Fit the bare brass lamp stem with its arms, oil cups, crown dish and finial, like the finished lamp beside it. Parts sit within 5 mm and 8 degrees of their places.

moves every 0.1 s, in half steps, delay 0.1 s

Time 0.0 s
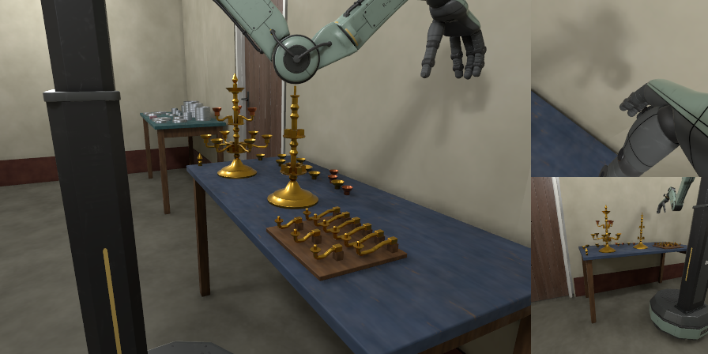C515 R608493468500600500589500545115t519487648i527625649m505626650r484626645e515487453

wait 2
Ri501500500m501500500r500488501
Ri502500500m502500500r500451492
Ri503500500m502500500r502430465
Rm502500500r503439438
Rr504471444
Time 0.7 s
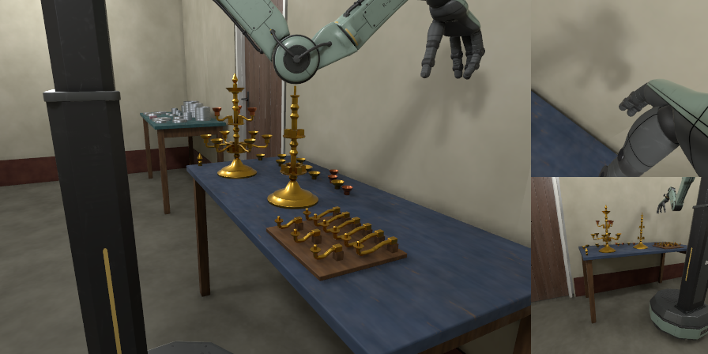C515 R608493468500600500589500545115t519487648i530625649m507626650r484564625e515487453

hold
hold
Ri500499500
R497502499500502500500t500504501i500494501m500496500r500500499
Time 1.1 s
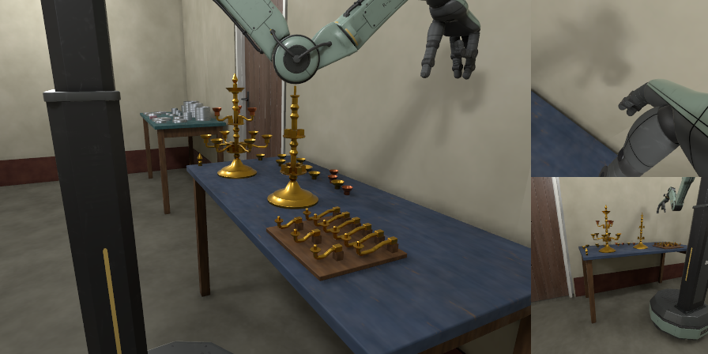C515 R608493468500600500589500545115t519487647i530625649m508626650r487548581e515487453

R494504496501506502500t500507501i500491501m500493500
R492506497501506502500t500510501i500489500m500490500
R492506497501506502500t500510500i500489500m500489500
Rt500510500i500490500m500489500
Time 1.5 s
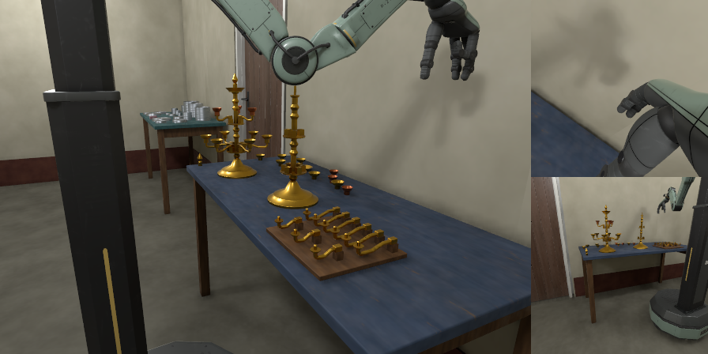C515 R607494467499600501591501542101t520496649i530613650m508617650r487548580e514489453

Rt500511500i501490500m500489500
Rt500511500i500489500m500489500
Rt500511500i500489500m500489500
Rt500511500i500489500m500489500
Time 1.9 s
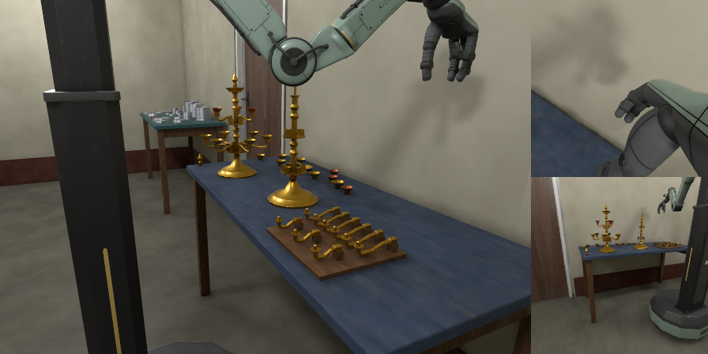C515 R606494467499600501591501541074t520509649i531600650m508603650r487548580e513489453

Rt500510500i500489500m500489500
Rt500510500i500489500m500489500
R500494500t500509500i500489500m500489500
R500480500t500509500i500495500m500489500e500482500
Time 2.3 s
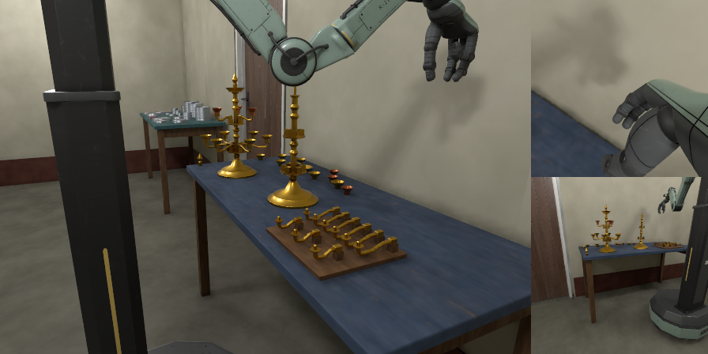C515 R606494467499600501591501541048t520521649i531586650m508589650r487548580e514488453

R500466500t500510500i500494500m500495500e497466499
R500460500t500509500i500496500m500495500e497458499
R498468501t500502499i500496499m500497499e497466499
R500482500t500499500i500499500m500499500e497482499
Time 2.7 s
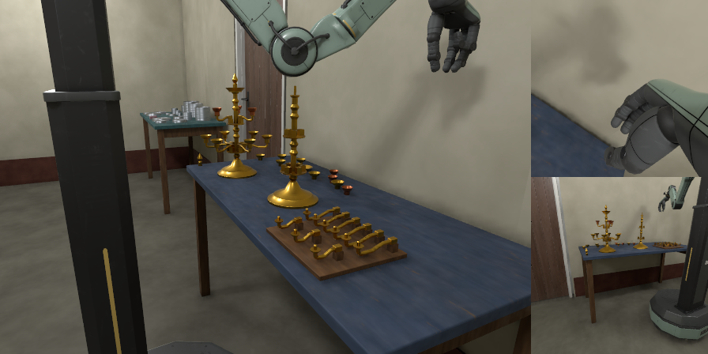C515 R606487467499600501591501541029t520532649i531579650m508581650r487548580e514481453

Rt500501500m500498500
Rt500507499i500497499m500497499r500500499
Rt500501500i500499500m501500500
Rt500501500m501500500r499500500
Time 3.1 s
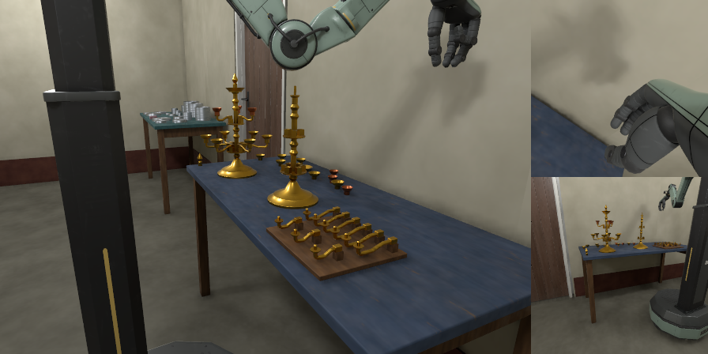C515 R607486467499600501591501541024t520535648i531577649m508578649r487548579e513480453

Rt500505499i500498500m500498500r500500499
Rt500499500i500501500m500500501 B500500503
Rt500499500r500500501 B500500511
Rm500501500r500500501 B501500521
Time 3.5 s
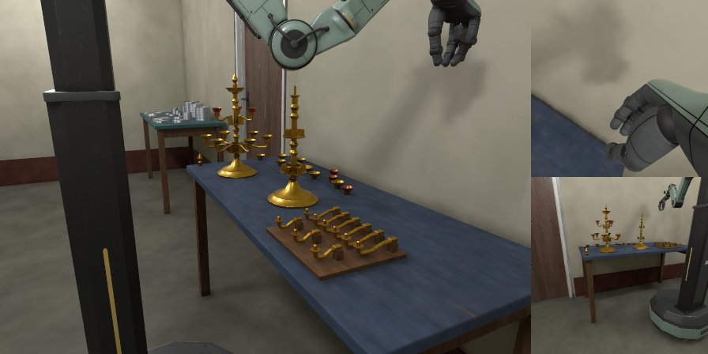C515 R606485468499600501591501542022t520536648i531577650m508578650r487548579e513480454

R499500503 B502500531
R498500505500500500500 B502500539
B502500546
R499500503 B502500552
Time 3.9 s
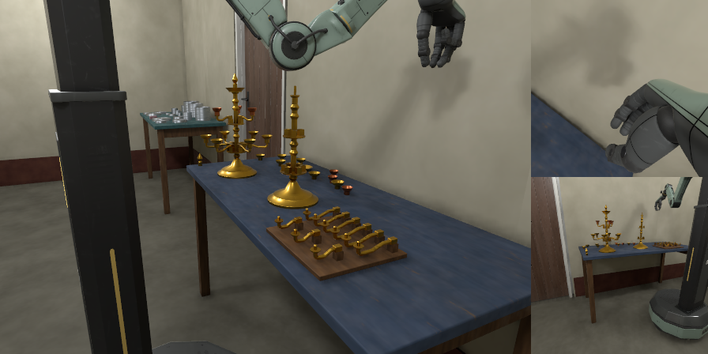C515 R604486487498600501586501551025t519534648i531578650m508578650r487548580e513480464

B502500558
B502500562
B502500564
B503500564
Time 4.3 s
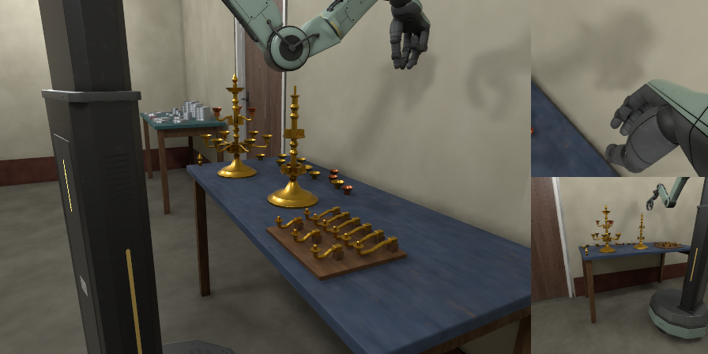C515 R595486517498600501576501565025t520534648i531578650m508578650r487548580e509480479

B503500563
B503500561
B502500557
B502500551
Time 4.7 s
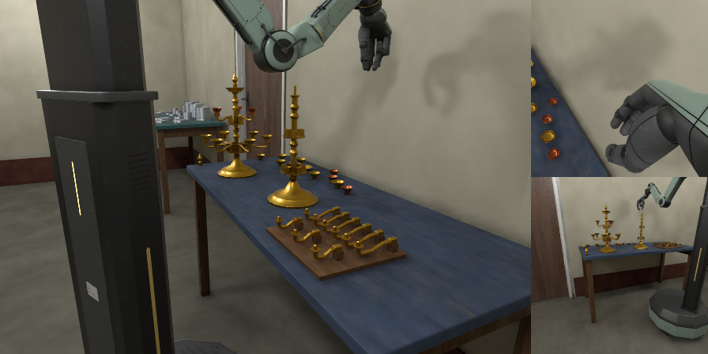C515 R579486548498600500562501579025t520534648i531578650m508578650r487548580e502480494

B502500545
B502500537
B501500529
R502500499 B500500519
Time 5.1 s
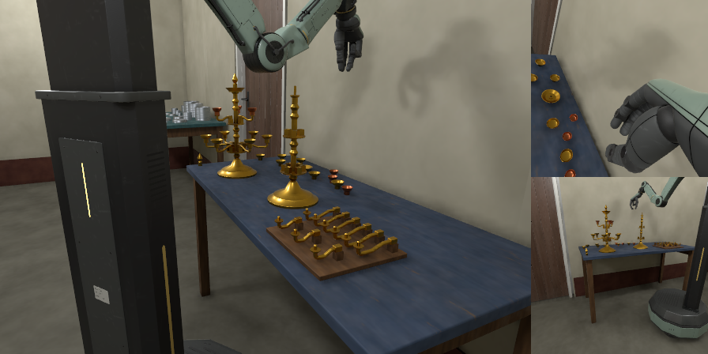C515 R565486567498600500551501586025t520534648i531578650m508578650r487548580e497480502

B500500510
R502498495
hold
hold
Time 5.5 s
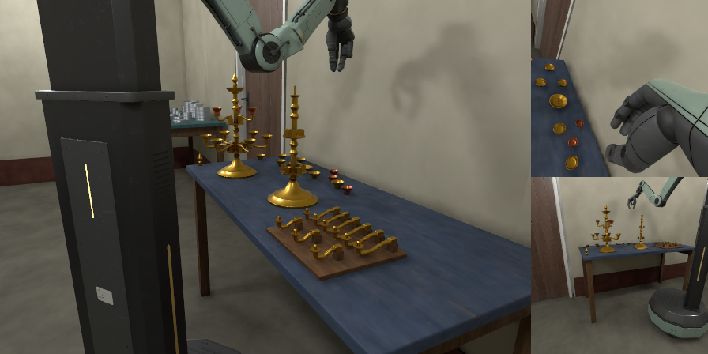C515 R562485570498600500549501587025t520534648i531578650m508578650r487548580e496480503

hold
hold
R499500498m500501500
R497508490499496498500
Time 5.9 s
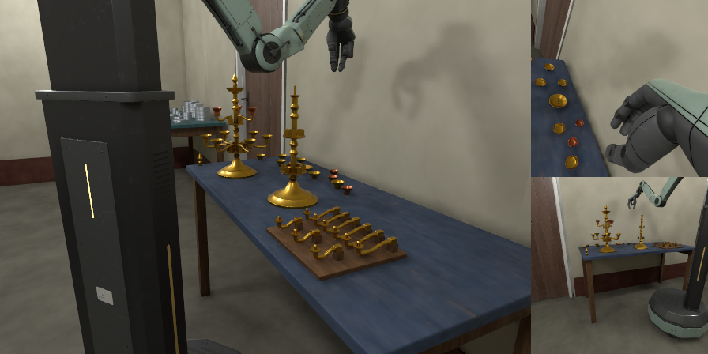C515 R562485570498600500549501587025t520534648i531578650m508578650r487548580e496480503

R495520480500490496500
R493536463499482494500
R488550445500476491500
R483564430502470490500
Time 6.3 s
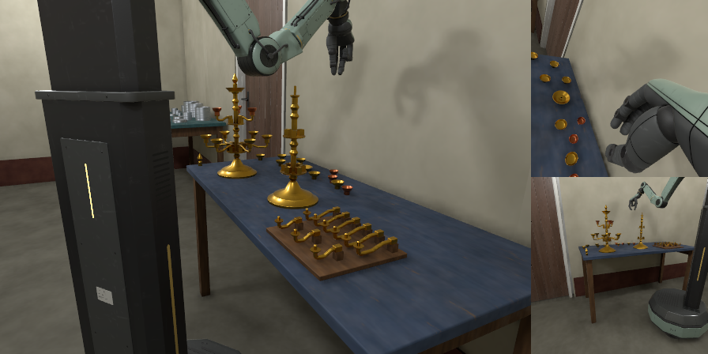C515 R561491564502600499540500592026t520534648i531578650m508579650r487548580e492485496

R479572423501466488500
R479576419500466487500
R479578419499468485500
R479578421499468485500
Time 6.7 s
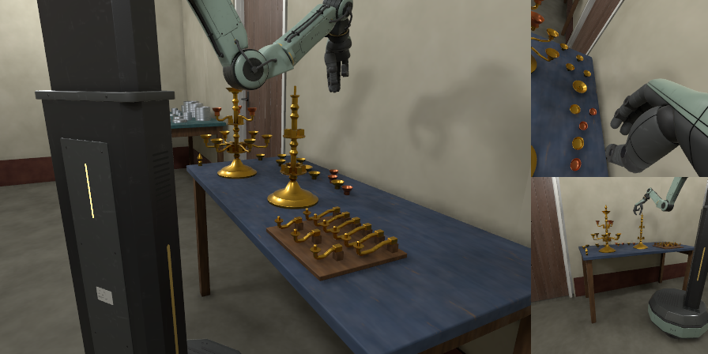C515 R557507547512599502516496599026t520534648i531578650m508579650r487548580e481494483

R479576421499468485500
R480574420499470485500
R479574421498472483500
R479574421500474482500
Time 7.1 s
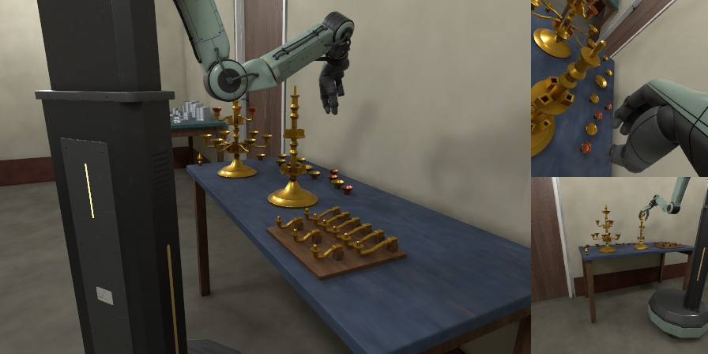C515 R553524530523597506492495600026t520534648i531578650m508579650r487548580e468500474

R478572424500474482500
R479572426500476482500
R479574426500476482500
R479572428499478480500
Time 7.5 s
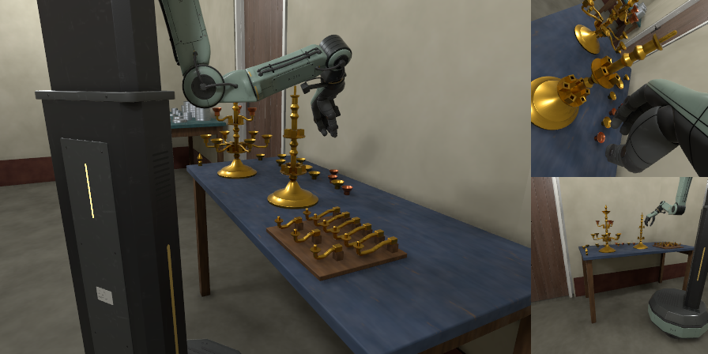C515 R548540513535593513472497596026t520534648i531578650m508579650r487548580e457502468

R480572429499480480500
R481574431501480479500
R483576435501482479500
R486580440500484482500
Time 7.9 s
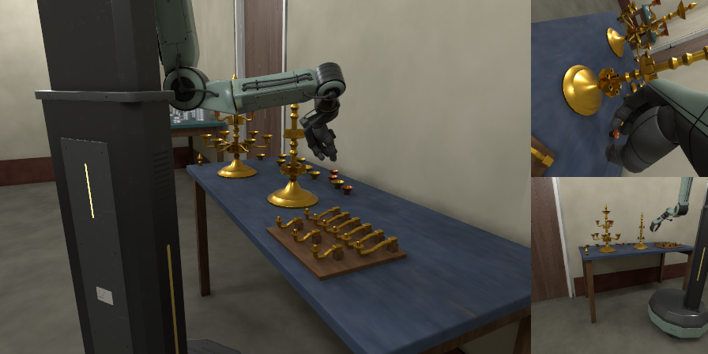C515 R544556498546586521457501590026t520534648i531578650m508579650r487548580e449503466

R491582446500486482500
R499580462500490487500
R505572479498494492500
R511552495497496495500
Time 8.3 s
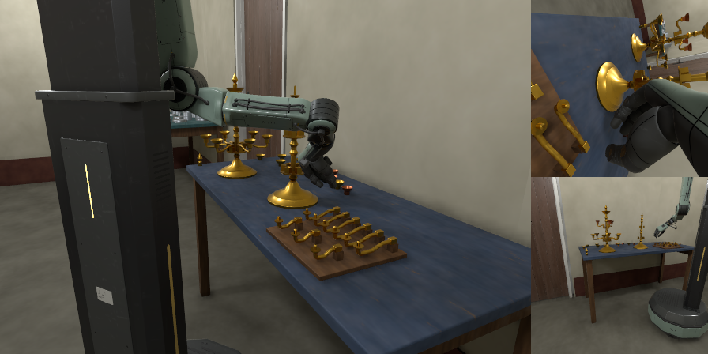C515 R543573489554580527449505586026t520534648i531578650m508579650r487548580e451503465

R510532502
R506514504
hold
R500498500
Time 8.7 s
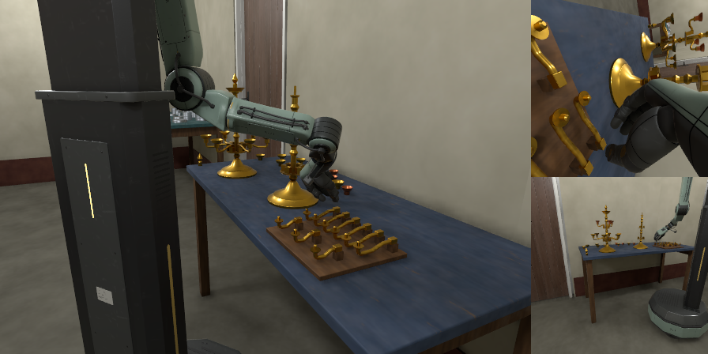C515 R545579489555579527448506585026t520534648i531578650m508579650r487548580e453503465

hold
R500500500
R505506502
R512514505
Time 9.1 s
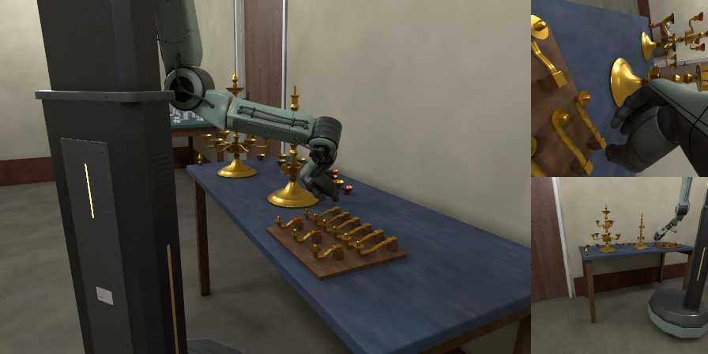C515 R545579489555579527449506586026t520534648i531578650m508579650r487548580e454503465

R514522506
R512528505
R510530506
R510528506
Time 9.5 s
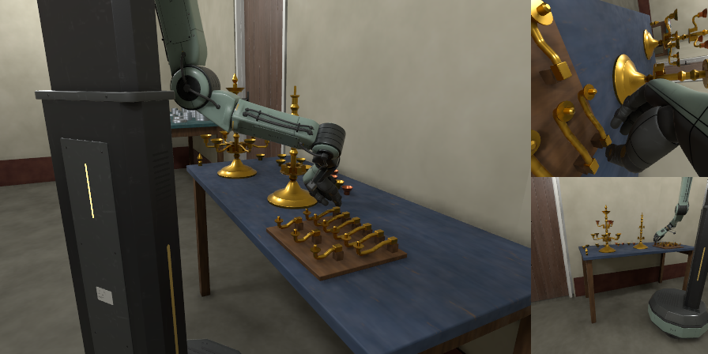C515 R548585490555579527449506586026t520534648i531578650m508579650r487548580e459502464

R506524504
R505518502
R503510501
hold
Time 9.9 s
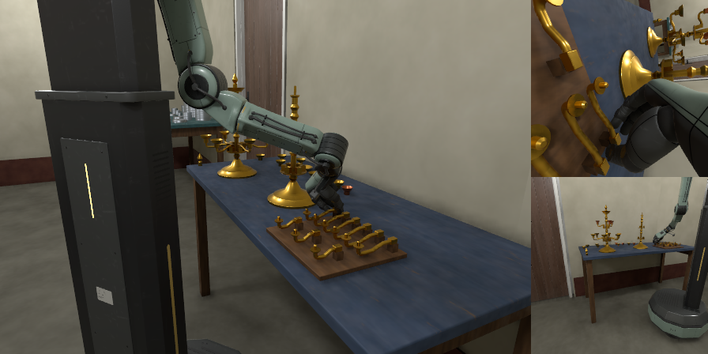C515 R550590491555579527449506586026t520534648i531578650m508579650r487548580e462501464

hold
Ri500499500m500499500
Rt500504500i500495500m500496500
hold
Ri500495500m500495500
Rt500503500i500495500m500495500
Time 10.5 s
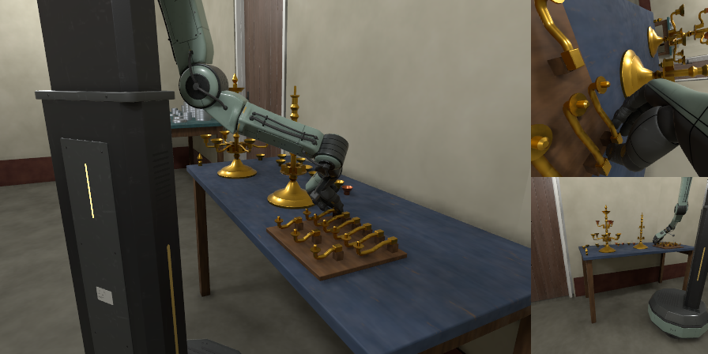C515 R550590491555579527449506586019t520537648i531574650m508575650r487548580e462501464

Ri500495500
Rt500503500i500499500m500495500
Rt500503500m499500500
Rt500503501i500501500m500501500
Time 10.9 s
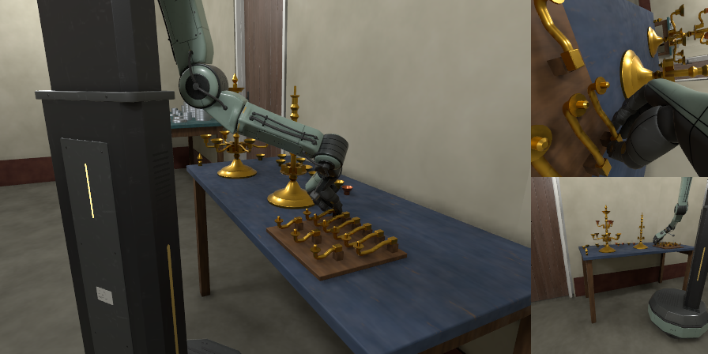C515 R550590491555579527449506586012t520540648i531571650m508571650r487548580e462501464

Rt500503501
Rt500504500
Rt500506500
Rt500510497i499494498m500495498r500500499
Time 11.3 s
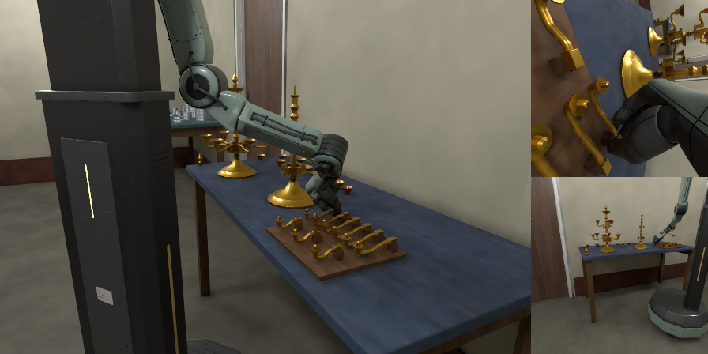C515 R550590491555579527449506586011t520543649i531572650m508573650r487548580e462501464

Rt501519493i498488496m499490496r500500496
Rt503527488i497484494m499486493
R498492501m499487494r500500496
R500484500t503527489m499487494r500500497
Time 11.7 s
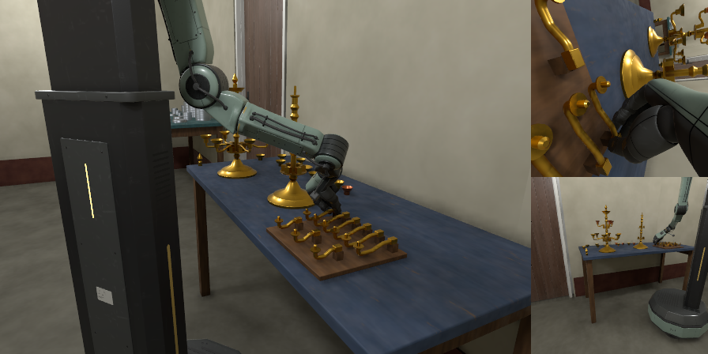C515 R550590491555579527449506586007t520545648i531571650m508571649r487548576e461501464

R500476500t503526489i498485495r500500497
R500472500r500500497
R500466500501500502500r500501497
R502460504499502503500
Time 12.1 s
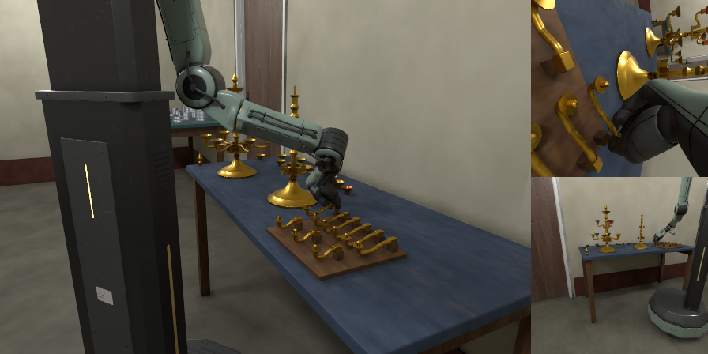C515 R550584491554579527449506586006t520545648i531570650m508571649r487549572e459502464

R506456513494506510500r500501497
R509456522490508516500
R513458531487514522500
R515462539482518527500r500501498
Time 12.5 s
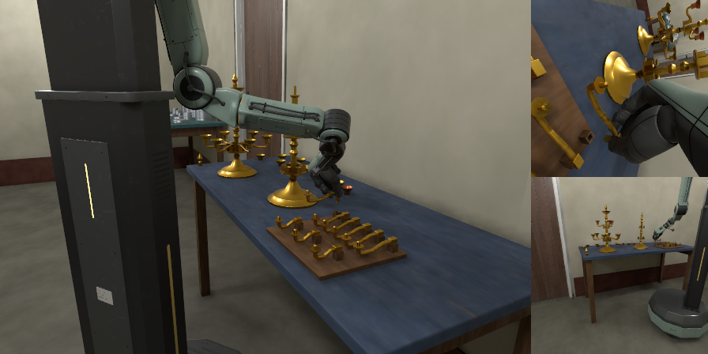C515 R551575494548585520452507588006t520545648i531570650m508571649r487550569e459502466

R517466543480522528500
R518472545480524528500
R517476547480528528500
R515478548480530528500
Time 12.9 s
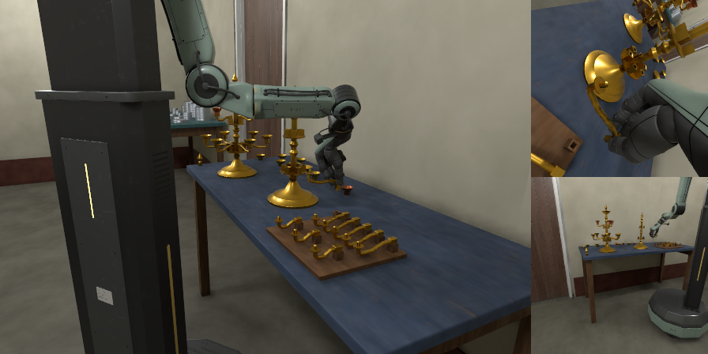C515 R554569502531595499466512593006t520545648i531570650m508571649r487551567e468500470

R513480549479532526500
R516482550479534524500
R515482553479536524500
R513484554478538522500
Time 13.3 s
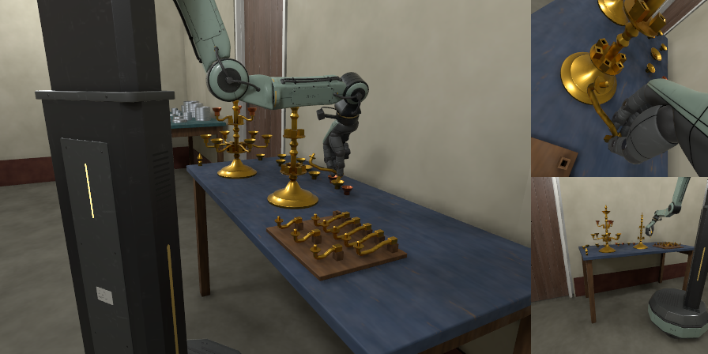C515 R556565512508597478487523596006t520545648i531570650m508571649r487551567e479496477

R513484552478538518500
R513484552479540515500
R511486553478542513500
R510486551477542512500
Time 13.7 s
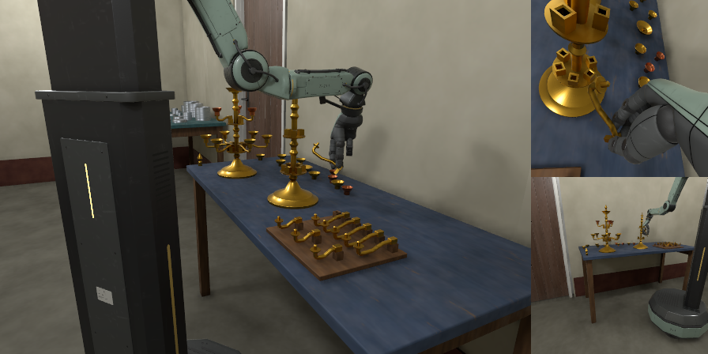C515 R558562523486591462511540591006t520545648i531570650m508571649r487551567e490489486

R510486551476542510500
R508486552476544505500
R505486551474544502500
R502486548473544500500
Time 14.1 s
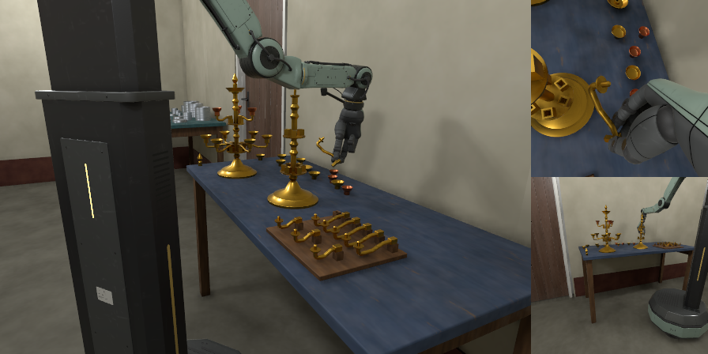C515 R560559534465581453535558573006t520545648i531570650m508571649r487551567e499481498

R501486547474542497500
R498488546474542493500
R496488545474540488500
R491488545474538484500
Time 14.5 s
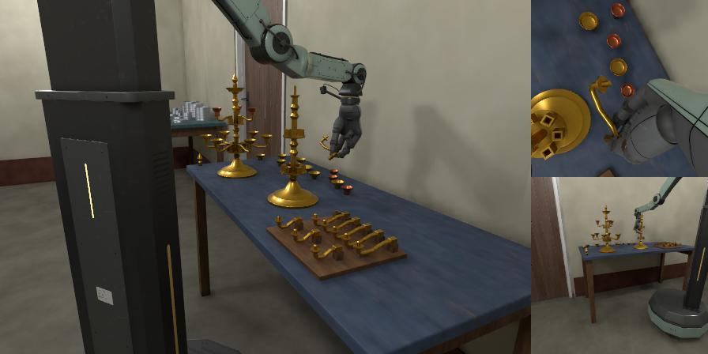C515 R559556544451572450557569545006t520545648i531570650m508571649r487551567e504470510

R487490542475538481500
R483492538475538477500
R478494536476536474500
R474496533477532471500
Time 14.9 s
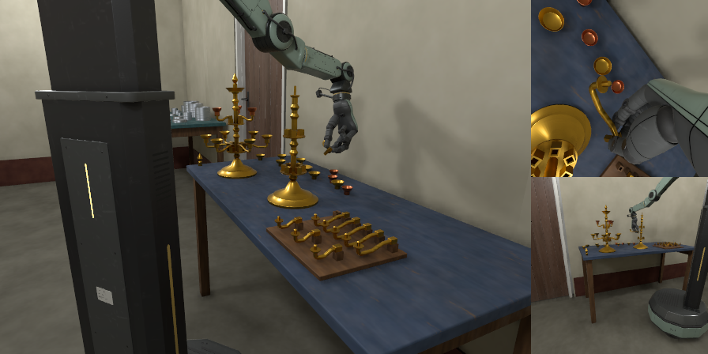C515 R556554552448570451575565512006t520545648i531570650m508571649r487551567e503463521

R470498529479532468500i496485494r500501500
R466498526481532467500
R462502521482532464500
R460502518483530462500
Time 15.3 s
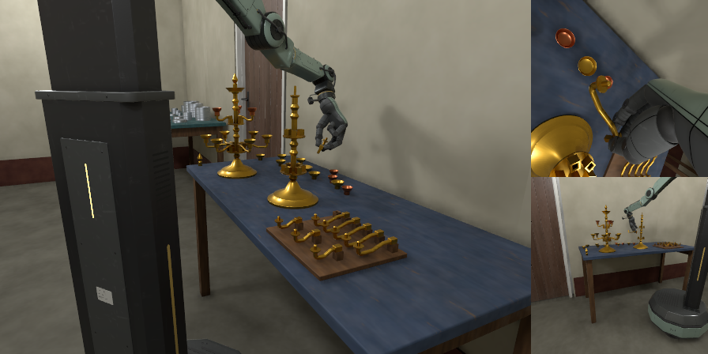C515 R549553559453574452588544482006t520545648i530570650m508571649r487552567e496462529

R453506508486530462500
R449508501489530461500
R445514483490524467500
R445516470492518475500
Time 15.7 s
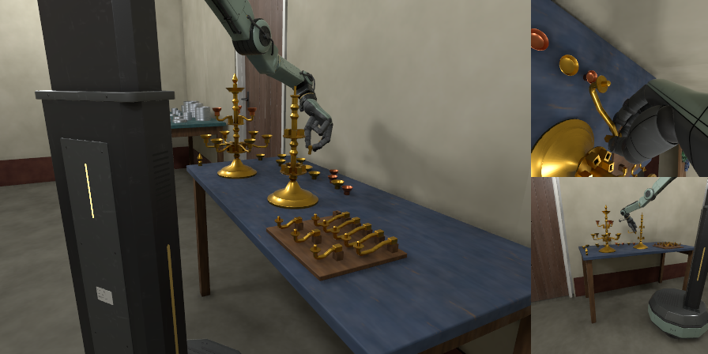C515 R539555560465582454590515459006t520545648i530570650m508571649r487552567e484471529

R458516465496510487500
R473514469498504496500
R484510477
R490508485
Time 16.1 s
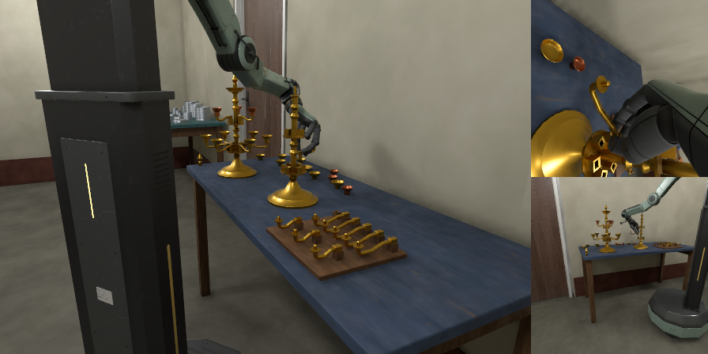C515 R531559553470583454588505452006t520545648i530570650m508571649r487552567e476481521

R493506490
R491504491
hold
hold
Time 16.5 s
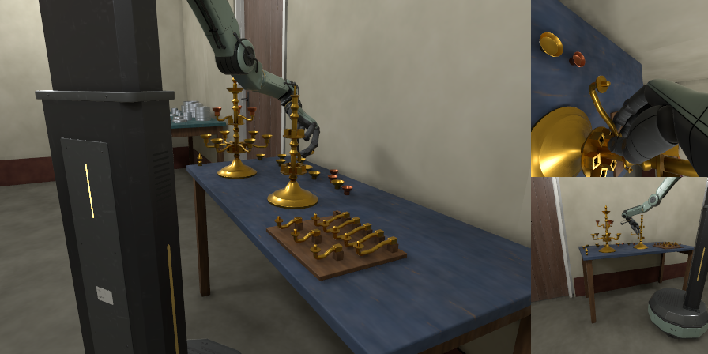C515 R531559553469582453588506453006t520545648i530570650m508571649r487552566e476481521

hold
hold
R493506495504498500500
R493510495505498502500
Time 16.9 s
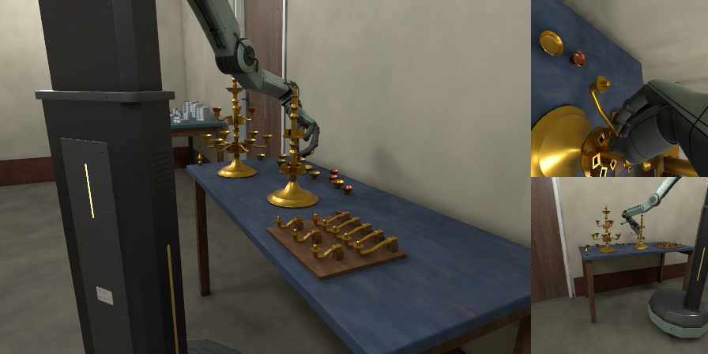C515 R530560552468582452588507453006t520545648i530570650m508571649r487552567e476481521

R493512495505498502500
R497512499
R500512500
R499516498t503526490i498484494m500489496
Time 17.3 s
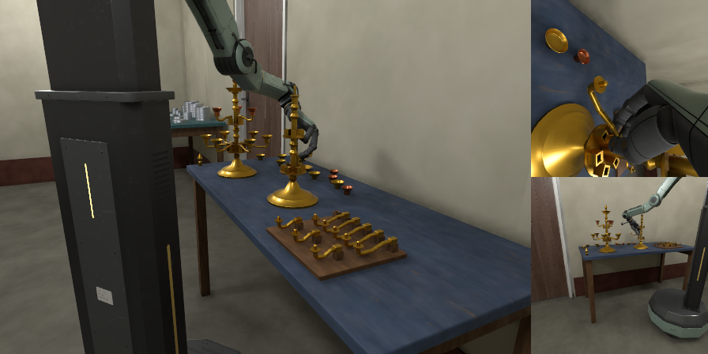C515 R530561552468583454589509454006t519545648i530570650m508570649r487552567e476481521

R499518498
R498520496
R498520496
R498520496i498488495m499487495
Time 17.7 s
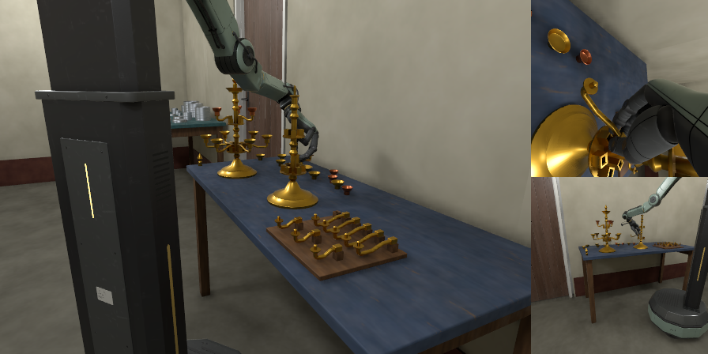C515 R530564552468583454589509454005t519545648i530567649m508571649r487552567e477480522

R497518495
R497516495
Rt503525490i499492497m499487494
hold
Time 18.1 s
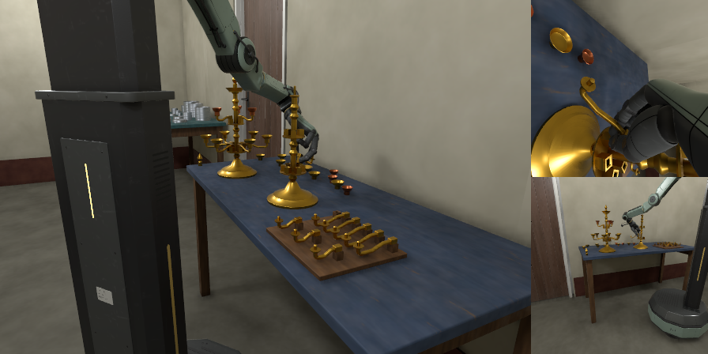C515 R530566552468583454589508454000t521549648i529563648m508569649r487552567e477480522

hold
R496502497
R496502502t501521490
R495502507499496503500
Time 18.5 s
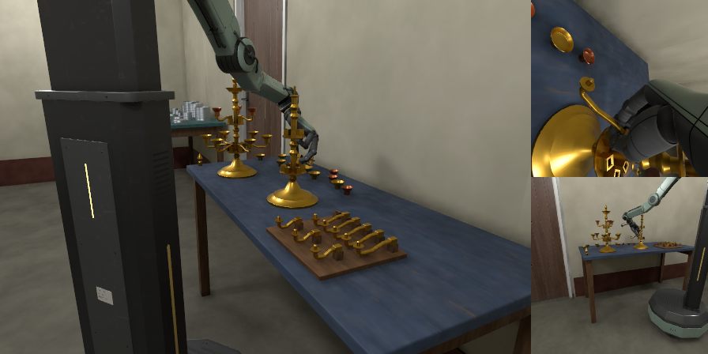C515 R530566552468583454589509454000t521549647i529564648m508569649r487552567e477480523

R495500512501492502500
R493496517501490502500
R490494521501488502500t500521492m499488495
R490494525501486502500
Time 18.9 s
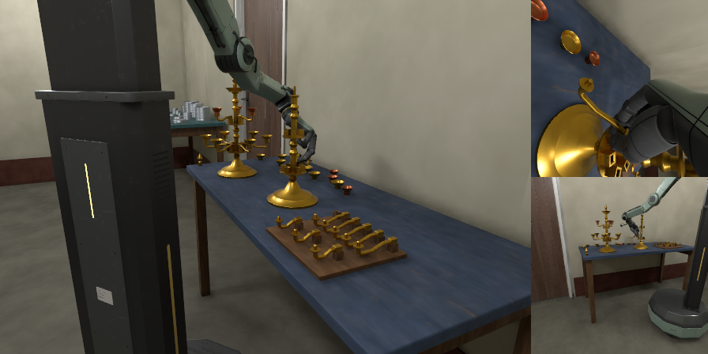C515 R528565556470583452592510461000t521549647i529564648m508569649r487552567e476480523

R484492530501482502500
R477490534501478502500
R461490533499474503500
R443490533498470501500
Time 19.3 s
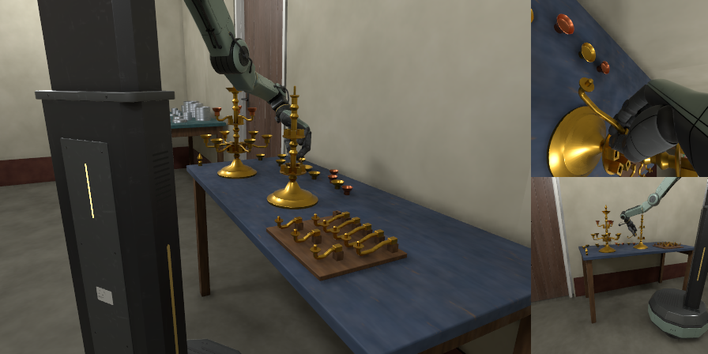C515 R523564563477582447597512477000t521550647i529564648m508569649r487552567e470481524

R420490531499466498500
R399492526498462496500
R382490519498460496500t499521491i499493498m499487494
R374488516498460496500
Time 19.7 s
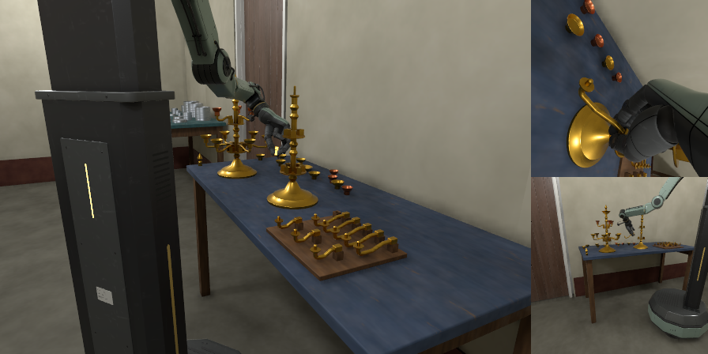C515 R503561569495582442599509505000t521550647i530564648m508569649r487552567e455490515

R372490513501462497500
R375492509501464497500
R386498504501466497500
R403506499502472499500
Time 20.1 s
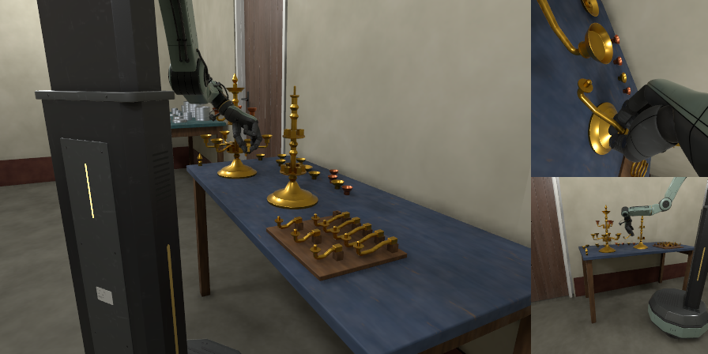C515 R477560571515582444594505533000t520550647i530564649m508569649r487552567e442496505

R436518494500482500500
R469528491500490500500
R490534489
R501530488
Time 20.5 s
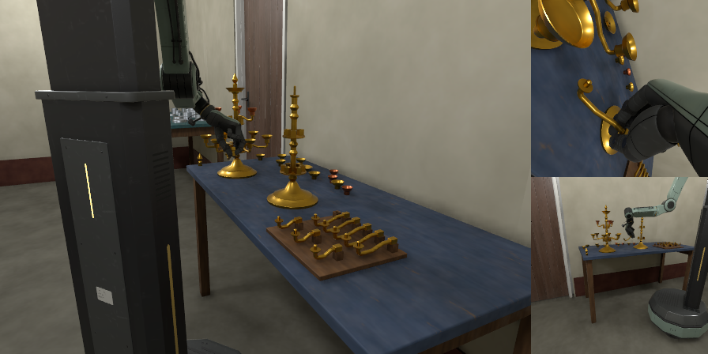C515 R468565569521581446591505542000t520550647i530564649m508569649r487552567e439498500

R504518494t498520491i499493497
R502506499501500502500
hold
R500498500
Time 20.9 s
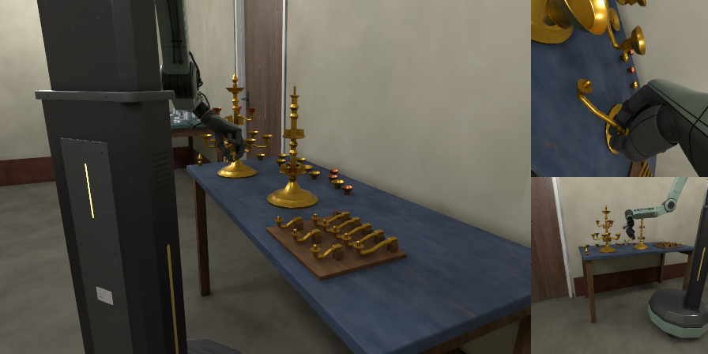C515 R468567569520582446591505542000t520549647i530564648m508569649r487552567e439498500

hold
R500504500i499495498m499486493
R500508500
R500510500
R501510502
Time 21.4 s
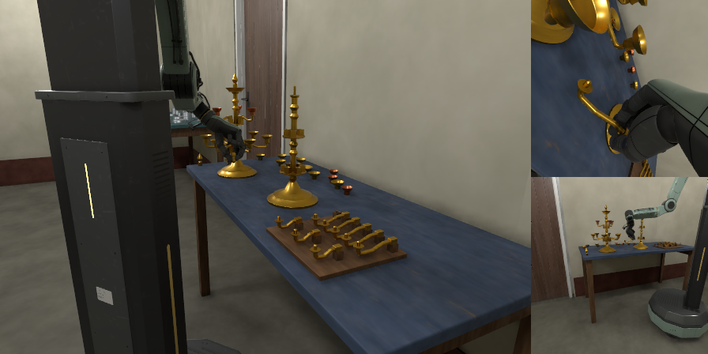C515 R468569568520582446591505542000t520549647i530564648m508569649r487552567e439498500

R501512502
R500510500
R500510500
R500510500
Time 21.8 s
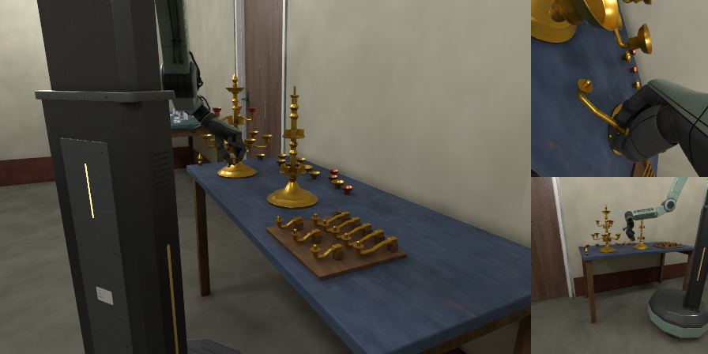C515 R468571569520582446591505542000t520549647i530564648m508569649r487552567e439497501

R500510500
R500512500
R500512500
R501510497
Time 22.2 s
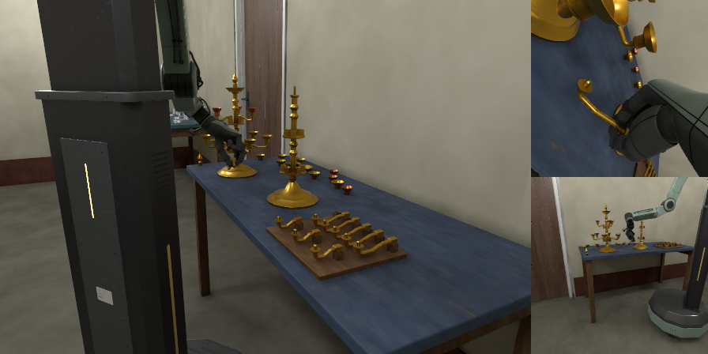C515 R468574569520582446591505542000t520549647i530564648m508569649r487552567e439497502

R502504495
R504502489
R504502489t497520491
R504502489
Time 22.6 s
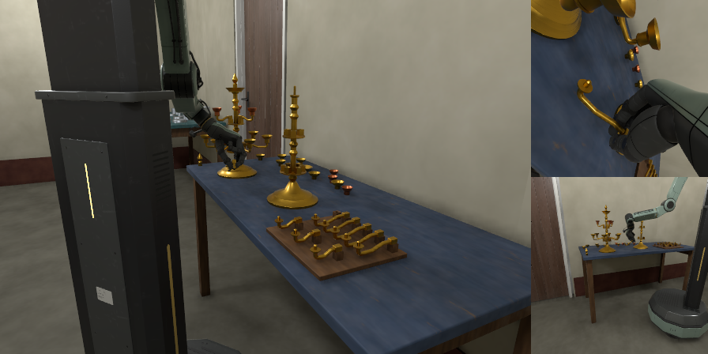C515 R469575567520582446591505542000t520549647i530564648m508569649r487552567e439498500

R502500490
R504500489498500501500
R504502489
R504502489
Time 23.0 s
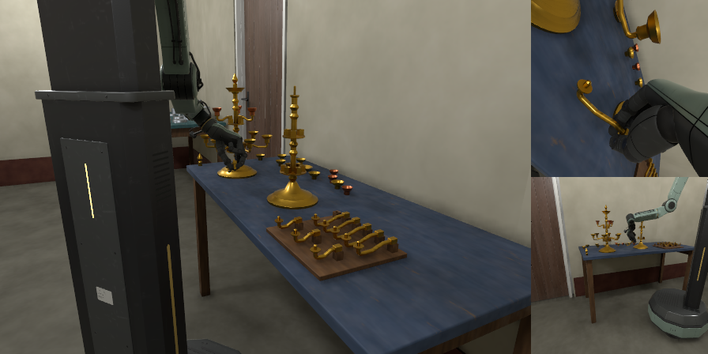C515 R469575565520582446591506542000t520549647i530564648m508569649r487552567e439498498

R504502489
R504504489
R502504490
R503504492
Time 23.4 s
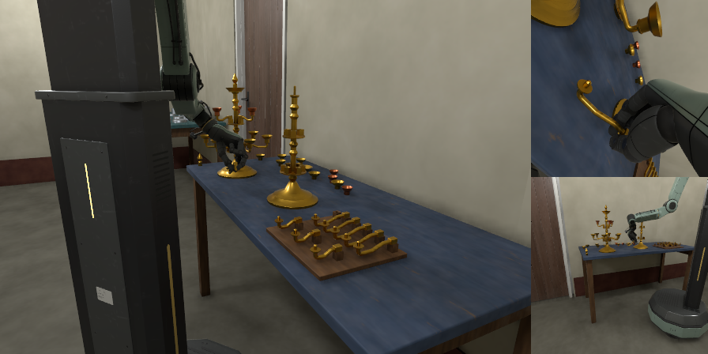C515 R470576562520581446591506542000t520549647i530564648m508569649r487552567e440499496

R504504491
R504504489
R504504489
R503504492
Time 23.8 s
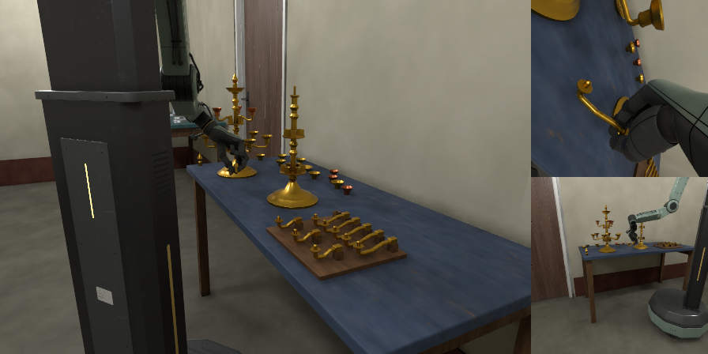C515 R471577560520581445591506542000t520549647i530564648m508569649r487552567e440500494

R503504492
R502506490
R504506489i500496498m499485492
R504506489
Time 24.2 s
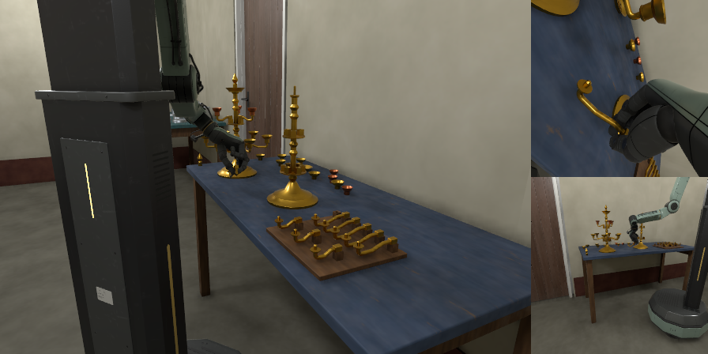C515 R471579558520581446591506542000t520549647i530564648m508569649r487552567e440500492

R503506492
R503506492
R503506492
R503506492
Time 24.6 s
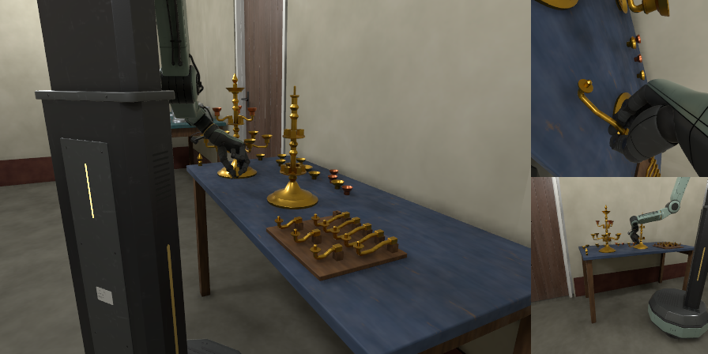C515 R472580556520581445591506542000t520550647i531564648m507569648r487552567e441501490

R501508493
R503508492
R503508492
R502508495
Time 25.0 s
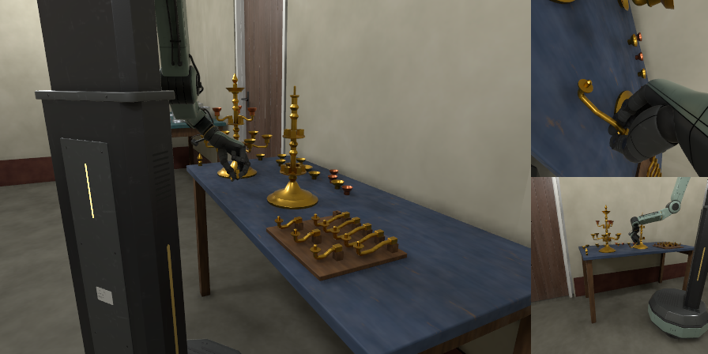C515 R473582555520581445591506542000t520550647i531564648m507569648r487552567e441501489

R502508495
R502508495t496519492i499496499
R501508493
R501508493
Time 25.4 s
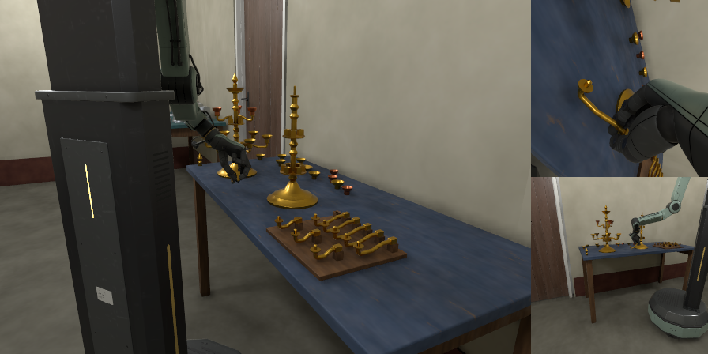C515 R473584553520581445591506542000t519550647i531565648m507569648r487552567e441501489

R502510495
R502510495
R503510496
R503510496
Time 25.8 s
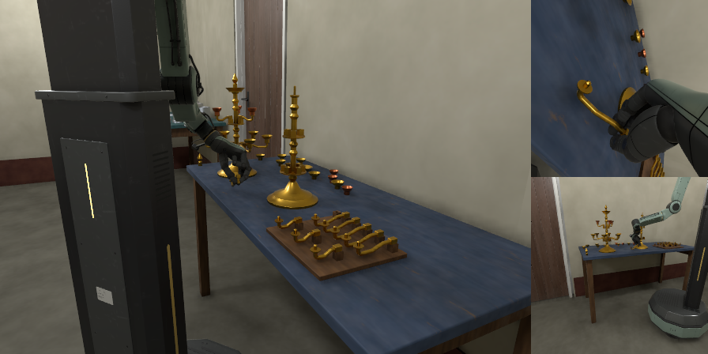C515 R473586552520581445591506542000t519549647i530565649m507569648r487552567e441501488

R501508497
R500508496
R500510496
R501510497
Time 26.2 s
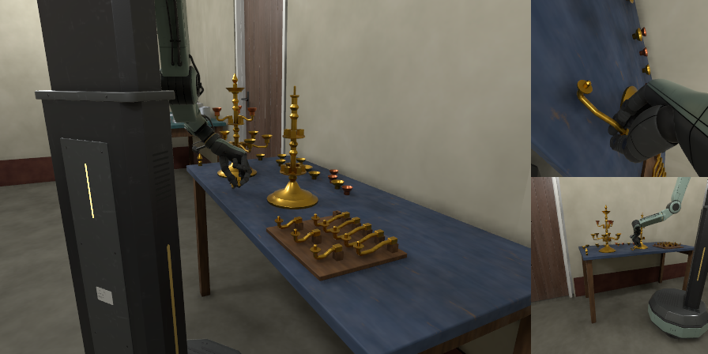C515 R474588551520581445591506542000t519549647i530565649m507569648r487552567e441501488

R502510499
R502510499
R499510498
R499510498
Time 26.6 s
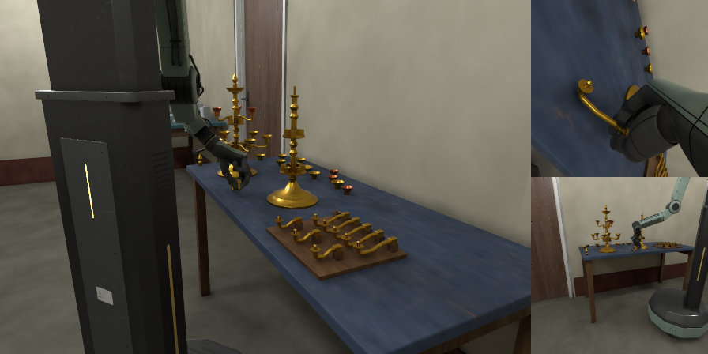C515 R474590551520581445591506542000t519549647i530564648m507569649r487552567e441501489

R501512497
R502510499
R500506500t497518492i499497499
Rt496511495i500501500m500488494
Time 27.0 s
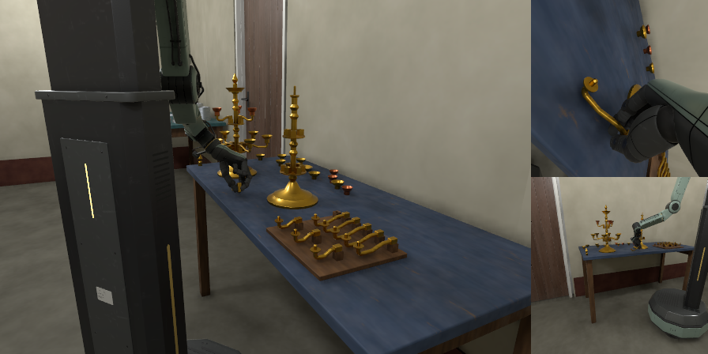C515 R474593551520582446591506542000t519549647i530564648m507569649r487552567e441501490

hold
Rt496512496
Rt498507498m500493497
Rt500501500i500499500m500499500
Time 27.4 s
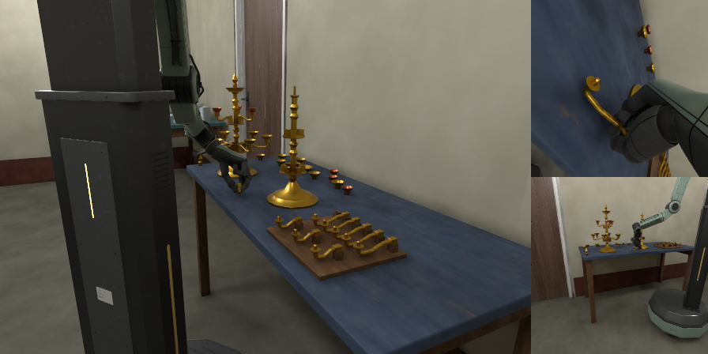C515 R474593550520582446591506542000t518549647i530565648m507569649r487552567e441501490

Rt501500500m500501500
Rt500500499i500501500
Rt500500499m500501499
Rt499499500i500502500
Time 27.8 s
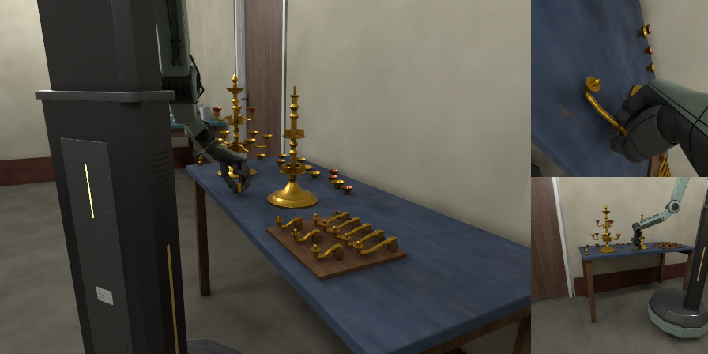C515 R474593550520582446591506542002t519547647i530565648m507571649r487552567e441501490

Rt499496500i500504500m500504500
Rt500488501i500509501m500509501r500498505
Rt500484501i500513501m501513501r500497508
Rt501484501i501513501m501512501r500498509
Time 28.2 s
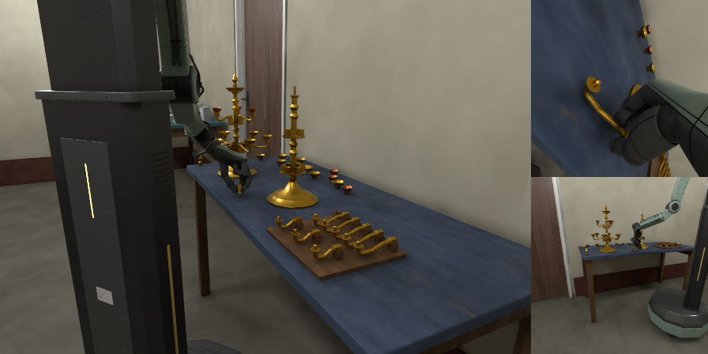C515 R474593550520582446591506542016t519540648i530572649m507577649r487550570e441501490

Ri500511500r500499507
Ri500507500m500503500
Rm500499500r500500503
hold
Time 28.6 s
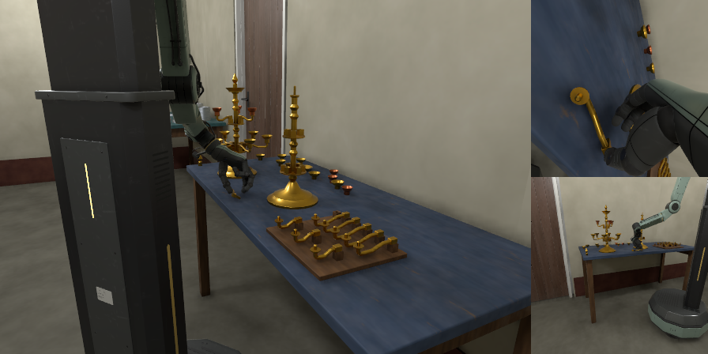C515 R474593550520582446591506542040t519527649i531585649m508587650r487549578e441501490

Rr500500501
hold
hold
R499488503
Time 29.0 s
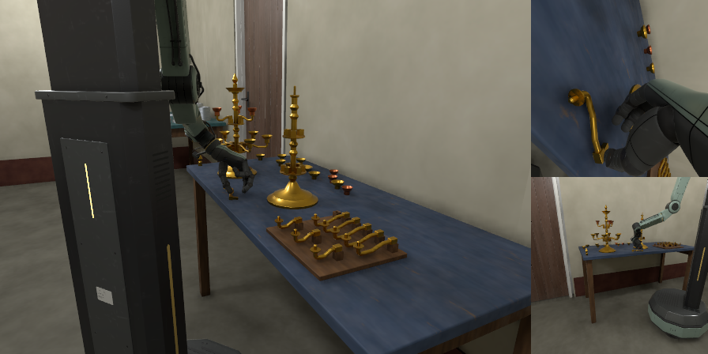C515 R474593550520582446591506542040t519527649i531586649m508585650r487549580e441501490

R497476508
R496462511
R496452513
R494448514
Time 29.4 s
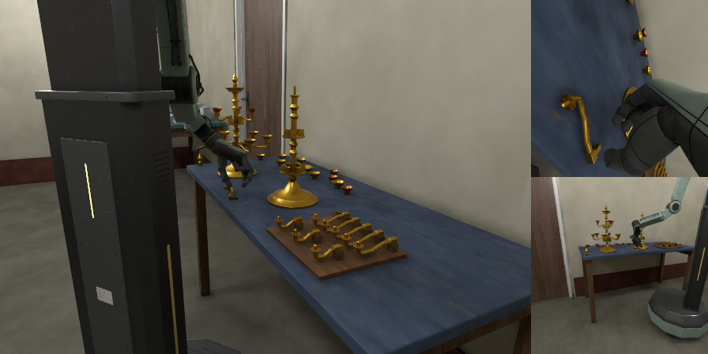C515 R473585553520582446591506542040t519527649i531586649m508585650r487549580e441501488

R494452514
R496472509
R499492503
hold
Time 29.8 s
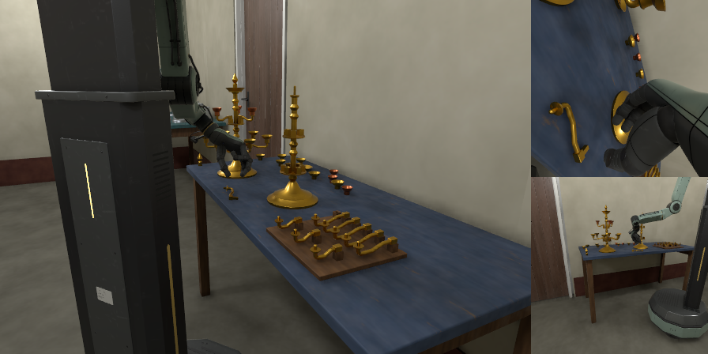C515 R472579555520582446591506542040t519527649i531586649m508585650r487549580e441501488

hold
Rt500499500i500502501
Rt500491502i498512503m499489493
Rt500477502i496523503m499477475
Rt500468500i491531499m500469453
Rt501474498i493526496m501478454
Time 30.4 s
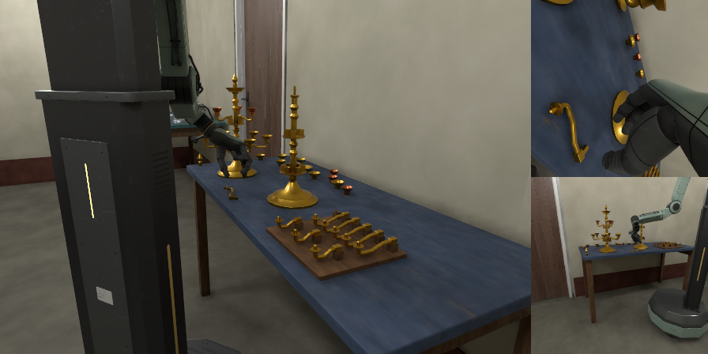C515 R472579555520582446591506542054t519512651i528603653m507567633r487549580e441501488

Rt500481497i493516496m501491471
Rt500490498m501498489
Rm500500494
Rm500501494
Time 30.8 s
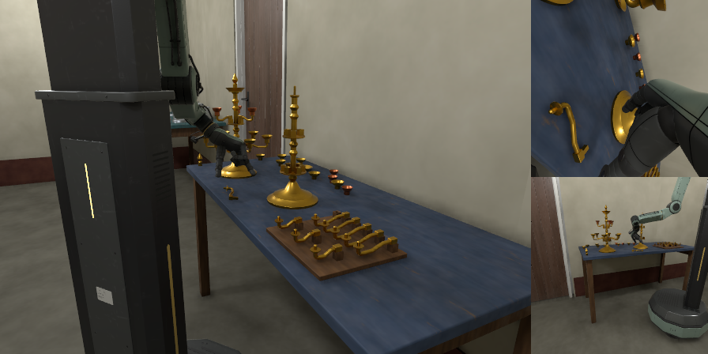C515 R472579555520582446591506542082t519487648i520625648m508552595r487549580e441501488

R500500500502502499500t500504501i500497501
R499500503506506499500t500507501i500494501
R497500504513514500500t500510501i500491501
R497502504520524499500t500511500i500490500
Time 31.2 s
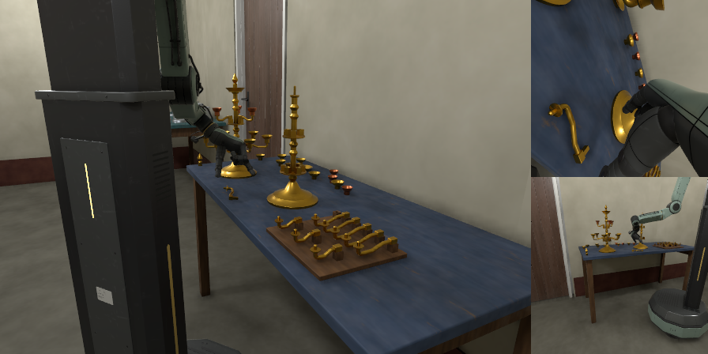C515 R472579555518583448592504539075t519493649i520620650m508553589r487549580e441501488

R495504503524534499500t500511500i500490500
R494506505529538499500t500511500i500490500
R494506505530542498500t500510499i500490499
R493508504530544496500t500510494i500489494
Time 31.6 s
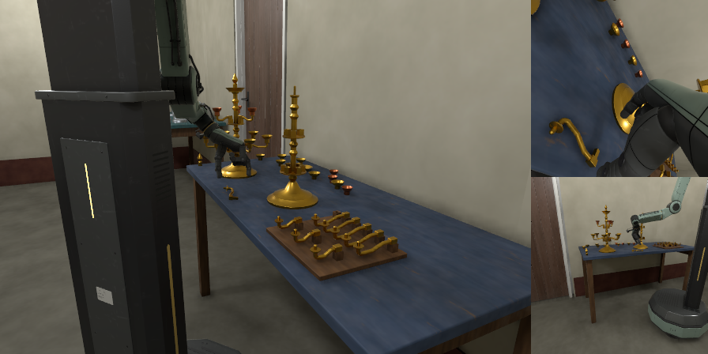C515 R470580557507592462599498514055t519506649i520607650m508553589r487549580e441501488

R493510504530542496500t501511486i501489488
R493514504528542497500t502510483i502490484
R493520504524536499500t501506488i502491487
R495528503519528497500t501506492i501491492
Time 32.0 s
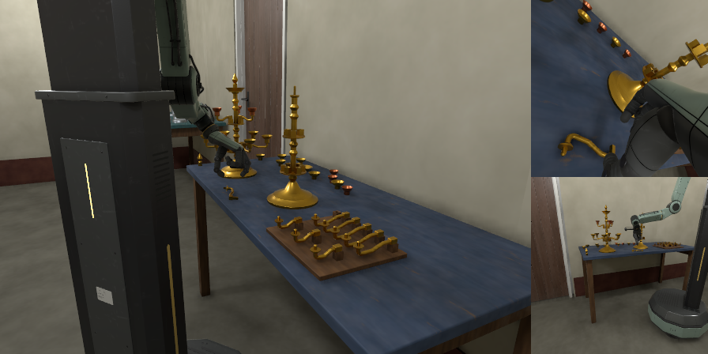C515 R468583558501598482598496481033t521520634i521591635m508553589r487549580e441501489

R497532499511518499500t501507496i501490497
R499530498t501510498i501490500
R499522498t501508499i501495500
R499510498t500506500i500496500
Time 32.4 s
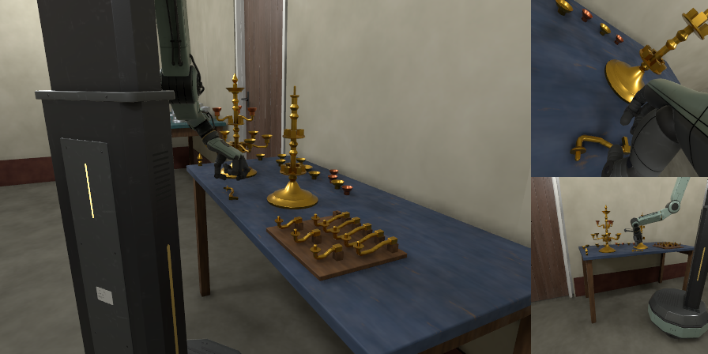C515 R468590559500599488595497470018t522529629i523580631m508553589r487549580e441500491

R500502500t500506500
Rt500498499i501495498m500500499r500500499
Rt500496500i500499500m500500501r500499500
Rt500499500m500500501
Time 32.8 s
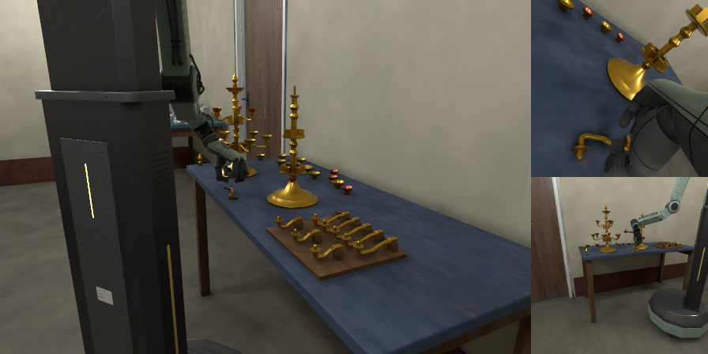C515 R468590559500599488596497471012t522533628i524576630m508553589r487549579e441500491

R500504500502500499500t500503501m500500501r500500501
R500512500501500497500t500504500
R501520497501502497500t500503499i500496499m500500499r500500499
R501528497t501507497i502491497m500499496r500500496
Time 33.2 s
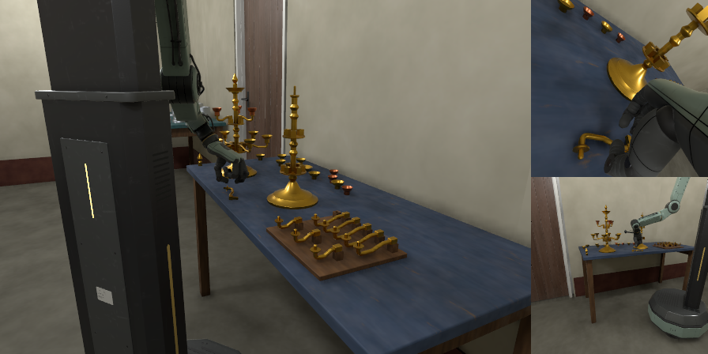C515 R468592559501599489595496470011t522535629i523577631m508553590r487548580e441500492

R501532497t500500499i500499500m500499500r500500499
R499532498t500500501i500503501m500500501r500500501
R500528500
R500522500
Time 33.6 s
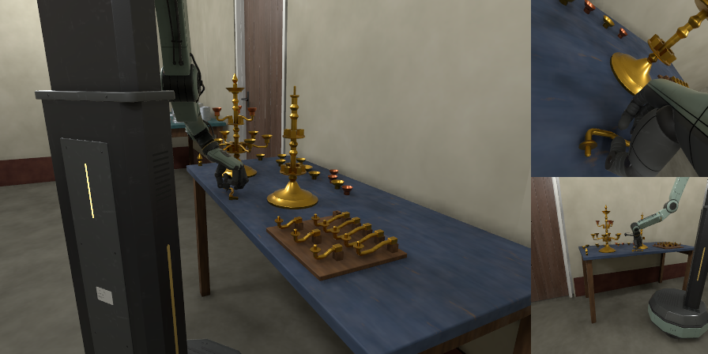C515 R468599558501599489595496470008t523537628i524575630m508552589r487548579e441499496

R501514497
hold
R500500500
hold
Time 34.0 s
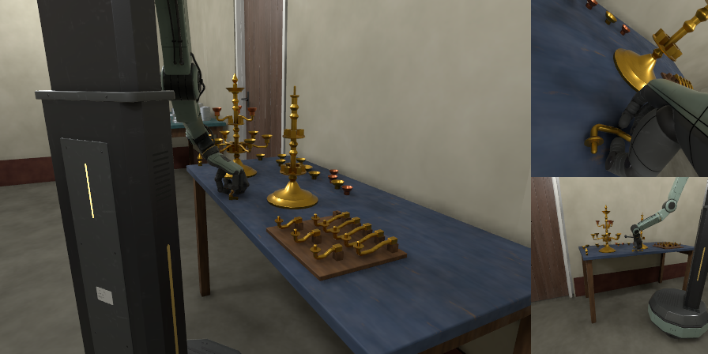C515 R468602558501599489595496470009t522537629i524576631m508552589r487548579e441499497

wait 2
R500502500
hold
R500502500
hold
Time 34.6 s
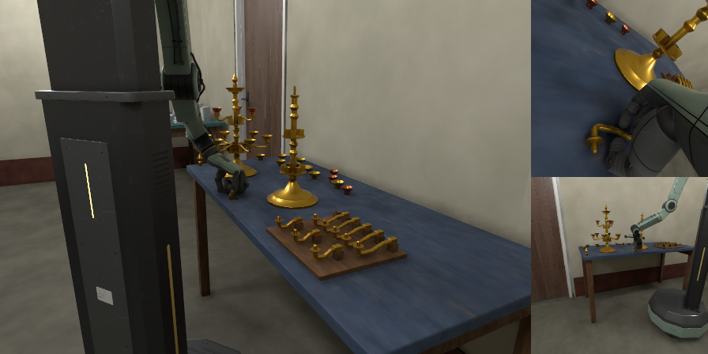C515 R468602558501599489595496470009t522537629i524576631m508552589r487548579e441499498

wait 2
Rt500504500i500497500
Rt500505500i500495500
Ri500495500
Ri501495500
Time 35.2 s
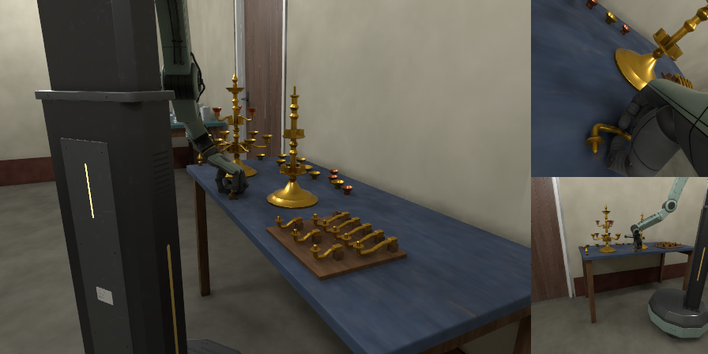C515 R468602558501599489595496470002t523541629i524572631m508552589r487548579e441499498

Rt500502500i501495500
Ri501495500
Rt500503500i500498500
Rt500500499i500499499
R500502500t500502498i500497498m500500497r500500497
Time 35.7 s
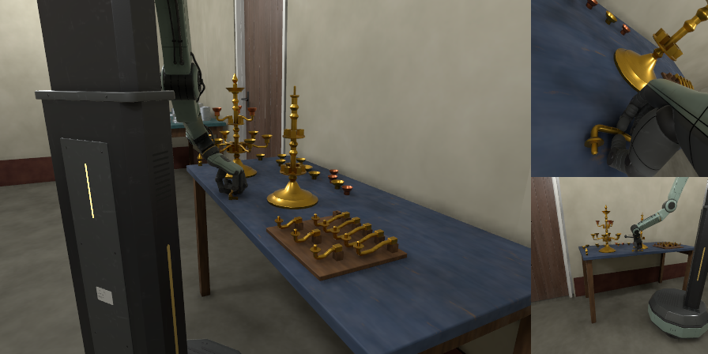C515 R468602558501599489595496470000t522542629i525568631m508552589r487548579e441499498

Rm500500496r500500496
Rt500504499i500496499
Rm500500496r500500496
Rm500500496
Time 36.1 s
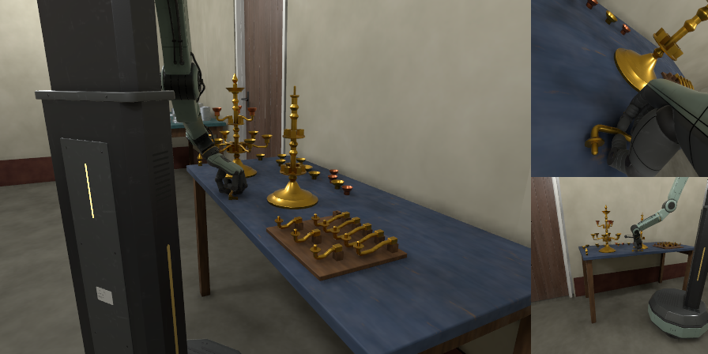C515 R468602558501599489595496470000t522542628i525567630m508552586r487548576e441499498

R500502500m500500496r500500497
Rm500500496r500501497
hold
Rm500501497r500501498
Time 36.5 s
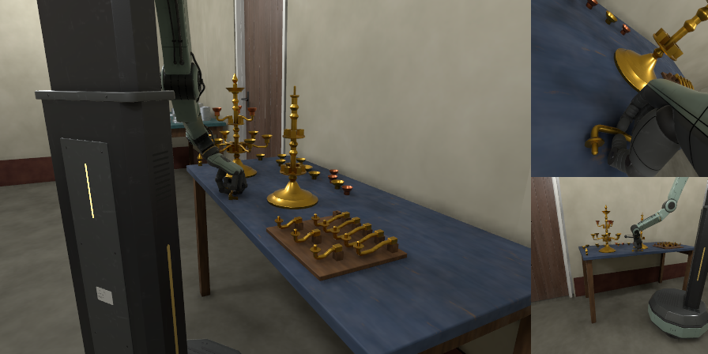C515 R468602558501599489595496470000t522543629i525567630m508553580r487549572e441499498

Rr500501498
hold
R500498500
R500492500
R500488500
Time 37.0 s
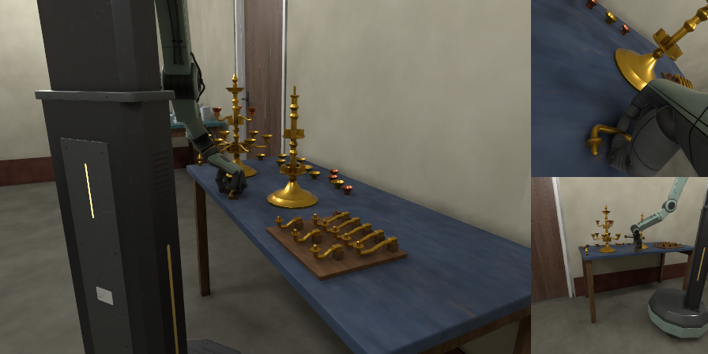C515 R468602558501599489595496470000t522543629i525567631m508553578r487550569e441499497

R500486500
R500490500t501504498i501496498r500501500
R499494498
hold
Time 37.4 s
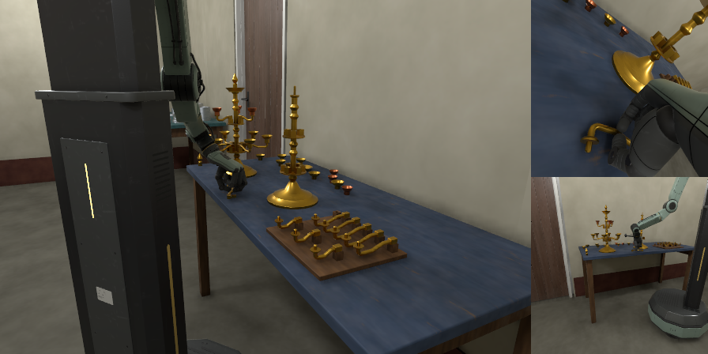C515 R468600558501599489595496470000t522543629i525567631m508553578r487551569e441499496

R500500500
hold
hold
R500488500t501506497i501494497
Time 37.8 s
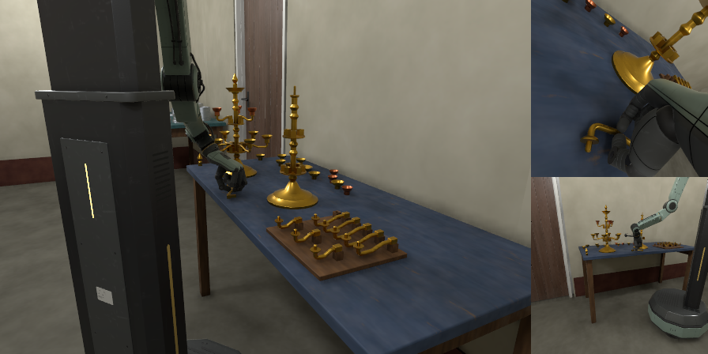C515 R468600558501599489595496470000t522543629i525567631m508553578r487551569e441499496

R500476500t501507497i501492496m500500499r500500499
R499468498m500500498
R500462500t501508496
R503458501502496504500r500501499
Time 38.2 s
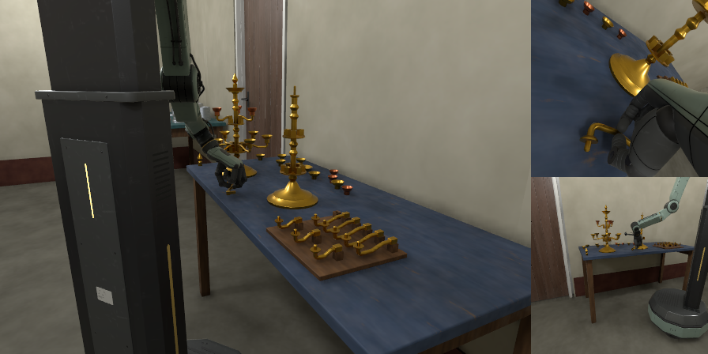C515 R468594558501599490595496470000t522543629i525566631m508554577r487551568e441500491

R507458501504492512500
R513462498508484521500
R517464498513478530500
R520470495517476534500
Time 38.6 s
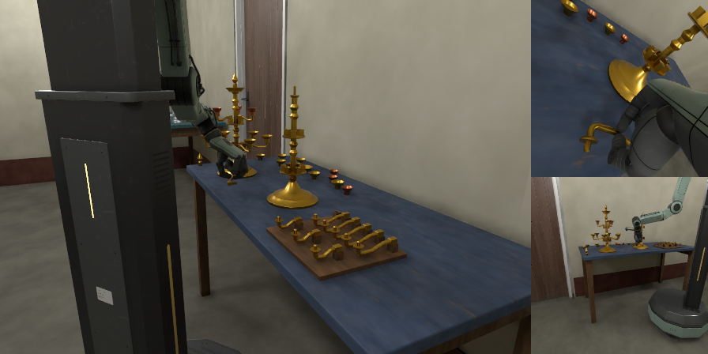C515 R469585558490599494597508478000t522543629i525566631m508553576r487552568e443503479

R521474494522474536500
R521480494529474535500
R521484494532474533500
R518488491533478530500
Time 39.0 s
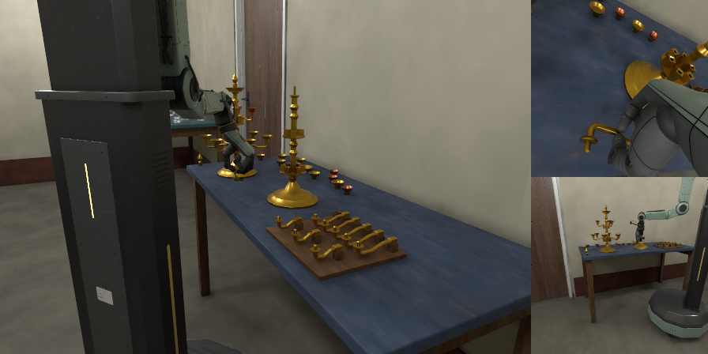C515 R473580558464593507593536502000t522543629i525567631m508553576r487552568e442503465

R515488490535482530500
R515490490537486529500
R514492488538488526500
R513492489539492525500
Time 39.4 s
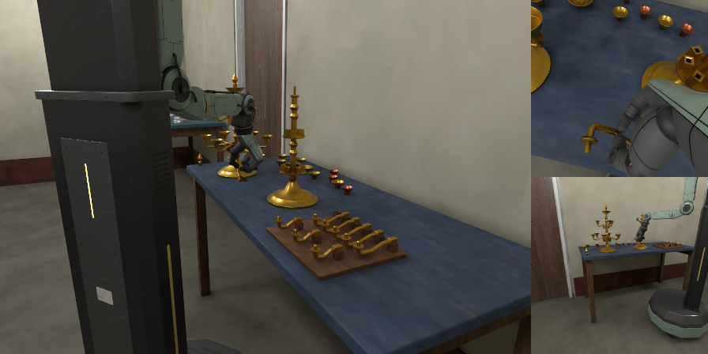C515 R475577556442578524581552526000t522543629i525567631m508553576r487552568e437503459

R508494489541496524500
R506496490541498524500
R506496490542500521500
R504496494544502521500
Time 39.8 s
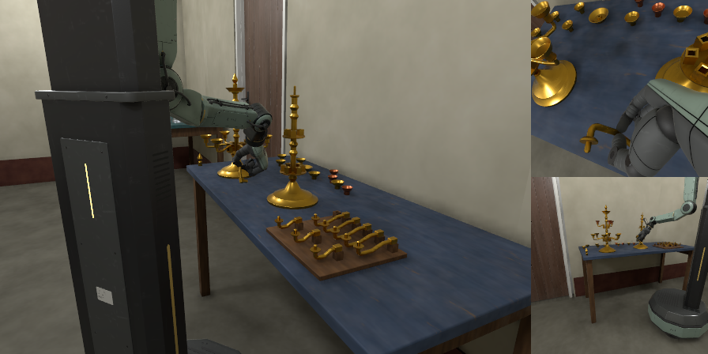C515 R476574555429556543570555545000t522543629i525567631m508553576r487552568e434503460

R499500494544502521500
R496504497543504519500
R489510501541506520500
R480518510534506514500
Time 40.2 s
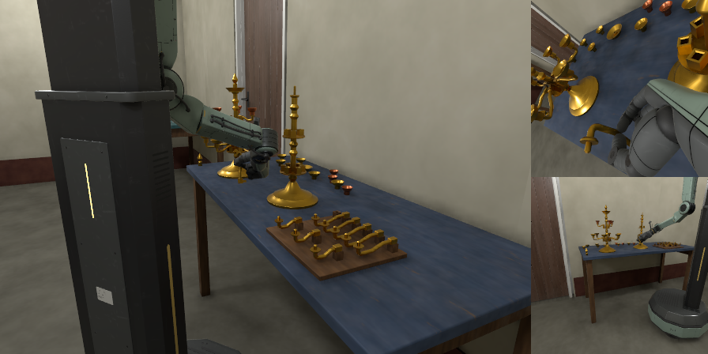C515 R476574555424528559564547561000t522543629i525567631m508553576r487552568e437503464

R473524518522504509500
R471526519512502505500
R475524517
R484514513
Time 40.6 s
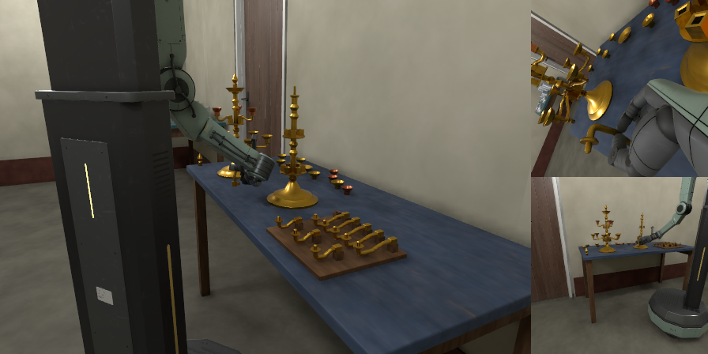C515 R470578558424513564563541566000t522543629i525567631m508553576r487552568e442503467

hold
R500500500
hold
hold
R500504500502500499500
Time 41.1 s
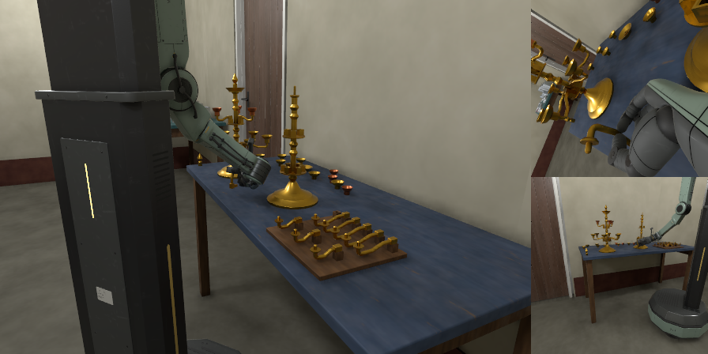C515 R469580560424514564563541566000t522543629i525567631m508553576r487552568e442503467

R500508500506500499500
R500510500508500498500
R500510500506500499500
R500510500504500500500
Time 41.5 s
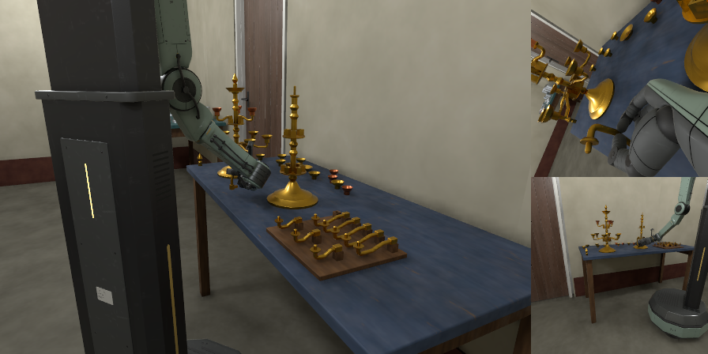C515 R469581560424512564563538568000t522543629i525567631m508553576r487552568e446503469

R500512500
R500510500
R500510500
R500510500
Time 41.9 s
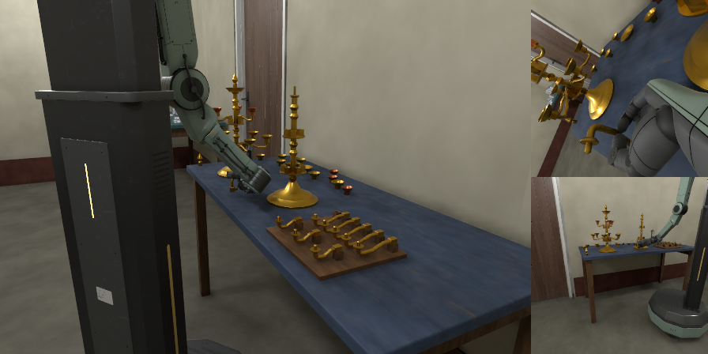C515 R469584560424510565563537568000t522543629i525567631m508553576r487552568e449503471

R502512499
R500512500
R500512500
R500508500499500498500
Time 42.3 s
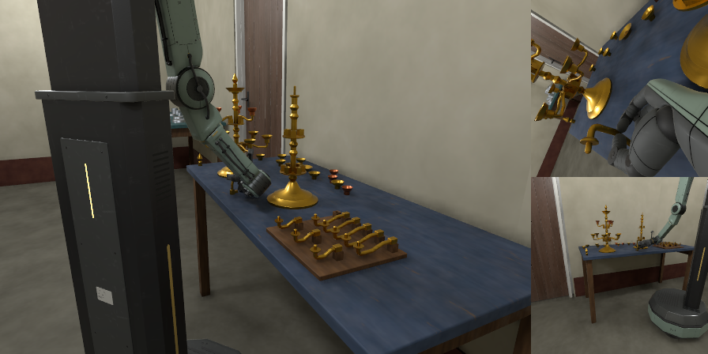C515 R469586560424510565563537568000t522543629i525567631m508553576r487552568e453503474

hold
hold
R500500500
hold
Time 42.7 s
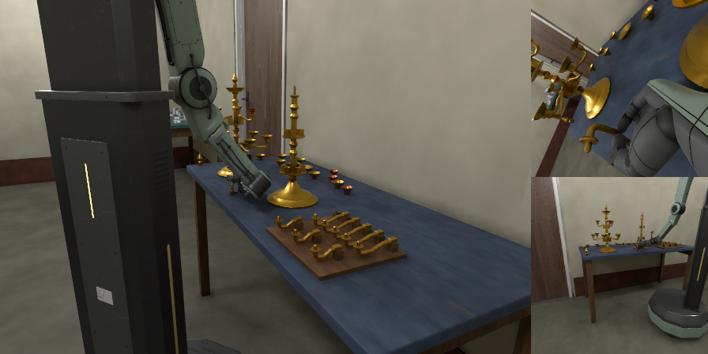C515 R469587560424511565564536568000t522543629i525567631m508553576r487552568e453503474

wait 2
Rt501505498i501494497
Rt500502499i500498499
Rt500499500i500501500
hold
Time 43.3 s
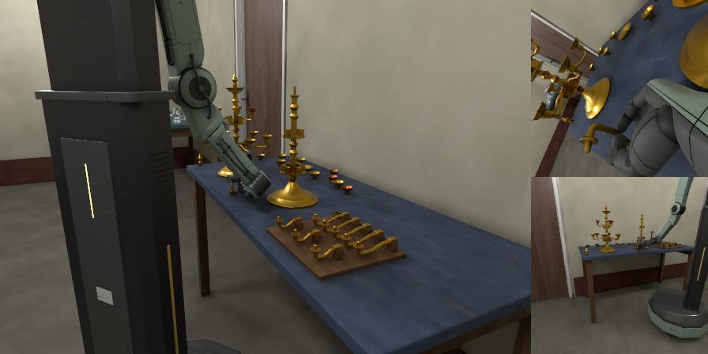C515 R469587560424511565564537568000t522543629i525567631m508553576r487552568e452503474

Rt500498500i500502500
hold
Rt500496500i499504500
Rt500494500i499508500m500499506r500498505
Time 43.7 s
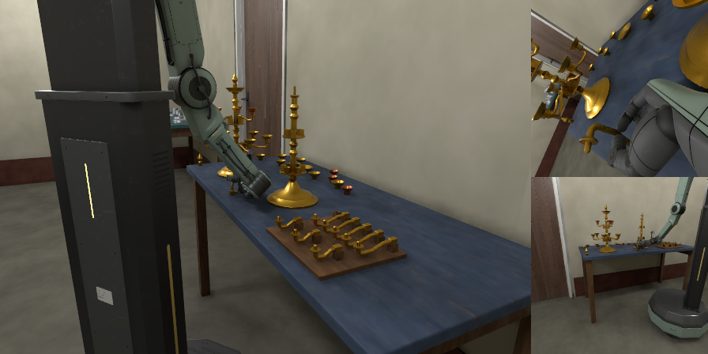C515 R469587560425511565564537568001t522541629i525569631m508553576r487552568e452503474

Rt500494500i499508499m500500507r500499506
Rt500497500m500500507r500499506
Rm500500507r500499506
Rm500499506r500498505
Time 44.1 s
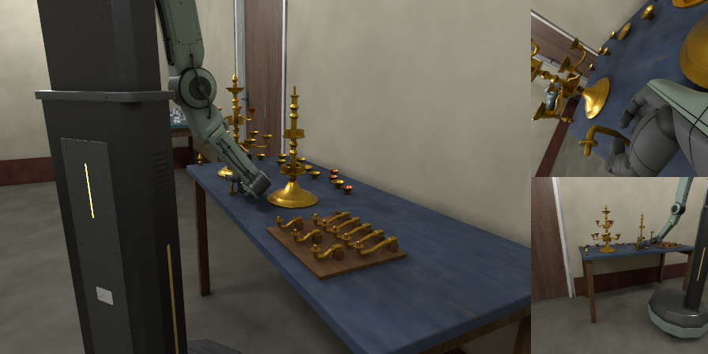C515 R469587560425511565564537568010t522535629i523577630m508553584r487550574e452503474

R502500499r500498505
R509500491m500500502
R518498482
R524496477
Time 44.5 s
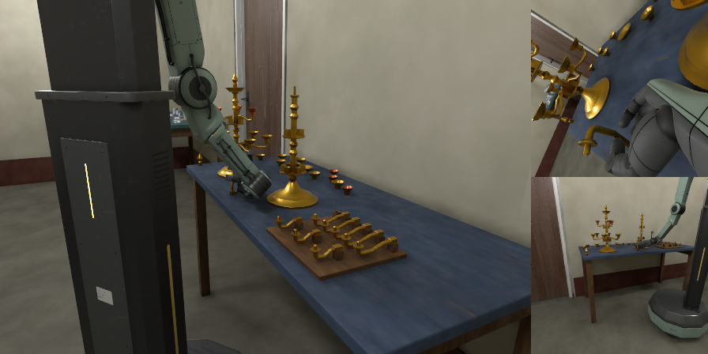C515 R471587558425511565564537568010t522536629i523577630m508552589r487548579e453503474

R528496475m500500501
R522492478502500499500
R512488479
R497484477504500498500
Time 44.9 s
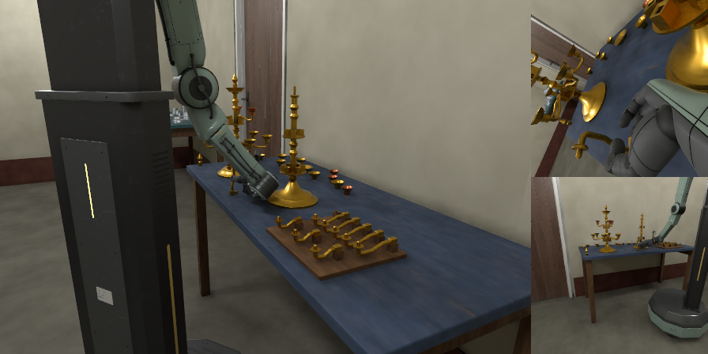C515 R476585553425511565564536568010t522536629i523577630m508552590r487548580e453503472

R487484478
R490494480500500500500
R497504486497500504500
hold
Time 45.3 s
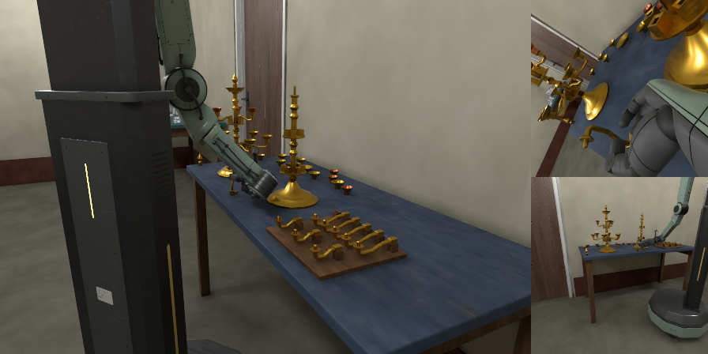C515 R474583548425511565564535568010t522536629i523577630m508552590r487548580e448503469

R502502499
hold
hold
hold
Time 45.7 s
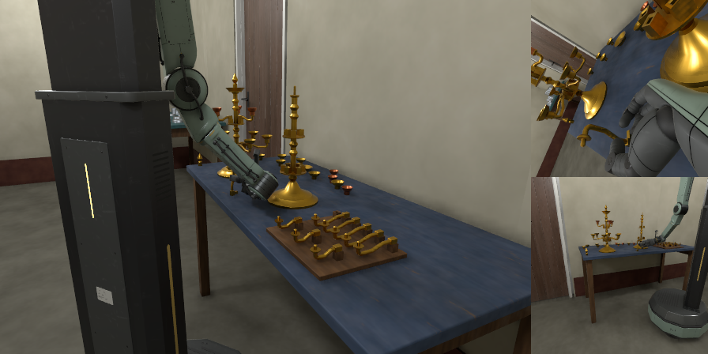C515 R474584548425510565564536568010t522536629i523577630m508552590r487548580e448503469

Ri500500501
Rt500496505i499506508m499500506
Rt500482516i500521518m498508529
Rt502464520i503536518m498536552
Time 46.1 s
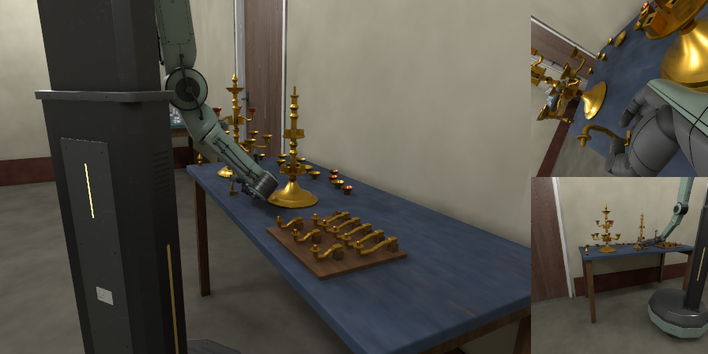C515 R474584548425511565564536568014t522533632i523581636m508552593r487548580e449503469

Rt498460513i505539509m497566551
Rt499473504i506523502m500557530
Rt497486499i505508500m504539508
Rt498493498i504504499m503517500
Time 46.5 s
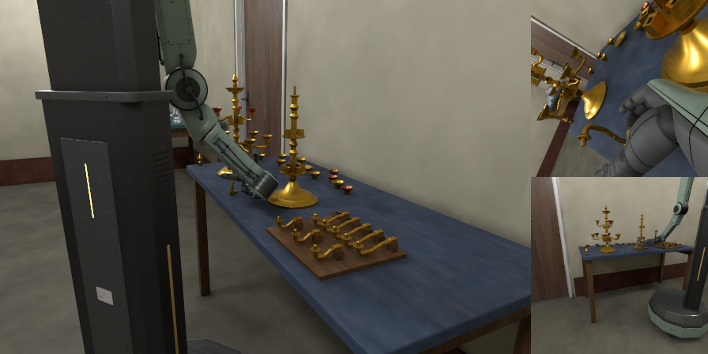C515 R474584548425511565564536568107t521492649i528623650m505613650r487548580e449503469

hold
hold
R499500498500496496500t500504501i500499500m500498500
R497500495501490488500t500507501i500495500m500493500
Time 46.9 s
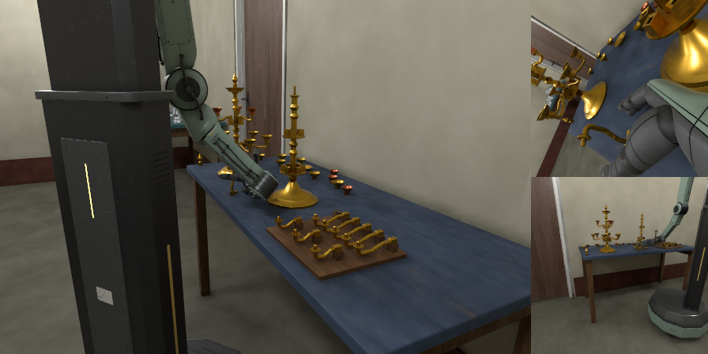C515 R474584548425511565564536568115t520487647i531623650m508625650r487548580e449503469

R496498488501482479500t500510501i500492500m500490500
R495498485502476472500t500510501i500494499m500489500
R493496481504470464500t500510500m500489500
R489496479507466461500t500511500i500496499m500489500
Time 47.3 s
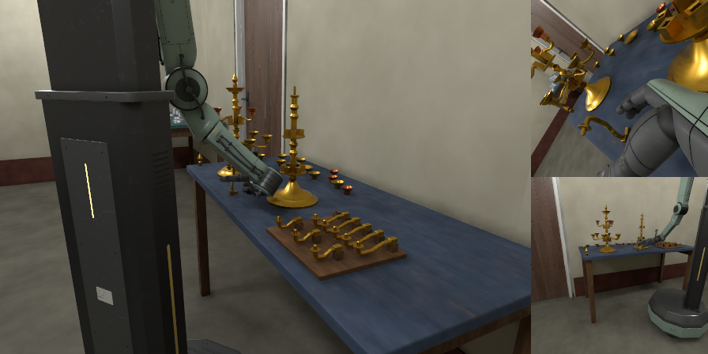C515 R473584545419524553558524578095t519499649i530612651m508614650r487548580e449503469

R487498479507462461500t500511500i500493499m500489500
R486498480507462461500t500511500i500490500m500489500
R487498482510462462500t500511500i500490500m500489500
R484498481511460463500t500510500i500490500m501489500
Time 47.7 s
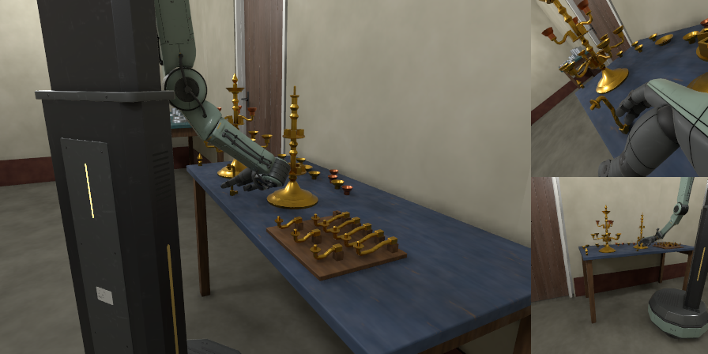C515 R470584539418547532539504592070t520512649i530603650m508600650r487548580e447503469

R484498481511458463500t500509500i500490500m501489500
R482498482512458465500t500509500i500489500m500489500
R481498485513458467500t500509500i500489500m500489500
R481500485513458467500t500509500i500489500m500495500
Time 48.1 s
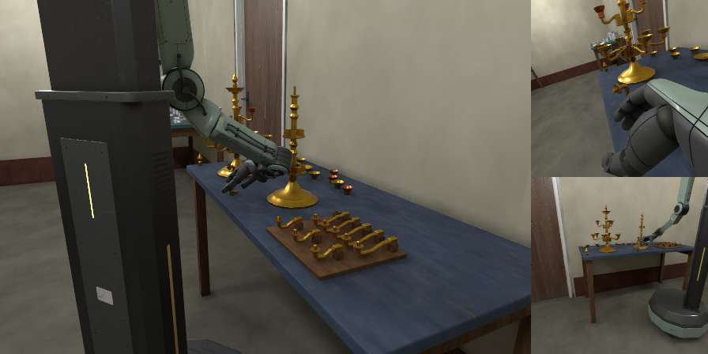C515 R467585534427568512507490599046t519524649i530590650m508586650r487548580e446503469

R481500485513458469500t500509500i500494500m500495500
R480500487514456470500t500503500i500494500m500497500
R479500488513454473500i500499500m500499500
R481500489514454475500t500503499i500496499m500497499r500500499
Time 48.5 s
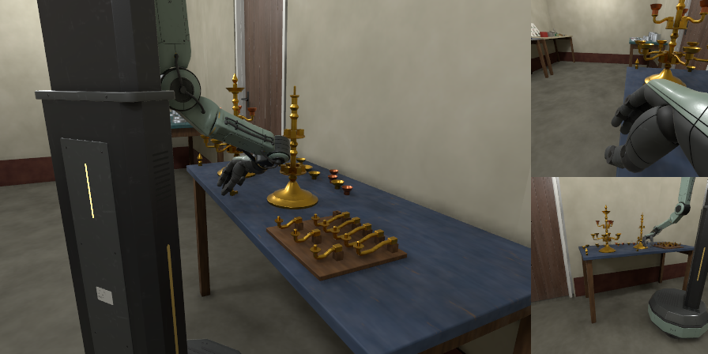C515 R463586531444583498471482594030t520532649i530581650m508580650r487548580e443503468

R481500489513452476500t500501500i500498500m500499500r500501500
R480500492513452476500t500503500i500498500m500498500r500501500
R479502495512452479500t500506499i500497499m500497499r500500498
R479502495511450481500t500501500i501500500m500501500r500499500
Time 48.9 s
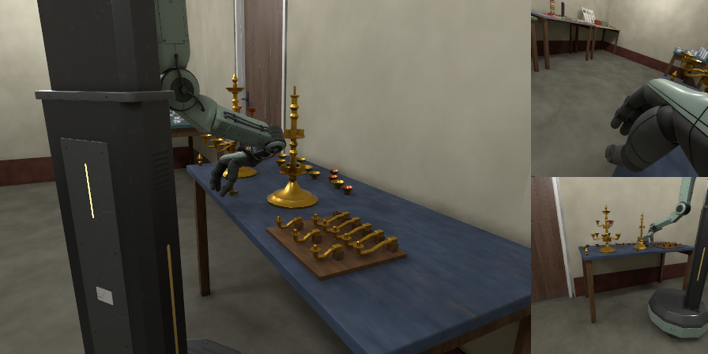C515 R459586528464593490436483575026t520534649i530579650m508578650r487549579e442503467

R480502496509448482500t500499500
R482502500507448483500
R483504502505448484500
R483504502504448485500
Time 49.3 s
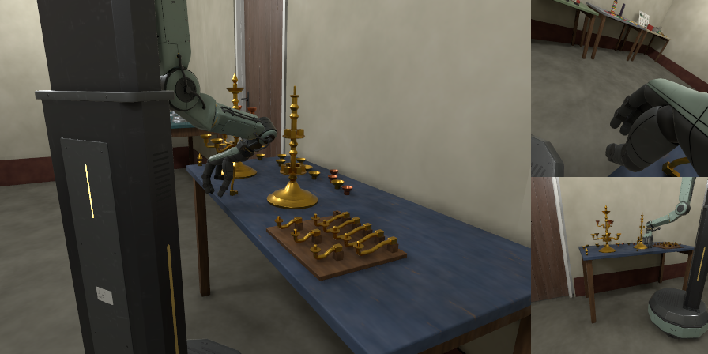C515 R456587528483597485410490542026t519534649i531579650m508579650r487548579e443503468

R484504504502448486500
R485504505500448487500
R484504504498448487500
R485504505498448487500
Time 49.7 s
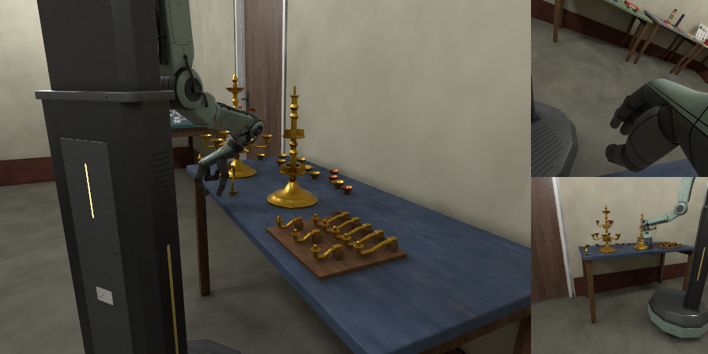C515 R453588528501598482400501503026t519534649i531579650m508579650r487548579e445503472

R484504504497448486500
R482504504496446487500
R483504506493448486500
R485504505493448486500
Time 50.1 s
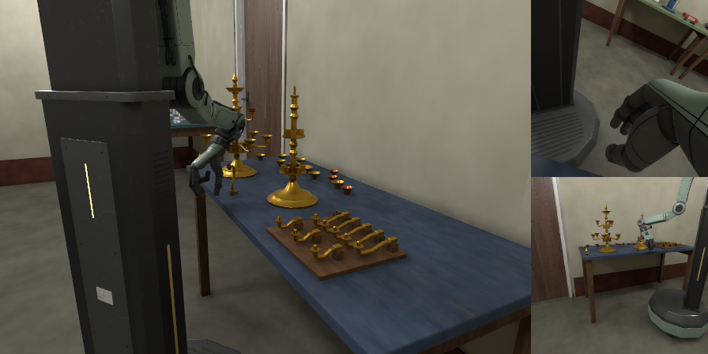C515 R451589529519597484408511463026t519534649i531579650m508579650r487548579e445503478

R485506505492448484500
R484504504490448485500
R484502504489450483500
R485502505489450483500
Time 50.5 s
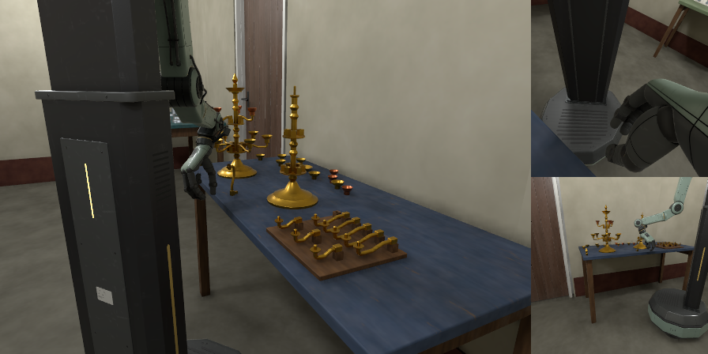C515 R448590530536592488432518429026t519534649i531579650m508579650r487548579e442502484

R484504504488450481500
R486504503489452479500
R485502501489452479500
R485500501489452479500
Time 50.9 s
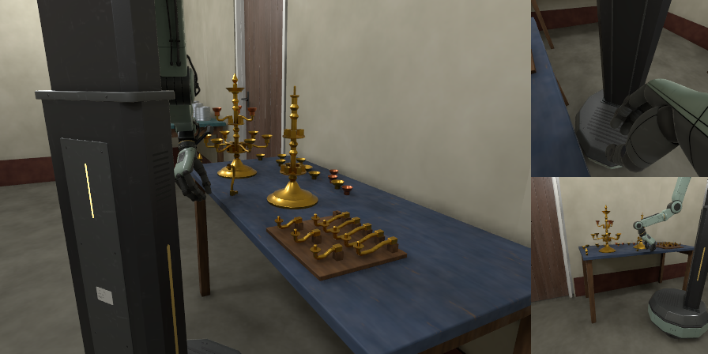C515 R446591532553585498467519408026t519534649i531579650m508579650r487548579e437501489

R487500500488452477500
R487500500488452477500
R487500500490452476500
R488500499492454475500
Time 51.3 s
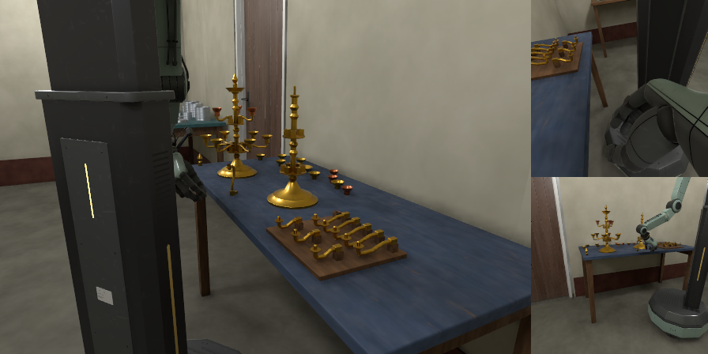C515 R443590533566574513506512401026t519534649i531579650m508579650r487548579e430500491

R490498498493458477500
R492498497493466481500
R495498498496476487500
R497498499498484492500
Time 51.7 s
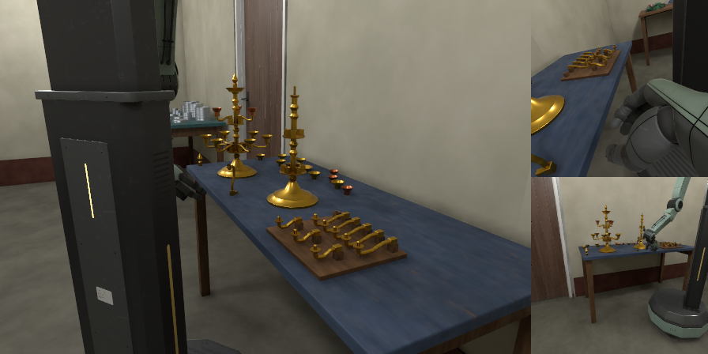C515 R441589533571564530536503407026t519534649i531579650m508579650r487548579e424499492

R500500500500492496500
hold
hold
hold
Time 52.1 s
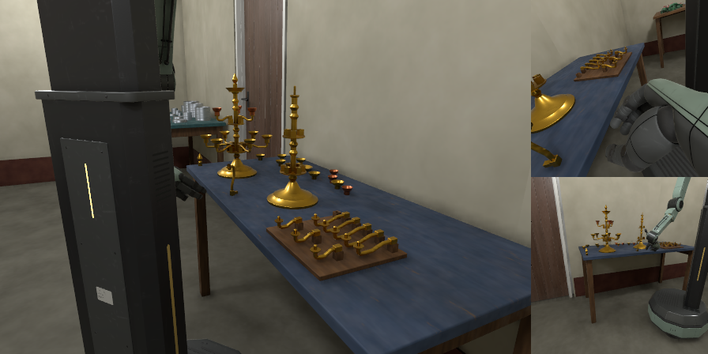C515 R441589533571562534541502409026t519534649i531579650m508579650r487548579e423499491

B501500501
B505500509
R500500500 B514500524
B523501538
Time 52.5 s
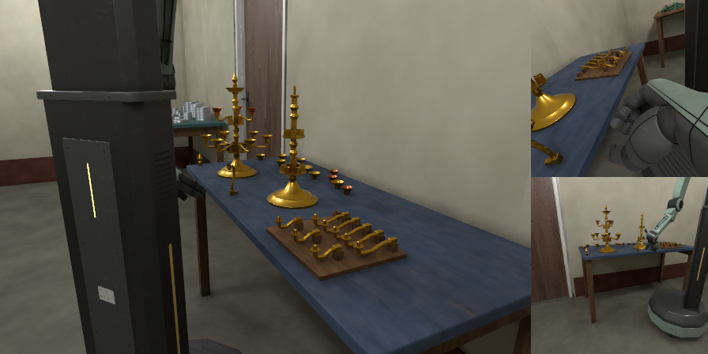C515 R440589535570562536544502410026t519534649i531579650m508579650r487548579e423499494

R500502504 B527501546
B527501545
R498500501 B523501537
B515500525
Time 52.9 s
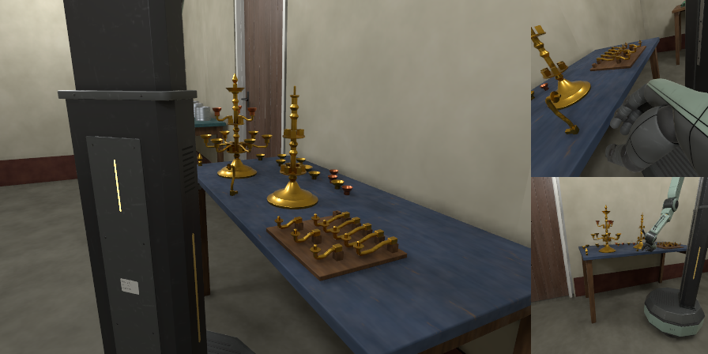C515 R433589547565562544555502417026t519534649i531579650m508579650r487548579e422498502

hold
R502498495
hold
hold
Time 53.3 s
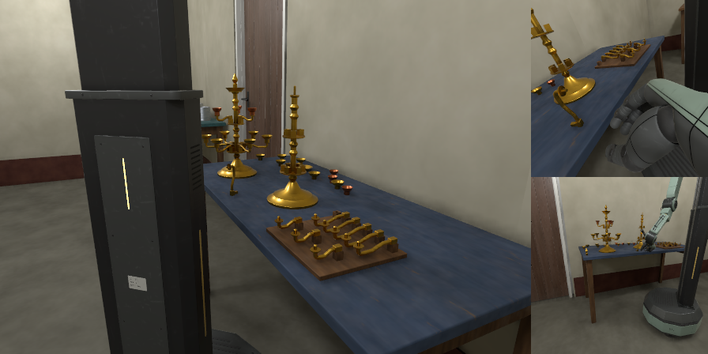C515 R432589547564562545557502418026t519534649i531579650m508579650r487548579e422499503

hold
R512500501499496498500
R530498498497492495500
R555498495494484492500
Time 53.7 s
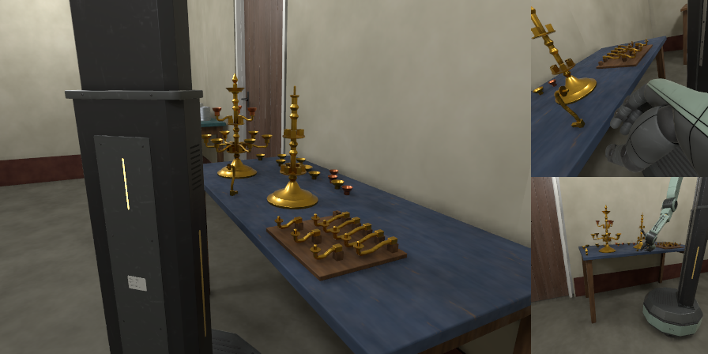C515 R435589547564561547559500419026t519534649i531579650m508579650r487548579e424500501

R575496494492476488500
R587496495493474486500
R585500496493474486500
R565508501495482489500
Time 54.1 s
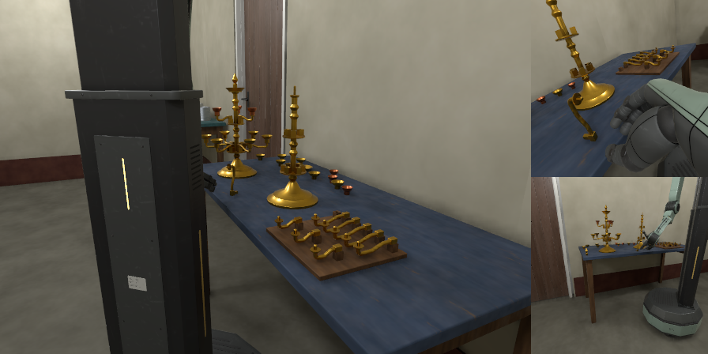C515 R452589547560559554572489432026t519534649i531579650m508579650r487548579e437503490

R545516504496488493500
R524518508
R513518507
R505510506
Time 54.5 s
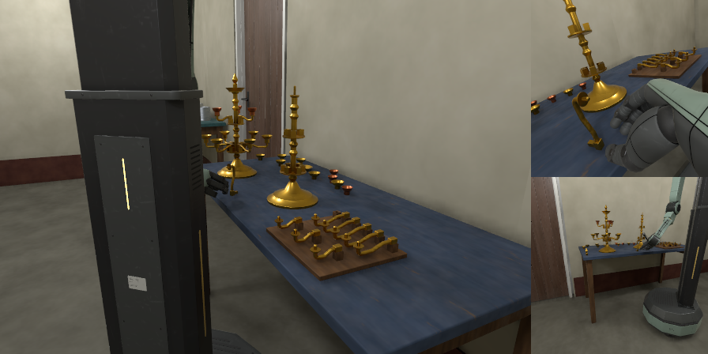C515 R458592548559559556575486436026t519534649i531579650m508579650r487548579e438503491

hold
hold
hold
R505502506
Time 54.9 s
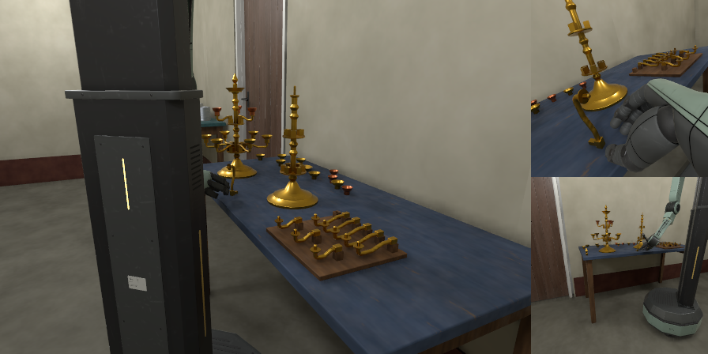C515 R459593548559559556575486436026t519534649i531579650m508579650r487548579e437503491

R513504512500498500500
R517506516
R521508519
R521510521
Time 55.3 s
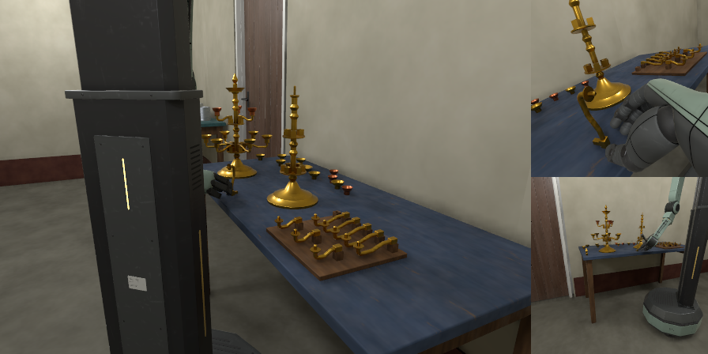C515 R462594552558559556576486436026t519534649i531579650m508579650r487548579e437503493

R521510519
R516508519
R512504514
R507502505
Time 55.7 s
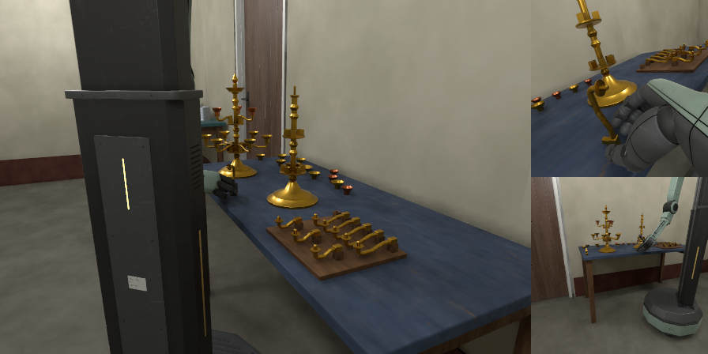C515 R466596556558559556576486436026t519534649i531579650m508579650r487548579e435502497

R503500501
hold
hold
Rt500502500i499498500m500498500
Rt500505500i499495500m500495500
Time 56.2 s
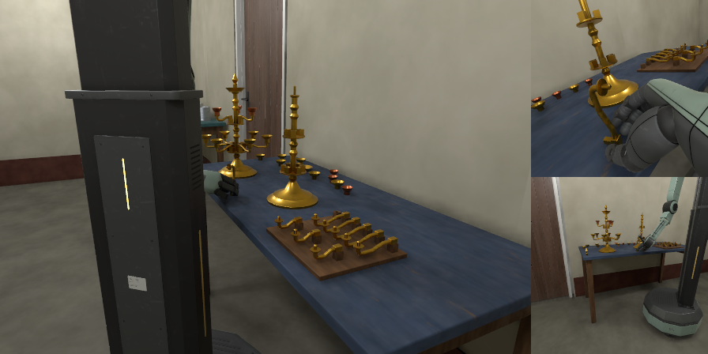C515 R467596556558559556576486436026t519534649i531578650m508579650r487548579e435502497

Ri500495500
Rt500504500i500495500m500495500
Rt500504500i500495500m500495500
Rt500504500i500494500m500495500
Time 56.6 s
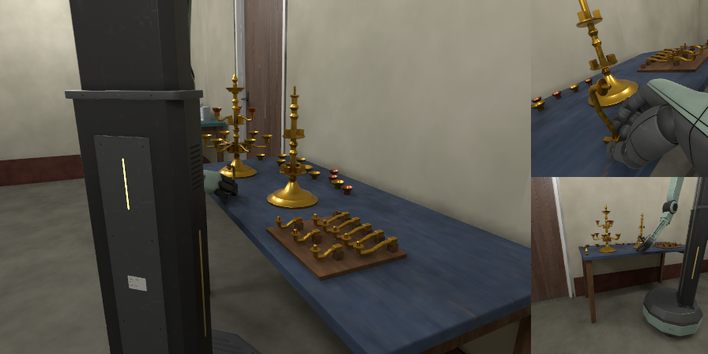C515 R467596556558559556576486436014t520539649i531572650m508573650r487548579e435502497

Rt500504500i500494500m500495500
Rt500499500i500499500m500495500
Rt500505498i499496498m500498498
Rt501517494i498492496m499494496r500501497
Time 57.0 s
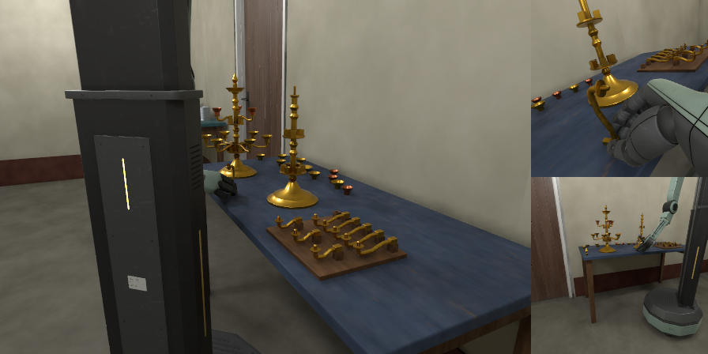C515 R466596556558559556576486436010t520539649i531569650m508568650r487548579e435502497

Rt502527490i498488495m499491494r500500496
Rt503528489i498487495m499489494
Rt503526490r500500497
R500494500m499488495r500500497
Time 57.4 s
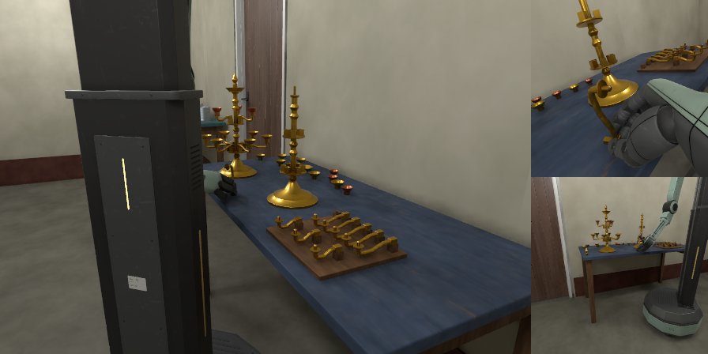C515 R467596556558559556576486436007t519543648i531568649m508569649r487548575e435502497

R500484500r500500497
R500474500r500501497
R502464499502500499500t504526490r500501497
R502458499507502501500
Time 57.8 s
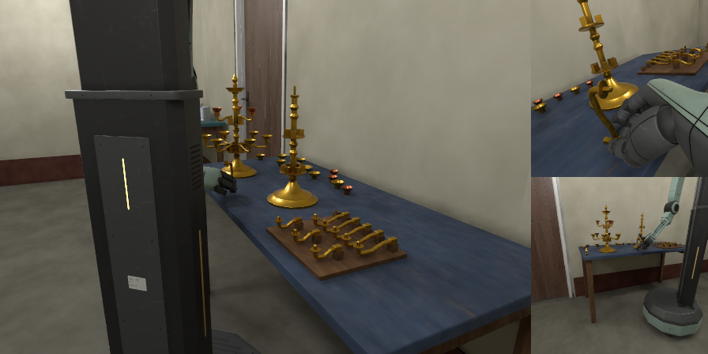C515 R467591556558559556576486436007t519543648i531567649m508569649r487549571e439503491

R503456501513506503500r500501497
R509454504525516505500
R513456504538524508500
R516464505544528507500r500502499
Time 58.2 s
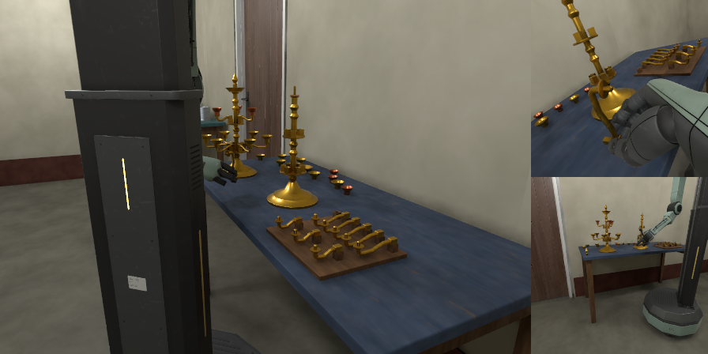C515 R468580556562551559568502427006t519543648i531568649m508569649r487550568e444503484

R516470505547530508500
R514474506547530508500
R516480505546528506500
R517482507547530505500
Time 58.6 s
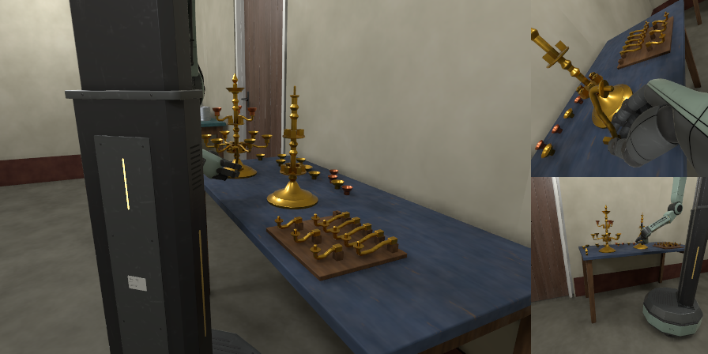C515 R472574557573534559550532420006t519543648i531568649m508569649r487552568e444503484

R517484507547530505500
R515486508545530504500
R515486508545530504500
R515486508547530504500
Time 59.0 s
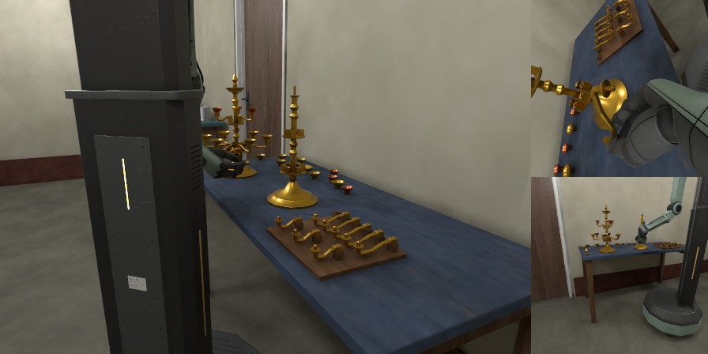C515 R477570559585517549530562427006t519543648i531568649m508569649r487552568e443503486

R517488507547530504500
R518488509545530504500
R519488511544530503500
R519490511546530502500
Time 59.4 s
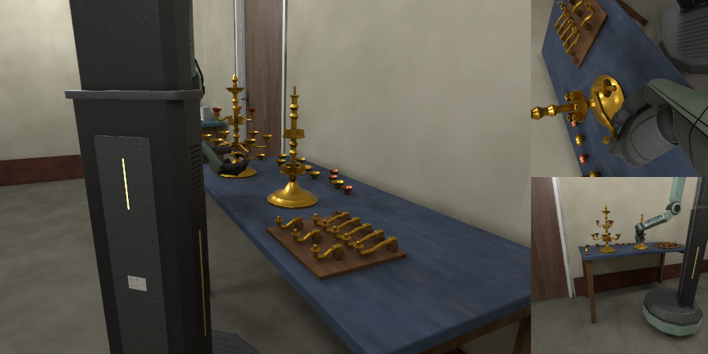C515 R481567560595504532514584448006t519543648i531568650m508569649r487552568e443503488

R519490511546530502500
R518488509545532500500
R519488511545532500500
R520488513545532500500
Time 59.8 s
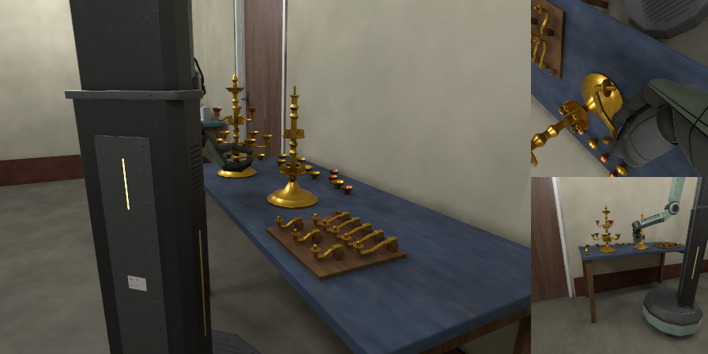C515 R486564561600497508505598478006t519543648i531568650m508569649r487552568e443503491

R520488513543532501500
R521490510543532501500
R521488512545532500500
R521488512545534500500
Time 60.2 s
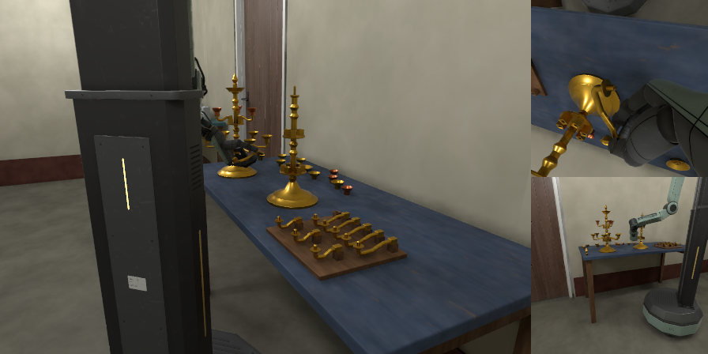C515 R490562563598498481504599511006t520543648i531568650m508569649r487552568e443503495

R521488512545534500500
R521488512544532498500
R521488510542532499500
R522488509543534501500
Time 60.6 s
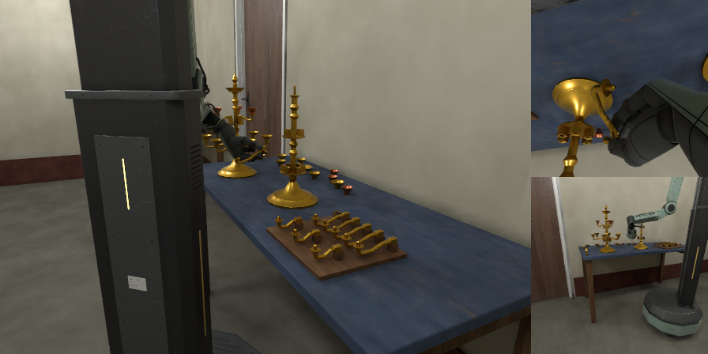C515 R495560564590508458512590542006t520543648i531568650m508569649r487552568e444502497

R525488510542534499500
R525488510544534498500
R524488508544534498500
R523488506542534499500
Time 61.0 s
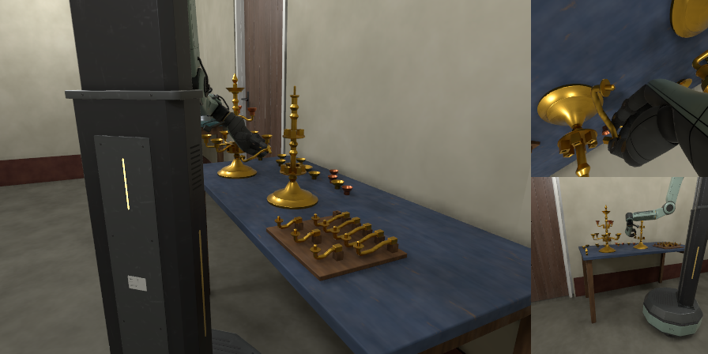C515 R500558565576525440527572564006t520543648i531568650m508569649r487552568e445502498

R523488506542536499500
R525488505542536499500
R527490504542534499500
R526490503541534497500
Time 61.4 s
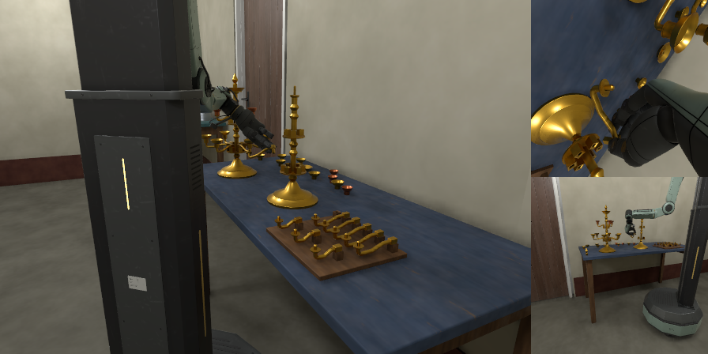C515 R504556566559545433547549574006t520543648i531568650m508569649r487552568e447502498

R526490498541536497500
R527492496542536499500
R528494493542536499500
R529494490542536499500
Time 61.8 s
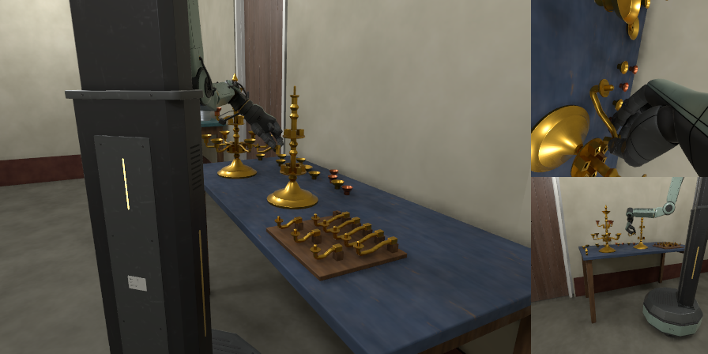C515 R509556565541566437568525569006t520543648i531568650m508569649r487552568e448502496

R530496485540534500500
R530502476536532500500
R529506468529526499500
R525510461517514498500
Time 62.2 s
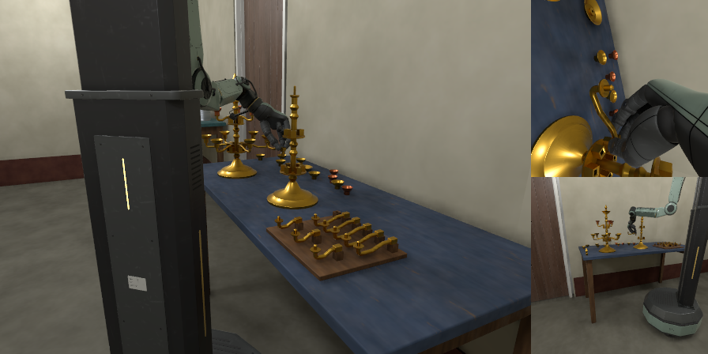C515 R515557561527582449583508556006t520543648i531568650m508569649r487552568e447503490

R521514456506506499500
R513512464
R510508479
R504504491
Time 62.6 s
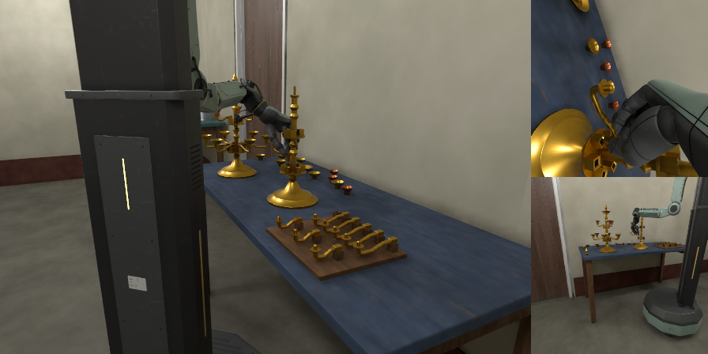C515 R519559553525583451584506553006t520543648i531568650m508569649r487552568e445503484

hold
Rt505525490i496486494m499487493
R500500500502500499500
hold
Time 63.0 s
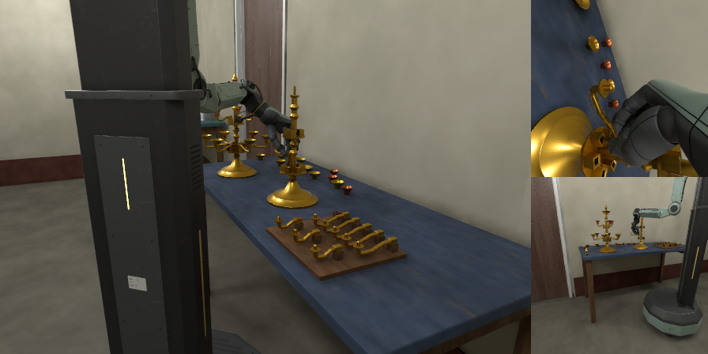C515 R519560553526583451584505553006t520543648i530568650m507568649r487552568e445503484

hold
hold
R499502503496502500500t503525490i498486495m500489495
R498502505490504498500
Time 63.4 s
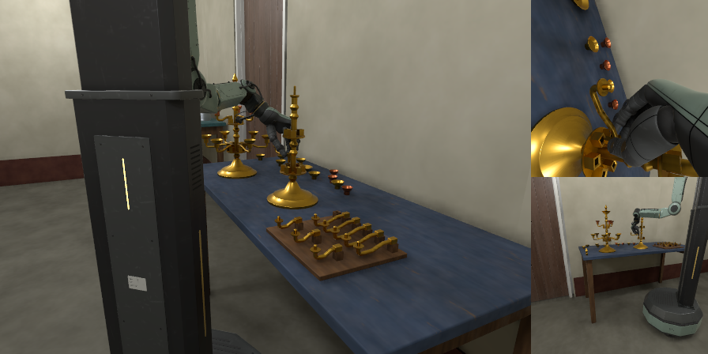C515 R519560553526582450585506553006t520543648i530569650m507568648r487552568e446503485

R498502505488502499500
R498504505491502500500
R501506502496502500500
R500510500
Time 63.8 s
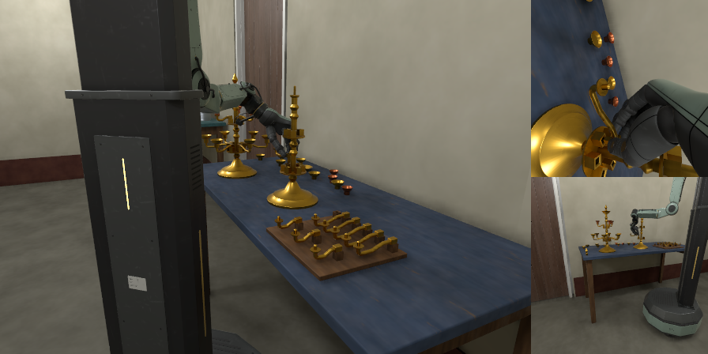C515 R519561554525579444586509551007t520543648i530569650m508568649r487552568e447503489

R500510500
R500510500
R500514500
R501518497
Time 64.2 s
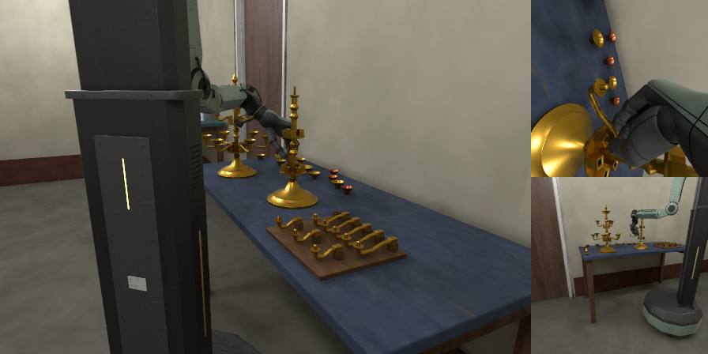C515 R518563554525579444586509551006t520543648i530568650m508568649r487552568e447503489

R502516499
R500512500
R500510500
hold
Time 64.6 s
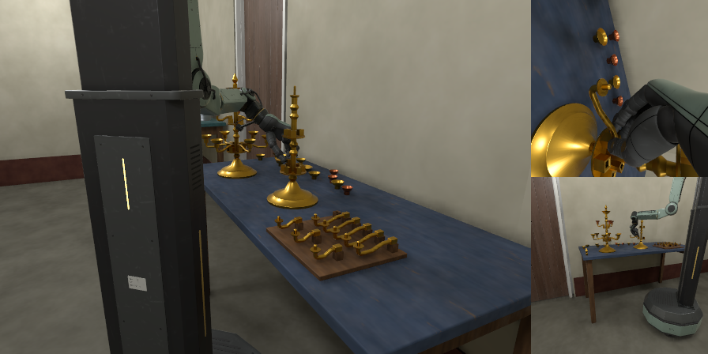C515 R519566554525579444586509551006t520543648i530568650m508568649r487552568e447503490

hold
Rt502522492i499488495m499491496
Rt501509497i499495498m500496498
R500500500t500499500i499500500m501500500
R499498503i499501500m500501500
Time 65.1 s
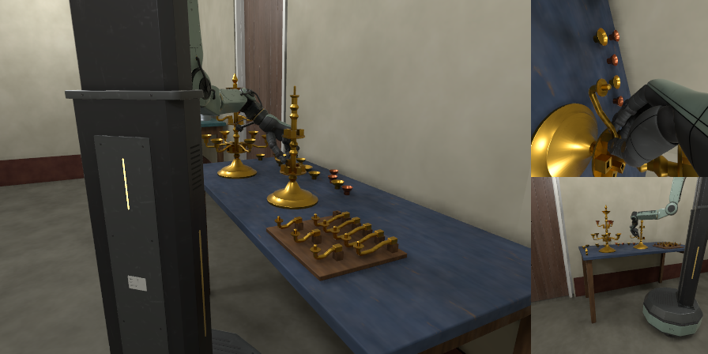C515 R519566554525579444586509551008t520542648i530568650m508569649r487552568e447503490

R496490509i500501500
R494480514t500500499i500501500m499501500
R495470521t500498500i500501500m500502500
R500464527501504502500t500494500i500507499m500506500r500499502
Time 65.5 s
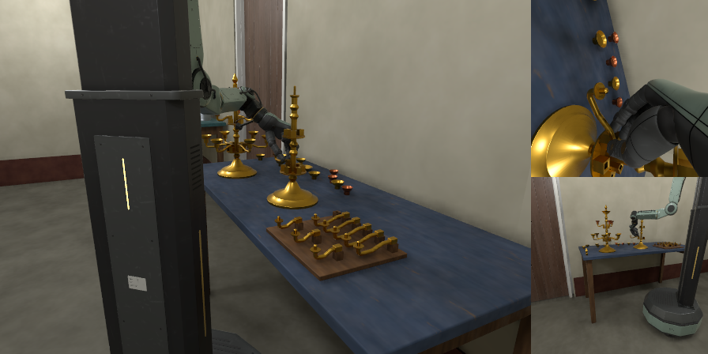C515 R518563556525579444586509551010t520541648i530571650m508570649r487552568e448503491

R522454531507514505500m500507501r500498506
R547444532516522510500i501506500r500499506
R569440521522530513500t500498501r500499507
R581442506528534515500m500501500r500499506
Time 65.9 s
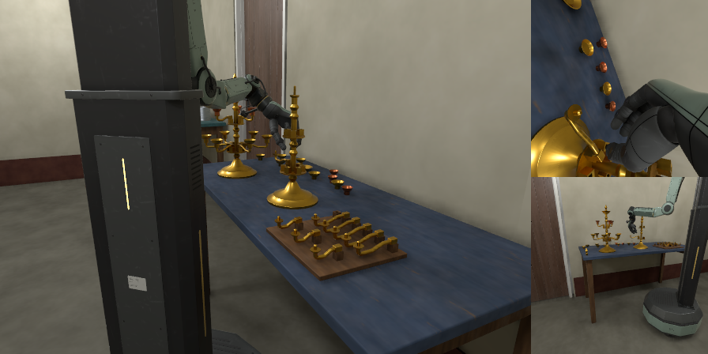C515 R524552563514585449591510541023t520535648i530578650m508577650r487550573e454501501

R584446485531536513500m500501500r500498505
R579452465530538512500
R572460446530538510500
R566470431529536508500r500500501
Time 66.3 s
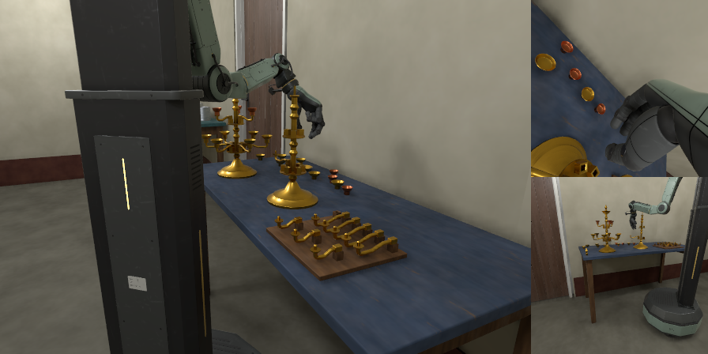C515 R541542559493595469598513517025t520534649i531578650m508578650r487548579e463500503

R556484420525536505500
R548498413521534503500
R539514404519536497500
R534528398514538493500
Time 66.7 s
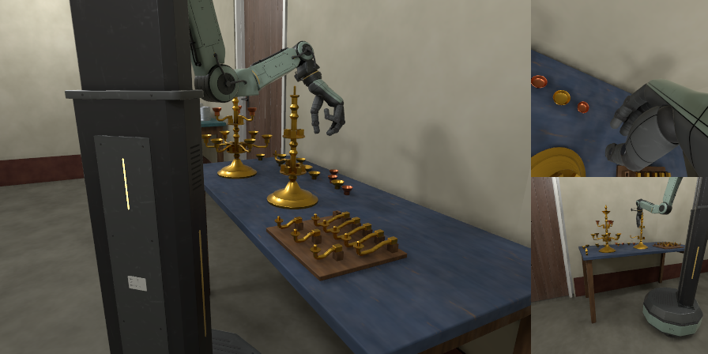C515 R553539542484598491598516492025t520534649i531578650m508578650r487548580e464501495

R531540397511540490500
R529548396509540487500
R524556396506540486500
R521560398504538485500
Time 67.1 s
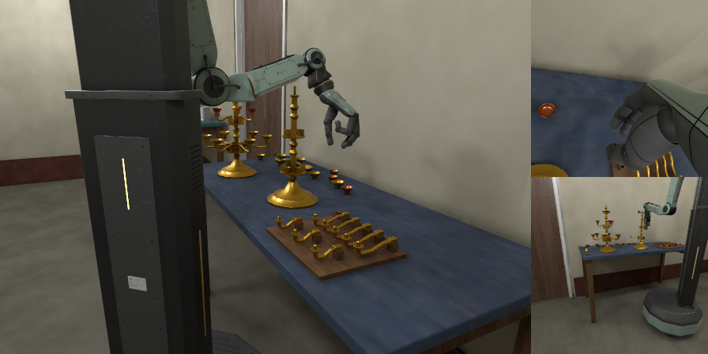C515 R559548520490599504593511465025t520534649i531578650m508578650r487548580e457502488

R520562401503538483500
R517564400503538483500
R517564400504536482500
R516564403504536482500
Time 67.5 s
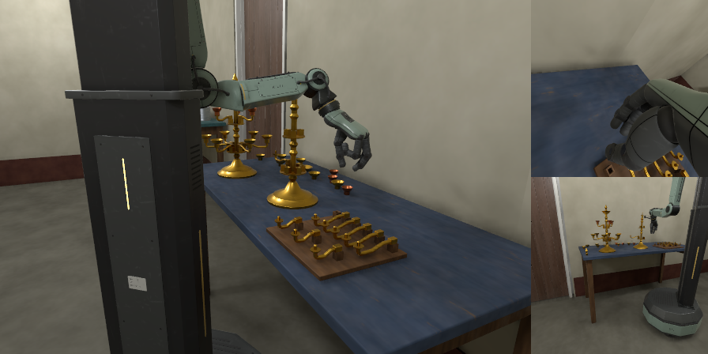C515 R564562498503599510580503440025t520534649i531578650m508578650r487548580e452503484

R514556412503532483500
R511548428502526486500
R508536449501518488500
R504522469500510491500
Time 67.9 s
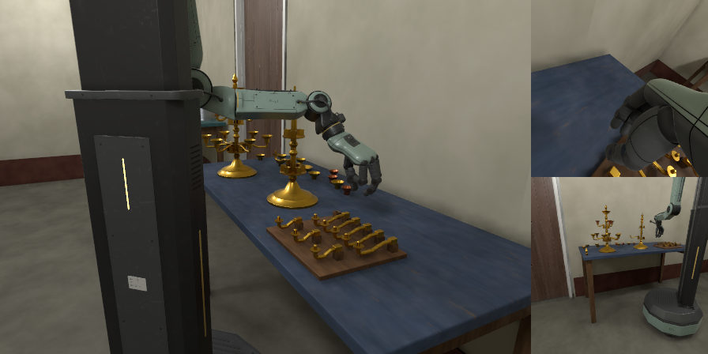C515 R567573480516598512564498423025t520534649i531578650m508578650r487548580e451503483

R500510487500504496500
R498504496
hold
hold
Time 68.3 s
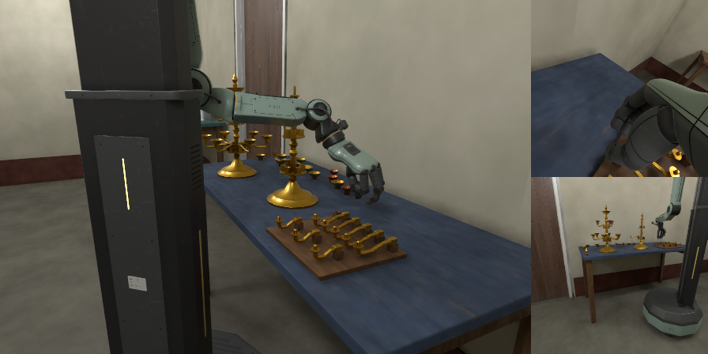C515 R568575477519597512562497422025t520534649i531578650m508578650r487548580e451503483

B499500500
B491500500
B478500500
B468500497
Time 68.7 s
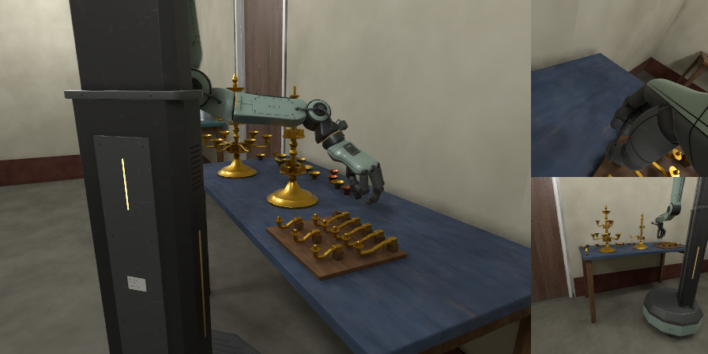C515 R567576476519598511563496422025t520534649i531578650m508578650r487548580e449503479

B465500494
B471501494
B485501495
hold
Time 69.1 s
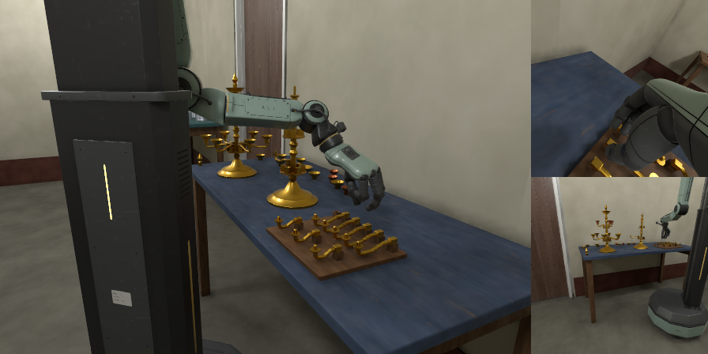C515 R563575461520597512562497422025t520534649i531578650m508578650r487548580e446503468

hold
hold
hold
hold
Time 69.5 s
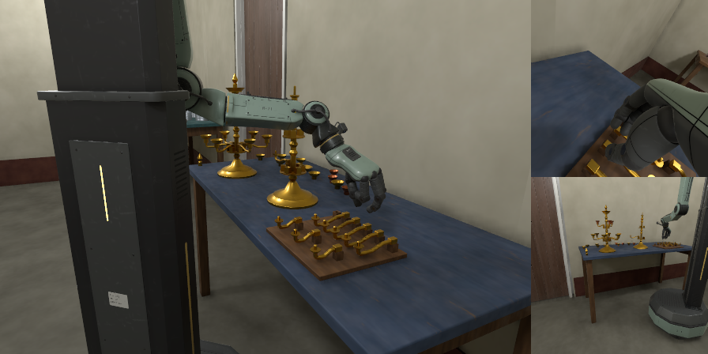C515 R564575462519598511562496422025t520534649i531578650m508578650r487548580e447503468

hold
hold
R504500491502504499500
R508498471503510496500
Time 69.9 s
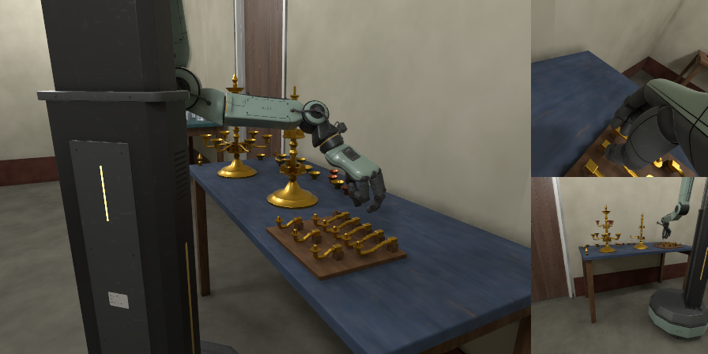C515 R564575462519597511562497421025t520534649i531578650m508578650r487548580e447503468

R513494445508518494500
R517494427511524490500
R520496419511528490500
R521498422511526490500
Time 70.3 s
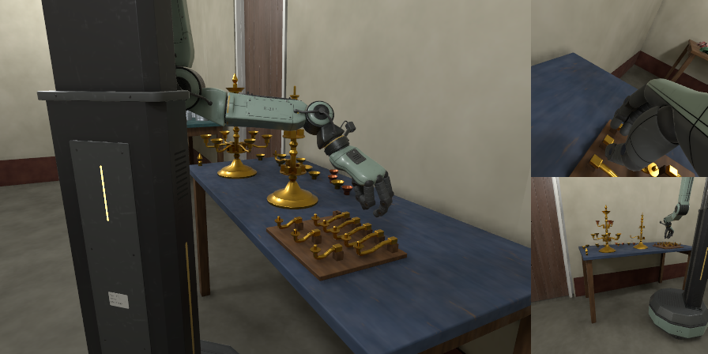C515 R567574449527595514550499413025t520534649i531578650m508578650r487548580e450503467

R517504440507520492500
R513514462504514494500
R510522484
R506524499
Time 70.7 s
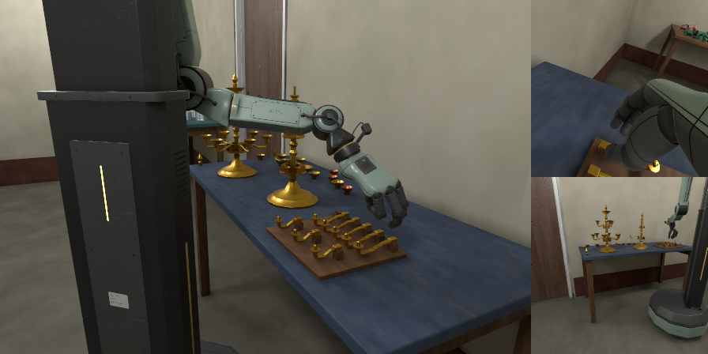C515 R571576438534593516538502407025t520534649i531578650m508578650r487548580e454502466

R502514504
R501504502
hold
hold
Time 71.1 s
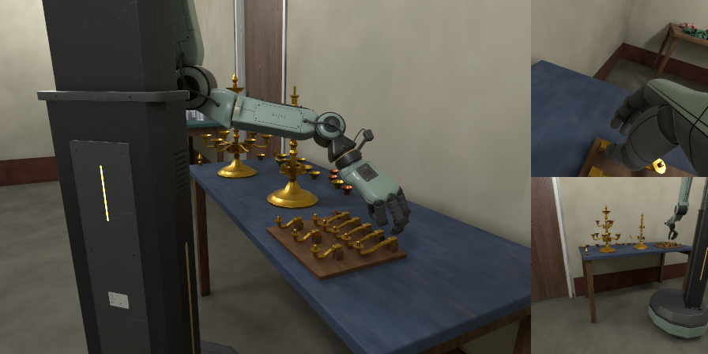C515 R571579438534593515537501407025t520534649i531578650m508578650r487548580e455502466

R501508502501502502500
R502516504
R504524503502502499500
R504528503
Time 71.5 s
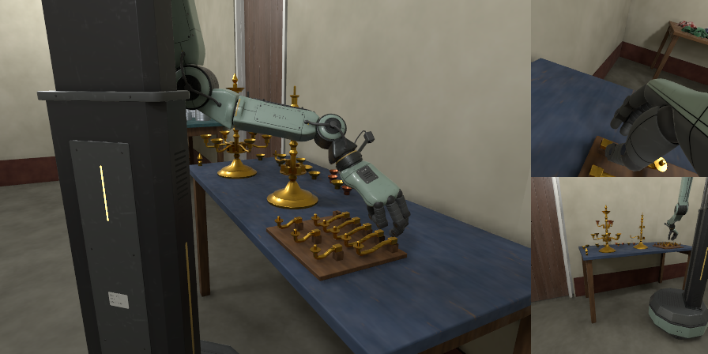C515 R572581438533593515536502407025t520534649i531578650m508578650r487548580e457502465

R505530502500500500500
R506528504
R504524504
R502520504
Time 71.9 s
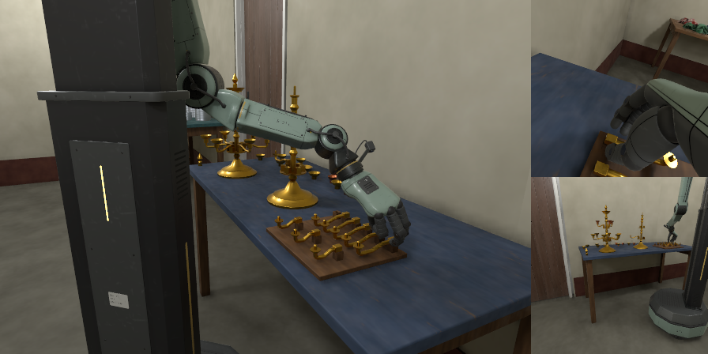C515 R573588439534593515536502407025t520534649i531578650m508578650r487548580e461501465

hold
hold
hold
R500500500
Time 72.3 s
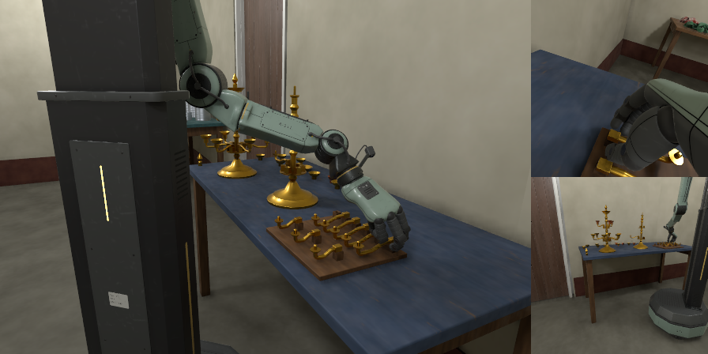C515 R573590439534593515536502407025t520534649i531578650m508578650r487548580e461501465

Rt500503500i500498500m500498500
Rt500506500i500495500m500495500
Rt500506500i500495500m500495500
Rt499506500i500495500m500495500
Rt499506500i500495500m500495500
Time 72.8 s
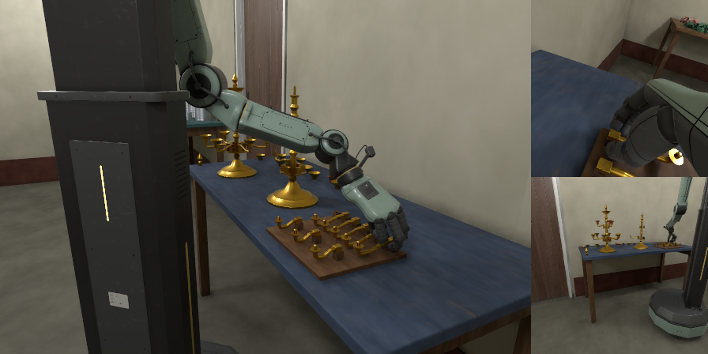C515 R573590439534593515536502407015t520540649i531574650m508574650r487548580e461501465

Rt500505500i500499500m500495500
R500500500t500501499i500498499m500499499
Rt501511496i499494498m500495497r500500498
Rt502521492i498489496m499491495r500500496
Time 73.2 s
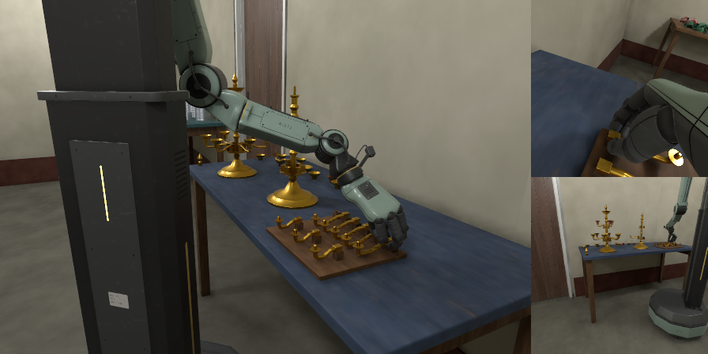C515 R573590439534593515536502407011t519542649i531572650m508571650r487548580e461501465

Rt503528489i497485495m499487494
R500498500r500500496
R500492500r500500497
R500484500r500500497
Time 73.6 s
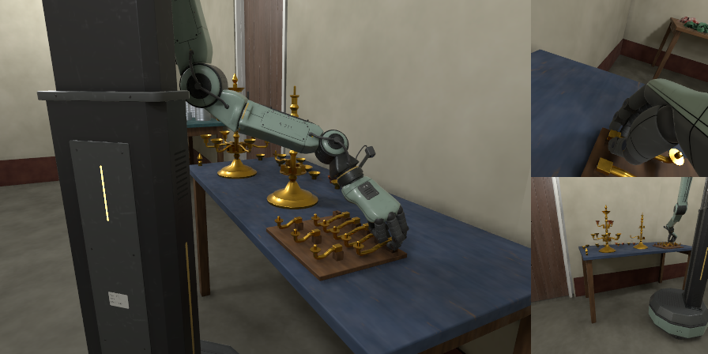C515 R573590439534593515536502407007t519544648i530571650m508570649r487548575e461501465

R500476500r500500497
R498472501
R498464501r500501497
R499460503499498503500
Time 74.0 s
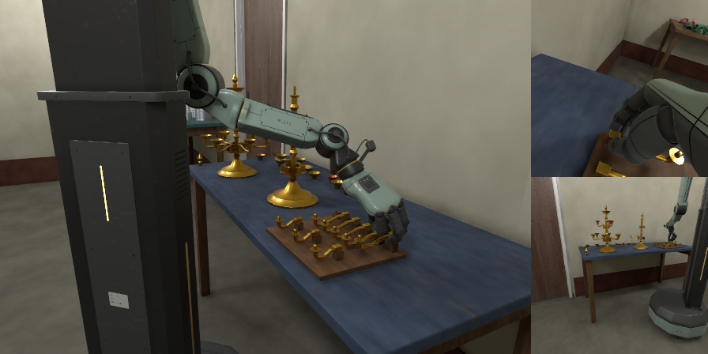C515 R573584439534593515536502407007t519544648i530571650m508570649r487549572e458502466

R497450517498488505500r500501497
R497442535496476509500
R492444551495464512500r500501498
R489452564493456513500
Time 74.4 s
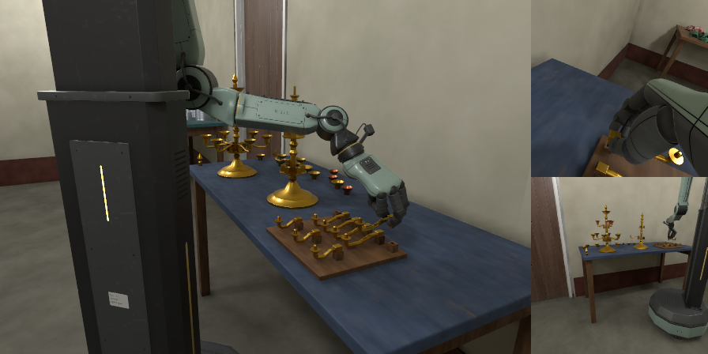C515 R572573445527595517547502412007t519544648i530571650m508570649r487550568e454502466

R487460569494452514500r499502499
R488468573494450514500
R488472575495448512500
R488476578496448511500
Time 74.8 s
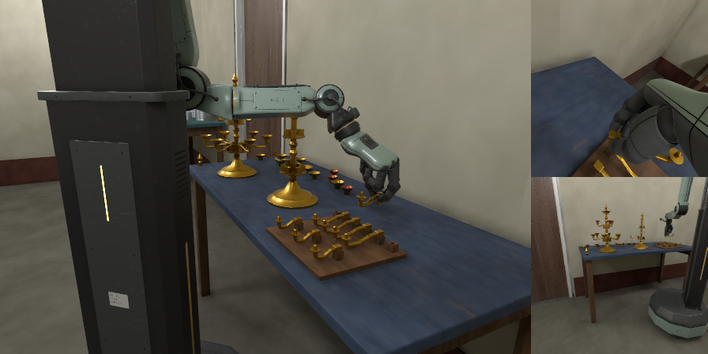C515 R569565460511598519575504434007t519544648i530571650m508570649r486552567e451503467

R486476579498448510500
R483478578498446510500
R483480578500446509500
R483480578502446508500
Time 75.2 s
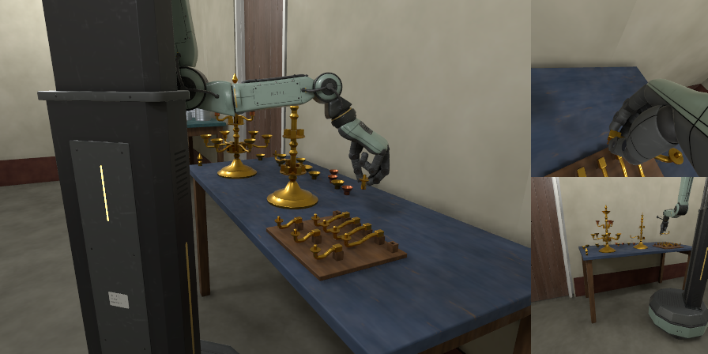C515 R565560477496598517595509469007t519544648i530571650m508570649r486552567e451503468

R484480580504446507500
R483482578504446504500
R481484579504444504500
R479484578505444506500
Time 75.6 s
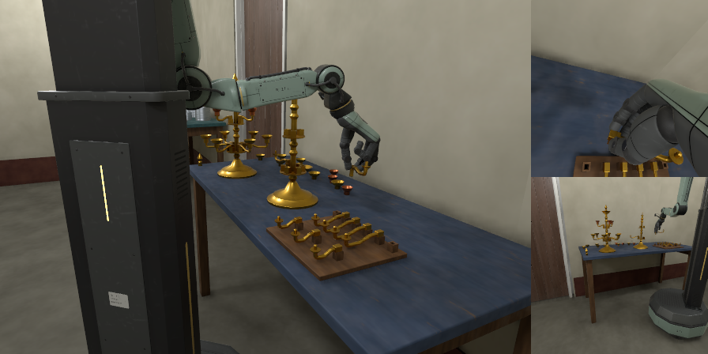C515 R560556494486598515599513509007t519544648i530571650m508570649r486552567e455502469

R479482578507444505500
R479484578509446504500
R476486577511446504500
R475488575511446504500
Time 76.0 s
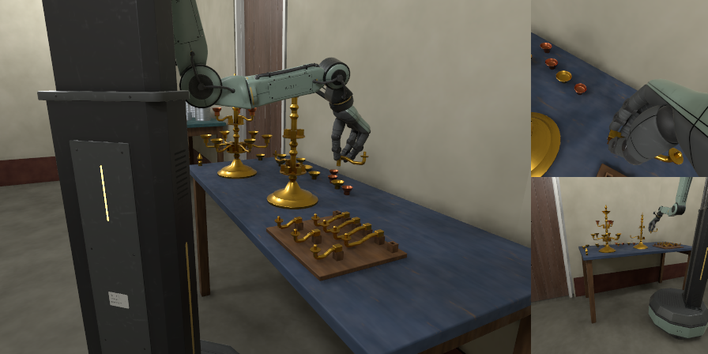C515 R555552511477597511586515549007t519544648i530571650m508570649r486552567e461501471

R474488573511446504500
R470490573512444505500
R466494571513446504500
R462498568513448504500
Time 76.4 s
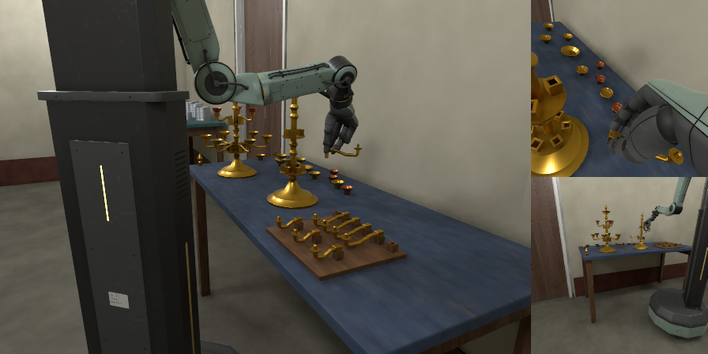C515 R549550527471595508557511581007t519544648i530571650m508570649r486552567e470499475

R455506563513450503500
R453514553513456503500
R457526535510470502500
R464536522505482502500
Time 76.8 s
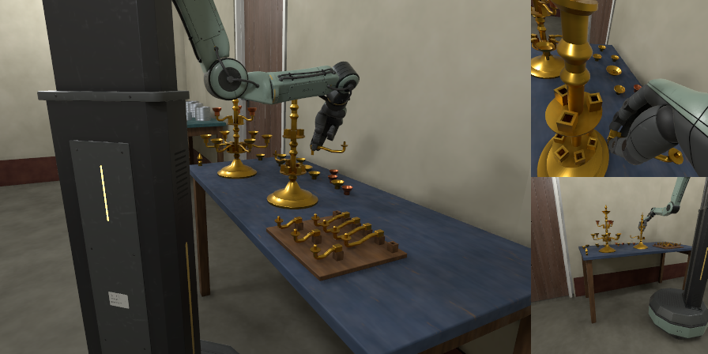C515 R539552540467594505525504597007t519544648i530571650m508570649r486552567e473497479

R476538510504492503500
R488532504
R496518500
R499506498
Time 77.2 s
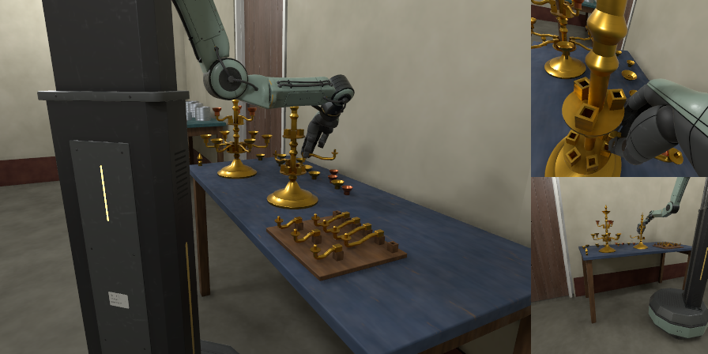C515 R535559542466594505520502598007t519544648i530571650m508570649r486552567e473497479

hold
hold
hold
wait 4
R499500498499500498500
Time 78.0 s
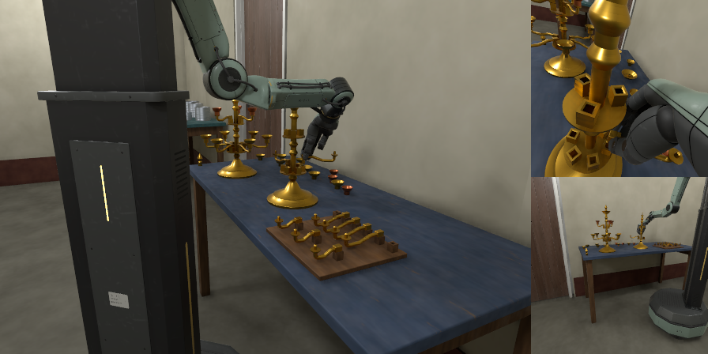C515 R535559542466594505520502598007t519544648i530571650m508570649r486552567e473497479

R498500496498498496500
R496500497
R496502497501498497500
R497504499501498497500
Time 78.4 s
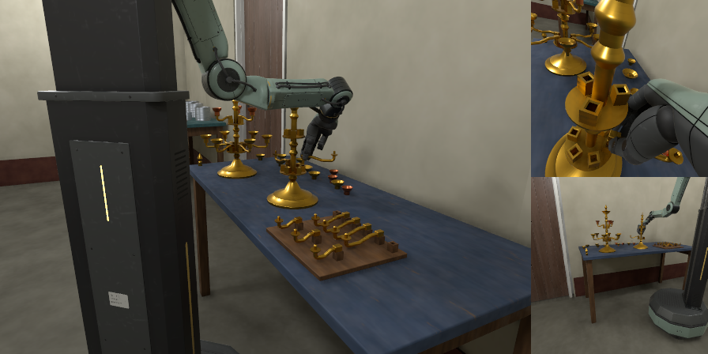C515 R534560541468595504519502598007t519544648i530571650m508570649r486552567e471498479

R498506501
R500510500
R500512500
R500510500
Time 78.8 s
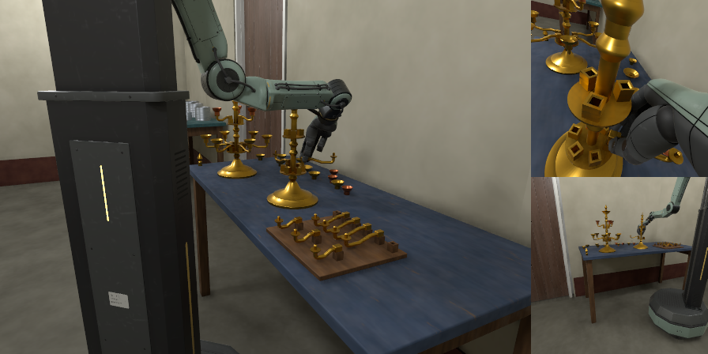C515 R534562541468595504518502598007t519544648i530571650m508570649r486552567e471498479

R500510500
R500510500
R500510500
R500510500
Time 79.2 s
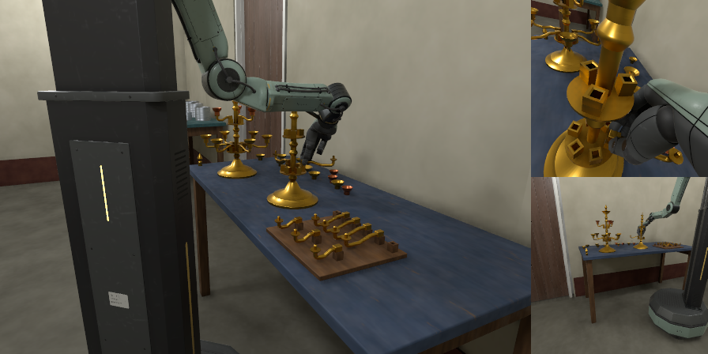C515 R534564541468595504518502598007t519544648i530571650m508570649r486552567e472498479

R500510500
R500506500
R500502500
hold
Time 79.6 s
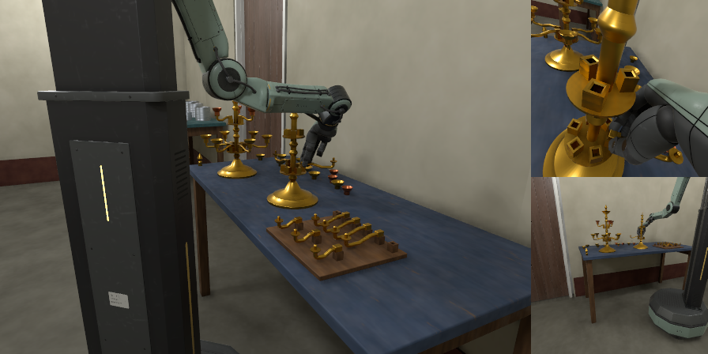C515 R534566541468595504518502598007t519544648i530571650m508570649r486552567e472498479

hold
Rt503517494i499491497m500492497
R500500500t501504499i500498499m500498499
Rt500499500i500501500m500501500
R502498499
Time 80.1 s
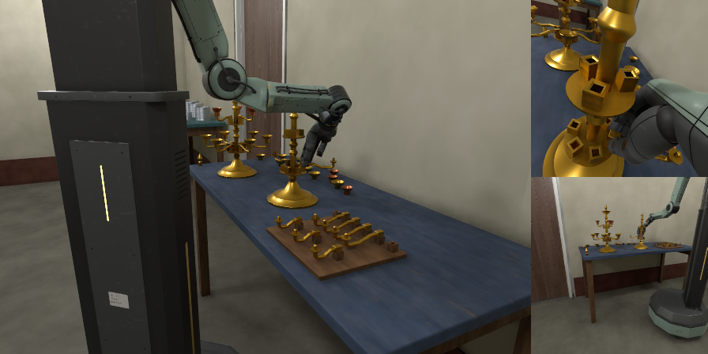C515 R534566541468595504518502598009t519543649i531571650m508571650r486552567e472498479

R504488498t500499500i499501500m500501500
R508478498
R514470497t500497500i500504500m500503500
R521464492499498498500t500492500i500507500m500507500r500498504
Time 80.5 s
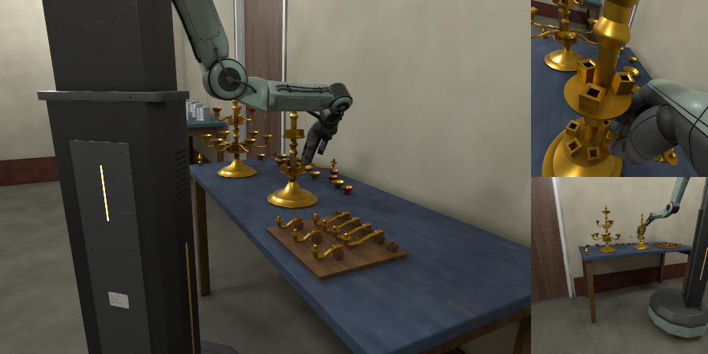C515 R536562541468595504519502598012t519542649i530573650m508572650r486552567e473497479

R532466479501496493500i501506500m500506500r501497507
R540472464504492485500i501503500r501498509
R537484444506484477500t501498500r500499507
R524496428508476471500r500499505
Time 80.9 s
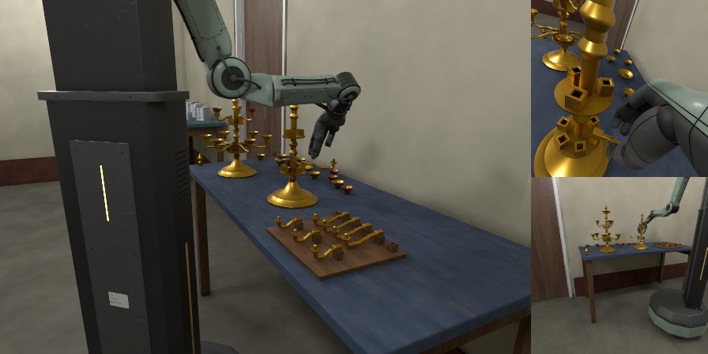C515 R543556535476597505514499599025t519534649i531579650m508579650r487549575e475497477

R513506419508472467500r500499503
R504514420505472466500r500500502
R501518421505472466500
R499520422505474466500
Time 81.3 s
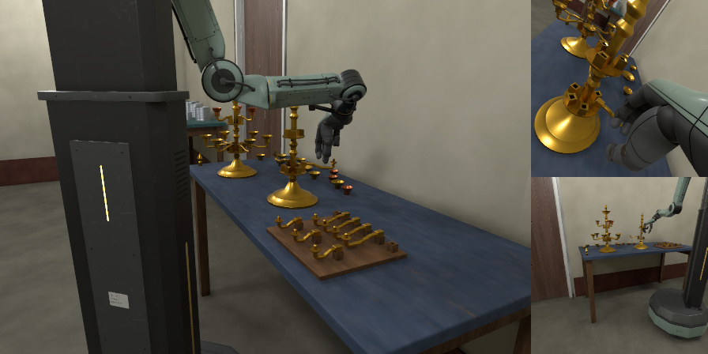C515 R547558517500600508492492599026t520534649i531579650m508579650r486548579e468499471

R499522422505474466500
R497524423504474467500
R498524425504476467500
R499524427504478467500
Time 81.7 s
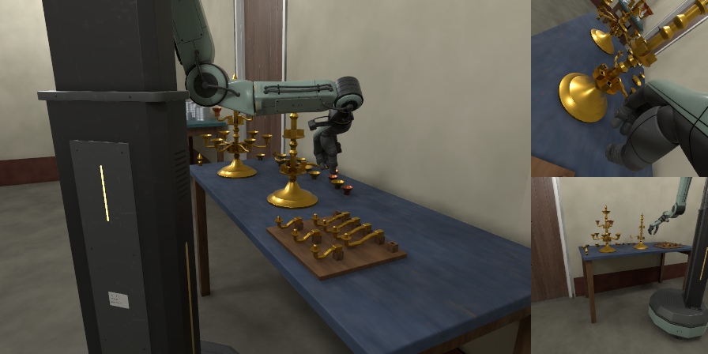C515 R547562501524596515471492595026t520534649i531579650m508579650r486549580e461501466

R498526429501478466500
R499530431501480466500
R500536437500482469500
R504540445500484473500
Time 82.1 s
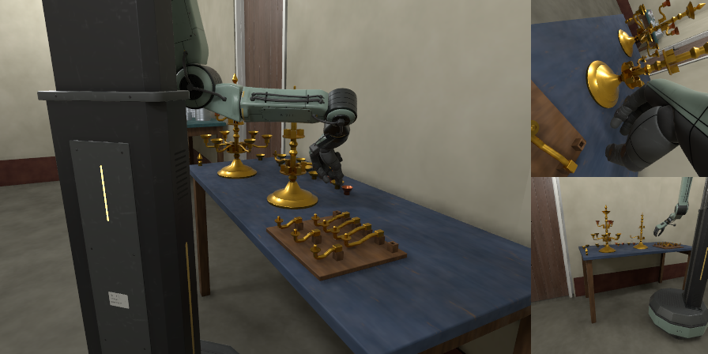C515 R548568485544587523455499589026t520534649i531579650m508579650r486549580e457502464

R507542461501488479500
R512542479499492485500
R513536494
R508526503
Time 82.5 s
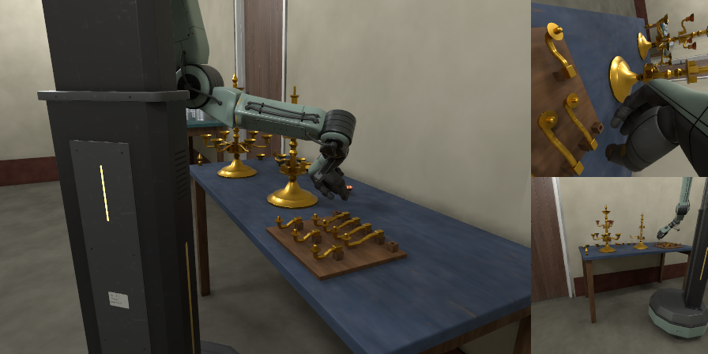C515 R550577478554579528448506585026t520534649i531579650m508579650r486549580e460501462

R504514503
hold
hold
hold
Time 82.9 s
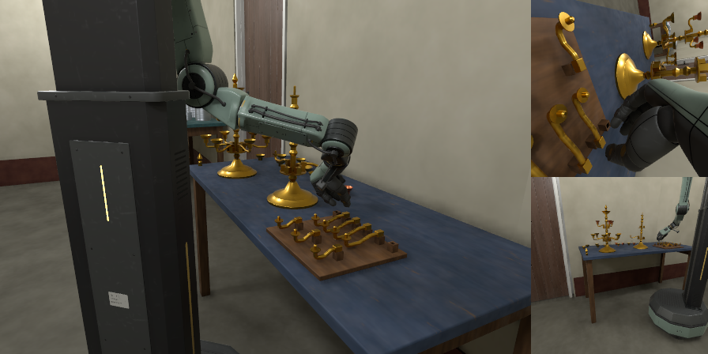C515 R551579479554580527448506585026t520534649i531579650m508579650r486549580e461501461

R504508503
R506516504
R506522504
R508526503
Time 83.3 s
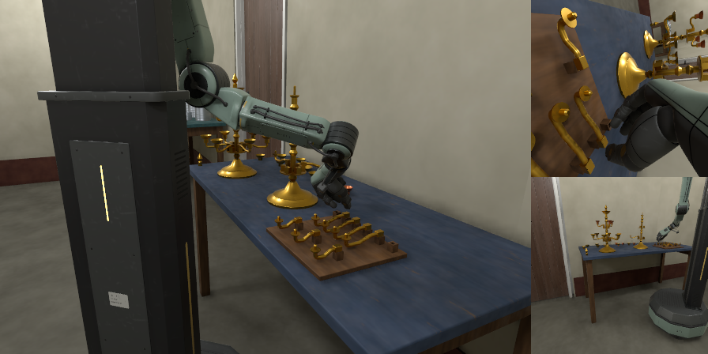C515 R552583479554580527448506585026t520534649i531579650m508579650r486549580e463501461

R509528504
R509528504
R507524505
R506518504
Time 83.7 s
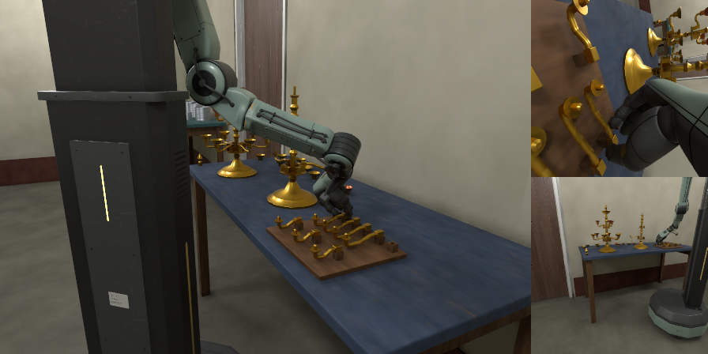C515 R554588480554580527448506585026t520534649i531579650m508579650r486549580e468499460

R501510502
hold
R500500500
hold
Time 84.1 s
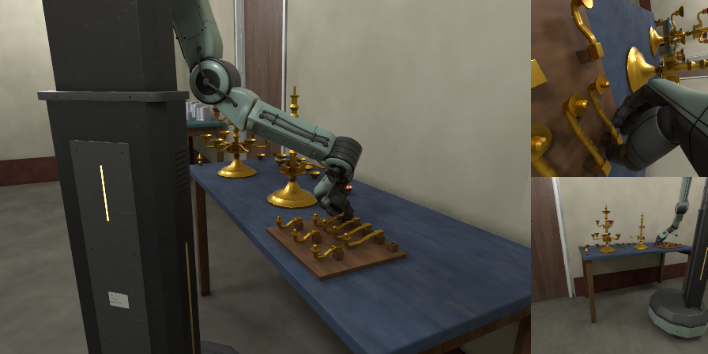C515 R554590480554580527448507585026t520534649i531579650m508579650r486549580e469499460

Rt500502500i500498500m500498500
Rt500505500i500495500m500495500
Ri500495500m500495500
Rt500504500i500494500m500495500
Rt500504500i500494500m500495500
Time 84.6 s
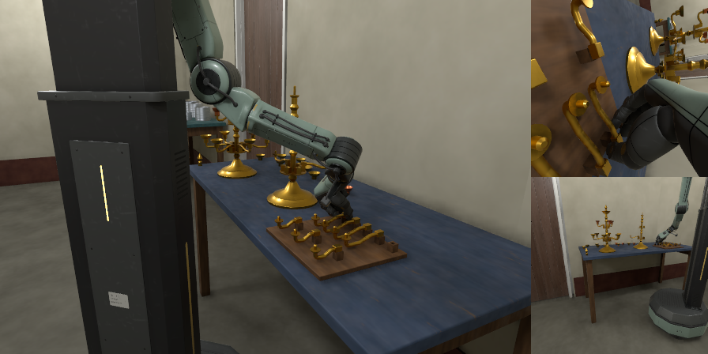C515 R554590480554580527448506585017t520538649i531574650m508574650r486549580e469499460

Rt500504500i500494500m500495500
Rt500504500i500494500m500495500
Rt500501499i499498499m500499499
Rt501511496i498494497m500495497r500500498
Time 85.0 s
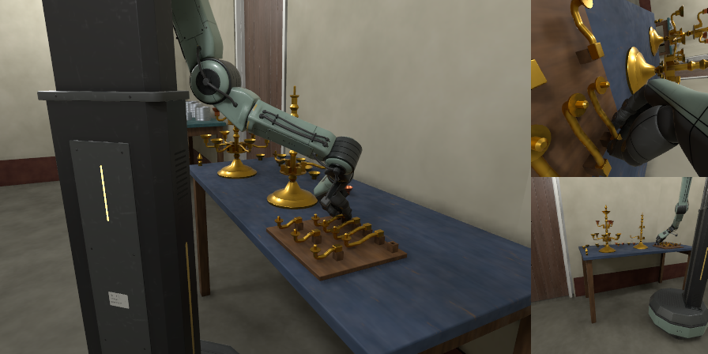C515 R554590480554580527448506585010t520541649i532569651m508570651r486549580e469499460

Rt502521492i498490496m499491495r500500496
R500498500t503527490i498486495m499487494
R500490500r500500496
R500484500i497487495r500500497
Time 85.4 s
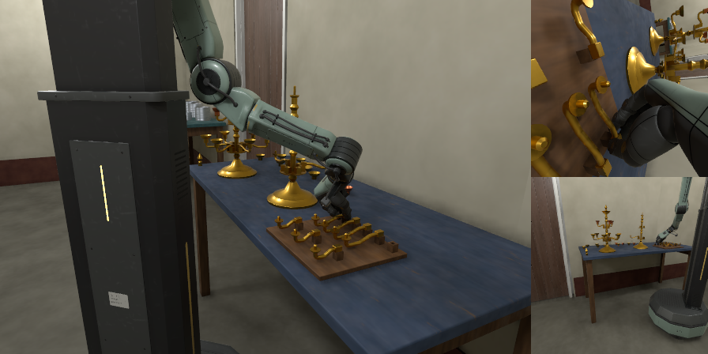C515 R554590480554580527448506585006t520543648i532568650m508569649r486549576e469499460

R500478500r500500497
R500472500r500501497
R500466500r500501497
R502462504
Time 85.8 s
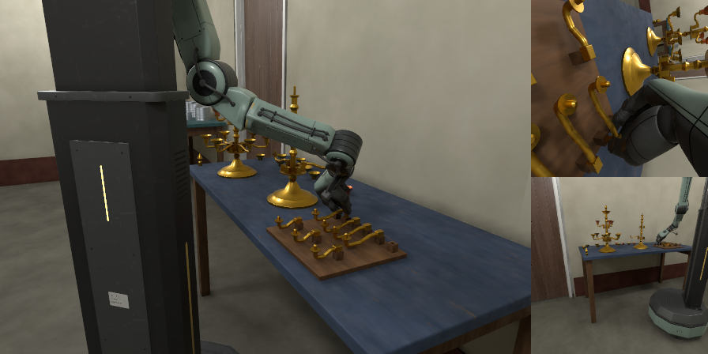C515 R554584480554580527448507585006t520543648i531568650m508569649r486549572e466500461

R504456512495504507500t502525490r500501497
R507452523490510516500
R511452535487514522500
R512454541483518524500r500502498
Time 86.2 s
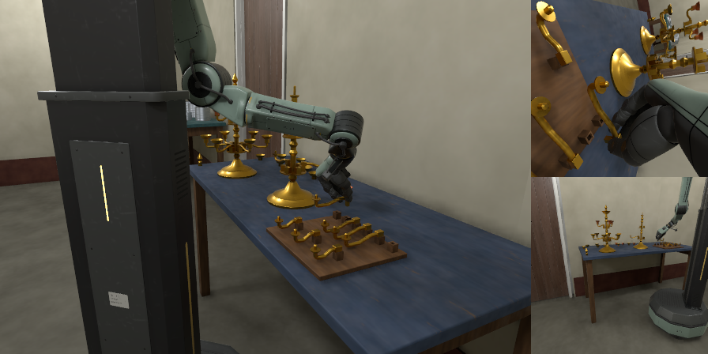C515 R555575484549585520452507588006t520543648i531568650m508569649r486550569e464500463

R513458545481522525500
R513462547480524528500
R512466550480528528500
R513470552481530525500
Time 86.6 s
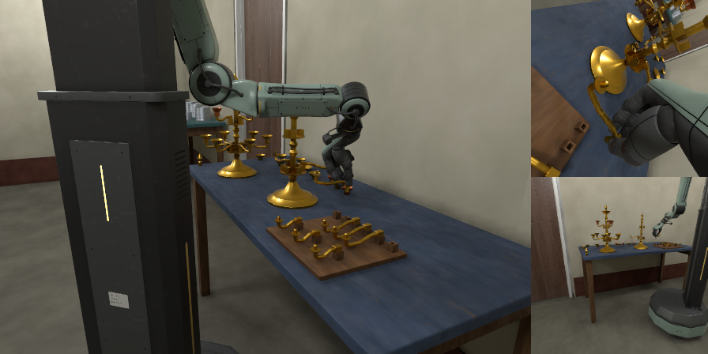C515 R557566493532595499466513593006t520543648i531568650m508569649r486552567e469499468

R512472555480530523500
R512472555480532523500
R510474555479536521500
R510476555480538519500
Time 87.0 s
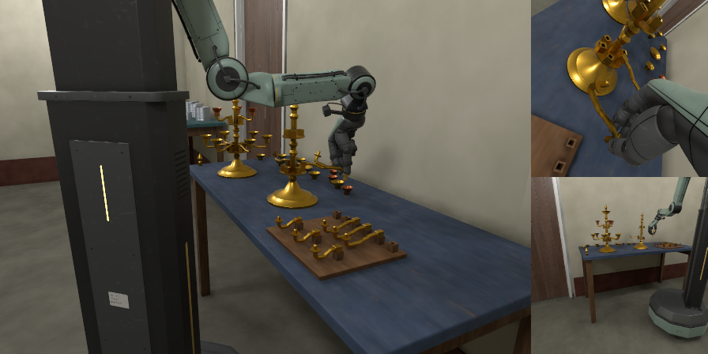C515 R559561503512597478486523596006t520543648i531568650m508569649r486552567e478496474

R508476556479540517500
R508476556479540515500
R508478556478542513500
R506480557479542511500
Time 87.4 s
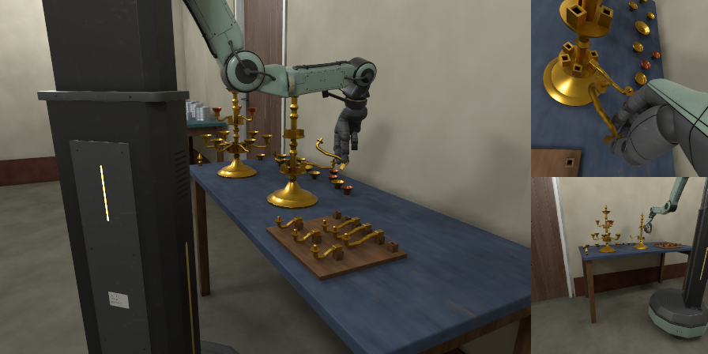C515 R560555515491592462511539591006t520543648i531568650m508569649r486552567e487491483

R506480557478542509500
R505480555478544504500
R504482556476544501500
R499486556475544499500
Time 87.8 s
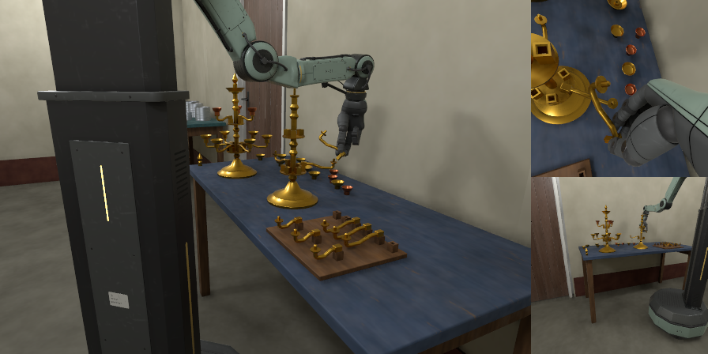C515 R561551527471583452536556575006t520544648i531568650m508569649r486552567e494484494

R499486556476544496500
R496490555477542494500
R493492553475542490500
R491494549475542486500
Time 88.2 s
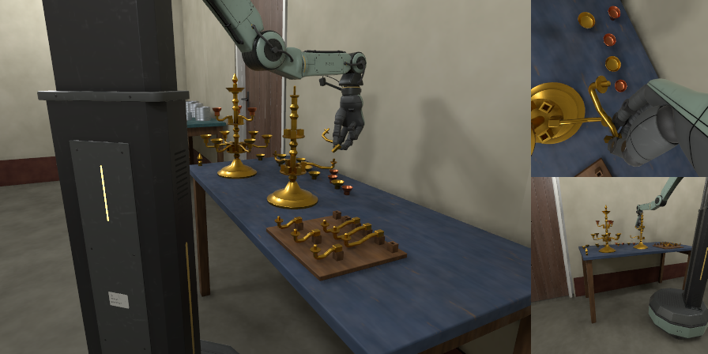C515 R560548539457574449558566547006t520544648i531569650m508569649r486552567e499475506

R487496549476540483500
R483500547477538480500
R479502544477536476500
R475506539479534472500
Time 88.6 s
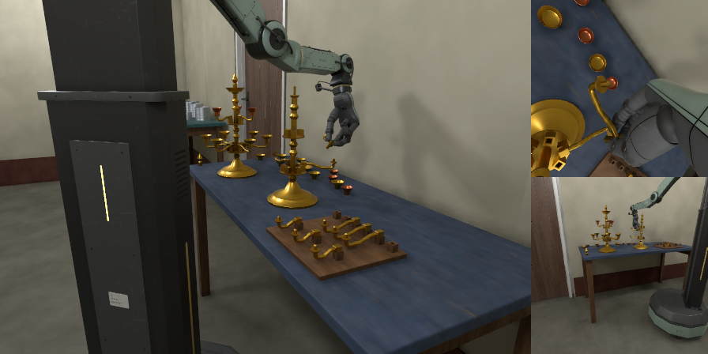C515 R557548549450570449576563514006t520544648i531569650m508569649r486552567e499468518

R469508536480532470500
R467510532482532469500
R462512528485532465500
R460512522487530464500
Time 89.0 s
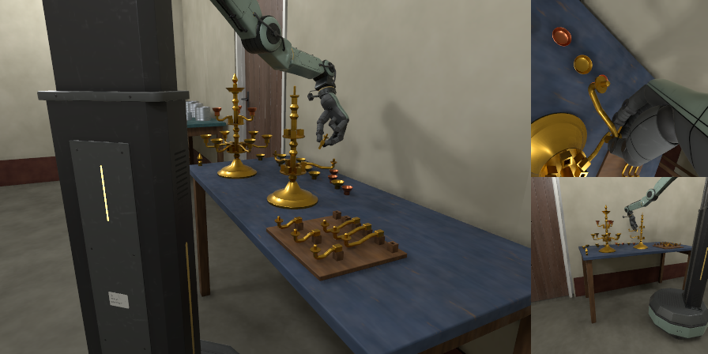C515 R550550557454574450588544484006t520544648i531569650m508569649r486552567e493465527

R454516516488530463500
R451518509490530462500
R445524492491526464500
R442526478495520471500
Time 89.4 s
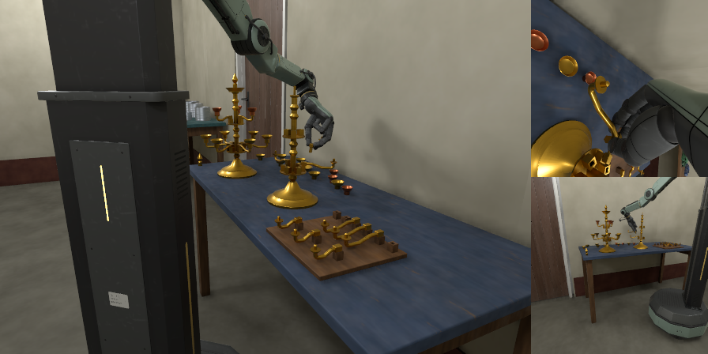C515 R540554560465581453591516461006t520543648i531568650m508569649r486552567e483470530

R453522468496512484500
R469516464
R482512473
R489508483
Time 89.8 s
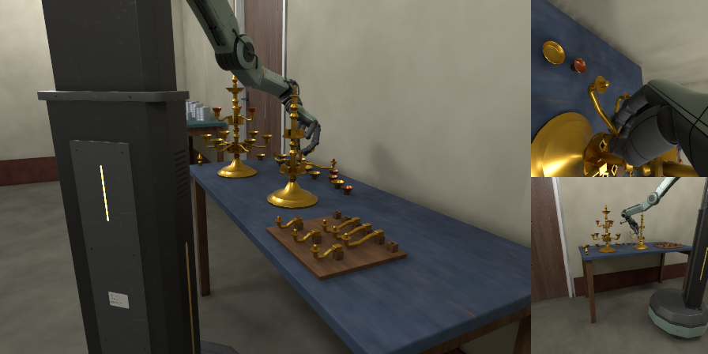C515 R531559553471584453589505454006t520543648i531568650m508569649r486552567e475480522

R494504492
hold
hold
hold
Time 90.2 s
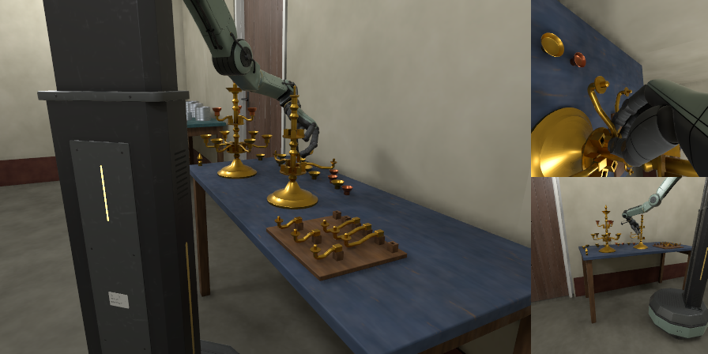C515 R531560552470583453589506454006t520543648i531568650m508569649r486552567e474481521

hold
R498502496501500502500
R496506497502502504500
R496508497502502504500
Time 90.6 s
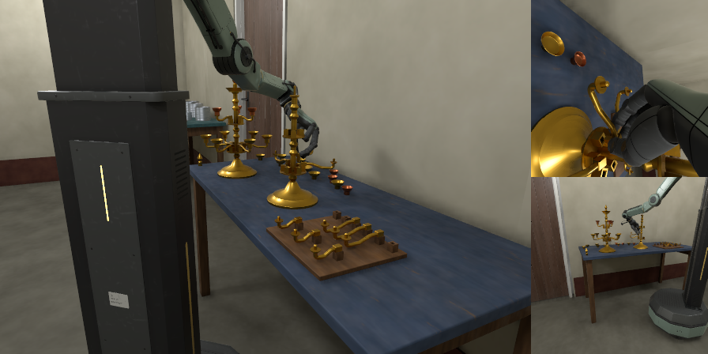C515 R530560552469582453589507454006t520543648i531568650m508569649r486552567e475481521

R499510498
R500512500
R500512500502500499500
R499514498
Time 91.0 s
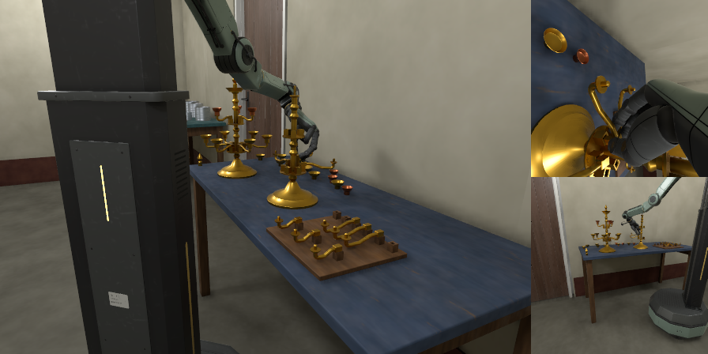C515 R530562552468582453588508454006t520544648i531568650m508569649r486552567e476480522

R499514498
R497512499
R497510499
R499510498
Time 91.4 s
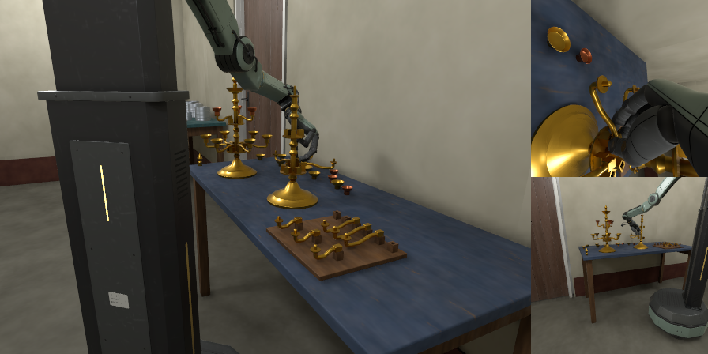C515 R530565552468583454588508454006t520544648i531569650m508569649r486552567e477479523

R499508498
hold
hold
hold
Rt500514495i498492497m500493497
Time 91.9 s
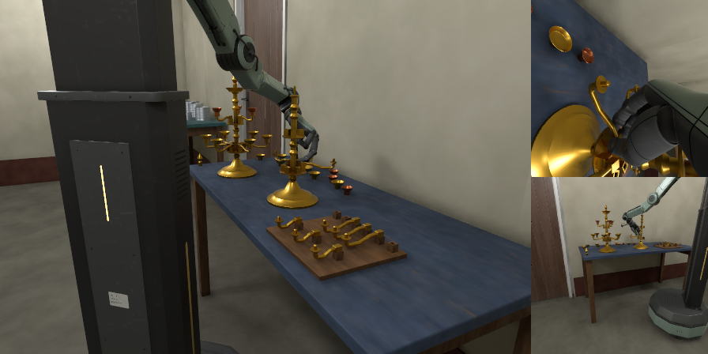C515 R530566552468583454588508454006t520543648i531569650m508569649r486552567e477478524

R500500500t500501500i500499500m500499500
Rt500499500i500501500m500501500
R500498500
R503490505t500500499i500501500m500501500
R508478512t500500499i500501500m500501500
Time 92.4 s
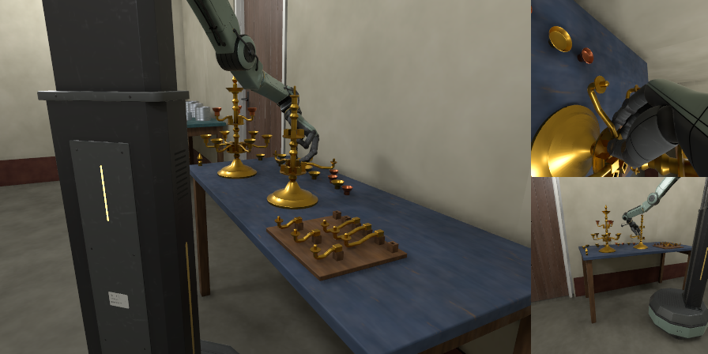C515 R530565552468583454588508454011t520541648i531571650m508571650r486552567e477478524

R513468516t500496500i500504500m500505500
R519462515502500499500t500492501i499508499m500507500r500498505
R530452512506502495500t500494501i499507499r500498506
R539444503512504492500i500504500r500499506
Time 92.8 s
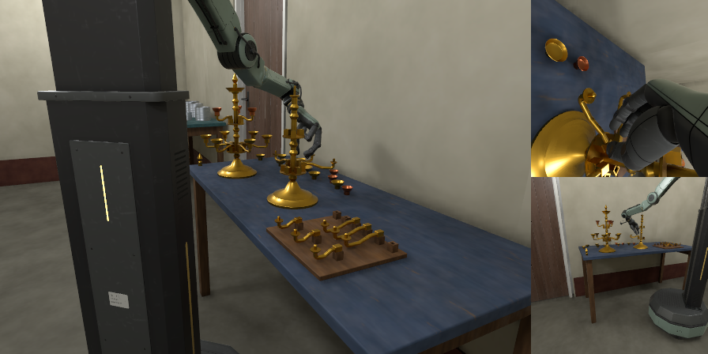C515 R535557556469584456588508453023t520535649i531578650m508577650r486551571e478477524

R538444490513506491500r500499507
R532448479514508488500i500499500r500499506
R530452471516508487500r500498505
R526456462518508487500r500499503
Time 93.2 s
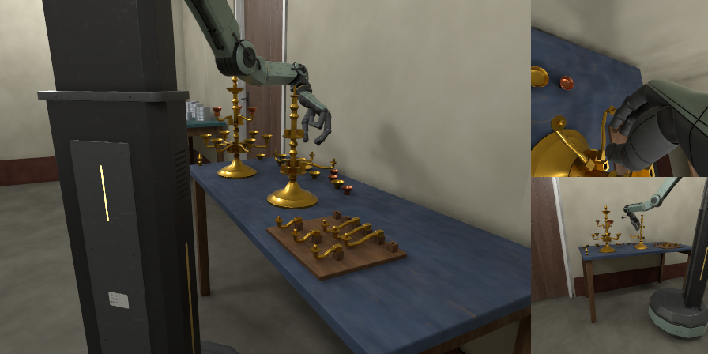C515 R543545552475591468586506450024t520535649i531578650m508578650r486549578e477484515

R523458453520510486500
R522464437522512487500
R525470420522514487500
R525482407522516487500
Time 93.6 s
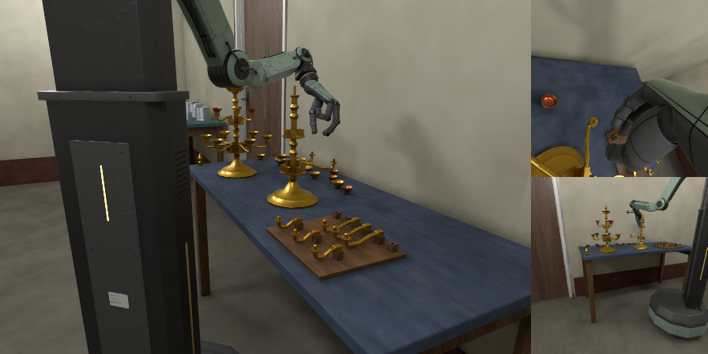C515 R549537540483597485582506443024t520535649i531578650m508578650r486549580e472492501

R526498395520518486500
R524514387517520485500
R521524382514522484500
R519532381513522485500
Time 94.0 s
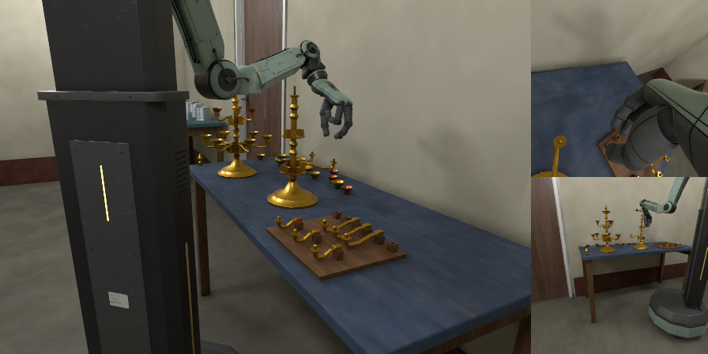C515 R554539517493600502574506433024t520535649i531578650m508578650r486549580e464499485

R520538383510522484500
R518542384507522483500
R516546385507522483500
R515548387507522483500
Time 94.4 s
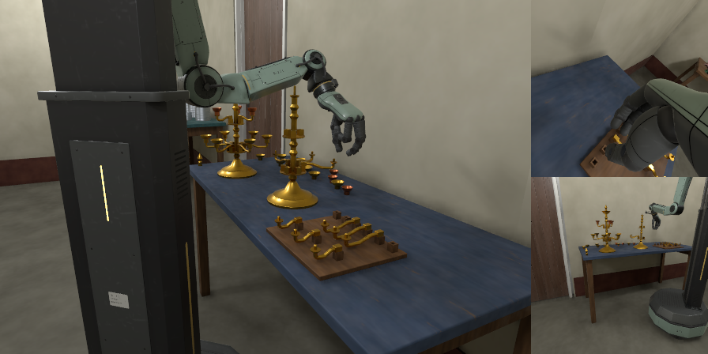C515 R558548491506599510562504422024t520535649i531578650m508578650r486549580e455502474

R513550388506522481500
R513554388506522481500
R514556390506522481500
R514560394506522481500
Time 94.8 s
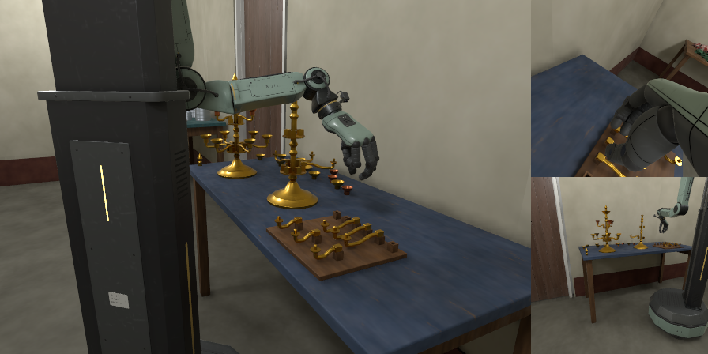C515 R562559467520597514549502413024t520535649i531578650m508578650r486549580e447503469

R513566402506522481500
R511566419505518484500
R512562443504512489500
R512552470501508493500
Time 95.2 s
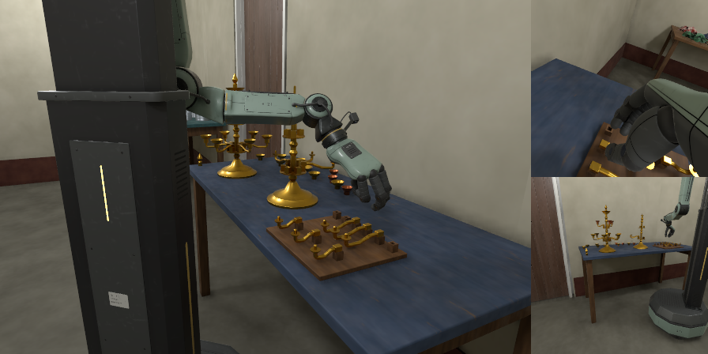C515 R565573449532593516538502408024t520535649i531578650m508578650r486549580e447503467

R509542491
R505526502
hold
R500502500
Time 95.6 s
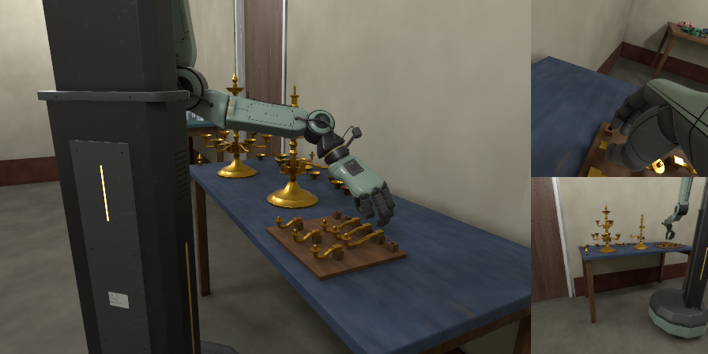C515 R567579448534593515536501407024t520535649i531578650m508578650r486549580e449503467

hold
hold
hold
R502508504
R504516507
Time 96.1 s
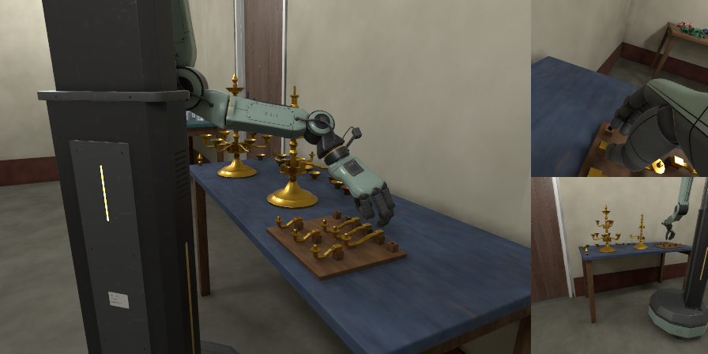C515 R567579448534593514536501407024t520535649i531578650m508578650r486549580e450503467

R504524507
R504528504
R506530504
R505530502
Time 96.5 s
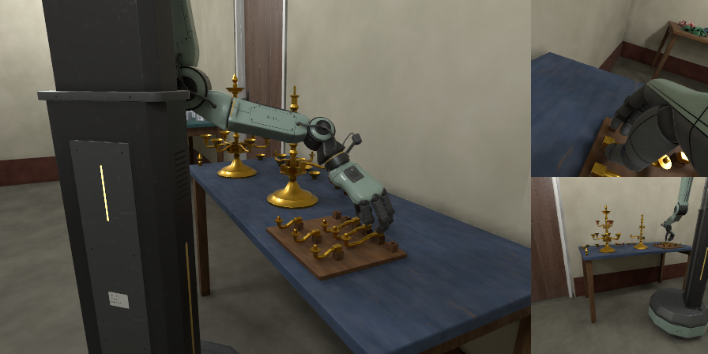C515 R568585449534593514536501407024t520535649i531578650m508578650r486549580e453503468

R504526500
R504518500
R503508501
hold
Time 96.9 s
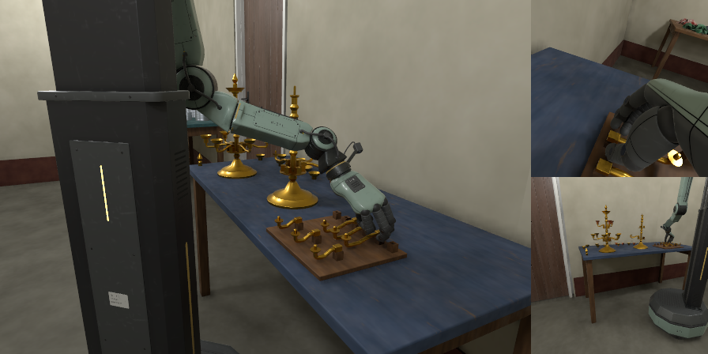C515 R569590450534593515536501407024t520535649i531578650m508578650r486549580e456502468

hold
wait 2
R497502499
hold
R500500500
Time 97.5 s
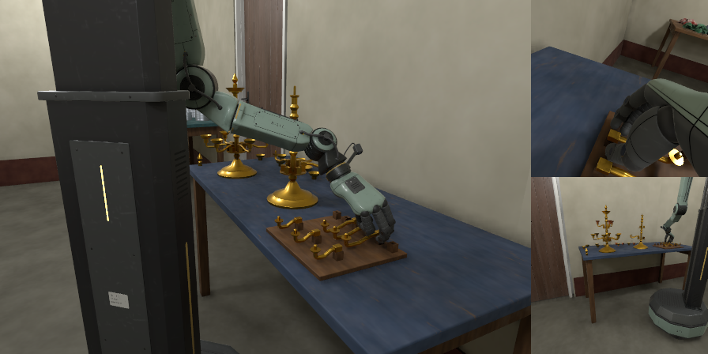C515 R568590450534593514536501407024t520535649i531578650m508578650r486549580e456502468

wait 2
Rt499501500i500499500m500498500
Rt499505500i500496500m500495500
Rm500495500
Rt500505500i500496500m500495500
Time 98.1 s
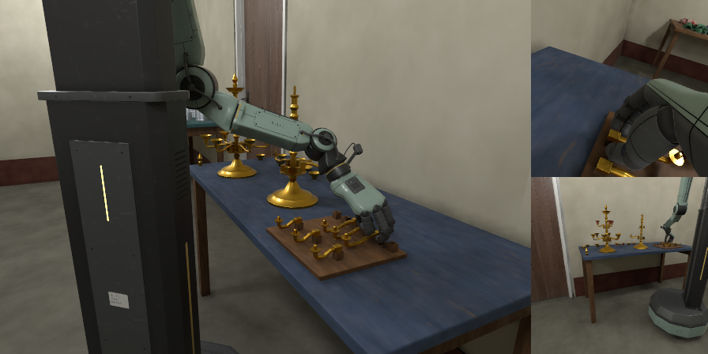C515 R568590450534593514536501407017t519538649i531575650m508574650r486549580e456502468

Rt500504500i500496500m500495500
Rt500504500i500496500m500495500
Rt500504500i500495500m500499500
Rt500501500i500499500m500499499
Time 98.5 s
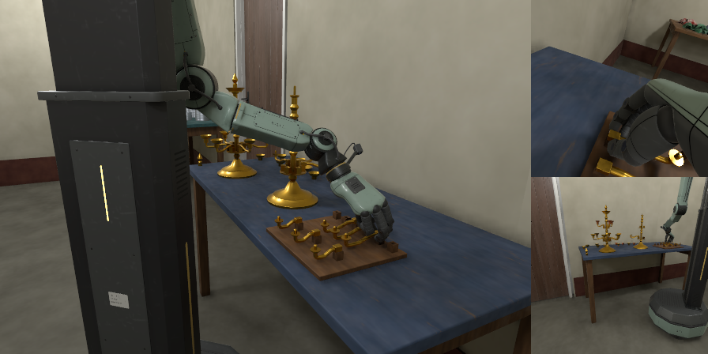C515 R568590449534593514536501407010t519542649i531571650m508571650r486549580e456502468

Rt501510496i499496498m500494497r500500498
Rt502520492i498491496m499489495r500500496
Ri498490496
R500492500t502517494i499491497r500500496
R498482501r500500497
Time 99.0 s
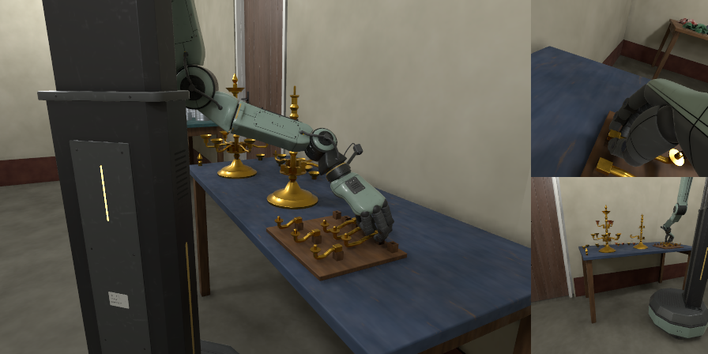C515 R568590450534593514536501407007t519544648i530571649m508569650r486549576e456502468

R498474501m500491496r500500497
R500472500r500501497
R501468502
R496462506r500501497
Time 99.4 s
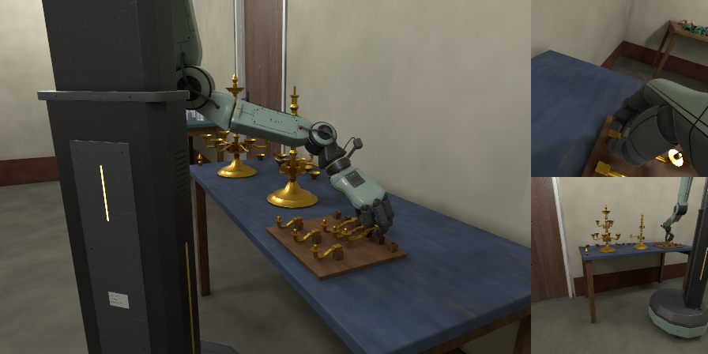C515 R568584450534593514536501407008t520543648i531571649m508569650r486549572e453503468

R481452525499496503500
R465444547498494505500t502520493i498490497m499490495r500501497
R451440567500492504500t503522491i498489496m499488494
R438442582501490506500t503525490i497488496m499487494r500501498
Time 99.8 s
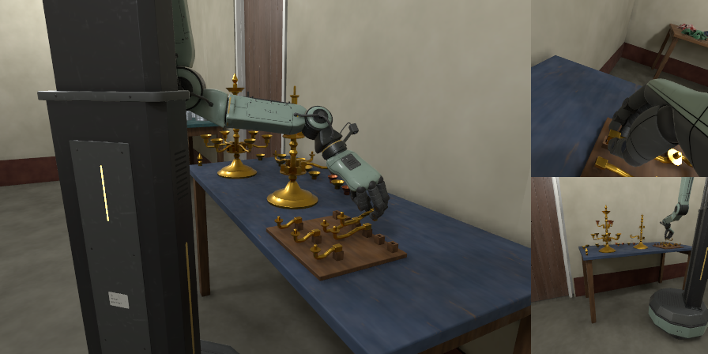C515 R563573457532594515539501408007t519544648i531571650m509570650r486550569e444503468

R433448589502488508500r500501499
R430452593504486507500
R429454596505486506500i498487495
R429456596505484506500
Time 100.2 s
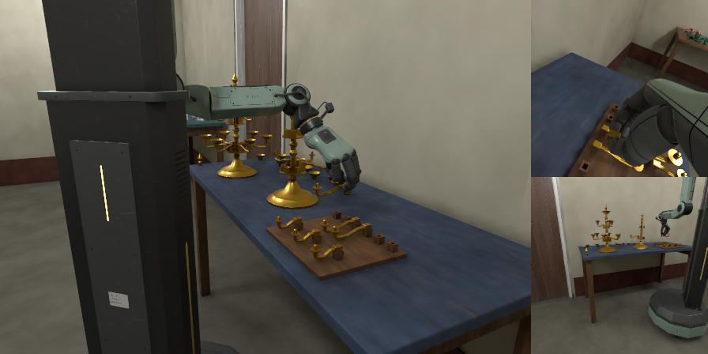C515 R548562477526595518547504412007t520544648i530571650m509569650r486551568e432503465

R429460596504484507500
R429464596504482507500
R430466598504482504500
R430472598502480504500
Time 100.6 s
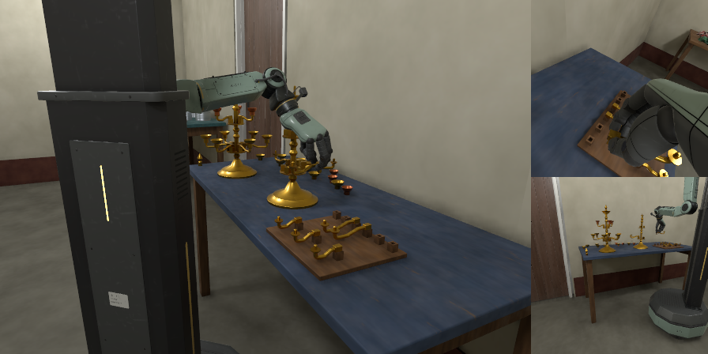C515 R533553498521595523556507418007t519544648i530570649m509569650r486551568e429502459

R437484597499478503500
R445496595498478501500
R454508595498480496500
R463516592500480491500
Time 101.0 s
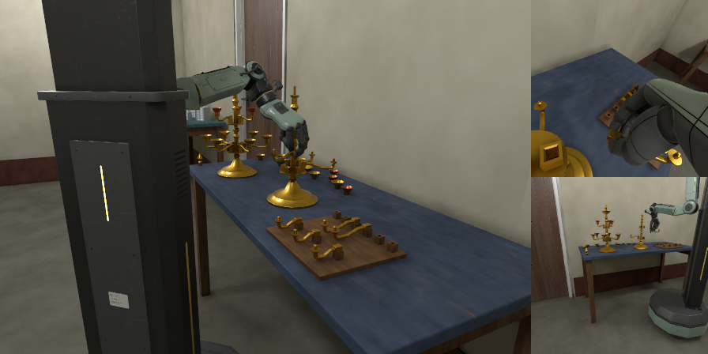C515 R520550518518595524568505427007t520544648i530570649m509569650r486551568e433503458

R479524573502484490500
R496530549504490494500
R503532528
R504530513
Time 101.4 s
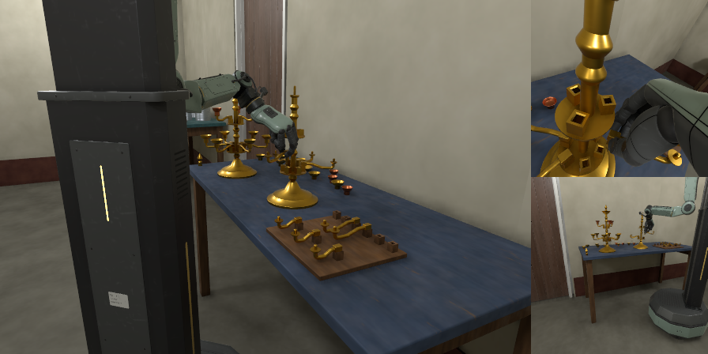C515 R516556532522594526575501434007t520544648i530570649m509569650r486551568e436503460

R504520507
hold
R500500500
hold
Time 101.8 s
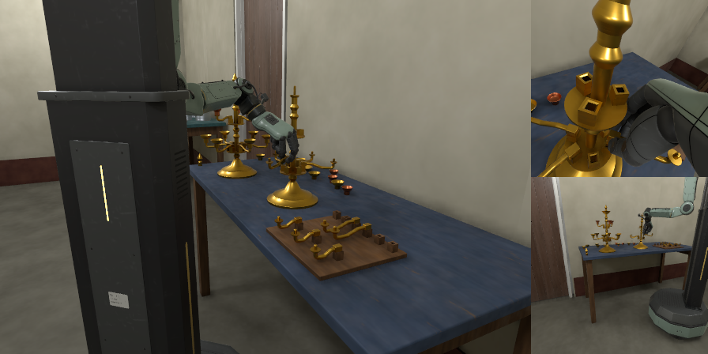C515 R517559534521594526575502434007t520544648i530570649m509569650r486551568e437503461

hold
R500500500498496501500
R501502502495492503500
R501506502
R501508502
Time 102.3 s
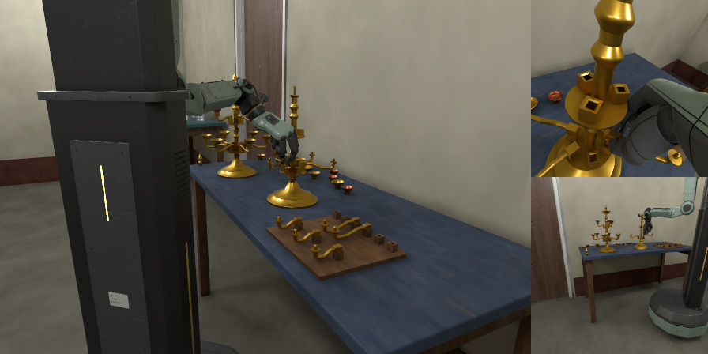C515 R517560534519595525577501436007t520544648i530570649m509569650r486551568e437503461

R500510500
R499510498
R499510498
R500512500
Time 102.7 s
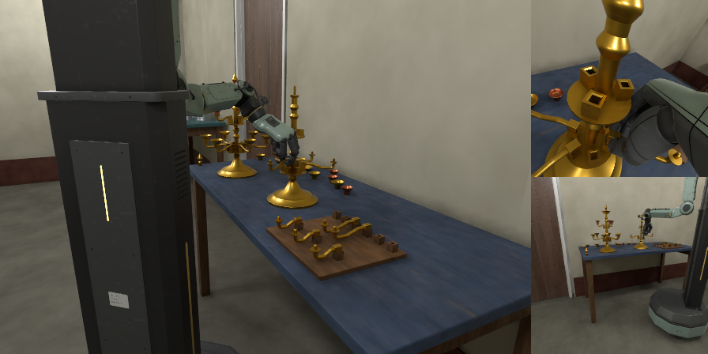C515 R517562534519595525577501436007t519544648i530570649m509569650r486551568e437503461

R501512502
R500510500
R500510500
R500510500
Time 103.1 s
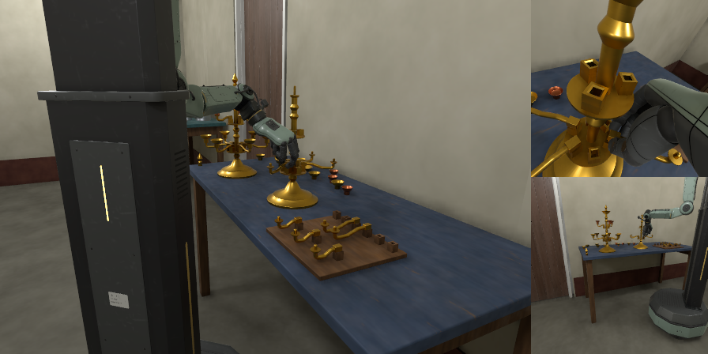C515 R517565534519595525577501436007t519544648i530570649m509569650r486551568e437503462

hold
hold
hold
hold
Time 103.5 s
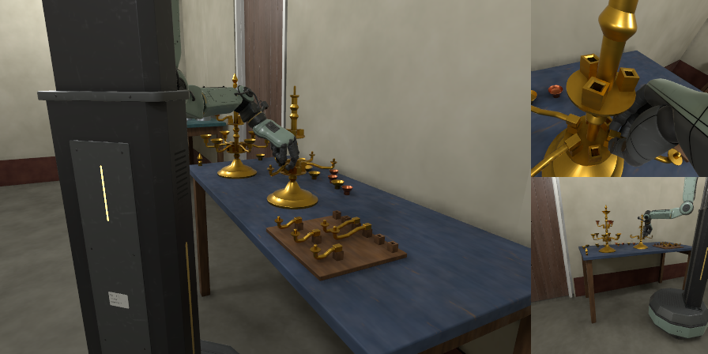C515 R517566534519595525577501436007t519544648i530570649m509569650r486551568e437503462

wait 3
Rt501513496i499494498m499493497
R500498500t501500500i500499500m500499500
Rt500499500i500501500m500501500
R500496500
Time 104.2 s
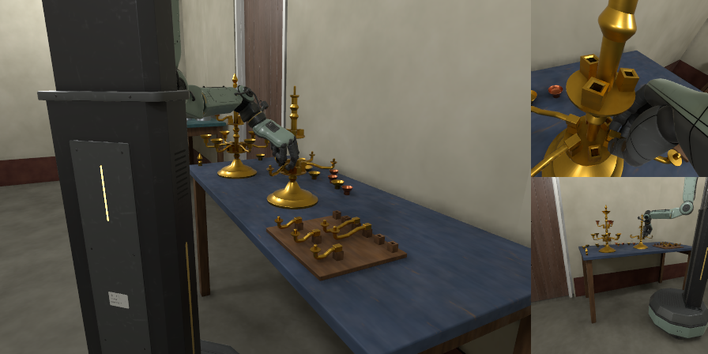C515 R517566534519595525577501436010t519542648i531571650m509570650r486551568e437503462

R496486497t500500499i500501500m500501500
R495478494i500501500m500501500
R494470487t500496500i500505500m500505500r500500501
R498466479498500501500t500493501i500507500m500508500r500498505
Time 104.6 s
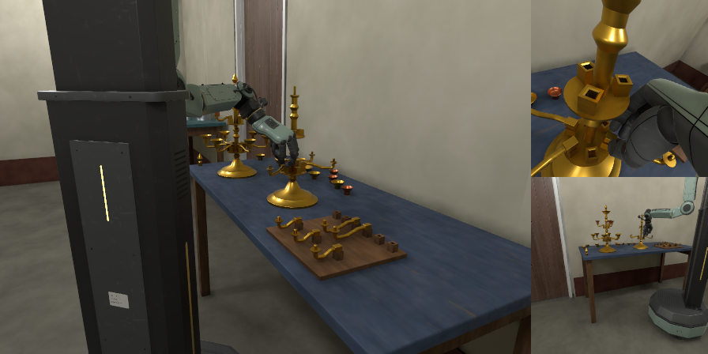C515 R516561532519595525577501437013t519541648i530573650m509572650r486551568e436503460

R510470457490500503500i500505500m500506500r500499506
R523478435485502505500i500502500r500499506
R538494416484502504500r500499506
R546508405487504502500t500499500r500499506
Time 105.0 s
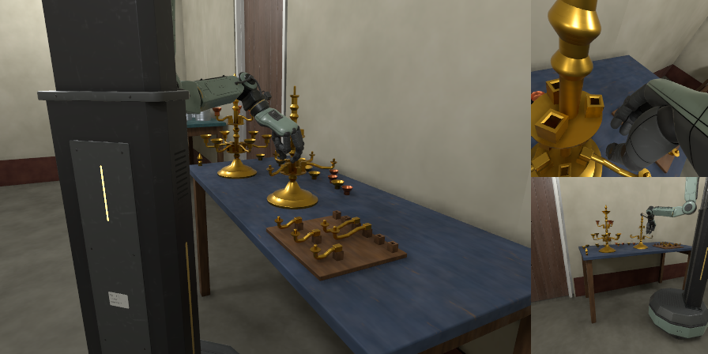C515 R521557519516597517577498436024t519535649i530578650m509578650r486550575e433503457

R548516404492508502500m499500499r500499504
R549516411497514499500r500499502
R556518411503520496500
R561520407504524496500r500500501
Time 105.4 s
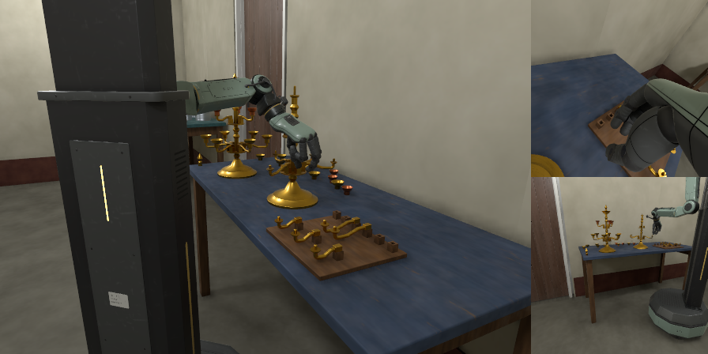C515 R532560498517598514571498429025t519534649i530578650m508578649r486548579e428502459

R564520405505526493500
R566522404506528490500
R569524405506530490500
R569526405506530490500
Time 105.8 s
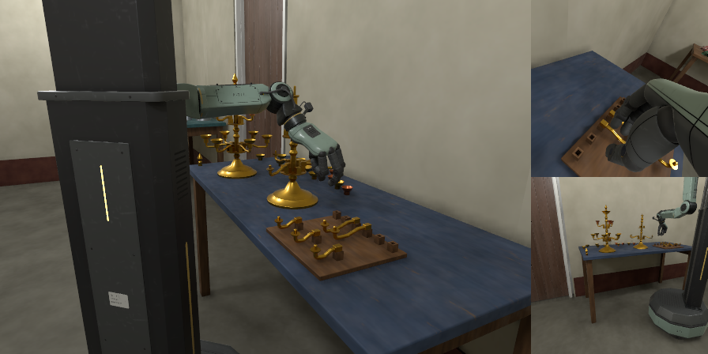C515 R546565477524596515555500416025t519534649i530578650m508578649r486549580e431503464

R568532412508528489500
R562538422508526489500
R547540443505520493500
R534542465503512496500
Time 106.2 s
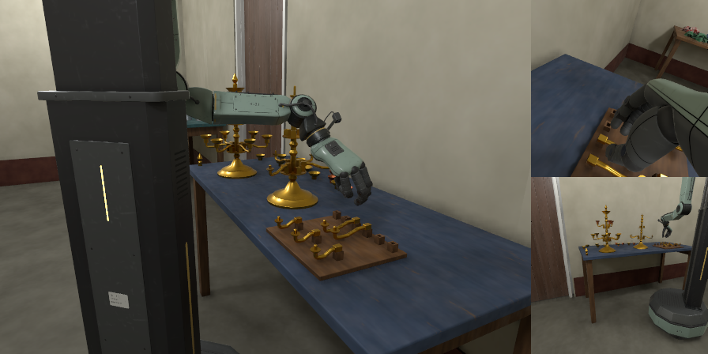C515 R559572461532593516539502408025t519534649i531578650m508578649r486549580e441503468

R520538486501506497500
R511528499
R504516503
hold
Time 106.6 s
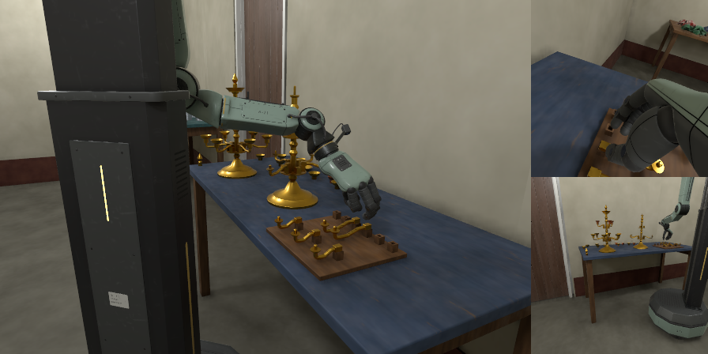C515 R562579459534593516537503407025t519534649i530578650m508578649r486549580e445503468

hold
hold
R501508502
R502518504
R504524504499502498500
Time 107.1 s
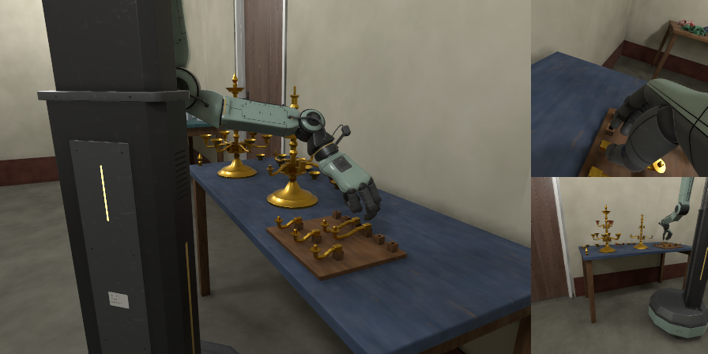C515 R562580459534593516537502407025t519534649i530578650m508578649r486549580e446503468

R504528504
R506530504
R505530502
R505524502
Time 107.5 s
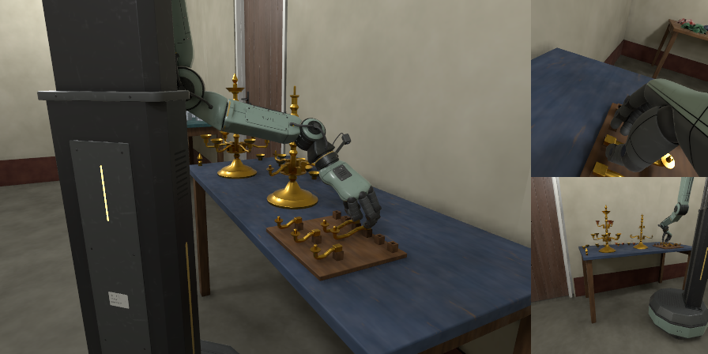C515 R564586460535593515536502407025t519534649i530578650m508578649r486549580e450503469

R501520502
R501510502
hold
hold
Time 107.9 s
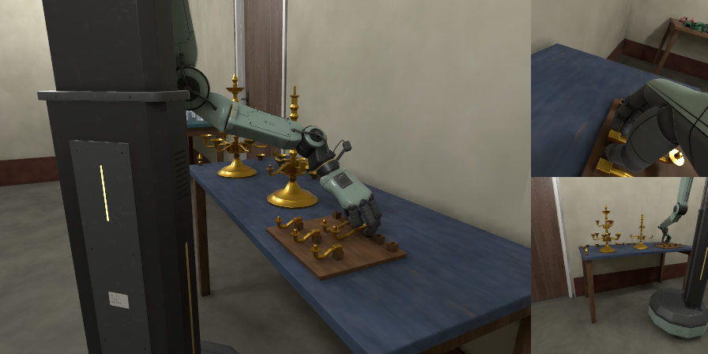C515 R564590460535593515536502407025t519534649i530578650m508578649r486549580e452503469

hold
Rt500503500i500497500m500498500
Rt500505500i500496500m500496500
Ri500496500
Rt500504500i500496500m500496500
Rt500504500i500496500m500496500
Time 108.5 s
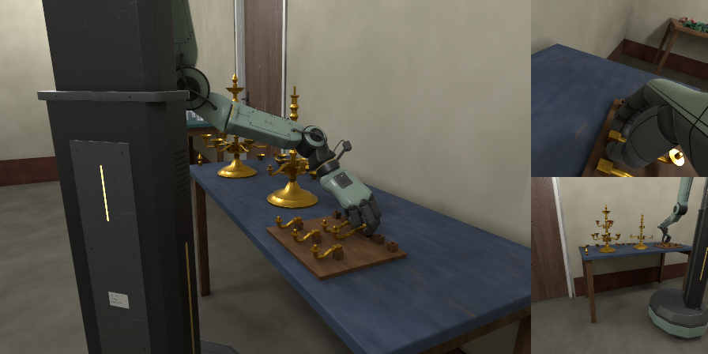C515 R564590460535593515536502407017t519539649i530574650m508575649r486549580e452503469

Rt500504500i500496500m500496500
Rt500504500i500495500m500496500
Rt500499500i500501500m500496500
Rt500505498i499497499m500499499r500500499
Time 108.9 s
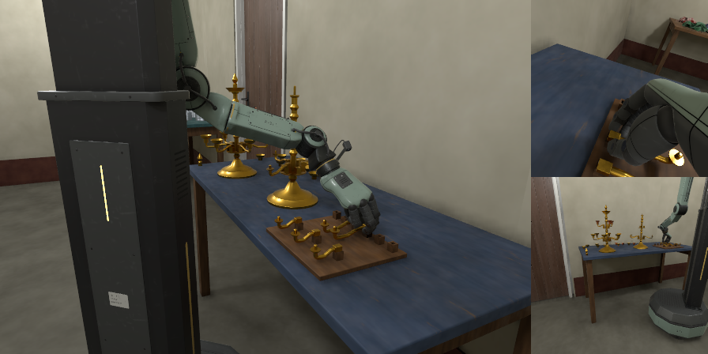C515 R564590460535593515536502407011t519541649i531572650m508570650r486549580e452503469

Rt502516494i499493497m500495497r500500497
Rt503526490i498487495m499490494r500500496
Rt503526490i498486495m499489495
R500494500m499489495r500500497
R500488500r500500497
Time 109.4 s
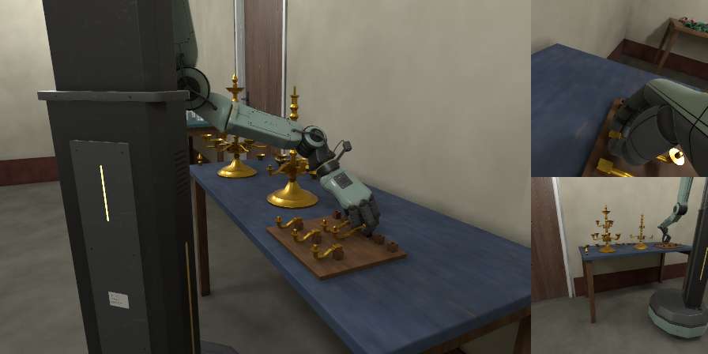C515 R564590460534593515536502407007t520544648i531571650m508570649r486549576e451503469

R500480500r500500497
R500474500r500501497
R500468500r500501497
R499462503500498500500
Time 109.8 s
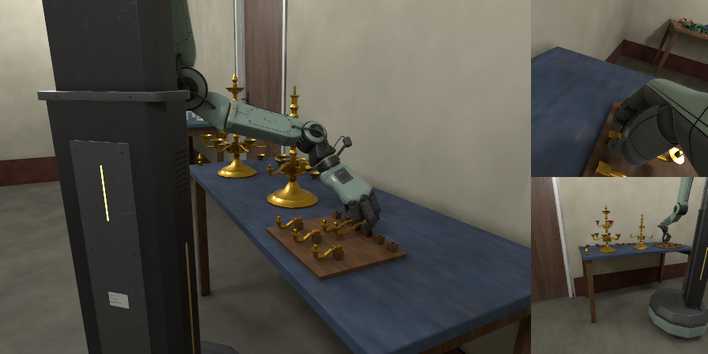C515 R564585460535593515536502407007t519544648i531570650m508570649r486549572e449503469

R493456513499490503500r500501497
R487448531498478505500
R478446549497466508500
R470450564496458509500r500501498
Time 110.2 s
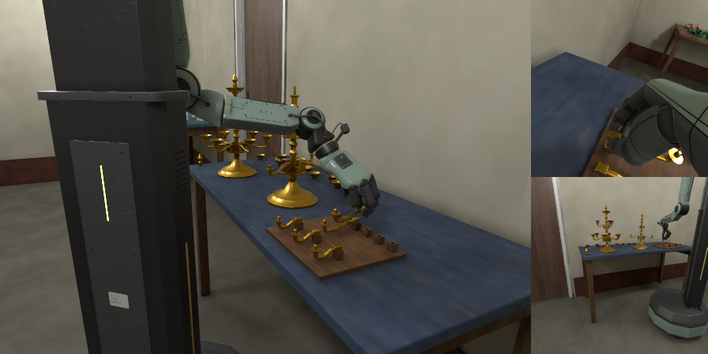C515 R562575465530594518547502412007t519544648i531570650m508570649r486550569e442503468

R465454573496452509500
R465460578497448508500
R463464579499446507500
R462468580500446504500
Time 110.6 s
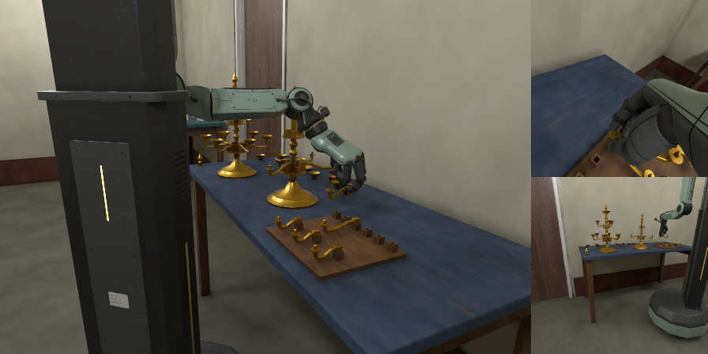C515 R554565481517596523575503434007t519544648i531570650m508570649r486551567e434503466

R462468581502446504500
R461470582502446504500
R461470582503446501500
R459472583504446500500
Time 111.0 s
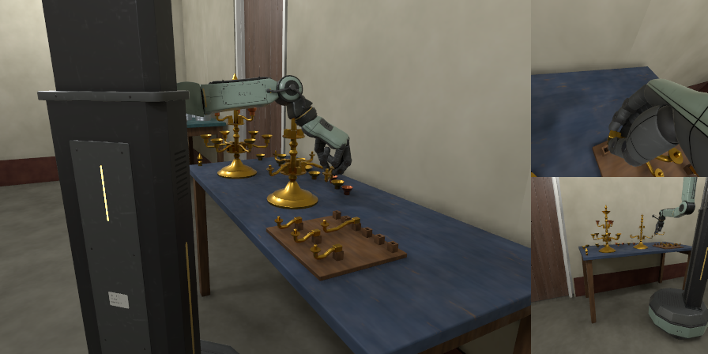C515 R545558499504596527595505469007t519544648i531570650m508570649r486551567e430503464

R457474584504446500500
R457478584506446499500
R457484584509450500500
R460492581509456500500
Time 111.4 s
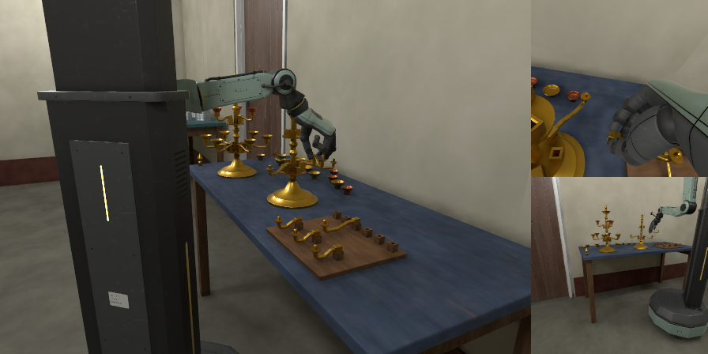C515 R535553518494595529600504509007t519544648i531570650m508570649r486551567e429503463

R467504568508464498500
R477518547506476499500
R486528530504488500500
R493532517
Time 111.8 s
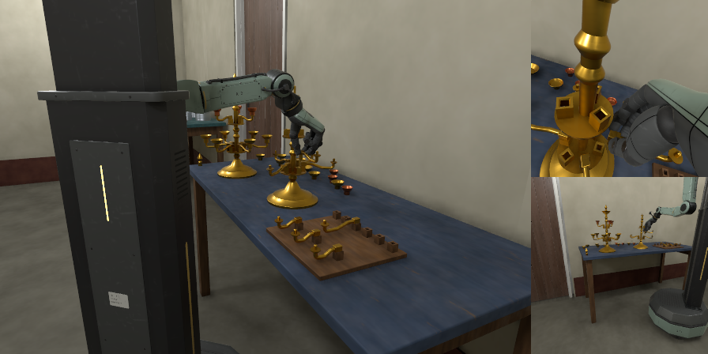C515 R528555531488594531595502532007t519544648i531570650m508570649r486551567e431503463

R496526506
R501512502
hold
hold
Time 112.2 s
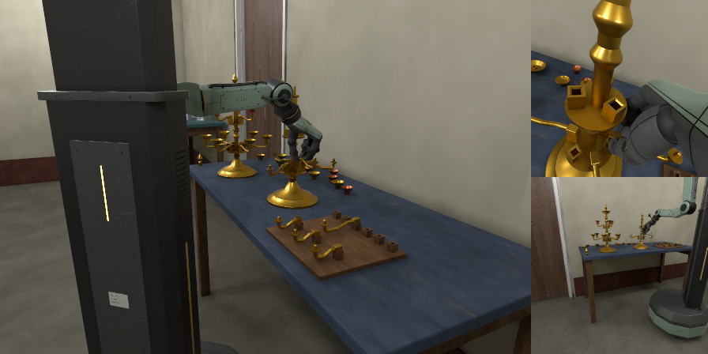C515 R528559532487594531595502532007t519544648i531570650m508570649r486551567e431503463

R499500498
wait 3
R499500498
hold
R500500500
hold
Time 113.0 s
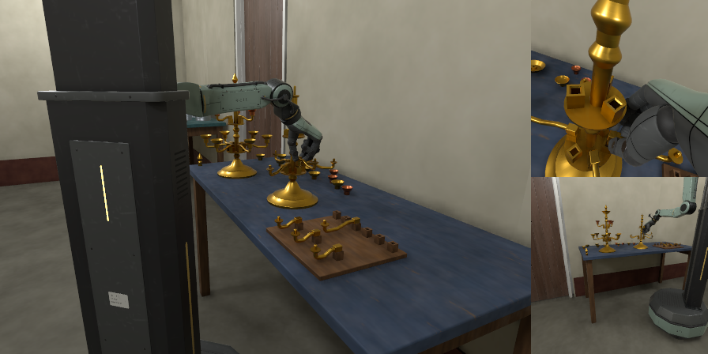C515 R528559532487594532595502532007t519544648i531570650m508570649r486551567e430503463

hold
R499500503499498498500
R499502503
R498506501499498498500
R500510500
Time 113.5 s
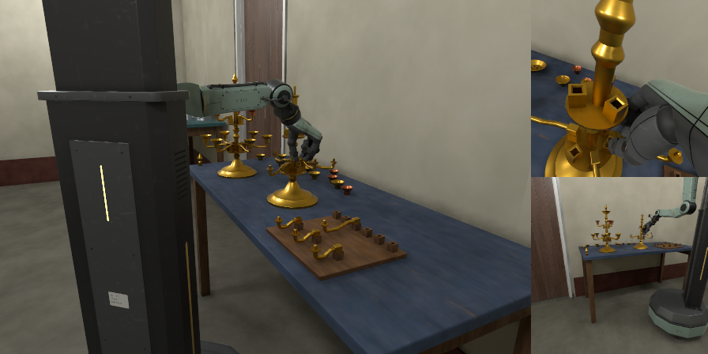C515 R528560533488594531594501533007t519544648i531570650m508570649r486551567e431503463

R500510500
R500510500
R500510500
R500510500
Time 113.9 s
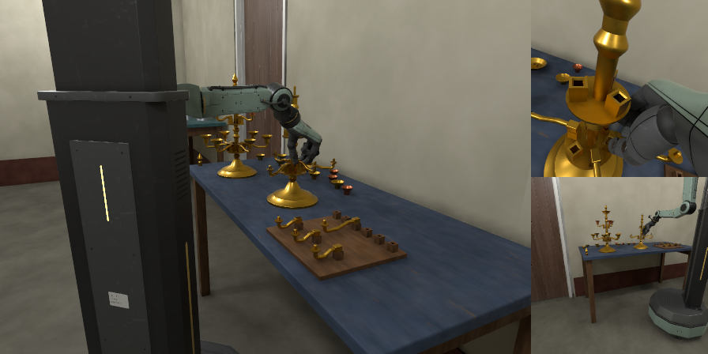C515 R528563533488594531594501534007t519544648i531570650m508570649r486551567e431503463

R500510500
R500510500
R500512500
R500510500
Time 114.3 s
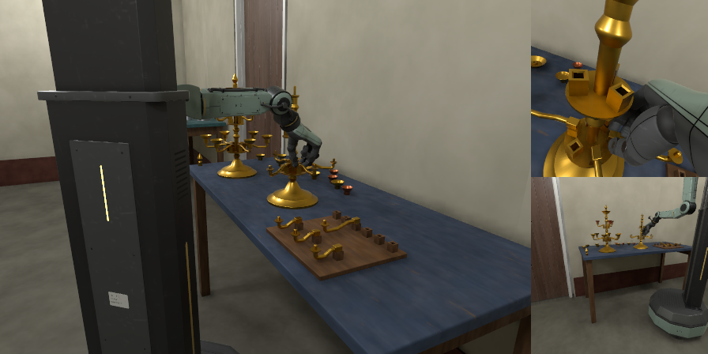C515 R528565533488594531594501533007t519544648i531570650m508570649r486551567e431503463

hold
hold
Rt503516495i498491497m500492497
Rt501504499i500498499m500498499
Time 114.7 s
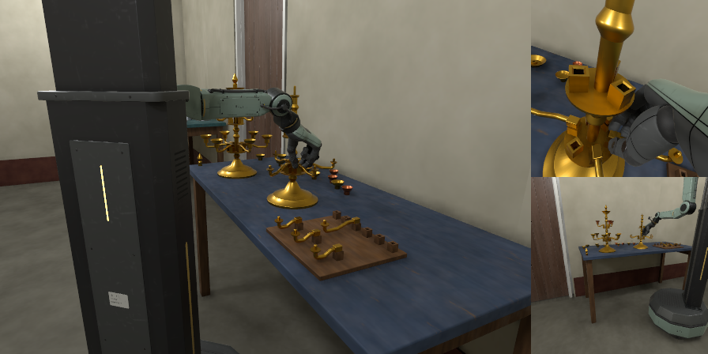C515 R528566533488594531594501533007t519544648i531570650m508570649r486551567e431503463

R502498499t500499500i500501500m500501500
R501496497
R503486496i500501500m500501500
R503476492t500500499i500501500
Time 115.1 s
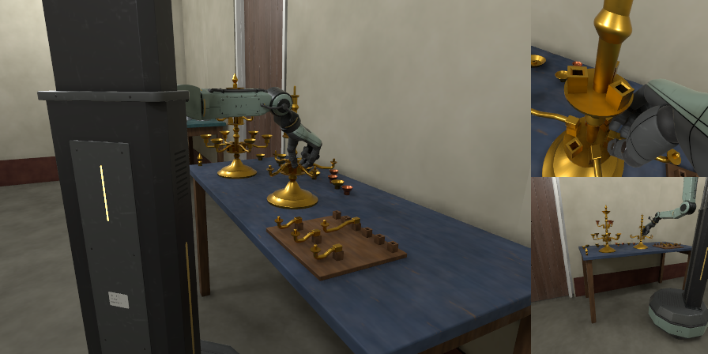C515 R528564532488594531594501533011t519541648i531572650m508572649r486551567e431503463

R504468482t500497500i500504500m500504500
R506466472498498501500t500494500i500505500m500505500r500498504
R500468455495492498500t500494501m500505500r500497507
R488472441490484494500r500497508
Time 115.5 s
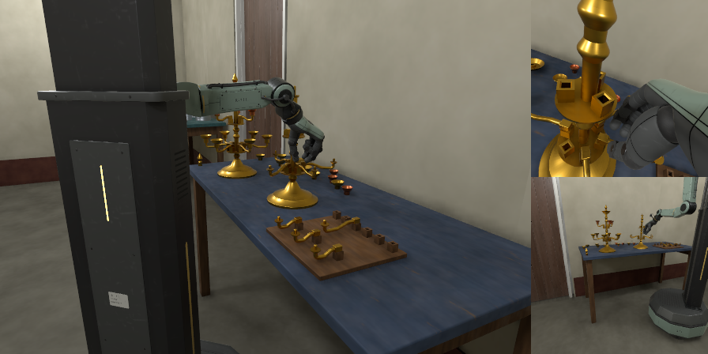C515 R529557526488595529593501536020t519537648i531577650m508576649r486549571e429503463

R473482437486478494500r500499507
R463492445484476495500t500499500r500500505
R469500460489480496500r500500504
R479502475493486499500t500499500r500500502
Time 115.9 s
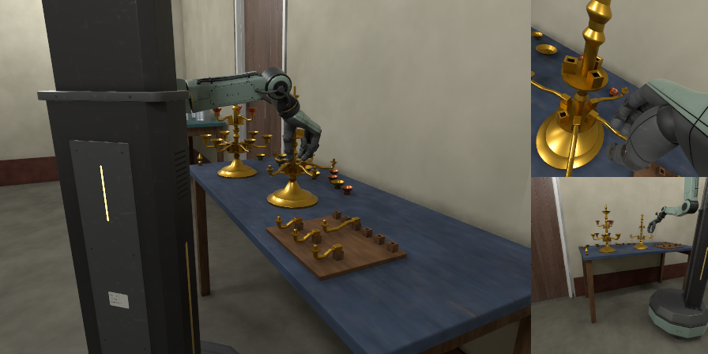C515 R522555513489598518587501550023t519535649i531577650m508577649r486548579e422502463

R492502488496494500500
hold
R500500500
hold
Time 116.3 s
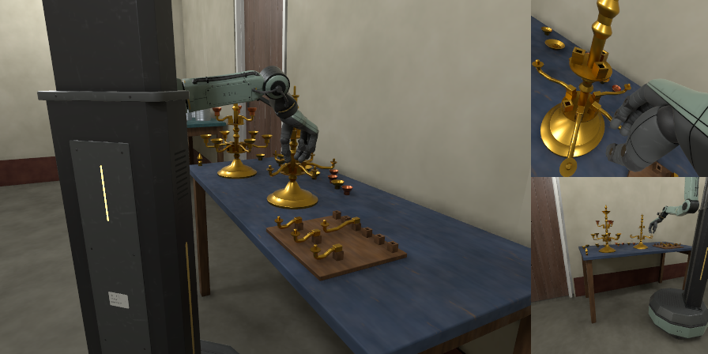C515 R521555512488598516585502552023t519535649i531577650m508577649r486548579e421501463

B499500500
B492500506
B479500516
B465499533
B455497547
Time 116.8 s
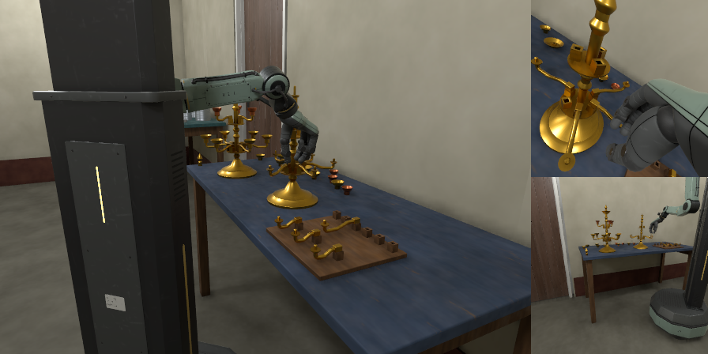C515 R519555508488598515585502553024t519535649i531577650m508577649r486548579e418501455

R495496494 B451497550
B452497546
B459497541
B470497532
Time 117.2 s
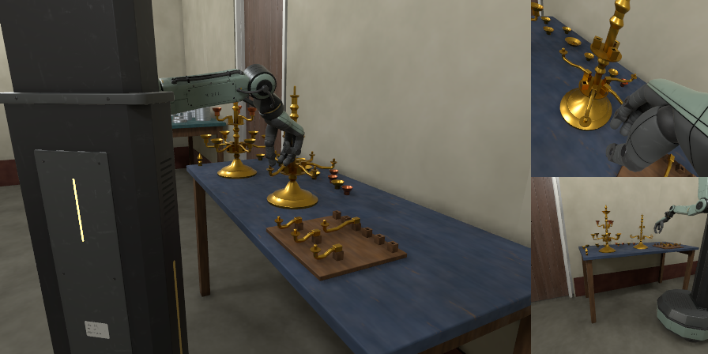C515 R505555496486598515578501563024t519535649i531577650m508577649r486548579e412501433

B484497519
R502502504
R502502504
hold
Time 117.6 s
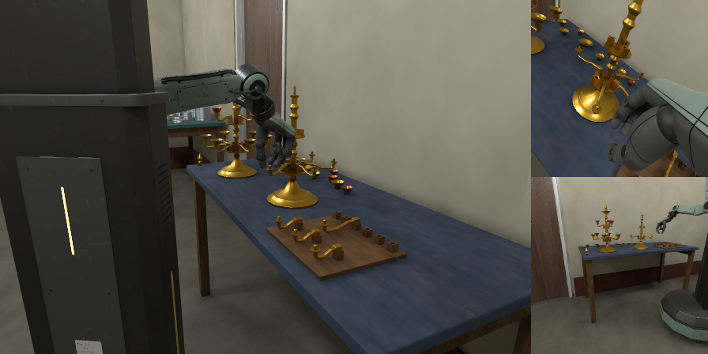C515 R501555494486598514575501567024t519535649i531577650m508577649r486548579e411501429

hold
hold
hold
hold
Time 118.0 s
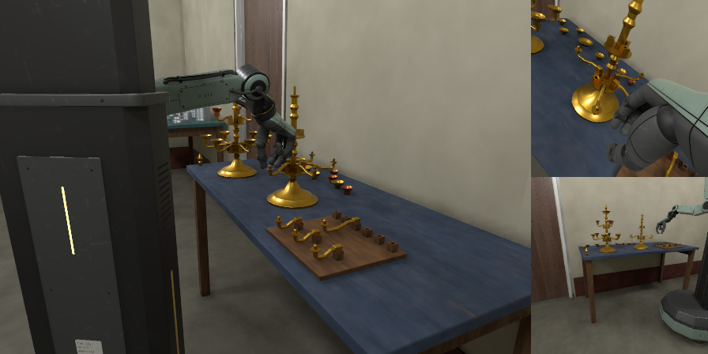C515 R502555494486598514575502566024t519535649i531577650m508577649r486548579e411501429

hold
R506502499499496498500t500499500i500502500m500501500 B500500500
R513502494497490495500
R521504487497482490500i500501500
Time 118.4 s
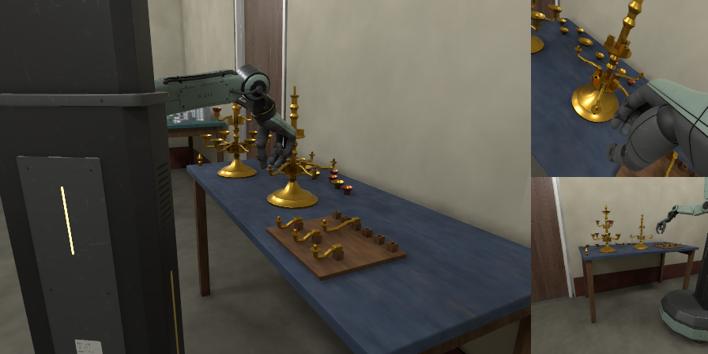C515 R503555494486598513573501568025t519534649i531578650m508578649r486548579e412502429

R530506483496476487500
R538508481496470482500
R543510479495464480500
R547512477494462479500
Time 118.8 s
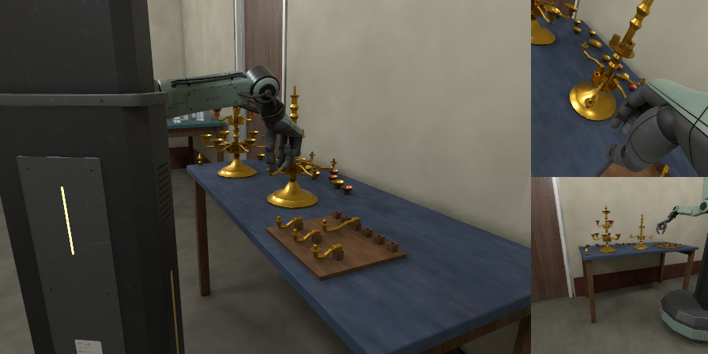C515 R510557490496600508558496581026t519534649i531579650m508578649r486548579e418503433

R547510474494460479500
R545510473496460478500
R545512473495460476500
R545514473495462476500
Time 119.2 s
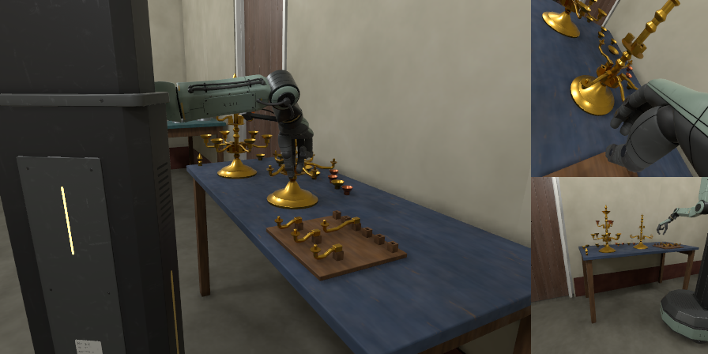C515 R521559484511599505530492595026t519534649i531578650m508578649r486548579e427503436

R547512472495462476500
R547512472496460475500
R547514472496460473500
R546516470496462473500
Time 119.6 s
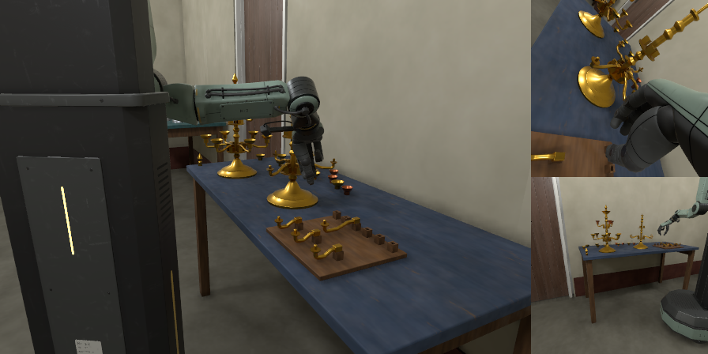C515 R531562478527596508499492600026t519534649i531578650m508578649r486548579e437503437

R546516470496462473500
R547518472497462472500
R548522471497464472500
R547528474498466474500
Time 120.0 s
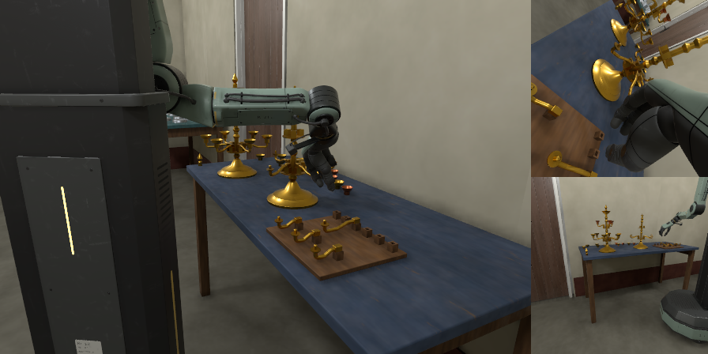C515 R542566472544588516469497595026t519534649i531578650m508578649r486548579e448502436

R547536479498468474500
R545546487498474479500
R535550494498482487500
R522540500499492494500
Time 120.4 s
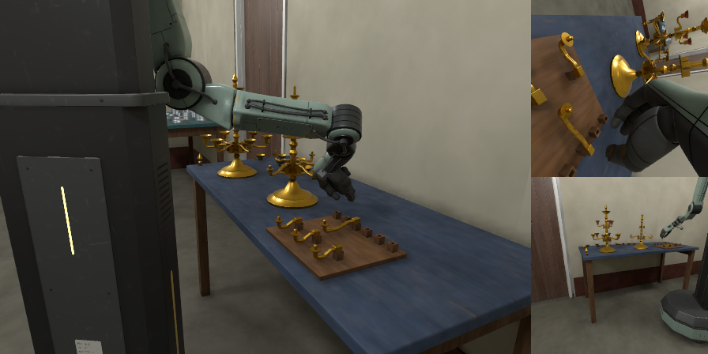C515 R553574468553580527449505586026t519534649i531578650m508578649r486548579e461498434

R513526503
R504512503
hold
hold
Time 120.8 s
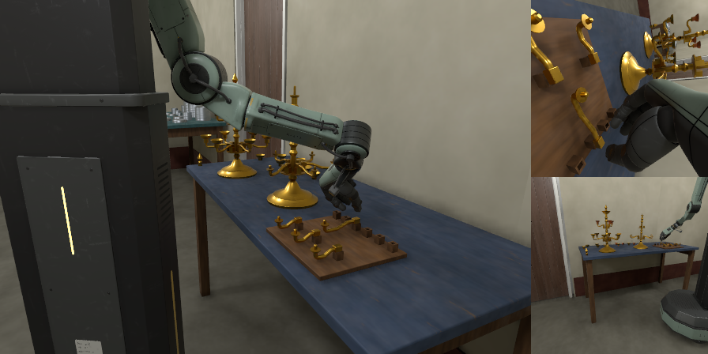C515 R555579469554579528448506585026t519534649i531578650m508578649r486548579e464497434

hold
R500502500
hold
R503504501
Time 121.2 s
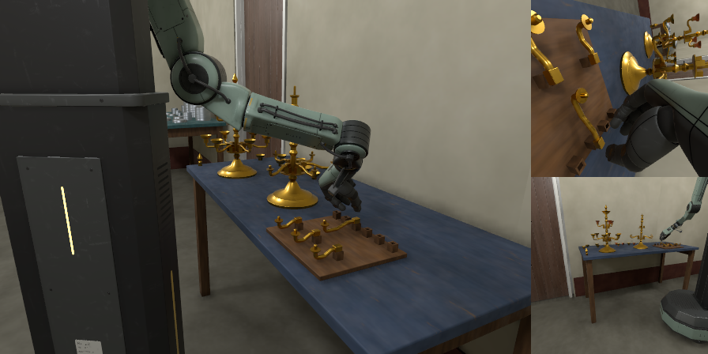C515 R555580469554580527448506585026t519534649i531578650m508578649r486548579e464497434

R504510500
R507520501499500498500
R508526503
R511528504
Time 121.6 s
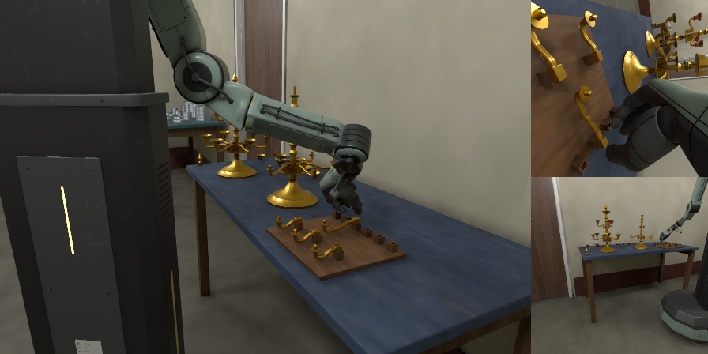C515 R556583469555579527448507585026t519534649i531578650m508578649r486548579e468496434

R509528504
R509526504
R506522504
R504514503
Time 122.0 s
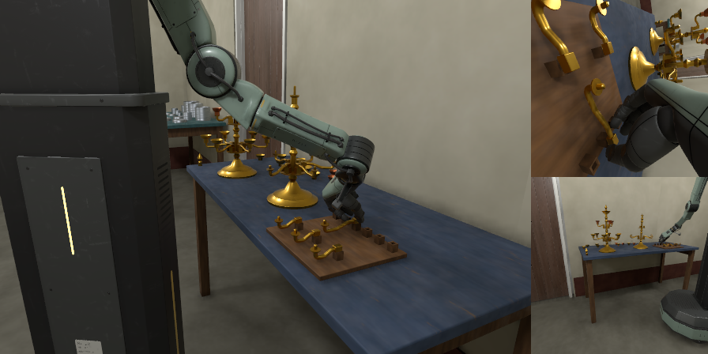C515 R559589470555579527448507585026t519534649i531578650m508578649r486548579e474493434

R501506502
hold
hold
hold
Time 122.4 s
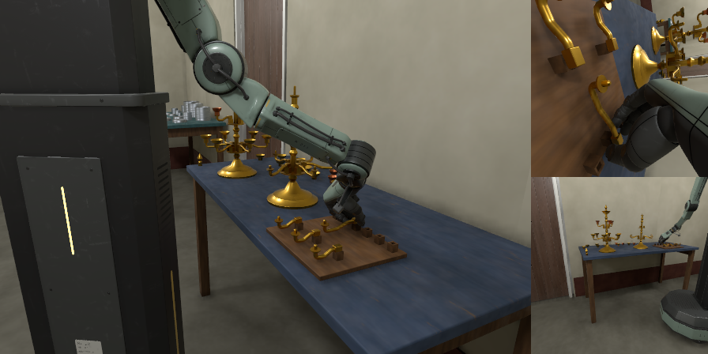C515 R559590470555579527448507585026t519534649i531578650m508578649r486548579e475493434

hold
hold
R499500503
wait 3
Rt500504500i500497500m500497500
Rt500505500i500496500m500496500
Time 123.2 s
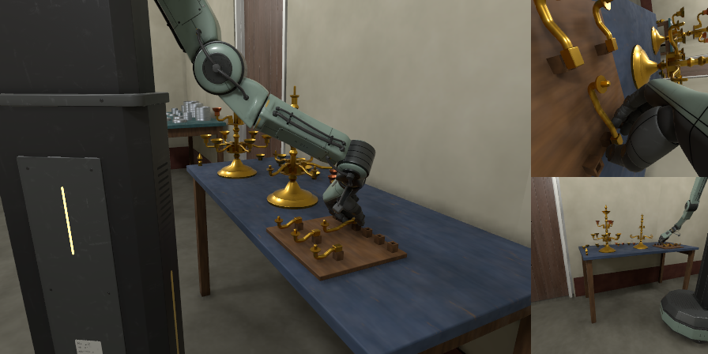C515 R559590470555579527448507585026t519534649i531578650m508578649r486548579e475493434

Ri500495500m500496500
Rt500504500i500495500m500496500
Rt500504500i500495500m500496500
Rt500504500i500495500m500496500
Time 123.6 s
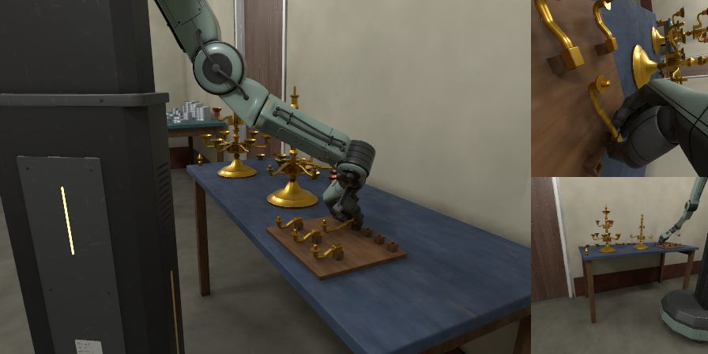C515 R559590470555579527448507585015t519539649i531573650m508573650r486548579e475493434

Rt500499500i500495500m500496500
Rt500499500i499500500m500496500
Rm500495500
Rt501511497i499494498m500497498r500500499
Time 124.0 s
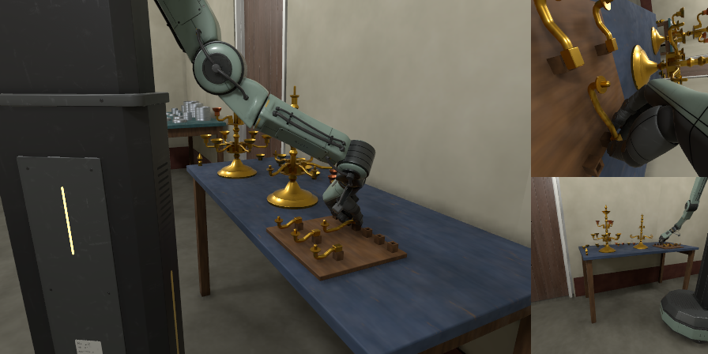C515 R559590470555579527448507585011t519539649i531570650m508569650r486548579e475493434

Rt502521493i498489496m499493496r500500497
Rt502522493r500500496
R500496500t502520494m499492496
R500488500r500500497
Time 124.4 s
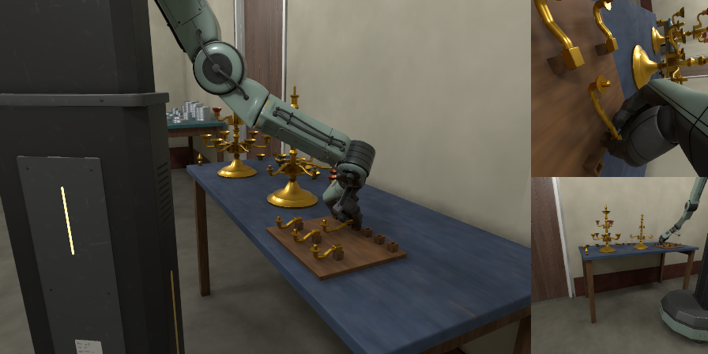C515 R559590470555579527448507585007t519542648i530568650m507569649r486548576e475493434

R500480500t503520493i498490496m500491495r500500497
R500476500t502518494i499490497m500492496r500500497
R500472500t502521492i498488496m500490495r500501497
R501468502t503523491i498487495m499489495r500501497
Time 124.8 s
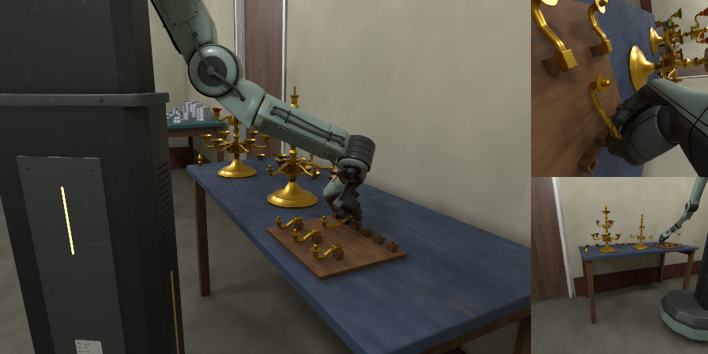C515 R559586470555579527448507585007t519543648i531569650m508569649r487548573e471495434

R495462507501502502500t502522492i498488495m499490495r500501497
R482456518499504503500t502518494i498490496m499492496r500501497
R469450531497504504500t502520493i498489496m500490496
R457448544496506504500t503523491i497488496m500489495r500502498
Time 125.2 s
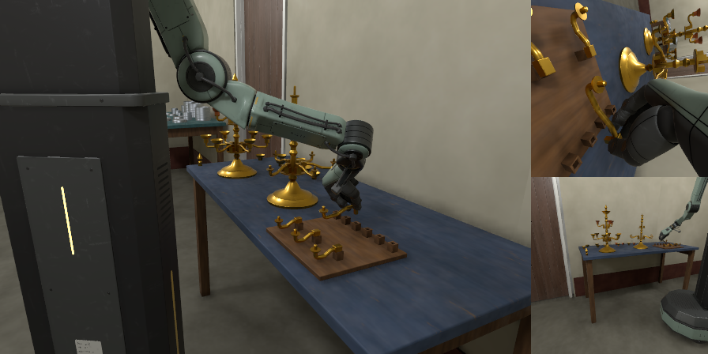C515 R557577473554580525449507586007t519543648i531568650m507569649r486550569e462498436

R450448552495510507500t503526490i497486495m500488494
R441448561495512507500
R431448568495512507500
R426450571495514507500
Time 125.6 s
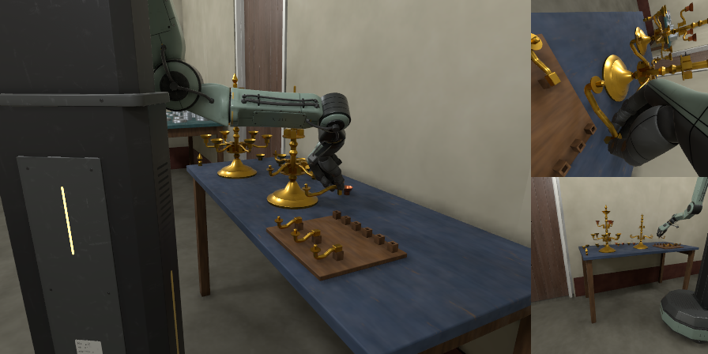C515 R544566485552584517456509589007t519543648i531568650m509569649r486551567e446502439

R427452572496514506500
R427456572497514504500
R425460573497514504500
R427466577499514503500
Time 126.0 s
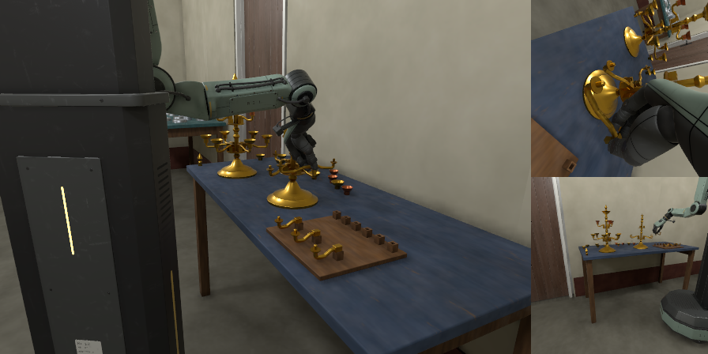C515 R528556500550586508466511593007t519543648i531568650m509569649r486551567e433503438

R428472579501514502500
R430480580504516498500
R436490581505516497500
R440500586507514496500
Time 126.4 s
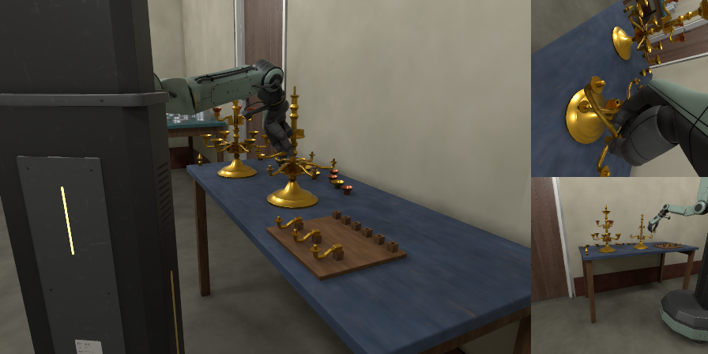C515 R513550518551586502478512597007t519543648i531568650m509569649r486551567e428503435

R448510589506514495500
R463520588506516495500
R479526584507514496500
R499528565508512498500
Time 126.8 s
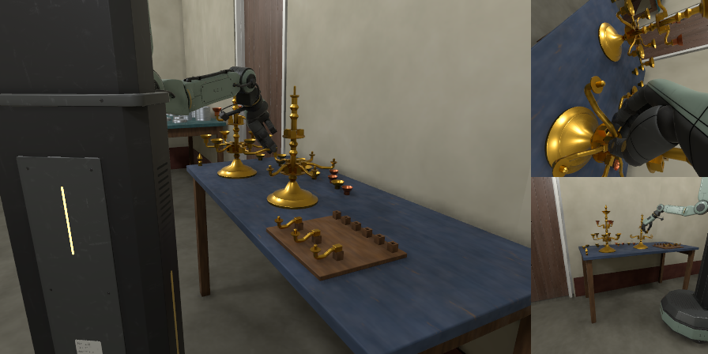C515 R503553537555584498490509599007t519543648i531568650m509569649r486551567e431503439

R520526544506510499500
R534524519
R541518502
R536512496
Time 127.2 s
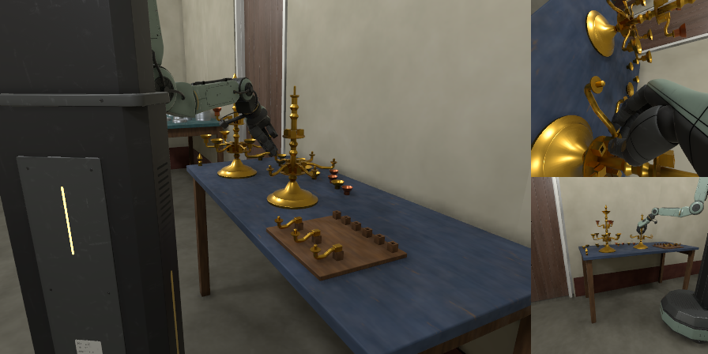C515 R508558545555583497496506600007t519543648i531568650m509569649r486551567e435503444

R523508497t504526490i497486494m498488495
R510504497
R504500498
hold
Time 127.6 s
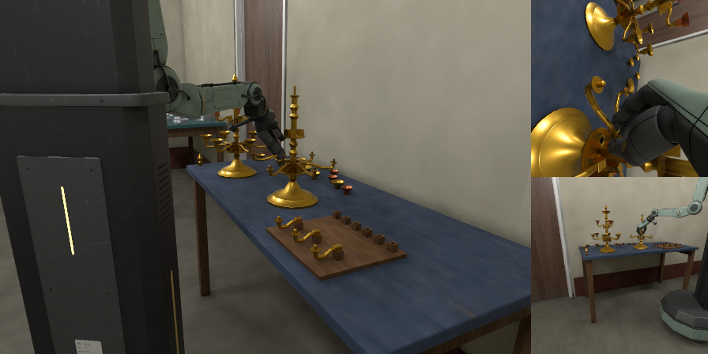C515 R512560544555583498495506600006t519543648i531568650m507569649r486552567e436503445

hold
hold
R502502499499502503500
R504504498498502505500
R504508500497502504500
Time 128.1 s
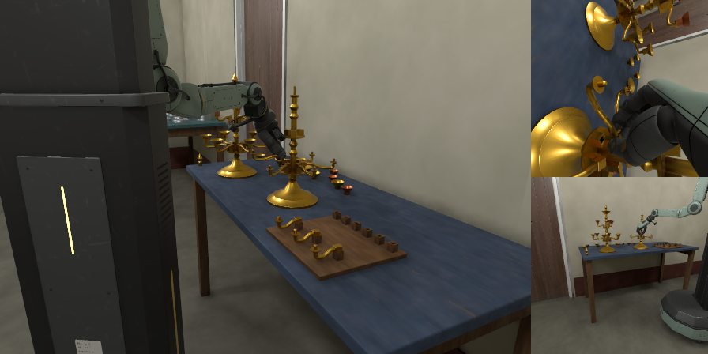C515 R512560544555584497496506600006t519543648i531568650m507568649r486552567e437503446

R503510501
R502512499
R499512498
R499514498
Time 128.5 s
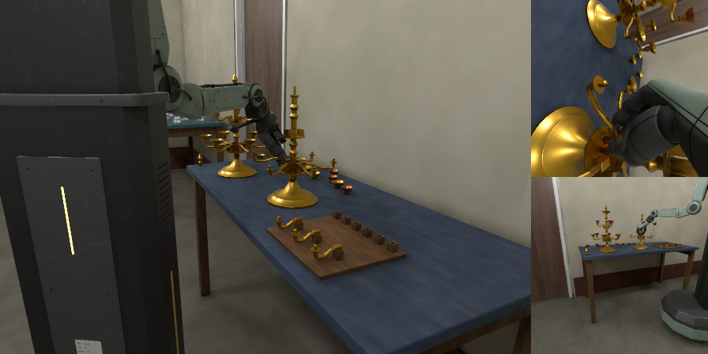C515 R512562544554584496497507600006t519543648i531568650m507568649r486552567e437503447

R501518497
R502522499499500503500
R502526499
R502522499i498490497
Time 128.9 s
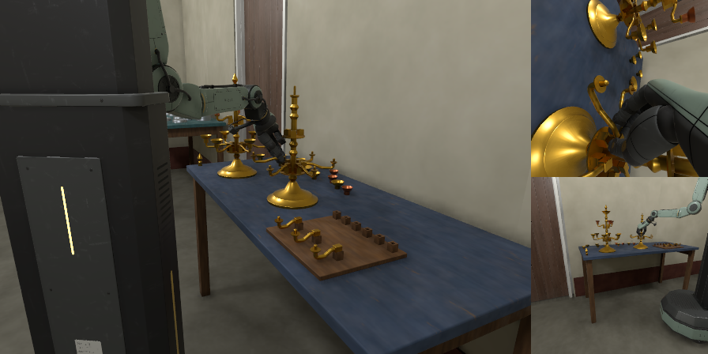C515 R512564544554584496497507600004t519543648i530563648m507568649r486552567e437503447

Ri499495498
hold
hold
R500500500t500523490i500498499m500488494
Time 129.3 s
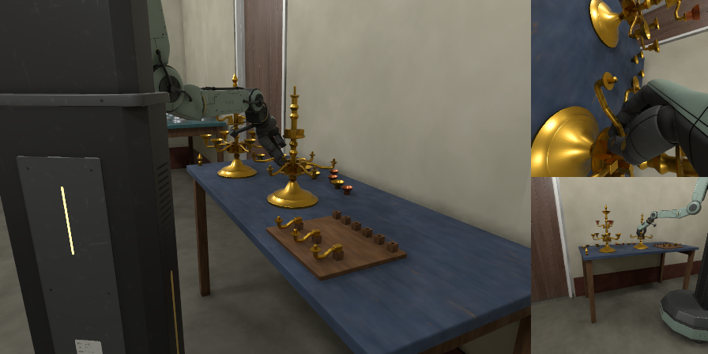C515 R512565544554584496497507600000t522545648i529560646m507568649r486552567e437503447

R500494500
R500488500
R499486498t498522491
hold
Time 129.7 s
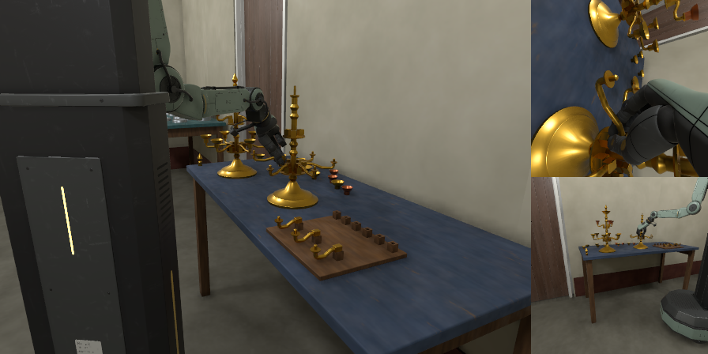C515 R513564544553584496497507600000t522546647i530562647m508569649r486552567e437503447

hold
R500498500
hold
hold
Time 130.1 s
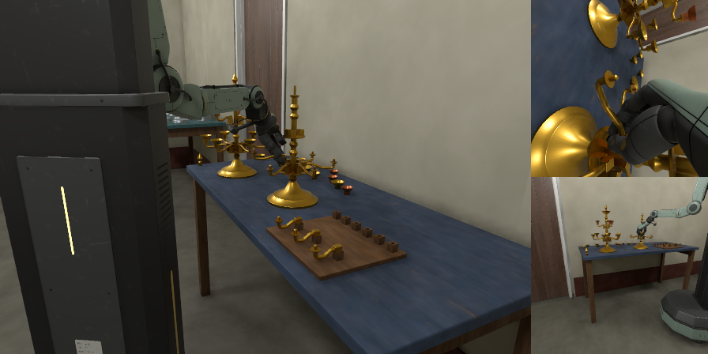C515 R513563544553584496497507600000t522546647i530562647m508569649r486552567e437503447

R499500498504496498500t497521491i499496499m499486493
R500498496504492496500
R501498493504490496500
R502498495504492496500
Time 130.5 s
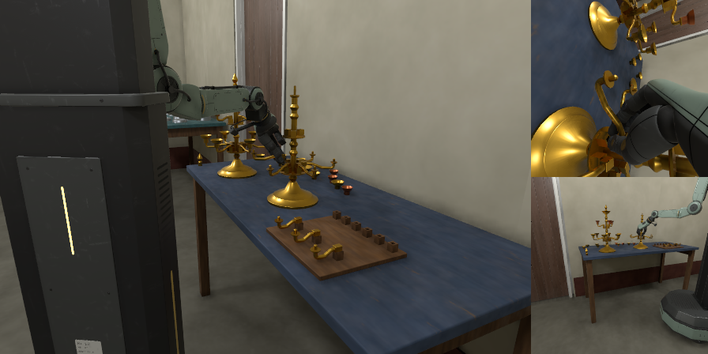C515 R512563543555583500493505600000t522546647i530562648m508569649r486552567e436503445

R501504497t496521491i499496499
R499510498
R498512501
R498512501
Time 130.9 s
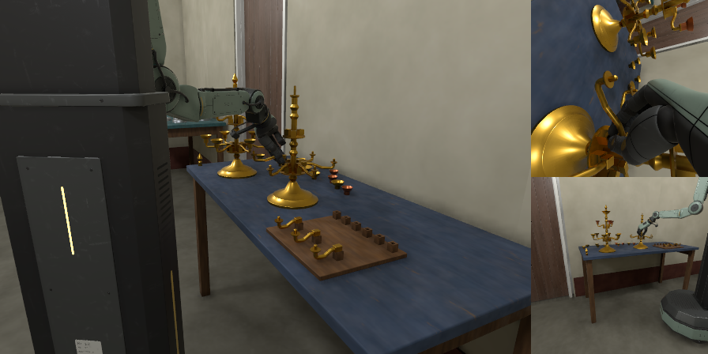C515 R513564543557582502490504599000t521546647i530562648m508569649r486552567e436503444

R500510500
R499514498
R501518497t495522491i500498499
R501522497
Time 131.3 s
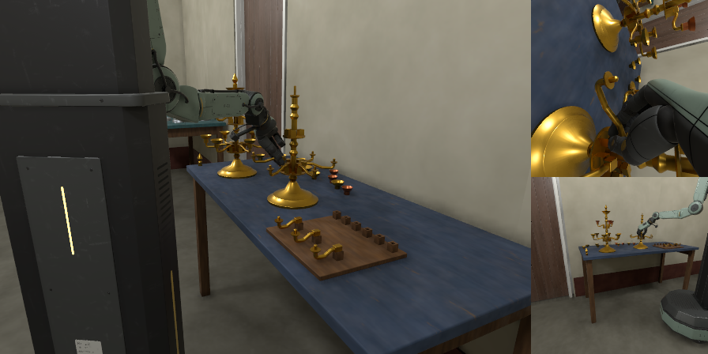C515 R512565543557582503490503599000t521546647i529560647m508569649r486552567e436503444

R501502502500500500500t497521491i500499500m499486493
R503498496498500501500
R504496500i500497499
Ri499496499
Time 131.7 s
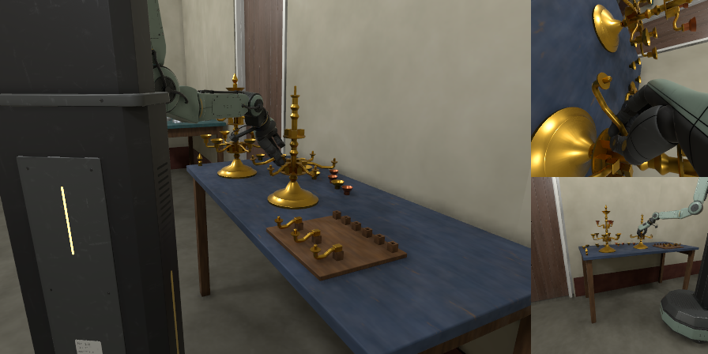C515 R512566543557582503490503599000t519548647i530562648m508568649r486552567e436503444

hold
hold
R502498499
R503492496
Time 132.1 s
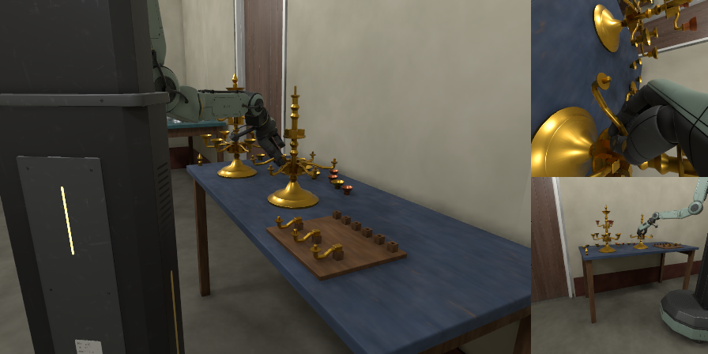C515 R512566543557582503490504599000t519548647i530562648m508568649r486552567e436503444

R501486497
R502482499
R500484500
R500490500
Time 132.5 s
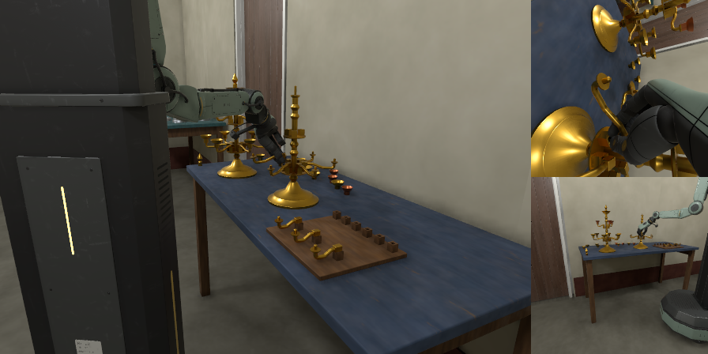C515 R513563543557582503490504599000t519548647i529562648m508568649r486552567e435503444

hold
hold
hold
R500498500498502505500
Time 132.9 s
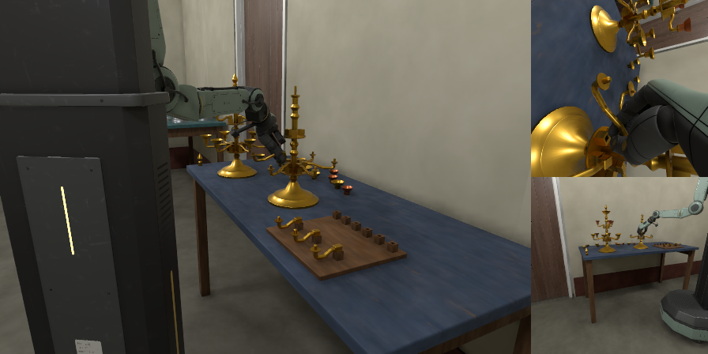C515 R513562543557582503490504599000t519548647i529562648m508568649r486552567e435503444

R501500497492506511500
R503500496491508513500
R501500497493508513500
R501502497493506508500
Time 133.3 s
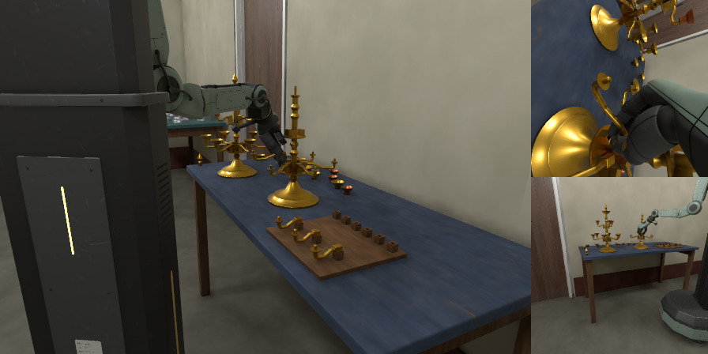C515 R513562542549587496495508600000t519548647i529562648m508568649r486552567e438503447

R499508498
R499510498
R500510500
R500510500t497520492m499485492
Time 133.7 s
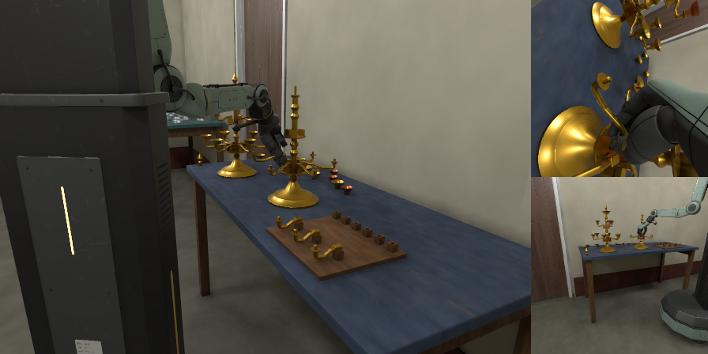C515 R513565541548587493496510599000t519548647i529562648m508568649r486552567e438502448

R500510500
R500512500
R499516498
R501520497i501500500
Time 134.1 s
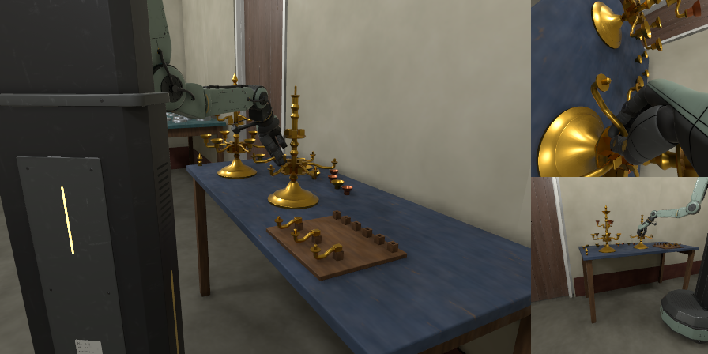C515 R512566542549587494496510599000t518548647i529561648m507567648r486552567e438502448

R502516499i500498499
Ri500496498m500486493
Rt506517493i498492496m501494498
Rt506515494i498493497m501494498
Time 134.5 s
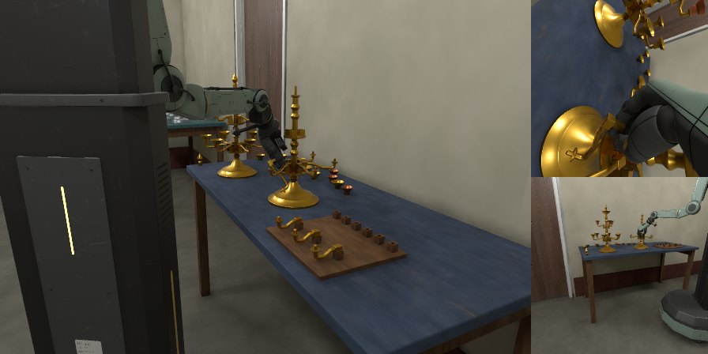C515 R513567542549587494496510599000t516553645i530560647m507563646r486552567e439502448

Rt505510496i499497499m500496499r500500501
Rt502494503i501504502m500506503r500497513
Ri501502502
Rt503499501i500503501m501502501r500498509
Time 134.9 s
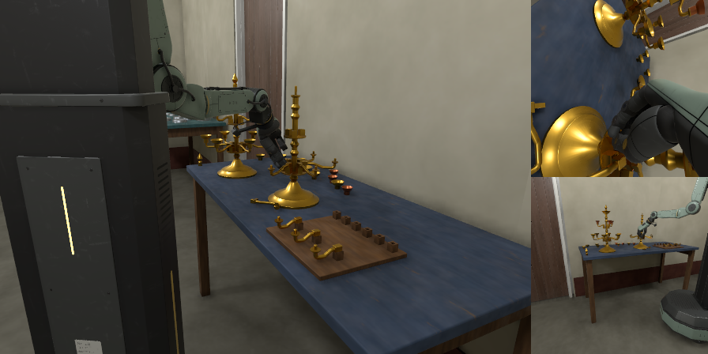C515 R513568541549587493496510599000t518548647i530563649m507565648r487548577e439502448

Ri500501500r500501500
Rt501505498i500500499m500500501r500500497
R497504499r500500497
R491498500t501498500i500504501m500505502r500500499
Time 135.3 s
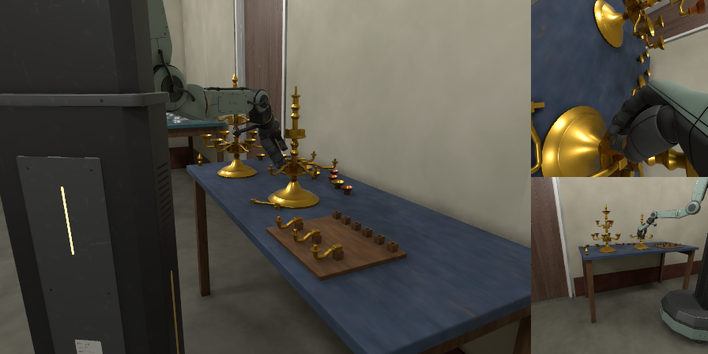C515 R513568542549587494496510599000t519549647i530563649m508565648r487549577e439502448

R482490500t500486501i500511501m501513502r500500502
R474480502t500478501i501521501m501519501r500500503
R470476502501502502500t500478501i500516500m500516501
R465486502504508507500i500514500m500513500r500500502
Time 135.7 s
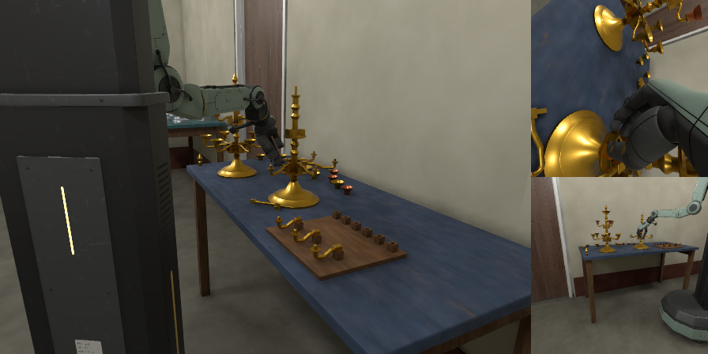C515 R508564542548587493496509599032t520531648i531581650m508582649r487549579e436503446

R462502499506514513500
R464516496510524520500
R466528490512534528500
R469536487513540530500
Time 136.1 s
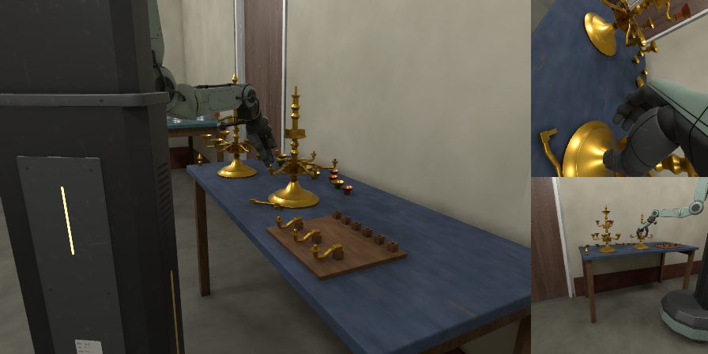C515 R499567541533594492513503599045t520524648i530588650m508589649r487549580e434503443

R470540486515540530500
R472544485515540530500
R476548483513542530500
R480552487513536525500
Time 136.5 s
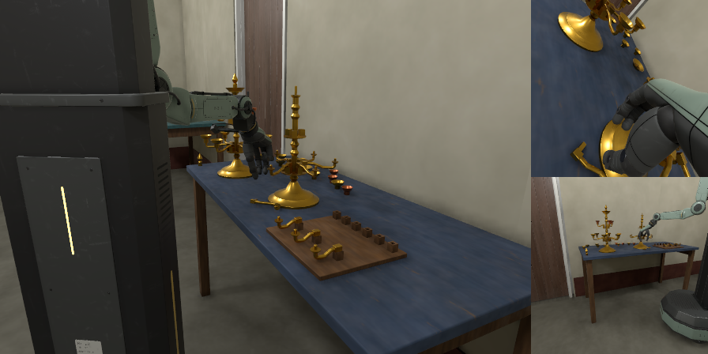C515 R492577538509599496543500590045t520524648i530588650m508589649r487549580e432503440

R484554490510528520500
R489546492505516511500
R496534497
R500520500500500500500
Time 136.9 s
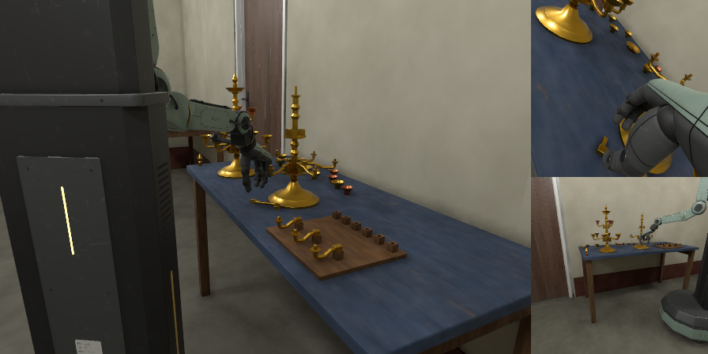C515 R489587536499600500555500583045t520524648i530588650m508589649r487549580e432503440

hold
R500500500
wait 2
R500508500
R501520502
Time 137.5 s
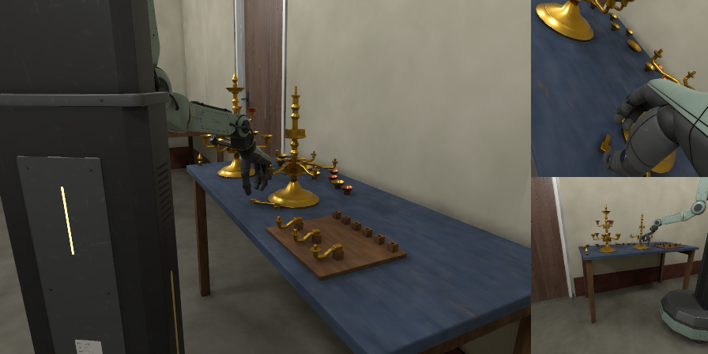C515 R489588536500600500555500583045t520524648i530588650m508589649r487549580e432503440

R501528502
R501532502
R499532498
R499524498499500498500
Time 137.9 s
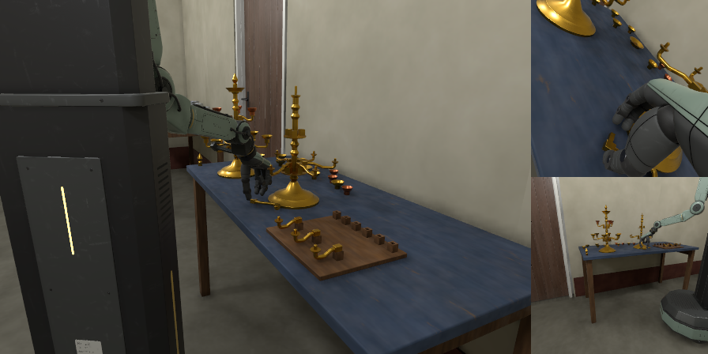C515 R489595537499600500555500584045t520524648i530588650m508589649r487549580e434503443

R500512500
R500504500
hold
hold
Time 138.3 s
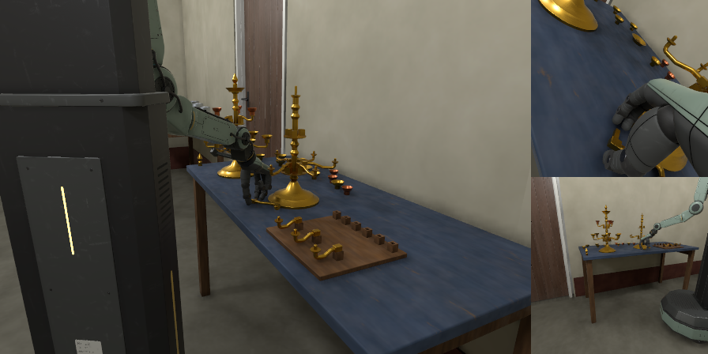C515 R489597536500600500555500584045t520524648i530588650m508589649r487549580e434503444

Rt500504500i500498500m500498500
Rt500507500i500494500m500494500
Rt500510500i500491500m500491500
Rt500510500i500489500m500489500
Rt500501500i501500500m499500500
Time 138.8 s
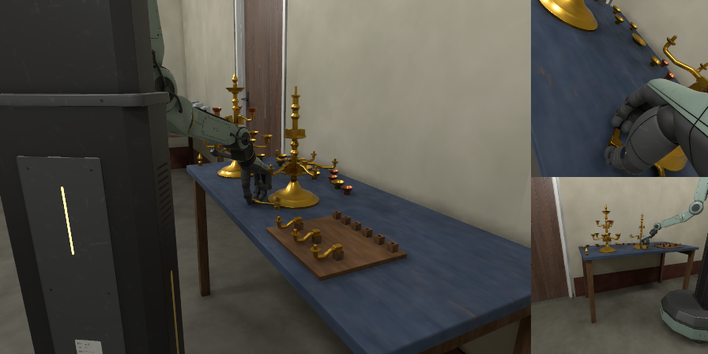C515 R489597536500600500555500584028t520533649i531579650m508580650r487549580e434503443

Rt500503499i500500499m500500499r500500498
Rt500506498i499499499m500500499r500500496
Ri499496500m500496500
R496500502t500504500m500497500r500500496
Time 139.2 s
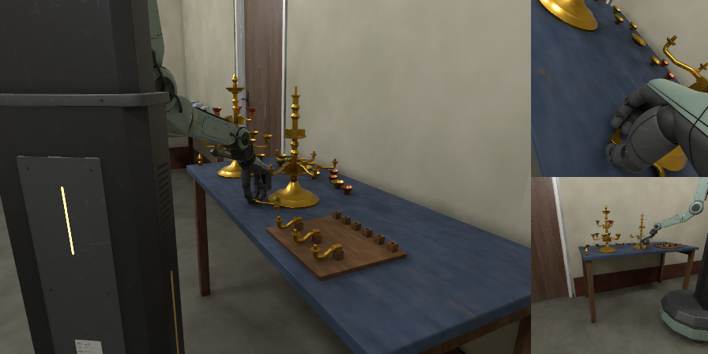C515 R489597536500600500555500584024t520536647i530579649m508580649r487549577e434503443

R489500505t500504500m500497500r500500497
R480500510r500500497
R472500516t500505499i500498499m500496499r500501497
R465500524i500497499r500501497
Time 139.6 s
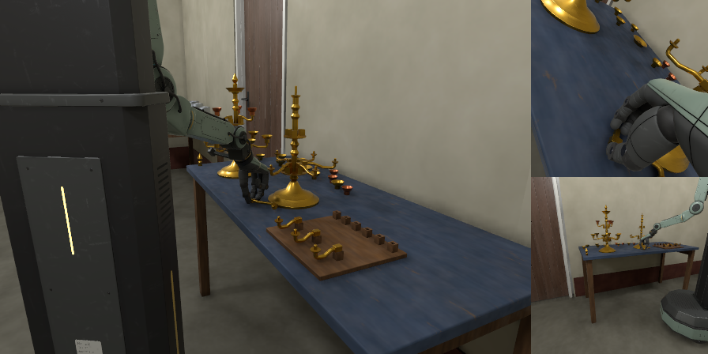C515 R486597539500600500555500583022t520537648i530577650m508578649r487549573e434503443

R462500535t501506498m500496499r500501497
R463502543t501506499i500497500r500501497
R466502544t501506498r500501497
R470502539
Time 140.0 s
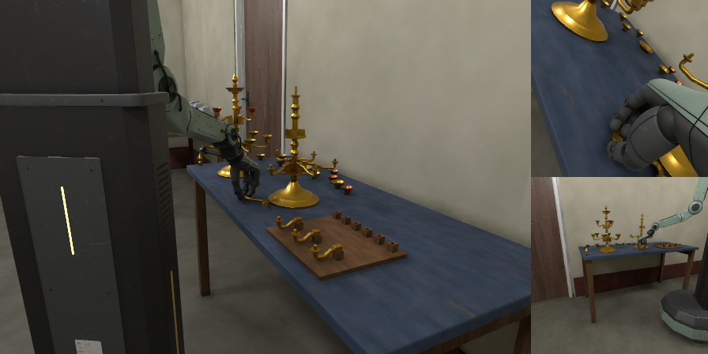C515 R478597547501600500555500583016t520540647i531575649m508575649r487551569e435503448

R479502530t500506498i499497499m500497499r500501498
R488502517t500505499m500497500
R495502507
Rm501499500
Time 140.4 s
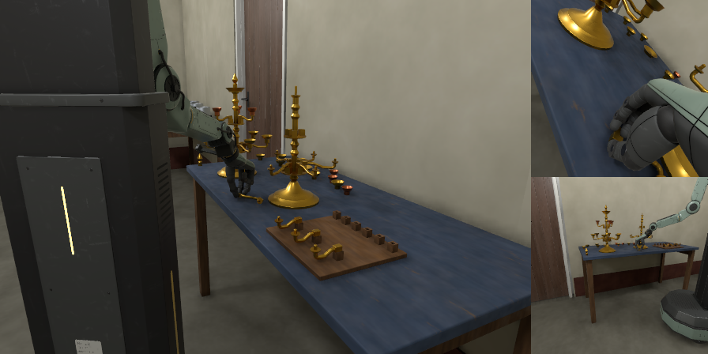C515 R475597552501600500555500583014t520541647i530574649m507574648r486551567e435502451

Rm501499500
Rt500505499
Rt500504499i500499500m500499500r500500501
Rt500496500i500505500m500505500r500498505
Rt499487501i500512501m500512501r500500508
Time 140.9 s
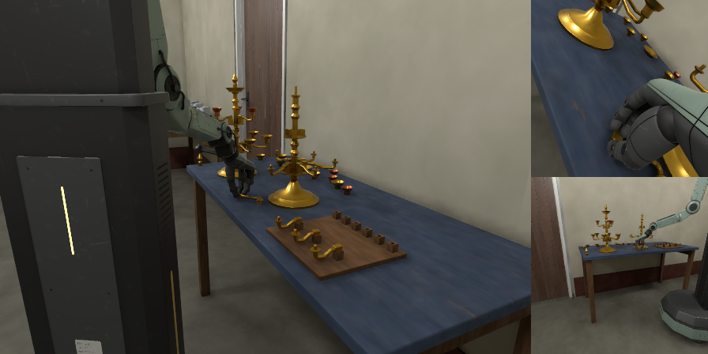C515 R475597552500600500555500583014t520541647i531574649m508574649r486551568e435502451

Rt499483501i500514501m501514501r500498510
Ri500512501m501513502r500498508
Ri500508500m501510501r500498505
Ri499506500m501508501
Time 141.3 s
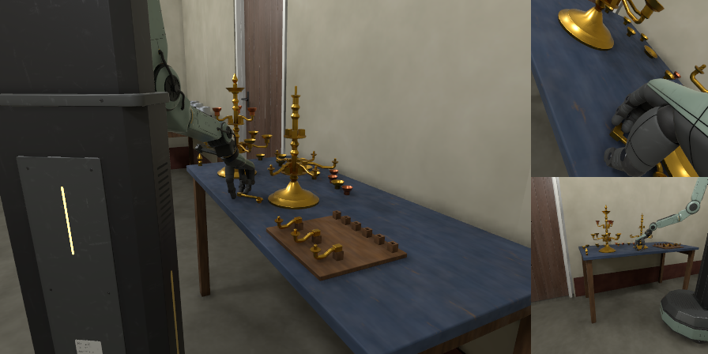C515 R475597552500600500555500583044t519525648i531588650m508587649r487549579e435502451

hold
R500498500i499501500
R500486500
R501474502i499498500m501501501
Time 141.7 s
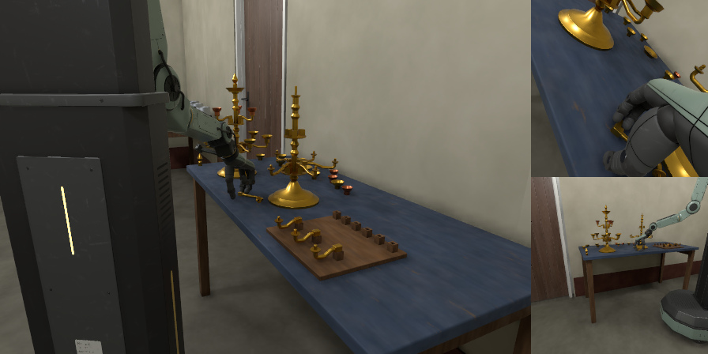C515 R475596551500600500555500583050t519523648i531593650m508592650r487548580e435502450

R503466501i500497500m500498500
R502466499i500497500m499496500
R502472499
R504482500
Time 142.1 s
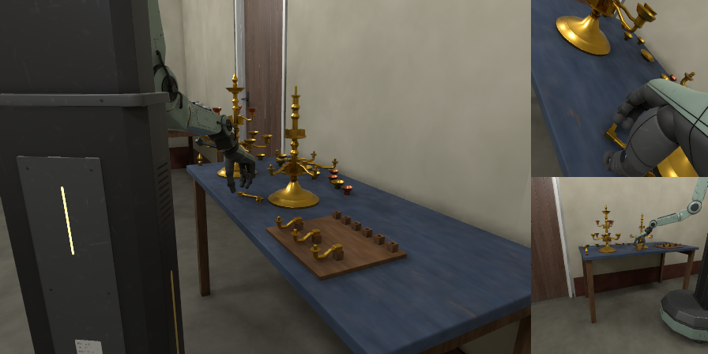C515 R475589552500600500555500583048t519523648i530590650m508590650r487548580e434503448

R507496496m500499500
R505504497
hold
R500500500
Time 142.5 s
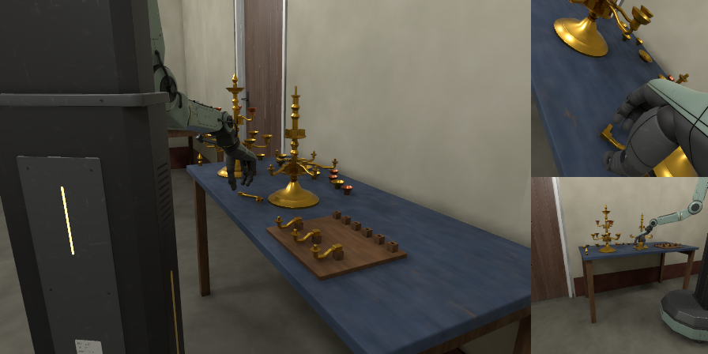C515 R476588551500600500555500583047t519523648i530589650m508589650r487548580e434503448

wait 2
Ri500501500m500499500
Rt500493502i498509502m499491496
Rt500480502i495522502m498471475
Rt501472500i494526500m499468457
Rt501472498i493522498m501476450
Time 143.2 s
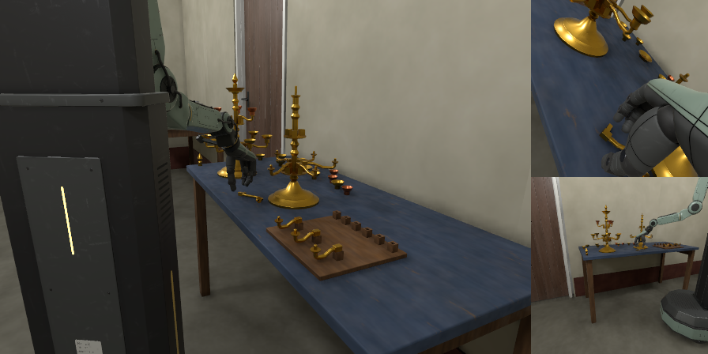C515 R476588551500600500555500583057t519511651i527605652m506568635r487548580e434503447

Rt500481497i493516496m502491469
Rm501498483
Rm501499493
Ri500502499
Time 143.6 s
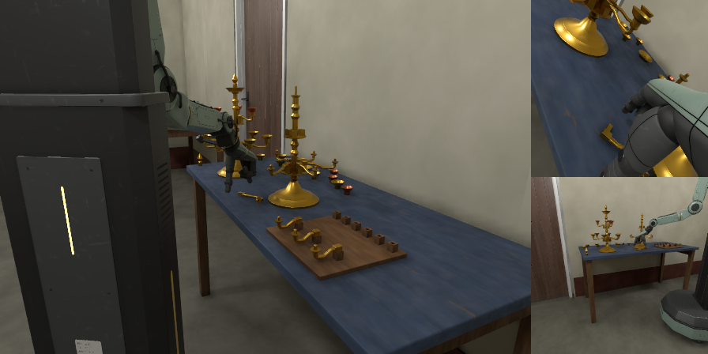C515 R476588551500600500555500583082t519487647i519623649m508553593r487548580e434503447

R501500497t500503501i500496501m500500498
R504502491t500506501i500493501
R506506486500502500500t500509501i500492500
R505506484t500511501i500494499
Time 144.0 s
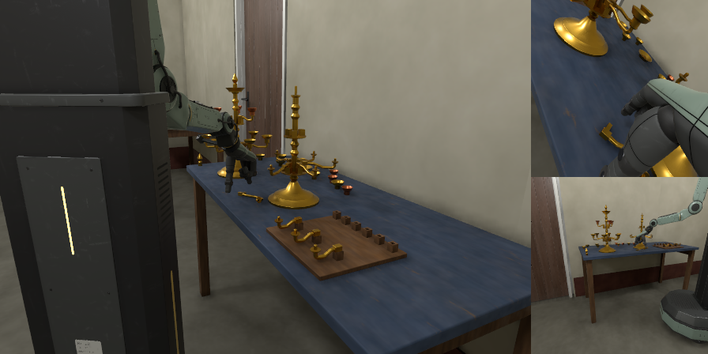C515 R477589550500600500555500583073t519491649i520613652m508553589r487548580e434503446

R504504485t500511500
Rt500511500i500496499
Rt500510500i500493500
Rt500509498i500491496
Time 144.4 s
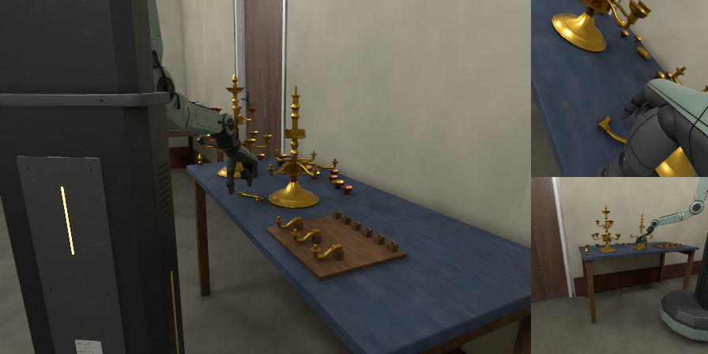C515 R477589547500600500556500583056t519505649i520608650m508553589r487548580e433503445

Rt500510491i500489490
Rt501510485i501490485
Rt502510482i502491484
Ri502491490
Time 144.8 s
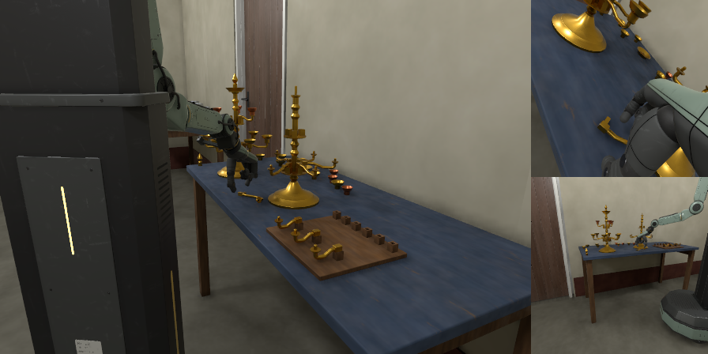C515 R477590547500600500556500583035t520519638i520593638m508553589r487548580e433503445

Rt502506494i502491496 B504500506
Rt501507498i502490499 B510500518
Rt501510500i501495500 B518501532
R498502505t500508500i501495500 B524501543
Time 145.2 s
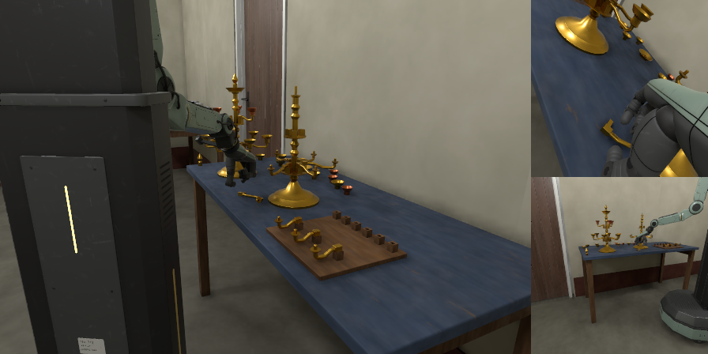C515 R473589551500600500553500585021t522527629i523581631m508553589r487548580e432503449

Rt500506500i500496500 B529501550
Rt500497499i500498499 B532502555
R497500499t500498499i500496499m500500498r500500498 B533502558
Rt500498500i500499500m500500501r500501500 B532502554
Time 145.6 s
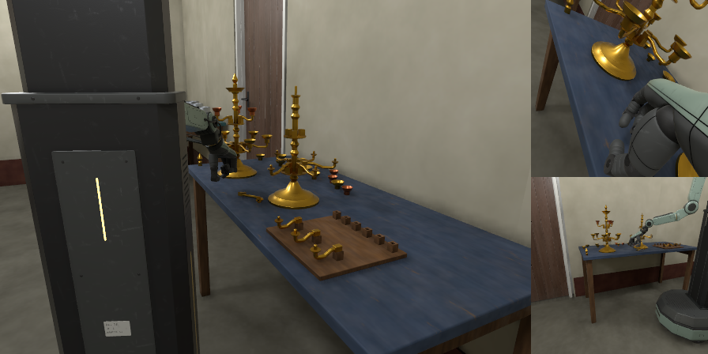C515 R451589571500600500538500592014t522532628i524577630m508553589r487548580e427503463

Rt500503500m500500501r500500501 B528501548
R502500499t500504500r500500501 B523501539
Rt499500500 B517501529
Rt500502499i500498499m500500499r500500499 B509500516
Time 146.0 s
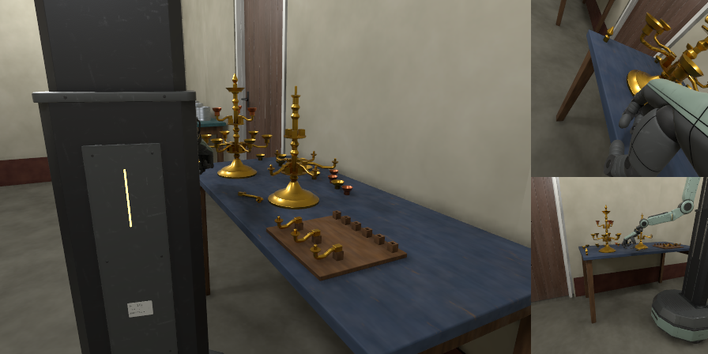C515 R430590584501600500525500597011t522534628i524576630m508553590r487549580e422503474

R503498496t500502500i500501500m499500500r500499500
Rt500502500i500499500m500500499r500500499
Rt500503499i500497499m500500497r500500497
Rt500501500i500501500m500500501r500501500
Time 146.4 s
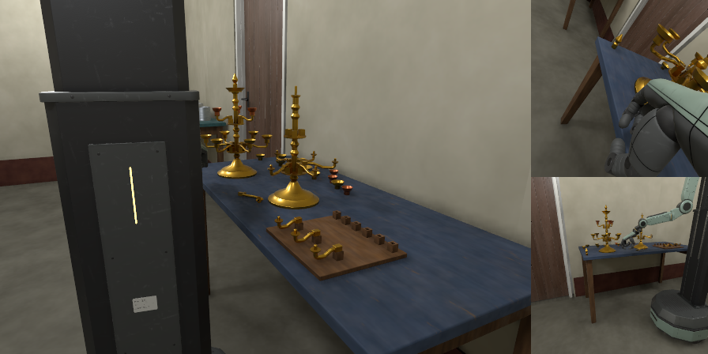C515 R428589585500600500524500597010t522535628i524576630m508553589r487548579e422503474

Ri500501500m500500501r500500501
hold
hold
hold
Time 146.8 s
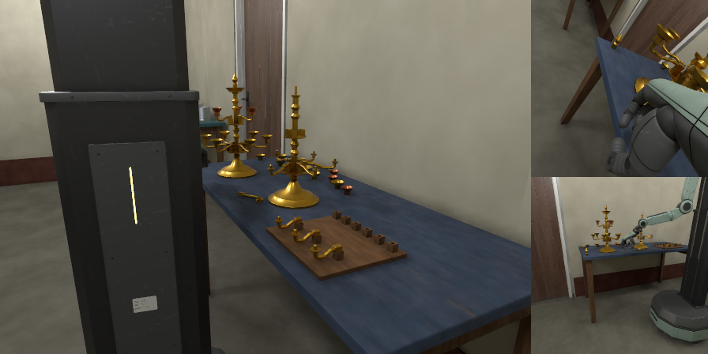C515 R427590585500600500524500597009t522536628i524576630m508552589r487548579e422503474

R512498492500502500500
R528496484500504500500
R550494470499508503500
R573490459499510503500
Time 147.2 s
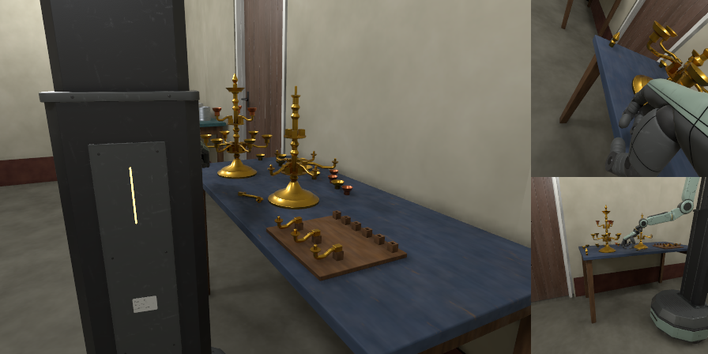C515 R432589583500600500526500597009t522536628i524576630m508552589r487548579e422503470

R593490445500512500500
R604488439500516500500
R606488436500518500500
R606486436499518498500
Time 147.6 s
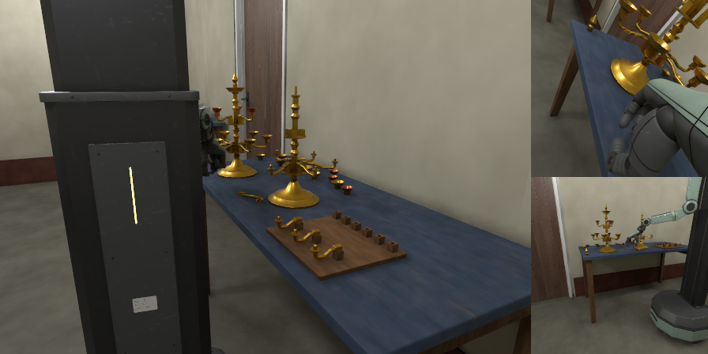C515 R452586570498600500536501593009t522536628i524576630m508552589r487548579e420503462

R606488434499518498500
R606490434499518498500
R600496436498516496500
R588504443498514496500
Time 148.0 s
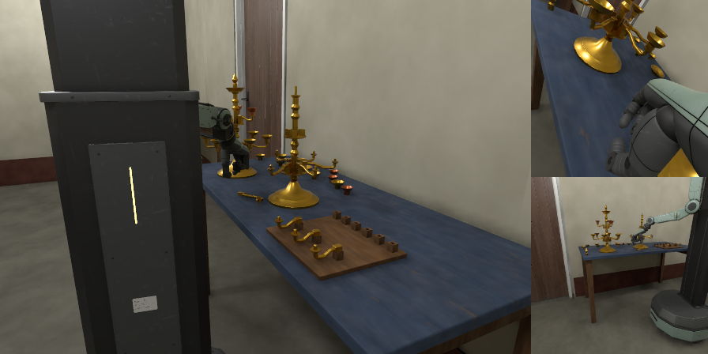C515 R475584556498600501548500588009t522536628i524576630m508552589r487548579e417503460

R564514459499512498500
R541522475499508498500
R521528487
R507528496
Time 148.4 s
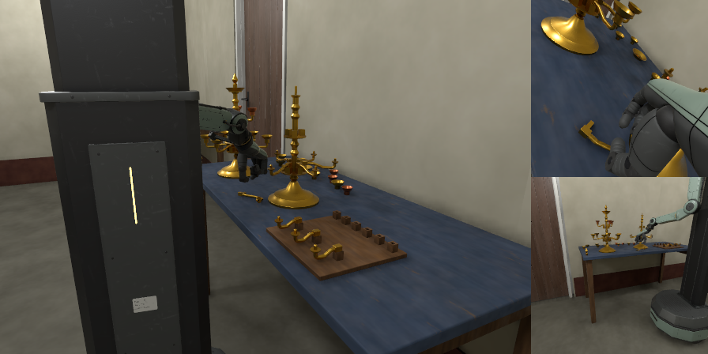C515 R487587548498600501554500584009t522536628i524576630m508552589r487548579e418503462

R500518500
hold
hold
hold
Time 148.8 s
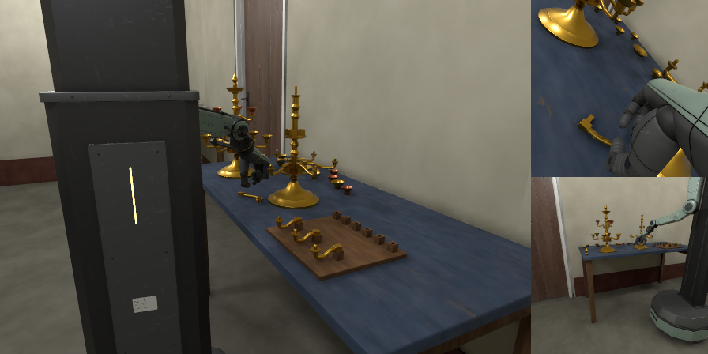C515 R487591547499600501554500584009t522536628i524576630m508552589r487548579e419503462

R500510500
R498518501497500499500
R499526503
R500530500
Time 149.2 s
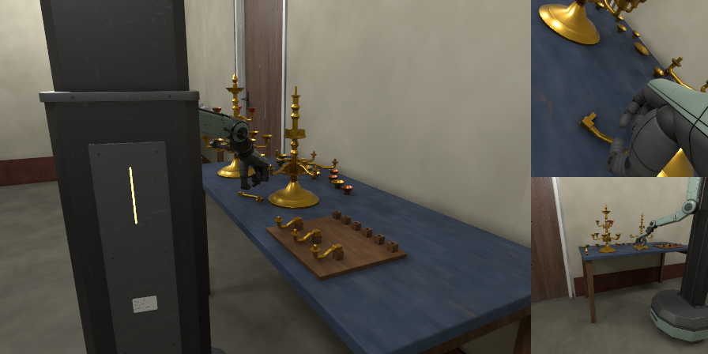C515 R487594547499600499554501584009t522536628i524576630m508552589r487548579e420503463

R500532500
R500530500500502500500
R500526500
R500522500
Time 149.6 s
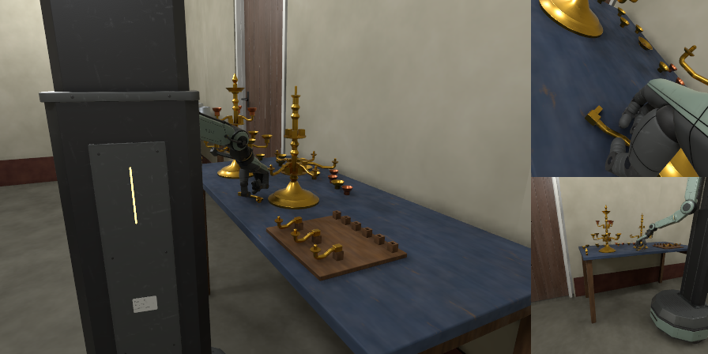C515 R487601547499600499555501584009t522536628i524576630m508552589r487548579e422503465

R500512500
hold
hold
R498498501
R499496503
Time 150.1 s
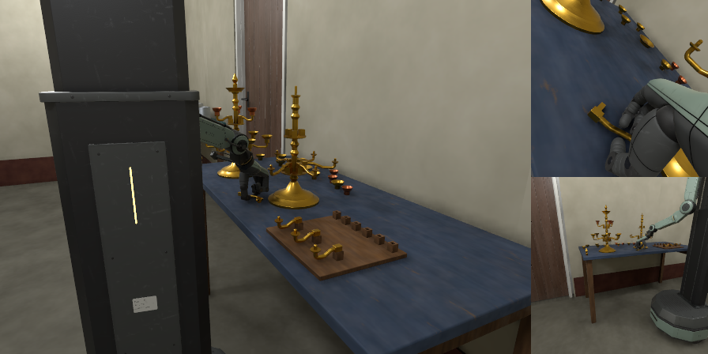C515 R487602547499600499555501584009t522536628i524576630m508552589r487548579e422503466

hold
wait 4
R500502500
hold
R500502500
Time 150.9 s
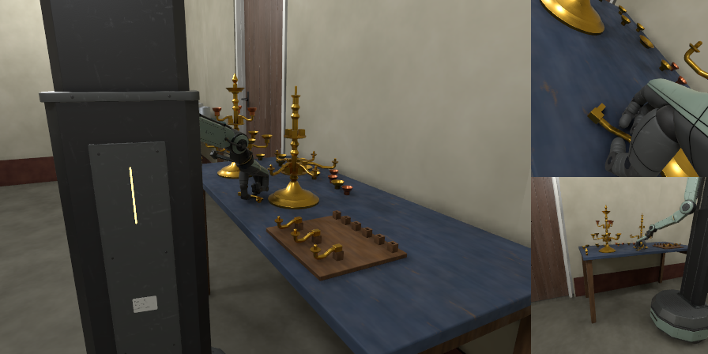C515 R487602548499600499555501584009t522536628i524576630m508552589r487548579e423503466

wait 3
Rt500503500i500497500
Rt500504500i500496500
Ri500496500
Ri501495500
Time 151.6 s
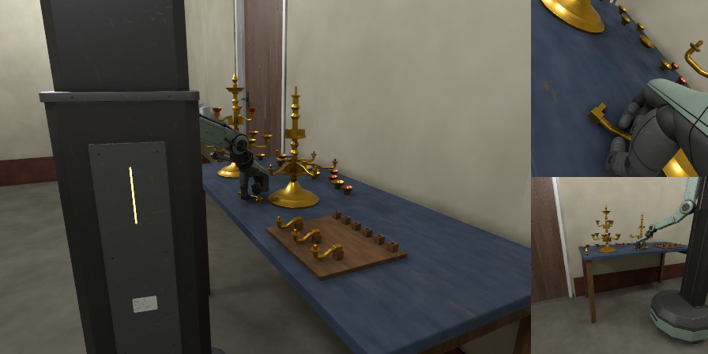C515 R487602548499600499555501584005t522539628i524573630m508552589r487548579e423503466

Rt500501500i501495500
Rt500502500
Rt500503500i500495500
Rt500504500i500495500
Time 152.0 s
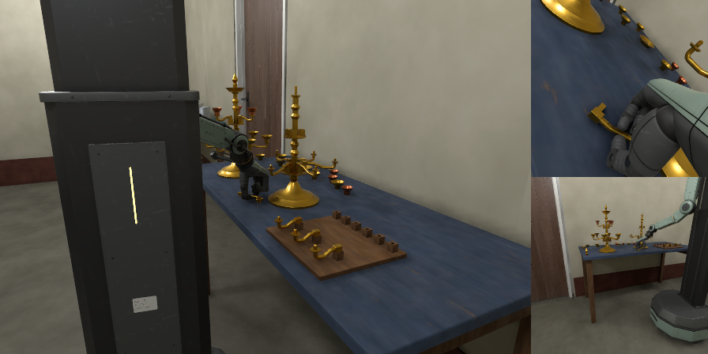C515 R487602548499600499555501584000t522541628i525568631m508552589r487548579e423503466

Rt500500499i500499500
Rt500502498i500499498m500500498r500500498
R500502500i501498498m500500496r500500496
Rt501504499i501496498
Rm500500496r500500496
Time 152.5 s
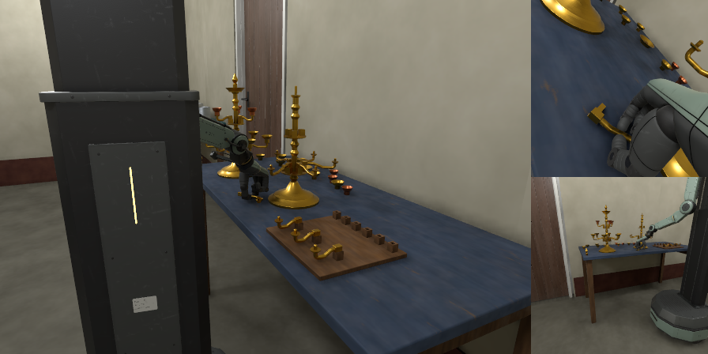C515 R487603548499600499555501584000t522542628i525567630m508553587r487548577e423503466

Rm500500496r500500497
Rm500500496r500500497
R500496500m500500496r500501497
R500492500
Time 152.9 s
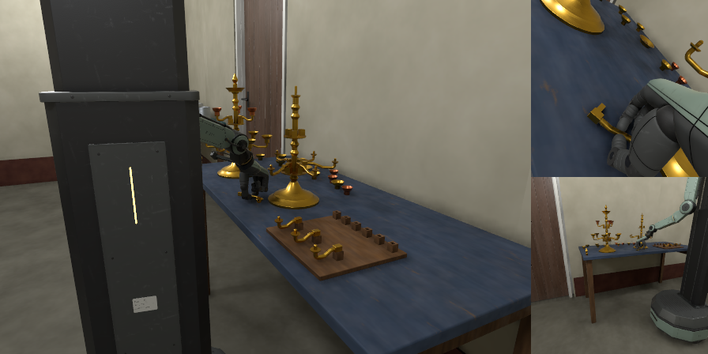C515 R487602548499600499555501584000t522542628i525567630m508553582r487548573e423503466

R500488500m500500497r500501498
R500484500
R500488500m500501498r500501498
R500494500
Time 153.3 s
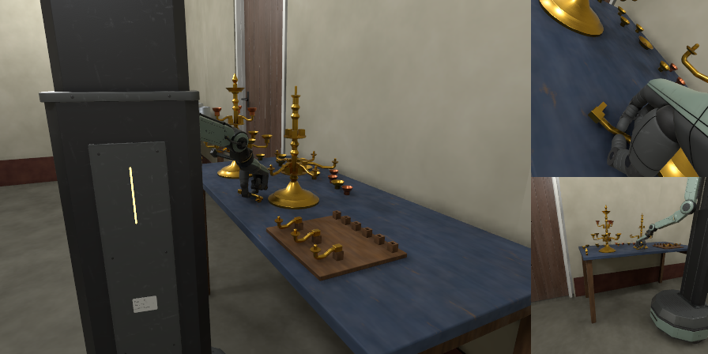C515 R487600548499600499555501584000t522542629i525567630m508553578r487550570e422503465

hold
hold
R500488500t500505498i500496498
R500476500t500507497i501494497r500501500
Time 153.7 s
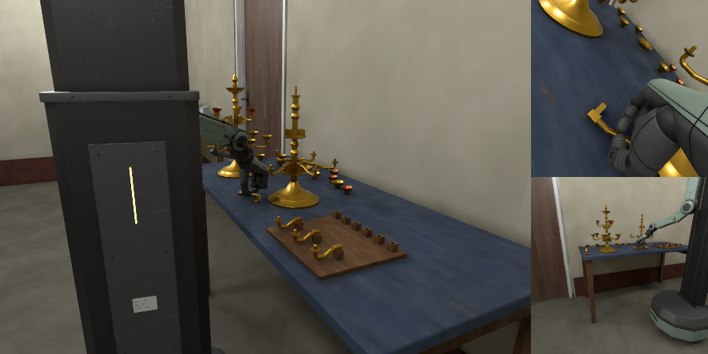C515 R487599548499600499555501584000t523542629i525566630m508554578r487550569e421503465

R499466498m500500499r500501499
R499462498501500502500t501508497i502493497
R501460502504506507500t501508496i501493497m500500498
R499462503507512514500r500500499
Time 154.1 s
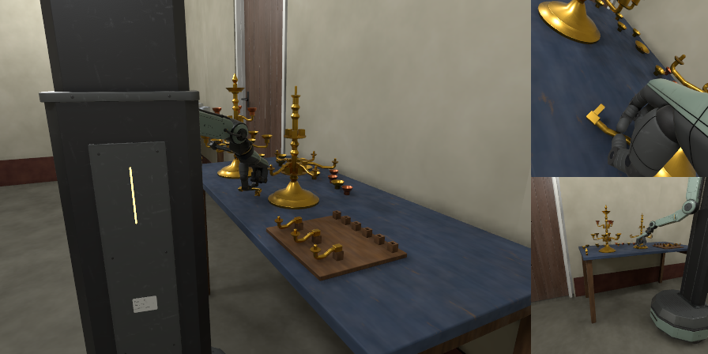C515 R487592548498600500555501583000t523543629i526566631m508554577r487551568e419503462

R496468502513522525500
R495470503519530533500
R493476504521532537500
R494482501520532539500
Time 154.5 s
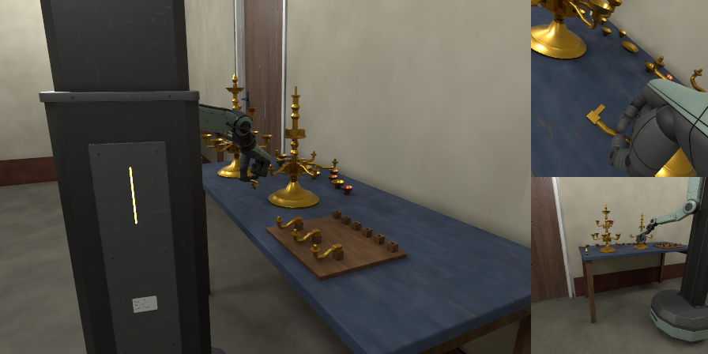C515 R485584549480597514569505572000t522543629i525566631m508554576r487551568e418503462

R494486501520534539500
R492488502521534538500
R492492502521534538500
R491494500520532539500
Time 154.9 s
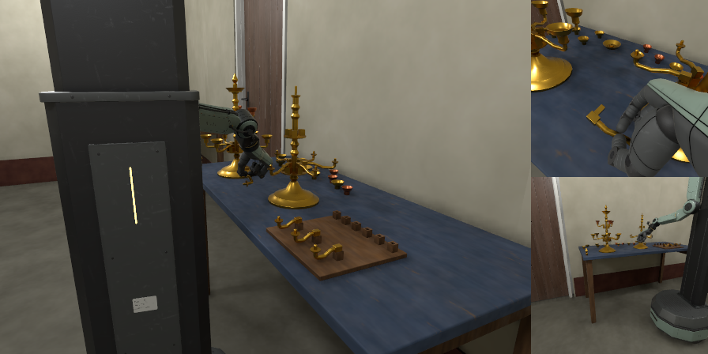C515 R482581550459583536582517554000t522543629i525566631m508554576r487551567e417503462

R489496501521532541500
R489496501521534541500
R488498499518532540500
R488498499518532540500
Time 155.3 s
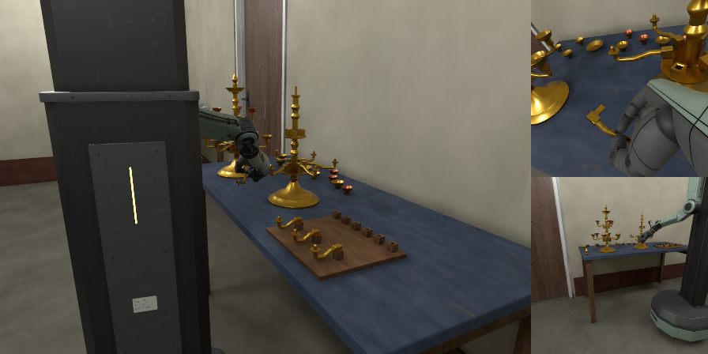C515 R480579552448561560586536537000t522543629i525566631m508554576r487551567e416503461

R487498500521532541500
R487500500521532541500
R487502500519532542500
R487500500519530542500
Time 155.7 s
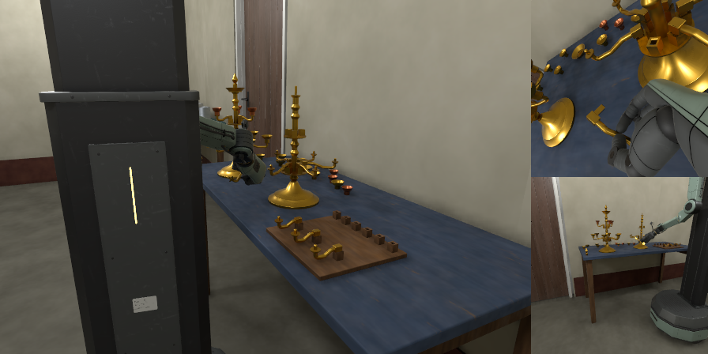C515 R477578553450534580578558524000t522543629i525566631m508554576r487551567e414503461

R487500500517530543500
R487500500517530543500
R485502501517530543500
R485502501518528545500
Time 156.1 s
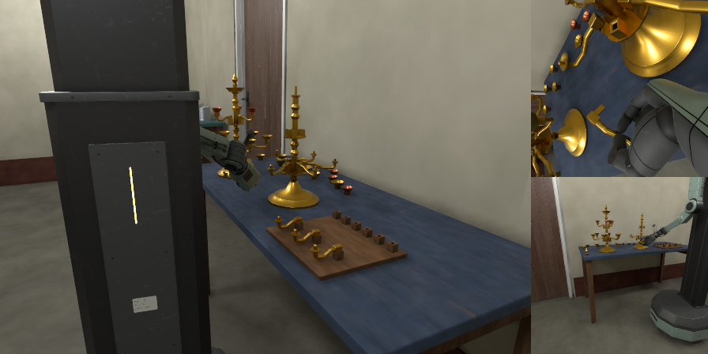C515 R475577553464507593560578517000t522543629i525566631m508554576r487551567e411503459

R485500501518528545500
R486500503518528545500
R485500501518526545500
R485500501516524546500
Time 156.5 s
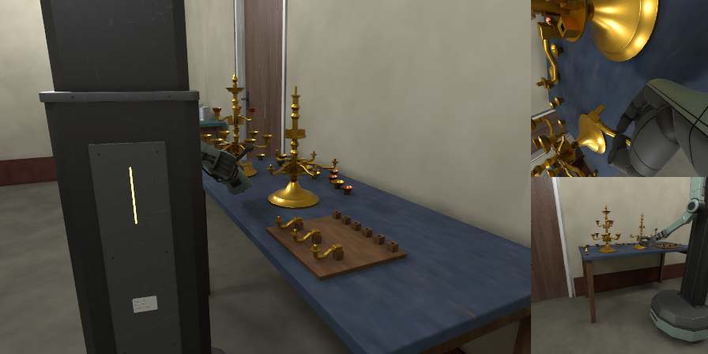C515 R473576554486485598534592519000t522543629i525566631m508554576r487551567e410502457

R485500501517524547500
R485500501517522547500
R486500503517520547500
R486498503517520547500
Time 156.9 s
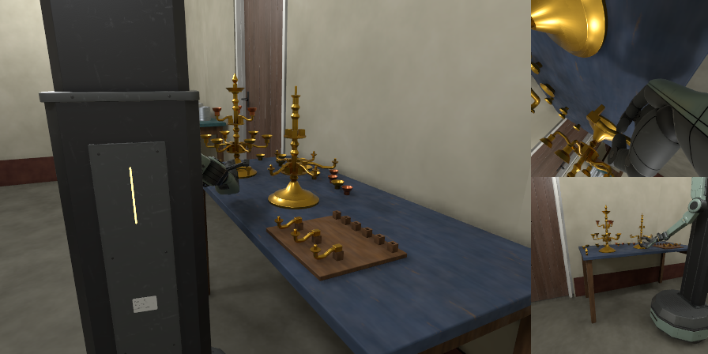C515 R471575554512472595504596528000t522543629i525566631m508554576r487551567e409502455

R486500503518520549500
R487500502518520549500
R488498504518518549500
R487498502518516549500
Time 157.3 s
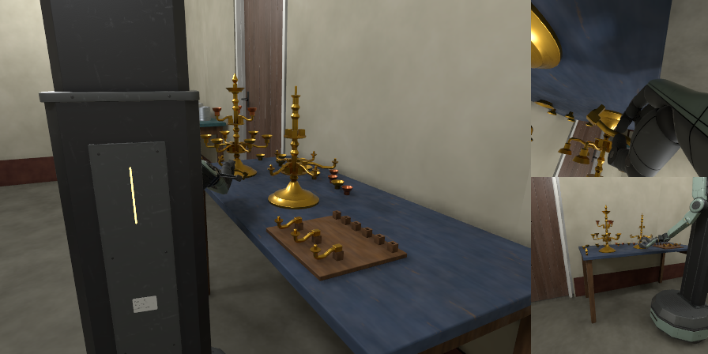C515 R469575555538468587475587543000t522543629i525566631m508554576r487551567e409502452

R490498503518516549500
R490498503518516549500
R491498504518516549500
R491496504518514549500
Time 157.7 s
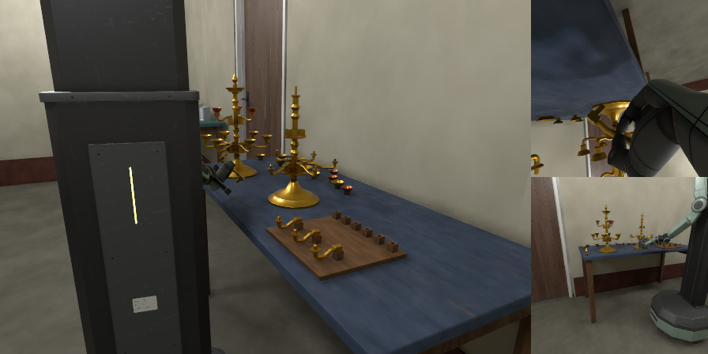C515 R468575555560476576452565559000t522543629i525566631m508554576r487551567e410502450

R493496504517514547500
R496498504515516548500
R498498505514516547500
R501502506513514543500
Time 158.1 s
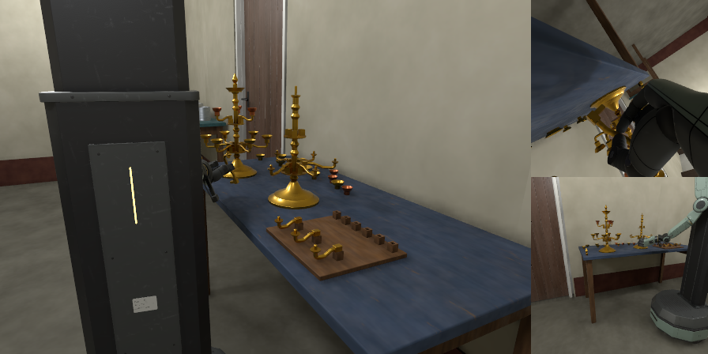C515 R467575555575492566441536572000t522543629i525566631m508554576r487551567e410501447

R511508513509510531500
R520514517505508520500
R522516518503504510500
R521516514
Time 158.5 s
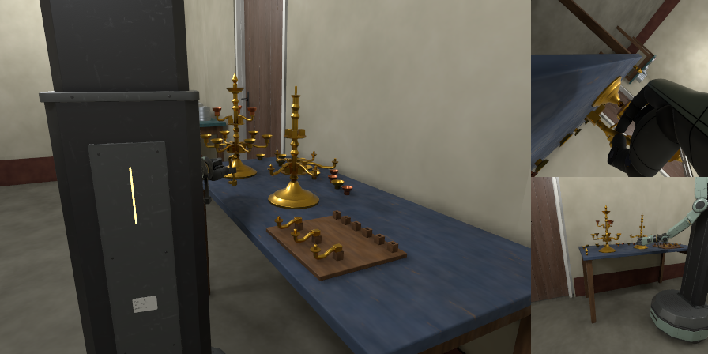C515 R470578558580505560441519578000t522543629i525566631m508554576r487551567e413502451

R513510509498500501500
hold
hold
hold
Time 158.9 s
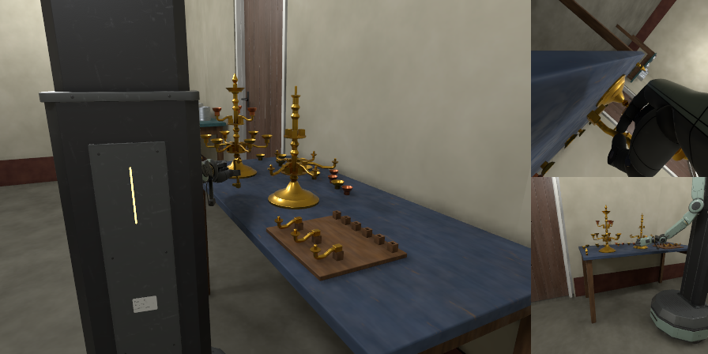C515 R473580559580506560440518578000t523543629i525566631m508554576r487551567e414503454

hold
hold
R500504500
R500508500
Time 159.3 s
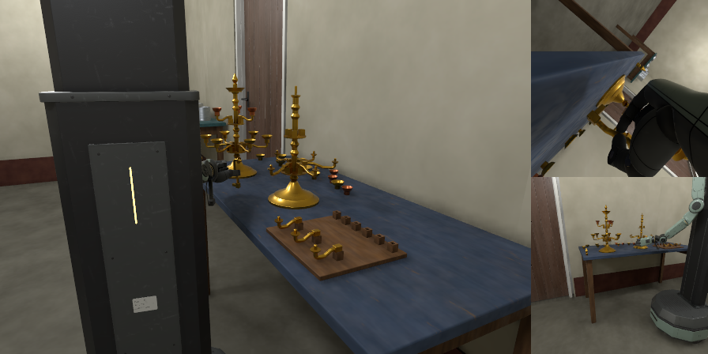C515 R473580559580506560440519578000t523543629i525566631m508554576r487551567e414503454

R500510500497500499500
R500510500
R500510500
R500510500
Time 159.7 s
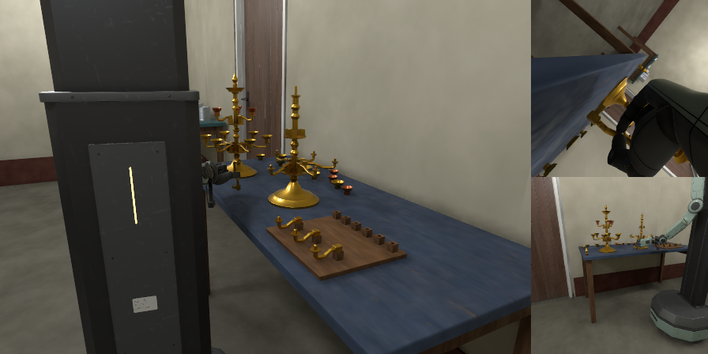C515 R473583559580506560441520578000t523543629i525566631m508554576r487551567e415503455

R500510500
R500510500t500507496i502492495
R500512500
R500512500
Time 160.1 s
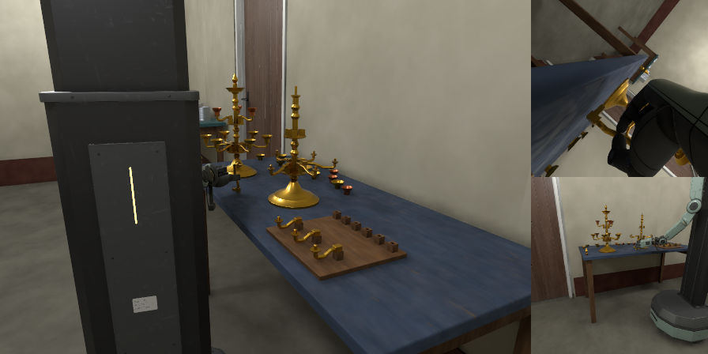C515 R473585559580506560440520578000t522543629i525566631m508554576r487551567e417503458

R500510500
R498510501
hold
hold
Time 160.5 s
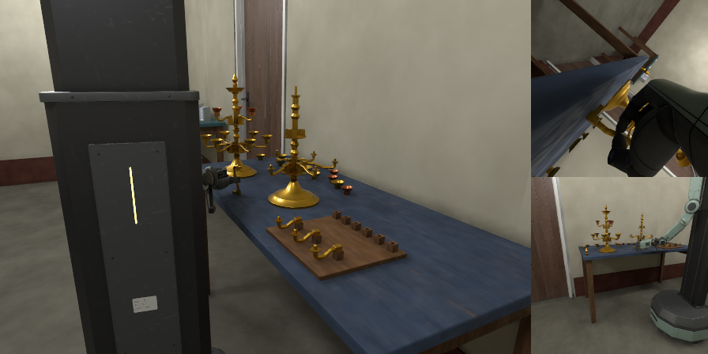C515 R472587560580506560441520578000t522543629i525566631m508554576r487551567e418503460

R499498498
R500498500
hold
hold
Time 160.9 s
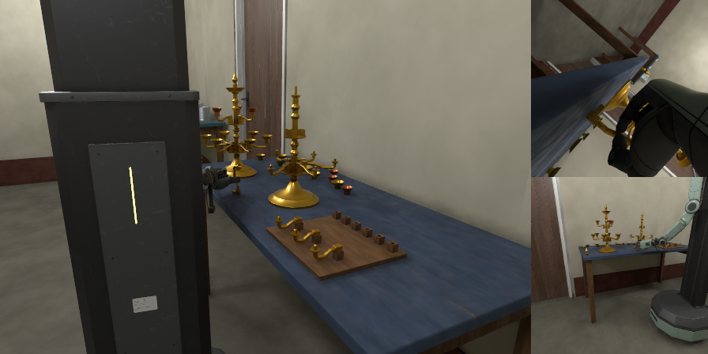C515 R472587559580506560440520578000t522543629i525566631m508554576r487551567e418503459

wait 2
Rt500504498i500496498
Rt500501500i500499500
Rt500499500i500501500
hold
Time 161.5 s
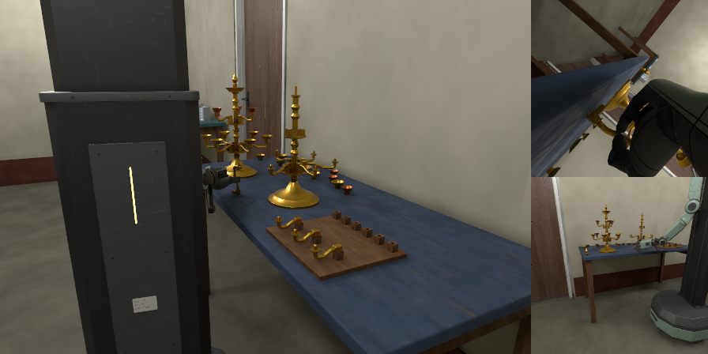C515 R472587559580506560440520578000t522543629i525566631m508554576r487551567e418503459

Rt500498500i500502500
Rt500498500i500502500
Rt500495500i500505500m500500501r500500501
Rt500492501i499509500m500499506r500498506
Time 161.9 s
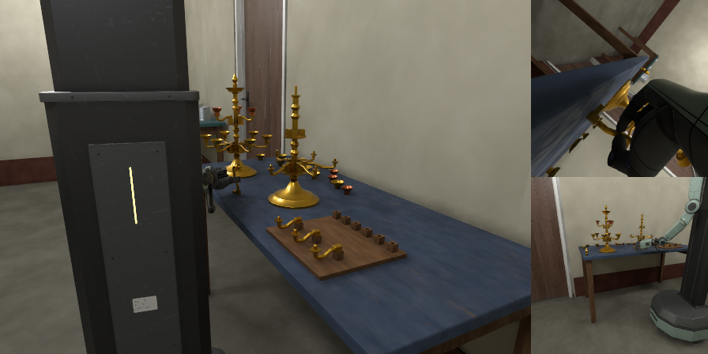C515 R472586559580506560440520578001t522541629i525568631m508554576r487551567e418503459

Rt500495500i498508500m500498509r500499506
Rm500498509r500499506
Rm500500507r500499506
Rm500501505r500499505
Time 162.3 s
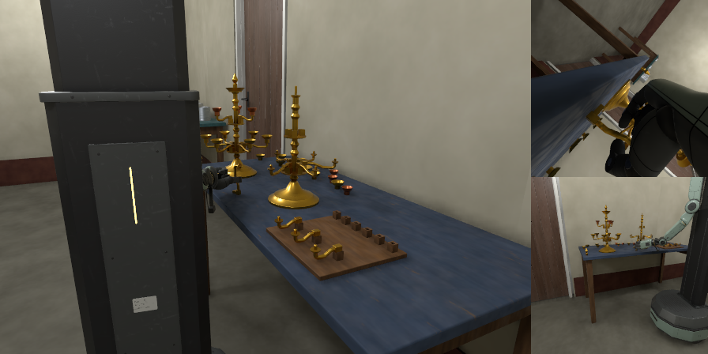C515 R472587559580506560440520578010t522535629i523577631m508551585r487550574e418503459

R496500496r500499504
R485500487
R477498476m500500501
R473494464r500500501
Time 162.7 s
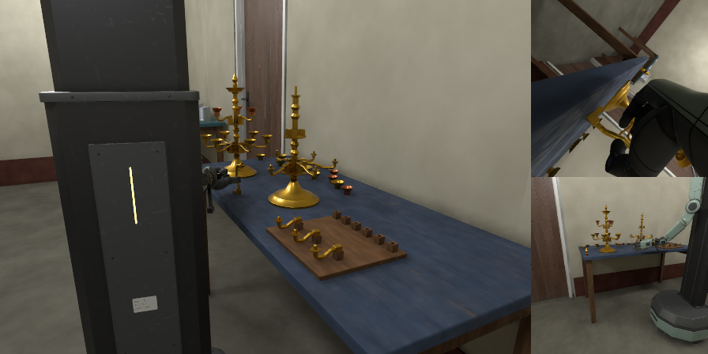C515 R470587558580506560440520578011t522535629i523577631m508552589r487549579e416503456

R477492458
R483492462
R492496475
R497498490
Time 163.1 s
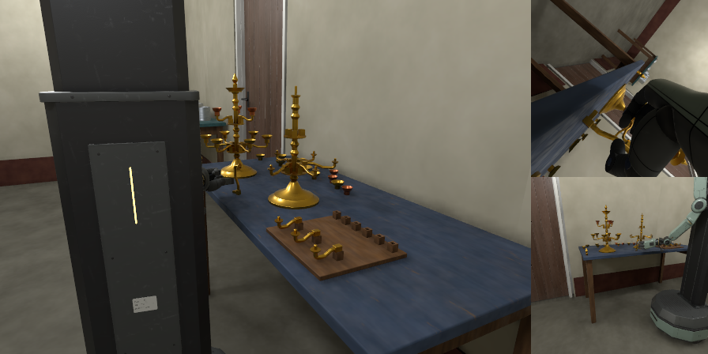C515 R466585549580506560440520578010t522535629i523577631m508552589r487549580e411502449

hold
hold
hold
hold
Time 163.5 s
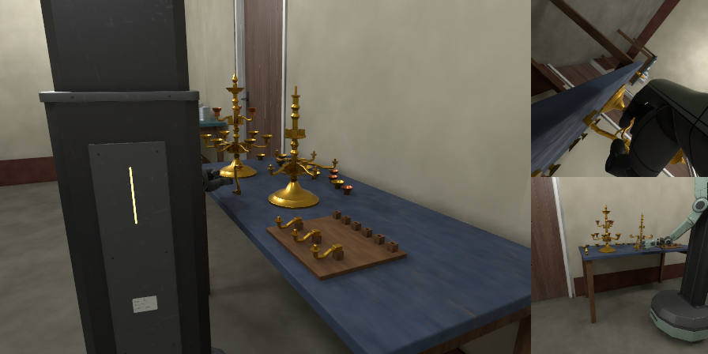C515 R466585549580506560440520578010t522535629i523577631m508552589r487549580e411502449

hold
hold
Rt501497505i500504505m500500505
Rt501485515i500520517m499502523
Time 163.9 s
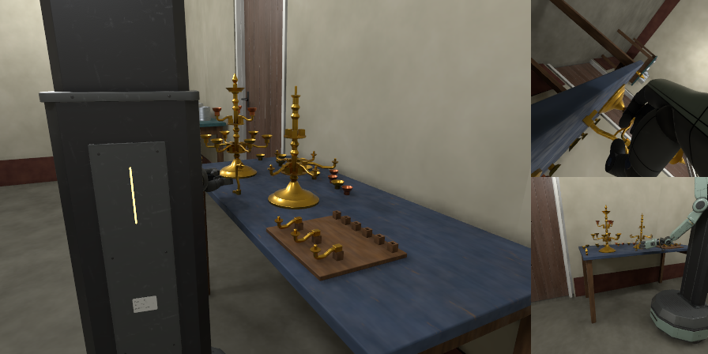C515 R466585549580506560440520578011t522535629i523577631m508552589r487549580e411502449

Rt502466520i503536519m497526549
Rt499463514i506539511m500564553
Rt498472505i506527501m501562535
Rt497484499i505512499m503543511
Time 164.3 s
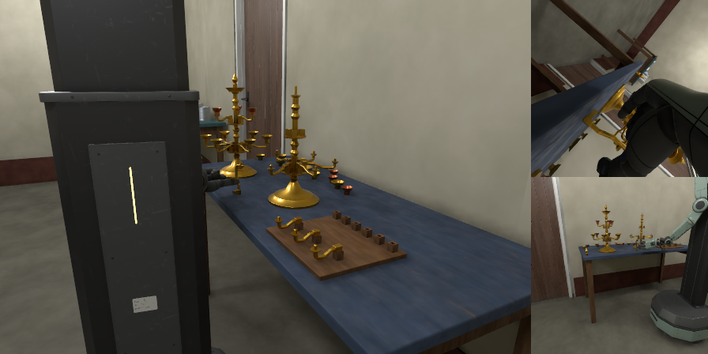C515 R466585549580506560441520578086t523500649i527617650m506592647r487549580e411502449

Rt498491498m501521500
Ri502501500
hold
Rm500502500
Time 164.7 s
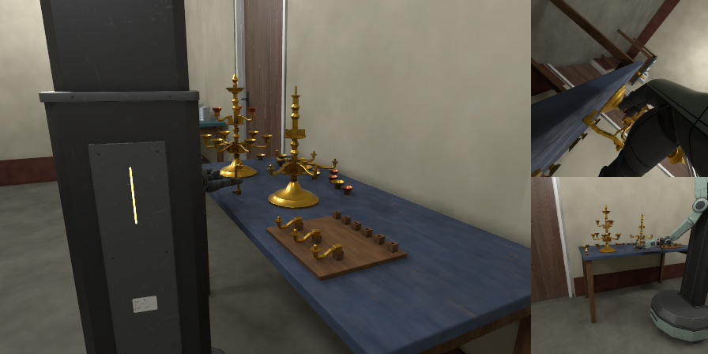C515 R466585549580506560440520578115t520488648i531625649m508625650r487549580e411502449

hold
hold
hold
hold
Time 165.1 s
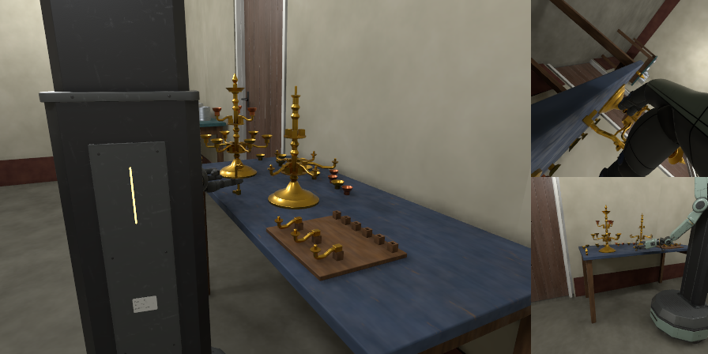C515 R466585549580506560440520578115t520487647i531625649m508626650r487549580e411502449

hold
hold
hold
hold
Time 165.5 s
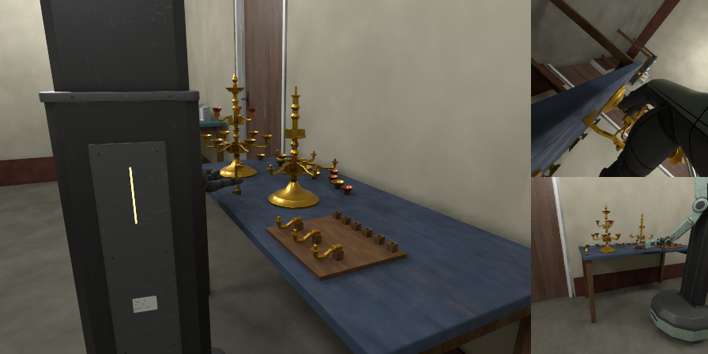C515 R466585549580506560440520578115t520487647i531625649m508626650r487549580e411502449

hold
hold
hold
hold
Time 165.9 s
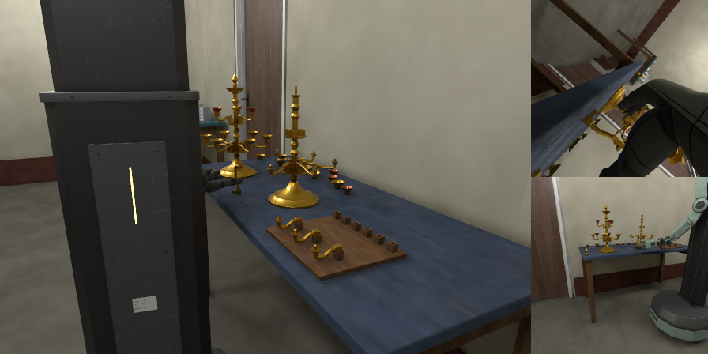C515 R466585549580506560440520578115t520487647i531625649m508626650r487549580e411502449

Ri499500500m500499500
Ri496501500m499482500
Ri493500499m498445482
Ri492500499m499435458
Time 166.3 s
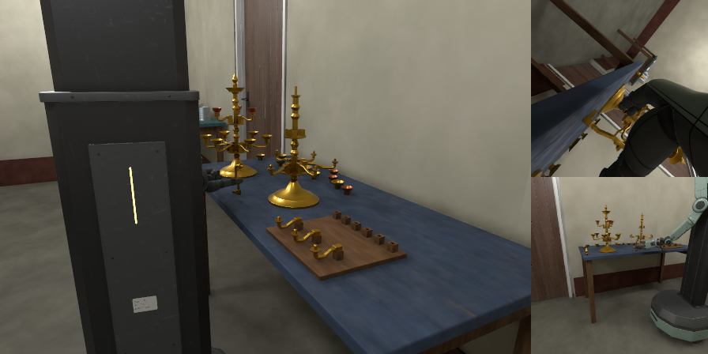C515 R466585549580506560440520578114t520487647i529626649m507615650r487549580e411502449

Ri493501499m501450444
Rm502479458
hold
Ri499502499m501499494
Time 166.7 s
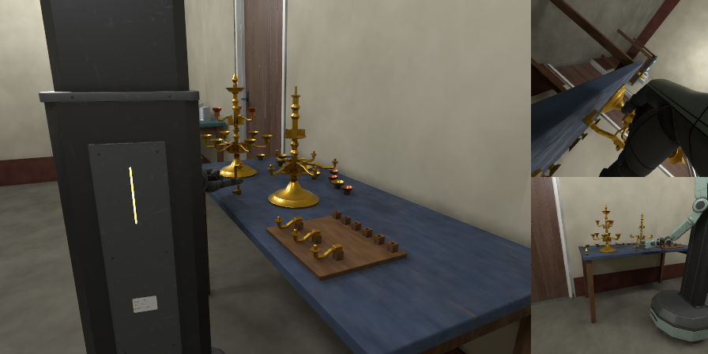C515 R466585549580506560440520578082t520487647i521624649m508553593r487549580e411502449

Rm500500498
hold
hold
hold
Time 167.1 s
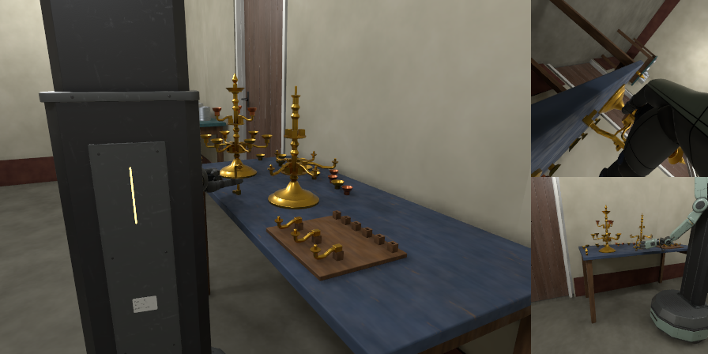C515 R466585549580506560440520578081t520487647i520621650m508553590r487549580e411502449

hold
Rt500502501i499500500
R500498500499498494500t500509501i500496500
R500496500496496488500t500512501i500493500
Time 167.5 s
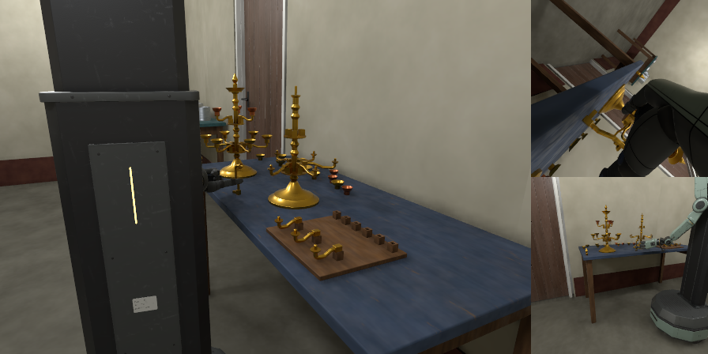C515 R466585549580506560440520578080t520488648i520621650m508553590r487549580e411502449

R503494501492492479500t500514501i500491500
R501492502488486468500t500511500i500491500
R501490502487484460500t500511500i500490500
R501488502484482454500t500510498i500489498
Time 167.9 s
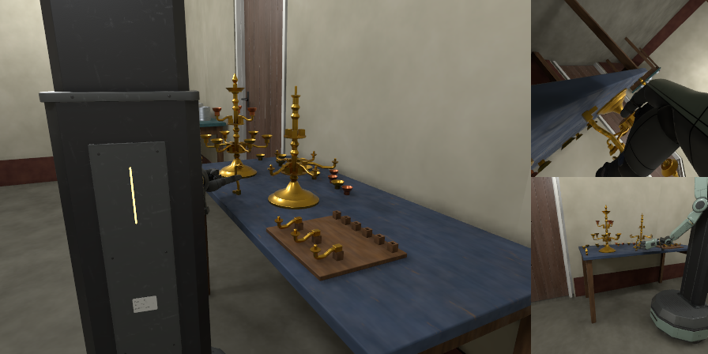C515 R465583549575495566440537571058t520504649i520609650m508553590r487549580e410502449

R501486502483480453500t500510491i500489492
R501486502483480453500t501511484i501490487
R501488502485480452500t502510482i502491483
R501488502485480452500i502491488
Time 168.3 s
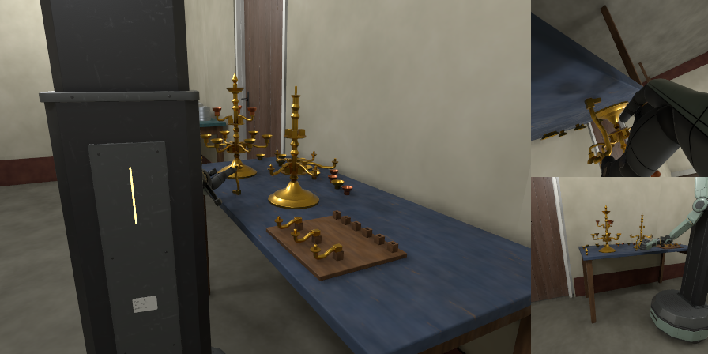C515 R465579550559480578449566556035t521519637i521594640m508553590r487549580e407501449

R502488504485480452500t501506495i502491494
R502490504483480453500t500508499i501490499
R502492504483480453500t500510500i501490500
R502492504485480452500i500495500
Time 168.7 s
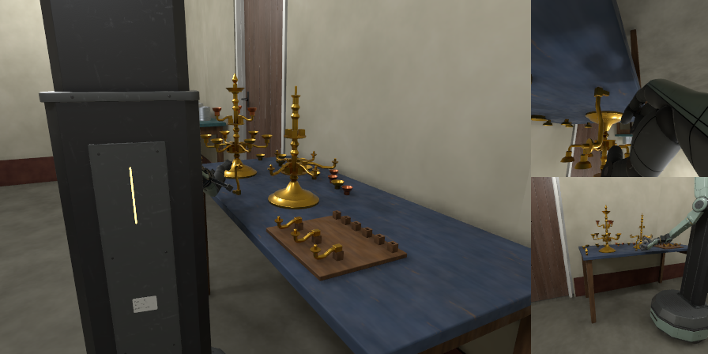C515 R464577551537472589470587539021t522527629i523582631m508553590r487549580e405501450

R502492504486478453500i500496500
R502492504486478453500t500499500i500499500
R502492504486476453500t501497499i501496499m500500499r500500499
R502494504486476453500t500498500i500499500m500500501r500499500
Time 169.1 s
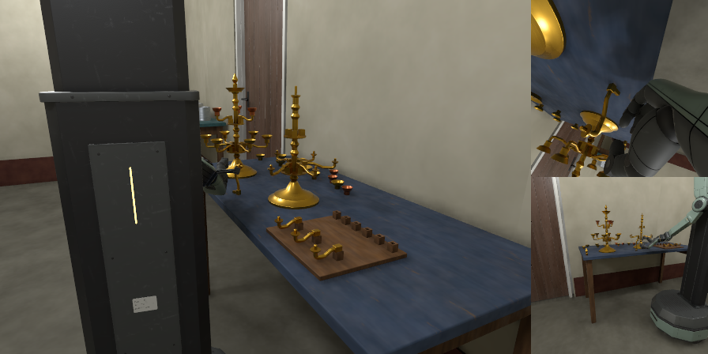C515 R463575552511474596499597526014t522532629i523578631m508553589r487549580e404501451

R503494505486476453500t500503500m500500501r500499500
R503494505484474454500t500505500m500500501r500500501
R503492505485472456500t500501499i500499499r500501500
R503492505487472455500t500502498i501496498m500500498r500501498
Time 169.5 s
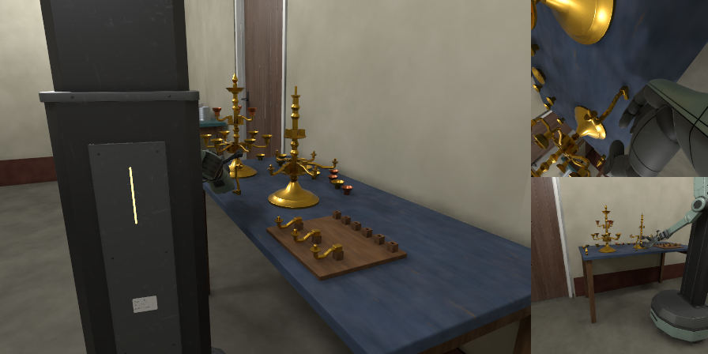C515 R462575553484487598529594517011t522534629i523577631m508552590r487548580e404501452

R501492506487472455500t500502500i500500499m500500499r500500499
R501492506487470457500t500502500i500499500
R501494506486470458500t500501501i500502501m500500501r500500501
R503494505486470458500i500501501r500500501
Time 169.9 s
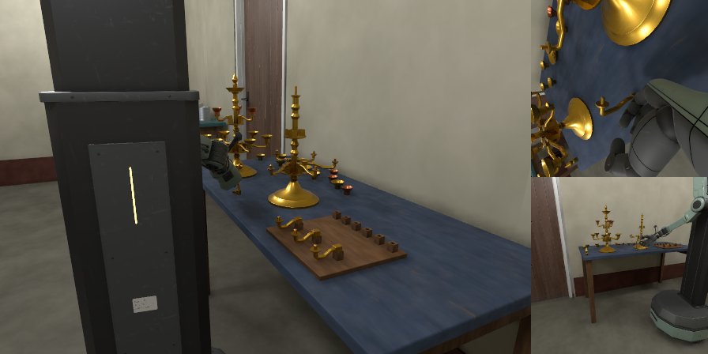C515 R462574554461507592555582517009t522536628i524575630m508552589r487548579e405501453

R501492506486468458500
R501492506486468458500
R499494507486468458500
R499494507486468458500
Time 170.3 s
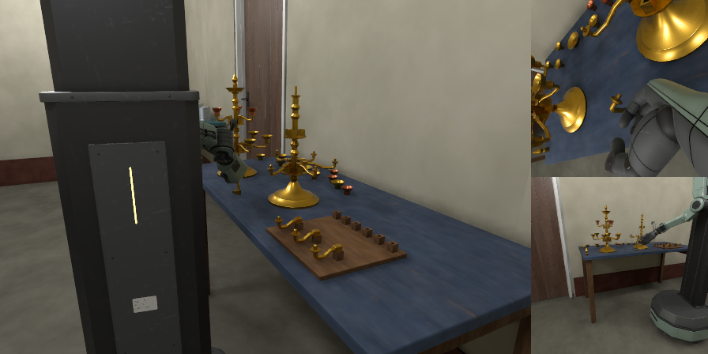C515 R461574555447532578574563524009t522536629i524576631m508552589r487548580e407502453

R499492507486466458500
R498492505485466461500
R498492505485466461500
R499494507485466461500
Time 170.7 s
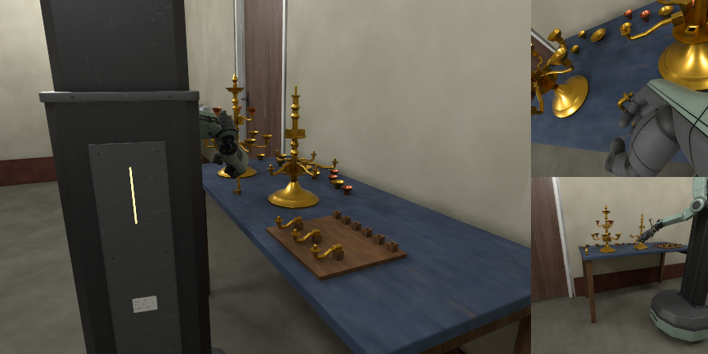C515 R461573555443558559582542539009t522536629i524576631m508552590r487548580e408502453

R497494508485466461500
R496494506487466460500
R496494504485466461500
R496494504485466461500
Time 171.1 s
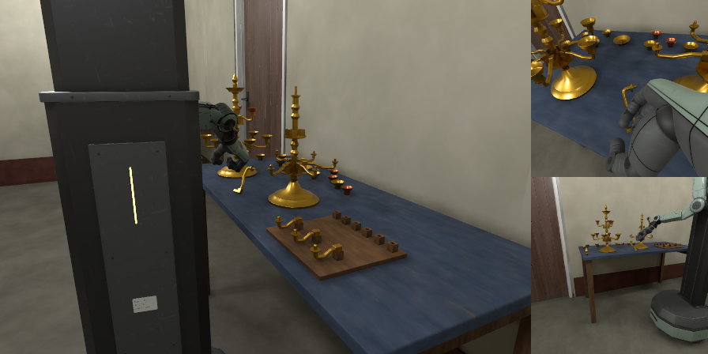C515 R461573556452580536580522556009t522536629i524576631m508552590r487548580e411502452

R494494505485466461500
R493496504485466461500
R493496504485466461500
R493498504483466462500
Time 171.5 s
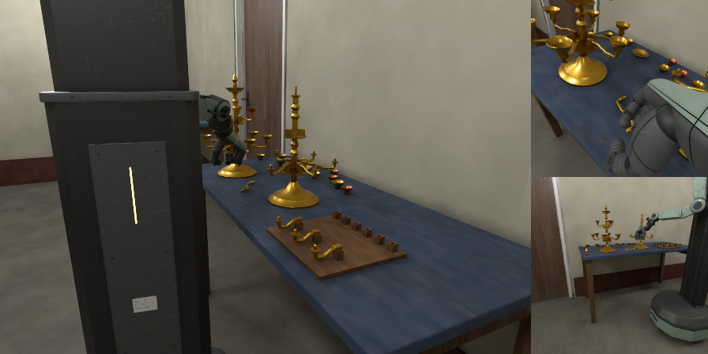C515 R461573556472595515567508574009t522536629i524576631m508552590r487548580e412502451

R495498503485470465500
R495498503488474472500
R496500500493482481500
R498498501496488487500
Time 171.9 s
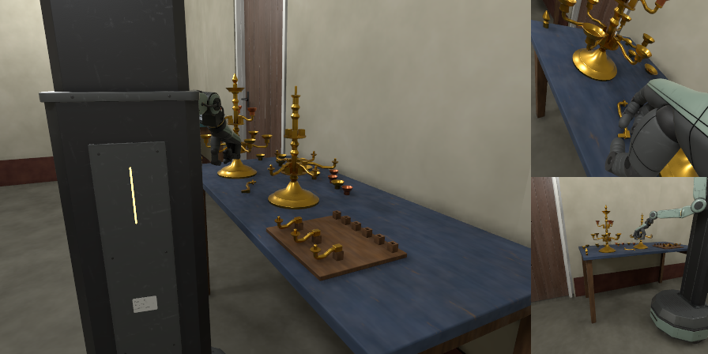C515 R460572556494600501551502586009t522536629i524576631m508552590r487548580e414502451

hold
R498500501
hold
hold
hold
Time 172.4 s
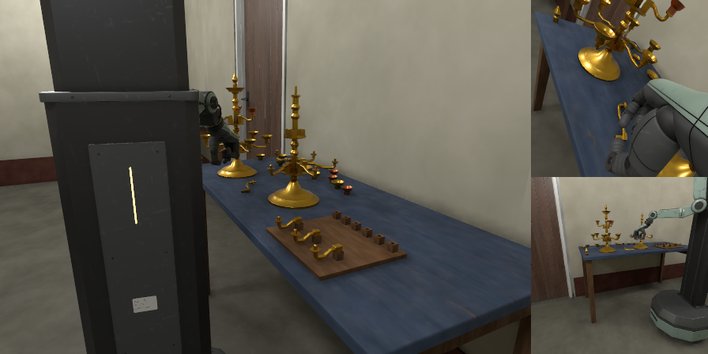C515 R460572556498600500548501588009t522536629i524576631m508552590r487548580e414502450

R500510500e500510500
R500526500e500526500
R500540500e500538500
R500550500e501542502
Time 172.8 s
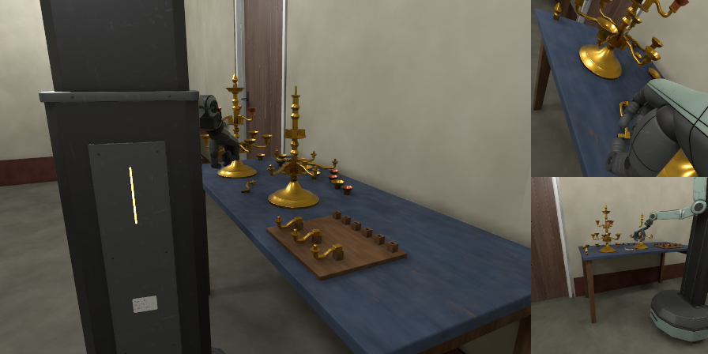C515 R460578556498600500548501588009t522536629i524576631m508552590r487548580e414507450

R500550500e501542502
R500544500e500542500
R500540500e500542500
R500534500e500542500
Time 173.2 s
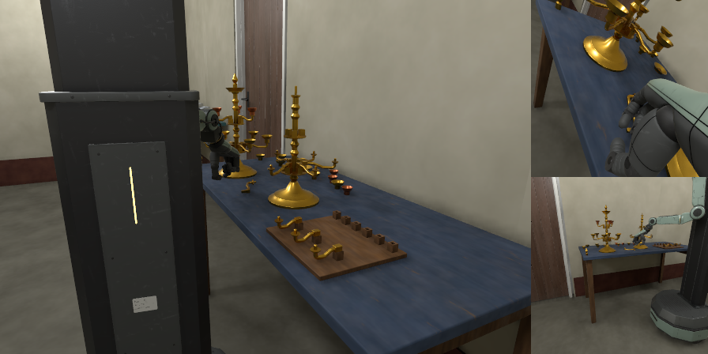C515 R460588556498600500548501588009t522536629i524576631m508552590r487548580e414516451

R500522500e499538498
hold
hold
hold
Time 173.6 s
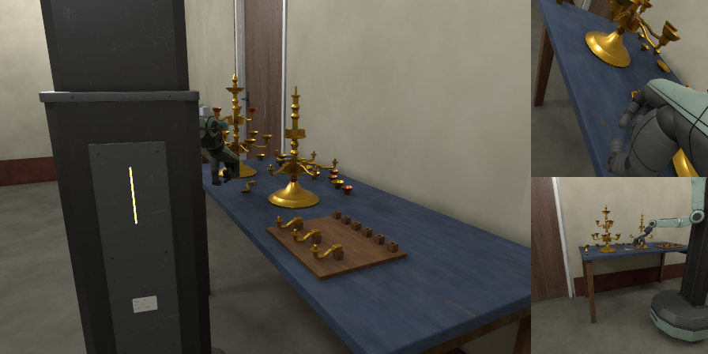C515 R460591556498600500548501588009t522536629i524576631m508552590r487548580e414521450

hold
R500502500
R500498500
R500488500498498501500
R500480500
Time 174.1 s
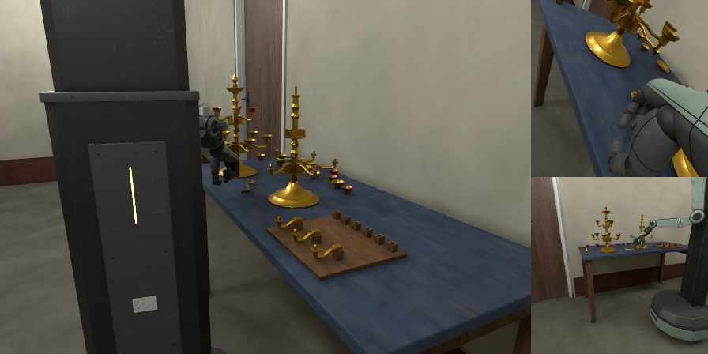C515 R460590556498600499547502588009t522536629i524576631m508552590r487548580e414521450

R501478502
R500486500499500498500
R500502500
R499518498
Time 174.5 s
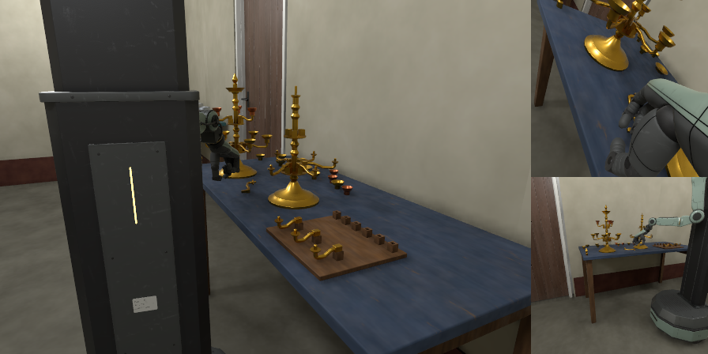C515 R460587556499600499547502588009t522536629i524576631m508552590r487548580e414521450

R500524500
R501520502
R500512500
hold
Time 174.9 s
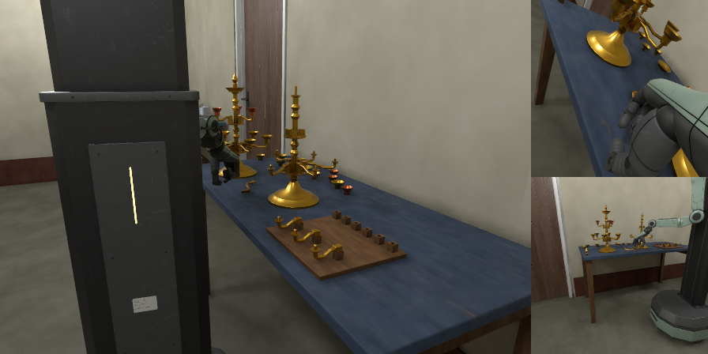C515 R460591556499600499547502588009t522536629i524576631m508552590r487548580e415521451

hold
R500496500
R500484500e500484500
R500470500e500466500
R500460500e500458500
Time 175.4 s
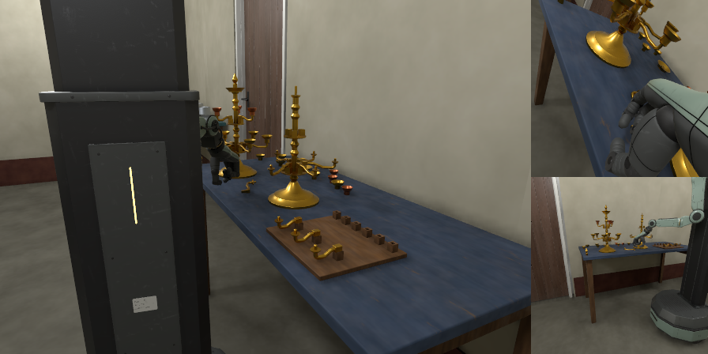C515 R460589556499600499547502588009t522536629i524576631m508552590r487548580e414518451

R500462500e500460500
R500472500e500470500
hold
hold
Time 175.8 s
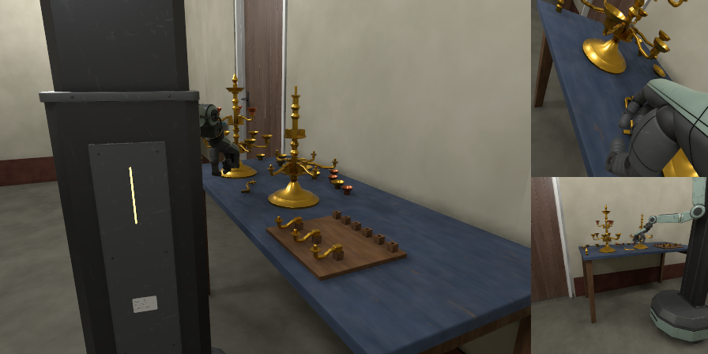C515 R460582556499600499547502588009t522536629i524576631m508552590r487548580e415511451

hold
hold
hold
B505500496
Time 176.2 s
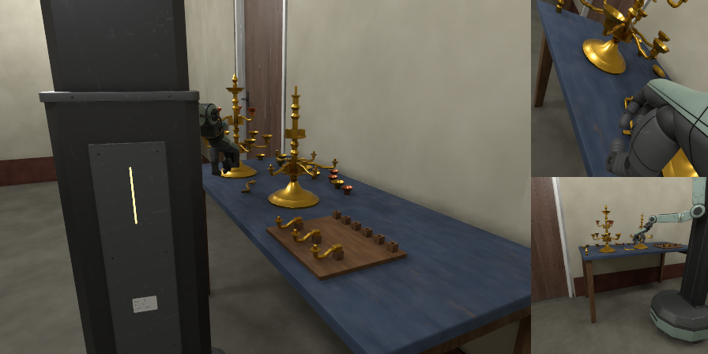C515 R460582556499600499547502588009t522536629i524576631m508552590r487548580e415511451

B516500485
B530499472
R501504506 B540499463
R501504506 B544499461
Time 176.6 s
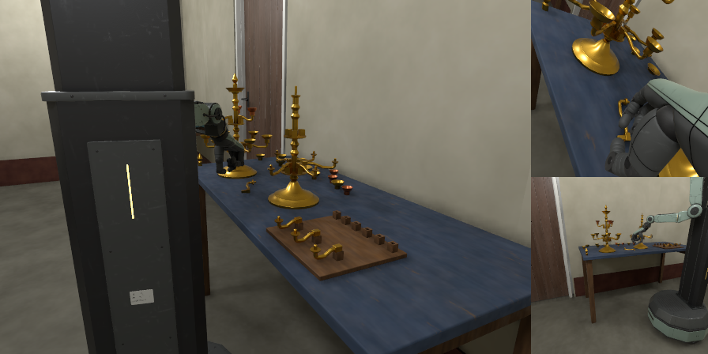C515 R467582563499600499554501584009t522536629i524576631m508552590r487548580e413511463

B542499462
B534499468
B521500480
hold
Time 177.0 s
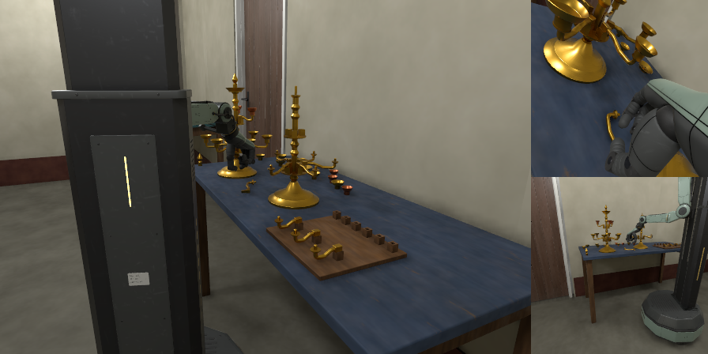C515 R475582575498600499561502579009t522536629i524576631m508552590r487548580e412511479

R498496496
hold
hold
hold
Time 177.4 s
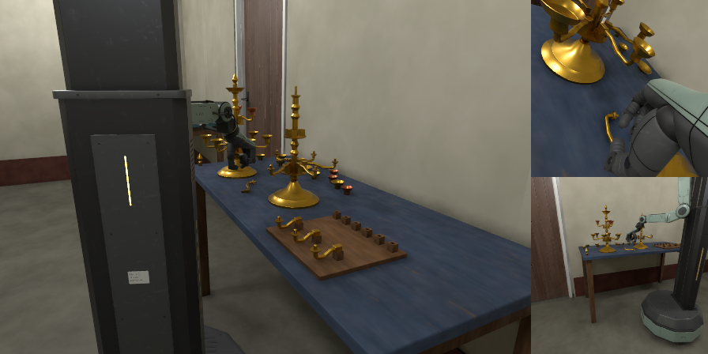C515 R475581574499600499561502579009t522536629i524576631m508552590r487548580e412511479

R500500504497496499500 B500500500
R500498500497490499500
R500496500495480498500
R502496504492472497500
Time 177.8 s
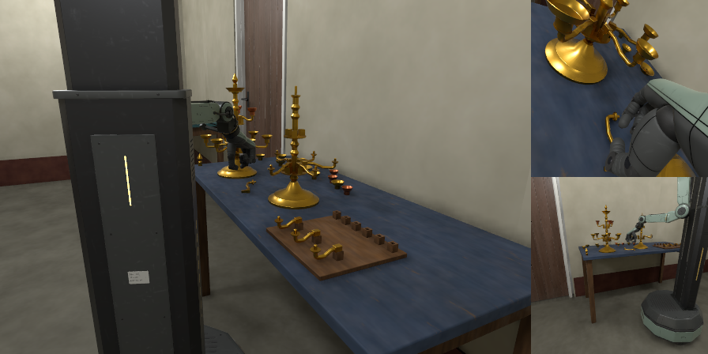C515 R475581574500600496555503584009t522536629i524576631m508552590r487548580e412512480

R503496505490466498500
R503494505490460498500
R503494505490456498500
R502494504493454499500
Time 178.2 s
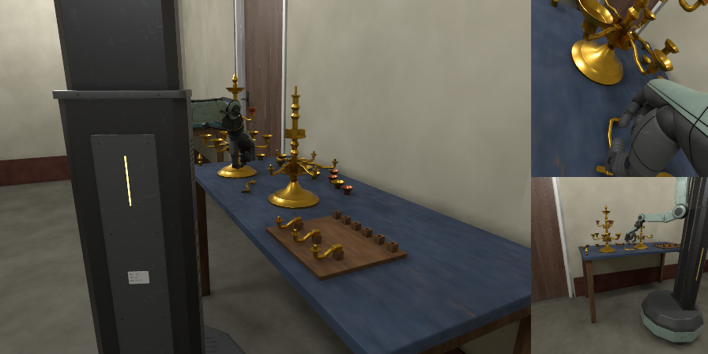C515 R476580575504599490528509596009t522536629i524576631m508552590r487548580e415512485

R503494501493452499500
R503494501493452499500
R504494503494452501500
R504494503495450503500
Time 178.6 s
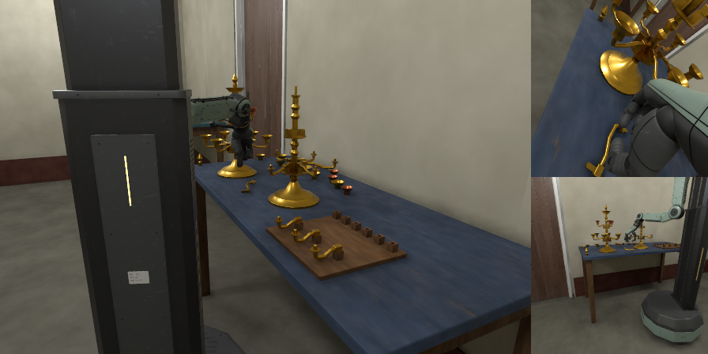C515 R476579575509599487492514599009t522536629i524576631m508552590r487548580e420513491

R504494503495448503500
R504496500495448503500
R504496500497450504500
R505494502497450504500
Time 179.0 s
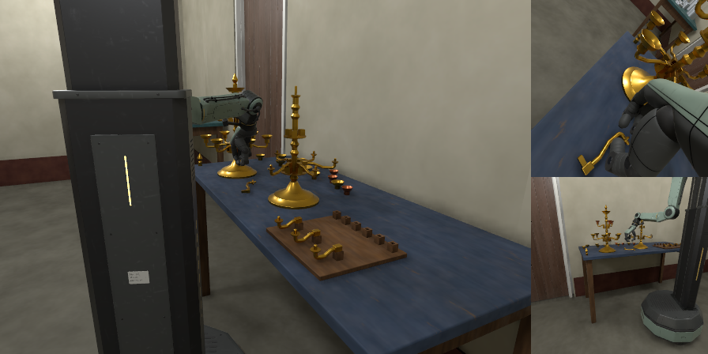C515 R477578576512599488454516588009t522536629i524576631m508552590r487548580e428512498

R505496502497448504500
R505496502497448504500
R506498504496448506500
R506498504496448506500
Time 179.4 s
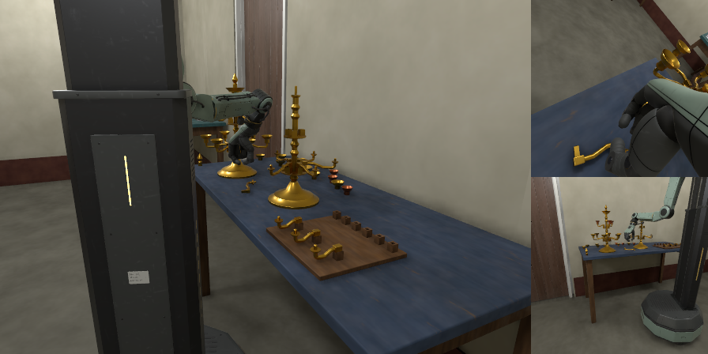C515 R478577576513599492423515562009t522536629i524576631m508552590r487548580e436510506

R508500503498448505500
R508502503498448505500
R507504505498448505500
R507506505499450507500
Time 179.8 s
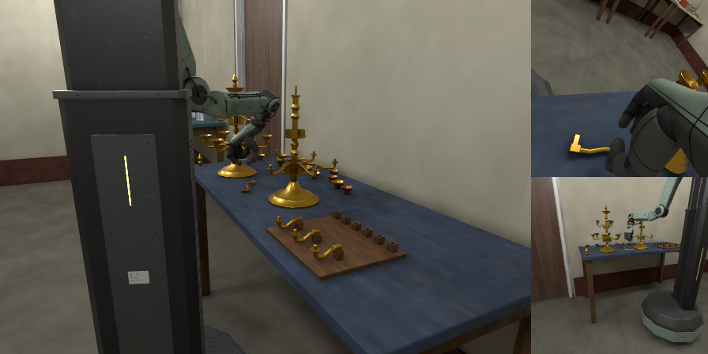C515 R480578577511599496404512527009t522536629i524576631m508552590r487548580e445507515

R506516504497450508500
R508526503499452507500
R506540504500462504500
R505548502499474503500
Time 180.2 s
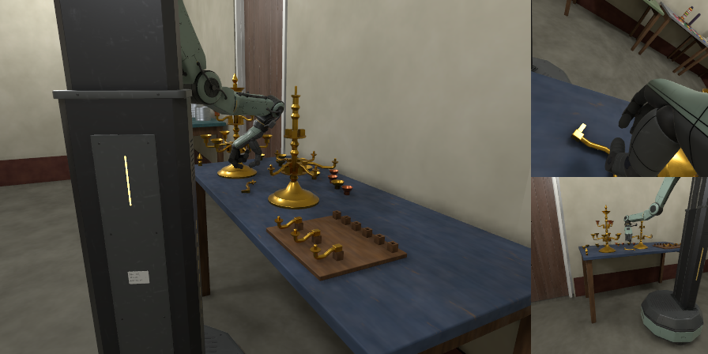C515 R481584578507600499401507493009t522536629i524576631m508552590r487548580e452502525

R504542498498488501500
R502528499
R500514500
hold
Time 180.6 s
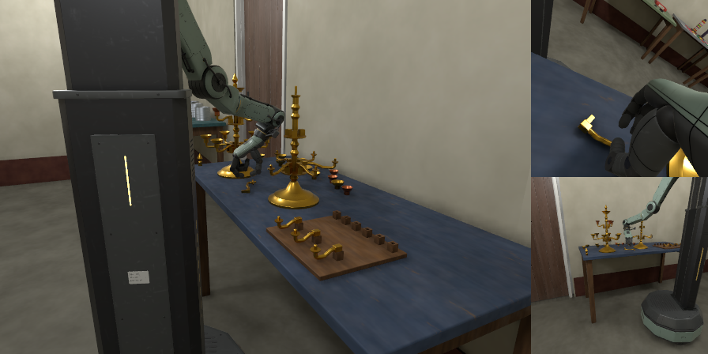C515 R482590578506600498401506487009t522536629i524576631m508552590r487548580e455499529

R500500500
hold
R500502500
R500508500501498497500
R502516499500496496500
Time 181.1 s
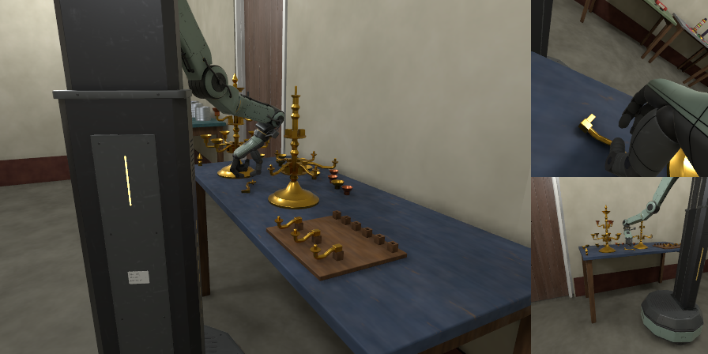C515 R482591578507600498401507487009t522536629i524576631m508552590r487548580e455499529

R501524497
R502528499499498498500
R502530499
R501530502
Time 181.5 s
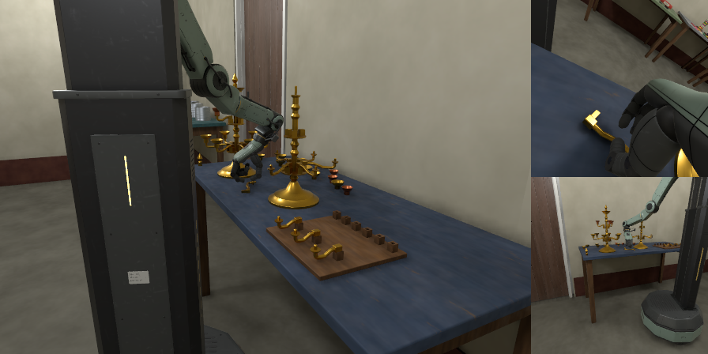C515 R482596577509600498401508485009t522536629i524576631m508552590r487548580e457497532

R500526500
R500520500
R502510499
hold
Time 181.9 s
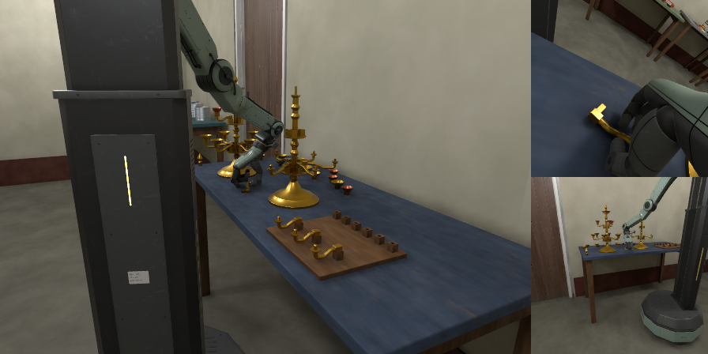C515 R482602578509600498402508485009t522536629i524576631m508552590r487548580e460493536

hold
hold
hold
R498502501
hold
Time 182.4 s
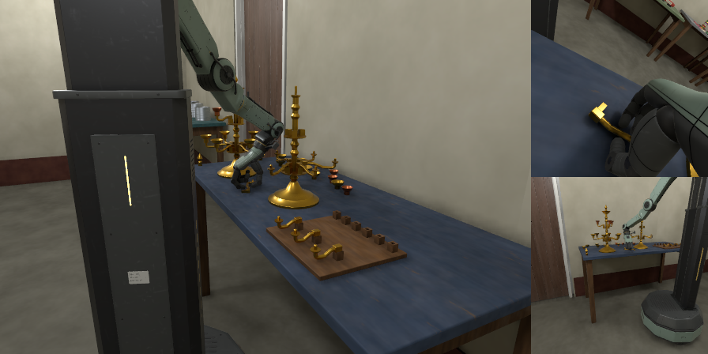C515 R483602577509600498402509485009t522536629i524576631m508552590r487548580e460493536

hold
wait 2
Rt500503500i500496500
Rt500505500i500495500
hold
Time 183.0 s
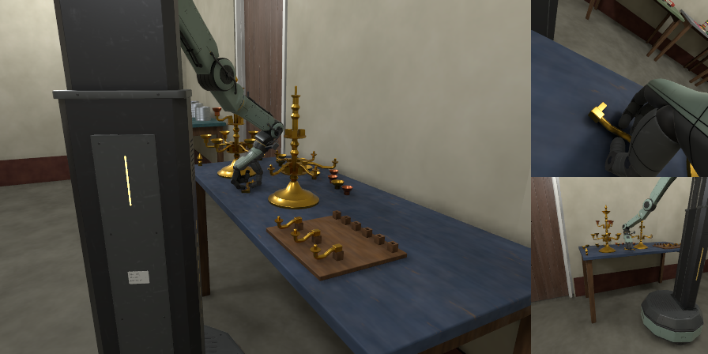C515 R482602578509600498402509485005t522539629i524573631m508552590r487548580e460493536

Ri501495500
Ri501495500
Rt500502500i501495500
Rt500503500i501495500
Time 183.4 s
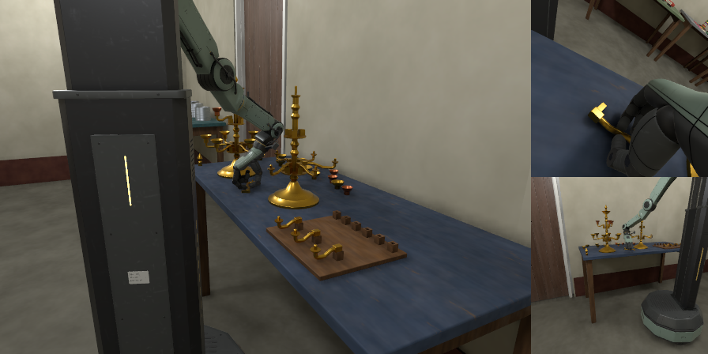C515 R482602578509600498402509485000t523541629i525568631m508552590r487548580e460493536

Rt500499500i500499500
Rt500501498i500498498m500500499r500500499
R500502500t500503498i500497498m500500496r500500496
Ri500497498
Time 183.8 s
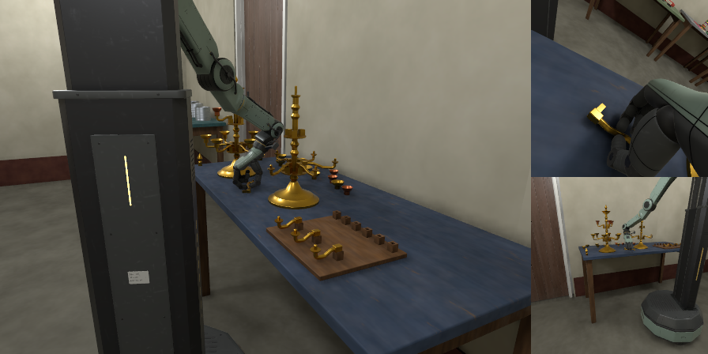C515 R482602578509600498401509485000t522541628i525566630m508553588r487548578e460493536

Rt500504499i500497499m500500496r500500496
Rm500500496r500500497
Rm500500496r500500497
Rm500500496r500500497
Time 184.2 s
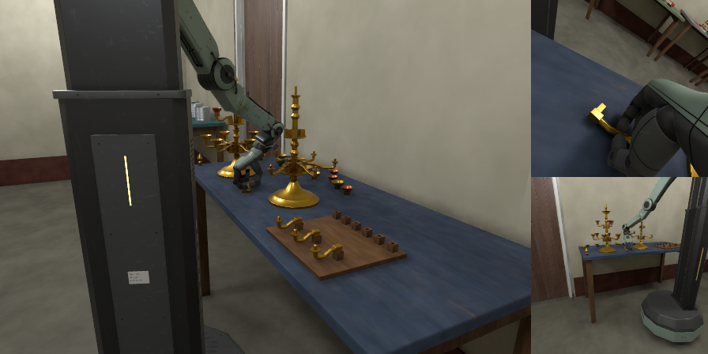C515 R483602578509600498402509485000t522542628i525566631m508553583r487549574e461493536

R499502498m500500496r500501497
hold
hold
Rm500501498r500501498
hold
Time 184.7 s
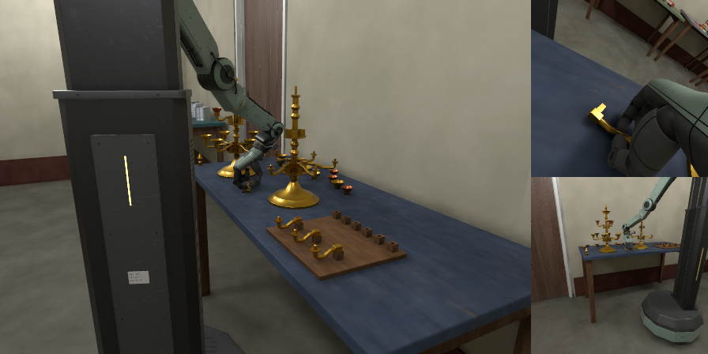C515 R482602578509600498402509485000t522542628i525566631m508553579r487550571e460493536

R500500500
hold
hold
R500494500
R500490500
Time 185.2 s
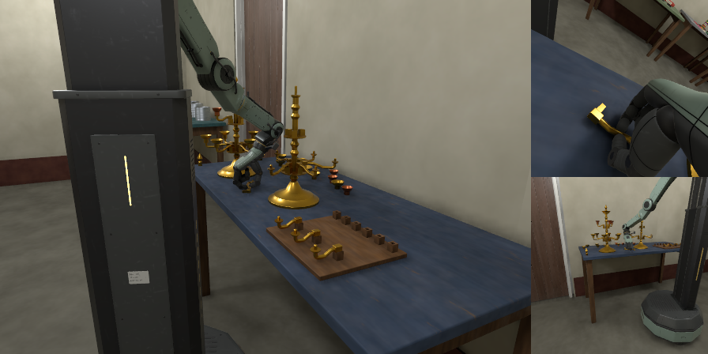C515 R482602578509600498402508485000t522543628i525566631m508554577r487550569e460494535

R500488500
R500486500t501503499i501496498r500501500
R500490500
hold
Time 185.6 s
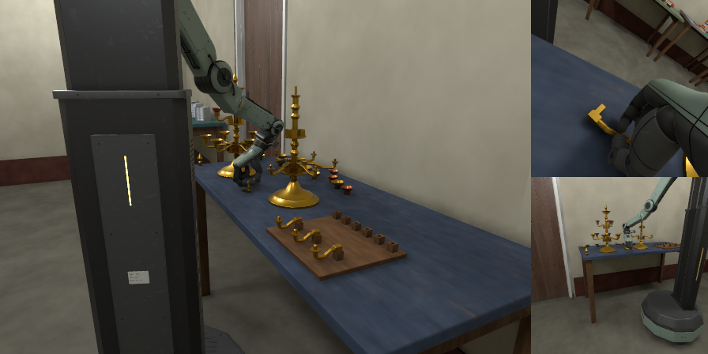C515 R482599577509600498402509485000t523543629i525566631m508554577r487551569e458496533

hold
hold
hold
R500490500t501506497i501494497
R500480500t500508497i501493496r500500499
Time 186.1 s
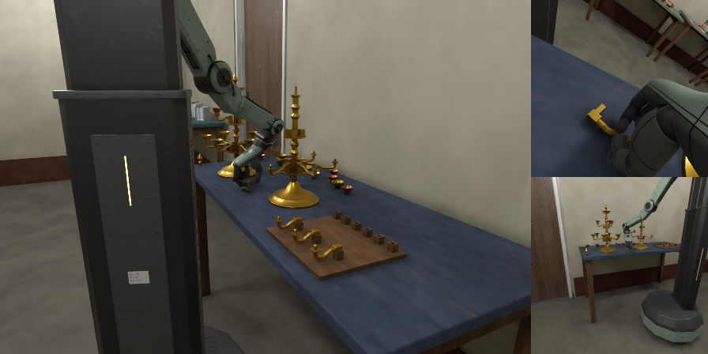C515 R483599578509600498401508485000t523543629i525566631m508554577r487551569e458496533

R499470498m500500499
R497464499500502500500i501492496
R497460499500508500500t501508496r500500499
R494460496498516501500m500500499
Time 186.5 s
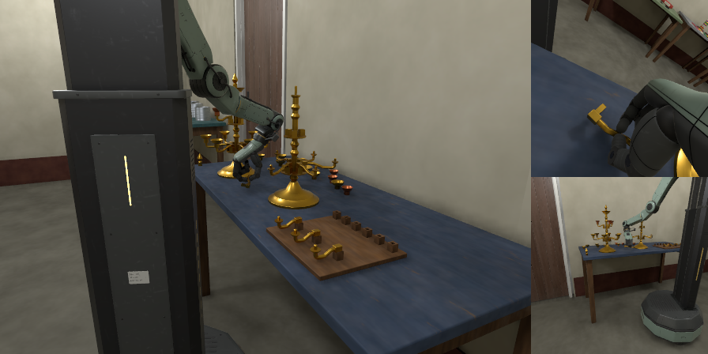C515 R482592578509600498401509486000t522543629i525566631m508554577r487551568e454500528

R487462496496530504500
R480464492492544506500
R478468491490550507500
R476472492490552507500
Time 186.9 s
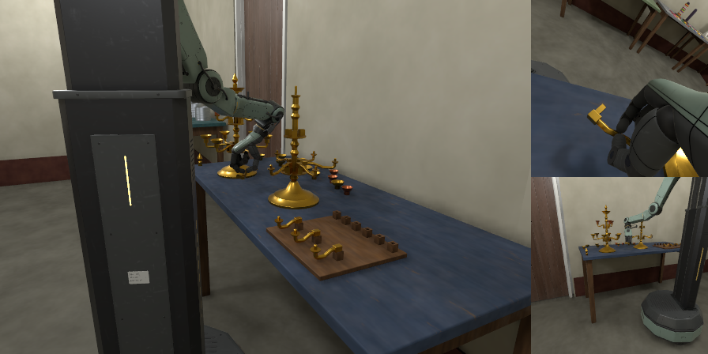C515 R479584576505600492401506512000t523543629i525566631m508554576r487551568e449504521

R477476494488552508500
R476480492487552509500
R476482492487552509500
R479484493487550511500
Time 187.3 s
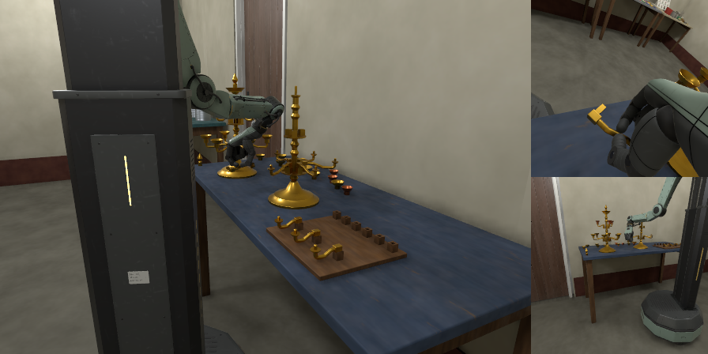C515 R473578574494598483413503549000t523543629i525566631m508554576r487551568e444507513

R479484493486550512500
R478486491484550513500
R479486493483550515500
R479488493483550515500
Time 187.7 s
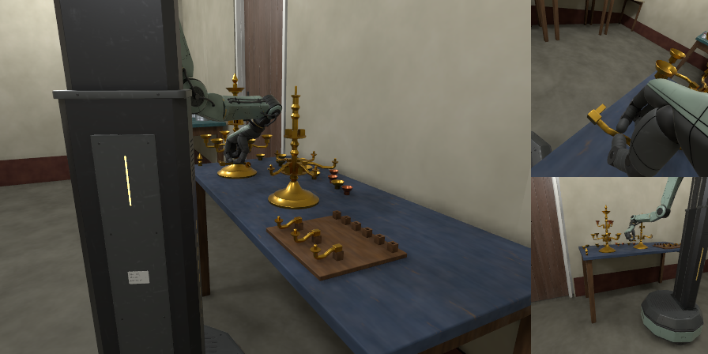C515 R468575572478595477438504578000t523543629i525566631m508554576r487551568e439510507

R480488492481550516500
R482488491482548518500
R482490491483548520500
R482492491482548522500
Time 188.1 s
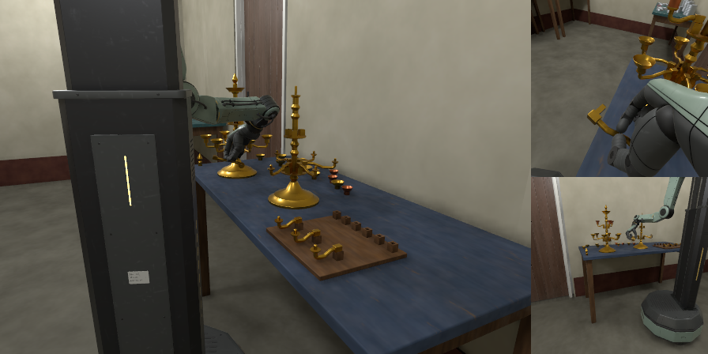C515 R462572571457587477470510595000t523543629i525566631m508554576r487551568e434511502

R486492489483546524500
R487492488481546525500
R489492487482546527500
R489494487484544530500
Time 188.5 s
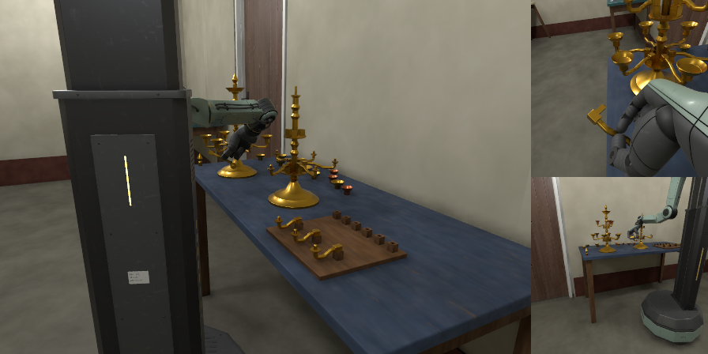C515 R458570569435574486502521598000t523543629i525566631m508554576r487551568e429512497

R491494487485542532500
R491494487485542532500
R494496487484542535500
R494498487485540537500
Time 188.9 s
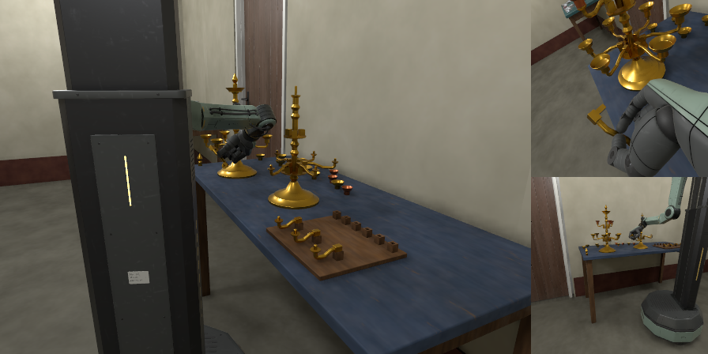C515 R456567567417555503527535590000t523543629i525566631m508554576r487551568e424513493

R496498487487538538500
R495498485487538538500
R497498486487538538500
R496500487488538539500
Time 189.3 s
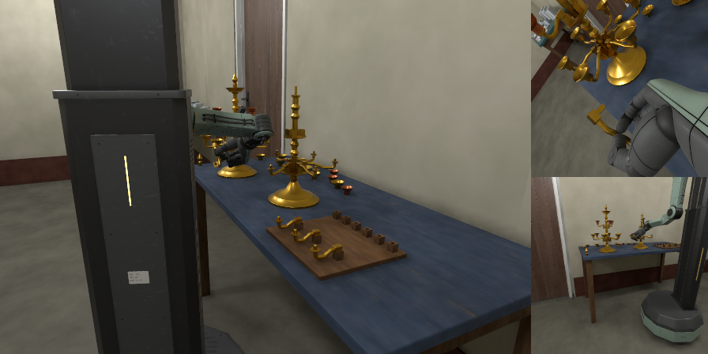C515 R454566565408530526539553575000t523543629i525566631m508554576r487551568e419513490

R496502487489536541500
R496502487489536541500
R497502486492536542500
R497502486492536542500
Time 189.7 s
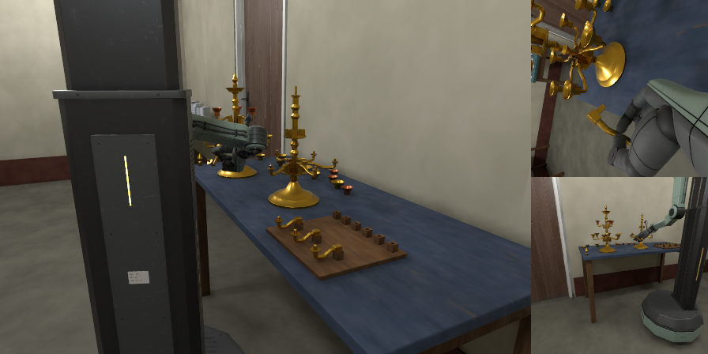C515 R454565563414505550538571559000t523543629i525566631m508554576r487551568e413512489

R496502488492534542500
R496504488493534544500
R499504489494534546500
R499504489496532545500
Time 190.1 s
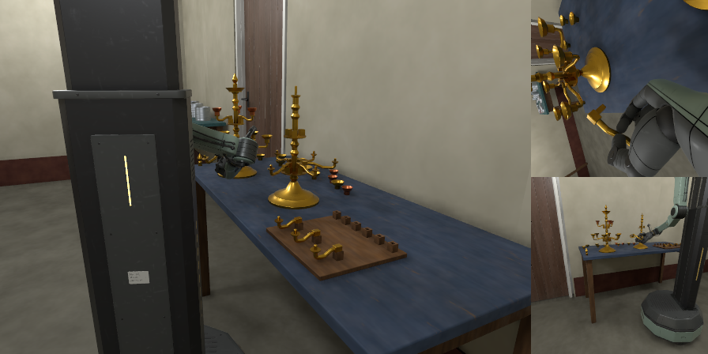C515 R454565561433482572526585546000t523543629i525566631m508554576r487551568e406512488

R497506490496532545500
R497506490496532545500
R497506490496530547500
R498506492496530547500
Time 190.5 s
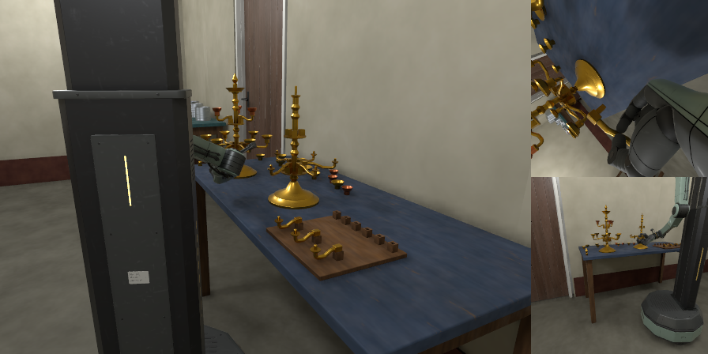C515 R455565559462466586505592539000t523543629i525566631m508554576r487551568e399510489

R500506491497530548500
R500506491499528547500
R501506493499528547500
R501506493499528547500
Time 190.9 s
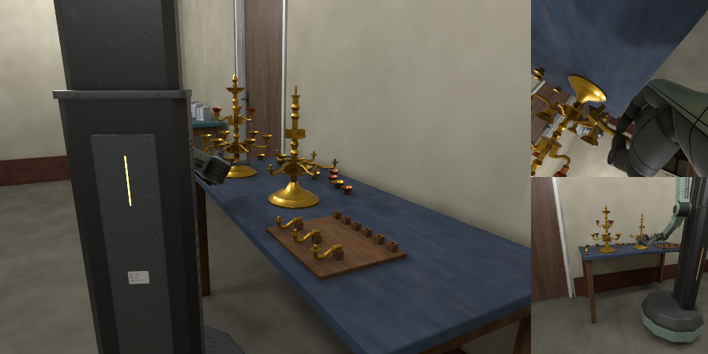C515 R457566558496459591480590540000t523543629i525566631m508554576r487551568e392509490

R504506494500526549500
R504506494503526550500
R504508494503526550500
R504508496503524550500
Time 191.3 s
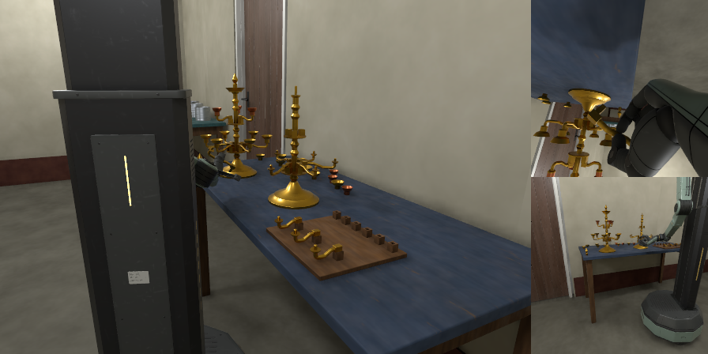C515 R459568556530463588457577547000t523543629i525566631m508554576r487551568e386507491

R507508496504522549500
R509508496507522550500
R510510497507520550500
R511512499507520550500
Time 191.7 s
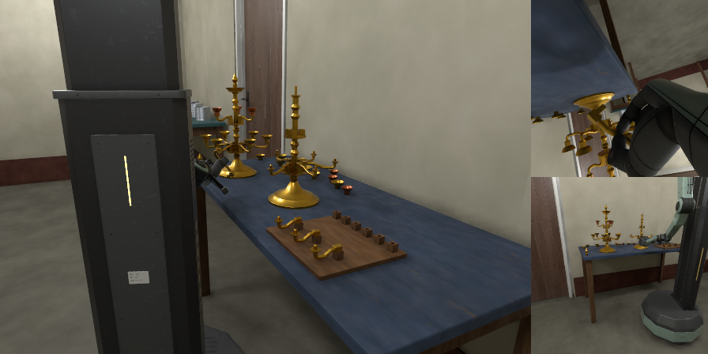C515 R462571555556476579440555559000t523543629i525566631m508554576r487551568e382505489

R517514503509520549500
R521516505511518548500
R527522513510514538500
R530526521506510526500
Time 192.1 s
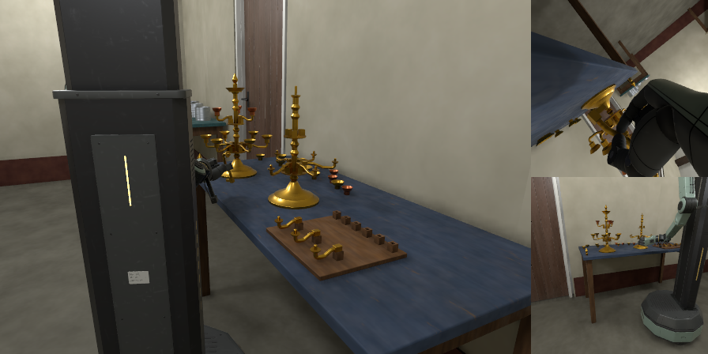C515 R467575555572495569434527571000t523543629i525566631m508554576r487551568e385506485

R528522524503504514500
R521516521
R513510512
hold
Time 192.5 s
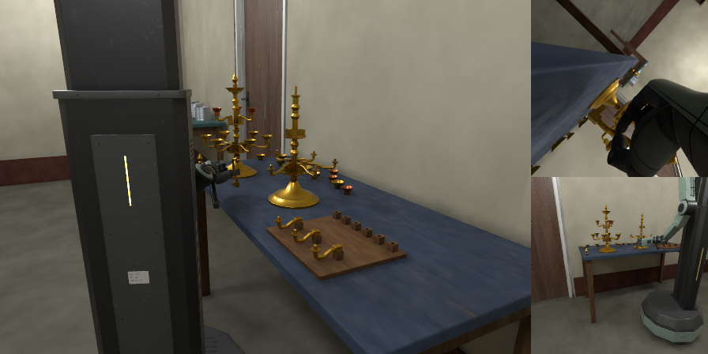C515 R472580560575500567435519573000t523543629i525566631m508554576r487551568e392508482

hold
hold
R500500500
R500504500496500500500
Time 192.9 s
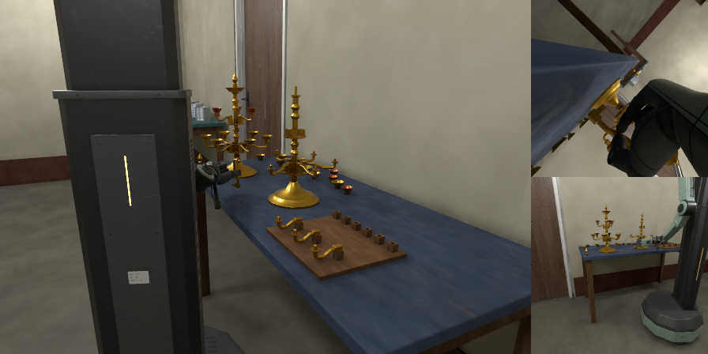C515 R472580560574500567435519573000t523543629i525566631m508554576r487551568e392508482

R500508500494500501500
R499510498496500500500
R500510500496500500500
R500512500
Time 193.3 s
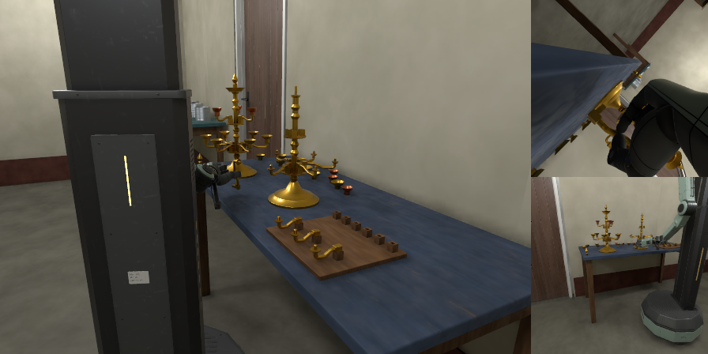C515 R472582560574502567435522572000t523543629i525566631m508554576r487551568e392508482

R500512500
R500510500
R500510500
R500512500
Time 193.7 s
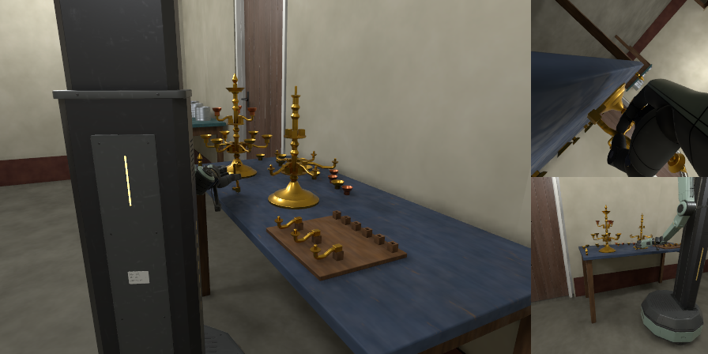C515 R472584560574503567435522572000t523543629i525566631m508554576r487551568e394509483

R500510500
R500510500
R500508500
hold
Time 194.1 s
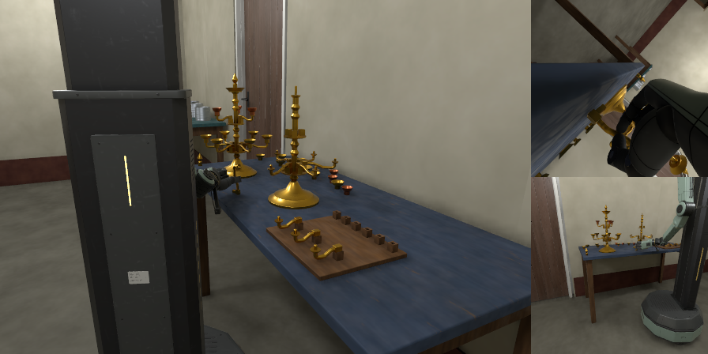C515 R472587560574502567435522572000t522543629i525566631m508554576r487551568e396509483

hold
R500500500
hold
Rt500507497i502492495
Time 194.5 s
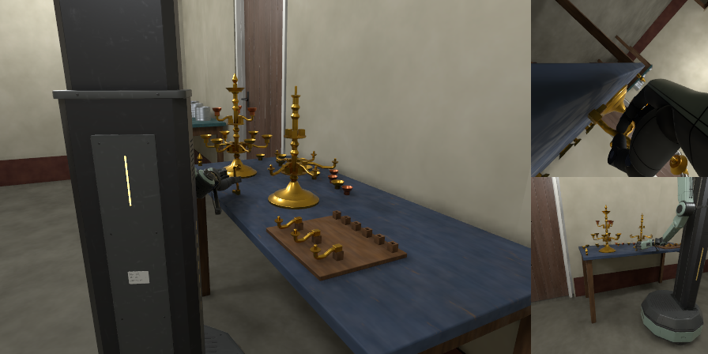C515 R473587560574503567435522572000t522543629i525566631m508554576r487551568e396509483

hold
hold
R500500500
hold
hold
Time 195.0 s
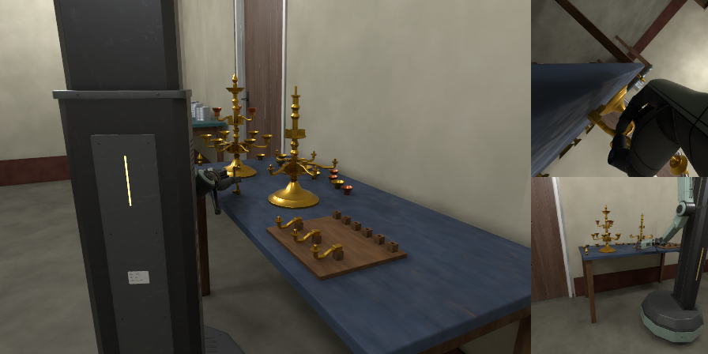C515 R472587560574503567435522572000t522543629i525566631m508554576r487551568e395509483

hold
Rt500505498i500494497
Rt500501499i500499499
Rt500499500i500501500
hold
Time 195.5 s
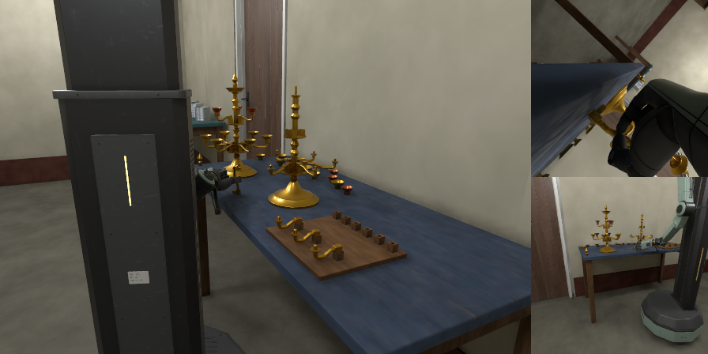C515 R472587560574503567435522572000t522543629i525566631m508554576r487551568e396509483

Rt500498500i500501500
Ri500502500
Rt500496500i500504500
Rt500493500i499509500m500499505r500498504
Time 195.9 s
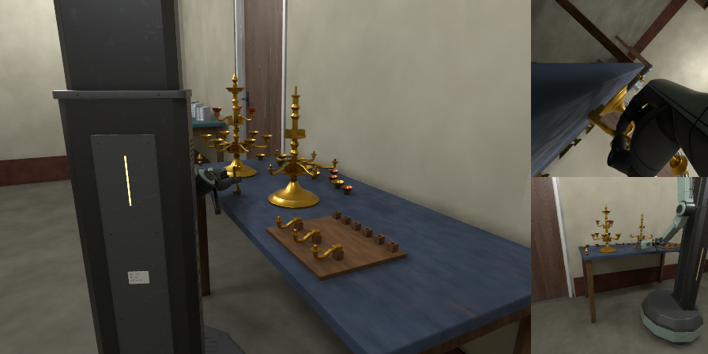C515 R472587560574503567435522572001t522541629i525569631m508554576r487551568e396509483

Rt500493501i499509500m500498508r500499506
Rt500496500i499506499m500499510r500499506
Rt500499500m500500508r500499507
Rt500501499m500501505r500499506
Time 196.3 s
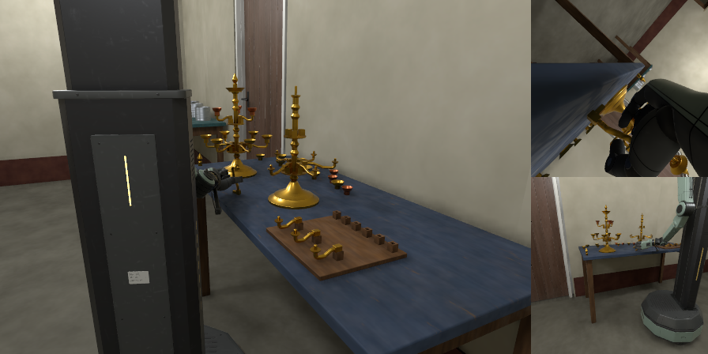C515 R472587560574503567435522572011t522535629i524577630m508552586r487549575e396509483

R496500497m500500503r500499505
R488502490
R482504482m500500501
R475502477
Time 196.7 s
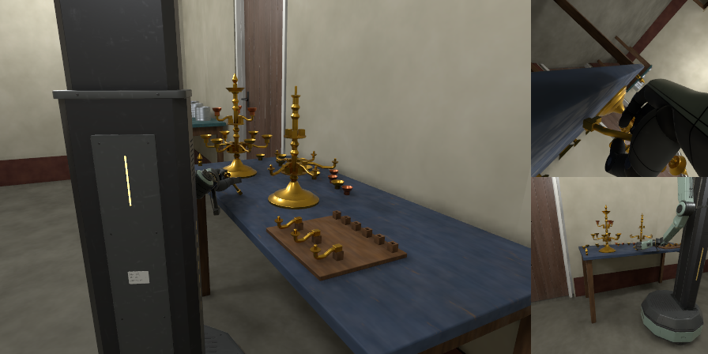C515 R470587558574503567434522572010t522535628i524577630m508552589r487548579e394509484

R472500476m500500501
R475500477
R484500481
R491504487t500501500
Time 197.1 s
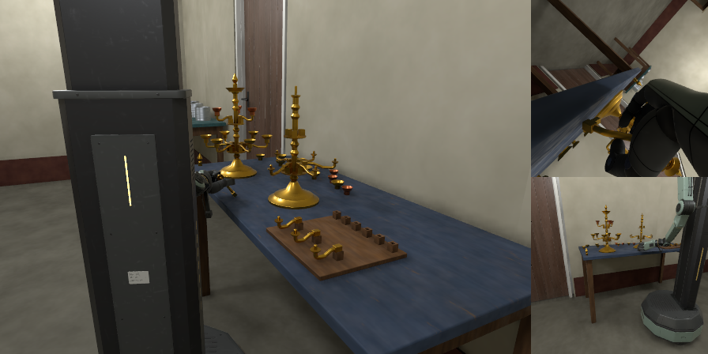C515 R465587553574503567434522572011t522535629i524577630m508552590r487549580e388507488

R496506493
R501504497
Rt501501500
Rt501502500m499500500
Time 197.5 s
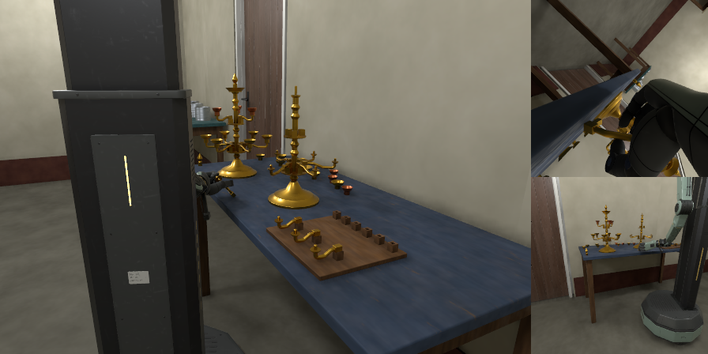C515 R465588552575503567435522572011t522535629i524577630m508552590r487549580e389507489

hold
Rt500501500i499501501
Rt500496506i499507509m500500508
Rt502484516i497523518m499509531
Rt496467519i504538518m499539554
Rt500463513i505535509m498565550
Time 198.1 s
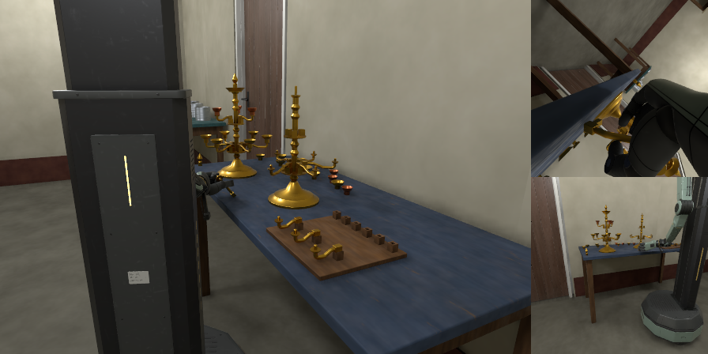C515 R465588552574503567435522572030t523525641i522593645m507555610r487548580e389507489

Rt498471504i507523501m502558528
Rt500484498i505509498m502538506
Rt498492498i504505499m502516500
hold
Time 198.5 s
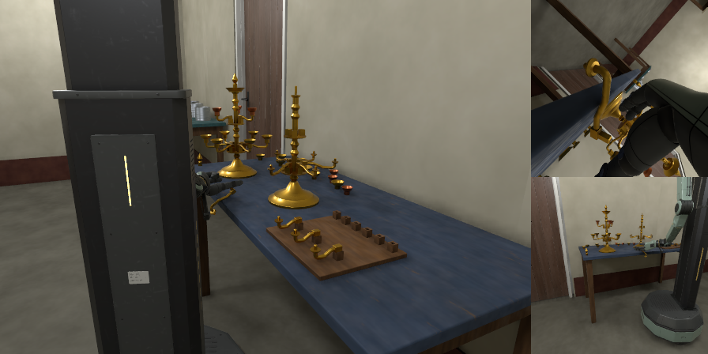C515 R465588552574503567435522572113t521490648i529623649m508621650r487548580e389507489

hold
hold
hold
hold
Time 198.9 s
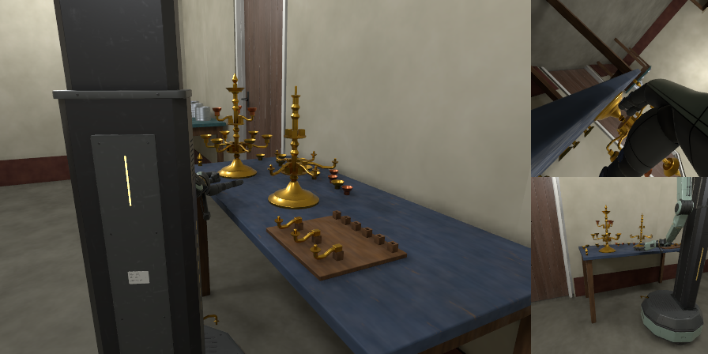C515 R465588552574503567435522572115t519487647i531626649m508625650r487548580e389507489

hold
hold
hold
hold
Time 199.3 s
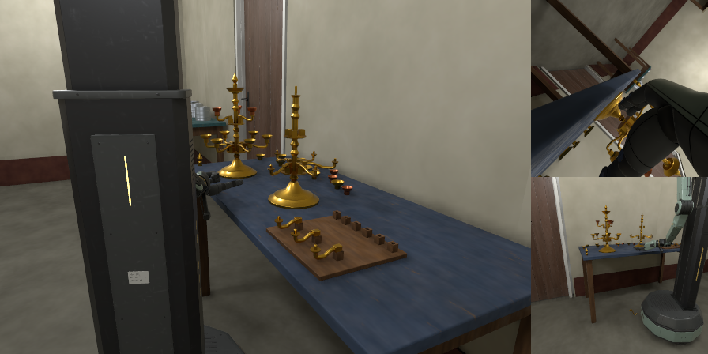C515 R465588552574503567435522572115t519487647i531626649m508625650r487548580e389507489

hold
hold
hold
hold
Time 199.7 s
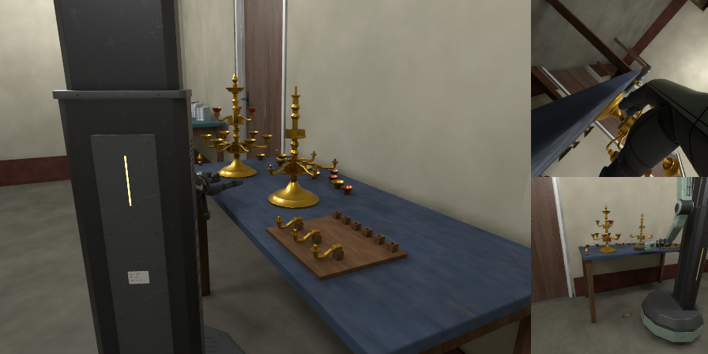C515 R465588552574503567435522572115t519487647i531626649m508625650r487548580e389507489

hold
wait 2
Ri499500500m500497500
Ri495500500m499473497
Ri492500500m498447479
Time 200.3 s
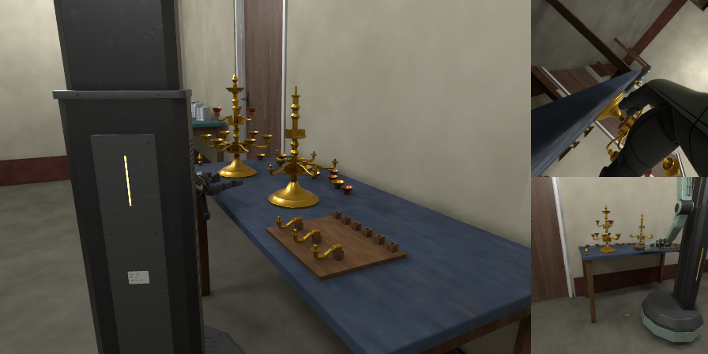C515 R465588552574503567435522572115t519487647i530626649m508623650r487548580e389507489

Ri492500499m500436452
Ri493499499m501456446
Rm502481462
hold
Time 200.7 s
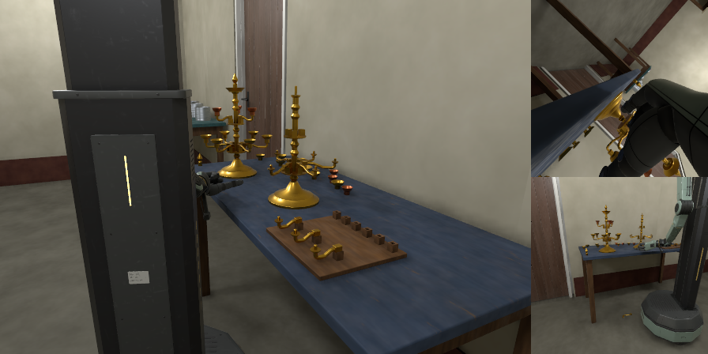C515 R465588552574503567435522572081t519487647i521621650m507554599r487548580e389507489

Rm500499495
Ri500501500
R496500502500498496500t500504501i500498500
R493498504500496491500t500507501i500494500
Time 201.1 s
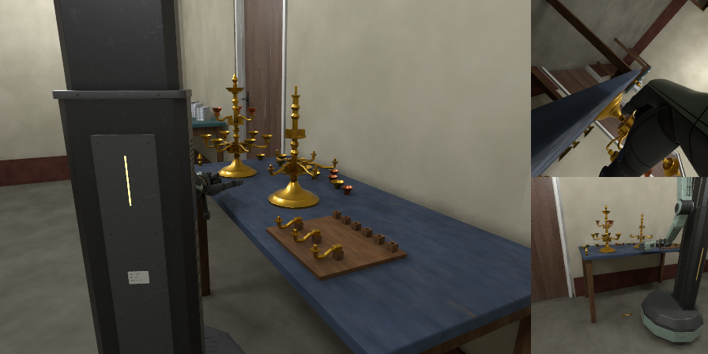C515 R464588552574502567435523572080t519487648i520620650m508552590r487548580e389508489

R487494504500492482500t500510501i500491500
R479490506502488472500t500510500i500490499
R471486510502484463500t500511500i500490500
R467484514503480456500t500511500i500490497
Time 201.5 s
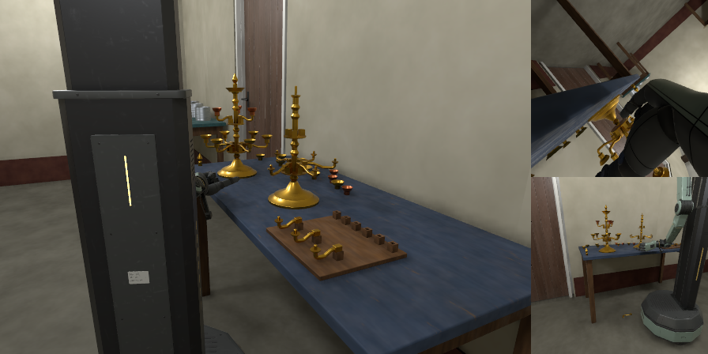C515 R460586553569490572434533568062t519499649i520608650m508552590r487548580e389508489

R465484515504478453500t500510499i500490491
R467482514505476453500t500510495i501490486
R466482513507476452500t501511487i502491483
R469482513508476453500t502511482i502491489
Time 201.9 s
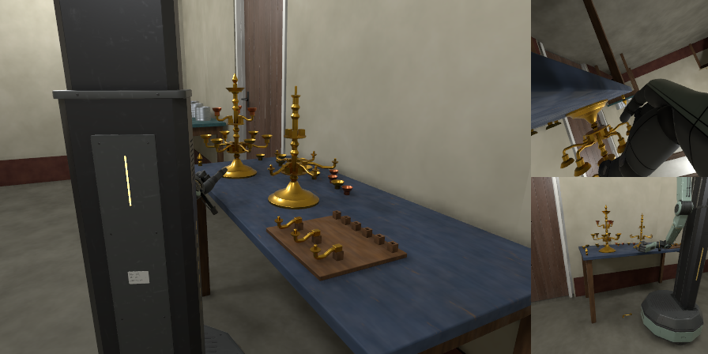C515 R452581557548467581439554558041t520513646i520594638m508552590r487548580e393509488

R469482513508476453500t502508485i502491495
R470484513511474454500t501508491i501490499
R469484513513472455500t500509497i501490500
R471484514515472454500t500510499i500495500
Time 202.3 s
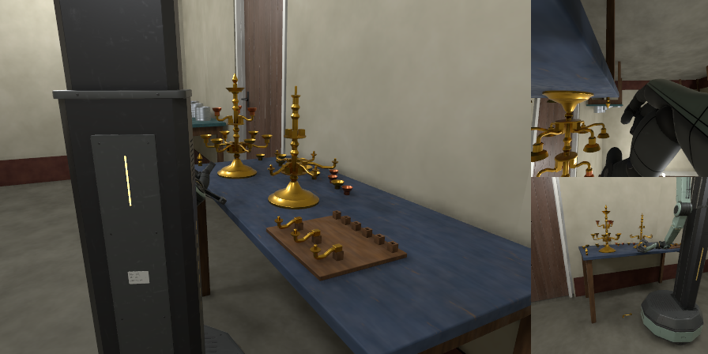C515 R443576560517449584451570552023t522525629i523582630m508552590r487548580e400510487

R471486514516470456500i500496500
R473486513514470457500t500506500i500498500
R475486513517470458500t501500500
R473486513520468459500t500501500
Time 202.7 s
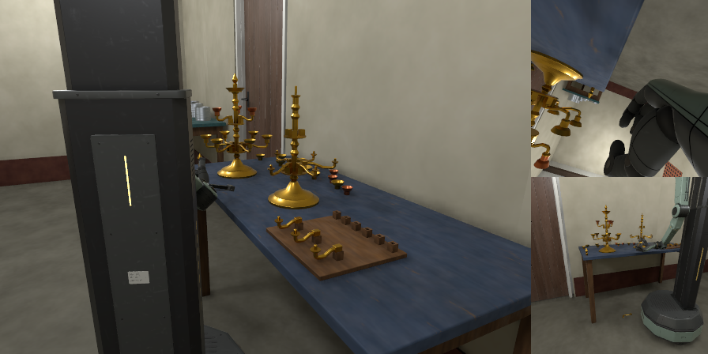C515 R435573563480440577465578552011t522534629i523577631m508552590r487548580e409512487

R474488515520468459500t500499500
R476488514521468461500t500501500i500497499m500500499r500500499
R476488514521468462500t500501500i500499500m500501500r500500501
R474490515521466462500i500499500m500501500r500499500
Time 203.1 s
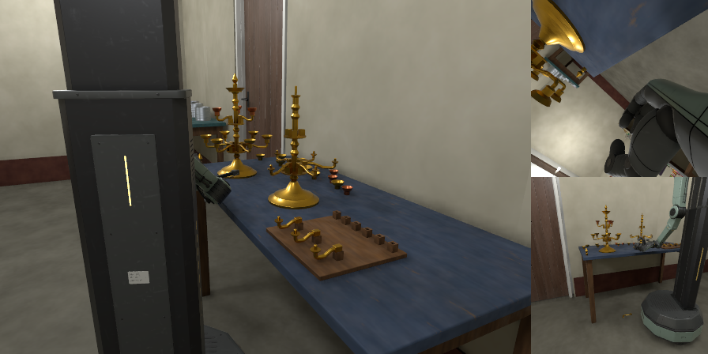C515 R428570565445440558476578557011t522534629i524576630m508552589r487548579e418513490

R474492515523466462500t500502500i500501500m500500501r500500501
R475490517526468462500
R475492517527468464500t500501500
R475492517527468464500
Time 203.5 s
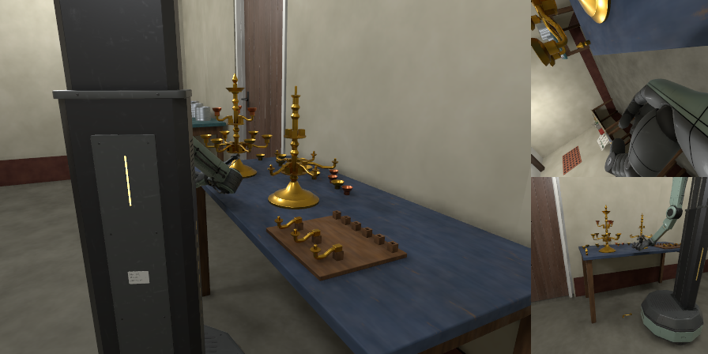C515 R421568568418452531482573566009t522536629i524576630m508552590r487548580e425512494

R473492518528468466500
R472494516529468468500
R472494516530468470500
R473494518531468469500
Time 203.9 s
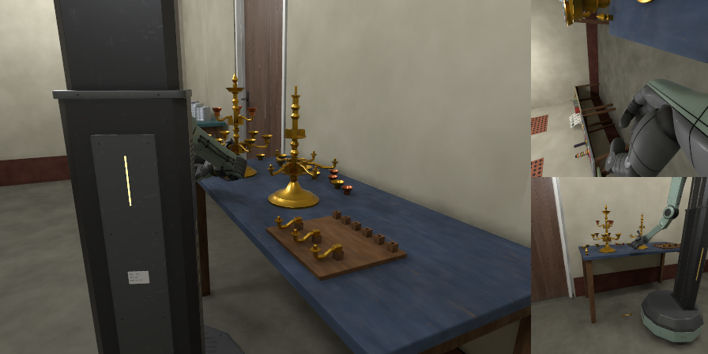C515 R414568570404472500482562576009t522536629i524576630m508552590r487548580e428512499

R472494516532468470500
R470496517532468470500
R470496515535468471500
R470496517536468473500
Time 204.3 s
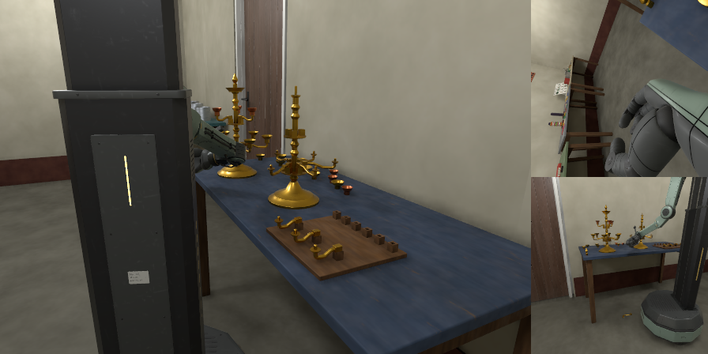C515 R408568572404498471474547584009t522536629i524576630m508552590r487548580e429511504

R468496516537468475500
R468498516536468478500
R467498514537466479500
R467498514537466479500
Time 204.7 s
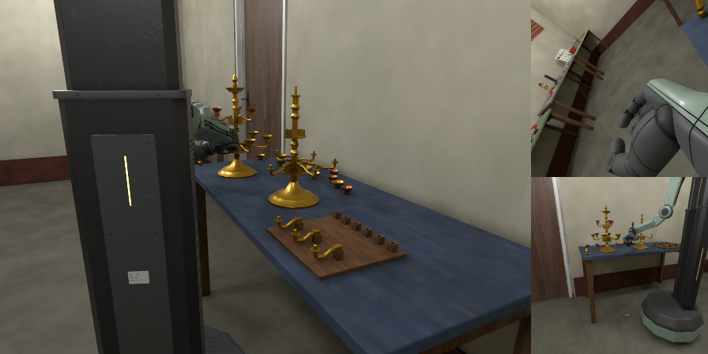C515 R401569575417526451459529586009t522536629i524576630m508552590r487548580e429511508

R467498514537466479500
R466500513538466481500
R466500513539466485500
R466500513538464486500
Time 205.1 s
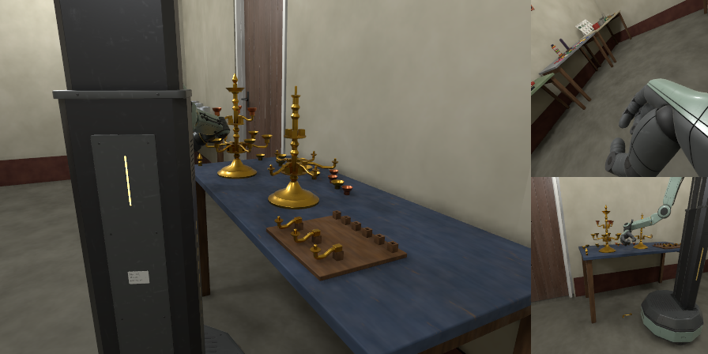C515 R395570577437553443439513578009t522536629i524576630m508552590r487548580e427510511

R464502513536462487500
R464504513537462488500
R463504512538462490500
R463504512536460491500
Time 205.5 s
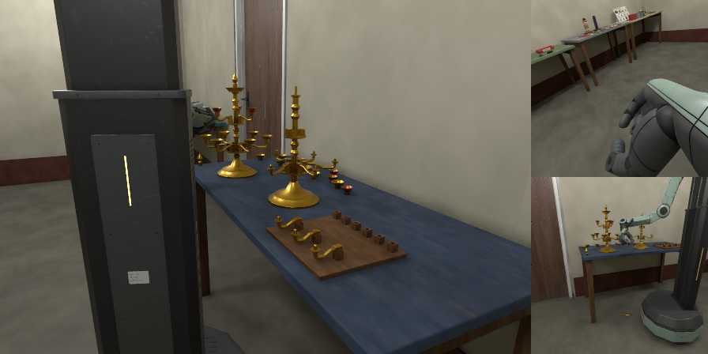C515 R388571581460574446419500559009t522536629i524576630m508552590r487548580e424510515

R465506511534460492500
R465506511534458492500
R465506511533458495500
R465506511531458496500
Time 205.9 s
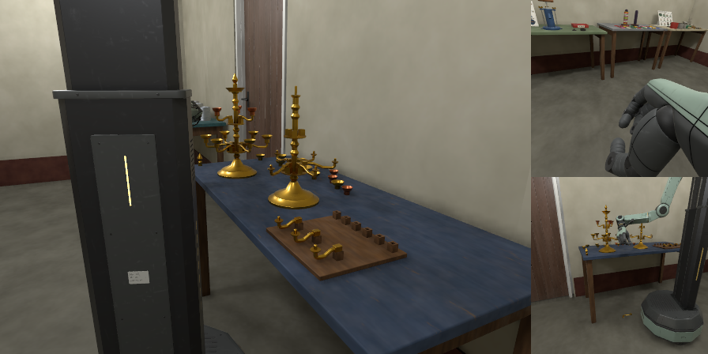C515 R381573584482589458405494529009t522536629i524576630m508552590r487548580e421509519

R466508508530456494500
R464508509530456494500
R465508511530456496500
R466508508530454496500
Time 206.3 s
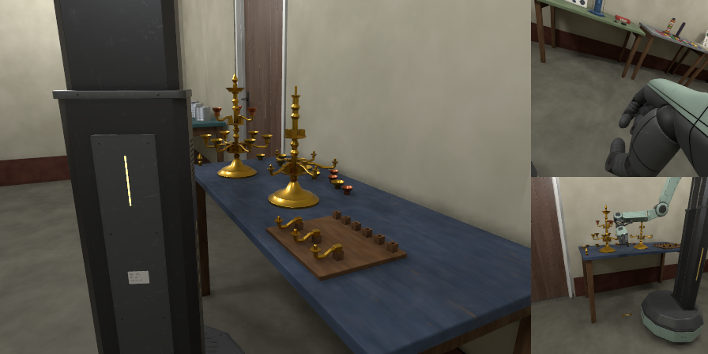C515 R374575587497597477400496495009t522536629i524576630m508552590r487548580e416507523

R471508505525458496500
R476506505520464495500
R482504504516472496500
R488504504511480499500
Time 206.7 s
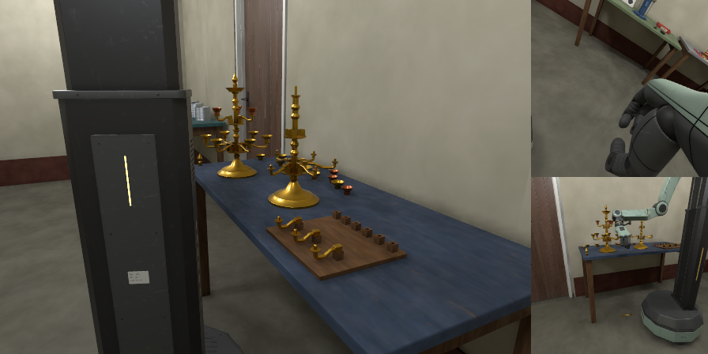C515 R368577589505600495406503465009t522536629i524577630m508552590r487548580e412506525

R495502503504490500500
hold
hold
hold
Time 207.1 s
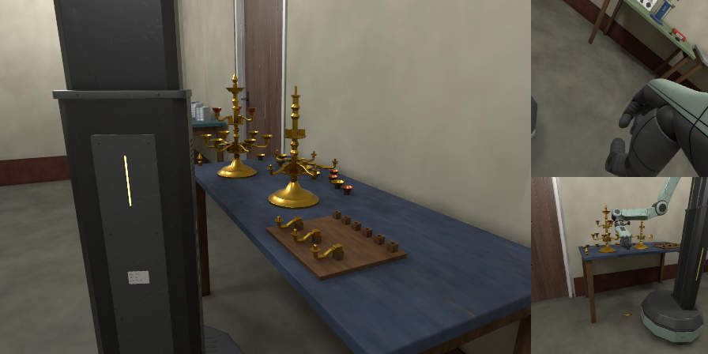C515 R367578590506600499409505459009t522536629i524577630m508552590r487548580e411506526

B496500504
B487500513
B476499524
R498496492 B466499535
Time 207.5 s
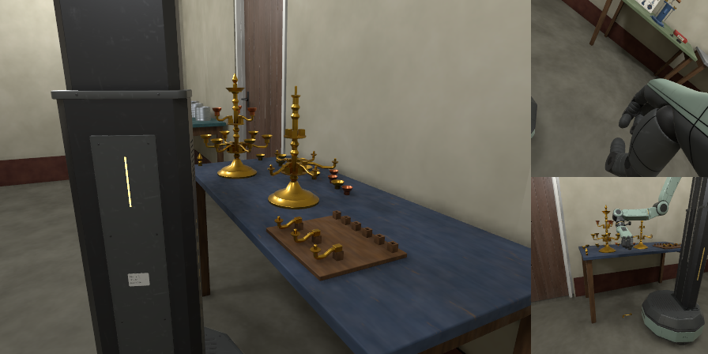C515 R363578583506600498411504455009t522536629i524576630m508552590r487548580e410506520

B457498543
B450498550
R499500498 B445497555
B443497557
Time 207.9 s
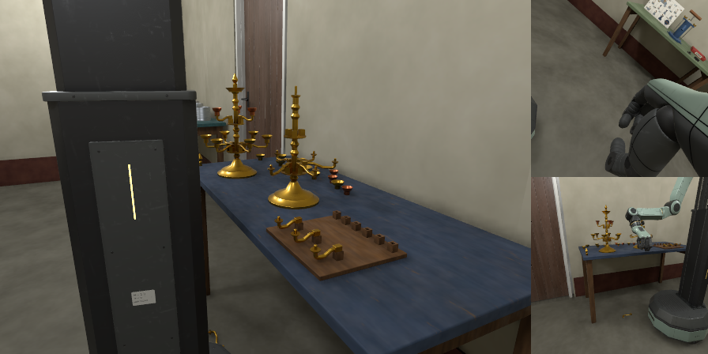C515 R350578551506600500418505443009t522536629i524576630m508552590r487548580e406506497

B443497557
B446497553
B451498549
B458498542
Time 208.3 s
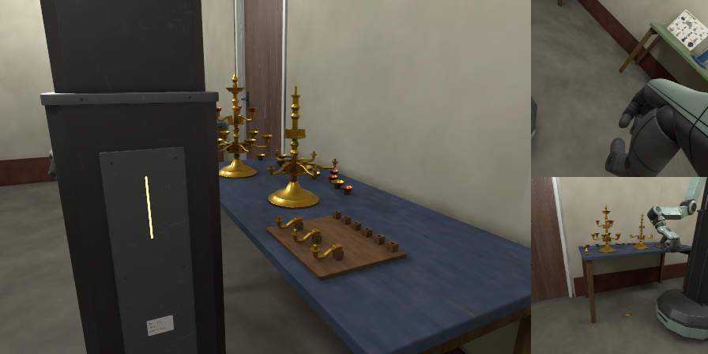C515 R341578514506600501429505430009t522536629i524577630m508552590r487548580e405506470

B467499534
B478499522
R500502504 B489499511
R501502506 B498499500
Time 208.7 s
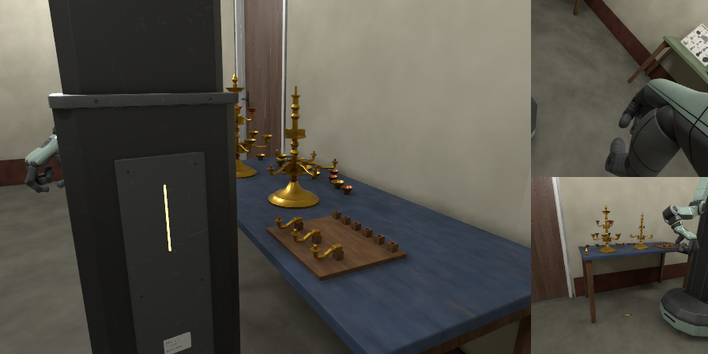C515 R339577497506600502434505425009t522536629i524577630m508552590r487548580e406506458

B504499490
B508499479
R501500502 B510499469
B513499460
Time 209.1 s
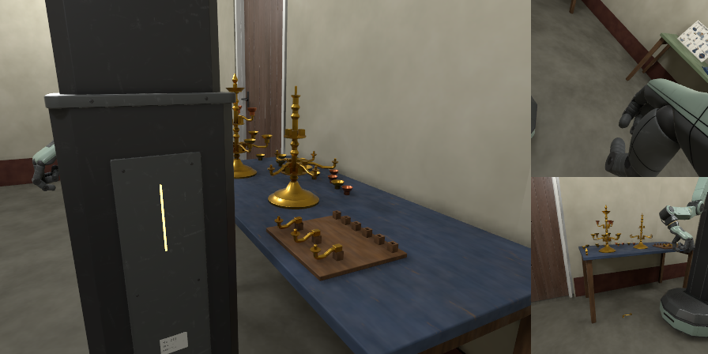C515 R344578507506600501430505429009t522536629i524577630m508552590r487548580e408506463

B516499453
B518499447
B519498443
R501500502 B520498440
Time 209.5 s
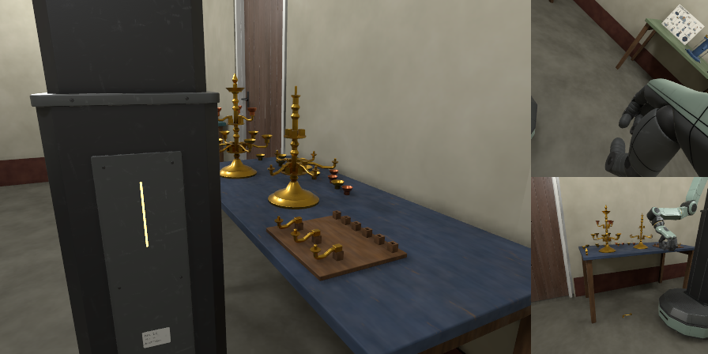C515 R357578528506600500419505441009t522536629i524577630m508552590r487548580e413506474

B521498440
B520498442
B518499444
B516499449
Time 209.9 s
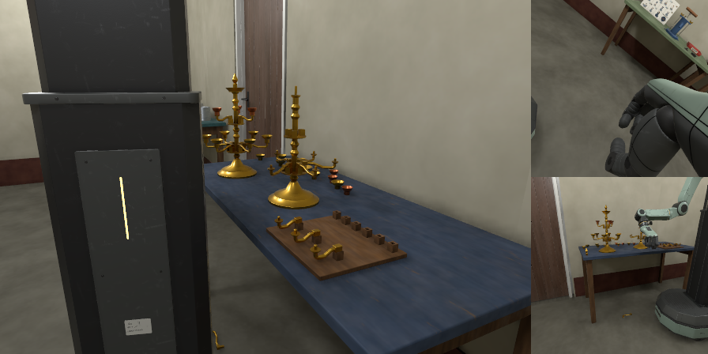C515 R376578549506600499410504457009t522536629i524577630m508552590r487548580e422506486

B515499454
B512499462
B509499472
B505499482
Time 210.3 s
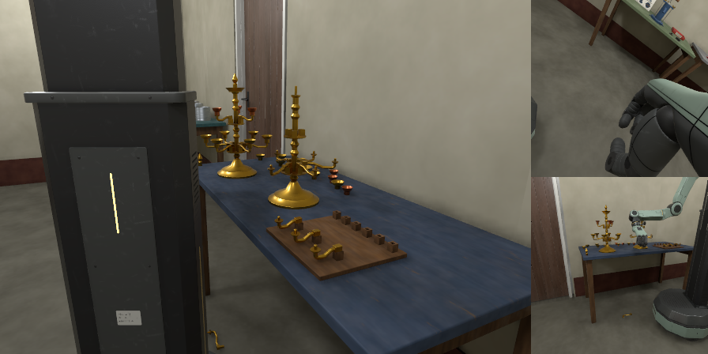C515 R390578560505600498405504468009t522536629i524577630m508552590r487548580e428506492

B502499491
R496500497
hold
hold
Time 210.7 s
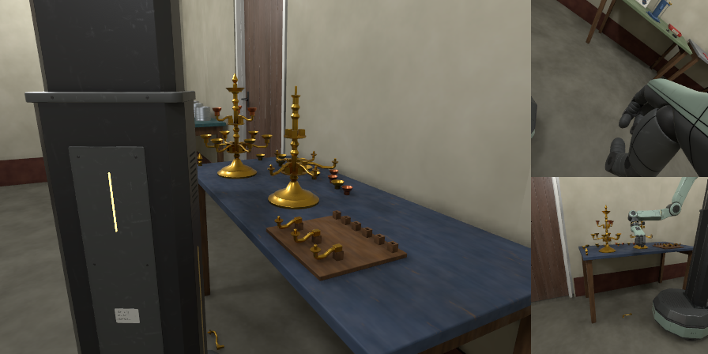C515 R391578561505600498405505469009t522536629i524577630m508552590r487548580e428506493

hold
hold
hold
hold
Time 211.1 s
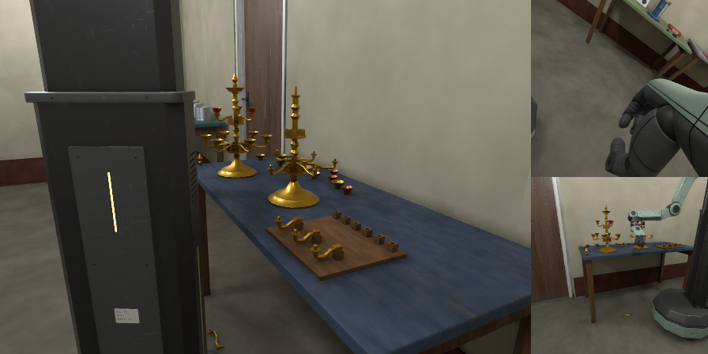C515 R392578561505600498405505469009t522536629i524577630m508552590r487548580e429506493

B500500500
R500504500
R500510500e500510500
R500516500e500518500
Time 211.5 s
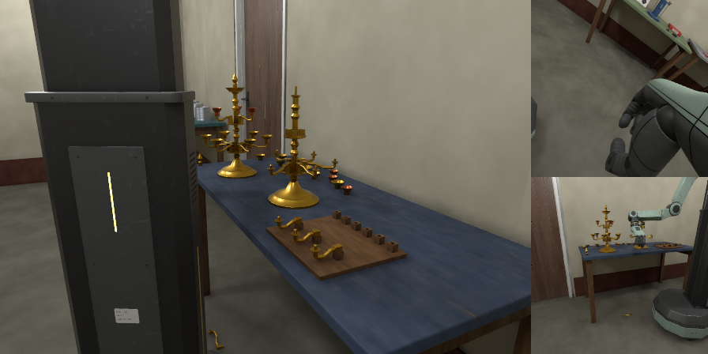C515 R392579561505600498405505469009t522536629i524577630m508552590r487548580e429507493

R500522500e500526500
R500528500e500530500
R500534500e500536500
R500540500e500540500
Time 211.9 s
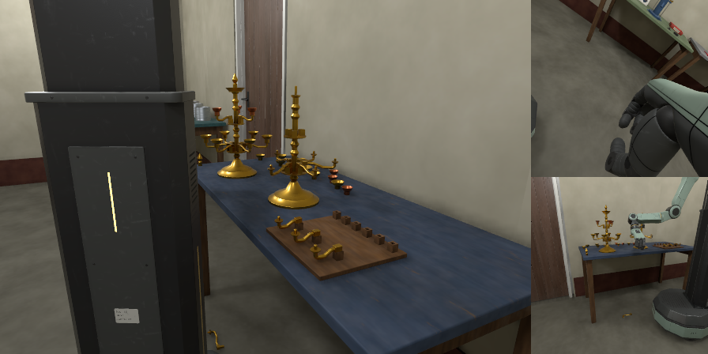C515 R392585561505600498405505469009t522536629i524577630m508552590r487548580e429513493

R500546500e500542500
R500552500e499542503
R500548500e501542502
R500542500e500542500
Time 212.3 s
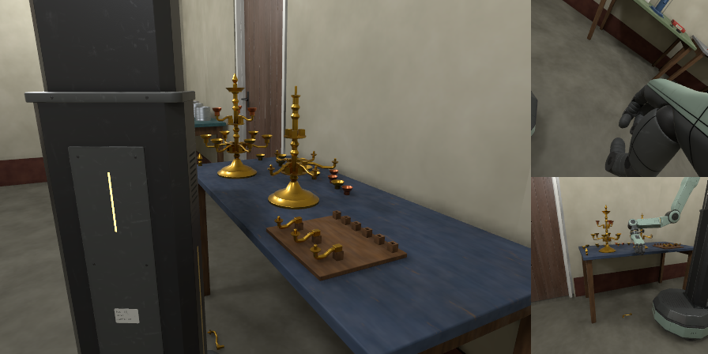C515 R392596561505600498405505469009t522536629i524577630m508552590r487548580e429523493

R500540500e500542500
R500544500e500542500
R500544500e500542500
R500538500e500542500
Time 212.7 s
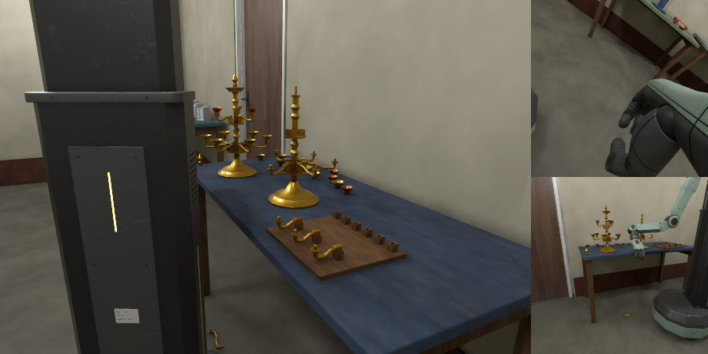C515 R392606561505600498405505469009t522536629i524577630m508552590r487548580e429532493

R500538500e500540500
R500538500e500540500
R500542500e500540500
R500540500e500540500
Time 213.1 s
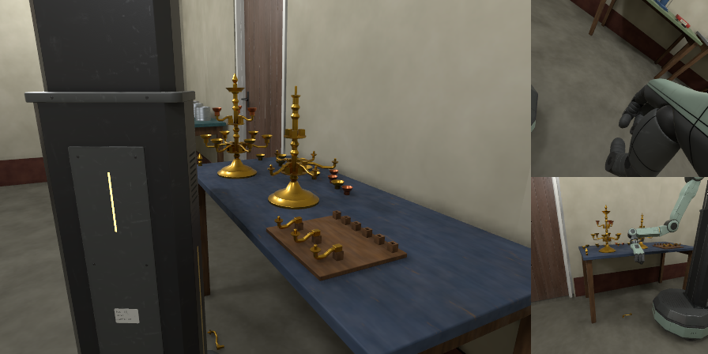C515 R392614561505600498405505469009t522536629i524577630m508552590r487548580e429541493

R500538500e500540500
R500538500e500540500
R500538500e500540500
R500542500e500540500
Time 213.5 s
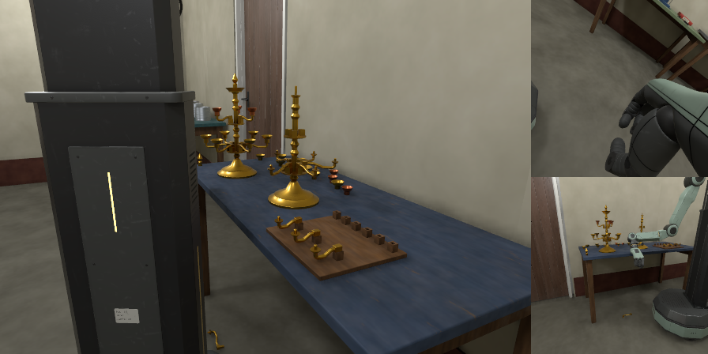C515 R392623561505600498405505469009t522536629i524577630m508552590r487548580e429549493

R500542500e500540500
R500540500e500540500
R500538500e500540500
R500538500e500540500
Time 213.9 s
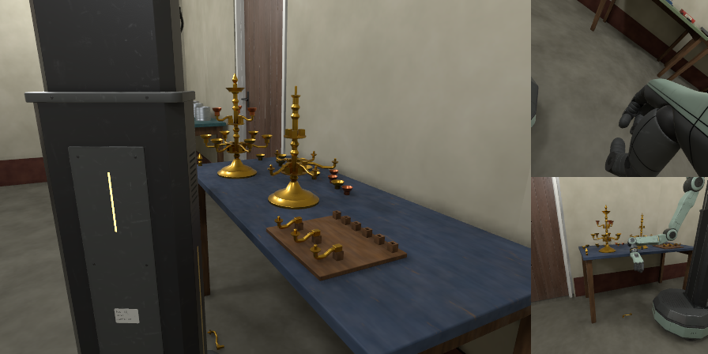C515 R392632561505600498405505469009t522536629i524577630m508552590r487548580e429558493

R500538500e500540500
R500538500e500540500
R500540500e500540500
R500540500e500540500
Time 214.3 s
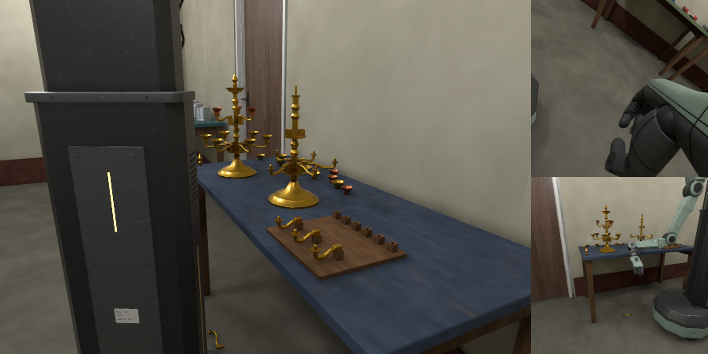C515 R392641561505600498405505469009t522536629i524577630m508552590r487548580e429567493

R500540500e500540500
R500538500e500540500
R500540500e500540500
R500540500e500540500
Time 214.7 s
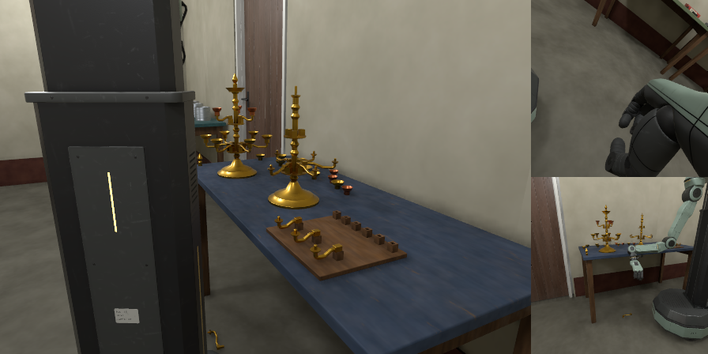C515 R392649561505600498405505469009t522536629i524577630m508552590r487548580e429576493

R500540500e500540500
R500540500e500540500
R500538500e500540500
R500538500e500540500
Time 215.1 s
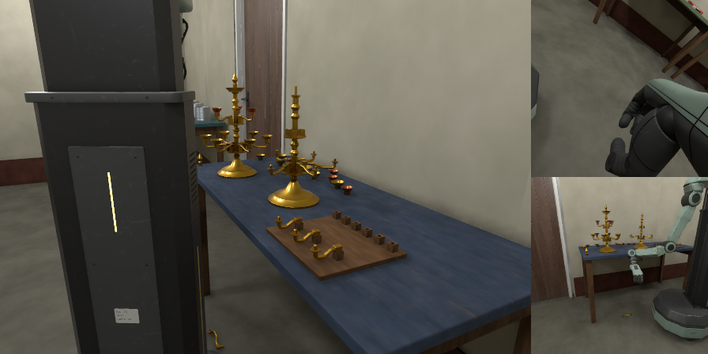C515 R392658561505600498405505469009t522536629i524577630m508552590r487548580e429585493

R500540500e500540500
R502540499e500540500
R500538500e500540500
R500538500e500540500
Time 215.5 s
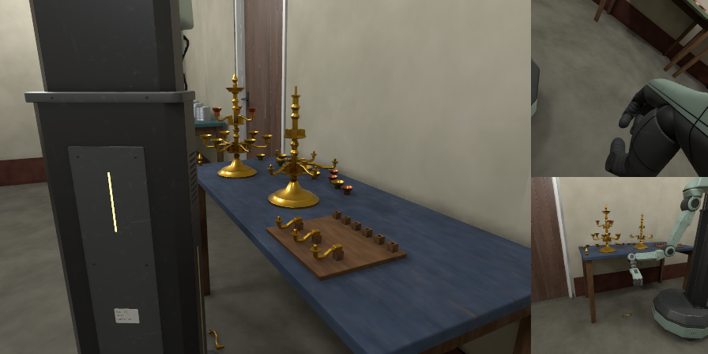C515 R392667561505600498405505469009t522536629i524577630m508552590r487548580e429594493

R500536500e500540500
R500530500e501540497
R500522500e501534497
R500516500e500520500
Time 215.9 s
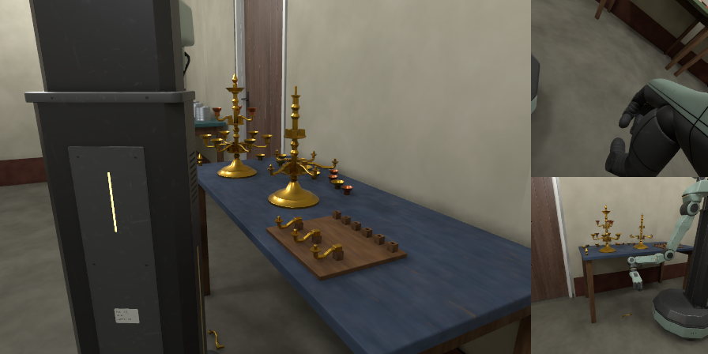C515 R392673561505600498405505469009t522536629i524577630m508552590r487548580e429602493

Re500508500
R500504500
hold
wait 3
R500506500
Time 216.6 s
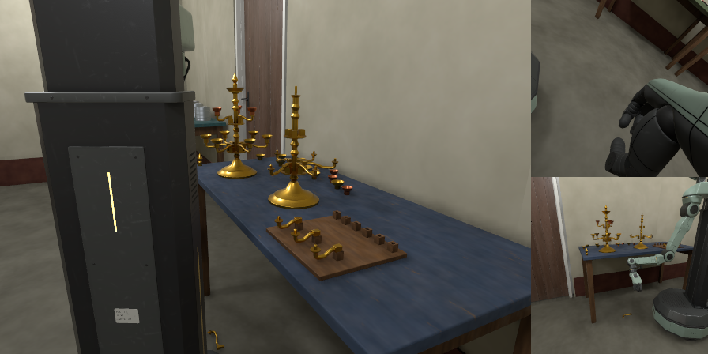C515 R392675561505600498405505469009t522536629i524577630m508552590r487548580e429603493

R500512500e500512500
R500518500e500524500
R500524500e499530498
R500530500e500532500
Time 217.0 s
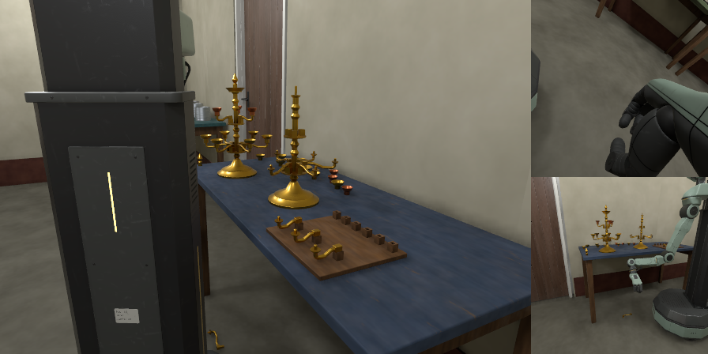C515 R392679561505600498405505469009t522536629i524577630m508552590r487548580e429607493

R500538500e500538500
R500544500e500542500
R500548500e500542500
R500552500e501540502
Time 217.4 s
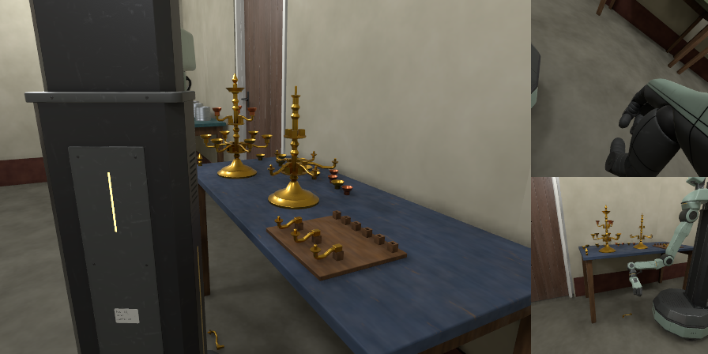C515 R392688561505600498405505469009t522536629i524577630m508552590r487548580e429616493

R500550500e501540502
R500542500e500542500
R500538500e501542497
R500540500e500540500
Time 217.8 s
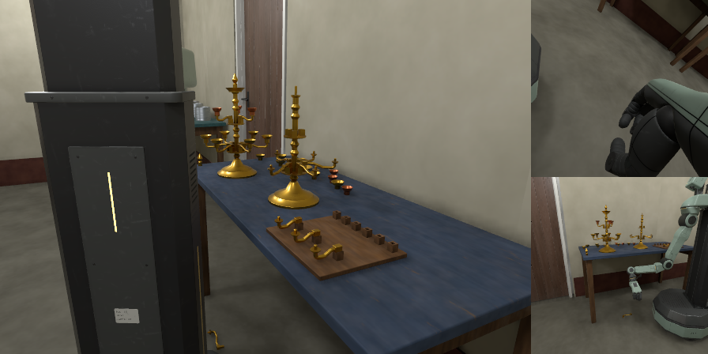C515 R392698561505600498405505469009t522536629i524577630m508552590r487548580e429625493

R500542500e500540500
R500542500e500540500
R500540500e500540500
R500538500e500540500
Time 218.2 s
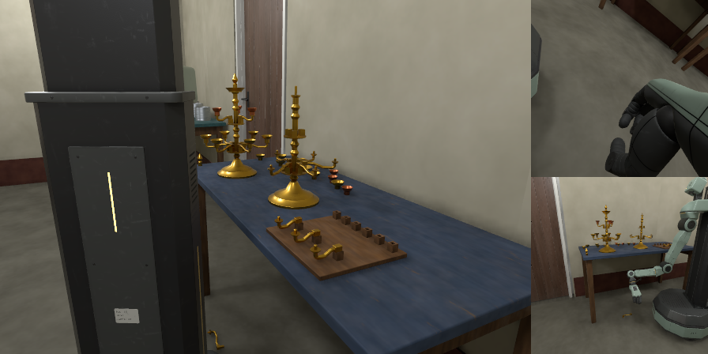C515 R392707561505600498405505469009t522536629i524577630m508552590r487548580e429633493

R500540500e500540500
R500540500e500540500
R500538500e500540500
R500538500e500540500
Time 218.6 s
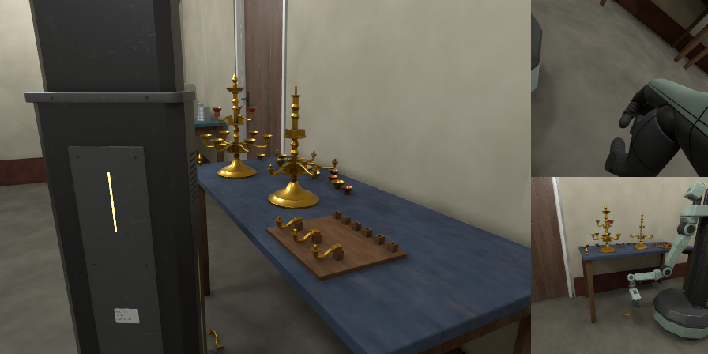C515 R392716561505600498405505469009t522536629i524577630m508552590r487548580e429642493

R500538500e500540500
R500538500e500540500
R500538500e500540500
R500542500e500540500
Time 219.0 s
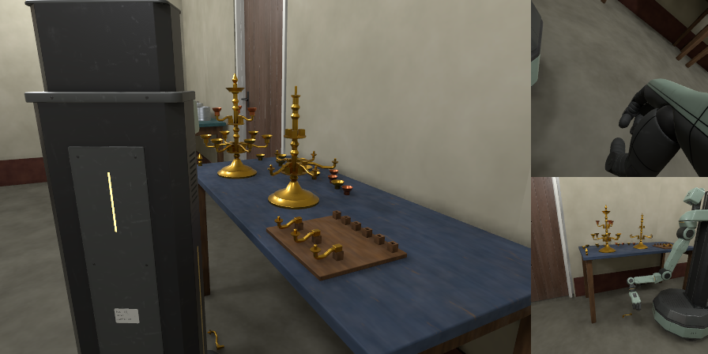C515 R392724561505600498405505469009t522536629i524577630m508552590r487548580e429651493

R500542500e500540500
R500540500e500540500
R500538500e500540500
R500538500e500540500
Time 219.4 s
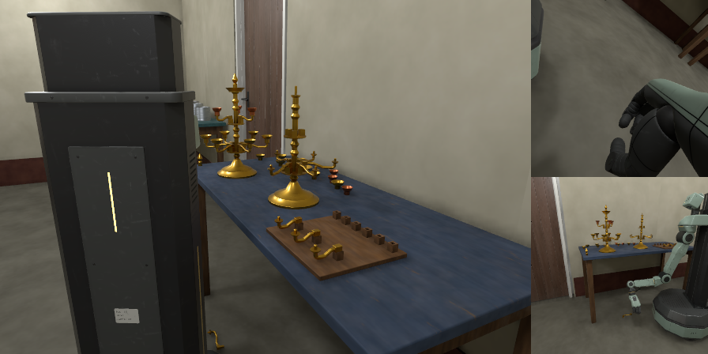C515 R392733561505600498405505469009t522536629i524577630m508552590r487548580e429660493

R500540500e500540500
R500540500e500540500
R500540500e500540500
R500538500e500540500
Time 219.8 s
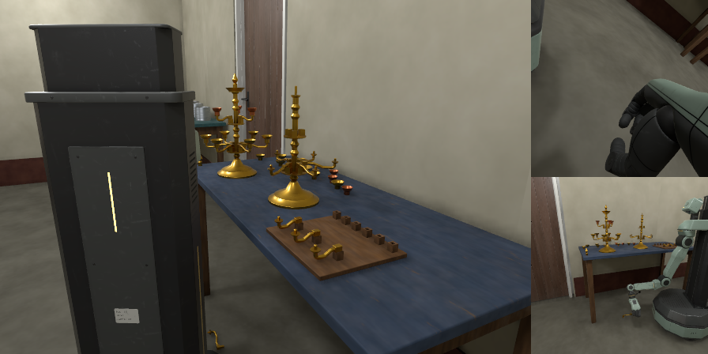C515 R392742561505600498405505469009t522536629i524577630m508552590r487548580e429669493

R500540500e500540500
R500540500e500540500
R500540500e500540500
R500540500e500540500
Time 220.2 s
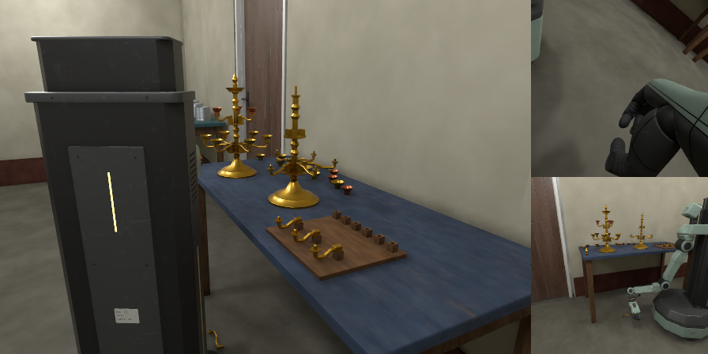C515 R392751561505600498405505469009t522536629i524577630m508552590r487548580e429678493

R500540500e500540500
R500540500e500540500
R500538500e500540500
R500538500e500540500
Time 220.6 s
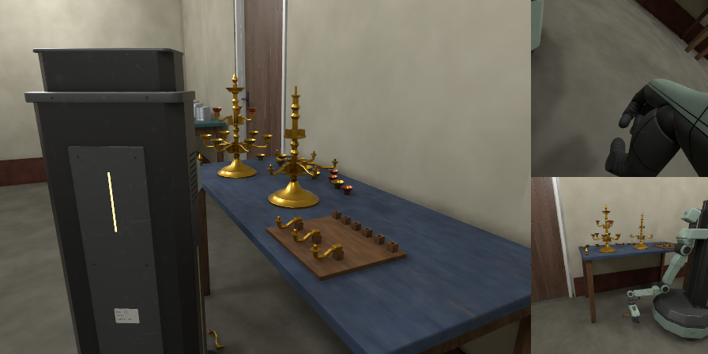C515 R392760561505600498405505469009t522536629i524577630m508552590r487548580e429686493

R500540500e500540500
R502538499e500540500
R500534500e501540497
R500528500e501542497
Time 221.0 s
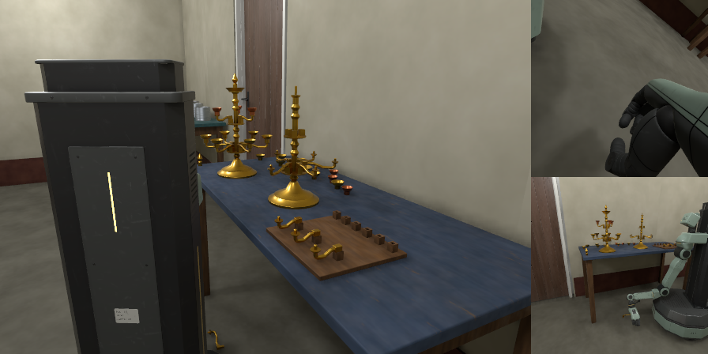C515 R392768561505600498405505469009t522536629i524577630m508552590r487548580e429695493

R500522500e499532498
R500514500e500518500
R500508500
hold
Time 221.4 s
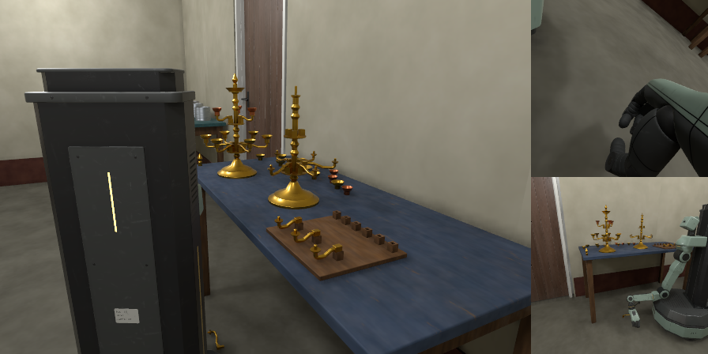C515 R392771561505600498405505469009t522536629i524577630m508552590r487548580e429700493

hold
hold
R506500504
R510498506497500499500
R513498509496502500500
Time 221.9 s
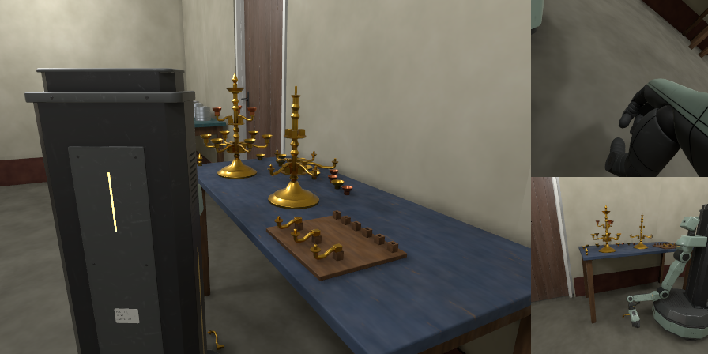C515 R393771562505600498405505469009t522536629i524577630m508552590r487548580e429699494

R517498512496502500500
R521498510495502498500
R521496512495502498500
R519496511495502498500
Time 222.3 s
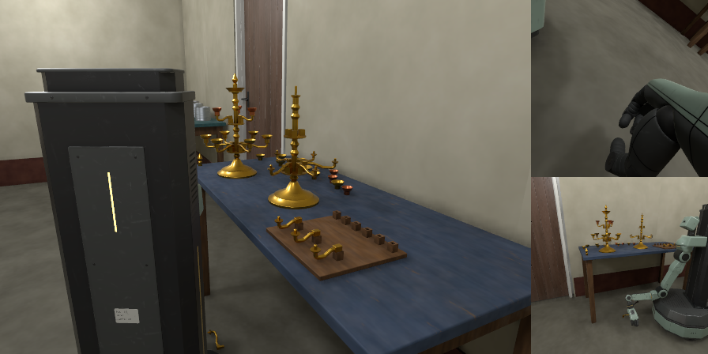C515 R397771564506600494404504471009t522536629i524577630m508552590r487548580e430698498

R519496511496502500500
R520498513496502500500
R520498513
R521496512496502497500
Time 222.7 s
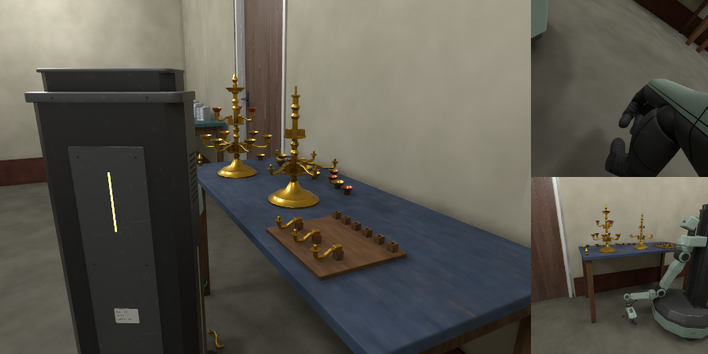C515 R401770566506599490404503472009t522536629i524577630m508552590r487548580e431696502

R527496513495504498500
R534494519495504498500
R542492521493506499500
R558488527493508499500
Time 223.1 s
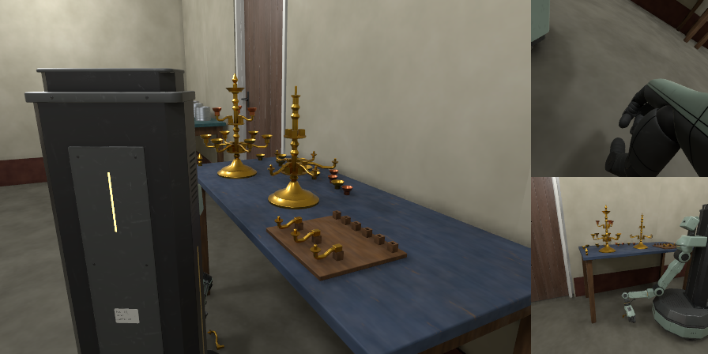C515 R408769569507599486403503474009t522536629i524577630m508552590r487548580e434693507

R574488532495510498500
R593484538499516498500
R608482542504520498500
R611488534511524499500
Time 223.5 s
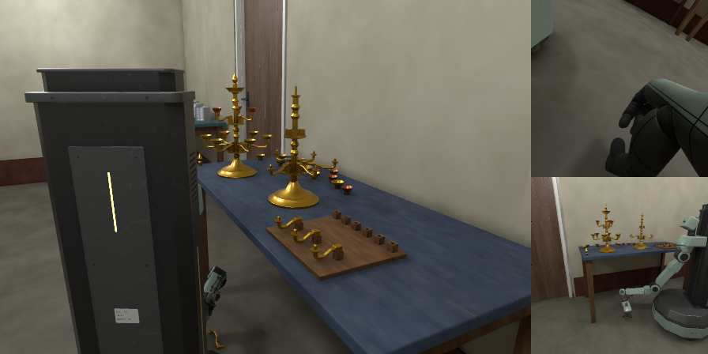C515 R426766577505598483401502484009t522536629i524577630m508552590r487548580e443689514

R600496526517524498500
R574508514519520497500
R546518506516514496500
R521526501
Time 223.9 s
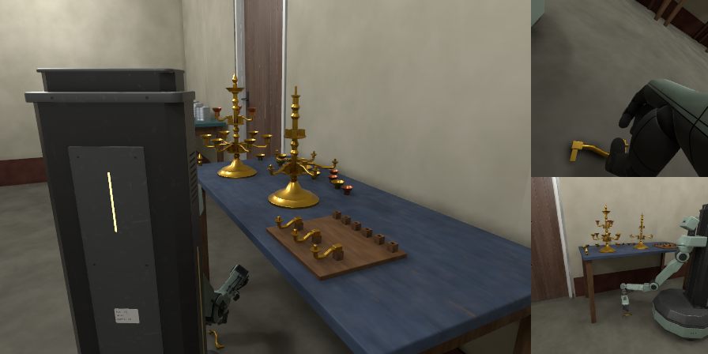C515 R445766582504600494400504501009t522536629i524577630m508552590r487548580e450691509

R506528499
R500518500502500499500
hold
hold
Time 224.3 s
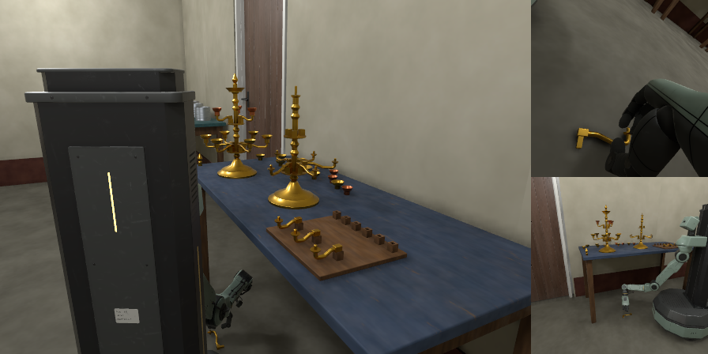C515 R447770582504600496400504503009t522536629i524577630m508552590r487548580e450691509

hold
R493500504497502499500
R487500506493502499500
R486502507496502500500
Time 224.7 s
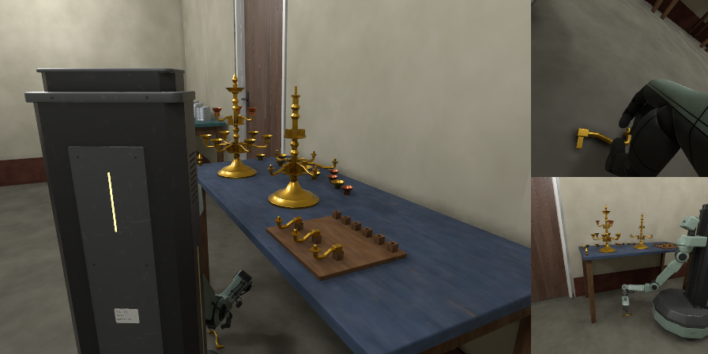C515 R445770582505600495400505504009t522536629i524577630m508552590r487548580e450690511

R486508503500504500500
R491518500502504499500
R495526498
R497526499502502499500
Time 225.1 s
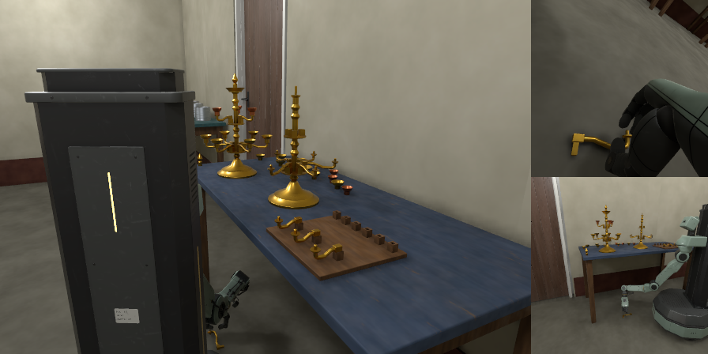C515 R443773583505600494400505506009t522536629i524577630m508552590r487548580e449690511

R500520500
hold
R500502500
R500500500
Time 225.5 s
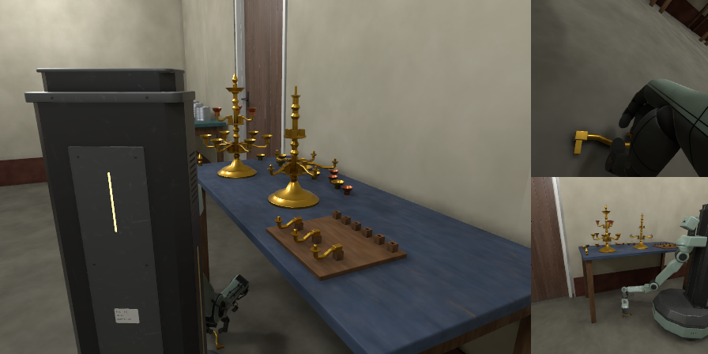C515 R443777583505600494400506507009t522536629i524577630m508552590r487548580e449690511

hold
R500502500
R500508500
R502516499498500501500
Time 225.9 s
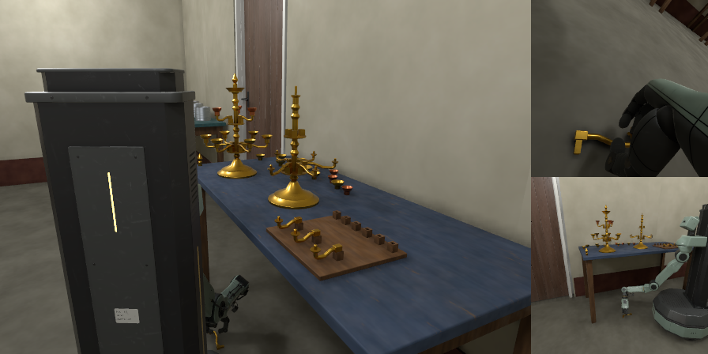C515 R443778583505600494400506507009t522536629i524577630m508552590r487548580e449689511

R502524499
R500528500
R499532498499500498500
R502530499
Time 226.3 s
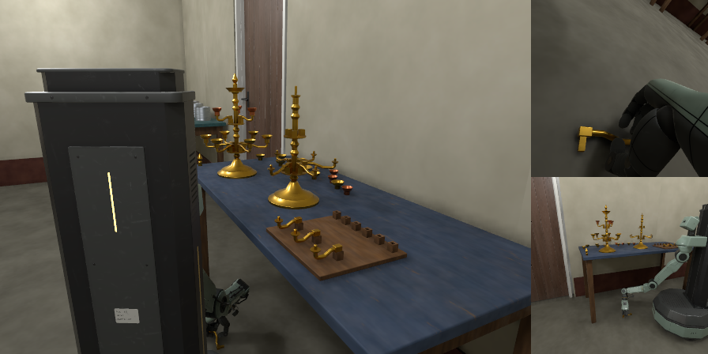C515 R443784582505600493400506507009t522536629i524577630m508552590r487548580e450686516

R502526499
R501518502
R500510500
Rr500500499
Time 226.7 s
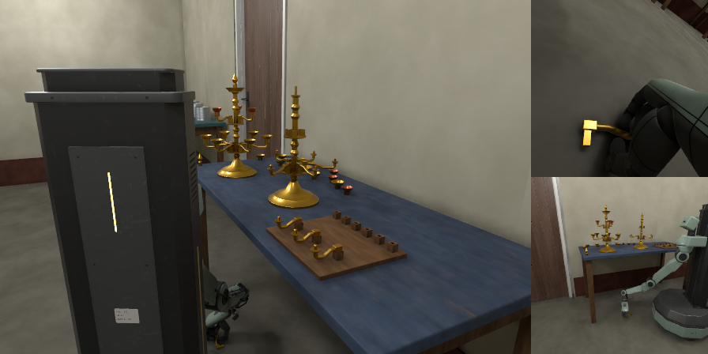C515 R443787582505600493400506507009t522536629i524576630m508552590r487548580e451683520

hold
Ri499501501
hold
Rt500501500i499500501
Rt500504500i500496501
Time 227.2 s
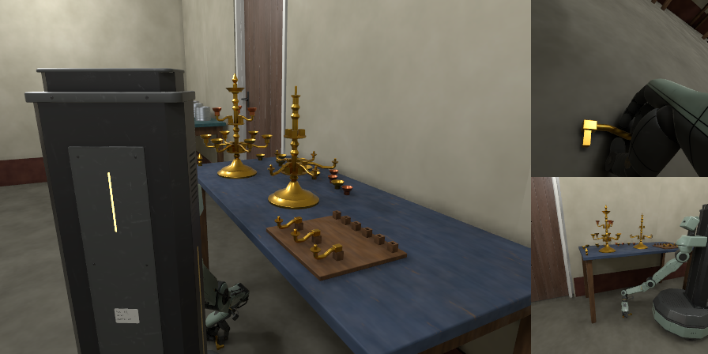C515 R443787582505600493400506506009t522536629i524576630m508552590r487548579e451683520

hold
Rt500504500
Ri501495500
hold
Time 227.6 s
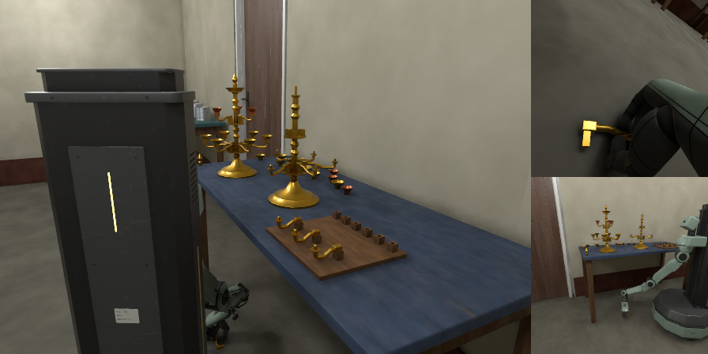C515 R443787583505600493400505507004t522540629i524574630m508552590r487548579e451683520

Rt500502500
Rt500498500i500495500
hold
hold
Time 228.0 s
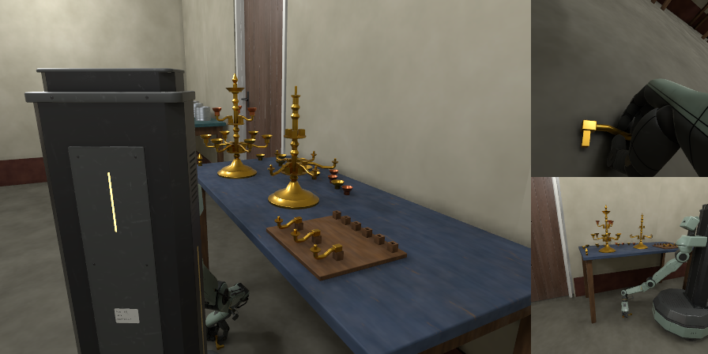C515 R443787583505600493400506507002t522540629i524570630m508552590r487548579e451683520

Ri501495501
hold
hold
Rt500501500i500499499
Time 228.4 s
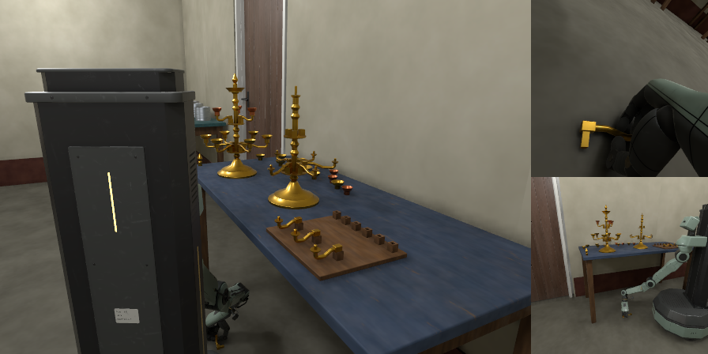C515 R443787583505600493400506507002t522539629i525567631m508552590r487548579e451683520

Rt500504499i500497498m500500498r500500499
Rt500505498i500496497m500499496r500500496
Ri500496498
Rm500500496r500500496
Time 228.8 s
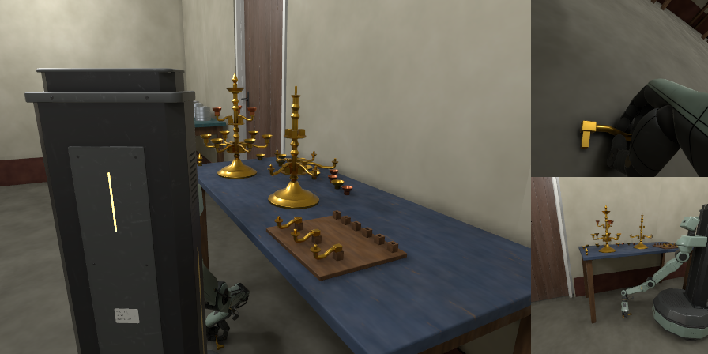C515 R443788583505600493400506507000t522541628i525567630m508552587r487548576e451683520

Rm500500496r500500497
Rm500500496r500500497
Rm500500496r500501497
Rm500500496r500501497
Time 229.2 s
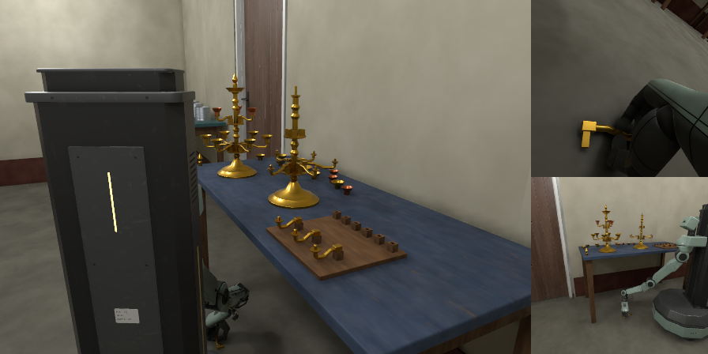C515 R443788583505600493400506507000t522542628i525567630m508552582r487549572e451683520

hold
Rm500501498r500501498
R501498497
R501492497
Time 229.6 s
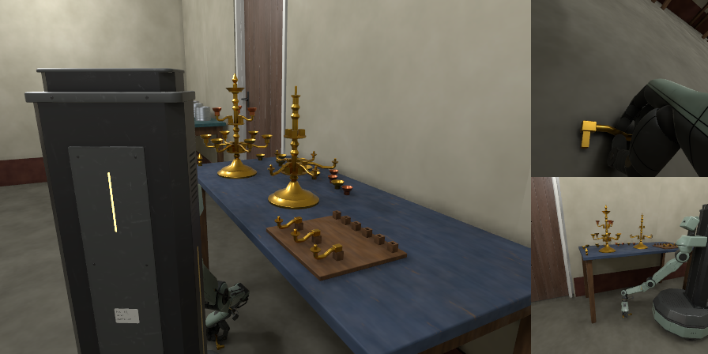C515 R443787582506600493400506507000t522541628i525566630m508553579r487550570e451684519

R501488497m500501499r500501500
R500486500t500501500i500498500m500500501r500500501
R500492500m500500502r500500502
Rt500502500i500498499m500500503r500499502
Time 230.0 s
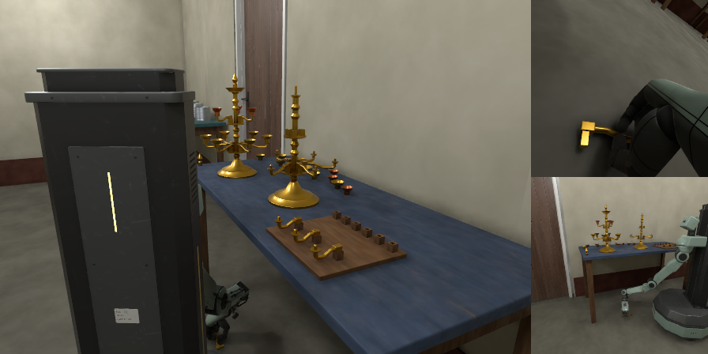C515 R443785582506600493400506507000t522542628i525566631m508553579r487550570e451686517

Rr500499502
Ri501497499m500500502
R500498500
R500490500t501503499i501496498m500499500
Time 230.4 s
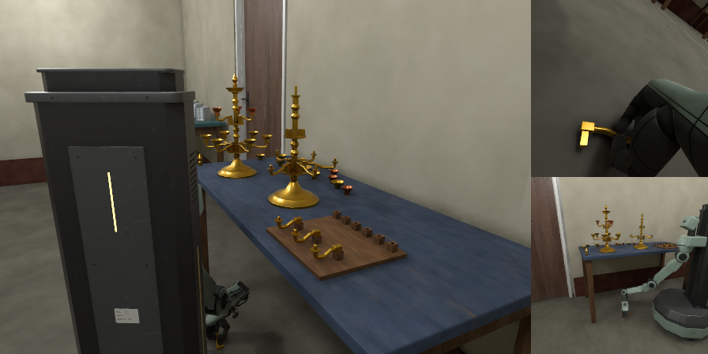C515 R443785582506600493400506507000t522542629i525565631m508553582r487549572e451686516

R500482500t501504499m500500499r500501499
R500472500i500496498m500500498r500501498
R497464499t501505498i501495497m500501497
R488460504496498502500t501506497i501494497m500501497r500501497
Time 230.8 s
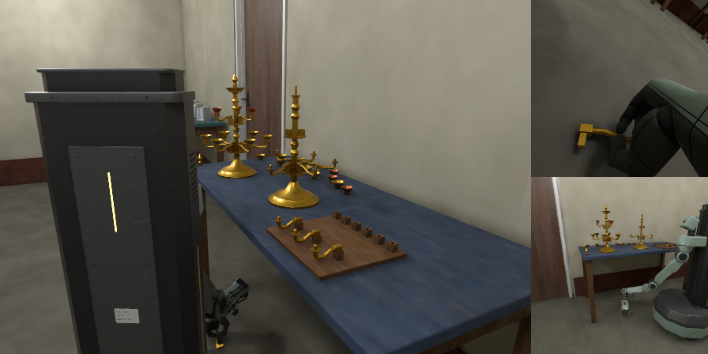C515 R443779582506600493400506507000t522542629i525565631m508553580r487550571e449689512

R474460506492498502500t501507497m500501497
R446456509488498504500t501508496i501493496r500501498
R418456510487498504500i501492495m500500498
R396458512487498504500
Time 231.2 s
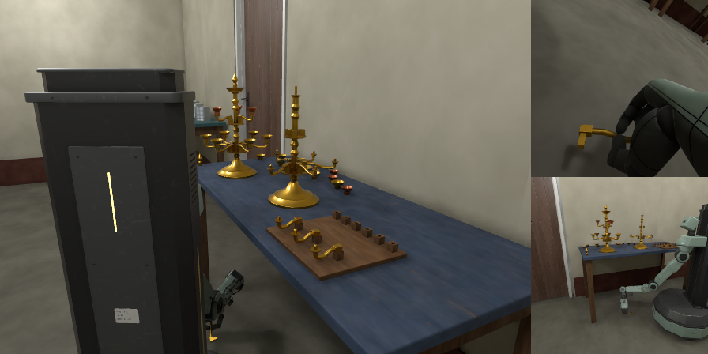C515 R432770584504599486400504505000t522542629i525565631m508554577r487551568e445688515

R385462511487500504500r500500499
R379464509488502504500
R378464507489502505500
R380464506491502504500
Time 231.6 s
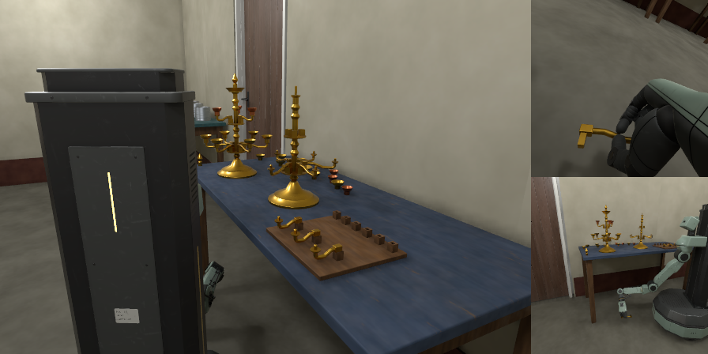C515 R406762586501597477400502505000t522542629i525565631m508554576r487551567e435686519

R382466505493502504500
R393470505496502504500
R410472503496504504500
R436480501
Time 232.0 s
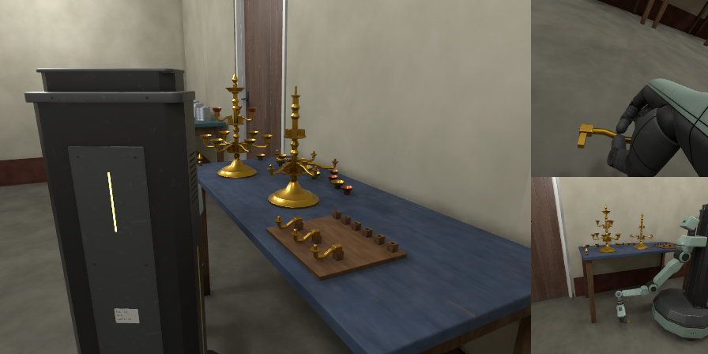C515 R382755587499596472400501506000t522542629i525565631m508554576r487551567e425682522

R461488502
R481494503
hold
hold
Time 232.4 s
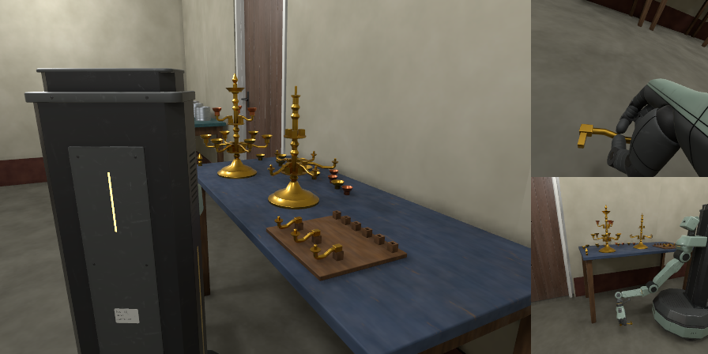C515 R377753587499596472400500507000t522542629i525565631m508554576r487551567e423682523

hold
B503500501
B513500505
R500500500 B527500511
B539501516
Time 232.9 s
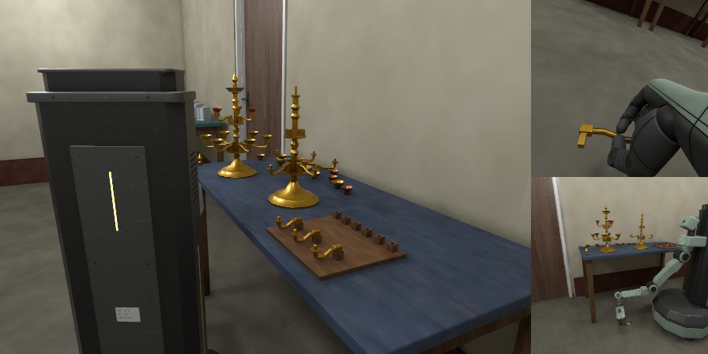C515 R375753590498596473400500506000t522542629i525565631m508554576r487551567e422682528

B547501520
B551501520
B550501519
B544501517
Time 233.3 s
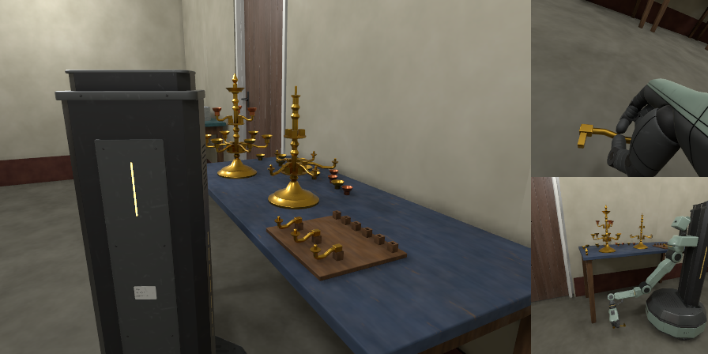C515 R367753607500596472400500500000t522542629i525565631m508554576r487551567e417682549

B534500513
B521500508
B508500504
hold
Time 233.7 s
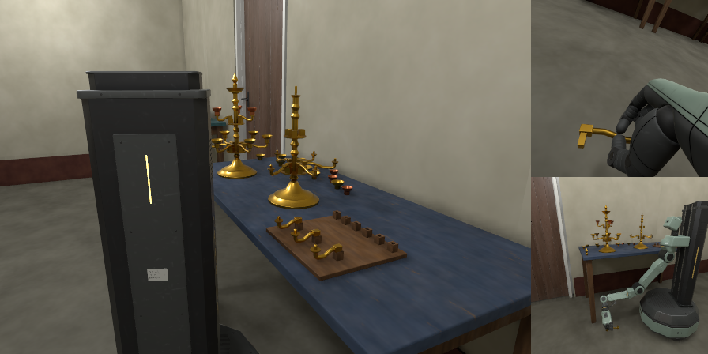C515 R361753618501596472400500496000t522542629i525565631m508554576r487551567e414682559

hold
hold
hold
R500496500
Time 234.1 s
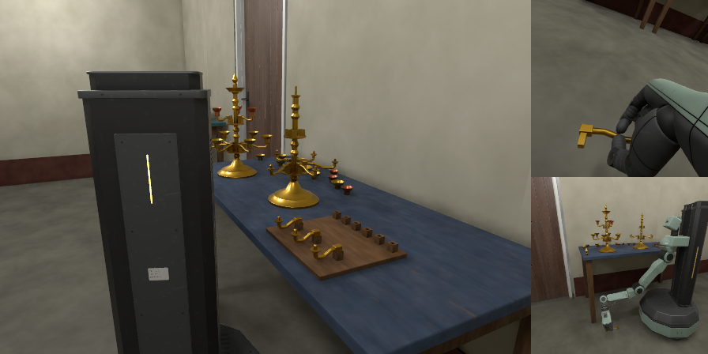C515 R361753617501596472400500496000t522542629i525565631m508554576r487551567e414682558

R500492500e500492500
R500486500e500484500
R500478500e500476500
R500472500e500472500
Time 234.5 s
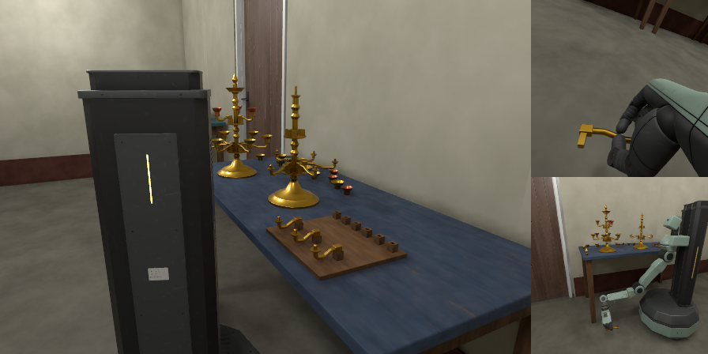C515 R361751617501596472400500496000t522542629i525565631m508554576r487551567e414679558

R500464500e500464500
R500458500e500458500
R500454500e500456500
R500450500e500458500
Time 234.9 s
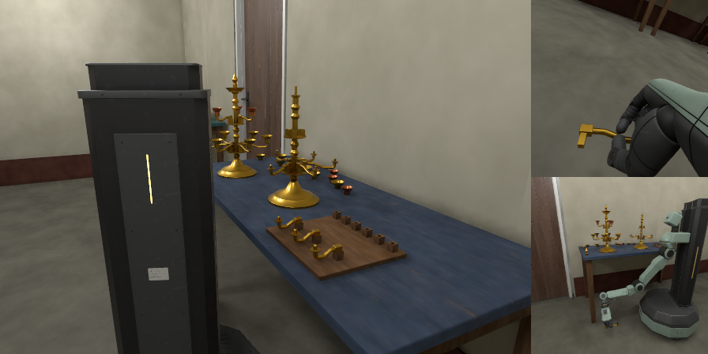C515 R361743617501596472400500496000t522542629i525565631m508554576r487551567e414670558

R500446500e501460497
R500452500e500460500
R500460500e500458500
R500460500e499458503
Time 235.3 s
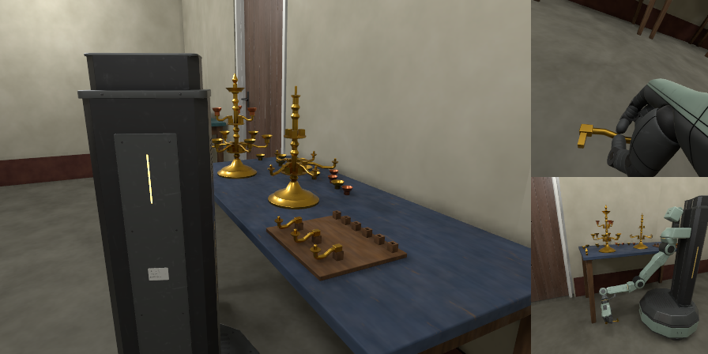C515 R361732617501596472400500496000t522542629i525565631m508554576r487551567e414662558

R500458500e500458500
R500456500e500458500
R500456500e500458500
R500458500e500458500
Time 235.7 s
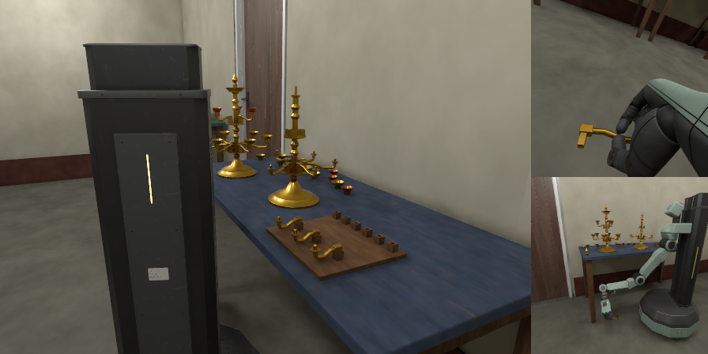C515 R361723617501596472400500496000t522542629i525565631m508554576r487551567e414652558

R500458500e500458500
R500460500e500458500
R500460500e500458500
R500458500e500458500
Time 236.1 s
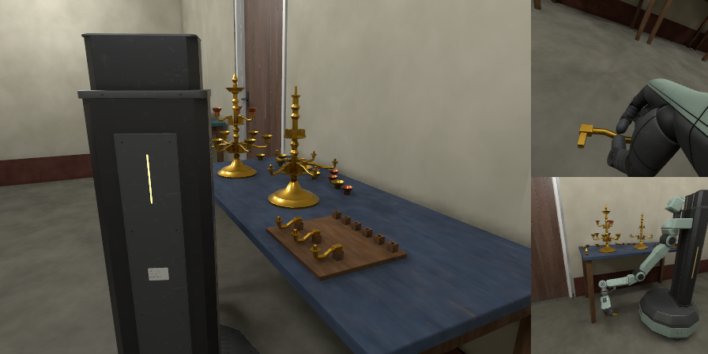C515 R361714617501596472400500496000t522542629i525565631m508554576r487551567e414643558

R500458500e500458500
R500456500e500458500
R500458500e500458500
R500460500e500458500
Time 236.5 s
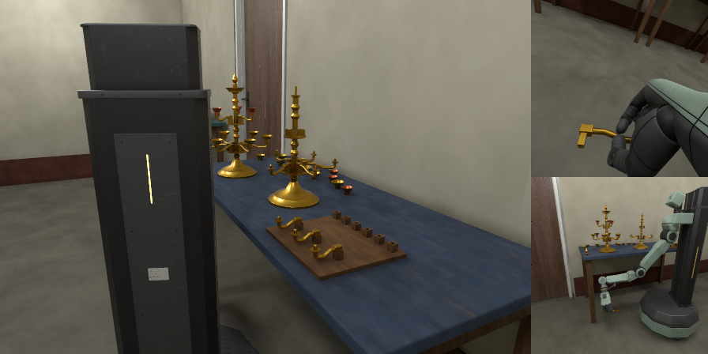C515 R361704617501596472400500496000t522542629i525565631m508554576r487551567e414634558

R500458500e500458500
R500458500e500458500
R500456500e500458500
R500456500e500458500
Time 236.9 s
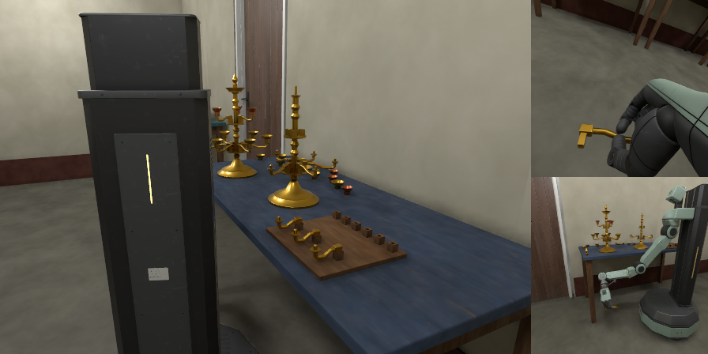C515 R361695617501596472400500496000t522542629i525565631m508554576r487551567e414625558

R500458500e500458500
R500460500e500458500
R500458500e500458500
R500454500e500458500
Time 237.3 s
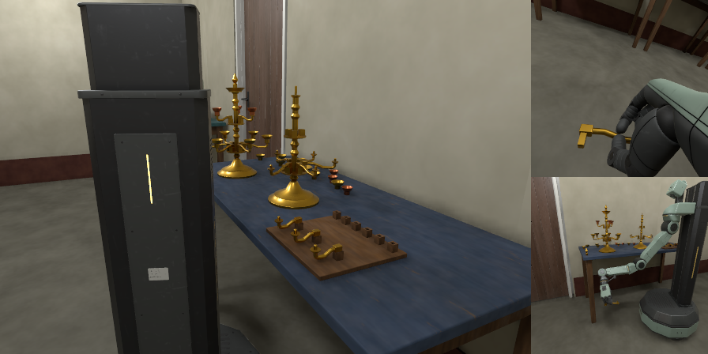C515 R361686617501596472400500496000t522542629i525565631m508554576r487551567e414615558

R500456500e500458500
R500460500e500458500
R500460500e500458500
R500458500e500458500
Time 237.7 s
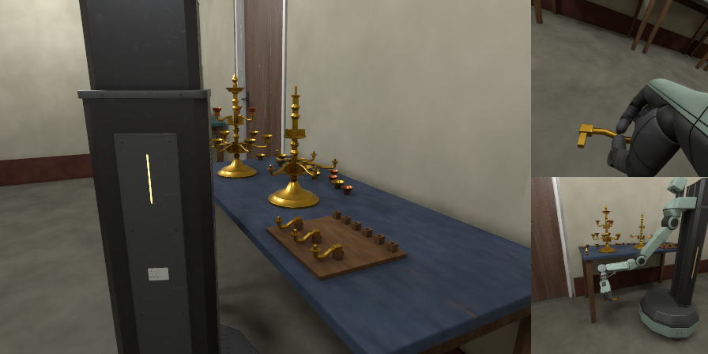C515 R361677617501596472400500496000t522542629i525565631m508554576r487551567e414606558

R500458500e500458500
R500458500e500458500
R500460500e500458500
R500462500e501458502
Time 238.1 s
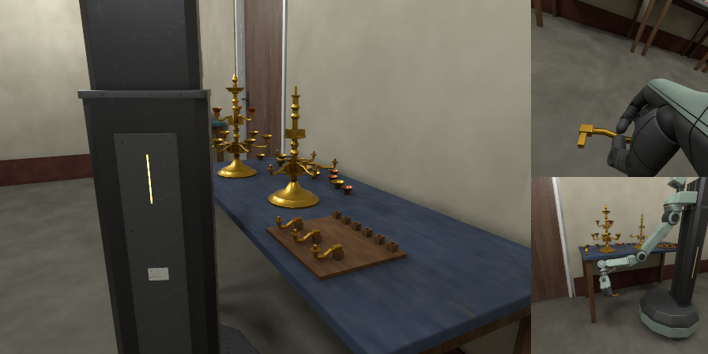C515 R361668617501596472400500496000t522542629i525565631m508554576r487551567e414597558

R500468500e499456503
R500476500e499466503
R500484500e500482500
R500490500e500494500
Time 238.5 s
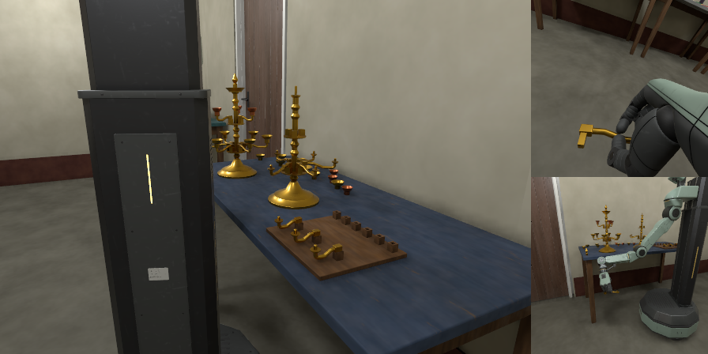C515 R361662617501596472400500496000t522542629i525565631m508554576r487551567e414590558

hold
hold
hold
hold
R500492500
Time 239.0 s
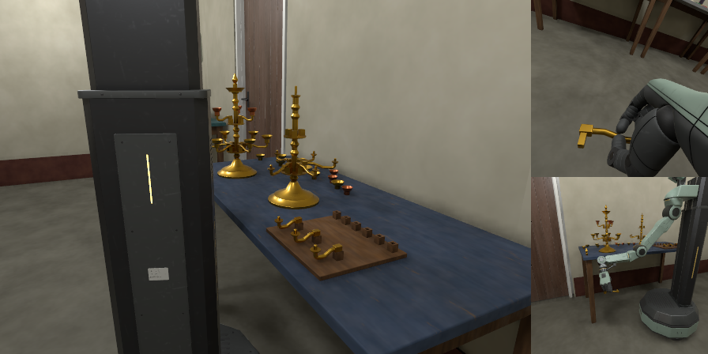C515 R361661617501596472400500496000t522542629i525565631m508554576r487551567e414590558

R500486500e500486500
R500478500e499474503
R500472500e499468503
R500466500e500468500
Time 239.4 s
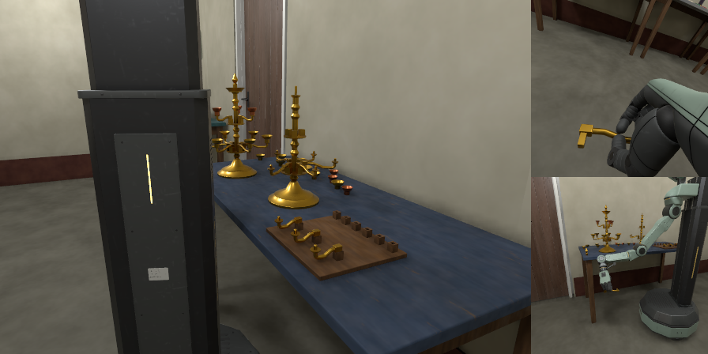C515 R361658617501596472400500496000t522542629i525565631m508554576r487551567e414585558

R500460500e500464500
R500454500e500462500
R500448500e501462497
R500450500e501462497
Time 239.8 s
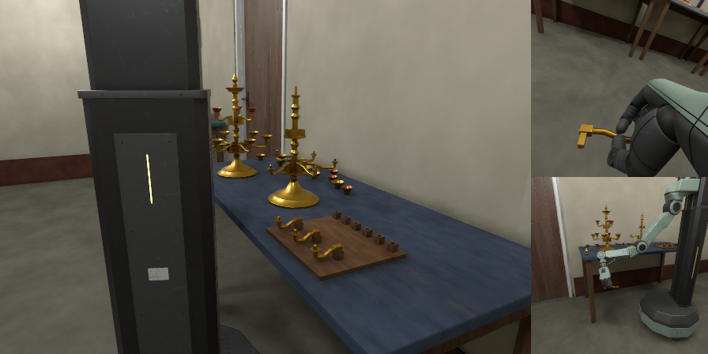C515 R361648617501596472400500496000t522542629i525565631m508554576r487551567e414577558

R500458500e500460500
R502464499e501458502
R500458500e500458500
R500456500e500458500
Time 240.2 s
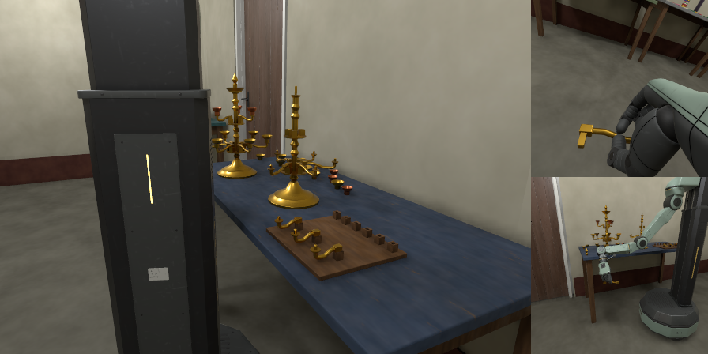C515 R362639617501596472400500496000t522542629i525565631m508554576r487551567e414568558

R500456500e500458500
R500460500e500458500
R500458500e500460500
R500460500e500460500
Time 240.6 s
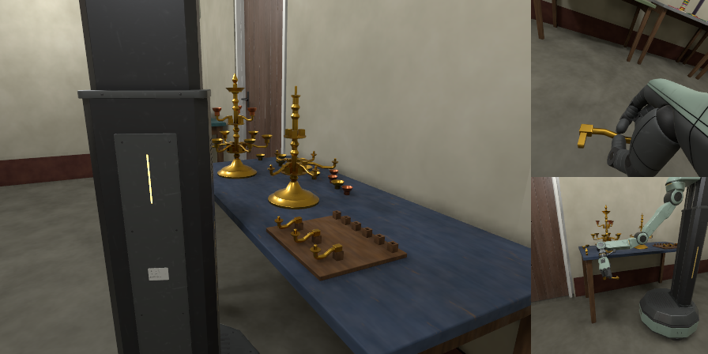C515 R361630617501596472400500496000t522542629i525565631m508554576r487551567e414559558

R500460500e500460500
R500462500e500460500
R500460500e500460500
R500456500e500460500
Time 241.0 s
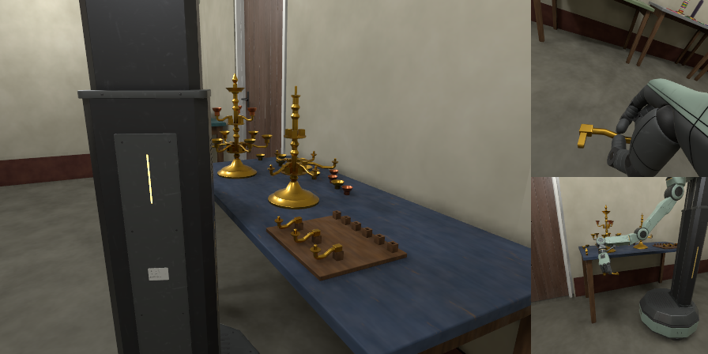C515 R361621617501596472400500496000t522542629i525565631m508554576r487551567e414551558

R500456500e500460500
R500460500e500460500
R500462500e500460500
R500460500e500460500
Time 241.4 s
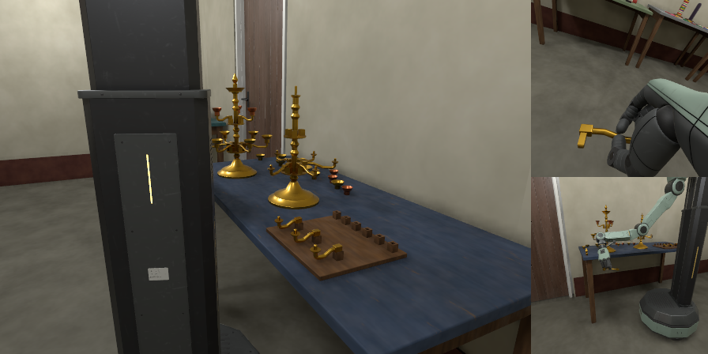C515 R361612617501596472400500496000t522542629i525565631m508554576r487551567e414542558

R500460500e500460500
R502462499e500460500
R500458500e500460500
R500458500e500460500
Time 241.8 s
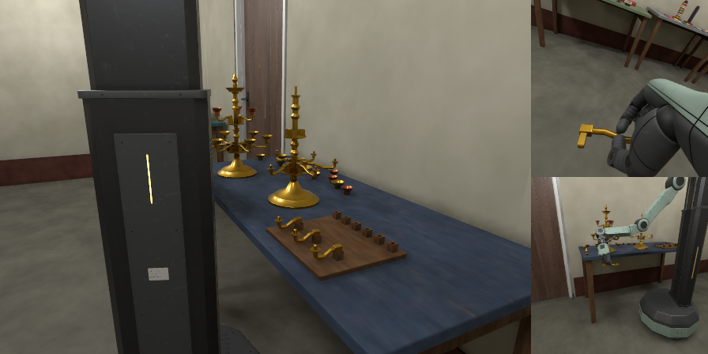C515 R362604617501596472400500496000t522542629i525565631m508554576r487551567e414533558

R500458500e500460500
R500462500e500460500
R500460500e500460500
R500458500e500460500
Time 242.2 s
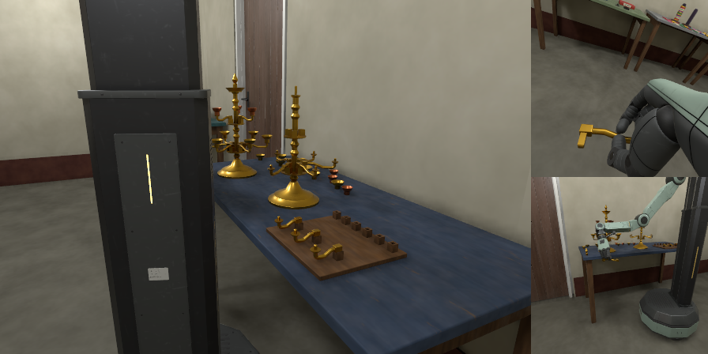C515 R361595617501596472400500496000t522542629i525565631m508554576r487551567e414524558

R500460500e500460500
R499462498e500460500
R500460500e500460500
R500458500e500460500
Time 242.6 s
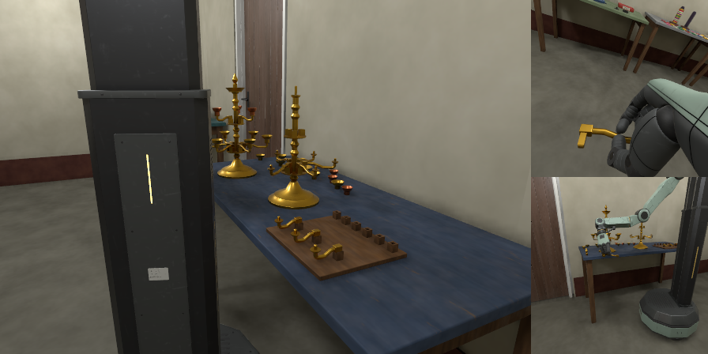C515 R361586617501596472400500496000t522542629i525565631m508554576r487551567e414516558

R500458500e500460500
R500460500e500460500
R500460500e500460500
R500462500e500460500
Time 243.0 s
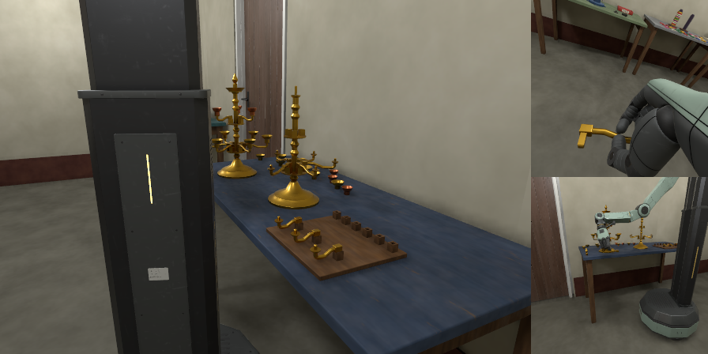C515 R361577617501596472400500496000t522542629i525565631m508554576r487551567e414507558

R500464500e501458502
R502470499e499456503
R500478500t500509496e499468503
R500486500e500484500
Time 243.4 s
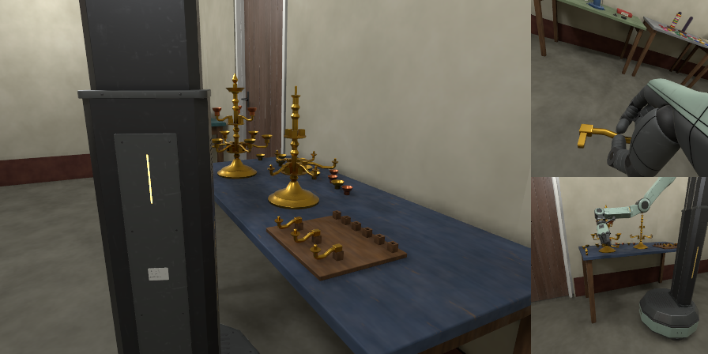C515 R362570617501596472400500496000t522542629i525565631m508554576r487551567e414498559

R500492500
hold
hold
hold
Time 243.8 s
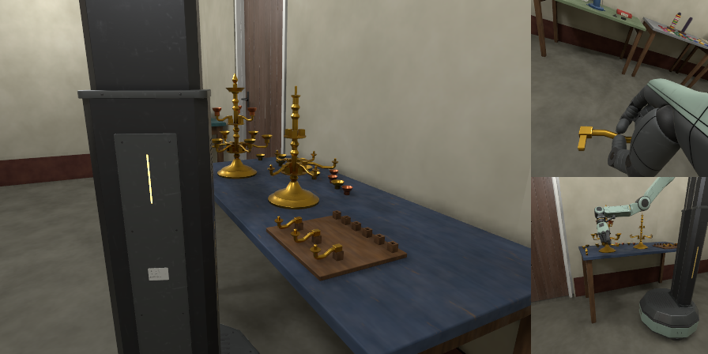C515 R361569617501596472400500496000t522542629i525565631m508554576r487551567e414498558

R504498496496506502500
R508496489494512501500
R515496481488522504500
R521494474483530506500
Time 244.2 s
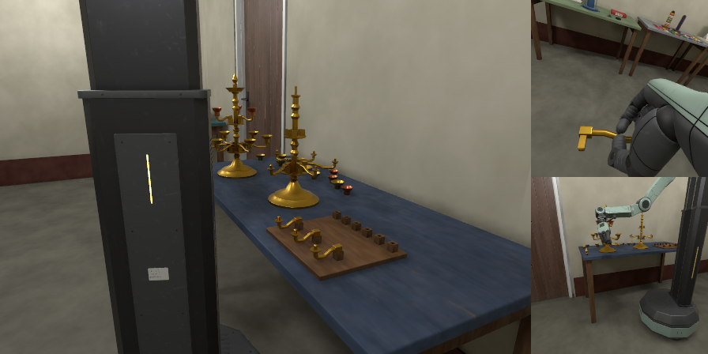C515 R363569615497595468400499506000t522542629i525565631m508554576r487551567e416501555

R528492466477538507500
R532490462473544509500
R536492460471546510500
R535492458471544510500
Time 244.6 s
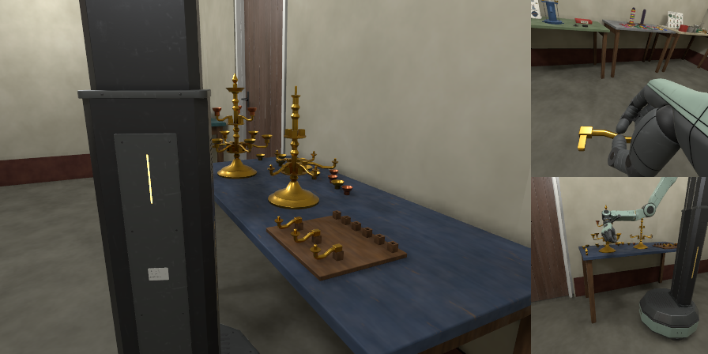C515 R369566606478586455407496538000t522542629i525565631m508554576r487551567e424511541

R537492457470542511500
R539490458468542512500
R540490460465542515500
R541492462463538516500
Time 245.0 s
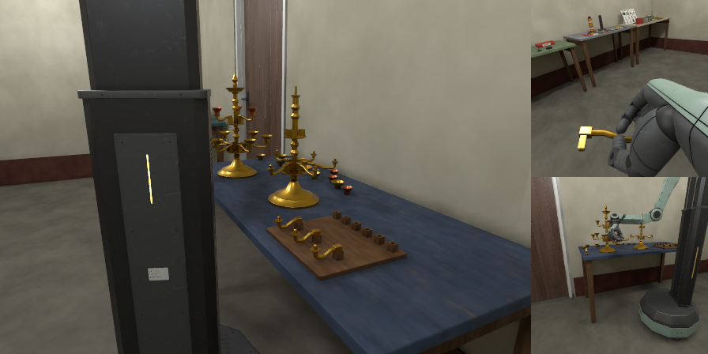C515 R376564597454571447425501566000t522542629i525565631m508554576r487551567e431518525

R542492463464536518500
R542492463462536519500
R545492464462534521500
R545494464462532523500
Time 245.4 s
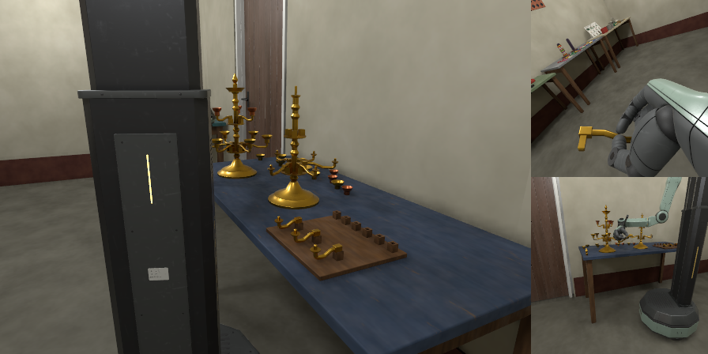C515 R384561589430547446445512583000t522542629i525565631m508554576r487551567e434521511

R546494466462530526500
R545494469462528526500
R545496469462526528500
R545496469462526530500
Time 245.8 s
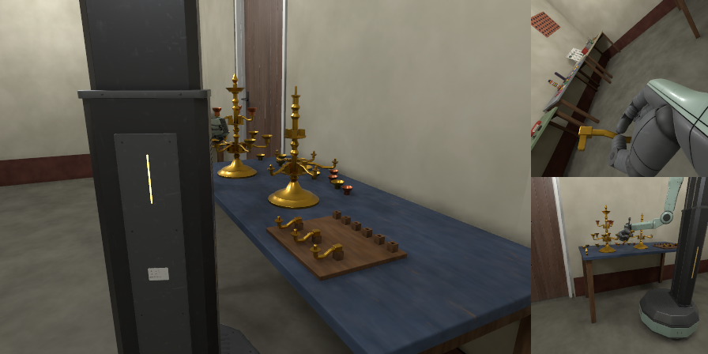C515 R394558582412516456461527588000t522542629i525565631m508554576r487551567e434522501

R543496470462526532500
R541498470465524533500
R541500470466524535500
R542500472464524536500
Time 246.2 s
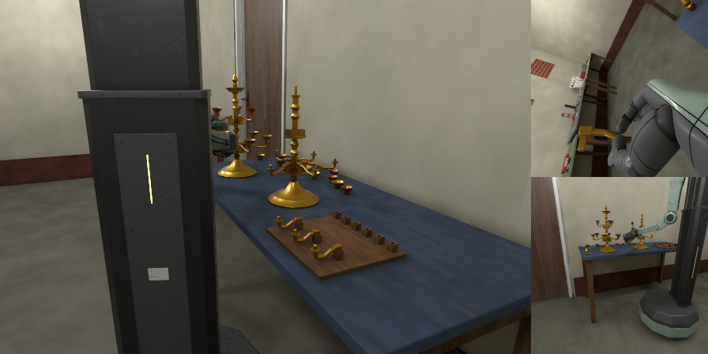C515 R403556576405482475469542585000t522542629i525565631m508554576r487551567e431522493

R541498470467524537500
R539498471467524537500
R539500471468522538500
R539502471470522539500
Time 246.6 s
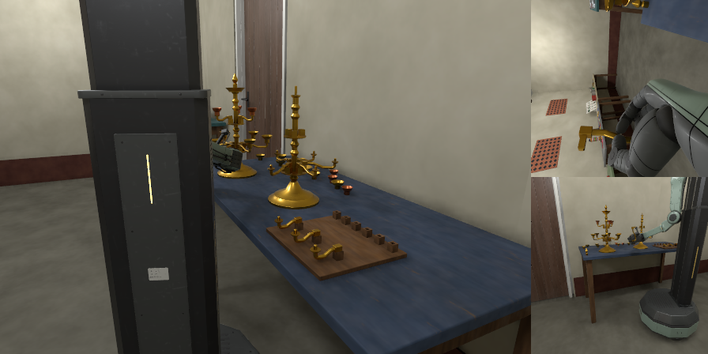C515 R412554571412453500471555579000t522542629i525565631m508554576r487551567e426522487

R538502474471524541500
R537500475472524543500
R537502475474522542500
R537504475476522541500
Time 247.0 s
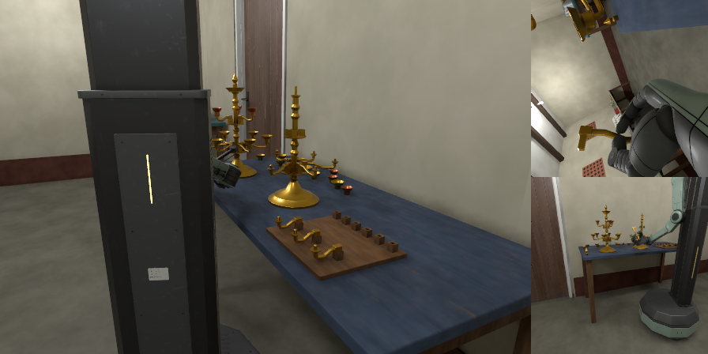C515 R422554566433431528467561572000t522542629i525565631m508554576r487551567e418521483

R538504477477522543500
R536504478478522545500
R537504479479522547500
R535506480479522548500t501509495i501493496
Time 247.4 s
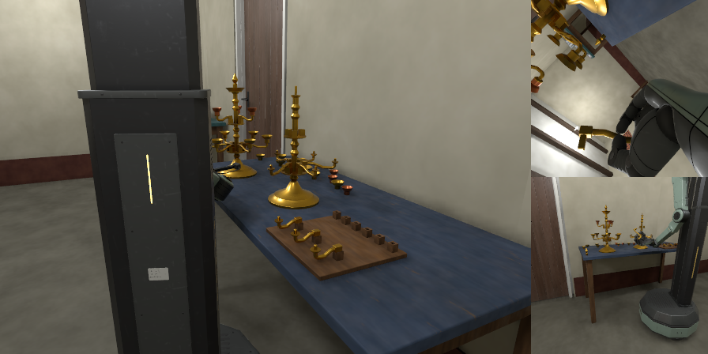C515 R432554562465420550458560568000t522542629i525565631m508554576r487551567e409519482

R536506482481522547500
R536508482484520548500
R537508484487520549500
R538510486487518549500
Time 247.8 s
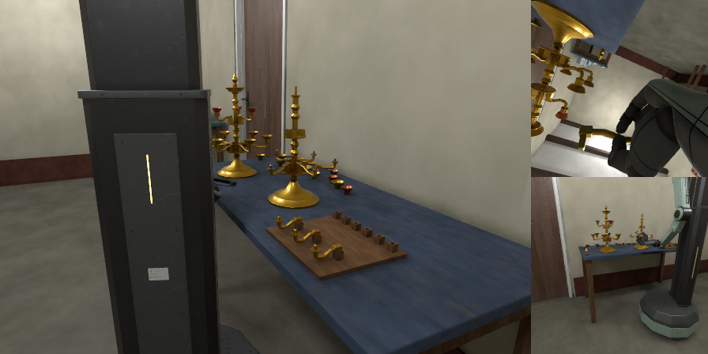C515 R441556559504422562448552568000t522542629i525565631m508554576r487551567e400516485

R538510486489518550500
R536510487491516549500
R537510488492516551500
R537512488495514552500
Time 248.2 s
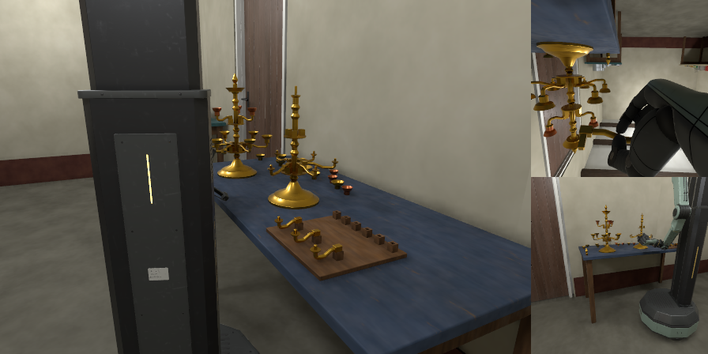C515 R451559556540435565440535572000t522542629i525565631m508554576r487551567e392514491

R539512489496512551500
R539514489498512550500
R539514489501510551500
R540514487502510553500
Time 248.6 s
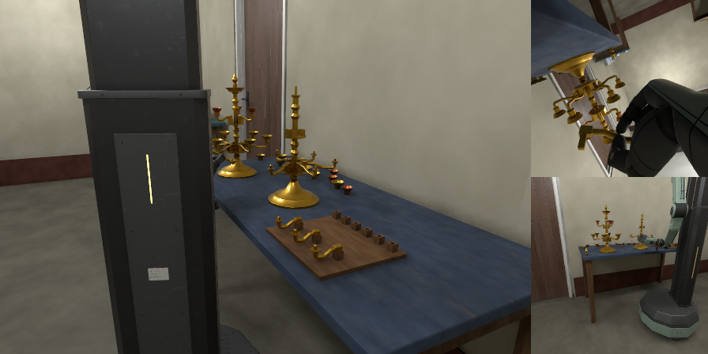C515 R461563553566457561437512577000t522542629i525565631m508554576r487551567e388512498

R540516487504510552500
R543518487505508551500
R545520487507506550500
R547522486507506550500
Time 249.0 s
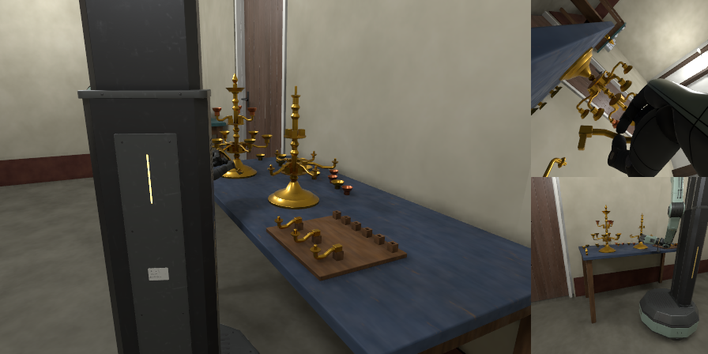C515 R471568550582484556442484580000t522542629i525565631m508554576r487551567e388512503

R550526488507506550500
R552532492509506549500
R550536502507504537500
R546534511504504522500
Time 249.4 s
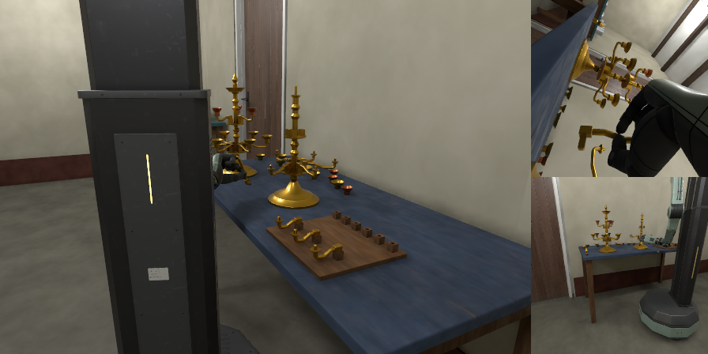C515 R482576549585510553454462580000t522542629i525565631m508554576r487551567e393514499

R534528514504502512500
R521520512
R510510506
hold
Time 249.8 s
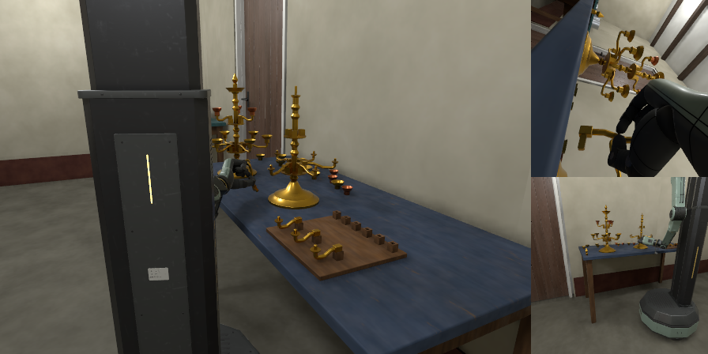C515 R488581551584513552457458580000t522542629i525565631m508554576r487551567e399517494

hold
R500498500
R501500502498500501500
R499500503
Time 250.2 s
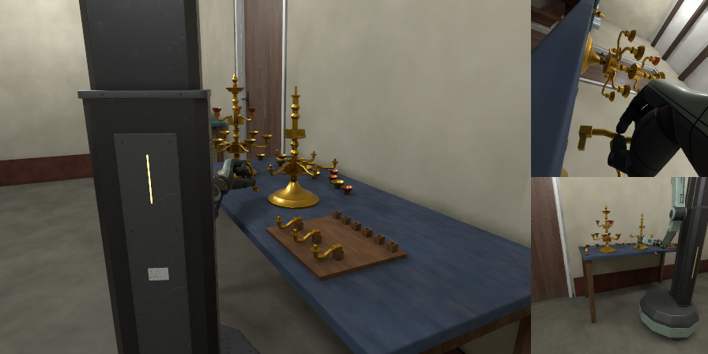C515 R488581551584514552457458580000t522542629i525565631m508554576r487551567e399517494

R496498504498500501500
R493498508496500504500
R492500511495500507500
R489500514493500508500
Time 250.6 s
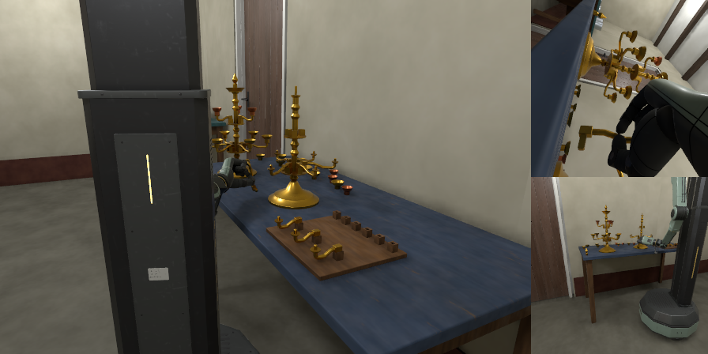C515 R487581553584518551459459581000t522542629i525565631m508554576r487551567e396516491

R486500516491500509500
R485502519492500511500
R483506520490500512500
R485506519490500512500
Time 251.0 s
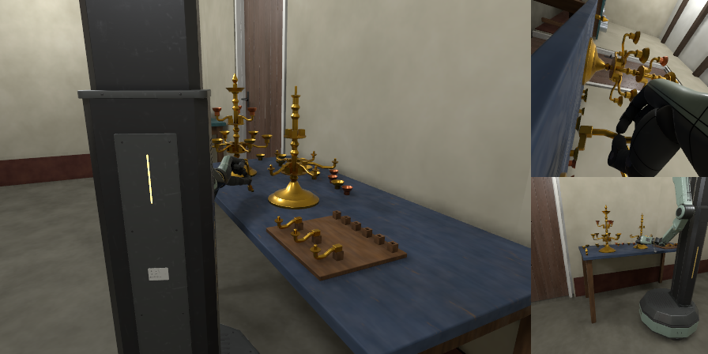C515 R484582557582528550462462584000t522542629i525565631m508554576r487551567e393514481

R485508519492500511500
R486508516493500508500
R488506513494500505500
R493504508496498504500
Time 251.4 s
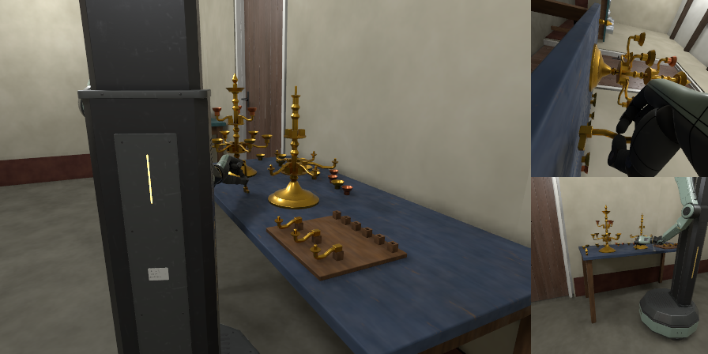C515 R481584560580536548464464586000t522542629i525565631m508554576r487551567e396513471

hold
R499500503
hold
R500500500
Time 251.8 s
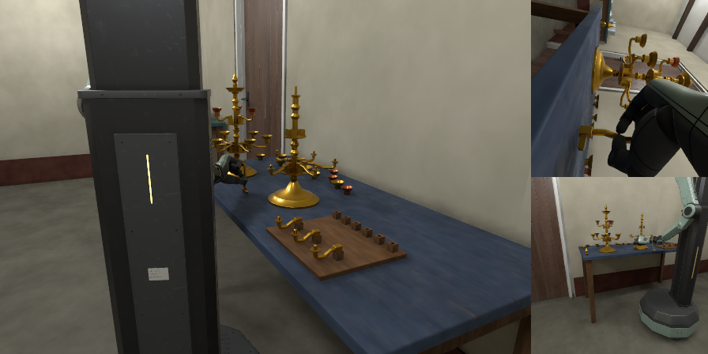C515 R480585561579537548464465586000t522542629i525565631m508554576r487551567e396513470

Rt502509495i501493497
hold
R500502500497500504500
R500502500495500507500
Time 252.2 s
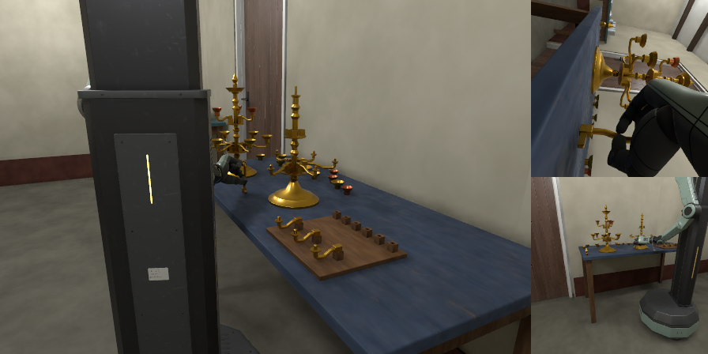C515 R480585561579538548464465587000t522542629i525566632m508554576r487551567e396513470

R500502500
R500502500497500504500
R500504500
R500504500
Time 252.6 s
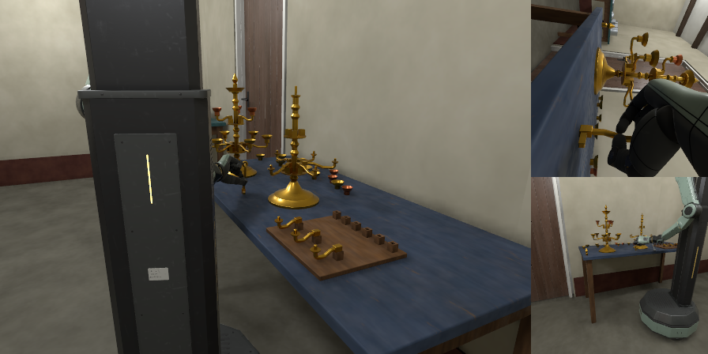C515 R480586561578542547466466587000t522543628i524566632m508554576r487551567e396512470

R500504500
hold
hold
R500500500
R500486500e503482496
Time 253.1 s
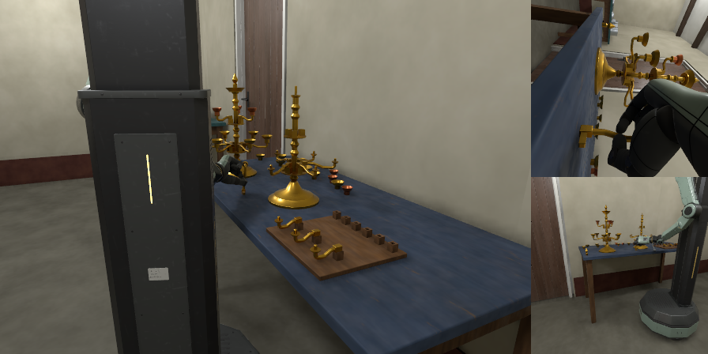C515 R480586561578542547466466587000t522543628i524566632m508554576r487551567e396512470

R500468500t501508497i502492495e504464498
R500454500e499454498
R500450500e496456496
R500452500e496458496
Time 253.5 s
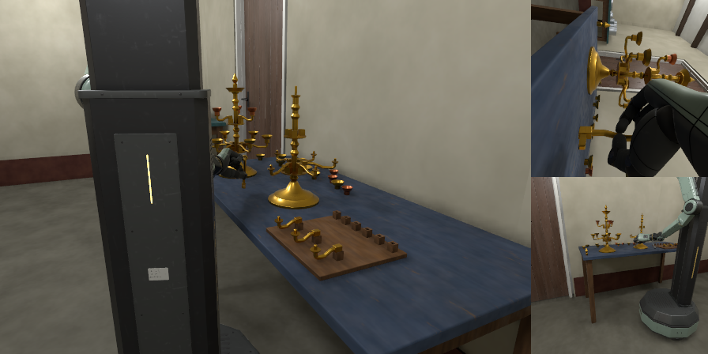C515 R480577561578542547466466587000t522543628i525566632m508554576r487551567e396504470

R500460500e499460498
R500474500e506464504
Rt501507497i501491494
R502498499
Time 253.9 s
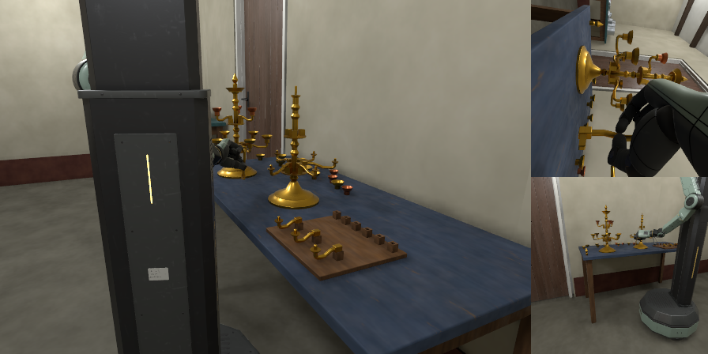C515 R480571561578542547466466587000t522543628i525566632m508554576r487551567e396497470

hold
hold
hold
R500506500
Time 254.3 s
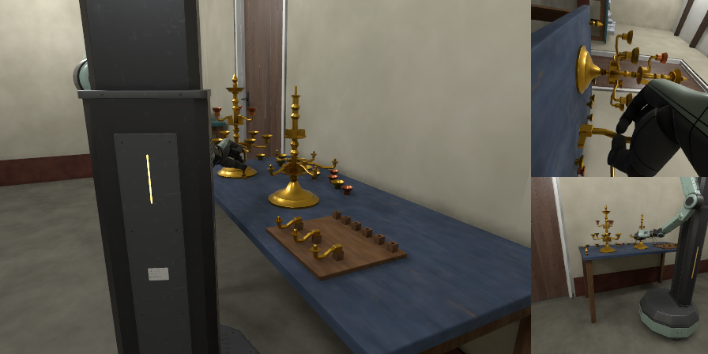C515 R480571561578542547465466587000t522542629i525565632m508554576r487551567e396497470

R500514500
R499524498500496500500
R500532496499492498500
R500532496501488497500
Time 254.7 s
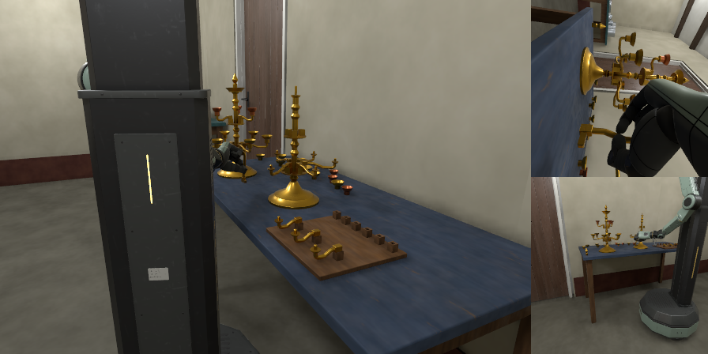C515 R480576560577541549463466586000t522542629i525565631m508554576r487551567e397499475

R499530494502484499500
R498526492500482500500
R500524491500480500500
R499520489502478499500
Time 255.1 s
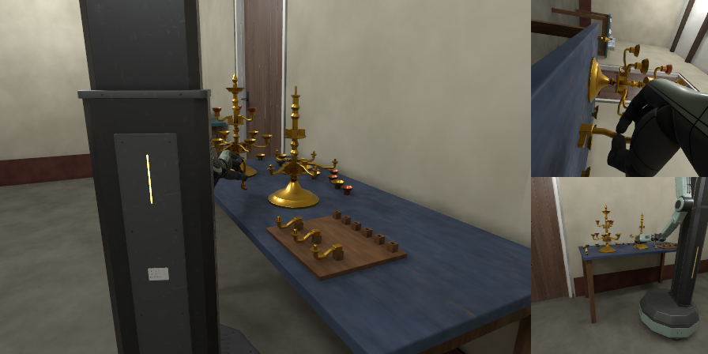C515 R480582559570540559451466580000t522542629i525565631m508554576r487551567e401502488

R499516489501476497500
R499514489501476497500
R500508491500480500500
R501504493500484500500
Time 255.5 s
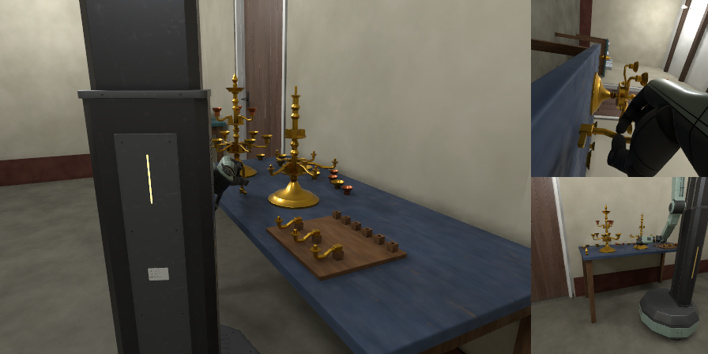C515 R479585557560538570438466571000t522542629i525565631m508554576r487551567e410504494

R500502496
hold
hold
R499500503495504503500
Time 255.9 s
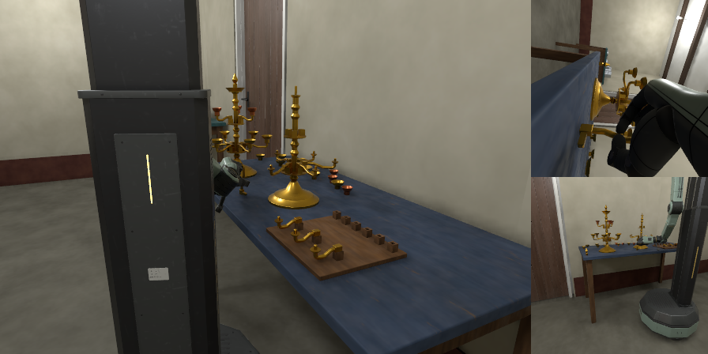C515 R479585557557538573436466568000t522542629i525565631m508554576r487551567e413505495

R499500503493510504500
R498500501495510503500
R500500500496506502500
R500502500498504501500
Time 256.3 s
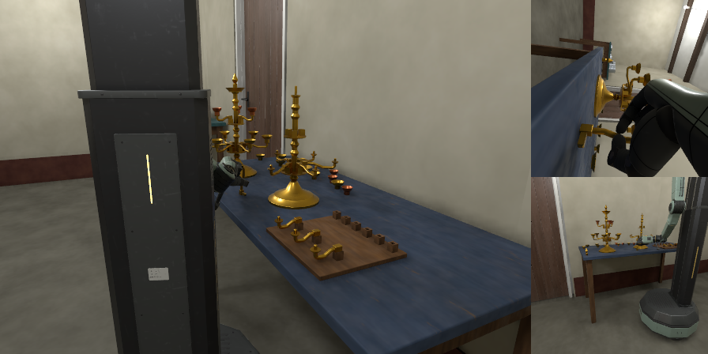C515 R479586557561542568441468574000t522542629i525565631m508554576r487551567e408504494

R500504500
hold
hold
R500502500t501504498i501496498
Rt499500500i500499500
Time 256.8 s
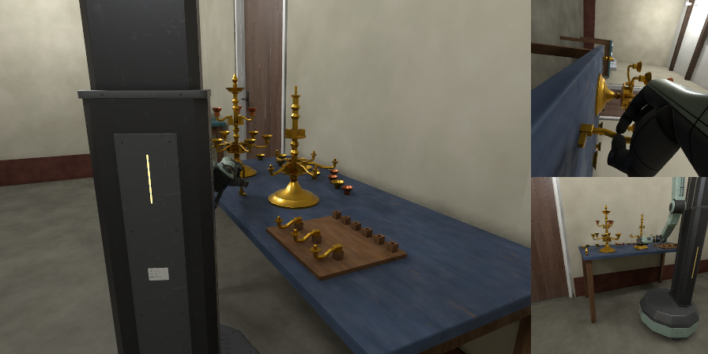C515 R479586557561542567441468574000t522542629i525565632m508554576r487551567e408504493

Rt500499500i500501500
hold
Rt501498500i500502500
Rt500498500
Rt500495500i499506500m500499503r500499502
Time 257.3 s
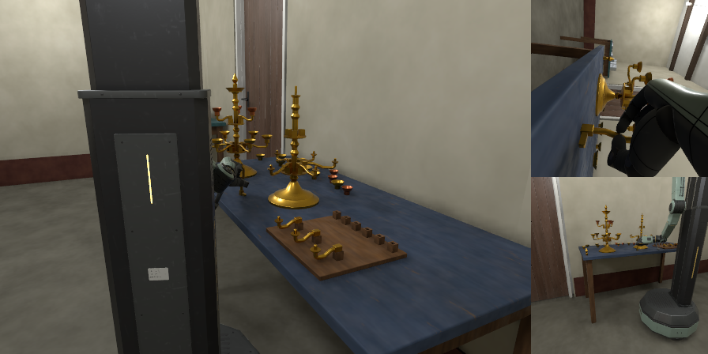C515 R479586557561542567441468574000t522541629i525567632m508554576r487551567e408504493

Rt500493500i499509499m500499507r500499506
Rt500491500i499512499m500498509r500497508
Rt500492501i499509499m500499508r500498508
Rt500496500m500500506r500499506
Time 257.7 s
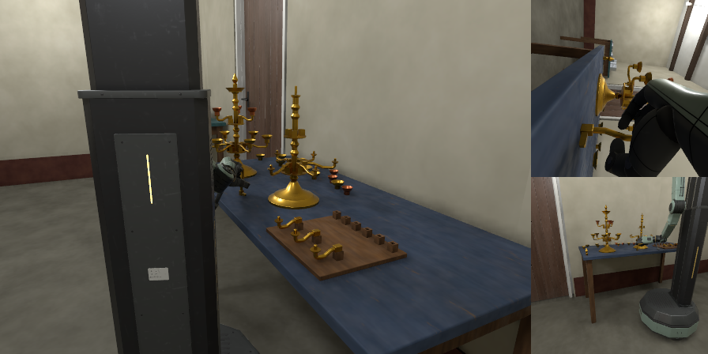C515 R479586557561542567441468574013t522533629i524578631m508552584r487549574e408504493

Rt500500499m500501504r500500504
Rm500501503
hold
Rr500500501
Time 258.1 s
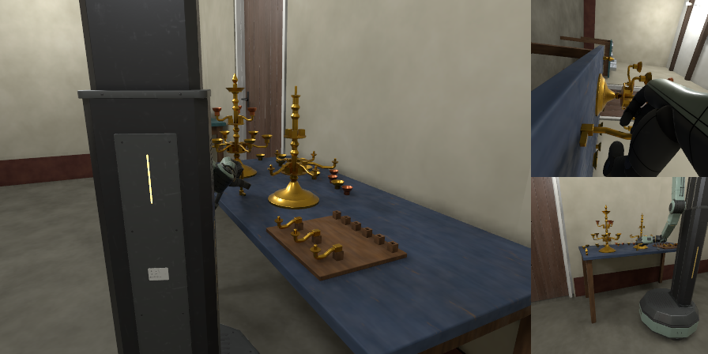C515 R479586557561542567441468574016t522531629i523581630m508552589r487548579e408504493

hold
hold
hold
hold
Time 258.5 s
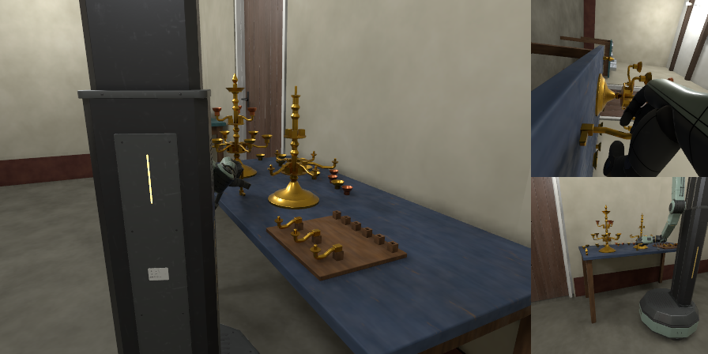C515 R479586557561542567441468574016t522532628i523581630m508553589r487548580e408504493

hold
hold
hold
R493500495497498499500
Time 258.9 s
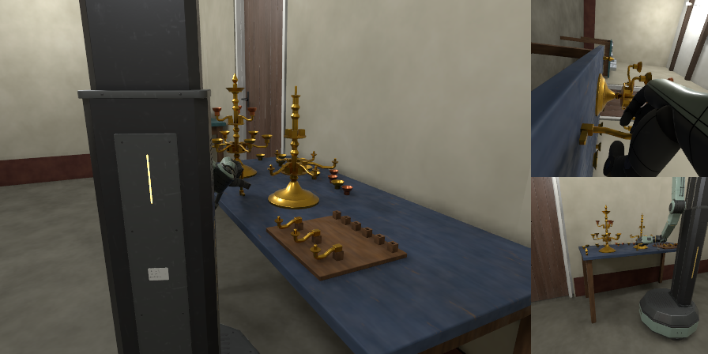C515 R479586557561542567441468574016t522532628i523581630m508553589r487548580e408504493

R482498487494494496500
R466496477490486494500
R452494470486478489500
R439488468483468484500
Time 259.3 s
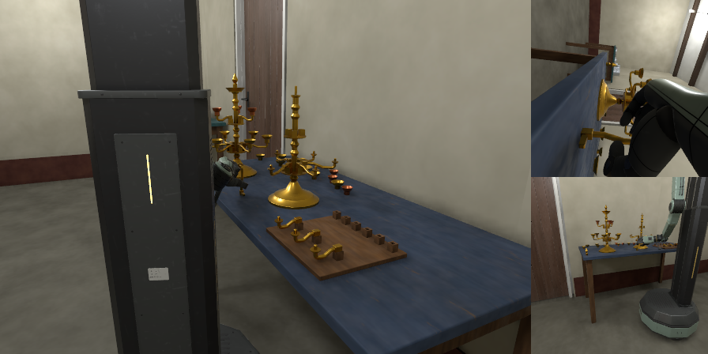C515 R473586553557544569434474571016t522532628i523581630m508553589r487548580e402502497

R430482468480460483500
R426480468479458484500
R425478466480456483500
R431478470483460484500
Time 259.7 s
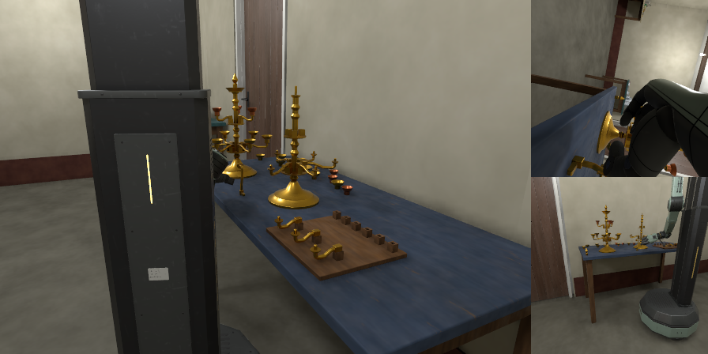C515 R457582547542548577414493551016t522532628i523581630m508553589r487548580e394499503

R442482473487466487500
R459488480491476491500
R476492487494484496500
R488496495497490499500
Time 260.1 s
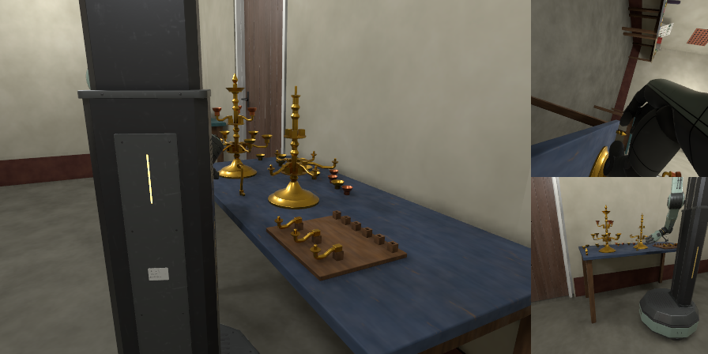C515 R445579542529552580405505531016t522532628i523581630m508553589r487548580e388497505

hold
R500500500500500500500
hold
hold
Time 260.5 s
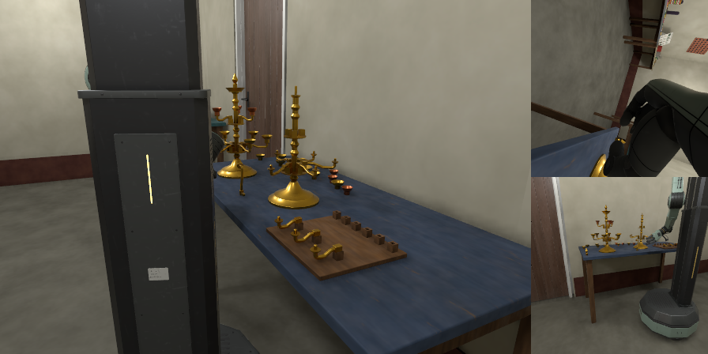C515 R444578541527552581404505529016t522532628i523581630m508553589r487548580e388496504

Rt500497505i500505507m500500505
Rt500486516i500518517m499502524
Rt501470520i504534519m498526549
Rt499464514i507536511m500564553
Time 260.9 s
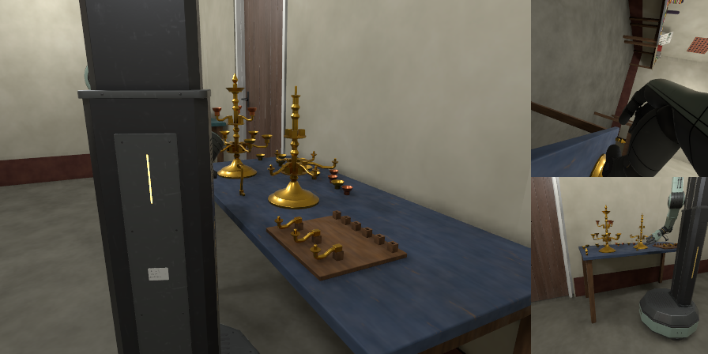C515 R444578541527552581404505529041t523518644i523601648m507555616r487548580e388496504

Rt498470504i506521503m501562535
Rt497484498i504507499m502545511
Rt498493498i502503499m501521500
hold
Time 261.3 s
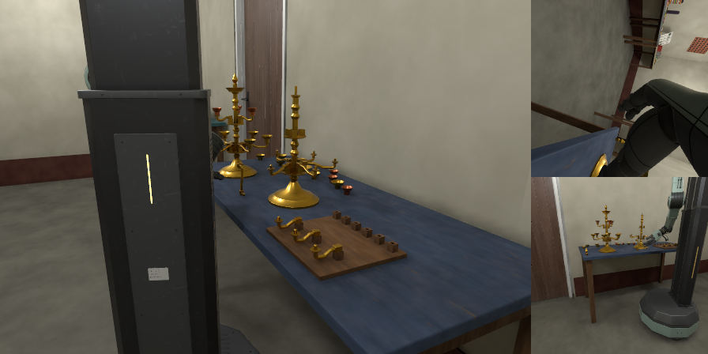C515 R444578541527552581404505529112t520488648i530619651m508621650r487548580e388496504

hold
hold
hold
B500500505
B500500516
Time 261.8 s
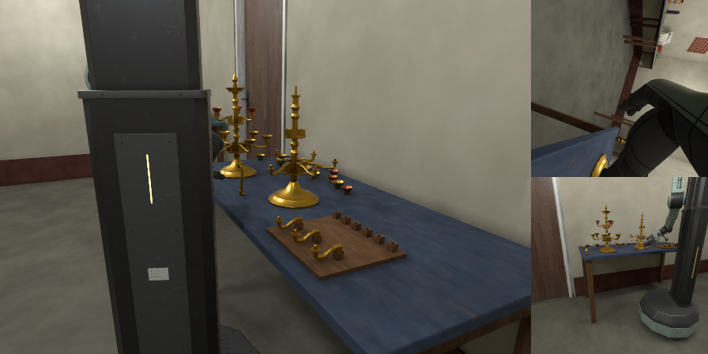C515 R444578541527552581404505529115t519487647i530621651m508626650r487548580e388496504

B500500530
B500500542
B500500550
R498498501 B500500553
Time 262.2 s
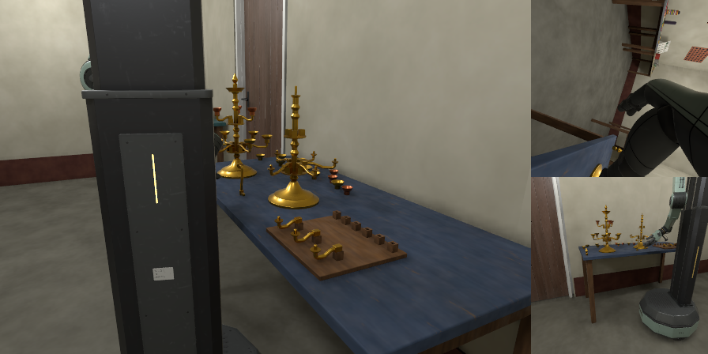C515 R437578542519553583402505519115t519487647i530621651m508626650r487548580e385497499

B500500552
R500500500 B500500546
B500500536
B500500523
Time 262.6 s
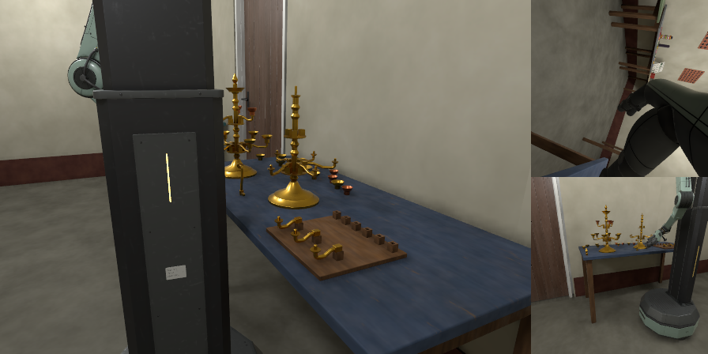C515 R427578542506552585400506504115t519487647i530621651m508626650r487548580e382496492

B501500510
R502500499 B508500503
B520500503
B532500507
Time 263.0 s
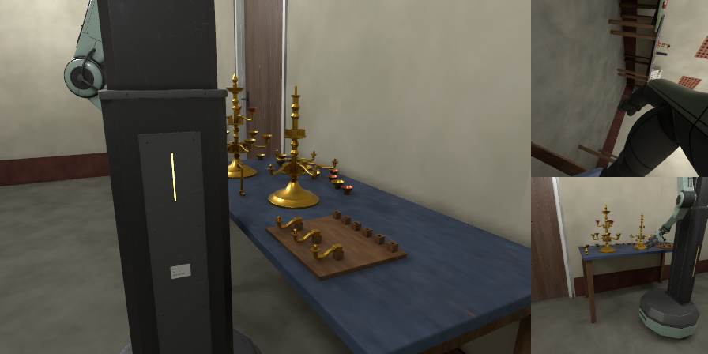C515 R425578543504552585400505501115t519487647i530621651m508626650r487548580e380496495

B542500510
B549501512
B553501514
B553501513
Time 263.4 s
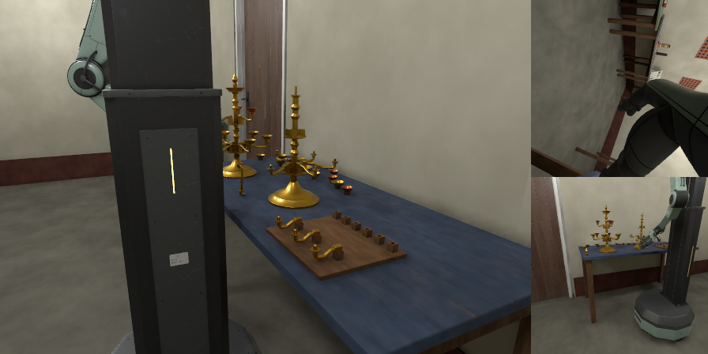C515 R415578562501553585400505498115t519487647i530621651m508626650r487548580e373496512

B548500511
B541500509
B531500508
B519500506
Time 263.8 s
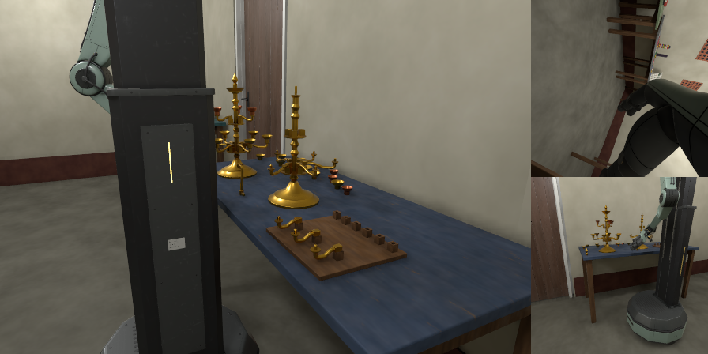C515 R406579580498553585400506495115t519487647i530621651m508626650r487548580e365496527

hold
hold
hold
hold
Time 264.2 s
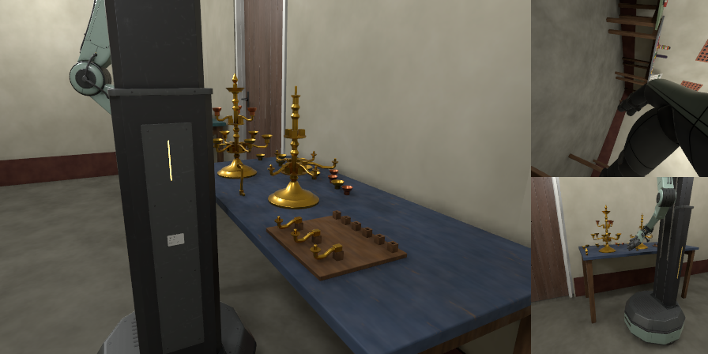C515 R404578582498552585400505494115t519487647i530621651m508626650r487548580e364496529

hold
hold
hold
hold
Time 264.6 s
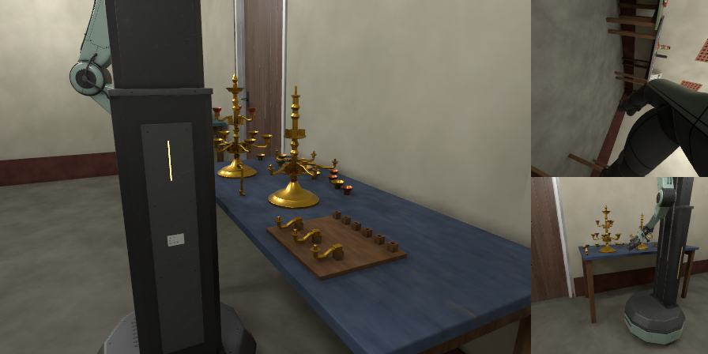C515 R404578582498553585400506494115t519487647i530621651m508626650r487548580e364496529

hold
hold
hold
hold
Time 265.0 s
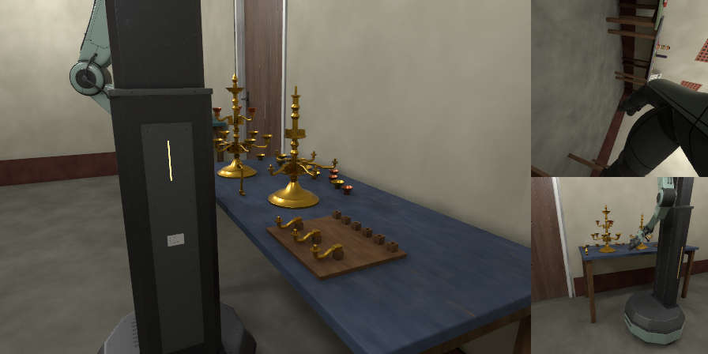C515 R404578582498552585400505494115t519487647i530621651m508626650r487548580e365496529

hold
hold
hold
hold
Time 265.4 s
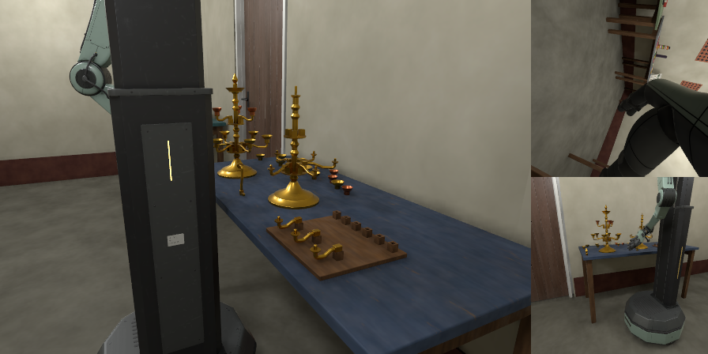C515 R404578582498552585400505494115t519487647i530621651m508626650r487548580e364496529

hold
hold
hold
hold
hold
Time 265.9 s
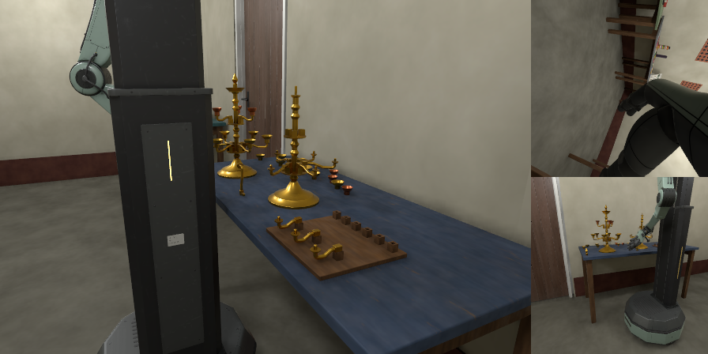C515 R404578582498552585400505494115t519487647i530621651m508626650r487548580e364496529

hold
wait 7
R503502496498494496500t500508502i501499500m500497500
R506506490496488493500t500512502i501496500m500493500
R513510482492478488500t500514501i500494499m500490500
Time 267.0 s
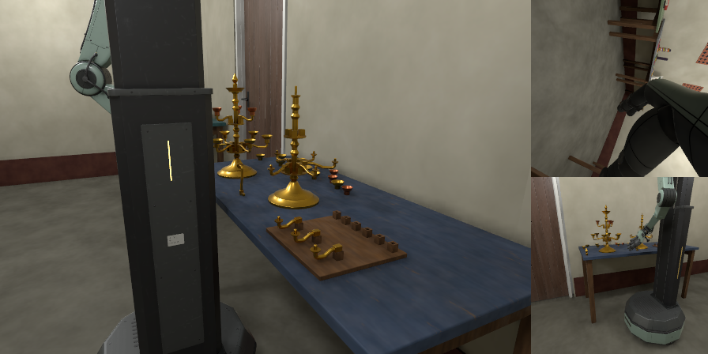C515 R405579581495554584401508489107t520493649i531616652m508623650r487548580e366497528

R519514475489468483500t500512500i500496498m500489500
R525518470487460478500t500509500m500489500
R528522466485454474500t500509500i500496499m500489500
R527522464485452474500t500510500i500493500m500489500
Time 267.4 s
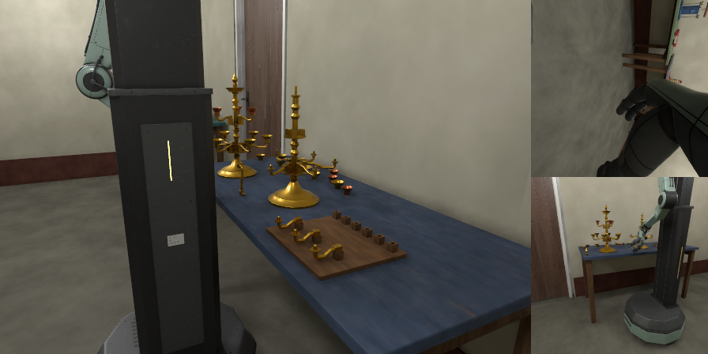C515 R409583574481563575411521460084t520507649i530611650m508609650r487548580e372499523

R527520464486450476500t500510500i500490500m500489500
R526520467487450478500t500509500i500489500m500489500
R527520469487450478500t500509500i500489500m500489500
R527520469487448479500t500509500i500489500m500489500
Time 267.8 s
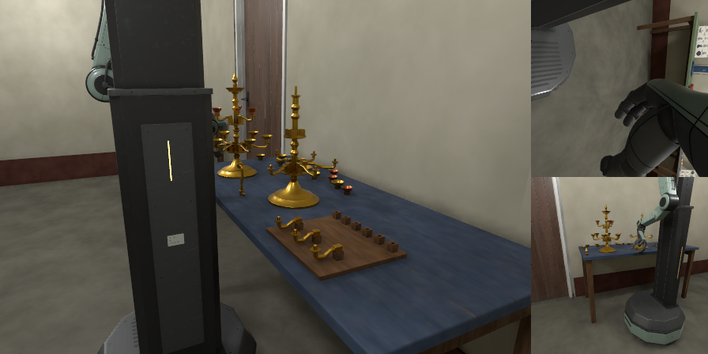C515 R414588566467574559437529428059t520518649i530598650m508595650r487548580e380501518

R527518469488448481500t500508500i500489500m500489500
R525516470489448483500t500509500i500489500m500489500
R526516471488446486500t500509500i500489500m500495500
R527514473490444489500t500505500i500494500m500495500
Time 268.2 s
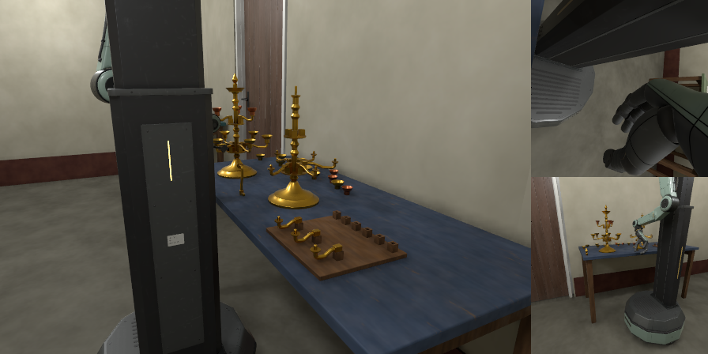C515 R420592558457583537475528407035t520529649i530584650m508582650r487548580e386502516

R526512476489446492500t500504500i500494500m500496500
R526512476487446493500t500501499i500498499m500498499
R528510479487444493500t500506498i500496499m500497499r500500498
R527508482487444496500t500501500i500499500m501500500r499500500
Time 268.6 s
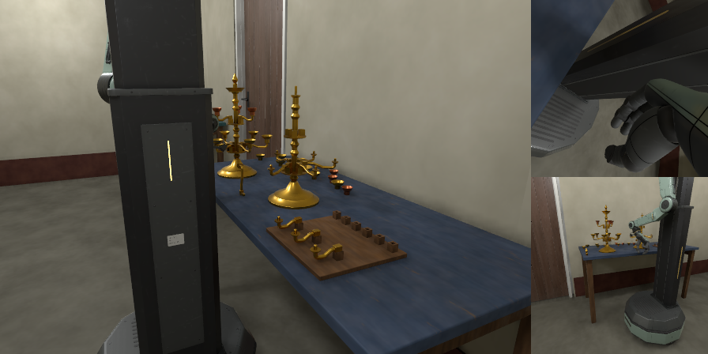C515 R426595552452587510517521404027t520533648i530579649m508579649r487548579e392503515

R526506485486446498500t500504500i500498500m500498500r500500499
R526504489484446499500t500507499i500496499m500496499r500501497
R526502494484446499500t500499500i501500500m500500501r500500501
R527498500484446499500t500497501i500501501m500501501
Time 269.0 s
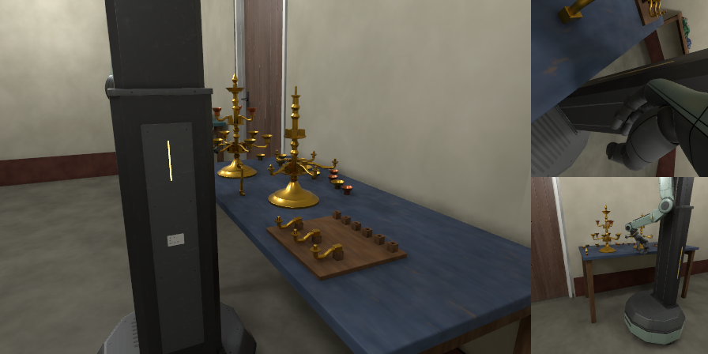C515 R431596548454586480555510417018t520539648i531576649m508576649r486549577e398504516

R527494504485446501500m500502501
R529490513484448499500
R531488518483448497500
R533484526483446497500
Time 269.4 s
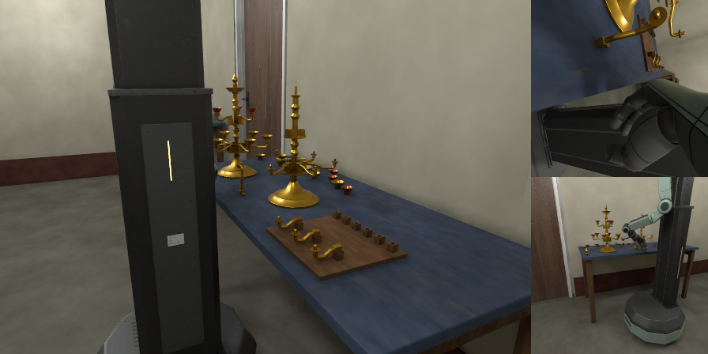C515 R439594549468582452584501446025t520534649i530578650m508578650r486548580e403505518

R536482531481446498500
R537482538480448496500
R538484539479450495500
R539488543479450493500
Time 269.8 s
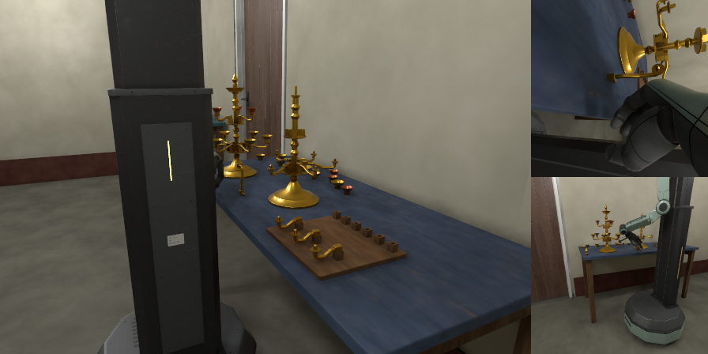C515 R448589556494574432598493483025t520534649i530578650m508578650r486548580e406506522

R542492544476450492500
R543494546474450493500
R546498546474452493500
R548506547472456494500
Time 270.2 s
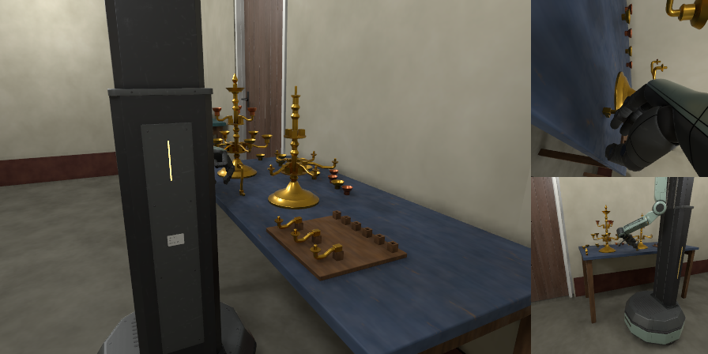C515 R459587566525558423597489523025t520534649i530578650m508578650r486548580e408507529

R550512542473464496500
R544518530479476497500
R536522513487486500500
R525526496
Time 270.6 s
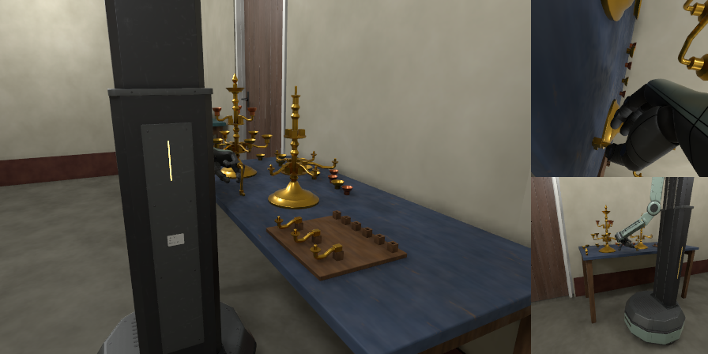C515 R470590572541544420590493543025t520534649i530578650m508578650r486548580e409507539

R513524487500498500500
R505514488
hold
hold
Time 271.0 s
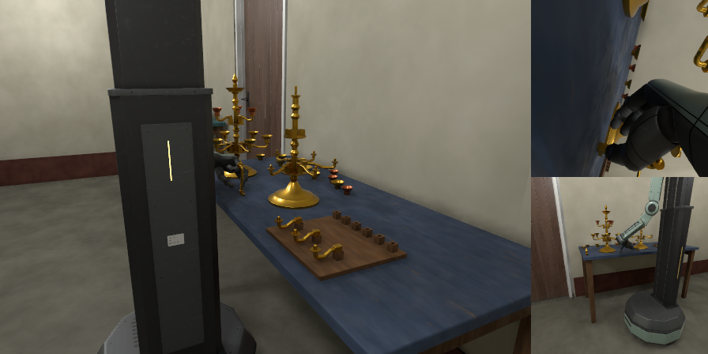C515 R472593570542543420590493544025t520534649i530578650m508578650r486548580e410507540

hold
R502502495501502502500t500498500i500502500m500502500
R504504487499502503500i500503500m500503500
R506506481499502503500
R508506480m500501500
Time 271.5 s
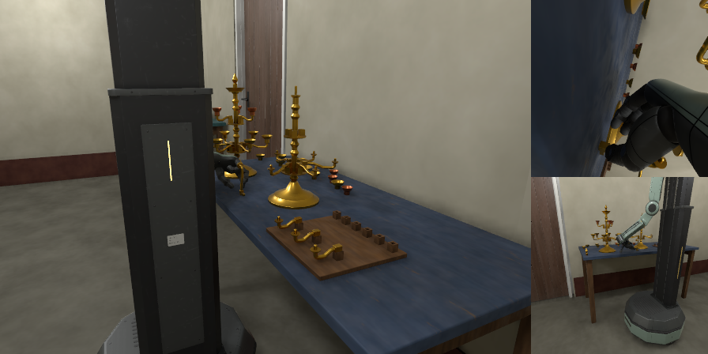C515 R472594568541544420590495543029t519532649i530580650m508580650r486548580e410507539

R510506479
R511506477
R511506477
R511504477
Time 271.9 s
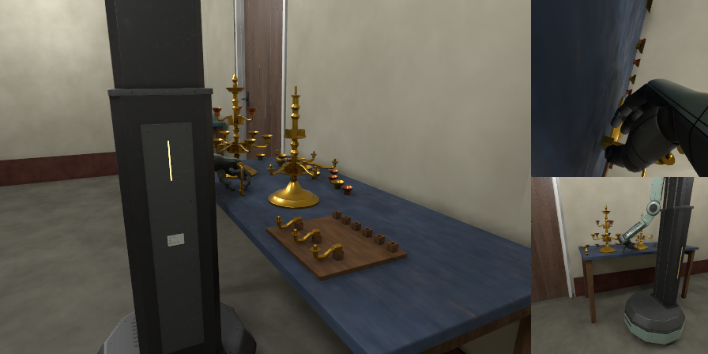C515 R474596563540544420590495542030t519532649i530581650m508581650r486548580e409507536

R509504482500500500500
R505504488
R504502494
R501500497
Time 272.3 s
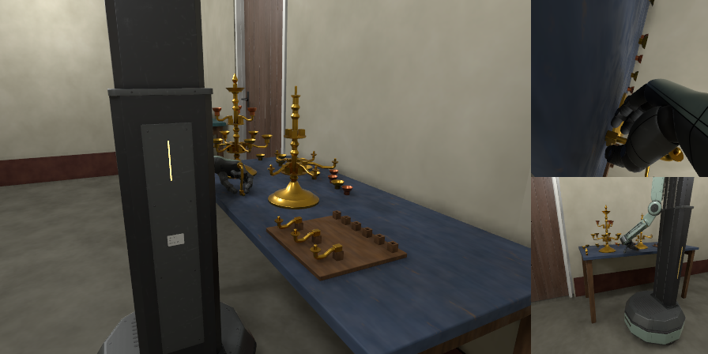C515 R476596560540544420590495542030t519532649i530581650m508581650r486548580e409507534

hold
hold
Rt500503500i501497500m500498500
Rt500506500i500494500m500495500
Rt500506500i500493500m500495500
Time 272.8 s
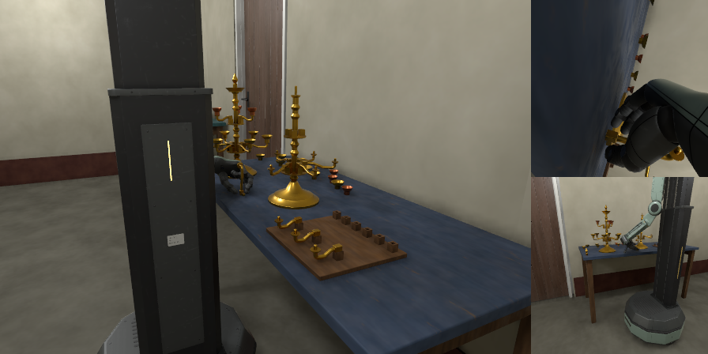C515 R476596560540544420590495542028t519533649i531580651m508580650r486548580e409507534

Rt500506500i500493500m500494500
Rt500505500i500493500m500494500
Rt500505500i500492500m500494500
Rt500505500i500492499m500494500
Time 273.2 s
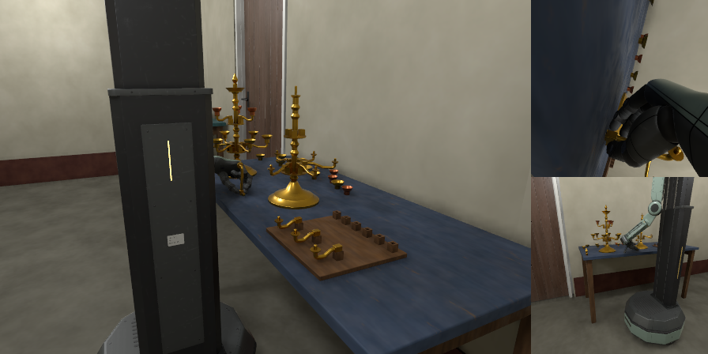C515 R476596560540544420590495542013t520540649i530573651m508572650r486548580e409507534

Rt500501500i500496499m500494500
Rt500503499i500495498m500499499
Rt501514495i499491497m500496497r500500498
Rt502525491i498487496m499492495r500500496
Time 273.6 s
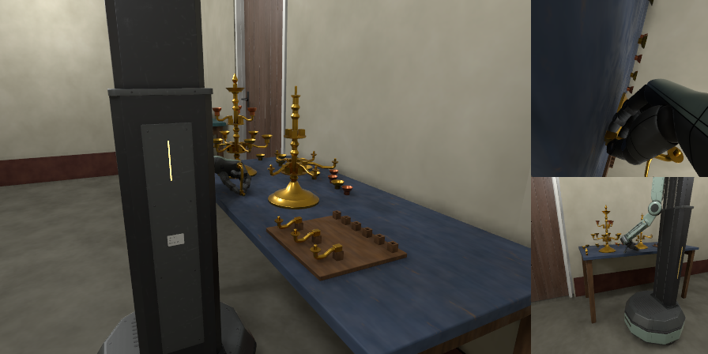C515 R476596560540544420590495542010t519540650i531569651m508569650r486548580e409507534

Rt503530488i497484494m499487494
R499500498i497483494m499487494r500500496
R499492498t504528489r500500497
R499482498t504525490i498485494m499489494r500500497
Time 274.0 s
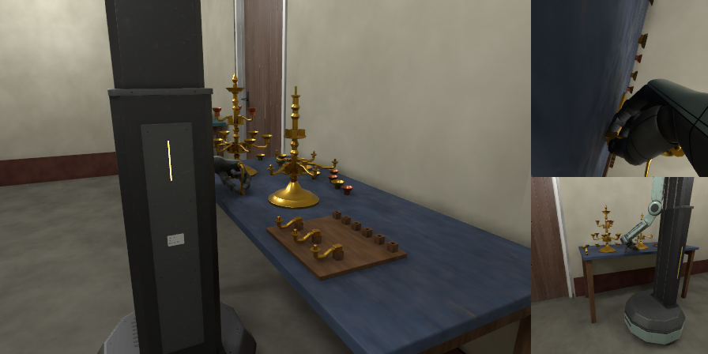C515 R476596560540544420590495542007t519543649i530569651m508569650r486549575e408507533

R500470500t503520493i498488495m499491496r500501497
R502464499r500501497
R503458496504502498500t503522492r500501497
R506452490508504494500t504525491i497486495m499490495r500501497
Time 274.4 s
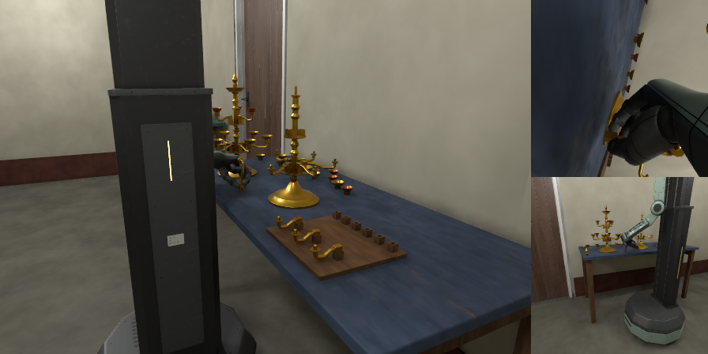C515 R476589560540545420591495542007t519543649i531569650m508569650r486549571e406506527

R515448477518512487500t504527489i497485494m499488494r500501497
R523446466530520480500t504529489i497484494r500501498
R528450462535526476500r500502498
R530458461537528475500r500501499
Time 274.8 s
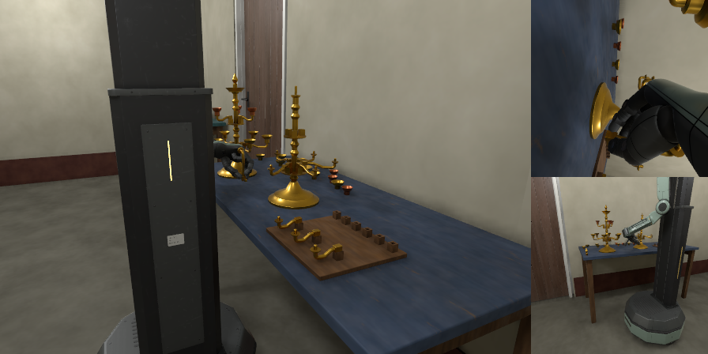C515 R480578554536555424593479529007t519543649i531569651m508569649r486551568e401505518

R530466465537530475500
R529470468537530475500
R527470473537530475500
R525470479535532476500
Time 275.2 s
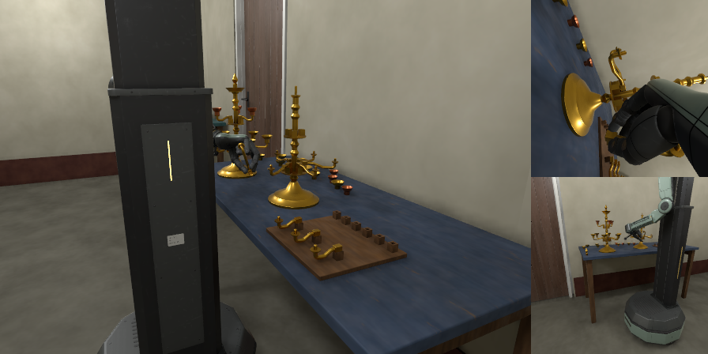C515 R486572547531569435591458498007t519543649i531569651m508569650r486552567e397504517

R521472485535534476500
R521472487535534476500
R520472490536534478500
R518472491534534479500
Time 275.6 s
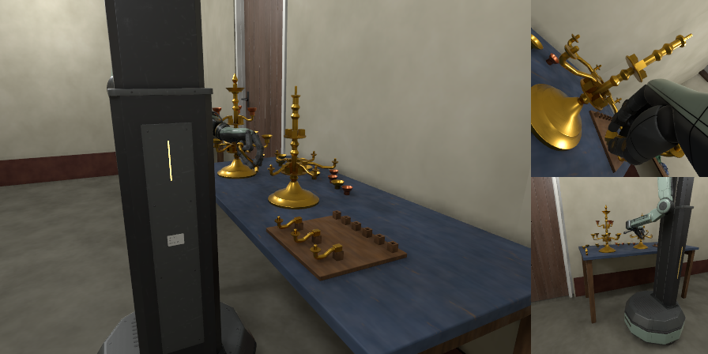C515 R490566544529580448577448463007t519543649i531569651m508569650r486552567e396505520

R517472494534534479500
R516472496534536479500
R516474496535536480500
R516476496533536481500
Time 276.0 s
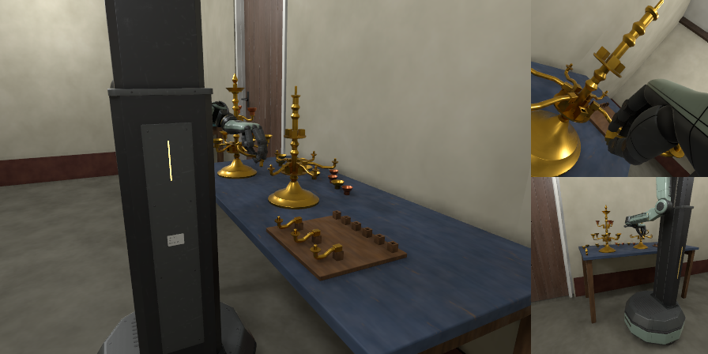C515 R494560543531587463554452431007t519543649i531569651m508569650r486552567e398506523

R518476496533538481500t505528489i497483494
R519474497533538481500
R518476500532538484500
R521478501532538484500
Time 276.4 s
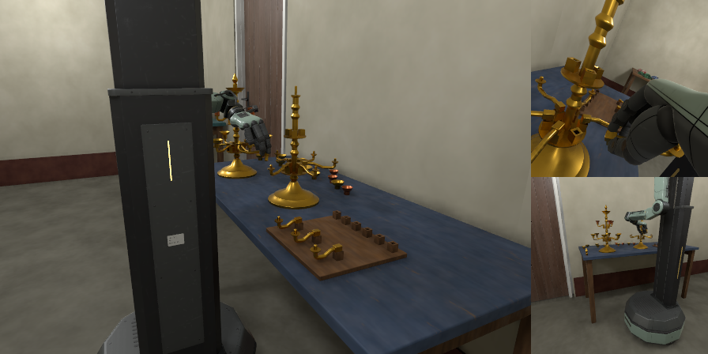C515 R498555543536590477525467409007t519543649i532568651m508569650r486552567e401506528

R524482499532540484500
R527486500531540487500
R532494502530536487500
R537502502526530489500
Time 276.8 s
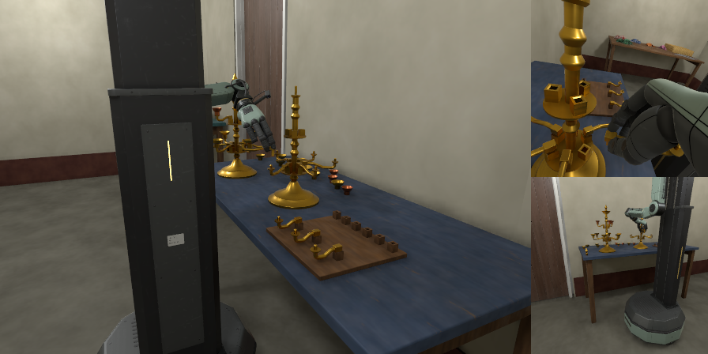C515 R504552544542590488493490401007t519543649i532568651m508569650r486552567e408507534

R534516501517520494500
R530528501507512496500
R521532501504504498500
R513528498
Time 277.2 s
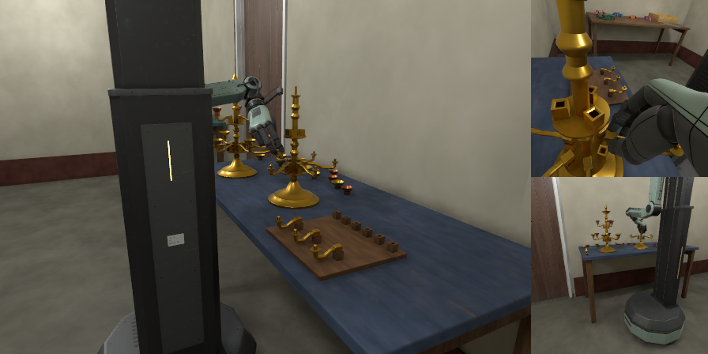C515 R512556544545589492479501402007t519543649i532568651m508569650r486552567e414507537

R504516498
hold
hold
hold
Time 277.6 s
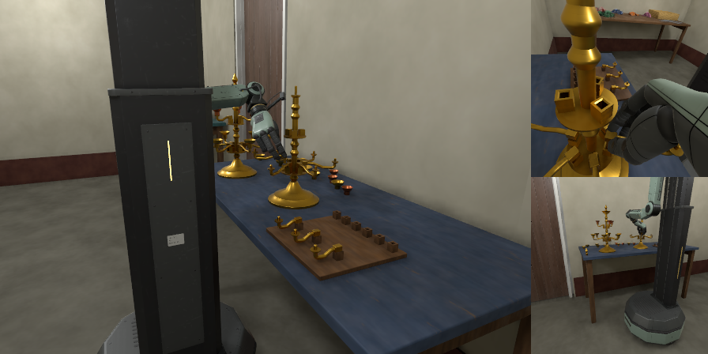C515 R512559544545589492479502402007t519543649i532568651m508569650r486552567e414506537

R500500500503504496500t506528489i496483493
R498502501506506495500
R497504499506504495500
R497504499504502496500
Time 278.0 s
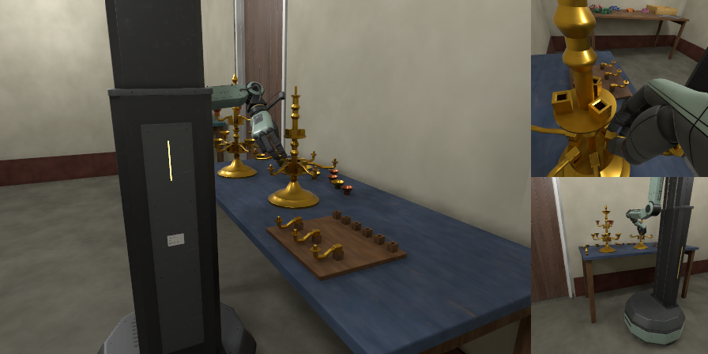C515 R512560544548588494477506403007t520543649i532568651m508569650r486552567e413507537

R498502501503502496500
R501502502
R501504502
R500506500
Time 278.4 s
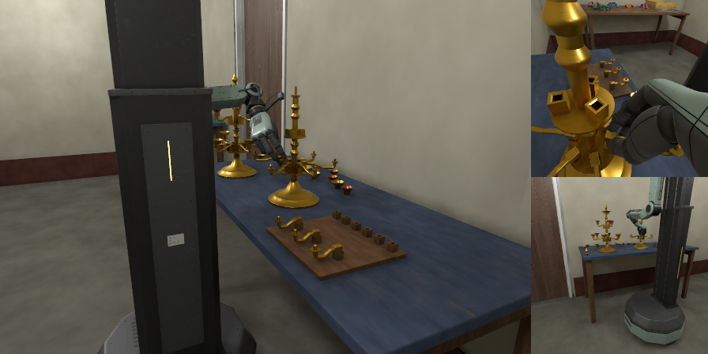C515 R512560544549587494476507403007t520543649i532568651m508569650r486552567e413507537

R500506500
R499506498
hold
R500502500
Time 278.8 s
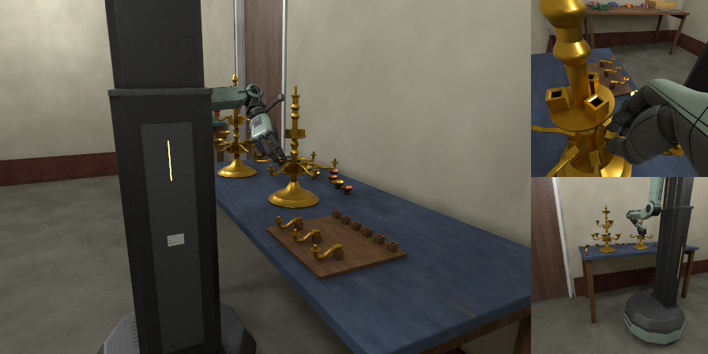C515 R512562544549587494476507403007t520543649i532568651m508569650r486552567e413507537

hold
hold
hold
R502504499
R502506499
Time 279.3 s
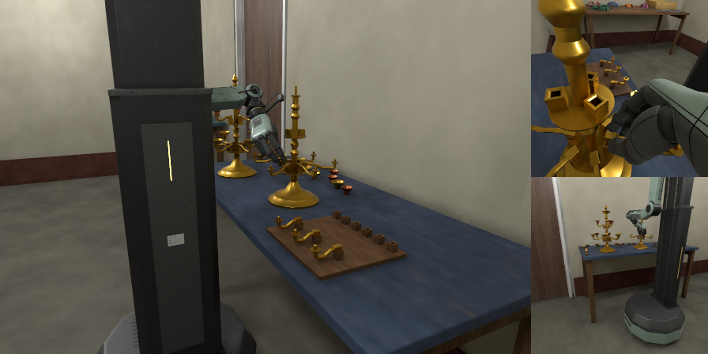C515 R512562544549587494476507403006t520543649i532568651m508569650r486552567e413507537

R500506500t506529488i495482492
R500502500
hold
hold
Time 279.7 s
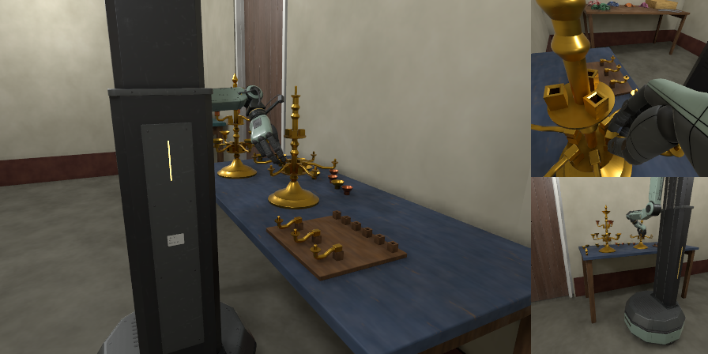C515 R512563544549587494476507403007t520543649i530569651m507569650r486552567e413507537

R500500500
hold
R500504500
R500508500498498501500
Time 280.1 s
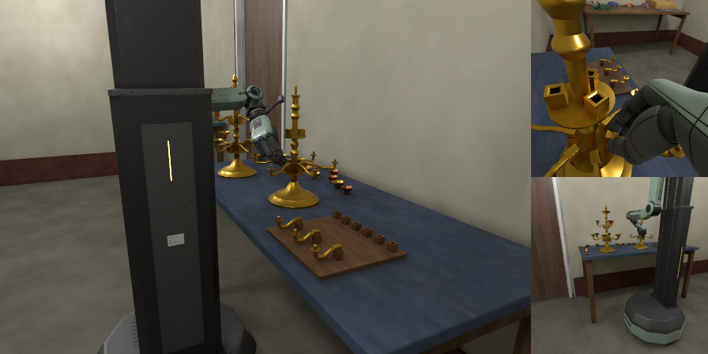C515 R512563544549587494476507403007t520543649i530569651m507569649r486552567e413507537

R500510500
R500510500
R500510500
R500510500
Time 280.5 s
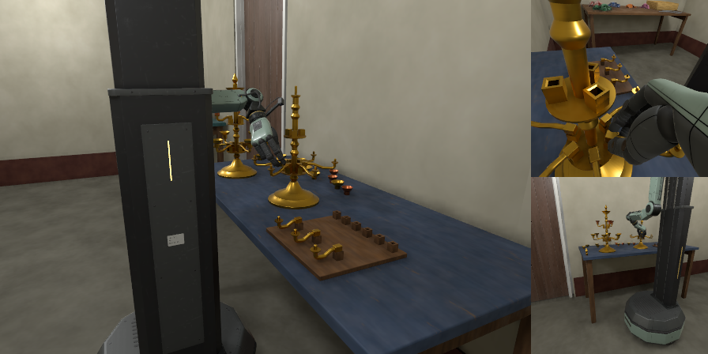C515 R512565544549587494477506403007t519543649i530569651m507569650r486552567e413507537

hold
Ri497482493
hold
hold
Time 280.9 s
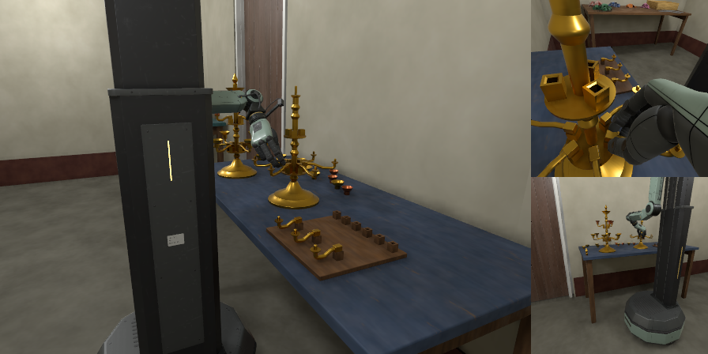C515 R512566544549587494477506403006t520543649i530569651m507568649r486552567e413507537

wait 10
Rt505528489i498482493
hold
hold
hold
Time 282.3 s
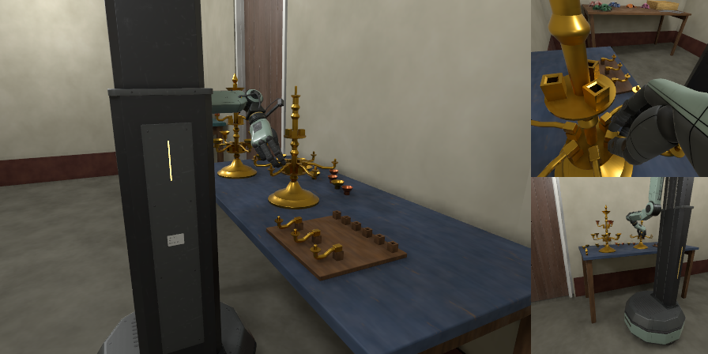C515 R512566544549587494477506403006t520543649i531569651m507568649r486552567e413507537

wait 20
Ri496481493m500489495
hold
hold
hold
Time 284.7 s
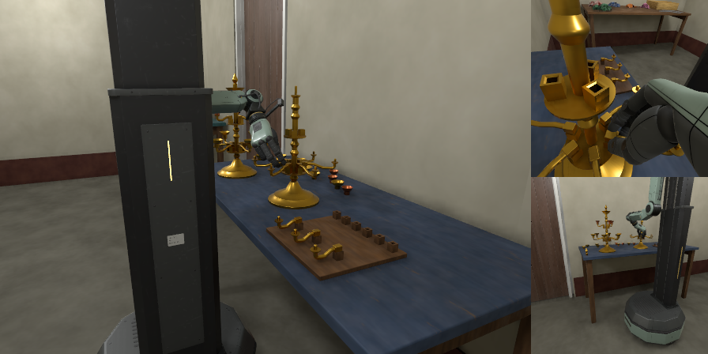C515 R512566544549587494477506403006t520543649i531568651m508569650r486552567e413507537

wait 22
Rt504518494i497488495m499493497
R499502498t501503499i499498499m500499499
Rt500499500i500501500m500501500
R498498501
R494488501t500500499i500501500m500501500
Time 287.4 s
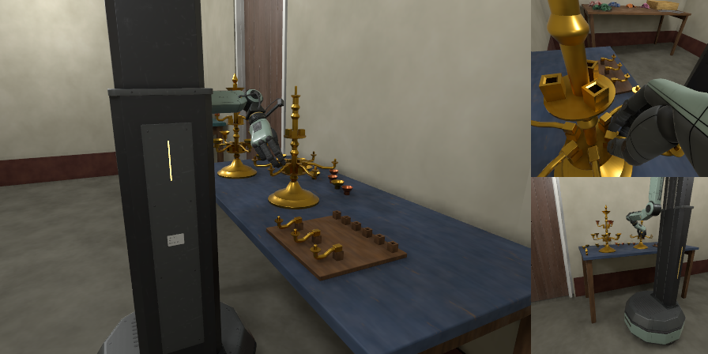C515 R512566544549587494477507403010t520541649i531570651m508570650r486552567e413507537

R487478502i500501500m500501500
R481470503498498501500t500497500i500504500m500504500
R473464504499492503500t500493500i500508499m500507499r500498505
R461454511499480507500t500492500i500509499m500509500r500497508
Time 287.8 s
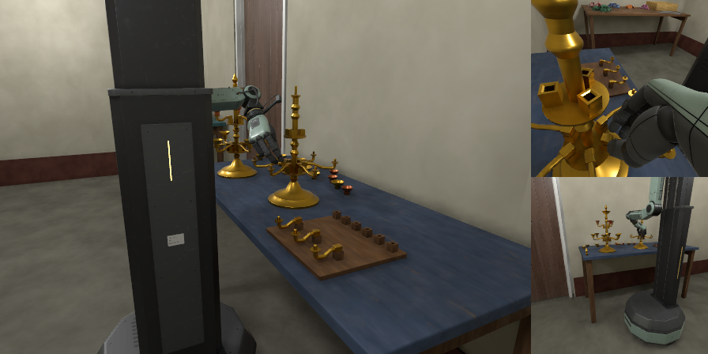C515 R509560545548587494478506403014t520539648i531572651m509573650r486552567e409507535

R450448516497468513500t500495500i500506499m500505500r501497508
R446450518497464513500r500499507
R449456519498464510500r500500505
R461470515497472508500
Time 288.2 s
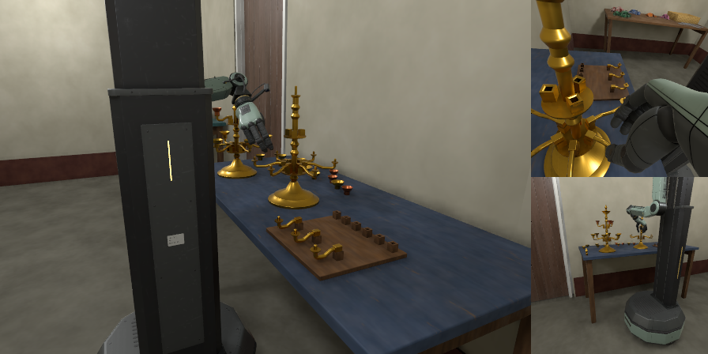C515 R498550549541591504501504400027t519533649i531580650m509579650r487548577e399506527

R476482510498482505500
R488492504i500499500
R496498502500498500500
R500500500
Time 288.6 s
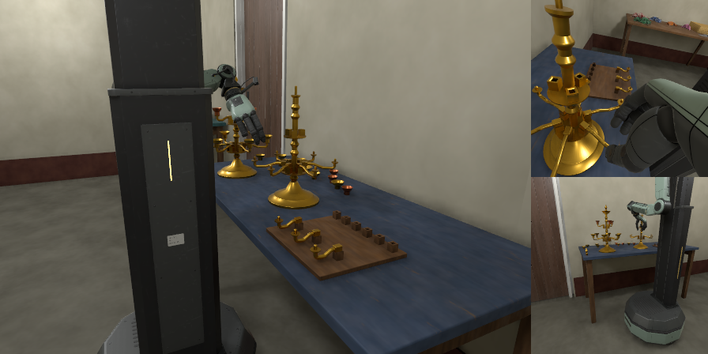C515 R493546550538592507512503401027t519533649i531579650m509579650r486549579e396505524

hold
hold
B496500497
B488500492
B480500484
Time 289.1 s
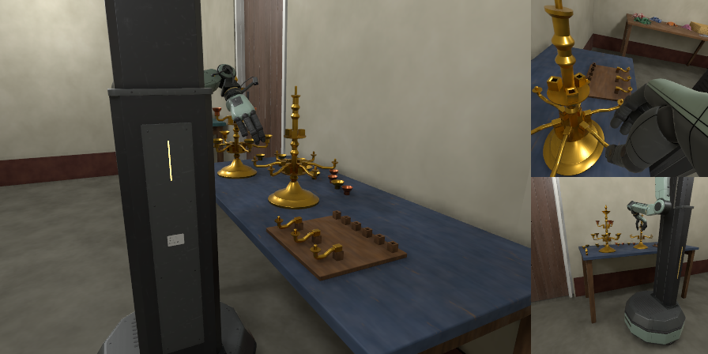C515 R493546549538592507512503401027t519533649i531579650m509579650r486549579e397505523

B472501477
B465501471
B458501468
B452502464
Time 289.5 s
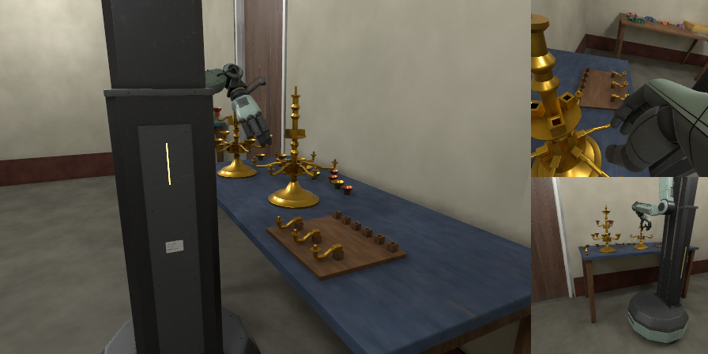C515 R501546531539592504505503400027t519533649i531579650m509579650r486549579e403505510

B447502460
B444502459
B441502457
R499500498 B439503454
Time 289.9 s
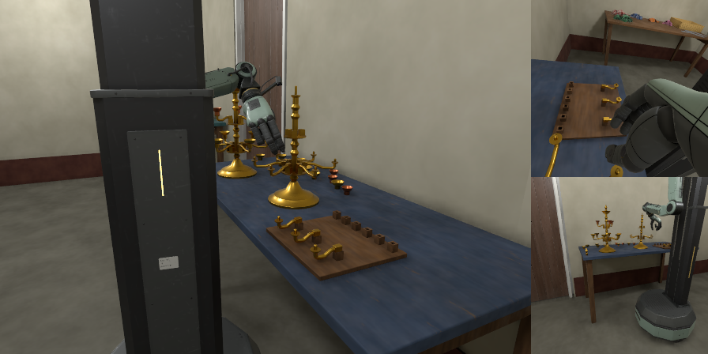C515 R510546499539592500492503400027t519533649i531579650m509579650r486549579e411505489

B438503454
B439503456
B440503458
B443502459
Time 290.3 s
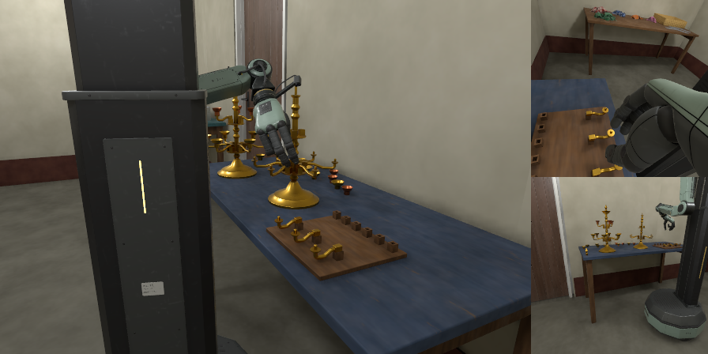C515 R516546460538592494478503402027t519533649i531579650m509579650r486549579e416505465

B447502462
B452502464
B458502469
B464501475
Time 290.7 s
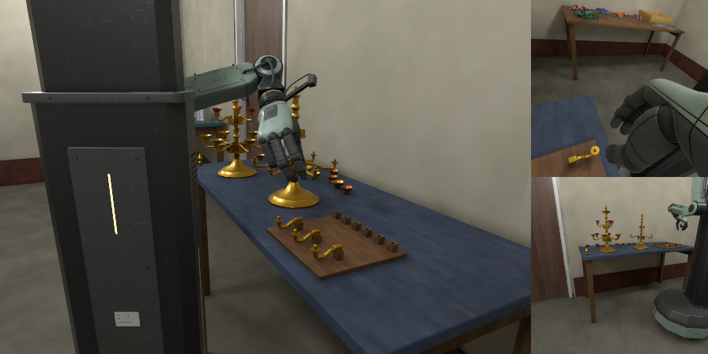C515 R516546427537592490467503406027t519533649i531579650m509579650r486549579e418505445

B472501481
B480501485
R500500504 B488501491
hold
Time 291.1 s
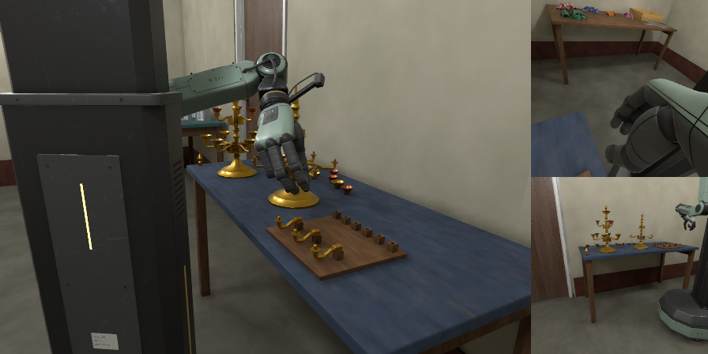C515 R515546411537592488462503408027t519533649i531579650m509579650r486549579e418505436

hold
hold
hold
hold
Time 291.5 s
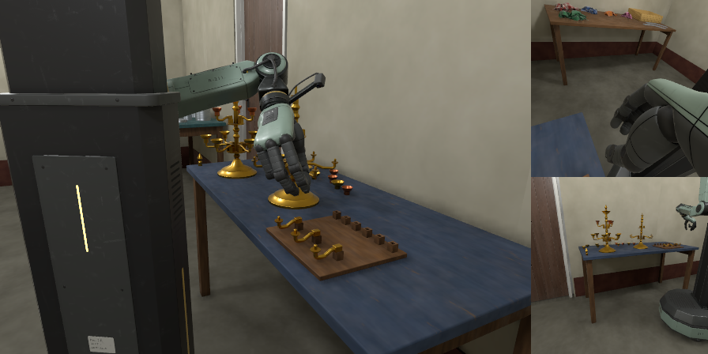C515 R515546412537592487462503408027t519533649i531579650m509579650r486549579e418505436

B500500500
R504506504501496502500
R511512508500488504500
R519520515498480505500
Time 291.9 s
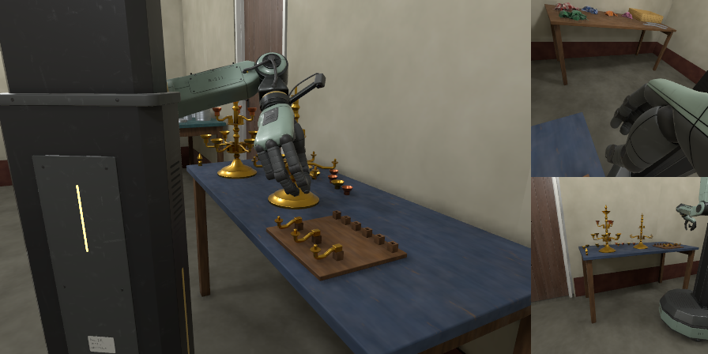C515 R516547412536593489464503407027t519533649i531579650m509579650r486549579e418505436

R526530521499472507500
R536540527499462512500
R542546530499454512500
R545550536498452510500
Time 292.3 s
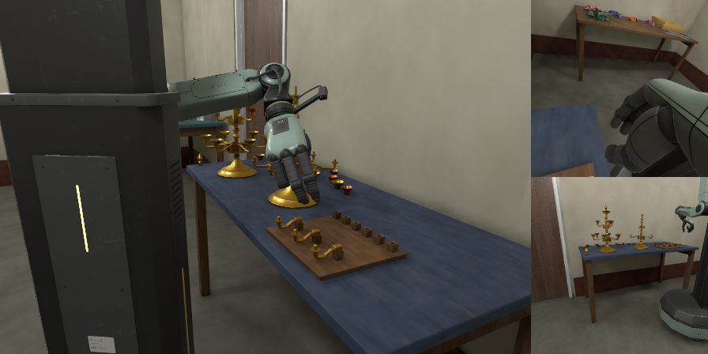C515 R522555417531595496487500401027t519533649i531579650m509579650r486549579e420506436

R545552536498452510500
R545554536498452510500
R542556535497456508500
R535556530498464505500
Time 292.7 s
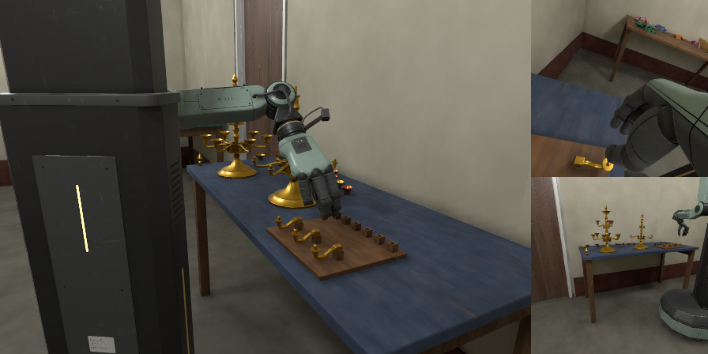C515 R532567425523597504523498403027t519533649i531579650m509579650r486549579e424506437

R524554521499476503500
R513544512500488500500
R506528504
R502514499
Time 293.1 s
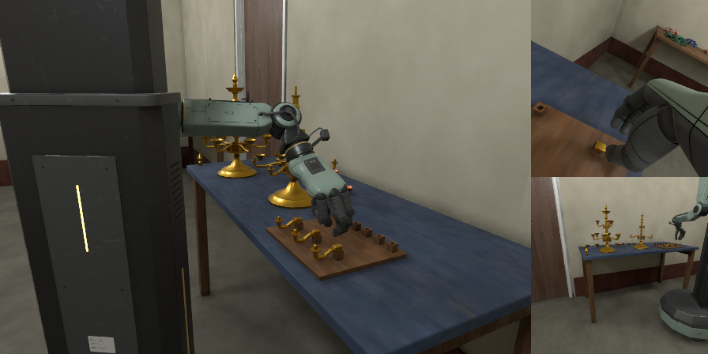C515 R536578429520598506538498408027t519533649i531579650m509579650r486549579e426506437

hold
R500500500
hold
hold
R502508504
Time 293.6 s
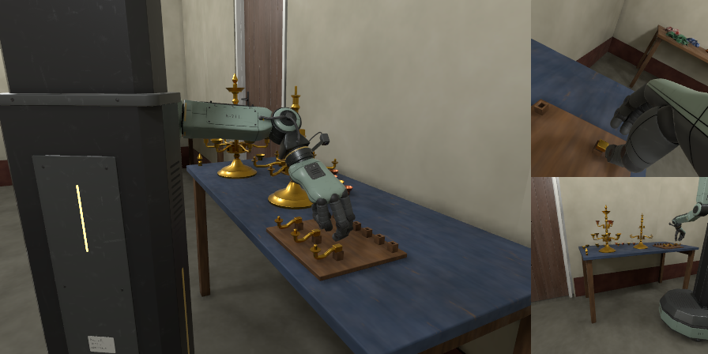C515 R536579429520598506538498407027t519533649i531579650m509579650r486549579e427506437

R503516505
R504524504
R504530503
R503532501
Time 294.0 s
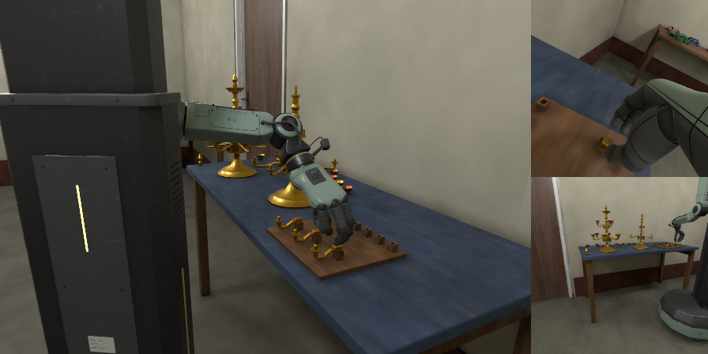C515 R537584430520598506538498407027t519533649i531579650m509579650r486549579e429507438

R503530501
R503524501
R503518501
R500512500
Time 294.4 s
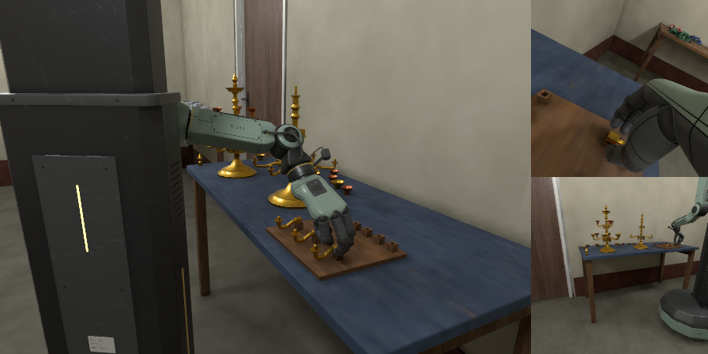C515 R538589430520598506538498407027t519533649i531579650m509579650r486549579e431507438

hold
R500500500
hold
Rt500502500i500499500m500498500
Rt500505500i500495500m500495500
hold
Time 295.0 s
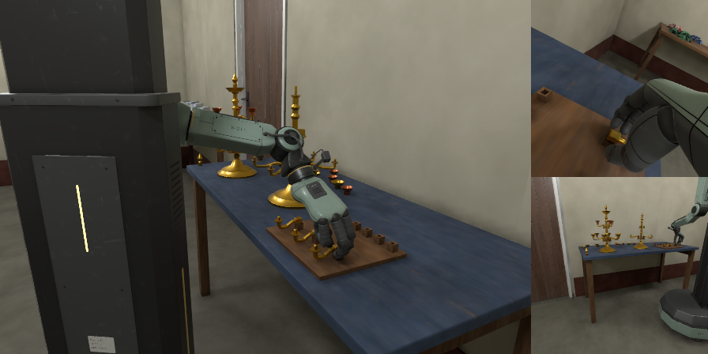C515 R538590430520598506538498407025t519534649i531578650m509578650r486549579e431507438

Rt500504500i500495500m500495500
Rt500504500i499495500m500495500
Rt500504500i500495500m500495500
Rt500504500i500495500m500495500
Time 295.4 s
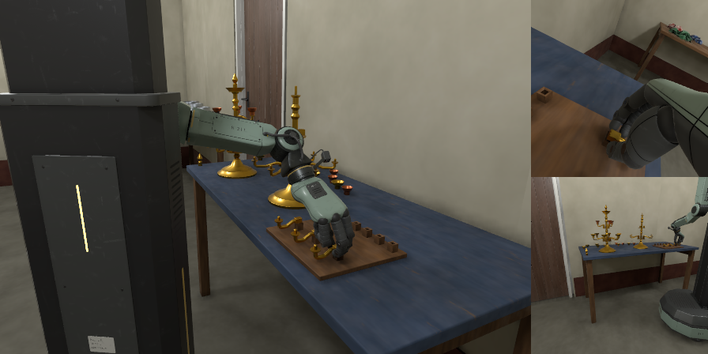C515 R538590430520598506538498407014t520539649i531572650m509572650r486549579e431507438

Rt500504500i500500499m500495500
Rt500503499i499497499m499498499
Rt501512496i498493498m499495497r500500498
Rt502519493i498489497m499492495r500500496
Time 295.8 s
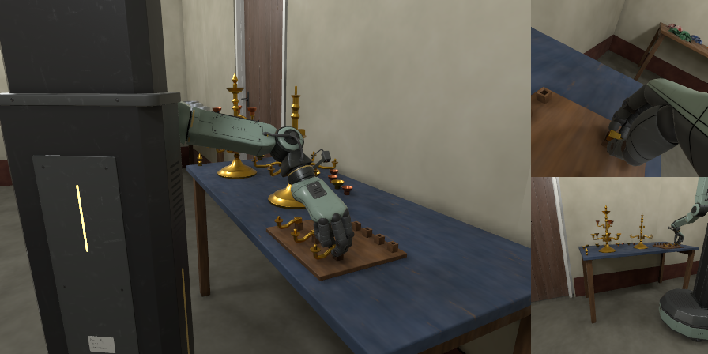C515 R538590430520598506538498407010t520541649i531571650m508570650r486549579e431507438

hold
Rt502519494i498489496m499491496r500500497
R500492500i498488496r500500497
R500484500t502519493m499490496r500500497
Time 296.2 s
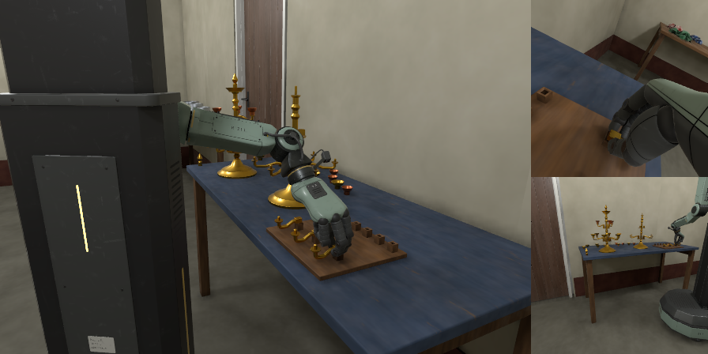C515 R538590430520598506538498407008t520543648i531570650m508569649r486549575e431507438

R500478500t502520493r500501497
R500474500r500501497
R498470501t502521492r500501497
R500464504500498500500m500490495r500501497
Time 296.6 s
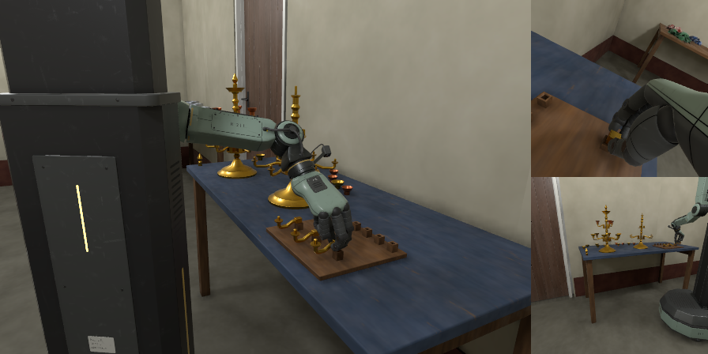C515 R538585430520598506538498407008t519543648i531570650m507569650r486550571e429507438

R498452519498494501500
R496442538498490501500
R495434561499482503500r500501498
R491428581498476505500
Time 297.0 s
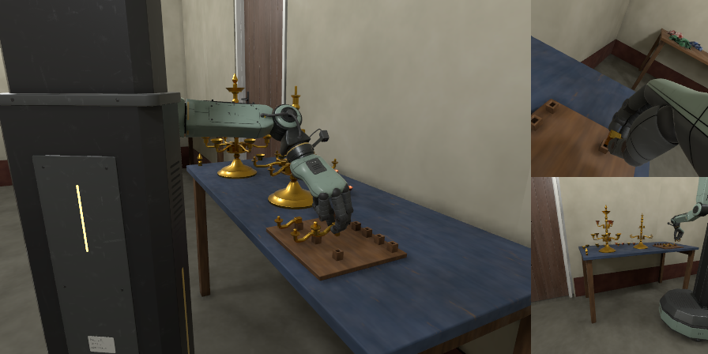C515 R537574436519598506543497410007t519543648i531570650m508569650r486550569e426506437

R488428593498474505500
R488432597499472503500
R488434600499470503500
R487436603500470504500
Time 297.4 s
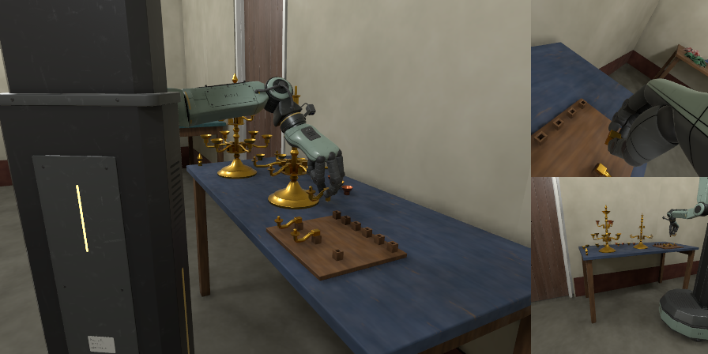C515 R535558456516598508560497420007t519543648i531570650m508569650r486551567e427506435

R487436603502470504500
R487438603501470502500
R485440604501470502500
R485440604501470502500
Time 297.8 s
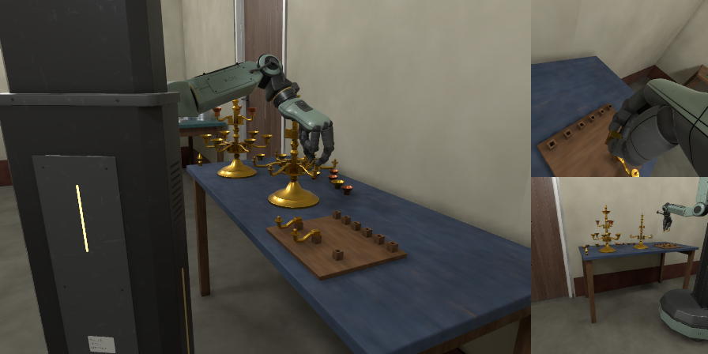C515 R532544478512599510576497435007t519543648i531570650m508569650r486551567e433507438

R485440604503470501500
R483442605503470501500
R484442606503470501500
R482444607503470501500
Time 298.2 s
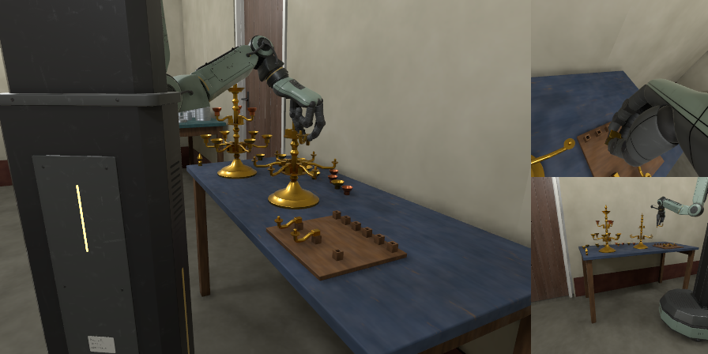C515 R528532501510599513589498454007t519543648i531570650m508569650r486551567e440506446

R482448607502470499500
R483456605502472499500
R487472594504476498500
R488492575504480498500
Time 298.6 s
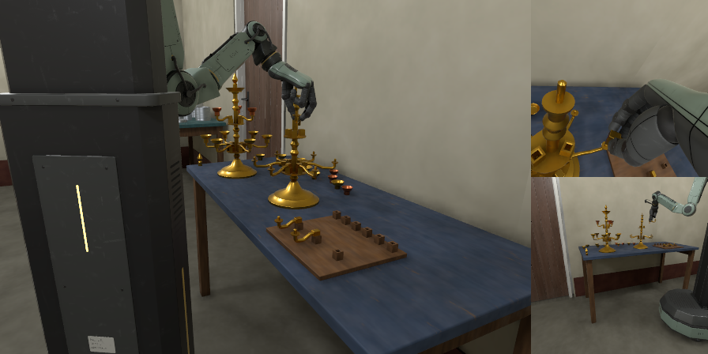C515 R524521524507599516596497473007t519543648i531570650m508569650r486551567e446504457

R495514547503488501500
R499528525501494502500
R501532511
R502528504
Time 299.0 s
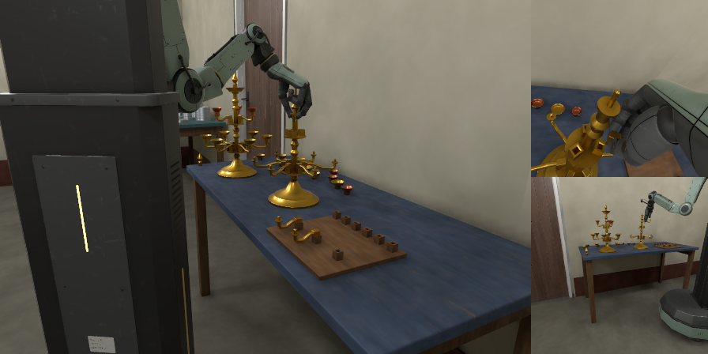C515 R523525534506598516598497481007t519543648i531570650m508569650r486551567e446504459

R500516500502500499500
hold
hold
hold
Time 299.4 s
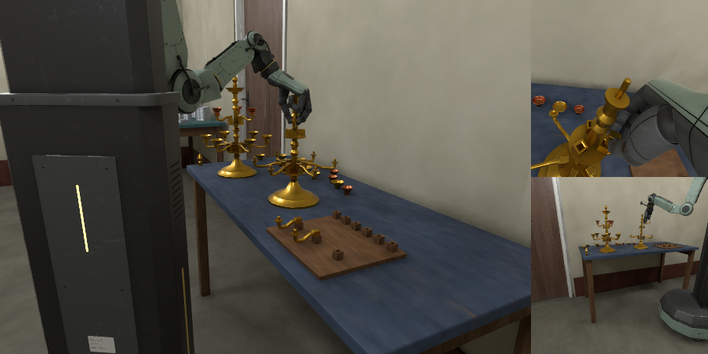C515 R523528534506598517598497481007t519543648i531570650m508569650r486551567e446504458

R502500504496502500500
R504502507492502502500
R503504505494502501500
R501504502
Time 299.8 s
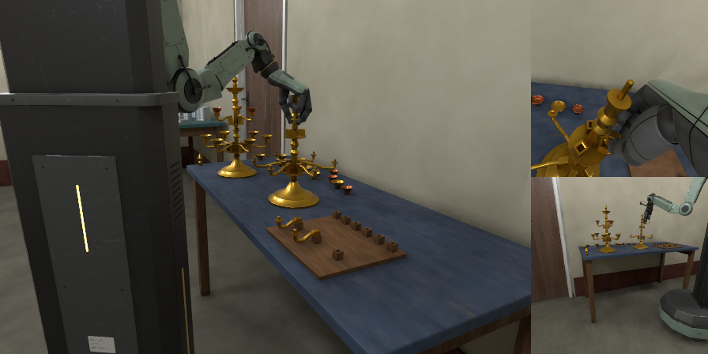C515 R524528535506599514598497480007t519543648i531570650m508569650r486551567e447503460

R499504498
R499504498
R499506498
R500508500
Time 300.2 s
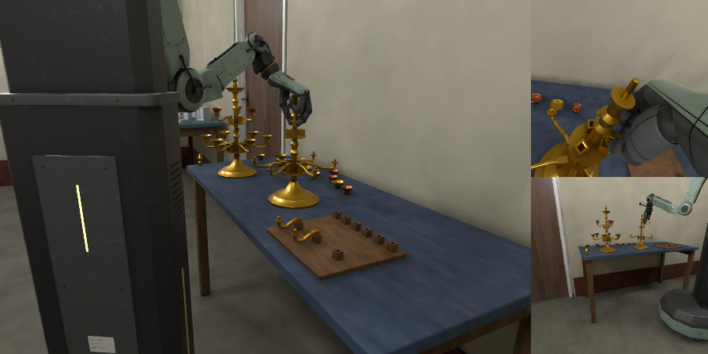C515 R524529534506599513598497480007t519543648i531570650m508569650r486551567e447504460

hold
hold
hold
R500502500
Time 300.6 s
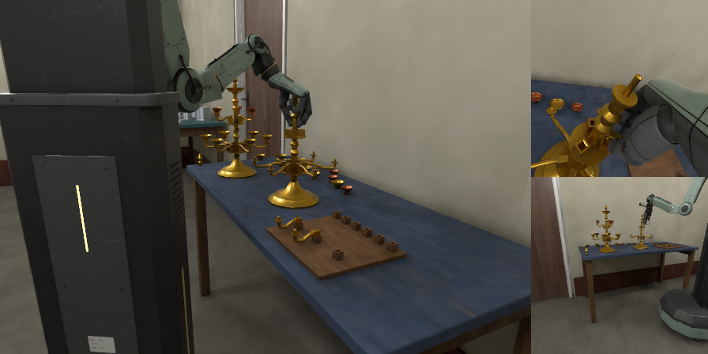C515 R524530534506599513598497480007t519543648i531570650m508569650r486551567e447504460

R500506500
R500510500
R500510500
R500510500
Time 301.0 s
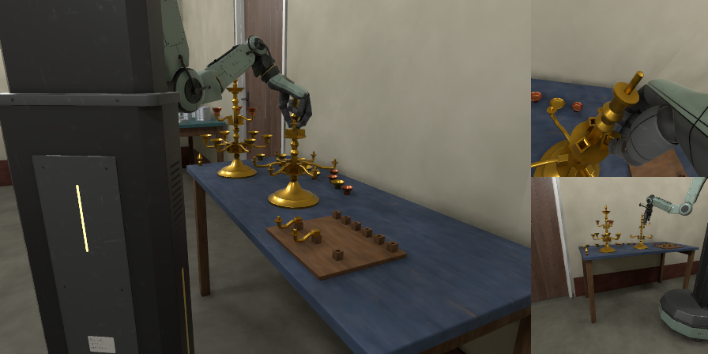C515 R524532534506599513598497480007t519543648i531570650m508569650r486551567e446504459

R500510500
R500510500
R500508500
R500504500
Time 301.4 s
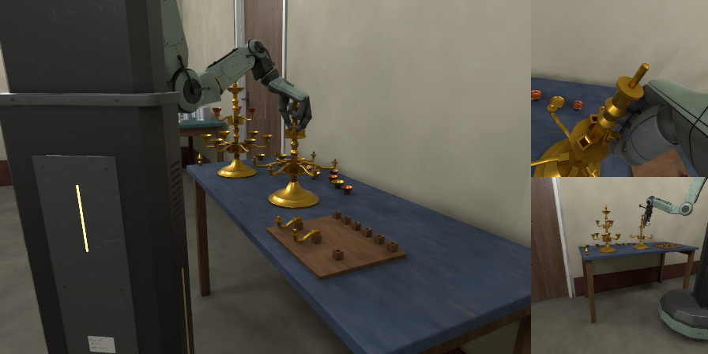C515 R524534534506599513598497480007t519543648i531569650m508569650r486551567e446504459

Rt504521493i498488496m499489495
hold
hold
hold
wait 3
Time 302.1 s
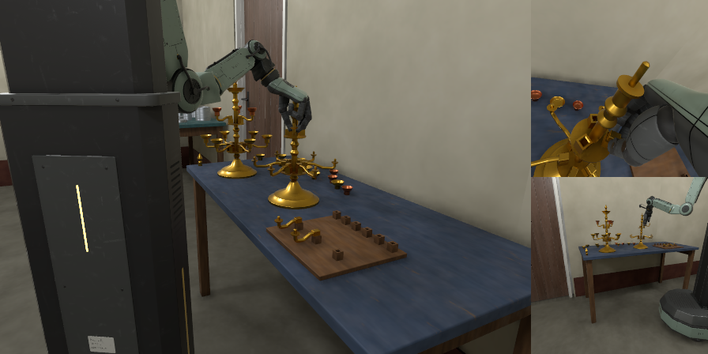C515 R524534534506599513598497480007t519542648i531569650m508569650r486551567e446504459

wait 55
Rt504520493m499490495
Rt502510497i499494498m500495498
Rt499500500i500501500m501500500
R500500500t500499500m500501500
R500498500i500501500
R500488500t500499500i500501500m499501500
R498476496i500502500m500501500
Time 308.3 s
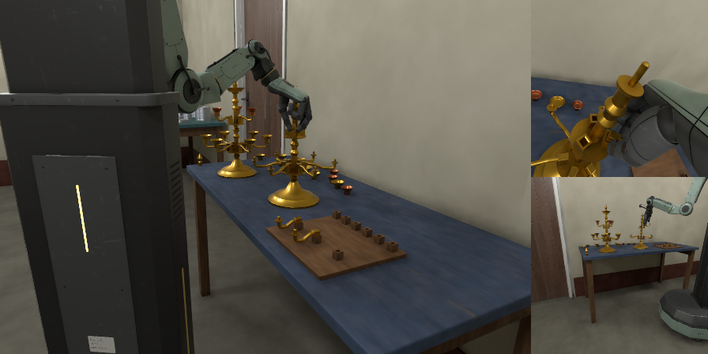C515 R524534534506599513598497480012t519540649i531571650m508570650r486551567e446504459

R496466493t500495500i500505500m500506500r500499501
R497460486501502502500t500492500i500508500m500509500r500498506
R500456464501508502500t500494500
R503456438503516501500m500504500r500499506
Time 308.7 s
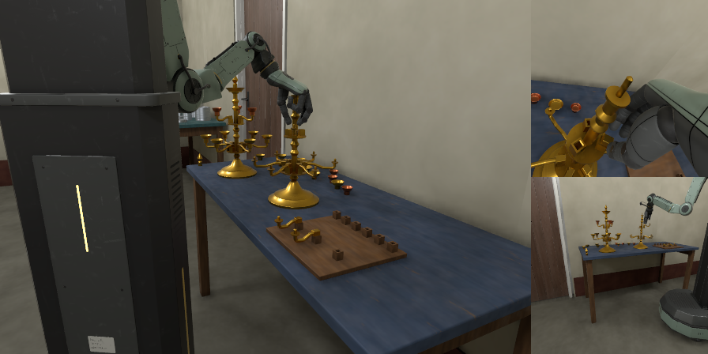C515 R523526532506599514598497479024t519534649i531577650m508577650r486550570e447504459

R502472419503524501500r500499507
R500492406503528501500r500499506
R499518400501530502500
R503540398501532502500r500500502
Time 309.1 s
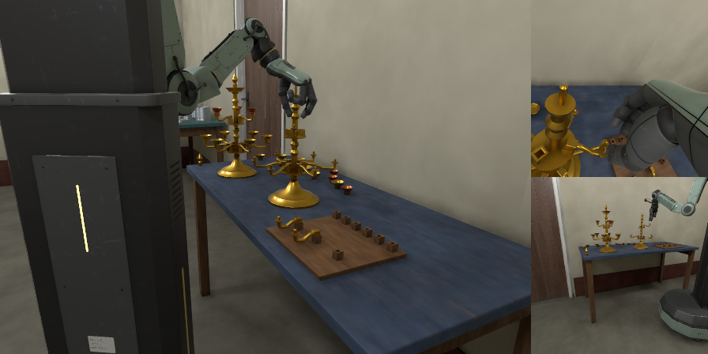C515 R523521513508599515592499461027t519533649i531579650m508579650r486548578e442506450

R505556399501534502500
R506564401498536501500
R505570403497534499500
R504572406499534498500
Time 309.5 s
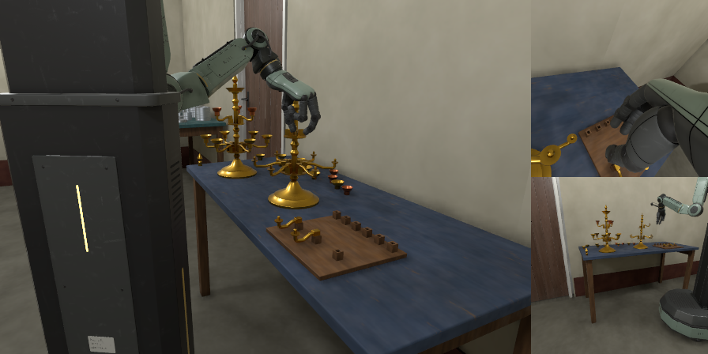C515 R524534491510599514579500439027t519533649i531579650m508579650r486548579e434507439

R504574409499534498500
R504576411499534498500
R504578411501534497500
R505580412501532497500
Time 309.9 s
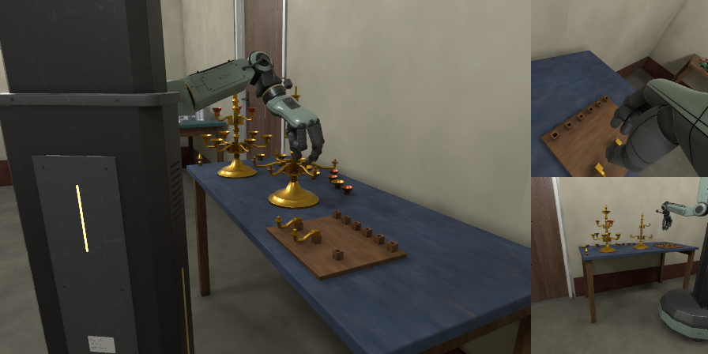C515 R525550471514598511561500421027t519533649i531579650m508579650r486548579e427506434

R505582417500530496500
R504584424500528496500
R504580442500522496500
R506568463499516498500
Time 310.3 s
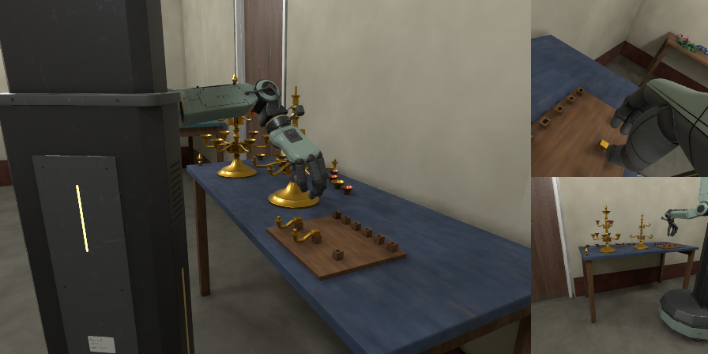C515 R526568453518598509543500410027t519533649i531579650m508579650r486548580e424506433

R505552484499508498500
R505534497
R500518500
hold
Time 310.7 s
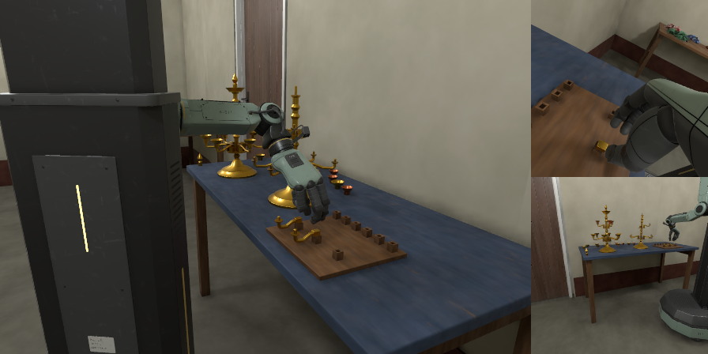C515 R527578450520598508538500408027t519533649i531579650m508579650r486548580e425506434

R500500500
hold
hold
hold
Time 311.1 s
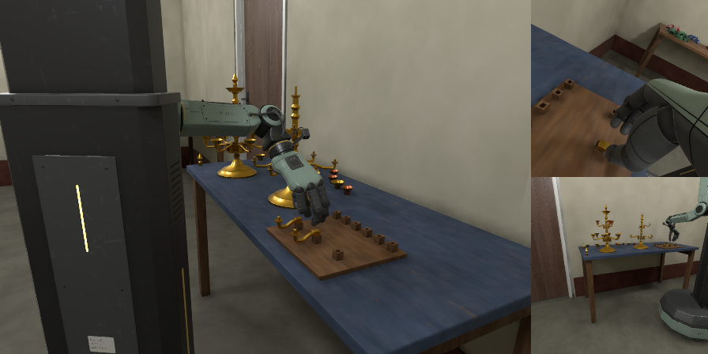C515 R527579450520598508538500408027t519533649i531579650m508579650r486548580e425506434

R501508502500502500500
R501516502
R502524504
R504528503
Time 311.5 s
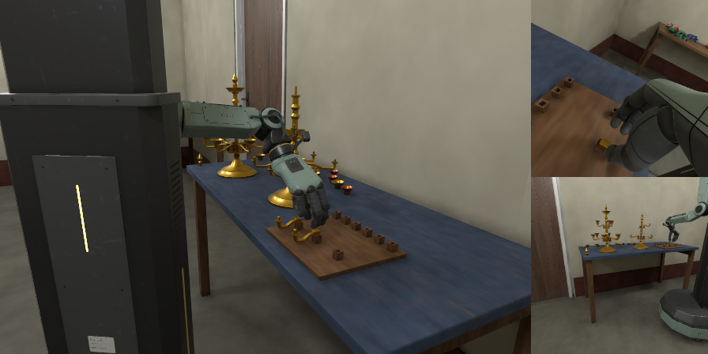C515 R528582450520598507537500407027t519533649i531579650m508579650r486548580e427506435

R505530502
R504530503
R503526501
R501520502
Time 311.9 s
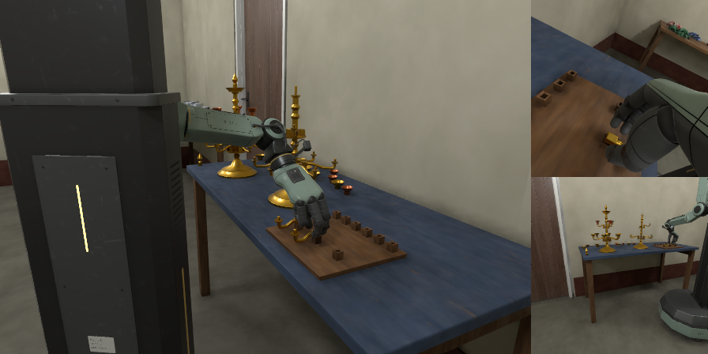C515 R528588451520598507537500407027t519533649i531579650m508579650r486548580e429507436

R501510502
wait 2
Rt500502500i499497500m500498500
Rt500505500i499493500m500494500
hold
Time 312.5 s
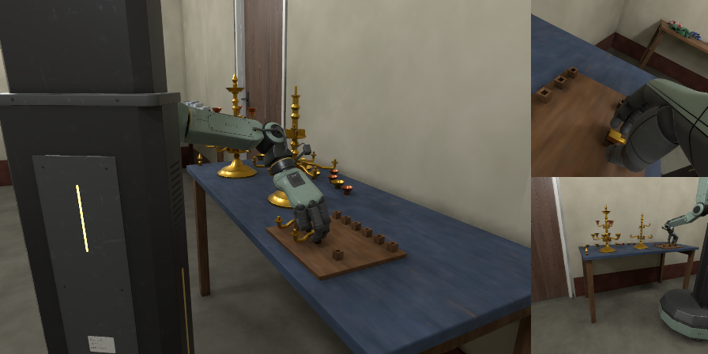C515 R529590451520598508537500407025t519534649i531578650m508578650r486548580e430507436

Rt500505500i500493500m500494500
Rt500504500i500493500m500494500
Rt500504500i500493500m500494500
Rt500505500i500499499m500494500
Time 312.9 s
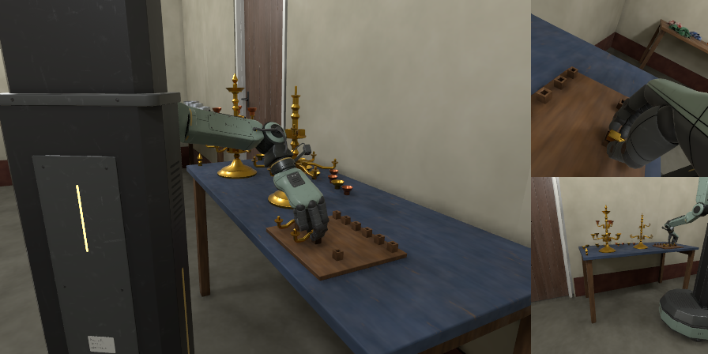C515 R529590451520598508537500407012t519540649i531571651m508571650r486548580e430507436

Rt500501499i500495498m500499499
Rt501509497i499492497m500496497r500500499
Rt502517494i498487496m499492495r500500496
Rt503523492i497485495m499489495
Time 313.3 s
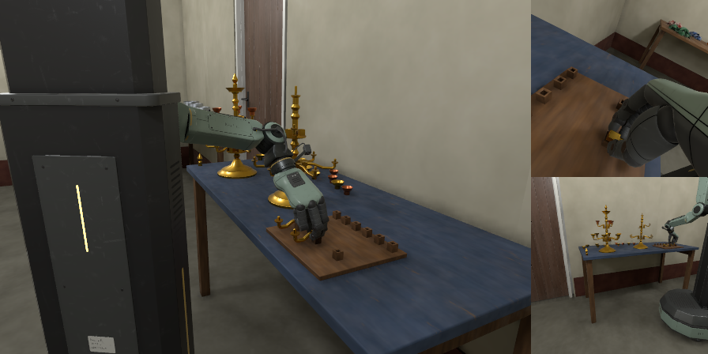C515 R529590451520598508537500407009t519541648i531569650m508569650r486548579e430507436

R500492500r500500496
R500484500r500500497
R500478500i497487495r500500497
R500474500r500501497
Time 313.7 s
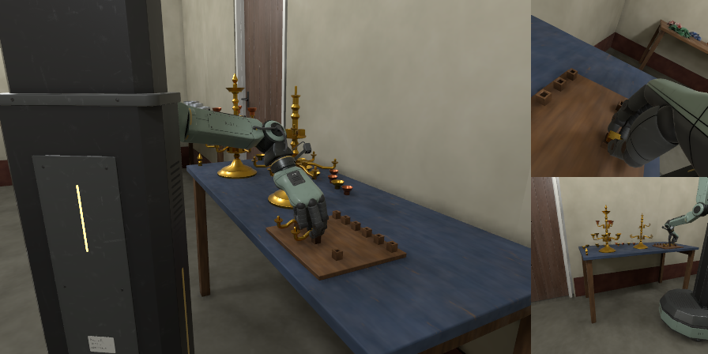C515 R529588451520598508537500407007t519541648i531568650m508568649r486548574e429507436

R500466500r500501497
R502460504499498503500
R504450513498488505500r500501497
R509442527499478507500
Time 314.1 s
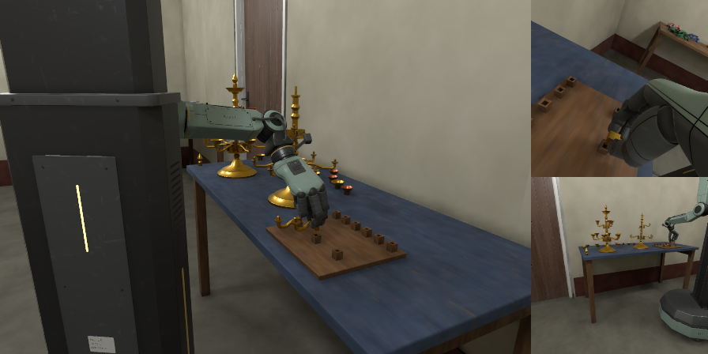C515 R529580452519598508539500408007t519541648i531568650m508568650r486549571e427506435

R512438541498466510500
R514438551496456511500r500501498
R518442558496452511500
R517448561496452511500
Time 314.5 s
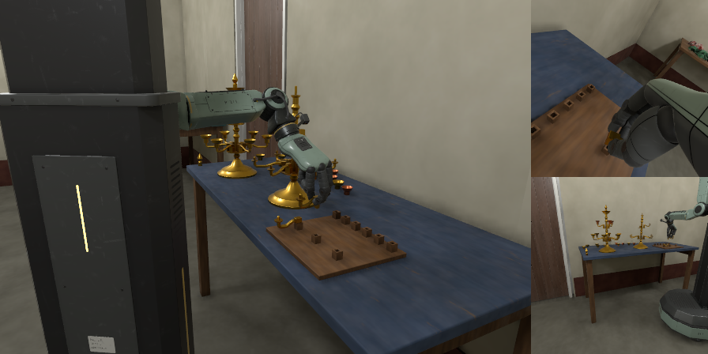C515 R531566461509599509563502422007t519541648i531568650m508568650r486551568e429507436

R515452562496450511500
R515454562498450510500
R515456562500450509500
R516458563500448509500
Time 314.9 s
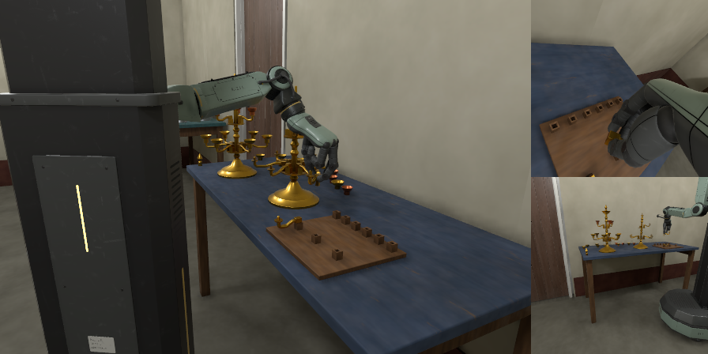C515 R534556475498600508587506451007t519541648i531568650m508568650r486551567e434507439

R514460564502448508500
R514460564501448506500
R514460564503448505500
R513460565503448505500
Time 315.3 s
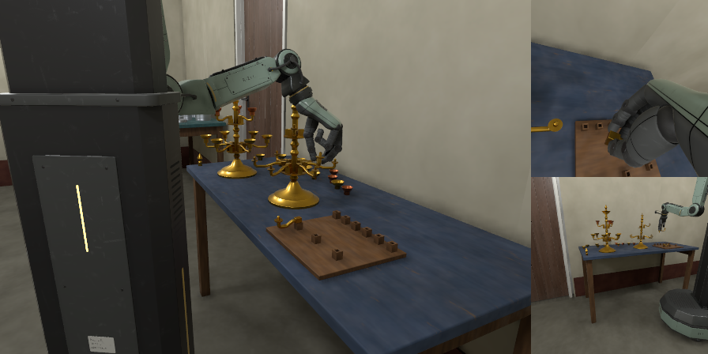C515 R537547489489599505599511488007t519541648i531568650m508568650r486551567e442506443

R512460564503448505500
R512462564504448504500
R512462564506448504500
R510462564505446502500
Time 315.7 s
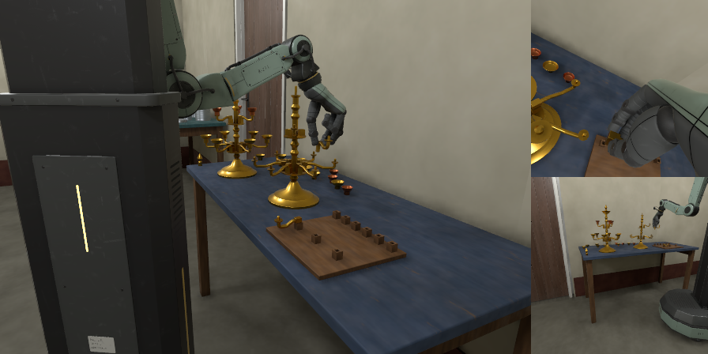C515 R540538503485599502595514528007t519541648i531568650m508568650r486551567e452505449

R510464564505446502500
R509464563506446504500
R508464561506446504500
R507464559508448503500
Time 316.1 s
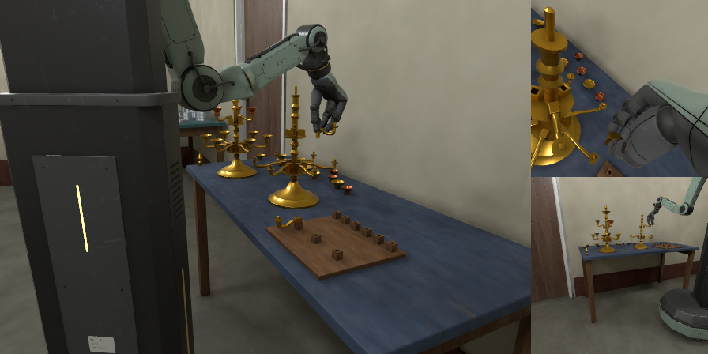C515 R542530517483599499575514565007t519541648i531568650m508568650r486551567e464501456

R505466560508448503500
R503468559508446503500
R499470556510446502500
R497472553510446502500
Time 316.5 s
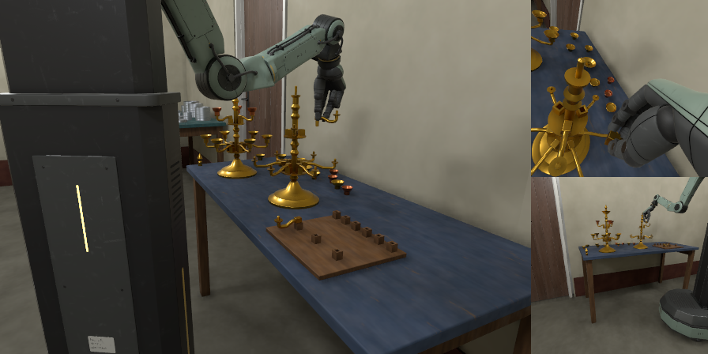C515 R543523530483598497543510590007t519541648i531568650m508568650r486551567e476494463

R496476549510446502500t505523492r500501500
R493480548510448502500
R484488544510448502500
R476494537510448502500
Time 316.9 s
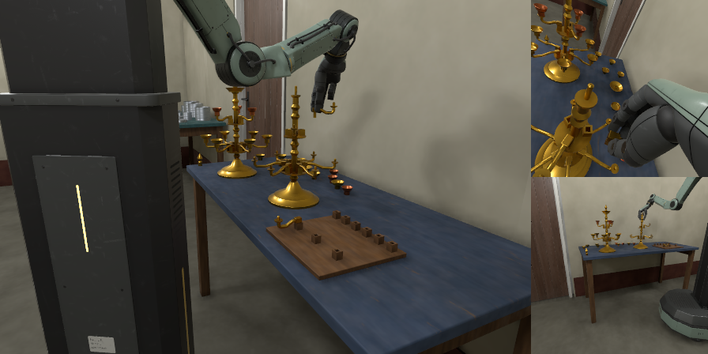C515 R542518541483599497503504600007t519541648i531568650m508568650r486552567e486486471

R468506525508454503500
R465518515506462504500
R471530505504476504500
R481536498504488503500
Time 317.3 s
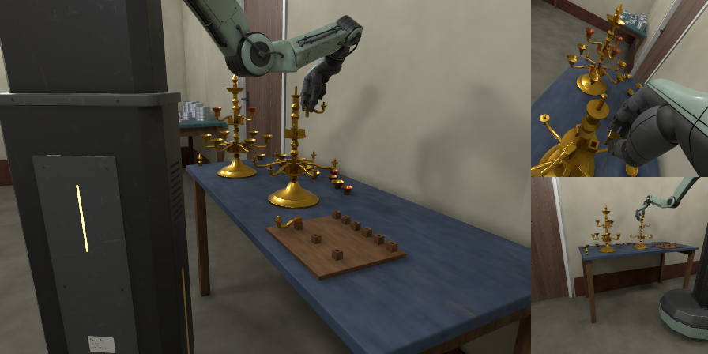C515 R535521546482598496471498596007t519541648i531568650m508568650r486552567e489483474

R489536496
R495530498
R498516501500500500500
hold
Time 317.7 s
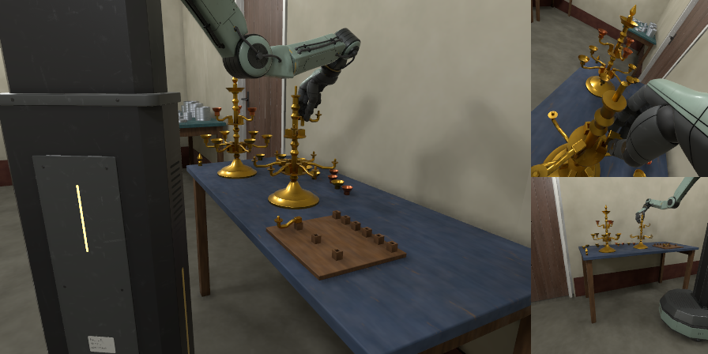C515 R533528546481598497468497595007t519541648i531568650m508568650r486552567e487484474

hold
hold
hold
R496502500497502495500
R491504500497502490500
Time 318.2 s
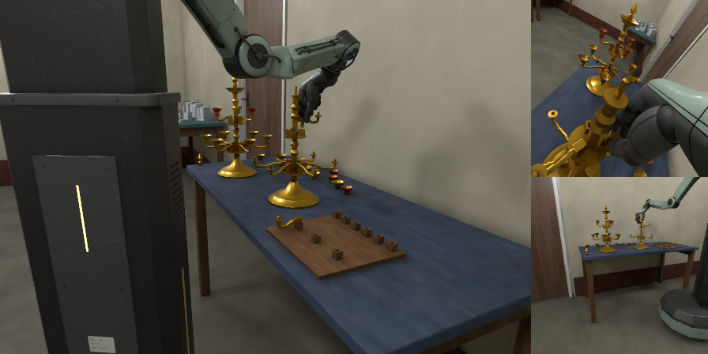C515 R533528546482598497468497595007t519541648i531568650m508568650r486552567e486485474

R492504502498500492500
R497502499
R502502499
R502506499
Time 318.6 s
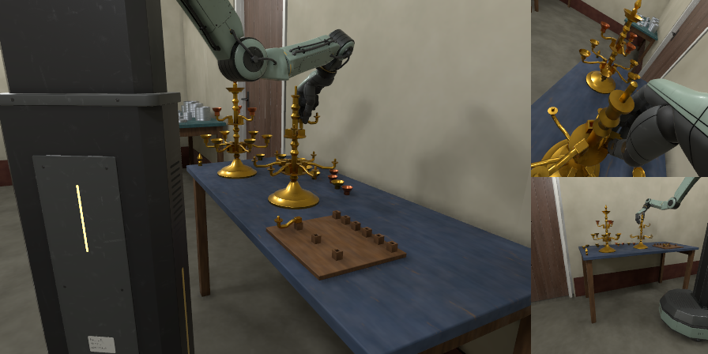C515 R532529546486599495468500595007t519541648i531568650m508568650r486552567e484486473

R500508500
R498506501
hold
R500500500
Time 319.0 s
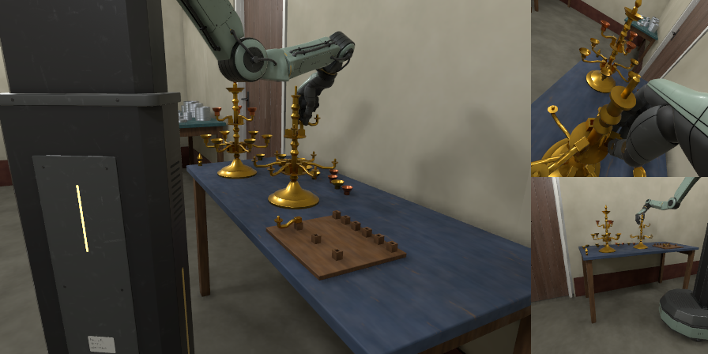C515 R532530546486599495468500595007t519541648i531568650m508568650r486552567e484486473

hold
hold
R499500498
R499504498
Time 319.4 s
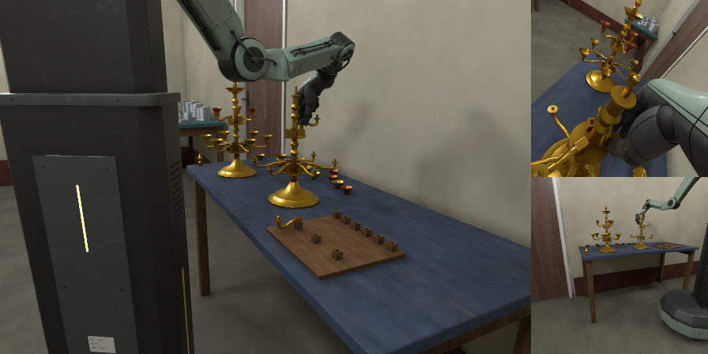C515 R532530546486599495468500595007t519541648i531568650m508568650r486552567e484486473

R500508500
R500510500
R500512500
R500512500
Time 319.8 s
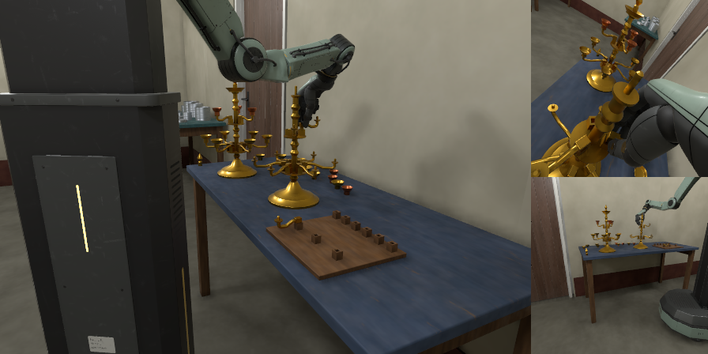C515 R532533546486599495468500595007t519541648i531568650m508568650r486552567e484486473

R498510501
R498508501
R499506498
hold
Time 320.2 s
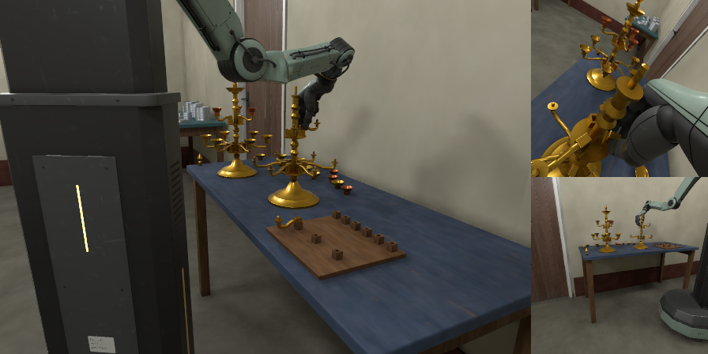C515 R532534546486599495468500595007t519542648i531568650m508568650r486552567e484486473

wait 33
Rt506523491m499491496
hold
hold
hold
hold
hold
hold
hold
hold
hold
hold
hold
hold
hold
hold
hold
hold
hold
hold
hold
hold
hold
hold
hold
hold
hold
hold
hold
hold
R497502499t504518494i497489496m500492496
R498500501498500501500t501507498i499496499m500497499
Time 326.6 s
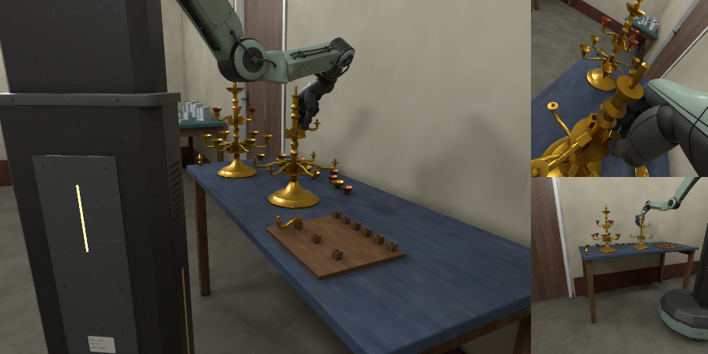C515 R532534546486599496468500595007t519542648i531568651m508568650r486552567e484486473

Rt500499500i501500500m500501500
R500498500i501501500
R502488499i500501500m500501500
R503476501t501500500i499501500m500501500
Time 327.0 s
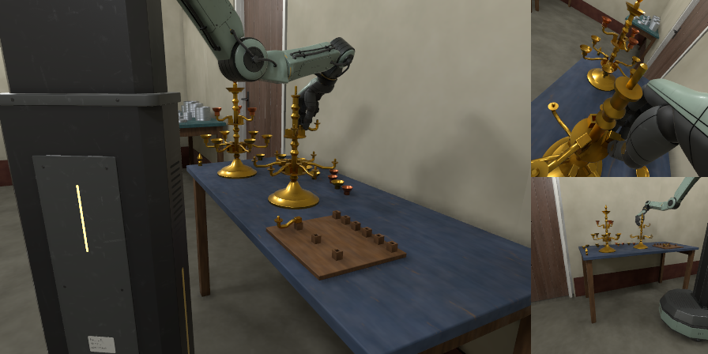C515 R532533546486599495468501595011t519540648i532570651m508570650r486552567e485486473

R507464501502502499500t501498500i499503500m500503500
R515460499502504499500t500494500i500507499m500507500r500499503
R530456489505508497500t500492500i500510499m500509500r500499506
R544458476511510495500i500507499r500499506
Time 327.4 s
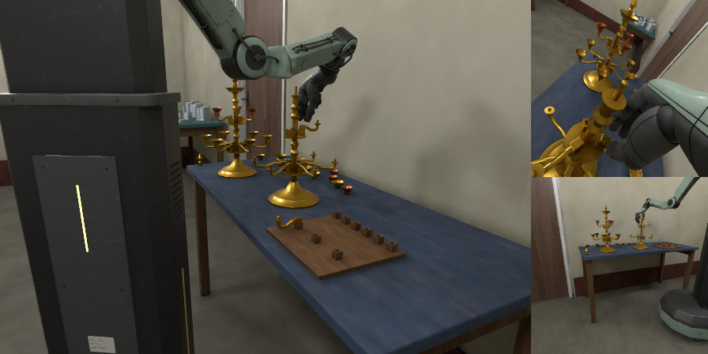C515 R536525545487599497471499596022t519535648i531576650m508576650r486551570e487485473

R542476450513508491500t500498500r500499507
R532498426514504488500r500499506
R514522403514498484500r500498505
R495540393514492479500
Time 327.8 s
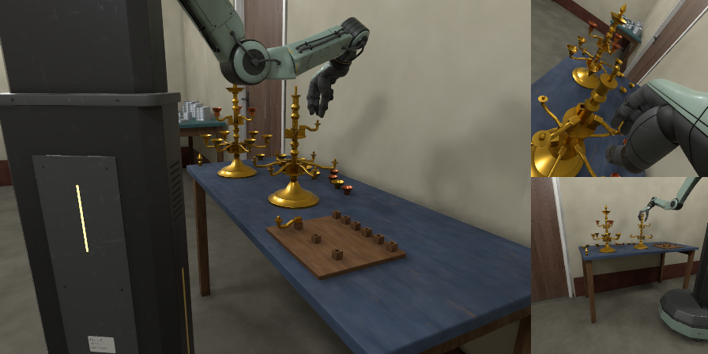C515 R544523531496600509474491596028t519533648i531580650m508580650r486550578e483491462

R479552392513490476500r500499502
R472558395510488475500
R464562402508488476500
R458564407508488476500
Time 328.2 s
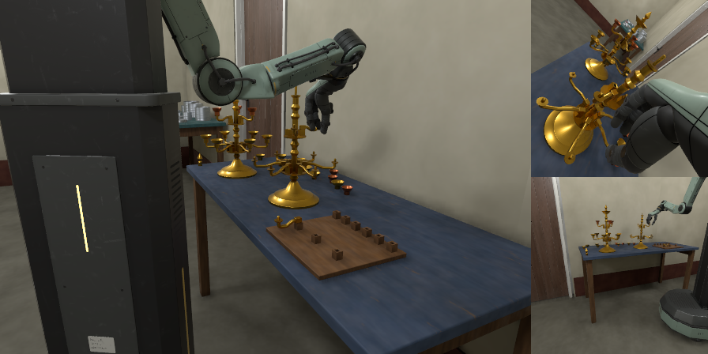C515 R539535508514597518464488592028t519533648i531580650m508580650r486548580e466501448

R453566411505488475500
R451568415504488473500
R446568420504488471500
R444570423502490472500
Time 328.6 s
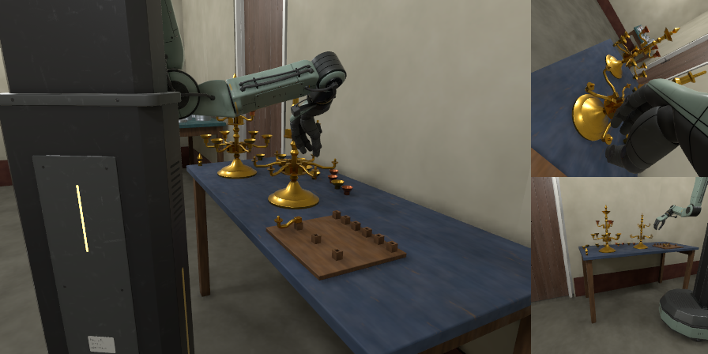C515 R529549490532591525454492588028t519533648i531580650m508580650r486549580e444506440

R445570427500492473500
R447572430499492476500
R451574437497494477500
R460574446497496477500
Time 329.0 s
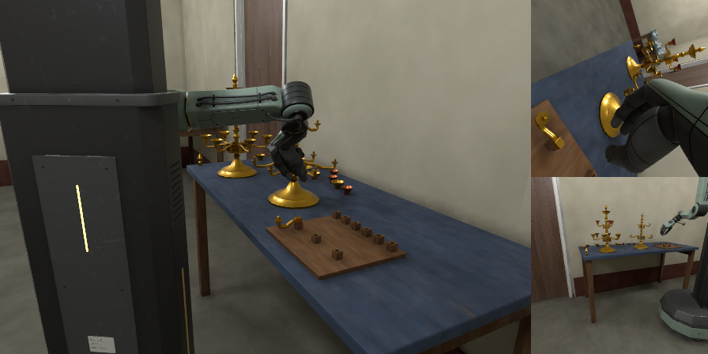C515 R518564475547583528448500585028t519533648i531580650m508580650r486549580e425506439

R472570462498496483500
R487560478497498490500
R500546491
R507532501497500499500
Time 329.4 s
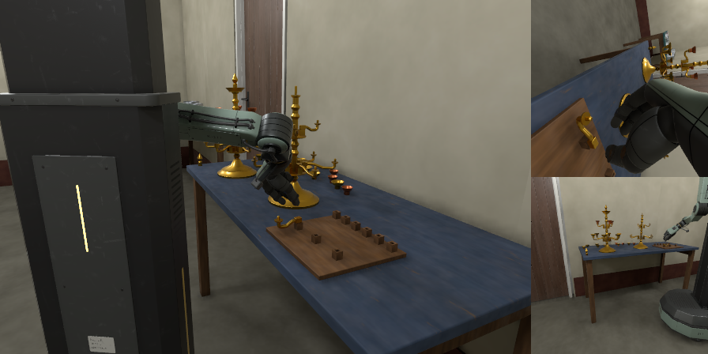C515 R514577469554579529447506584028t519533648i531580650m508580650r486549580e421506440

R506516504
hold
hold
R502508504
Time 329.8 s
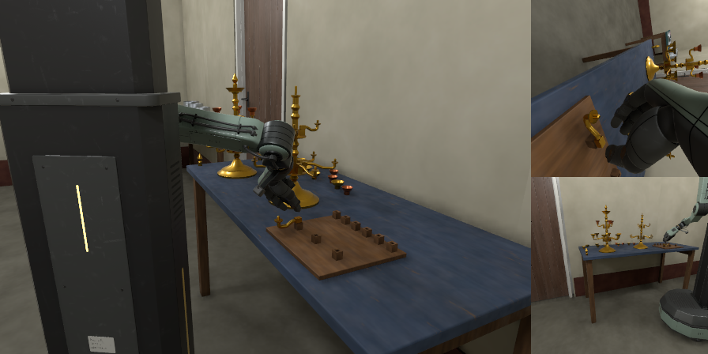C515 R515579470554579528447507584028t519533648i531580650m508580650r486549580e422506440

R504516504
R509522504
R512528505
R510530506
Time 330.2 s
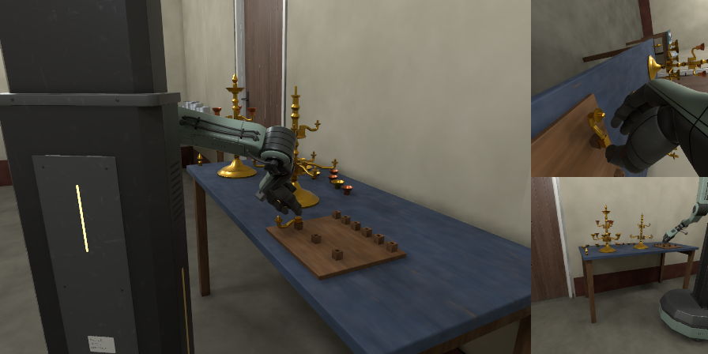C515 R517584471554579528447507584028t519533648i531580650m508580650r486549580e425506440

R507528505
R506524504499500498500
R505518502
R503510501
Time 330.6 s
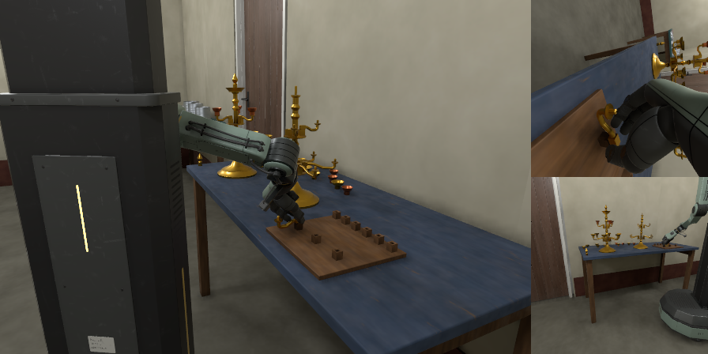C515 R518590472555579528447507584028t519533648i531580650m508580650r486549580e428507439

hold
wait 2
Rt500502500i500498500m500496499
Rt500504500i500496500m500494499
Rm500495500
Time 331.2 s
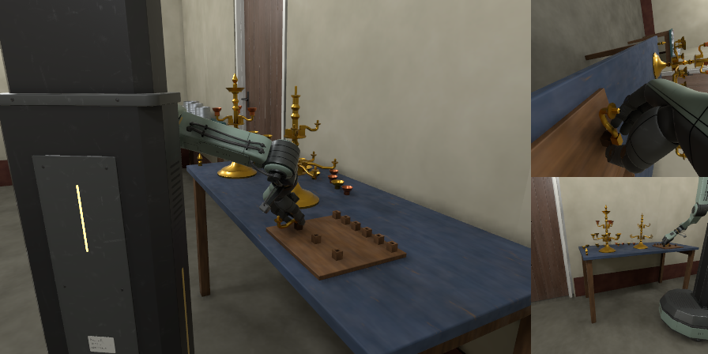C515 R519590472555579528447507584024t519534648i531578650m508576649r486549580e428507439

Rt500503500i500496500m500496500
Rt500503500i500496500m500496500
Ri500496500m500495500
Rt500503500i500496500m500495500
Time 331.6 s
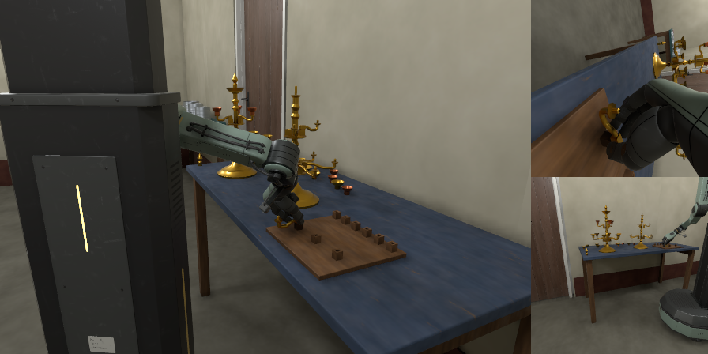C515 R519590472555579528447507584015t520538648i531573650m508571650r486549580e428507439

Rt500503500i500496500m499500500
Rt500503500i500496500m500501499
Rt500503500i499500500m500501500
Rt500503499i499498499m500497499
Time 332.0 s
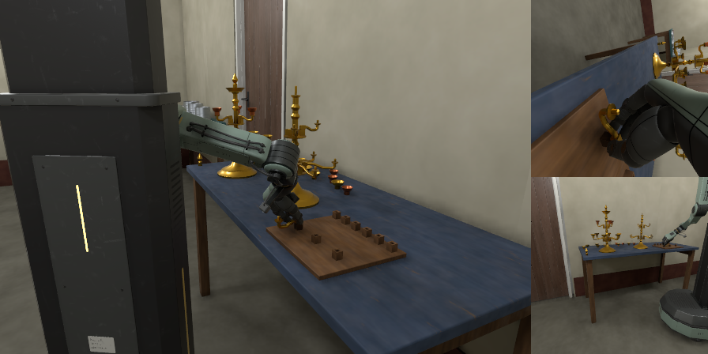C515 R518590472555579528447507584011t520541648i531570650m508571649r486549580e428507439

Rt501511497i498494498m500493498r500500497
Rt502519493i498489496m499489495r500500496
Rt502520493i498489496
R500496500t502520493i498489496m499490496r500500497
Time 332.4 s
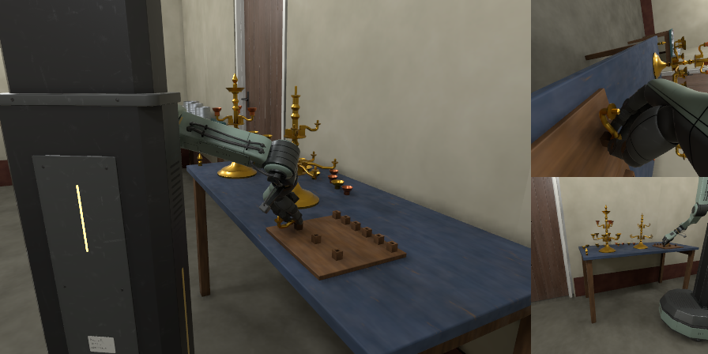C515 R519590472555579528447507584007t520543648i530570650m508569649r486549576e428507439

R500488500r500500497
R500480500r500500497
R500474500i499489496r500501497
R500468500r500501497
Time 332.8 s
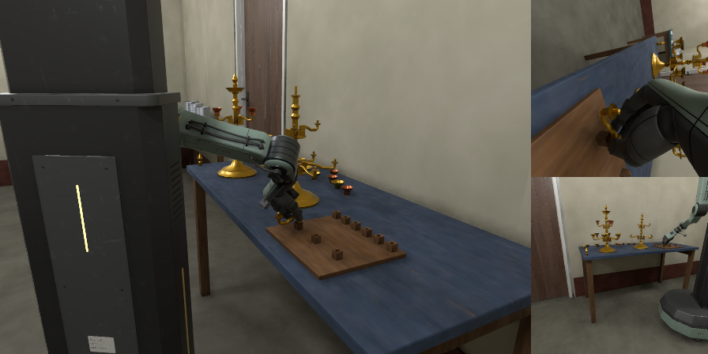C515 R519586472555579528447507584007t520542648i530569649m508568649r486549573e427506439

R499464503
R497454513499502503500t501520493r500501497
R494440528496504504500
R487432547492506506500
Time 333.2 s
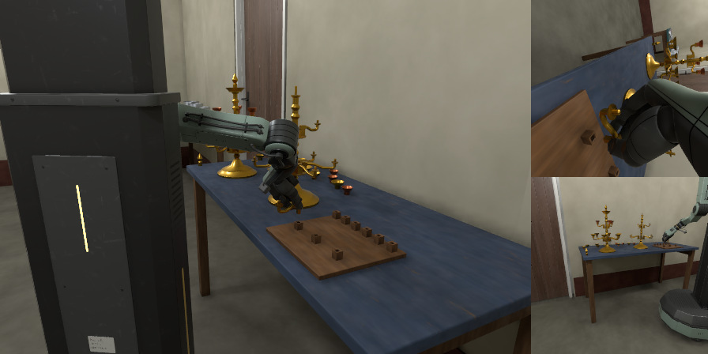C515 R518576474554580525448508585007t520542648i531569649m508569649r486550569e423506439

R484428562490510507500r500501498
R481428570488512508500
R479432571490514507500
R480438572494516505500
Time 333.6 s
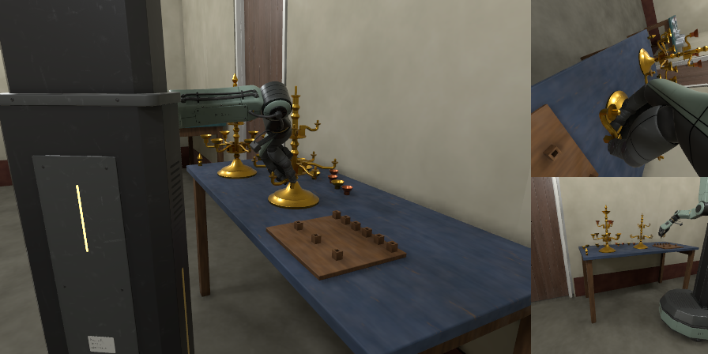C515 R514561488551585513455513589007t519542648i531569649m508569649r486551567e419506435

R479442575495518507500
R480442577496518504500
R481442579497520504500
R481444579499522503500
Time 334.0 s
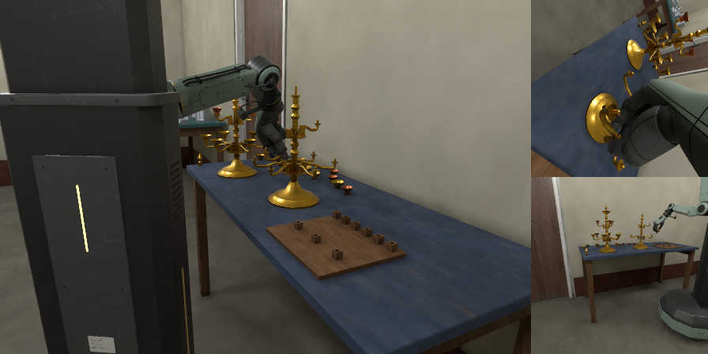C515 R510548505549587501468516593007t519542648i531569649m508569649r486551567e424506432

R484444580499526503500
R488446582500528500500
R491446585502530499500
R494446586504534498500
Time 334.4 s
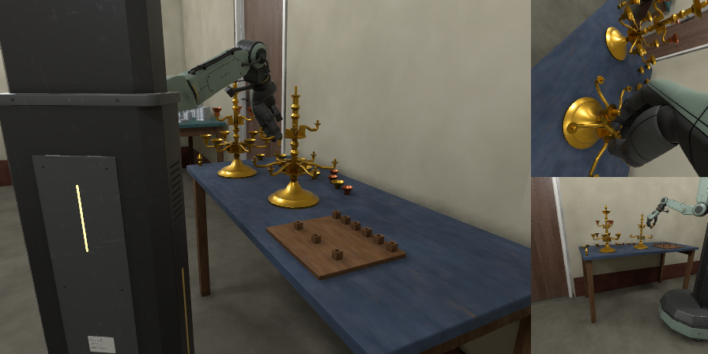C515 R507536522548587490489518598007t519542648i531569649m508569649r486551567e434507438

R495446588504538496500
R499448588505540493500
R505450587508542489500
R516458577507544487500
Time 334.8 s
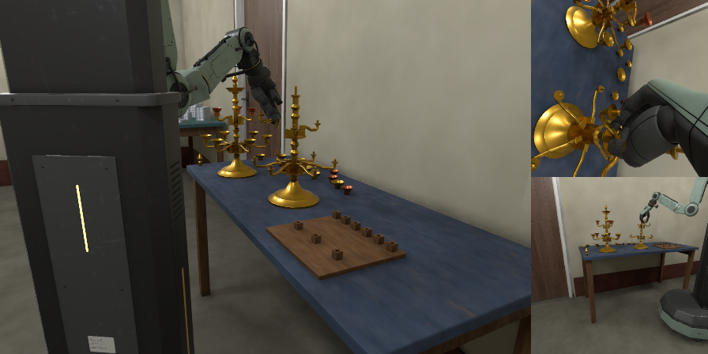C515 R507524541548585478520514597007t519542648i531569649m508569649r486551567e442505454

R528474560507542487500
R534494537507534487500
R535518512504522491500
R530532496502510495500
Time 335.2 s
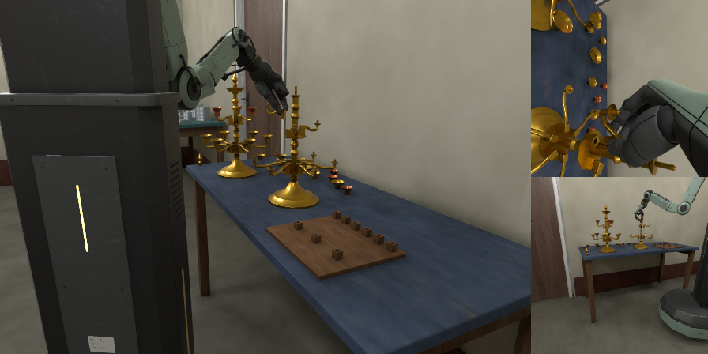C515 R514523550548582468545508589007t519542648i531569649m508569649r486551567e445502466

R520534490501504497500
R509526491
hold
R502502499
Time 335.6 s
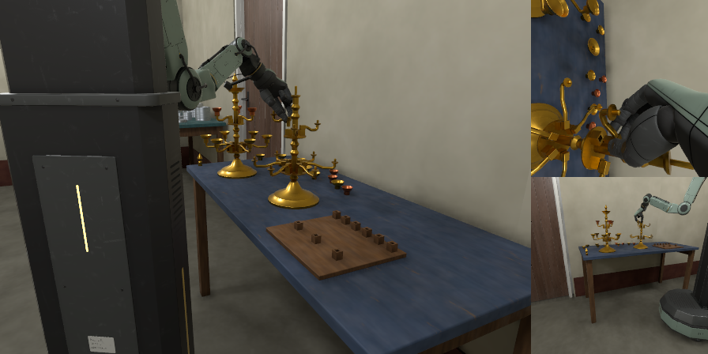C515 R517528548548581468547507588007t519542648i531569649m508569649r486551567e445503464

hold
hold
R498502501497502499500
R497504504495504498500
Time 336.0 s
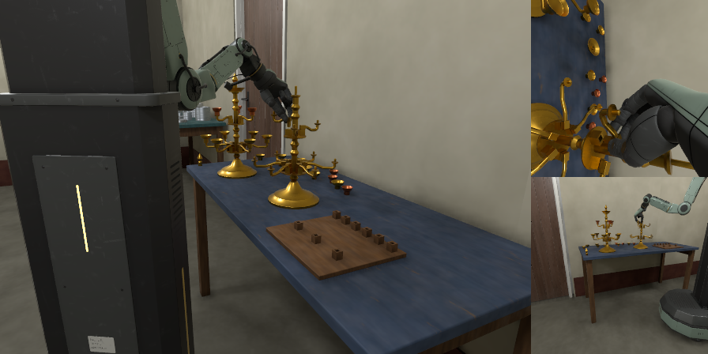C515 R517528548548581467548507588007t519542648i531569649m508569649r486551567e445503464

R497506504
R500506500
R499504498
R499504498
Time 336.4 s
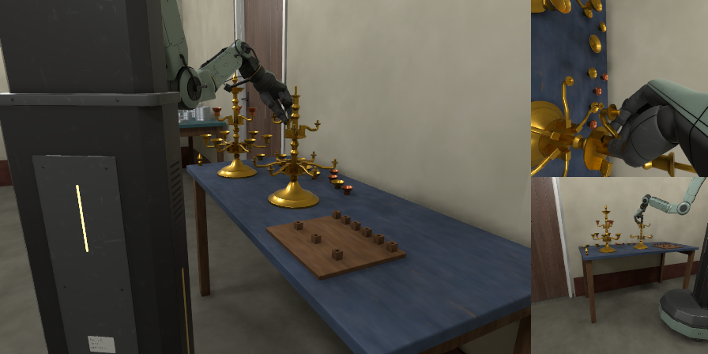C515 R517529548549580465549509587007t519542648i531569649m508569649r486551567e445503465

R500506500
R500508500
hold
hold
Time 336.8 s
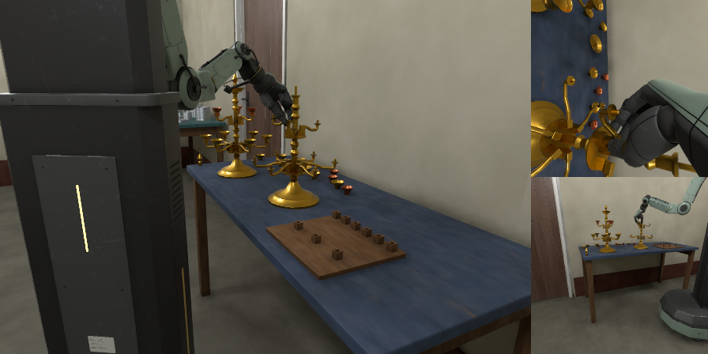C515 R517531548549580465549509587007t519542648i531569649m508569649r486551567e445503465

hold
R500502500
R500506500
R500510500
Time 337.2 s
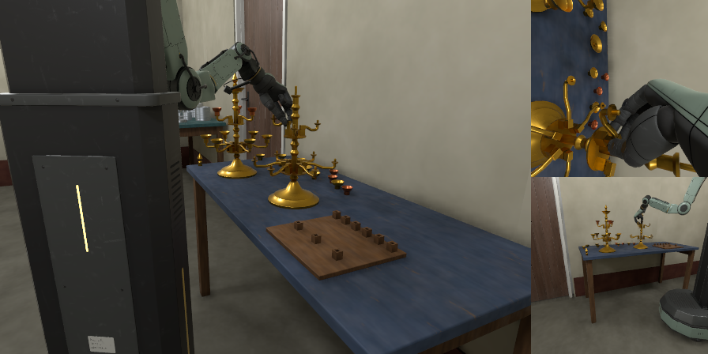C515 R517531548549580465549509587007t519542648i531569649m508569649r486551567e445503464

R498510501
R498510501499500498500
R500510500
R500512500
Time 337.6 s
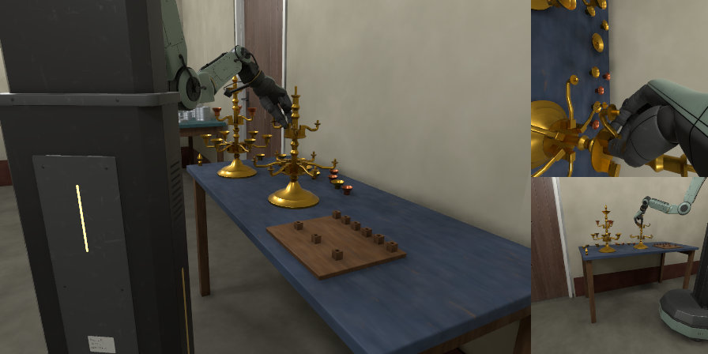C515 R517534548549580464549509587007t519542648i531569649m508569649r486551567e445503464

R500508500
Ri498491497m500490495
hold
hold
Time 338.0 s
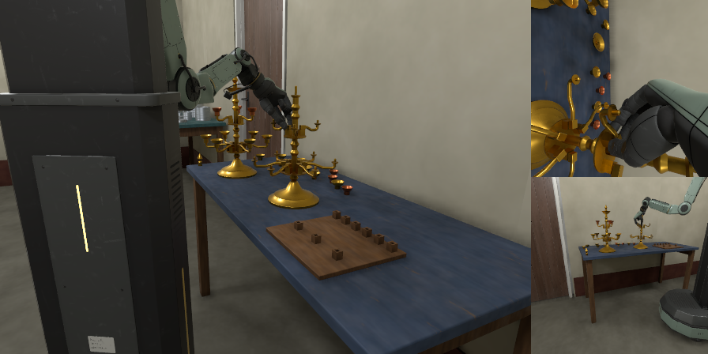C515 R517535548549579465549509587007t519542648i531569649m509569649r486551567e444503464

Rt501515495i499494498m499493497
R498500501t500504499i500498499m499498499
Rt500499500i500501500m499500500
R496496502m500501500
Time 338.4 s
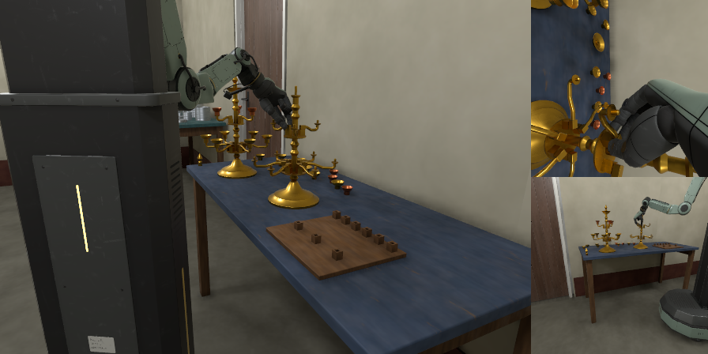C515 R517535548549579464549509587009t519541648i531570650m508570650r486551567e444503464

R492488506t500499500i500501500
R487478509m500501500
R484466513501502502500t500497500i500503500m500503500
R486454512502504504500t500493500i500507500m500508500r500499504
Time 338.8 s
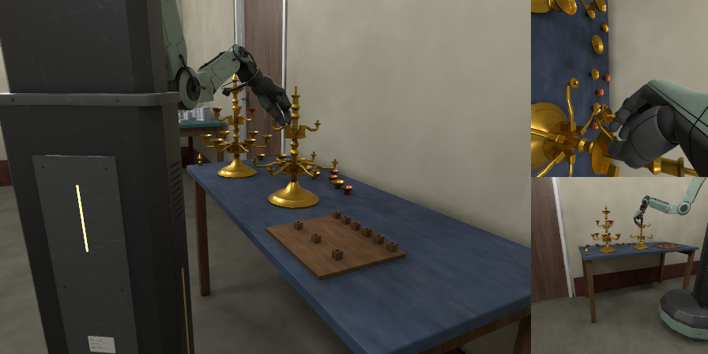C515 R514530550549580464549509587012t519540648i531571650m508571650r486551567e444502466

R494430510505506506500t500490500i500511500m500511500r500499506
R506406504512510510500t500488500i500512500m500512500r500499507
R523394488515514513500t500488500i500512500m500512500r500499507
R540398473517516516500t501489500i500511500m500511500r500499506
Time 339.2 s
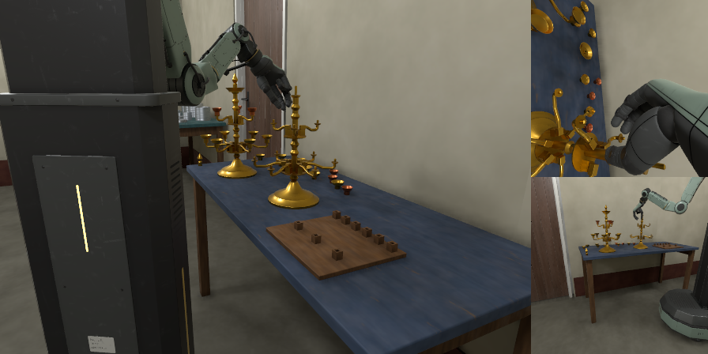C515 R515512551541586468555505584039t519527648i531585650m508585650r486550575e448500472

R555420459516518514500r500499504
R570446447514520511500r500499502
R580472437514522511500
R590490430517524512500r500500501
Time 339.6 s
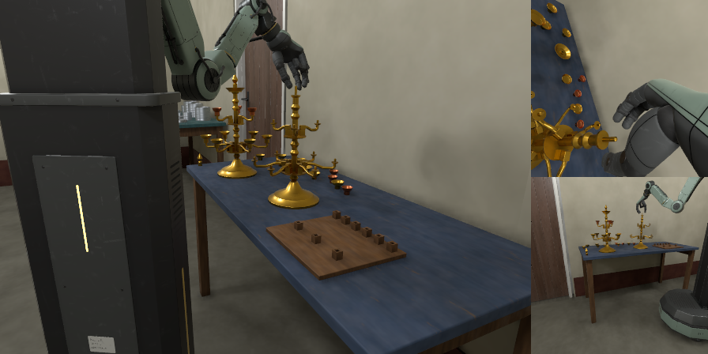C515 R528499540528593474566501575053t520520648i531592650m508592650r486548579e458498473

R595510426517526512500
R598526424516526510500
R600536423517528512500
R598540424519528511500
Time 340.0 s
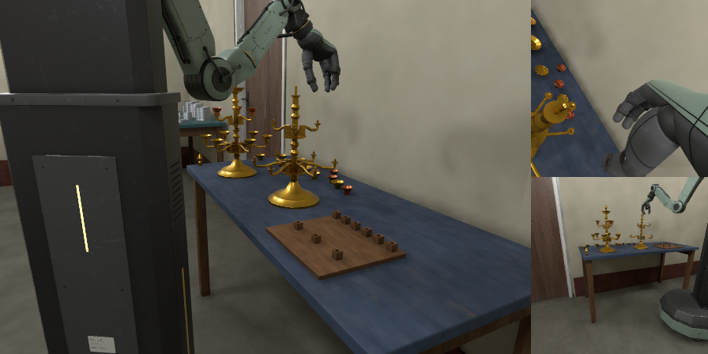C515 R549504524514598483580499560054t520520648i531592650m508592650r486549580e466497466

R597544425519528511500
R595546426516528510500
R585542433515524508500
R572536444515520508500
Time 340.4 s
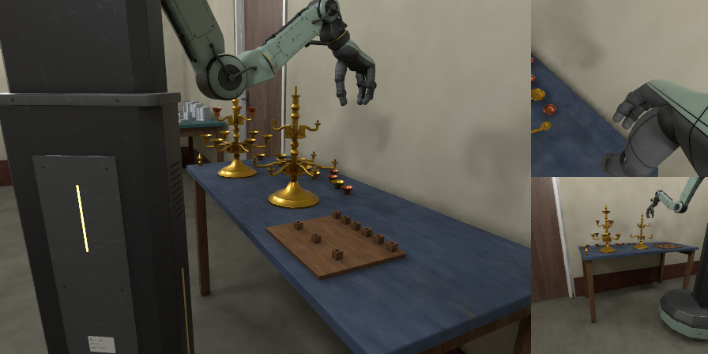C515 R569514508503600494590500543054t520520648i531592650m508592650r486549580e474496459

R553526458510516506500
R532516475505510502500
R513508491502504499500
R502502499
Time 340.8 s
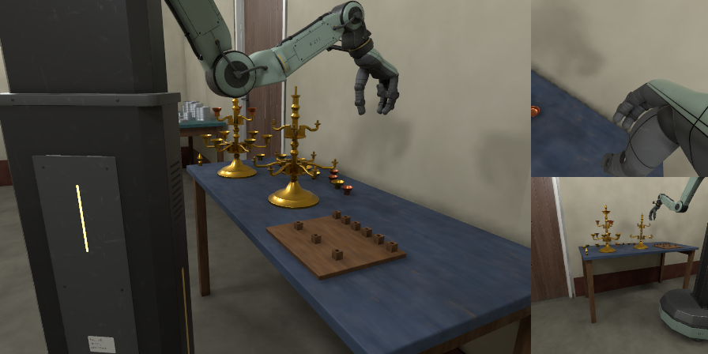C515 R577518502499600500593501536054t520520648i531592650m508592650r486549580e478495457

hold
hold
R500500500
B505500504
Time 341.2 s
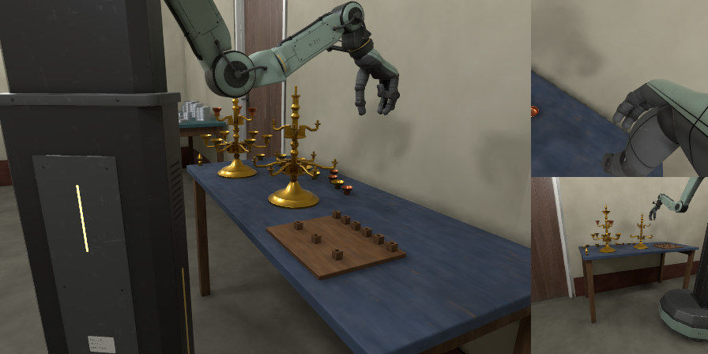C515 R577518502500600500593500536054t520520648i531592650m508592650r486549580e478495457

B513500512
B523500521
R498502510 B532501529
B541501536
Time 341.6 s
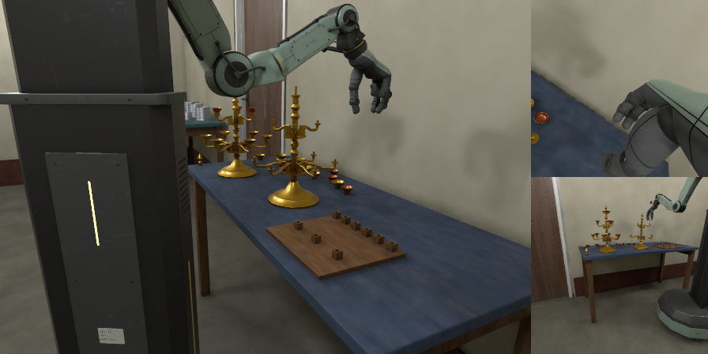C515 R573518518500600500591500541054t520520648i531592650m508592650r486549580e476495468

B547502542
B552502546
B556503549
B559503551
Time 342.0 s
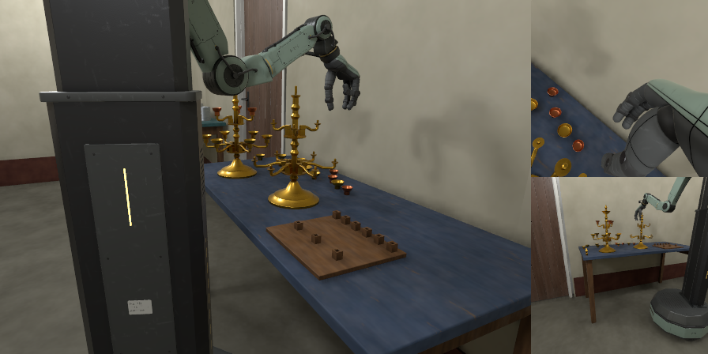C515 R558518560500600500585500553054t520520648i531592650m508592650r486549580e470495497

R497500504 B560503553
B559503552
B557503550
B554502546
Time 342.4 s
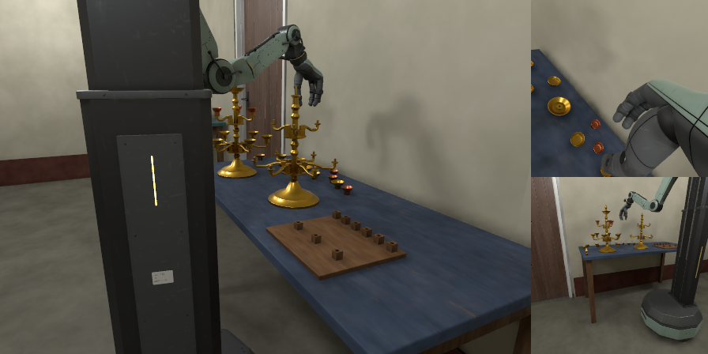C515 R534518605500600499575500566054t520520648i531592650m508592650r486549580e457495528

B548502541
B541502537
B534501531
R502498495 B526501521
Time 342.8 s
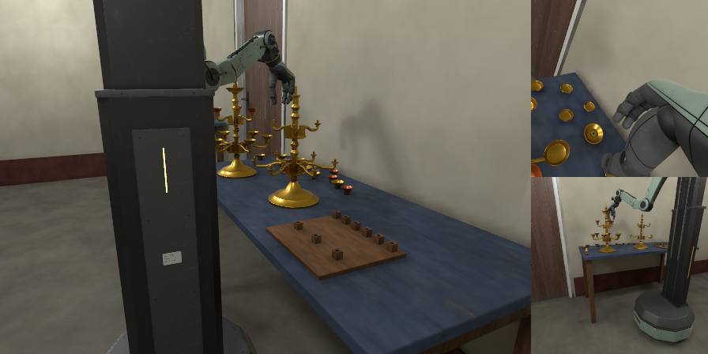C515 R513518635500600499567500574054t520520648i531592650m508592650r486549580e445495549

B517501514
R504498494
B503501498
B505501491
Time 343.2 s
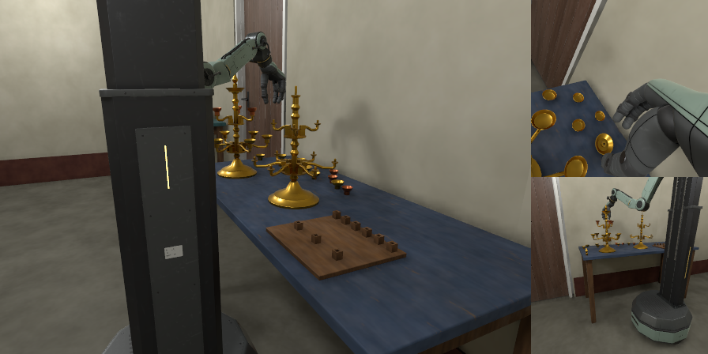C515 R508518640500600499565500576054t520520648i531592650m508592650r486549580e443495554

B509500482
B513500472
R500502504500502500500 B518500465
B521500459
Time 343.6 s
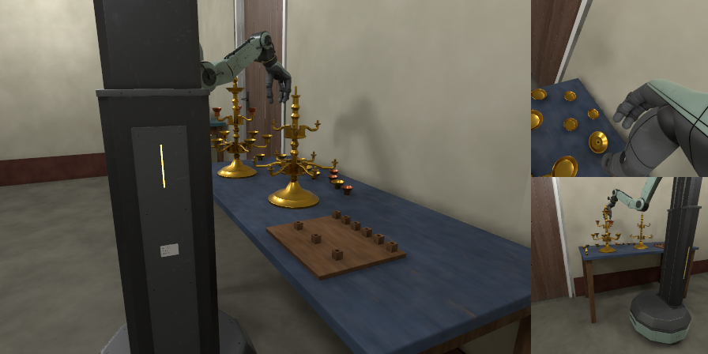C515 R516518639500600500571500571054t520520648i531592650m508592650r486549580e445495557

B524499451
B527499445
R502500499 B530499440
B532498436
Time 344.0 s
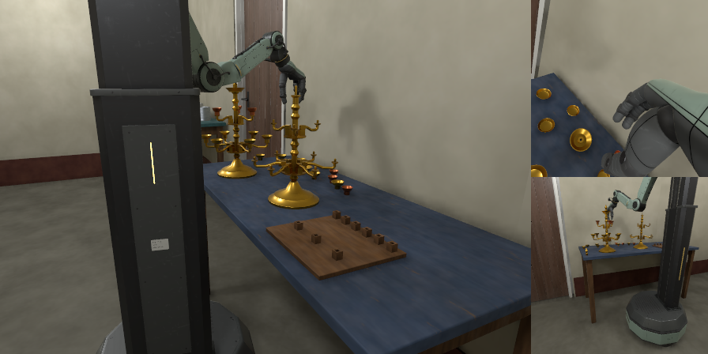C515 R533518633500600500581500559054t520520648i531592650m508592650r486549580e450495563

B533498432
B534498431
B535498431
B535497430
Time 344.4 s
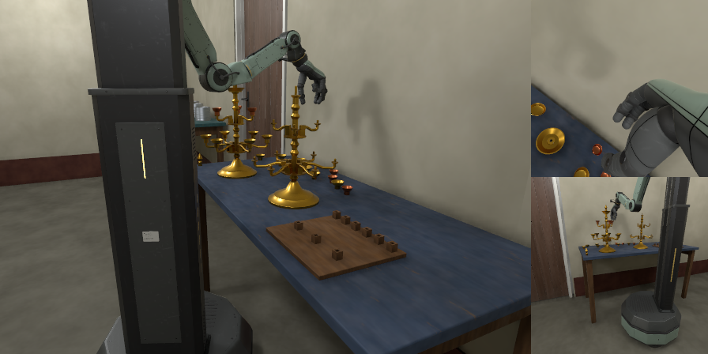C515 R554518622500600500591500541054t520520648i531592650m508592650r486549580e458495570

B534497431
B533497435
B532498439
B530498443
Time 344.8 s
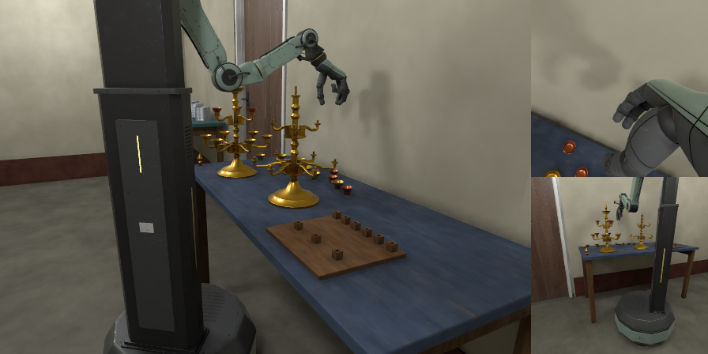C515 R571518607500600500598500522054t520520648i531592650m508592650r486549580e467495575

B527498447
B524498453
B521498461
B518499468
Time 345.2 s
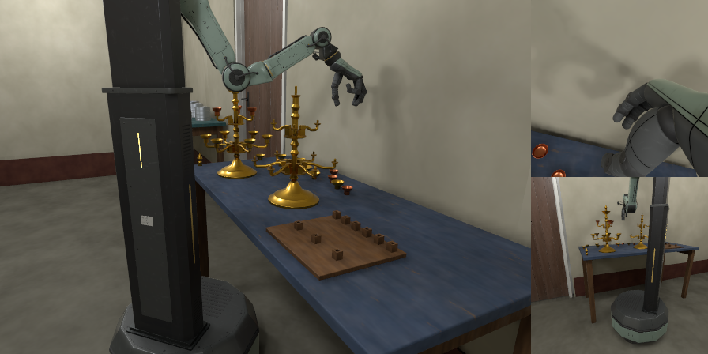C515 R582518593500600500600500507054t520520648i531592650m508592650r486549580e474495578

R498500501 B514499475
B510499481
B506499489
R498498501
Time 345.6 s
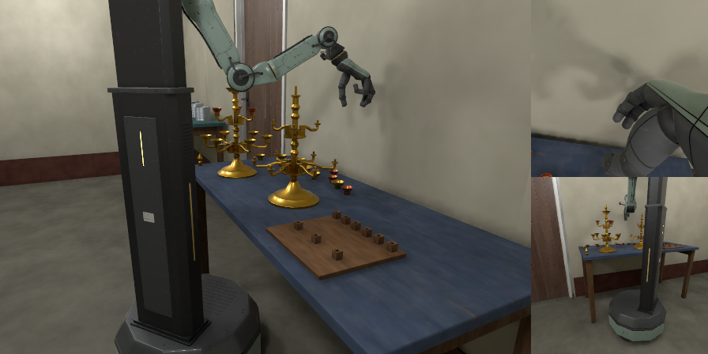C515 R586518588500600500600500501054t520520648i531592650m508592650r486549580e478495579

hold
hold
hold
hold
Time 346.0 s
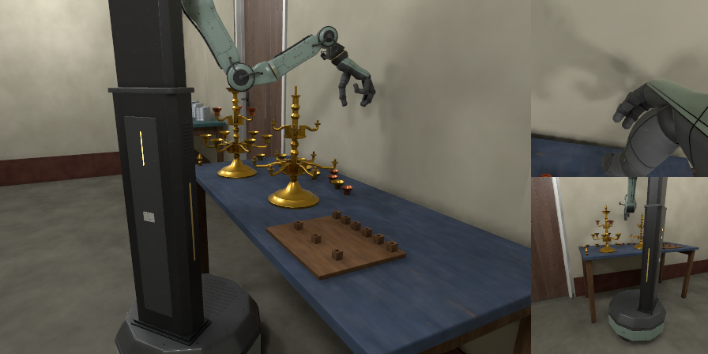C515 R586518588500600500600500501054t520520648i531592650m508592650r486549580e478495579

R498512505
R496526513500498500500
R490548525500496500500
R485570537500494500500
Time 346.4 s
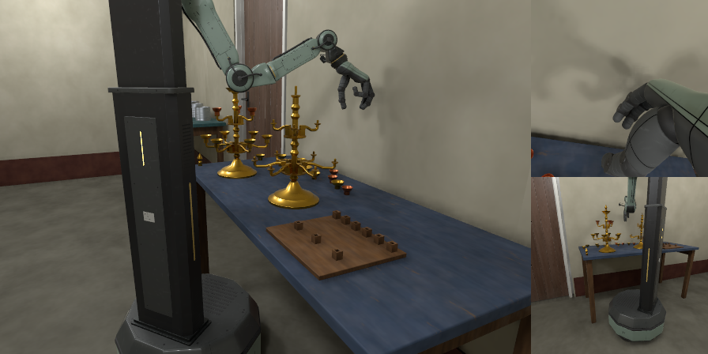C515 R585523591500600500600500503054t520520648i531592650m508592650r486549580e475496580

R480590546500492500500
R479600551502490499500
R479604553502492499500
R478606554502492499500
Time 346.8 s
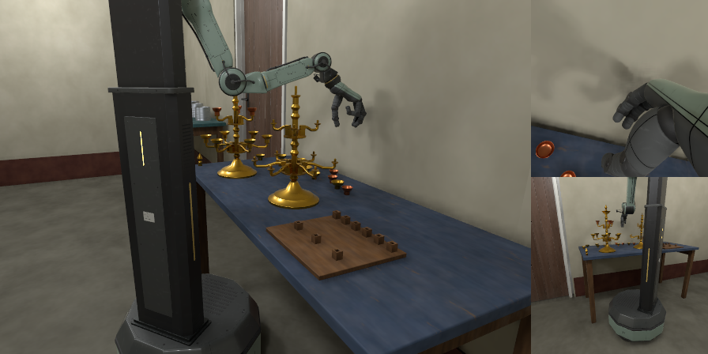C515 R581545602499600500600501509054t520520648i531592650m508592650r486549580e468499582

R478608554501490497500
R478608554501490497500
R482606554501490497500
R487602549502492499500
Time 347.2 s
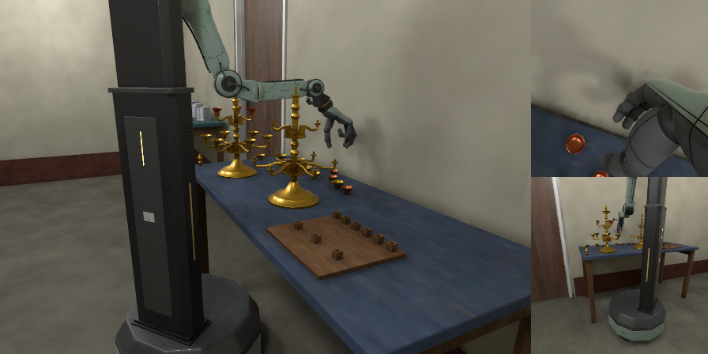C515 R577568614500600500599500517054t520520648i531592650m508592650r486549580e465500585

R498588541500494500500
R506570530499494498500
R505548515
R503530505
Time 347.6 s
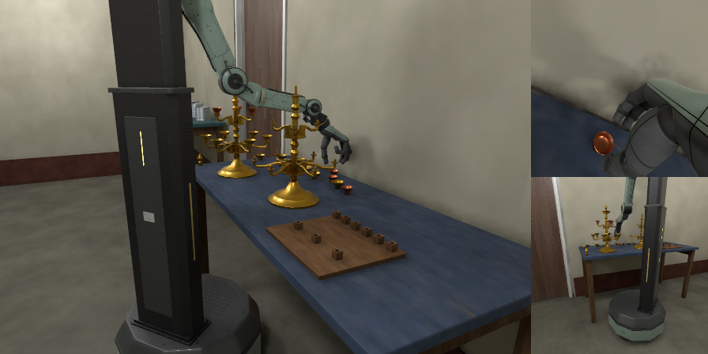C515 R577585620500600499598500521054t520520648i531592650m508592650r486549580e470498588

R500514500
hold
hold
hold
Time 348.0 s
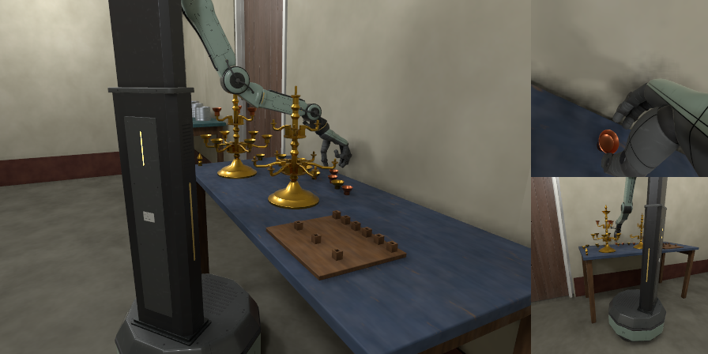C515 R577586620500600500598500521054t520520648i531592650m508592650r486549580e471498588

R503508501501500502500
R503518501
R501524502
R498528501
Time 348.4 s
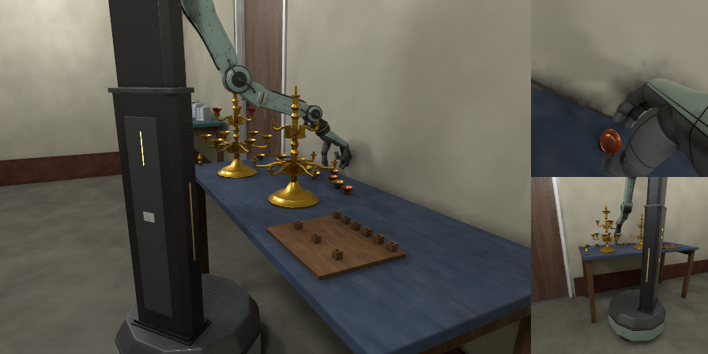C515 R577590620499600500598501521054t520520648i531592650m508592650r486549580e474496589

R500526500
R500520500
R500510500
R500502500
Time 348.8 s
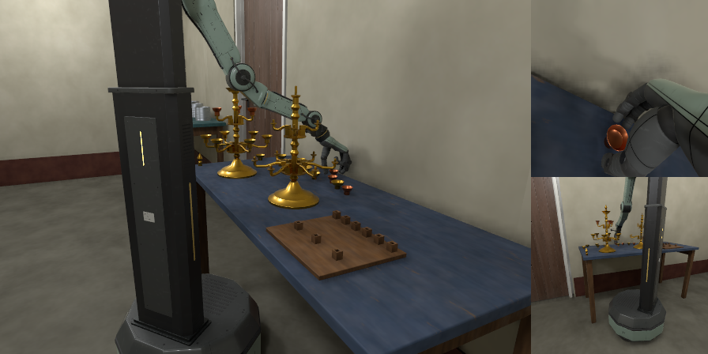C515 R577594620499600500598501521054t520520648i531592650m508592650r486549580e477495590

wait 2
Rt500503500i500497500m500497500
Rt500507500i500493500m500493500
Rt500510500i500490500m500490500
Rt500511500i500489500m500489500
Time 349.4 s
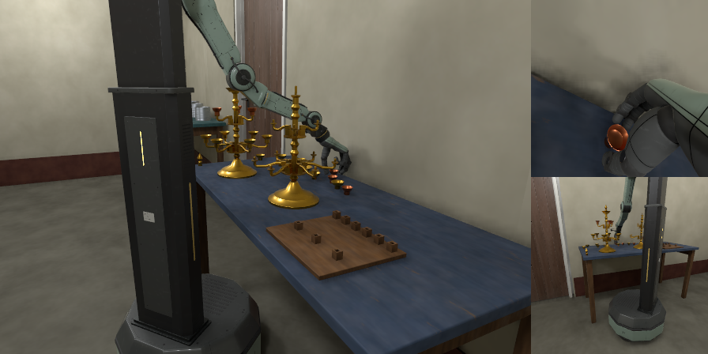C515 R577594620499600500598500521041t520525648i531586650m508586650r486549580e476495589

Ri500496500m500495500
Rt500502500i500496500m500496500
Rt500499500i500499500m500499500
Rt500503499i499497499m500497499r500500498
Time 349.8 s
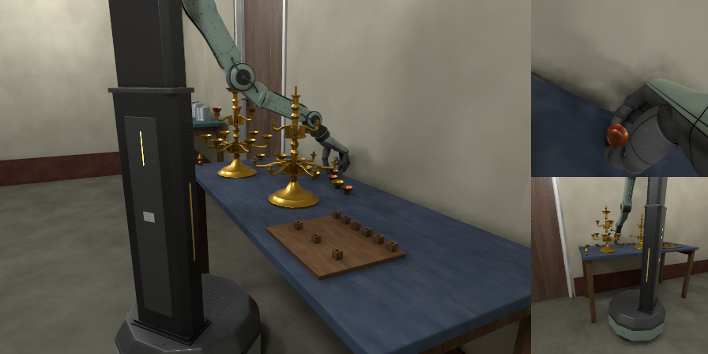C515 R577594620499600500598500521032t520530649i531580650m508580650r486549580e476495589

Rt500508498i499496499m500496498r500500496
Rt500509498
R500494500t500509498i500496499m500496499r500500496
R500486500i500495499r500500497
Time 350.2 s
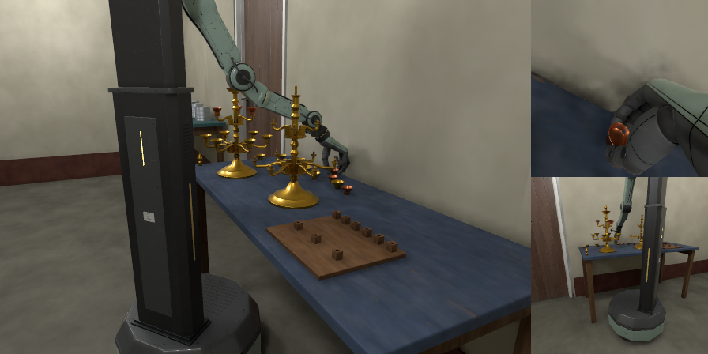C515 R577594620499600500598501521026t520534648i531579649m508578649r486549576e476495589

R500476500t501506499m500496499r500500497
R497466499r500501497
R491456491t501507499m500496499r500501497
R482446482500498500500r500501497
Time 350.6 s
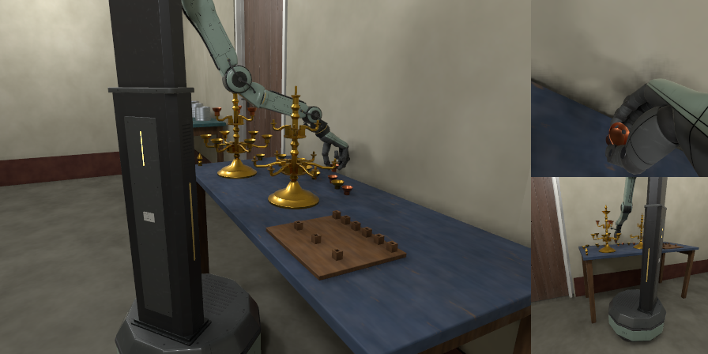C515 R576587620500600500598500521025t520534648i531578649m508577649r486550572e471498588

R471440470501496502500r500501497
R462436461502494504500
R458434456504494503500
R451432451503494501500t501506499r500501498
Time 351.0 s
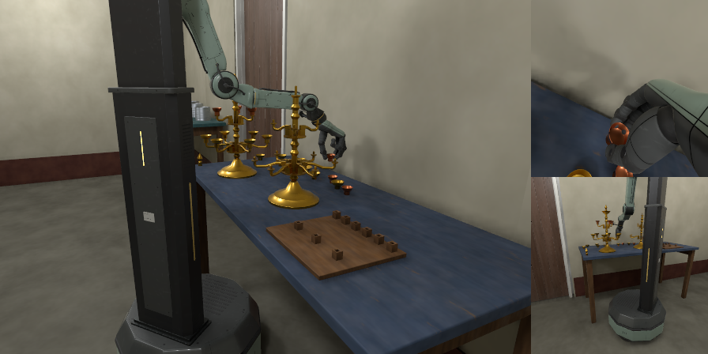C515 R569573612499600502597501524025t520534648i531578649m508577649r486551569e458503582

R444430445503492501500m500497499
R438428439504492503500t500505499
R435426437502492504500m500498500
R432426436502490504500i499497500
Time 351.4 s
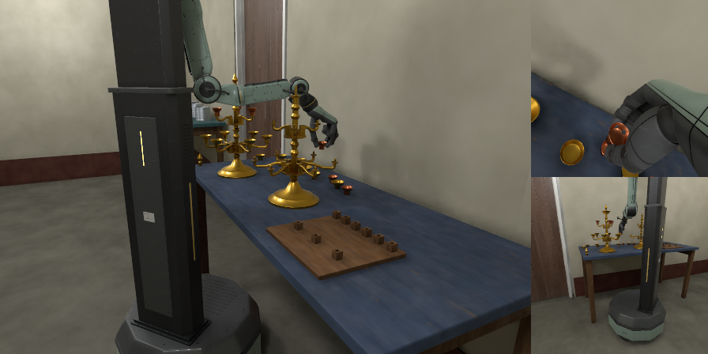C515 R555556600499600504595500530025t520533648i531578649m508577649r486551567e443506578

R432426436504490503500t500505499r500500501
R431426434503492501500t501504499
R429428435500492500500t501503499m500498499
R428428433500490500500t500502499i500498499m500499499r500499502
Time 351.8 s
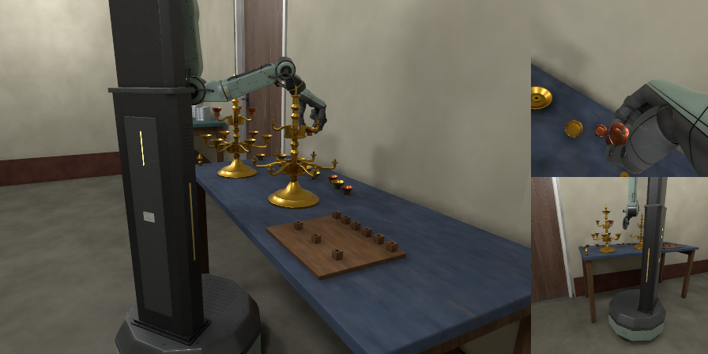C515 R540540586500600506593498536026t520533648i531578650m508577650r486551568e432507577

R428428433498490501500t500501500m500499500r500499503
R427432434498492501500t500503500r500499503
R427432434497494499500t500506499i499497499m500498499
R426436432496494497500t501507499m500497499r500500499
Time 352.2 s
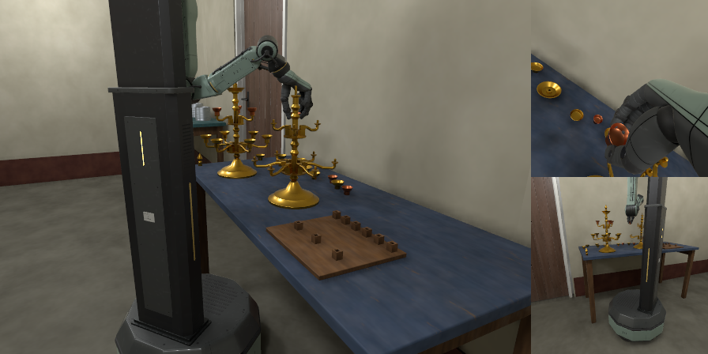C515 R524524572502600505591496542026t520533648i531578650m508577650r486550571e425507579

R426442432495494498500i499496500r500501498
R433460437496494500500
R446482446496496500500t500505499
R465508462t500503499i500497499m500498499
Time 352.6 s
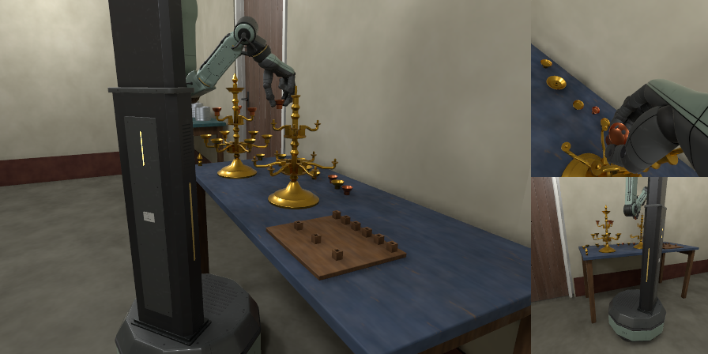C515 R509515559505600502589495545025t520533648i531577650m508577650r486551569e424506581

R482528478t500502500i500498499m500499500r500499502
R493536490t500501500i500499499r500499503
R498532496t500501500r500499504
R501518497t500501500m500499500r500499504
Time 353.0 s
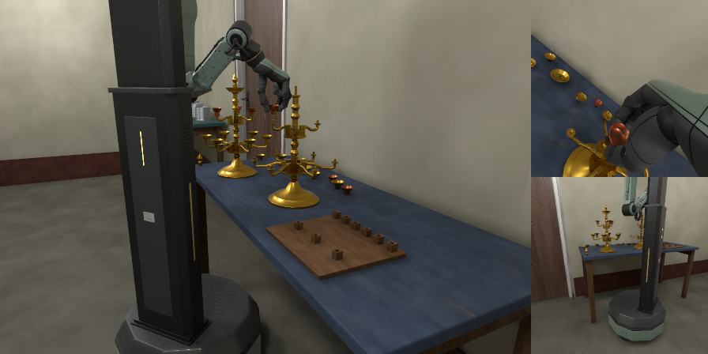C515 R507522556504600502589496546026t520532649i531577650m508577650r486550572e421506584

Rm500500499
R500500500t500501500r500499503
Rt500501500
R500502500t500503499m500499500
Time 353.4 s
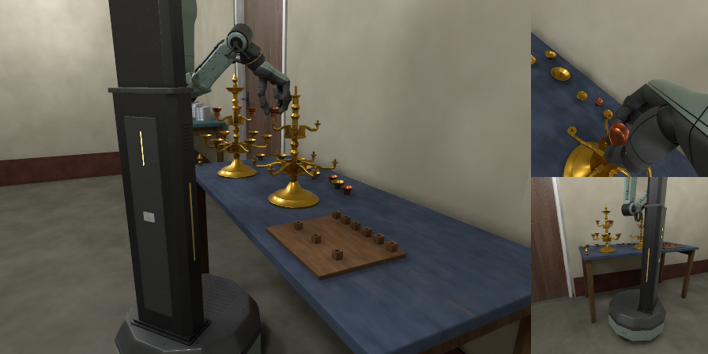C515 R507522556504600502589496546027t520531649i531577650m508577649r486549576e421506584

R499504498500502500500t500504499
R497510499r500500498
R497518499t501504499i500498500
R497524499m500498500r500501497
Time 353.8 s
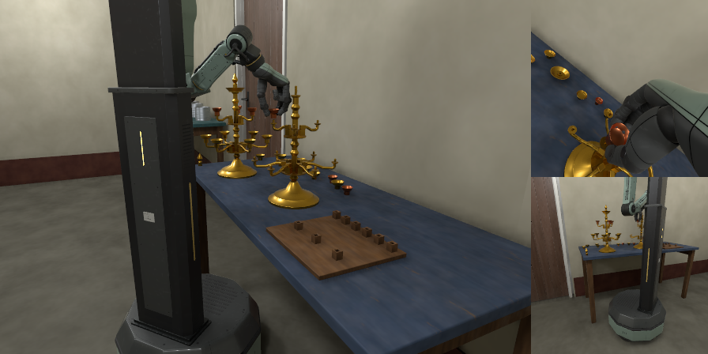C515 R506525555504600502589496545026t520533648i531578650m508577650r486549575e420506585

R500520500
R500512500t500503500r500501498
R500506500t500502500
Rt500501500r500499500
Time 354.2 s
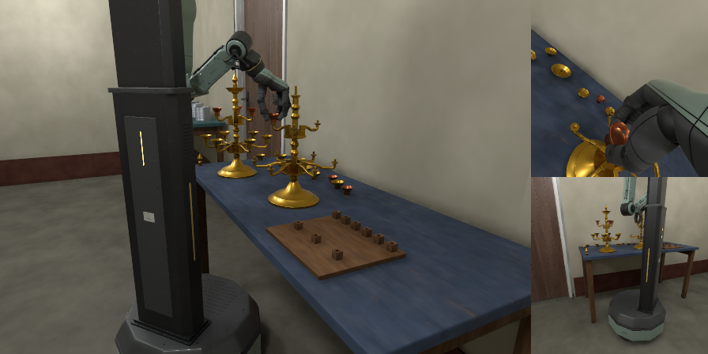C515 R506528555504600502589496545025t520533648i531577650m508577650r486550572e419506586

Ri499499500m500499500r500499502
Rt499500500
hold
Rt500501500i500499500r500500499
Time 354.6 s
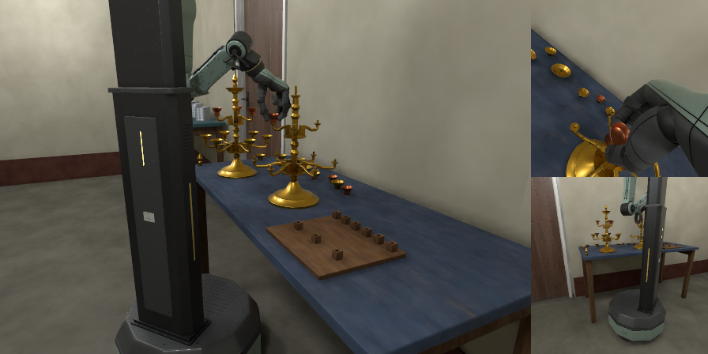C515 R506528555504600502589496545026t520532649i530577650m508577650r486549574e419506586

R500498500t501500500i501500500m500500499
R500496500i501501500m500501500
Rt500499500i500502500m500502500
R500498500t500498500
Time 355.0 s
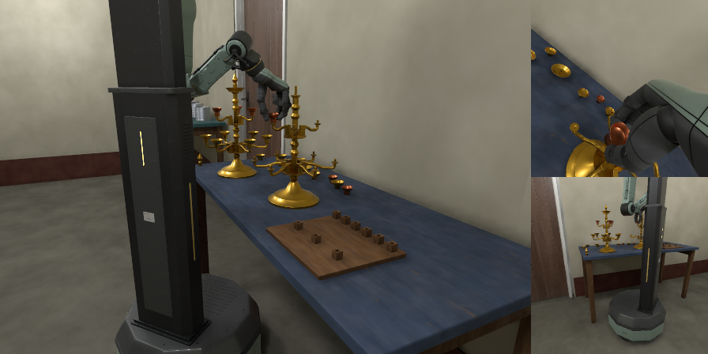C515 R506527555504600502589496545027t520532649i531578650m508578650r487549573e419506586

R500496500t500496500i500503500m500503500
R500486500t500493500i500507500m500508500r500500502
R501476502t499491500i500510500m500511500r500500504
R499468507503502501500t499489500i500512500m500512500r500499505
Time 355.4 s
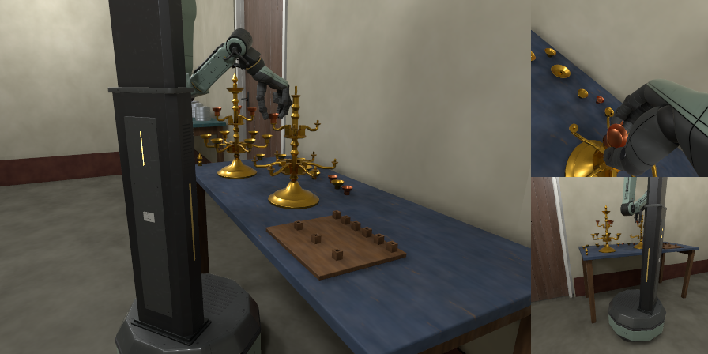C515 R506524556504600502589496545041t520525649i531585650m508586650r487549575e420506585

R499464516504504504500t499489500i500512500m500511500r500500504
R504470534504508509500m500508500r500500503
R511480553508512512500t500497500
R524502566509516513500
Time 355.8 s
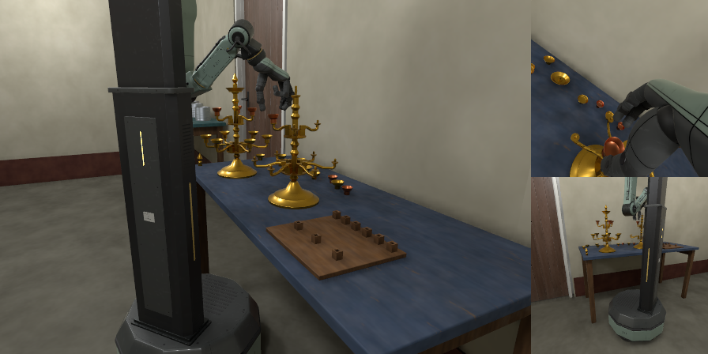C515 R507518563498600506592499539063t519515649i531597650m508597650r487549579e421506583

R537524569508518512500
R546544569504518509500
R553556565502518504500
R558566563501516502500
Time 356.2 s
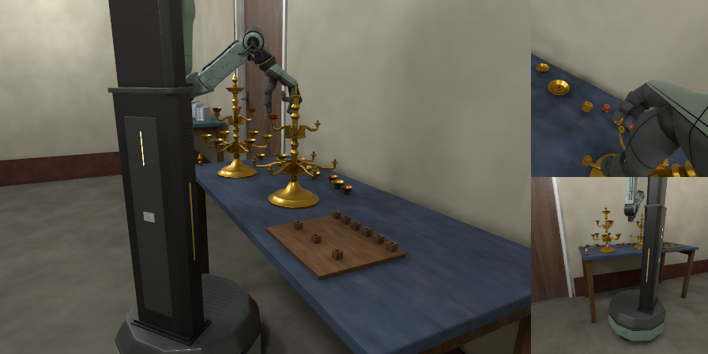C515 R517526578491599509596506526063t519515649i531597650m508597650r486549579e419506580

R561574559498516501500
R563580558495518498500
R564584560496518496500
R563584558495516494500
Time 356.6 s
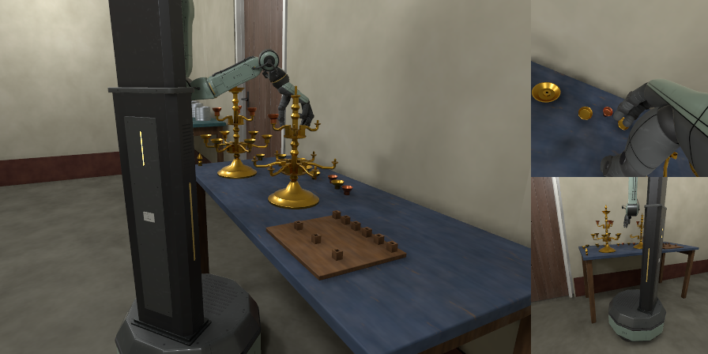C515 R530543591491599508599508514063t519515649i531597650m508598650r486549579e423506577

R562584556495516494500
R559584555495514494500
R558586554494514492500
R555588551494514492500
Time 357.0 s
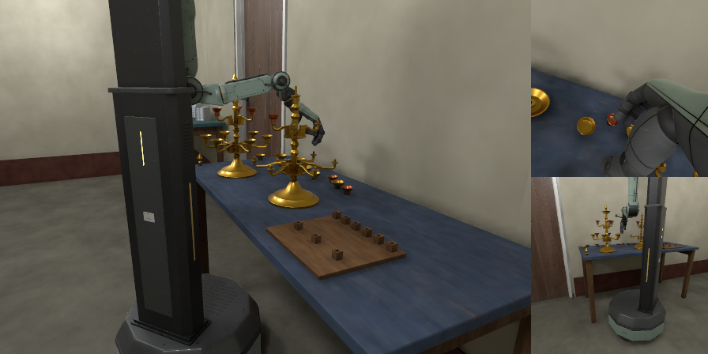C515 R544562603495600503600505502063t519515649i531597650m508598650r486549579e433507577

R550590546494512492500
R541586538496508493500
R527578527499506494500
R514562515
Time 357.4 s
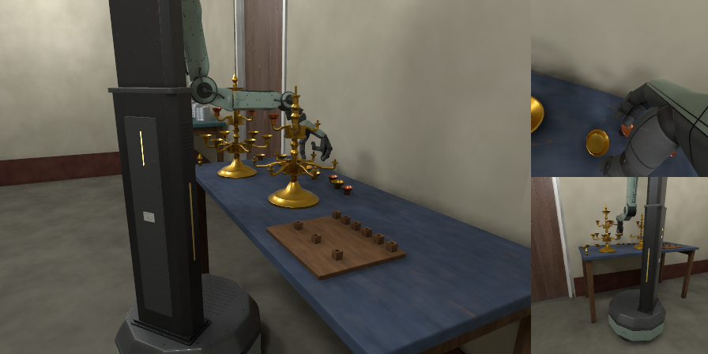C515 R553580612499600501600501495063t519515649i531597650m508598650r486549579e443506581

R506544504
R502524499499500498500
R498510496
hold
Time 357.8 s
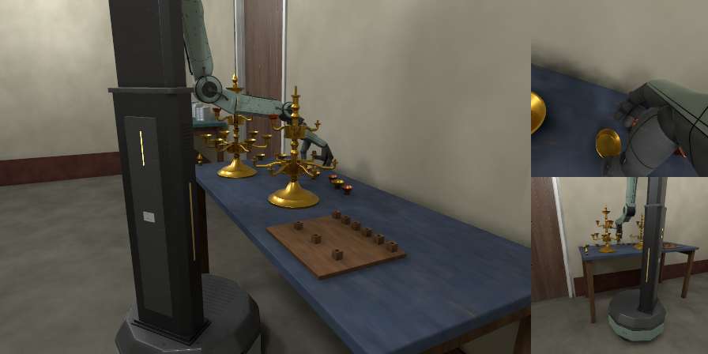C515 R554586612500600500600500495063t519515649i531597650m508598650r486549579e445505582

hold
R500502500
R498510501
R497518499
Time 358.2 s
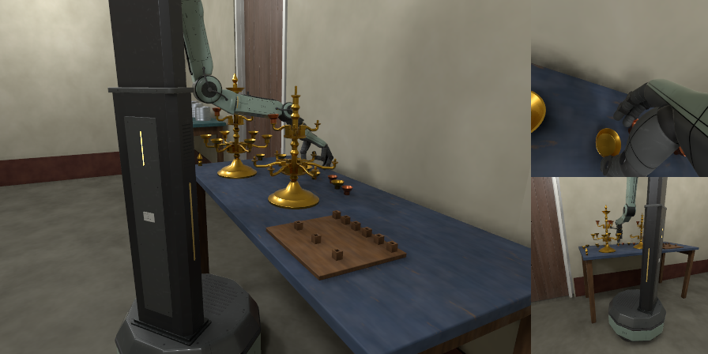C515 R554587612500600500600500494063t519515649i531597650m508598650r486549579e445505582

R497526499
R498528501
R498528501
R500522500
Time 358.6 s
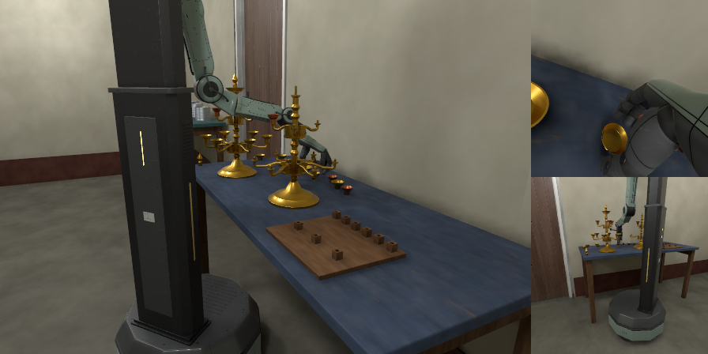C515 R553593612500600500600500495063t519515649i531597650m508598650r486549579e447505583

hold
R500502500
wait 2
Rt500503500i500498500m500498500
Rt500507500i500495500m500494500
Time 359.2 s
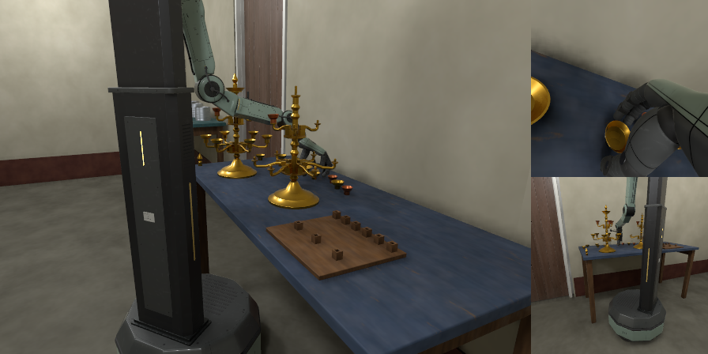C515 R553595612500600500600500495062t519516649i531597650m508597650r486549579e448505583

Rt500510500i500491500m500491500
Rt500511500i500489500m500489500
Rt500501500i499498500m500498500
Rt500504499i499497499m500497499r500500499
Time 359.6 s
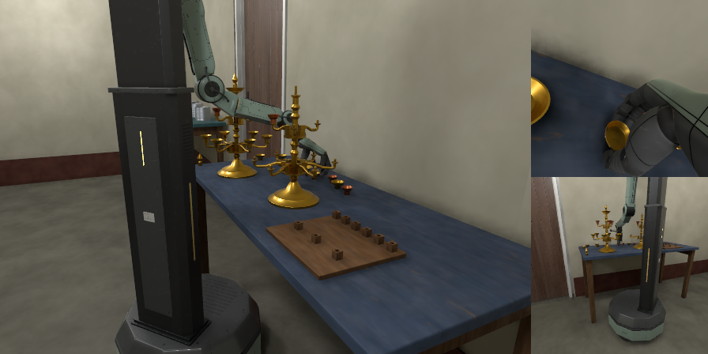C515 R553595612500600500600500495042t519526649i531587650m508587650r486549579e448505583

Rt500499500i500496500m500497500r500500501
Rt500503500i500495500m500495500
Rt501500500i500501500m500500499
Rt501505499i500501499m500500499r500500498
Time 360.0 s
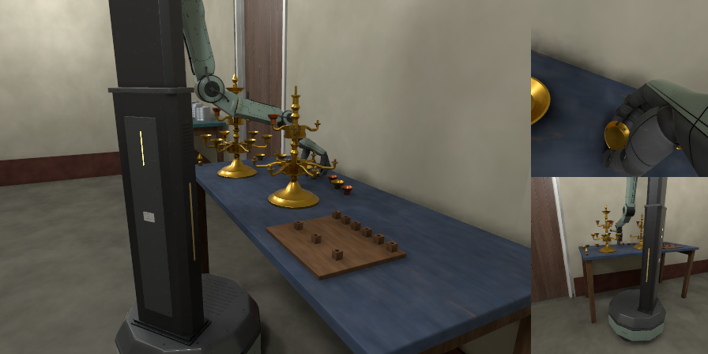C515 R553595612500600500600500495040t519526649i531585650m508585650r486549580e448505583

Rt501508499i500499499m500499499r500500496
Ri500497499m500497499
R500498500t500506499i499496499m500496499r500500496
R500488500t500505499i499494499m500496499r500500497
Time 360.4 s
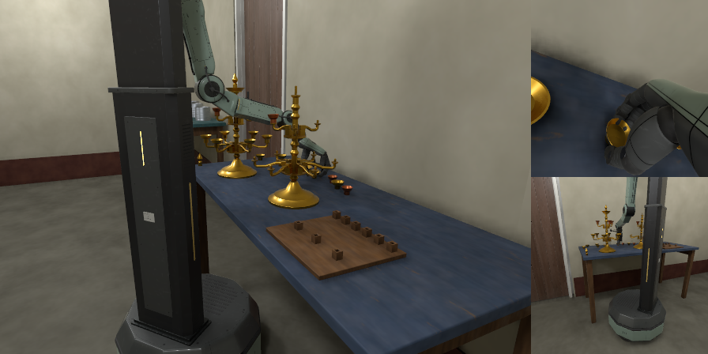C515 R553594612500600500600500495033t520532648i531585649m508584649r487549576e447505583

R500476500t500505499m500496500r500500497
R499466498500502500500t500505499r500500497
R492458493498506501500t500503500i500497500m500499500r500501497
R480444483499516503500t500502500r500501497
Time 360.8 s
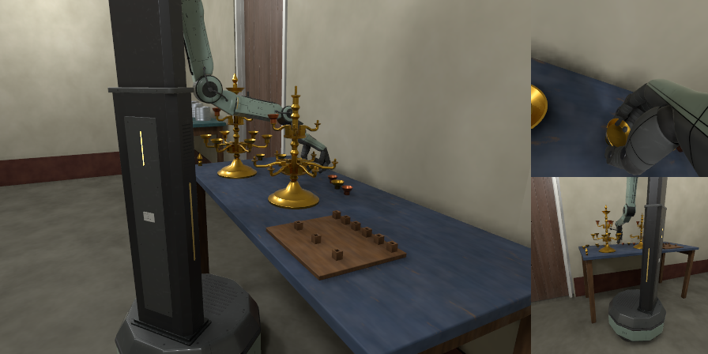C515 R553587611500600500600500492032t520531648i530583649m508582649r487549572e444506582

R466434472499528503500r500501497
R453432461496540502500t500504499m500498500r500501498
R445432454496548502500t500503499m500499500
R443436453496550500500t500502500i500498500r500500501
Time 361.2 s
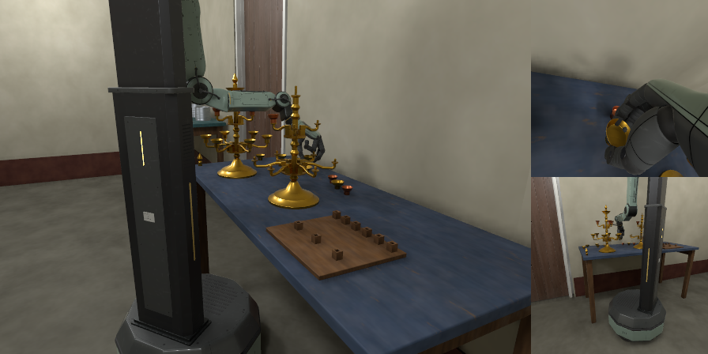C515 R543573603499600499594501465032t519531648i531583650m508582649r486550569e434507579

R441440454494552501500t500501500r500500502
R441444454496554500500r500499503
R444446454495552498500t500501500i500499500m500501500r500499503
R441448454495552498500r500499503
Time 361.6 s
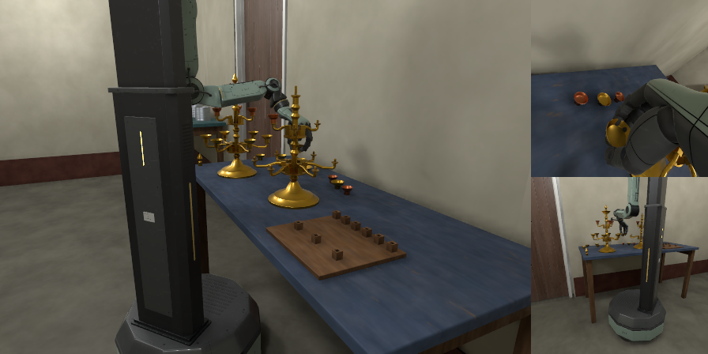C515 R530560593500600497573498432033t519530648i531583650m508582649r487550572e428507576

R441450454496554497500t501500500r500500503
R440454452496554497500r500500503
R444458450496552496500i500499500r500500503
R451472451496546497500
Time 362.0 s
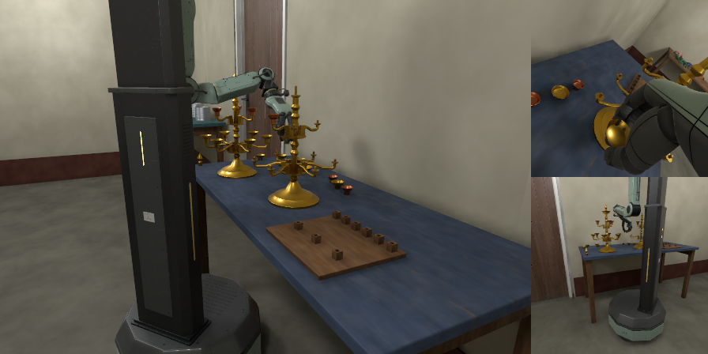C515 R517549583502600494541494409034t520529649i531583650m508583649r487549576e424506574

R459486454499538498500
R473506464499526498500r500499501
R486524476500514500500
R495532489r500500501
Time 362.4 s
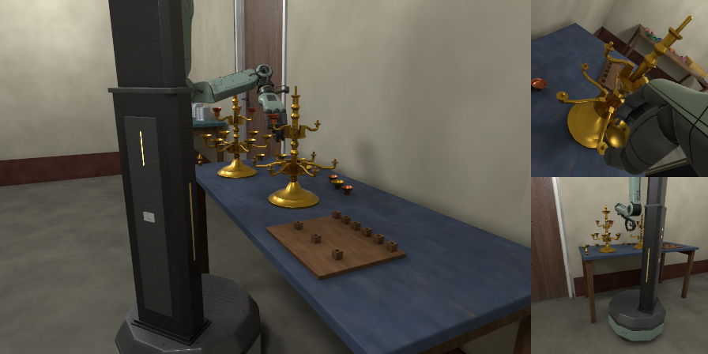C515 R511550575503600494522494403034t520529649i531583650m508583649r487548577e421506573

R499530498498502501500r500500501
R500518500
R502506499t499500500
hold
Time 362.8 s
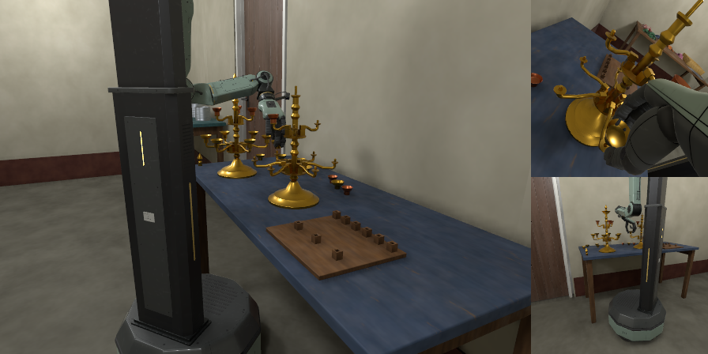C515 R511554575502600494521493402034t520529649i531583650m508583649r487548578e421506573

hold
R496502502
R496508504503502501500t501500500
R497516504
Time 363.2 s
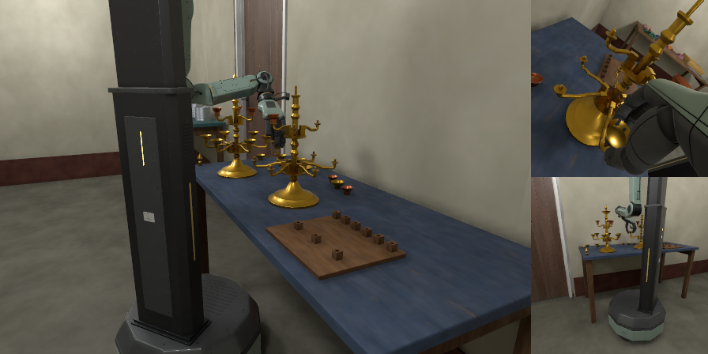C515 R510555575502600494520494402035t519529649i531583650m508583649r487548578e421506572

R498522501500500500500
R500518500
R500512500t500501500
R500506500
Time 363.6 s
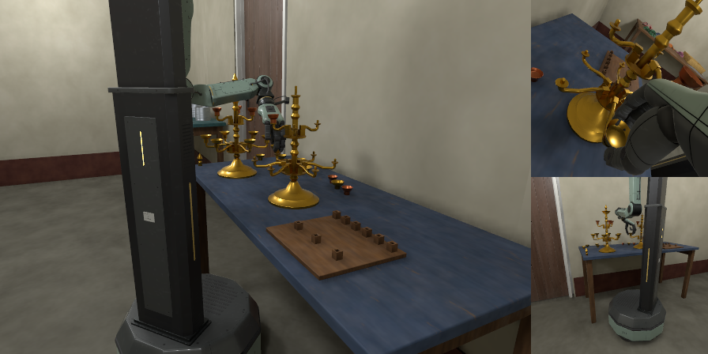C515 R510559575502600494520494402035t520529649i531583650m508583649r487548578e420506572

hold
hold
hold
R500498500
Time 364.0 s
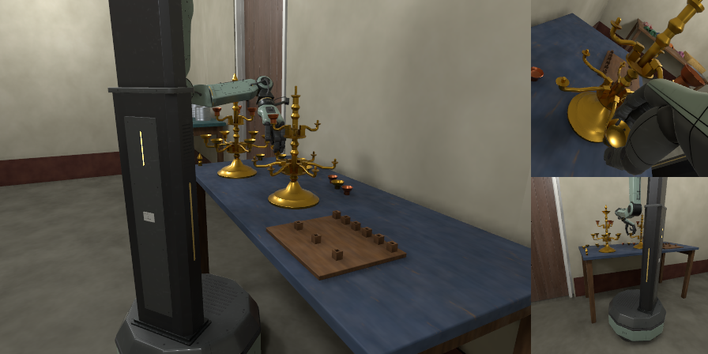C515 R510559575502600494520494402035t520529649i531583650m508583649r487548578e420506572

hold
R500496500t500499500i500501500m500501500
hold
R500496500t500498500i500502500m500502500
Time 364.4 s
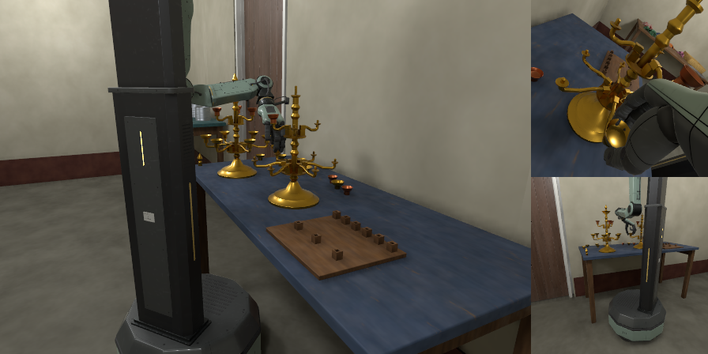C515 R510559575502600494520494402036t520528649i531584650m508583649r487548578e420506572

R500494500t500498500i500502500m500502500
R500486500t500495500i500505500m500505500
R501478502t500492500i500508500m500508500r500500501
R507472505498498501500t500490500i500510500m500511500
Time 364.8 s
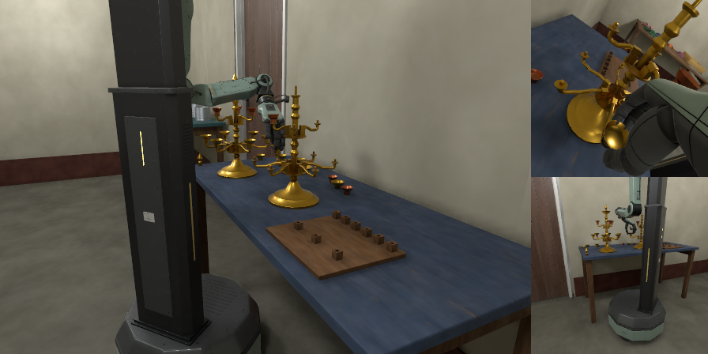C515 R510556575502600494520494402046t520523649i531589650m508588649r487548579e420506572

R517468512496494500500t500492500i500508500
R535472516491490500500
R555478517487484502500
R580488512487476506500t500499500
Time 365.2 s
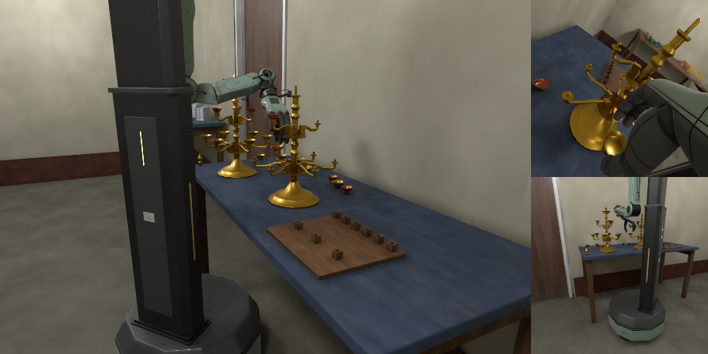C515 R518550578502599488528488405062t519516649i531597650m508597649r487548579e427507575

R600498504490470507500
R608512497493466508500
R606524494494464510500
R600536495496464511500
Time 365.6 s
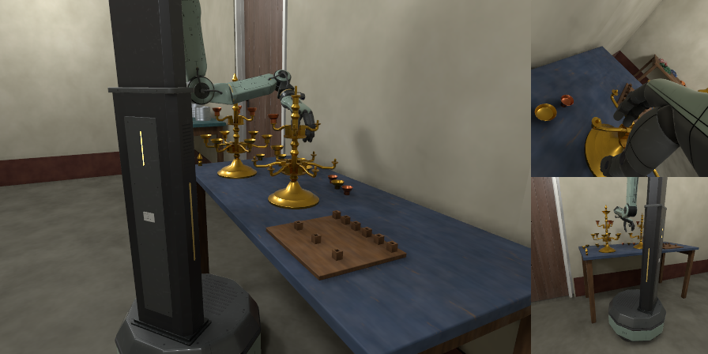C515 R540552577498598482551486415062t519515649i531597650m508597649r487548579e442506581

R592548496501466511500
R589562498504466509500
R584572498506466508500
R576578500508468507500
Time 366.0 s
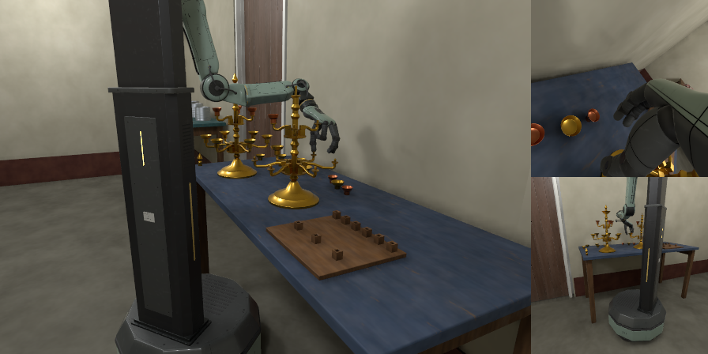C515 R560565577493598483572493431063t519515649i531597650m508597649r487548579e456503583

R567582500510472506500
R552578501508478503500
R534570501505484502500
R514552502504492500500
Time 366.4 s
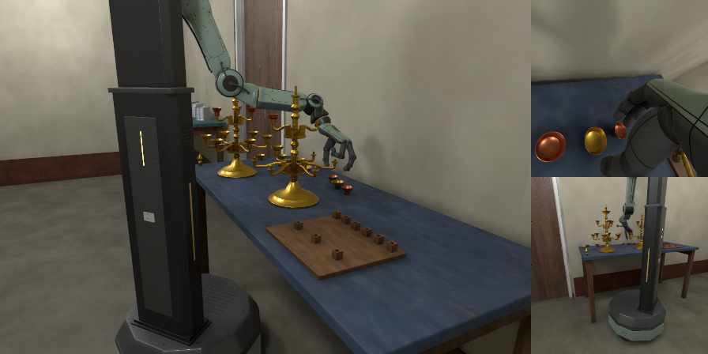C515 R572582577490599486583500444063t519515649i531597650m508597649r487548579e468499584

R503534501
R497518499
R497508499
hold
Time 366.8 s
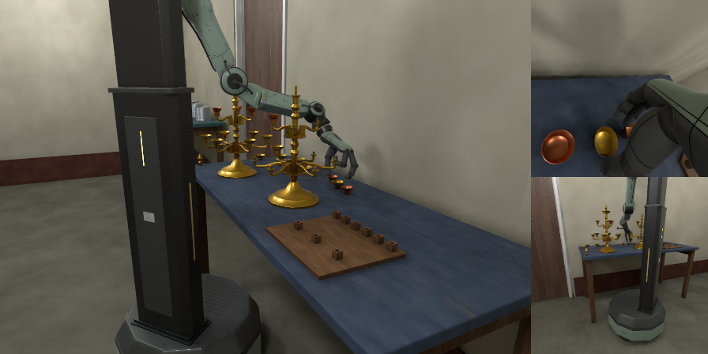C515 R572586577491599487584500445063t519515649i531597650m508597649r487548579e470498584

hold
R498508501
R499518503
R499526503499498498500
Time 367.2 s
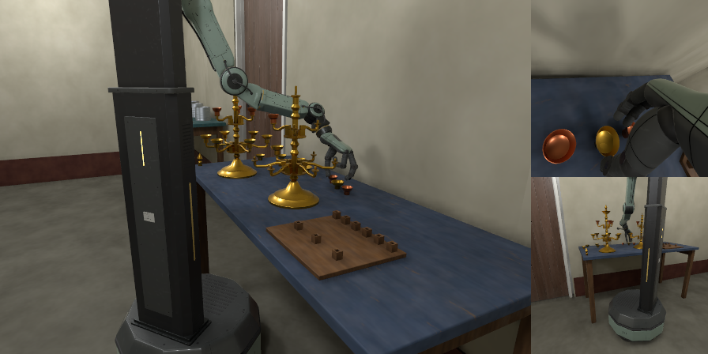C515 R572588577491599487584500445063t519515649i531597650m508597649r487548579e471498584

R500528500
R500526500500500500500
R500520500
R498512501
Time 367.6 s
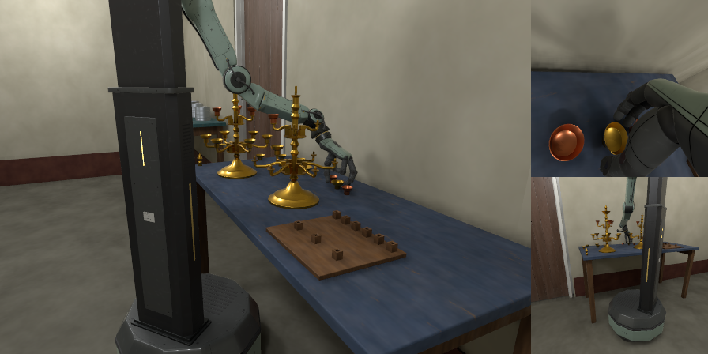C515 R572594577492599487584500446063t519515649i531597650m508597649r487548579e474497584

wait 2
Rt500502500i500498500m500499500
R500500500t500506500i500495500m500495500
Rt500509500i500491500m500492500
Rt500511500i500489500m500490500
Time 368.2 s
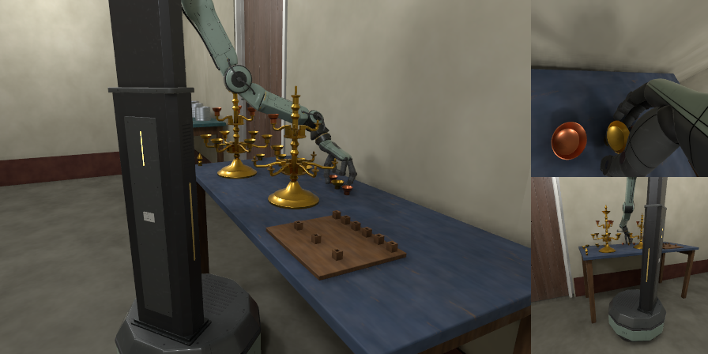C515 R572594577492599487584500446056t520518649i531594650m508594649r487548579e474497585

Rt500509500i500494500m500496501
Rt500503500i500495500m500496500
Rt500503500m500496500
Rt500502499i499497499m500497499
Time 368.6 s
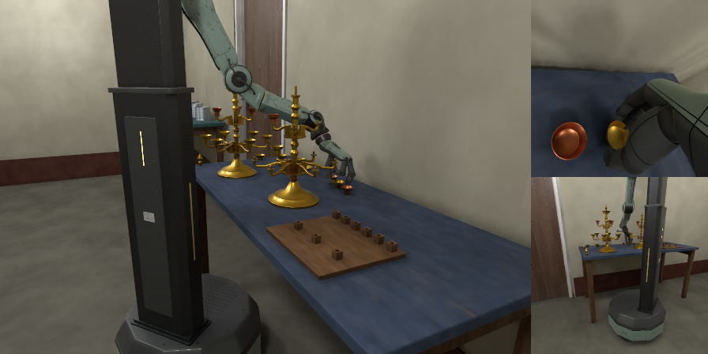C515 R572594577492599487584500446040t520527649i531585650m508587650r487548579e474497585

Rt500506498i499496499m500497499r500500497
Rt500509498i499495499m500497499
R500498500r500500496
R500490500i500496499m500496499r500500497
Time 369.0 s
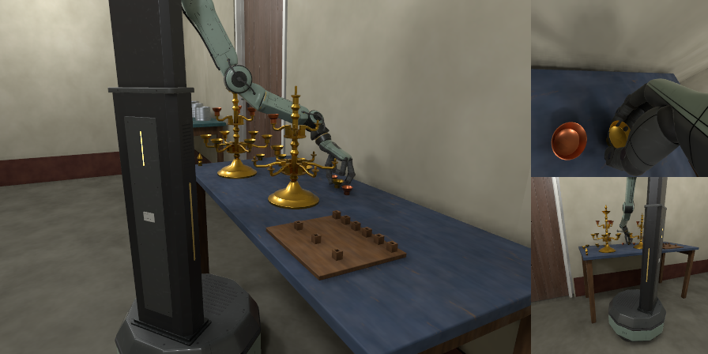C515 R572594577492599487584500446033t520531648i530581649m508585649r487548577e474497585

R500480500t501506499i500496499m500495499r500500497
R498468501t501505499r500500497
R496458500500504500500i500497500r500501497
R489442496501514497500t500504500m500497500r500501497
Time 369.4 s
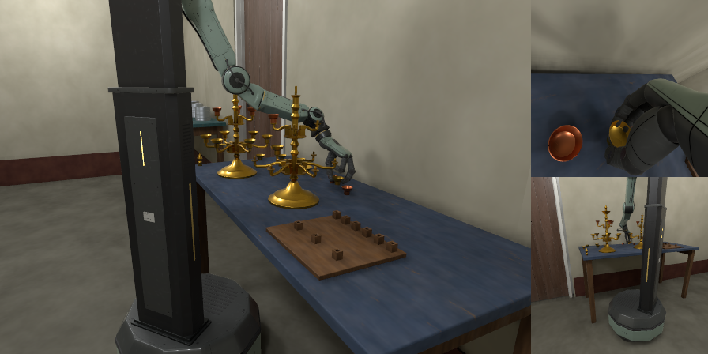C515 R572589577492599487584500445032t520531648i531580649m508583649r487549573e470498584

R479428497500524496500t500503500i500498500m500498500r500501497
R469414496501534493500t500502500m500499500r500501498
R461408493501542493500t500501500i500499500r500501500
R453408492503546492500t499500500i499500500r500500502
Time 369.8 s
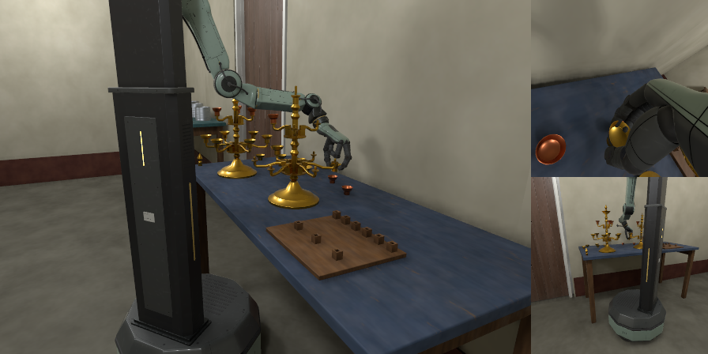C515 R566572577494599489571497429033t520530648i531580650m508583650r486550570e461502584

R451410491503546492500m500500499r500499504
R445418487503546492500t500499500r500499504
R441430485502546490500r500499504
R444450481501540493500i501500500
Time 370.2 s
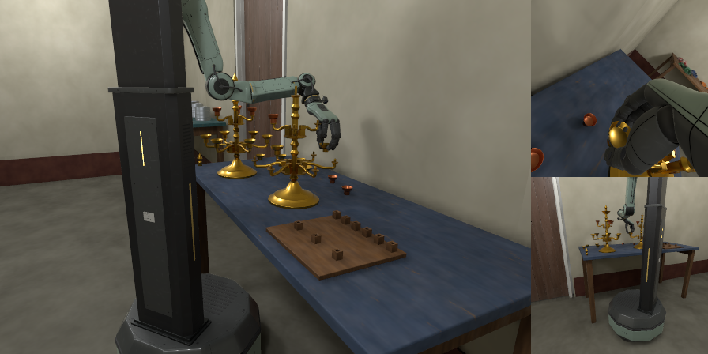C515 R555554575499600493542494410034t519529649i530581650m508584649r487549574e455504583

R451470478502532495500t500501500m500499501r500500503
R466496481501522497500r500500502
R480520487500514500500
R493530495i500499500
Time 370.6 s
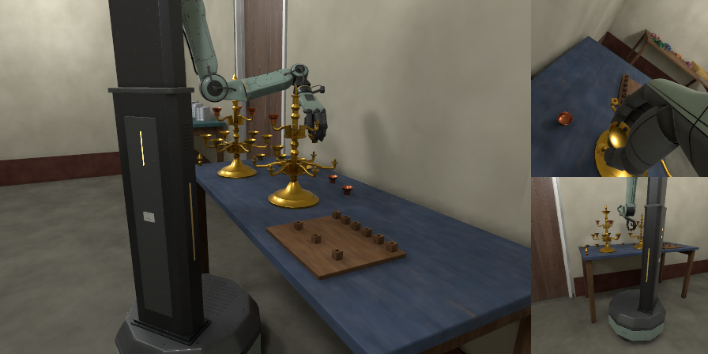C515 R546549571503600494522494403034t519529649i531581650m508584650r487549577e451505582

R499530498
R500518500
Rr500500501
hold
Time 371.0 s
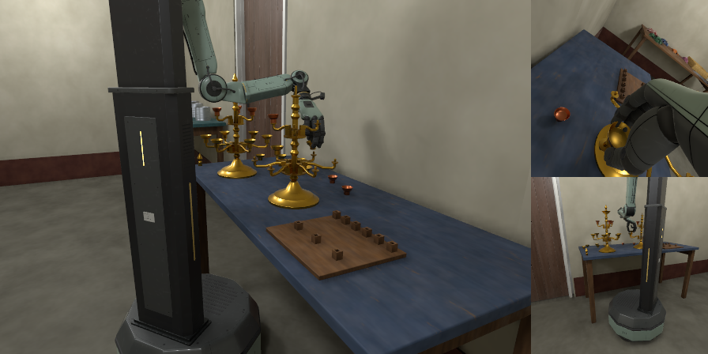C515 R545554571502600494521494402034t519529649i531580650m508583650r487549577e450505582

hold
R503500501
R505504502
R504508500
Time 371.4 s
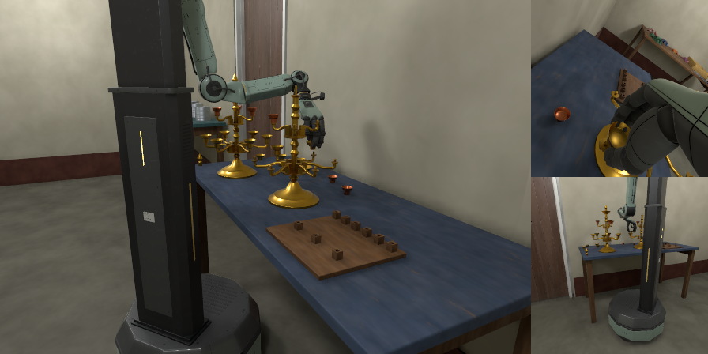C515 R546554571502600494521494402034t519529649i531580650m508583650r487549578e451504582

R502512499
R500514500
R500514500499500498500
R500514500
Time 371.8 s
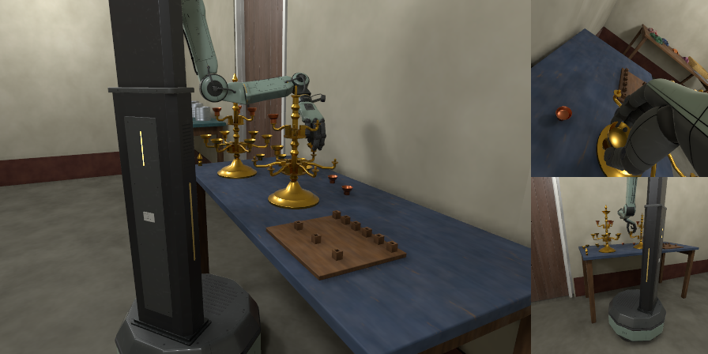C515 R546557571502600494521494402034t519529649i531580650m508583650r487549578e451504582

R500512500
R500506500
hold
hold
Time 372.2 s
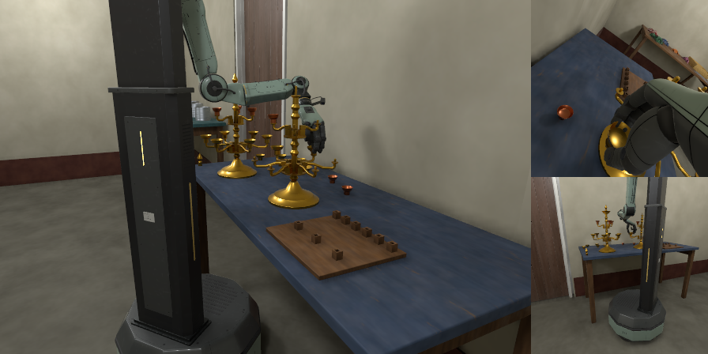C515 R546559571503600494521493402034t519529649i531580650m508583650r487549578e451504582

hold
R500498500t499500500
R500496500t500499500i500501500m500501500
R500496500
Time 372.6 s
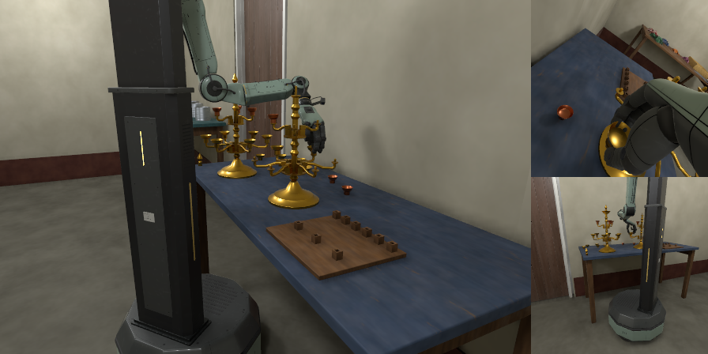C515 R546559571503600494521493402034t519528649i531580650m508583650r487549578e451504582

Rt500498500i500502500m500502500
R500496500t500498500i500502500m500502500
R500486500t500495500i500506500m500505500
R501474502t500492500i500510500m500507500r500500501
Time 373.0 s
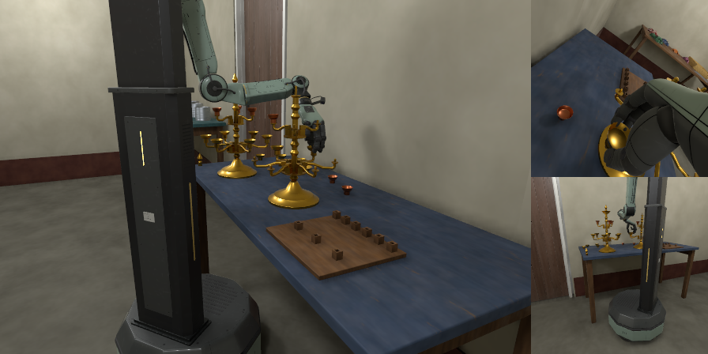C515 R546558571503600494521493402039t519526649i531582650m508586650r487549578e451504582

R509470504498496501500t500490500i500512500m500509500
R520470508496488502500i500509500m500507499r500500501
R535480516495478503500i500505500
R550492524495470503500
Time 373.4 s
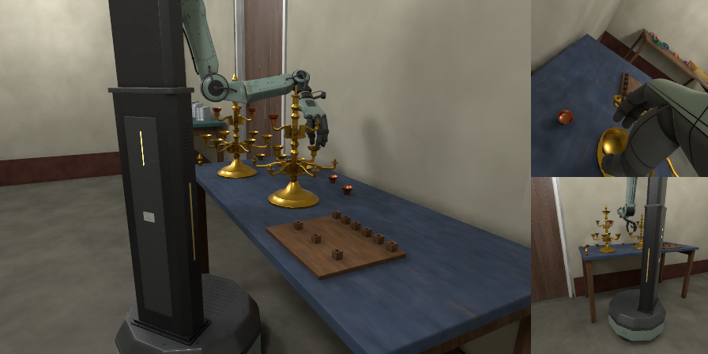C515 R549552572502600492527492404059t519516649i531595650m509595650r487549579e454504583

R556514537497462504500
R555538546500456504500r500500501
R548558556504452504500
R541574560508452503500
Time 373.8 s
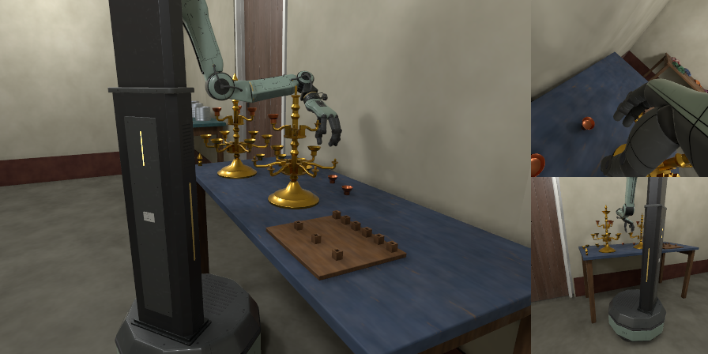C515 R562557580501600491554492416061t519516649i531596650m509596649r487549580e458502585

R535584561510454502500t500501500
R531588558510458502500
R524586548509466500500
R515578535509474500500
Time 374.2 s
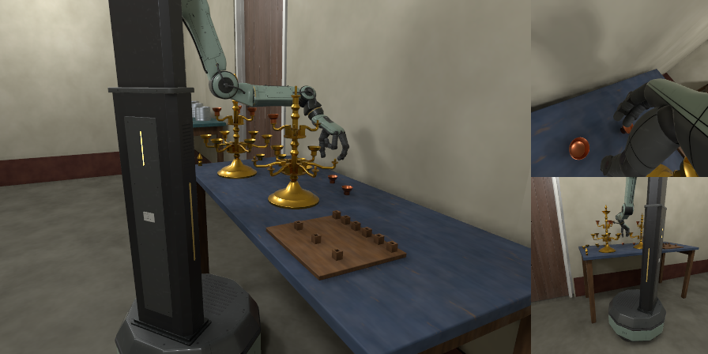C515 R569575593500600497579498438061t519516649i531596650m509596649r487549580e463501586

R507556519506486499500
R501536506
R498518501
hold
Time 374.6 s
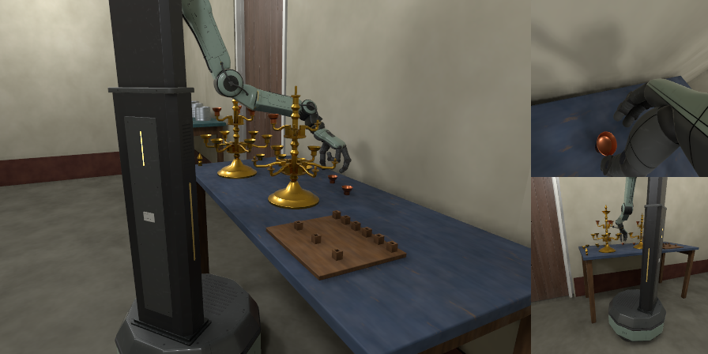C515 R571586597500600500584500445061t519516649i531596650m509596649r487549580e465500587

hold
R500500500
R500502500t500502500i500498500m500499500
R500510500t500501500i500499500m499500500
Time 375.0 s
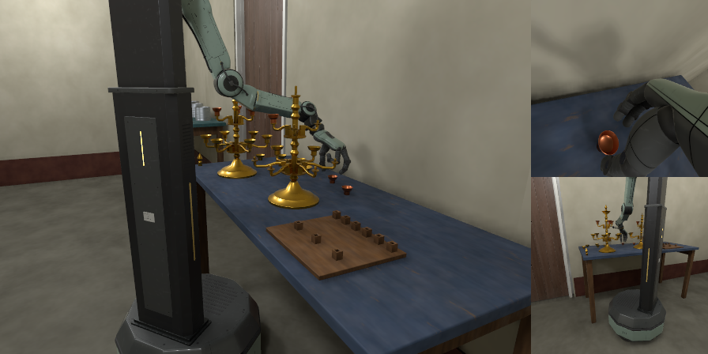C515 R571586597500600500584500445060t519516649i531595650m509596649r487549580e465500587

R498518501t501505500i499498500m500498500r500500499
R498526501t500501500i500499500m500499500r500499500
R501528502m500500501
R500526500t500504500i500497500m500498500r500500499
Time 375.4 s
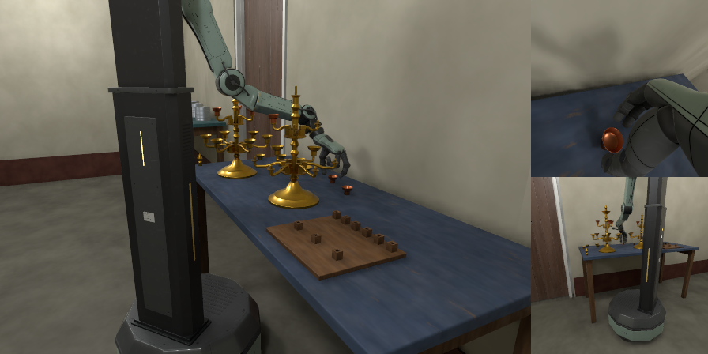C515 R571592597500600500584500445056t519519649i531594650m508595650r487548580e468499588

R500520500t500501500i500499500m500499500r500501500
R500512500t500501500i500499500
Rm500498500r500500501
hold
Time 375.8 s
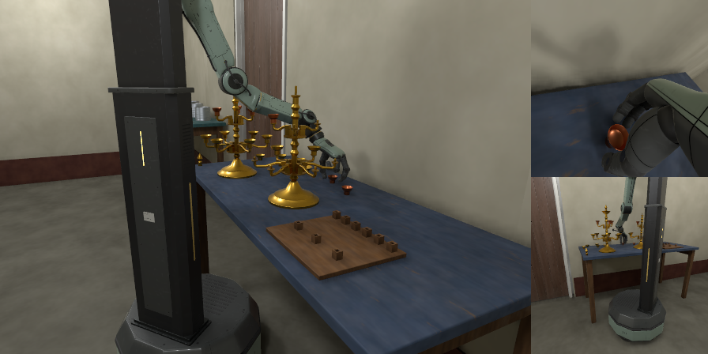C515 R571594597500600500584500445053t519520649i531592650m508593650r487549580e469498588

hold
Rt500503500i500496500m500498500
Rt500507500i500493500m500495500
Rt500510500i500490500m500492500
Rt500511500m500489500
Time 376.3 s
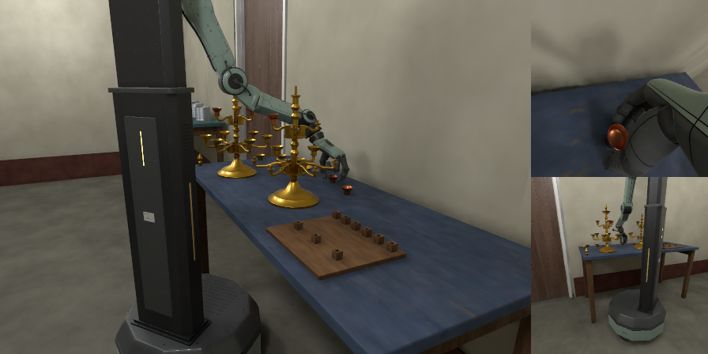C515 R571594597500600500584500445041t520526649i531586650m508588650r487549580e469498588

Rt500504500i500495500m500495500
Rt500504500i500496500m500495500
Rt500501500i500499500m500500499r500500499
Rt500505498i499498499m500498499r500500498
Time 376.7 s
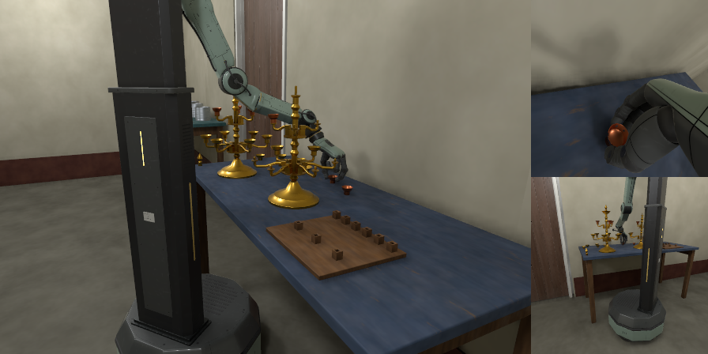C515 R571594597500600500584500445030t520531649i531580650m508581650r487549580e469498588

Rt501509498i499497499m500497499r500500496
Ri499496499m500496499
R500494500i500496499m500495499r500500496
R500484500t500506499i500495500m500494499r500500497
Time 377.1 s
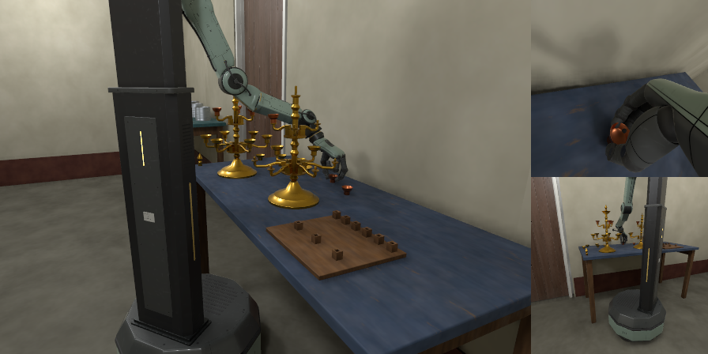C515 R571594597500600500584500445025t520535648i530579649m508580649r487549576e469498588

R499472498i500495499r500500497
R499462498t500507498r500501497
R502450486r500501497
R501436466499502503500t499505499i500498500m500497499r500501497
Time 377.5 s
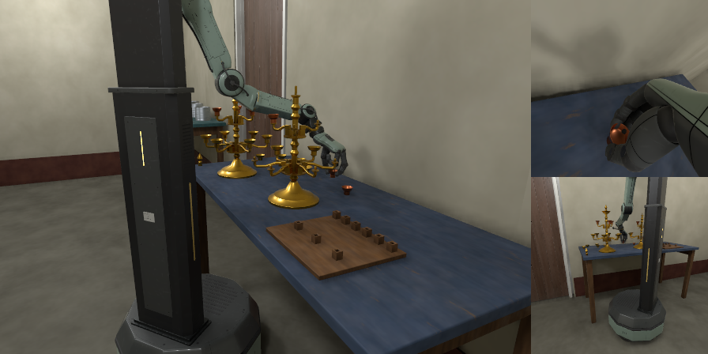C515 R571586596500600500584500445025t520535648i531577649m508579650r487550572e465500586

R501420448499504503500i500499500r500501497
R498410434501504502500t499504499r500501498
R496408426502504504500
R496410420502504504500t500503500i500499500m500498500r500500501
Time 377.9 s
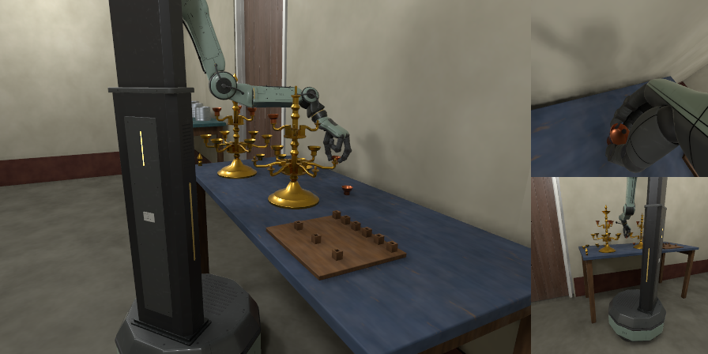C515 R570567582498600501582502443025t519534648i531577650m508579650r486551569e459502581

R494410416r500499502
R491412415503502501500t500503500r500499503
R488414414503502501500t500502499i499500500r500499503
R483414412503502501500m500498499r500500503
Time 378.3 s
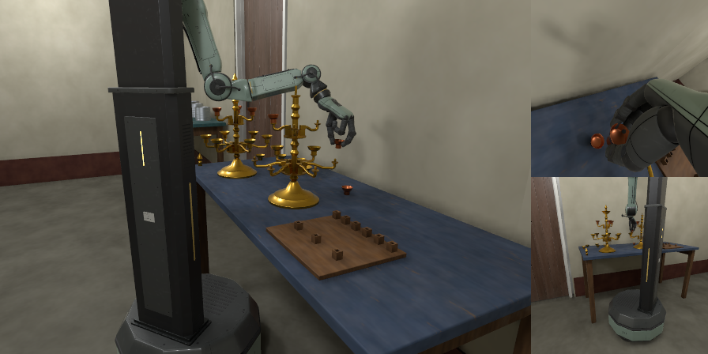C515 R568548564498600503581503442026t519534649i531578650m508580650r487550572e457503577

R479416412t500501500r500500503
R472418413502500499500r500500503
R460424415502498499500i501500500
R445430416500496500500
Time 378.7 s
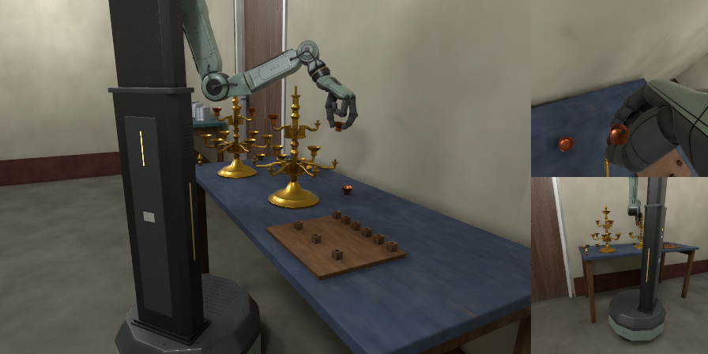C515 R561530545499600505581504442027t519533649i530578650m508579650r487549575e456503572

R433438420499496498500m500499500
R422444425496498497500r500499501
R411454433495498498500t501501500
R402462442495496498500r500499501
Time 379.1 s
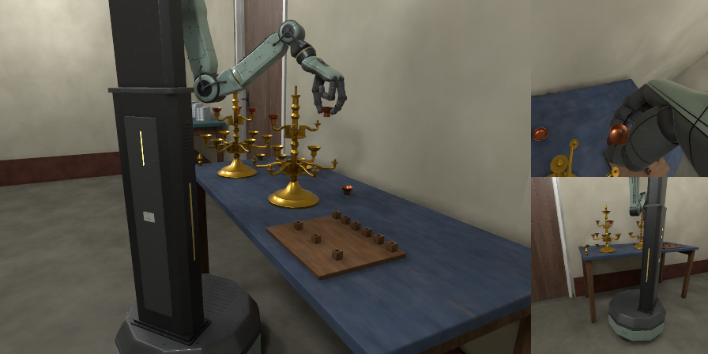C515 R544517528502600503583501444027t519533649i531578650m508580650r487549576e448505569

R399476454495496498500r500500501
R405492467493498499500
R426512481493500499500r500500501
R455530491r500500501
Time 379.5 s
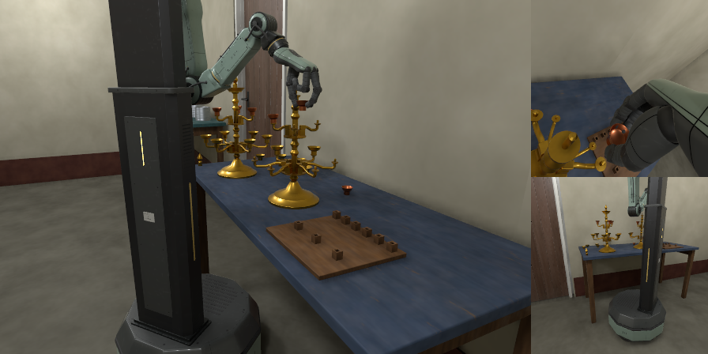C515 R524515521504600499584496446027t520533649i531578650m508580650r487549577e435507574

R479538497498502501500
R495536498
R500526500498500501500
R500512500
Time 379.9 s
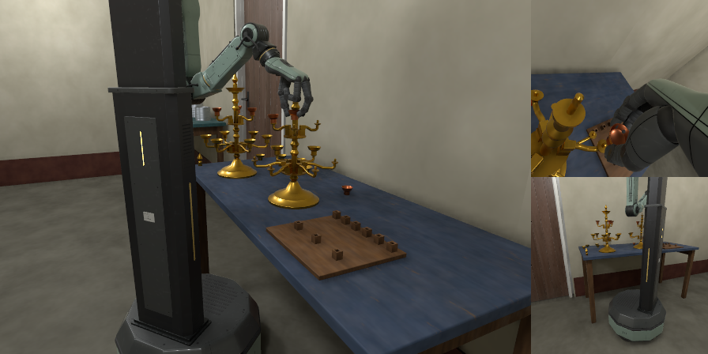C515 R522522520504600498584496446027t520533649i531578650m508580650r487549578e430507577

hold
Rt499501500
hold
R501500502
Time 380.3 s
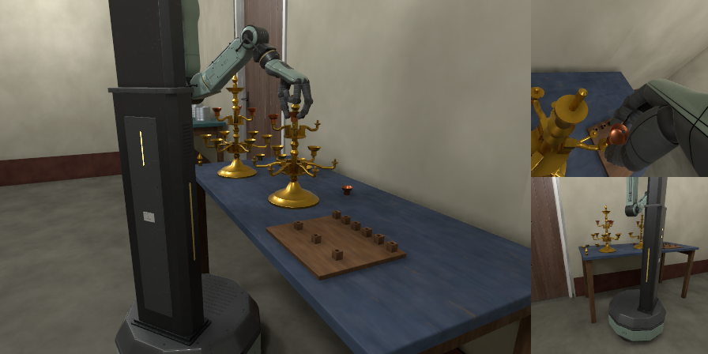C515 R522522520504600498584496446027t520532649i531578650m508580650r487549578e429507577

R500502504t500501499r500500501
R499506507
R500510504
R501514502
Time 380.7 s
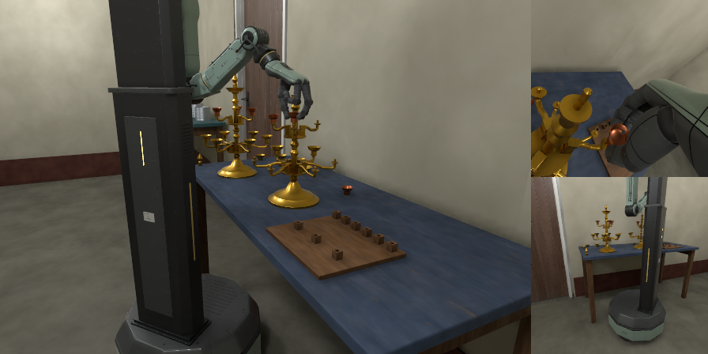C515 R522524521504600498584496446027t520532649i531578650m508580650r487549579e428507578

R500516500t500502500r500500499
R500514500t500503499r500500498
R500512500r500500497
R498510501t500503500i499499500m500498499
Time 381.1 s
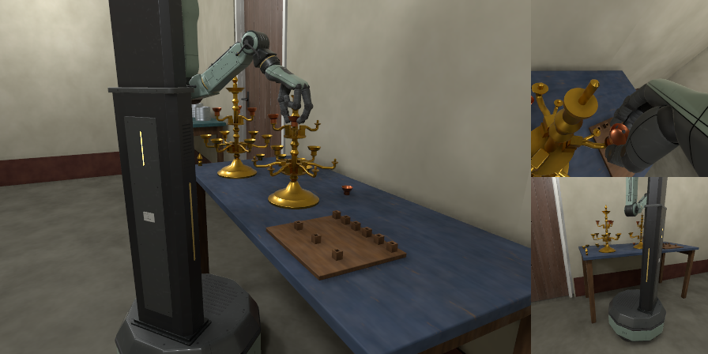C515 R522527521504600498584496446026t520533648i531578650m508580650r487549577e427507579

hold
Rt500503500m500497499r500501498
hold
Rt500502499m500498499
hold
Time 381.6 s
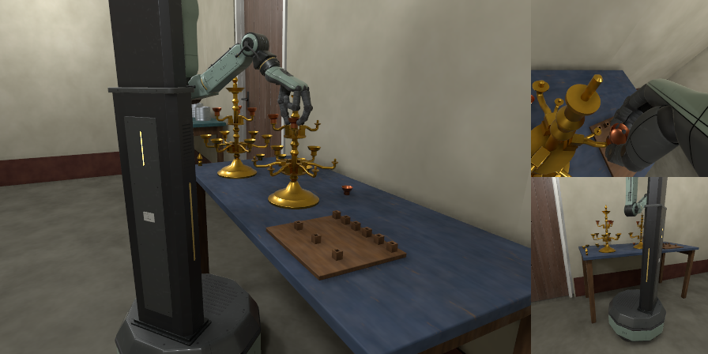C515 R522527521504600498584496446026t520534649i530578650m509579650r487550574e427507579

Rt500501500m500499500
R500498500t500500501i500501500m500500501
R500496500m500501500
Rt500499500
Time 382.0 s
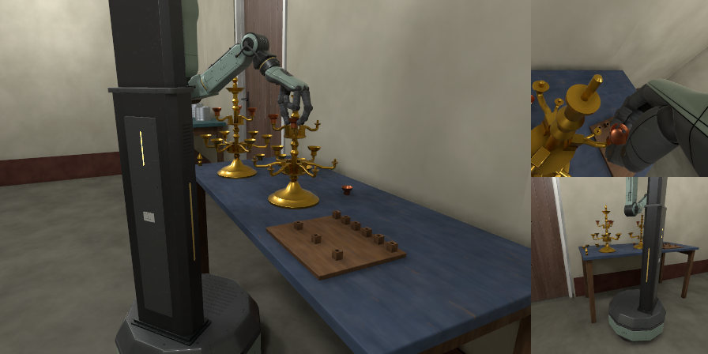C515 R522527521504600498584496446027t520533649i530578650m509580651r487550574e427507579

R500498500i500501500m500501499
R500496500t500498499i500502500m500502500
R500492500t500495500i500506500m500505500r500500501
R500486500t500492500i500509500m500508500r500499503
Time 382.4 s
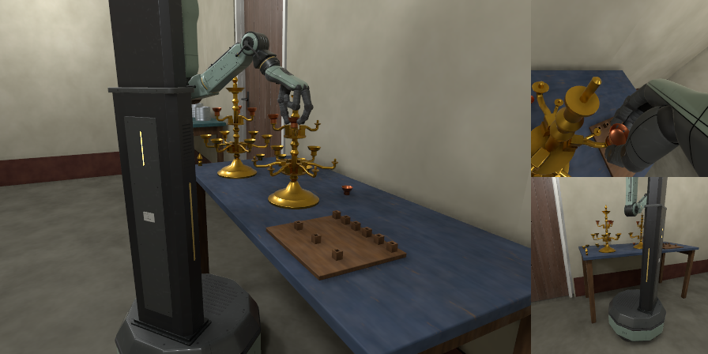C515 R522526521504600498584496446030t519531649i530580650m509582650r487550574e427507579

R500478500t500490500i500511500m500510500r500499504
R502468499t500492500r500499504
R505462497
R515456495
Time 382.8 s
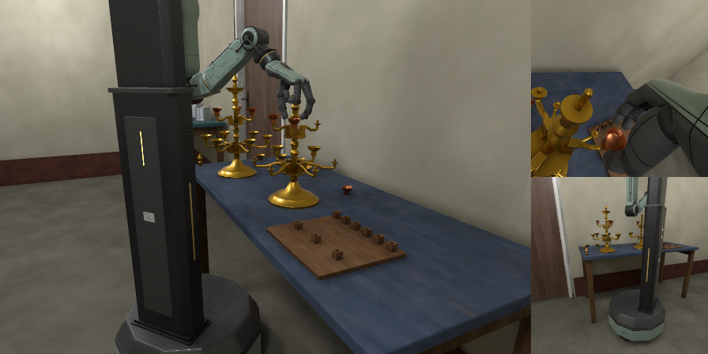C515 R522521521504600497584495446051t519521649i530591650m509592650r487548579e431507577

R519460493
R518470491
R511484495
R504494500
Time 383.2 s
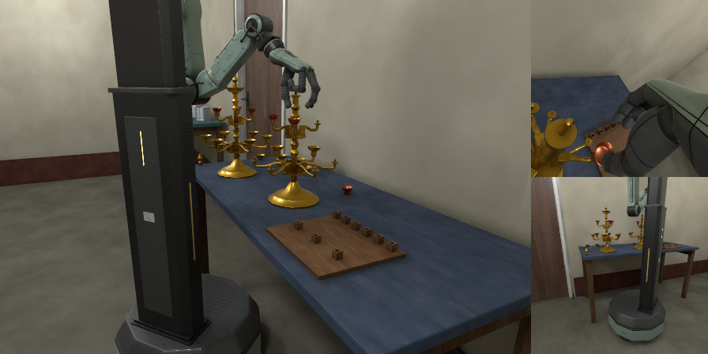C515 R526513520504600498584496446053t519520649i530592650m509593650r487548579e437506572

hold
hold
hold
B500500498
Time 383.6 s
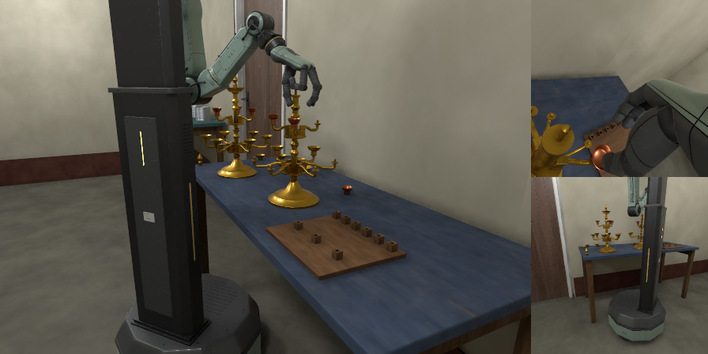C515 R526513520504600498584496446053t519520649i530592650m509593650r487548579e437506572

B500500492
B501500483
B502500473
R499500498 B503500466
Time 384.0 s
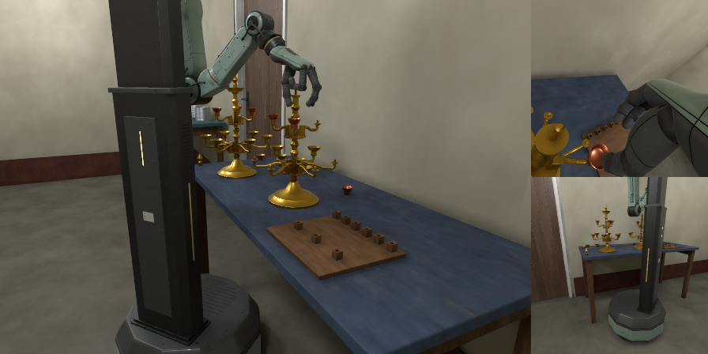C515 R524513516503600497582496442053t519520649i530592650m509593650r487548579e438506572

B503500460
B504500453
R499500498 B505500447
B505500442
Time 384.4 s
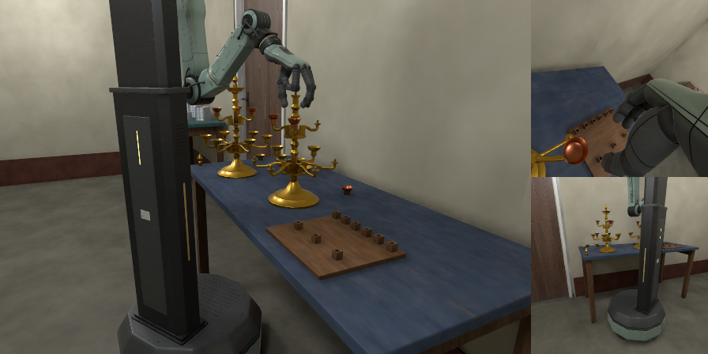C515 R518513504503600497573496432053t519520649i530592650m509593650r487548579e441506571

B504500439
B504500436
B505500435
B505499436
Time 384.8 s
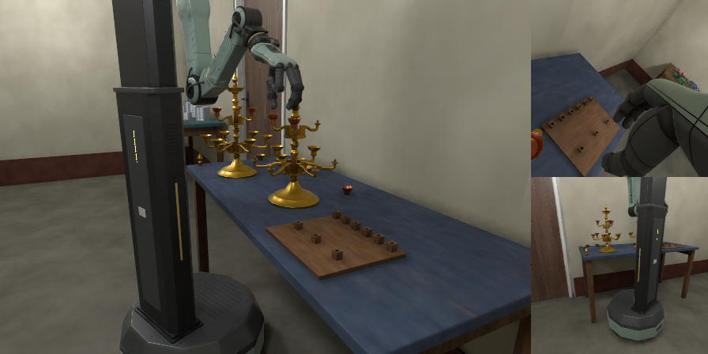C515 R507513489502600497559496419053t519520649i530592650m509593650r487548579e444506569

B505499438
B504499441
B504499446
B503499450
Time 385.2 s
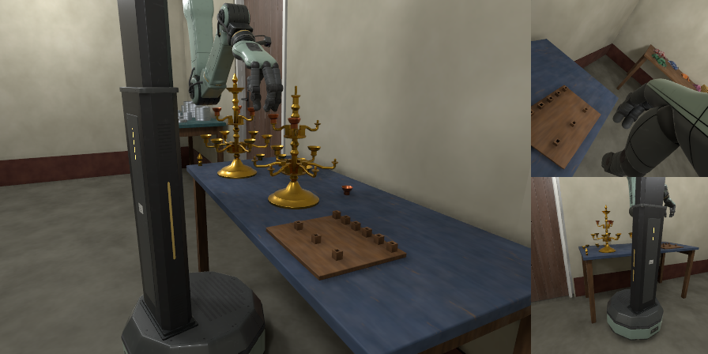C515 R494513476502600496543496410053t519520649i530592650m509593650r487548579e447506567

B503499457
B502499464
B502499472
R501500502 B501499480
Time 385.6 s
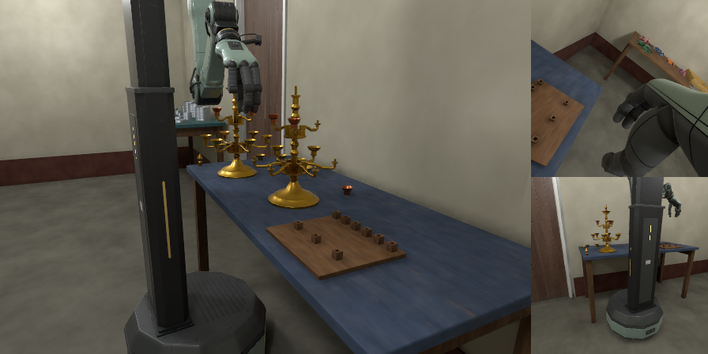C515 R484513469501600496532496405053t519520649i530592650m509593650r487548579e448506565

B500499489
hold
hold
hold
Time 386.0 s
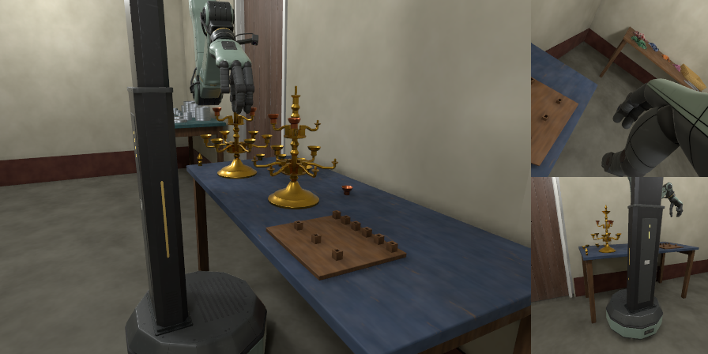C515 R482513468501600496529496404053t519520649i530592650m509593650r487548579e448506565

R503500501
hold
hold
hold
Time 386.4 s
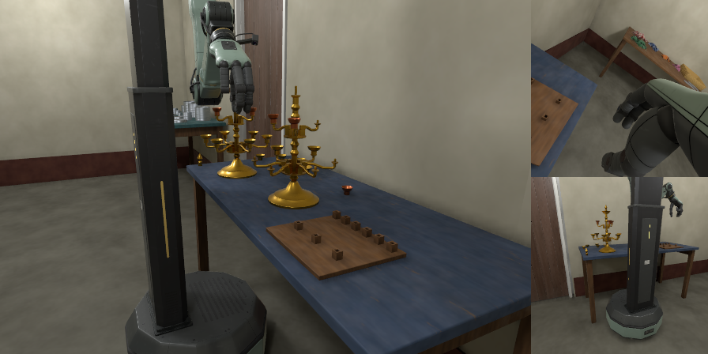C515 R482513468501600496529496404053t519520649i530592650m509593650r487548579e448506565

R513502507 B500500500
R528504515502502499500
R552506528
R572510540504502498500
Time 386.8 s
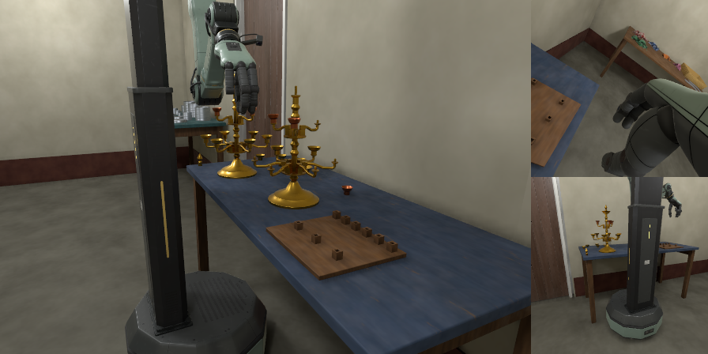C515 R488514471501600497528496404053t519520649i530592650m509593650r487548579e449506566

R585514549504504498500
R592514555504504498500
R597516559504504498500
R598518561
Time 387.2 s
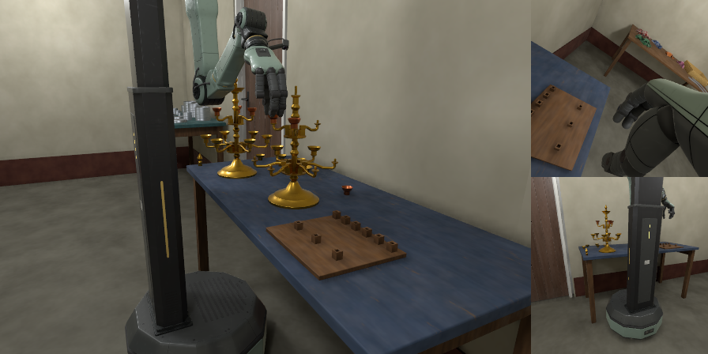C515 R508517483502600499525498403053t519520649i530592650m509593650r487548579e450506568

R597520563501502497500
R597520568501504497500
R594524572501504497500
R590530578501502497500
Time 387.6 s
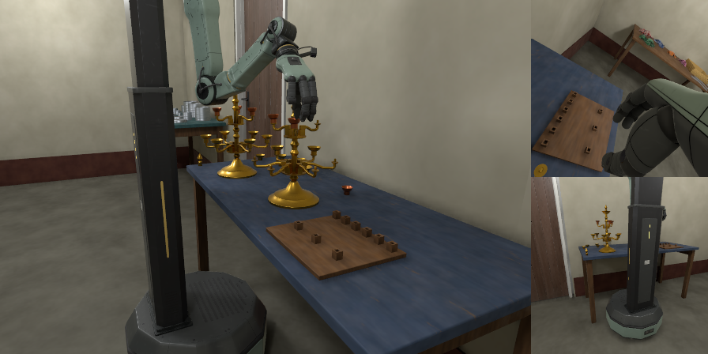C515 R530522497503600499522498402053t519520649i530592650m509593650r487548579e454506568

R584538583499500498500
R578544589
R572550589499498498500
R569554589497498499500
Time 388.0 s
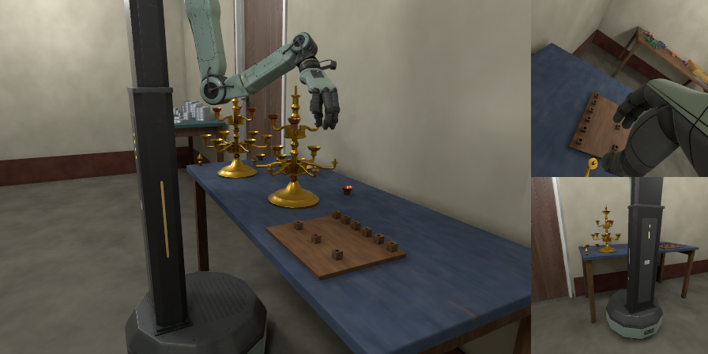C515 R547531516503600497522496402053t519520649i530592650m509593650r487548579e458506569

R566560588
R564568584501498502500
R563572580
R559576578503500501500
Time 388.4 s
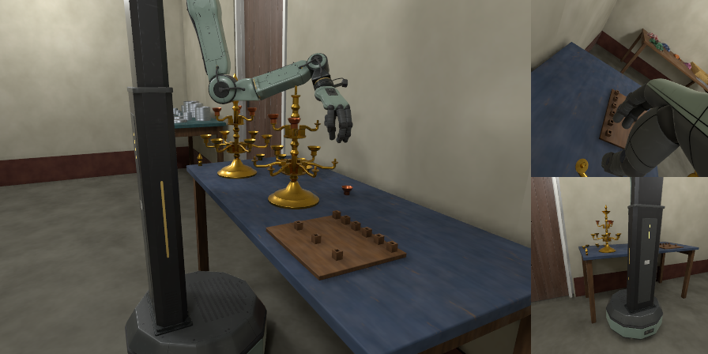C515 R562546534501600495522495403053t519520649i530592650m509593650r487548579e465505572

R555580575504500500500
R552584572505500502500
R542588566
R532590555504500500500
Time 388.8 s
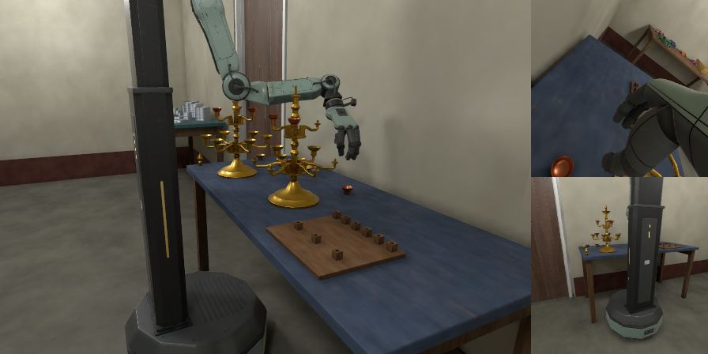C515 R573565551500600497522497402053t519520649i530592650m509593650r487548579e476502575

R522588545506502499500
R514582533
R508570521
R504550507
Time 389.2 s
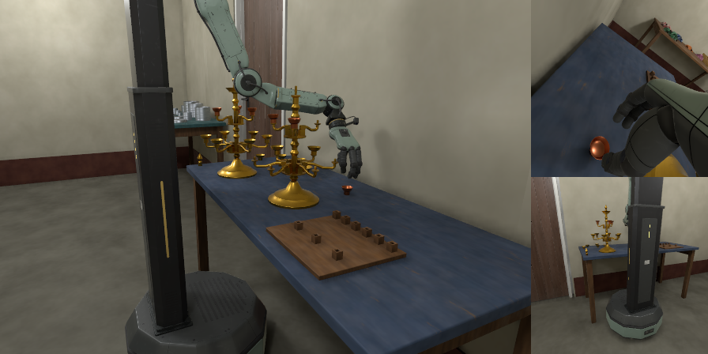C515 R577583558500600499521499402053t519520649i530592650m509593650r487548579e485499578

R500528500502500499500
hold
hold
hold
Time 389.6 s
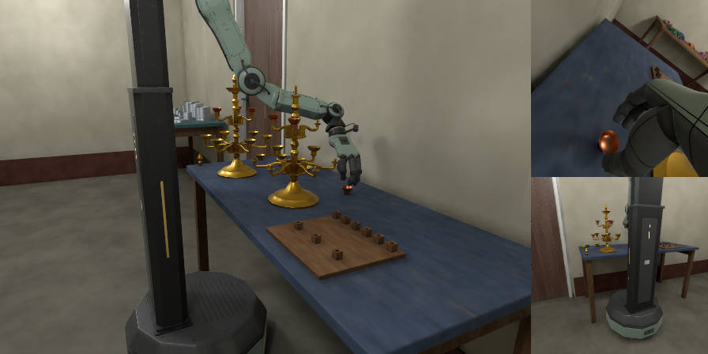C515 R577586559500600500521500402053t519520649i530592650m509593650r487548579e486498578

hold
R500510500
R500520500500502500500
R500526500
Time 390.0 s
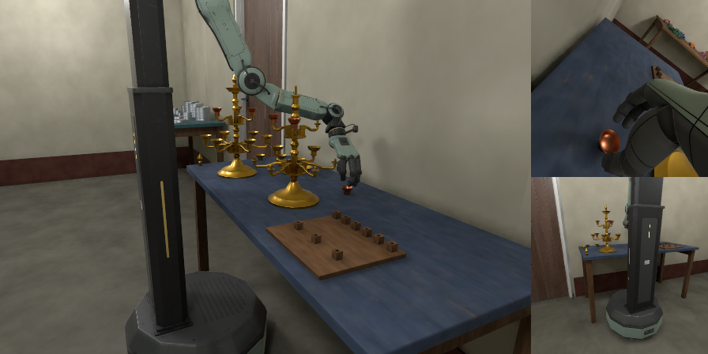C515 R576588558500600500520500402053t519520649i530592650m509593650r487548579e487498578

R502526499
R500524500
R498522501
hold
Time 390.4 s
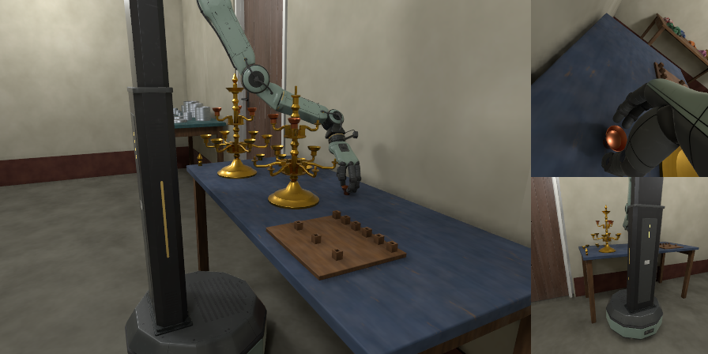C515 R577594558500600500520500402053t519520649i530592650m509593650r487548579e491496579

R500502500
hold
hold
Rt500505500i500496500m500496500
Rt500509500i500492500m500493500
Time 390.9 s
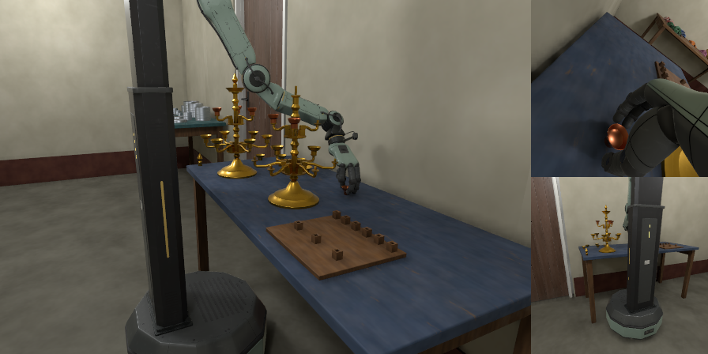C515 R577594558500600500520500402052t519521649i530591650m509592650r487548579e491496579

Rt500512500i500489500m500490500
Rt500505500i500494500m500490500
Rt500504500i500494500m500495500
Rt500501500i500498500m500499500
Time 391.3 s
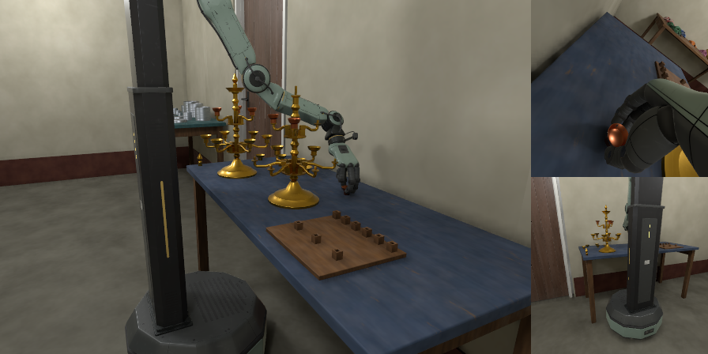C515 R577594558500600500520500402032t520530649i530581650m509581650r487548579e491496579

Rt500505499i500496499m499499499r500500499
Rt501509498i500496499m499497499r500500496
R500494500t501506498i500497499m500498499
R500484500t500506499i500497500m500496499r500500496
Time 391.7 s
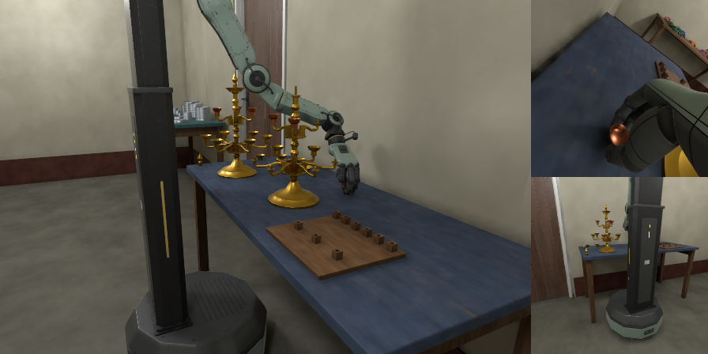C515 R577594558500600500520500402026t520535648i531578650m508581650r487548576e491496578

R500474500i500497499m500496499r500500497
R500464500500498500500r500500497
R496452497501496502500t500505499i499497499m500496499r500501497
R493436495501490502500r500501497
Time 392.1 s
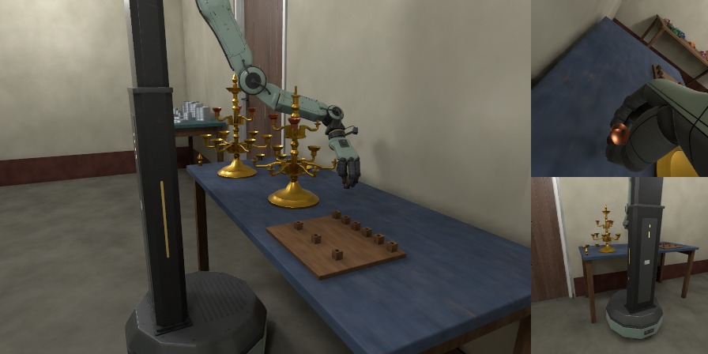C515 R576586558500600500522500402025t520534648i531577649m508580649r487549572e486499578

R488426495501486502500r500501497
R482420496500482500500i500498500r500501497
R479418495500480500500
R476414492501478502500t500504499m500497499r500501499
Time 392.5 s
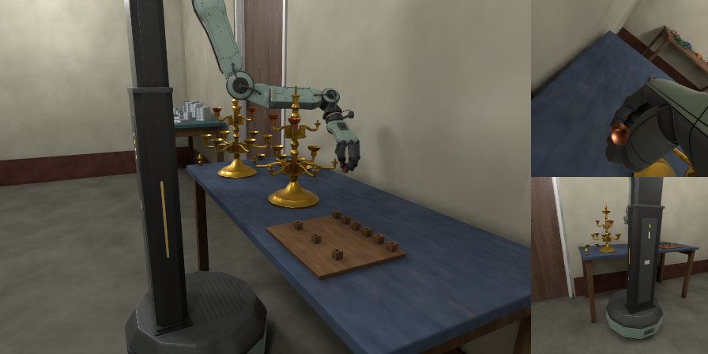C515 R573569557500600501534501406025t520534648i531577650m508580650r487550569e473503576

R476408492501474502500m500498499r500501500
R471404492500472500500t499503500i500499500m500498500r500500502
R469402491499472498500t499502500
R464398491499470498500r500499503
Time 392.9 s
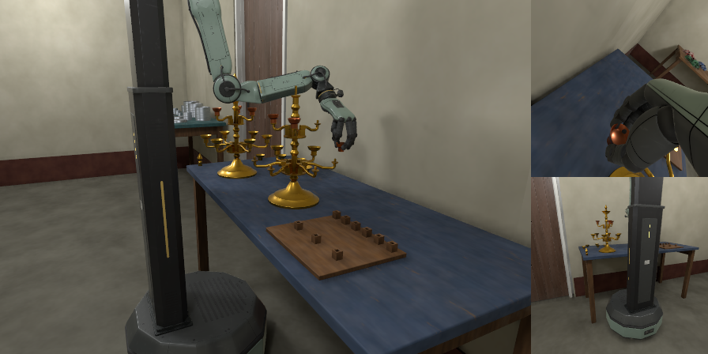C515 R567548555500600501552500415026t519534649i531577650m508580650r487550570e463505574

R459394489499468498500t500502499m500499499
R453396490499466498500t500501500i499500500r500499503
R445402487499466498500i500501500r500499503
R440414487496466497500m500499500r500499503
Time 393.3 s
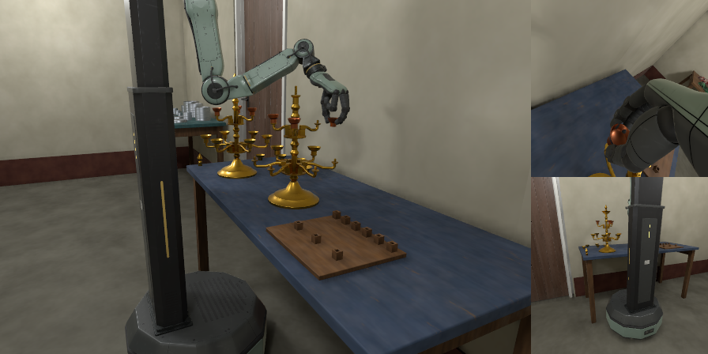C515 R556525553502600500572499430027t519533649i530577650m508580649r487549573e453506573

R440436487496470497500r500500503
R448466490497476499500t500501500
R466500495498484501500m500499500r500500502
R483524497
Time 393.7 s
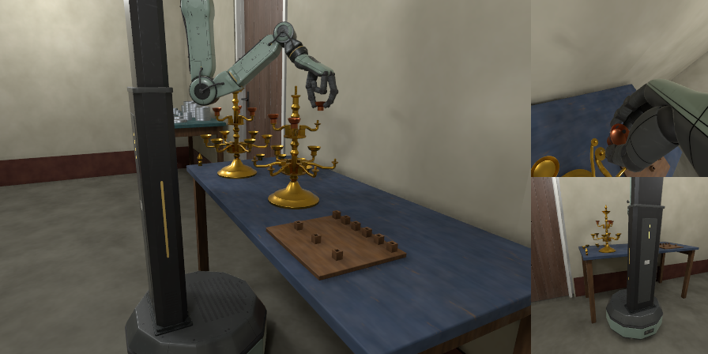C515 R546517551504600498583496445027t519533649i531578650m508580650r487549576e443507573

R495532498498498501500r500500501
R500528500r500500501
R500514500t500500499
R500504500
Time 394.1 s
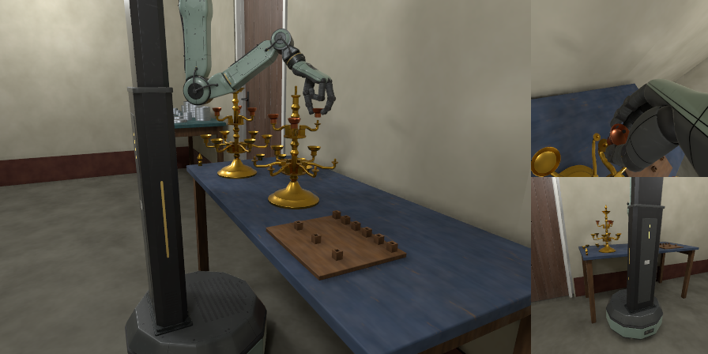C515 R545522551504600498584496446027t519533649i531578650m508580650r487549578e440506574

Rr500500501
Rt501502500i500499500
R501500502t501504500i500498500m500498499r500500498
R500502504r500500497
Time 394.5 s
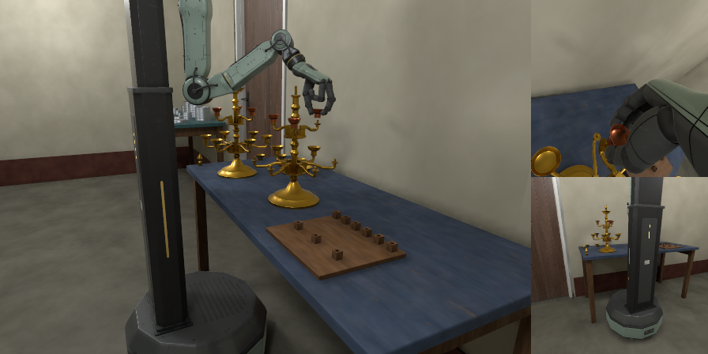C515 R545522551504600498584496445027t520533649i531577650m508580650r487549578e440506574

R501506506m500497499r500500496
R500510504t500504499i500498499
R501514502r500501498
R500516500t500503500m500498500
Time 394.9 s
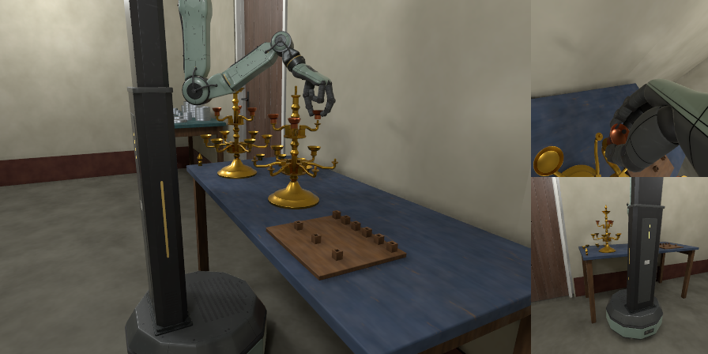C515 R545524552504600498584496446025t520534649i531577650m508580650r487549574e439506574

R500516500t500502500i499499500
R500512500m500499500r500499501
R500510500t500501499r500499502
Rr500499503
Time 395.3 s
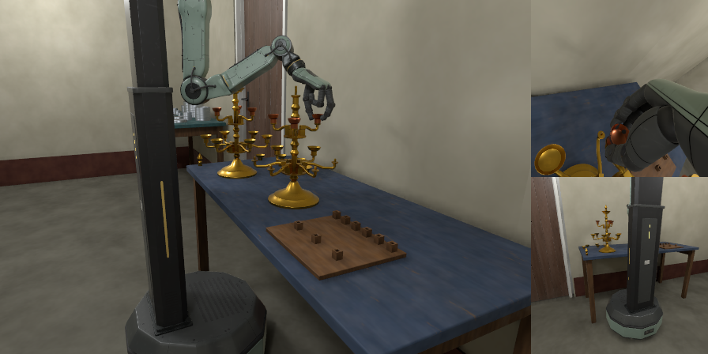C515 R545527552504600498584496445026t520533649i530577650m508580650r487549574e437506574

Ri501500500
Rr500500502
hold
Rt499502500i499499500m500498499
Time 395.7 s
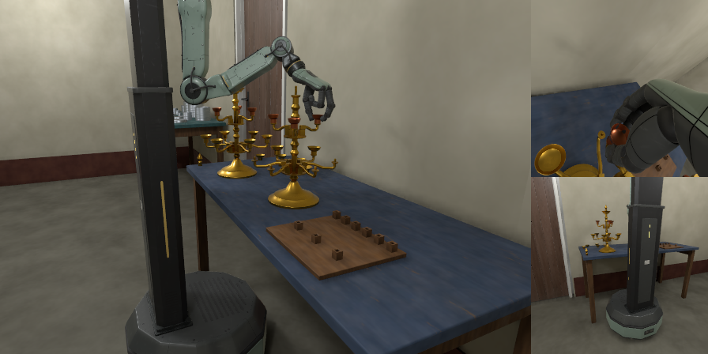C515 R545528552504600498584496445026t520533648i531577650m508580650r487549577e437506574

Rt500501500i500499500m500499500
R500498500t500501500i500499500m500499500
Rt500499500i500501500m500501500
R500496500m500501500
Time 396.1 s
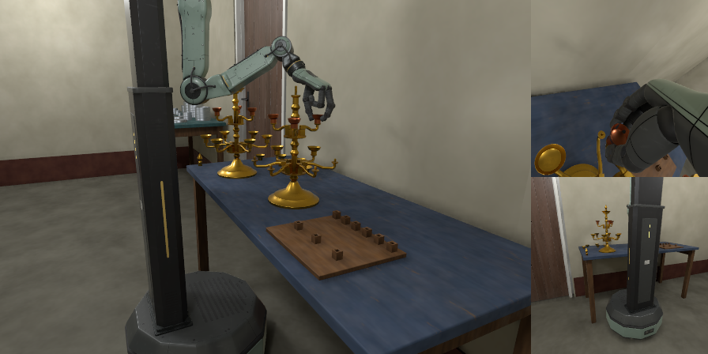C515 R545527552504600498584496445026t519533648i531577650m508580650r487549577e437506574

R500496500t500498500i500502500m500502500
R500496500t500498500i500502500m500502500
R500492500t500496500i500505500m500504500
R500484500t500492500i500510500m500507500r500500501
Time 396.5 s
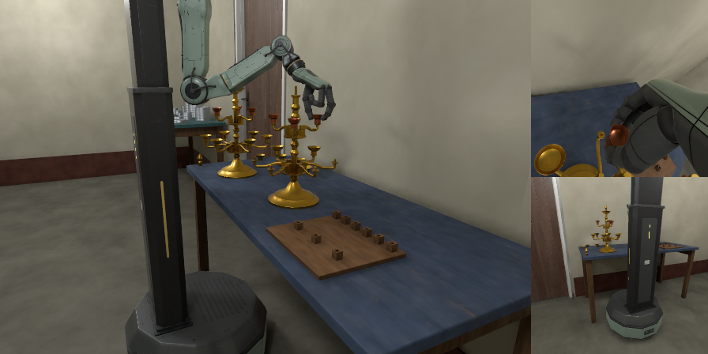C515 R545526552504600498584496445032t519530649i531580650m508583650r487549577e438506574

R501472502t500489500i500512500m500509500r500500502
R503462510501496502500t500488500i500512500m500511500
R505462524499486503500t500490500i500510500m500509500
R509470549499472503500t500494500
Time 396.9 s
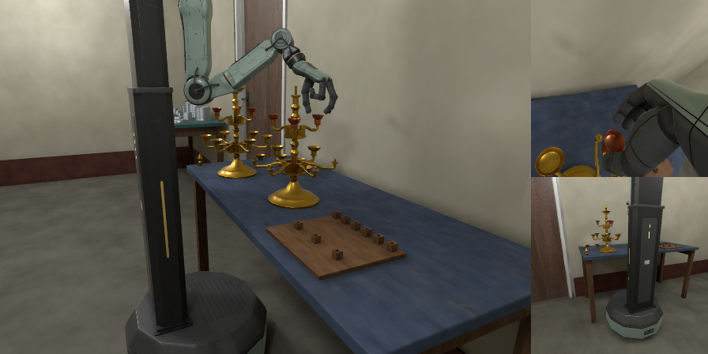C515 R546519554503600498586496449058t519517649i531594650m508595650r487549579e442507573

R512482572499462503500r500500501
R508502588500454504500
R508518597500450504500
R506530597500450504500
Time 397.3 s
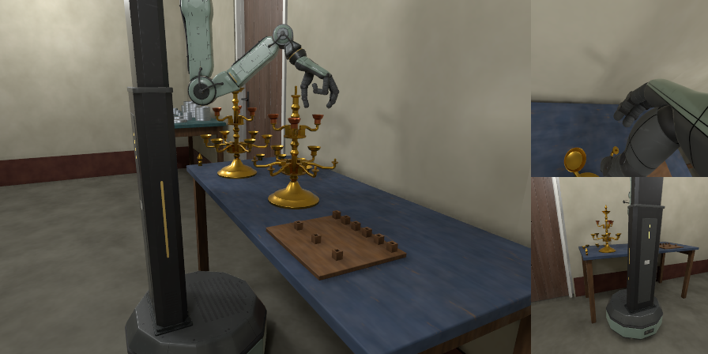C515 R548519573501600497598498480063t519515649i531597650m508597650r487549580e444507573

R504536601503450505500
R504542601504450504500
R504544601504450504500
R502546602504450503500
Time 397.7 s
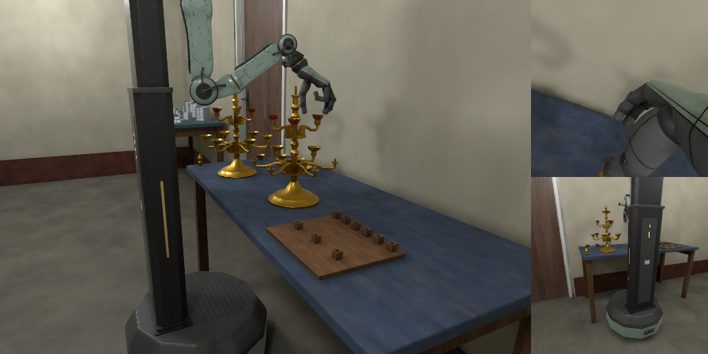C515 R549527595498600497598502518063t519515649i531597650m508597650r487549580e445507573

R502548602504452503500
R499550601504454503500
R500550603505454502500
R500550603505452502500
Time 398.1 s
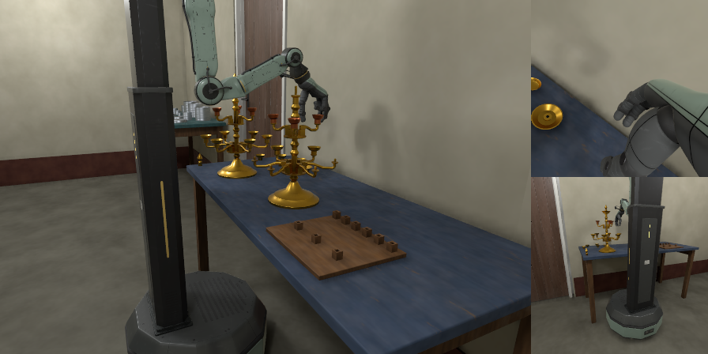C515 R549538617497600498586504551063t519515649i531597650m508597650r487549580e450507574

R498552604505454502500
R498552604505454502500
R497554602505454502500
R497554602504456500500
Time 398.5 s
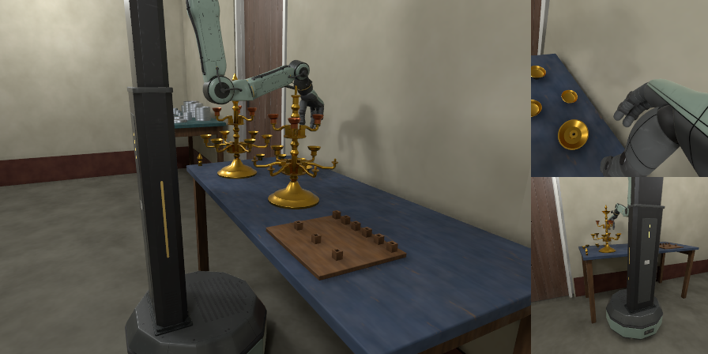C515 R549549639496600498562504578063t519515649i531597650m508597650r487549580e459506579

R496556603506456499500
R495558601506456499500
R495558597504460498500
R496558589504462498500
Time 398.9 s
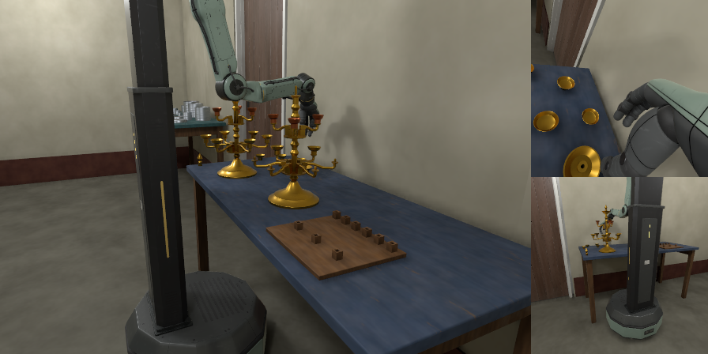C515 R548561661496600499534502594063t519515649i531597650m508597650r487549580e471502588

R496560580504466498500
R496560569503472496500
R494558559503476496500
R496560545503482496500
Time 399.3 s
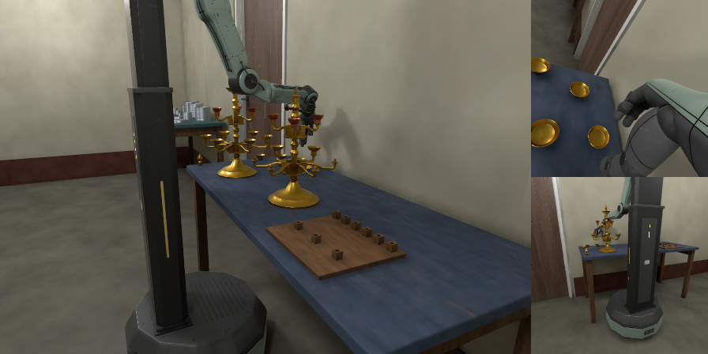C515 R547574677498600499512501599063t519515649i531597650m508597650r487549580e482497598

R497562530503488496500
R498552514
R497536504502498499500
R500520500
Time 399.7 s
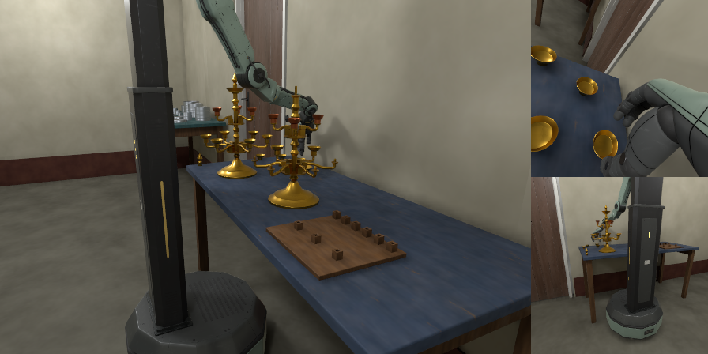C515 R547585682500600500505500600063t519515649i531597650m508597650r487549580e488492604

hold
hold
R499502498
R499510498
R499518498
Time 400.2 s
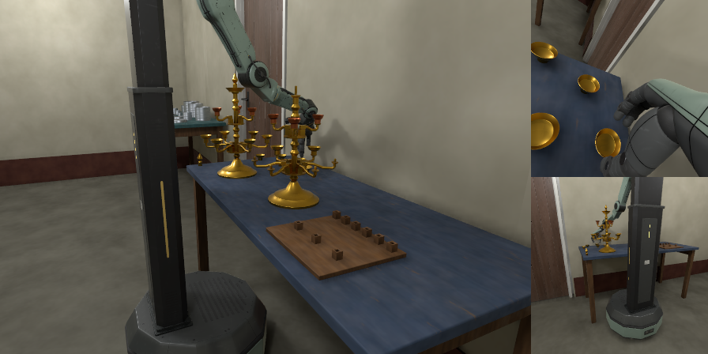C515 R547586681500600500505500600063t519515649i531597650m508597650r487549580e489492605

R502526499499500498500
R500530500
R500528500
R500522500
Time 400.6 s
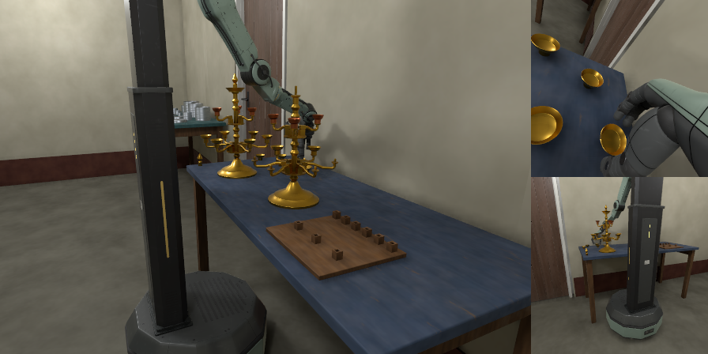C515 R547592681500600500505500600063t519515649i531597650m508597650r487549580e493488608

R500512500
hold
hold
hold
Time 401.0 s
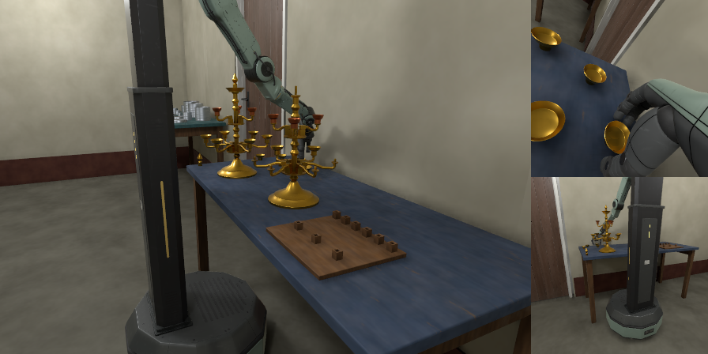C515 R547594681500600500505500600063t519515649i531597650m508597650r487549580e494487609

Rt500505500i500496500m500496500
Rt500508500i500493500m500492500
Rt500511500i500490500m500489500
Rt500511500i500489500m500494500
Rt500503500i500494500m500494500
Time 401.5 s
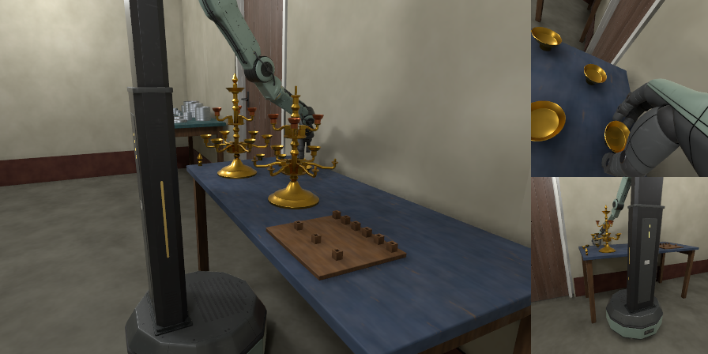C515 R547594681500600500505500600046t519523649i531589650m508588650r487549580e494487609

Rt500502500i500496500
Rt500499500
Rt501505499i499496499m500497498r500500498
Rt501509498i499495499m500496498r500500496
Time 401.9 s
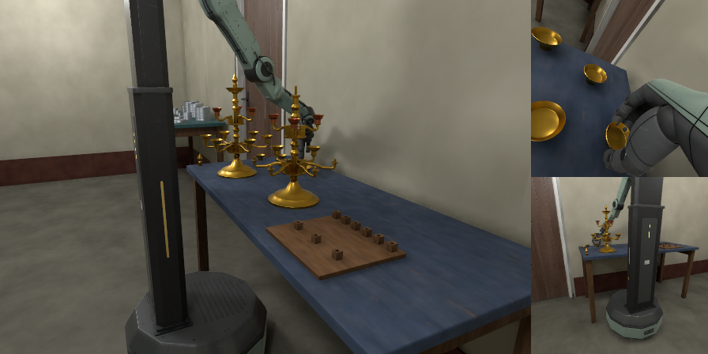C515 R547595681500600500505500600039t519526649i531583650m508584650r487549580e494487609

Rt501510498m500496498
R500496500t500508499i500496499m500496499r500500496
R500490500t500506499r500500497
R500482500t499505499m500495499r500500497
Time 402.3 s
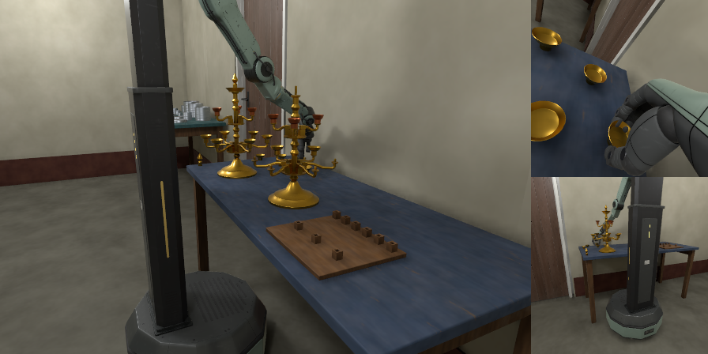C515 R547594681500600500505500600032t520531648i531580649m508583649r487549575e493488608

R500470500t500504500m500497500r500501497
R503458492t500502500i500498500m500498500r500501497
R506452477500502500500t500501500i500499500r500501497
R511448463500504500500t500501500m500499500r500501499
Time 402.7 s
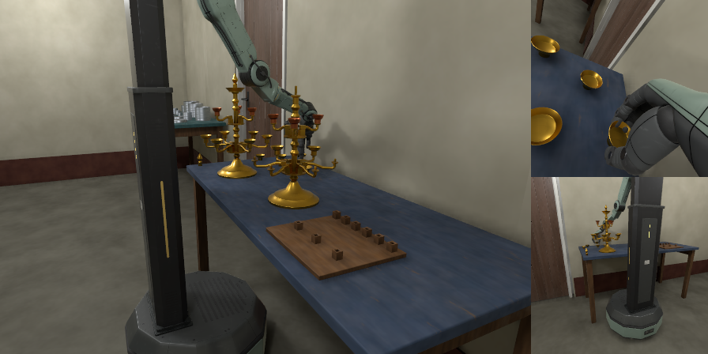C515 R547587680501600500506500600032t520530648i531580649m508582650r487550571e487494602

R514444448497506499500t499500500i499500500r500500501
R518442433497508499500t500499500i500501500m499500500r500499503
R521442418497510499500r500499504
R525440402496512497500r500499504
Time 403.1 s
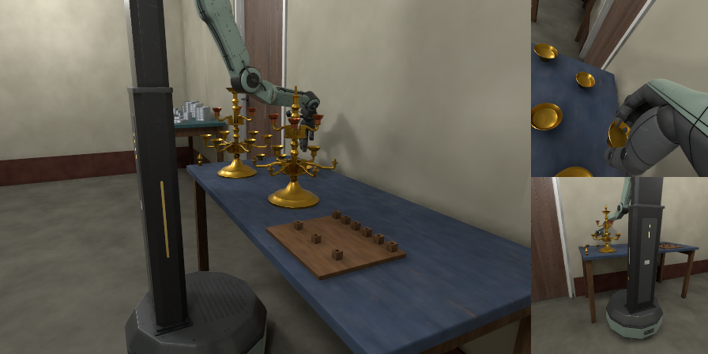C515 R551574668502600499511501599034t519528648i531580649m508582650r487549572e479499592

R526440395494512496500i500499500m501499500
R526442391494514496500r500500502
R527444388494516496500r500500502
R527446388494516496500
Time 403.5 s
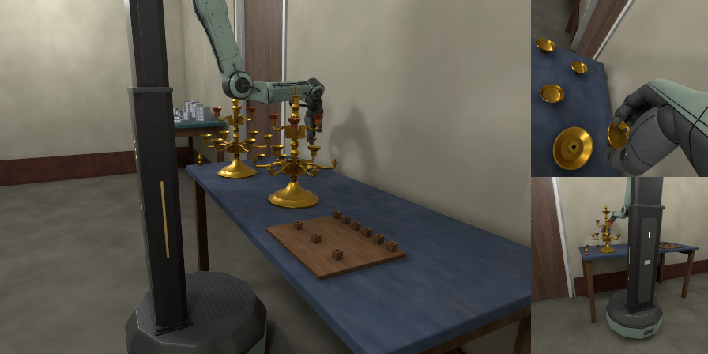C515 R556561644505600496521503598034t519528648i531580649m508582650r487549576e472503583

R526448386493516495500
R524448387493516495500r500500501
R523450386491516496500
R522450384490518494500
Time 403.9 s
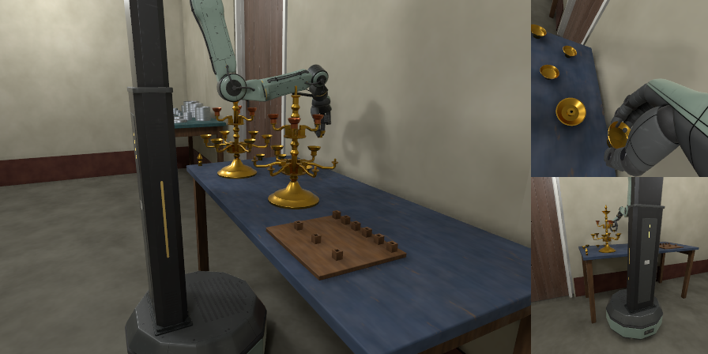C515 R561549620508599492533505594034t519528648i531580649m509582650r487549578e468504577

R520452383492518493500
R518454384493518495500
R517454382493518495500
R516456380495518494500
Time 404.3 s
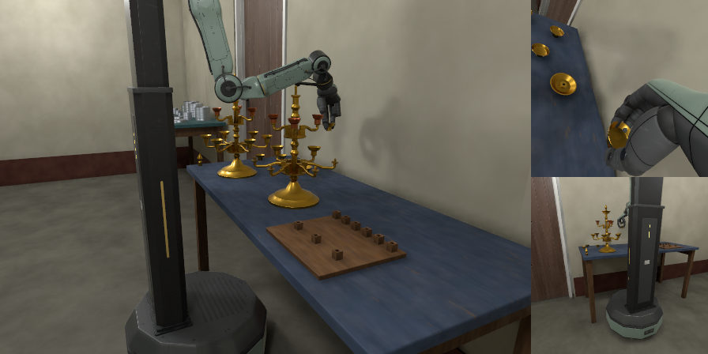C515 R565539594511598486546508589034t519528648i531580649m509582650r487549578e467505572

R511458378495520494500r500500501
R506462378496522496500
R500468379498522496500
R495474382500520496500
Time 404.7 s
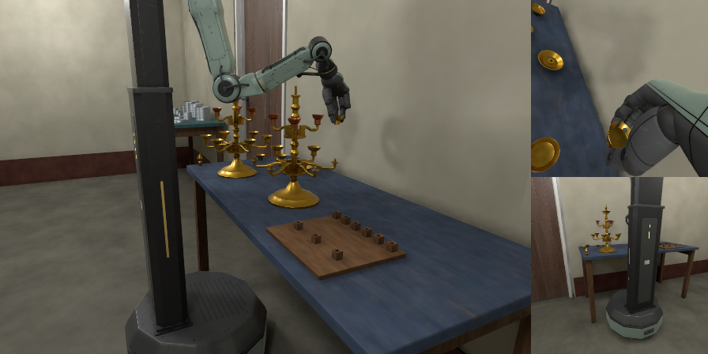C515 R566530568513597482559507580034t519528648i531580649m509582650r487549579e468504567

R485486385502520499500
R475496387505522502500
R462508389511524504500
R453518392513524504500
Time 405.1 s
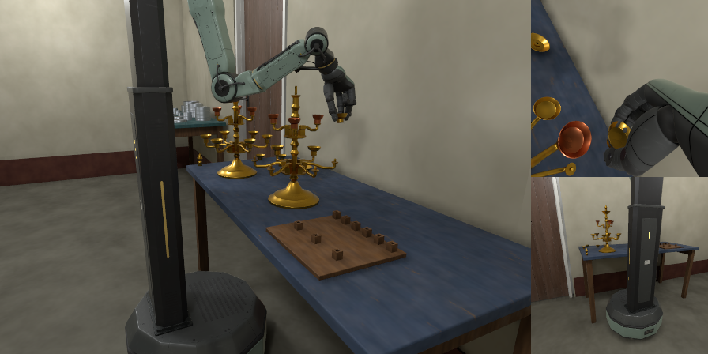C515 R561527543511598484571503570034t519528648i531580649m509582650r487549579e466504562

R445530394515524504500
R439540396518524504500
R436554407518524504500
R436564420515522504500
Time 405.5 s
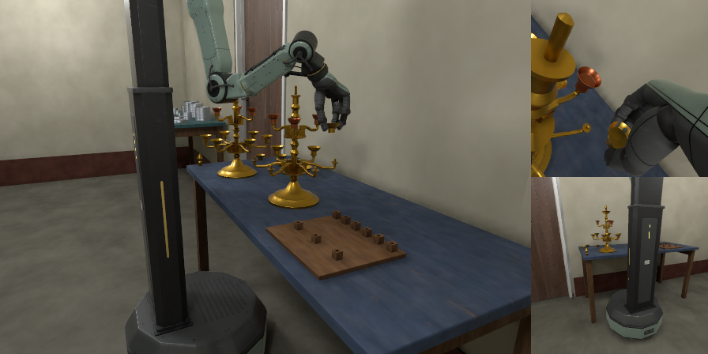C515 R548535521507600497583496556034t519528648i531580649m509582650r487549579e462504557

R447570444511518504500
R465570466505512502500
R481560485503506501500
R494544496
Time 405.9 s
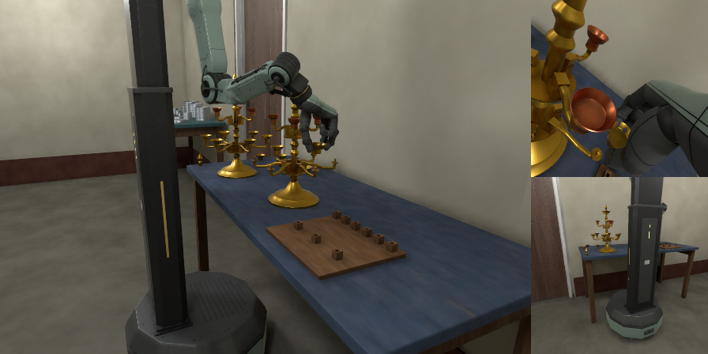C515 R538550510505600504589493545034t519528648i531580649m509582650r487549579e458505557

R500524500
R500508500
R500502500
hold
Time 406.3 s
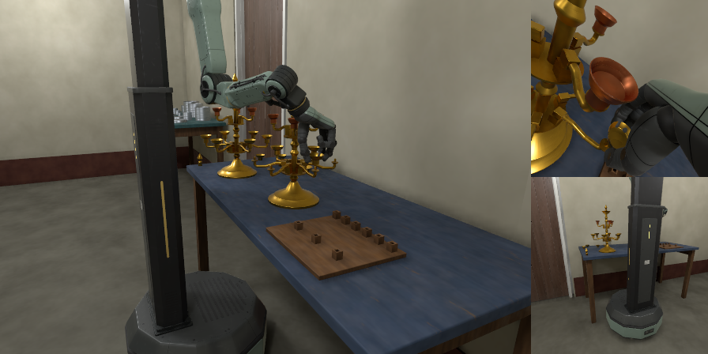C515 R538554510505600504589494545034t519528648i531580649m509582650r487549579e458505557

hold
R501502502498500501500
R500506504
R500514504
R499520503
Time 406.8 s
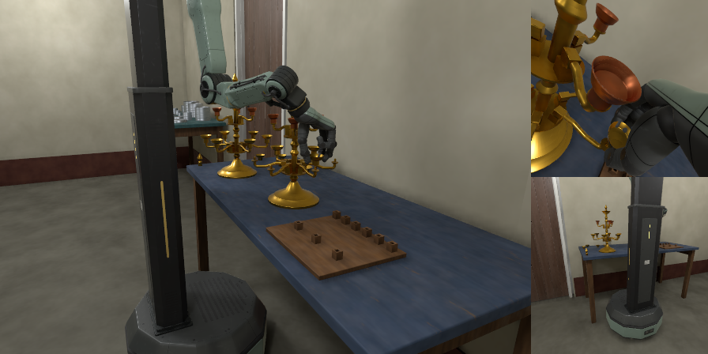C515 R538555511505600503589494545034t519528648i531580649m509582650r487549579e458505558

R498520501499500498500
R500514500
R500508500
hold
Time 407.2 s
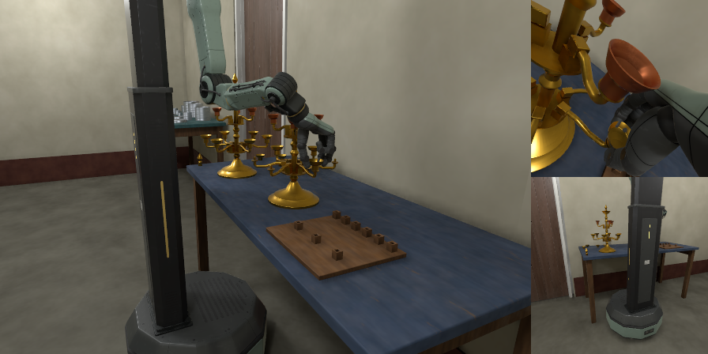C515 R538559511505600503589494545034t519528648i531580649m509582650r487549579e457505558

hold
hold
R500498500t500499501i500503501m500502500
R500496500t500493500i500510501m500508500
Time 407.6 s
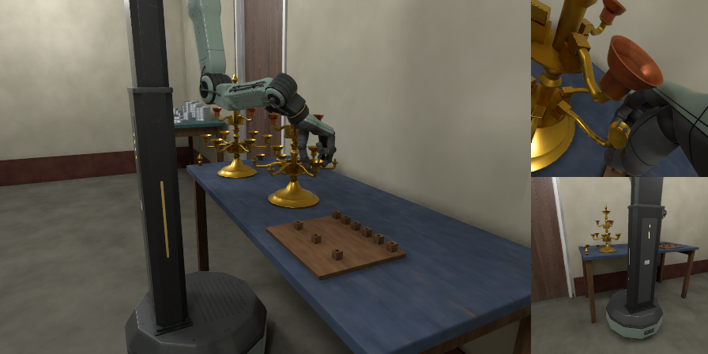C515 R538559511505600503589494545035t519528649i531580650m509582650r487549579e457505558

Rt500489500i500515500m500513500r500500501
R500498500t500489500i500514500m500513500
R500496500
R500486500
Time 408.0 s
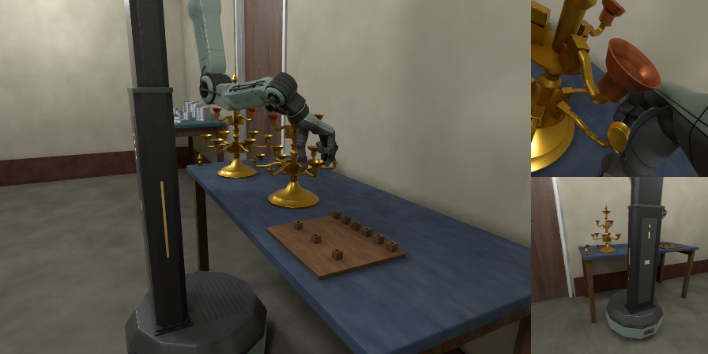C515 R538559511505600503589494545061t519516649i531596650m509597650r487549580e457505558

R501474502
R504464504500496500500
R511456508498492501500
R525446519496486500500
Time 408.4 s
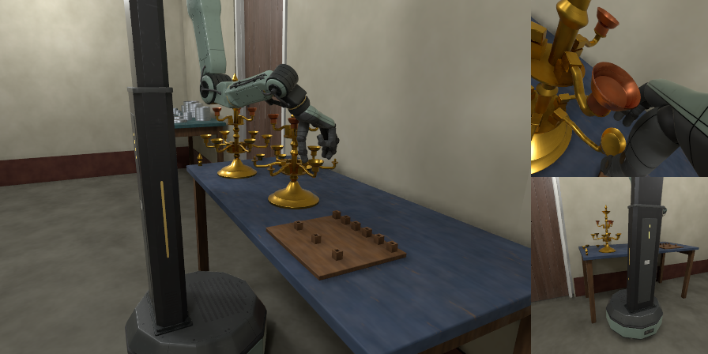C515 R539551512505600502588494548063t519515649i531597650m509598650r487549580e458505558

R538438535491478500500
R547436553486470498500
R550438569482466496500
R550442582481462494500
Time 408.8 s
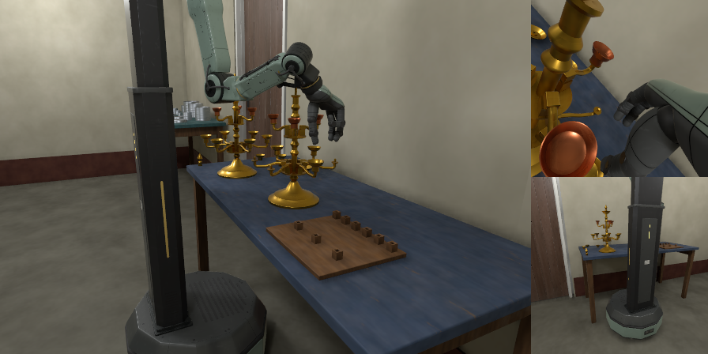C515 R549537522507599493576499565063t519515649i531597650m509598650r487549580e463504557

R547448590480460492500
R541458596481460494500
R536468598482460496500
R529478602485460496500
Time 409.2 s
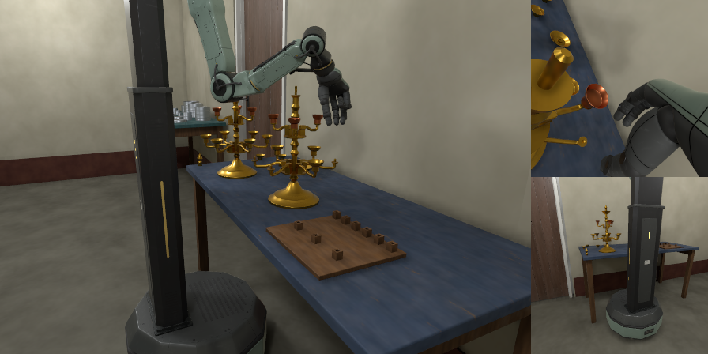C515 R558528542515597481553509585063t519515649i531597650m509598650r487549580e469503561

R522488603488462499500
R512498599492464502500
R504506597496466504500
R496516603499466507500
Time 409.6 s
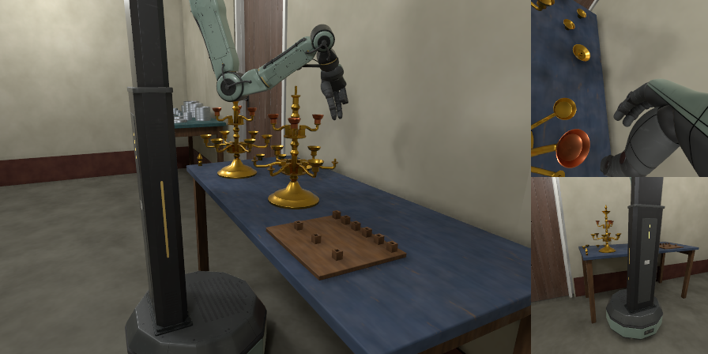C515 R562527564520595478527517595063t519515649i531597650m509598650r487549580e472503566

R488524609501466511500
R479532614502468513500
R471538615502468513500
R465542614504468513500
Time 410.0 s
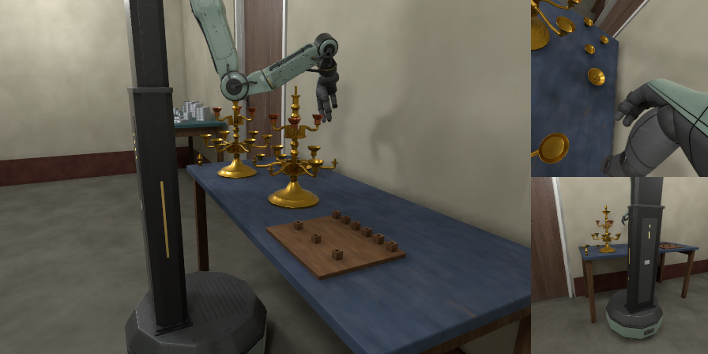C515 R558533589517597481501519598063t519515649i531597650m509598650r487549580e473503572

R463542610506470513500
R462544606506472513500
R459548606507472514500
R457548606506472513500
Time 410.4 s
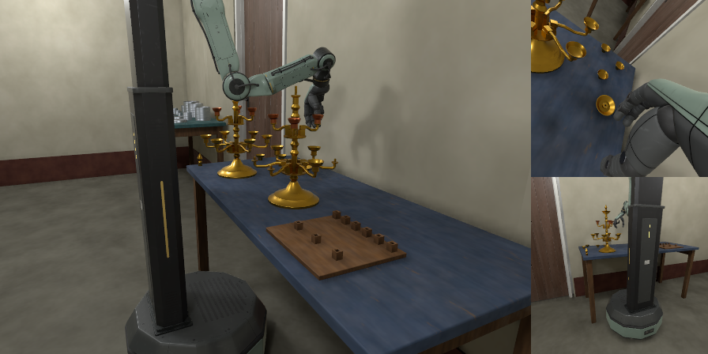C515 R549543613510599487477515596063t519515649i531597650m509598650r487549580e473503578

R455550607506472513500
R454550604506474513500
R454552604507476510500
R453554602507476510500
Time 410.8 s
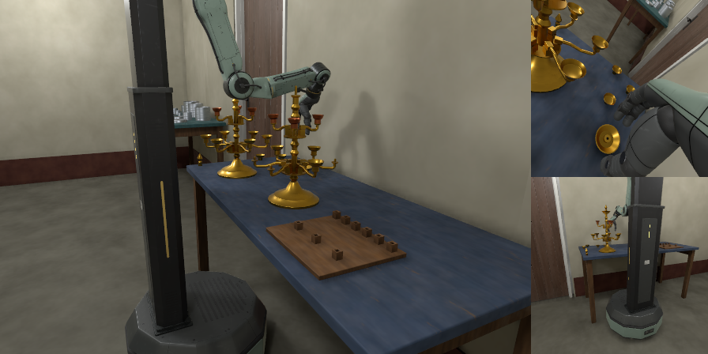C515 R539554637504600492457509590063t519515649i531597650m509598650r487549580e475502585

R452556600507476510500
R453558598508476507500
R452562596509478504500
R451566589508482503500
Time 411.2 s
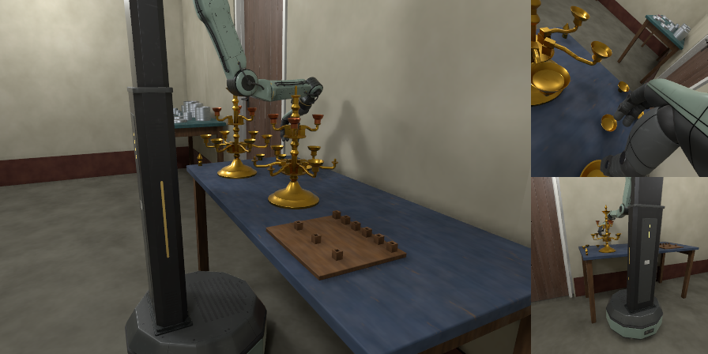C515 R529567659500600496441503581063t519515649i531597650m509598650r487549580e479499594

R454572579507484501500
R464572558506488499500
R476566537506494499500
R490552516504498500500
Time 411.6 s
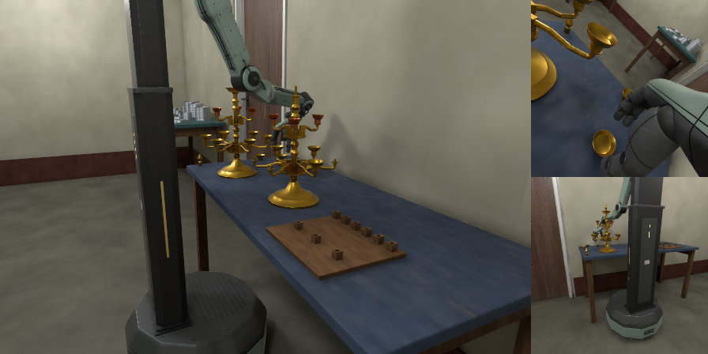C515 R520582673500600499433501574063t519515649i531597650m509598650r487549580e482495603

R498534501
R504516498
R501506497
hold
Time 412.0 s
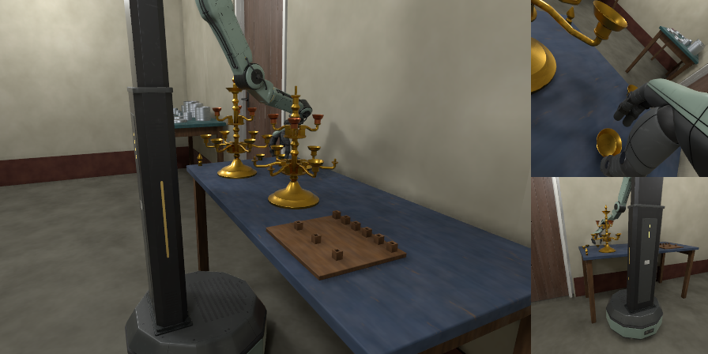C515 R520587673500600500433500574063t519515649i531597650m509598650r487549580e484494604

hold
R502508499
R502518499
R502524499
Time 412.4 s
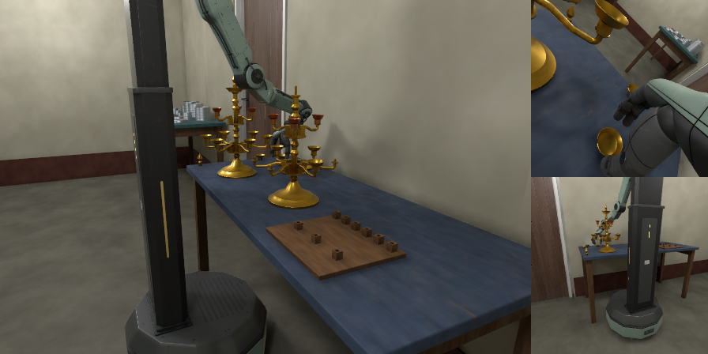C515 R520589673500600500433500574063t519515649i531597650m509598650r487549580e485493605

R503528501501500497500
R502526499
R500520500
R500510500500500500500
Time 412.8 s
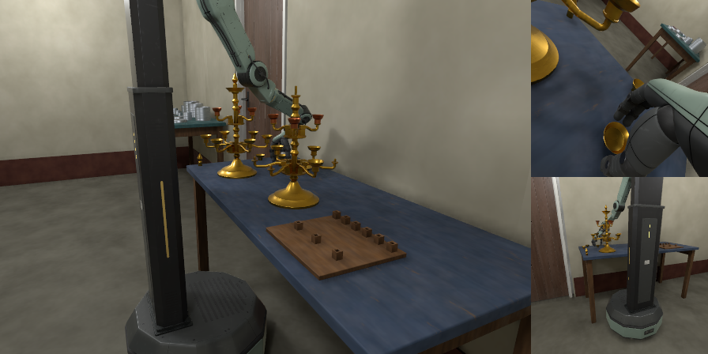C515 R521594673501600500433500574063t519515649i531597650m509598650r487549580e488491608

hold
R500500500
hold
Rt500504500i500498500m500498500
Rt500508500i500495500m500494500
Rt500511500i500491500m500491500
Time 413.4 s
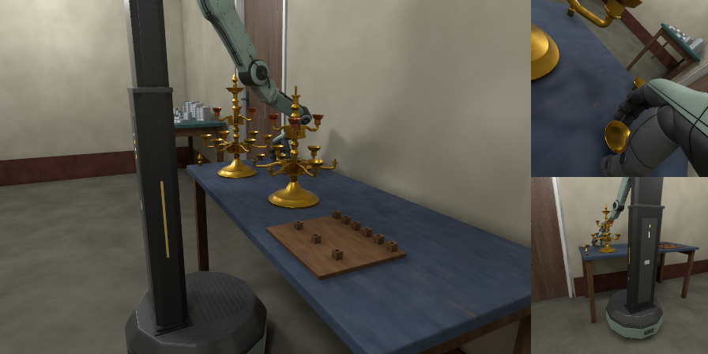C515 R521594673500600500433500574060t519517649i531596650m509597650r487549580e489490608

Rt500510500i500490500m500489500
Rt500504500i500494500m500494500
Rt500503500i500494500m500494500
Rt500502499i500498499m500498499
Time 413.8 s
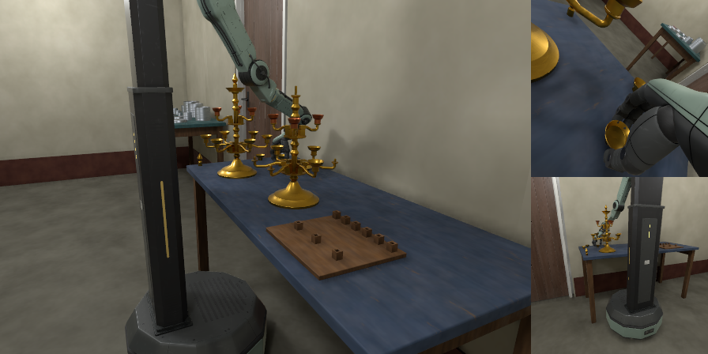C515 R521594673500600500433500574041t519527649i531586650m509586650r487549580e489490608

Rt501506499i500496499m499497499r500500497
R500498500
R500492500t500506499i500496500m500497499r500500496
R500484500t500505499r500500497
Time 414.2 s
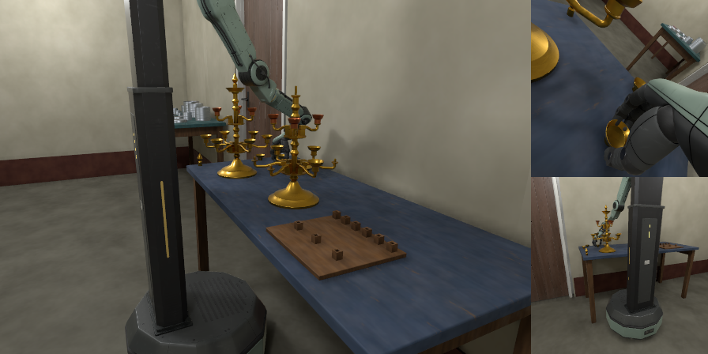C515 R521594673500600500433500574034t520530648i531584650m508583649r487549577e488491607

R501472497t500502500m500498500r500500497
R502460495501502502500r500500497
R505446479503506505500r500501497
R509436464504512509500t500503500
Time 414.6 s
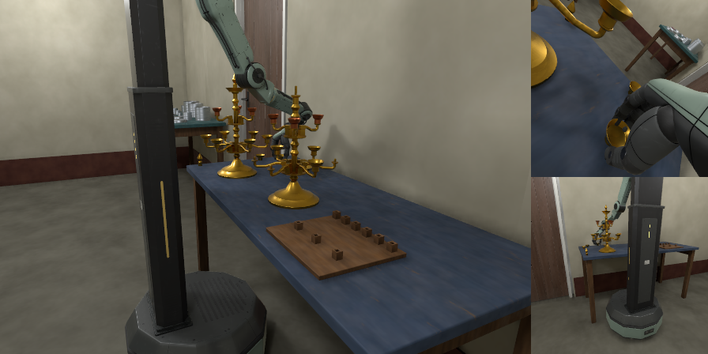C515 R521587672500600501434499575033t519530649i531583650m508582649r487549573e483495602

R509434451507518510500r500501500
R506436441509520509500t500502500r500500502
R504438433508522507500t501501500
R502438428508526507500r500499503
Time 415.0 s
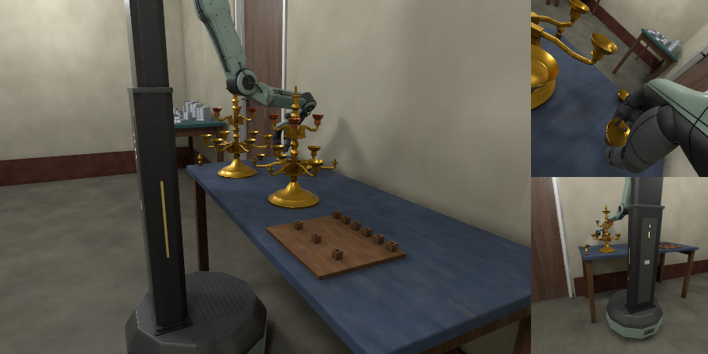C515 R522572661494600507445491583033t519530649i531582650m508582649r487550573e474502589

R501438421510528506500i500499500
R499434413510532506500t500501500r500499503
R498432407512536505500
R495434404511536504500
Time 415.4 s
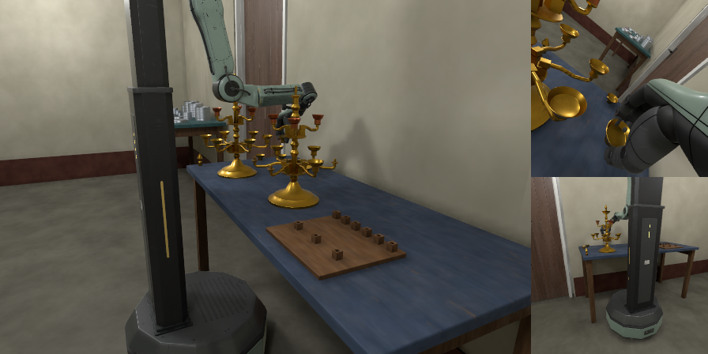C515 R522558643493598517466482592034t520530649i531583650m508582649r487549576e459506577

R490436404508536503500t500501499r500500501
R491438406508538503500
R491438406508540503500r500500501
R489442407508540503500
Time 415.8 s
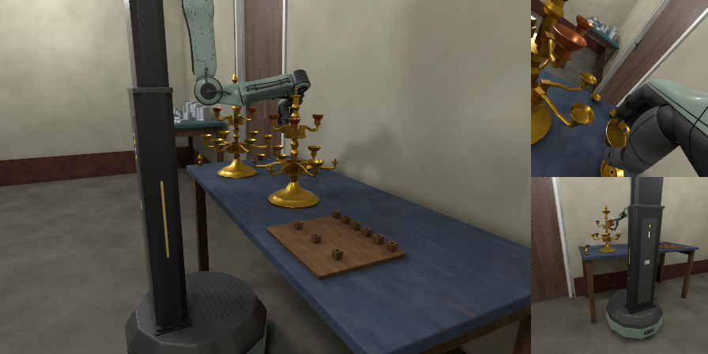C515 R521543623498596526494474596034t520529648i531582650m508582649r487549578e442507573

R489446411506538504500
R488450414505538502500
R486452418504538500500
R485454420503538501500
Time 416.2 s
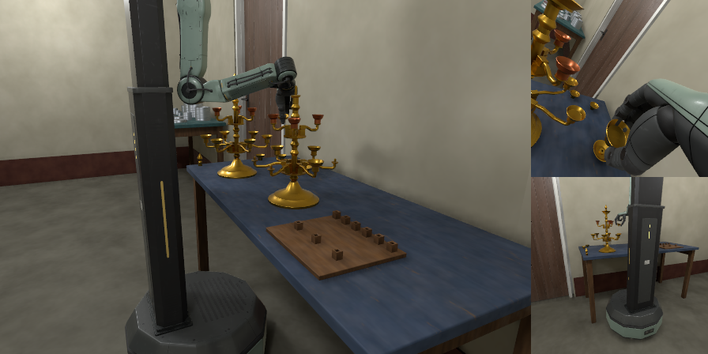C515 R518531604506595532522468592034t520529648i531582650m508582649r487549578e431505577

R486458422503538501500
R487460424503538501500
R485464425503538501500
R485468425503540501500
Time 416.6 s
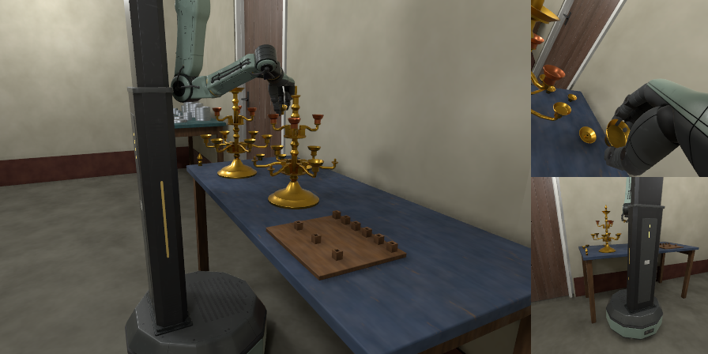C515 R515521587515594532547465581034t520529648i531582650m508582649r487549578e427504586

R481470427501540502500
R481474427500540500500
R482480428500540500500
R479486428499540503500
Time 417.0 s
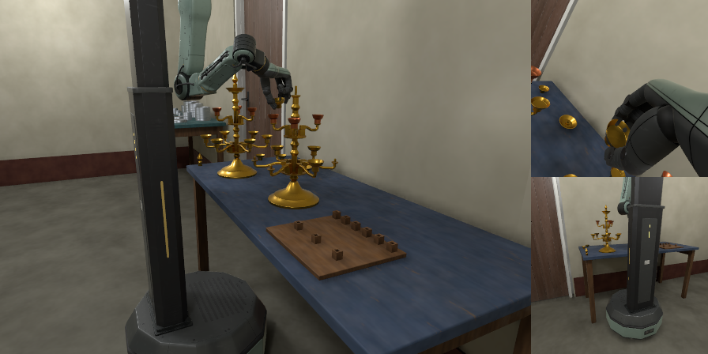C515 R511515571525593528569463562034t520529648i531582650m508582649r487549578e429503596

R478492424500540504500
R477500422498538505500
R474508421496538506500
R474518421497538508500
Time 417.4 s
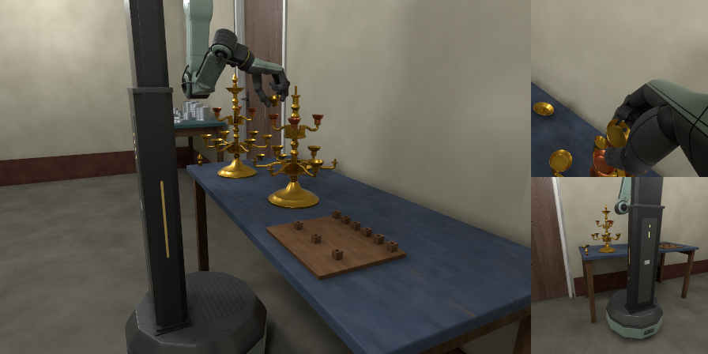C515 R506514554530593520585465540034t520529648i531582650m508582649r487549578e435502601

R474526421498536510500
R476540416498536514500
R476556407496536518500
R482568406495534521500
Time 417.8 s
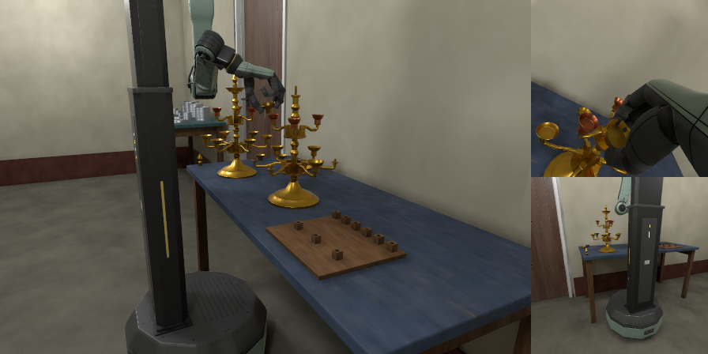C515 R500521537526596512595472515034t520529648i531582650m508582649r487549578e441503599

R492576412495530521500
R507582425493522521500
R520584441492516520500
R526582462492508515500
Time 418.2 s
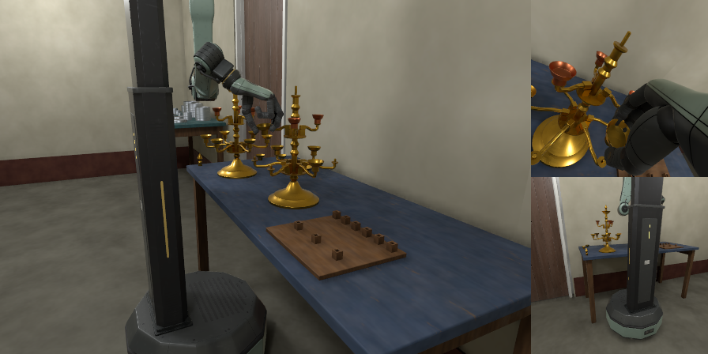C515 R499538519513599505599487497034t520529648i531582650m508582649r487549578e441505592

R528574479492502511500
R518558491
R507542496
R502526499
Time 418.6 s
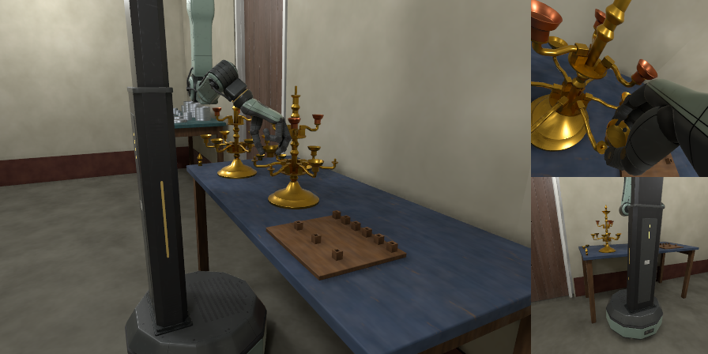C515 R503552515506600501600494495034t520529648i531582650m508582649r487549578e440505591

hold
hold
hold
R500504500
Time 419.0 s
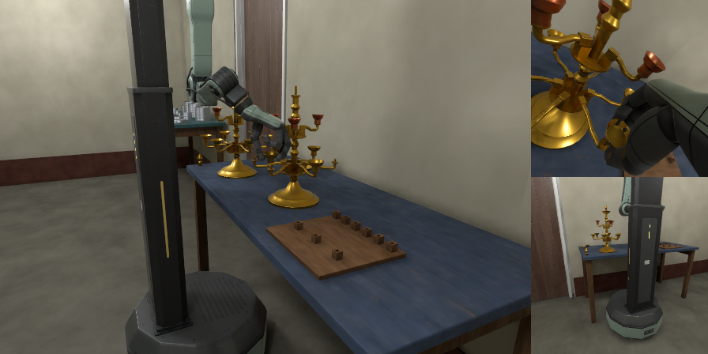C515 R503554515506600501600494495034t520529648i531582650m508582649r487549578e439505591

R499510498498500501500
R499516498
R500522500
R500520500
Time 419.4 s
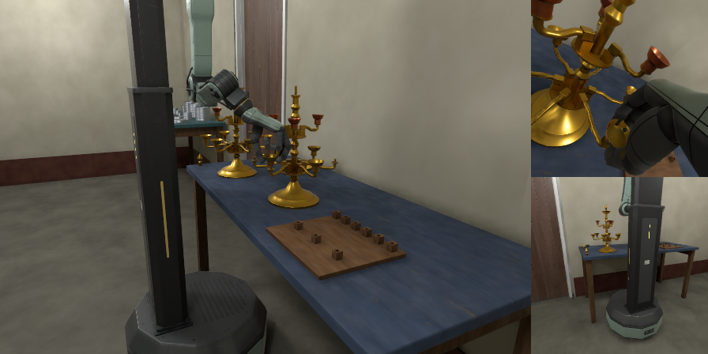C515 R503558514506600500600494495033t520529648i531582650m508582649r487549578e439505591

R500514500
R500506500
hold
Rm500501500
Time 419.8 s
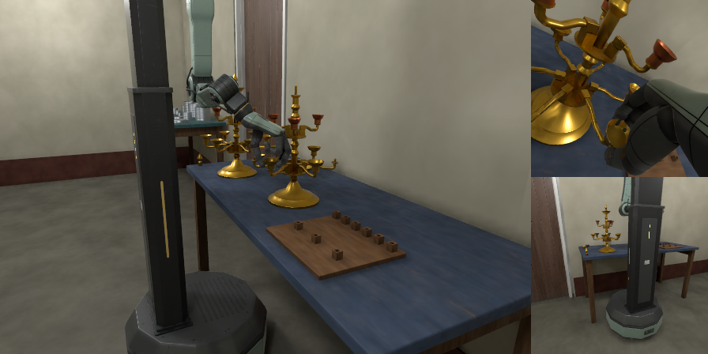C515 R503560514506600500600494495034t520529648i531582650m508582649r487549578e439505591

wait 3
R500498500t500500501
R500496500t500499500i500501500
hold
R500496500t500499499i500502500m500501500
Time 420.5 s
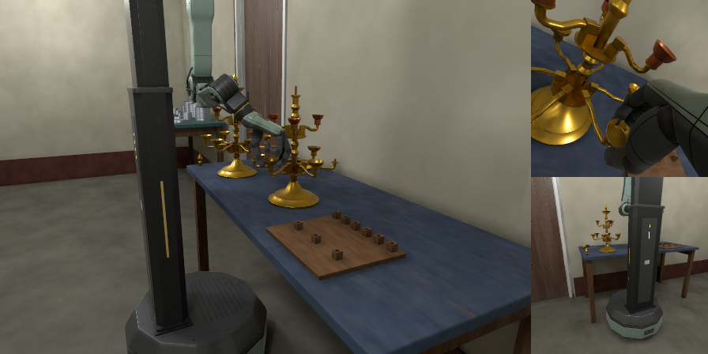C515 R503559514506600500600494495035t519529649i531583650m508582649r487549578e439505591

R500494500t500498500m500502500
R500486500t500497500i500503500m500504500
R499478498t500493500i500507500m500507500
R498472492504504500500t500490500i500510500m500510500r500500501
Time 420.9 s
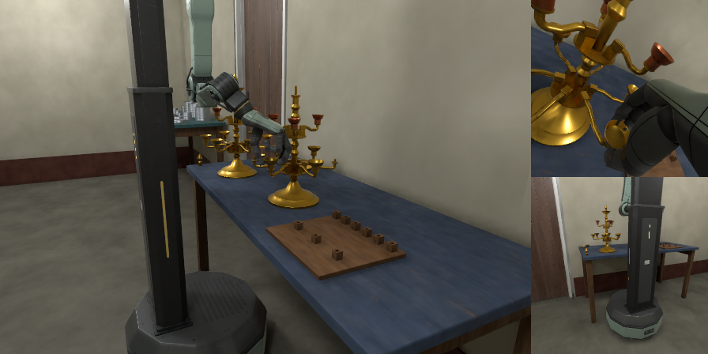C515 R503557514506600500600494495040t519526648i531586650m508585649r487549578e439505591

R500470482508506498500t500489500i500510499m500510500
R504470467513508500500t500493500m500507500r500500501
R511466454515510504500i499503500r500500501
R533454459513504507500
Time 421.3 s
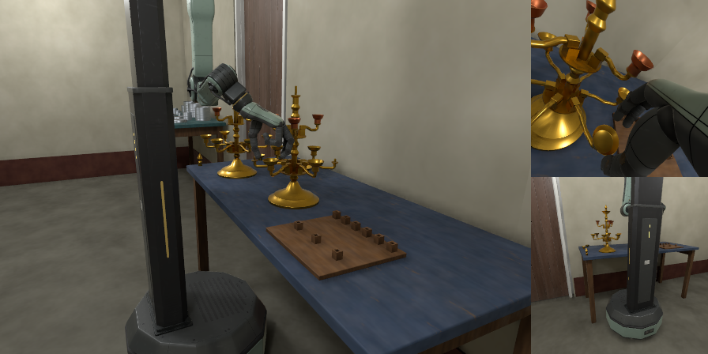C515 R503550509506600507599494489062t519515648i531596649m508596650r487549579e443506582

R556440470508498512500
R564436486502492513500
R562442498497490513500
R546458502497492508500
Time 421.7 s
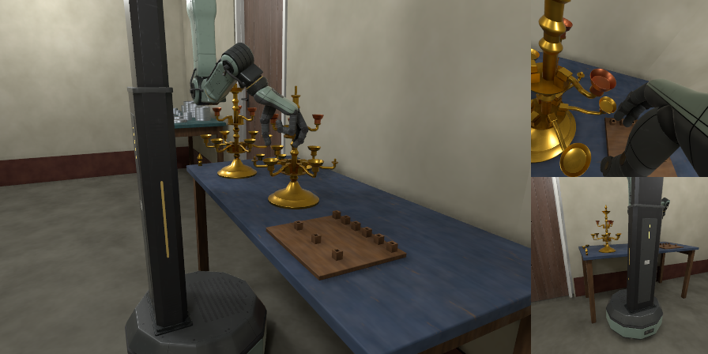C515 R515538504498599511600503492063t519515648i530597650m508597650r487549580e449506567

R528472502497494504500
R513486503
R503496501500500500500
hold
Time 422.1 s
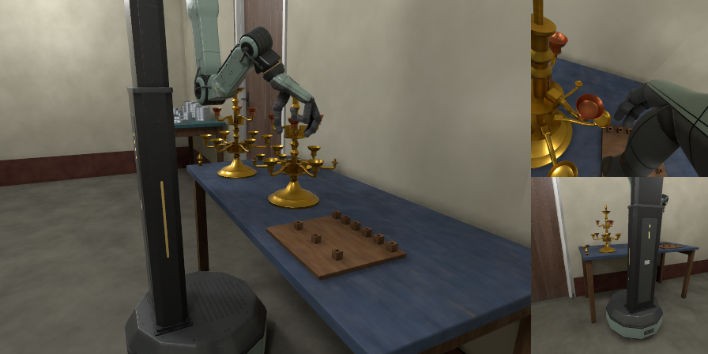C515 R520533504494599509600507495063t519515648i530597650m508597650r487549580e452506564

hold
hold
B500500497
B499500490
B498500482
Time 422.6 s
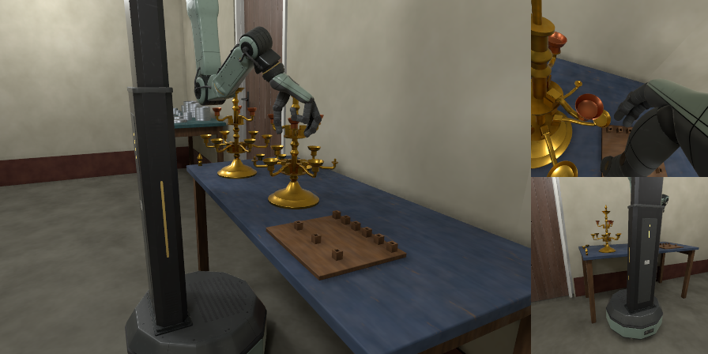C515 R519533503494599510600507494063t519515648i530597650m508597650r487549580e451506563

B497500476
B496500470
B495500463
B495500457
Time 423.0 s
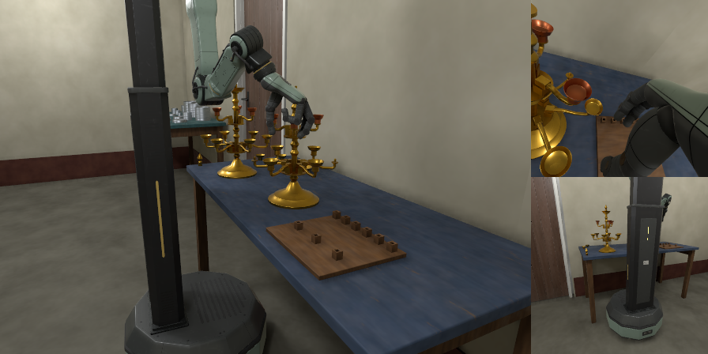C515 R512533495495599510599507485063t519515648i530597650m508597650r487549580e450506560

R497500499 B495500452
B494500448
B493500444
B493500440
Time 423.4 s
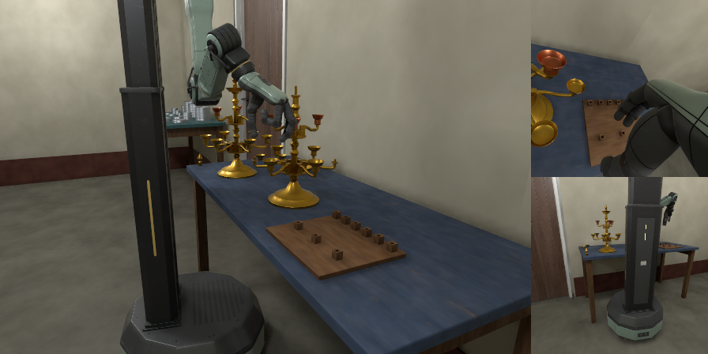C515 R497533481496599511595507470063t519515648i530597650m508597650r487549580e446506556

B492500436
B492500434
B492501433
B492501432
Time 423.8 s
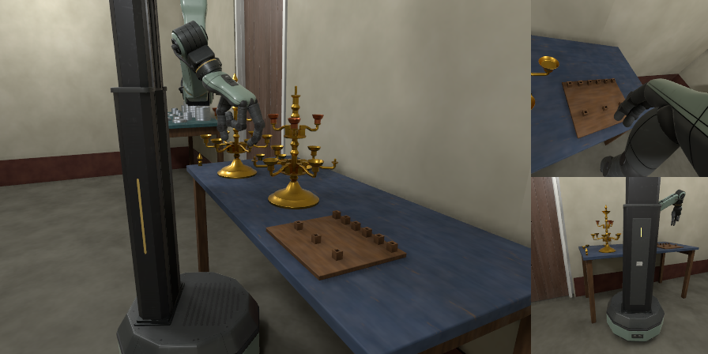C515 R475533468499599511587507451063t519515648i530597650m508597650r487549580e441506552

B492501433
B492501433
B492501434
B492501437
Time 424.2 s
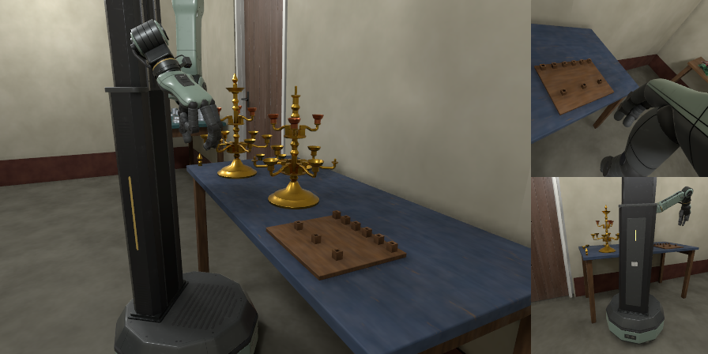C515 R451533459501599511575507434063t519515648i530597650m508597650r487549580e434506548

B493500440
B493500443
B493500446
B494500451
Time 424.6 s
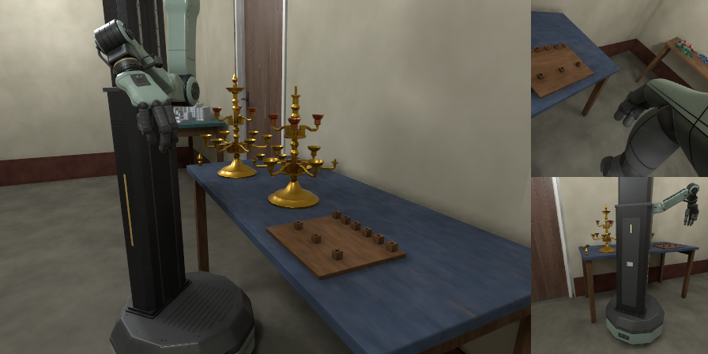C515 R429533456503599511562507422063t519515648i530597650m508597650r487549580e428506546

B495500456
B496500462
B496500468
B497500475
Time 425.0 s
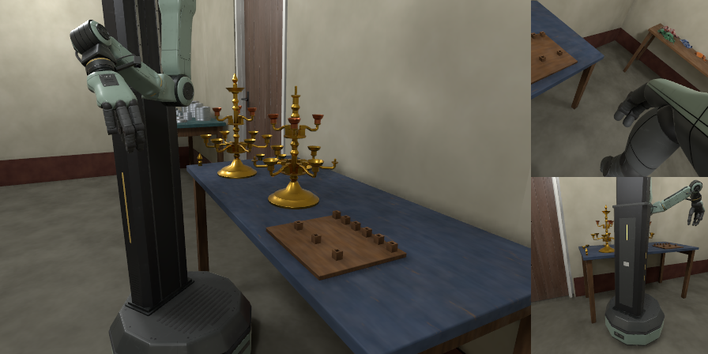C515 R414533456504599511553507415063t519515648i530597650m508597650r487549580e424506545

B498500481
R502500499 B499500488
hold
B495500502
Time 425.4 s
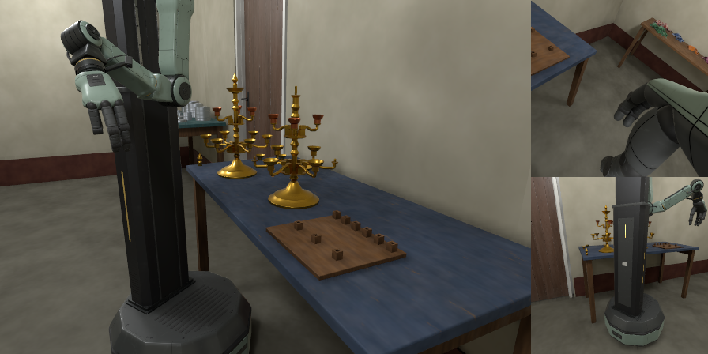C515 R409533456505599510549507413063t519515648i530597650m508597650r487549580e423506545

B487500507
R499498503 B477500513
B468500518
B459499522
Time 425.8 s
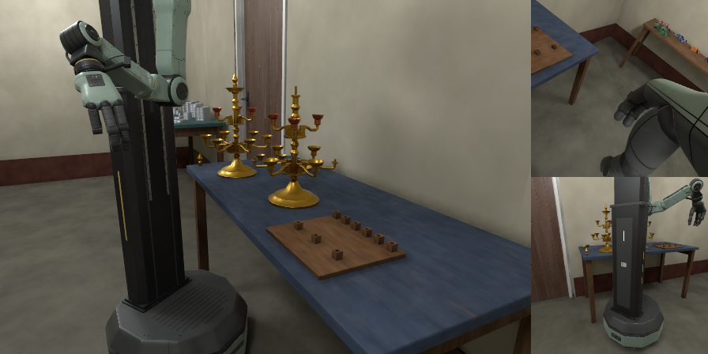C515 R406533461504599511552507415063t519515648i530597650m508597650r487549580e416506551

B452499526
B447499528
B444499530
B442498532
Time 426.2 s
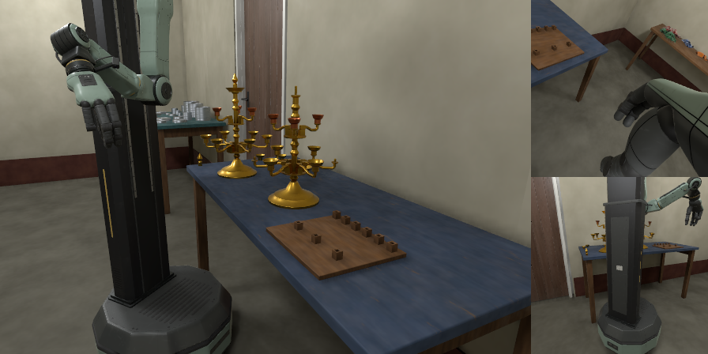C515 R395533472503599511559507420063t519515648i530597650m508597650r487549580e398506563

B441498532
B442498530
B445499528
B449499526
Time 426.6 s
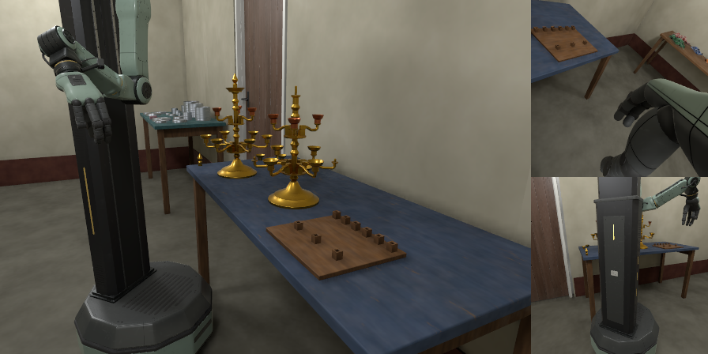C515 R382533485502599511566507425063t519515648i530597650m508597650r487549580e376506575

B455499524
B463499520
B472500514
B481500509
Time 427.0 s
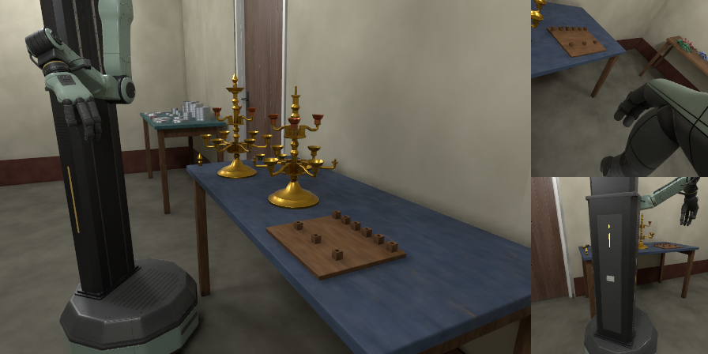C515 R372533492502599511571506430063t519515648i530597650m508597650r487549580e362506581

B491500506
hold
hold
hold
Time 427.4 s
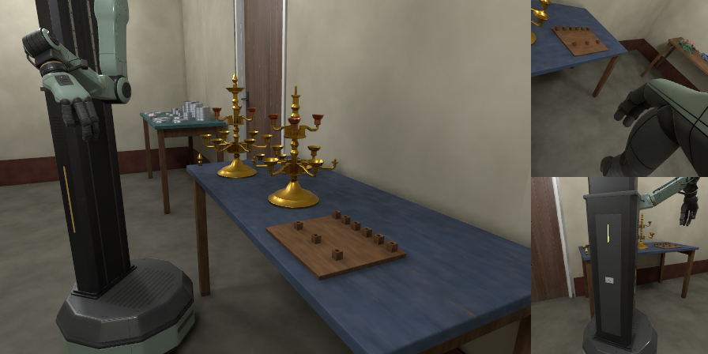C515 R372533492502599511572507430063t519515648i530597650m508597650r487549580e360506582

hold
hold
hold
R502506499
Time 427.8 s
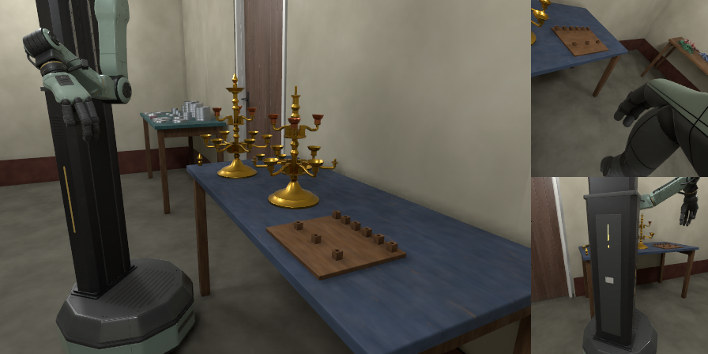C515 R372533493502599511571507430063t519515648i530597650m508597650r487549580e360506582

R502514499e500514500
R501522502e500526500
R498530501e500534500
R498538501e500538500
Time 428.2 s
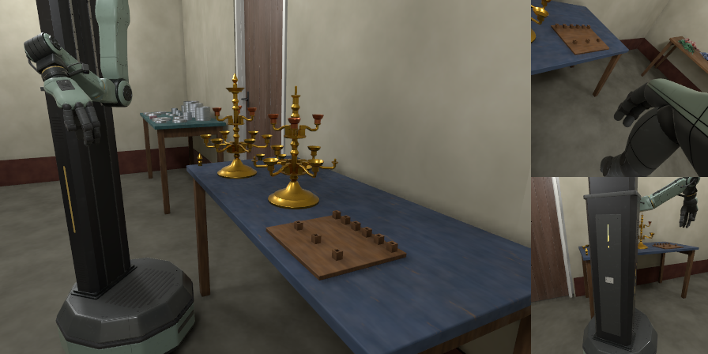C515 R372538492502599511571507430063t519515648i530597650m508597650r487549580e360511582

R500544500e500542500
R502550499e501542502
R502548499e501540502
R500542500e501540502
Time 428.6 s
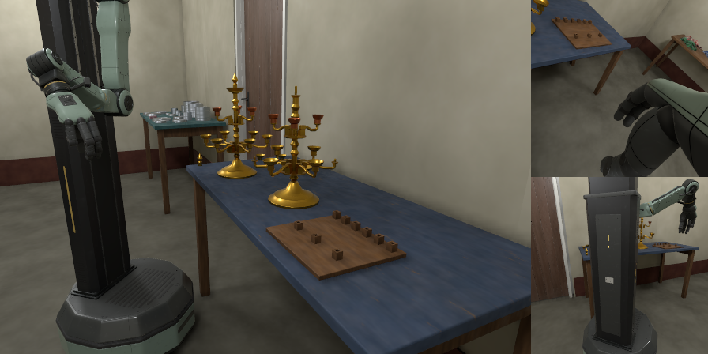C515 R372548492502599511571507430063t519515648i530597650m508597650r487549580e360520582

R498540501e500540500
R498540501e500540500
R500540500e500540500
R502538499e500540500
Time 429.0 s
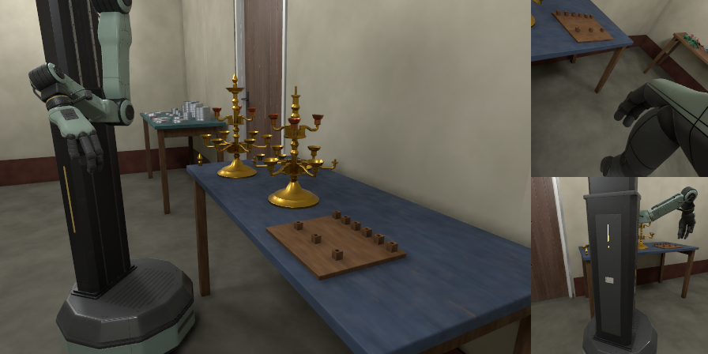C515 R372557492502599511571507430063t519515648i530597650m508597650r487549580e360529583

R500536500e500540500
R500540500e500540500
R500540500e500540500
R501538502e500540500
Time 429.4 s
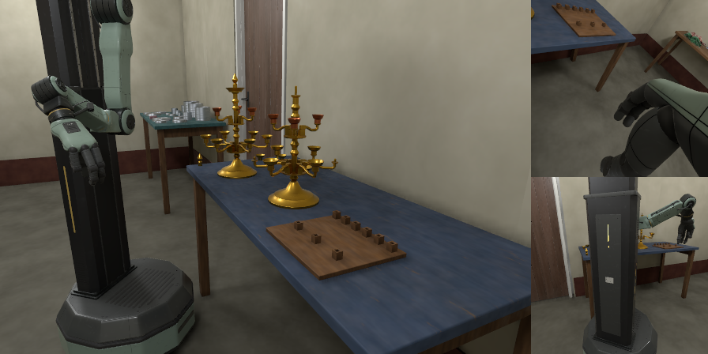C515 R372566492502599511571507430063t519515648i530597650m508597650r487549580e360538583

R500540500e500540500
R500540500e500540500
R500538500e500540500
R500540500e500540500
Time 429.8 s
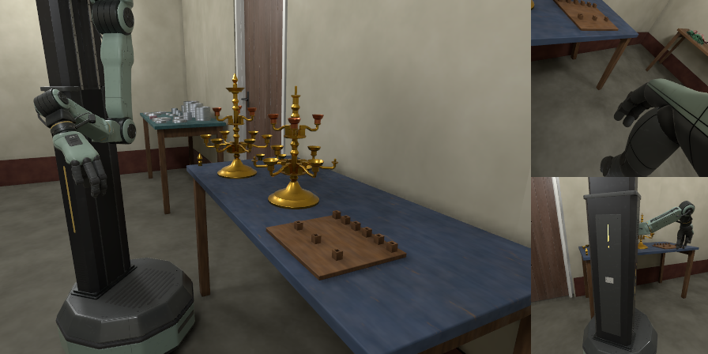C515 R372575492502599511571507430063t519515648i530597650m508597650r487549580e360546583

R500540500e500540500
R500540500e500540500
R500540500e500540500
R500540500e500540500
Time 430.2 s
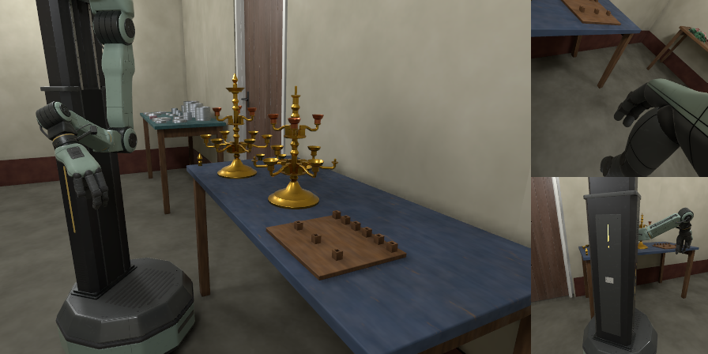C515 R372584492502599511571507430063t519515648i530597650m508597650r487549580e360555583

R500540500e500540500
R500538500e500540500
R500538500e500540500
R500540500e500540500
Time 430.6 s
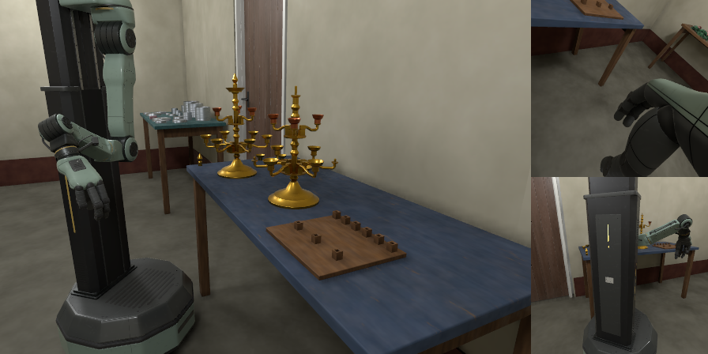C515 R372592492502599511571507430063t519515648i530597650m508597650r487549580e360564583

R500540500e500540500
R500538500e500540500
R500534500e499540498
R500530500e498540496
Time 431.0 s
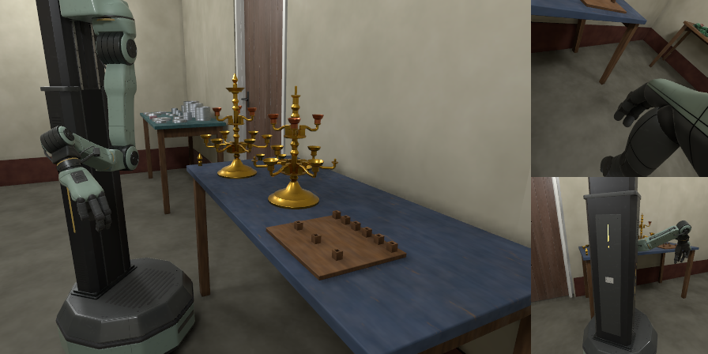C515 R372601492502599511571507430063t519515648i530597650m508597650r487549580e360573582

R500524500e500534496
R500514500e499520498
hold
hold
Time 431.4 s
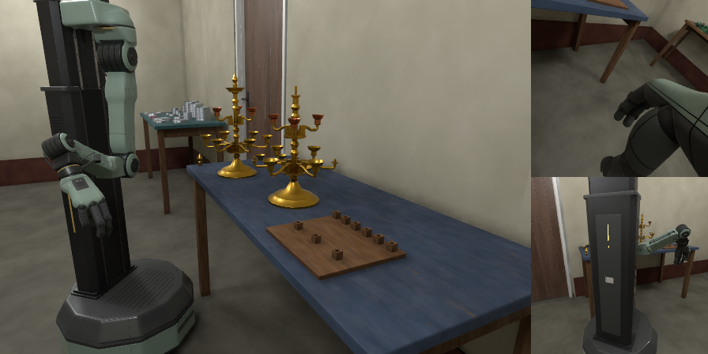C515 R372604492502599511571507430063t519515648i530597650m508597650r487549580e360578582

hold
hold
R512494505500498500500
R528486511497494499500
R547472519496488497500
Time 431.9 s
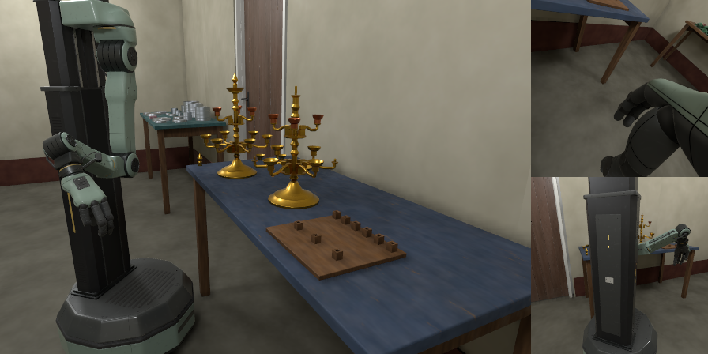C515 R375603493502599511573506432063t519515648i530597650m508597650r487549580e360578583

R567458527496484497500
R586448533494482496500
R598442538493478495500
R601438541493476495500
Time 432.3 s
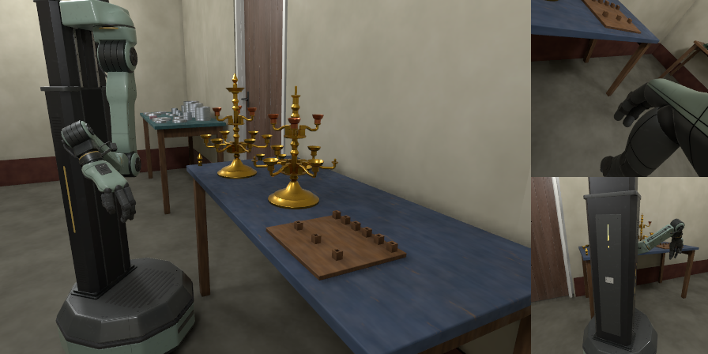C515 R393592500502600506582502443063t519515648i530597650m508597650r487549580e362578584

R599438542492478493500
R598438540490478494500
R599436542490476494500
R599436542491476491500
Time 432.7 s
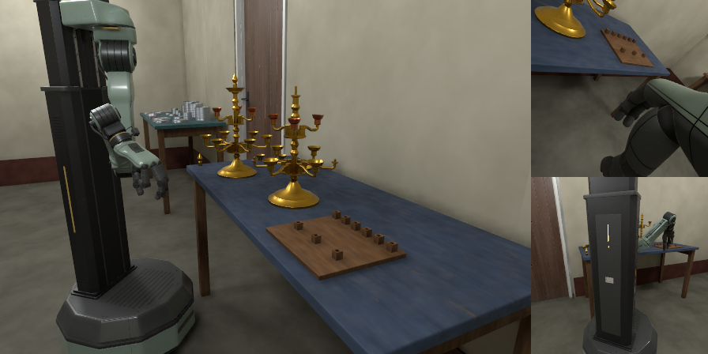C515 R414578509505600499591495458063t519515648i530597650m508597650r487549580e365577581

R599436542491478491500
R599436542489478492500
R600436544489478492500
R598436545488480490500
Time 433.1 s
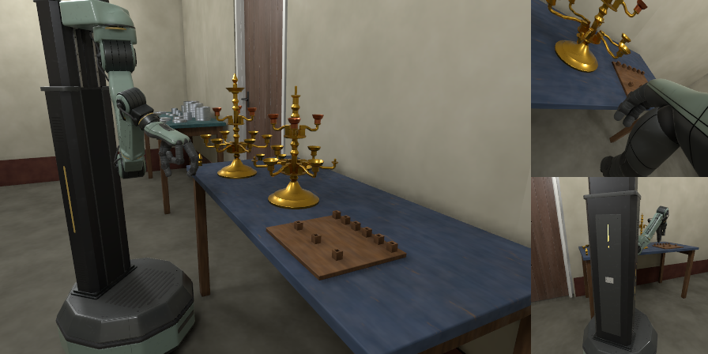C515 R436564518510599492596488474063t519515648i530597650m508597650r487549580e373576573

R598436545488480490500
R596436544487482488500
R596438544487482488500
R587442539488484490500
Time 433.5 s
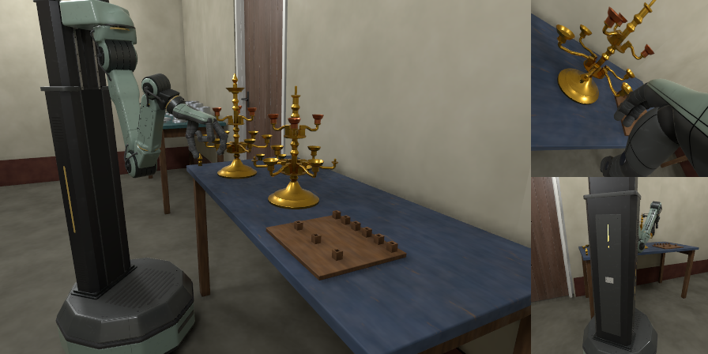C515 R458550527518597484597480489063t519515648i530597650m508597650r487549580e386572568

R573450535489488492500
R551464526492492493500
R532478515495494494500
R514490506
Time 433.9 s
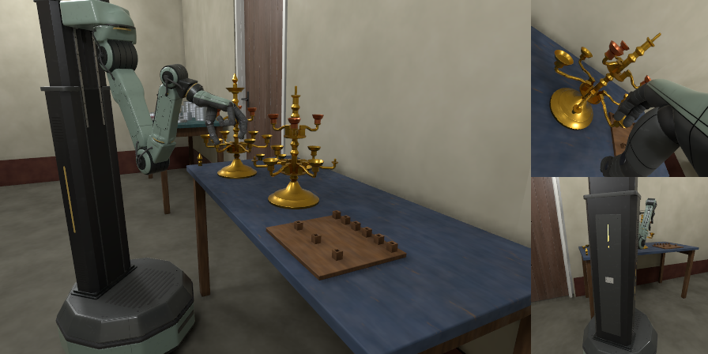C515 R470542532523595479597476498063t519515648i530597650m508597650r487549580e395569566

hold
hold
B500500501
B495500506
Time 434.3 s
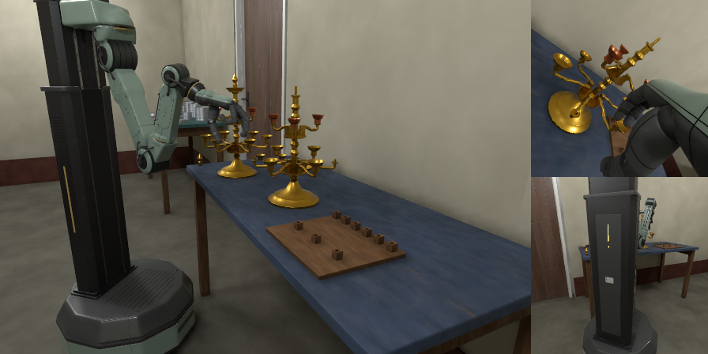C515 R471541533524595479597475498063t519515648i530597650m508597650r487549580e395569566

B487500514
B478500525
B469499535
R497496504 B461498544
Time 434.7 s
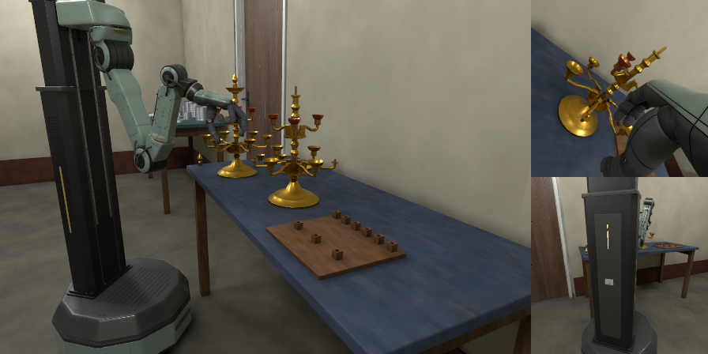C515 R467541544525595481597475505063t519515648i530597650m508597650r487549580e388569572

R499498503 B455498551
B450497555
R498500501 B446497559
B444497561
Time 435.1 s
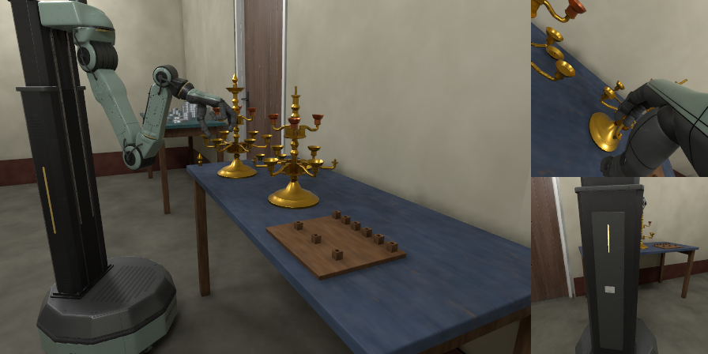C515 R453541571528595485595475521063t519515648i530597650m508597650r487549580e371569585

B443497562
B444497562
B447497559
B451497555
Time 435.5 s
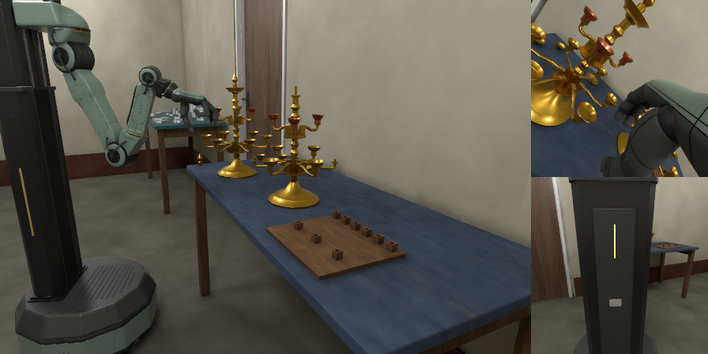C515 R432541597531595491589475538063t519515648i530597650m508597650r487549580e349569596

B456497549
B462498541
B469498532
R504500498 B478499523
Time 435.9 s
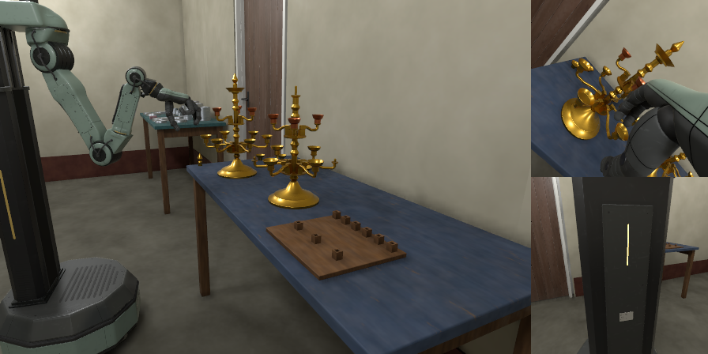C515 R415541613532595495583475550063t519515648i530597650m508597650r487549580e333569601

R504502498 B487499513
R505502497 B496499506
R504502498 B505499508
B514499518
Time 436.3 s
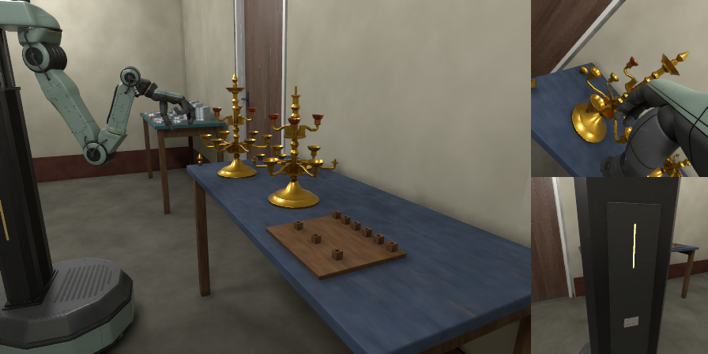C515 R412541615532595496582475552063t519515648i530597650m508597650r487549580e331569601

R502502504 B523500531
B530501542
B536501550
B541502555
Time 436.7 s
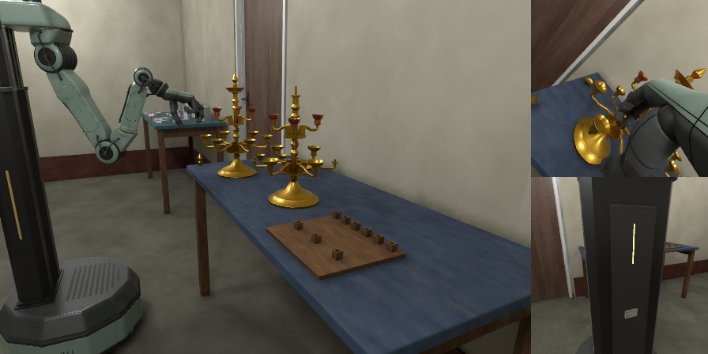C515 R421541635532595500576475560063t519515648i530597650m508597650r487549580e342569612

R501500502 B546502561
B549503564
B550503566
B551503565
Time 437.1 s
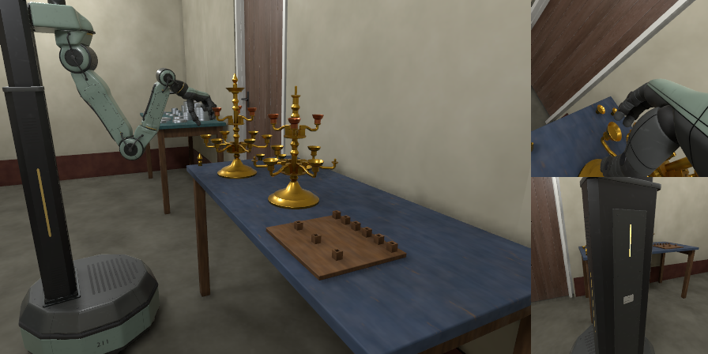C515 R432541670531595505563475573063t519515648i530597650m508597650r487549580e358569633

B549503563
B546503560
B542503554
B537502546
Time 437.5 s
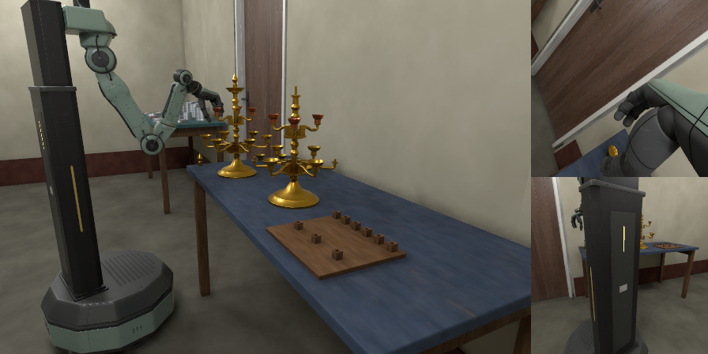C515 R436541706530595511549475583063t519515648i530597650m508597650r487549580e369569656

B529502536
B521501527
R497498495 B514501516
R499498494 B506501506
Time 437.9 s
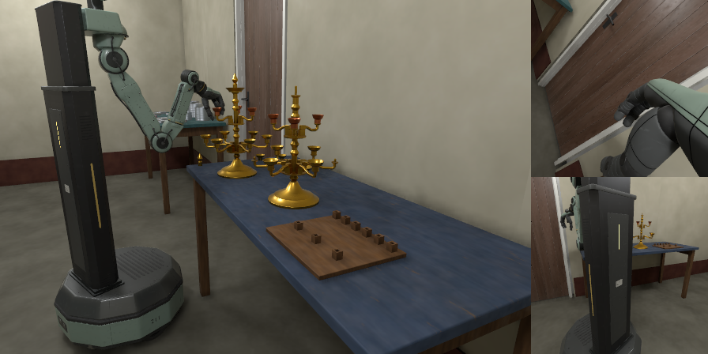C515 R435541723529595513542475587063t519515648i530597650m508597650r487549580e373569668

hold
hold
hold
hold
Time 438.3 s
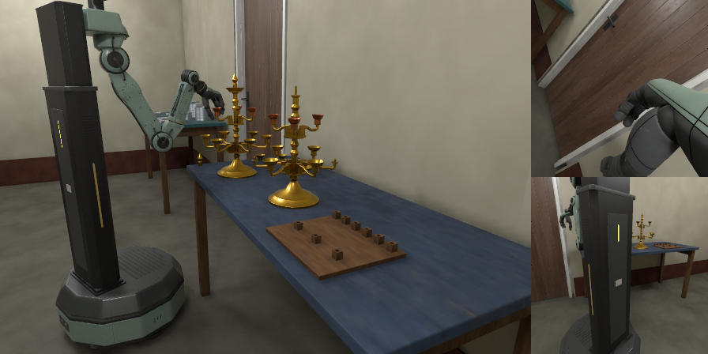C515 R435541723529595514541475587063t519515648i530597650m508597650r487549580e374569668

hold
R513504498501506502500 B500500500
R527508496501512506500
R548516494503520510500
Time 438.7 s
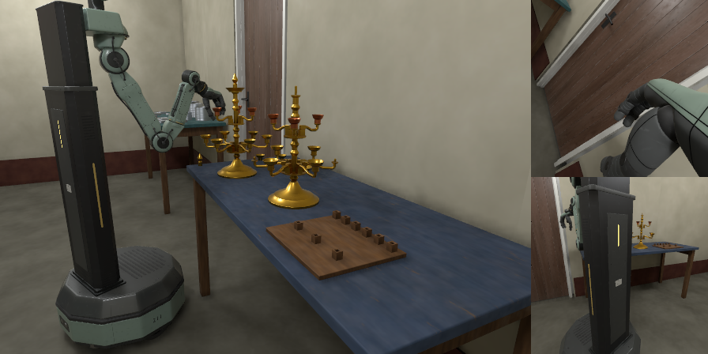C515 R438542723527595513546475585063t519515648i530597650m508597650r487549580e374568668

R570522492504530512500
R588528487503540514500
R599532484504544516500
R604536484503546514500
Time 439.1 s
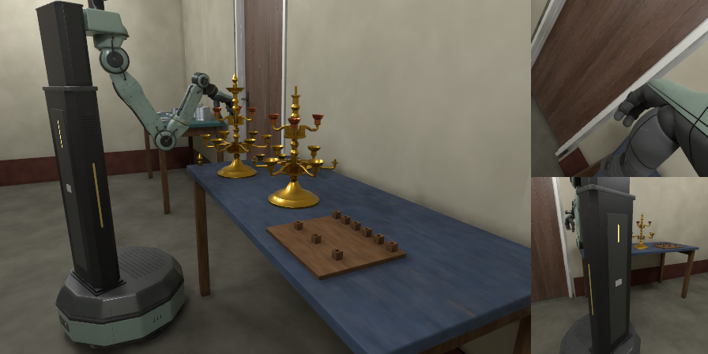C515 R456548720519598509570480569063t519515648i530597650m508597650r487549580e380566669

R606536485502548513500
R606536483502548513500
R606536483501548511500
R606536483500548509500
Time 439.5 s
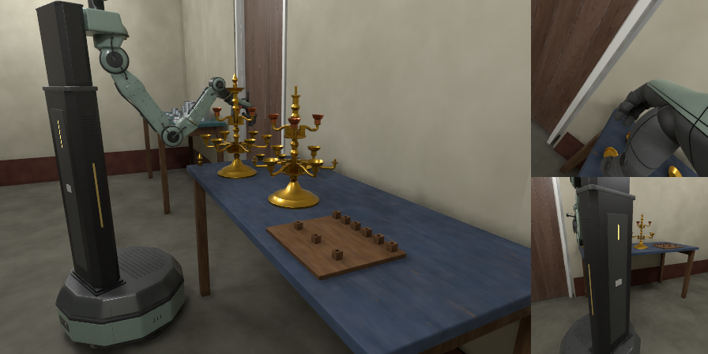C515 R478557716510599505591489540063t519515648i530597650m508597650r487549580e388560671

R606536483500548509500
R601538483499546507500
R597538483498544505500
R589536482497540504500
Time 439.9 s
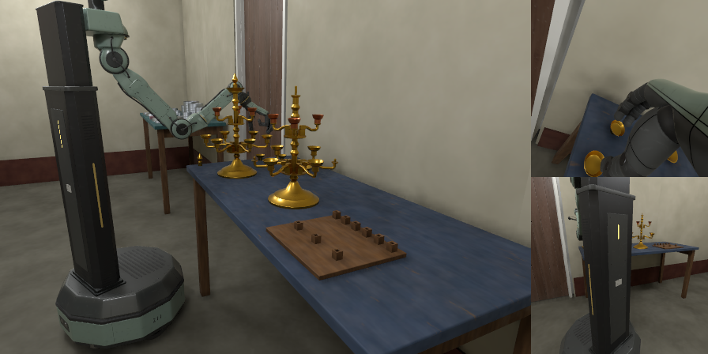C515 R500565712503600502600497506063t519515648i530597650m508597650r487549580e399551675

R581534484499536503500
R572536484498534501500
R564538486498530501500
R558540487498526501500
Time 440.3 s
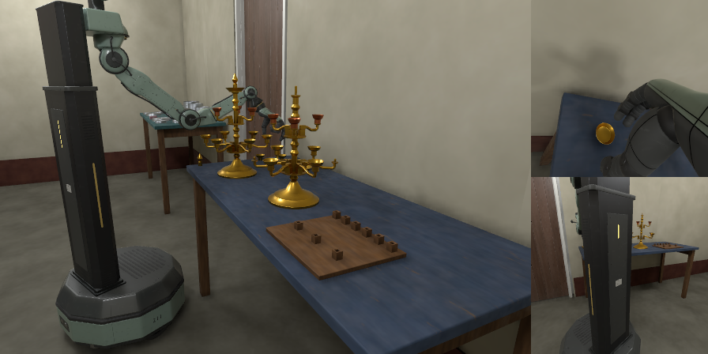C515 R516573708500600500598501481063t519515648i530597650m508597650r487549580e409540678

R547546487499522498500
R534552492499516498500
R518550496499510498500
R506536499
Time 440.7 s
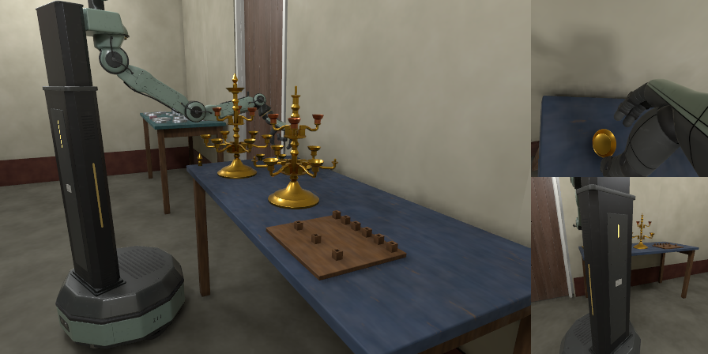C515 R524584706499600500595501469063t519515648i530597650m508597650r487549580e414533680

R501522502501500497500
hold
hold
hold
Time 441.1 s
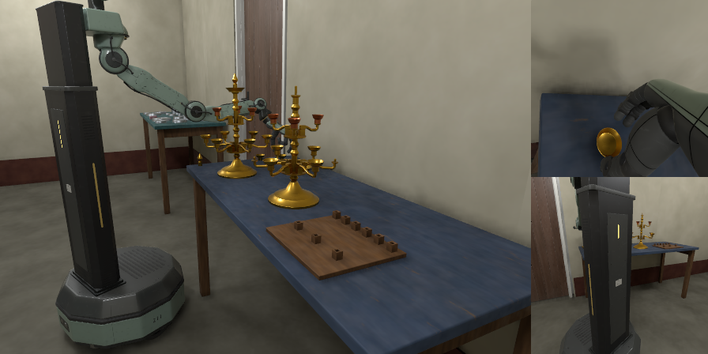C515 R524587706500600500595500469063t519515648i530597650m508597650r487549580e414533680

R498508501
R498516501
R498524501
R500528500
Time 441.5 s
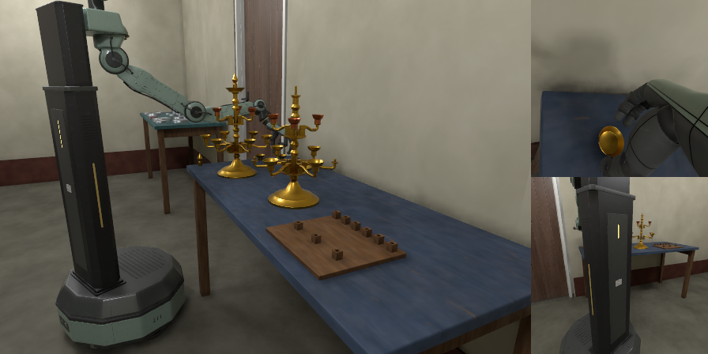C515 R524590706500600500595500469063t519515648i530597650m508597650r487549580e414534680

R499526498
R500518500
R500510500
hold
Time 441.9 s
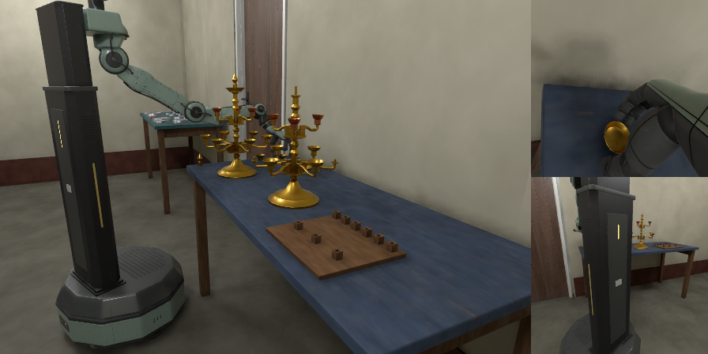C515 R524594706500600500595500469063t519515648i530597650m508597650r487549580e414534680

R500500500
hold
Rt500503500i500498500m500499500
Rt500507500i500495500m500495500
Rt500510500i500492500m500492500
Rt500511500i500490500m500490500
Rt500500501i500499500m501500500
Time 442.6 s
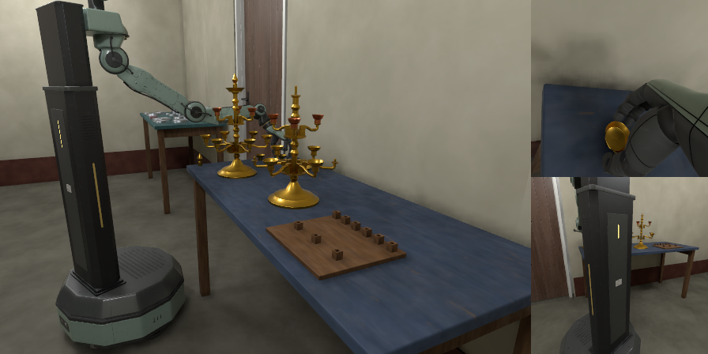C515 R524594706500600500595500469046t519524648i530589650m508589650r487549580e414534680

Rt500503500i500498500m500499500r500500499
Rt500498500i500497500m500498500r500499500
Rt500499500i500495500m500495500r500500501
Ri500496500m500495500r500500501
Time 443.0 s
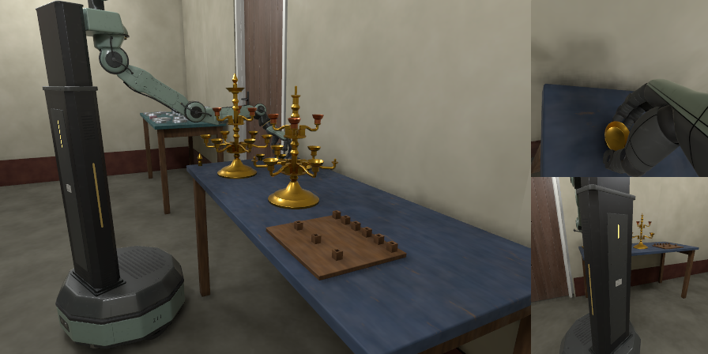C515 R524594706500600500595500469043t519524649i530586650m508587650r487548580e414534680

Rt500502500i500499500m500501500
Rt501507499i500498499m500500499r500500498
Rt501511498i500497499m500498499r500500496
R498498501t501510498i500495499m500496499
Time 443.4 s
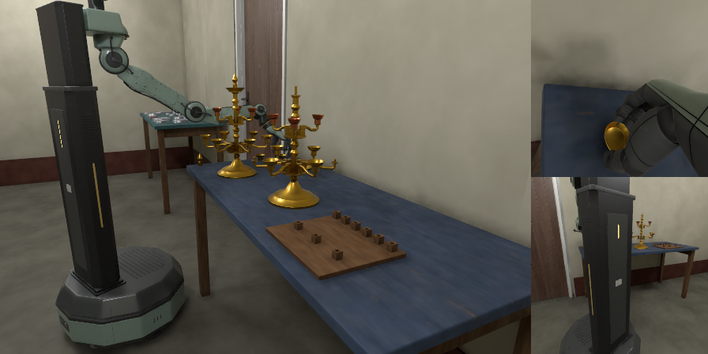C515 R524594706500600500595500469038t520528648i530584650m508586649r487548578e414534680

R498488501i500495499m500496499r500500496
R500476500t500505500i499494499m500496500r500500497
R497466499i499494499r500500497
R493460499t500505499r500500497
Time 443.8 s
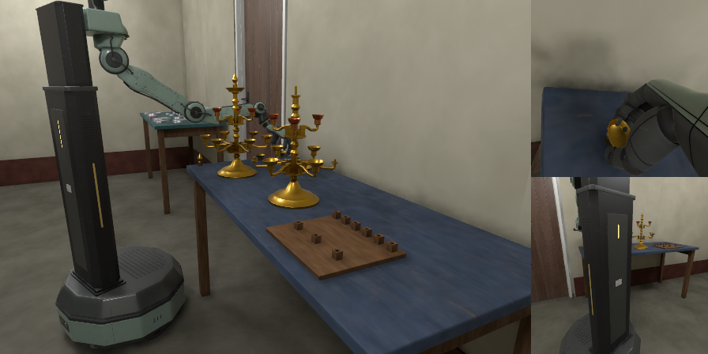C515 R524590706500600500595500469032t520531648i530581649m508582649r487548574e413534679

R478452500499498498500t500507499m500498499r500501497
R462446501501498497500t500505500i500497500m500499500r500501497
R451448500501498497500t500502500i500498500r500501497
R445448498503496496500t501501500m500500501r500501499
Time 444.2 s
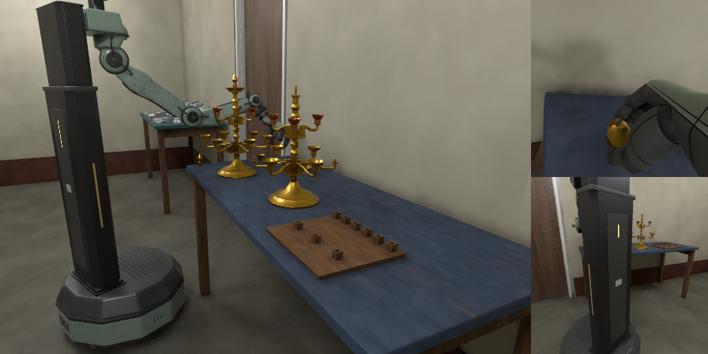C515 R516579706503600501595498470029t519533648i530580649m508581649r487549570e407542678

R438450497503496496500t501500500i500499500m500499500r500501501
R432450498504496496500r500500503
R428450498504494494500r500499504
R423448498504492494500r500499504
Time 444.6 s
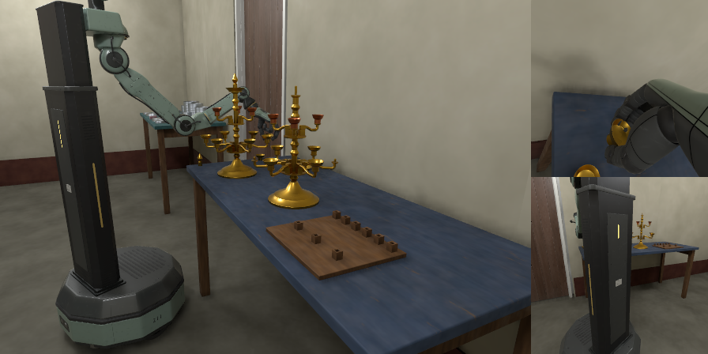C515 R502567706508600504596493474029t520532648i530579650m508581649r487550572e398552676

R418446496505492493500t499500500r500499504
R411442496507492492500
R403440495507490492500t500499500m500501500r500500502
R402438496506488490500r500500502
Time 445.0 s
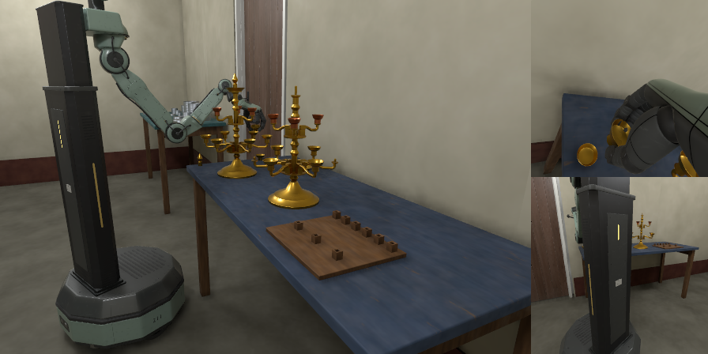C515 R483555706515598510597487479030t519531648i530579650m508581649r487549576e387560674

R402438496506488490500
R411444496507490492500t500499500i500504500m500501500
R426452495505490493500
R445466496504492496500
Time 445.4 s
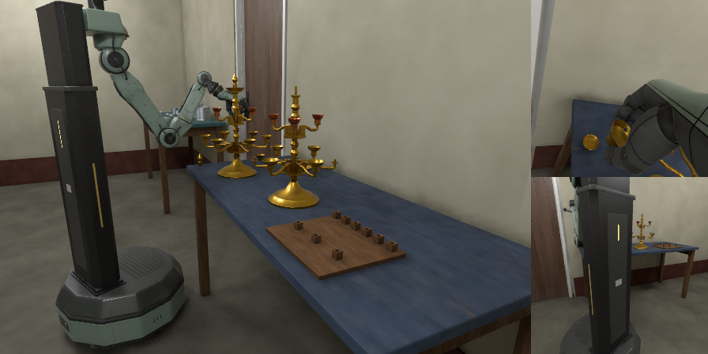C515 R464542705523596516597479486033t519530648i530582650m508583649r487549578e379565672

R466480499504494498500
R484492499
Rr500500501
R500498500
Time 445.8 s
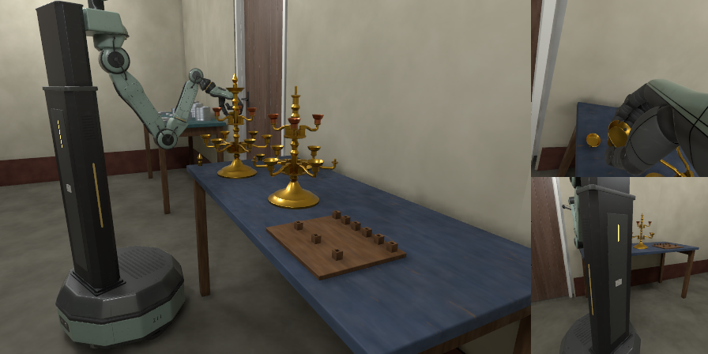C515 R459539705523596518597478489034t519530648i530583650m508583649r487549578e378566672

hold
hold
Rt500501500i500499500r500500499 B496500499
B488500496
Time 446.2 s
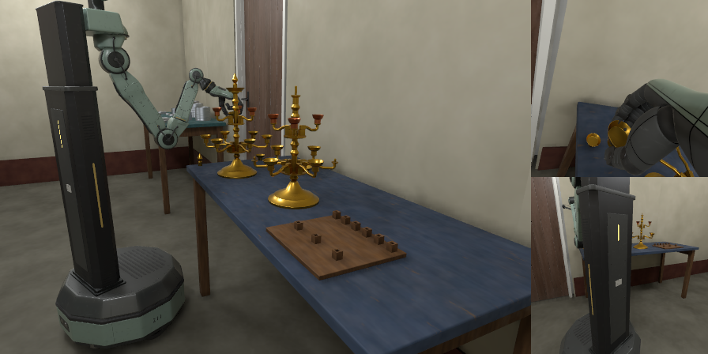C515 R459539705523596518597479489034t519530649i530583650m508583649r487549579e378566672

B478500493
Rt500502500i500496500m500498500r500500499 B469500490
B461500487
Ri500497500m500499500 B454501485
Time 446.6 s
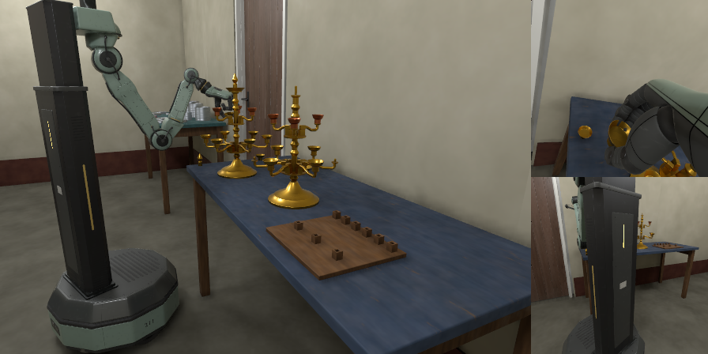C515 R453539691523596517597479486032t519530649i531580650m508582650r487549577e371566661

Rt500501500i500499500 B448501483
Rr500500501 B444501483
B441501482
B440501481
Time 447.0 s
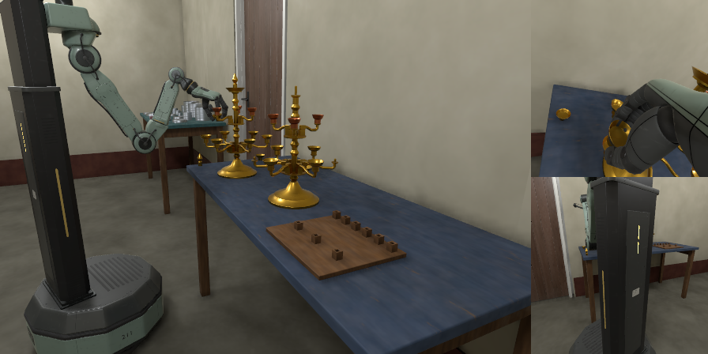C515 R439539666524596516596479480032t519530649i531580650m508582650r487549578e356566640

B440501481
B442501482
B446501483
B451501484
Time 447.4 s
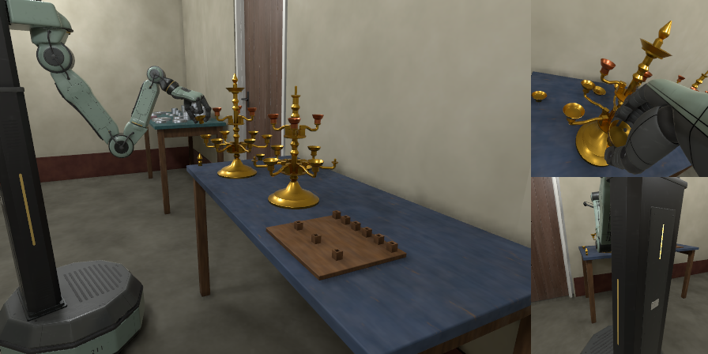C515 R423539640525596515594479475032t519530649i531580650m508582650r487549578e338566620

B457501486
B464501489
B472500492
B481500495
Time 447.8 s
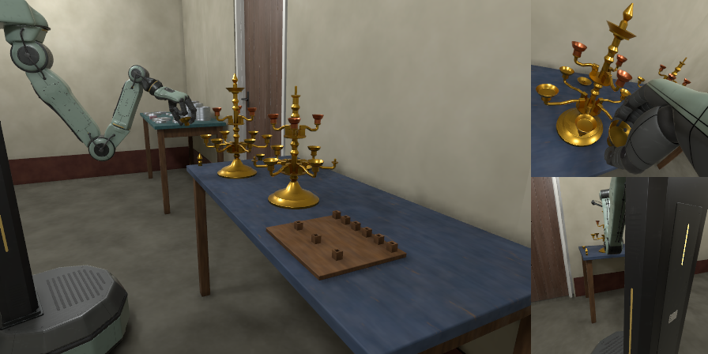C515 R412539625526596514593479472032t519530649i531580650m508582650r487549578e327566607

B490500497
hold
hold
hold
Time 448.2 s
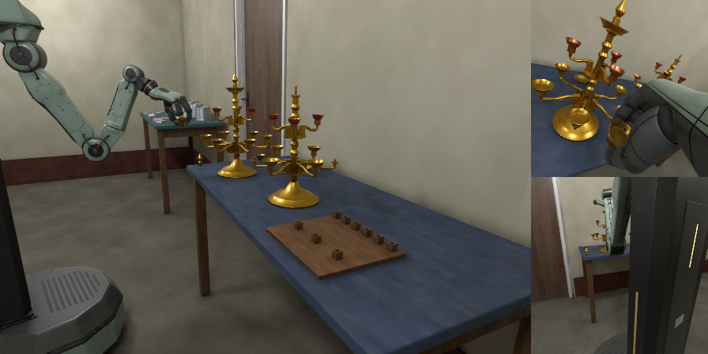C515 R411539623526596513593479471032t519530649i531580650m508582650r487549578e325566605

hold
R501498497
R509500491500502500500
R522500482499504503500
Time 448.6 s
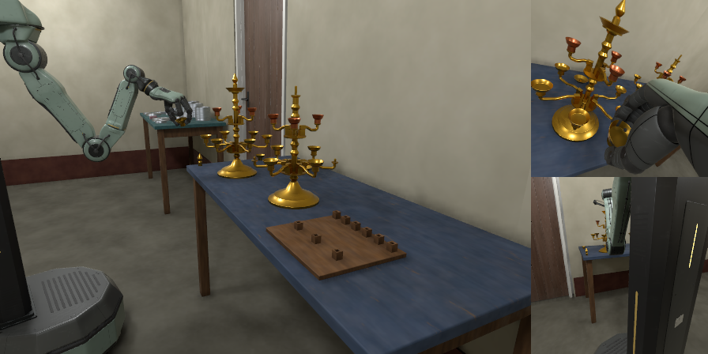C515 R412539622526596513593479471032t519530649i531580650m508582650r487549578e326565605

R540500464498506505500
R556500447498510505500
R572500433496512506500
R583500425495514507500
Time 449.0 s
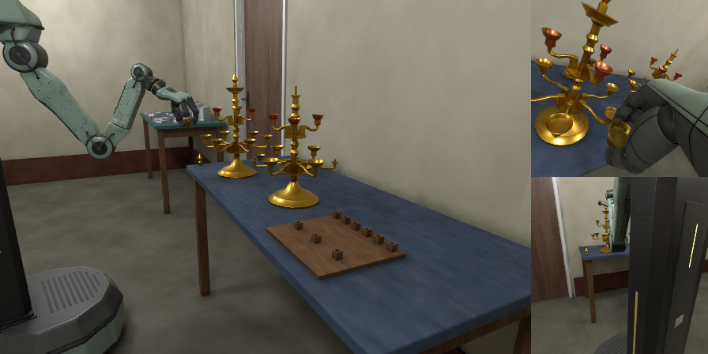C515 R423540611522597510592483465032t519530649i531580650m508582650r487549578e334561601

R588500420496514506500
R589500418496512506500
R586498417496512506500
R586498417496512506500
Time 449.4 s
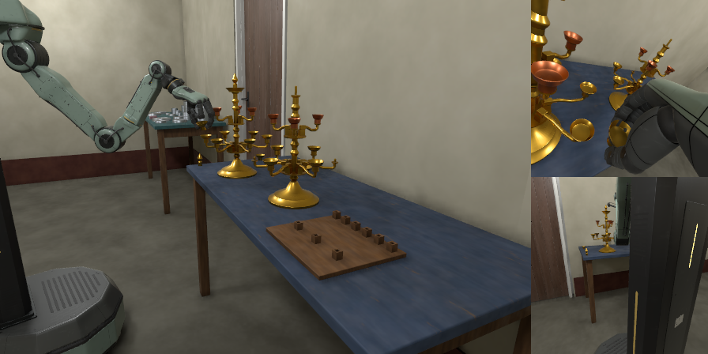C515 R442540593516599506589488456032t519530649i531580650m508582650r487549578e347552594

R586498417496512506500
R584500418498512505500
R584500418497510504500
R582500419497508504500
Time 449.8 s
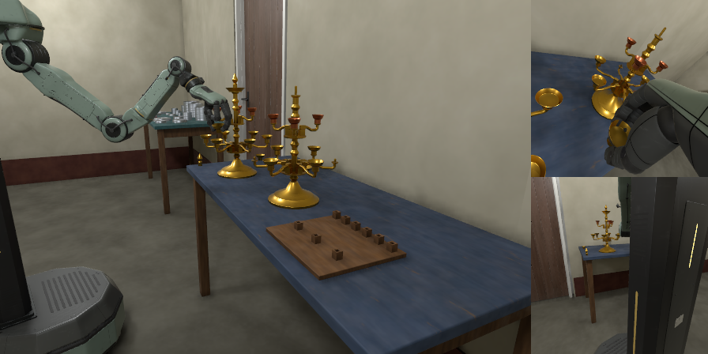C515 R460540574510599503586493449032t519530649i531580650m508582650r487549578e359539586

R578502423497508504500
R574504429496508502500
R567506437498506501500
R559506444497504499500
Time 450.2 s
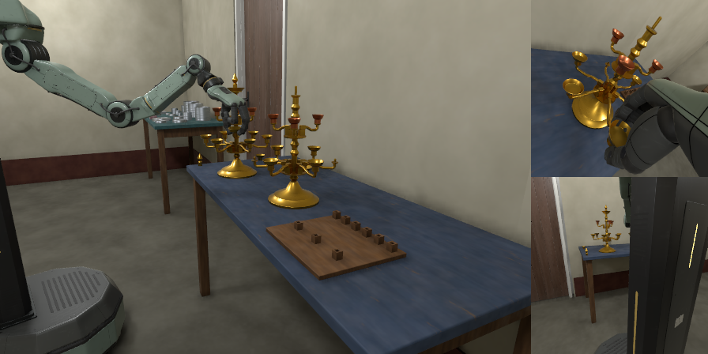C515 R476541558506600502583496445032t519530649i531580650m508582650r487549578e368524579

R555510448
R549518460495500498500
R544524467
R533534481495498498500
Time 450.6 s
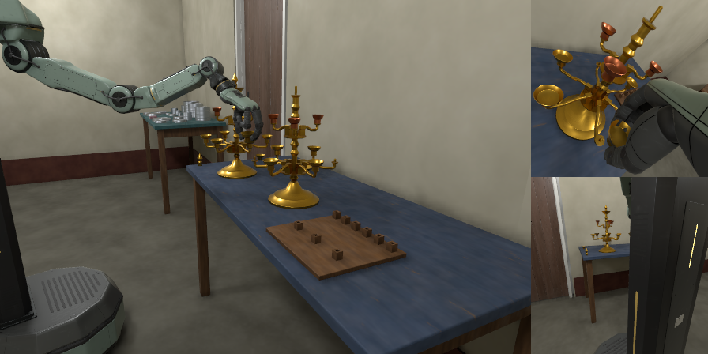C515 R487545548505600500583496445032t519530649i531580650m508582650r487549578e374511574

R521540494495498498500
R510538502
R504530503
R501520502
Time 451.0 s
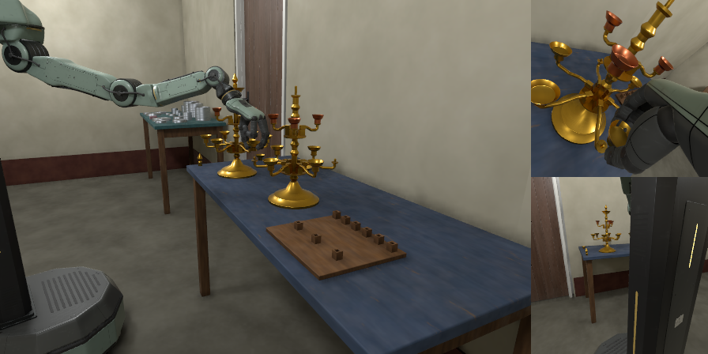C515 R489553547505600497584494445032t519530649i531580650m508582650r487549578e374509574

hold
hold
hold
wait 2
R498498501
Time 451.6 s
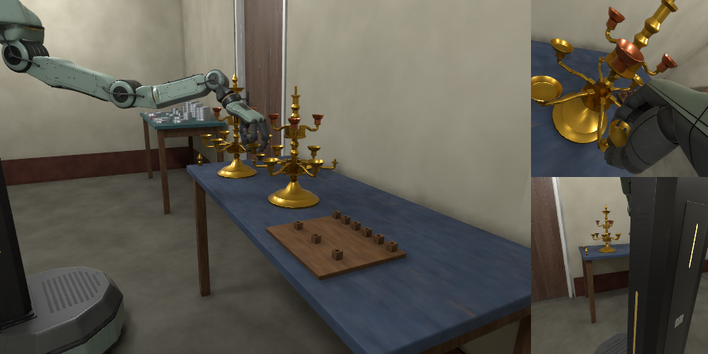C515 R490554547506600497584494445032t519530649i531580650m508582650r487549578e374509574

R499498503
hold
hold
hold
R502506499
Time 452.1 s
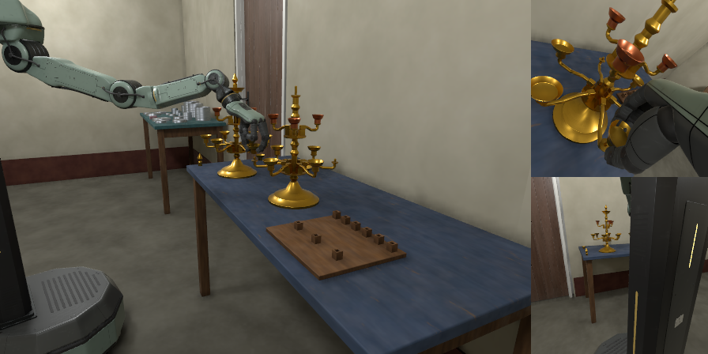C515 R490554547506600497584494445032t519530649i531580650m508582650r487549578e374510575

R503512501
R501520502
R501524502
R501522502
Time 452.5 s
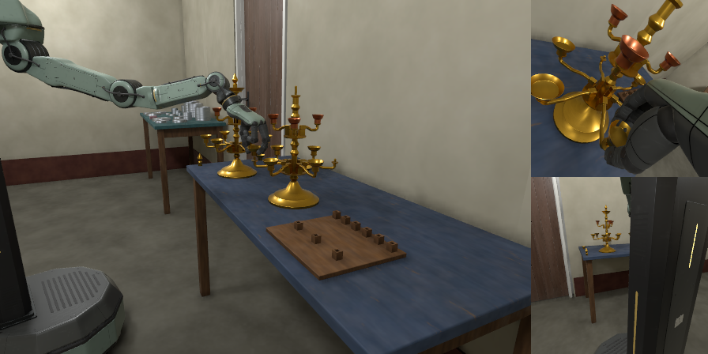C515 R490558547506600497584494445032t519530649i531580650m508582650r487549578e374509575

R500514500
R500508500
hold
hold
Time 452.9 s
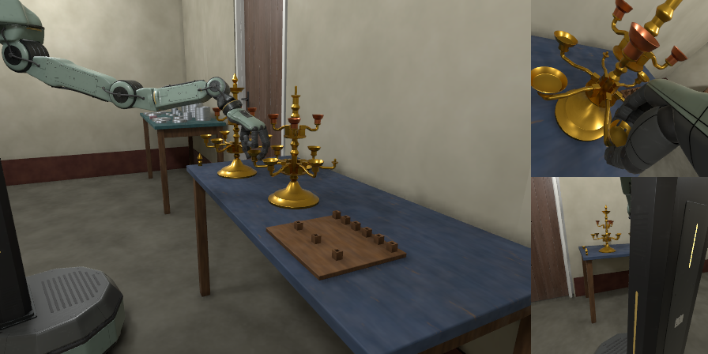C515 R490560547506600497584494445031t519530649i531580650m508582650r487549578e374510575

R500498500
R500496500t500497500i500504500m500504500r500500501
Rt500490500i500512500m500510500
R500496500t500486500i500516500m500514500r500500501
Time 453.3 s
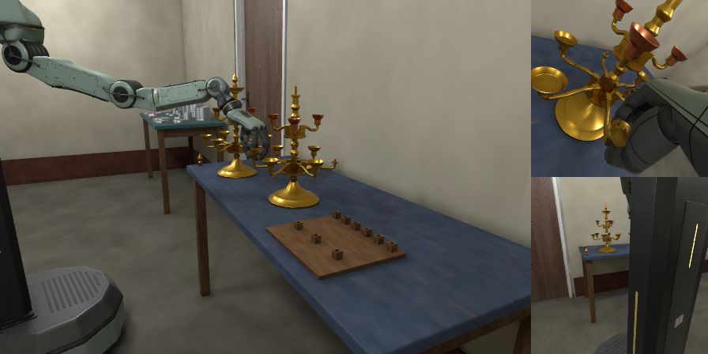C515 R490560547506600497584494445035t519529649i531582650m508584650r487549579e374509575

R498496501t500488500i500513500m500511500r500500501
R498494501
R500486500
R500476500m500501500
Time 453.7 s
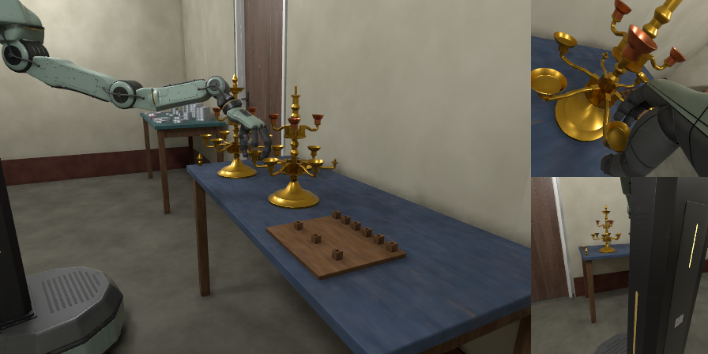C515 R490559547506600497584494445062t519516649i531597650m508596650r487549580e374509575

R496466500502502499500
R490460503504504498500
R479458511505504497500
R466460521505506497500
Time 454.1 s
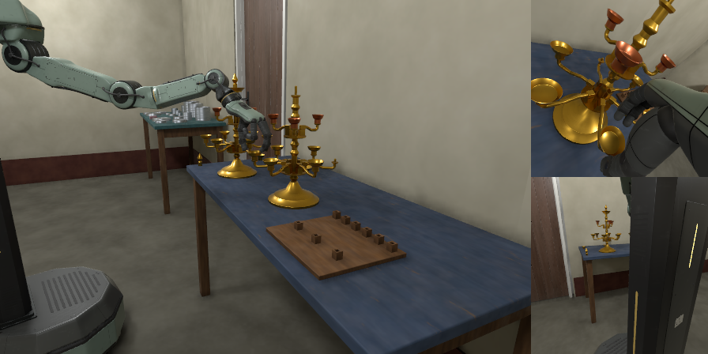C515 R489551548507600499582493444063t519515649i531597650m508597650r487549580e373513575

R457466535505506497500
R451474545505506497500
R445482552505504497500
R439488562505504497500
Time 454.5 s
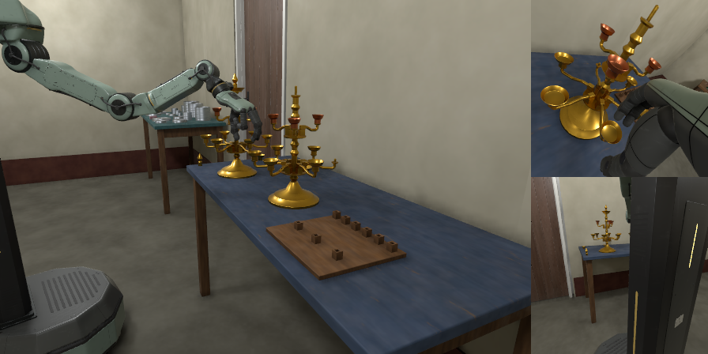C515 R479544556511599502580493440063t519515649i531597650m508597650r487549580e367526579

R434492569505504497500
R427496577505502497500
R420498582506502495500
R414500588506500495500
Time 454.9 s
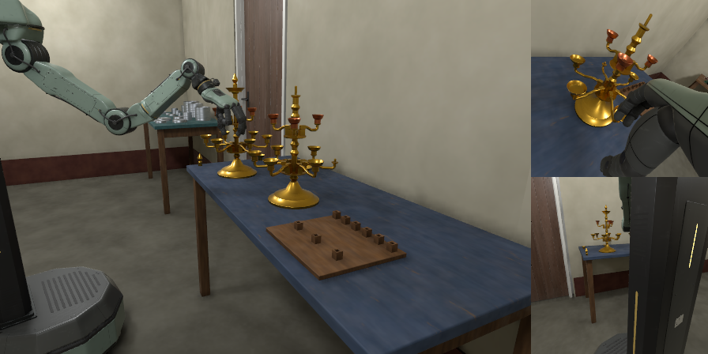C515 R464542572515599506578492438063t519515649i531597650m508597650r487549580e358541588

R412500589506500495500
R412500589507500492500
R412502589507498492500
R412502589508498494500
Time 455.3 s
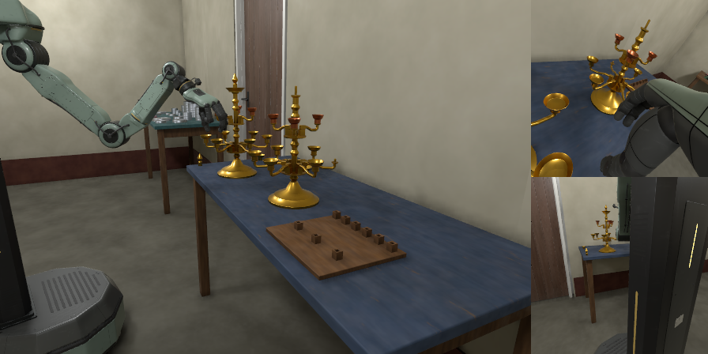C515 R446542591523597510577489437063t519515649i531597650m508597650r487549580e345553597

R412502589508496494500
R410502588508496494500
R411502587510496493500
R419502579509496491500
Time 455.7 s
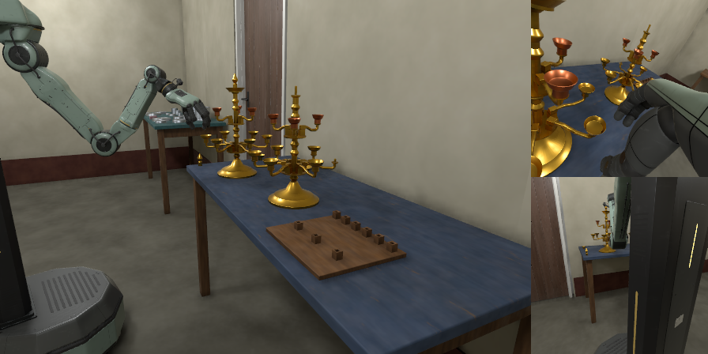C515 R427542611529594516577487438063t519515649i531597650m508597650r487549580e332562605

R428502567508494494500
R447500551505496497500
R468500534504498498500
R484502517
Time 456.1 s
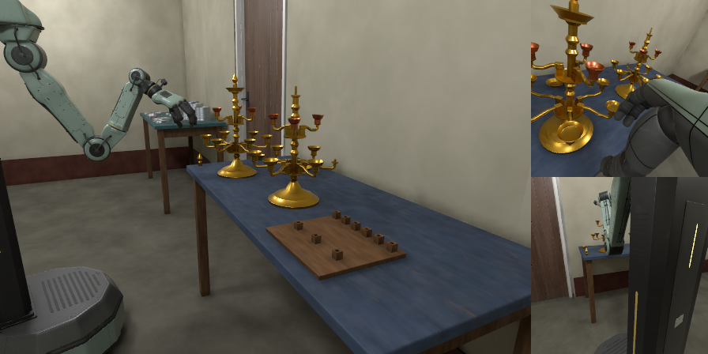C515 R413541624534592521578485439063t519515649i531597650m508597650r487549580e323566608

hold
hold
hold
B504500502
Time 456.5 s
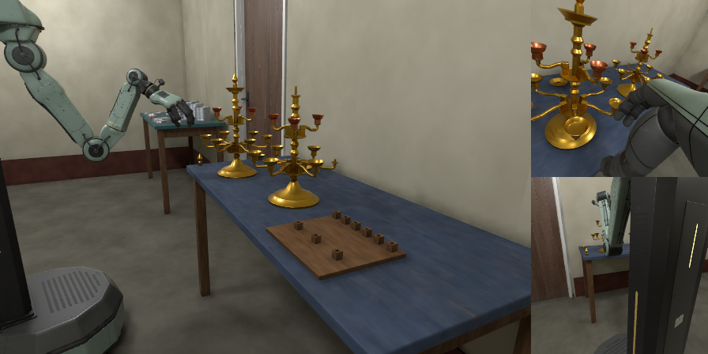C515 R412542625534592522578486440063t519515649i531597650m508597650r487549580e322566609

B514500506
R502502504500498500500 B525500511
B536501516
B544501520
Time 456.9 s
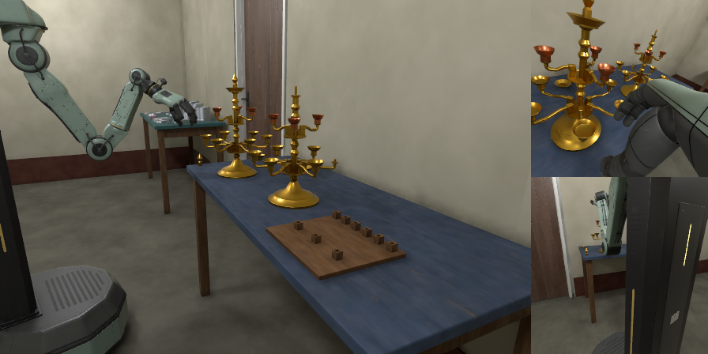C515 R416541633533591523580486442063t519515649i531597650m508597650r487549580e329566616

B551501521
B555501522
B557501524
B556501524
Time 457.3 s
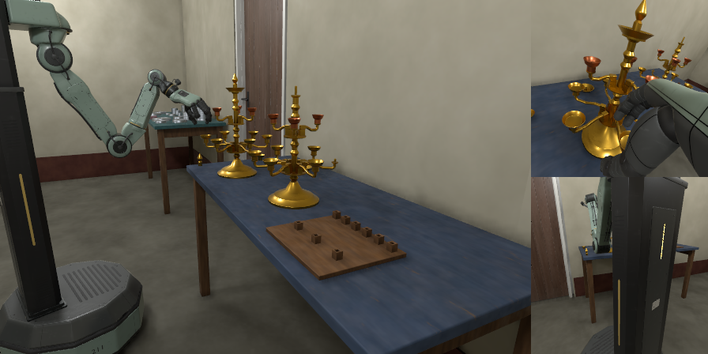C515 R430542658531592525584486448063t519515649i531597650m508597650r487549580e344566636

B553501523
B548501520
B541501517
B532501513
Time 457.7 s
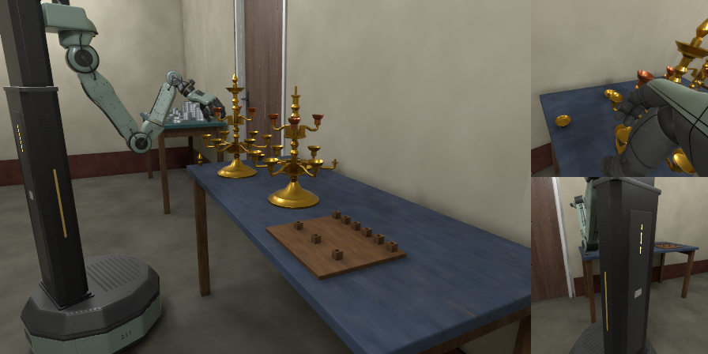C515 R442542684529592527587486454063t519515649i531597650m508597650r487549580e357566655

R498498496 B522500509
B511500503
hold
hold
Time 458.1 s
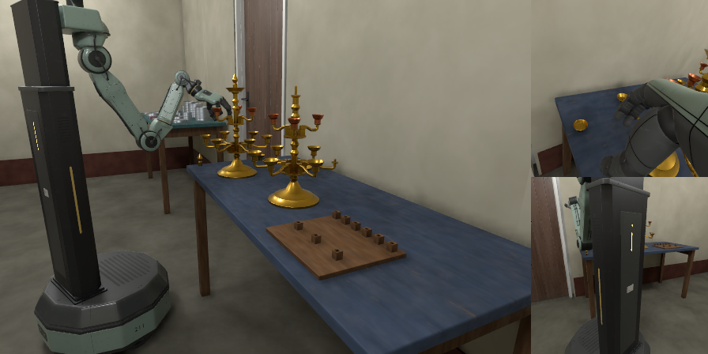C515 R446542693529592528588486455063t519515649i531597650m508597650r487549580e360566660

hold
hold
R512508505498500501500
R524516508496500504500
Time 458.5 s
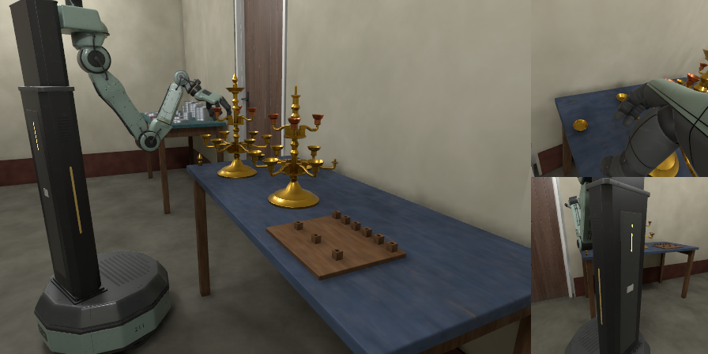C515 R446542693529592528588486456063t519515649i531597650m508597650r487549580e360566660

R543528514491498509500
R562540521487498511500
R576550527486498512500
R584556529484496513500
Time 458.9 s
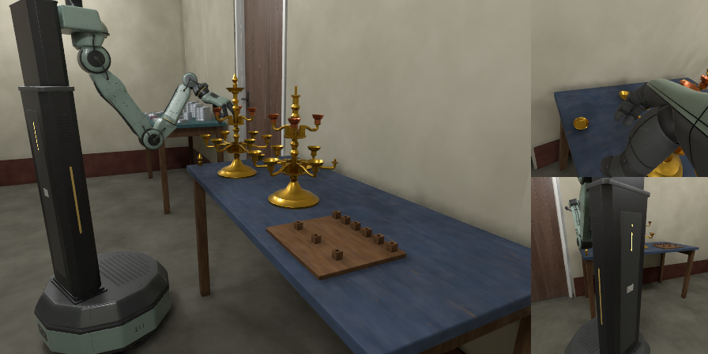C515 R456549696522595521590489457063t519515649i531597650m508597650r487549580e367562663

R586558529484494513500
R583556528486494512500
R578554526487496511500
R572552524489496510500
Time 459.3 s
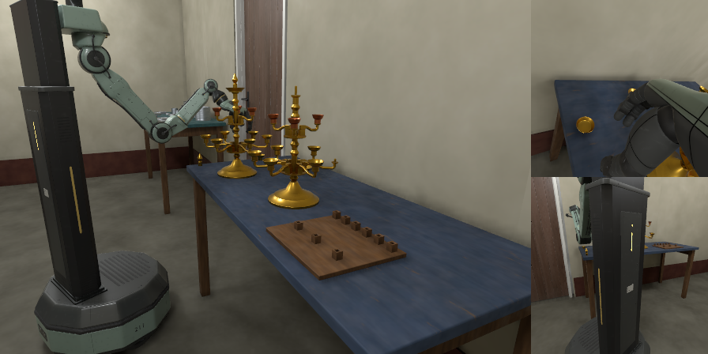C515 R474562702510599510592494462063t519515649i531597650m508597650r487549580e378554667

R568552524488494508500
R563552522490494507500
R557554521492494506500
R547556514496494504500
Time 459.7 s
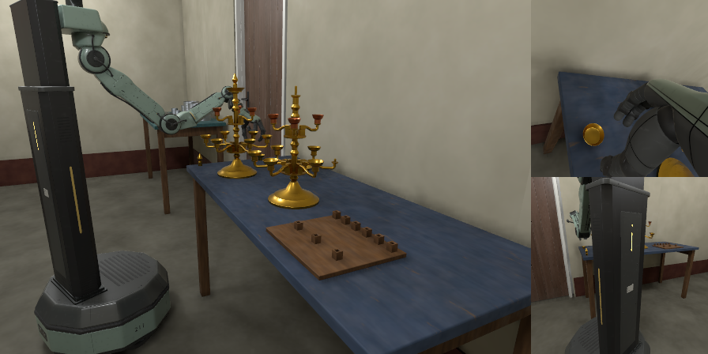C515 R488574706502600502594499466063t519515649i531597650m508597650r487549580e387543672

R534556510496494502500
R519548506
R506536504
R500520500
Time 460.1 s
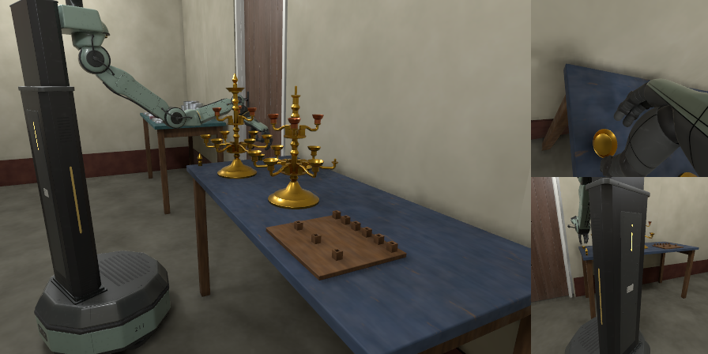C515 R494585708499600500595500469063t519515649i531597650m508597650r487549580e390540672

hold
hold
hold
R500500500
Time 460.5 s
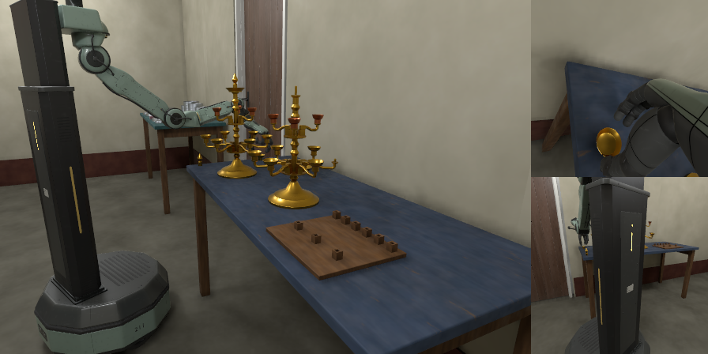C515 R494587708500600500595500469063t519515649i531597650m508597650r487549580e389541672

hold
hold
R501500497
hold
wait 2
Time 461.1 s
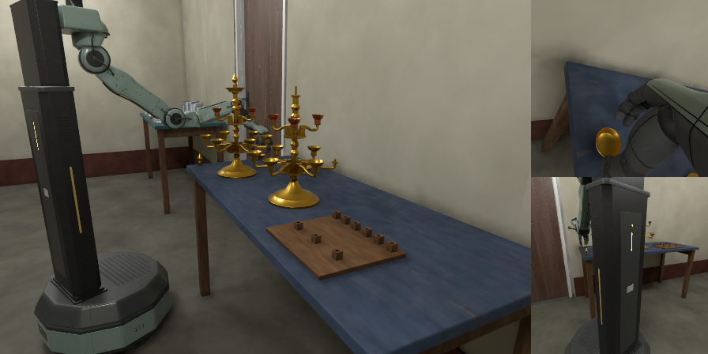C515 R495587708500600500595500469063t519515649i531597650m508597650r487549580e390541672

R498508501
R499518503
R499526503
R498526501501500502500
R498524501
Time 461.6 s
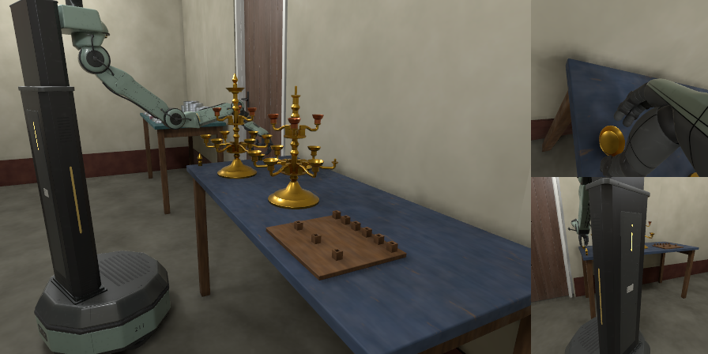C515 R494591708500600500595500469063t519515649i531597650m508597650r487549580e389541672

R500520500
R500510500
hold
R500500500
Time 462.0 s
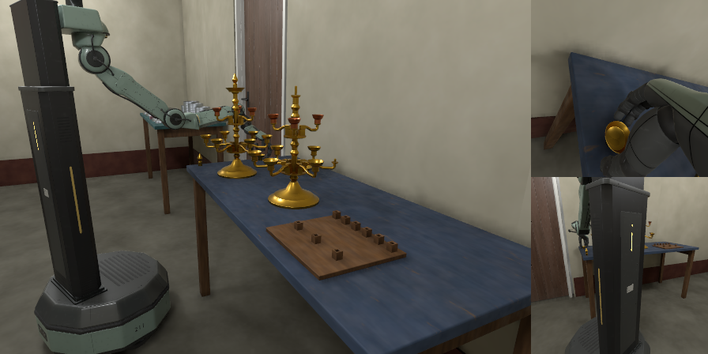C515 R494594708499600500595501469063t519515649i531597650m508597650r487549580e389541672

hold
Rt500502500i500498500m500498500
Rt500506500i500495500m500495500
Rt500509500i500492500m500492500
Rt500511500i500490500m500490500
Rt500501500i500499500m500499500
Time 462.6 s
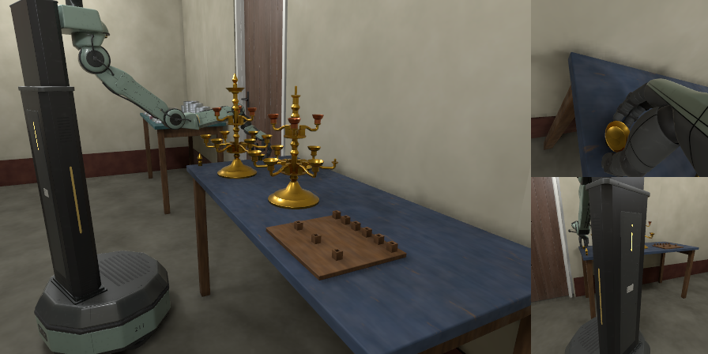C515 R494594708499600500595501469047t519523649i531589650m508589650r487549580e389541672

Rt500504499i500498499m500498499r500500499
Rt500501500i500498500m500498500r500499500
Rt500504500i500496500m500496500
Rt500503500i500497500m500496500r500500501
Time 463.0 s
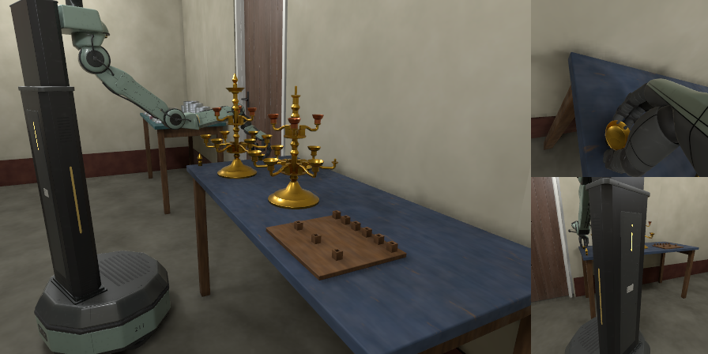C515 R494594708499600500595501469042t519526649i531586650m508587650r487548580e389541672

Rt500501500i500501500m500501500
Rt500505499i500499500m500499500r500501498
Rt501508498i500497499m500498499r500500496
R500498500t501509498m500496499
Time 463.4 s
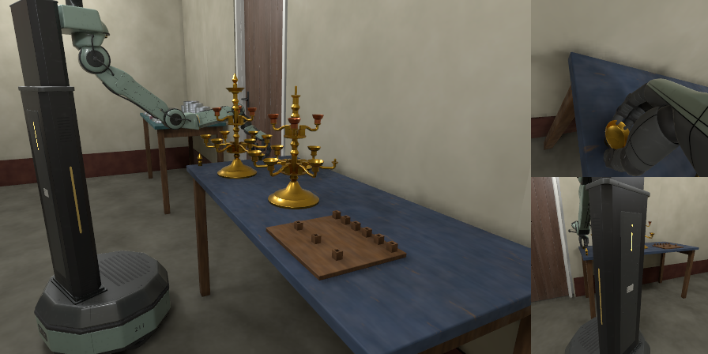C515 R494594708499600500595501469038t520529648i531586650m508586649r487549578e389541672

R500488500t501508499i499495499m500495499r500500496
R500476500i499495500r500500497
R496466502t500505500r500500497
R490460503498496501500t500506499i500494499m500497499r500501497
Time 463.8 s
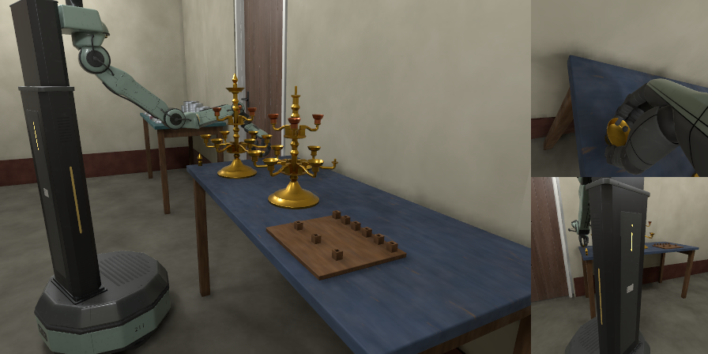C515 R494590708500600500595500469032t520532648i530584650m508583649r487549574e389541672

R472456507496486502500r500501497
R453452514496474502500t500504499i500496499m500498500r500501497
R434452520496466502500t500503500i500498500r500501497
R421454521496460502500t500501500m500500501r500501499
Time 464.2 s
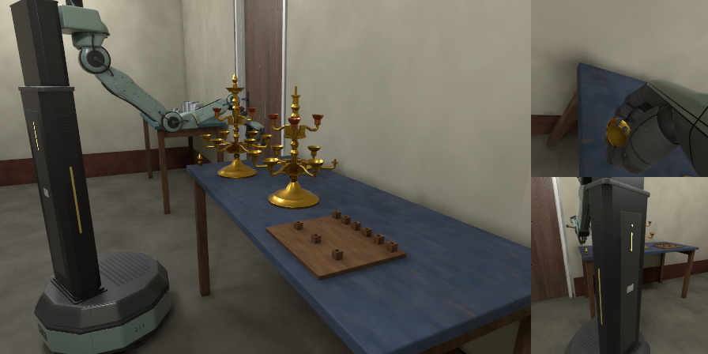C515 R485580711499600498599500486032t519532648i531583649m508582649r487550570e383547671

R413458523496454502500t500501500i500499500r500500501
R409460523496452502500t500501500m500501500r500499503
R408462521496452502500t500500499r500499504
R406464522496450500500t500499500r500499504
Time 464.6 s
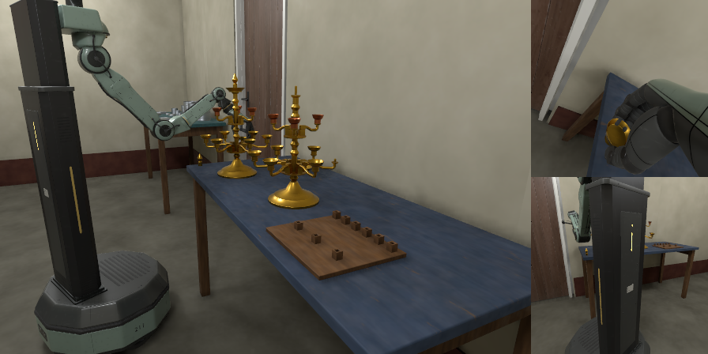C515 R465571716501600495598500521034t519531648i531583650m508583650r487549572e374556668

R408464521496450500500i499499500r500500504
R408464521496450500500t500501500m500499500r500500503
R408466521496450500500t501503500r500500501
R408466521496452497500i500499500r500500499
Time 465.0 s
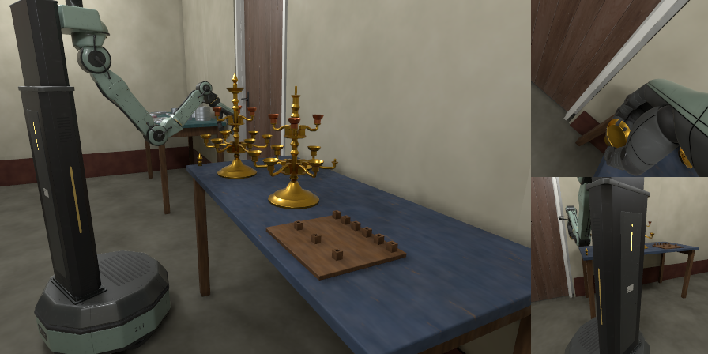C515 R445563721506600493583499555034t519530648i530583650m508583649r487549576e366561666

R417470517496456497500
R431474514497462499500t500501500
R452482511498472501500
R468490507498482501500r500500501
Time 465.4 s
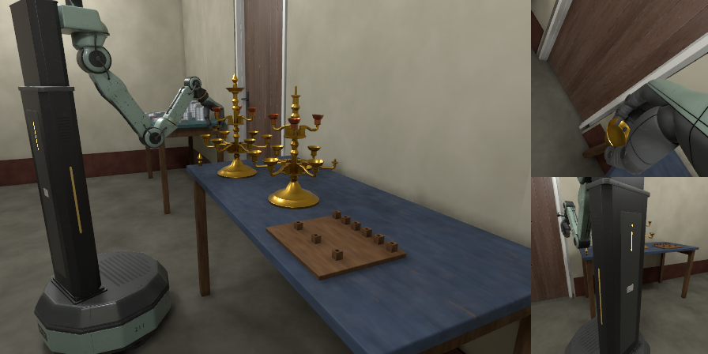C515 R431557724511599493565499576034t520530649i531583650m508583650r487549575e363563666

R484496504498490501500t499500500r500500502
hold
Ri500499500
Rt501500500r500499501
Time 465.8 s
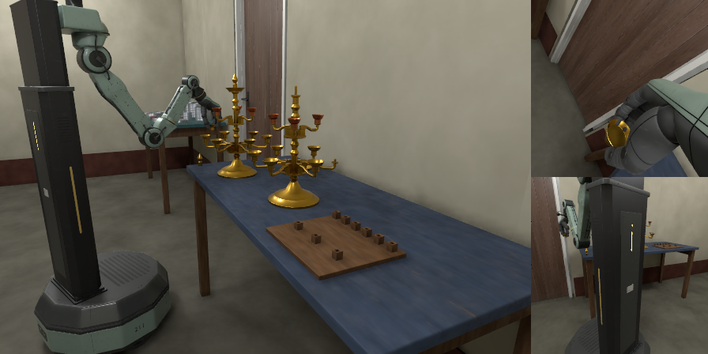C515 R428557724511599492561499579034t519530649i531583650m508583650r487549577e362563666

R500498500
R500492500r500500501
R500482500m500501500r500500501e500482500
R500470500t500501500e497468499
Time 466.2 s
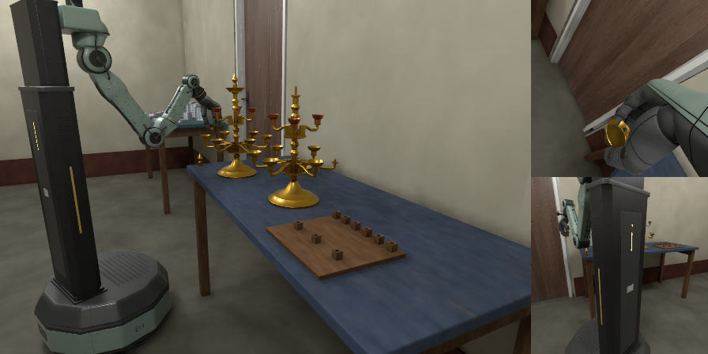C515 R429555724511599493561499579034t520529649i531583650m508583650r487549578e363562667

R500460500e500460500
R498450501e504456504
R498450501e504456504
R500458500e501460502
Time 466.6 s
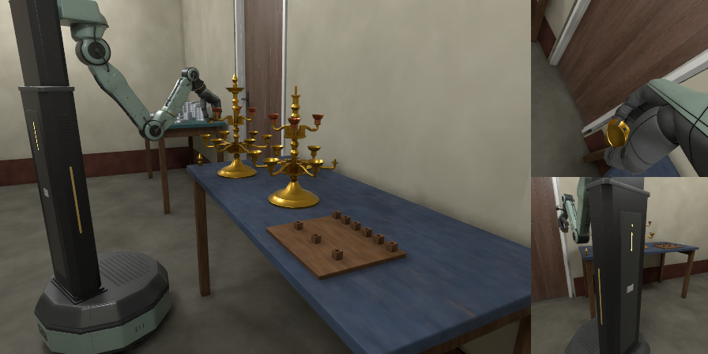C515 R428544724511599493561499579035t520529649i531583650m508583650r487548578e364552667

R500460500e500462500
R500462500e499462498
R500462500e499462498
R500462500e499460498
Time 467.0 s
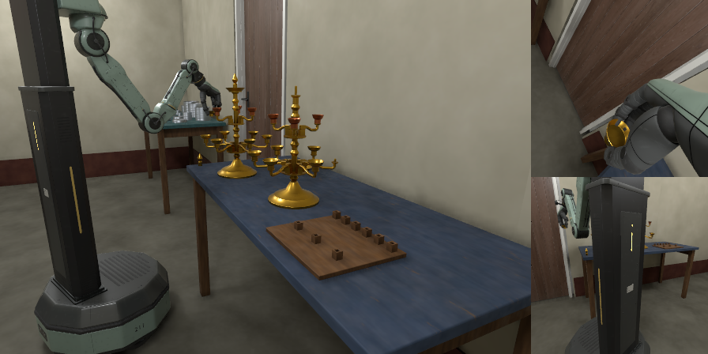C515 R428536724511599493561499579035t520529649i531583650m508583650r487548578e363544667

R500460500e499460498
R500458500e500460500
R500460500e500460500
R500460500e499460498
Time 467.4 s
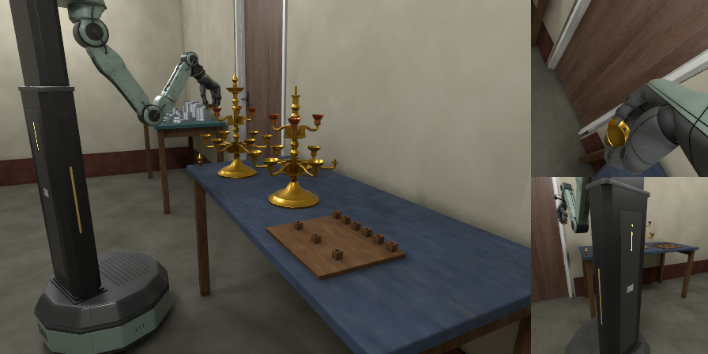C515 R428527724511599493561499579035t520529649i531583650m508583650r487548578e364535667

R500458500e500460500
R500462500e499462498
R500472500e493466495
R500484500e493478495
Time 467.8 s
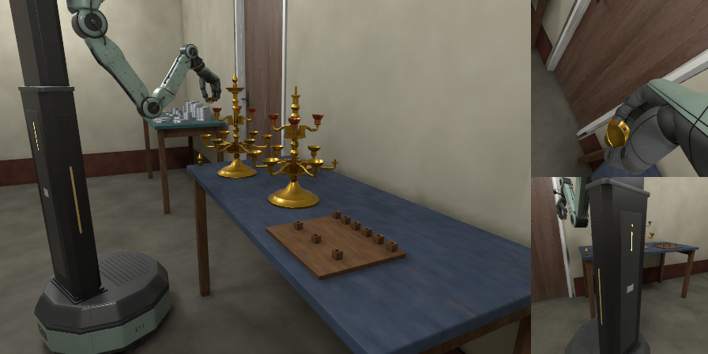C515 R429519724511599493561499579035t520529649i531583650m508583650r487548578e363526667

hold
hold
hold
R500498500
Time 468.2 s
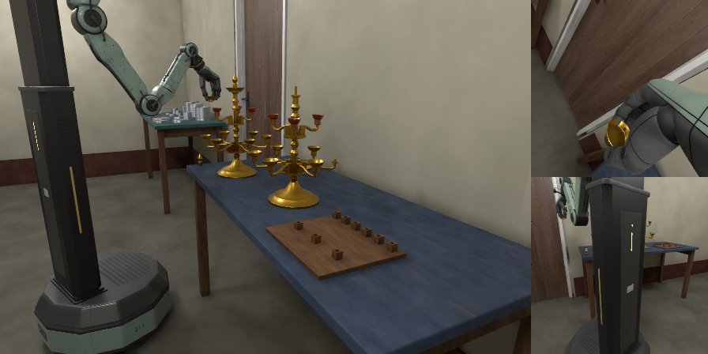C515 R429519725511599493561499579035t520529649i531583650m508583650r487548578e363525667

hold
B498500497
B491500490
B481500479
R499496494 B472501468
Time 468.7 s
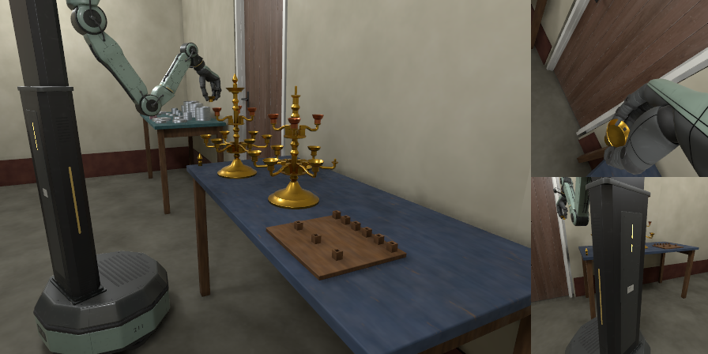C515 R429519721510599492563500578035t520530649i531583650m508583650r487548578e361525662

B464501457
B457502450
R499498498 B451503444
B447503441
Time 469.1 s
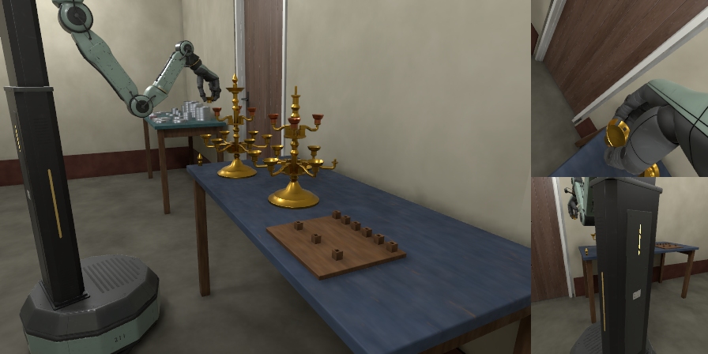C515 R430519691509599491573500569035t520530649i531583650m508583650r487548578e354525641

B445503440
B446503439
B447503440
R501500502500502500500 B451503445
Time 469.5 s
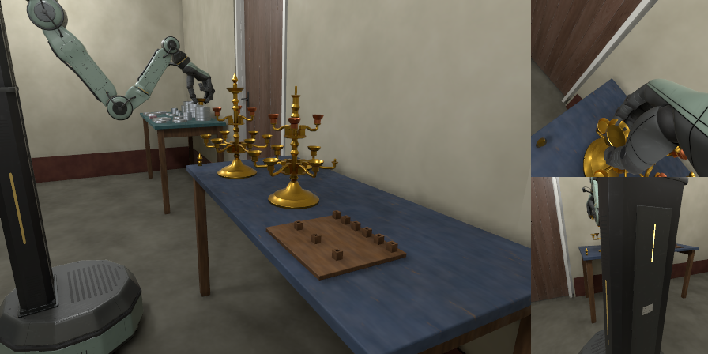C515 R423518650507599490584499554035t520530649i531583650m508583650r487548578e340525615

B456502451
B463502459
R500500504 B470501467
B479501477
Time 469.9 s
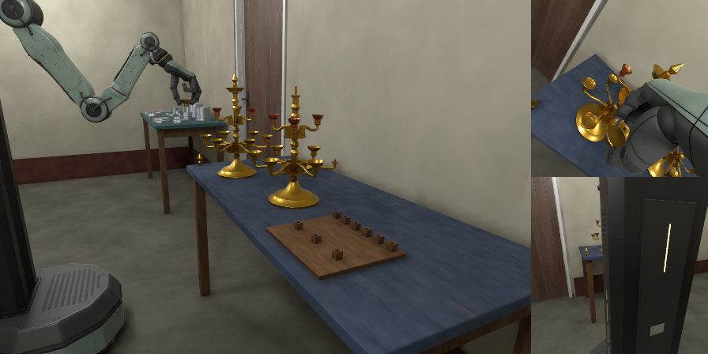C515 R413518620506599489592499540035t520530649i531583650m508583650r487548578e327525599

B489501488
R503502505 B499501495
R504504504 B506501495
B513500488
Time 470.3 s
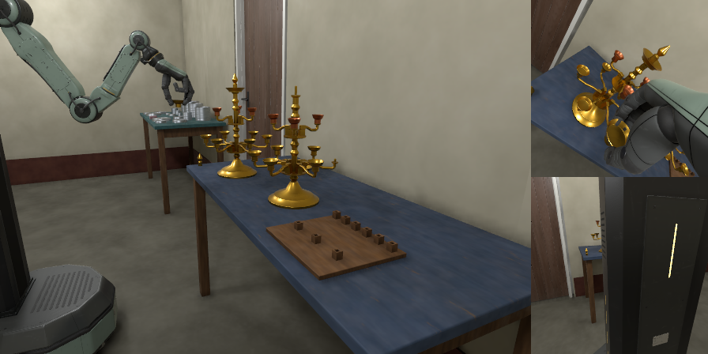C515 R411518614506599489593499537035t520530649i531583650m508583650r487548578e326525597

B519500480
B526500474
B532500468
B537499461
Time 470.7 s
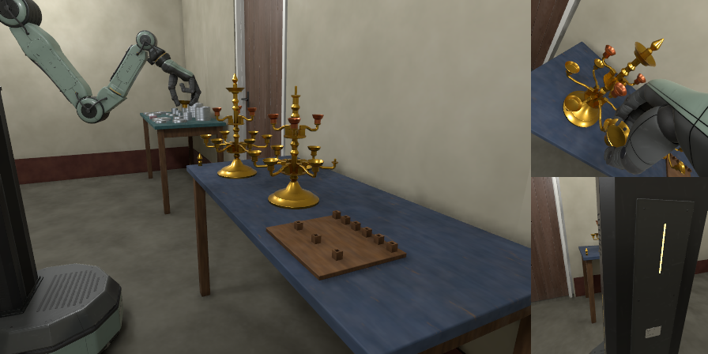C515 R421518608505599488595499532035t520530649i531583650m508583650r487548578e337525595

R504502498 B542499456
B547498453
B551498449
R502500499 B555497445
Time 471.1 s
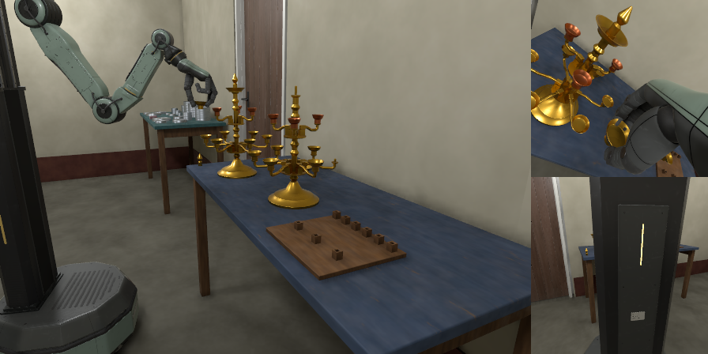C515 R442518591503599487598499519035t520530649i531583650m508583650r487548578e357525589

B558497443
B561496441
B562496439
B564496438
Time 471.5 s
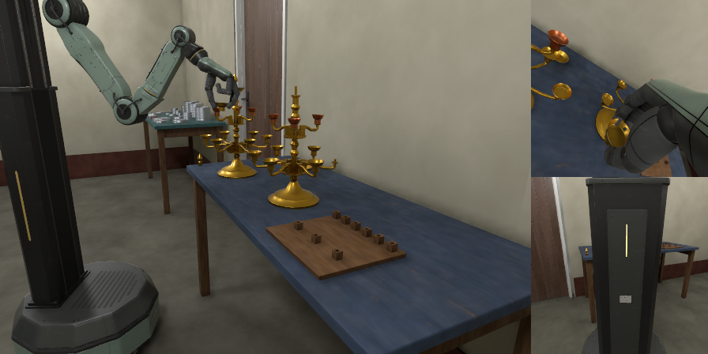C515 R465519564501599487600499502035t520530649i531583650m508583650r487548578e382525576

B564496440
B564496440
B564496440
B562496442
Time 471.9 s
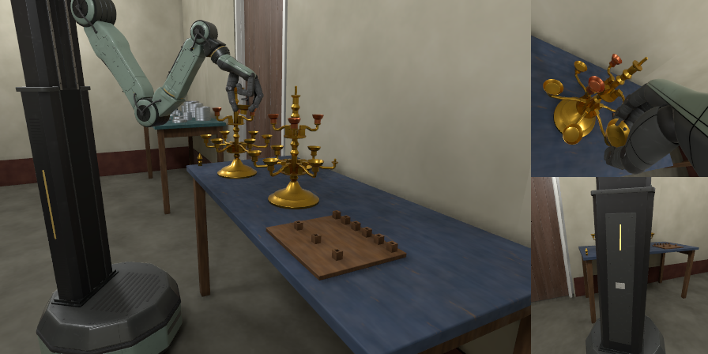C515 R486519531498599487599500483035t520530649i531583650m508583650r487548578e406525559

B560496444
B557496448
B553497452
B549497456
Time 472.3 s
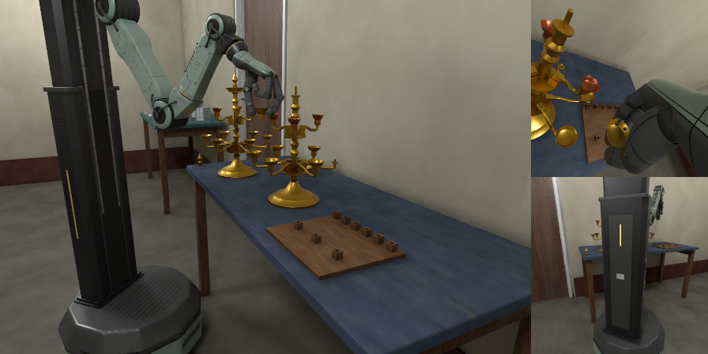C515 R498519497496599488594500466035t520530649i531583650m508583650r487548578e424525540

B545497459
B540498464
B534498470
R499498503 B529498474
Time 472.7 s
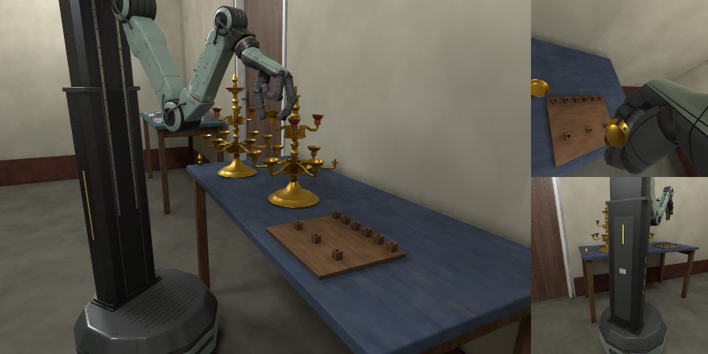C515 R504519472495599489589500455035t520530649i531583650m508583650r487548578e435525524

B523499480
B516499487
R500498504 B509499491
hold
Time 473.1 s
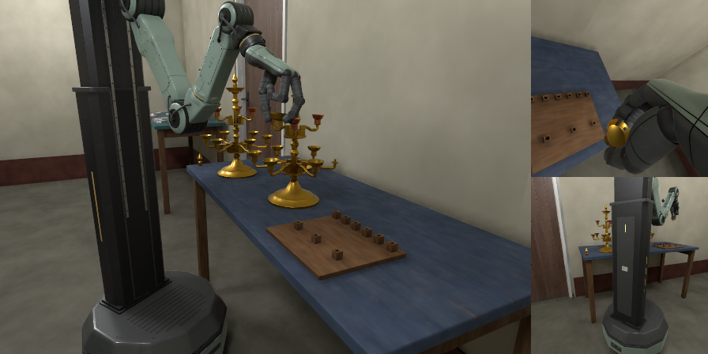C515 R507519461494599489586500450035t520530649i531583650m508583650r487548578e440525518

hold
hold
R499500498500498500500
R501500497
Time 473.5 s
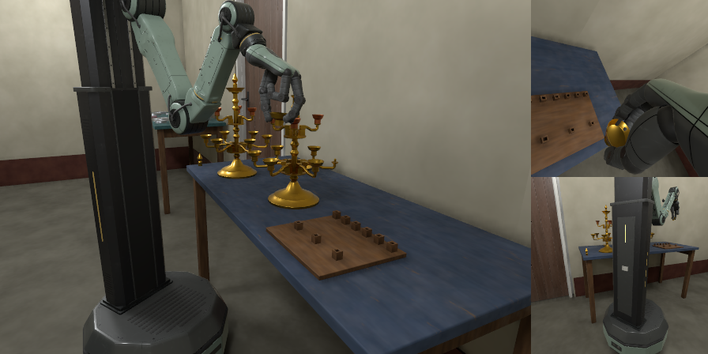C515 R506518461494599489587499450035t520530649i531583650m508583650r487548578e440525518

hold
hold
hold
R506502508500494500500 B500500500
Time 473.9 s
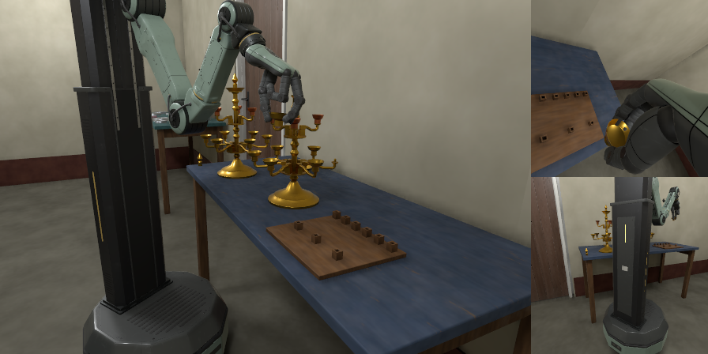C515 R506518460494599489587500450035t520530649i531583650m508583650r487548578e440525517

R515506517503486501500
R526510530504476503500
R537512542504466503500
R548516556506458504500
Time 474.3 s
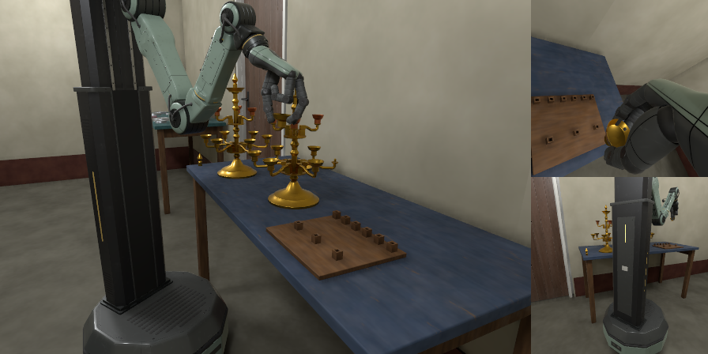C515 R510520465494599490593501462035t520530649i531583650m508583650r487548578e441525518

R555518564508450503500
R555520566508448503500
R555520566510448502500
R556520568509448500500
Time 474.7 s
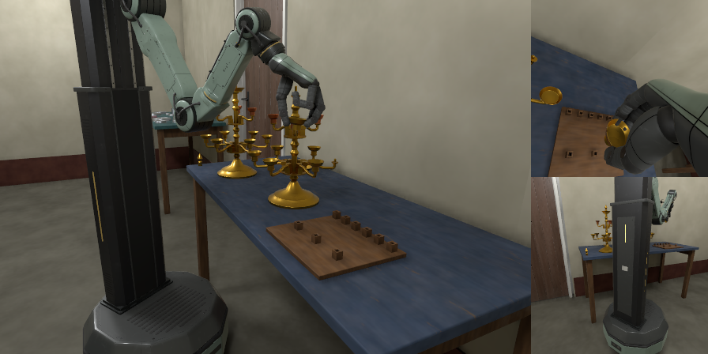C515 R522524479495600493600505499035t520530649i531583650m508583650r487548578e446522519

R556520568509448500500
R556520568509448500500
R555520569508448498500
R554520572508448498500
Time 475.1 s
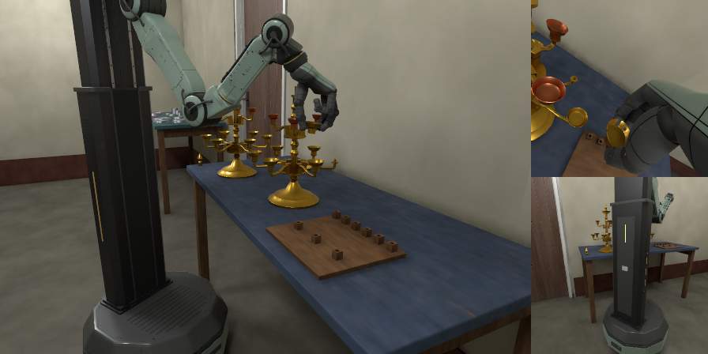C515 R535529494496600497592505538035t520530649i531583650m508583650r487548578e454518520

R554520572508448498500
R553520570508448498500
R551520571507448496500
R547520572507448496500
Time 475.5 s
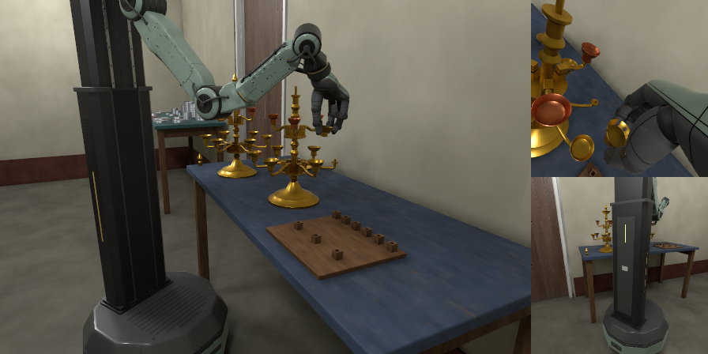C515 R546533510497600501570502572035t520530649i531583650m508583650r487548578e464511521

R546522573507448496500
R540524572507448496500
R535528570504450496500
R526534565504452496500
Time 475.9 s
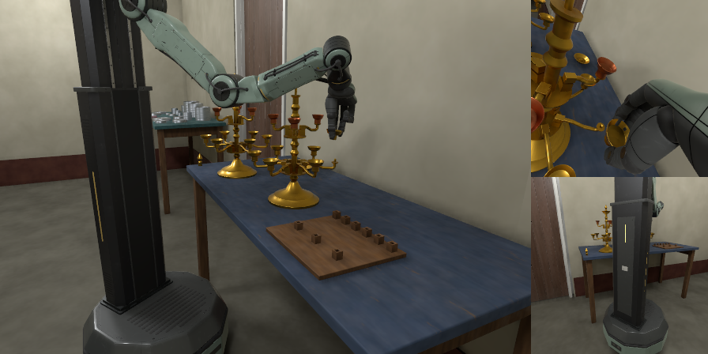C515 R556539526497600505536497593035t520530649i531583650m508583650r487548578e476502525

R517540561504456496500
R506546544502468495500
R500548527500480496500
R498542510
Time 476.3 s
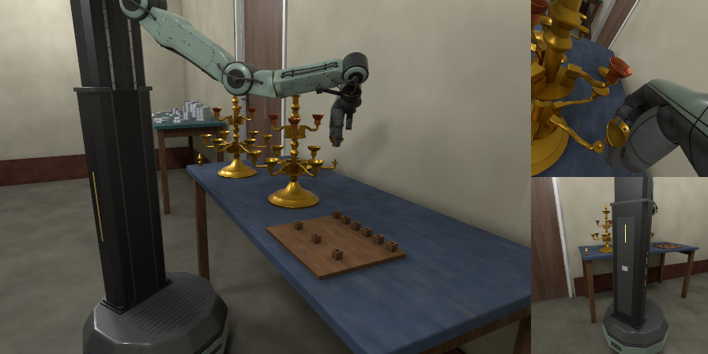C515 R559548537499600506508494600035t520530649i531583650m508583650r487548578e481496529

R499532503
R499518498
hold
hold
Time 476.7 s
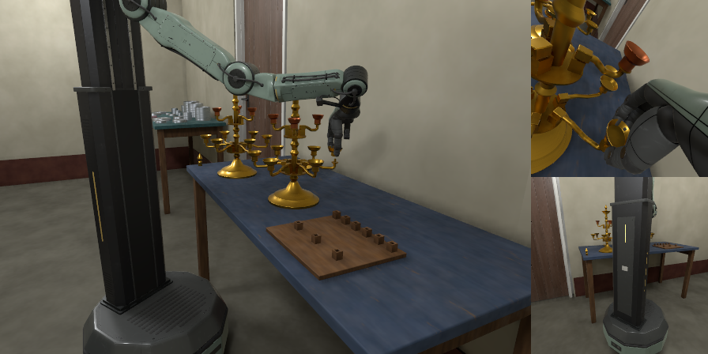C515 R559554538499600506506494600035t520530649i531583650m508583650r487548578e481497529

hold
R502502499
R504506498
R504508498500498500500
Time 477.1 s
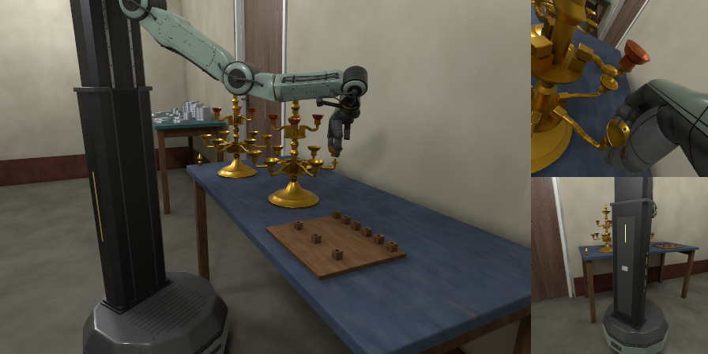C515 R560555538499600506506494600035t520530649i531583650m508583650r487548578e482496529

R504512498
R503514501
R500514500
R500512500
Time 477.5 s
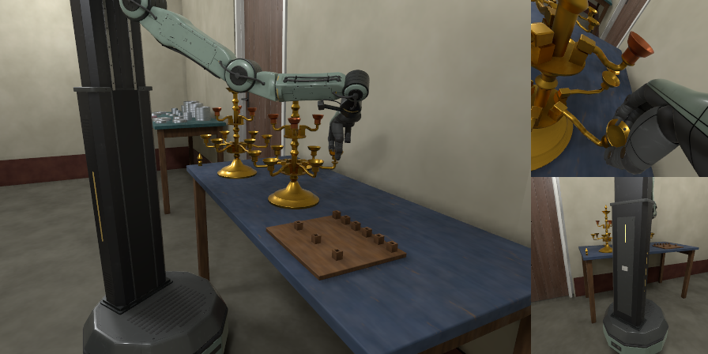C515 R560558538499600506505494600035t520530649i531583650m508583650r487548578e483494529

R500510500
R500506500
hold
hold
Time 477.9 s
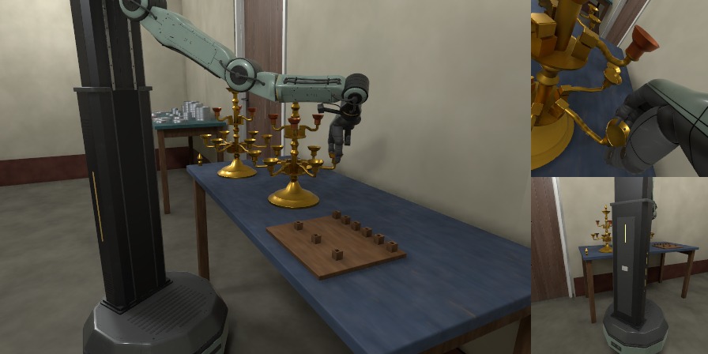C515 R560559538499600506505494600035t520530649i531583650m508583650r487548578e483494529

hold
R500498500
R500496500t500499500i500501500
Rm500501500
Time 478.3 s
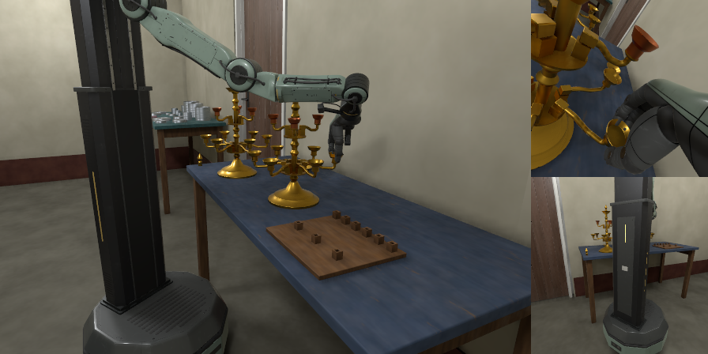C515 R560559538499600506505494600035t520529649i531583650m508583650r487548578e483494529

R498498501t500498500i500502500m500502500
R498494501t500498500m500502500
R500484500t500497500i500503500m500504500
R500474500t500493500i500506500m500506500
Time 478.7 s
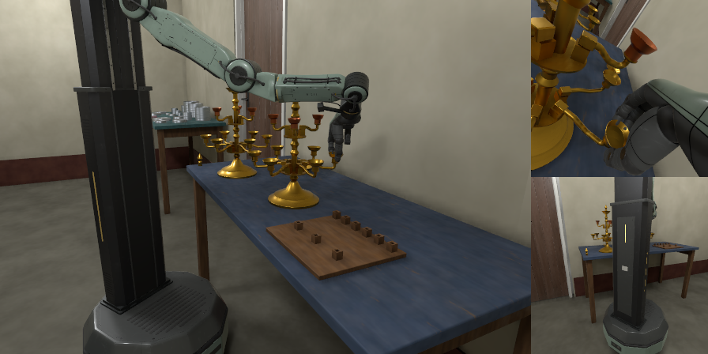C515 R560557538499600506505494600040t519527649i531586650m508586650r487548578e483494529

R504464504499502503500t500491500i500509500m500509500r500500501
R511456513500502509500t500489500i500510500m500511500
R515454526498500514500t500489500i500510500m500511500r500500501
R517458538497498517500t500489500i500511500m500511500
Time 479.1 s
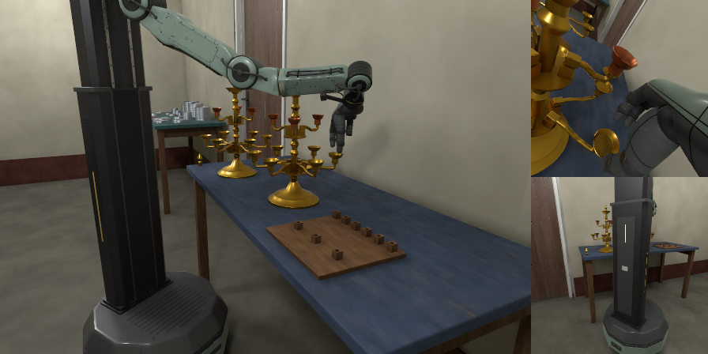C515 R562548541494600506506495600063t519515649i531597650m508598650r487548579e487489530

R519462551494498519500t500489500i500511500m500511500
R516466577489498519500t500489500i500511500m500512500
R511474606486496516500t500488500i500511500m500512500
R504492623484496513500t500490500i500509500m500509500
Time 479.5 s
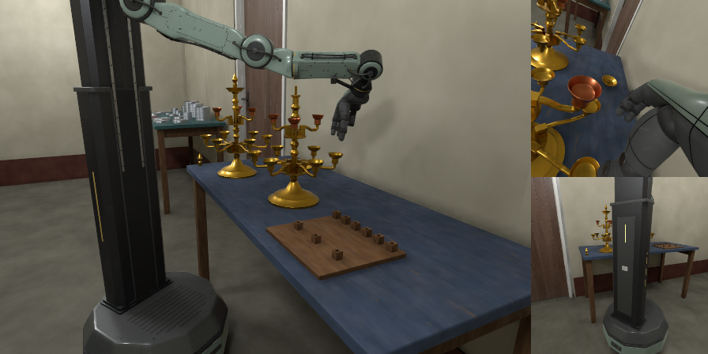C515 R565541557480598498504503600092t519501649i531611650m508613650r487548579e496474540

R499508628487498509500m500504500
R493524624489502505500
R489532622494504501500
R483542618499506498500
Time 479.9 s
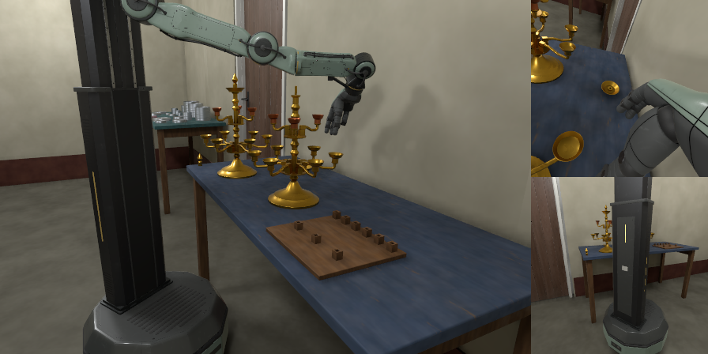C515 R563546584475596489504512599103t519495649i531617650m508617650r487548579e497475557

R479546615500508496500
R477550614501508493500
R476552613504510491500
R472554610505512488500
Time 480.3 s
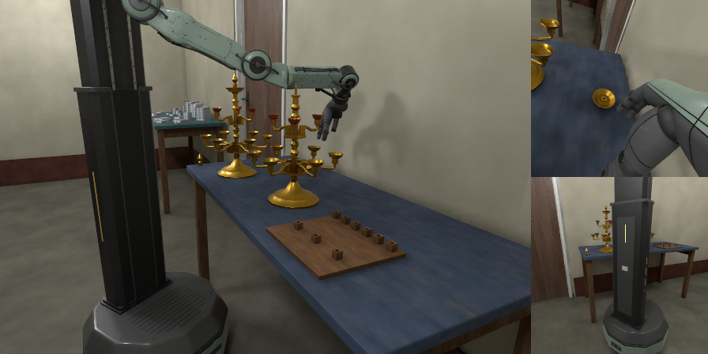C515 R559556610478597491511512599103t519495649i531617650m508617650r487548579e489489570

R469556607504512487500
R466558606505514484500
R466560606506514481500
R465564600506514481500
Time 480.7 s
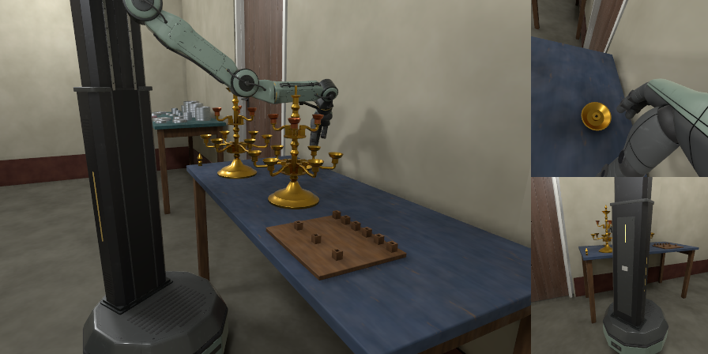C515 R552569634488599495522507597103t519495649i531617650m508617650r487548579e476503579

R467568590506514481500
R472568570507512483500
R480562546505508488500
R492548520504504494500
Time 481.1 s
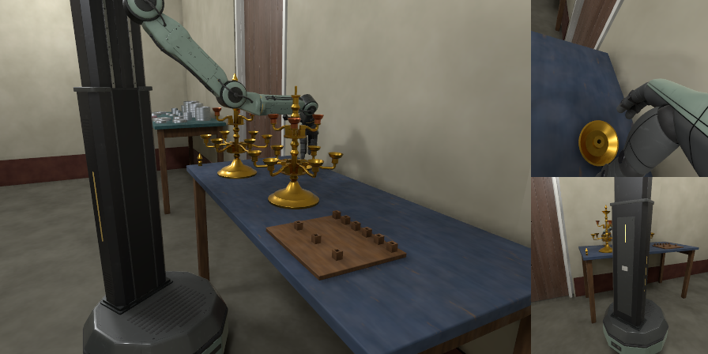C515 R547583650499600499530501595103t519495649i531617650m508617650r487548579e467511585

R500534504
R502518499
hold
hold
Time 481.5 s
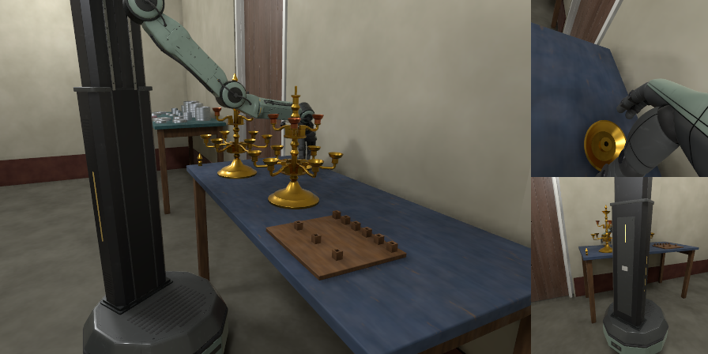C515 R547588651500600500531500595103t519495649i531617650m508617650r487548579e467511585

hold
R499510498
R498520496499500498500
R501528497
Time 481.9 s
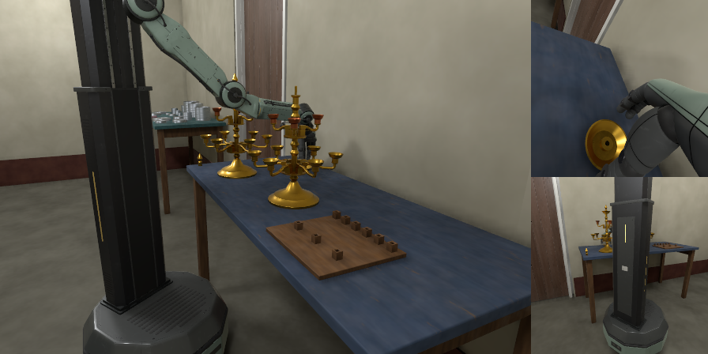C515 R547590651500600500531500595103t519495649i531617650m508617650r487548579e467511585

R499532498
R500528500
R500522500
R500512500
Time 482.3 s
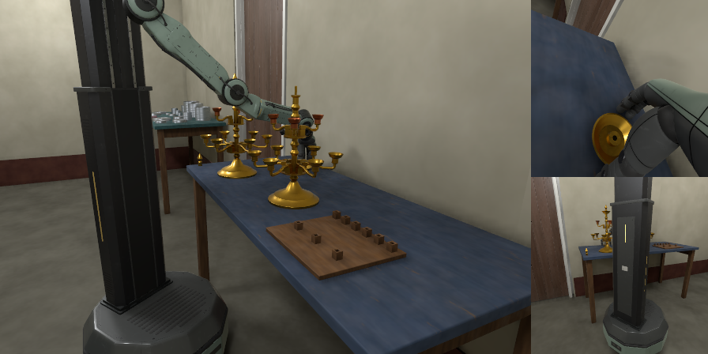C515 R547596651500600500531500595103t519495649i531617650m508617650r487548579e470507586

hold
hold
Rm500498500
Rt500504500i500496500m500495500
Rt500507500i500493500m500492500
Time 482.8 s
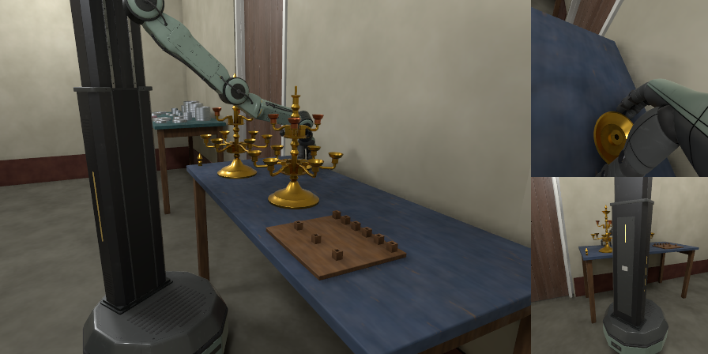C515 R547597650501600500531500595102t519495649i531617650m508616650r487548579e470507586

Rt500510500i500490500m500490500
Rt500509499i500490499m500489500
Rt500509500i500490500m500489500
Rt500509500i500496500m500495500
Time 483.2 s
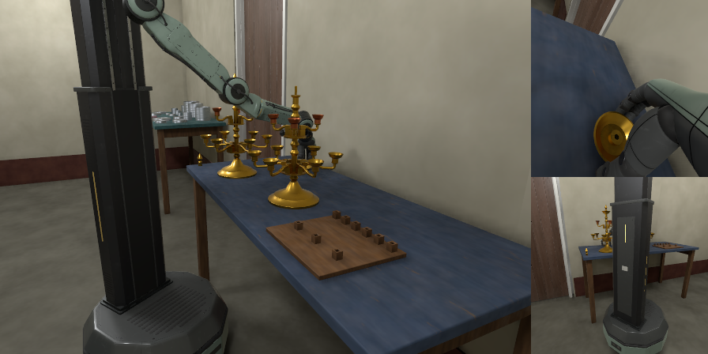C515 R547597650501600500531500595079t519506649i531605650m508604650r487548579e470507586

Rt500501500i499500500m500501500
Rt501504500i499498500m500501500r500500498
Rt501507500i499495500m500498499r500500496
R500498500i500495500
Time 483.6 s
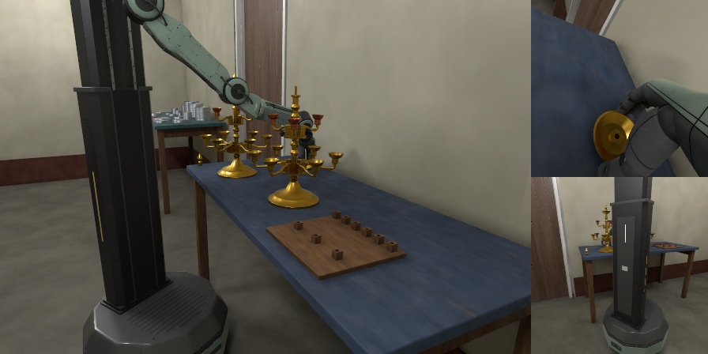C515 R547597650501600500531500595076t519508649i530604650m508602650r487548578e470507586

R500490500t500509500i500493500m500495499r500500496
R500482500r500500497
R501470497t500508500i500493500m500496500r500500497
R503458492t501508500i500493500m500497500r500501497
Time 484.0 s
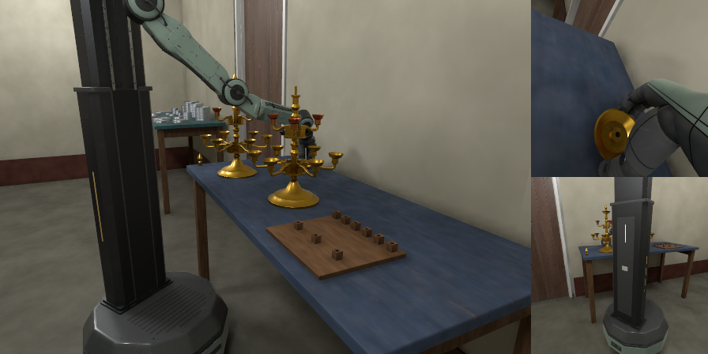C515 R547594650501600500531500595071t519510649i531602650m508598649r487549574e468510585

R514442475499502503500
R524430454496506504500t501509500r500501497
R534420434494508505500
R540418419492508506500i499494500r500501497
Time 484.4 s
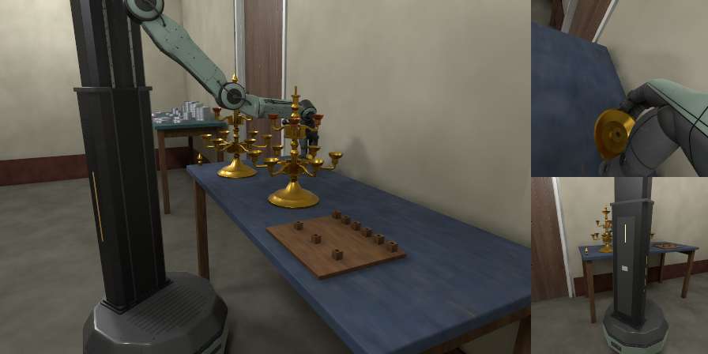C515 R550581643499600498534502594070t519510649i531601650m508597649r487550570e467512581

R544418413492510506500
R543420411491510504500
R541424408490510503500r500501499
R539424409490512503500
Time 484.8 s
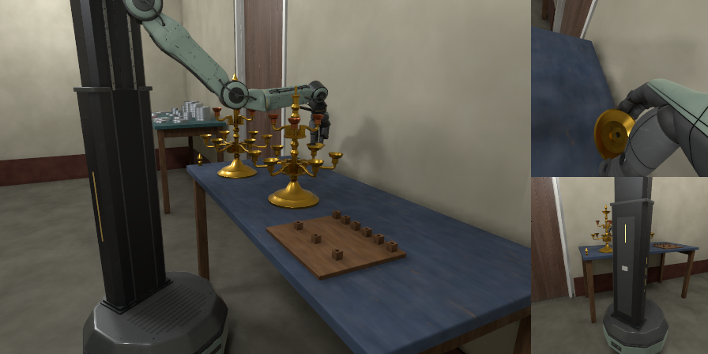C515 R559564624496600492540509591070t519510649i531601650m508597649r487551568e472509574

R538424407490514503500
R538422407490514503500
R538424405491514500500
R537426408492514497500
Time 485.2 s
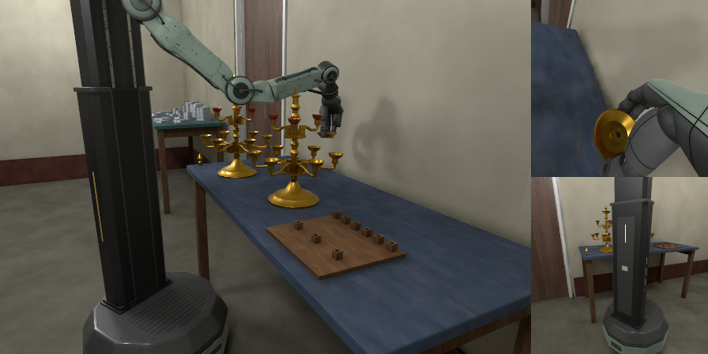C515 R567547603494599487549515586070t519510649i531601650m508597649r487551567e478504567

R531434415494512496500
R524444428496512496500
R517460449496508497500
R511474468496504497500
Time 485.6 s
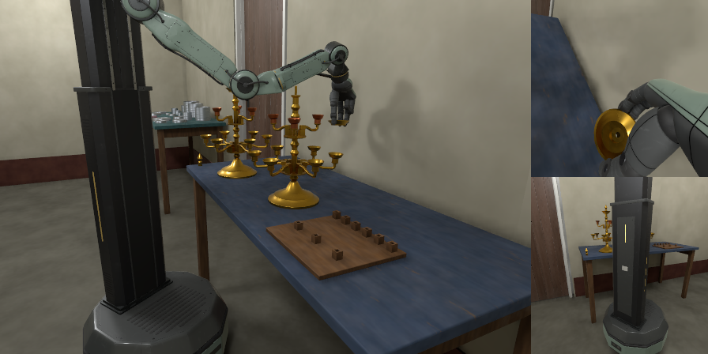C515 R573534586495599484558516580070t519510649i531601650m508597649r487551567e482500561

R504490485497502499500
R501496497
hold
hold
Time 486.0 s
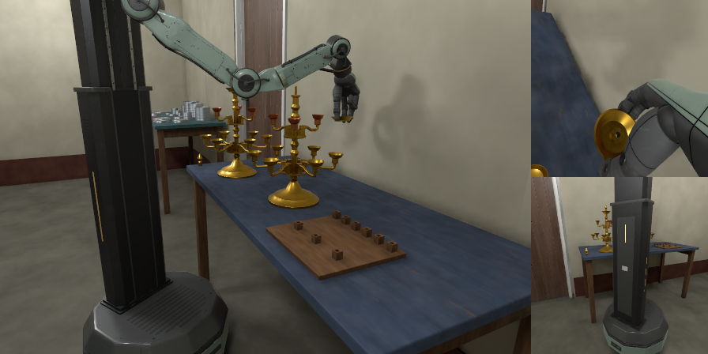C515 R574532583495598483559517579070t519510649i531601650m508597649r487551567e483500560

R500500500
B494500501
B484500503
B473500506
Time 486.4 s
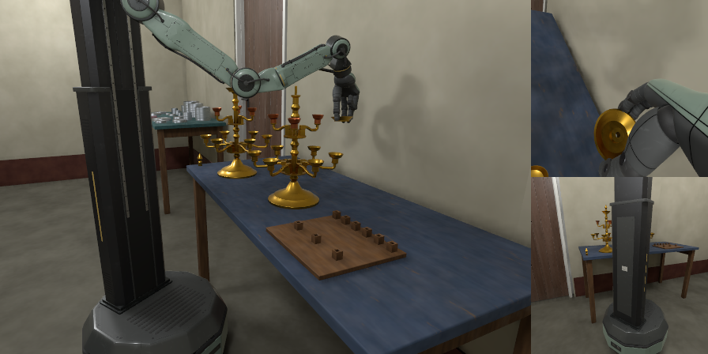C515 R572532585495598483558517580070t519510649i531601650m508597649r487551567e480500562

B464500508
B455500510
B449499511
B445499512
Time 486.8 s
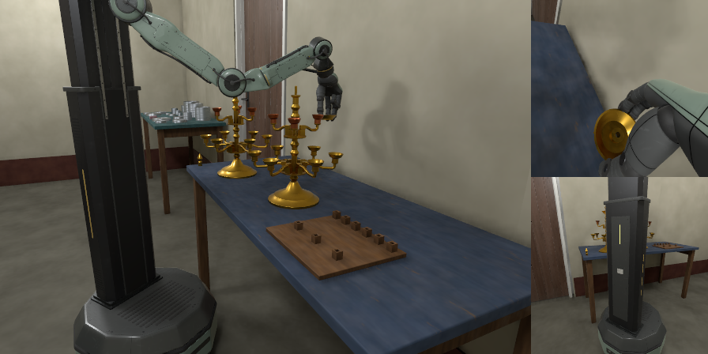C515 R555532601496598482556517581070t519510649i531601650m508597649r487551567e465500576

B443499511
B443500510
B446500511
B451500511
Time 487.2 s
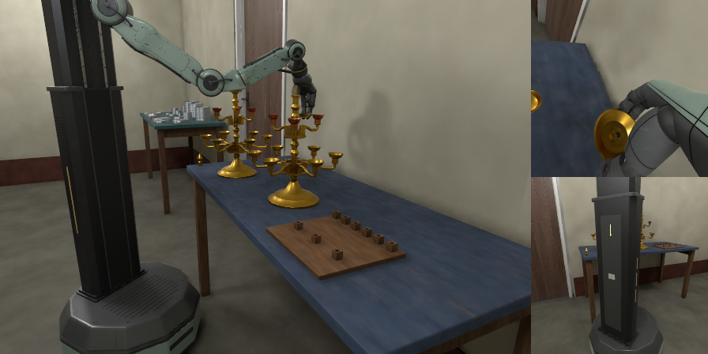C515 R533531620497598482553517583070t519510649i531601650m508597649r487551567e443500591

B458500510
B467500508
B477500506
B488500503
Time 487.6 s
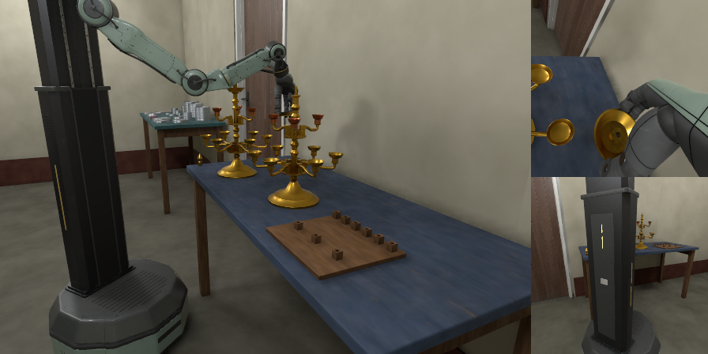C515 R519531632497598482551517584070t519510649i531601650m508597649r487551567e430500601

hold
hold
R504496487501502502500
R503484474501506502500
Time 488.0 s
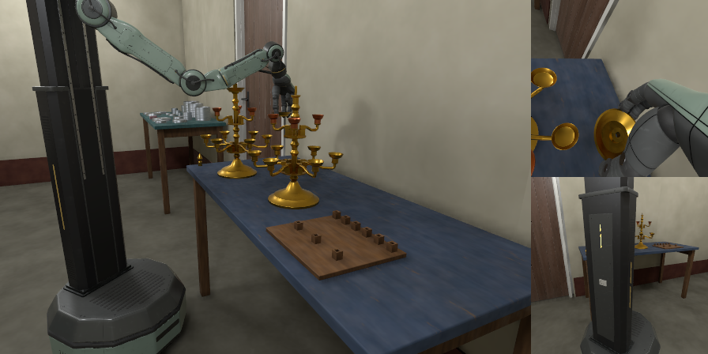C515 R519532632496598482551517584070t519510649i531601650m508597649r487551567e430499601

R504470453503512501500
R506462432503518501500
R512454411504522503500
R513448397504524503500
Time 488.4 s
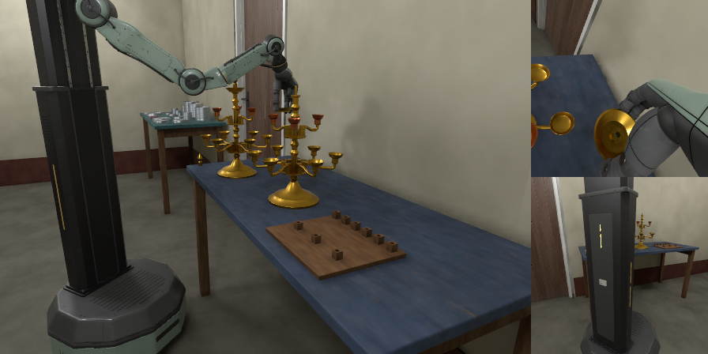C515 R520524618494599485561516577070t519510649i531601650m508597649r487551567e431498594

R512444394504526500500t502509500i499494500
R510442394504528500500
R510442394503528501500
R510442394503526501500
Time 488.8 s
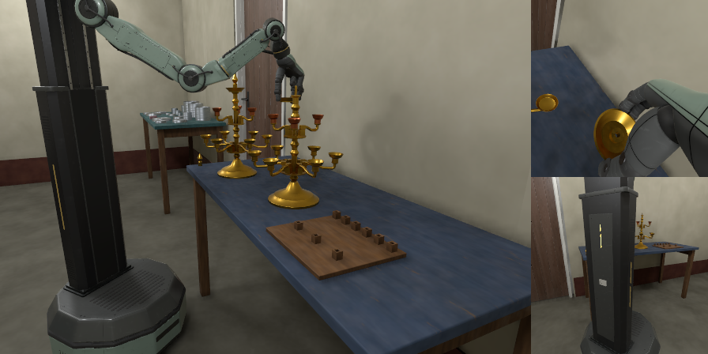C515 R522511595491599490576513564070t520510649i531601650m508597649r487551567e434494582

R507444394503526501500
R507444394504528498500
R506446392504530498500
R504446393504530498500
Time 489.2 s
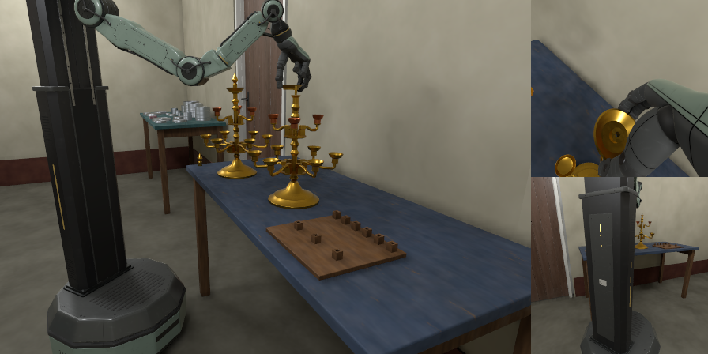C515 R523499571490599495588511546070t520510649i531601650m508597649r487551567e436488570

R504450393503528496500
R505456394503528496500
R504470409503526496500
R501486426501520497500
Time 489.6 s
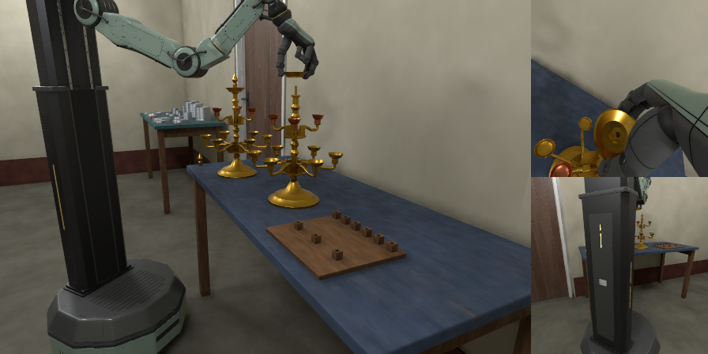C515 R524490549492600501596508527070t520510649i531601650m508597649r487551567e436482558

R501508453502512499500
R502526477500508500500
R500534491
R499530498
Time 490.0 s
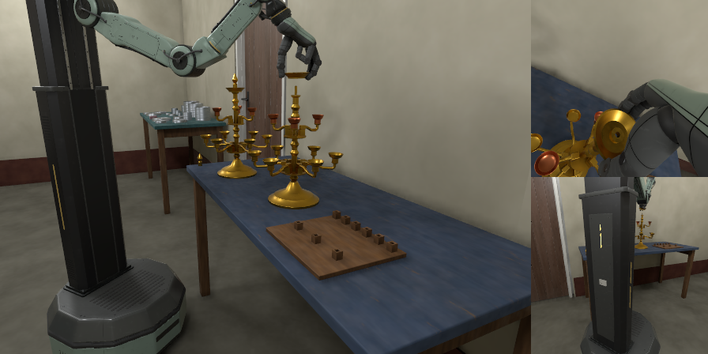C515 R524494542492600502598508520070t520510649i531601650m508597649r487551567e434483555

R500516500t500509500
hold
hold
hold
hold
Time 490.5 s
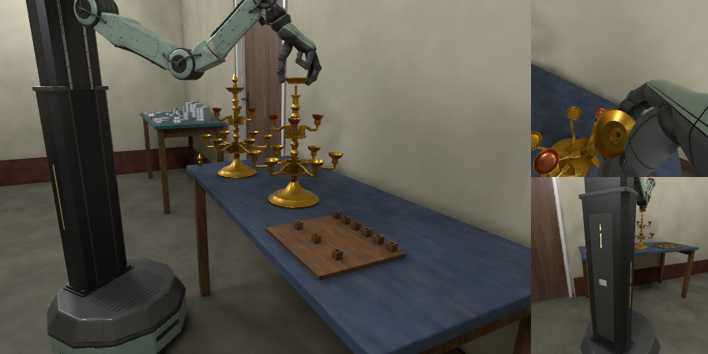C515 R524497542492600501598508520070t520510649i531601650m508597649r487551567e434485556

R499500503
R497500504
hold
hold
R500498500
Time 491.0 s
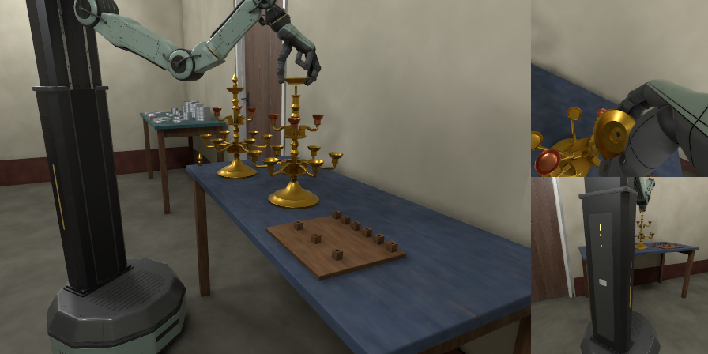C515 R524497542492600501598508520070t520510649i531601650m508597649r487551567e434485556

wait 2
R498498501496498502500
R498500501495498503500
R498506501496500500500
R500510500
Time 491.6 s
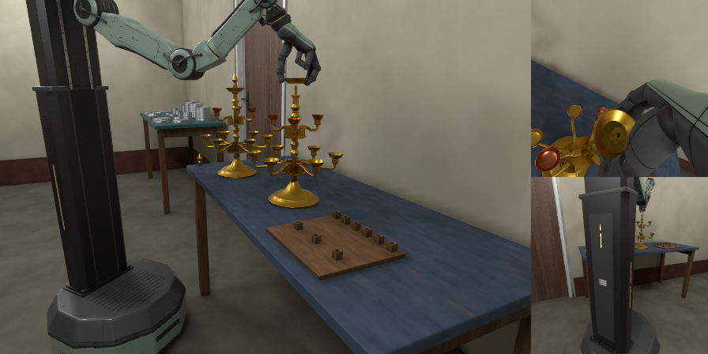C515 R524497542491600498597509521070t520510649i531601650m508597649r487551567e434485557

R499510498
R499510498
R500510500
R500510500
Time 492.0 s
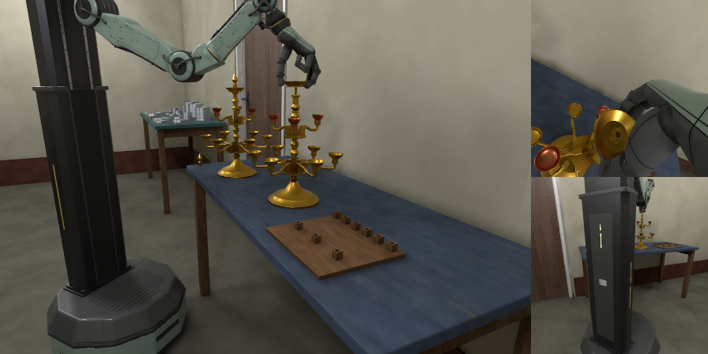C515 R524500542491600498597509521070t520510649i531601650m508597649r487551567e433487557

R500510500
R500512500
R500510500
R498510501
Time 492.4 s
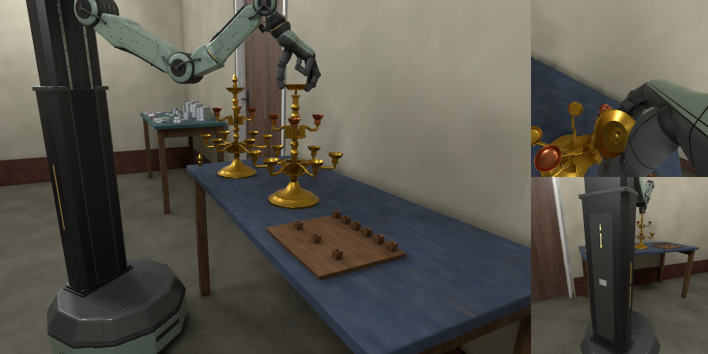C515 R524502542491600498597509521070t520510649i531601650m508597649r487551567e432488557

R498510501
R500510500
R500510500
R500510500
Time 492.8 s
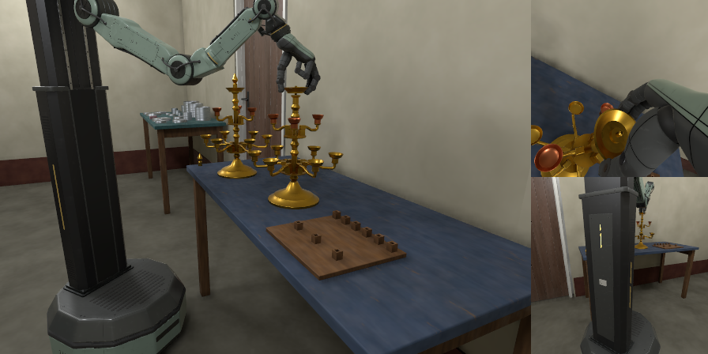C515 R524505542491600498597509521070t520510649i531601650m508597649r487551567e432489558

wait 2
Rt500508500
Rt500504500i500497500m500499500
Rt501500500i500500501m500501500
R500496500t500499500i500501500
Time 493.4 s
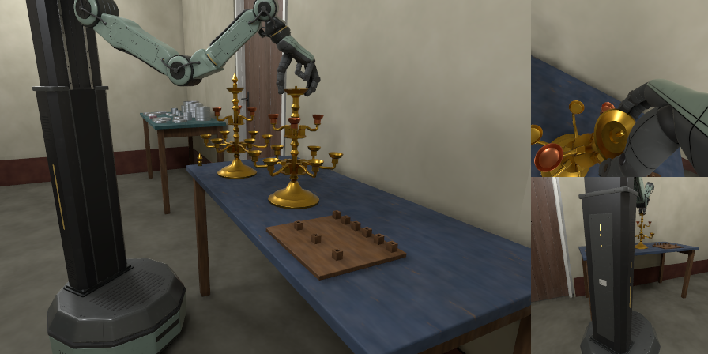C515 R524505542491600498597509521071t519509649i531602650m508597649r487551567e431490558

Rm500501500
R500496500t500499500i500500499m500501500
R498494501t500499500i500501500m500502500
R498486501t500495500i500506500m500506500r500499501
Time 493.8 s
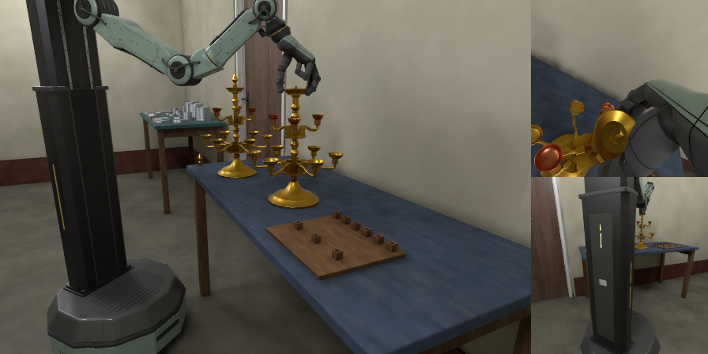C515 R524505542491600498597509521074t519507649i531603650m508599649r487551567e432489558

R500476500t500491500i500509500m500512500r500498506
R499468503t500489500i500510500m500515500r500497508
R499462512i500507500m500514500r500498508
R497460539t500498500m500508500r500499506
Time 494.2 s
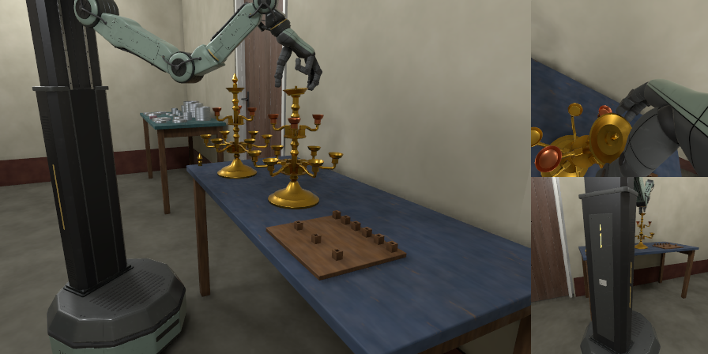C515 R524498543492600498597509521099t519497649i531614650m508615650r487548575e433486558

R495464570501498497500m500501500r500500504
R492474600502496495500t500501500r500500503
R489484617502496495500
R486494623503496496500
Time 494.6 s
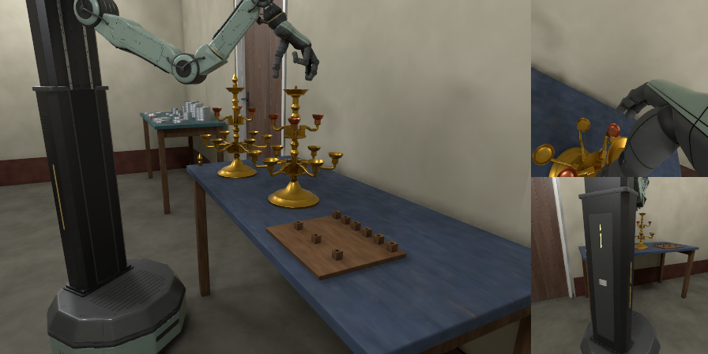C515 R523492563495600499597505523099t519497649i531615650m508616650r487548579e434490568

R485500622503498496500
R483504623503498496500
R481506623503496496500
R479506623503496496500
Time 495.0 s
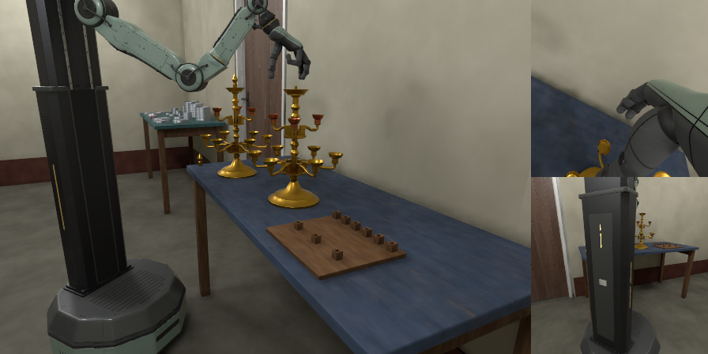C515 R519493591499600500597501525099t519497649i531615650m508616650r487548580e432496582

R475510620501496497500
R471510620502496499500
R469512621502494499500
R465514618502494499500
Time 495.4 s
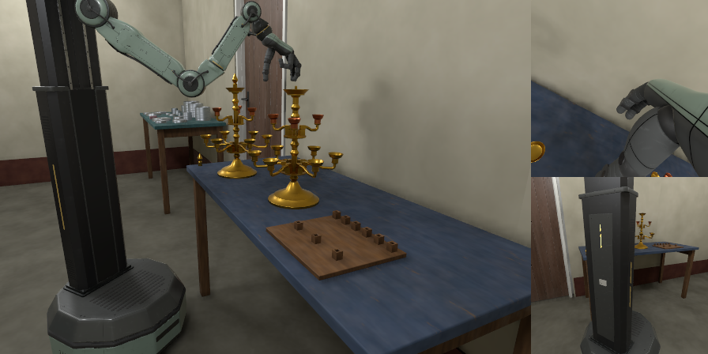C515 R513495617500600501596499528099t519497649i531615650m508616650r487548580e429501597

R460516616500494500500
R454518615500494500500
R450522610500492500500
R443526605500492500500
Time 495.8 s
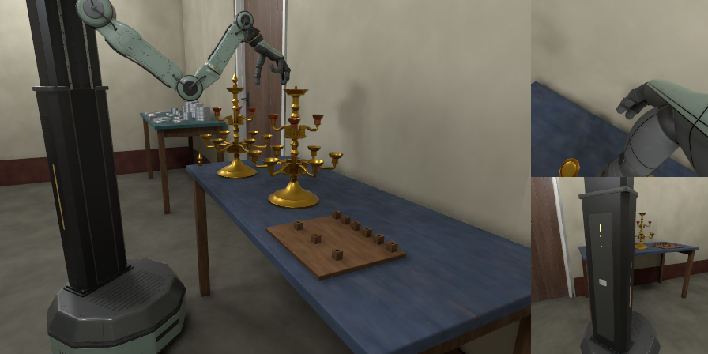C515 R504499643501600500595499532099t519497649i531615650m508616650r487548580e422506611

R437532598499490503500
R431536586498488501500
R427542572498486501500
R417548562500482500500
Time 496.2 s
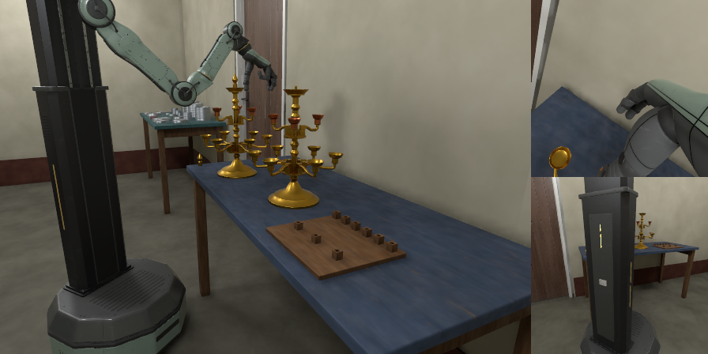C515 R489507662501600499591500540099t519497649i531615650m508616650r487548580e411513620

R411554554500480500500
R411558542498480501500
R414560534498480501500
R412566526500480500500
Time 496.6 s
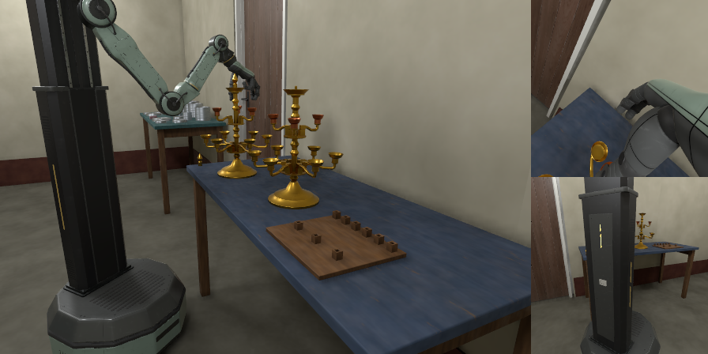C515 R470519672501600498584500554099t519497649i531615650m508616650r487548580e396523620

R411574522500480500500
R411576518501478502500
R412578513501478502500
R414582507501480502500
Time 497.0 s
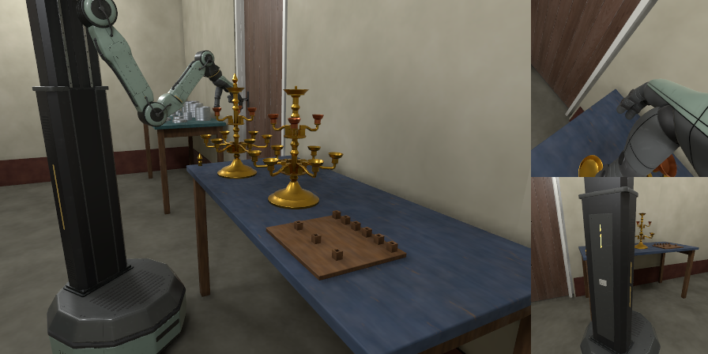C515 R450536676502600498575500566099t519497649i531615650m508616650r487548580e378533612

R413586505501480502500
R415590504501480502500
R418592501501480502500
R421596499502480504500
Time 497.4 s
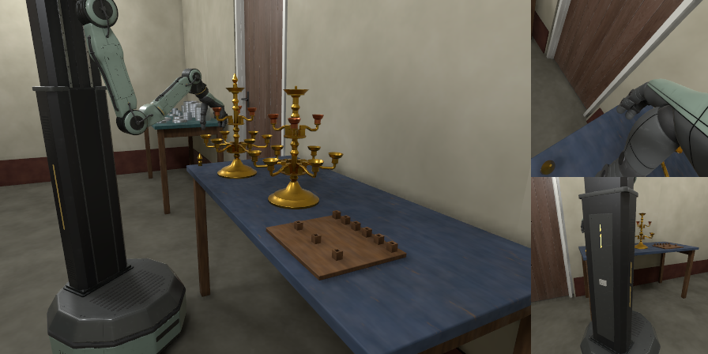C515 R432556678502600498564500577099t519497649i531615650m508616650r487548580e361539600

R428598498504482503500
R445592496504488503500
R461582497501492502500
R479560499
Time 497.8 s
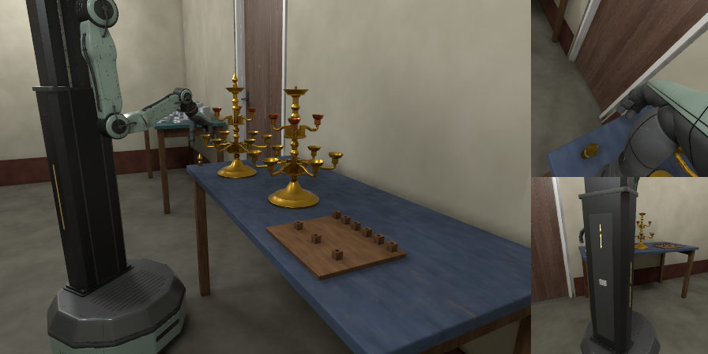C515 R419576677500600499555500583099t519497649i531615650m508616650r487548580e349540589

R494538501
R500518500
hold
hold
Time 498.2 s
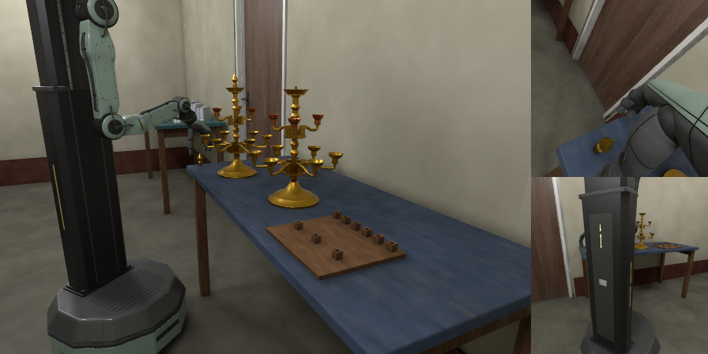C515 R418581677500600500555500583099t519497649i531615650m508616650r487548580e348540588

R500500500
R500502500500498500500t500501500i500498500m500498500
R500506500t500504500i500494500m500494500
R499512498t500507500i500491500m500491500
R499520498t500510500i500489500m500489500
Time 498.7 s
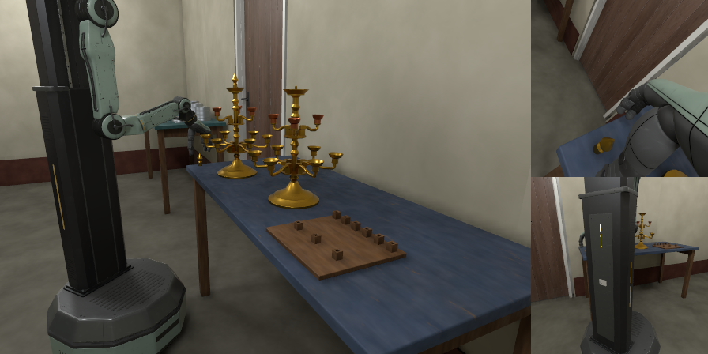C515 R418582677500600500554500584093t519500649i531611650m508612650r487548580e348540587

R499524498t500510499i500489500m500489500
R499528498t500510500i500489500m500489500
R500528500502500499500t500510500i500489500m500489500
R500528500t500510500i500489500m500489500
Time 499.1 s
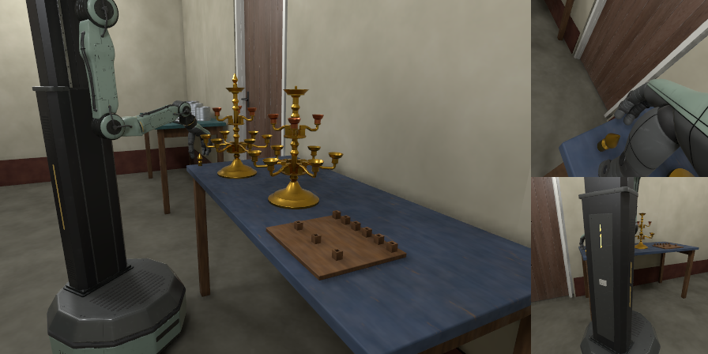C515 R418588677500600500554500584067t519512649i531597650m508598650r487548580e347540587

R500526500t500510500i500495500m500490500
R500522500t500509500i500495500m500495500
R500516500t500499500i500499500m500499500
Rt500503500i499495500m500498500r500500498
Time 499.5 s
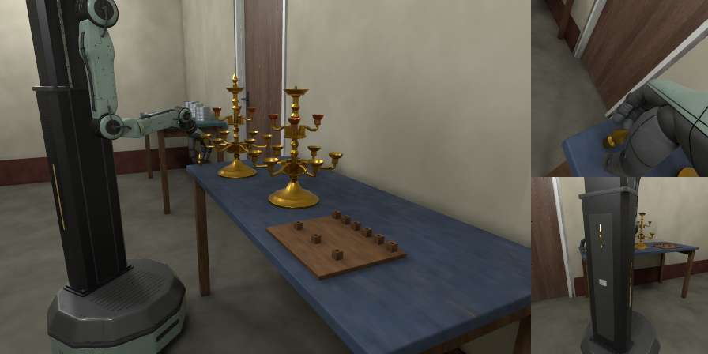C515 R418593677500600500554500584046t519523649i531589650m508588650r487548580e347540586

Rt500501500i500498500m500499500r500501500
Rt500502500i500499500
Rt500505500i500498500m500497500r500501500
Rt500501500i500501500m500500501r500500501
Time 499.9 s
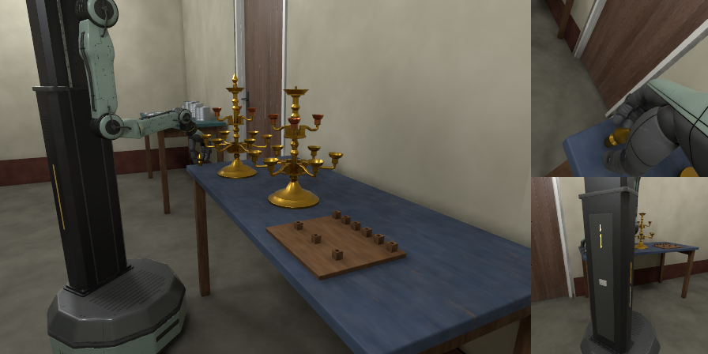C515 R418593677500600500554499584043t519524649i531586650m508586650r487549579e347540586

Rt500501500m500501500
R499500498
hold
hold
hold
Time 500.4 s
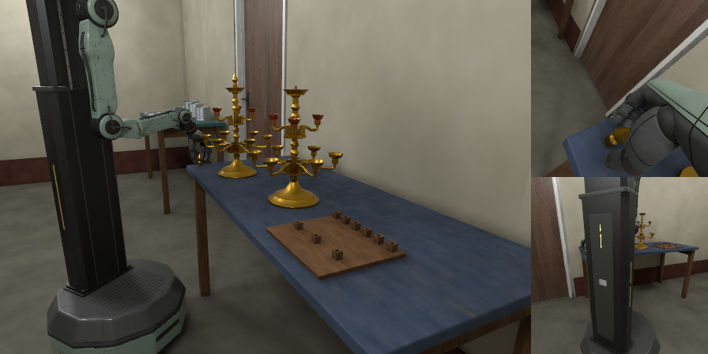C515 R418593677500600500554499584043t519525649i531587650m508587650r487549580e346540586

Rt500504500i500497500m500497500
Rt500505500i500495500m500495500
Rt500505500
Rt500505500i500495500m500495500
Rt500504500i500495500m500495500
Rt500504500i500495500m500495500
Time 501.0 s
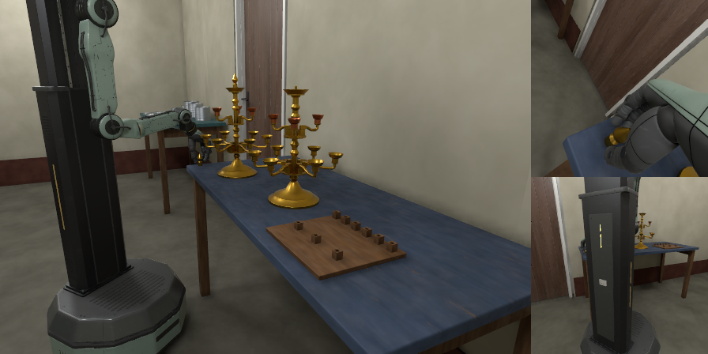C515 R418593677500600500554500584030t520532649i531581650m508581650r487549580e346540586

Rt500504500i500495500m500495500
Rt500505500i500495500m500495500
Rt500505500i500495500m500495500
Rt500505500i500495500m500495500
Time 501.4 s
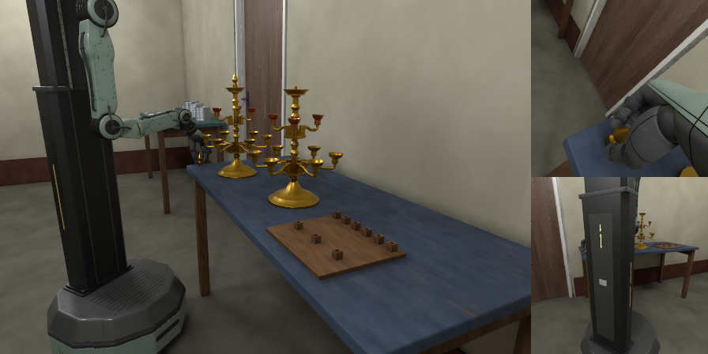C515 R418593677500600500554500584019t520537649i531575650m508575650r487549580e346540586

Rt500505500i500495500m500495500
Rt500505500i500495500m500495500
Rt499505500i500495500m500495500
Rt499501500i500499500m500499500
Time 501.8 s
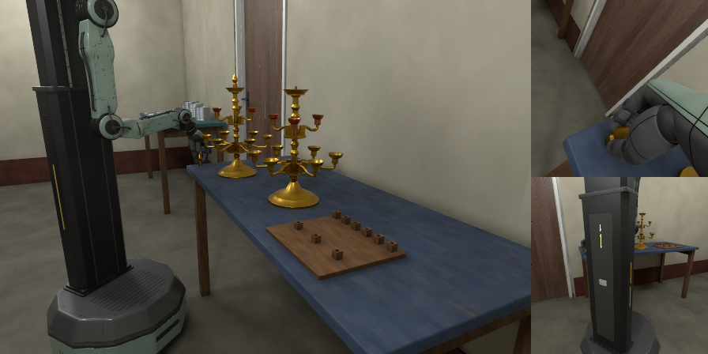C515 R418593677500600500554499584009t520541649i531569650m508569650r487549580e346540586

Rt500508497i499497498m500497498r500500499
Rt502515495i499494498m499495497r500500496
Rt502519493i498492497m499492496
Rr500500496
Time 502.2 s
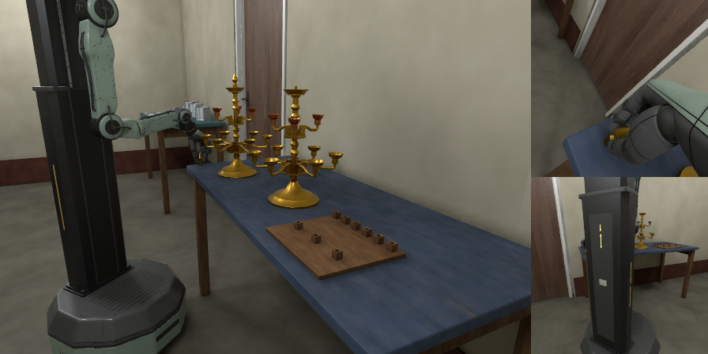C515 R418593677500600500554499584006t520543648i531568650m508569650r487549578e346540586

R500494500i498491497m500491496r500500497
R500482500m500490496r500500497
R500470500r500500497
R503460501r500501497
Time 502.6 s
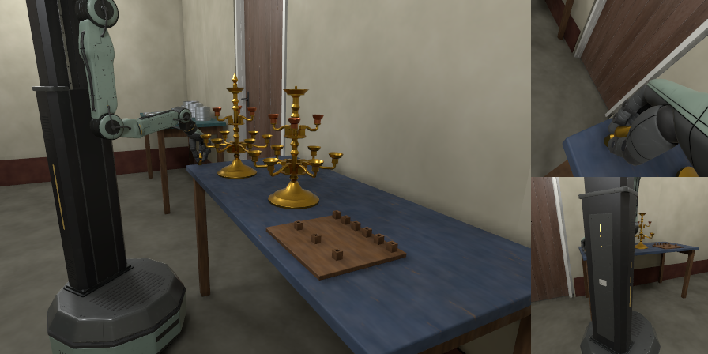C515 R418591677500600500554499584005t520544648i531568650m508569650r487549574e347540586

R513444503
R527426504500502500500r500501497
R541412506502504499500
R554400509502506499500t502516495r500501497
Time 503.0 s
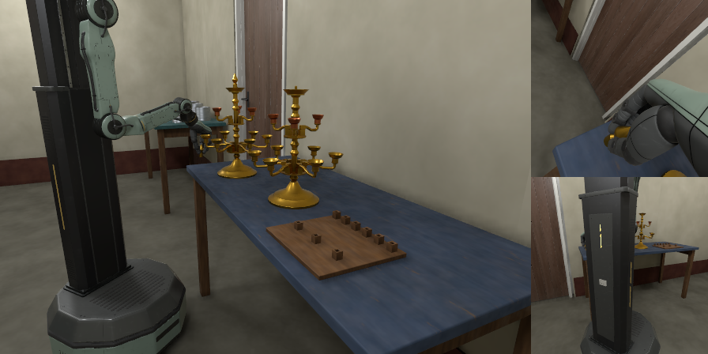C515 R422577677501600501555499583005t520544648i531568650m508569650r487550570e351540591

R562394507502508499500
R567396504504508498500
R570400501504506498500
R571400498503506496500
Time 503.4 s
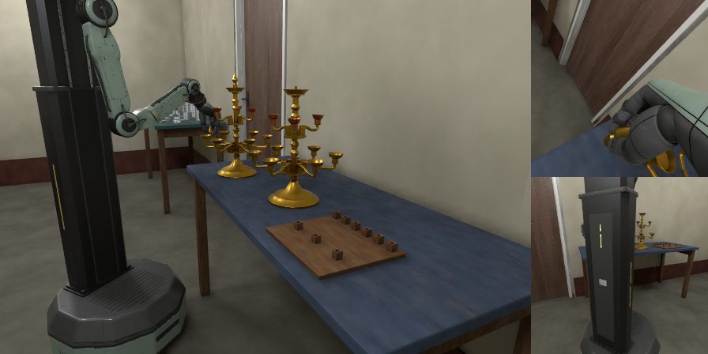C515 R435555679502600504560496580005t520544648i531567650m508569650r487551568e364538601

R573402495503508496500
R575404489501508497500
R577406484501508497500
R579410479504510498500
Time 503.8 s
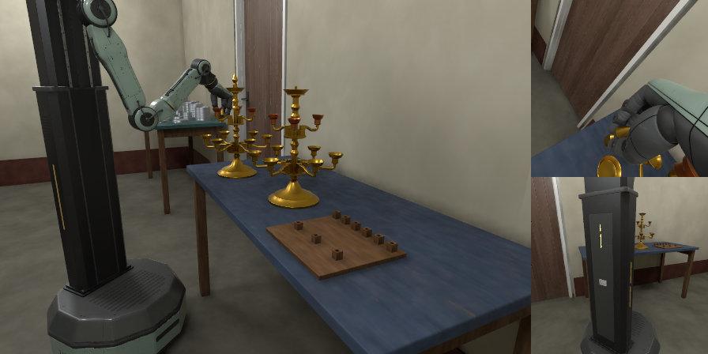C515 R452533677504600505564493577005t520544648i531567650m508569650r487551568e382532611

R578416472504510498500
R577422466501508497500
R575428458500508496500
R576432446502508495500
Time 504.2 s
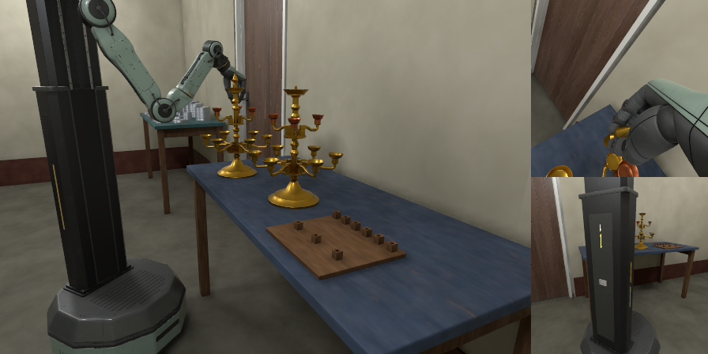C515 R469515670506600507569491572005t520544648i531567650m508569650r487551568e399523614

R575438436503508496500
R572444426501508497500
R568450417501510497500
R564454410501510497500
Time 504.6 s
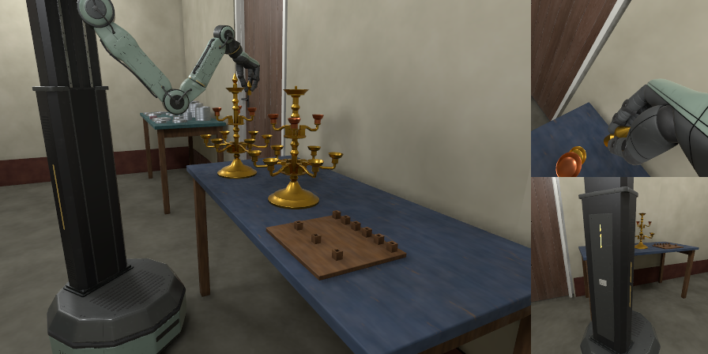C515 R485502655509599507573488568005t520544648i531567650m508569650r487551568e413515609

R561458402500508496500m499490495r500501499
R556464398500508496500
R551468396500510496500
R549470393500510496500
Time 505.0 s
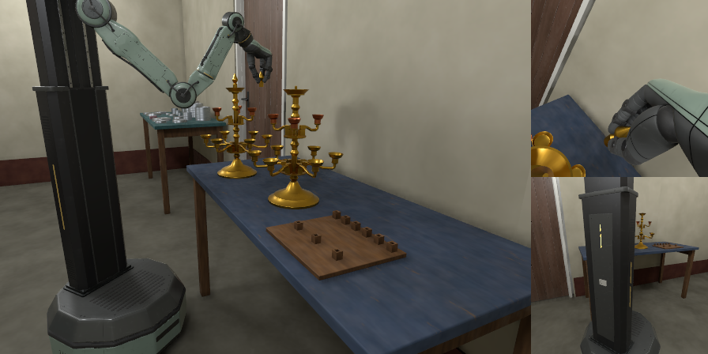C515 R498494634512599507577486563005t520544648i531567650m507569650r487552567e422509597

R546472390501508497500
R543474389499508498500
R539476386497508499500
R538478387497508499500
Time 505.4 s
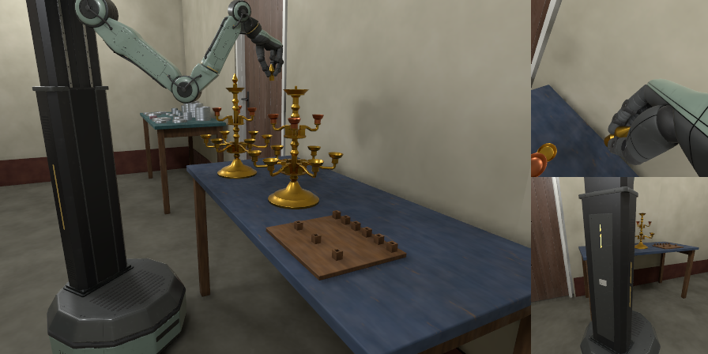C515 R508488609514599507580485558005t520544648i531567650m507569650r487552567e428503584

R535478386498508501500
R534478385496508502500
R531480384496508502500
R529484385496508502500
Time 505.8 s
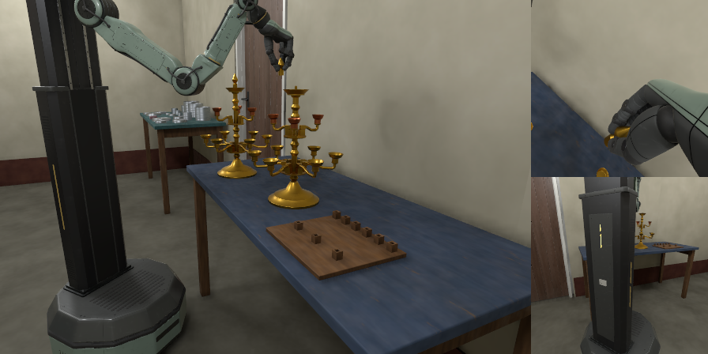C515 R516484584513599504584487553005t520544648i531567650m507569650r487552567e432495570

R529488383496508502500
R527492384496508502500
R525500389495508503500t501515495m500489494
R521510400495508503500
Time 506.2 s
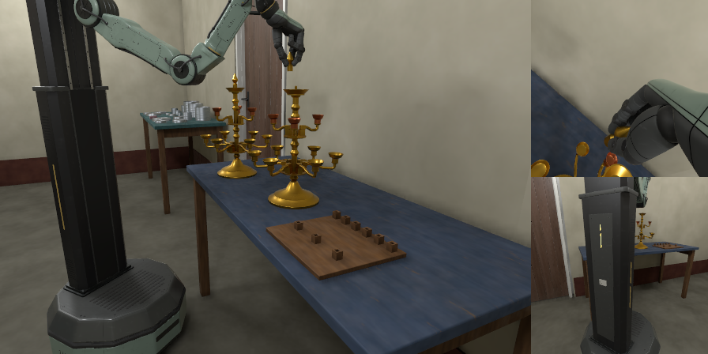C515 R522482558510599502587490549005t520544648i531567650m507569650r487552567e434486557

R515524423496506502500
R510538453
R504542478497502499500
R500536496
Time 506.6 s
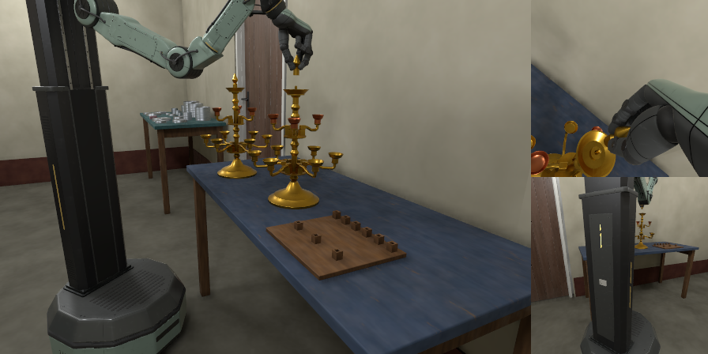C515 R524488543509600500589492546005t520544648i531567650m508569650r487552567e432485552

R500524500
R501510502
hold
R498500501
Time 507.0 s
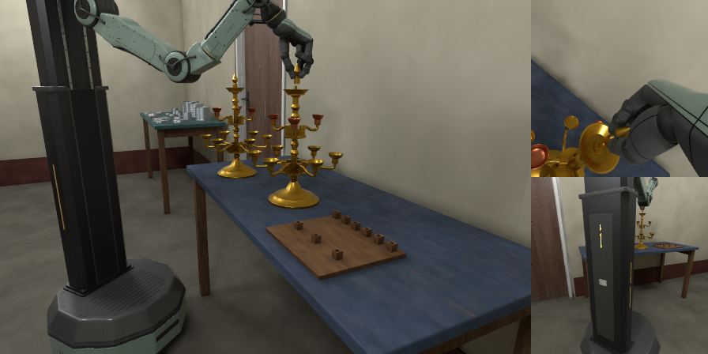C515 R525492542509600499589493545005t520544648i531567650m508569650r487552567e431487553

hold
R498500501501500502500
R496500502500500504500
R496502502497500504500
R496506502
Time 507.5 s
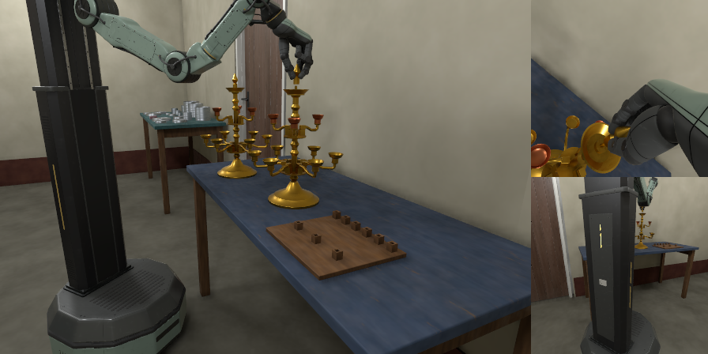C515 R524493543507600499589494545005t520544648i531567650m508569650r487552567e431487553

R498508501
R500510500
R500512500
R500512500
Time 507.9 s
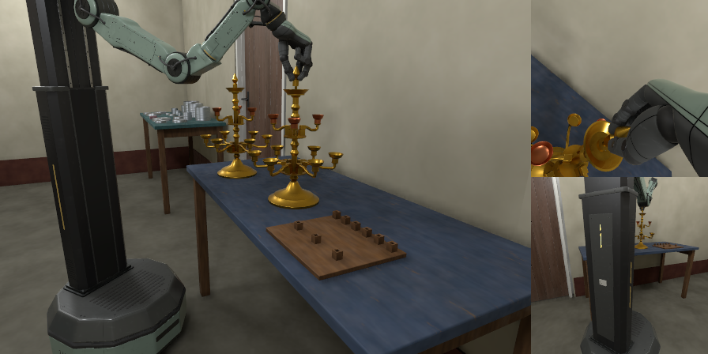C515 R524494543507600498589495545005t520544648i531567650m508569650r487552567e431488553

R498512501
R498508501
R498508501
R498508501
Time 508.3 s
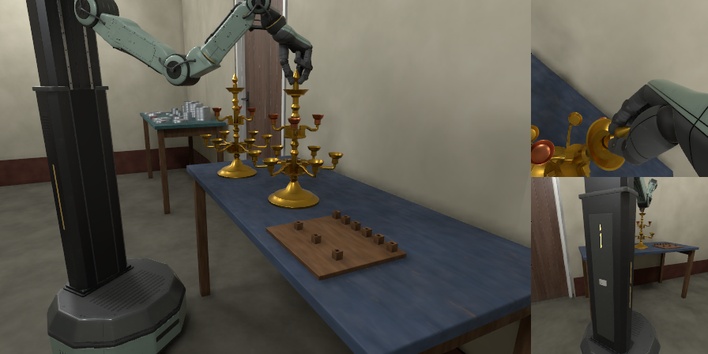C515 R524497543507600498589495545005t520544648i531567650m508569650r487552567e430490554

R500506500
hold
hold
Rt501509497i499495498m500493496
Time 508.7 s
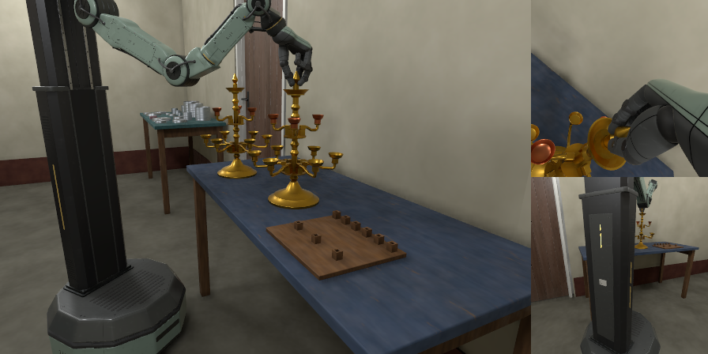C515 R524498543507600498589495545005t520544648i531567650m508569650r487552567e430490554

R498498501t500502500i500499500m500499500
Rt500499500i500501500m500501500
R500496500
Rt500499500i500501500m500501500
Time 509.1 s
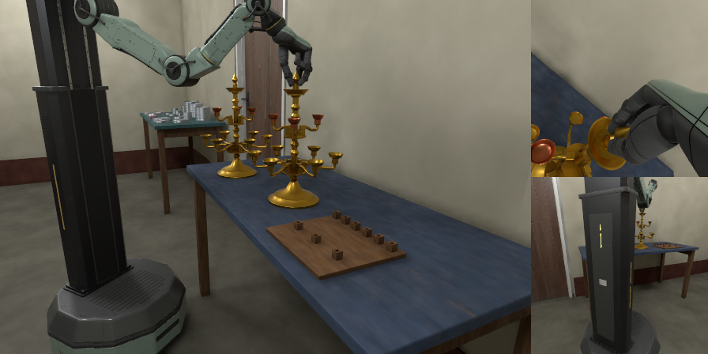C515 R524498543507600498589495545008t520542649i531568650m508570650r487552567e430490554

R500494500i500501500m500501500
R500486500t500496500i500504500m500504500
R500476500t500492499i500510499m500509499r500498505
R500466500t500487499i500514499m500513498r500498506
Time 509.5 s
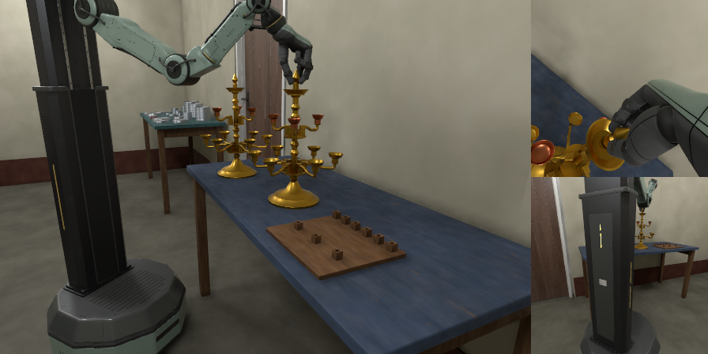C515 R524495543507600498589495545017t520538649i531573650m508575650r487551568e431488553

R499460498t500484499i500517499m500515498r500499506
R499460498t500490500i499508500m500508500r500499507
R497460495t500498501i499502501m500502501r500499506
R492456475502498499500m500498501r500499505
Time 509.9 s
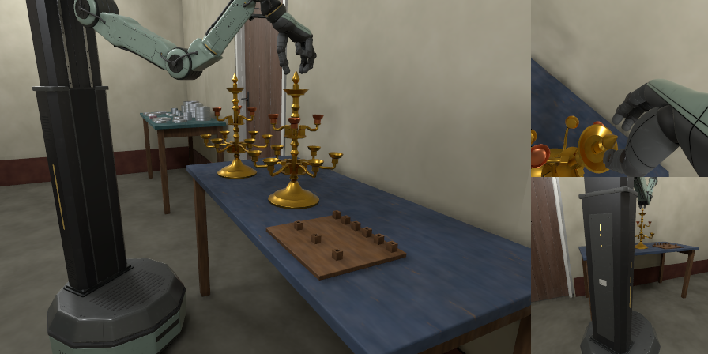C515 R524486542507600498589495545043t519525648i531586649m508587649r487549577e433483552

R484454450504496498500
R470470421504496498500
R460492402502494499500m500499500
R453510392501492502500
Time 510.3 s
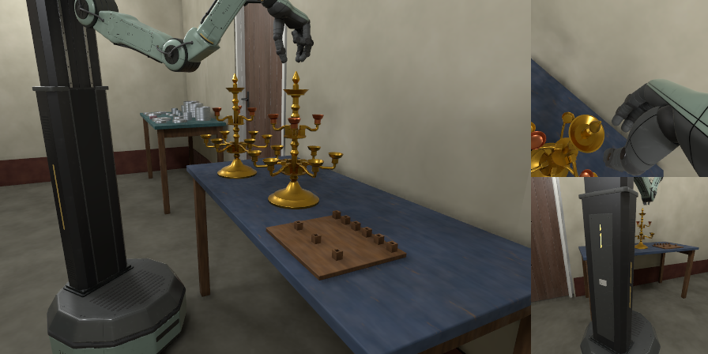C515 R518480527508600500587493548039t520527649i530585650m508585650r487549579e430478541

R451520393499492503500
R456524403496492502500
R462522419496494502500
R471514443498496501500
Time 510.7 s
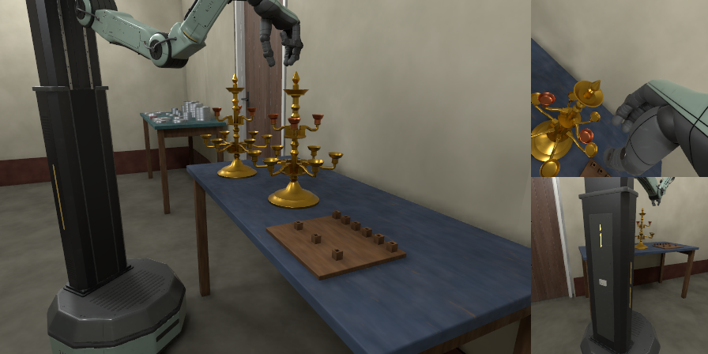C515 R508485506507600499584495554039t520527649i530585650m508585650r487549579e424475530

R482510464
R494504483r500500501
hold
R501500502
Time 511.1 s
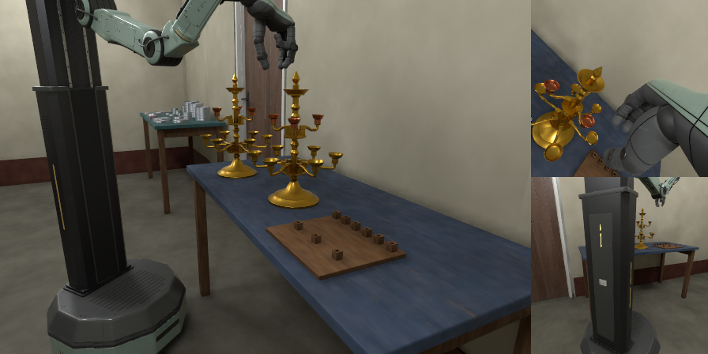C515 R505486501507600499584495554039t520527649i530585650m508585650r487549580e422474527

hold
hold
hold
hold
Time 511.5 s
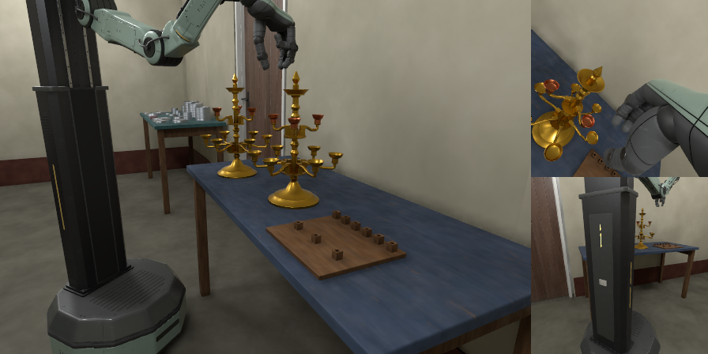C515 R505486501507600499584495554039t520527649i530585650m508585650r487549580e422474527

hold
hold
hold
hold
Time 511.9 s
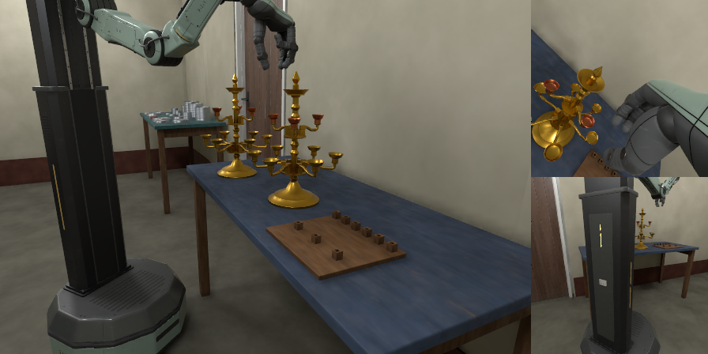C515 R505486501507600499584495554039t520527649i530585650m508585650r487549580e422474527

done
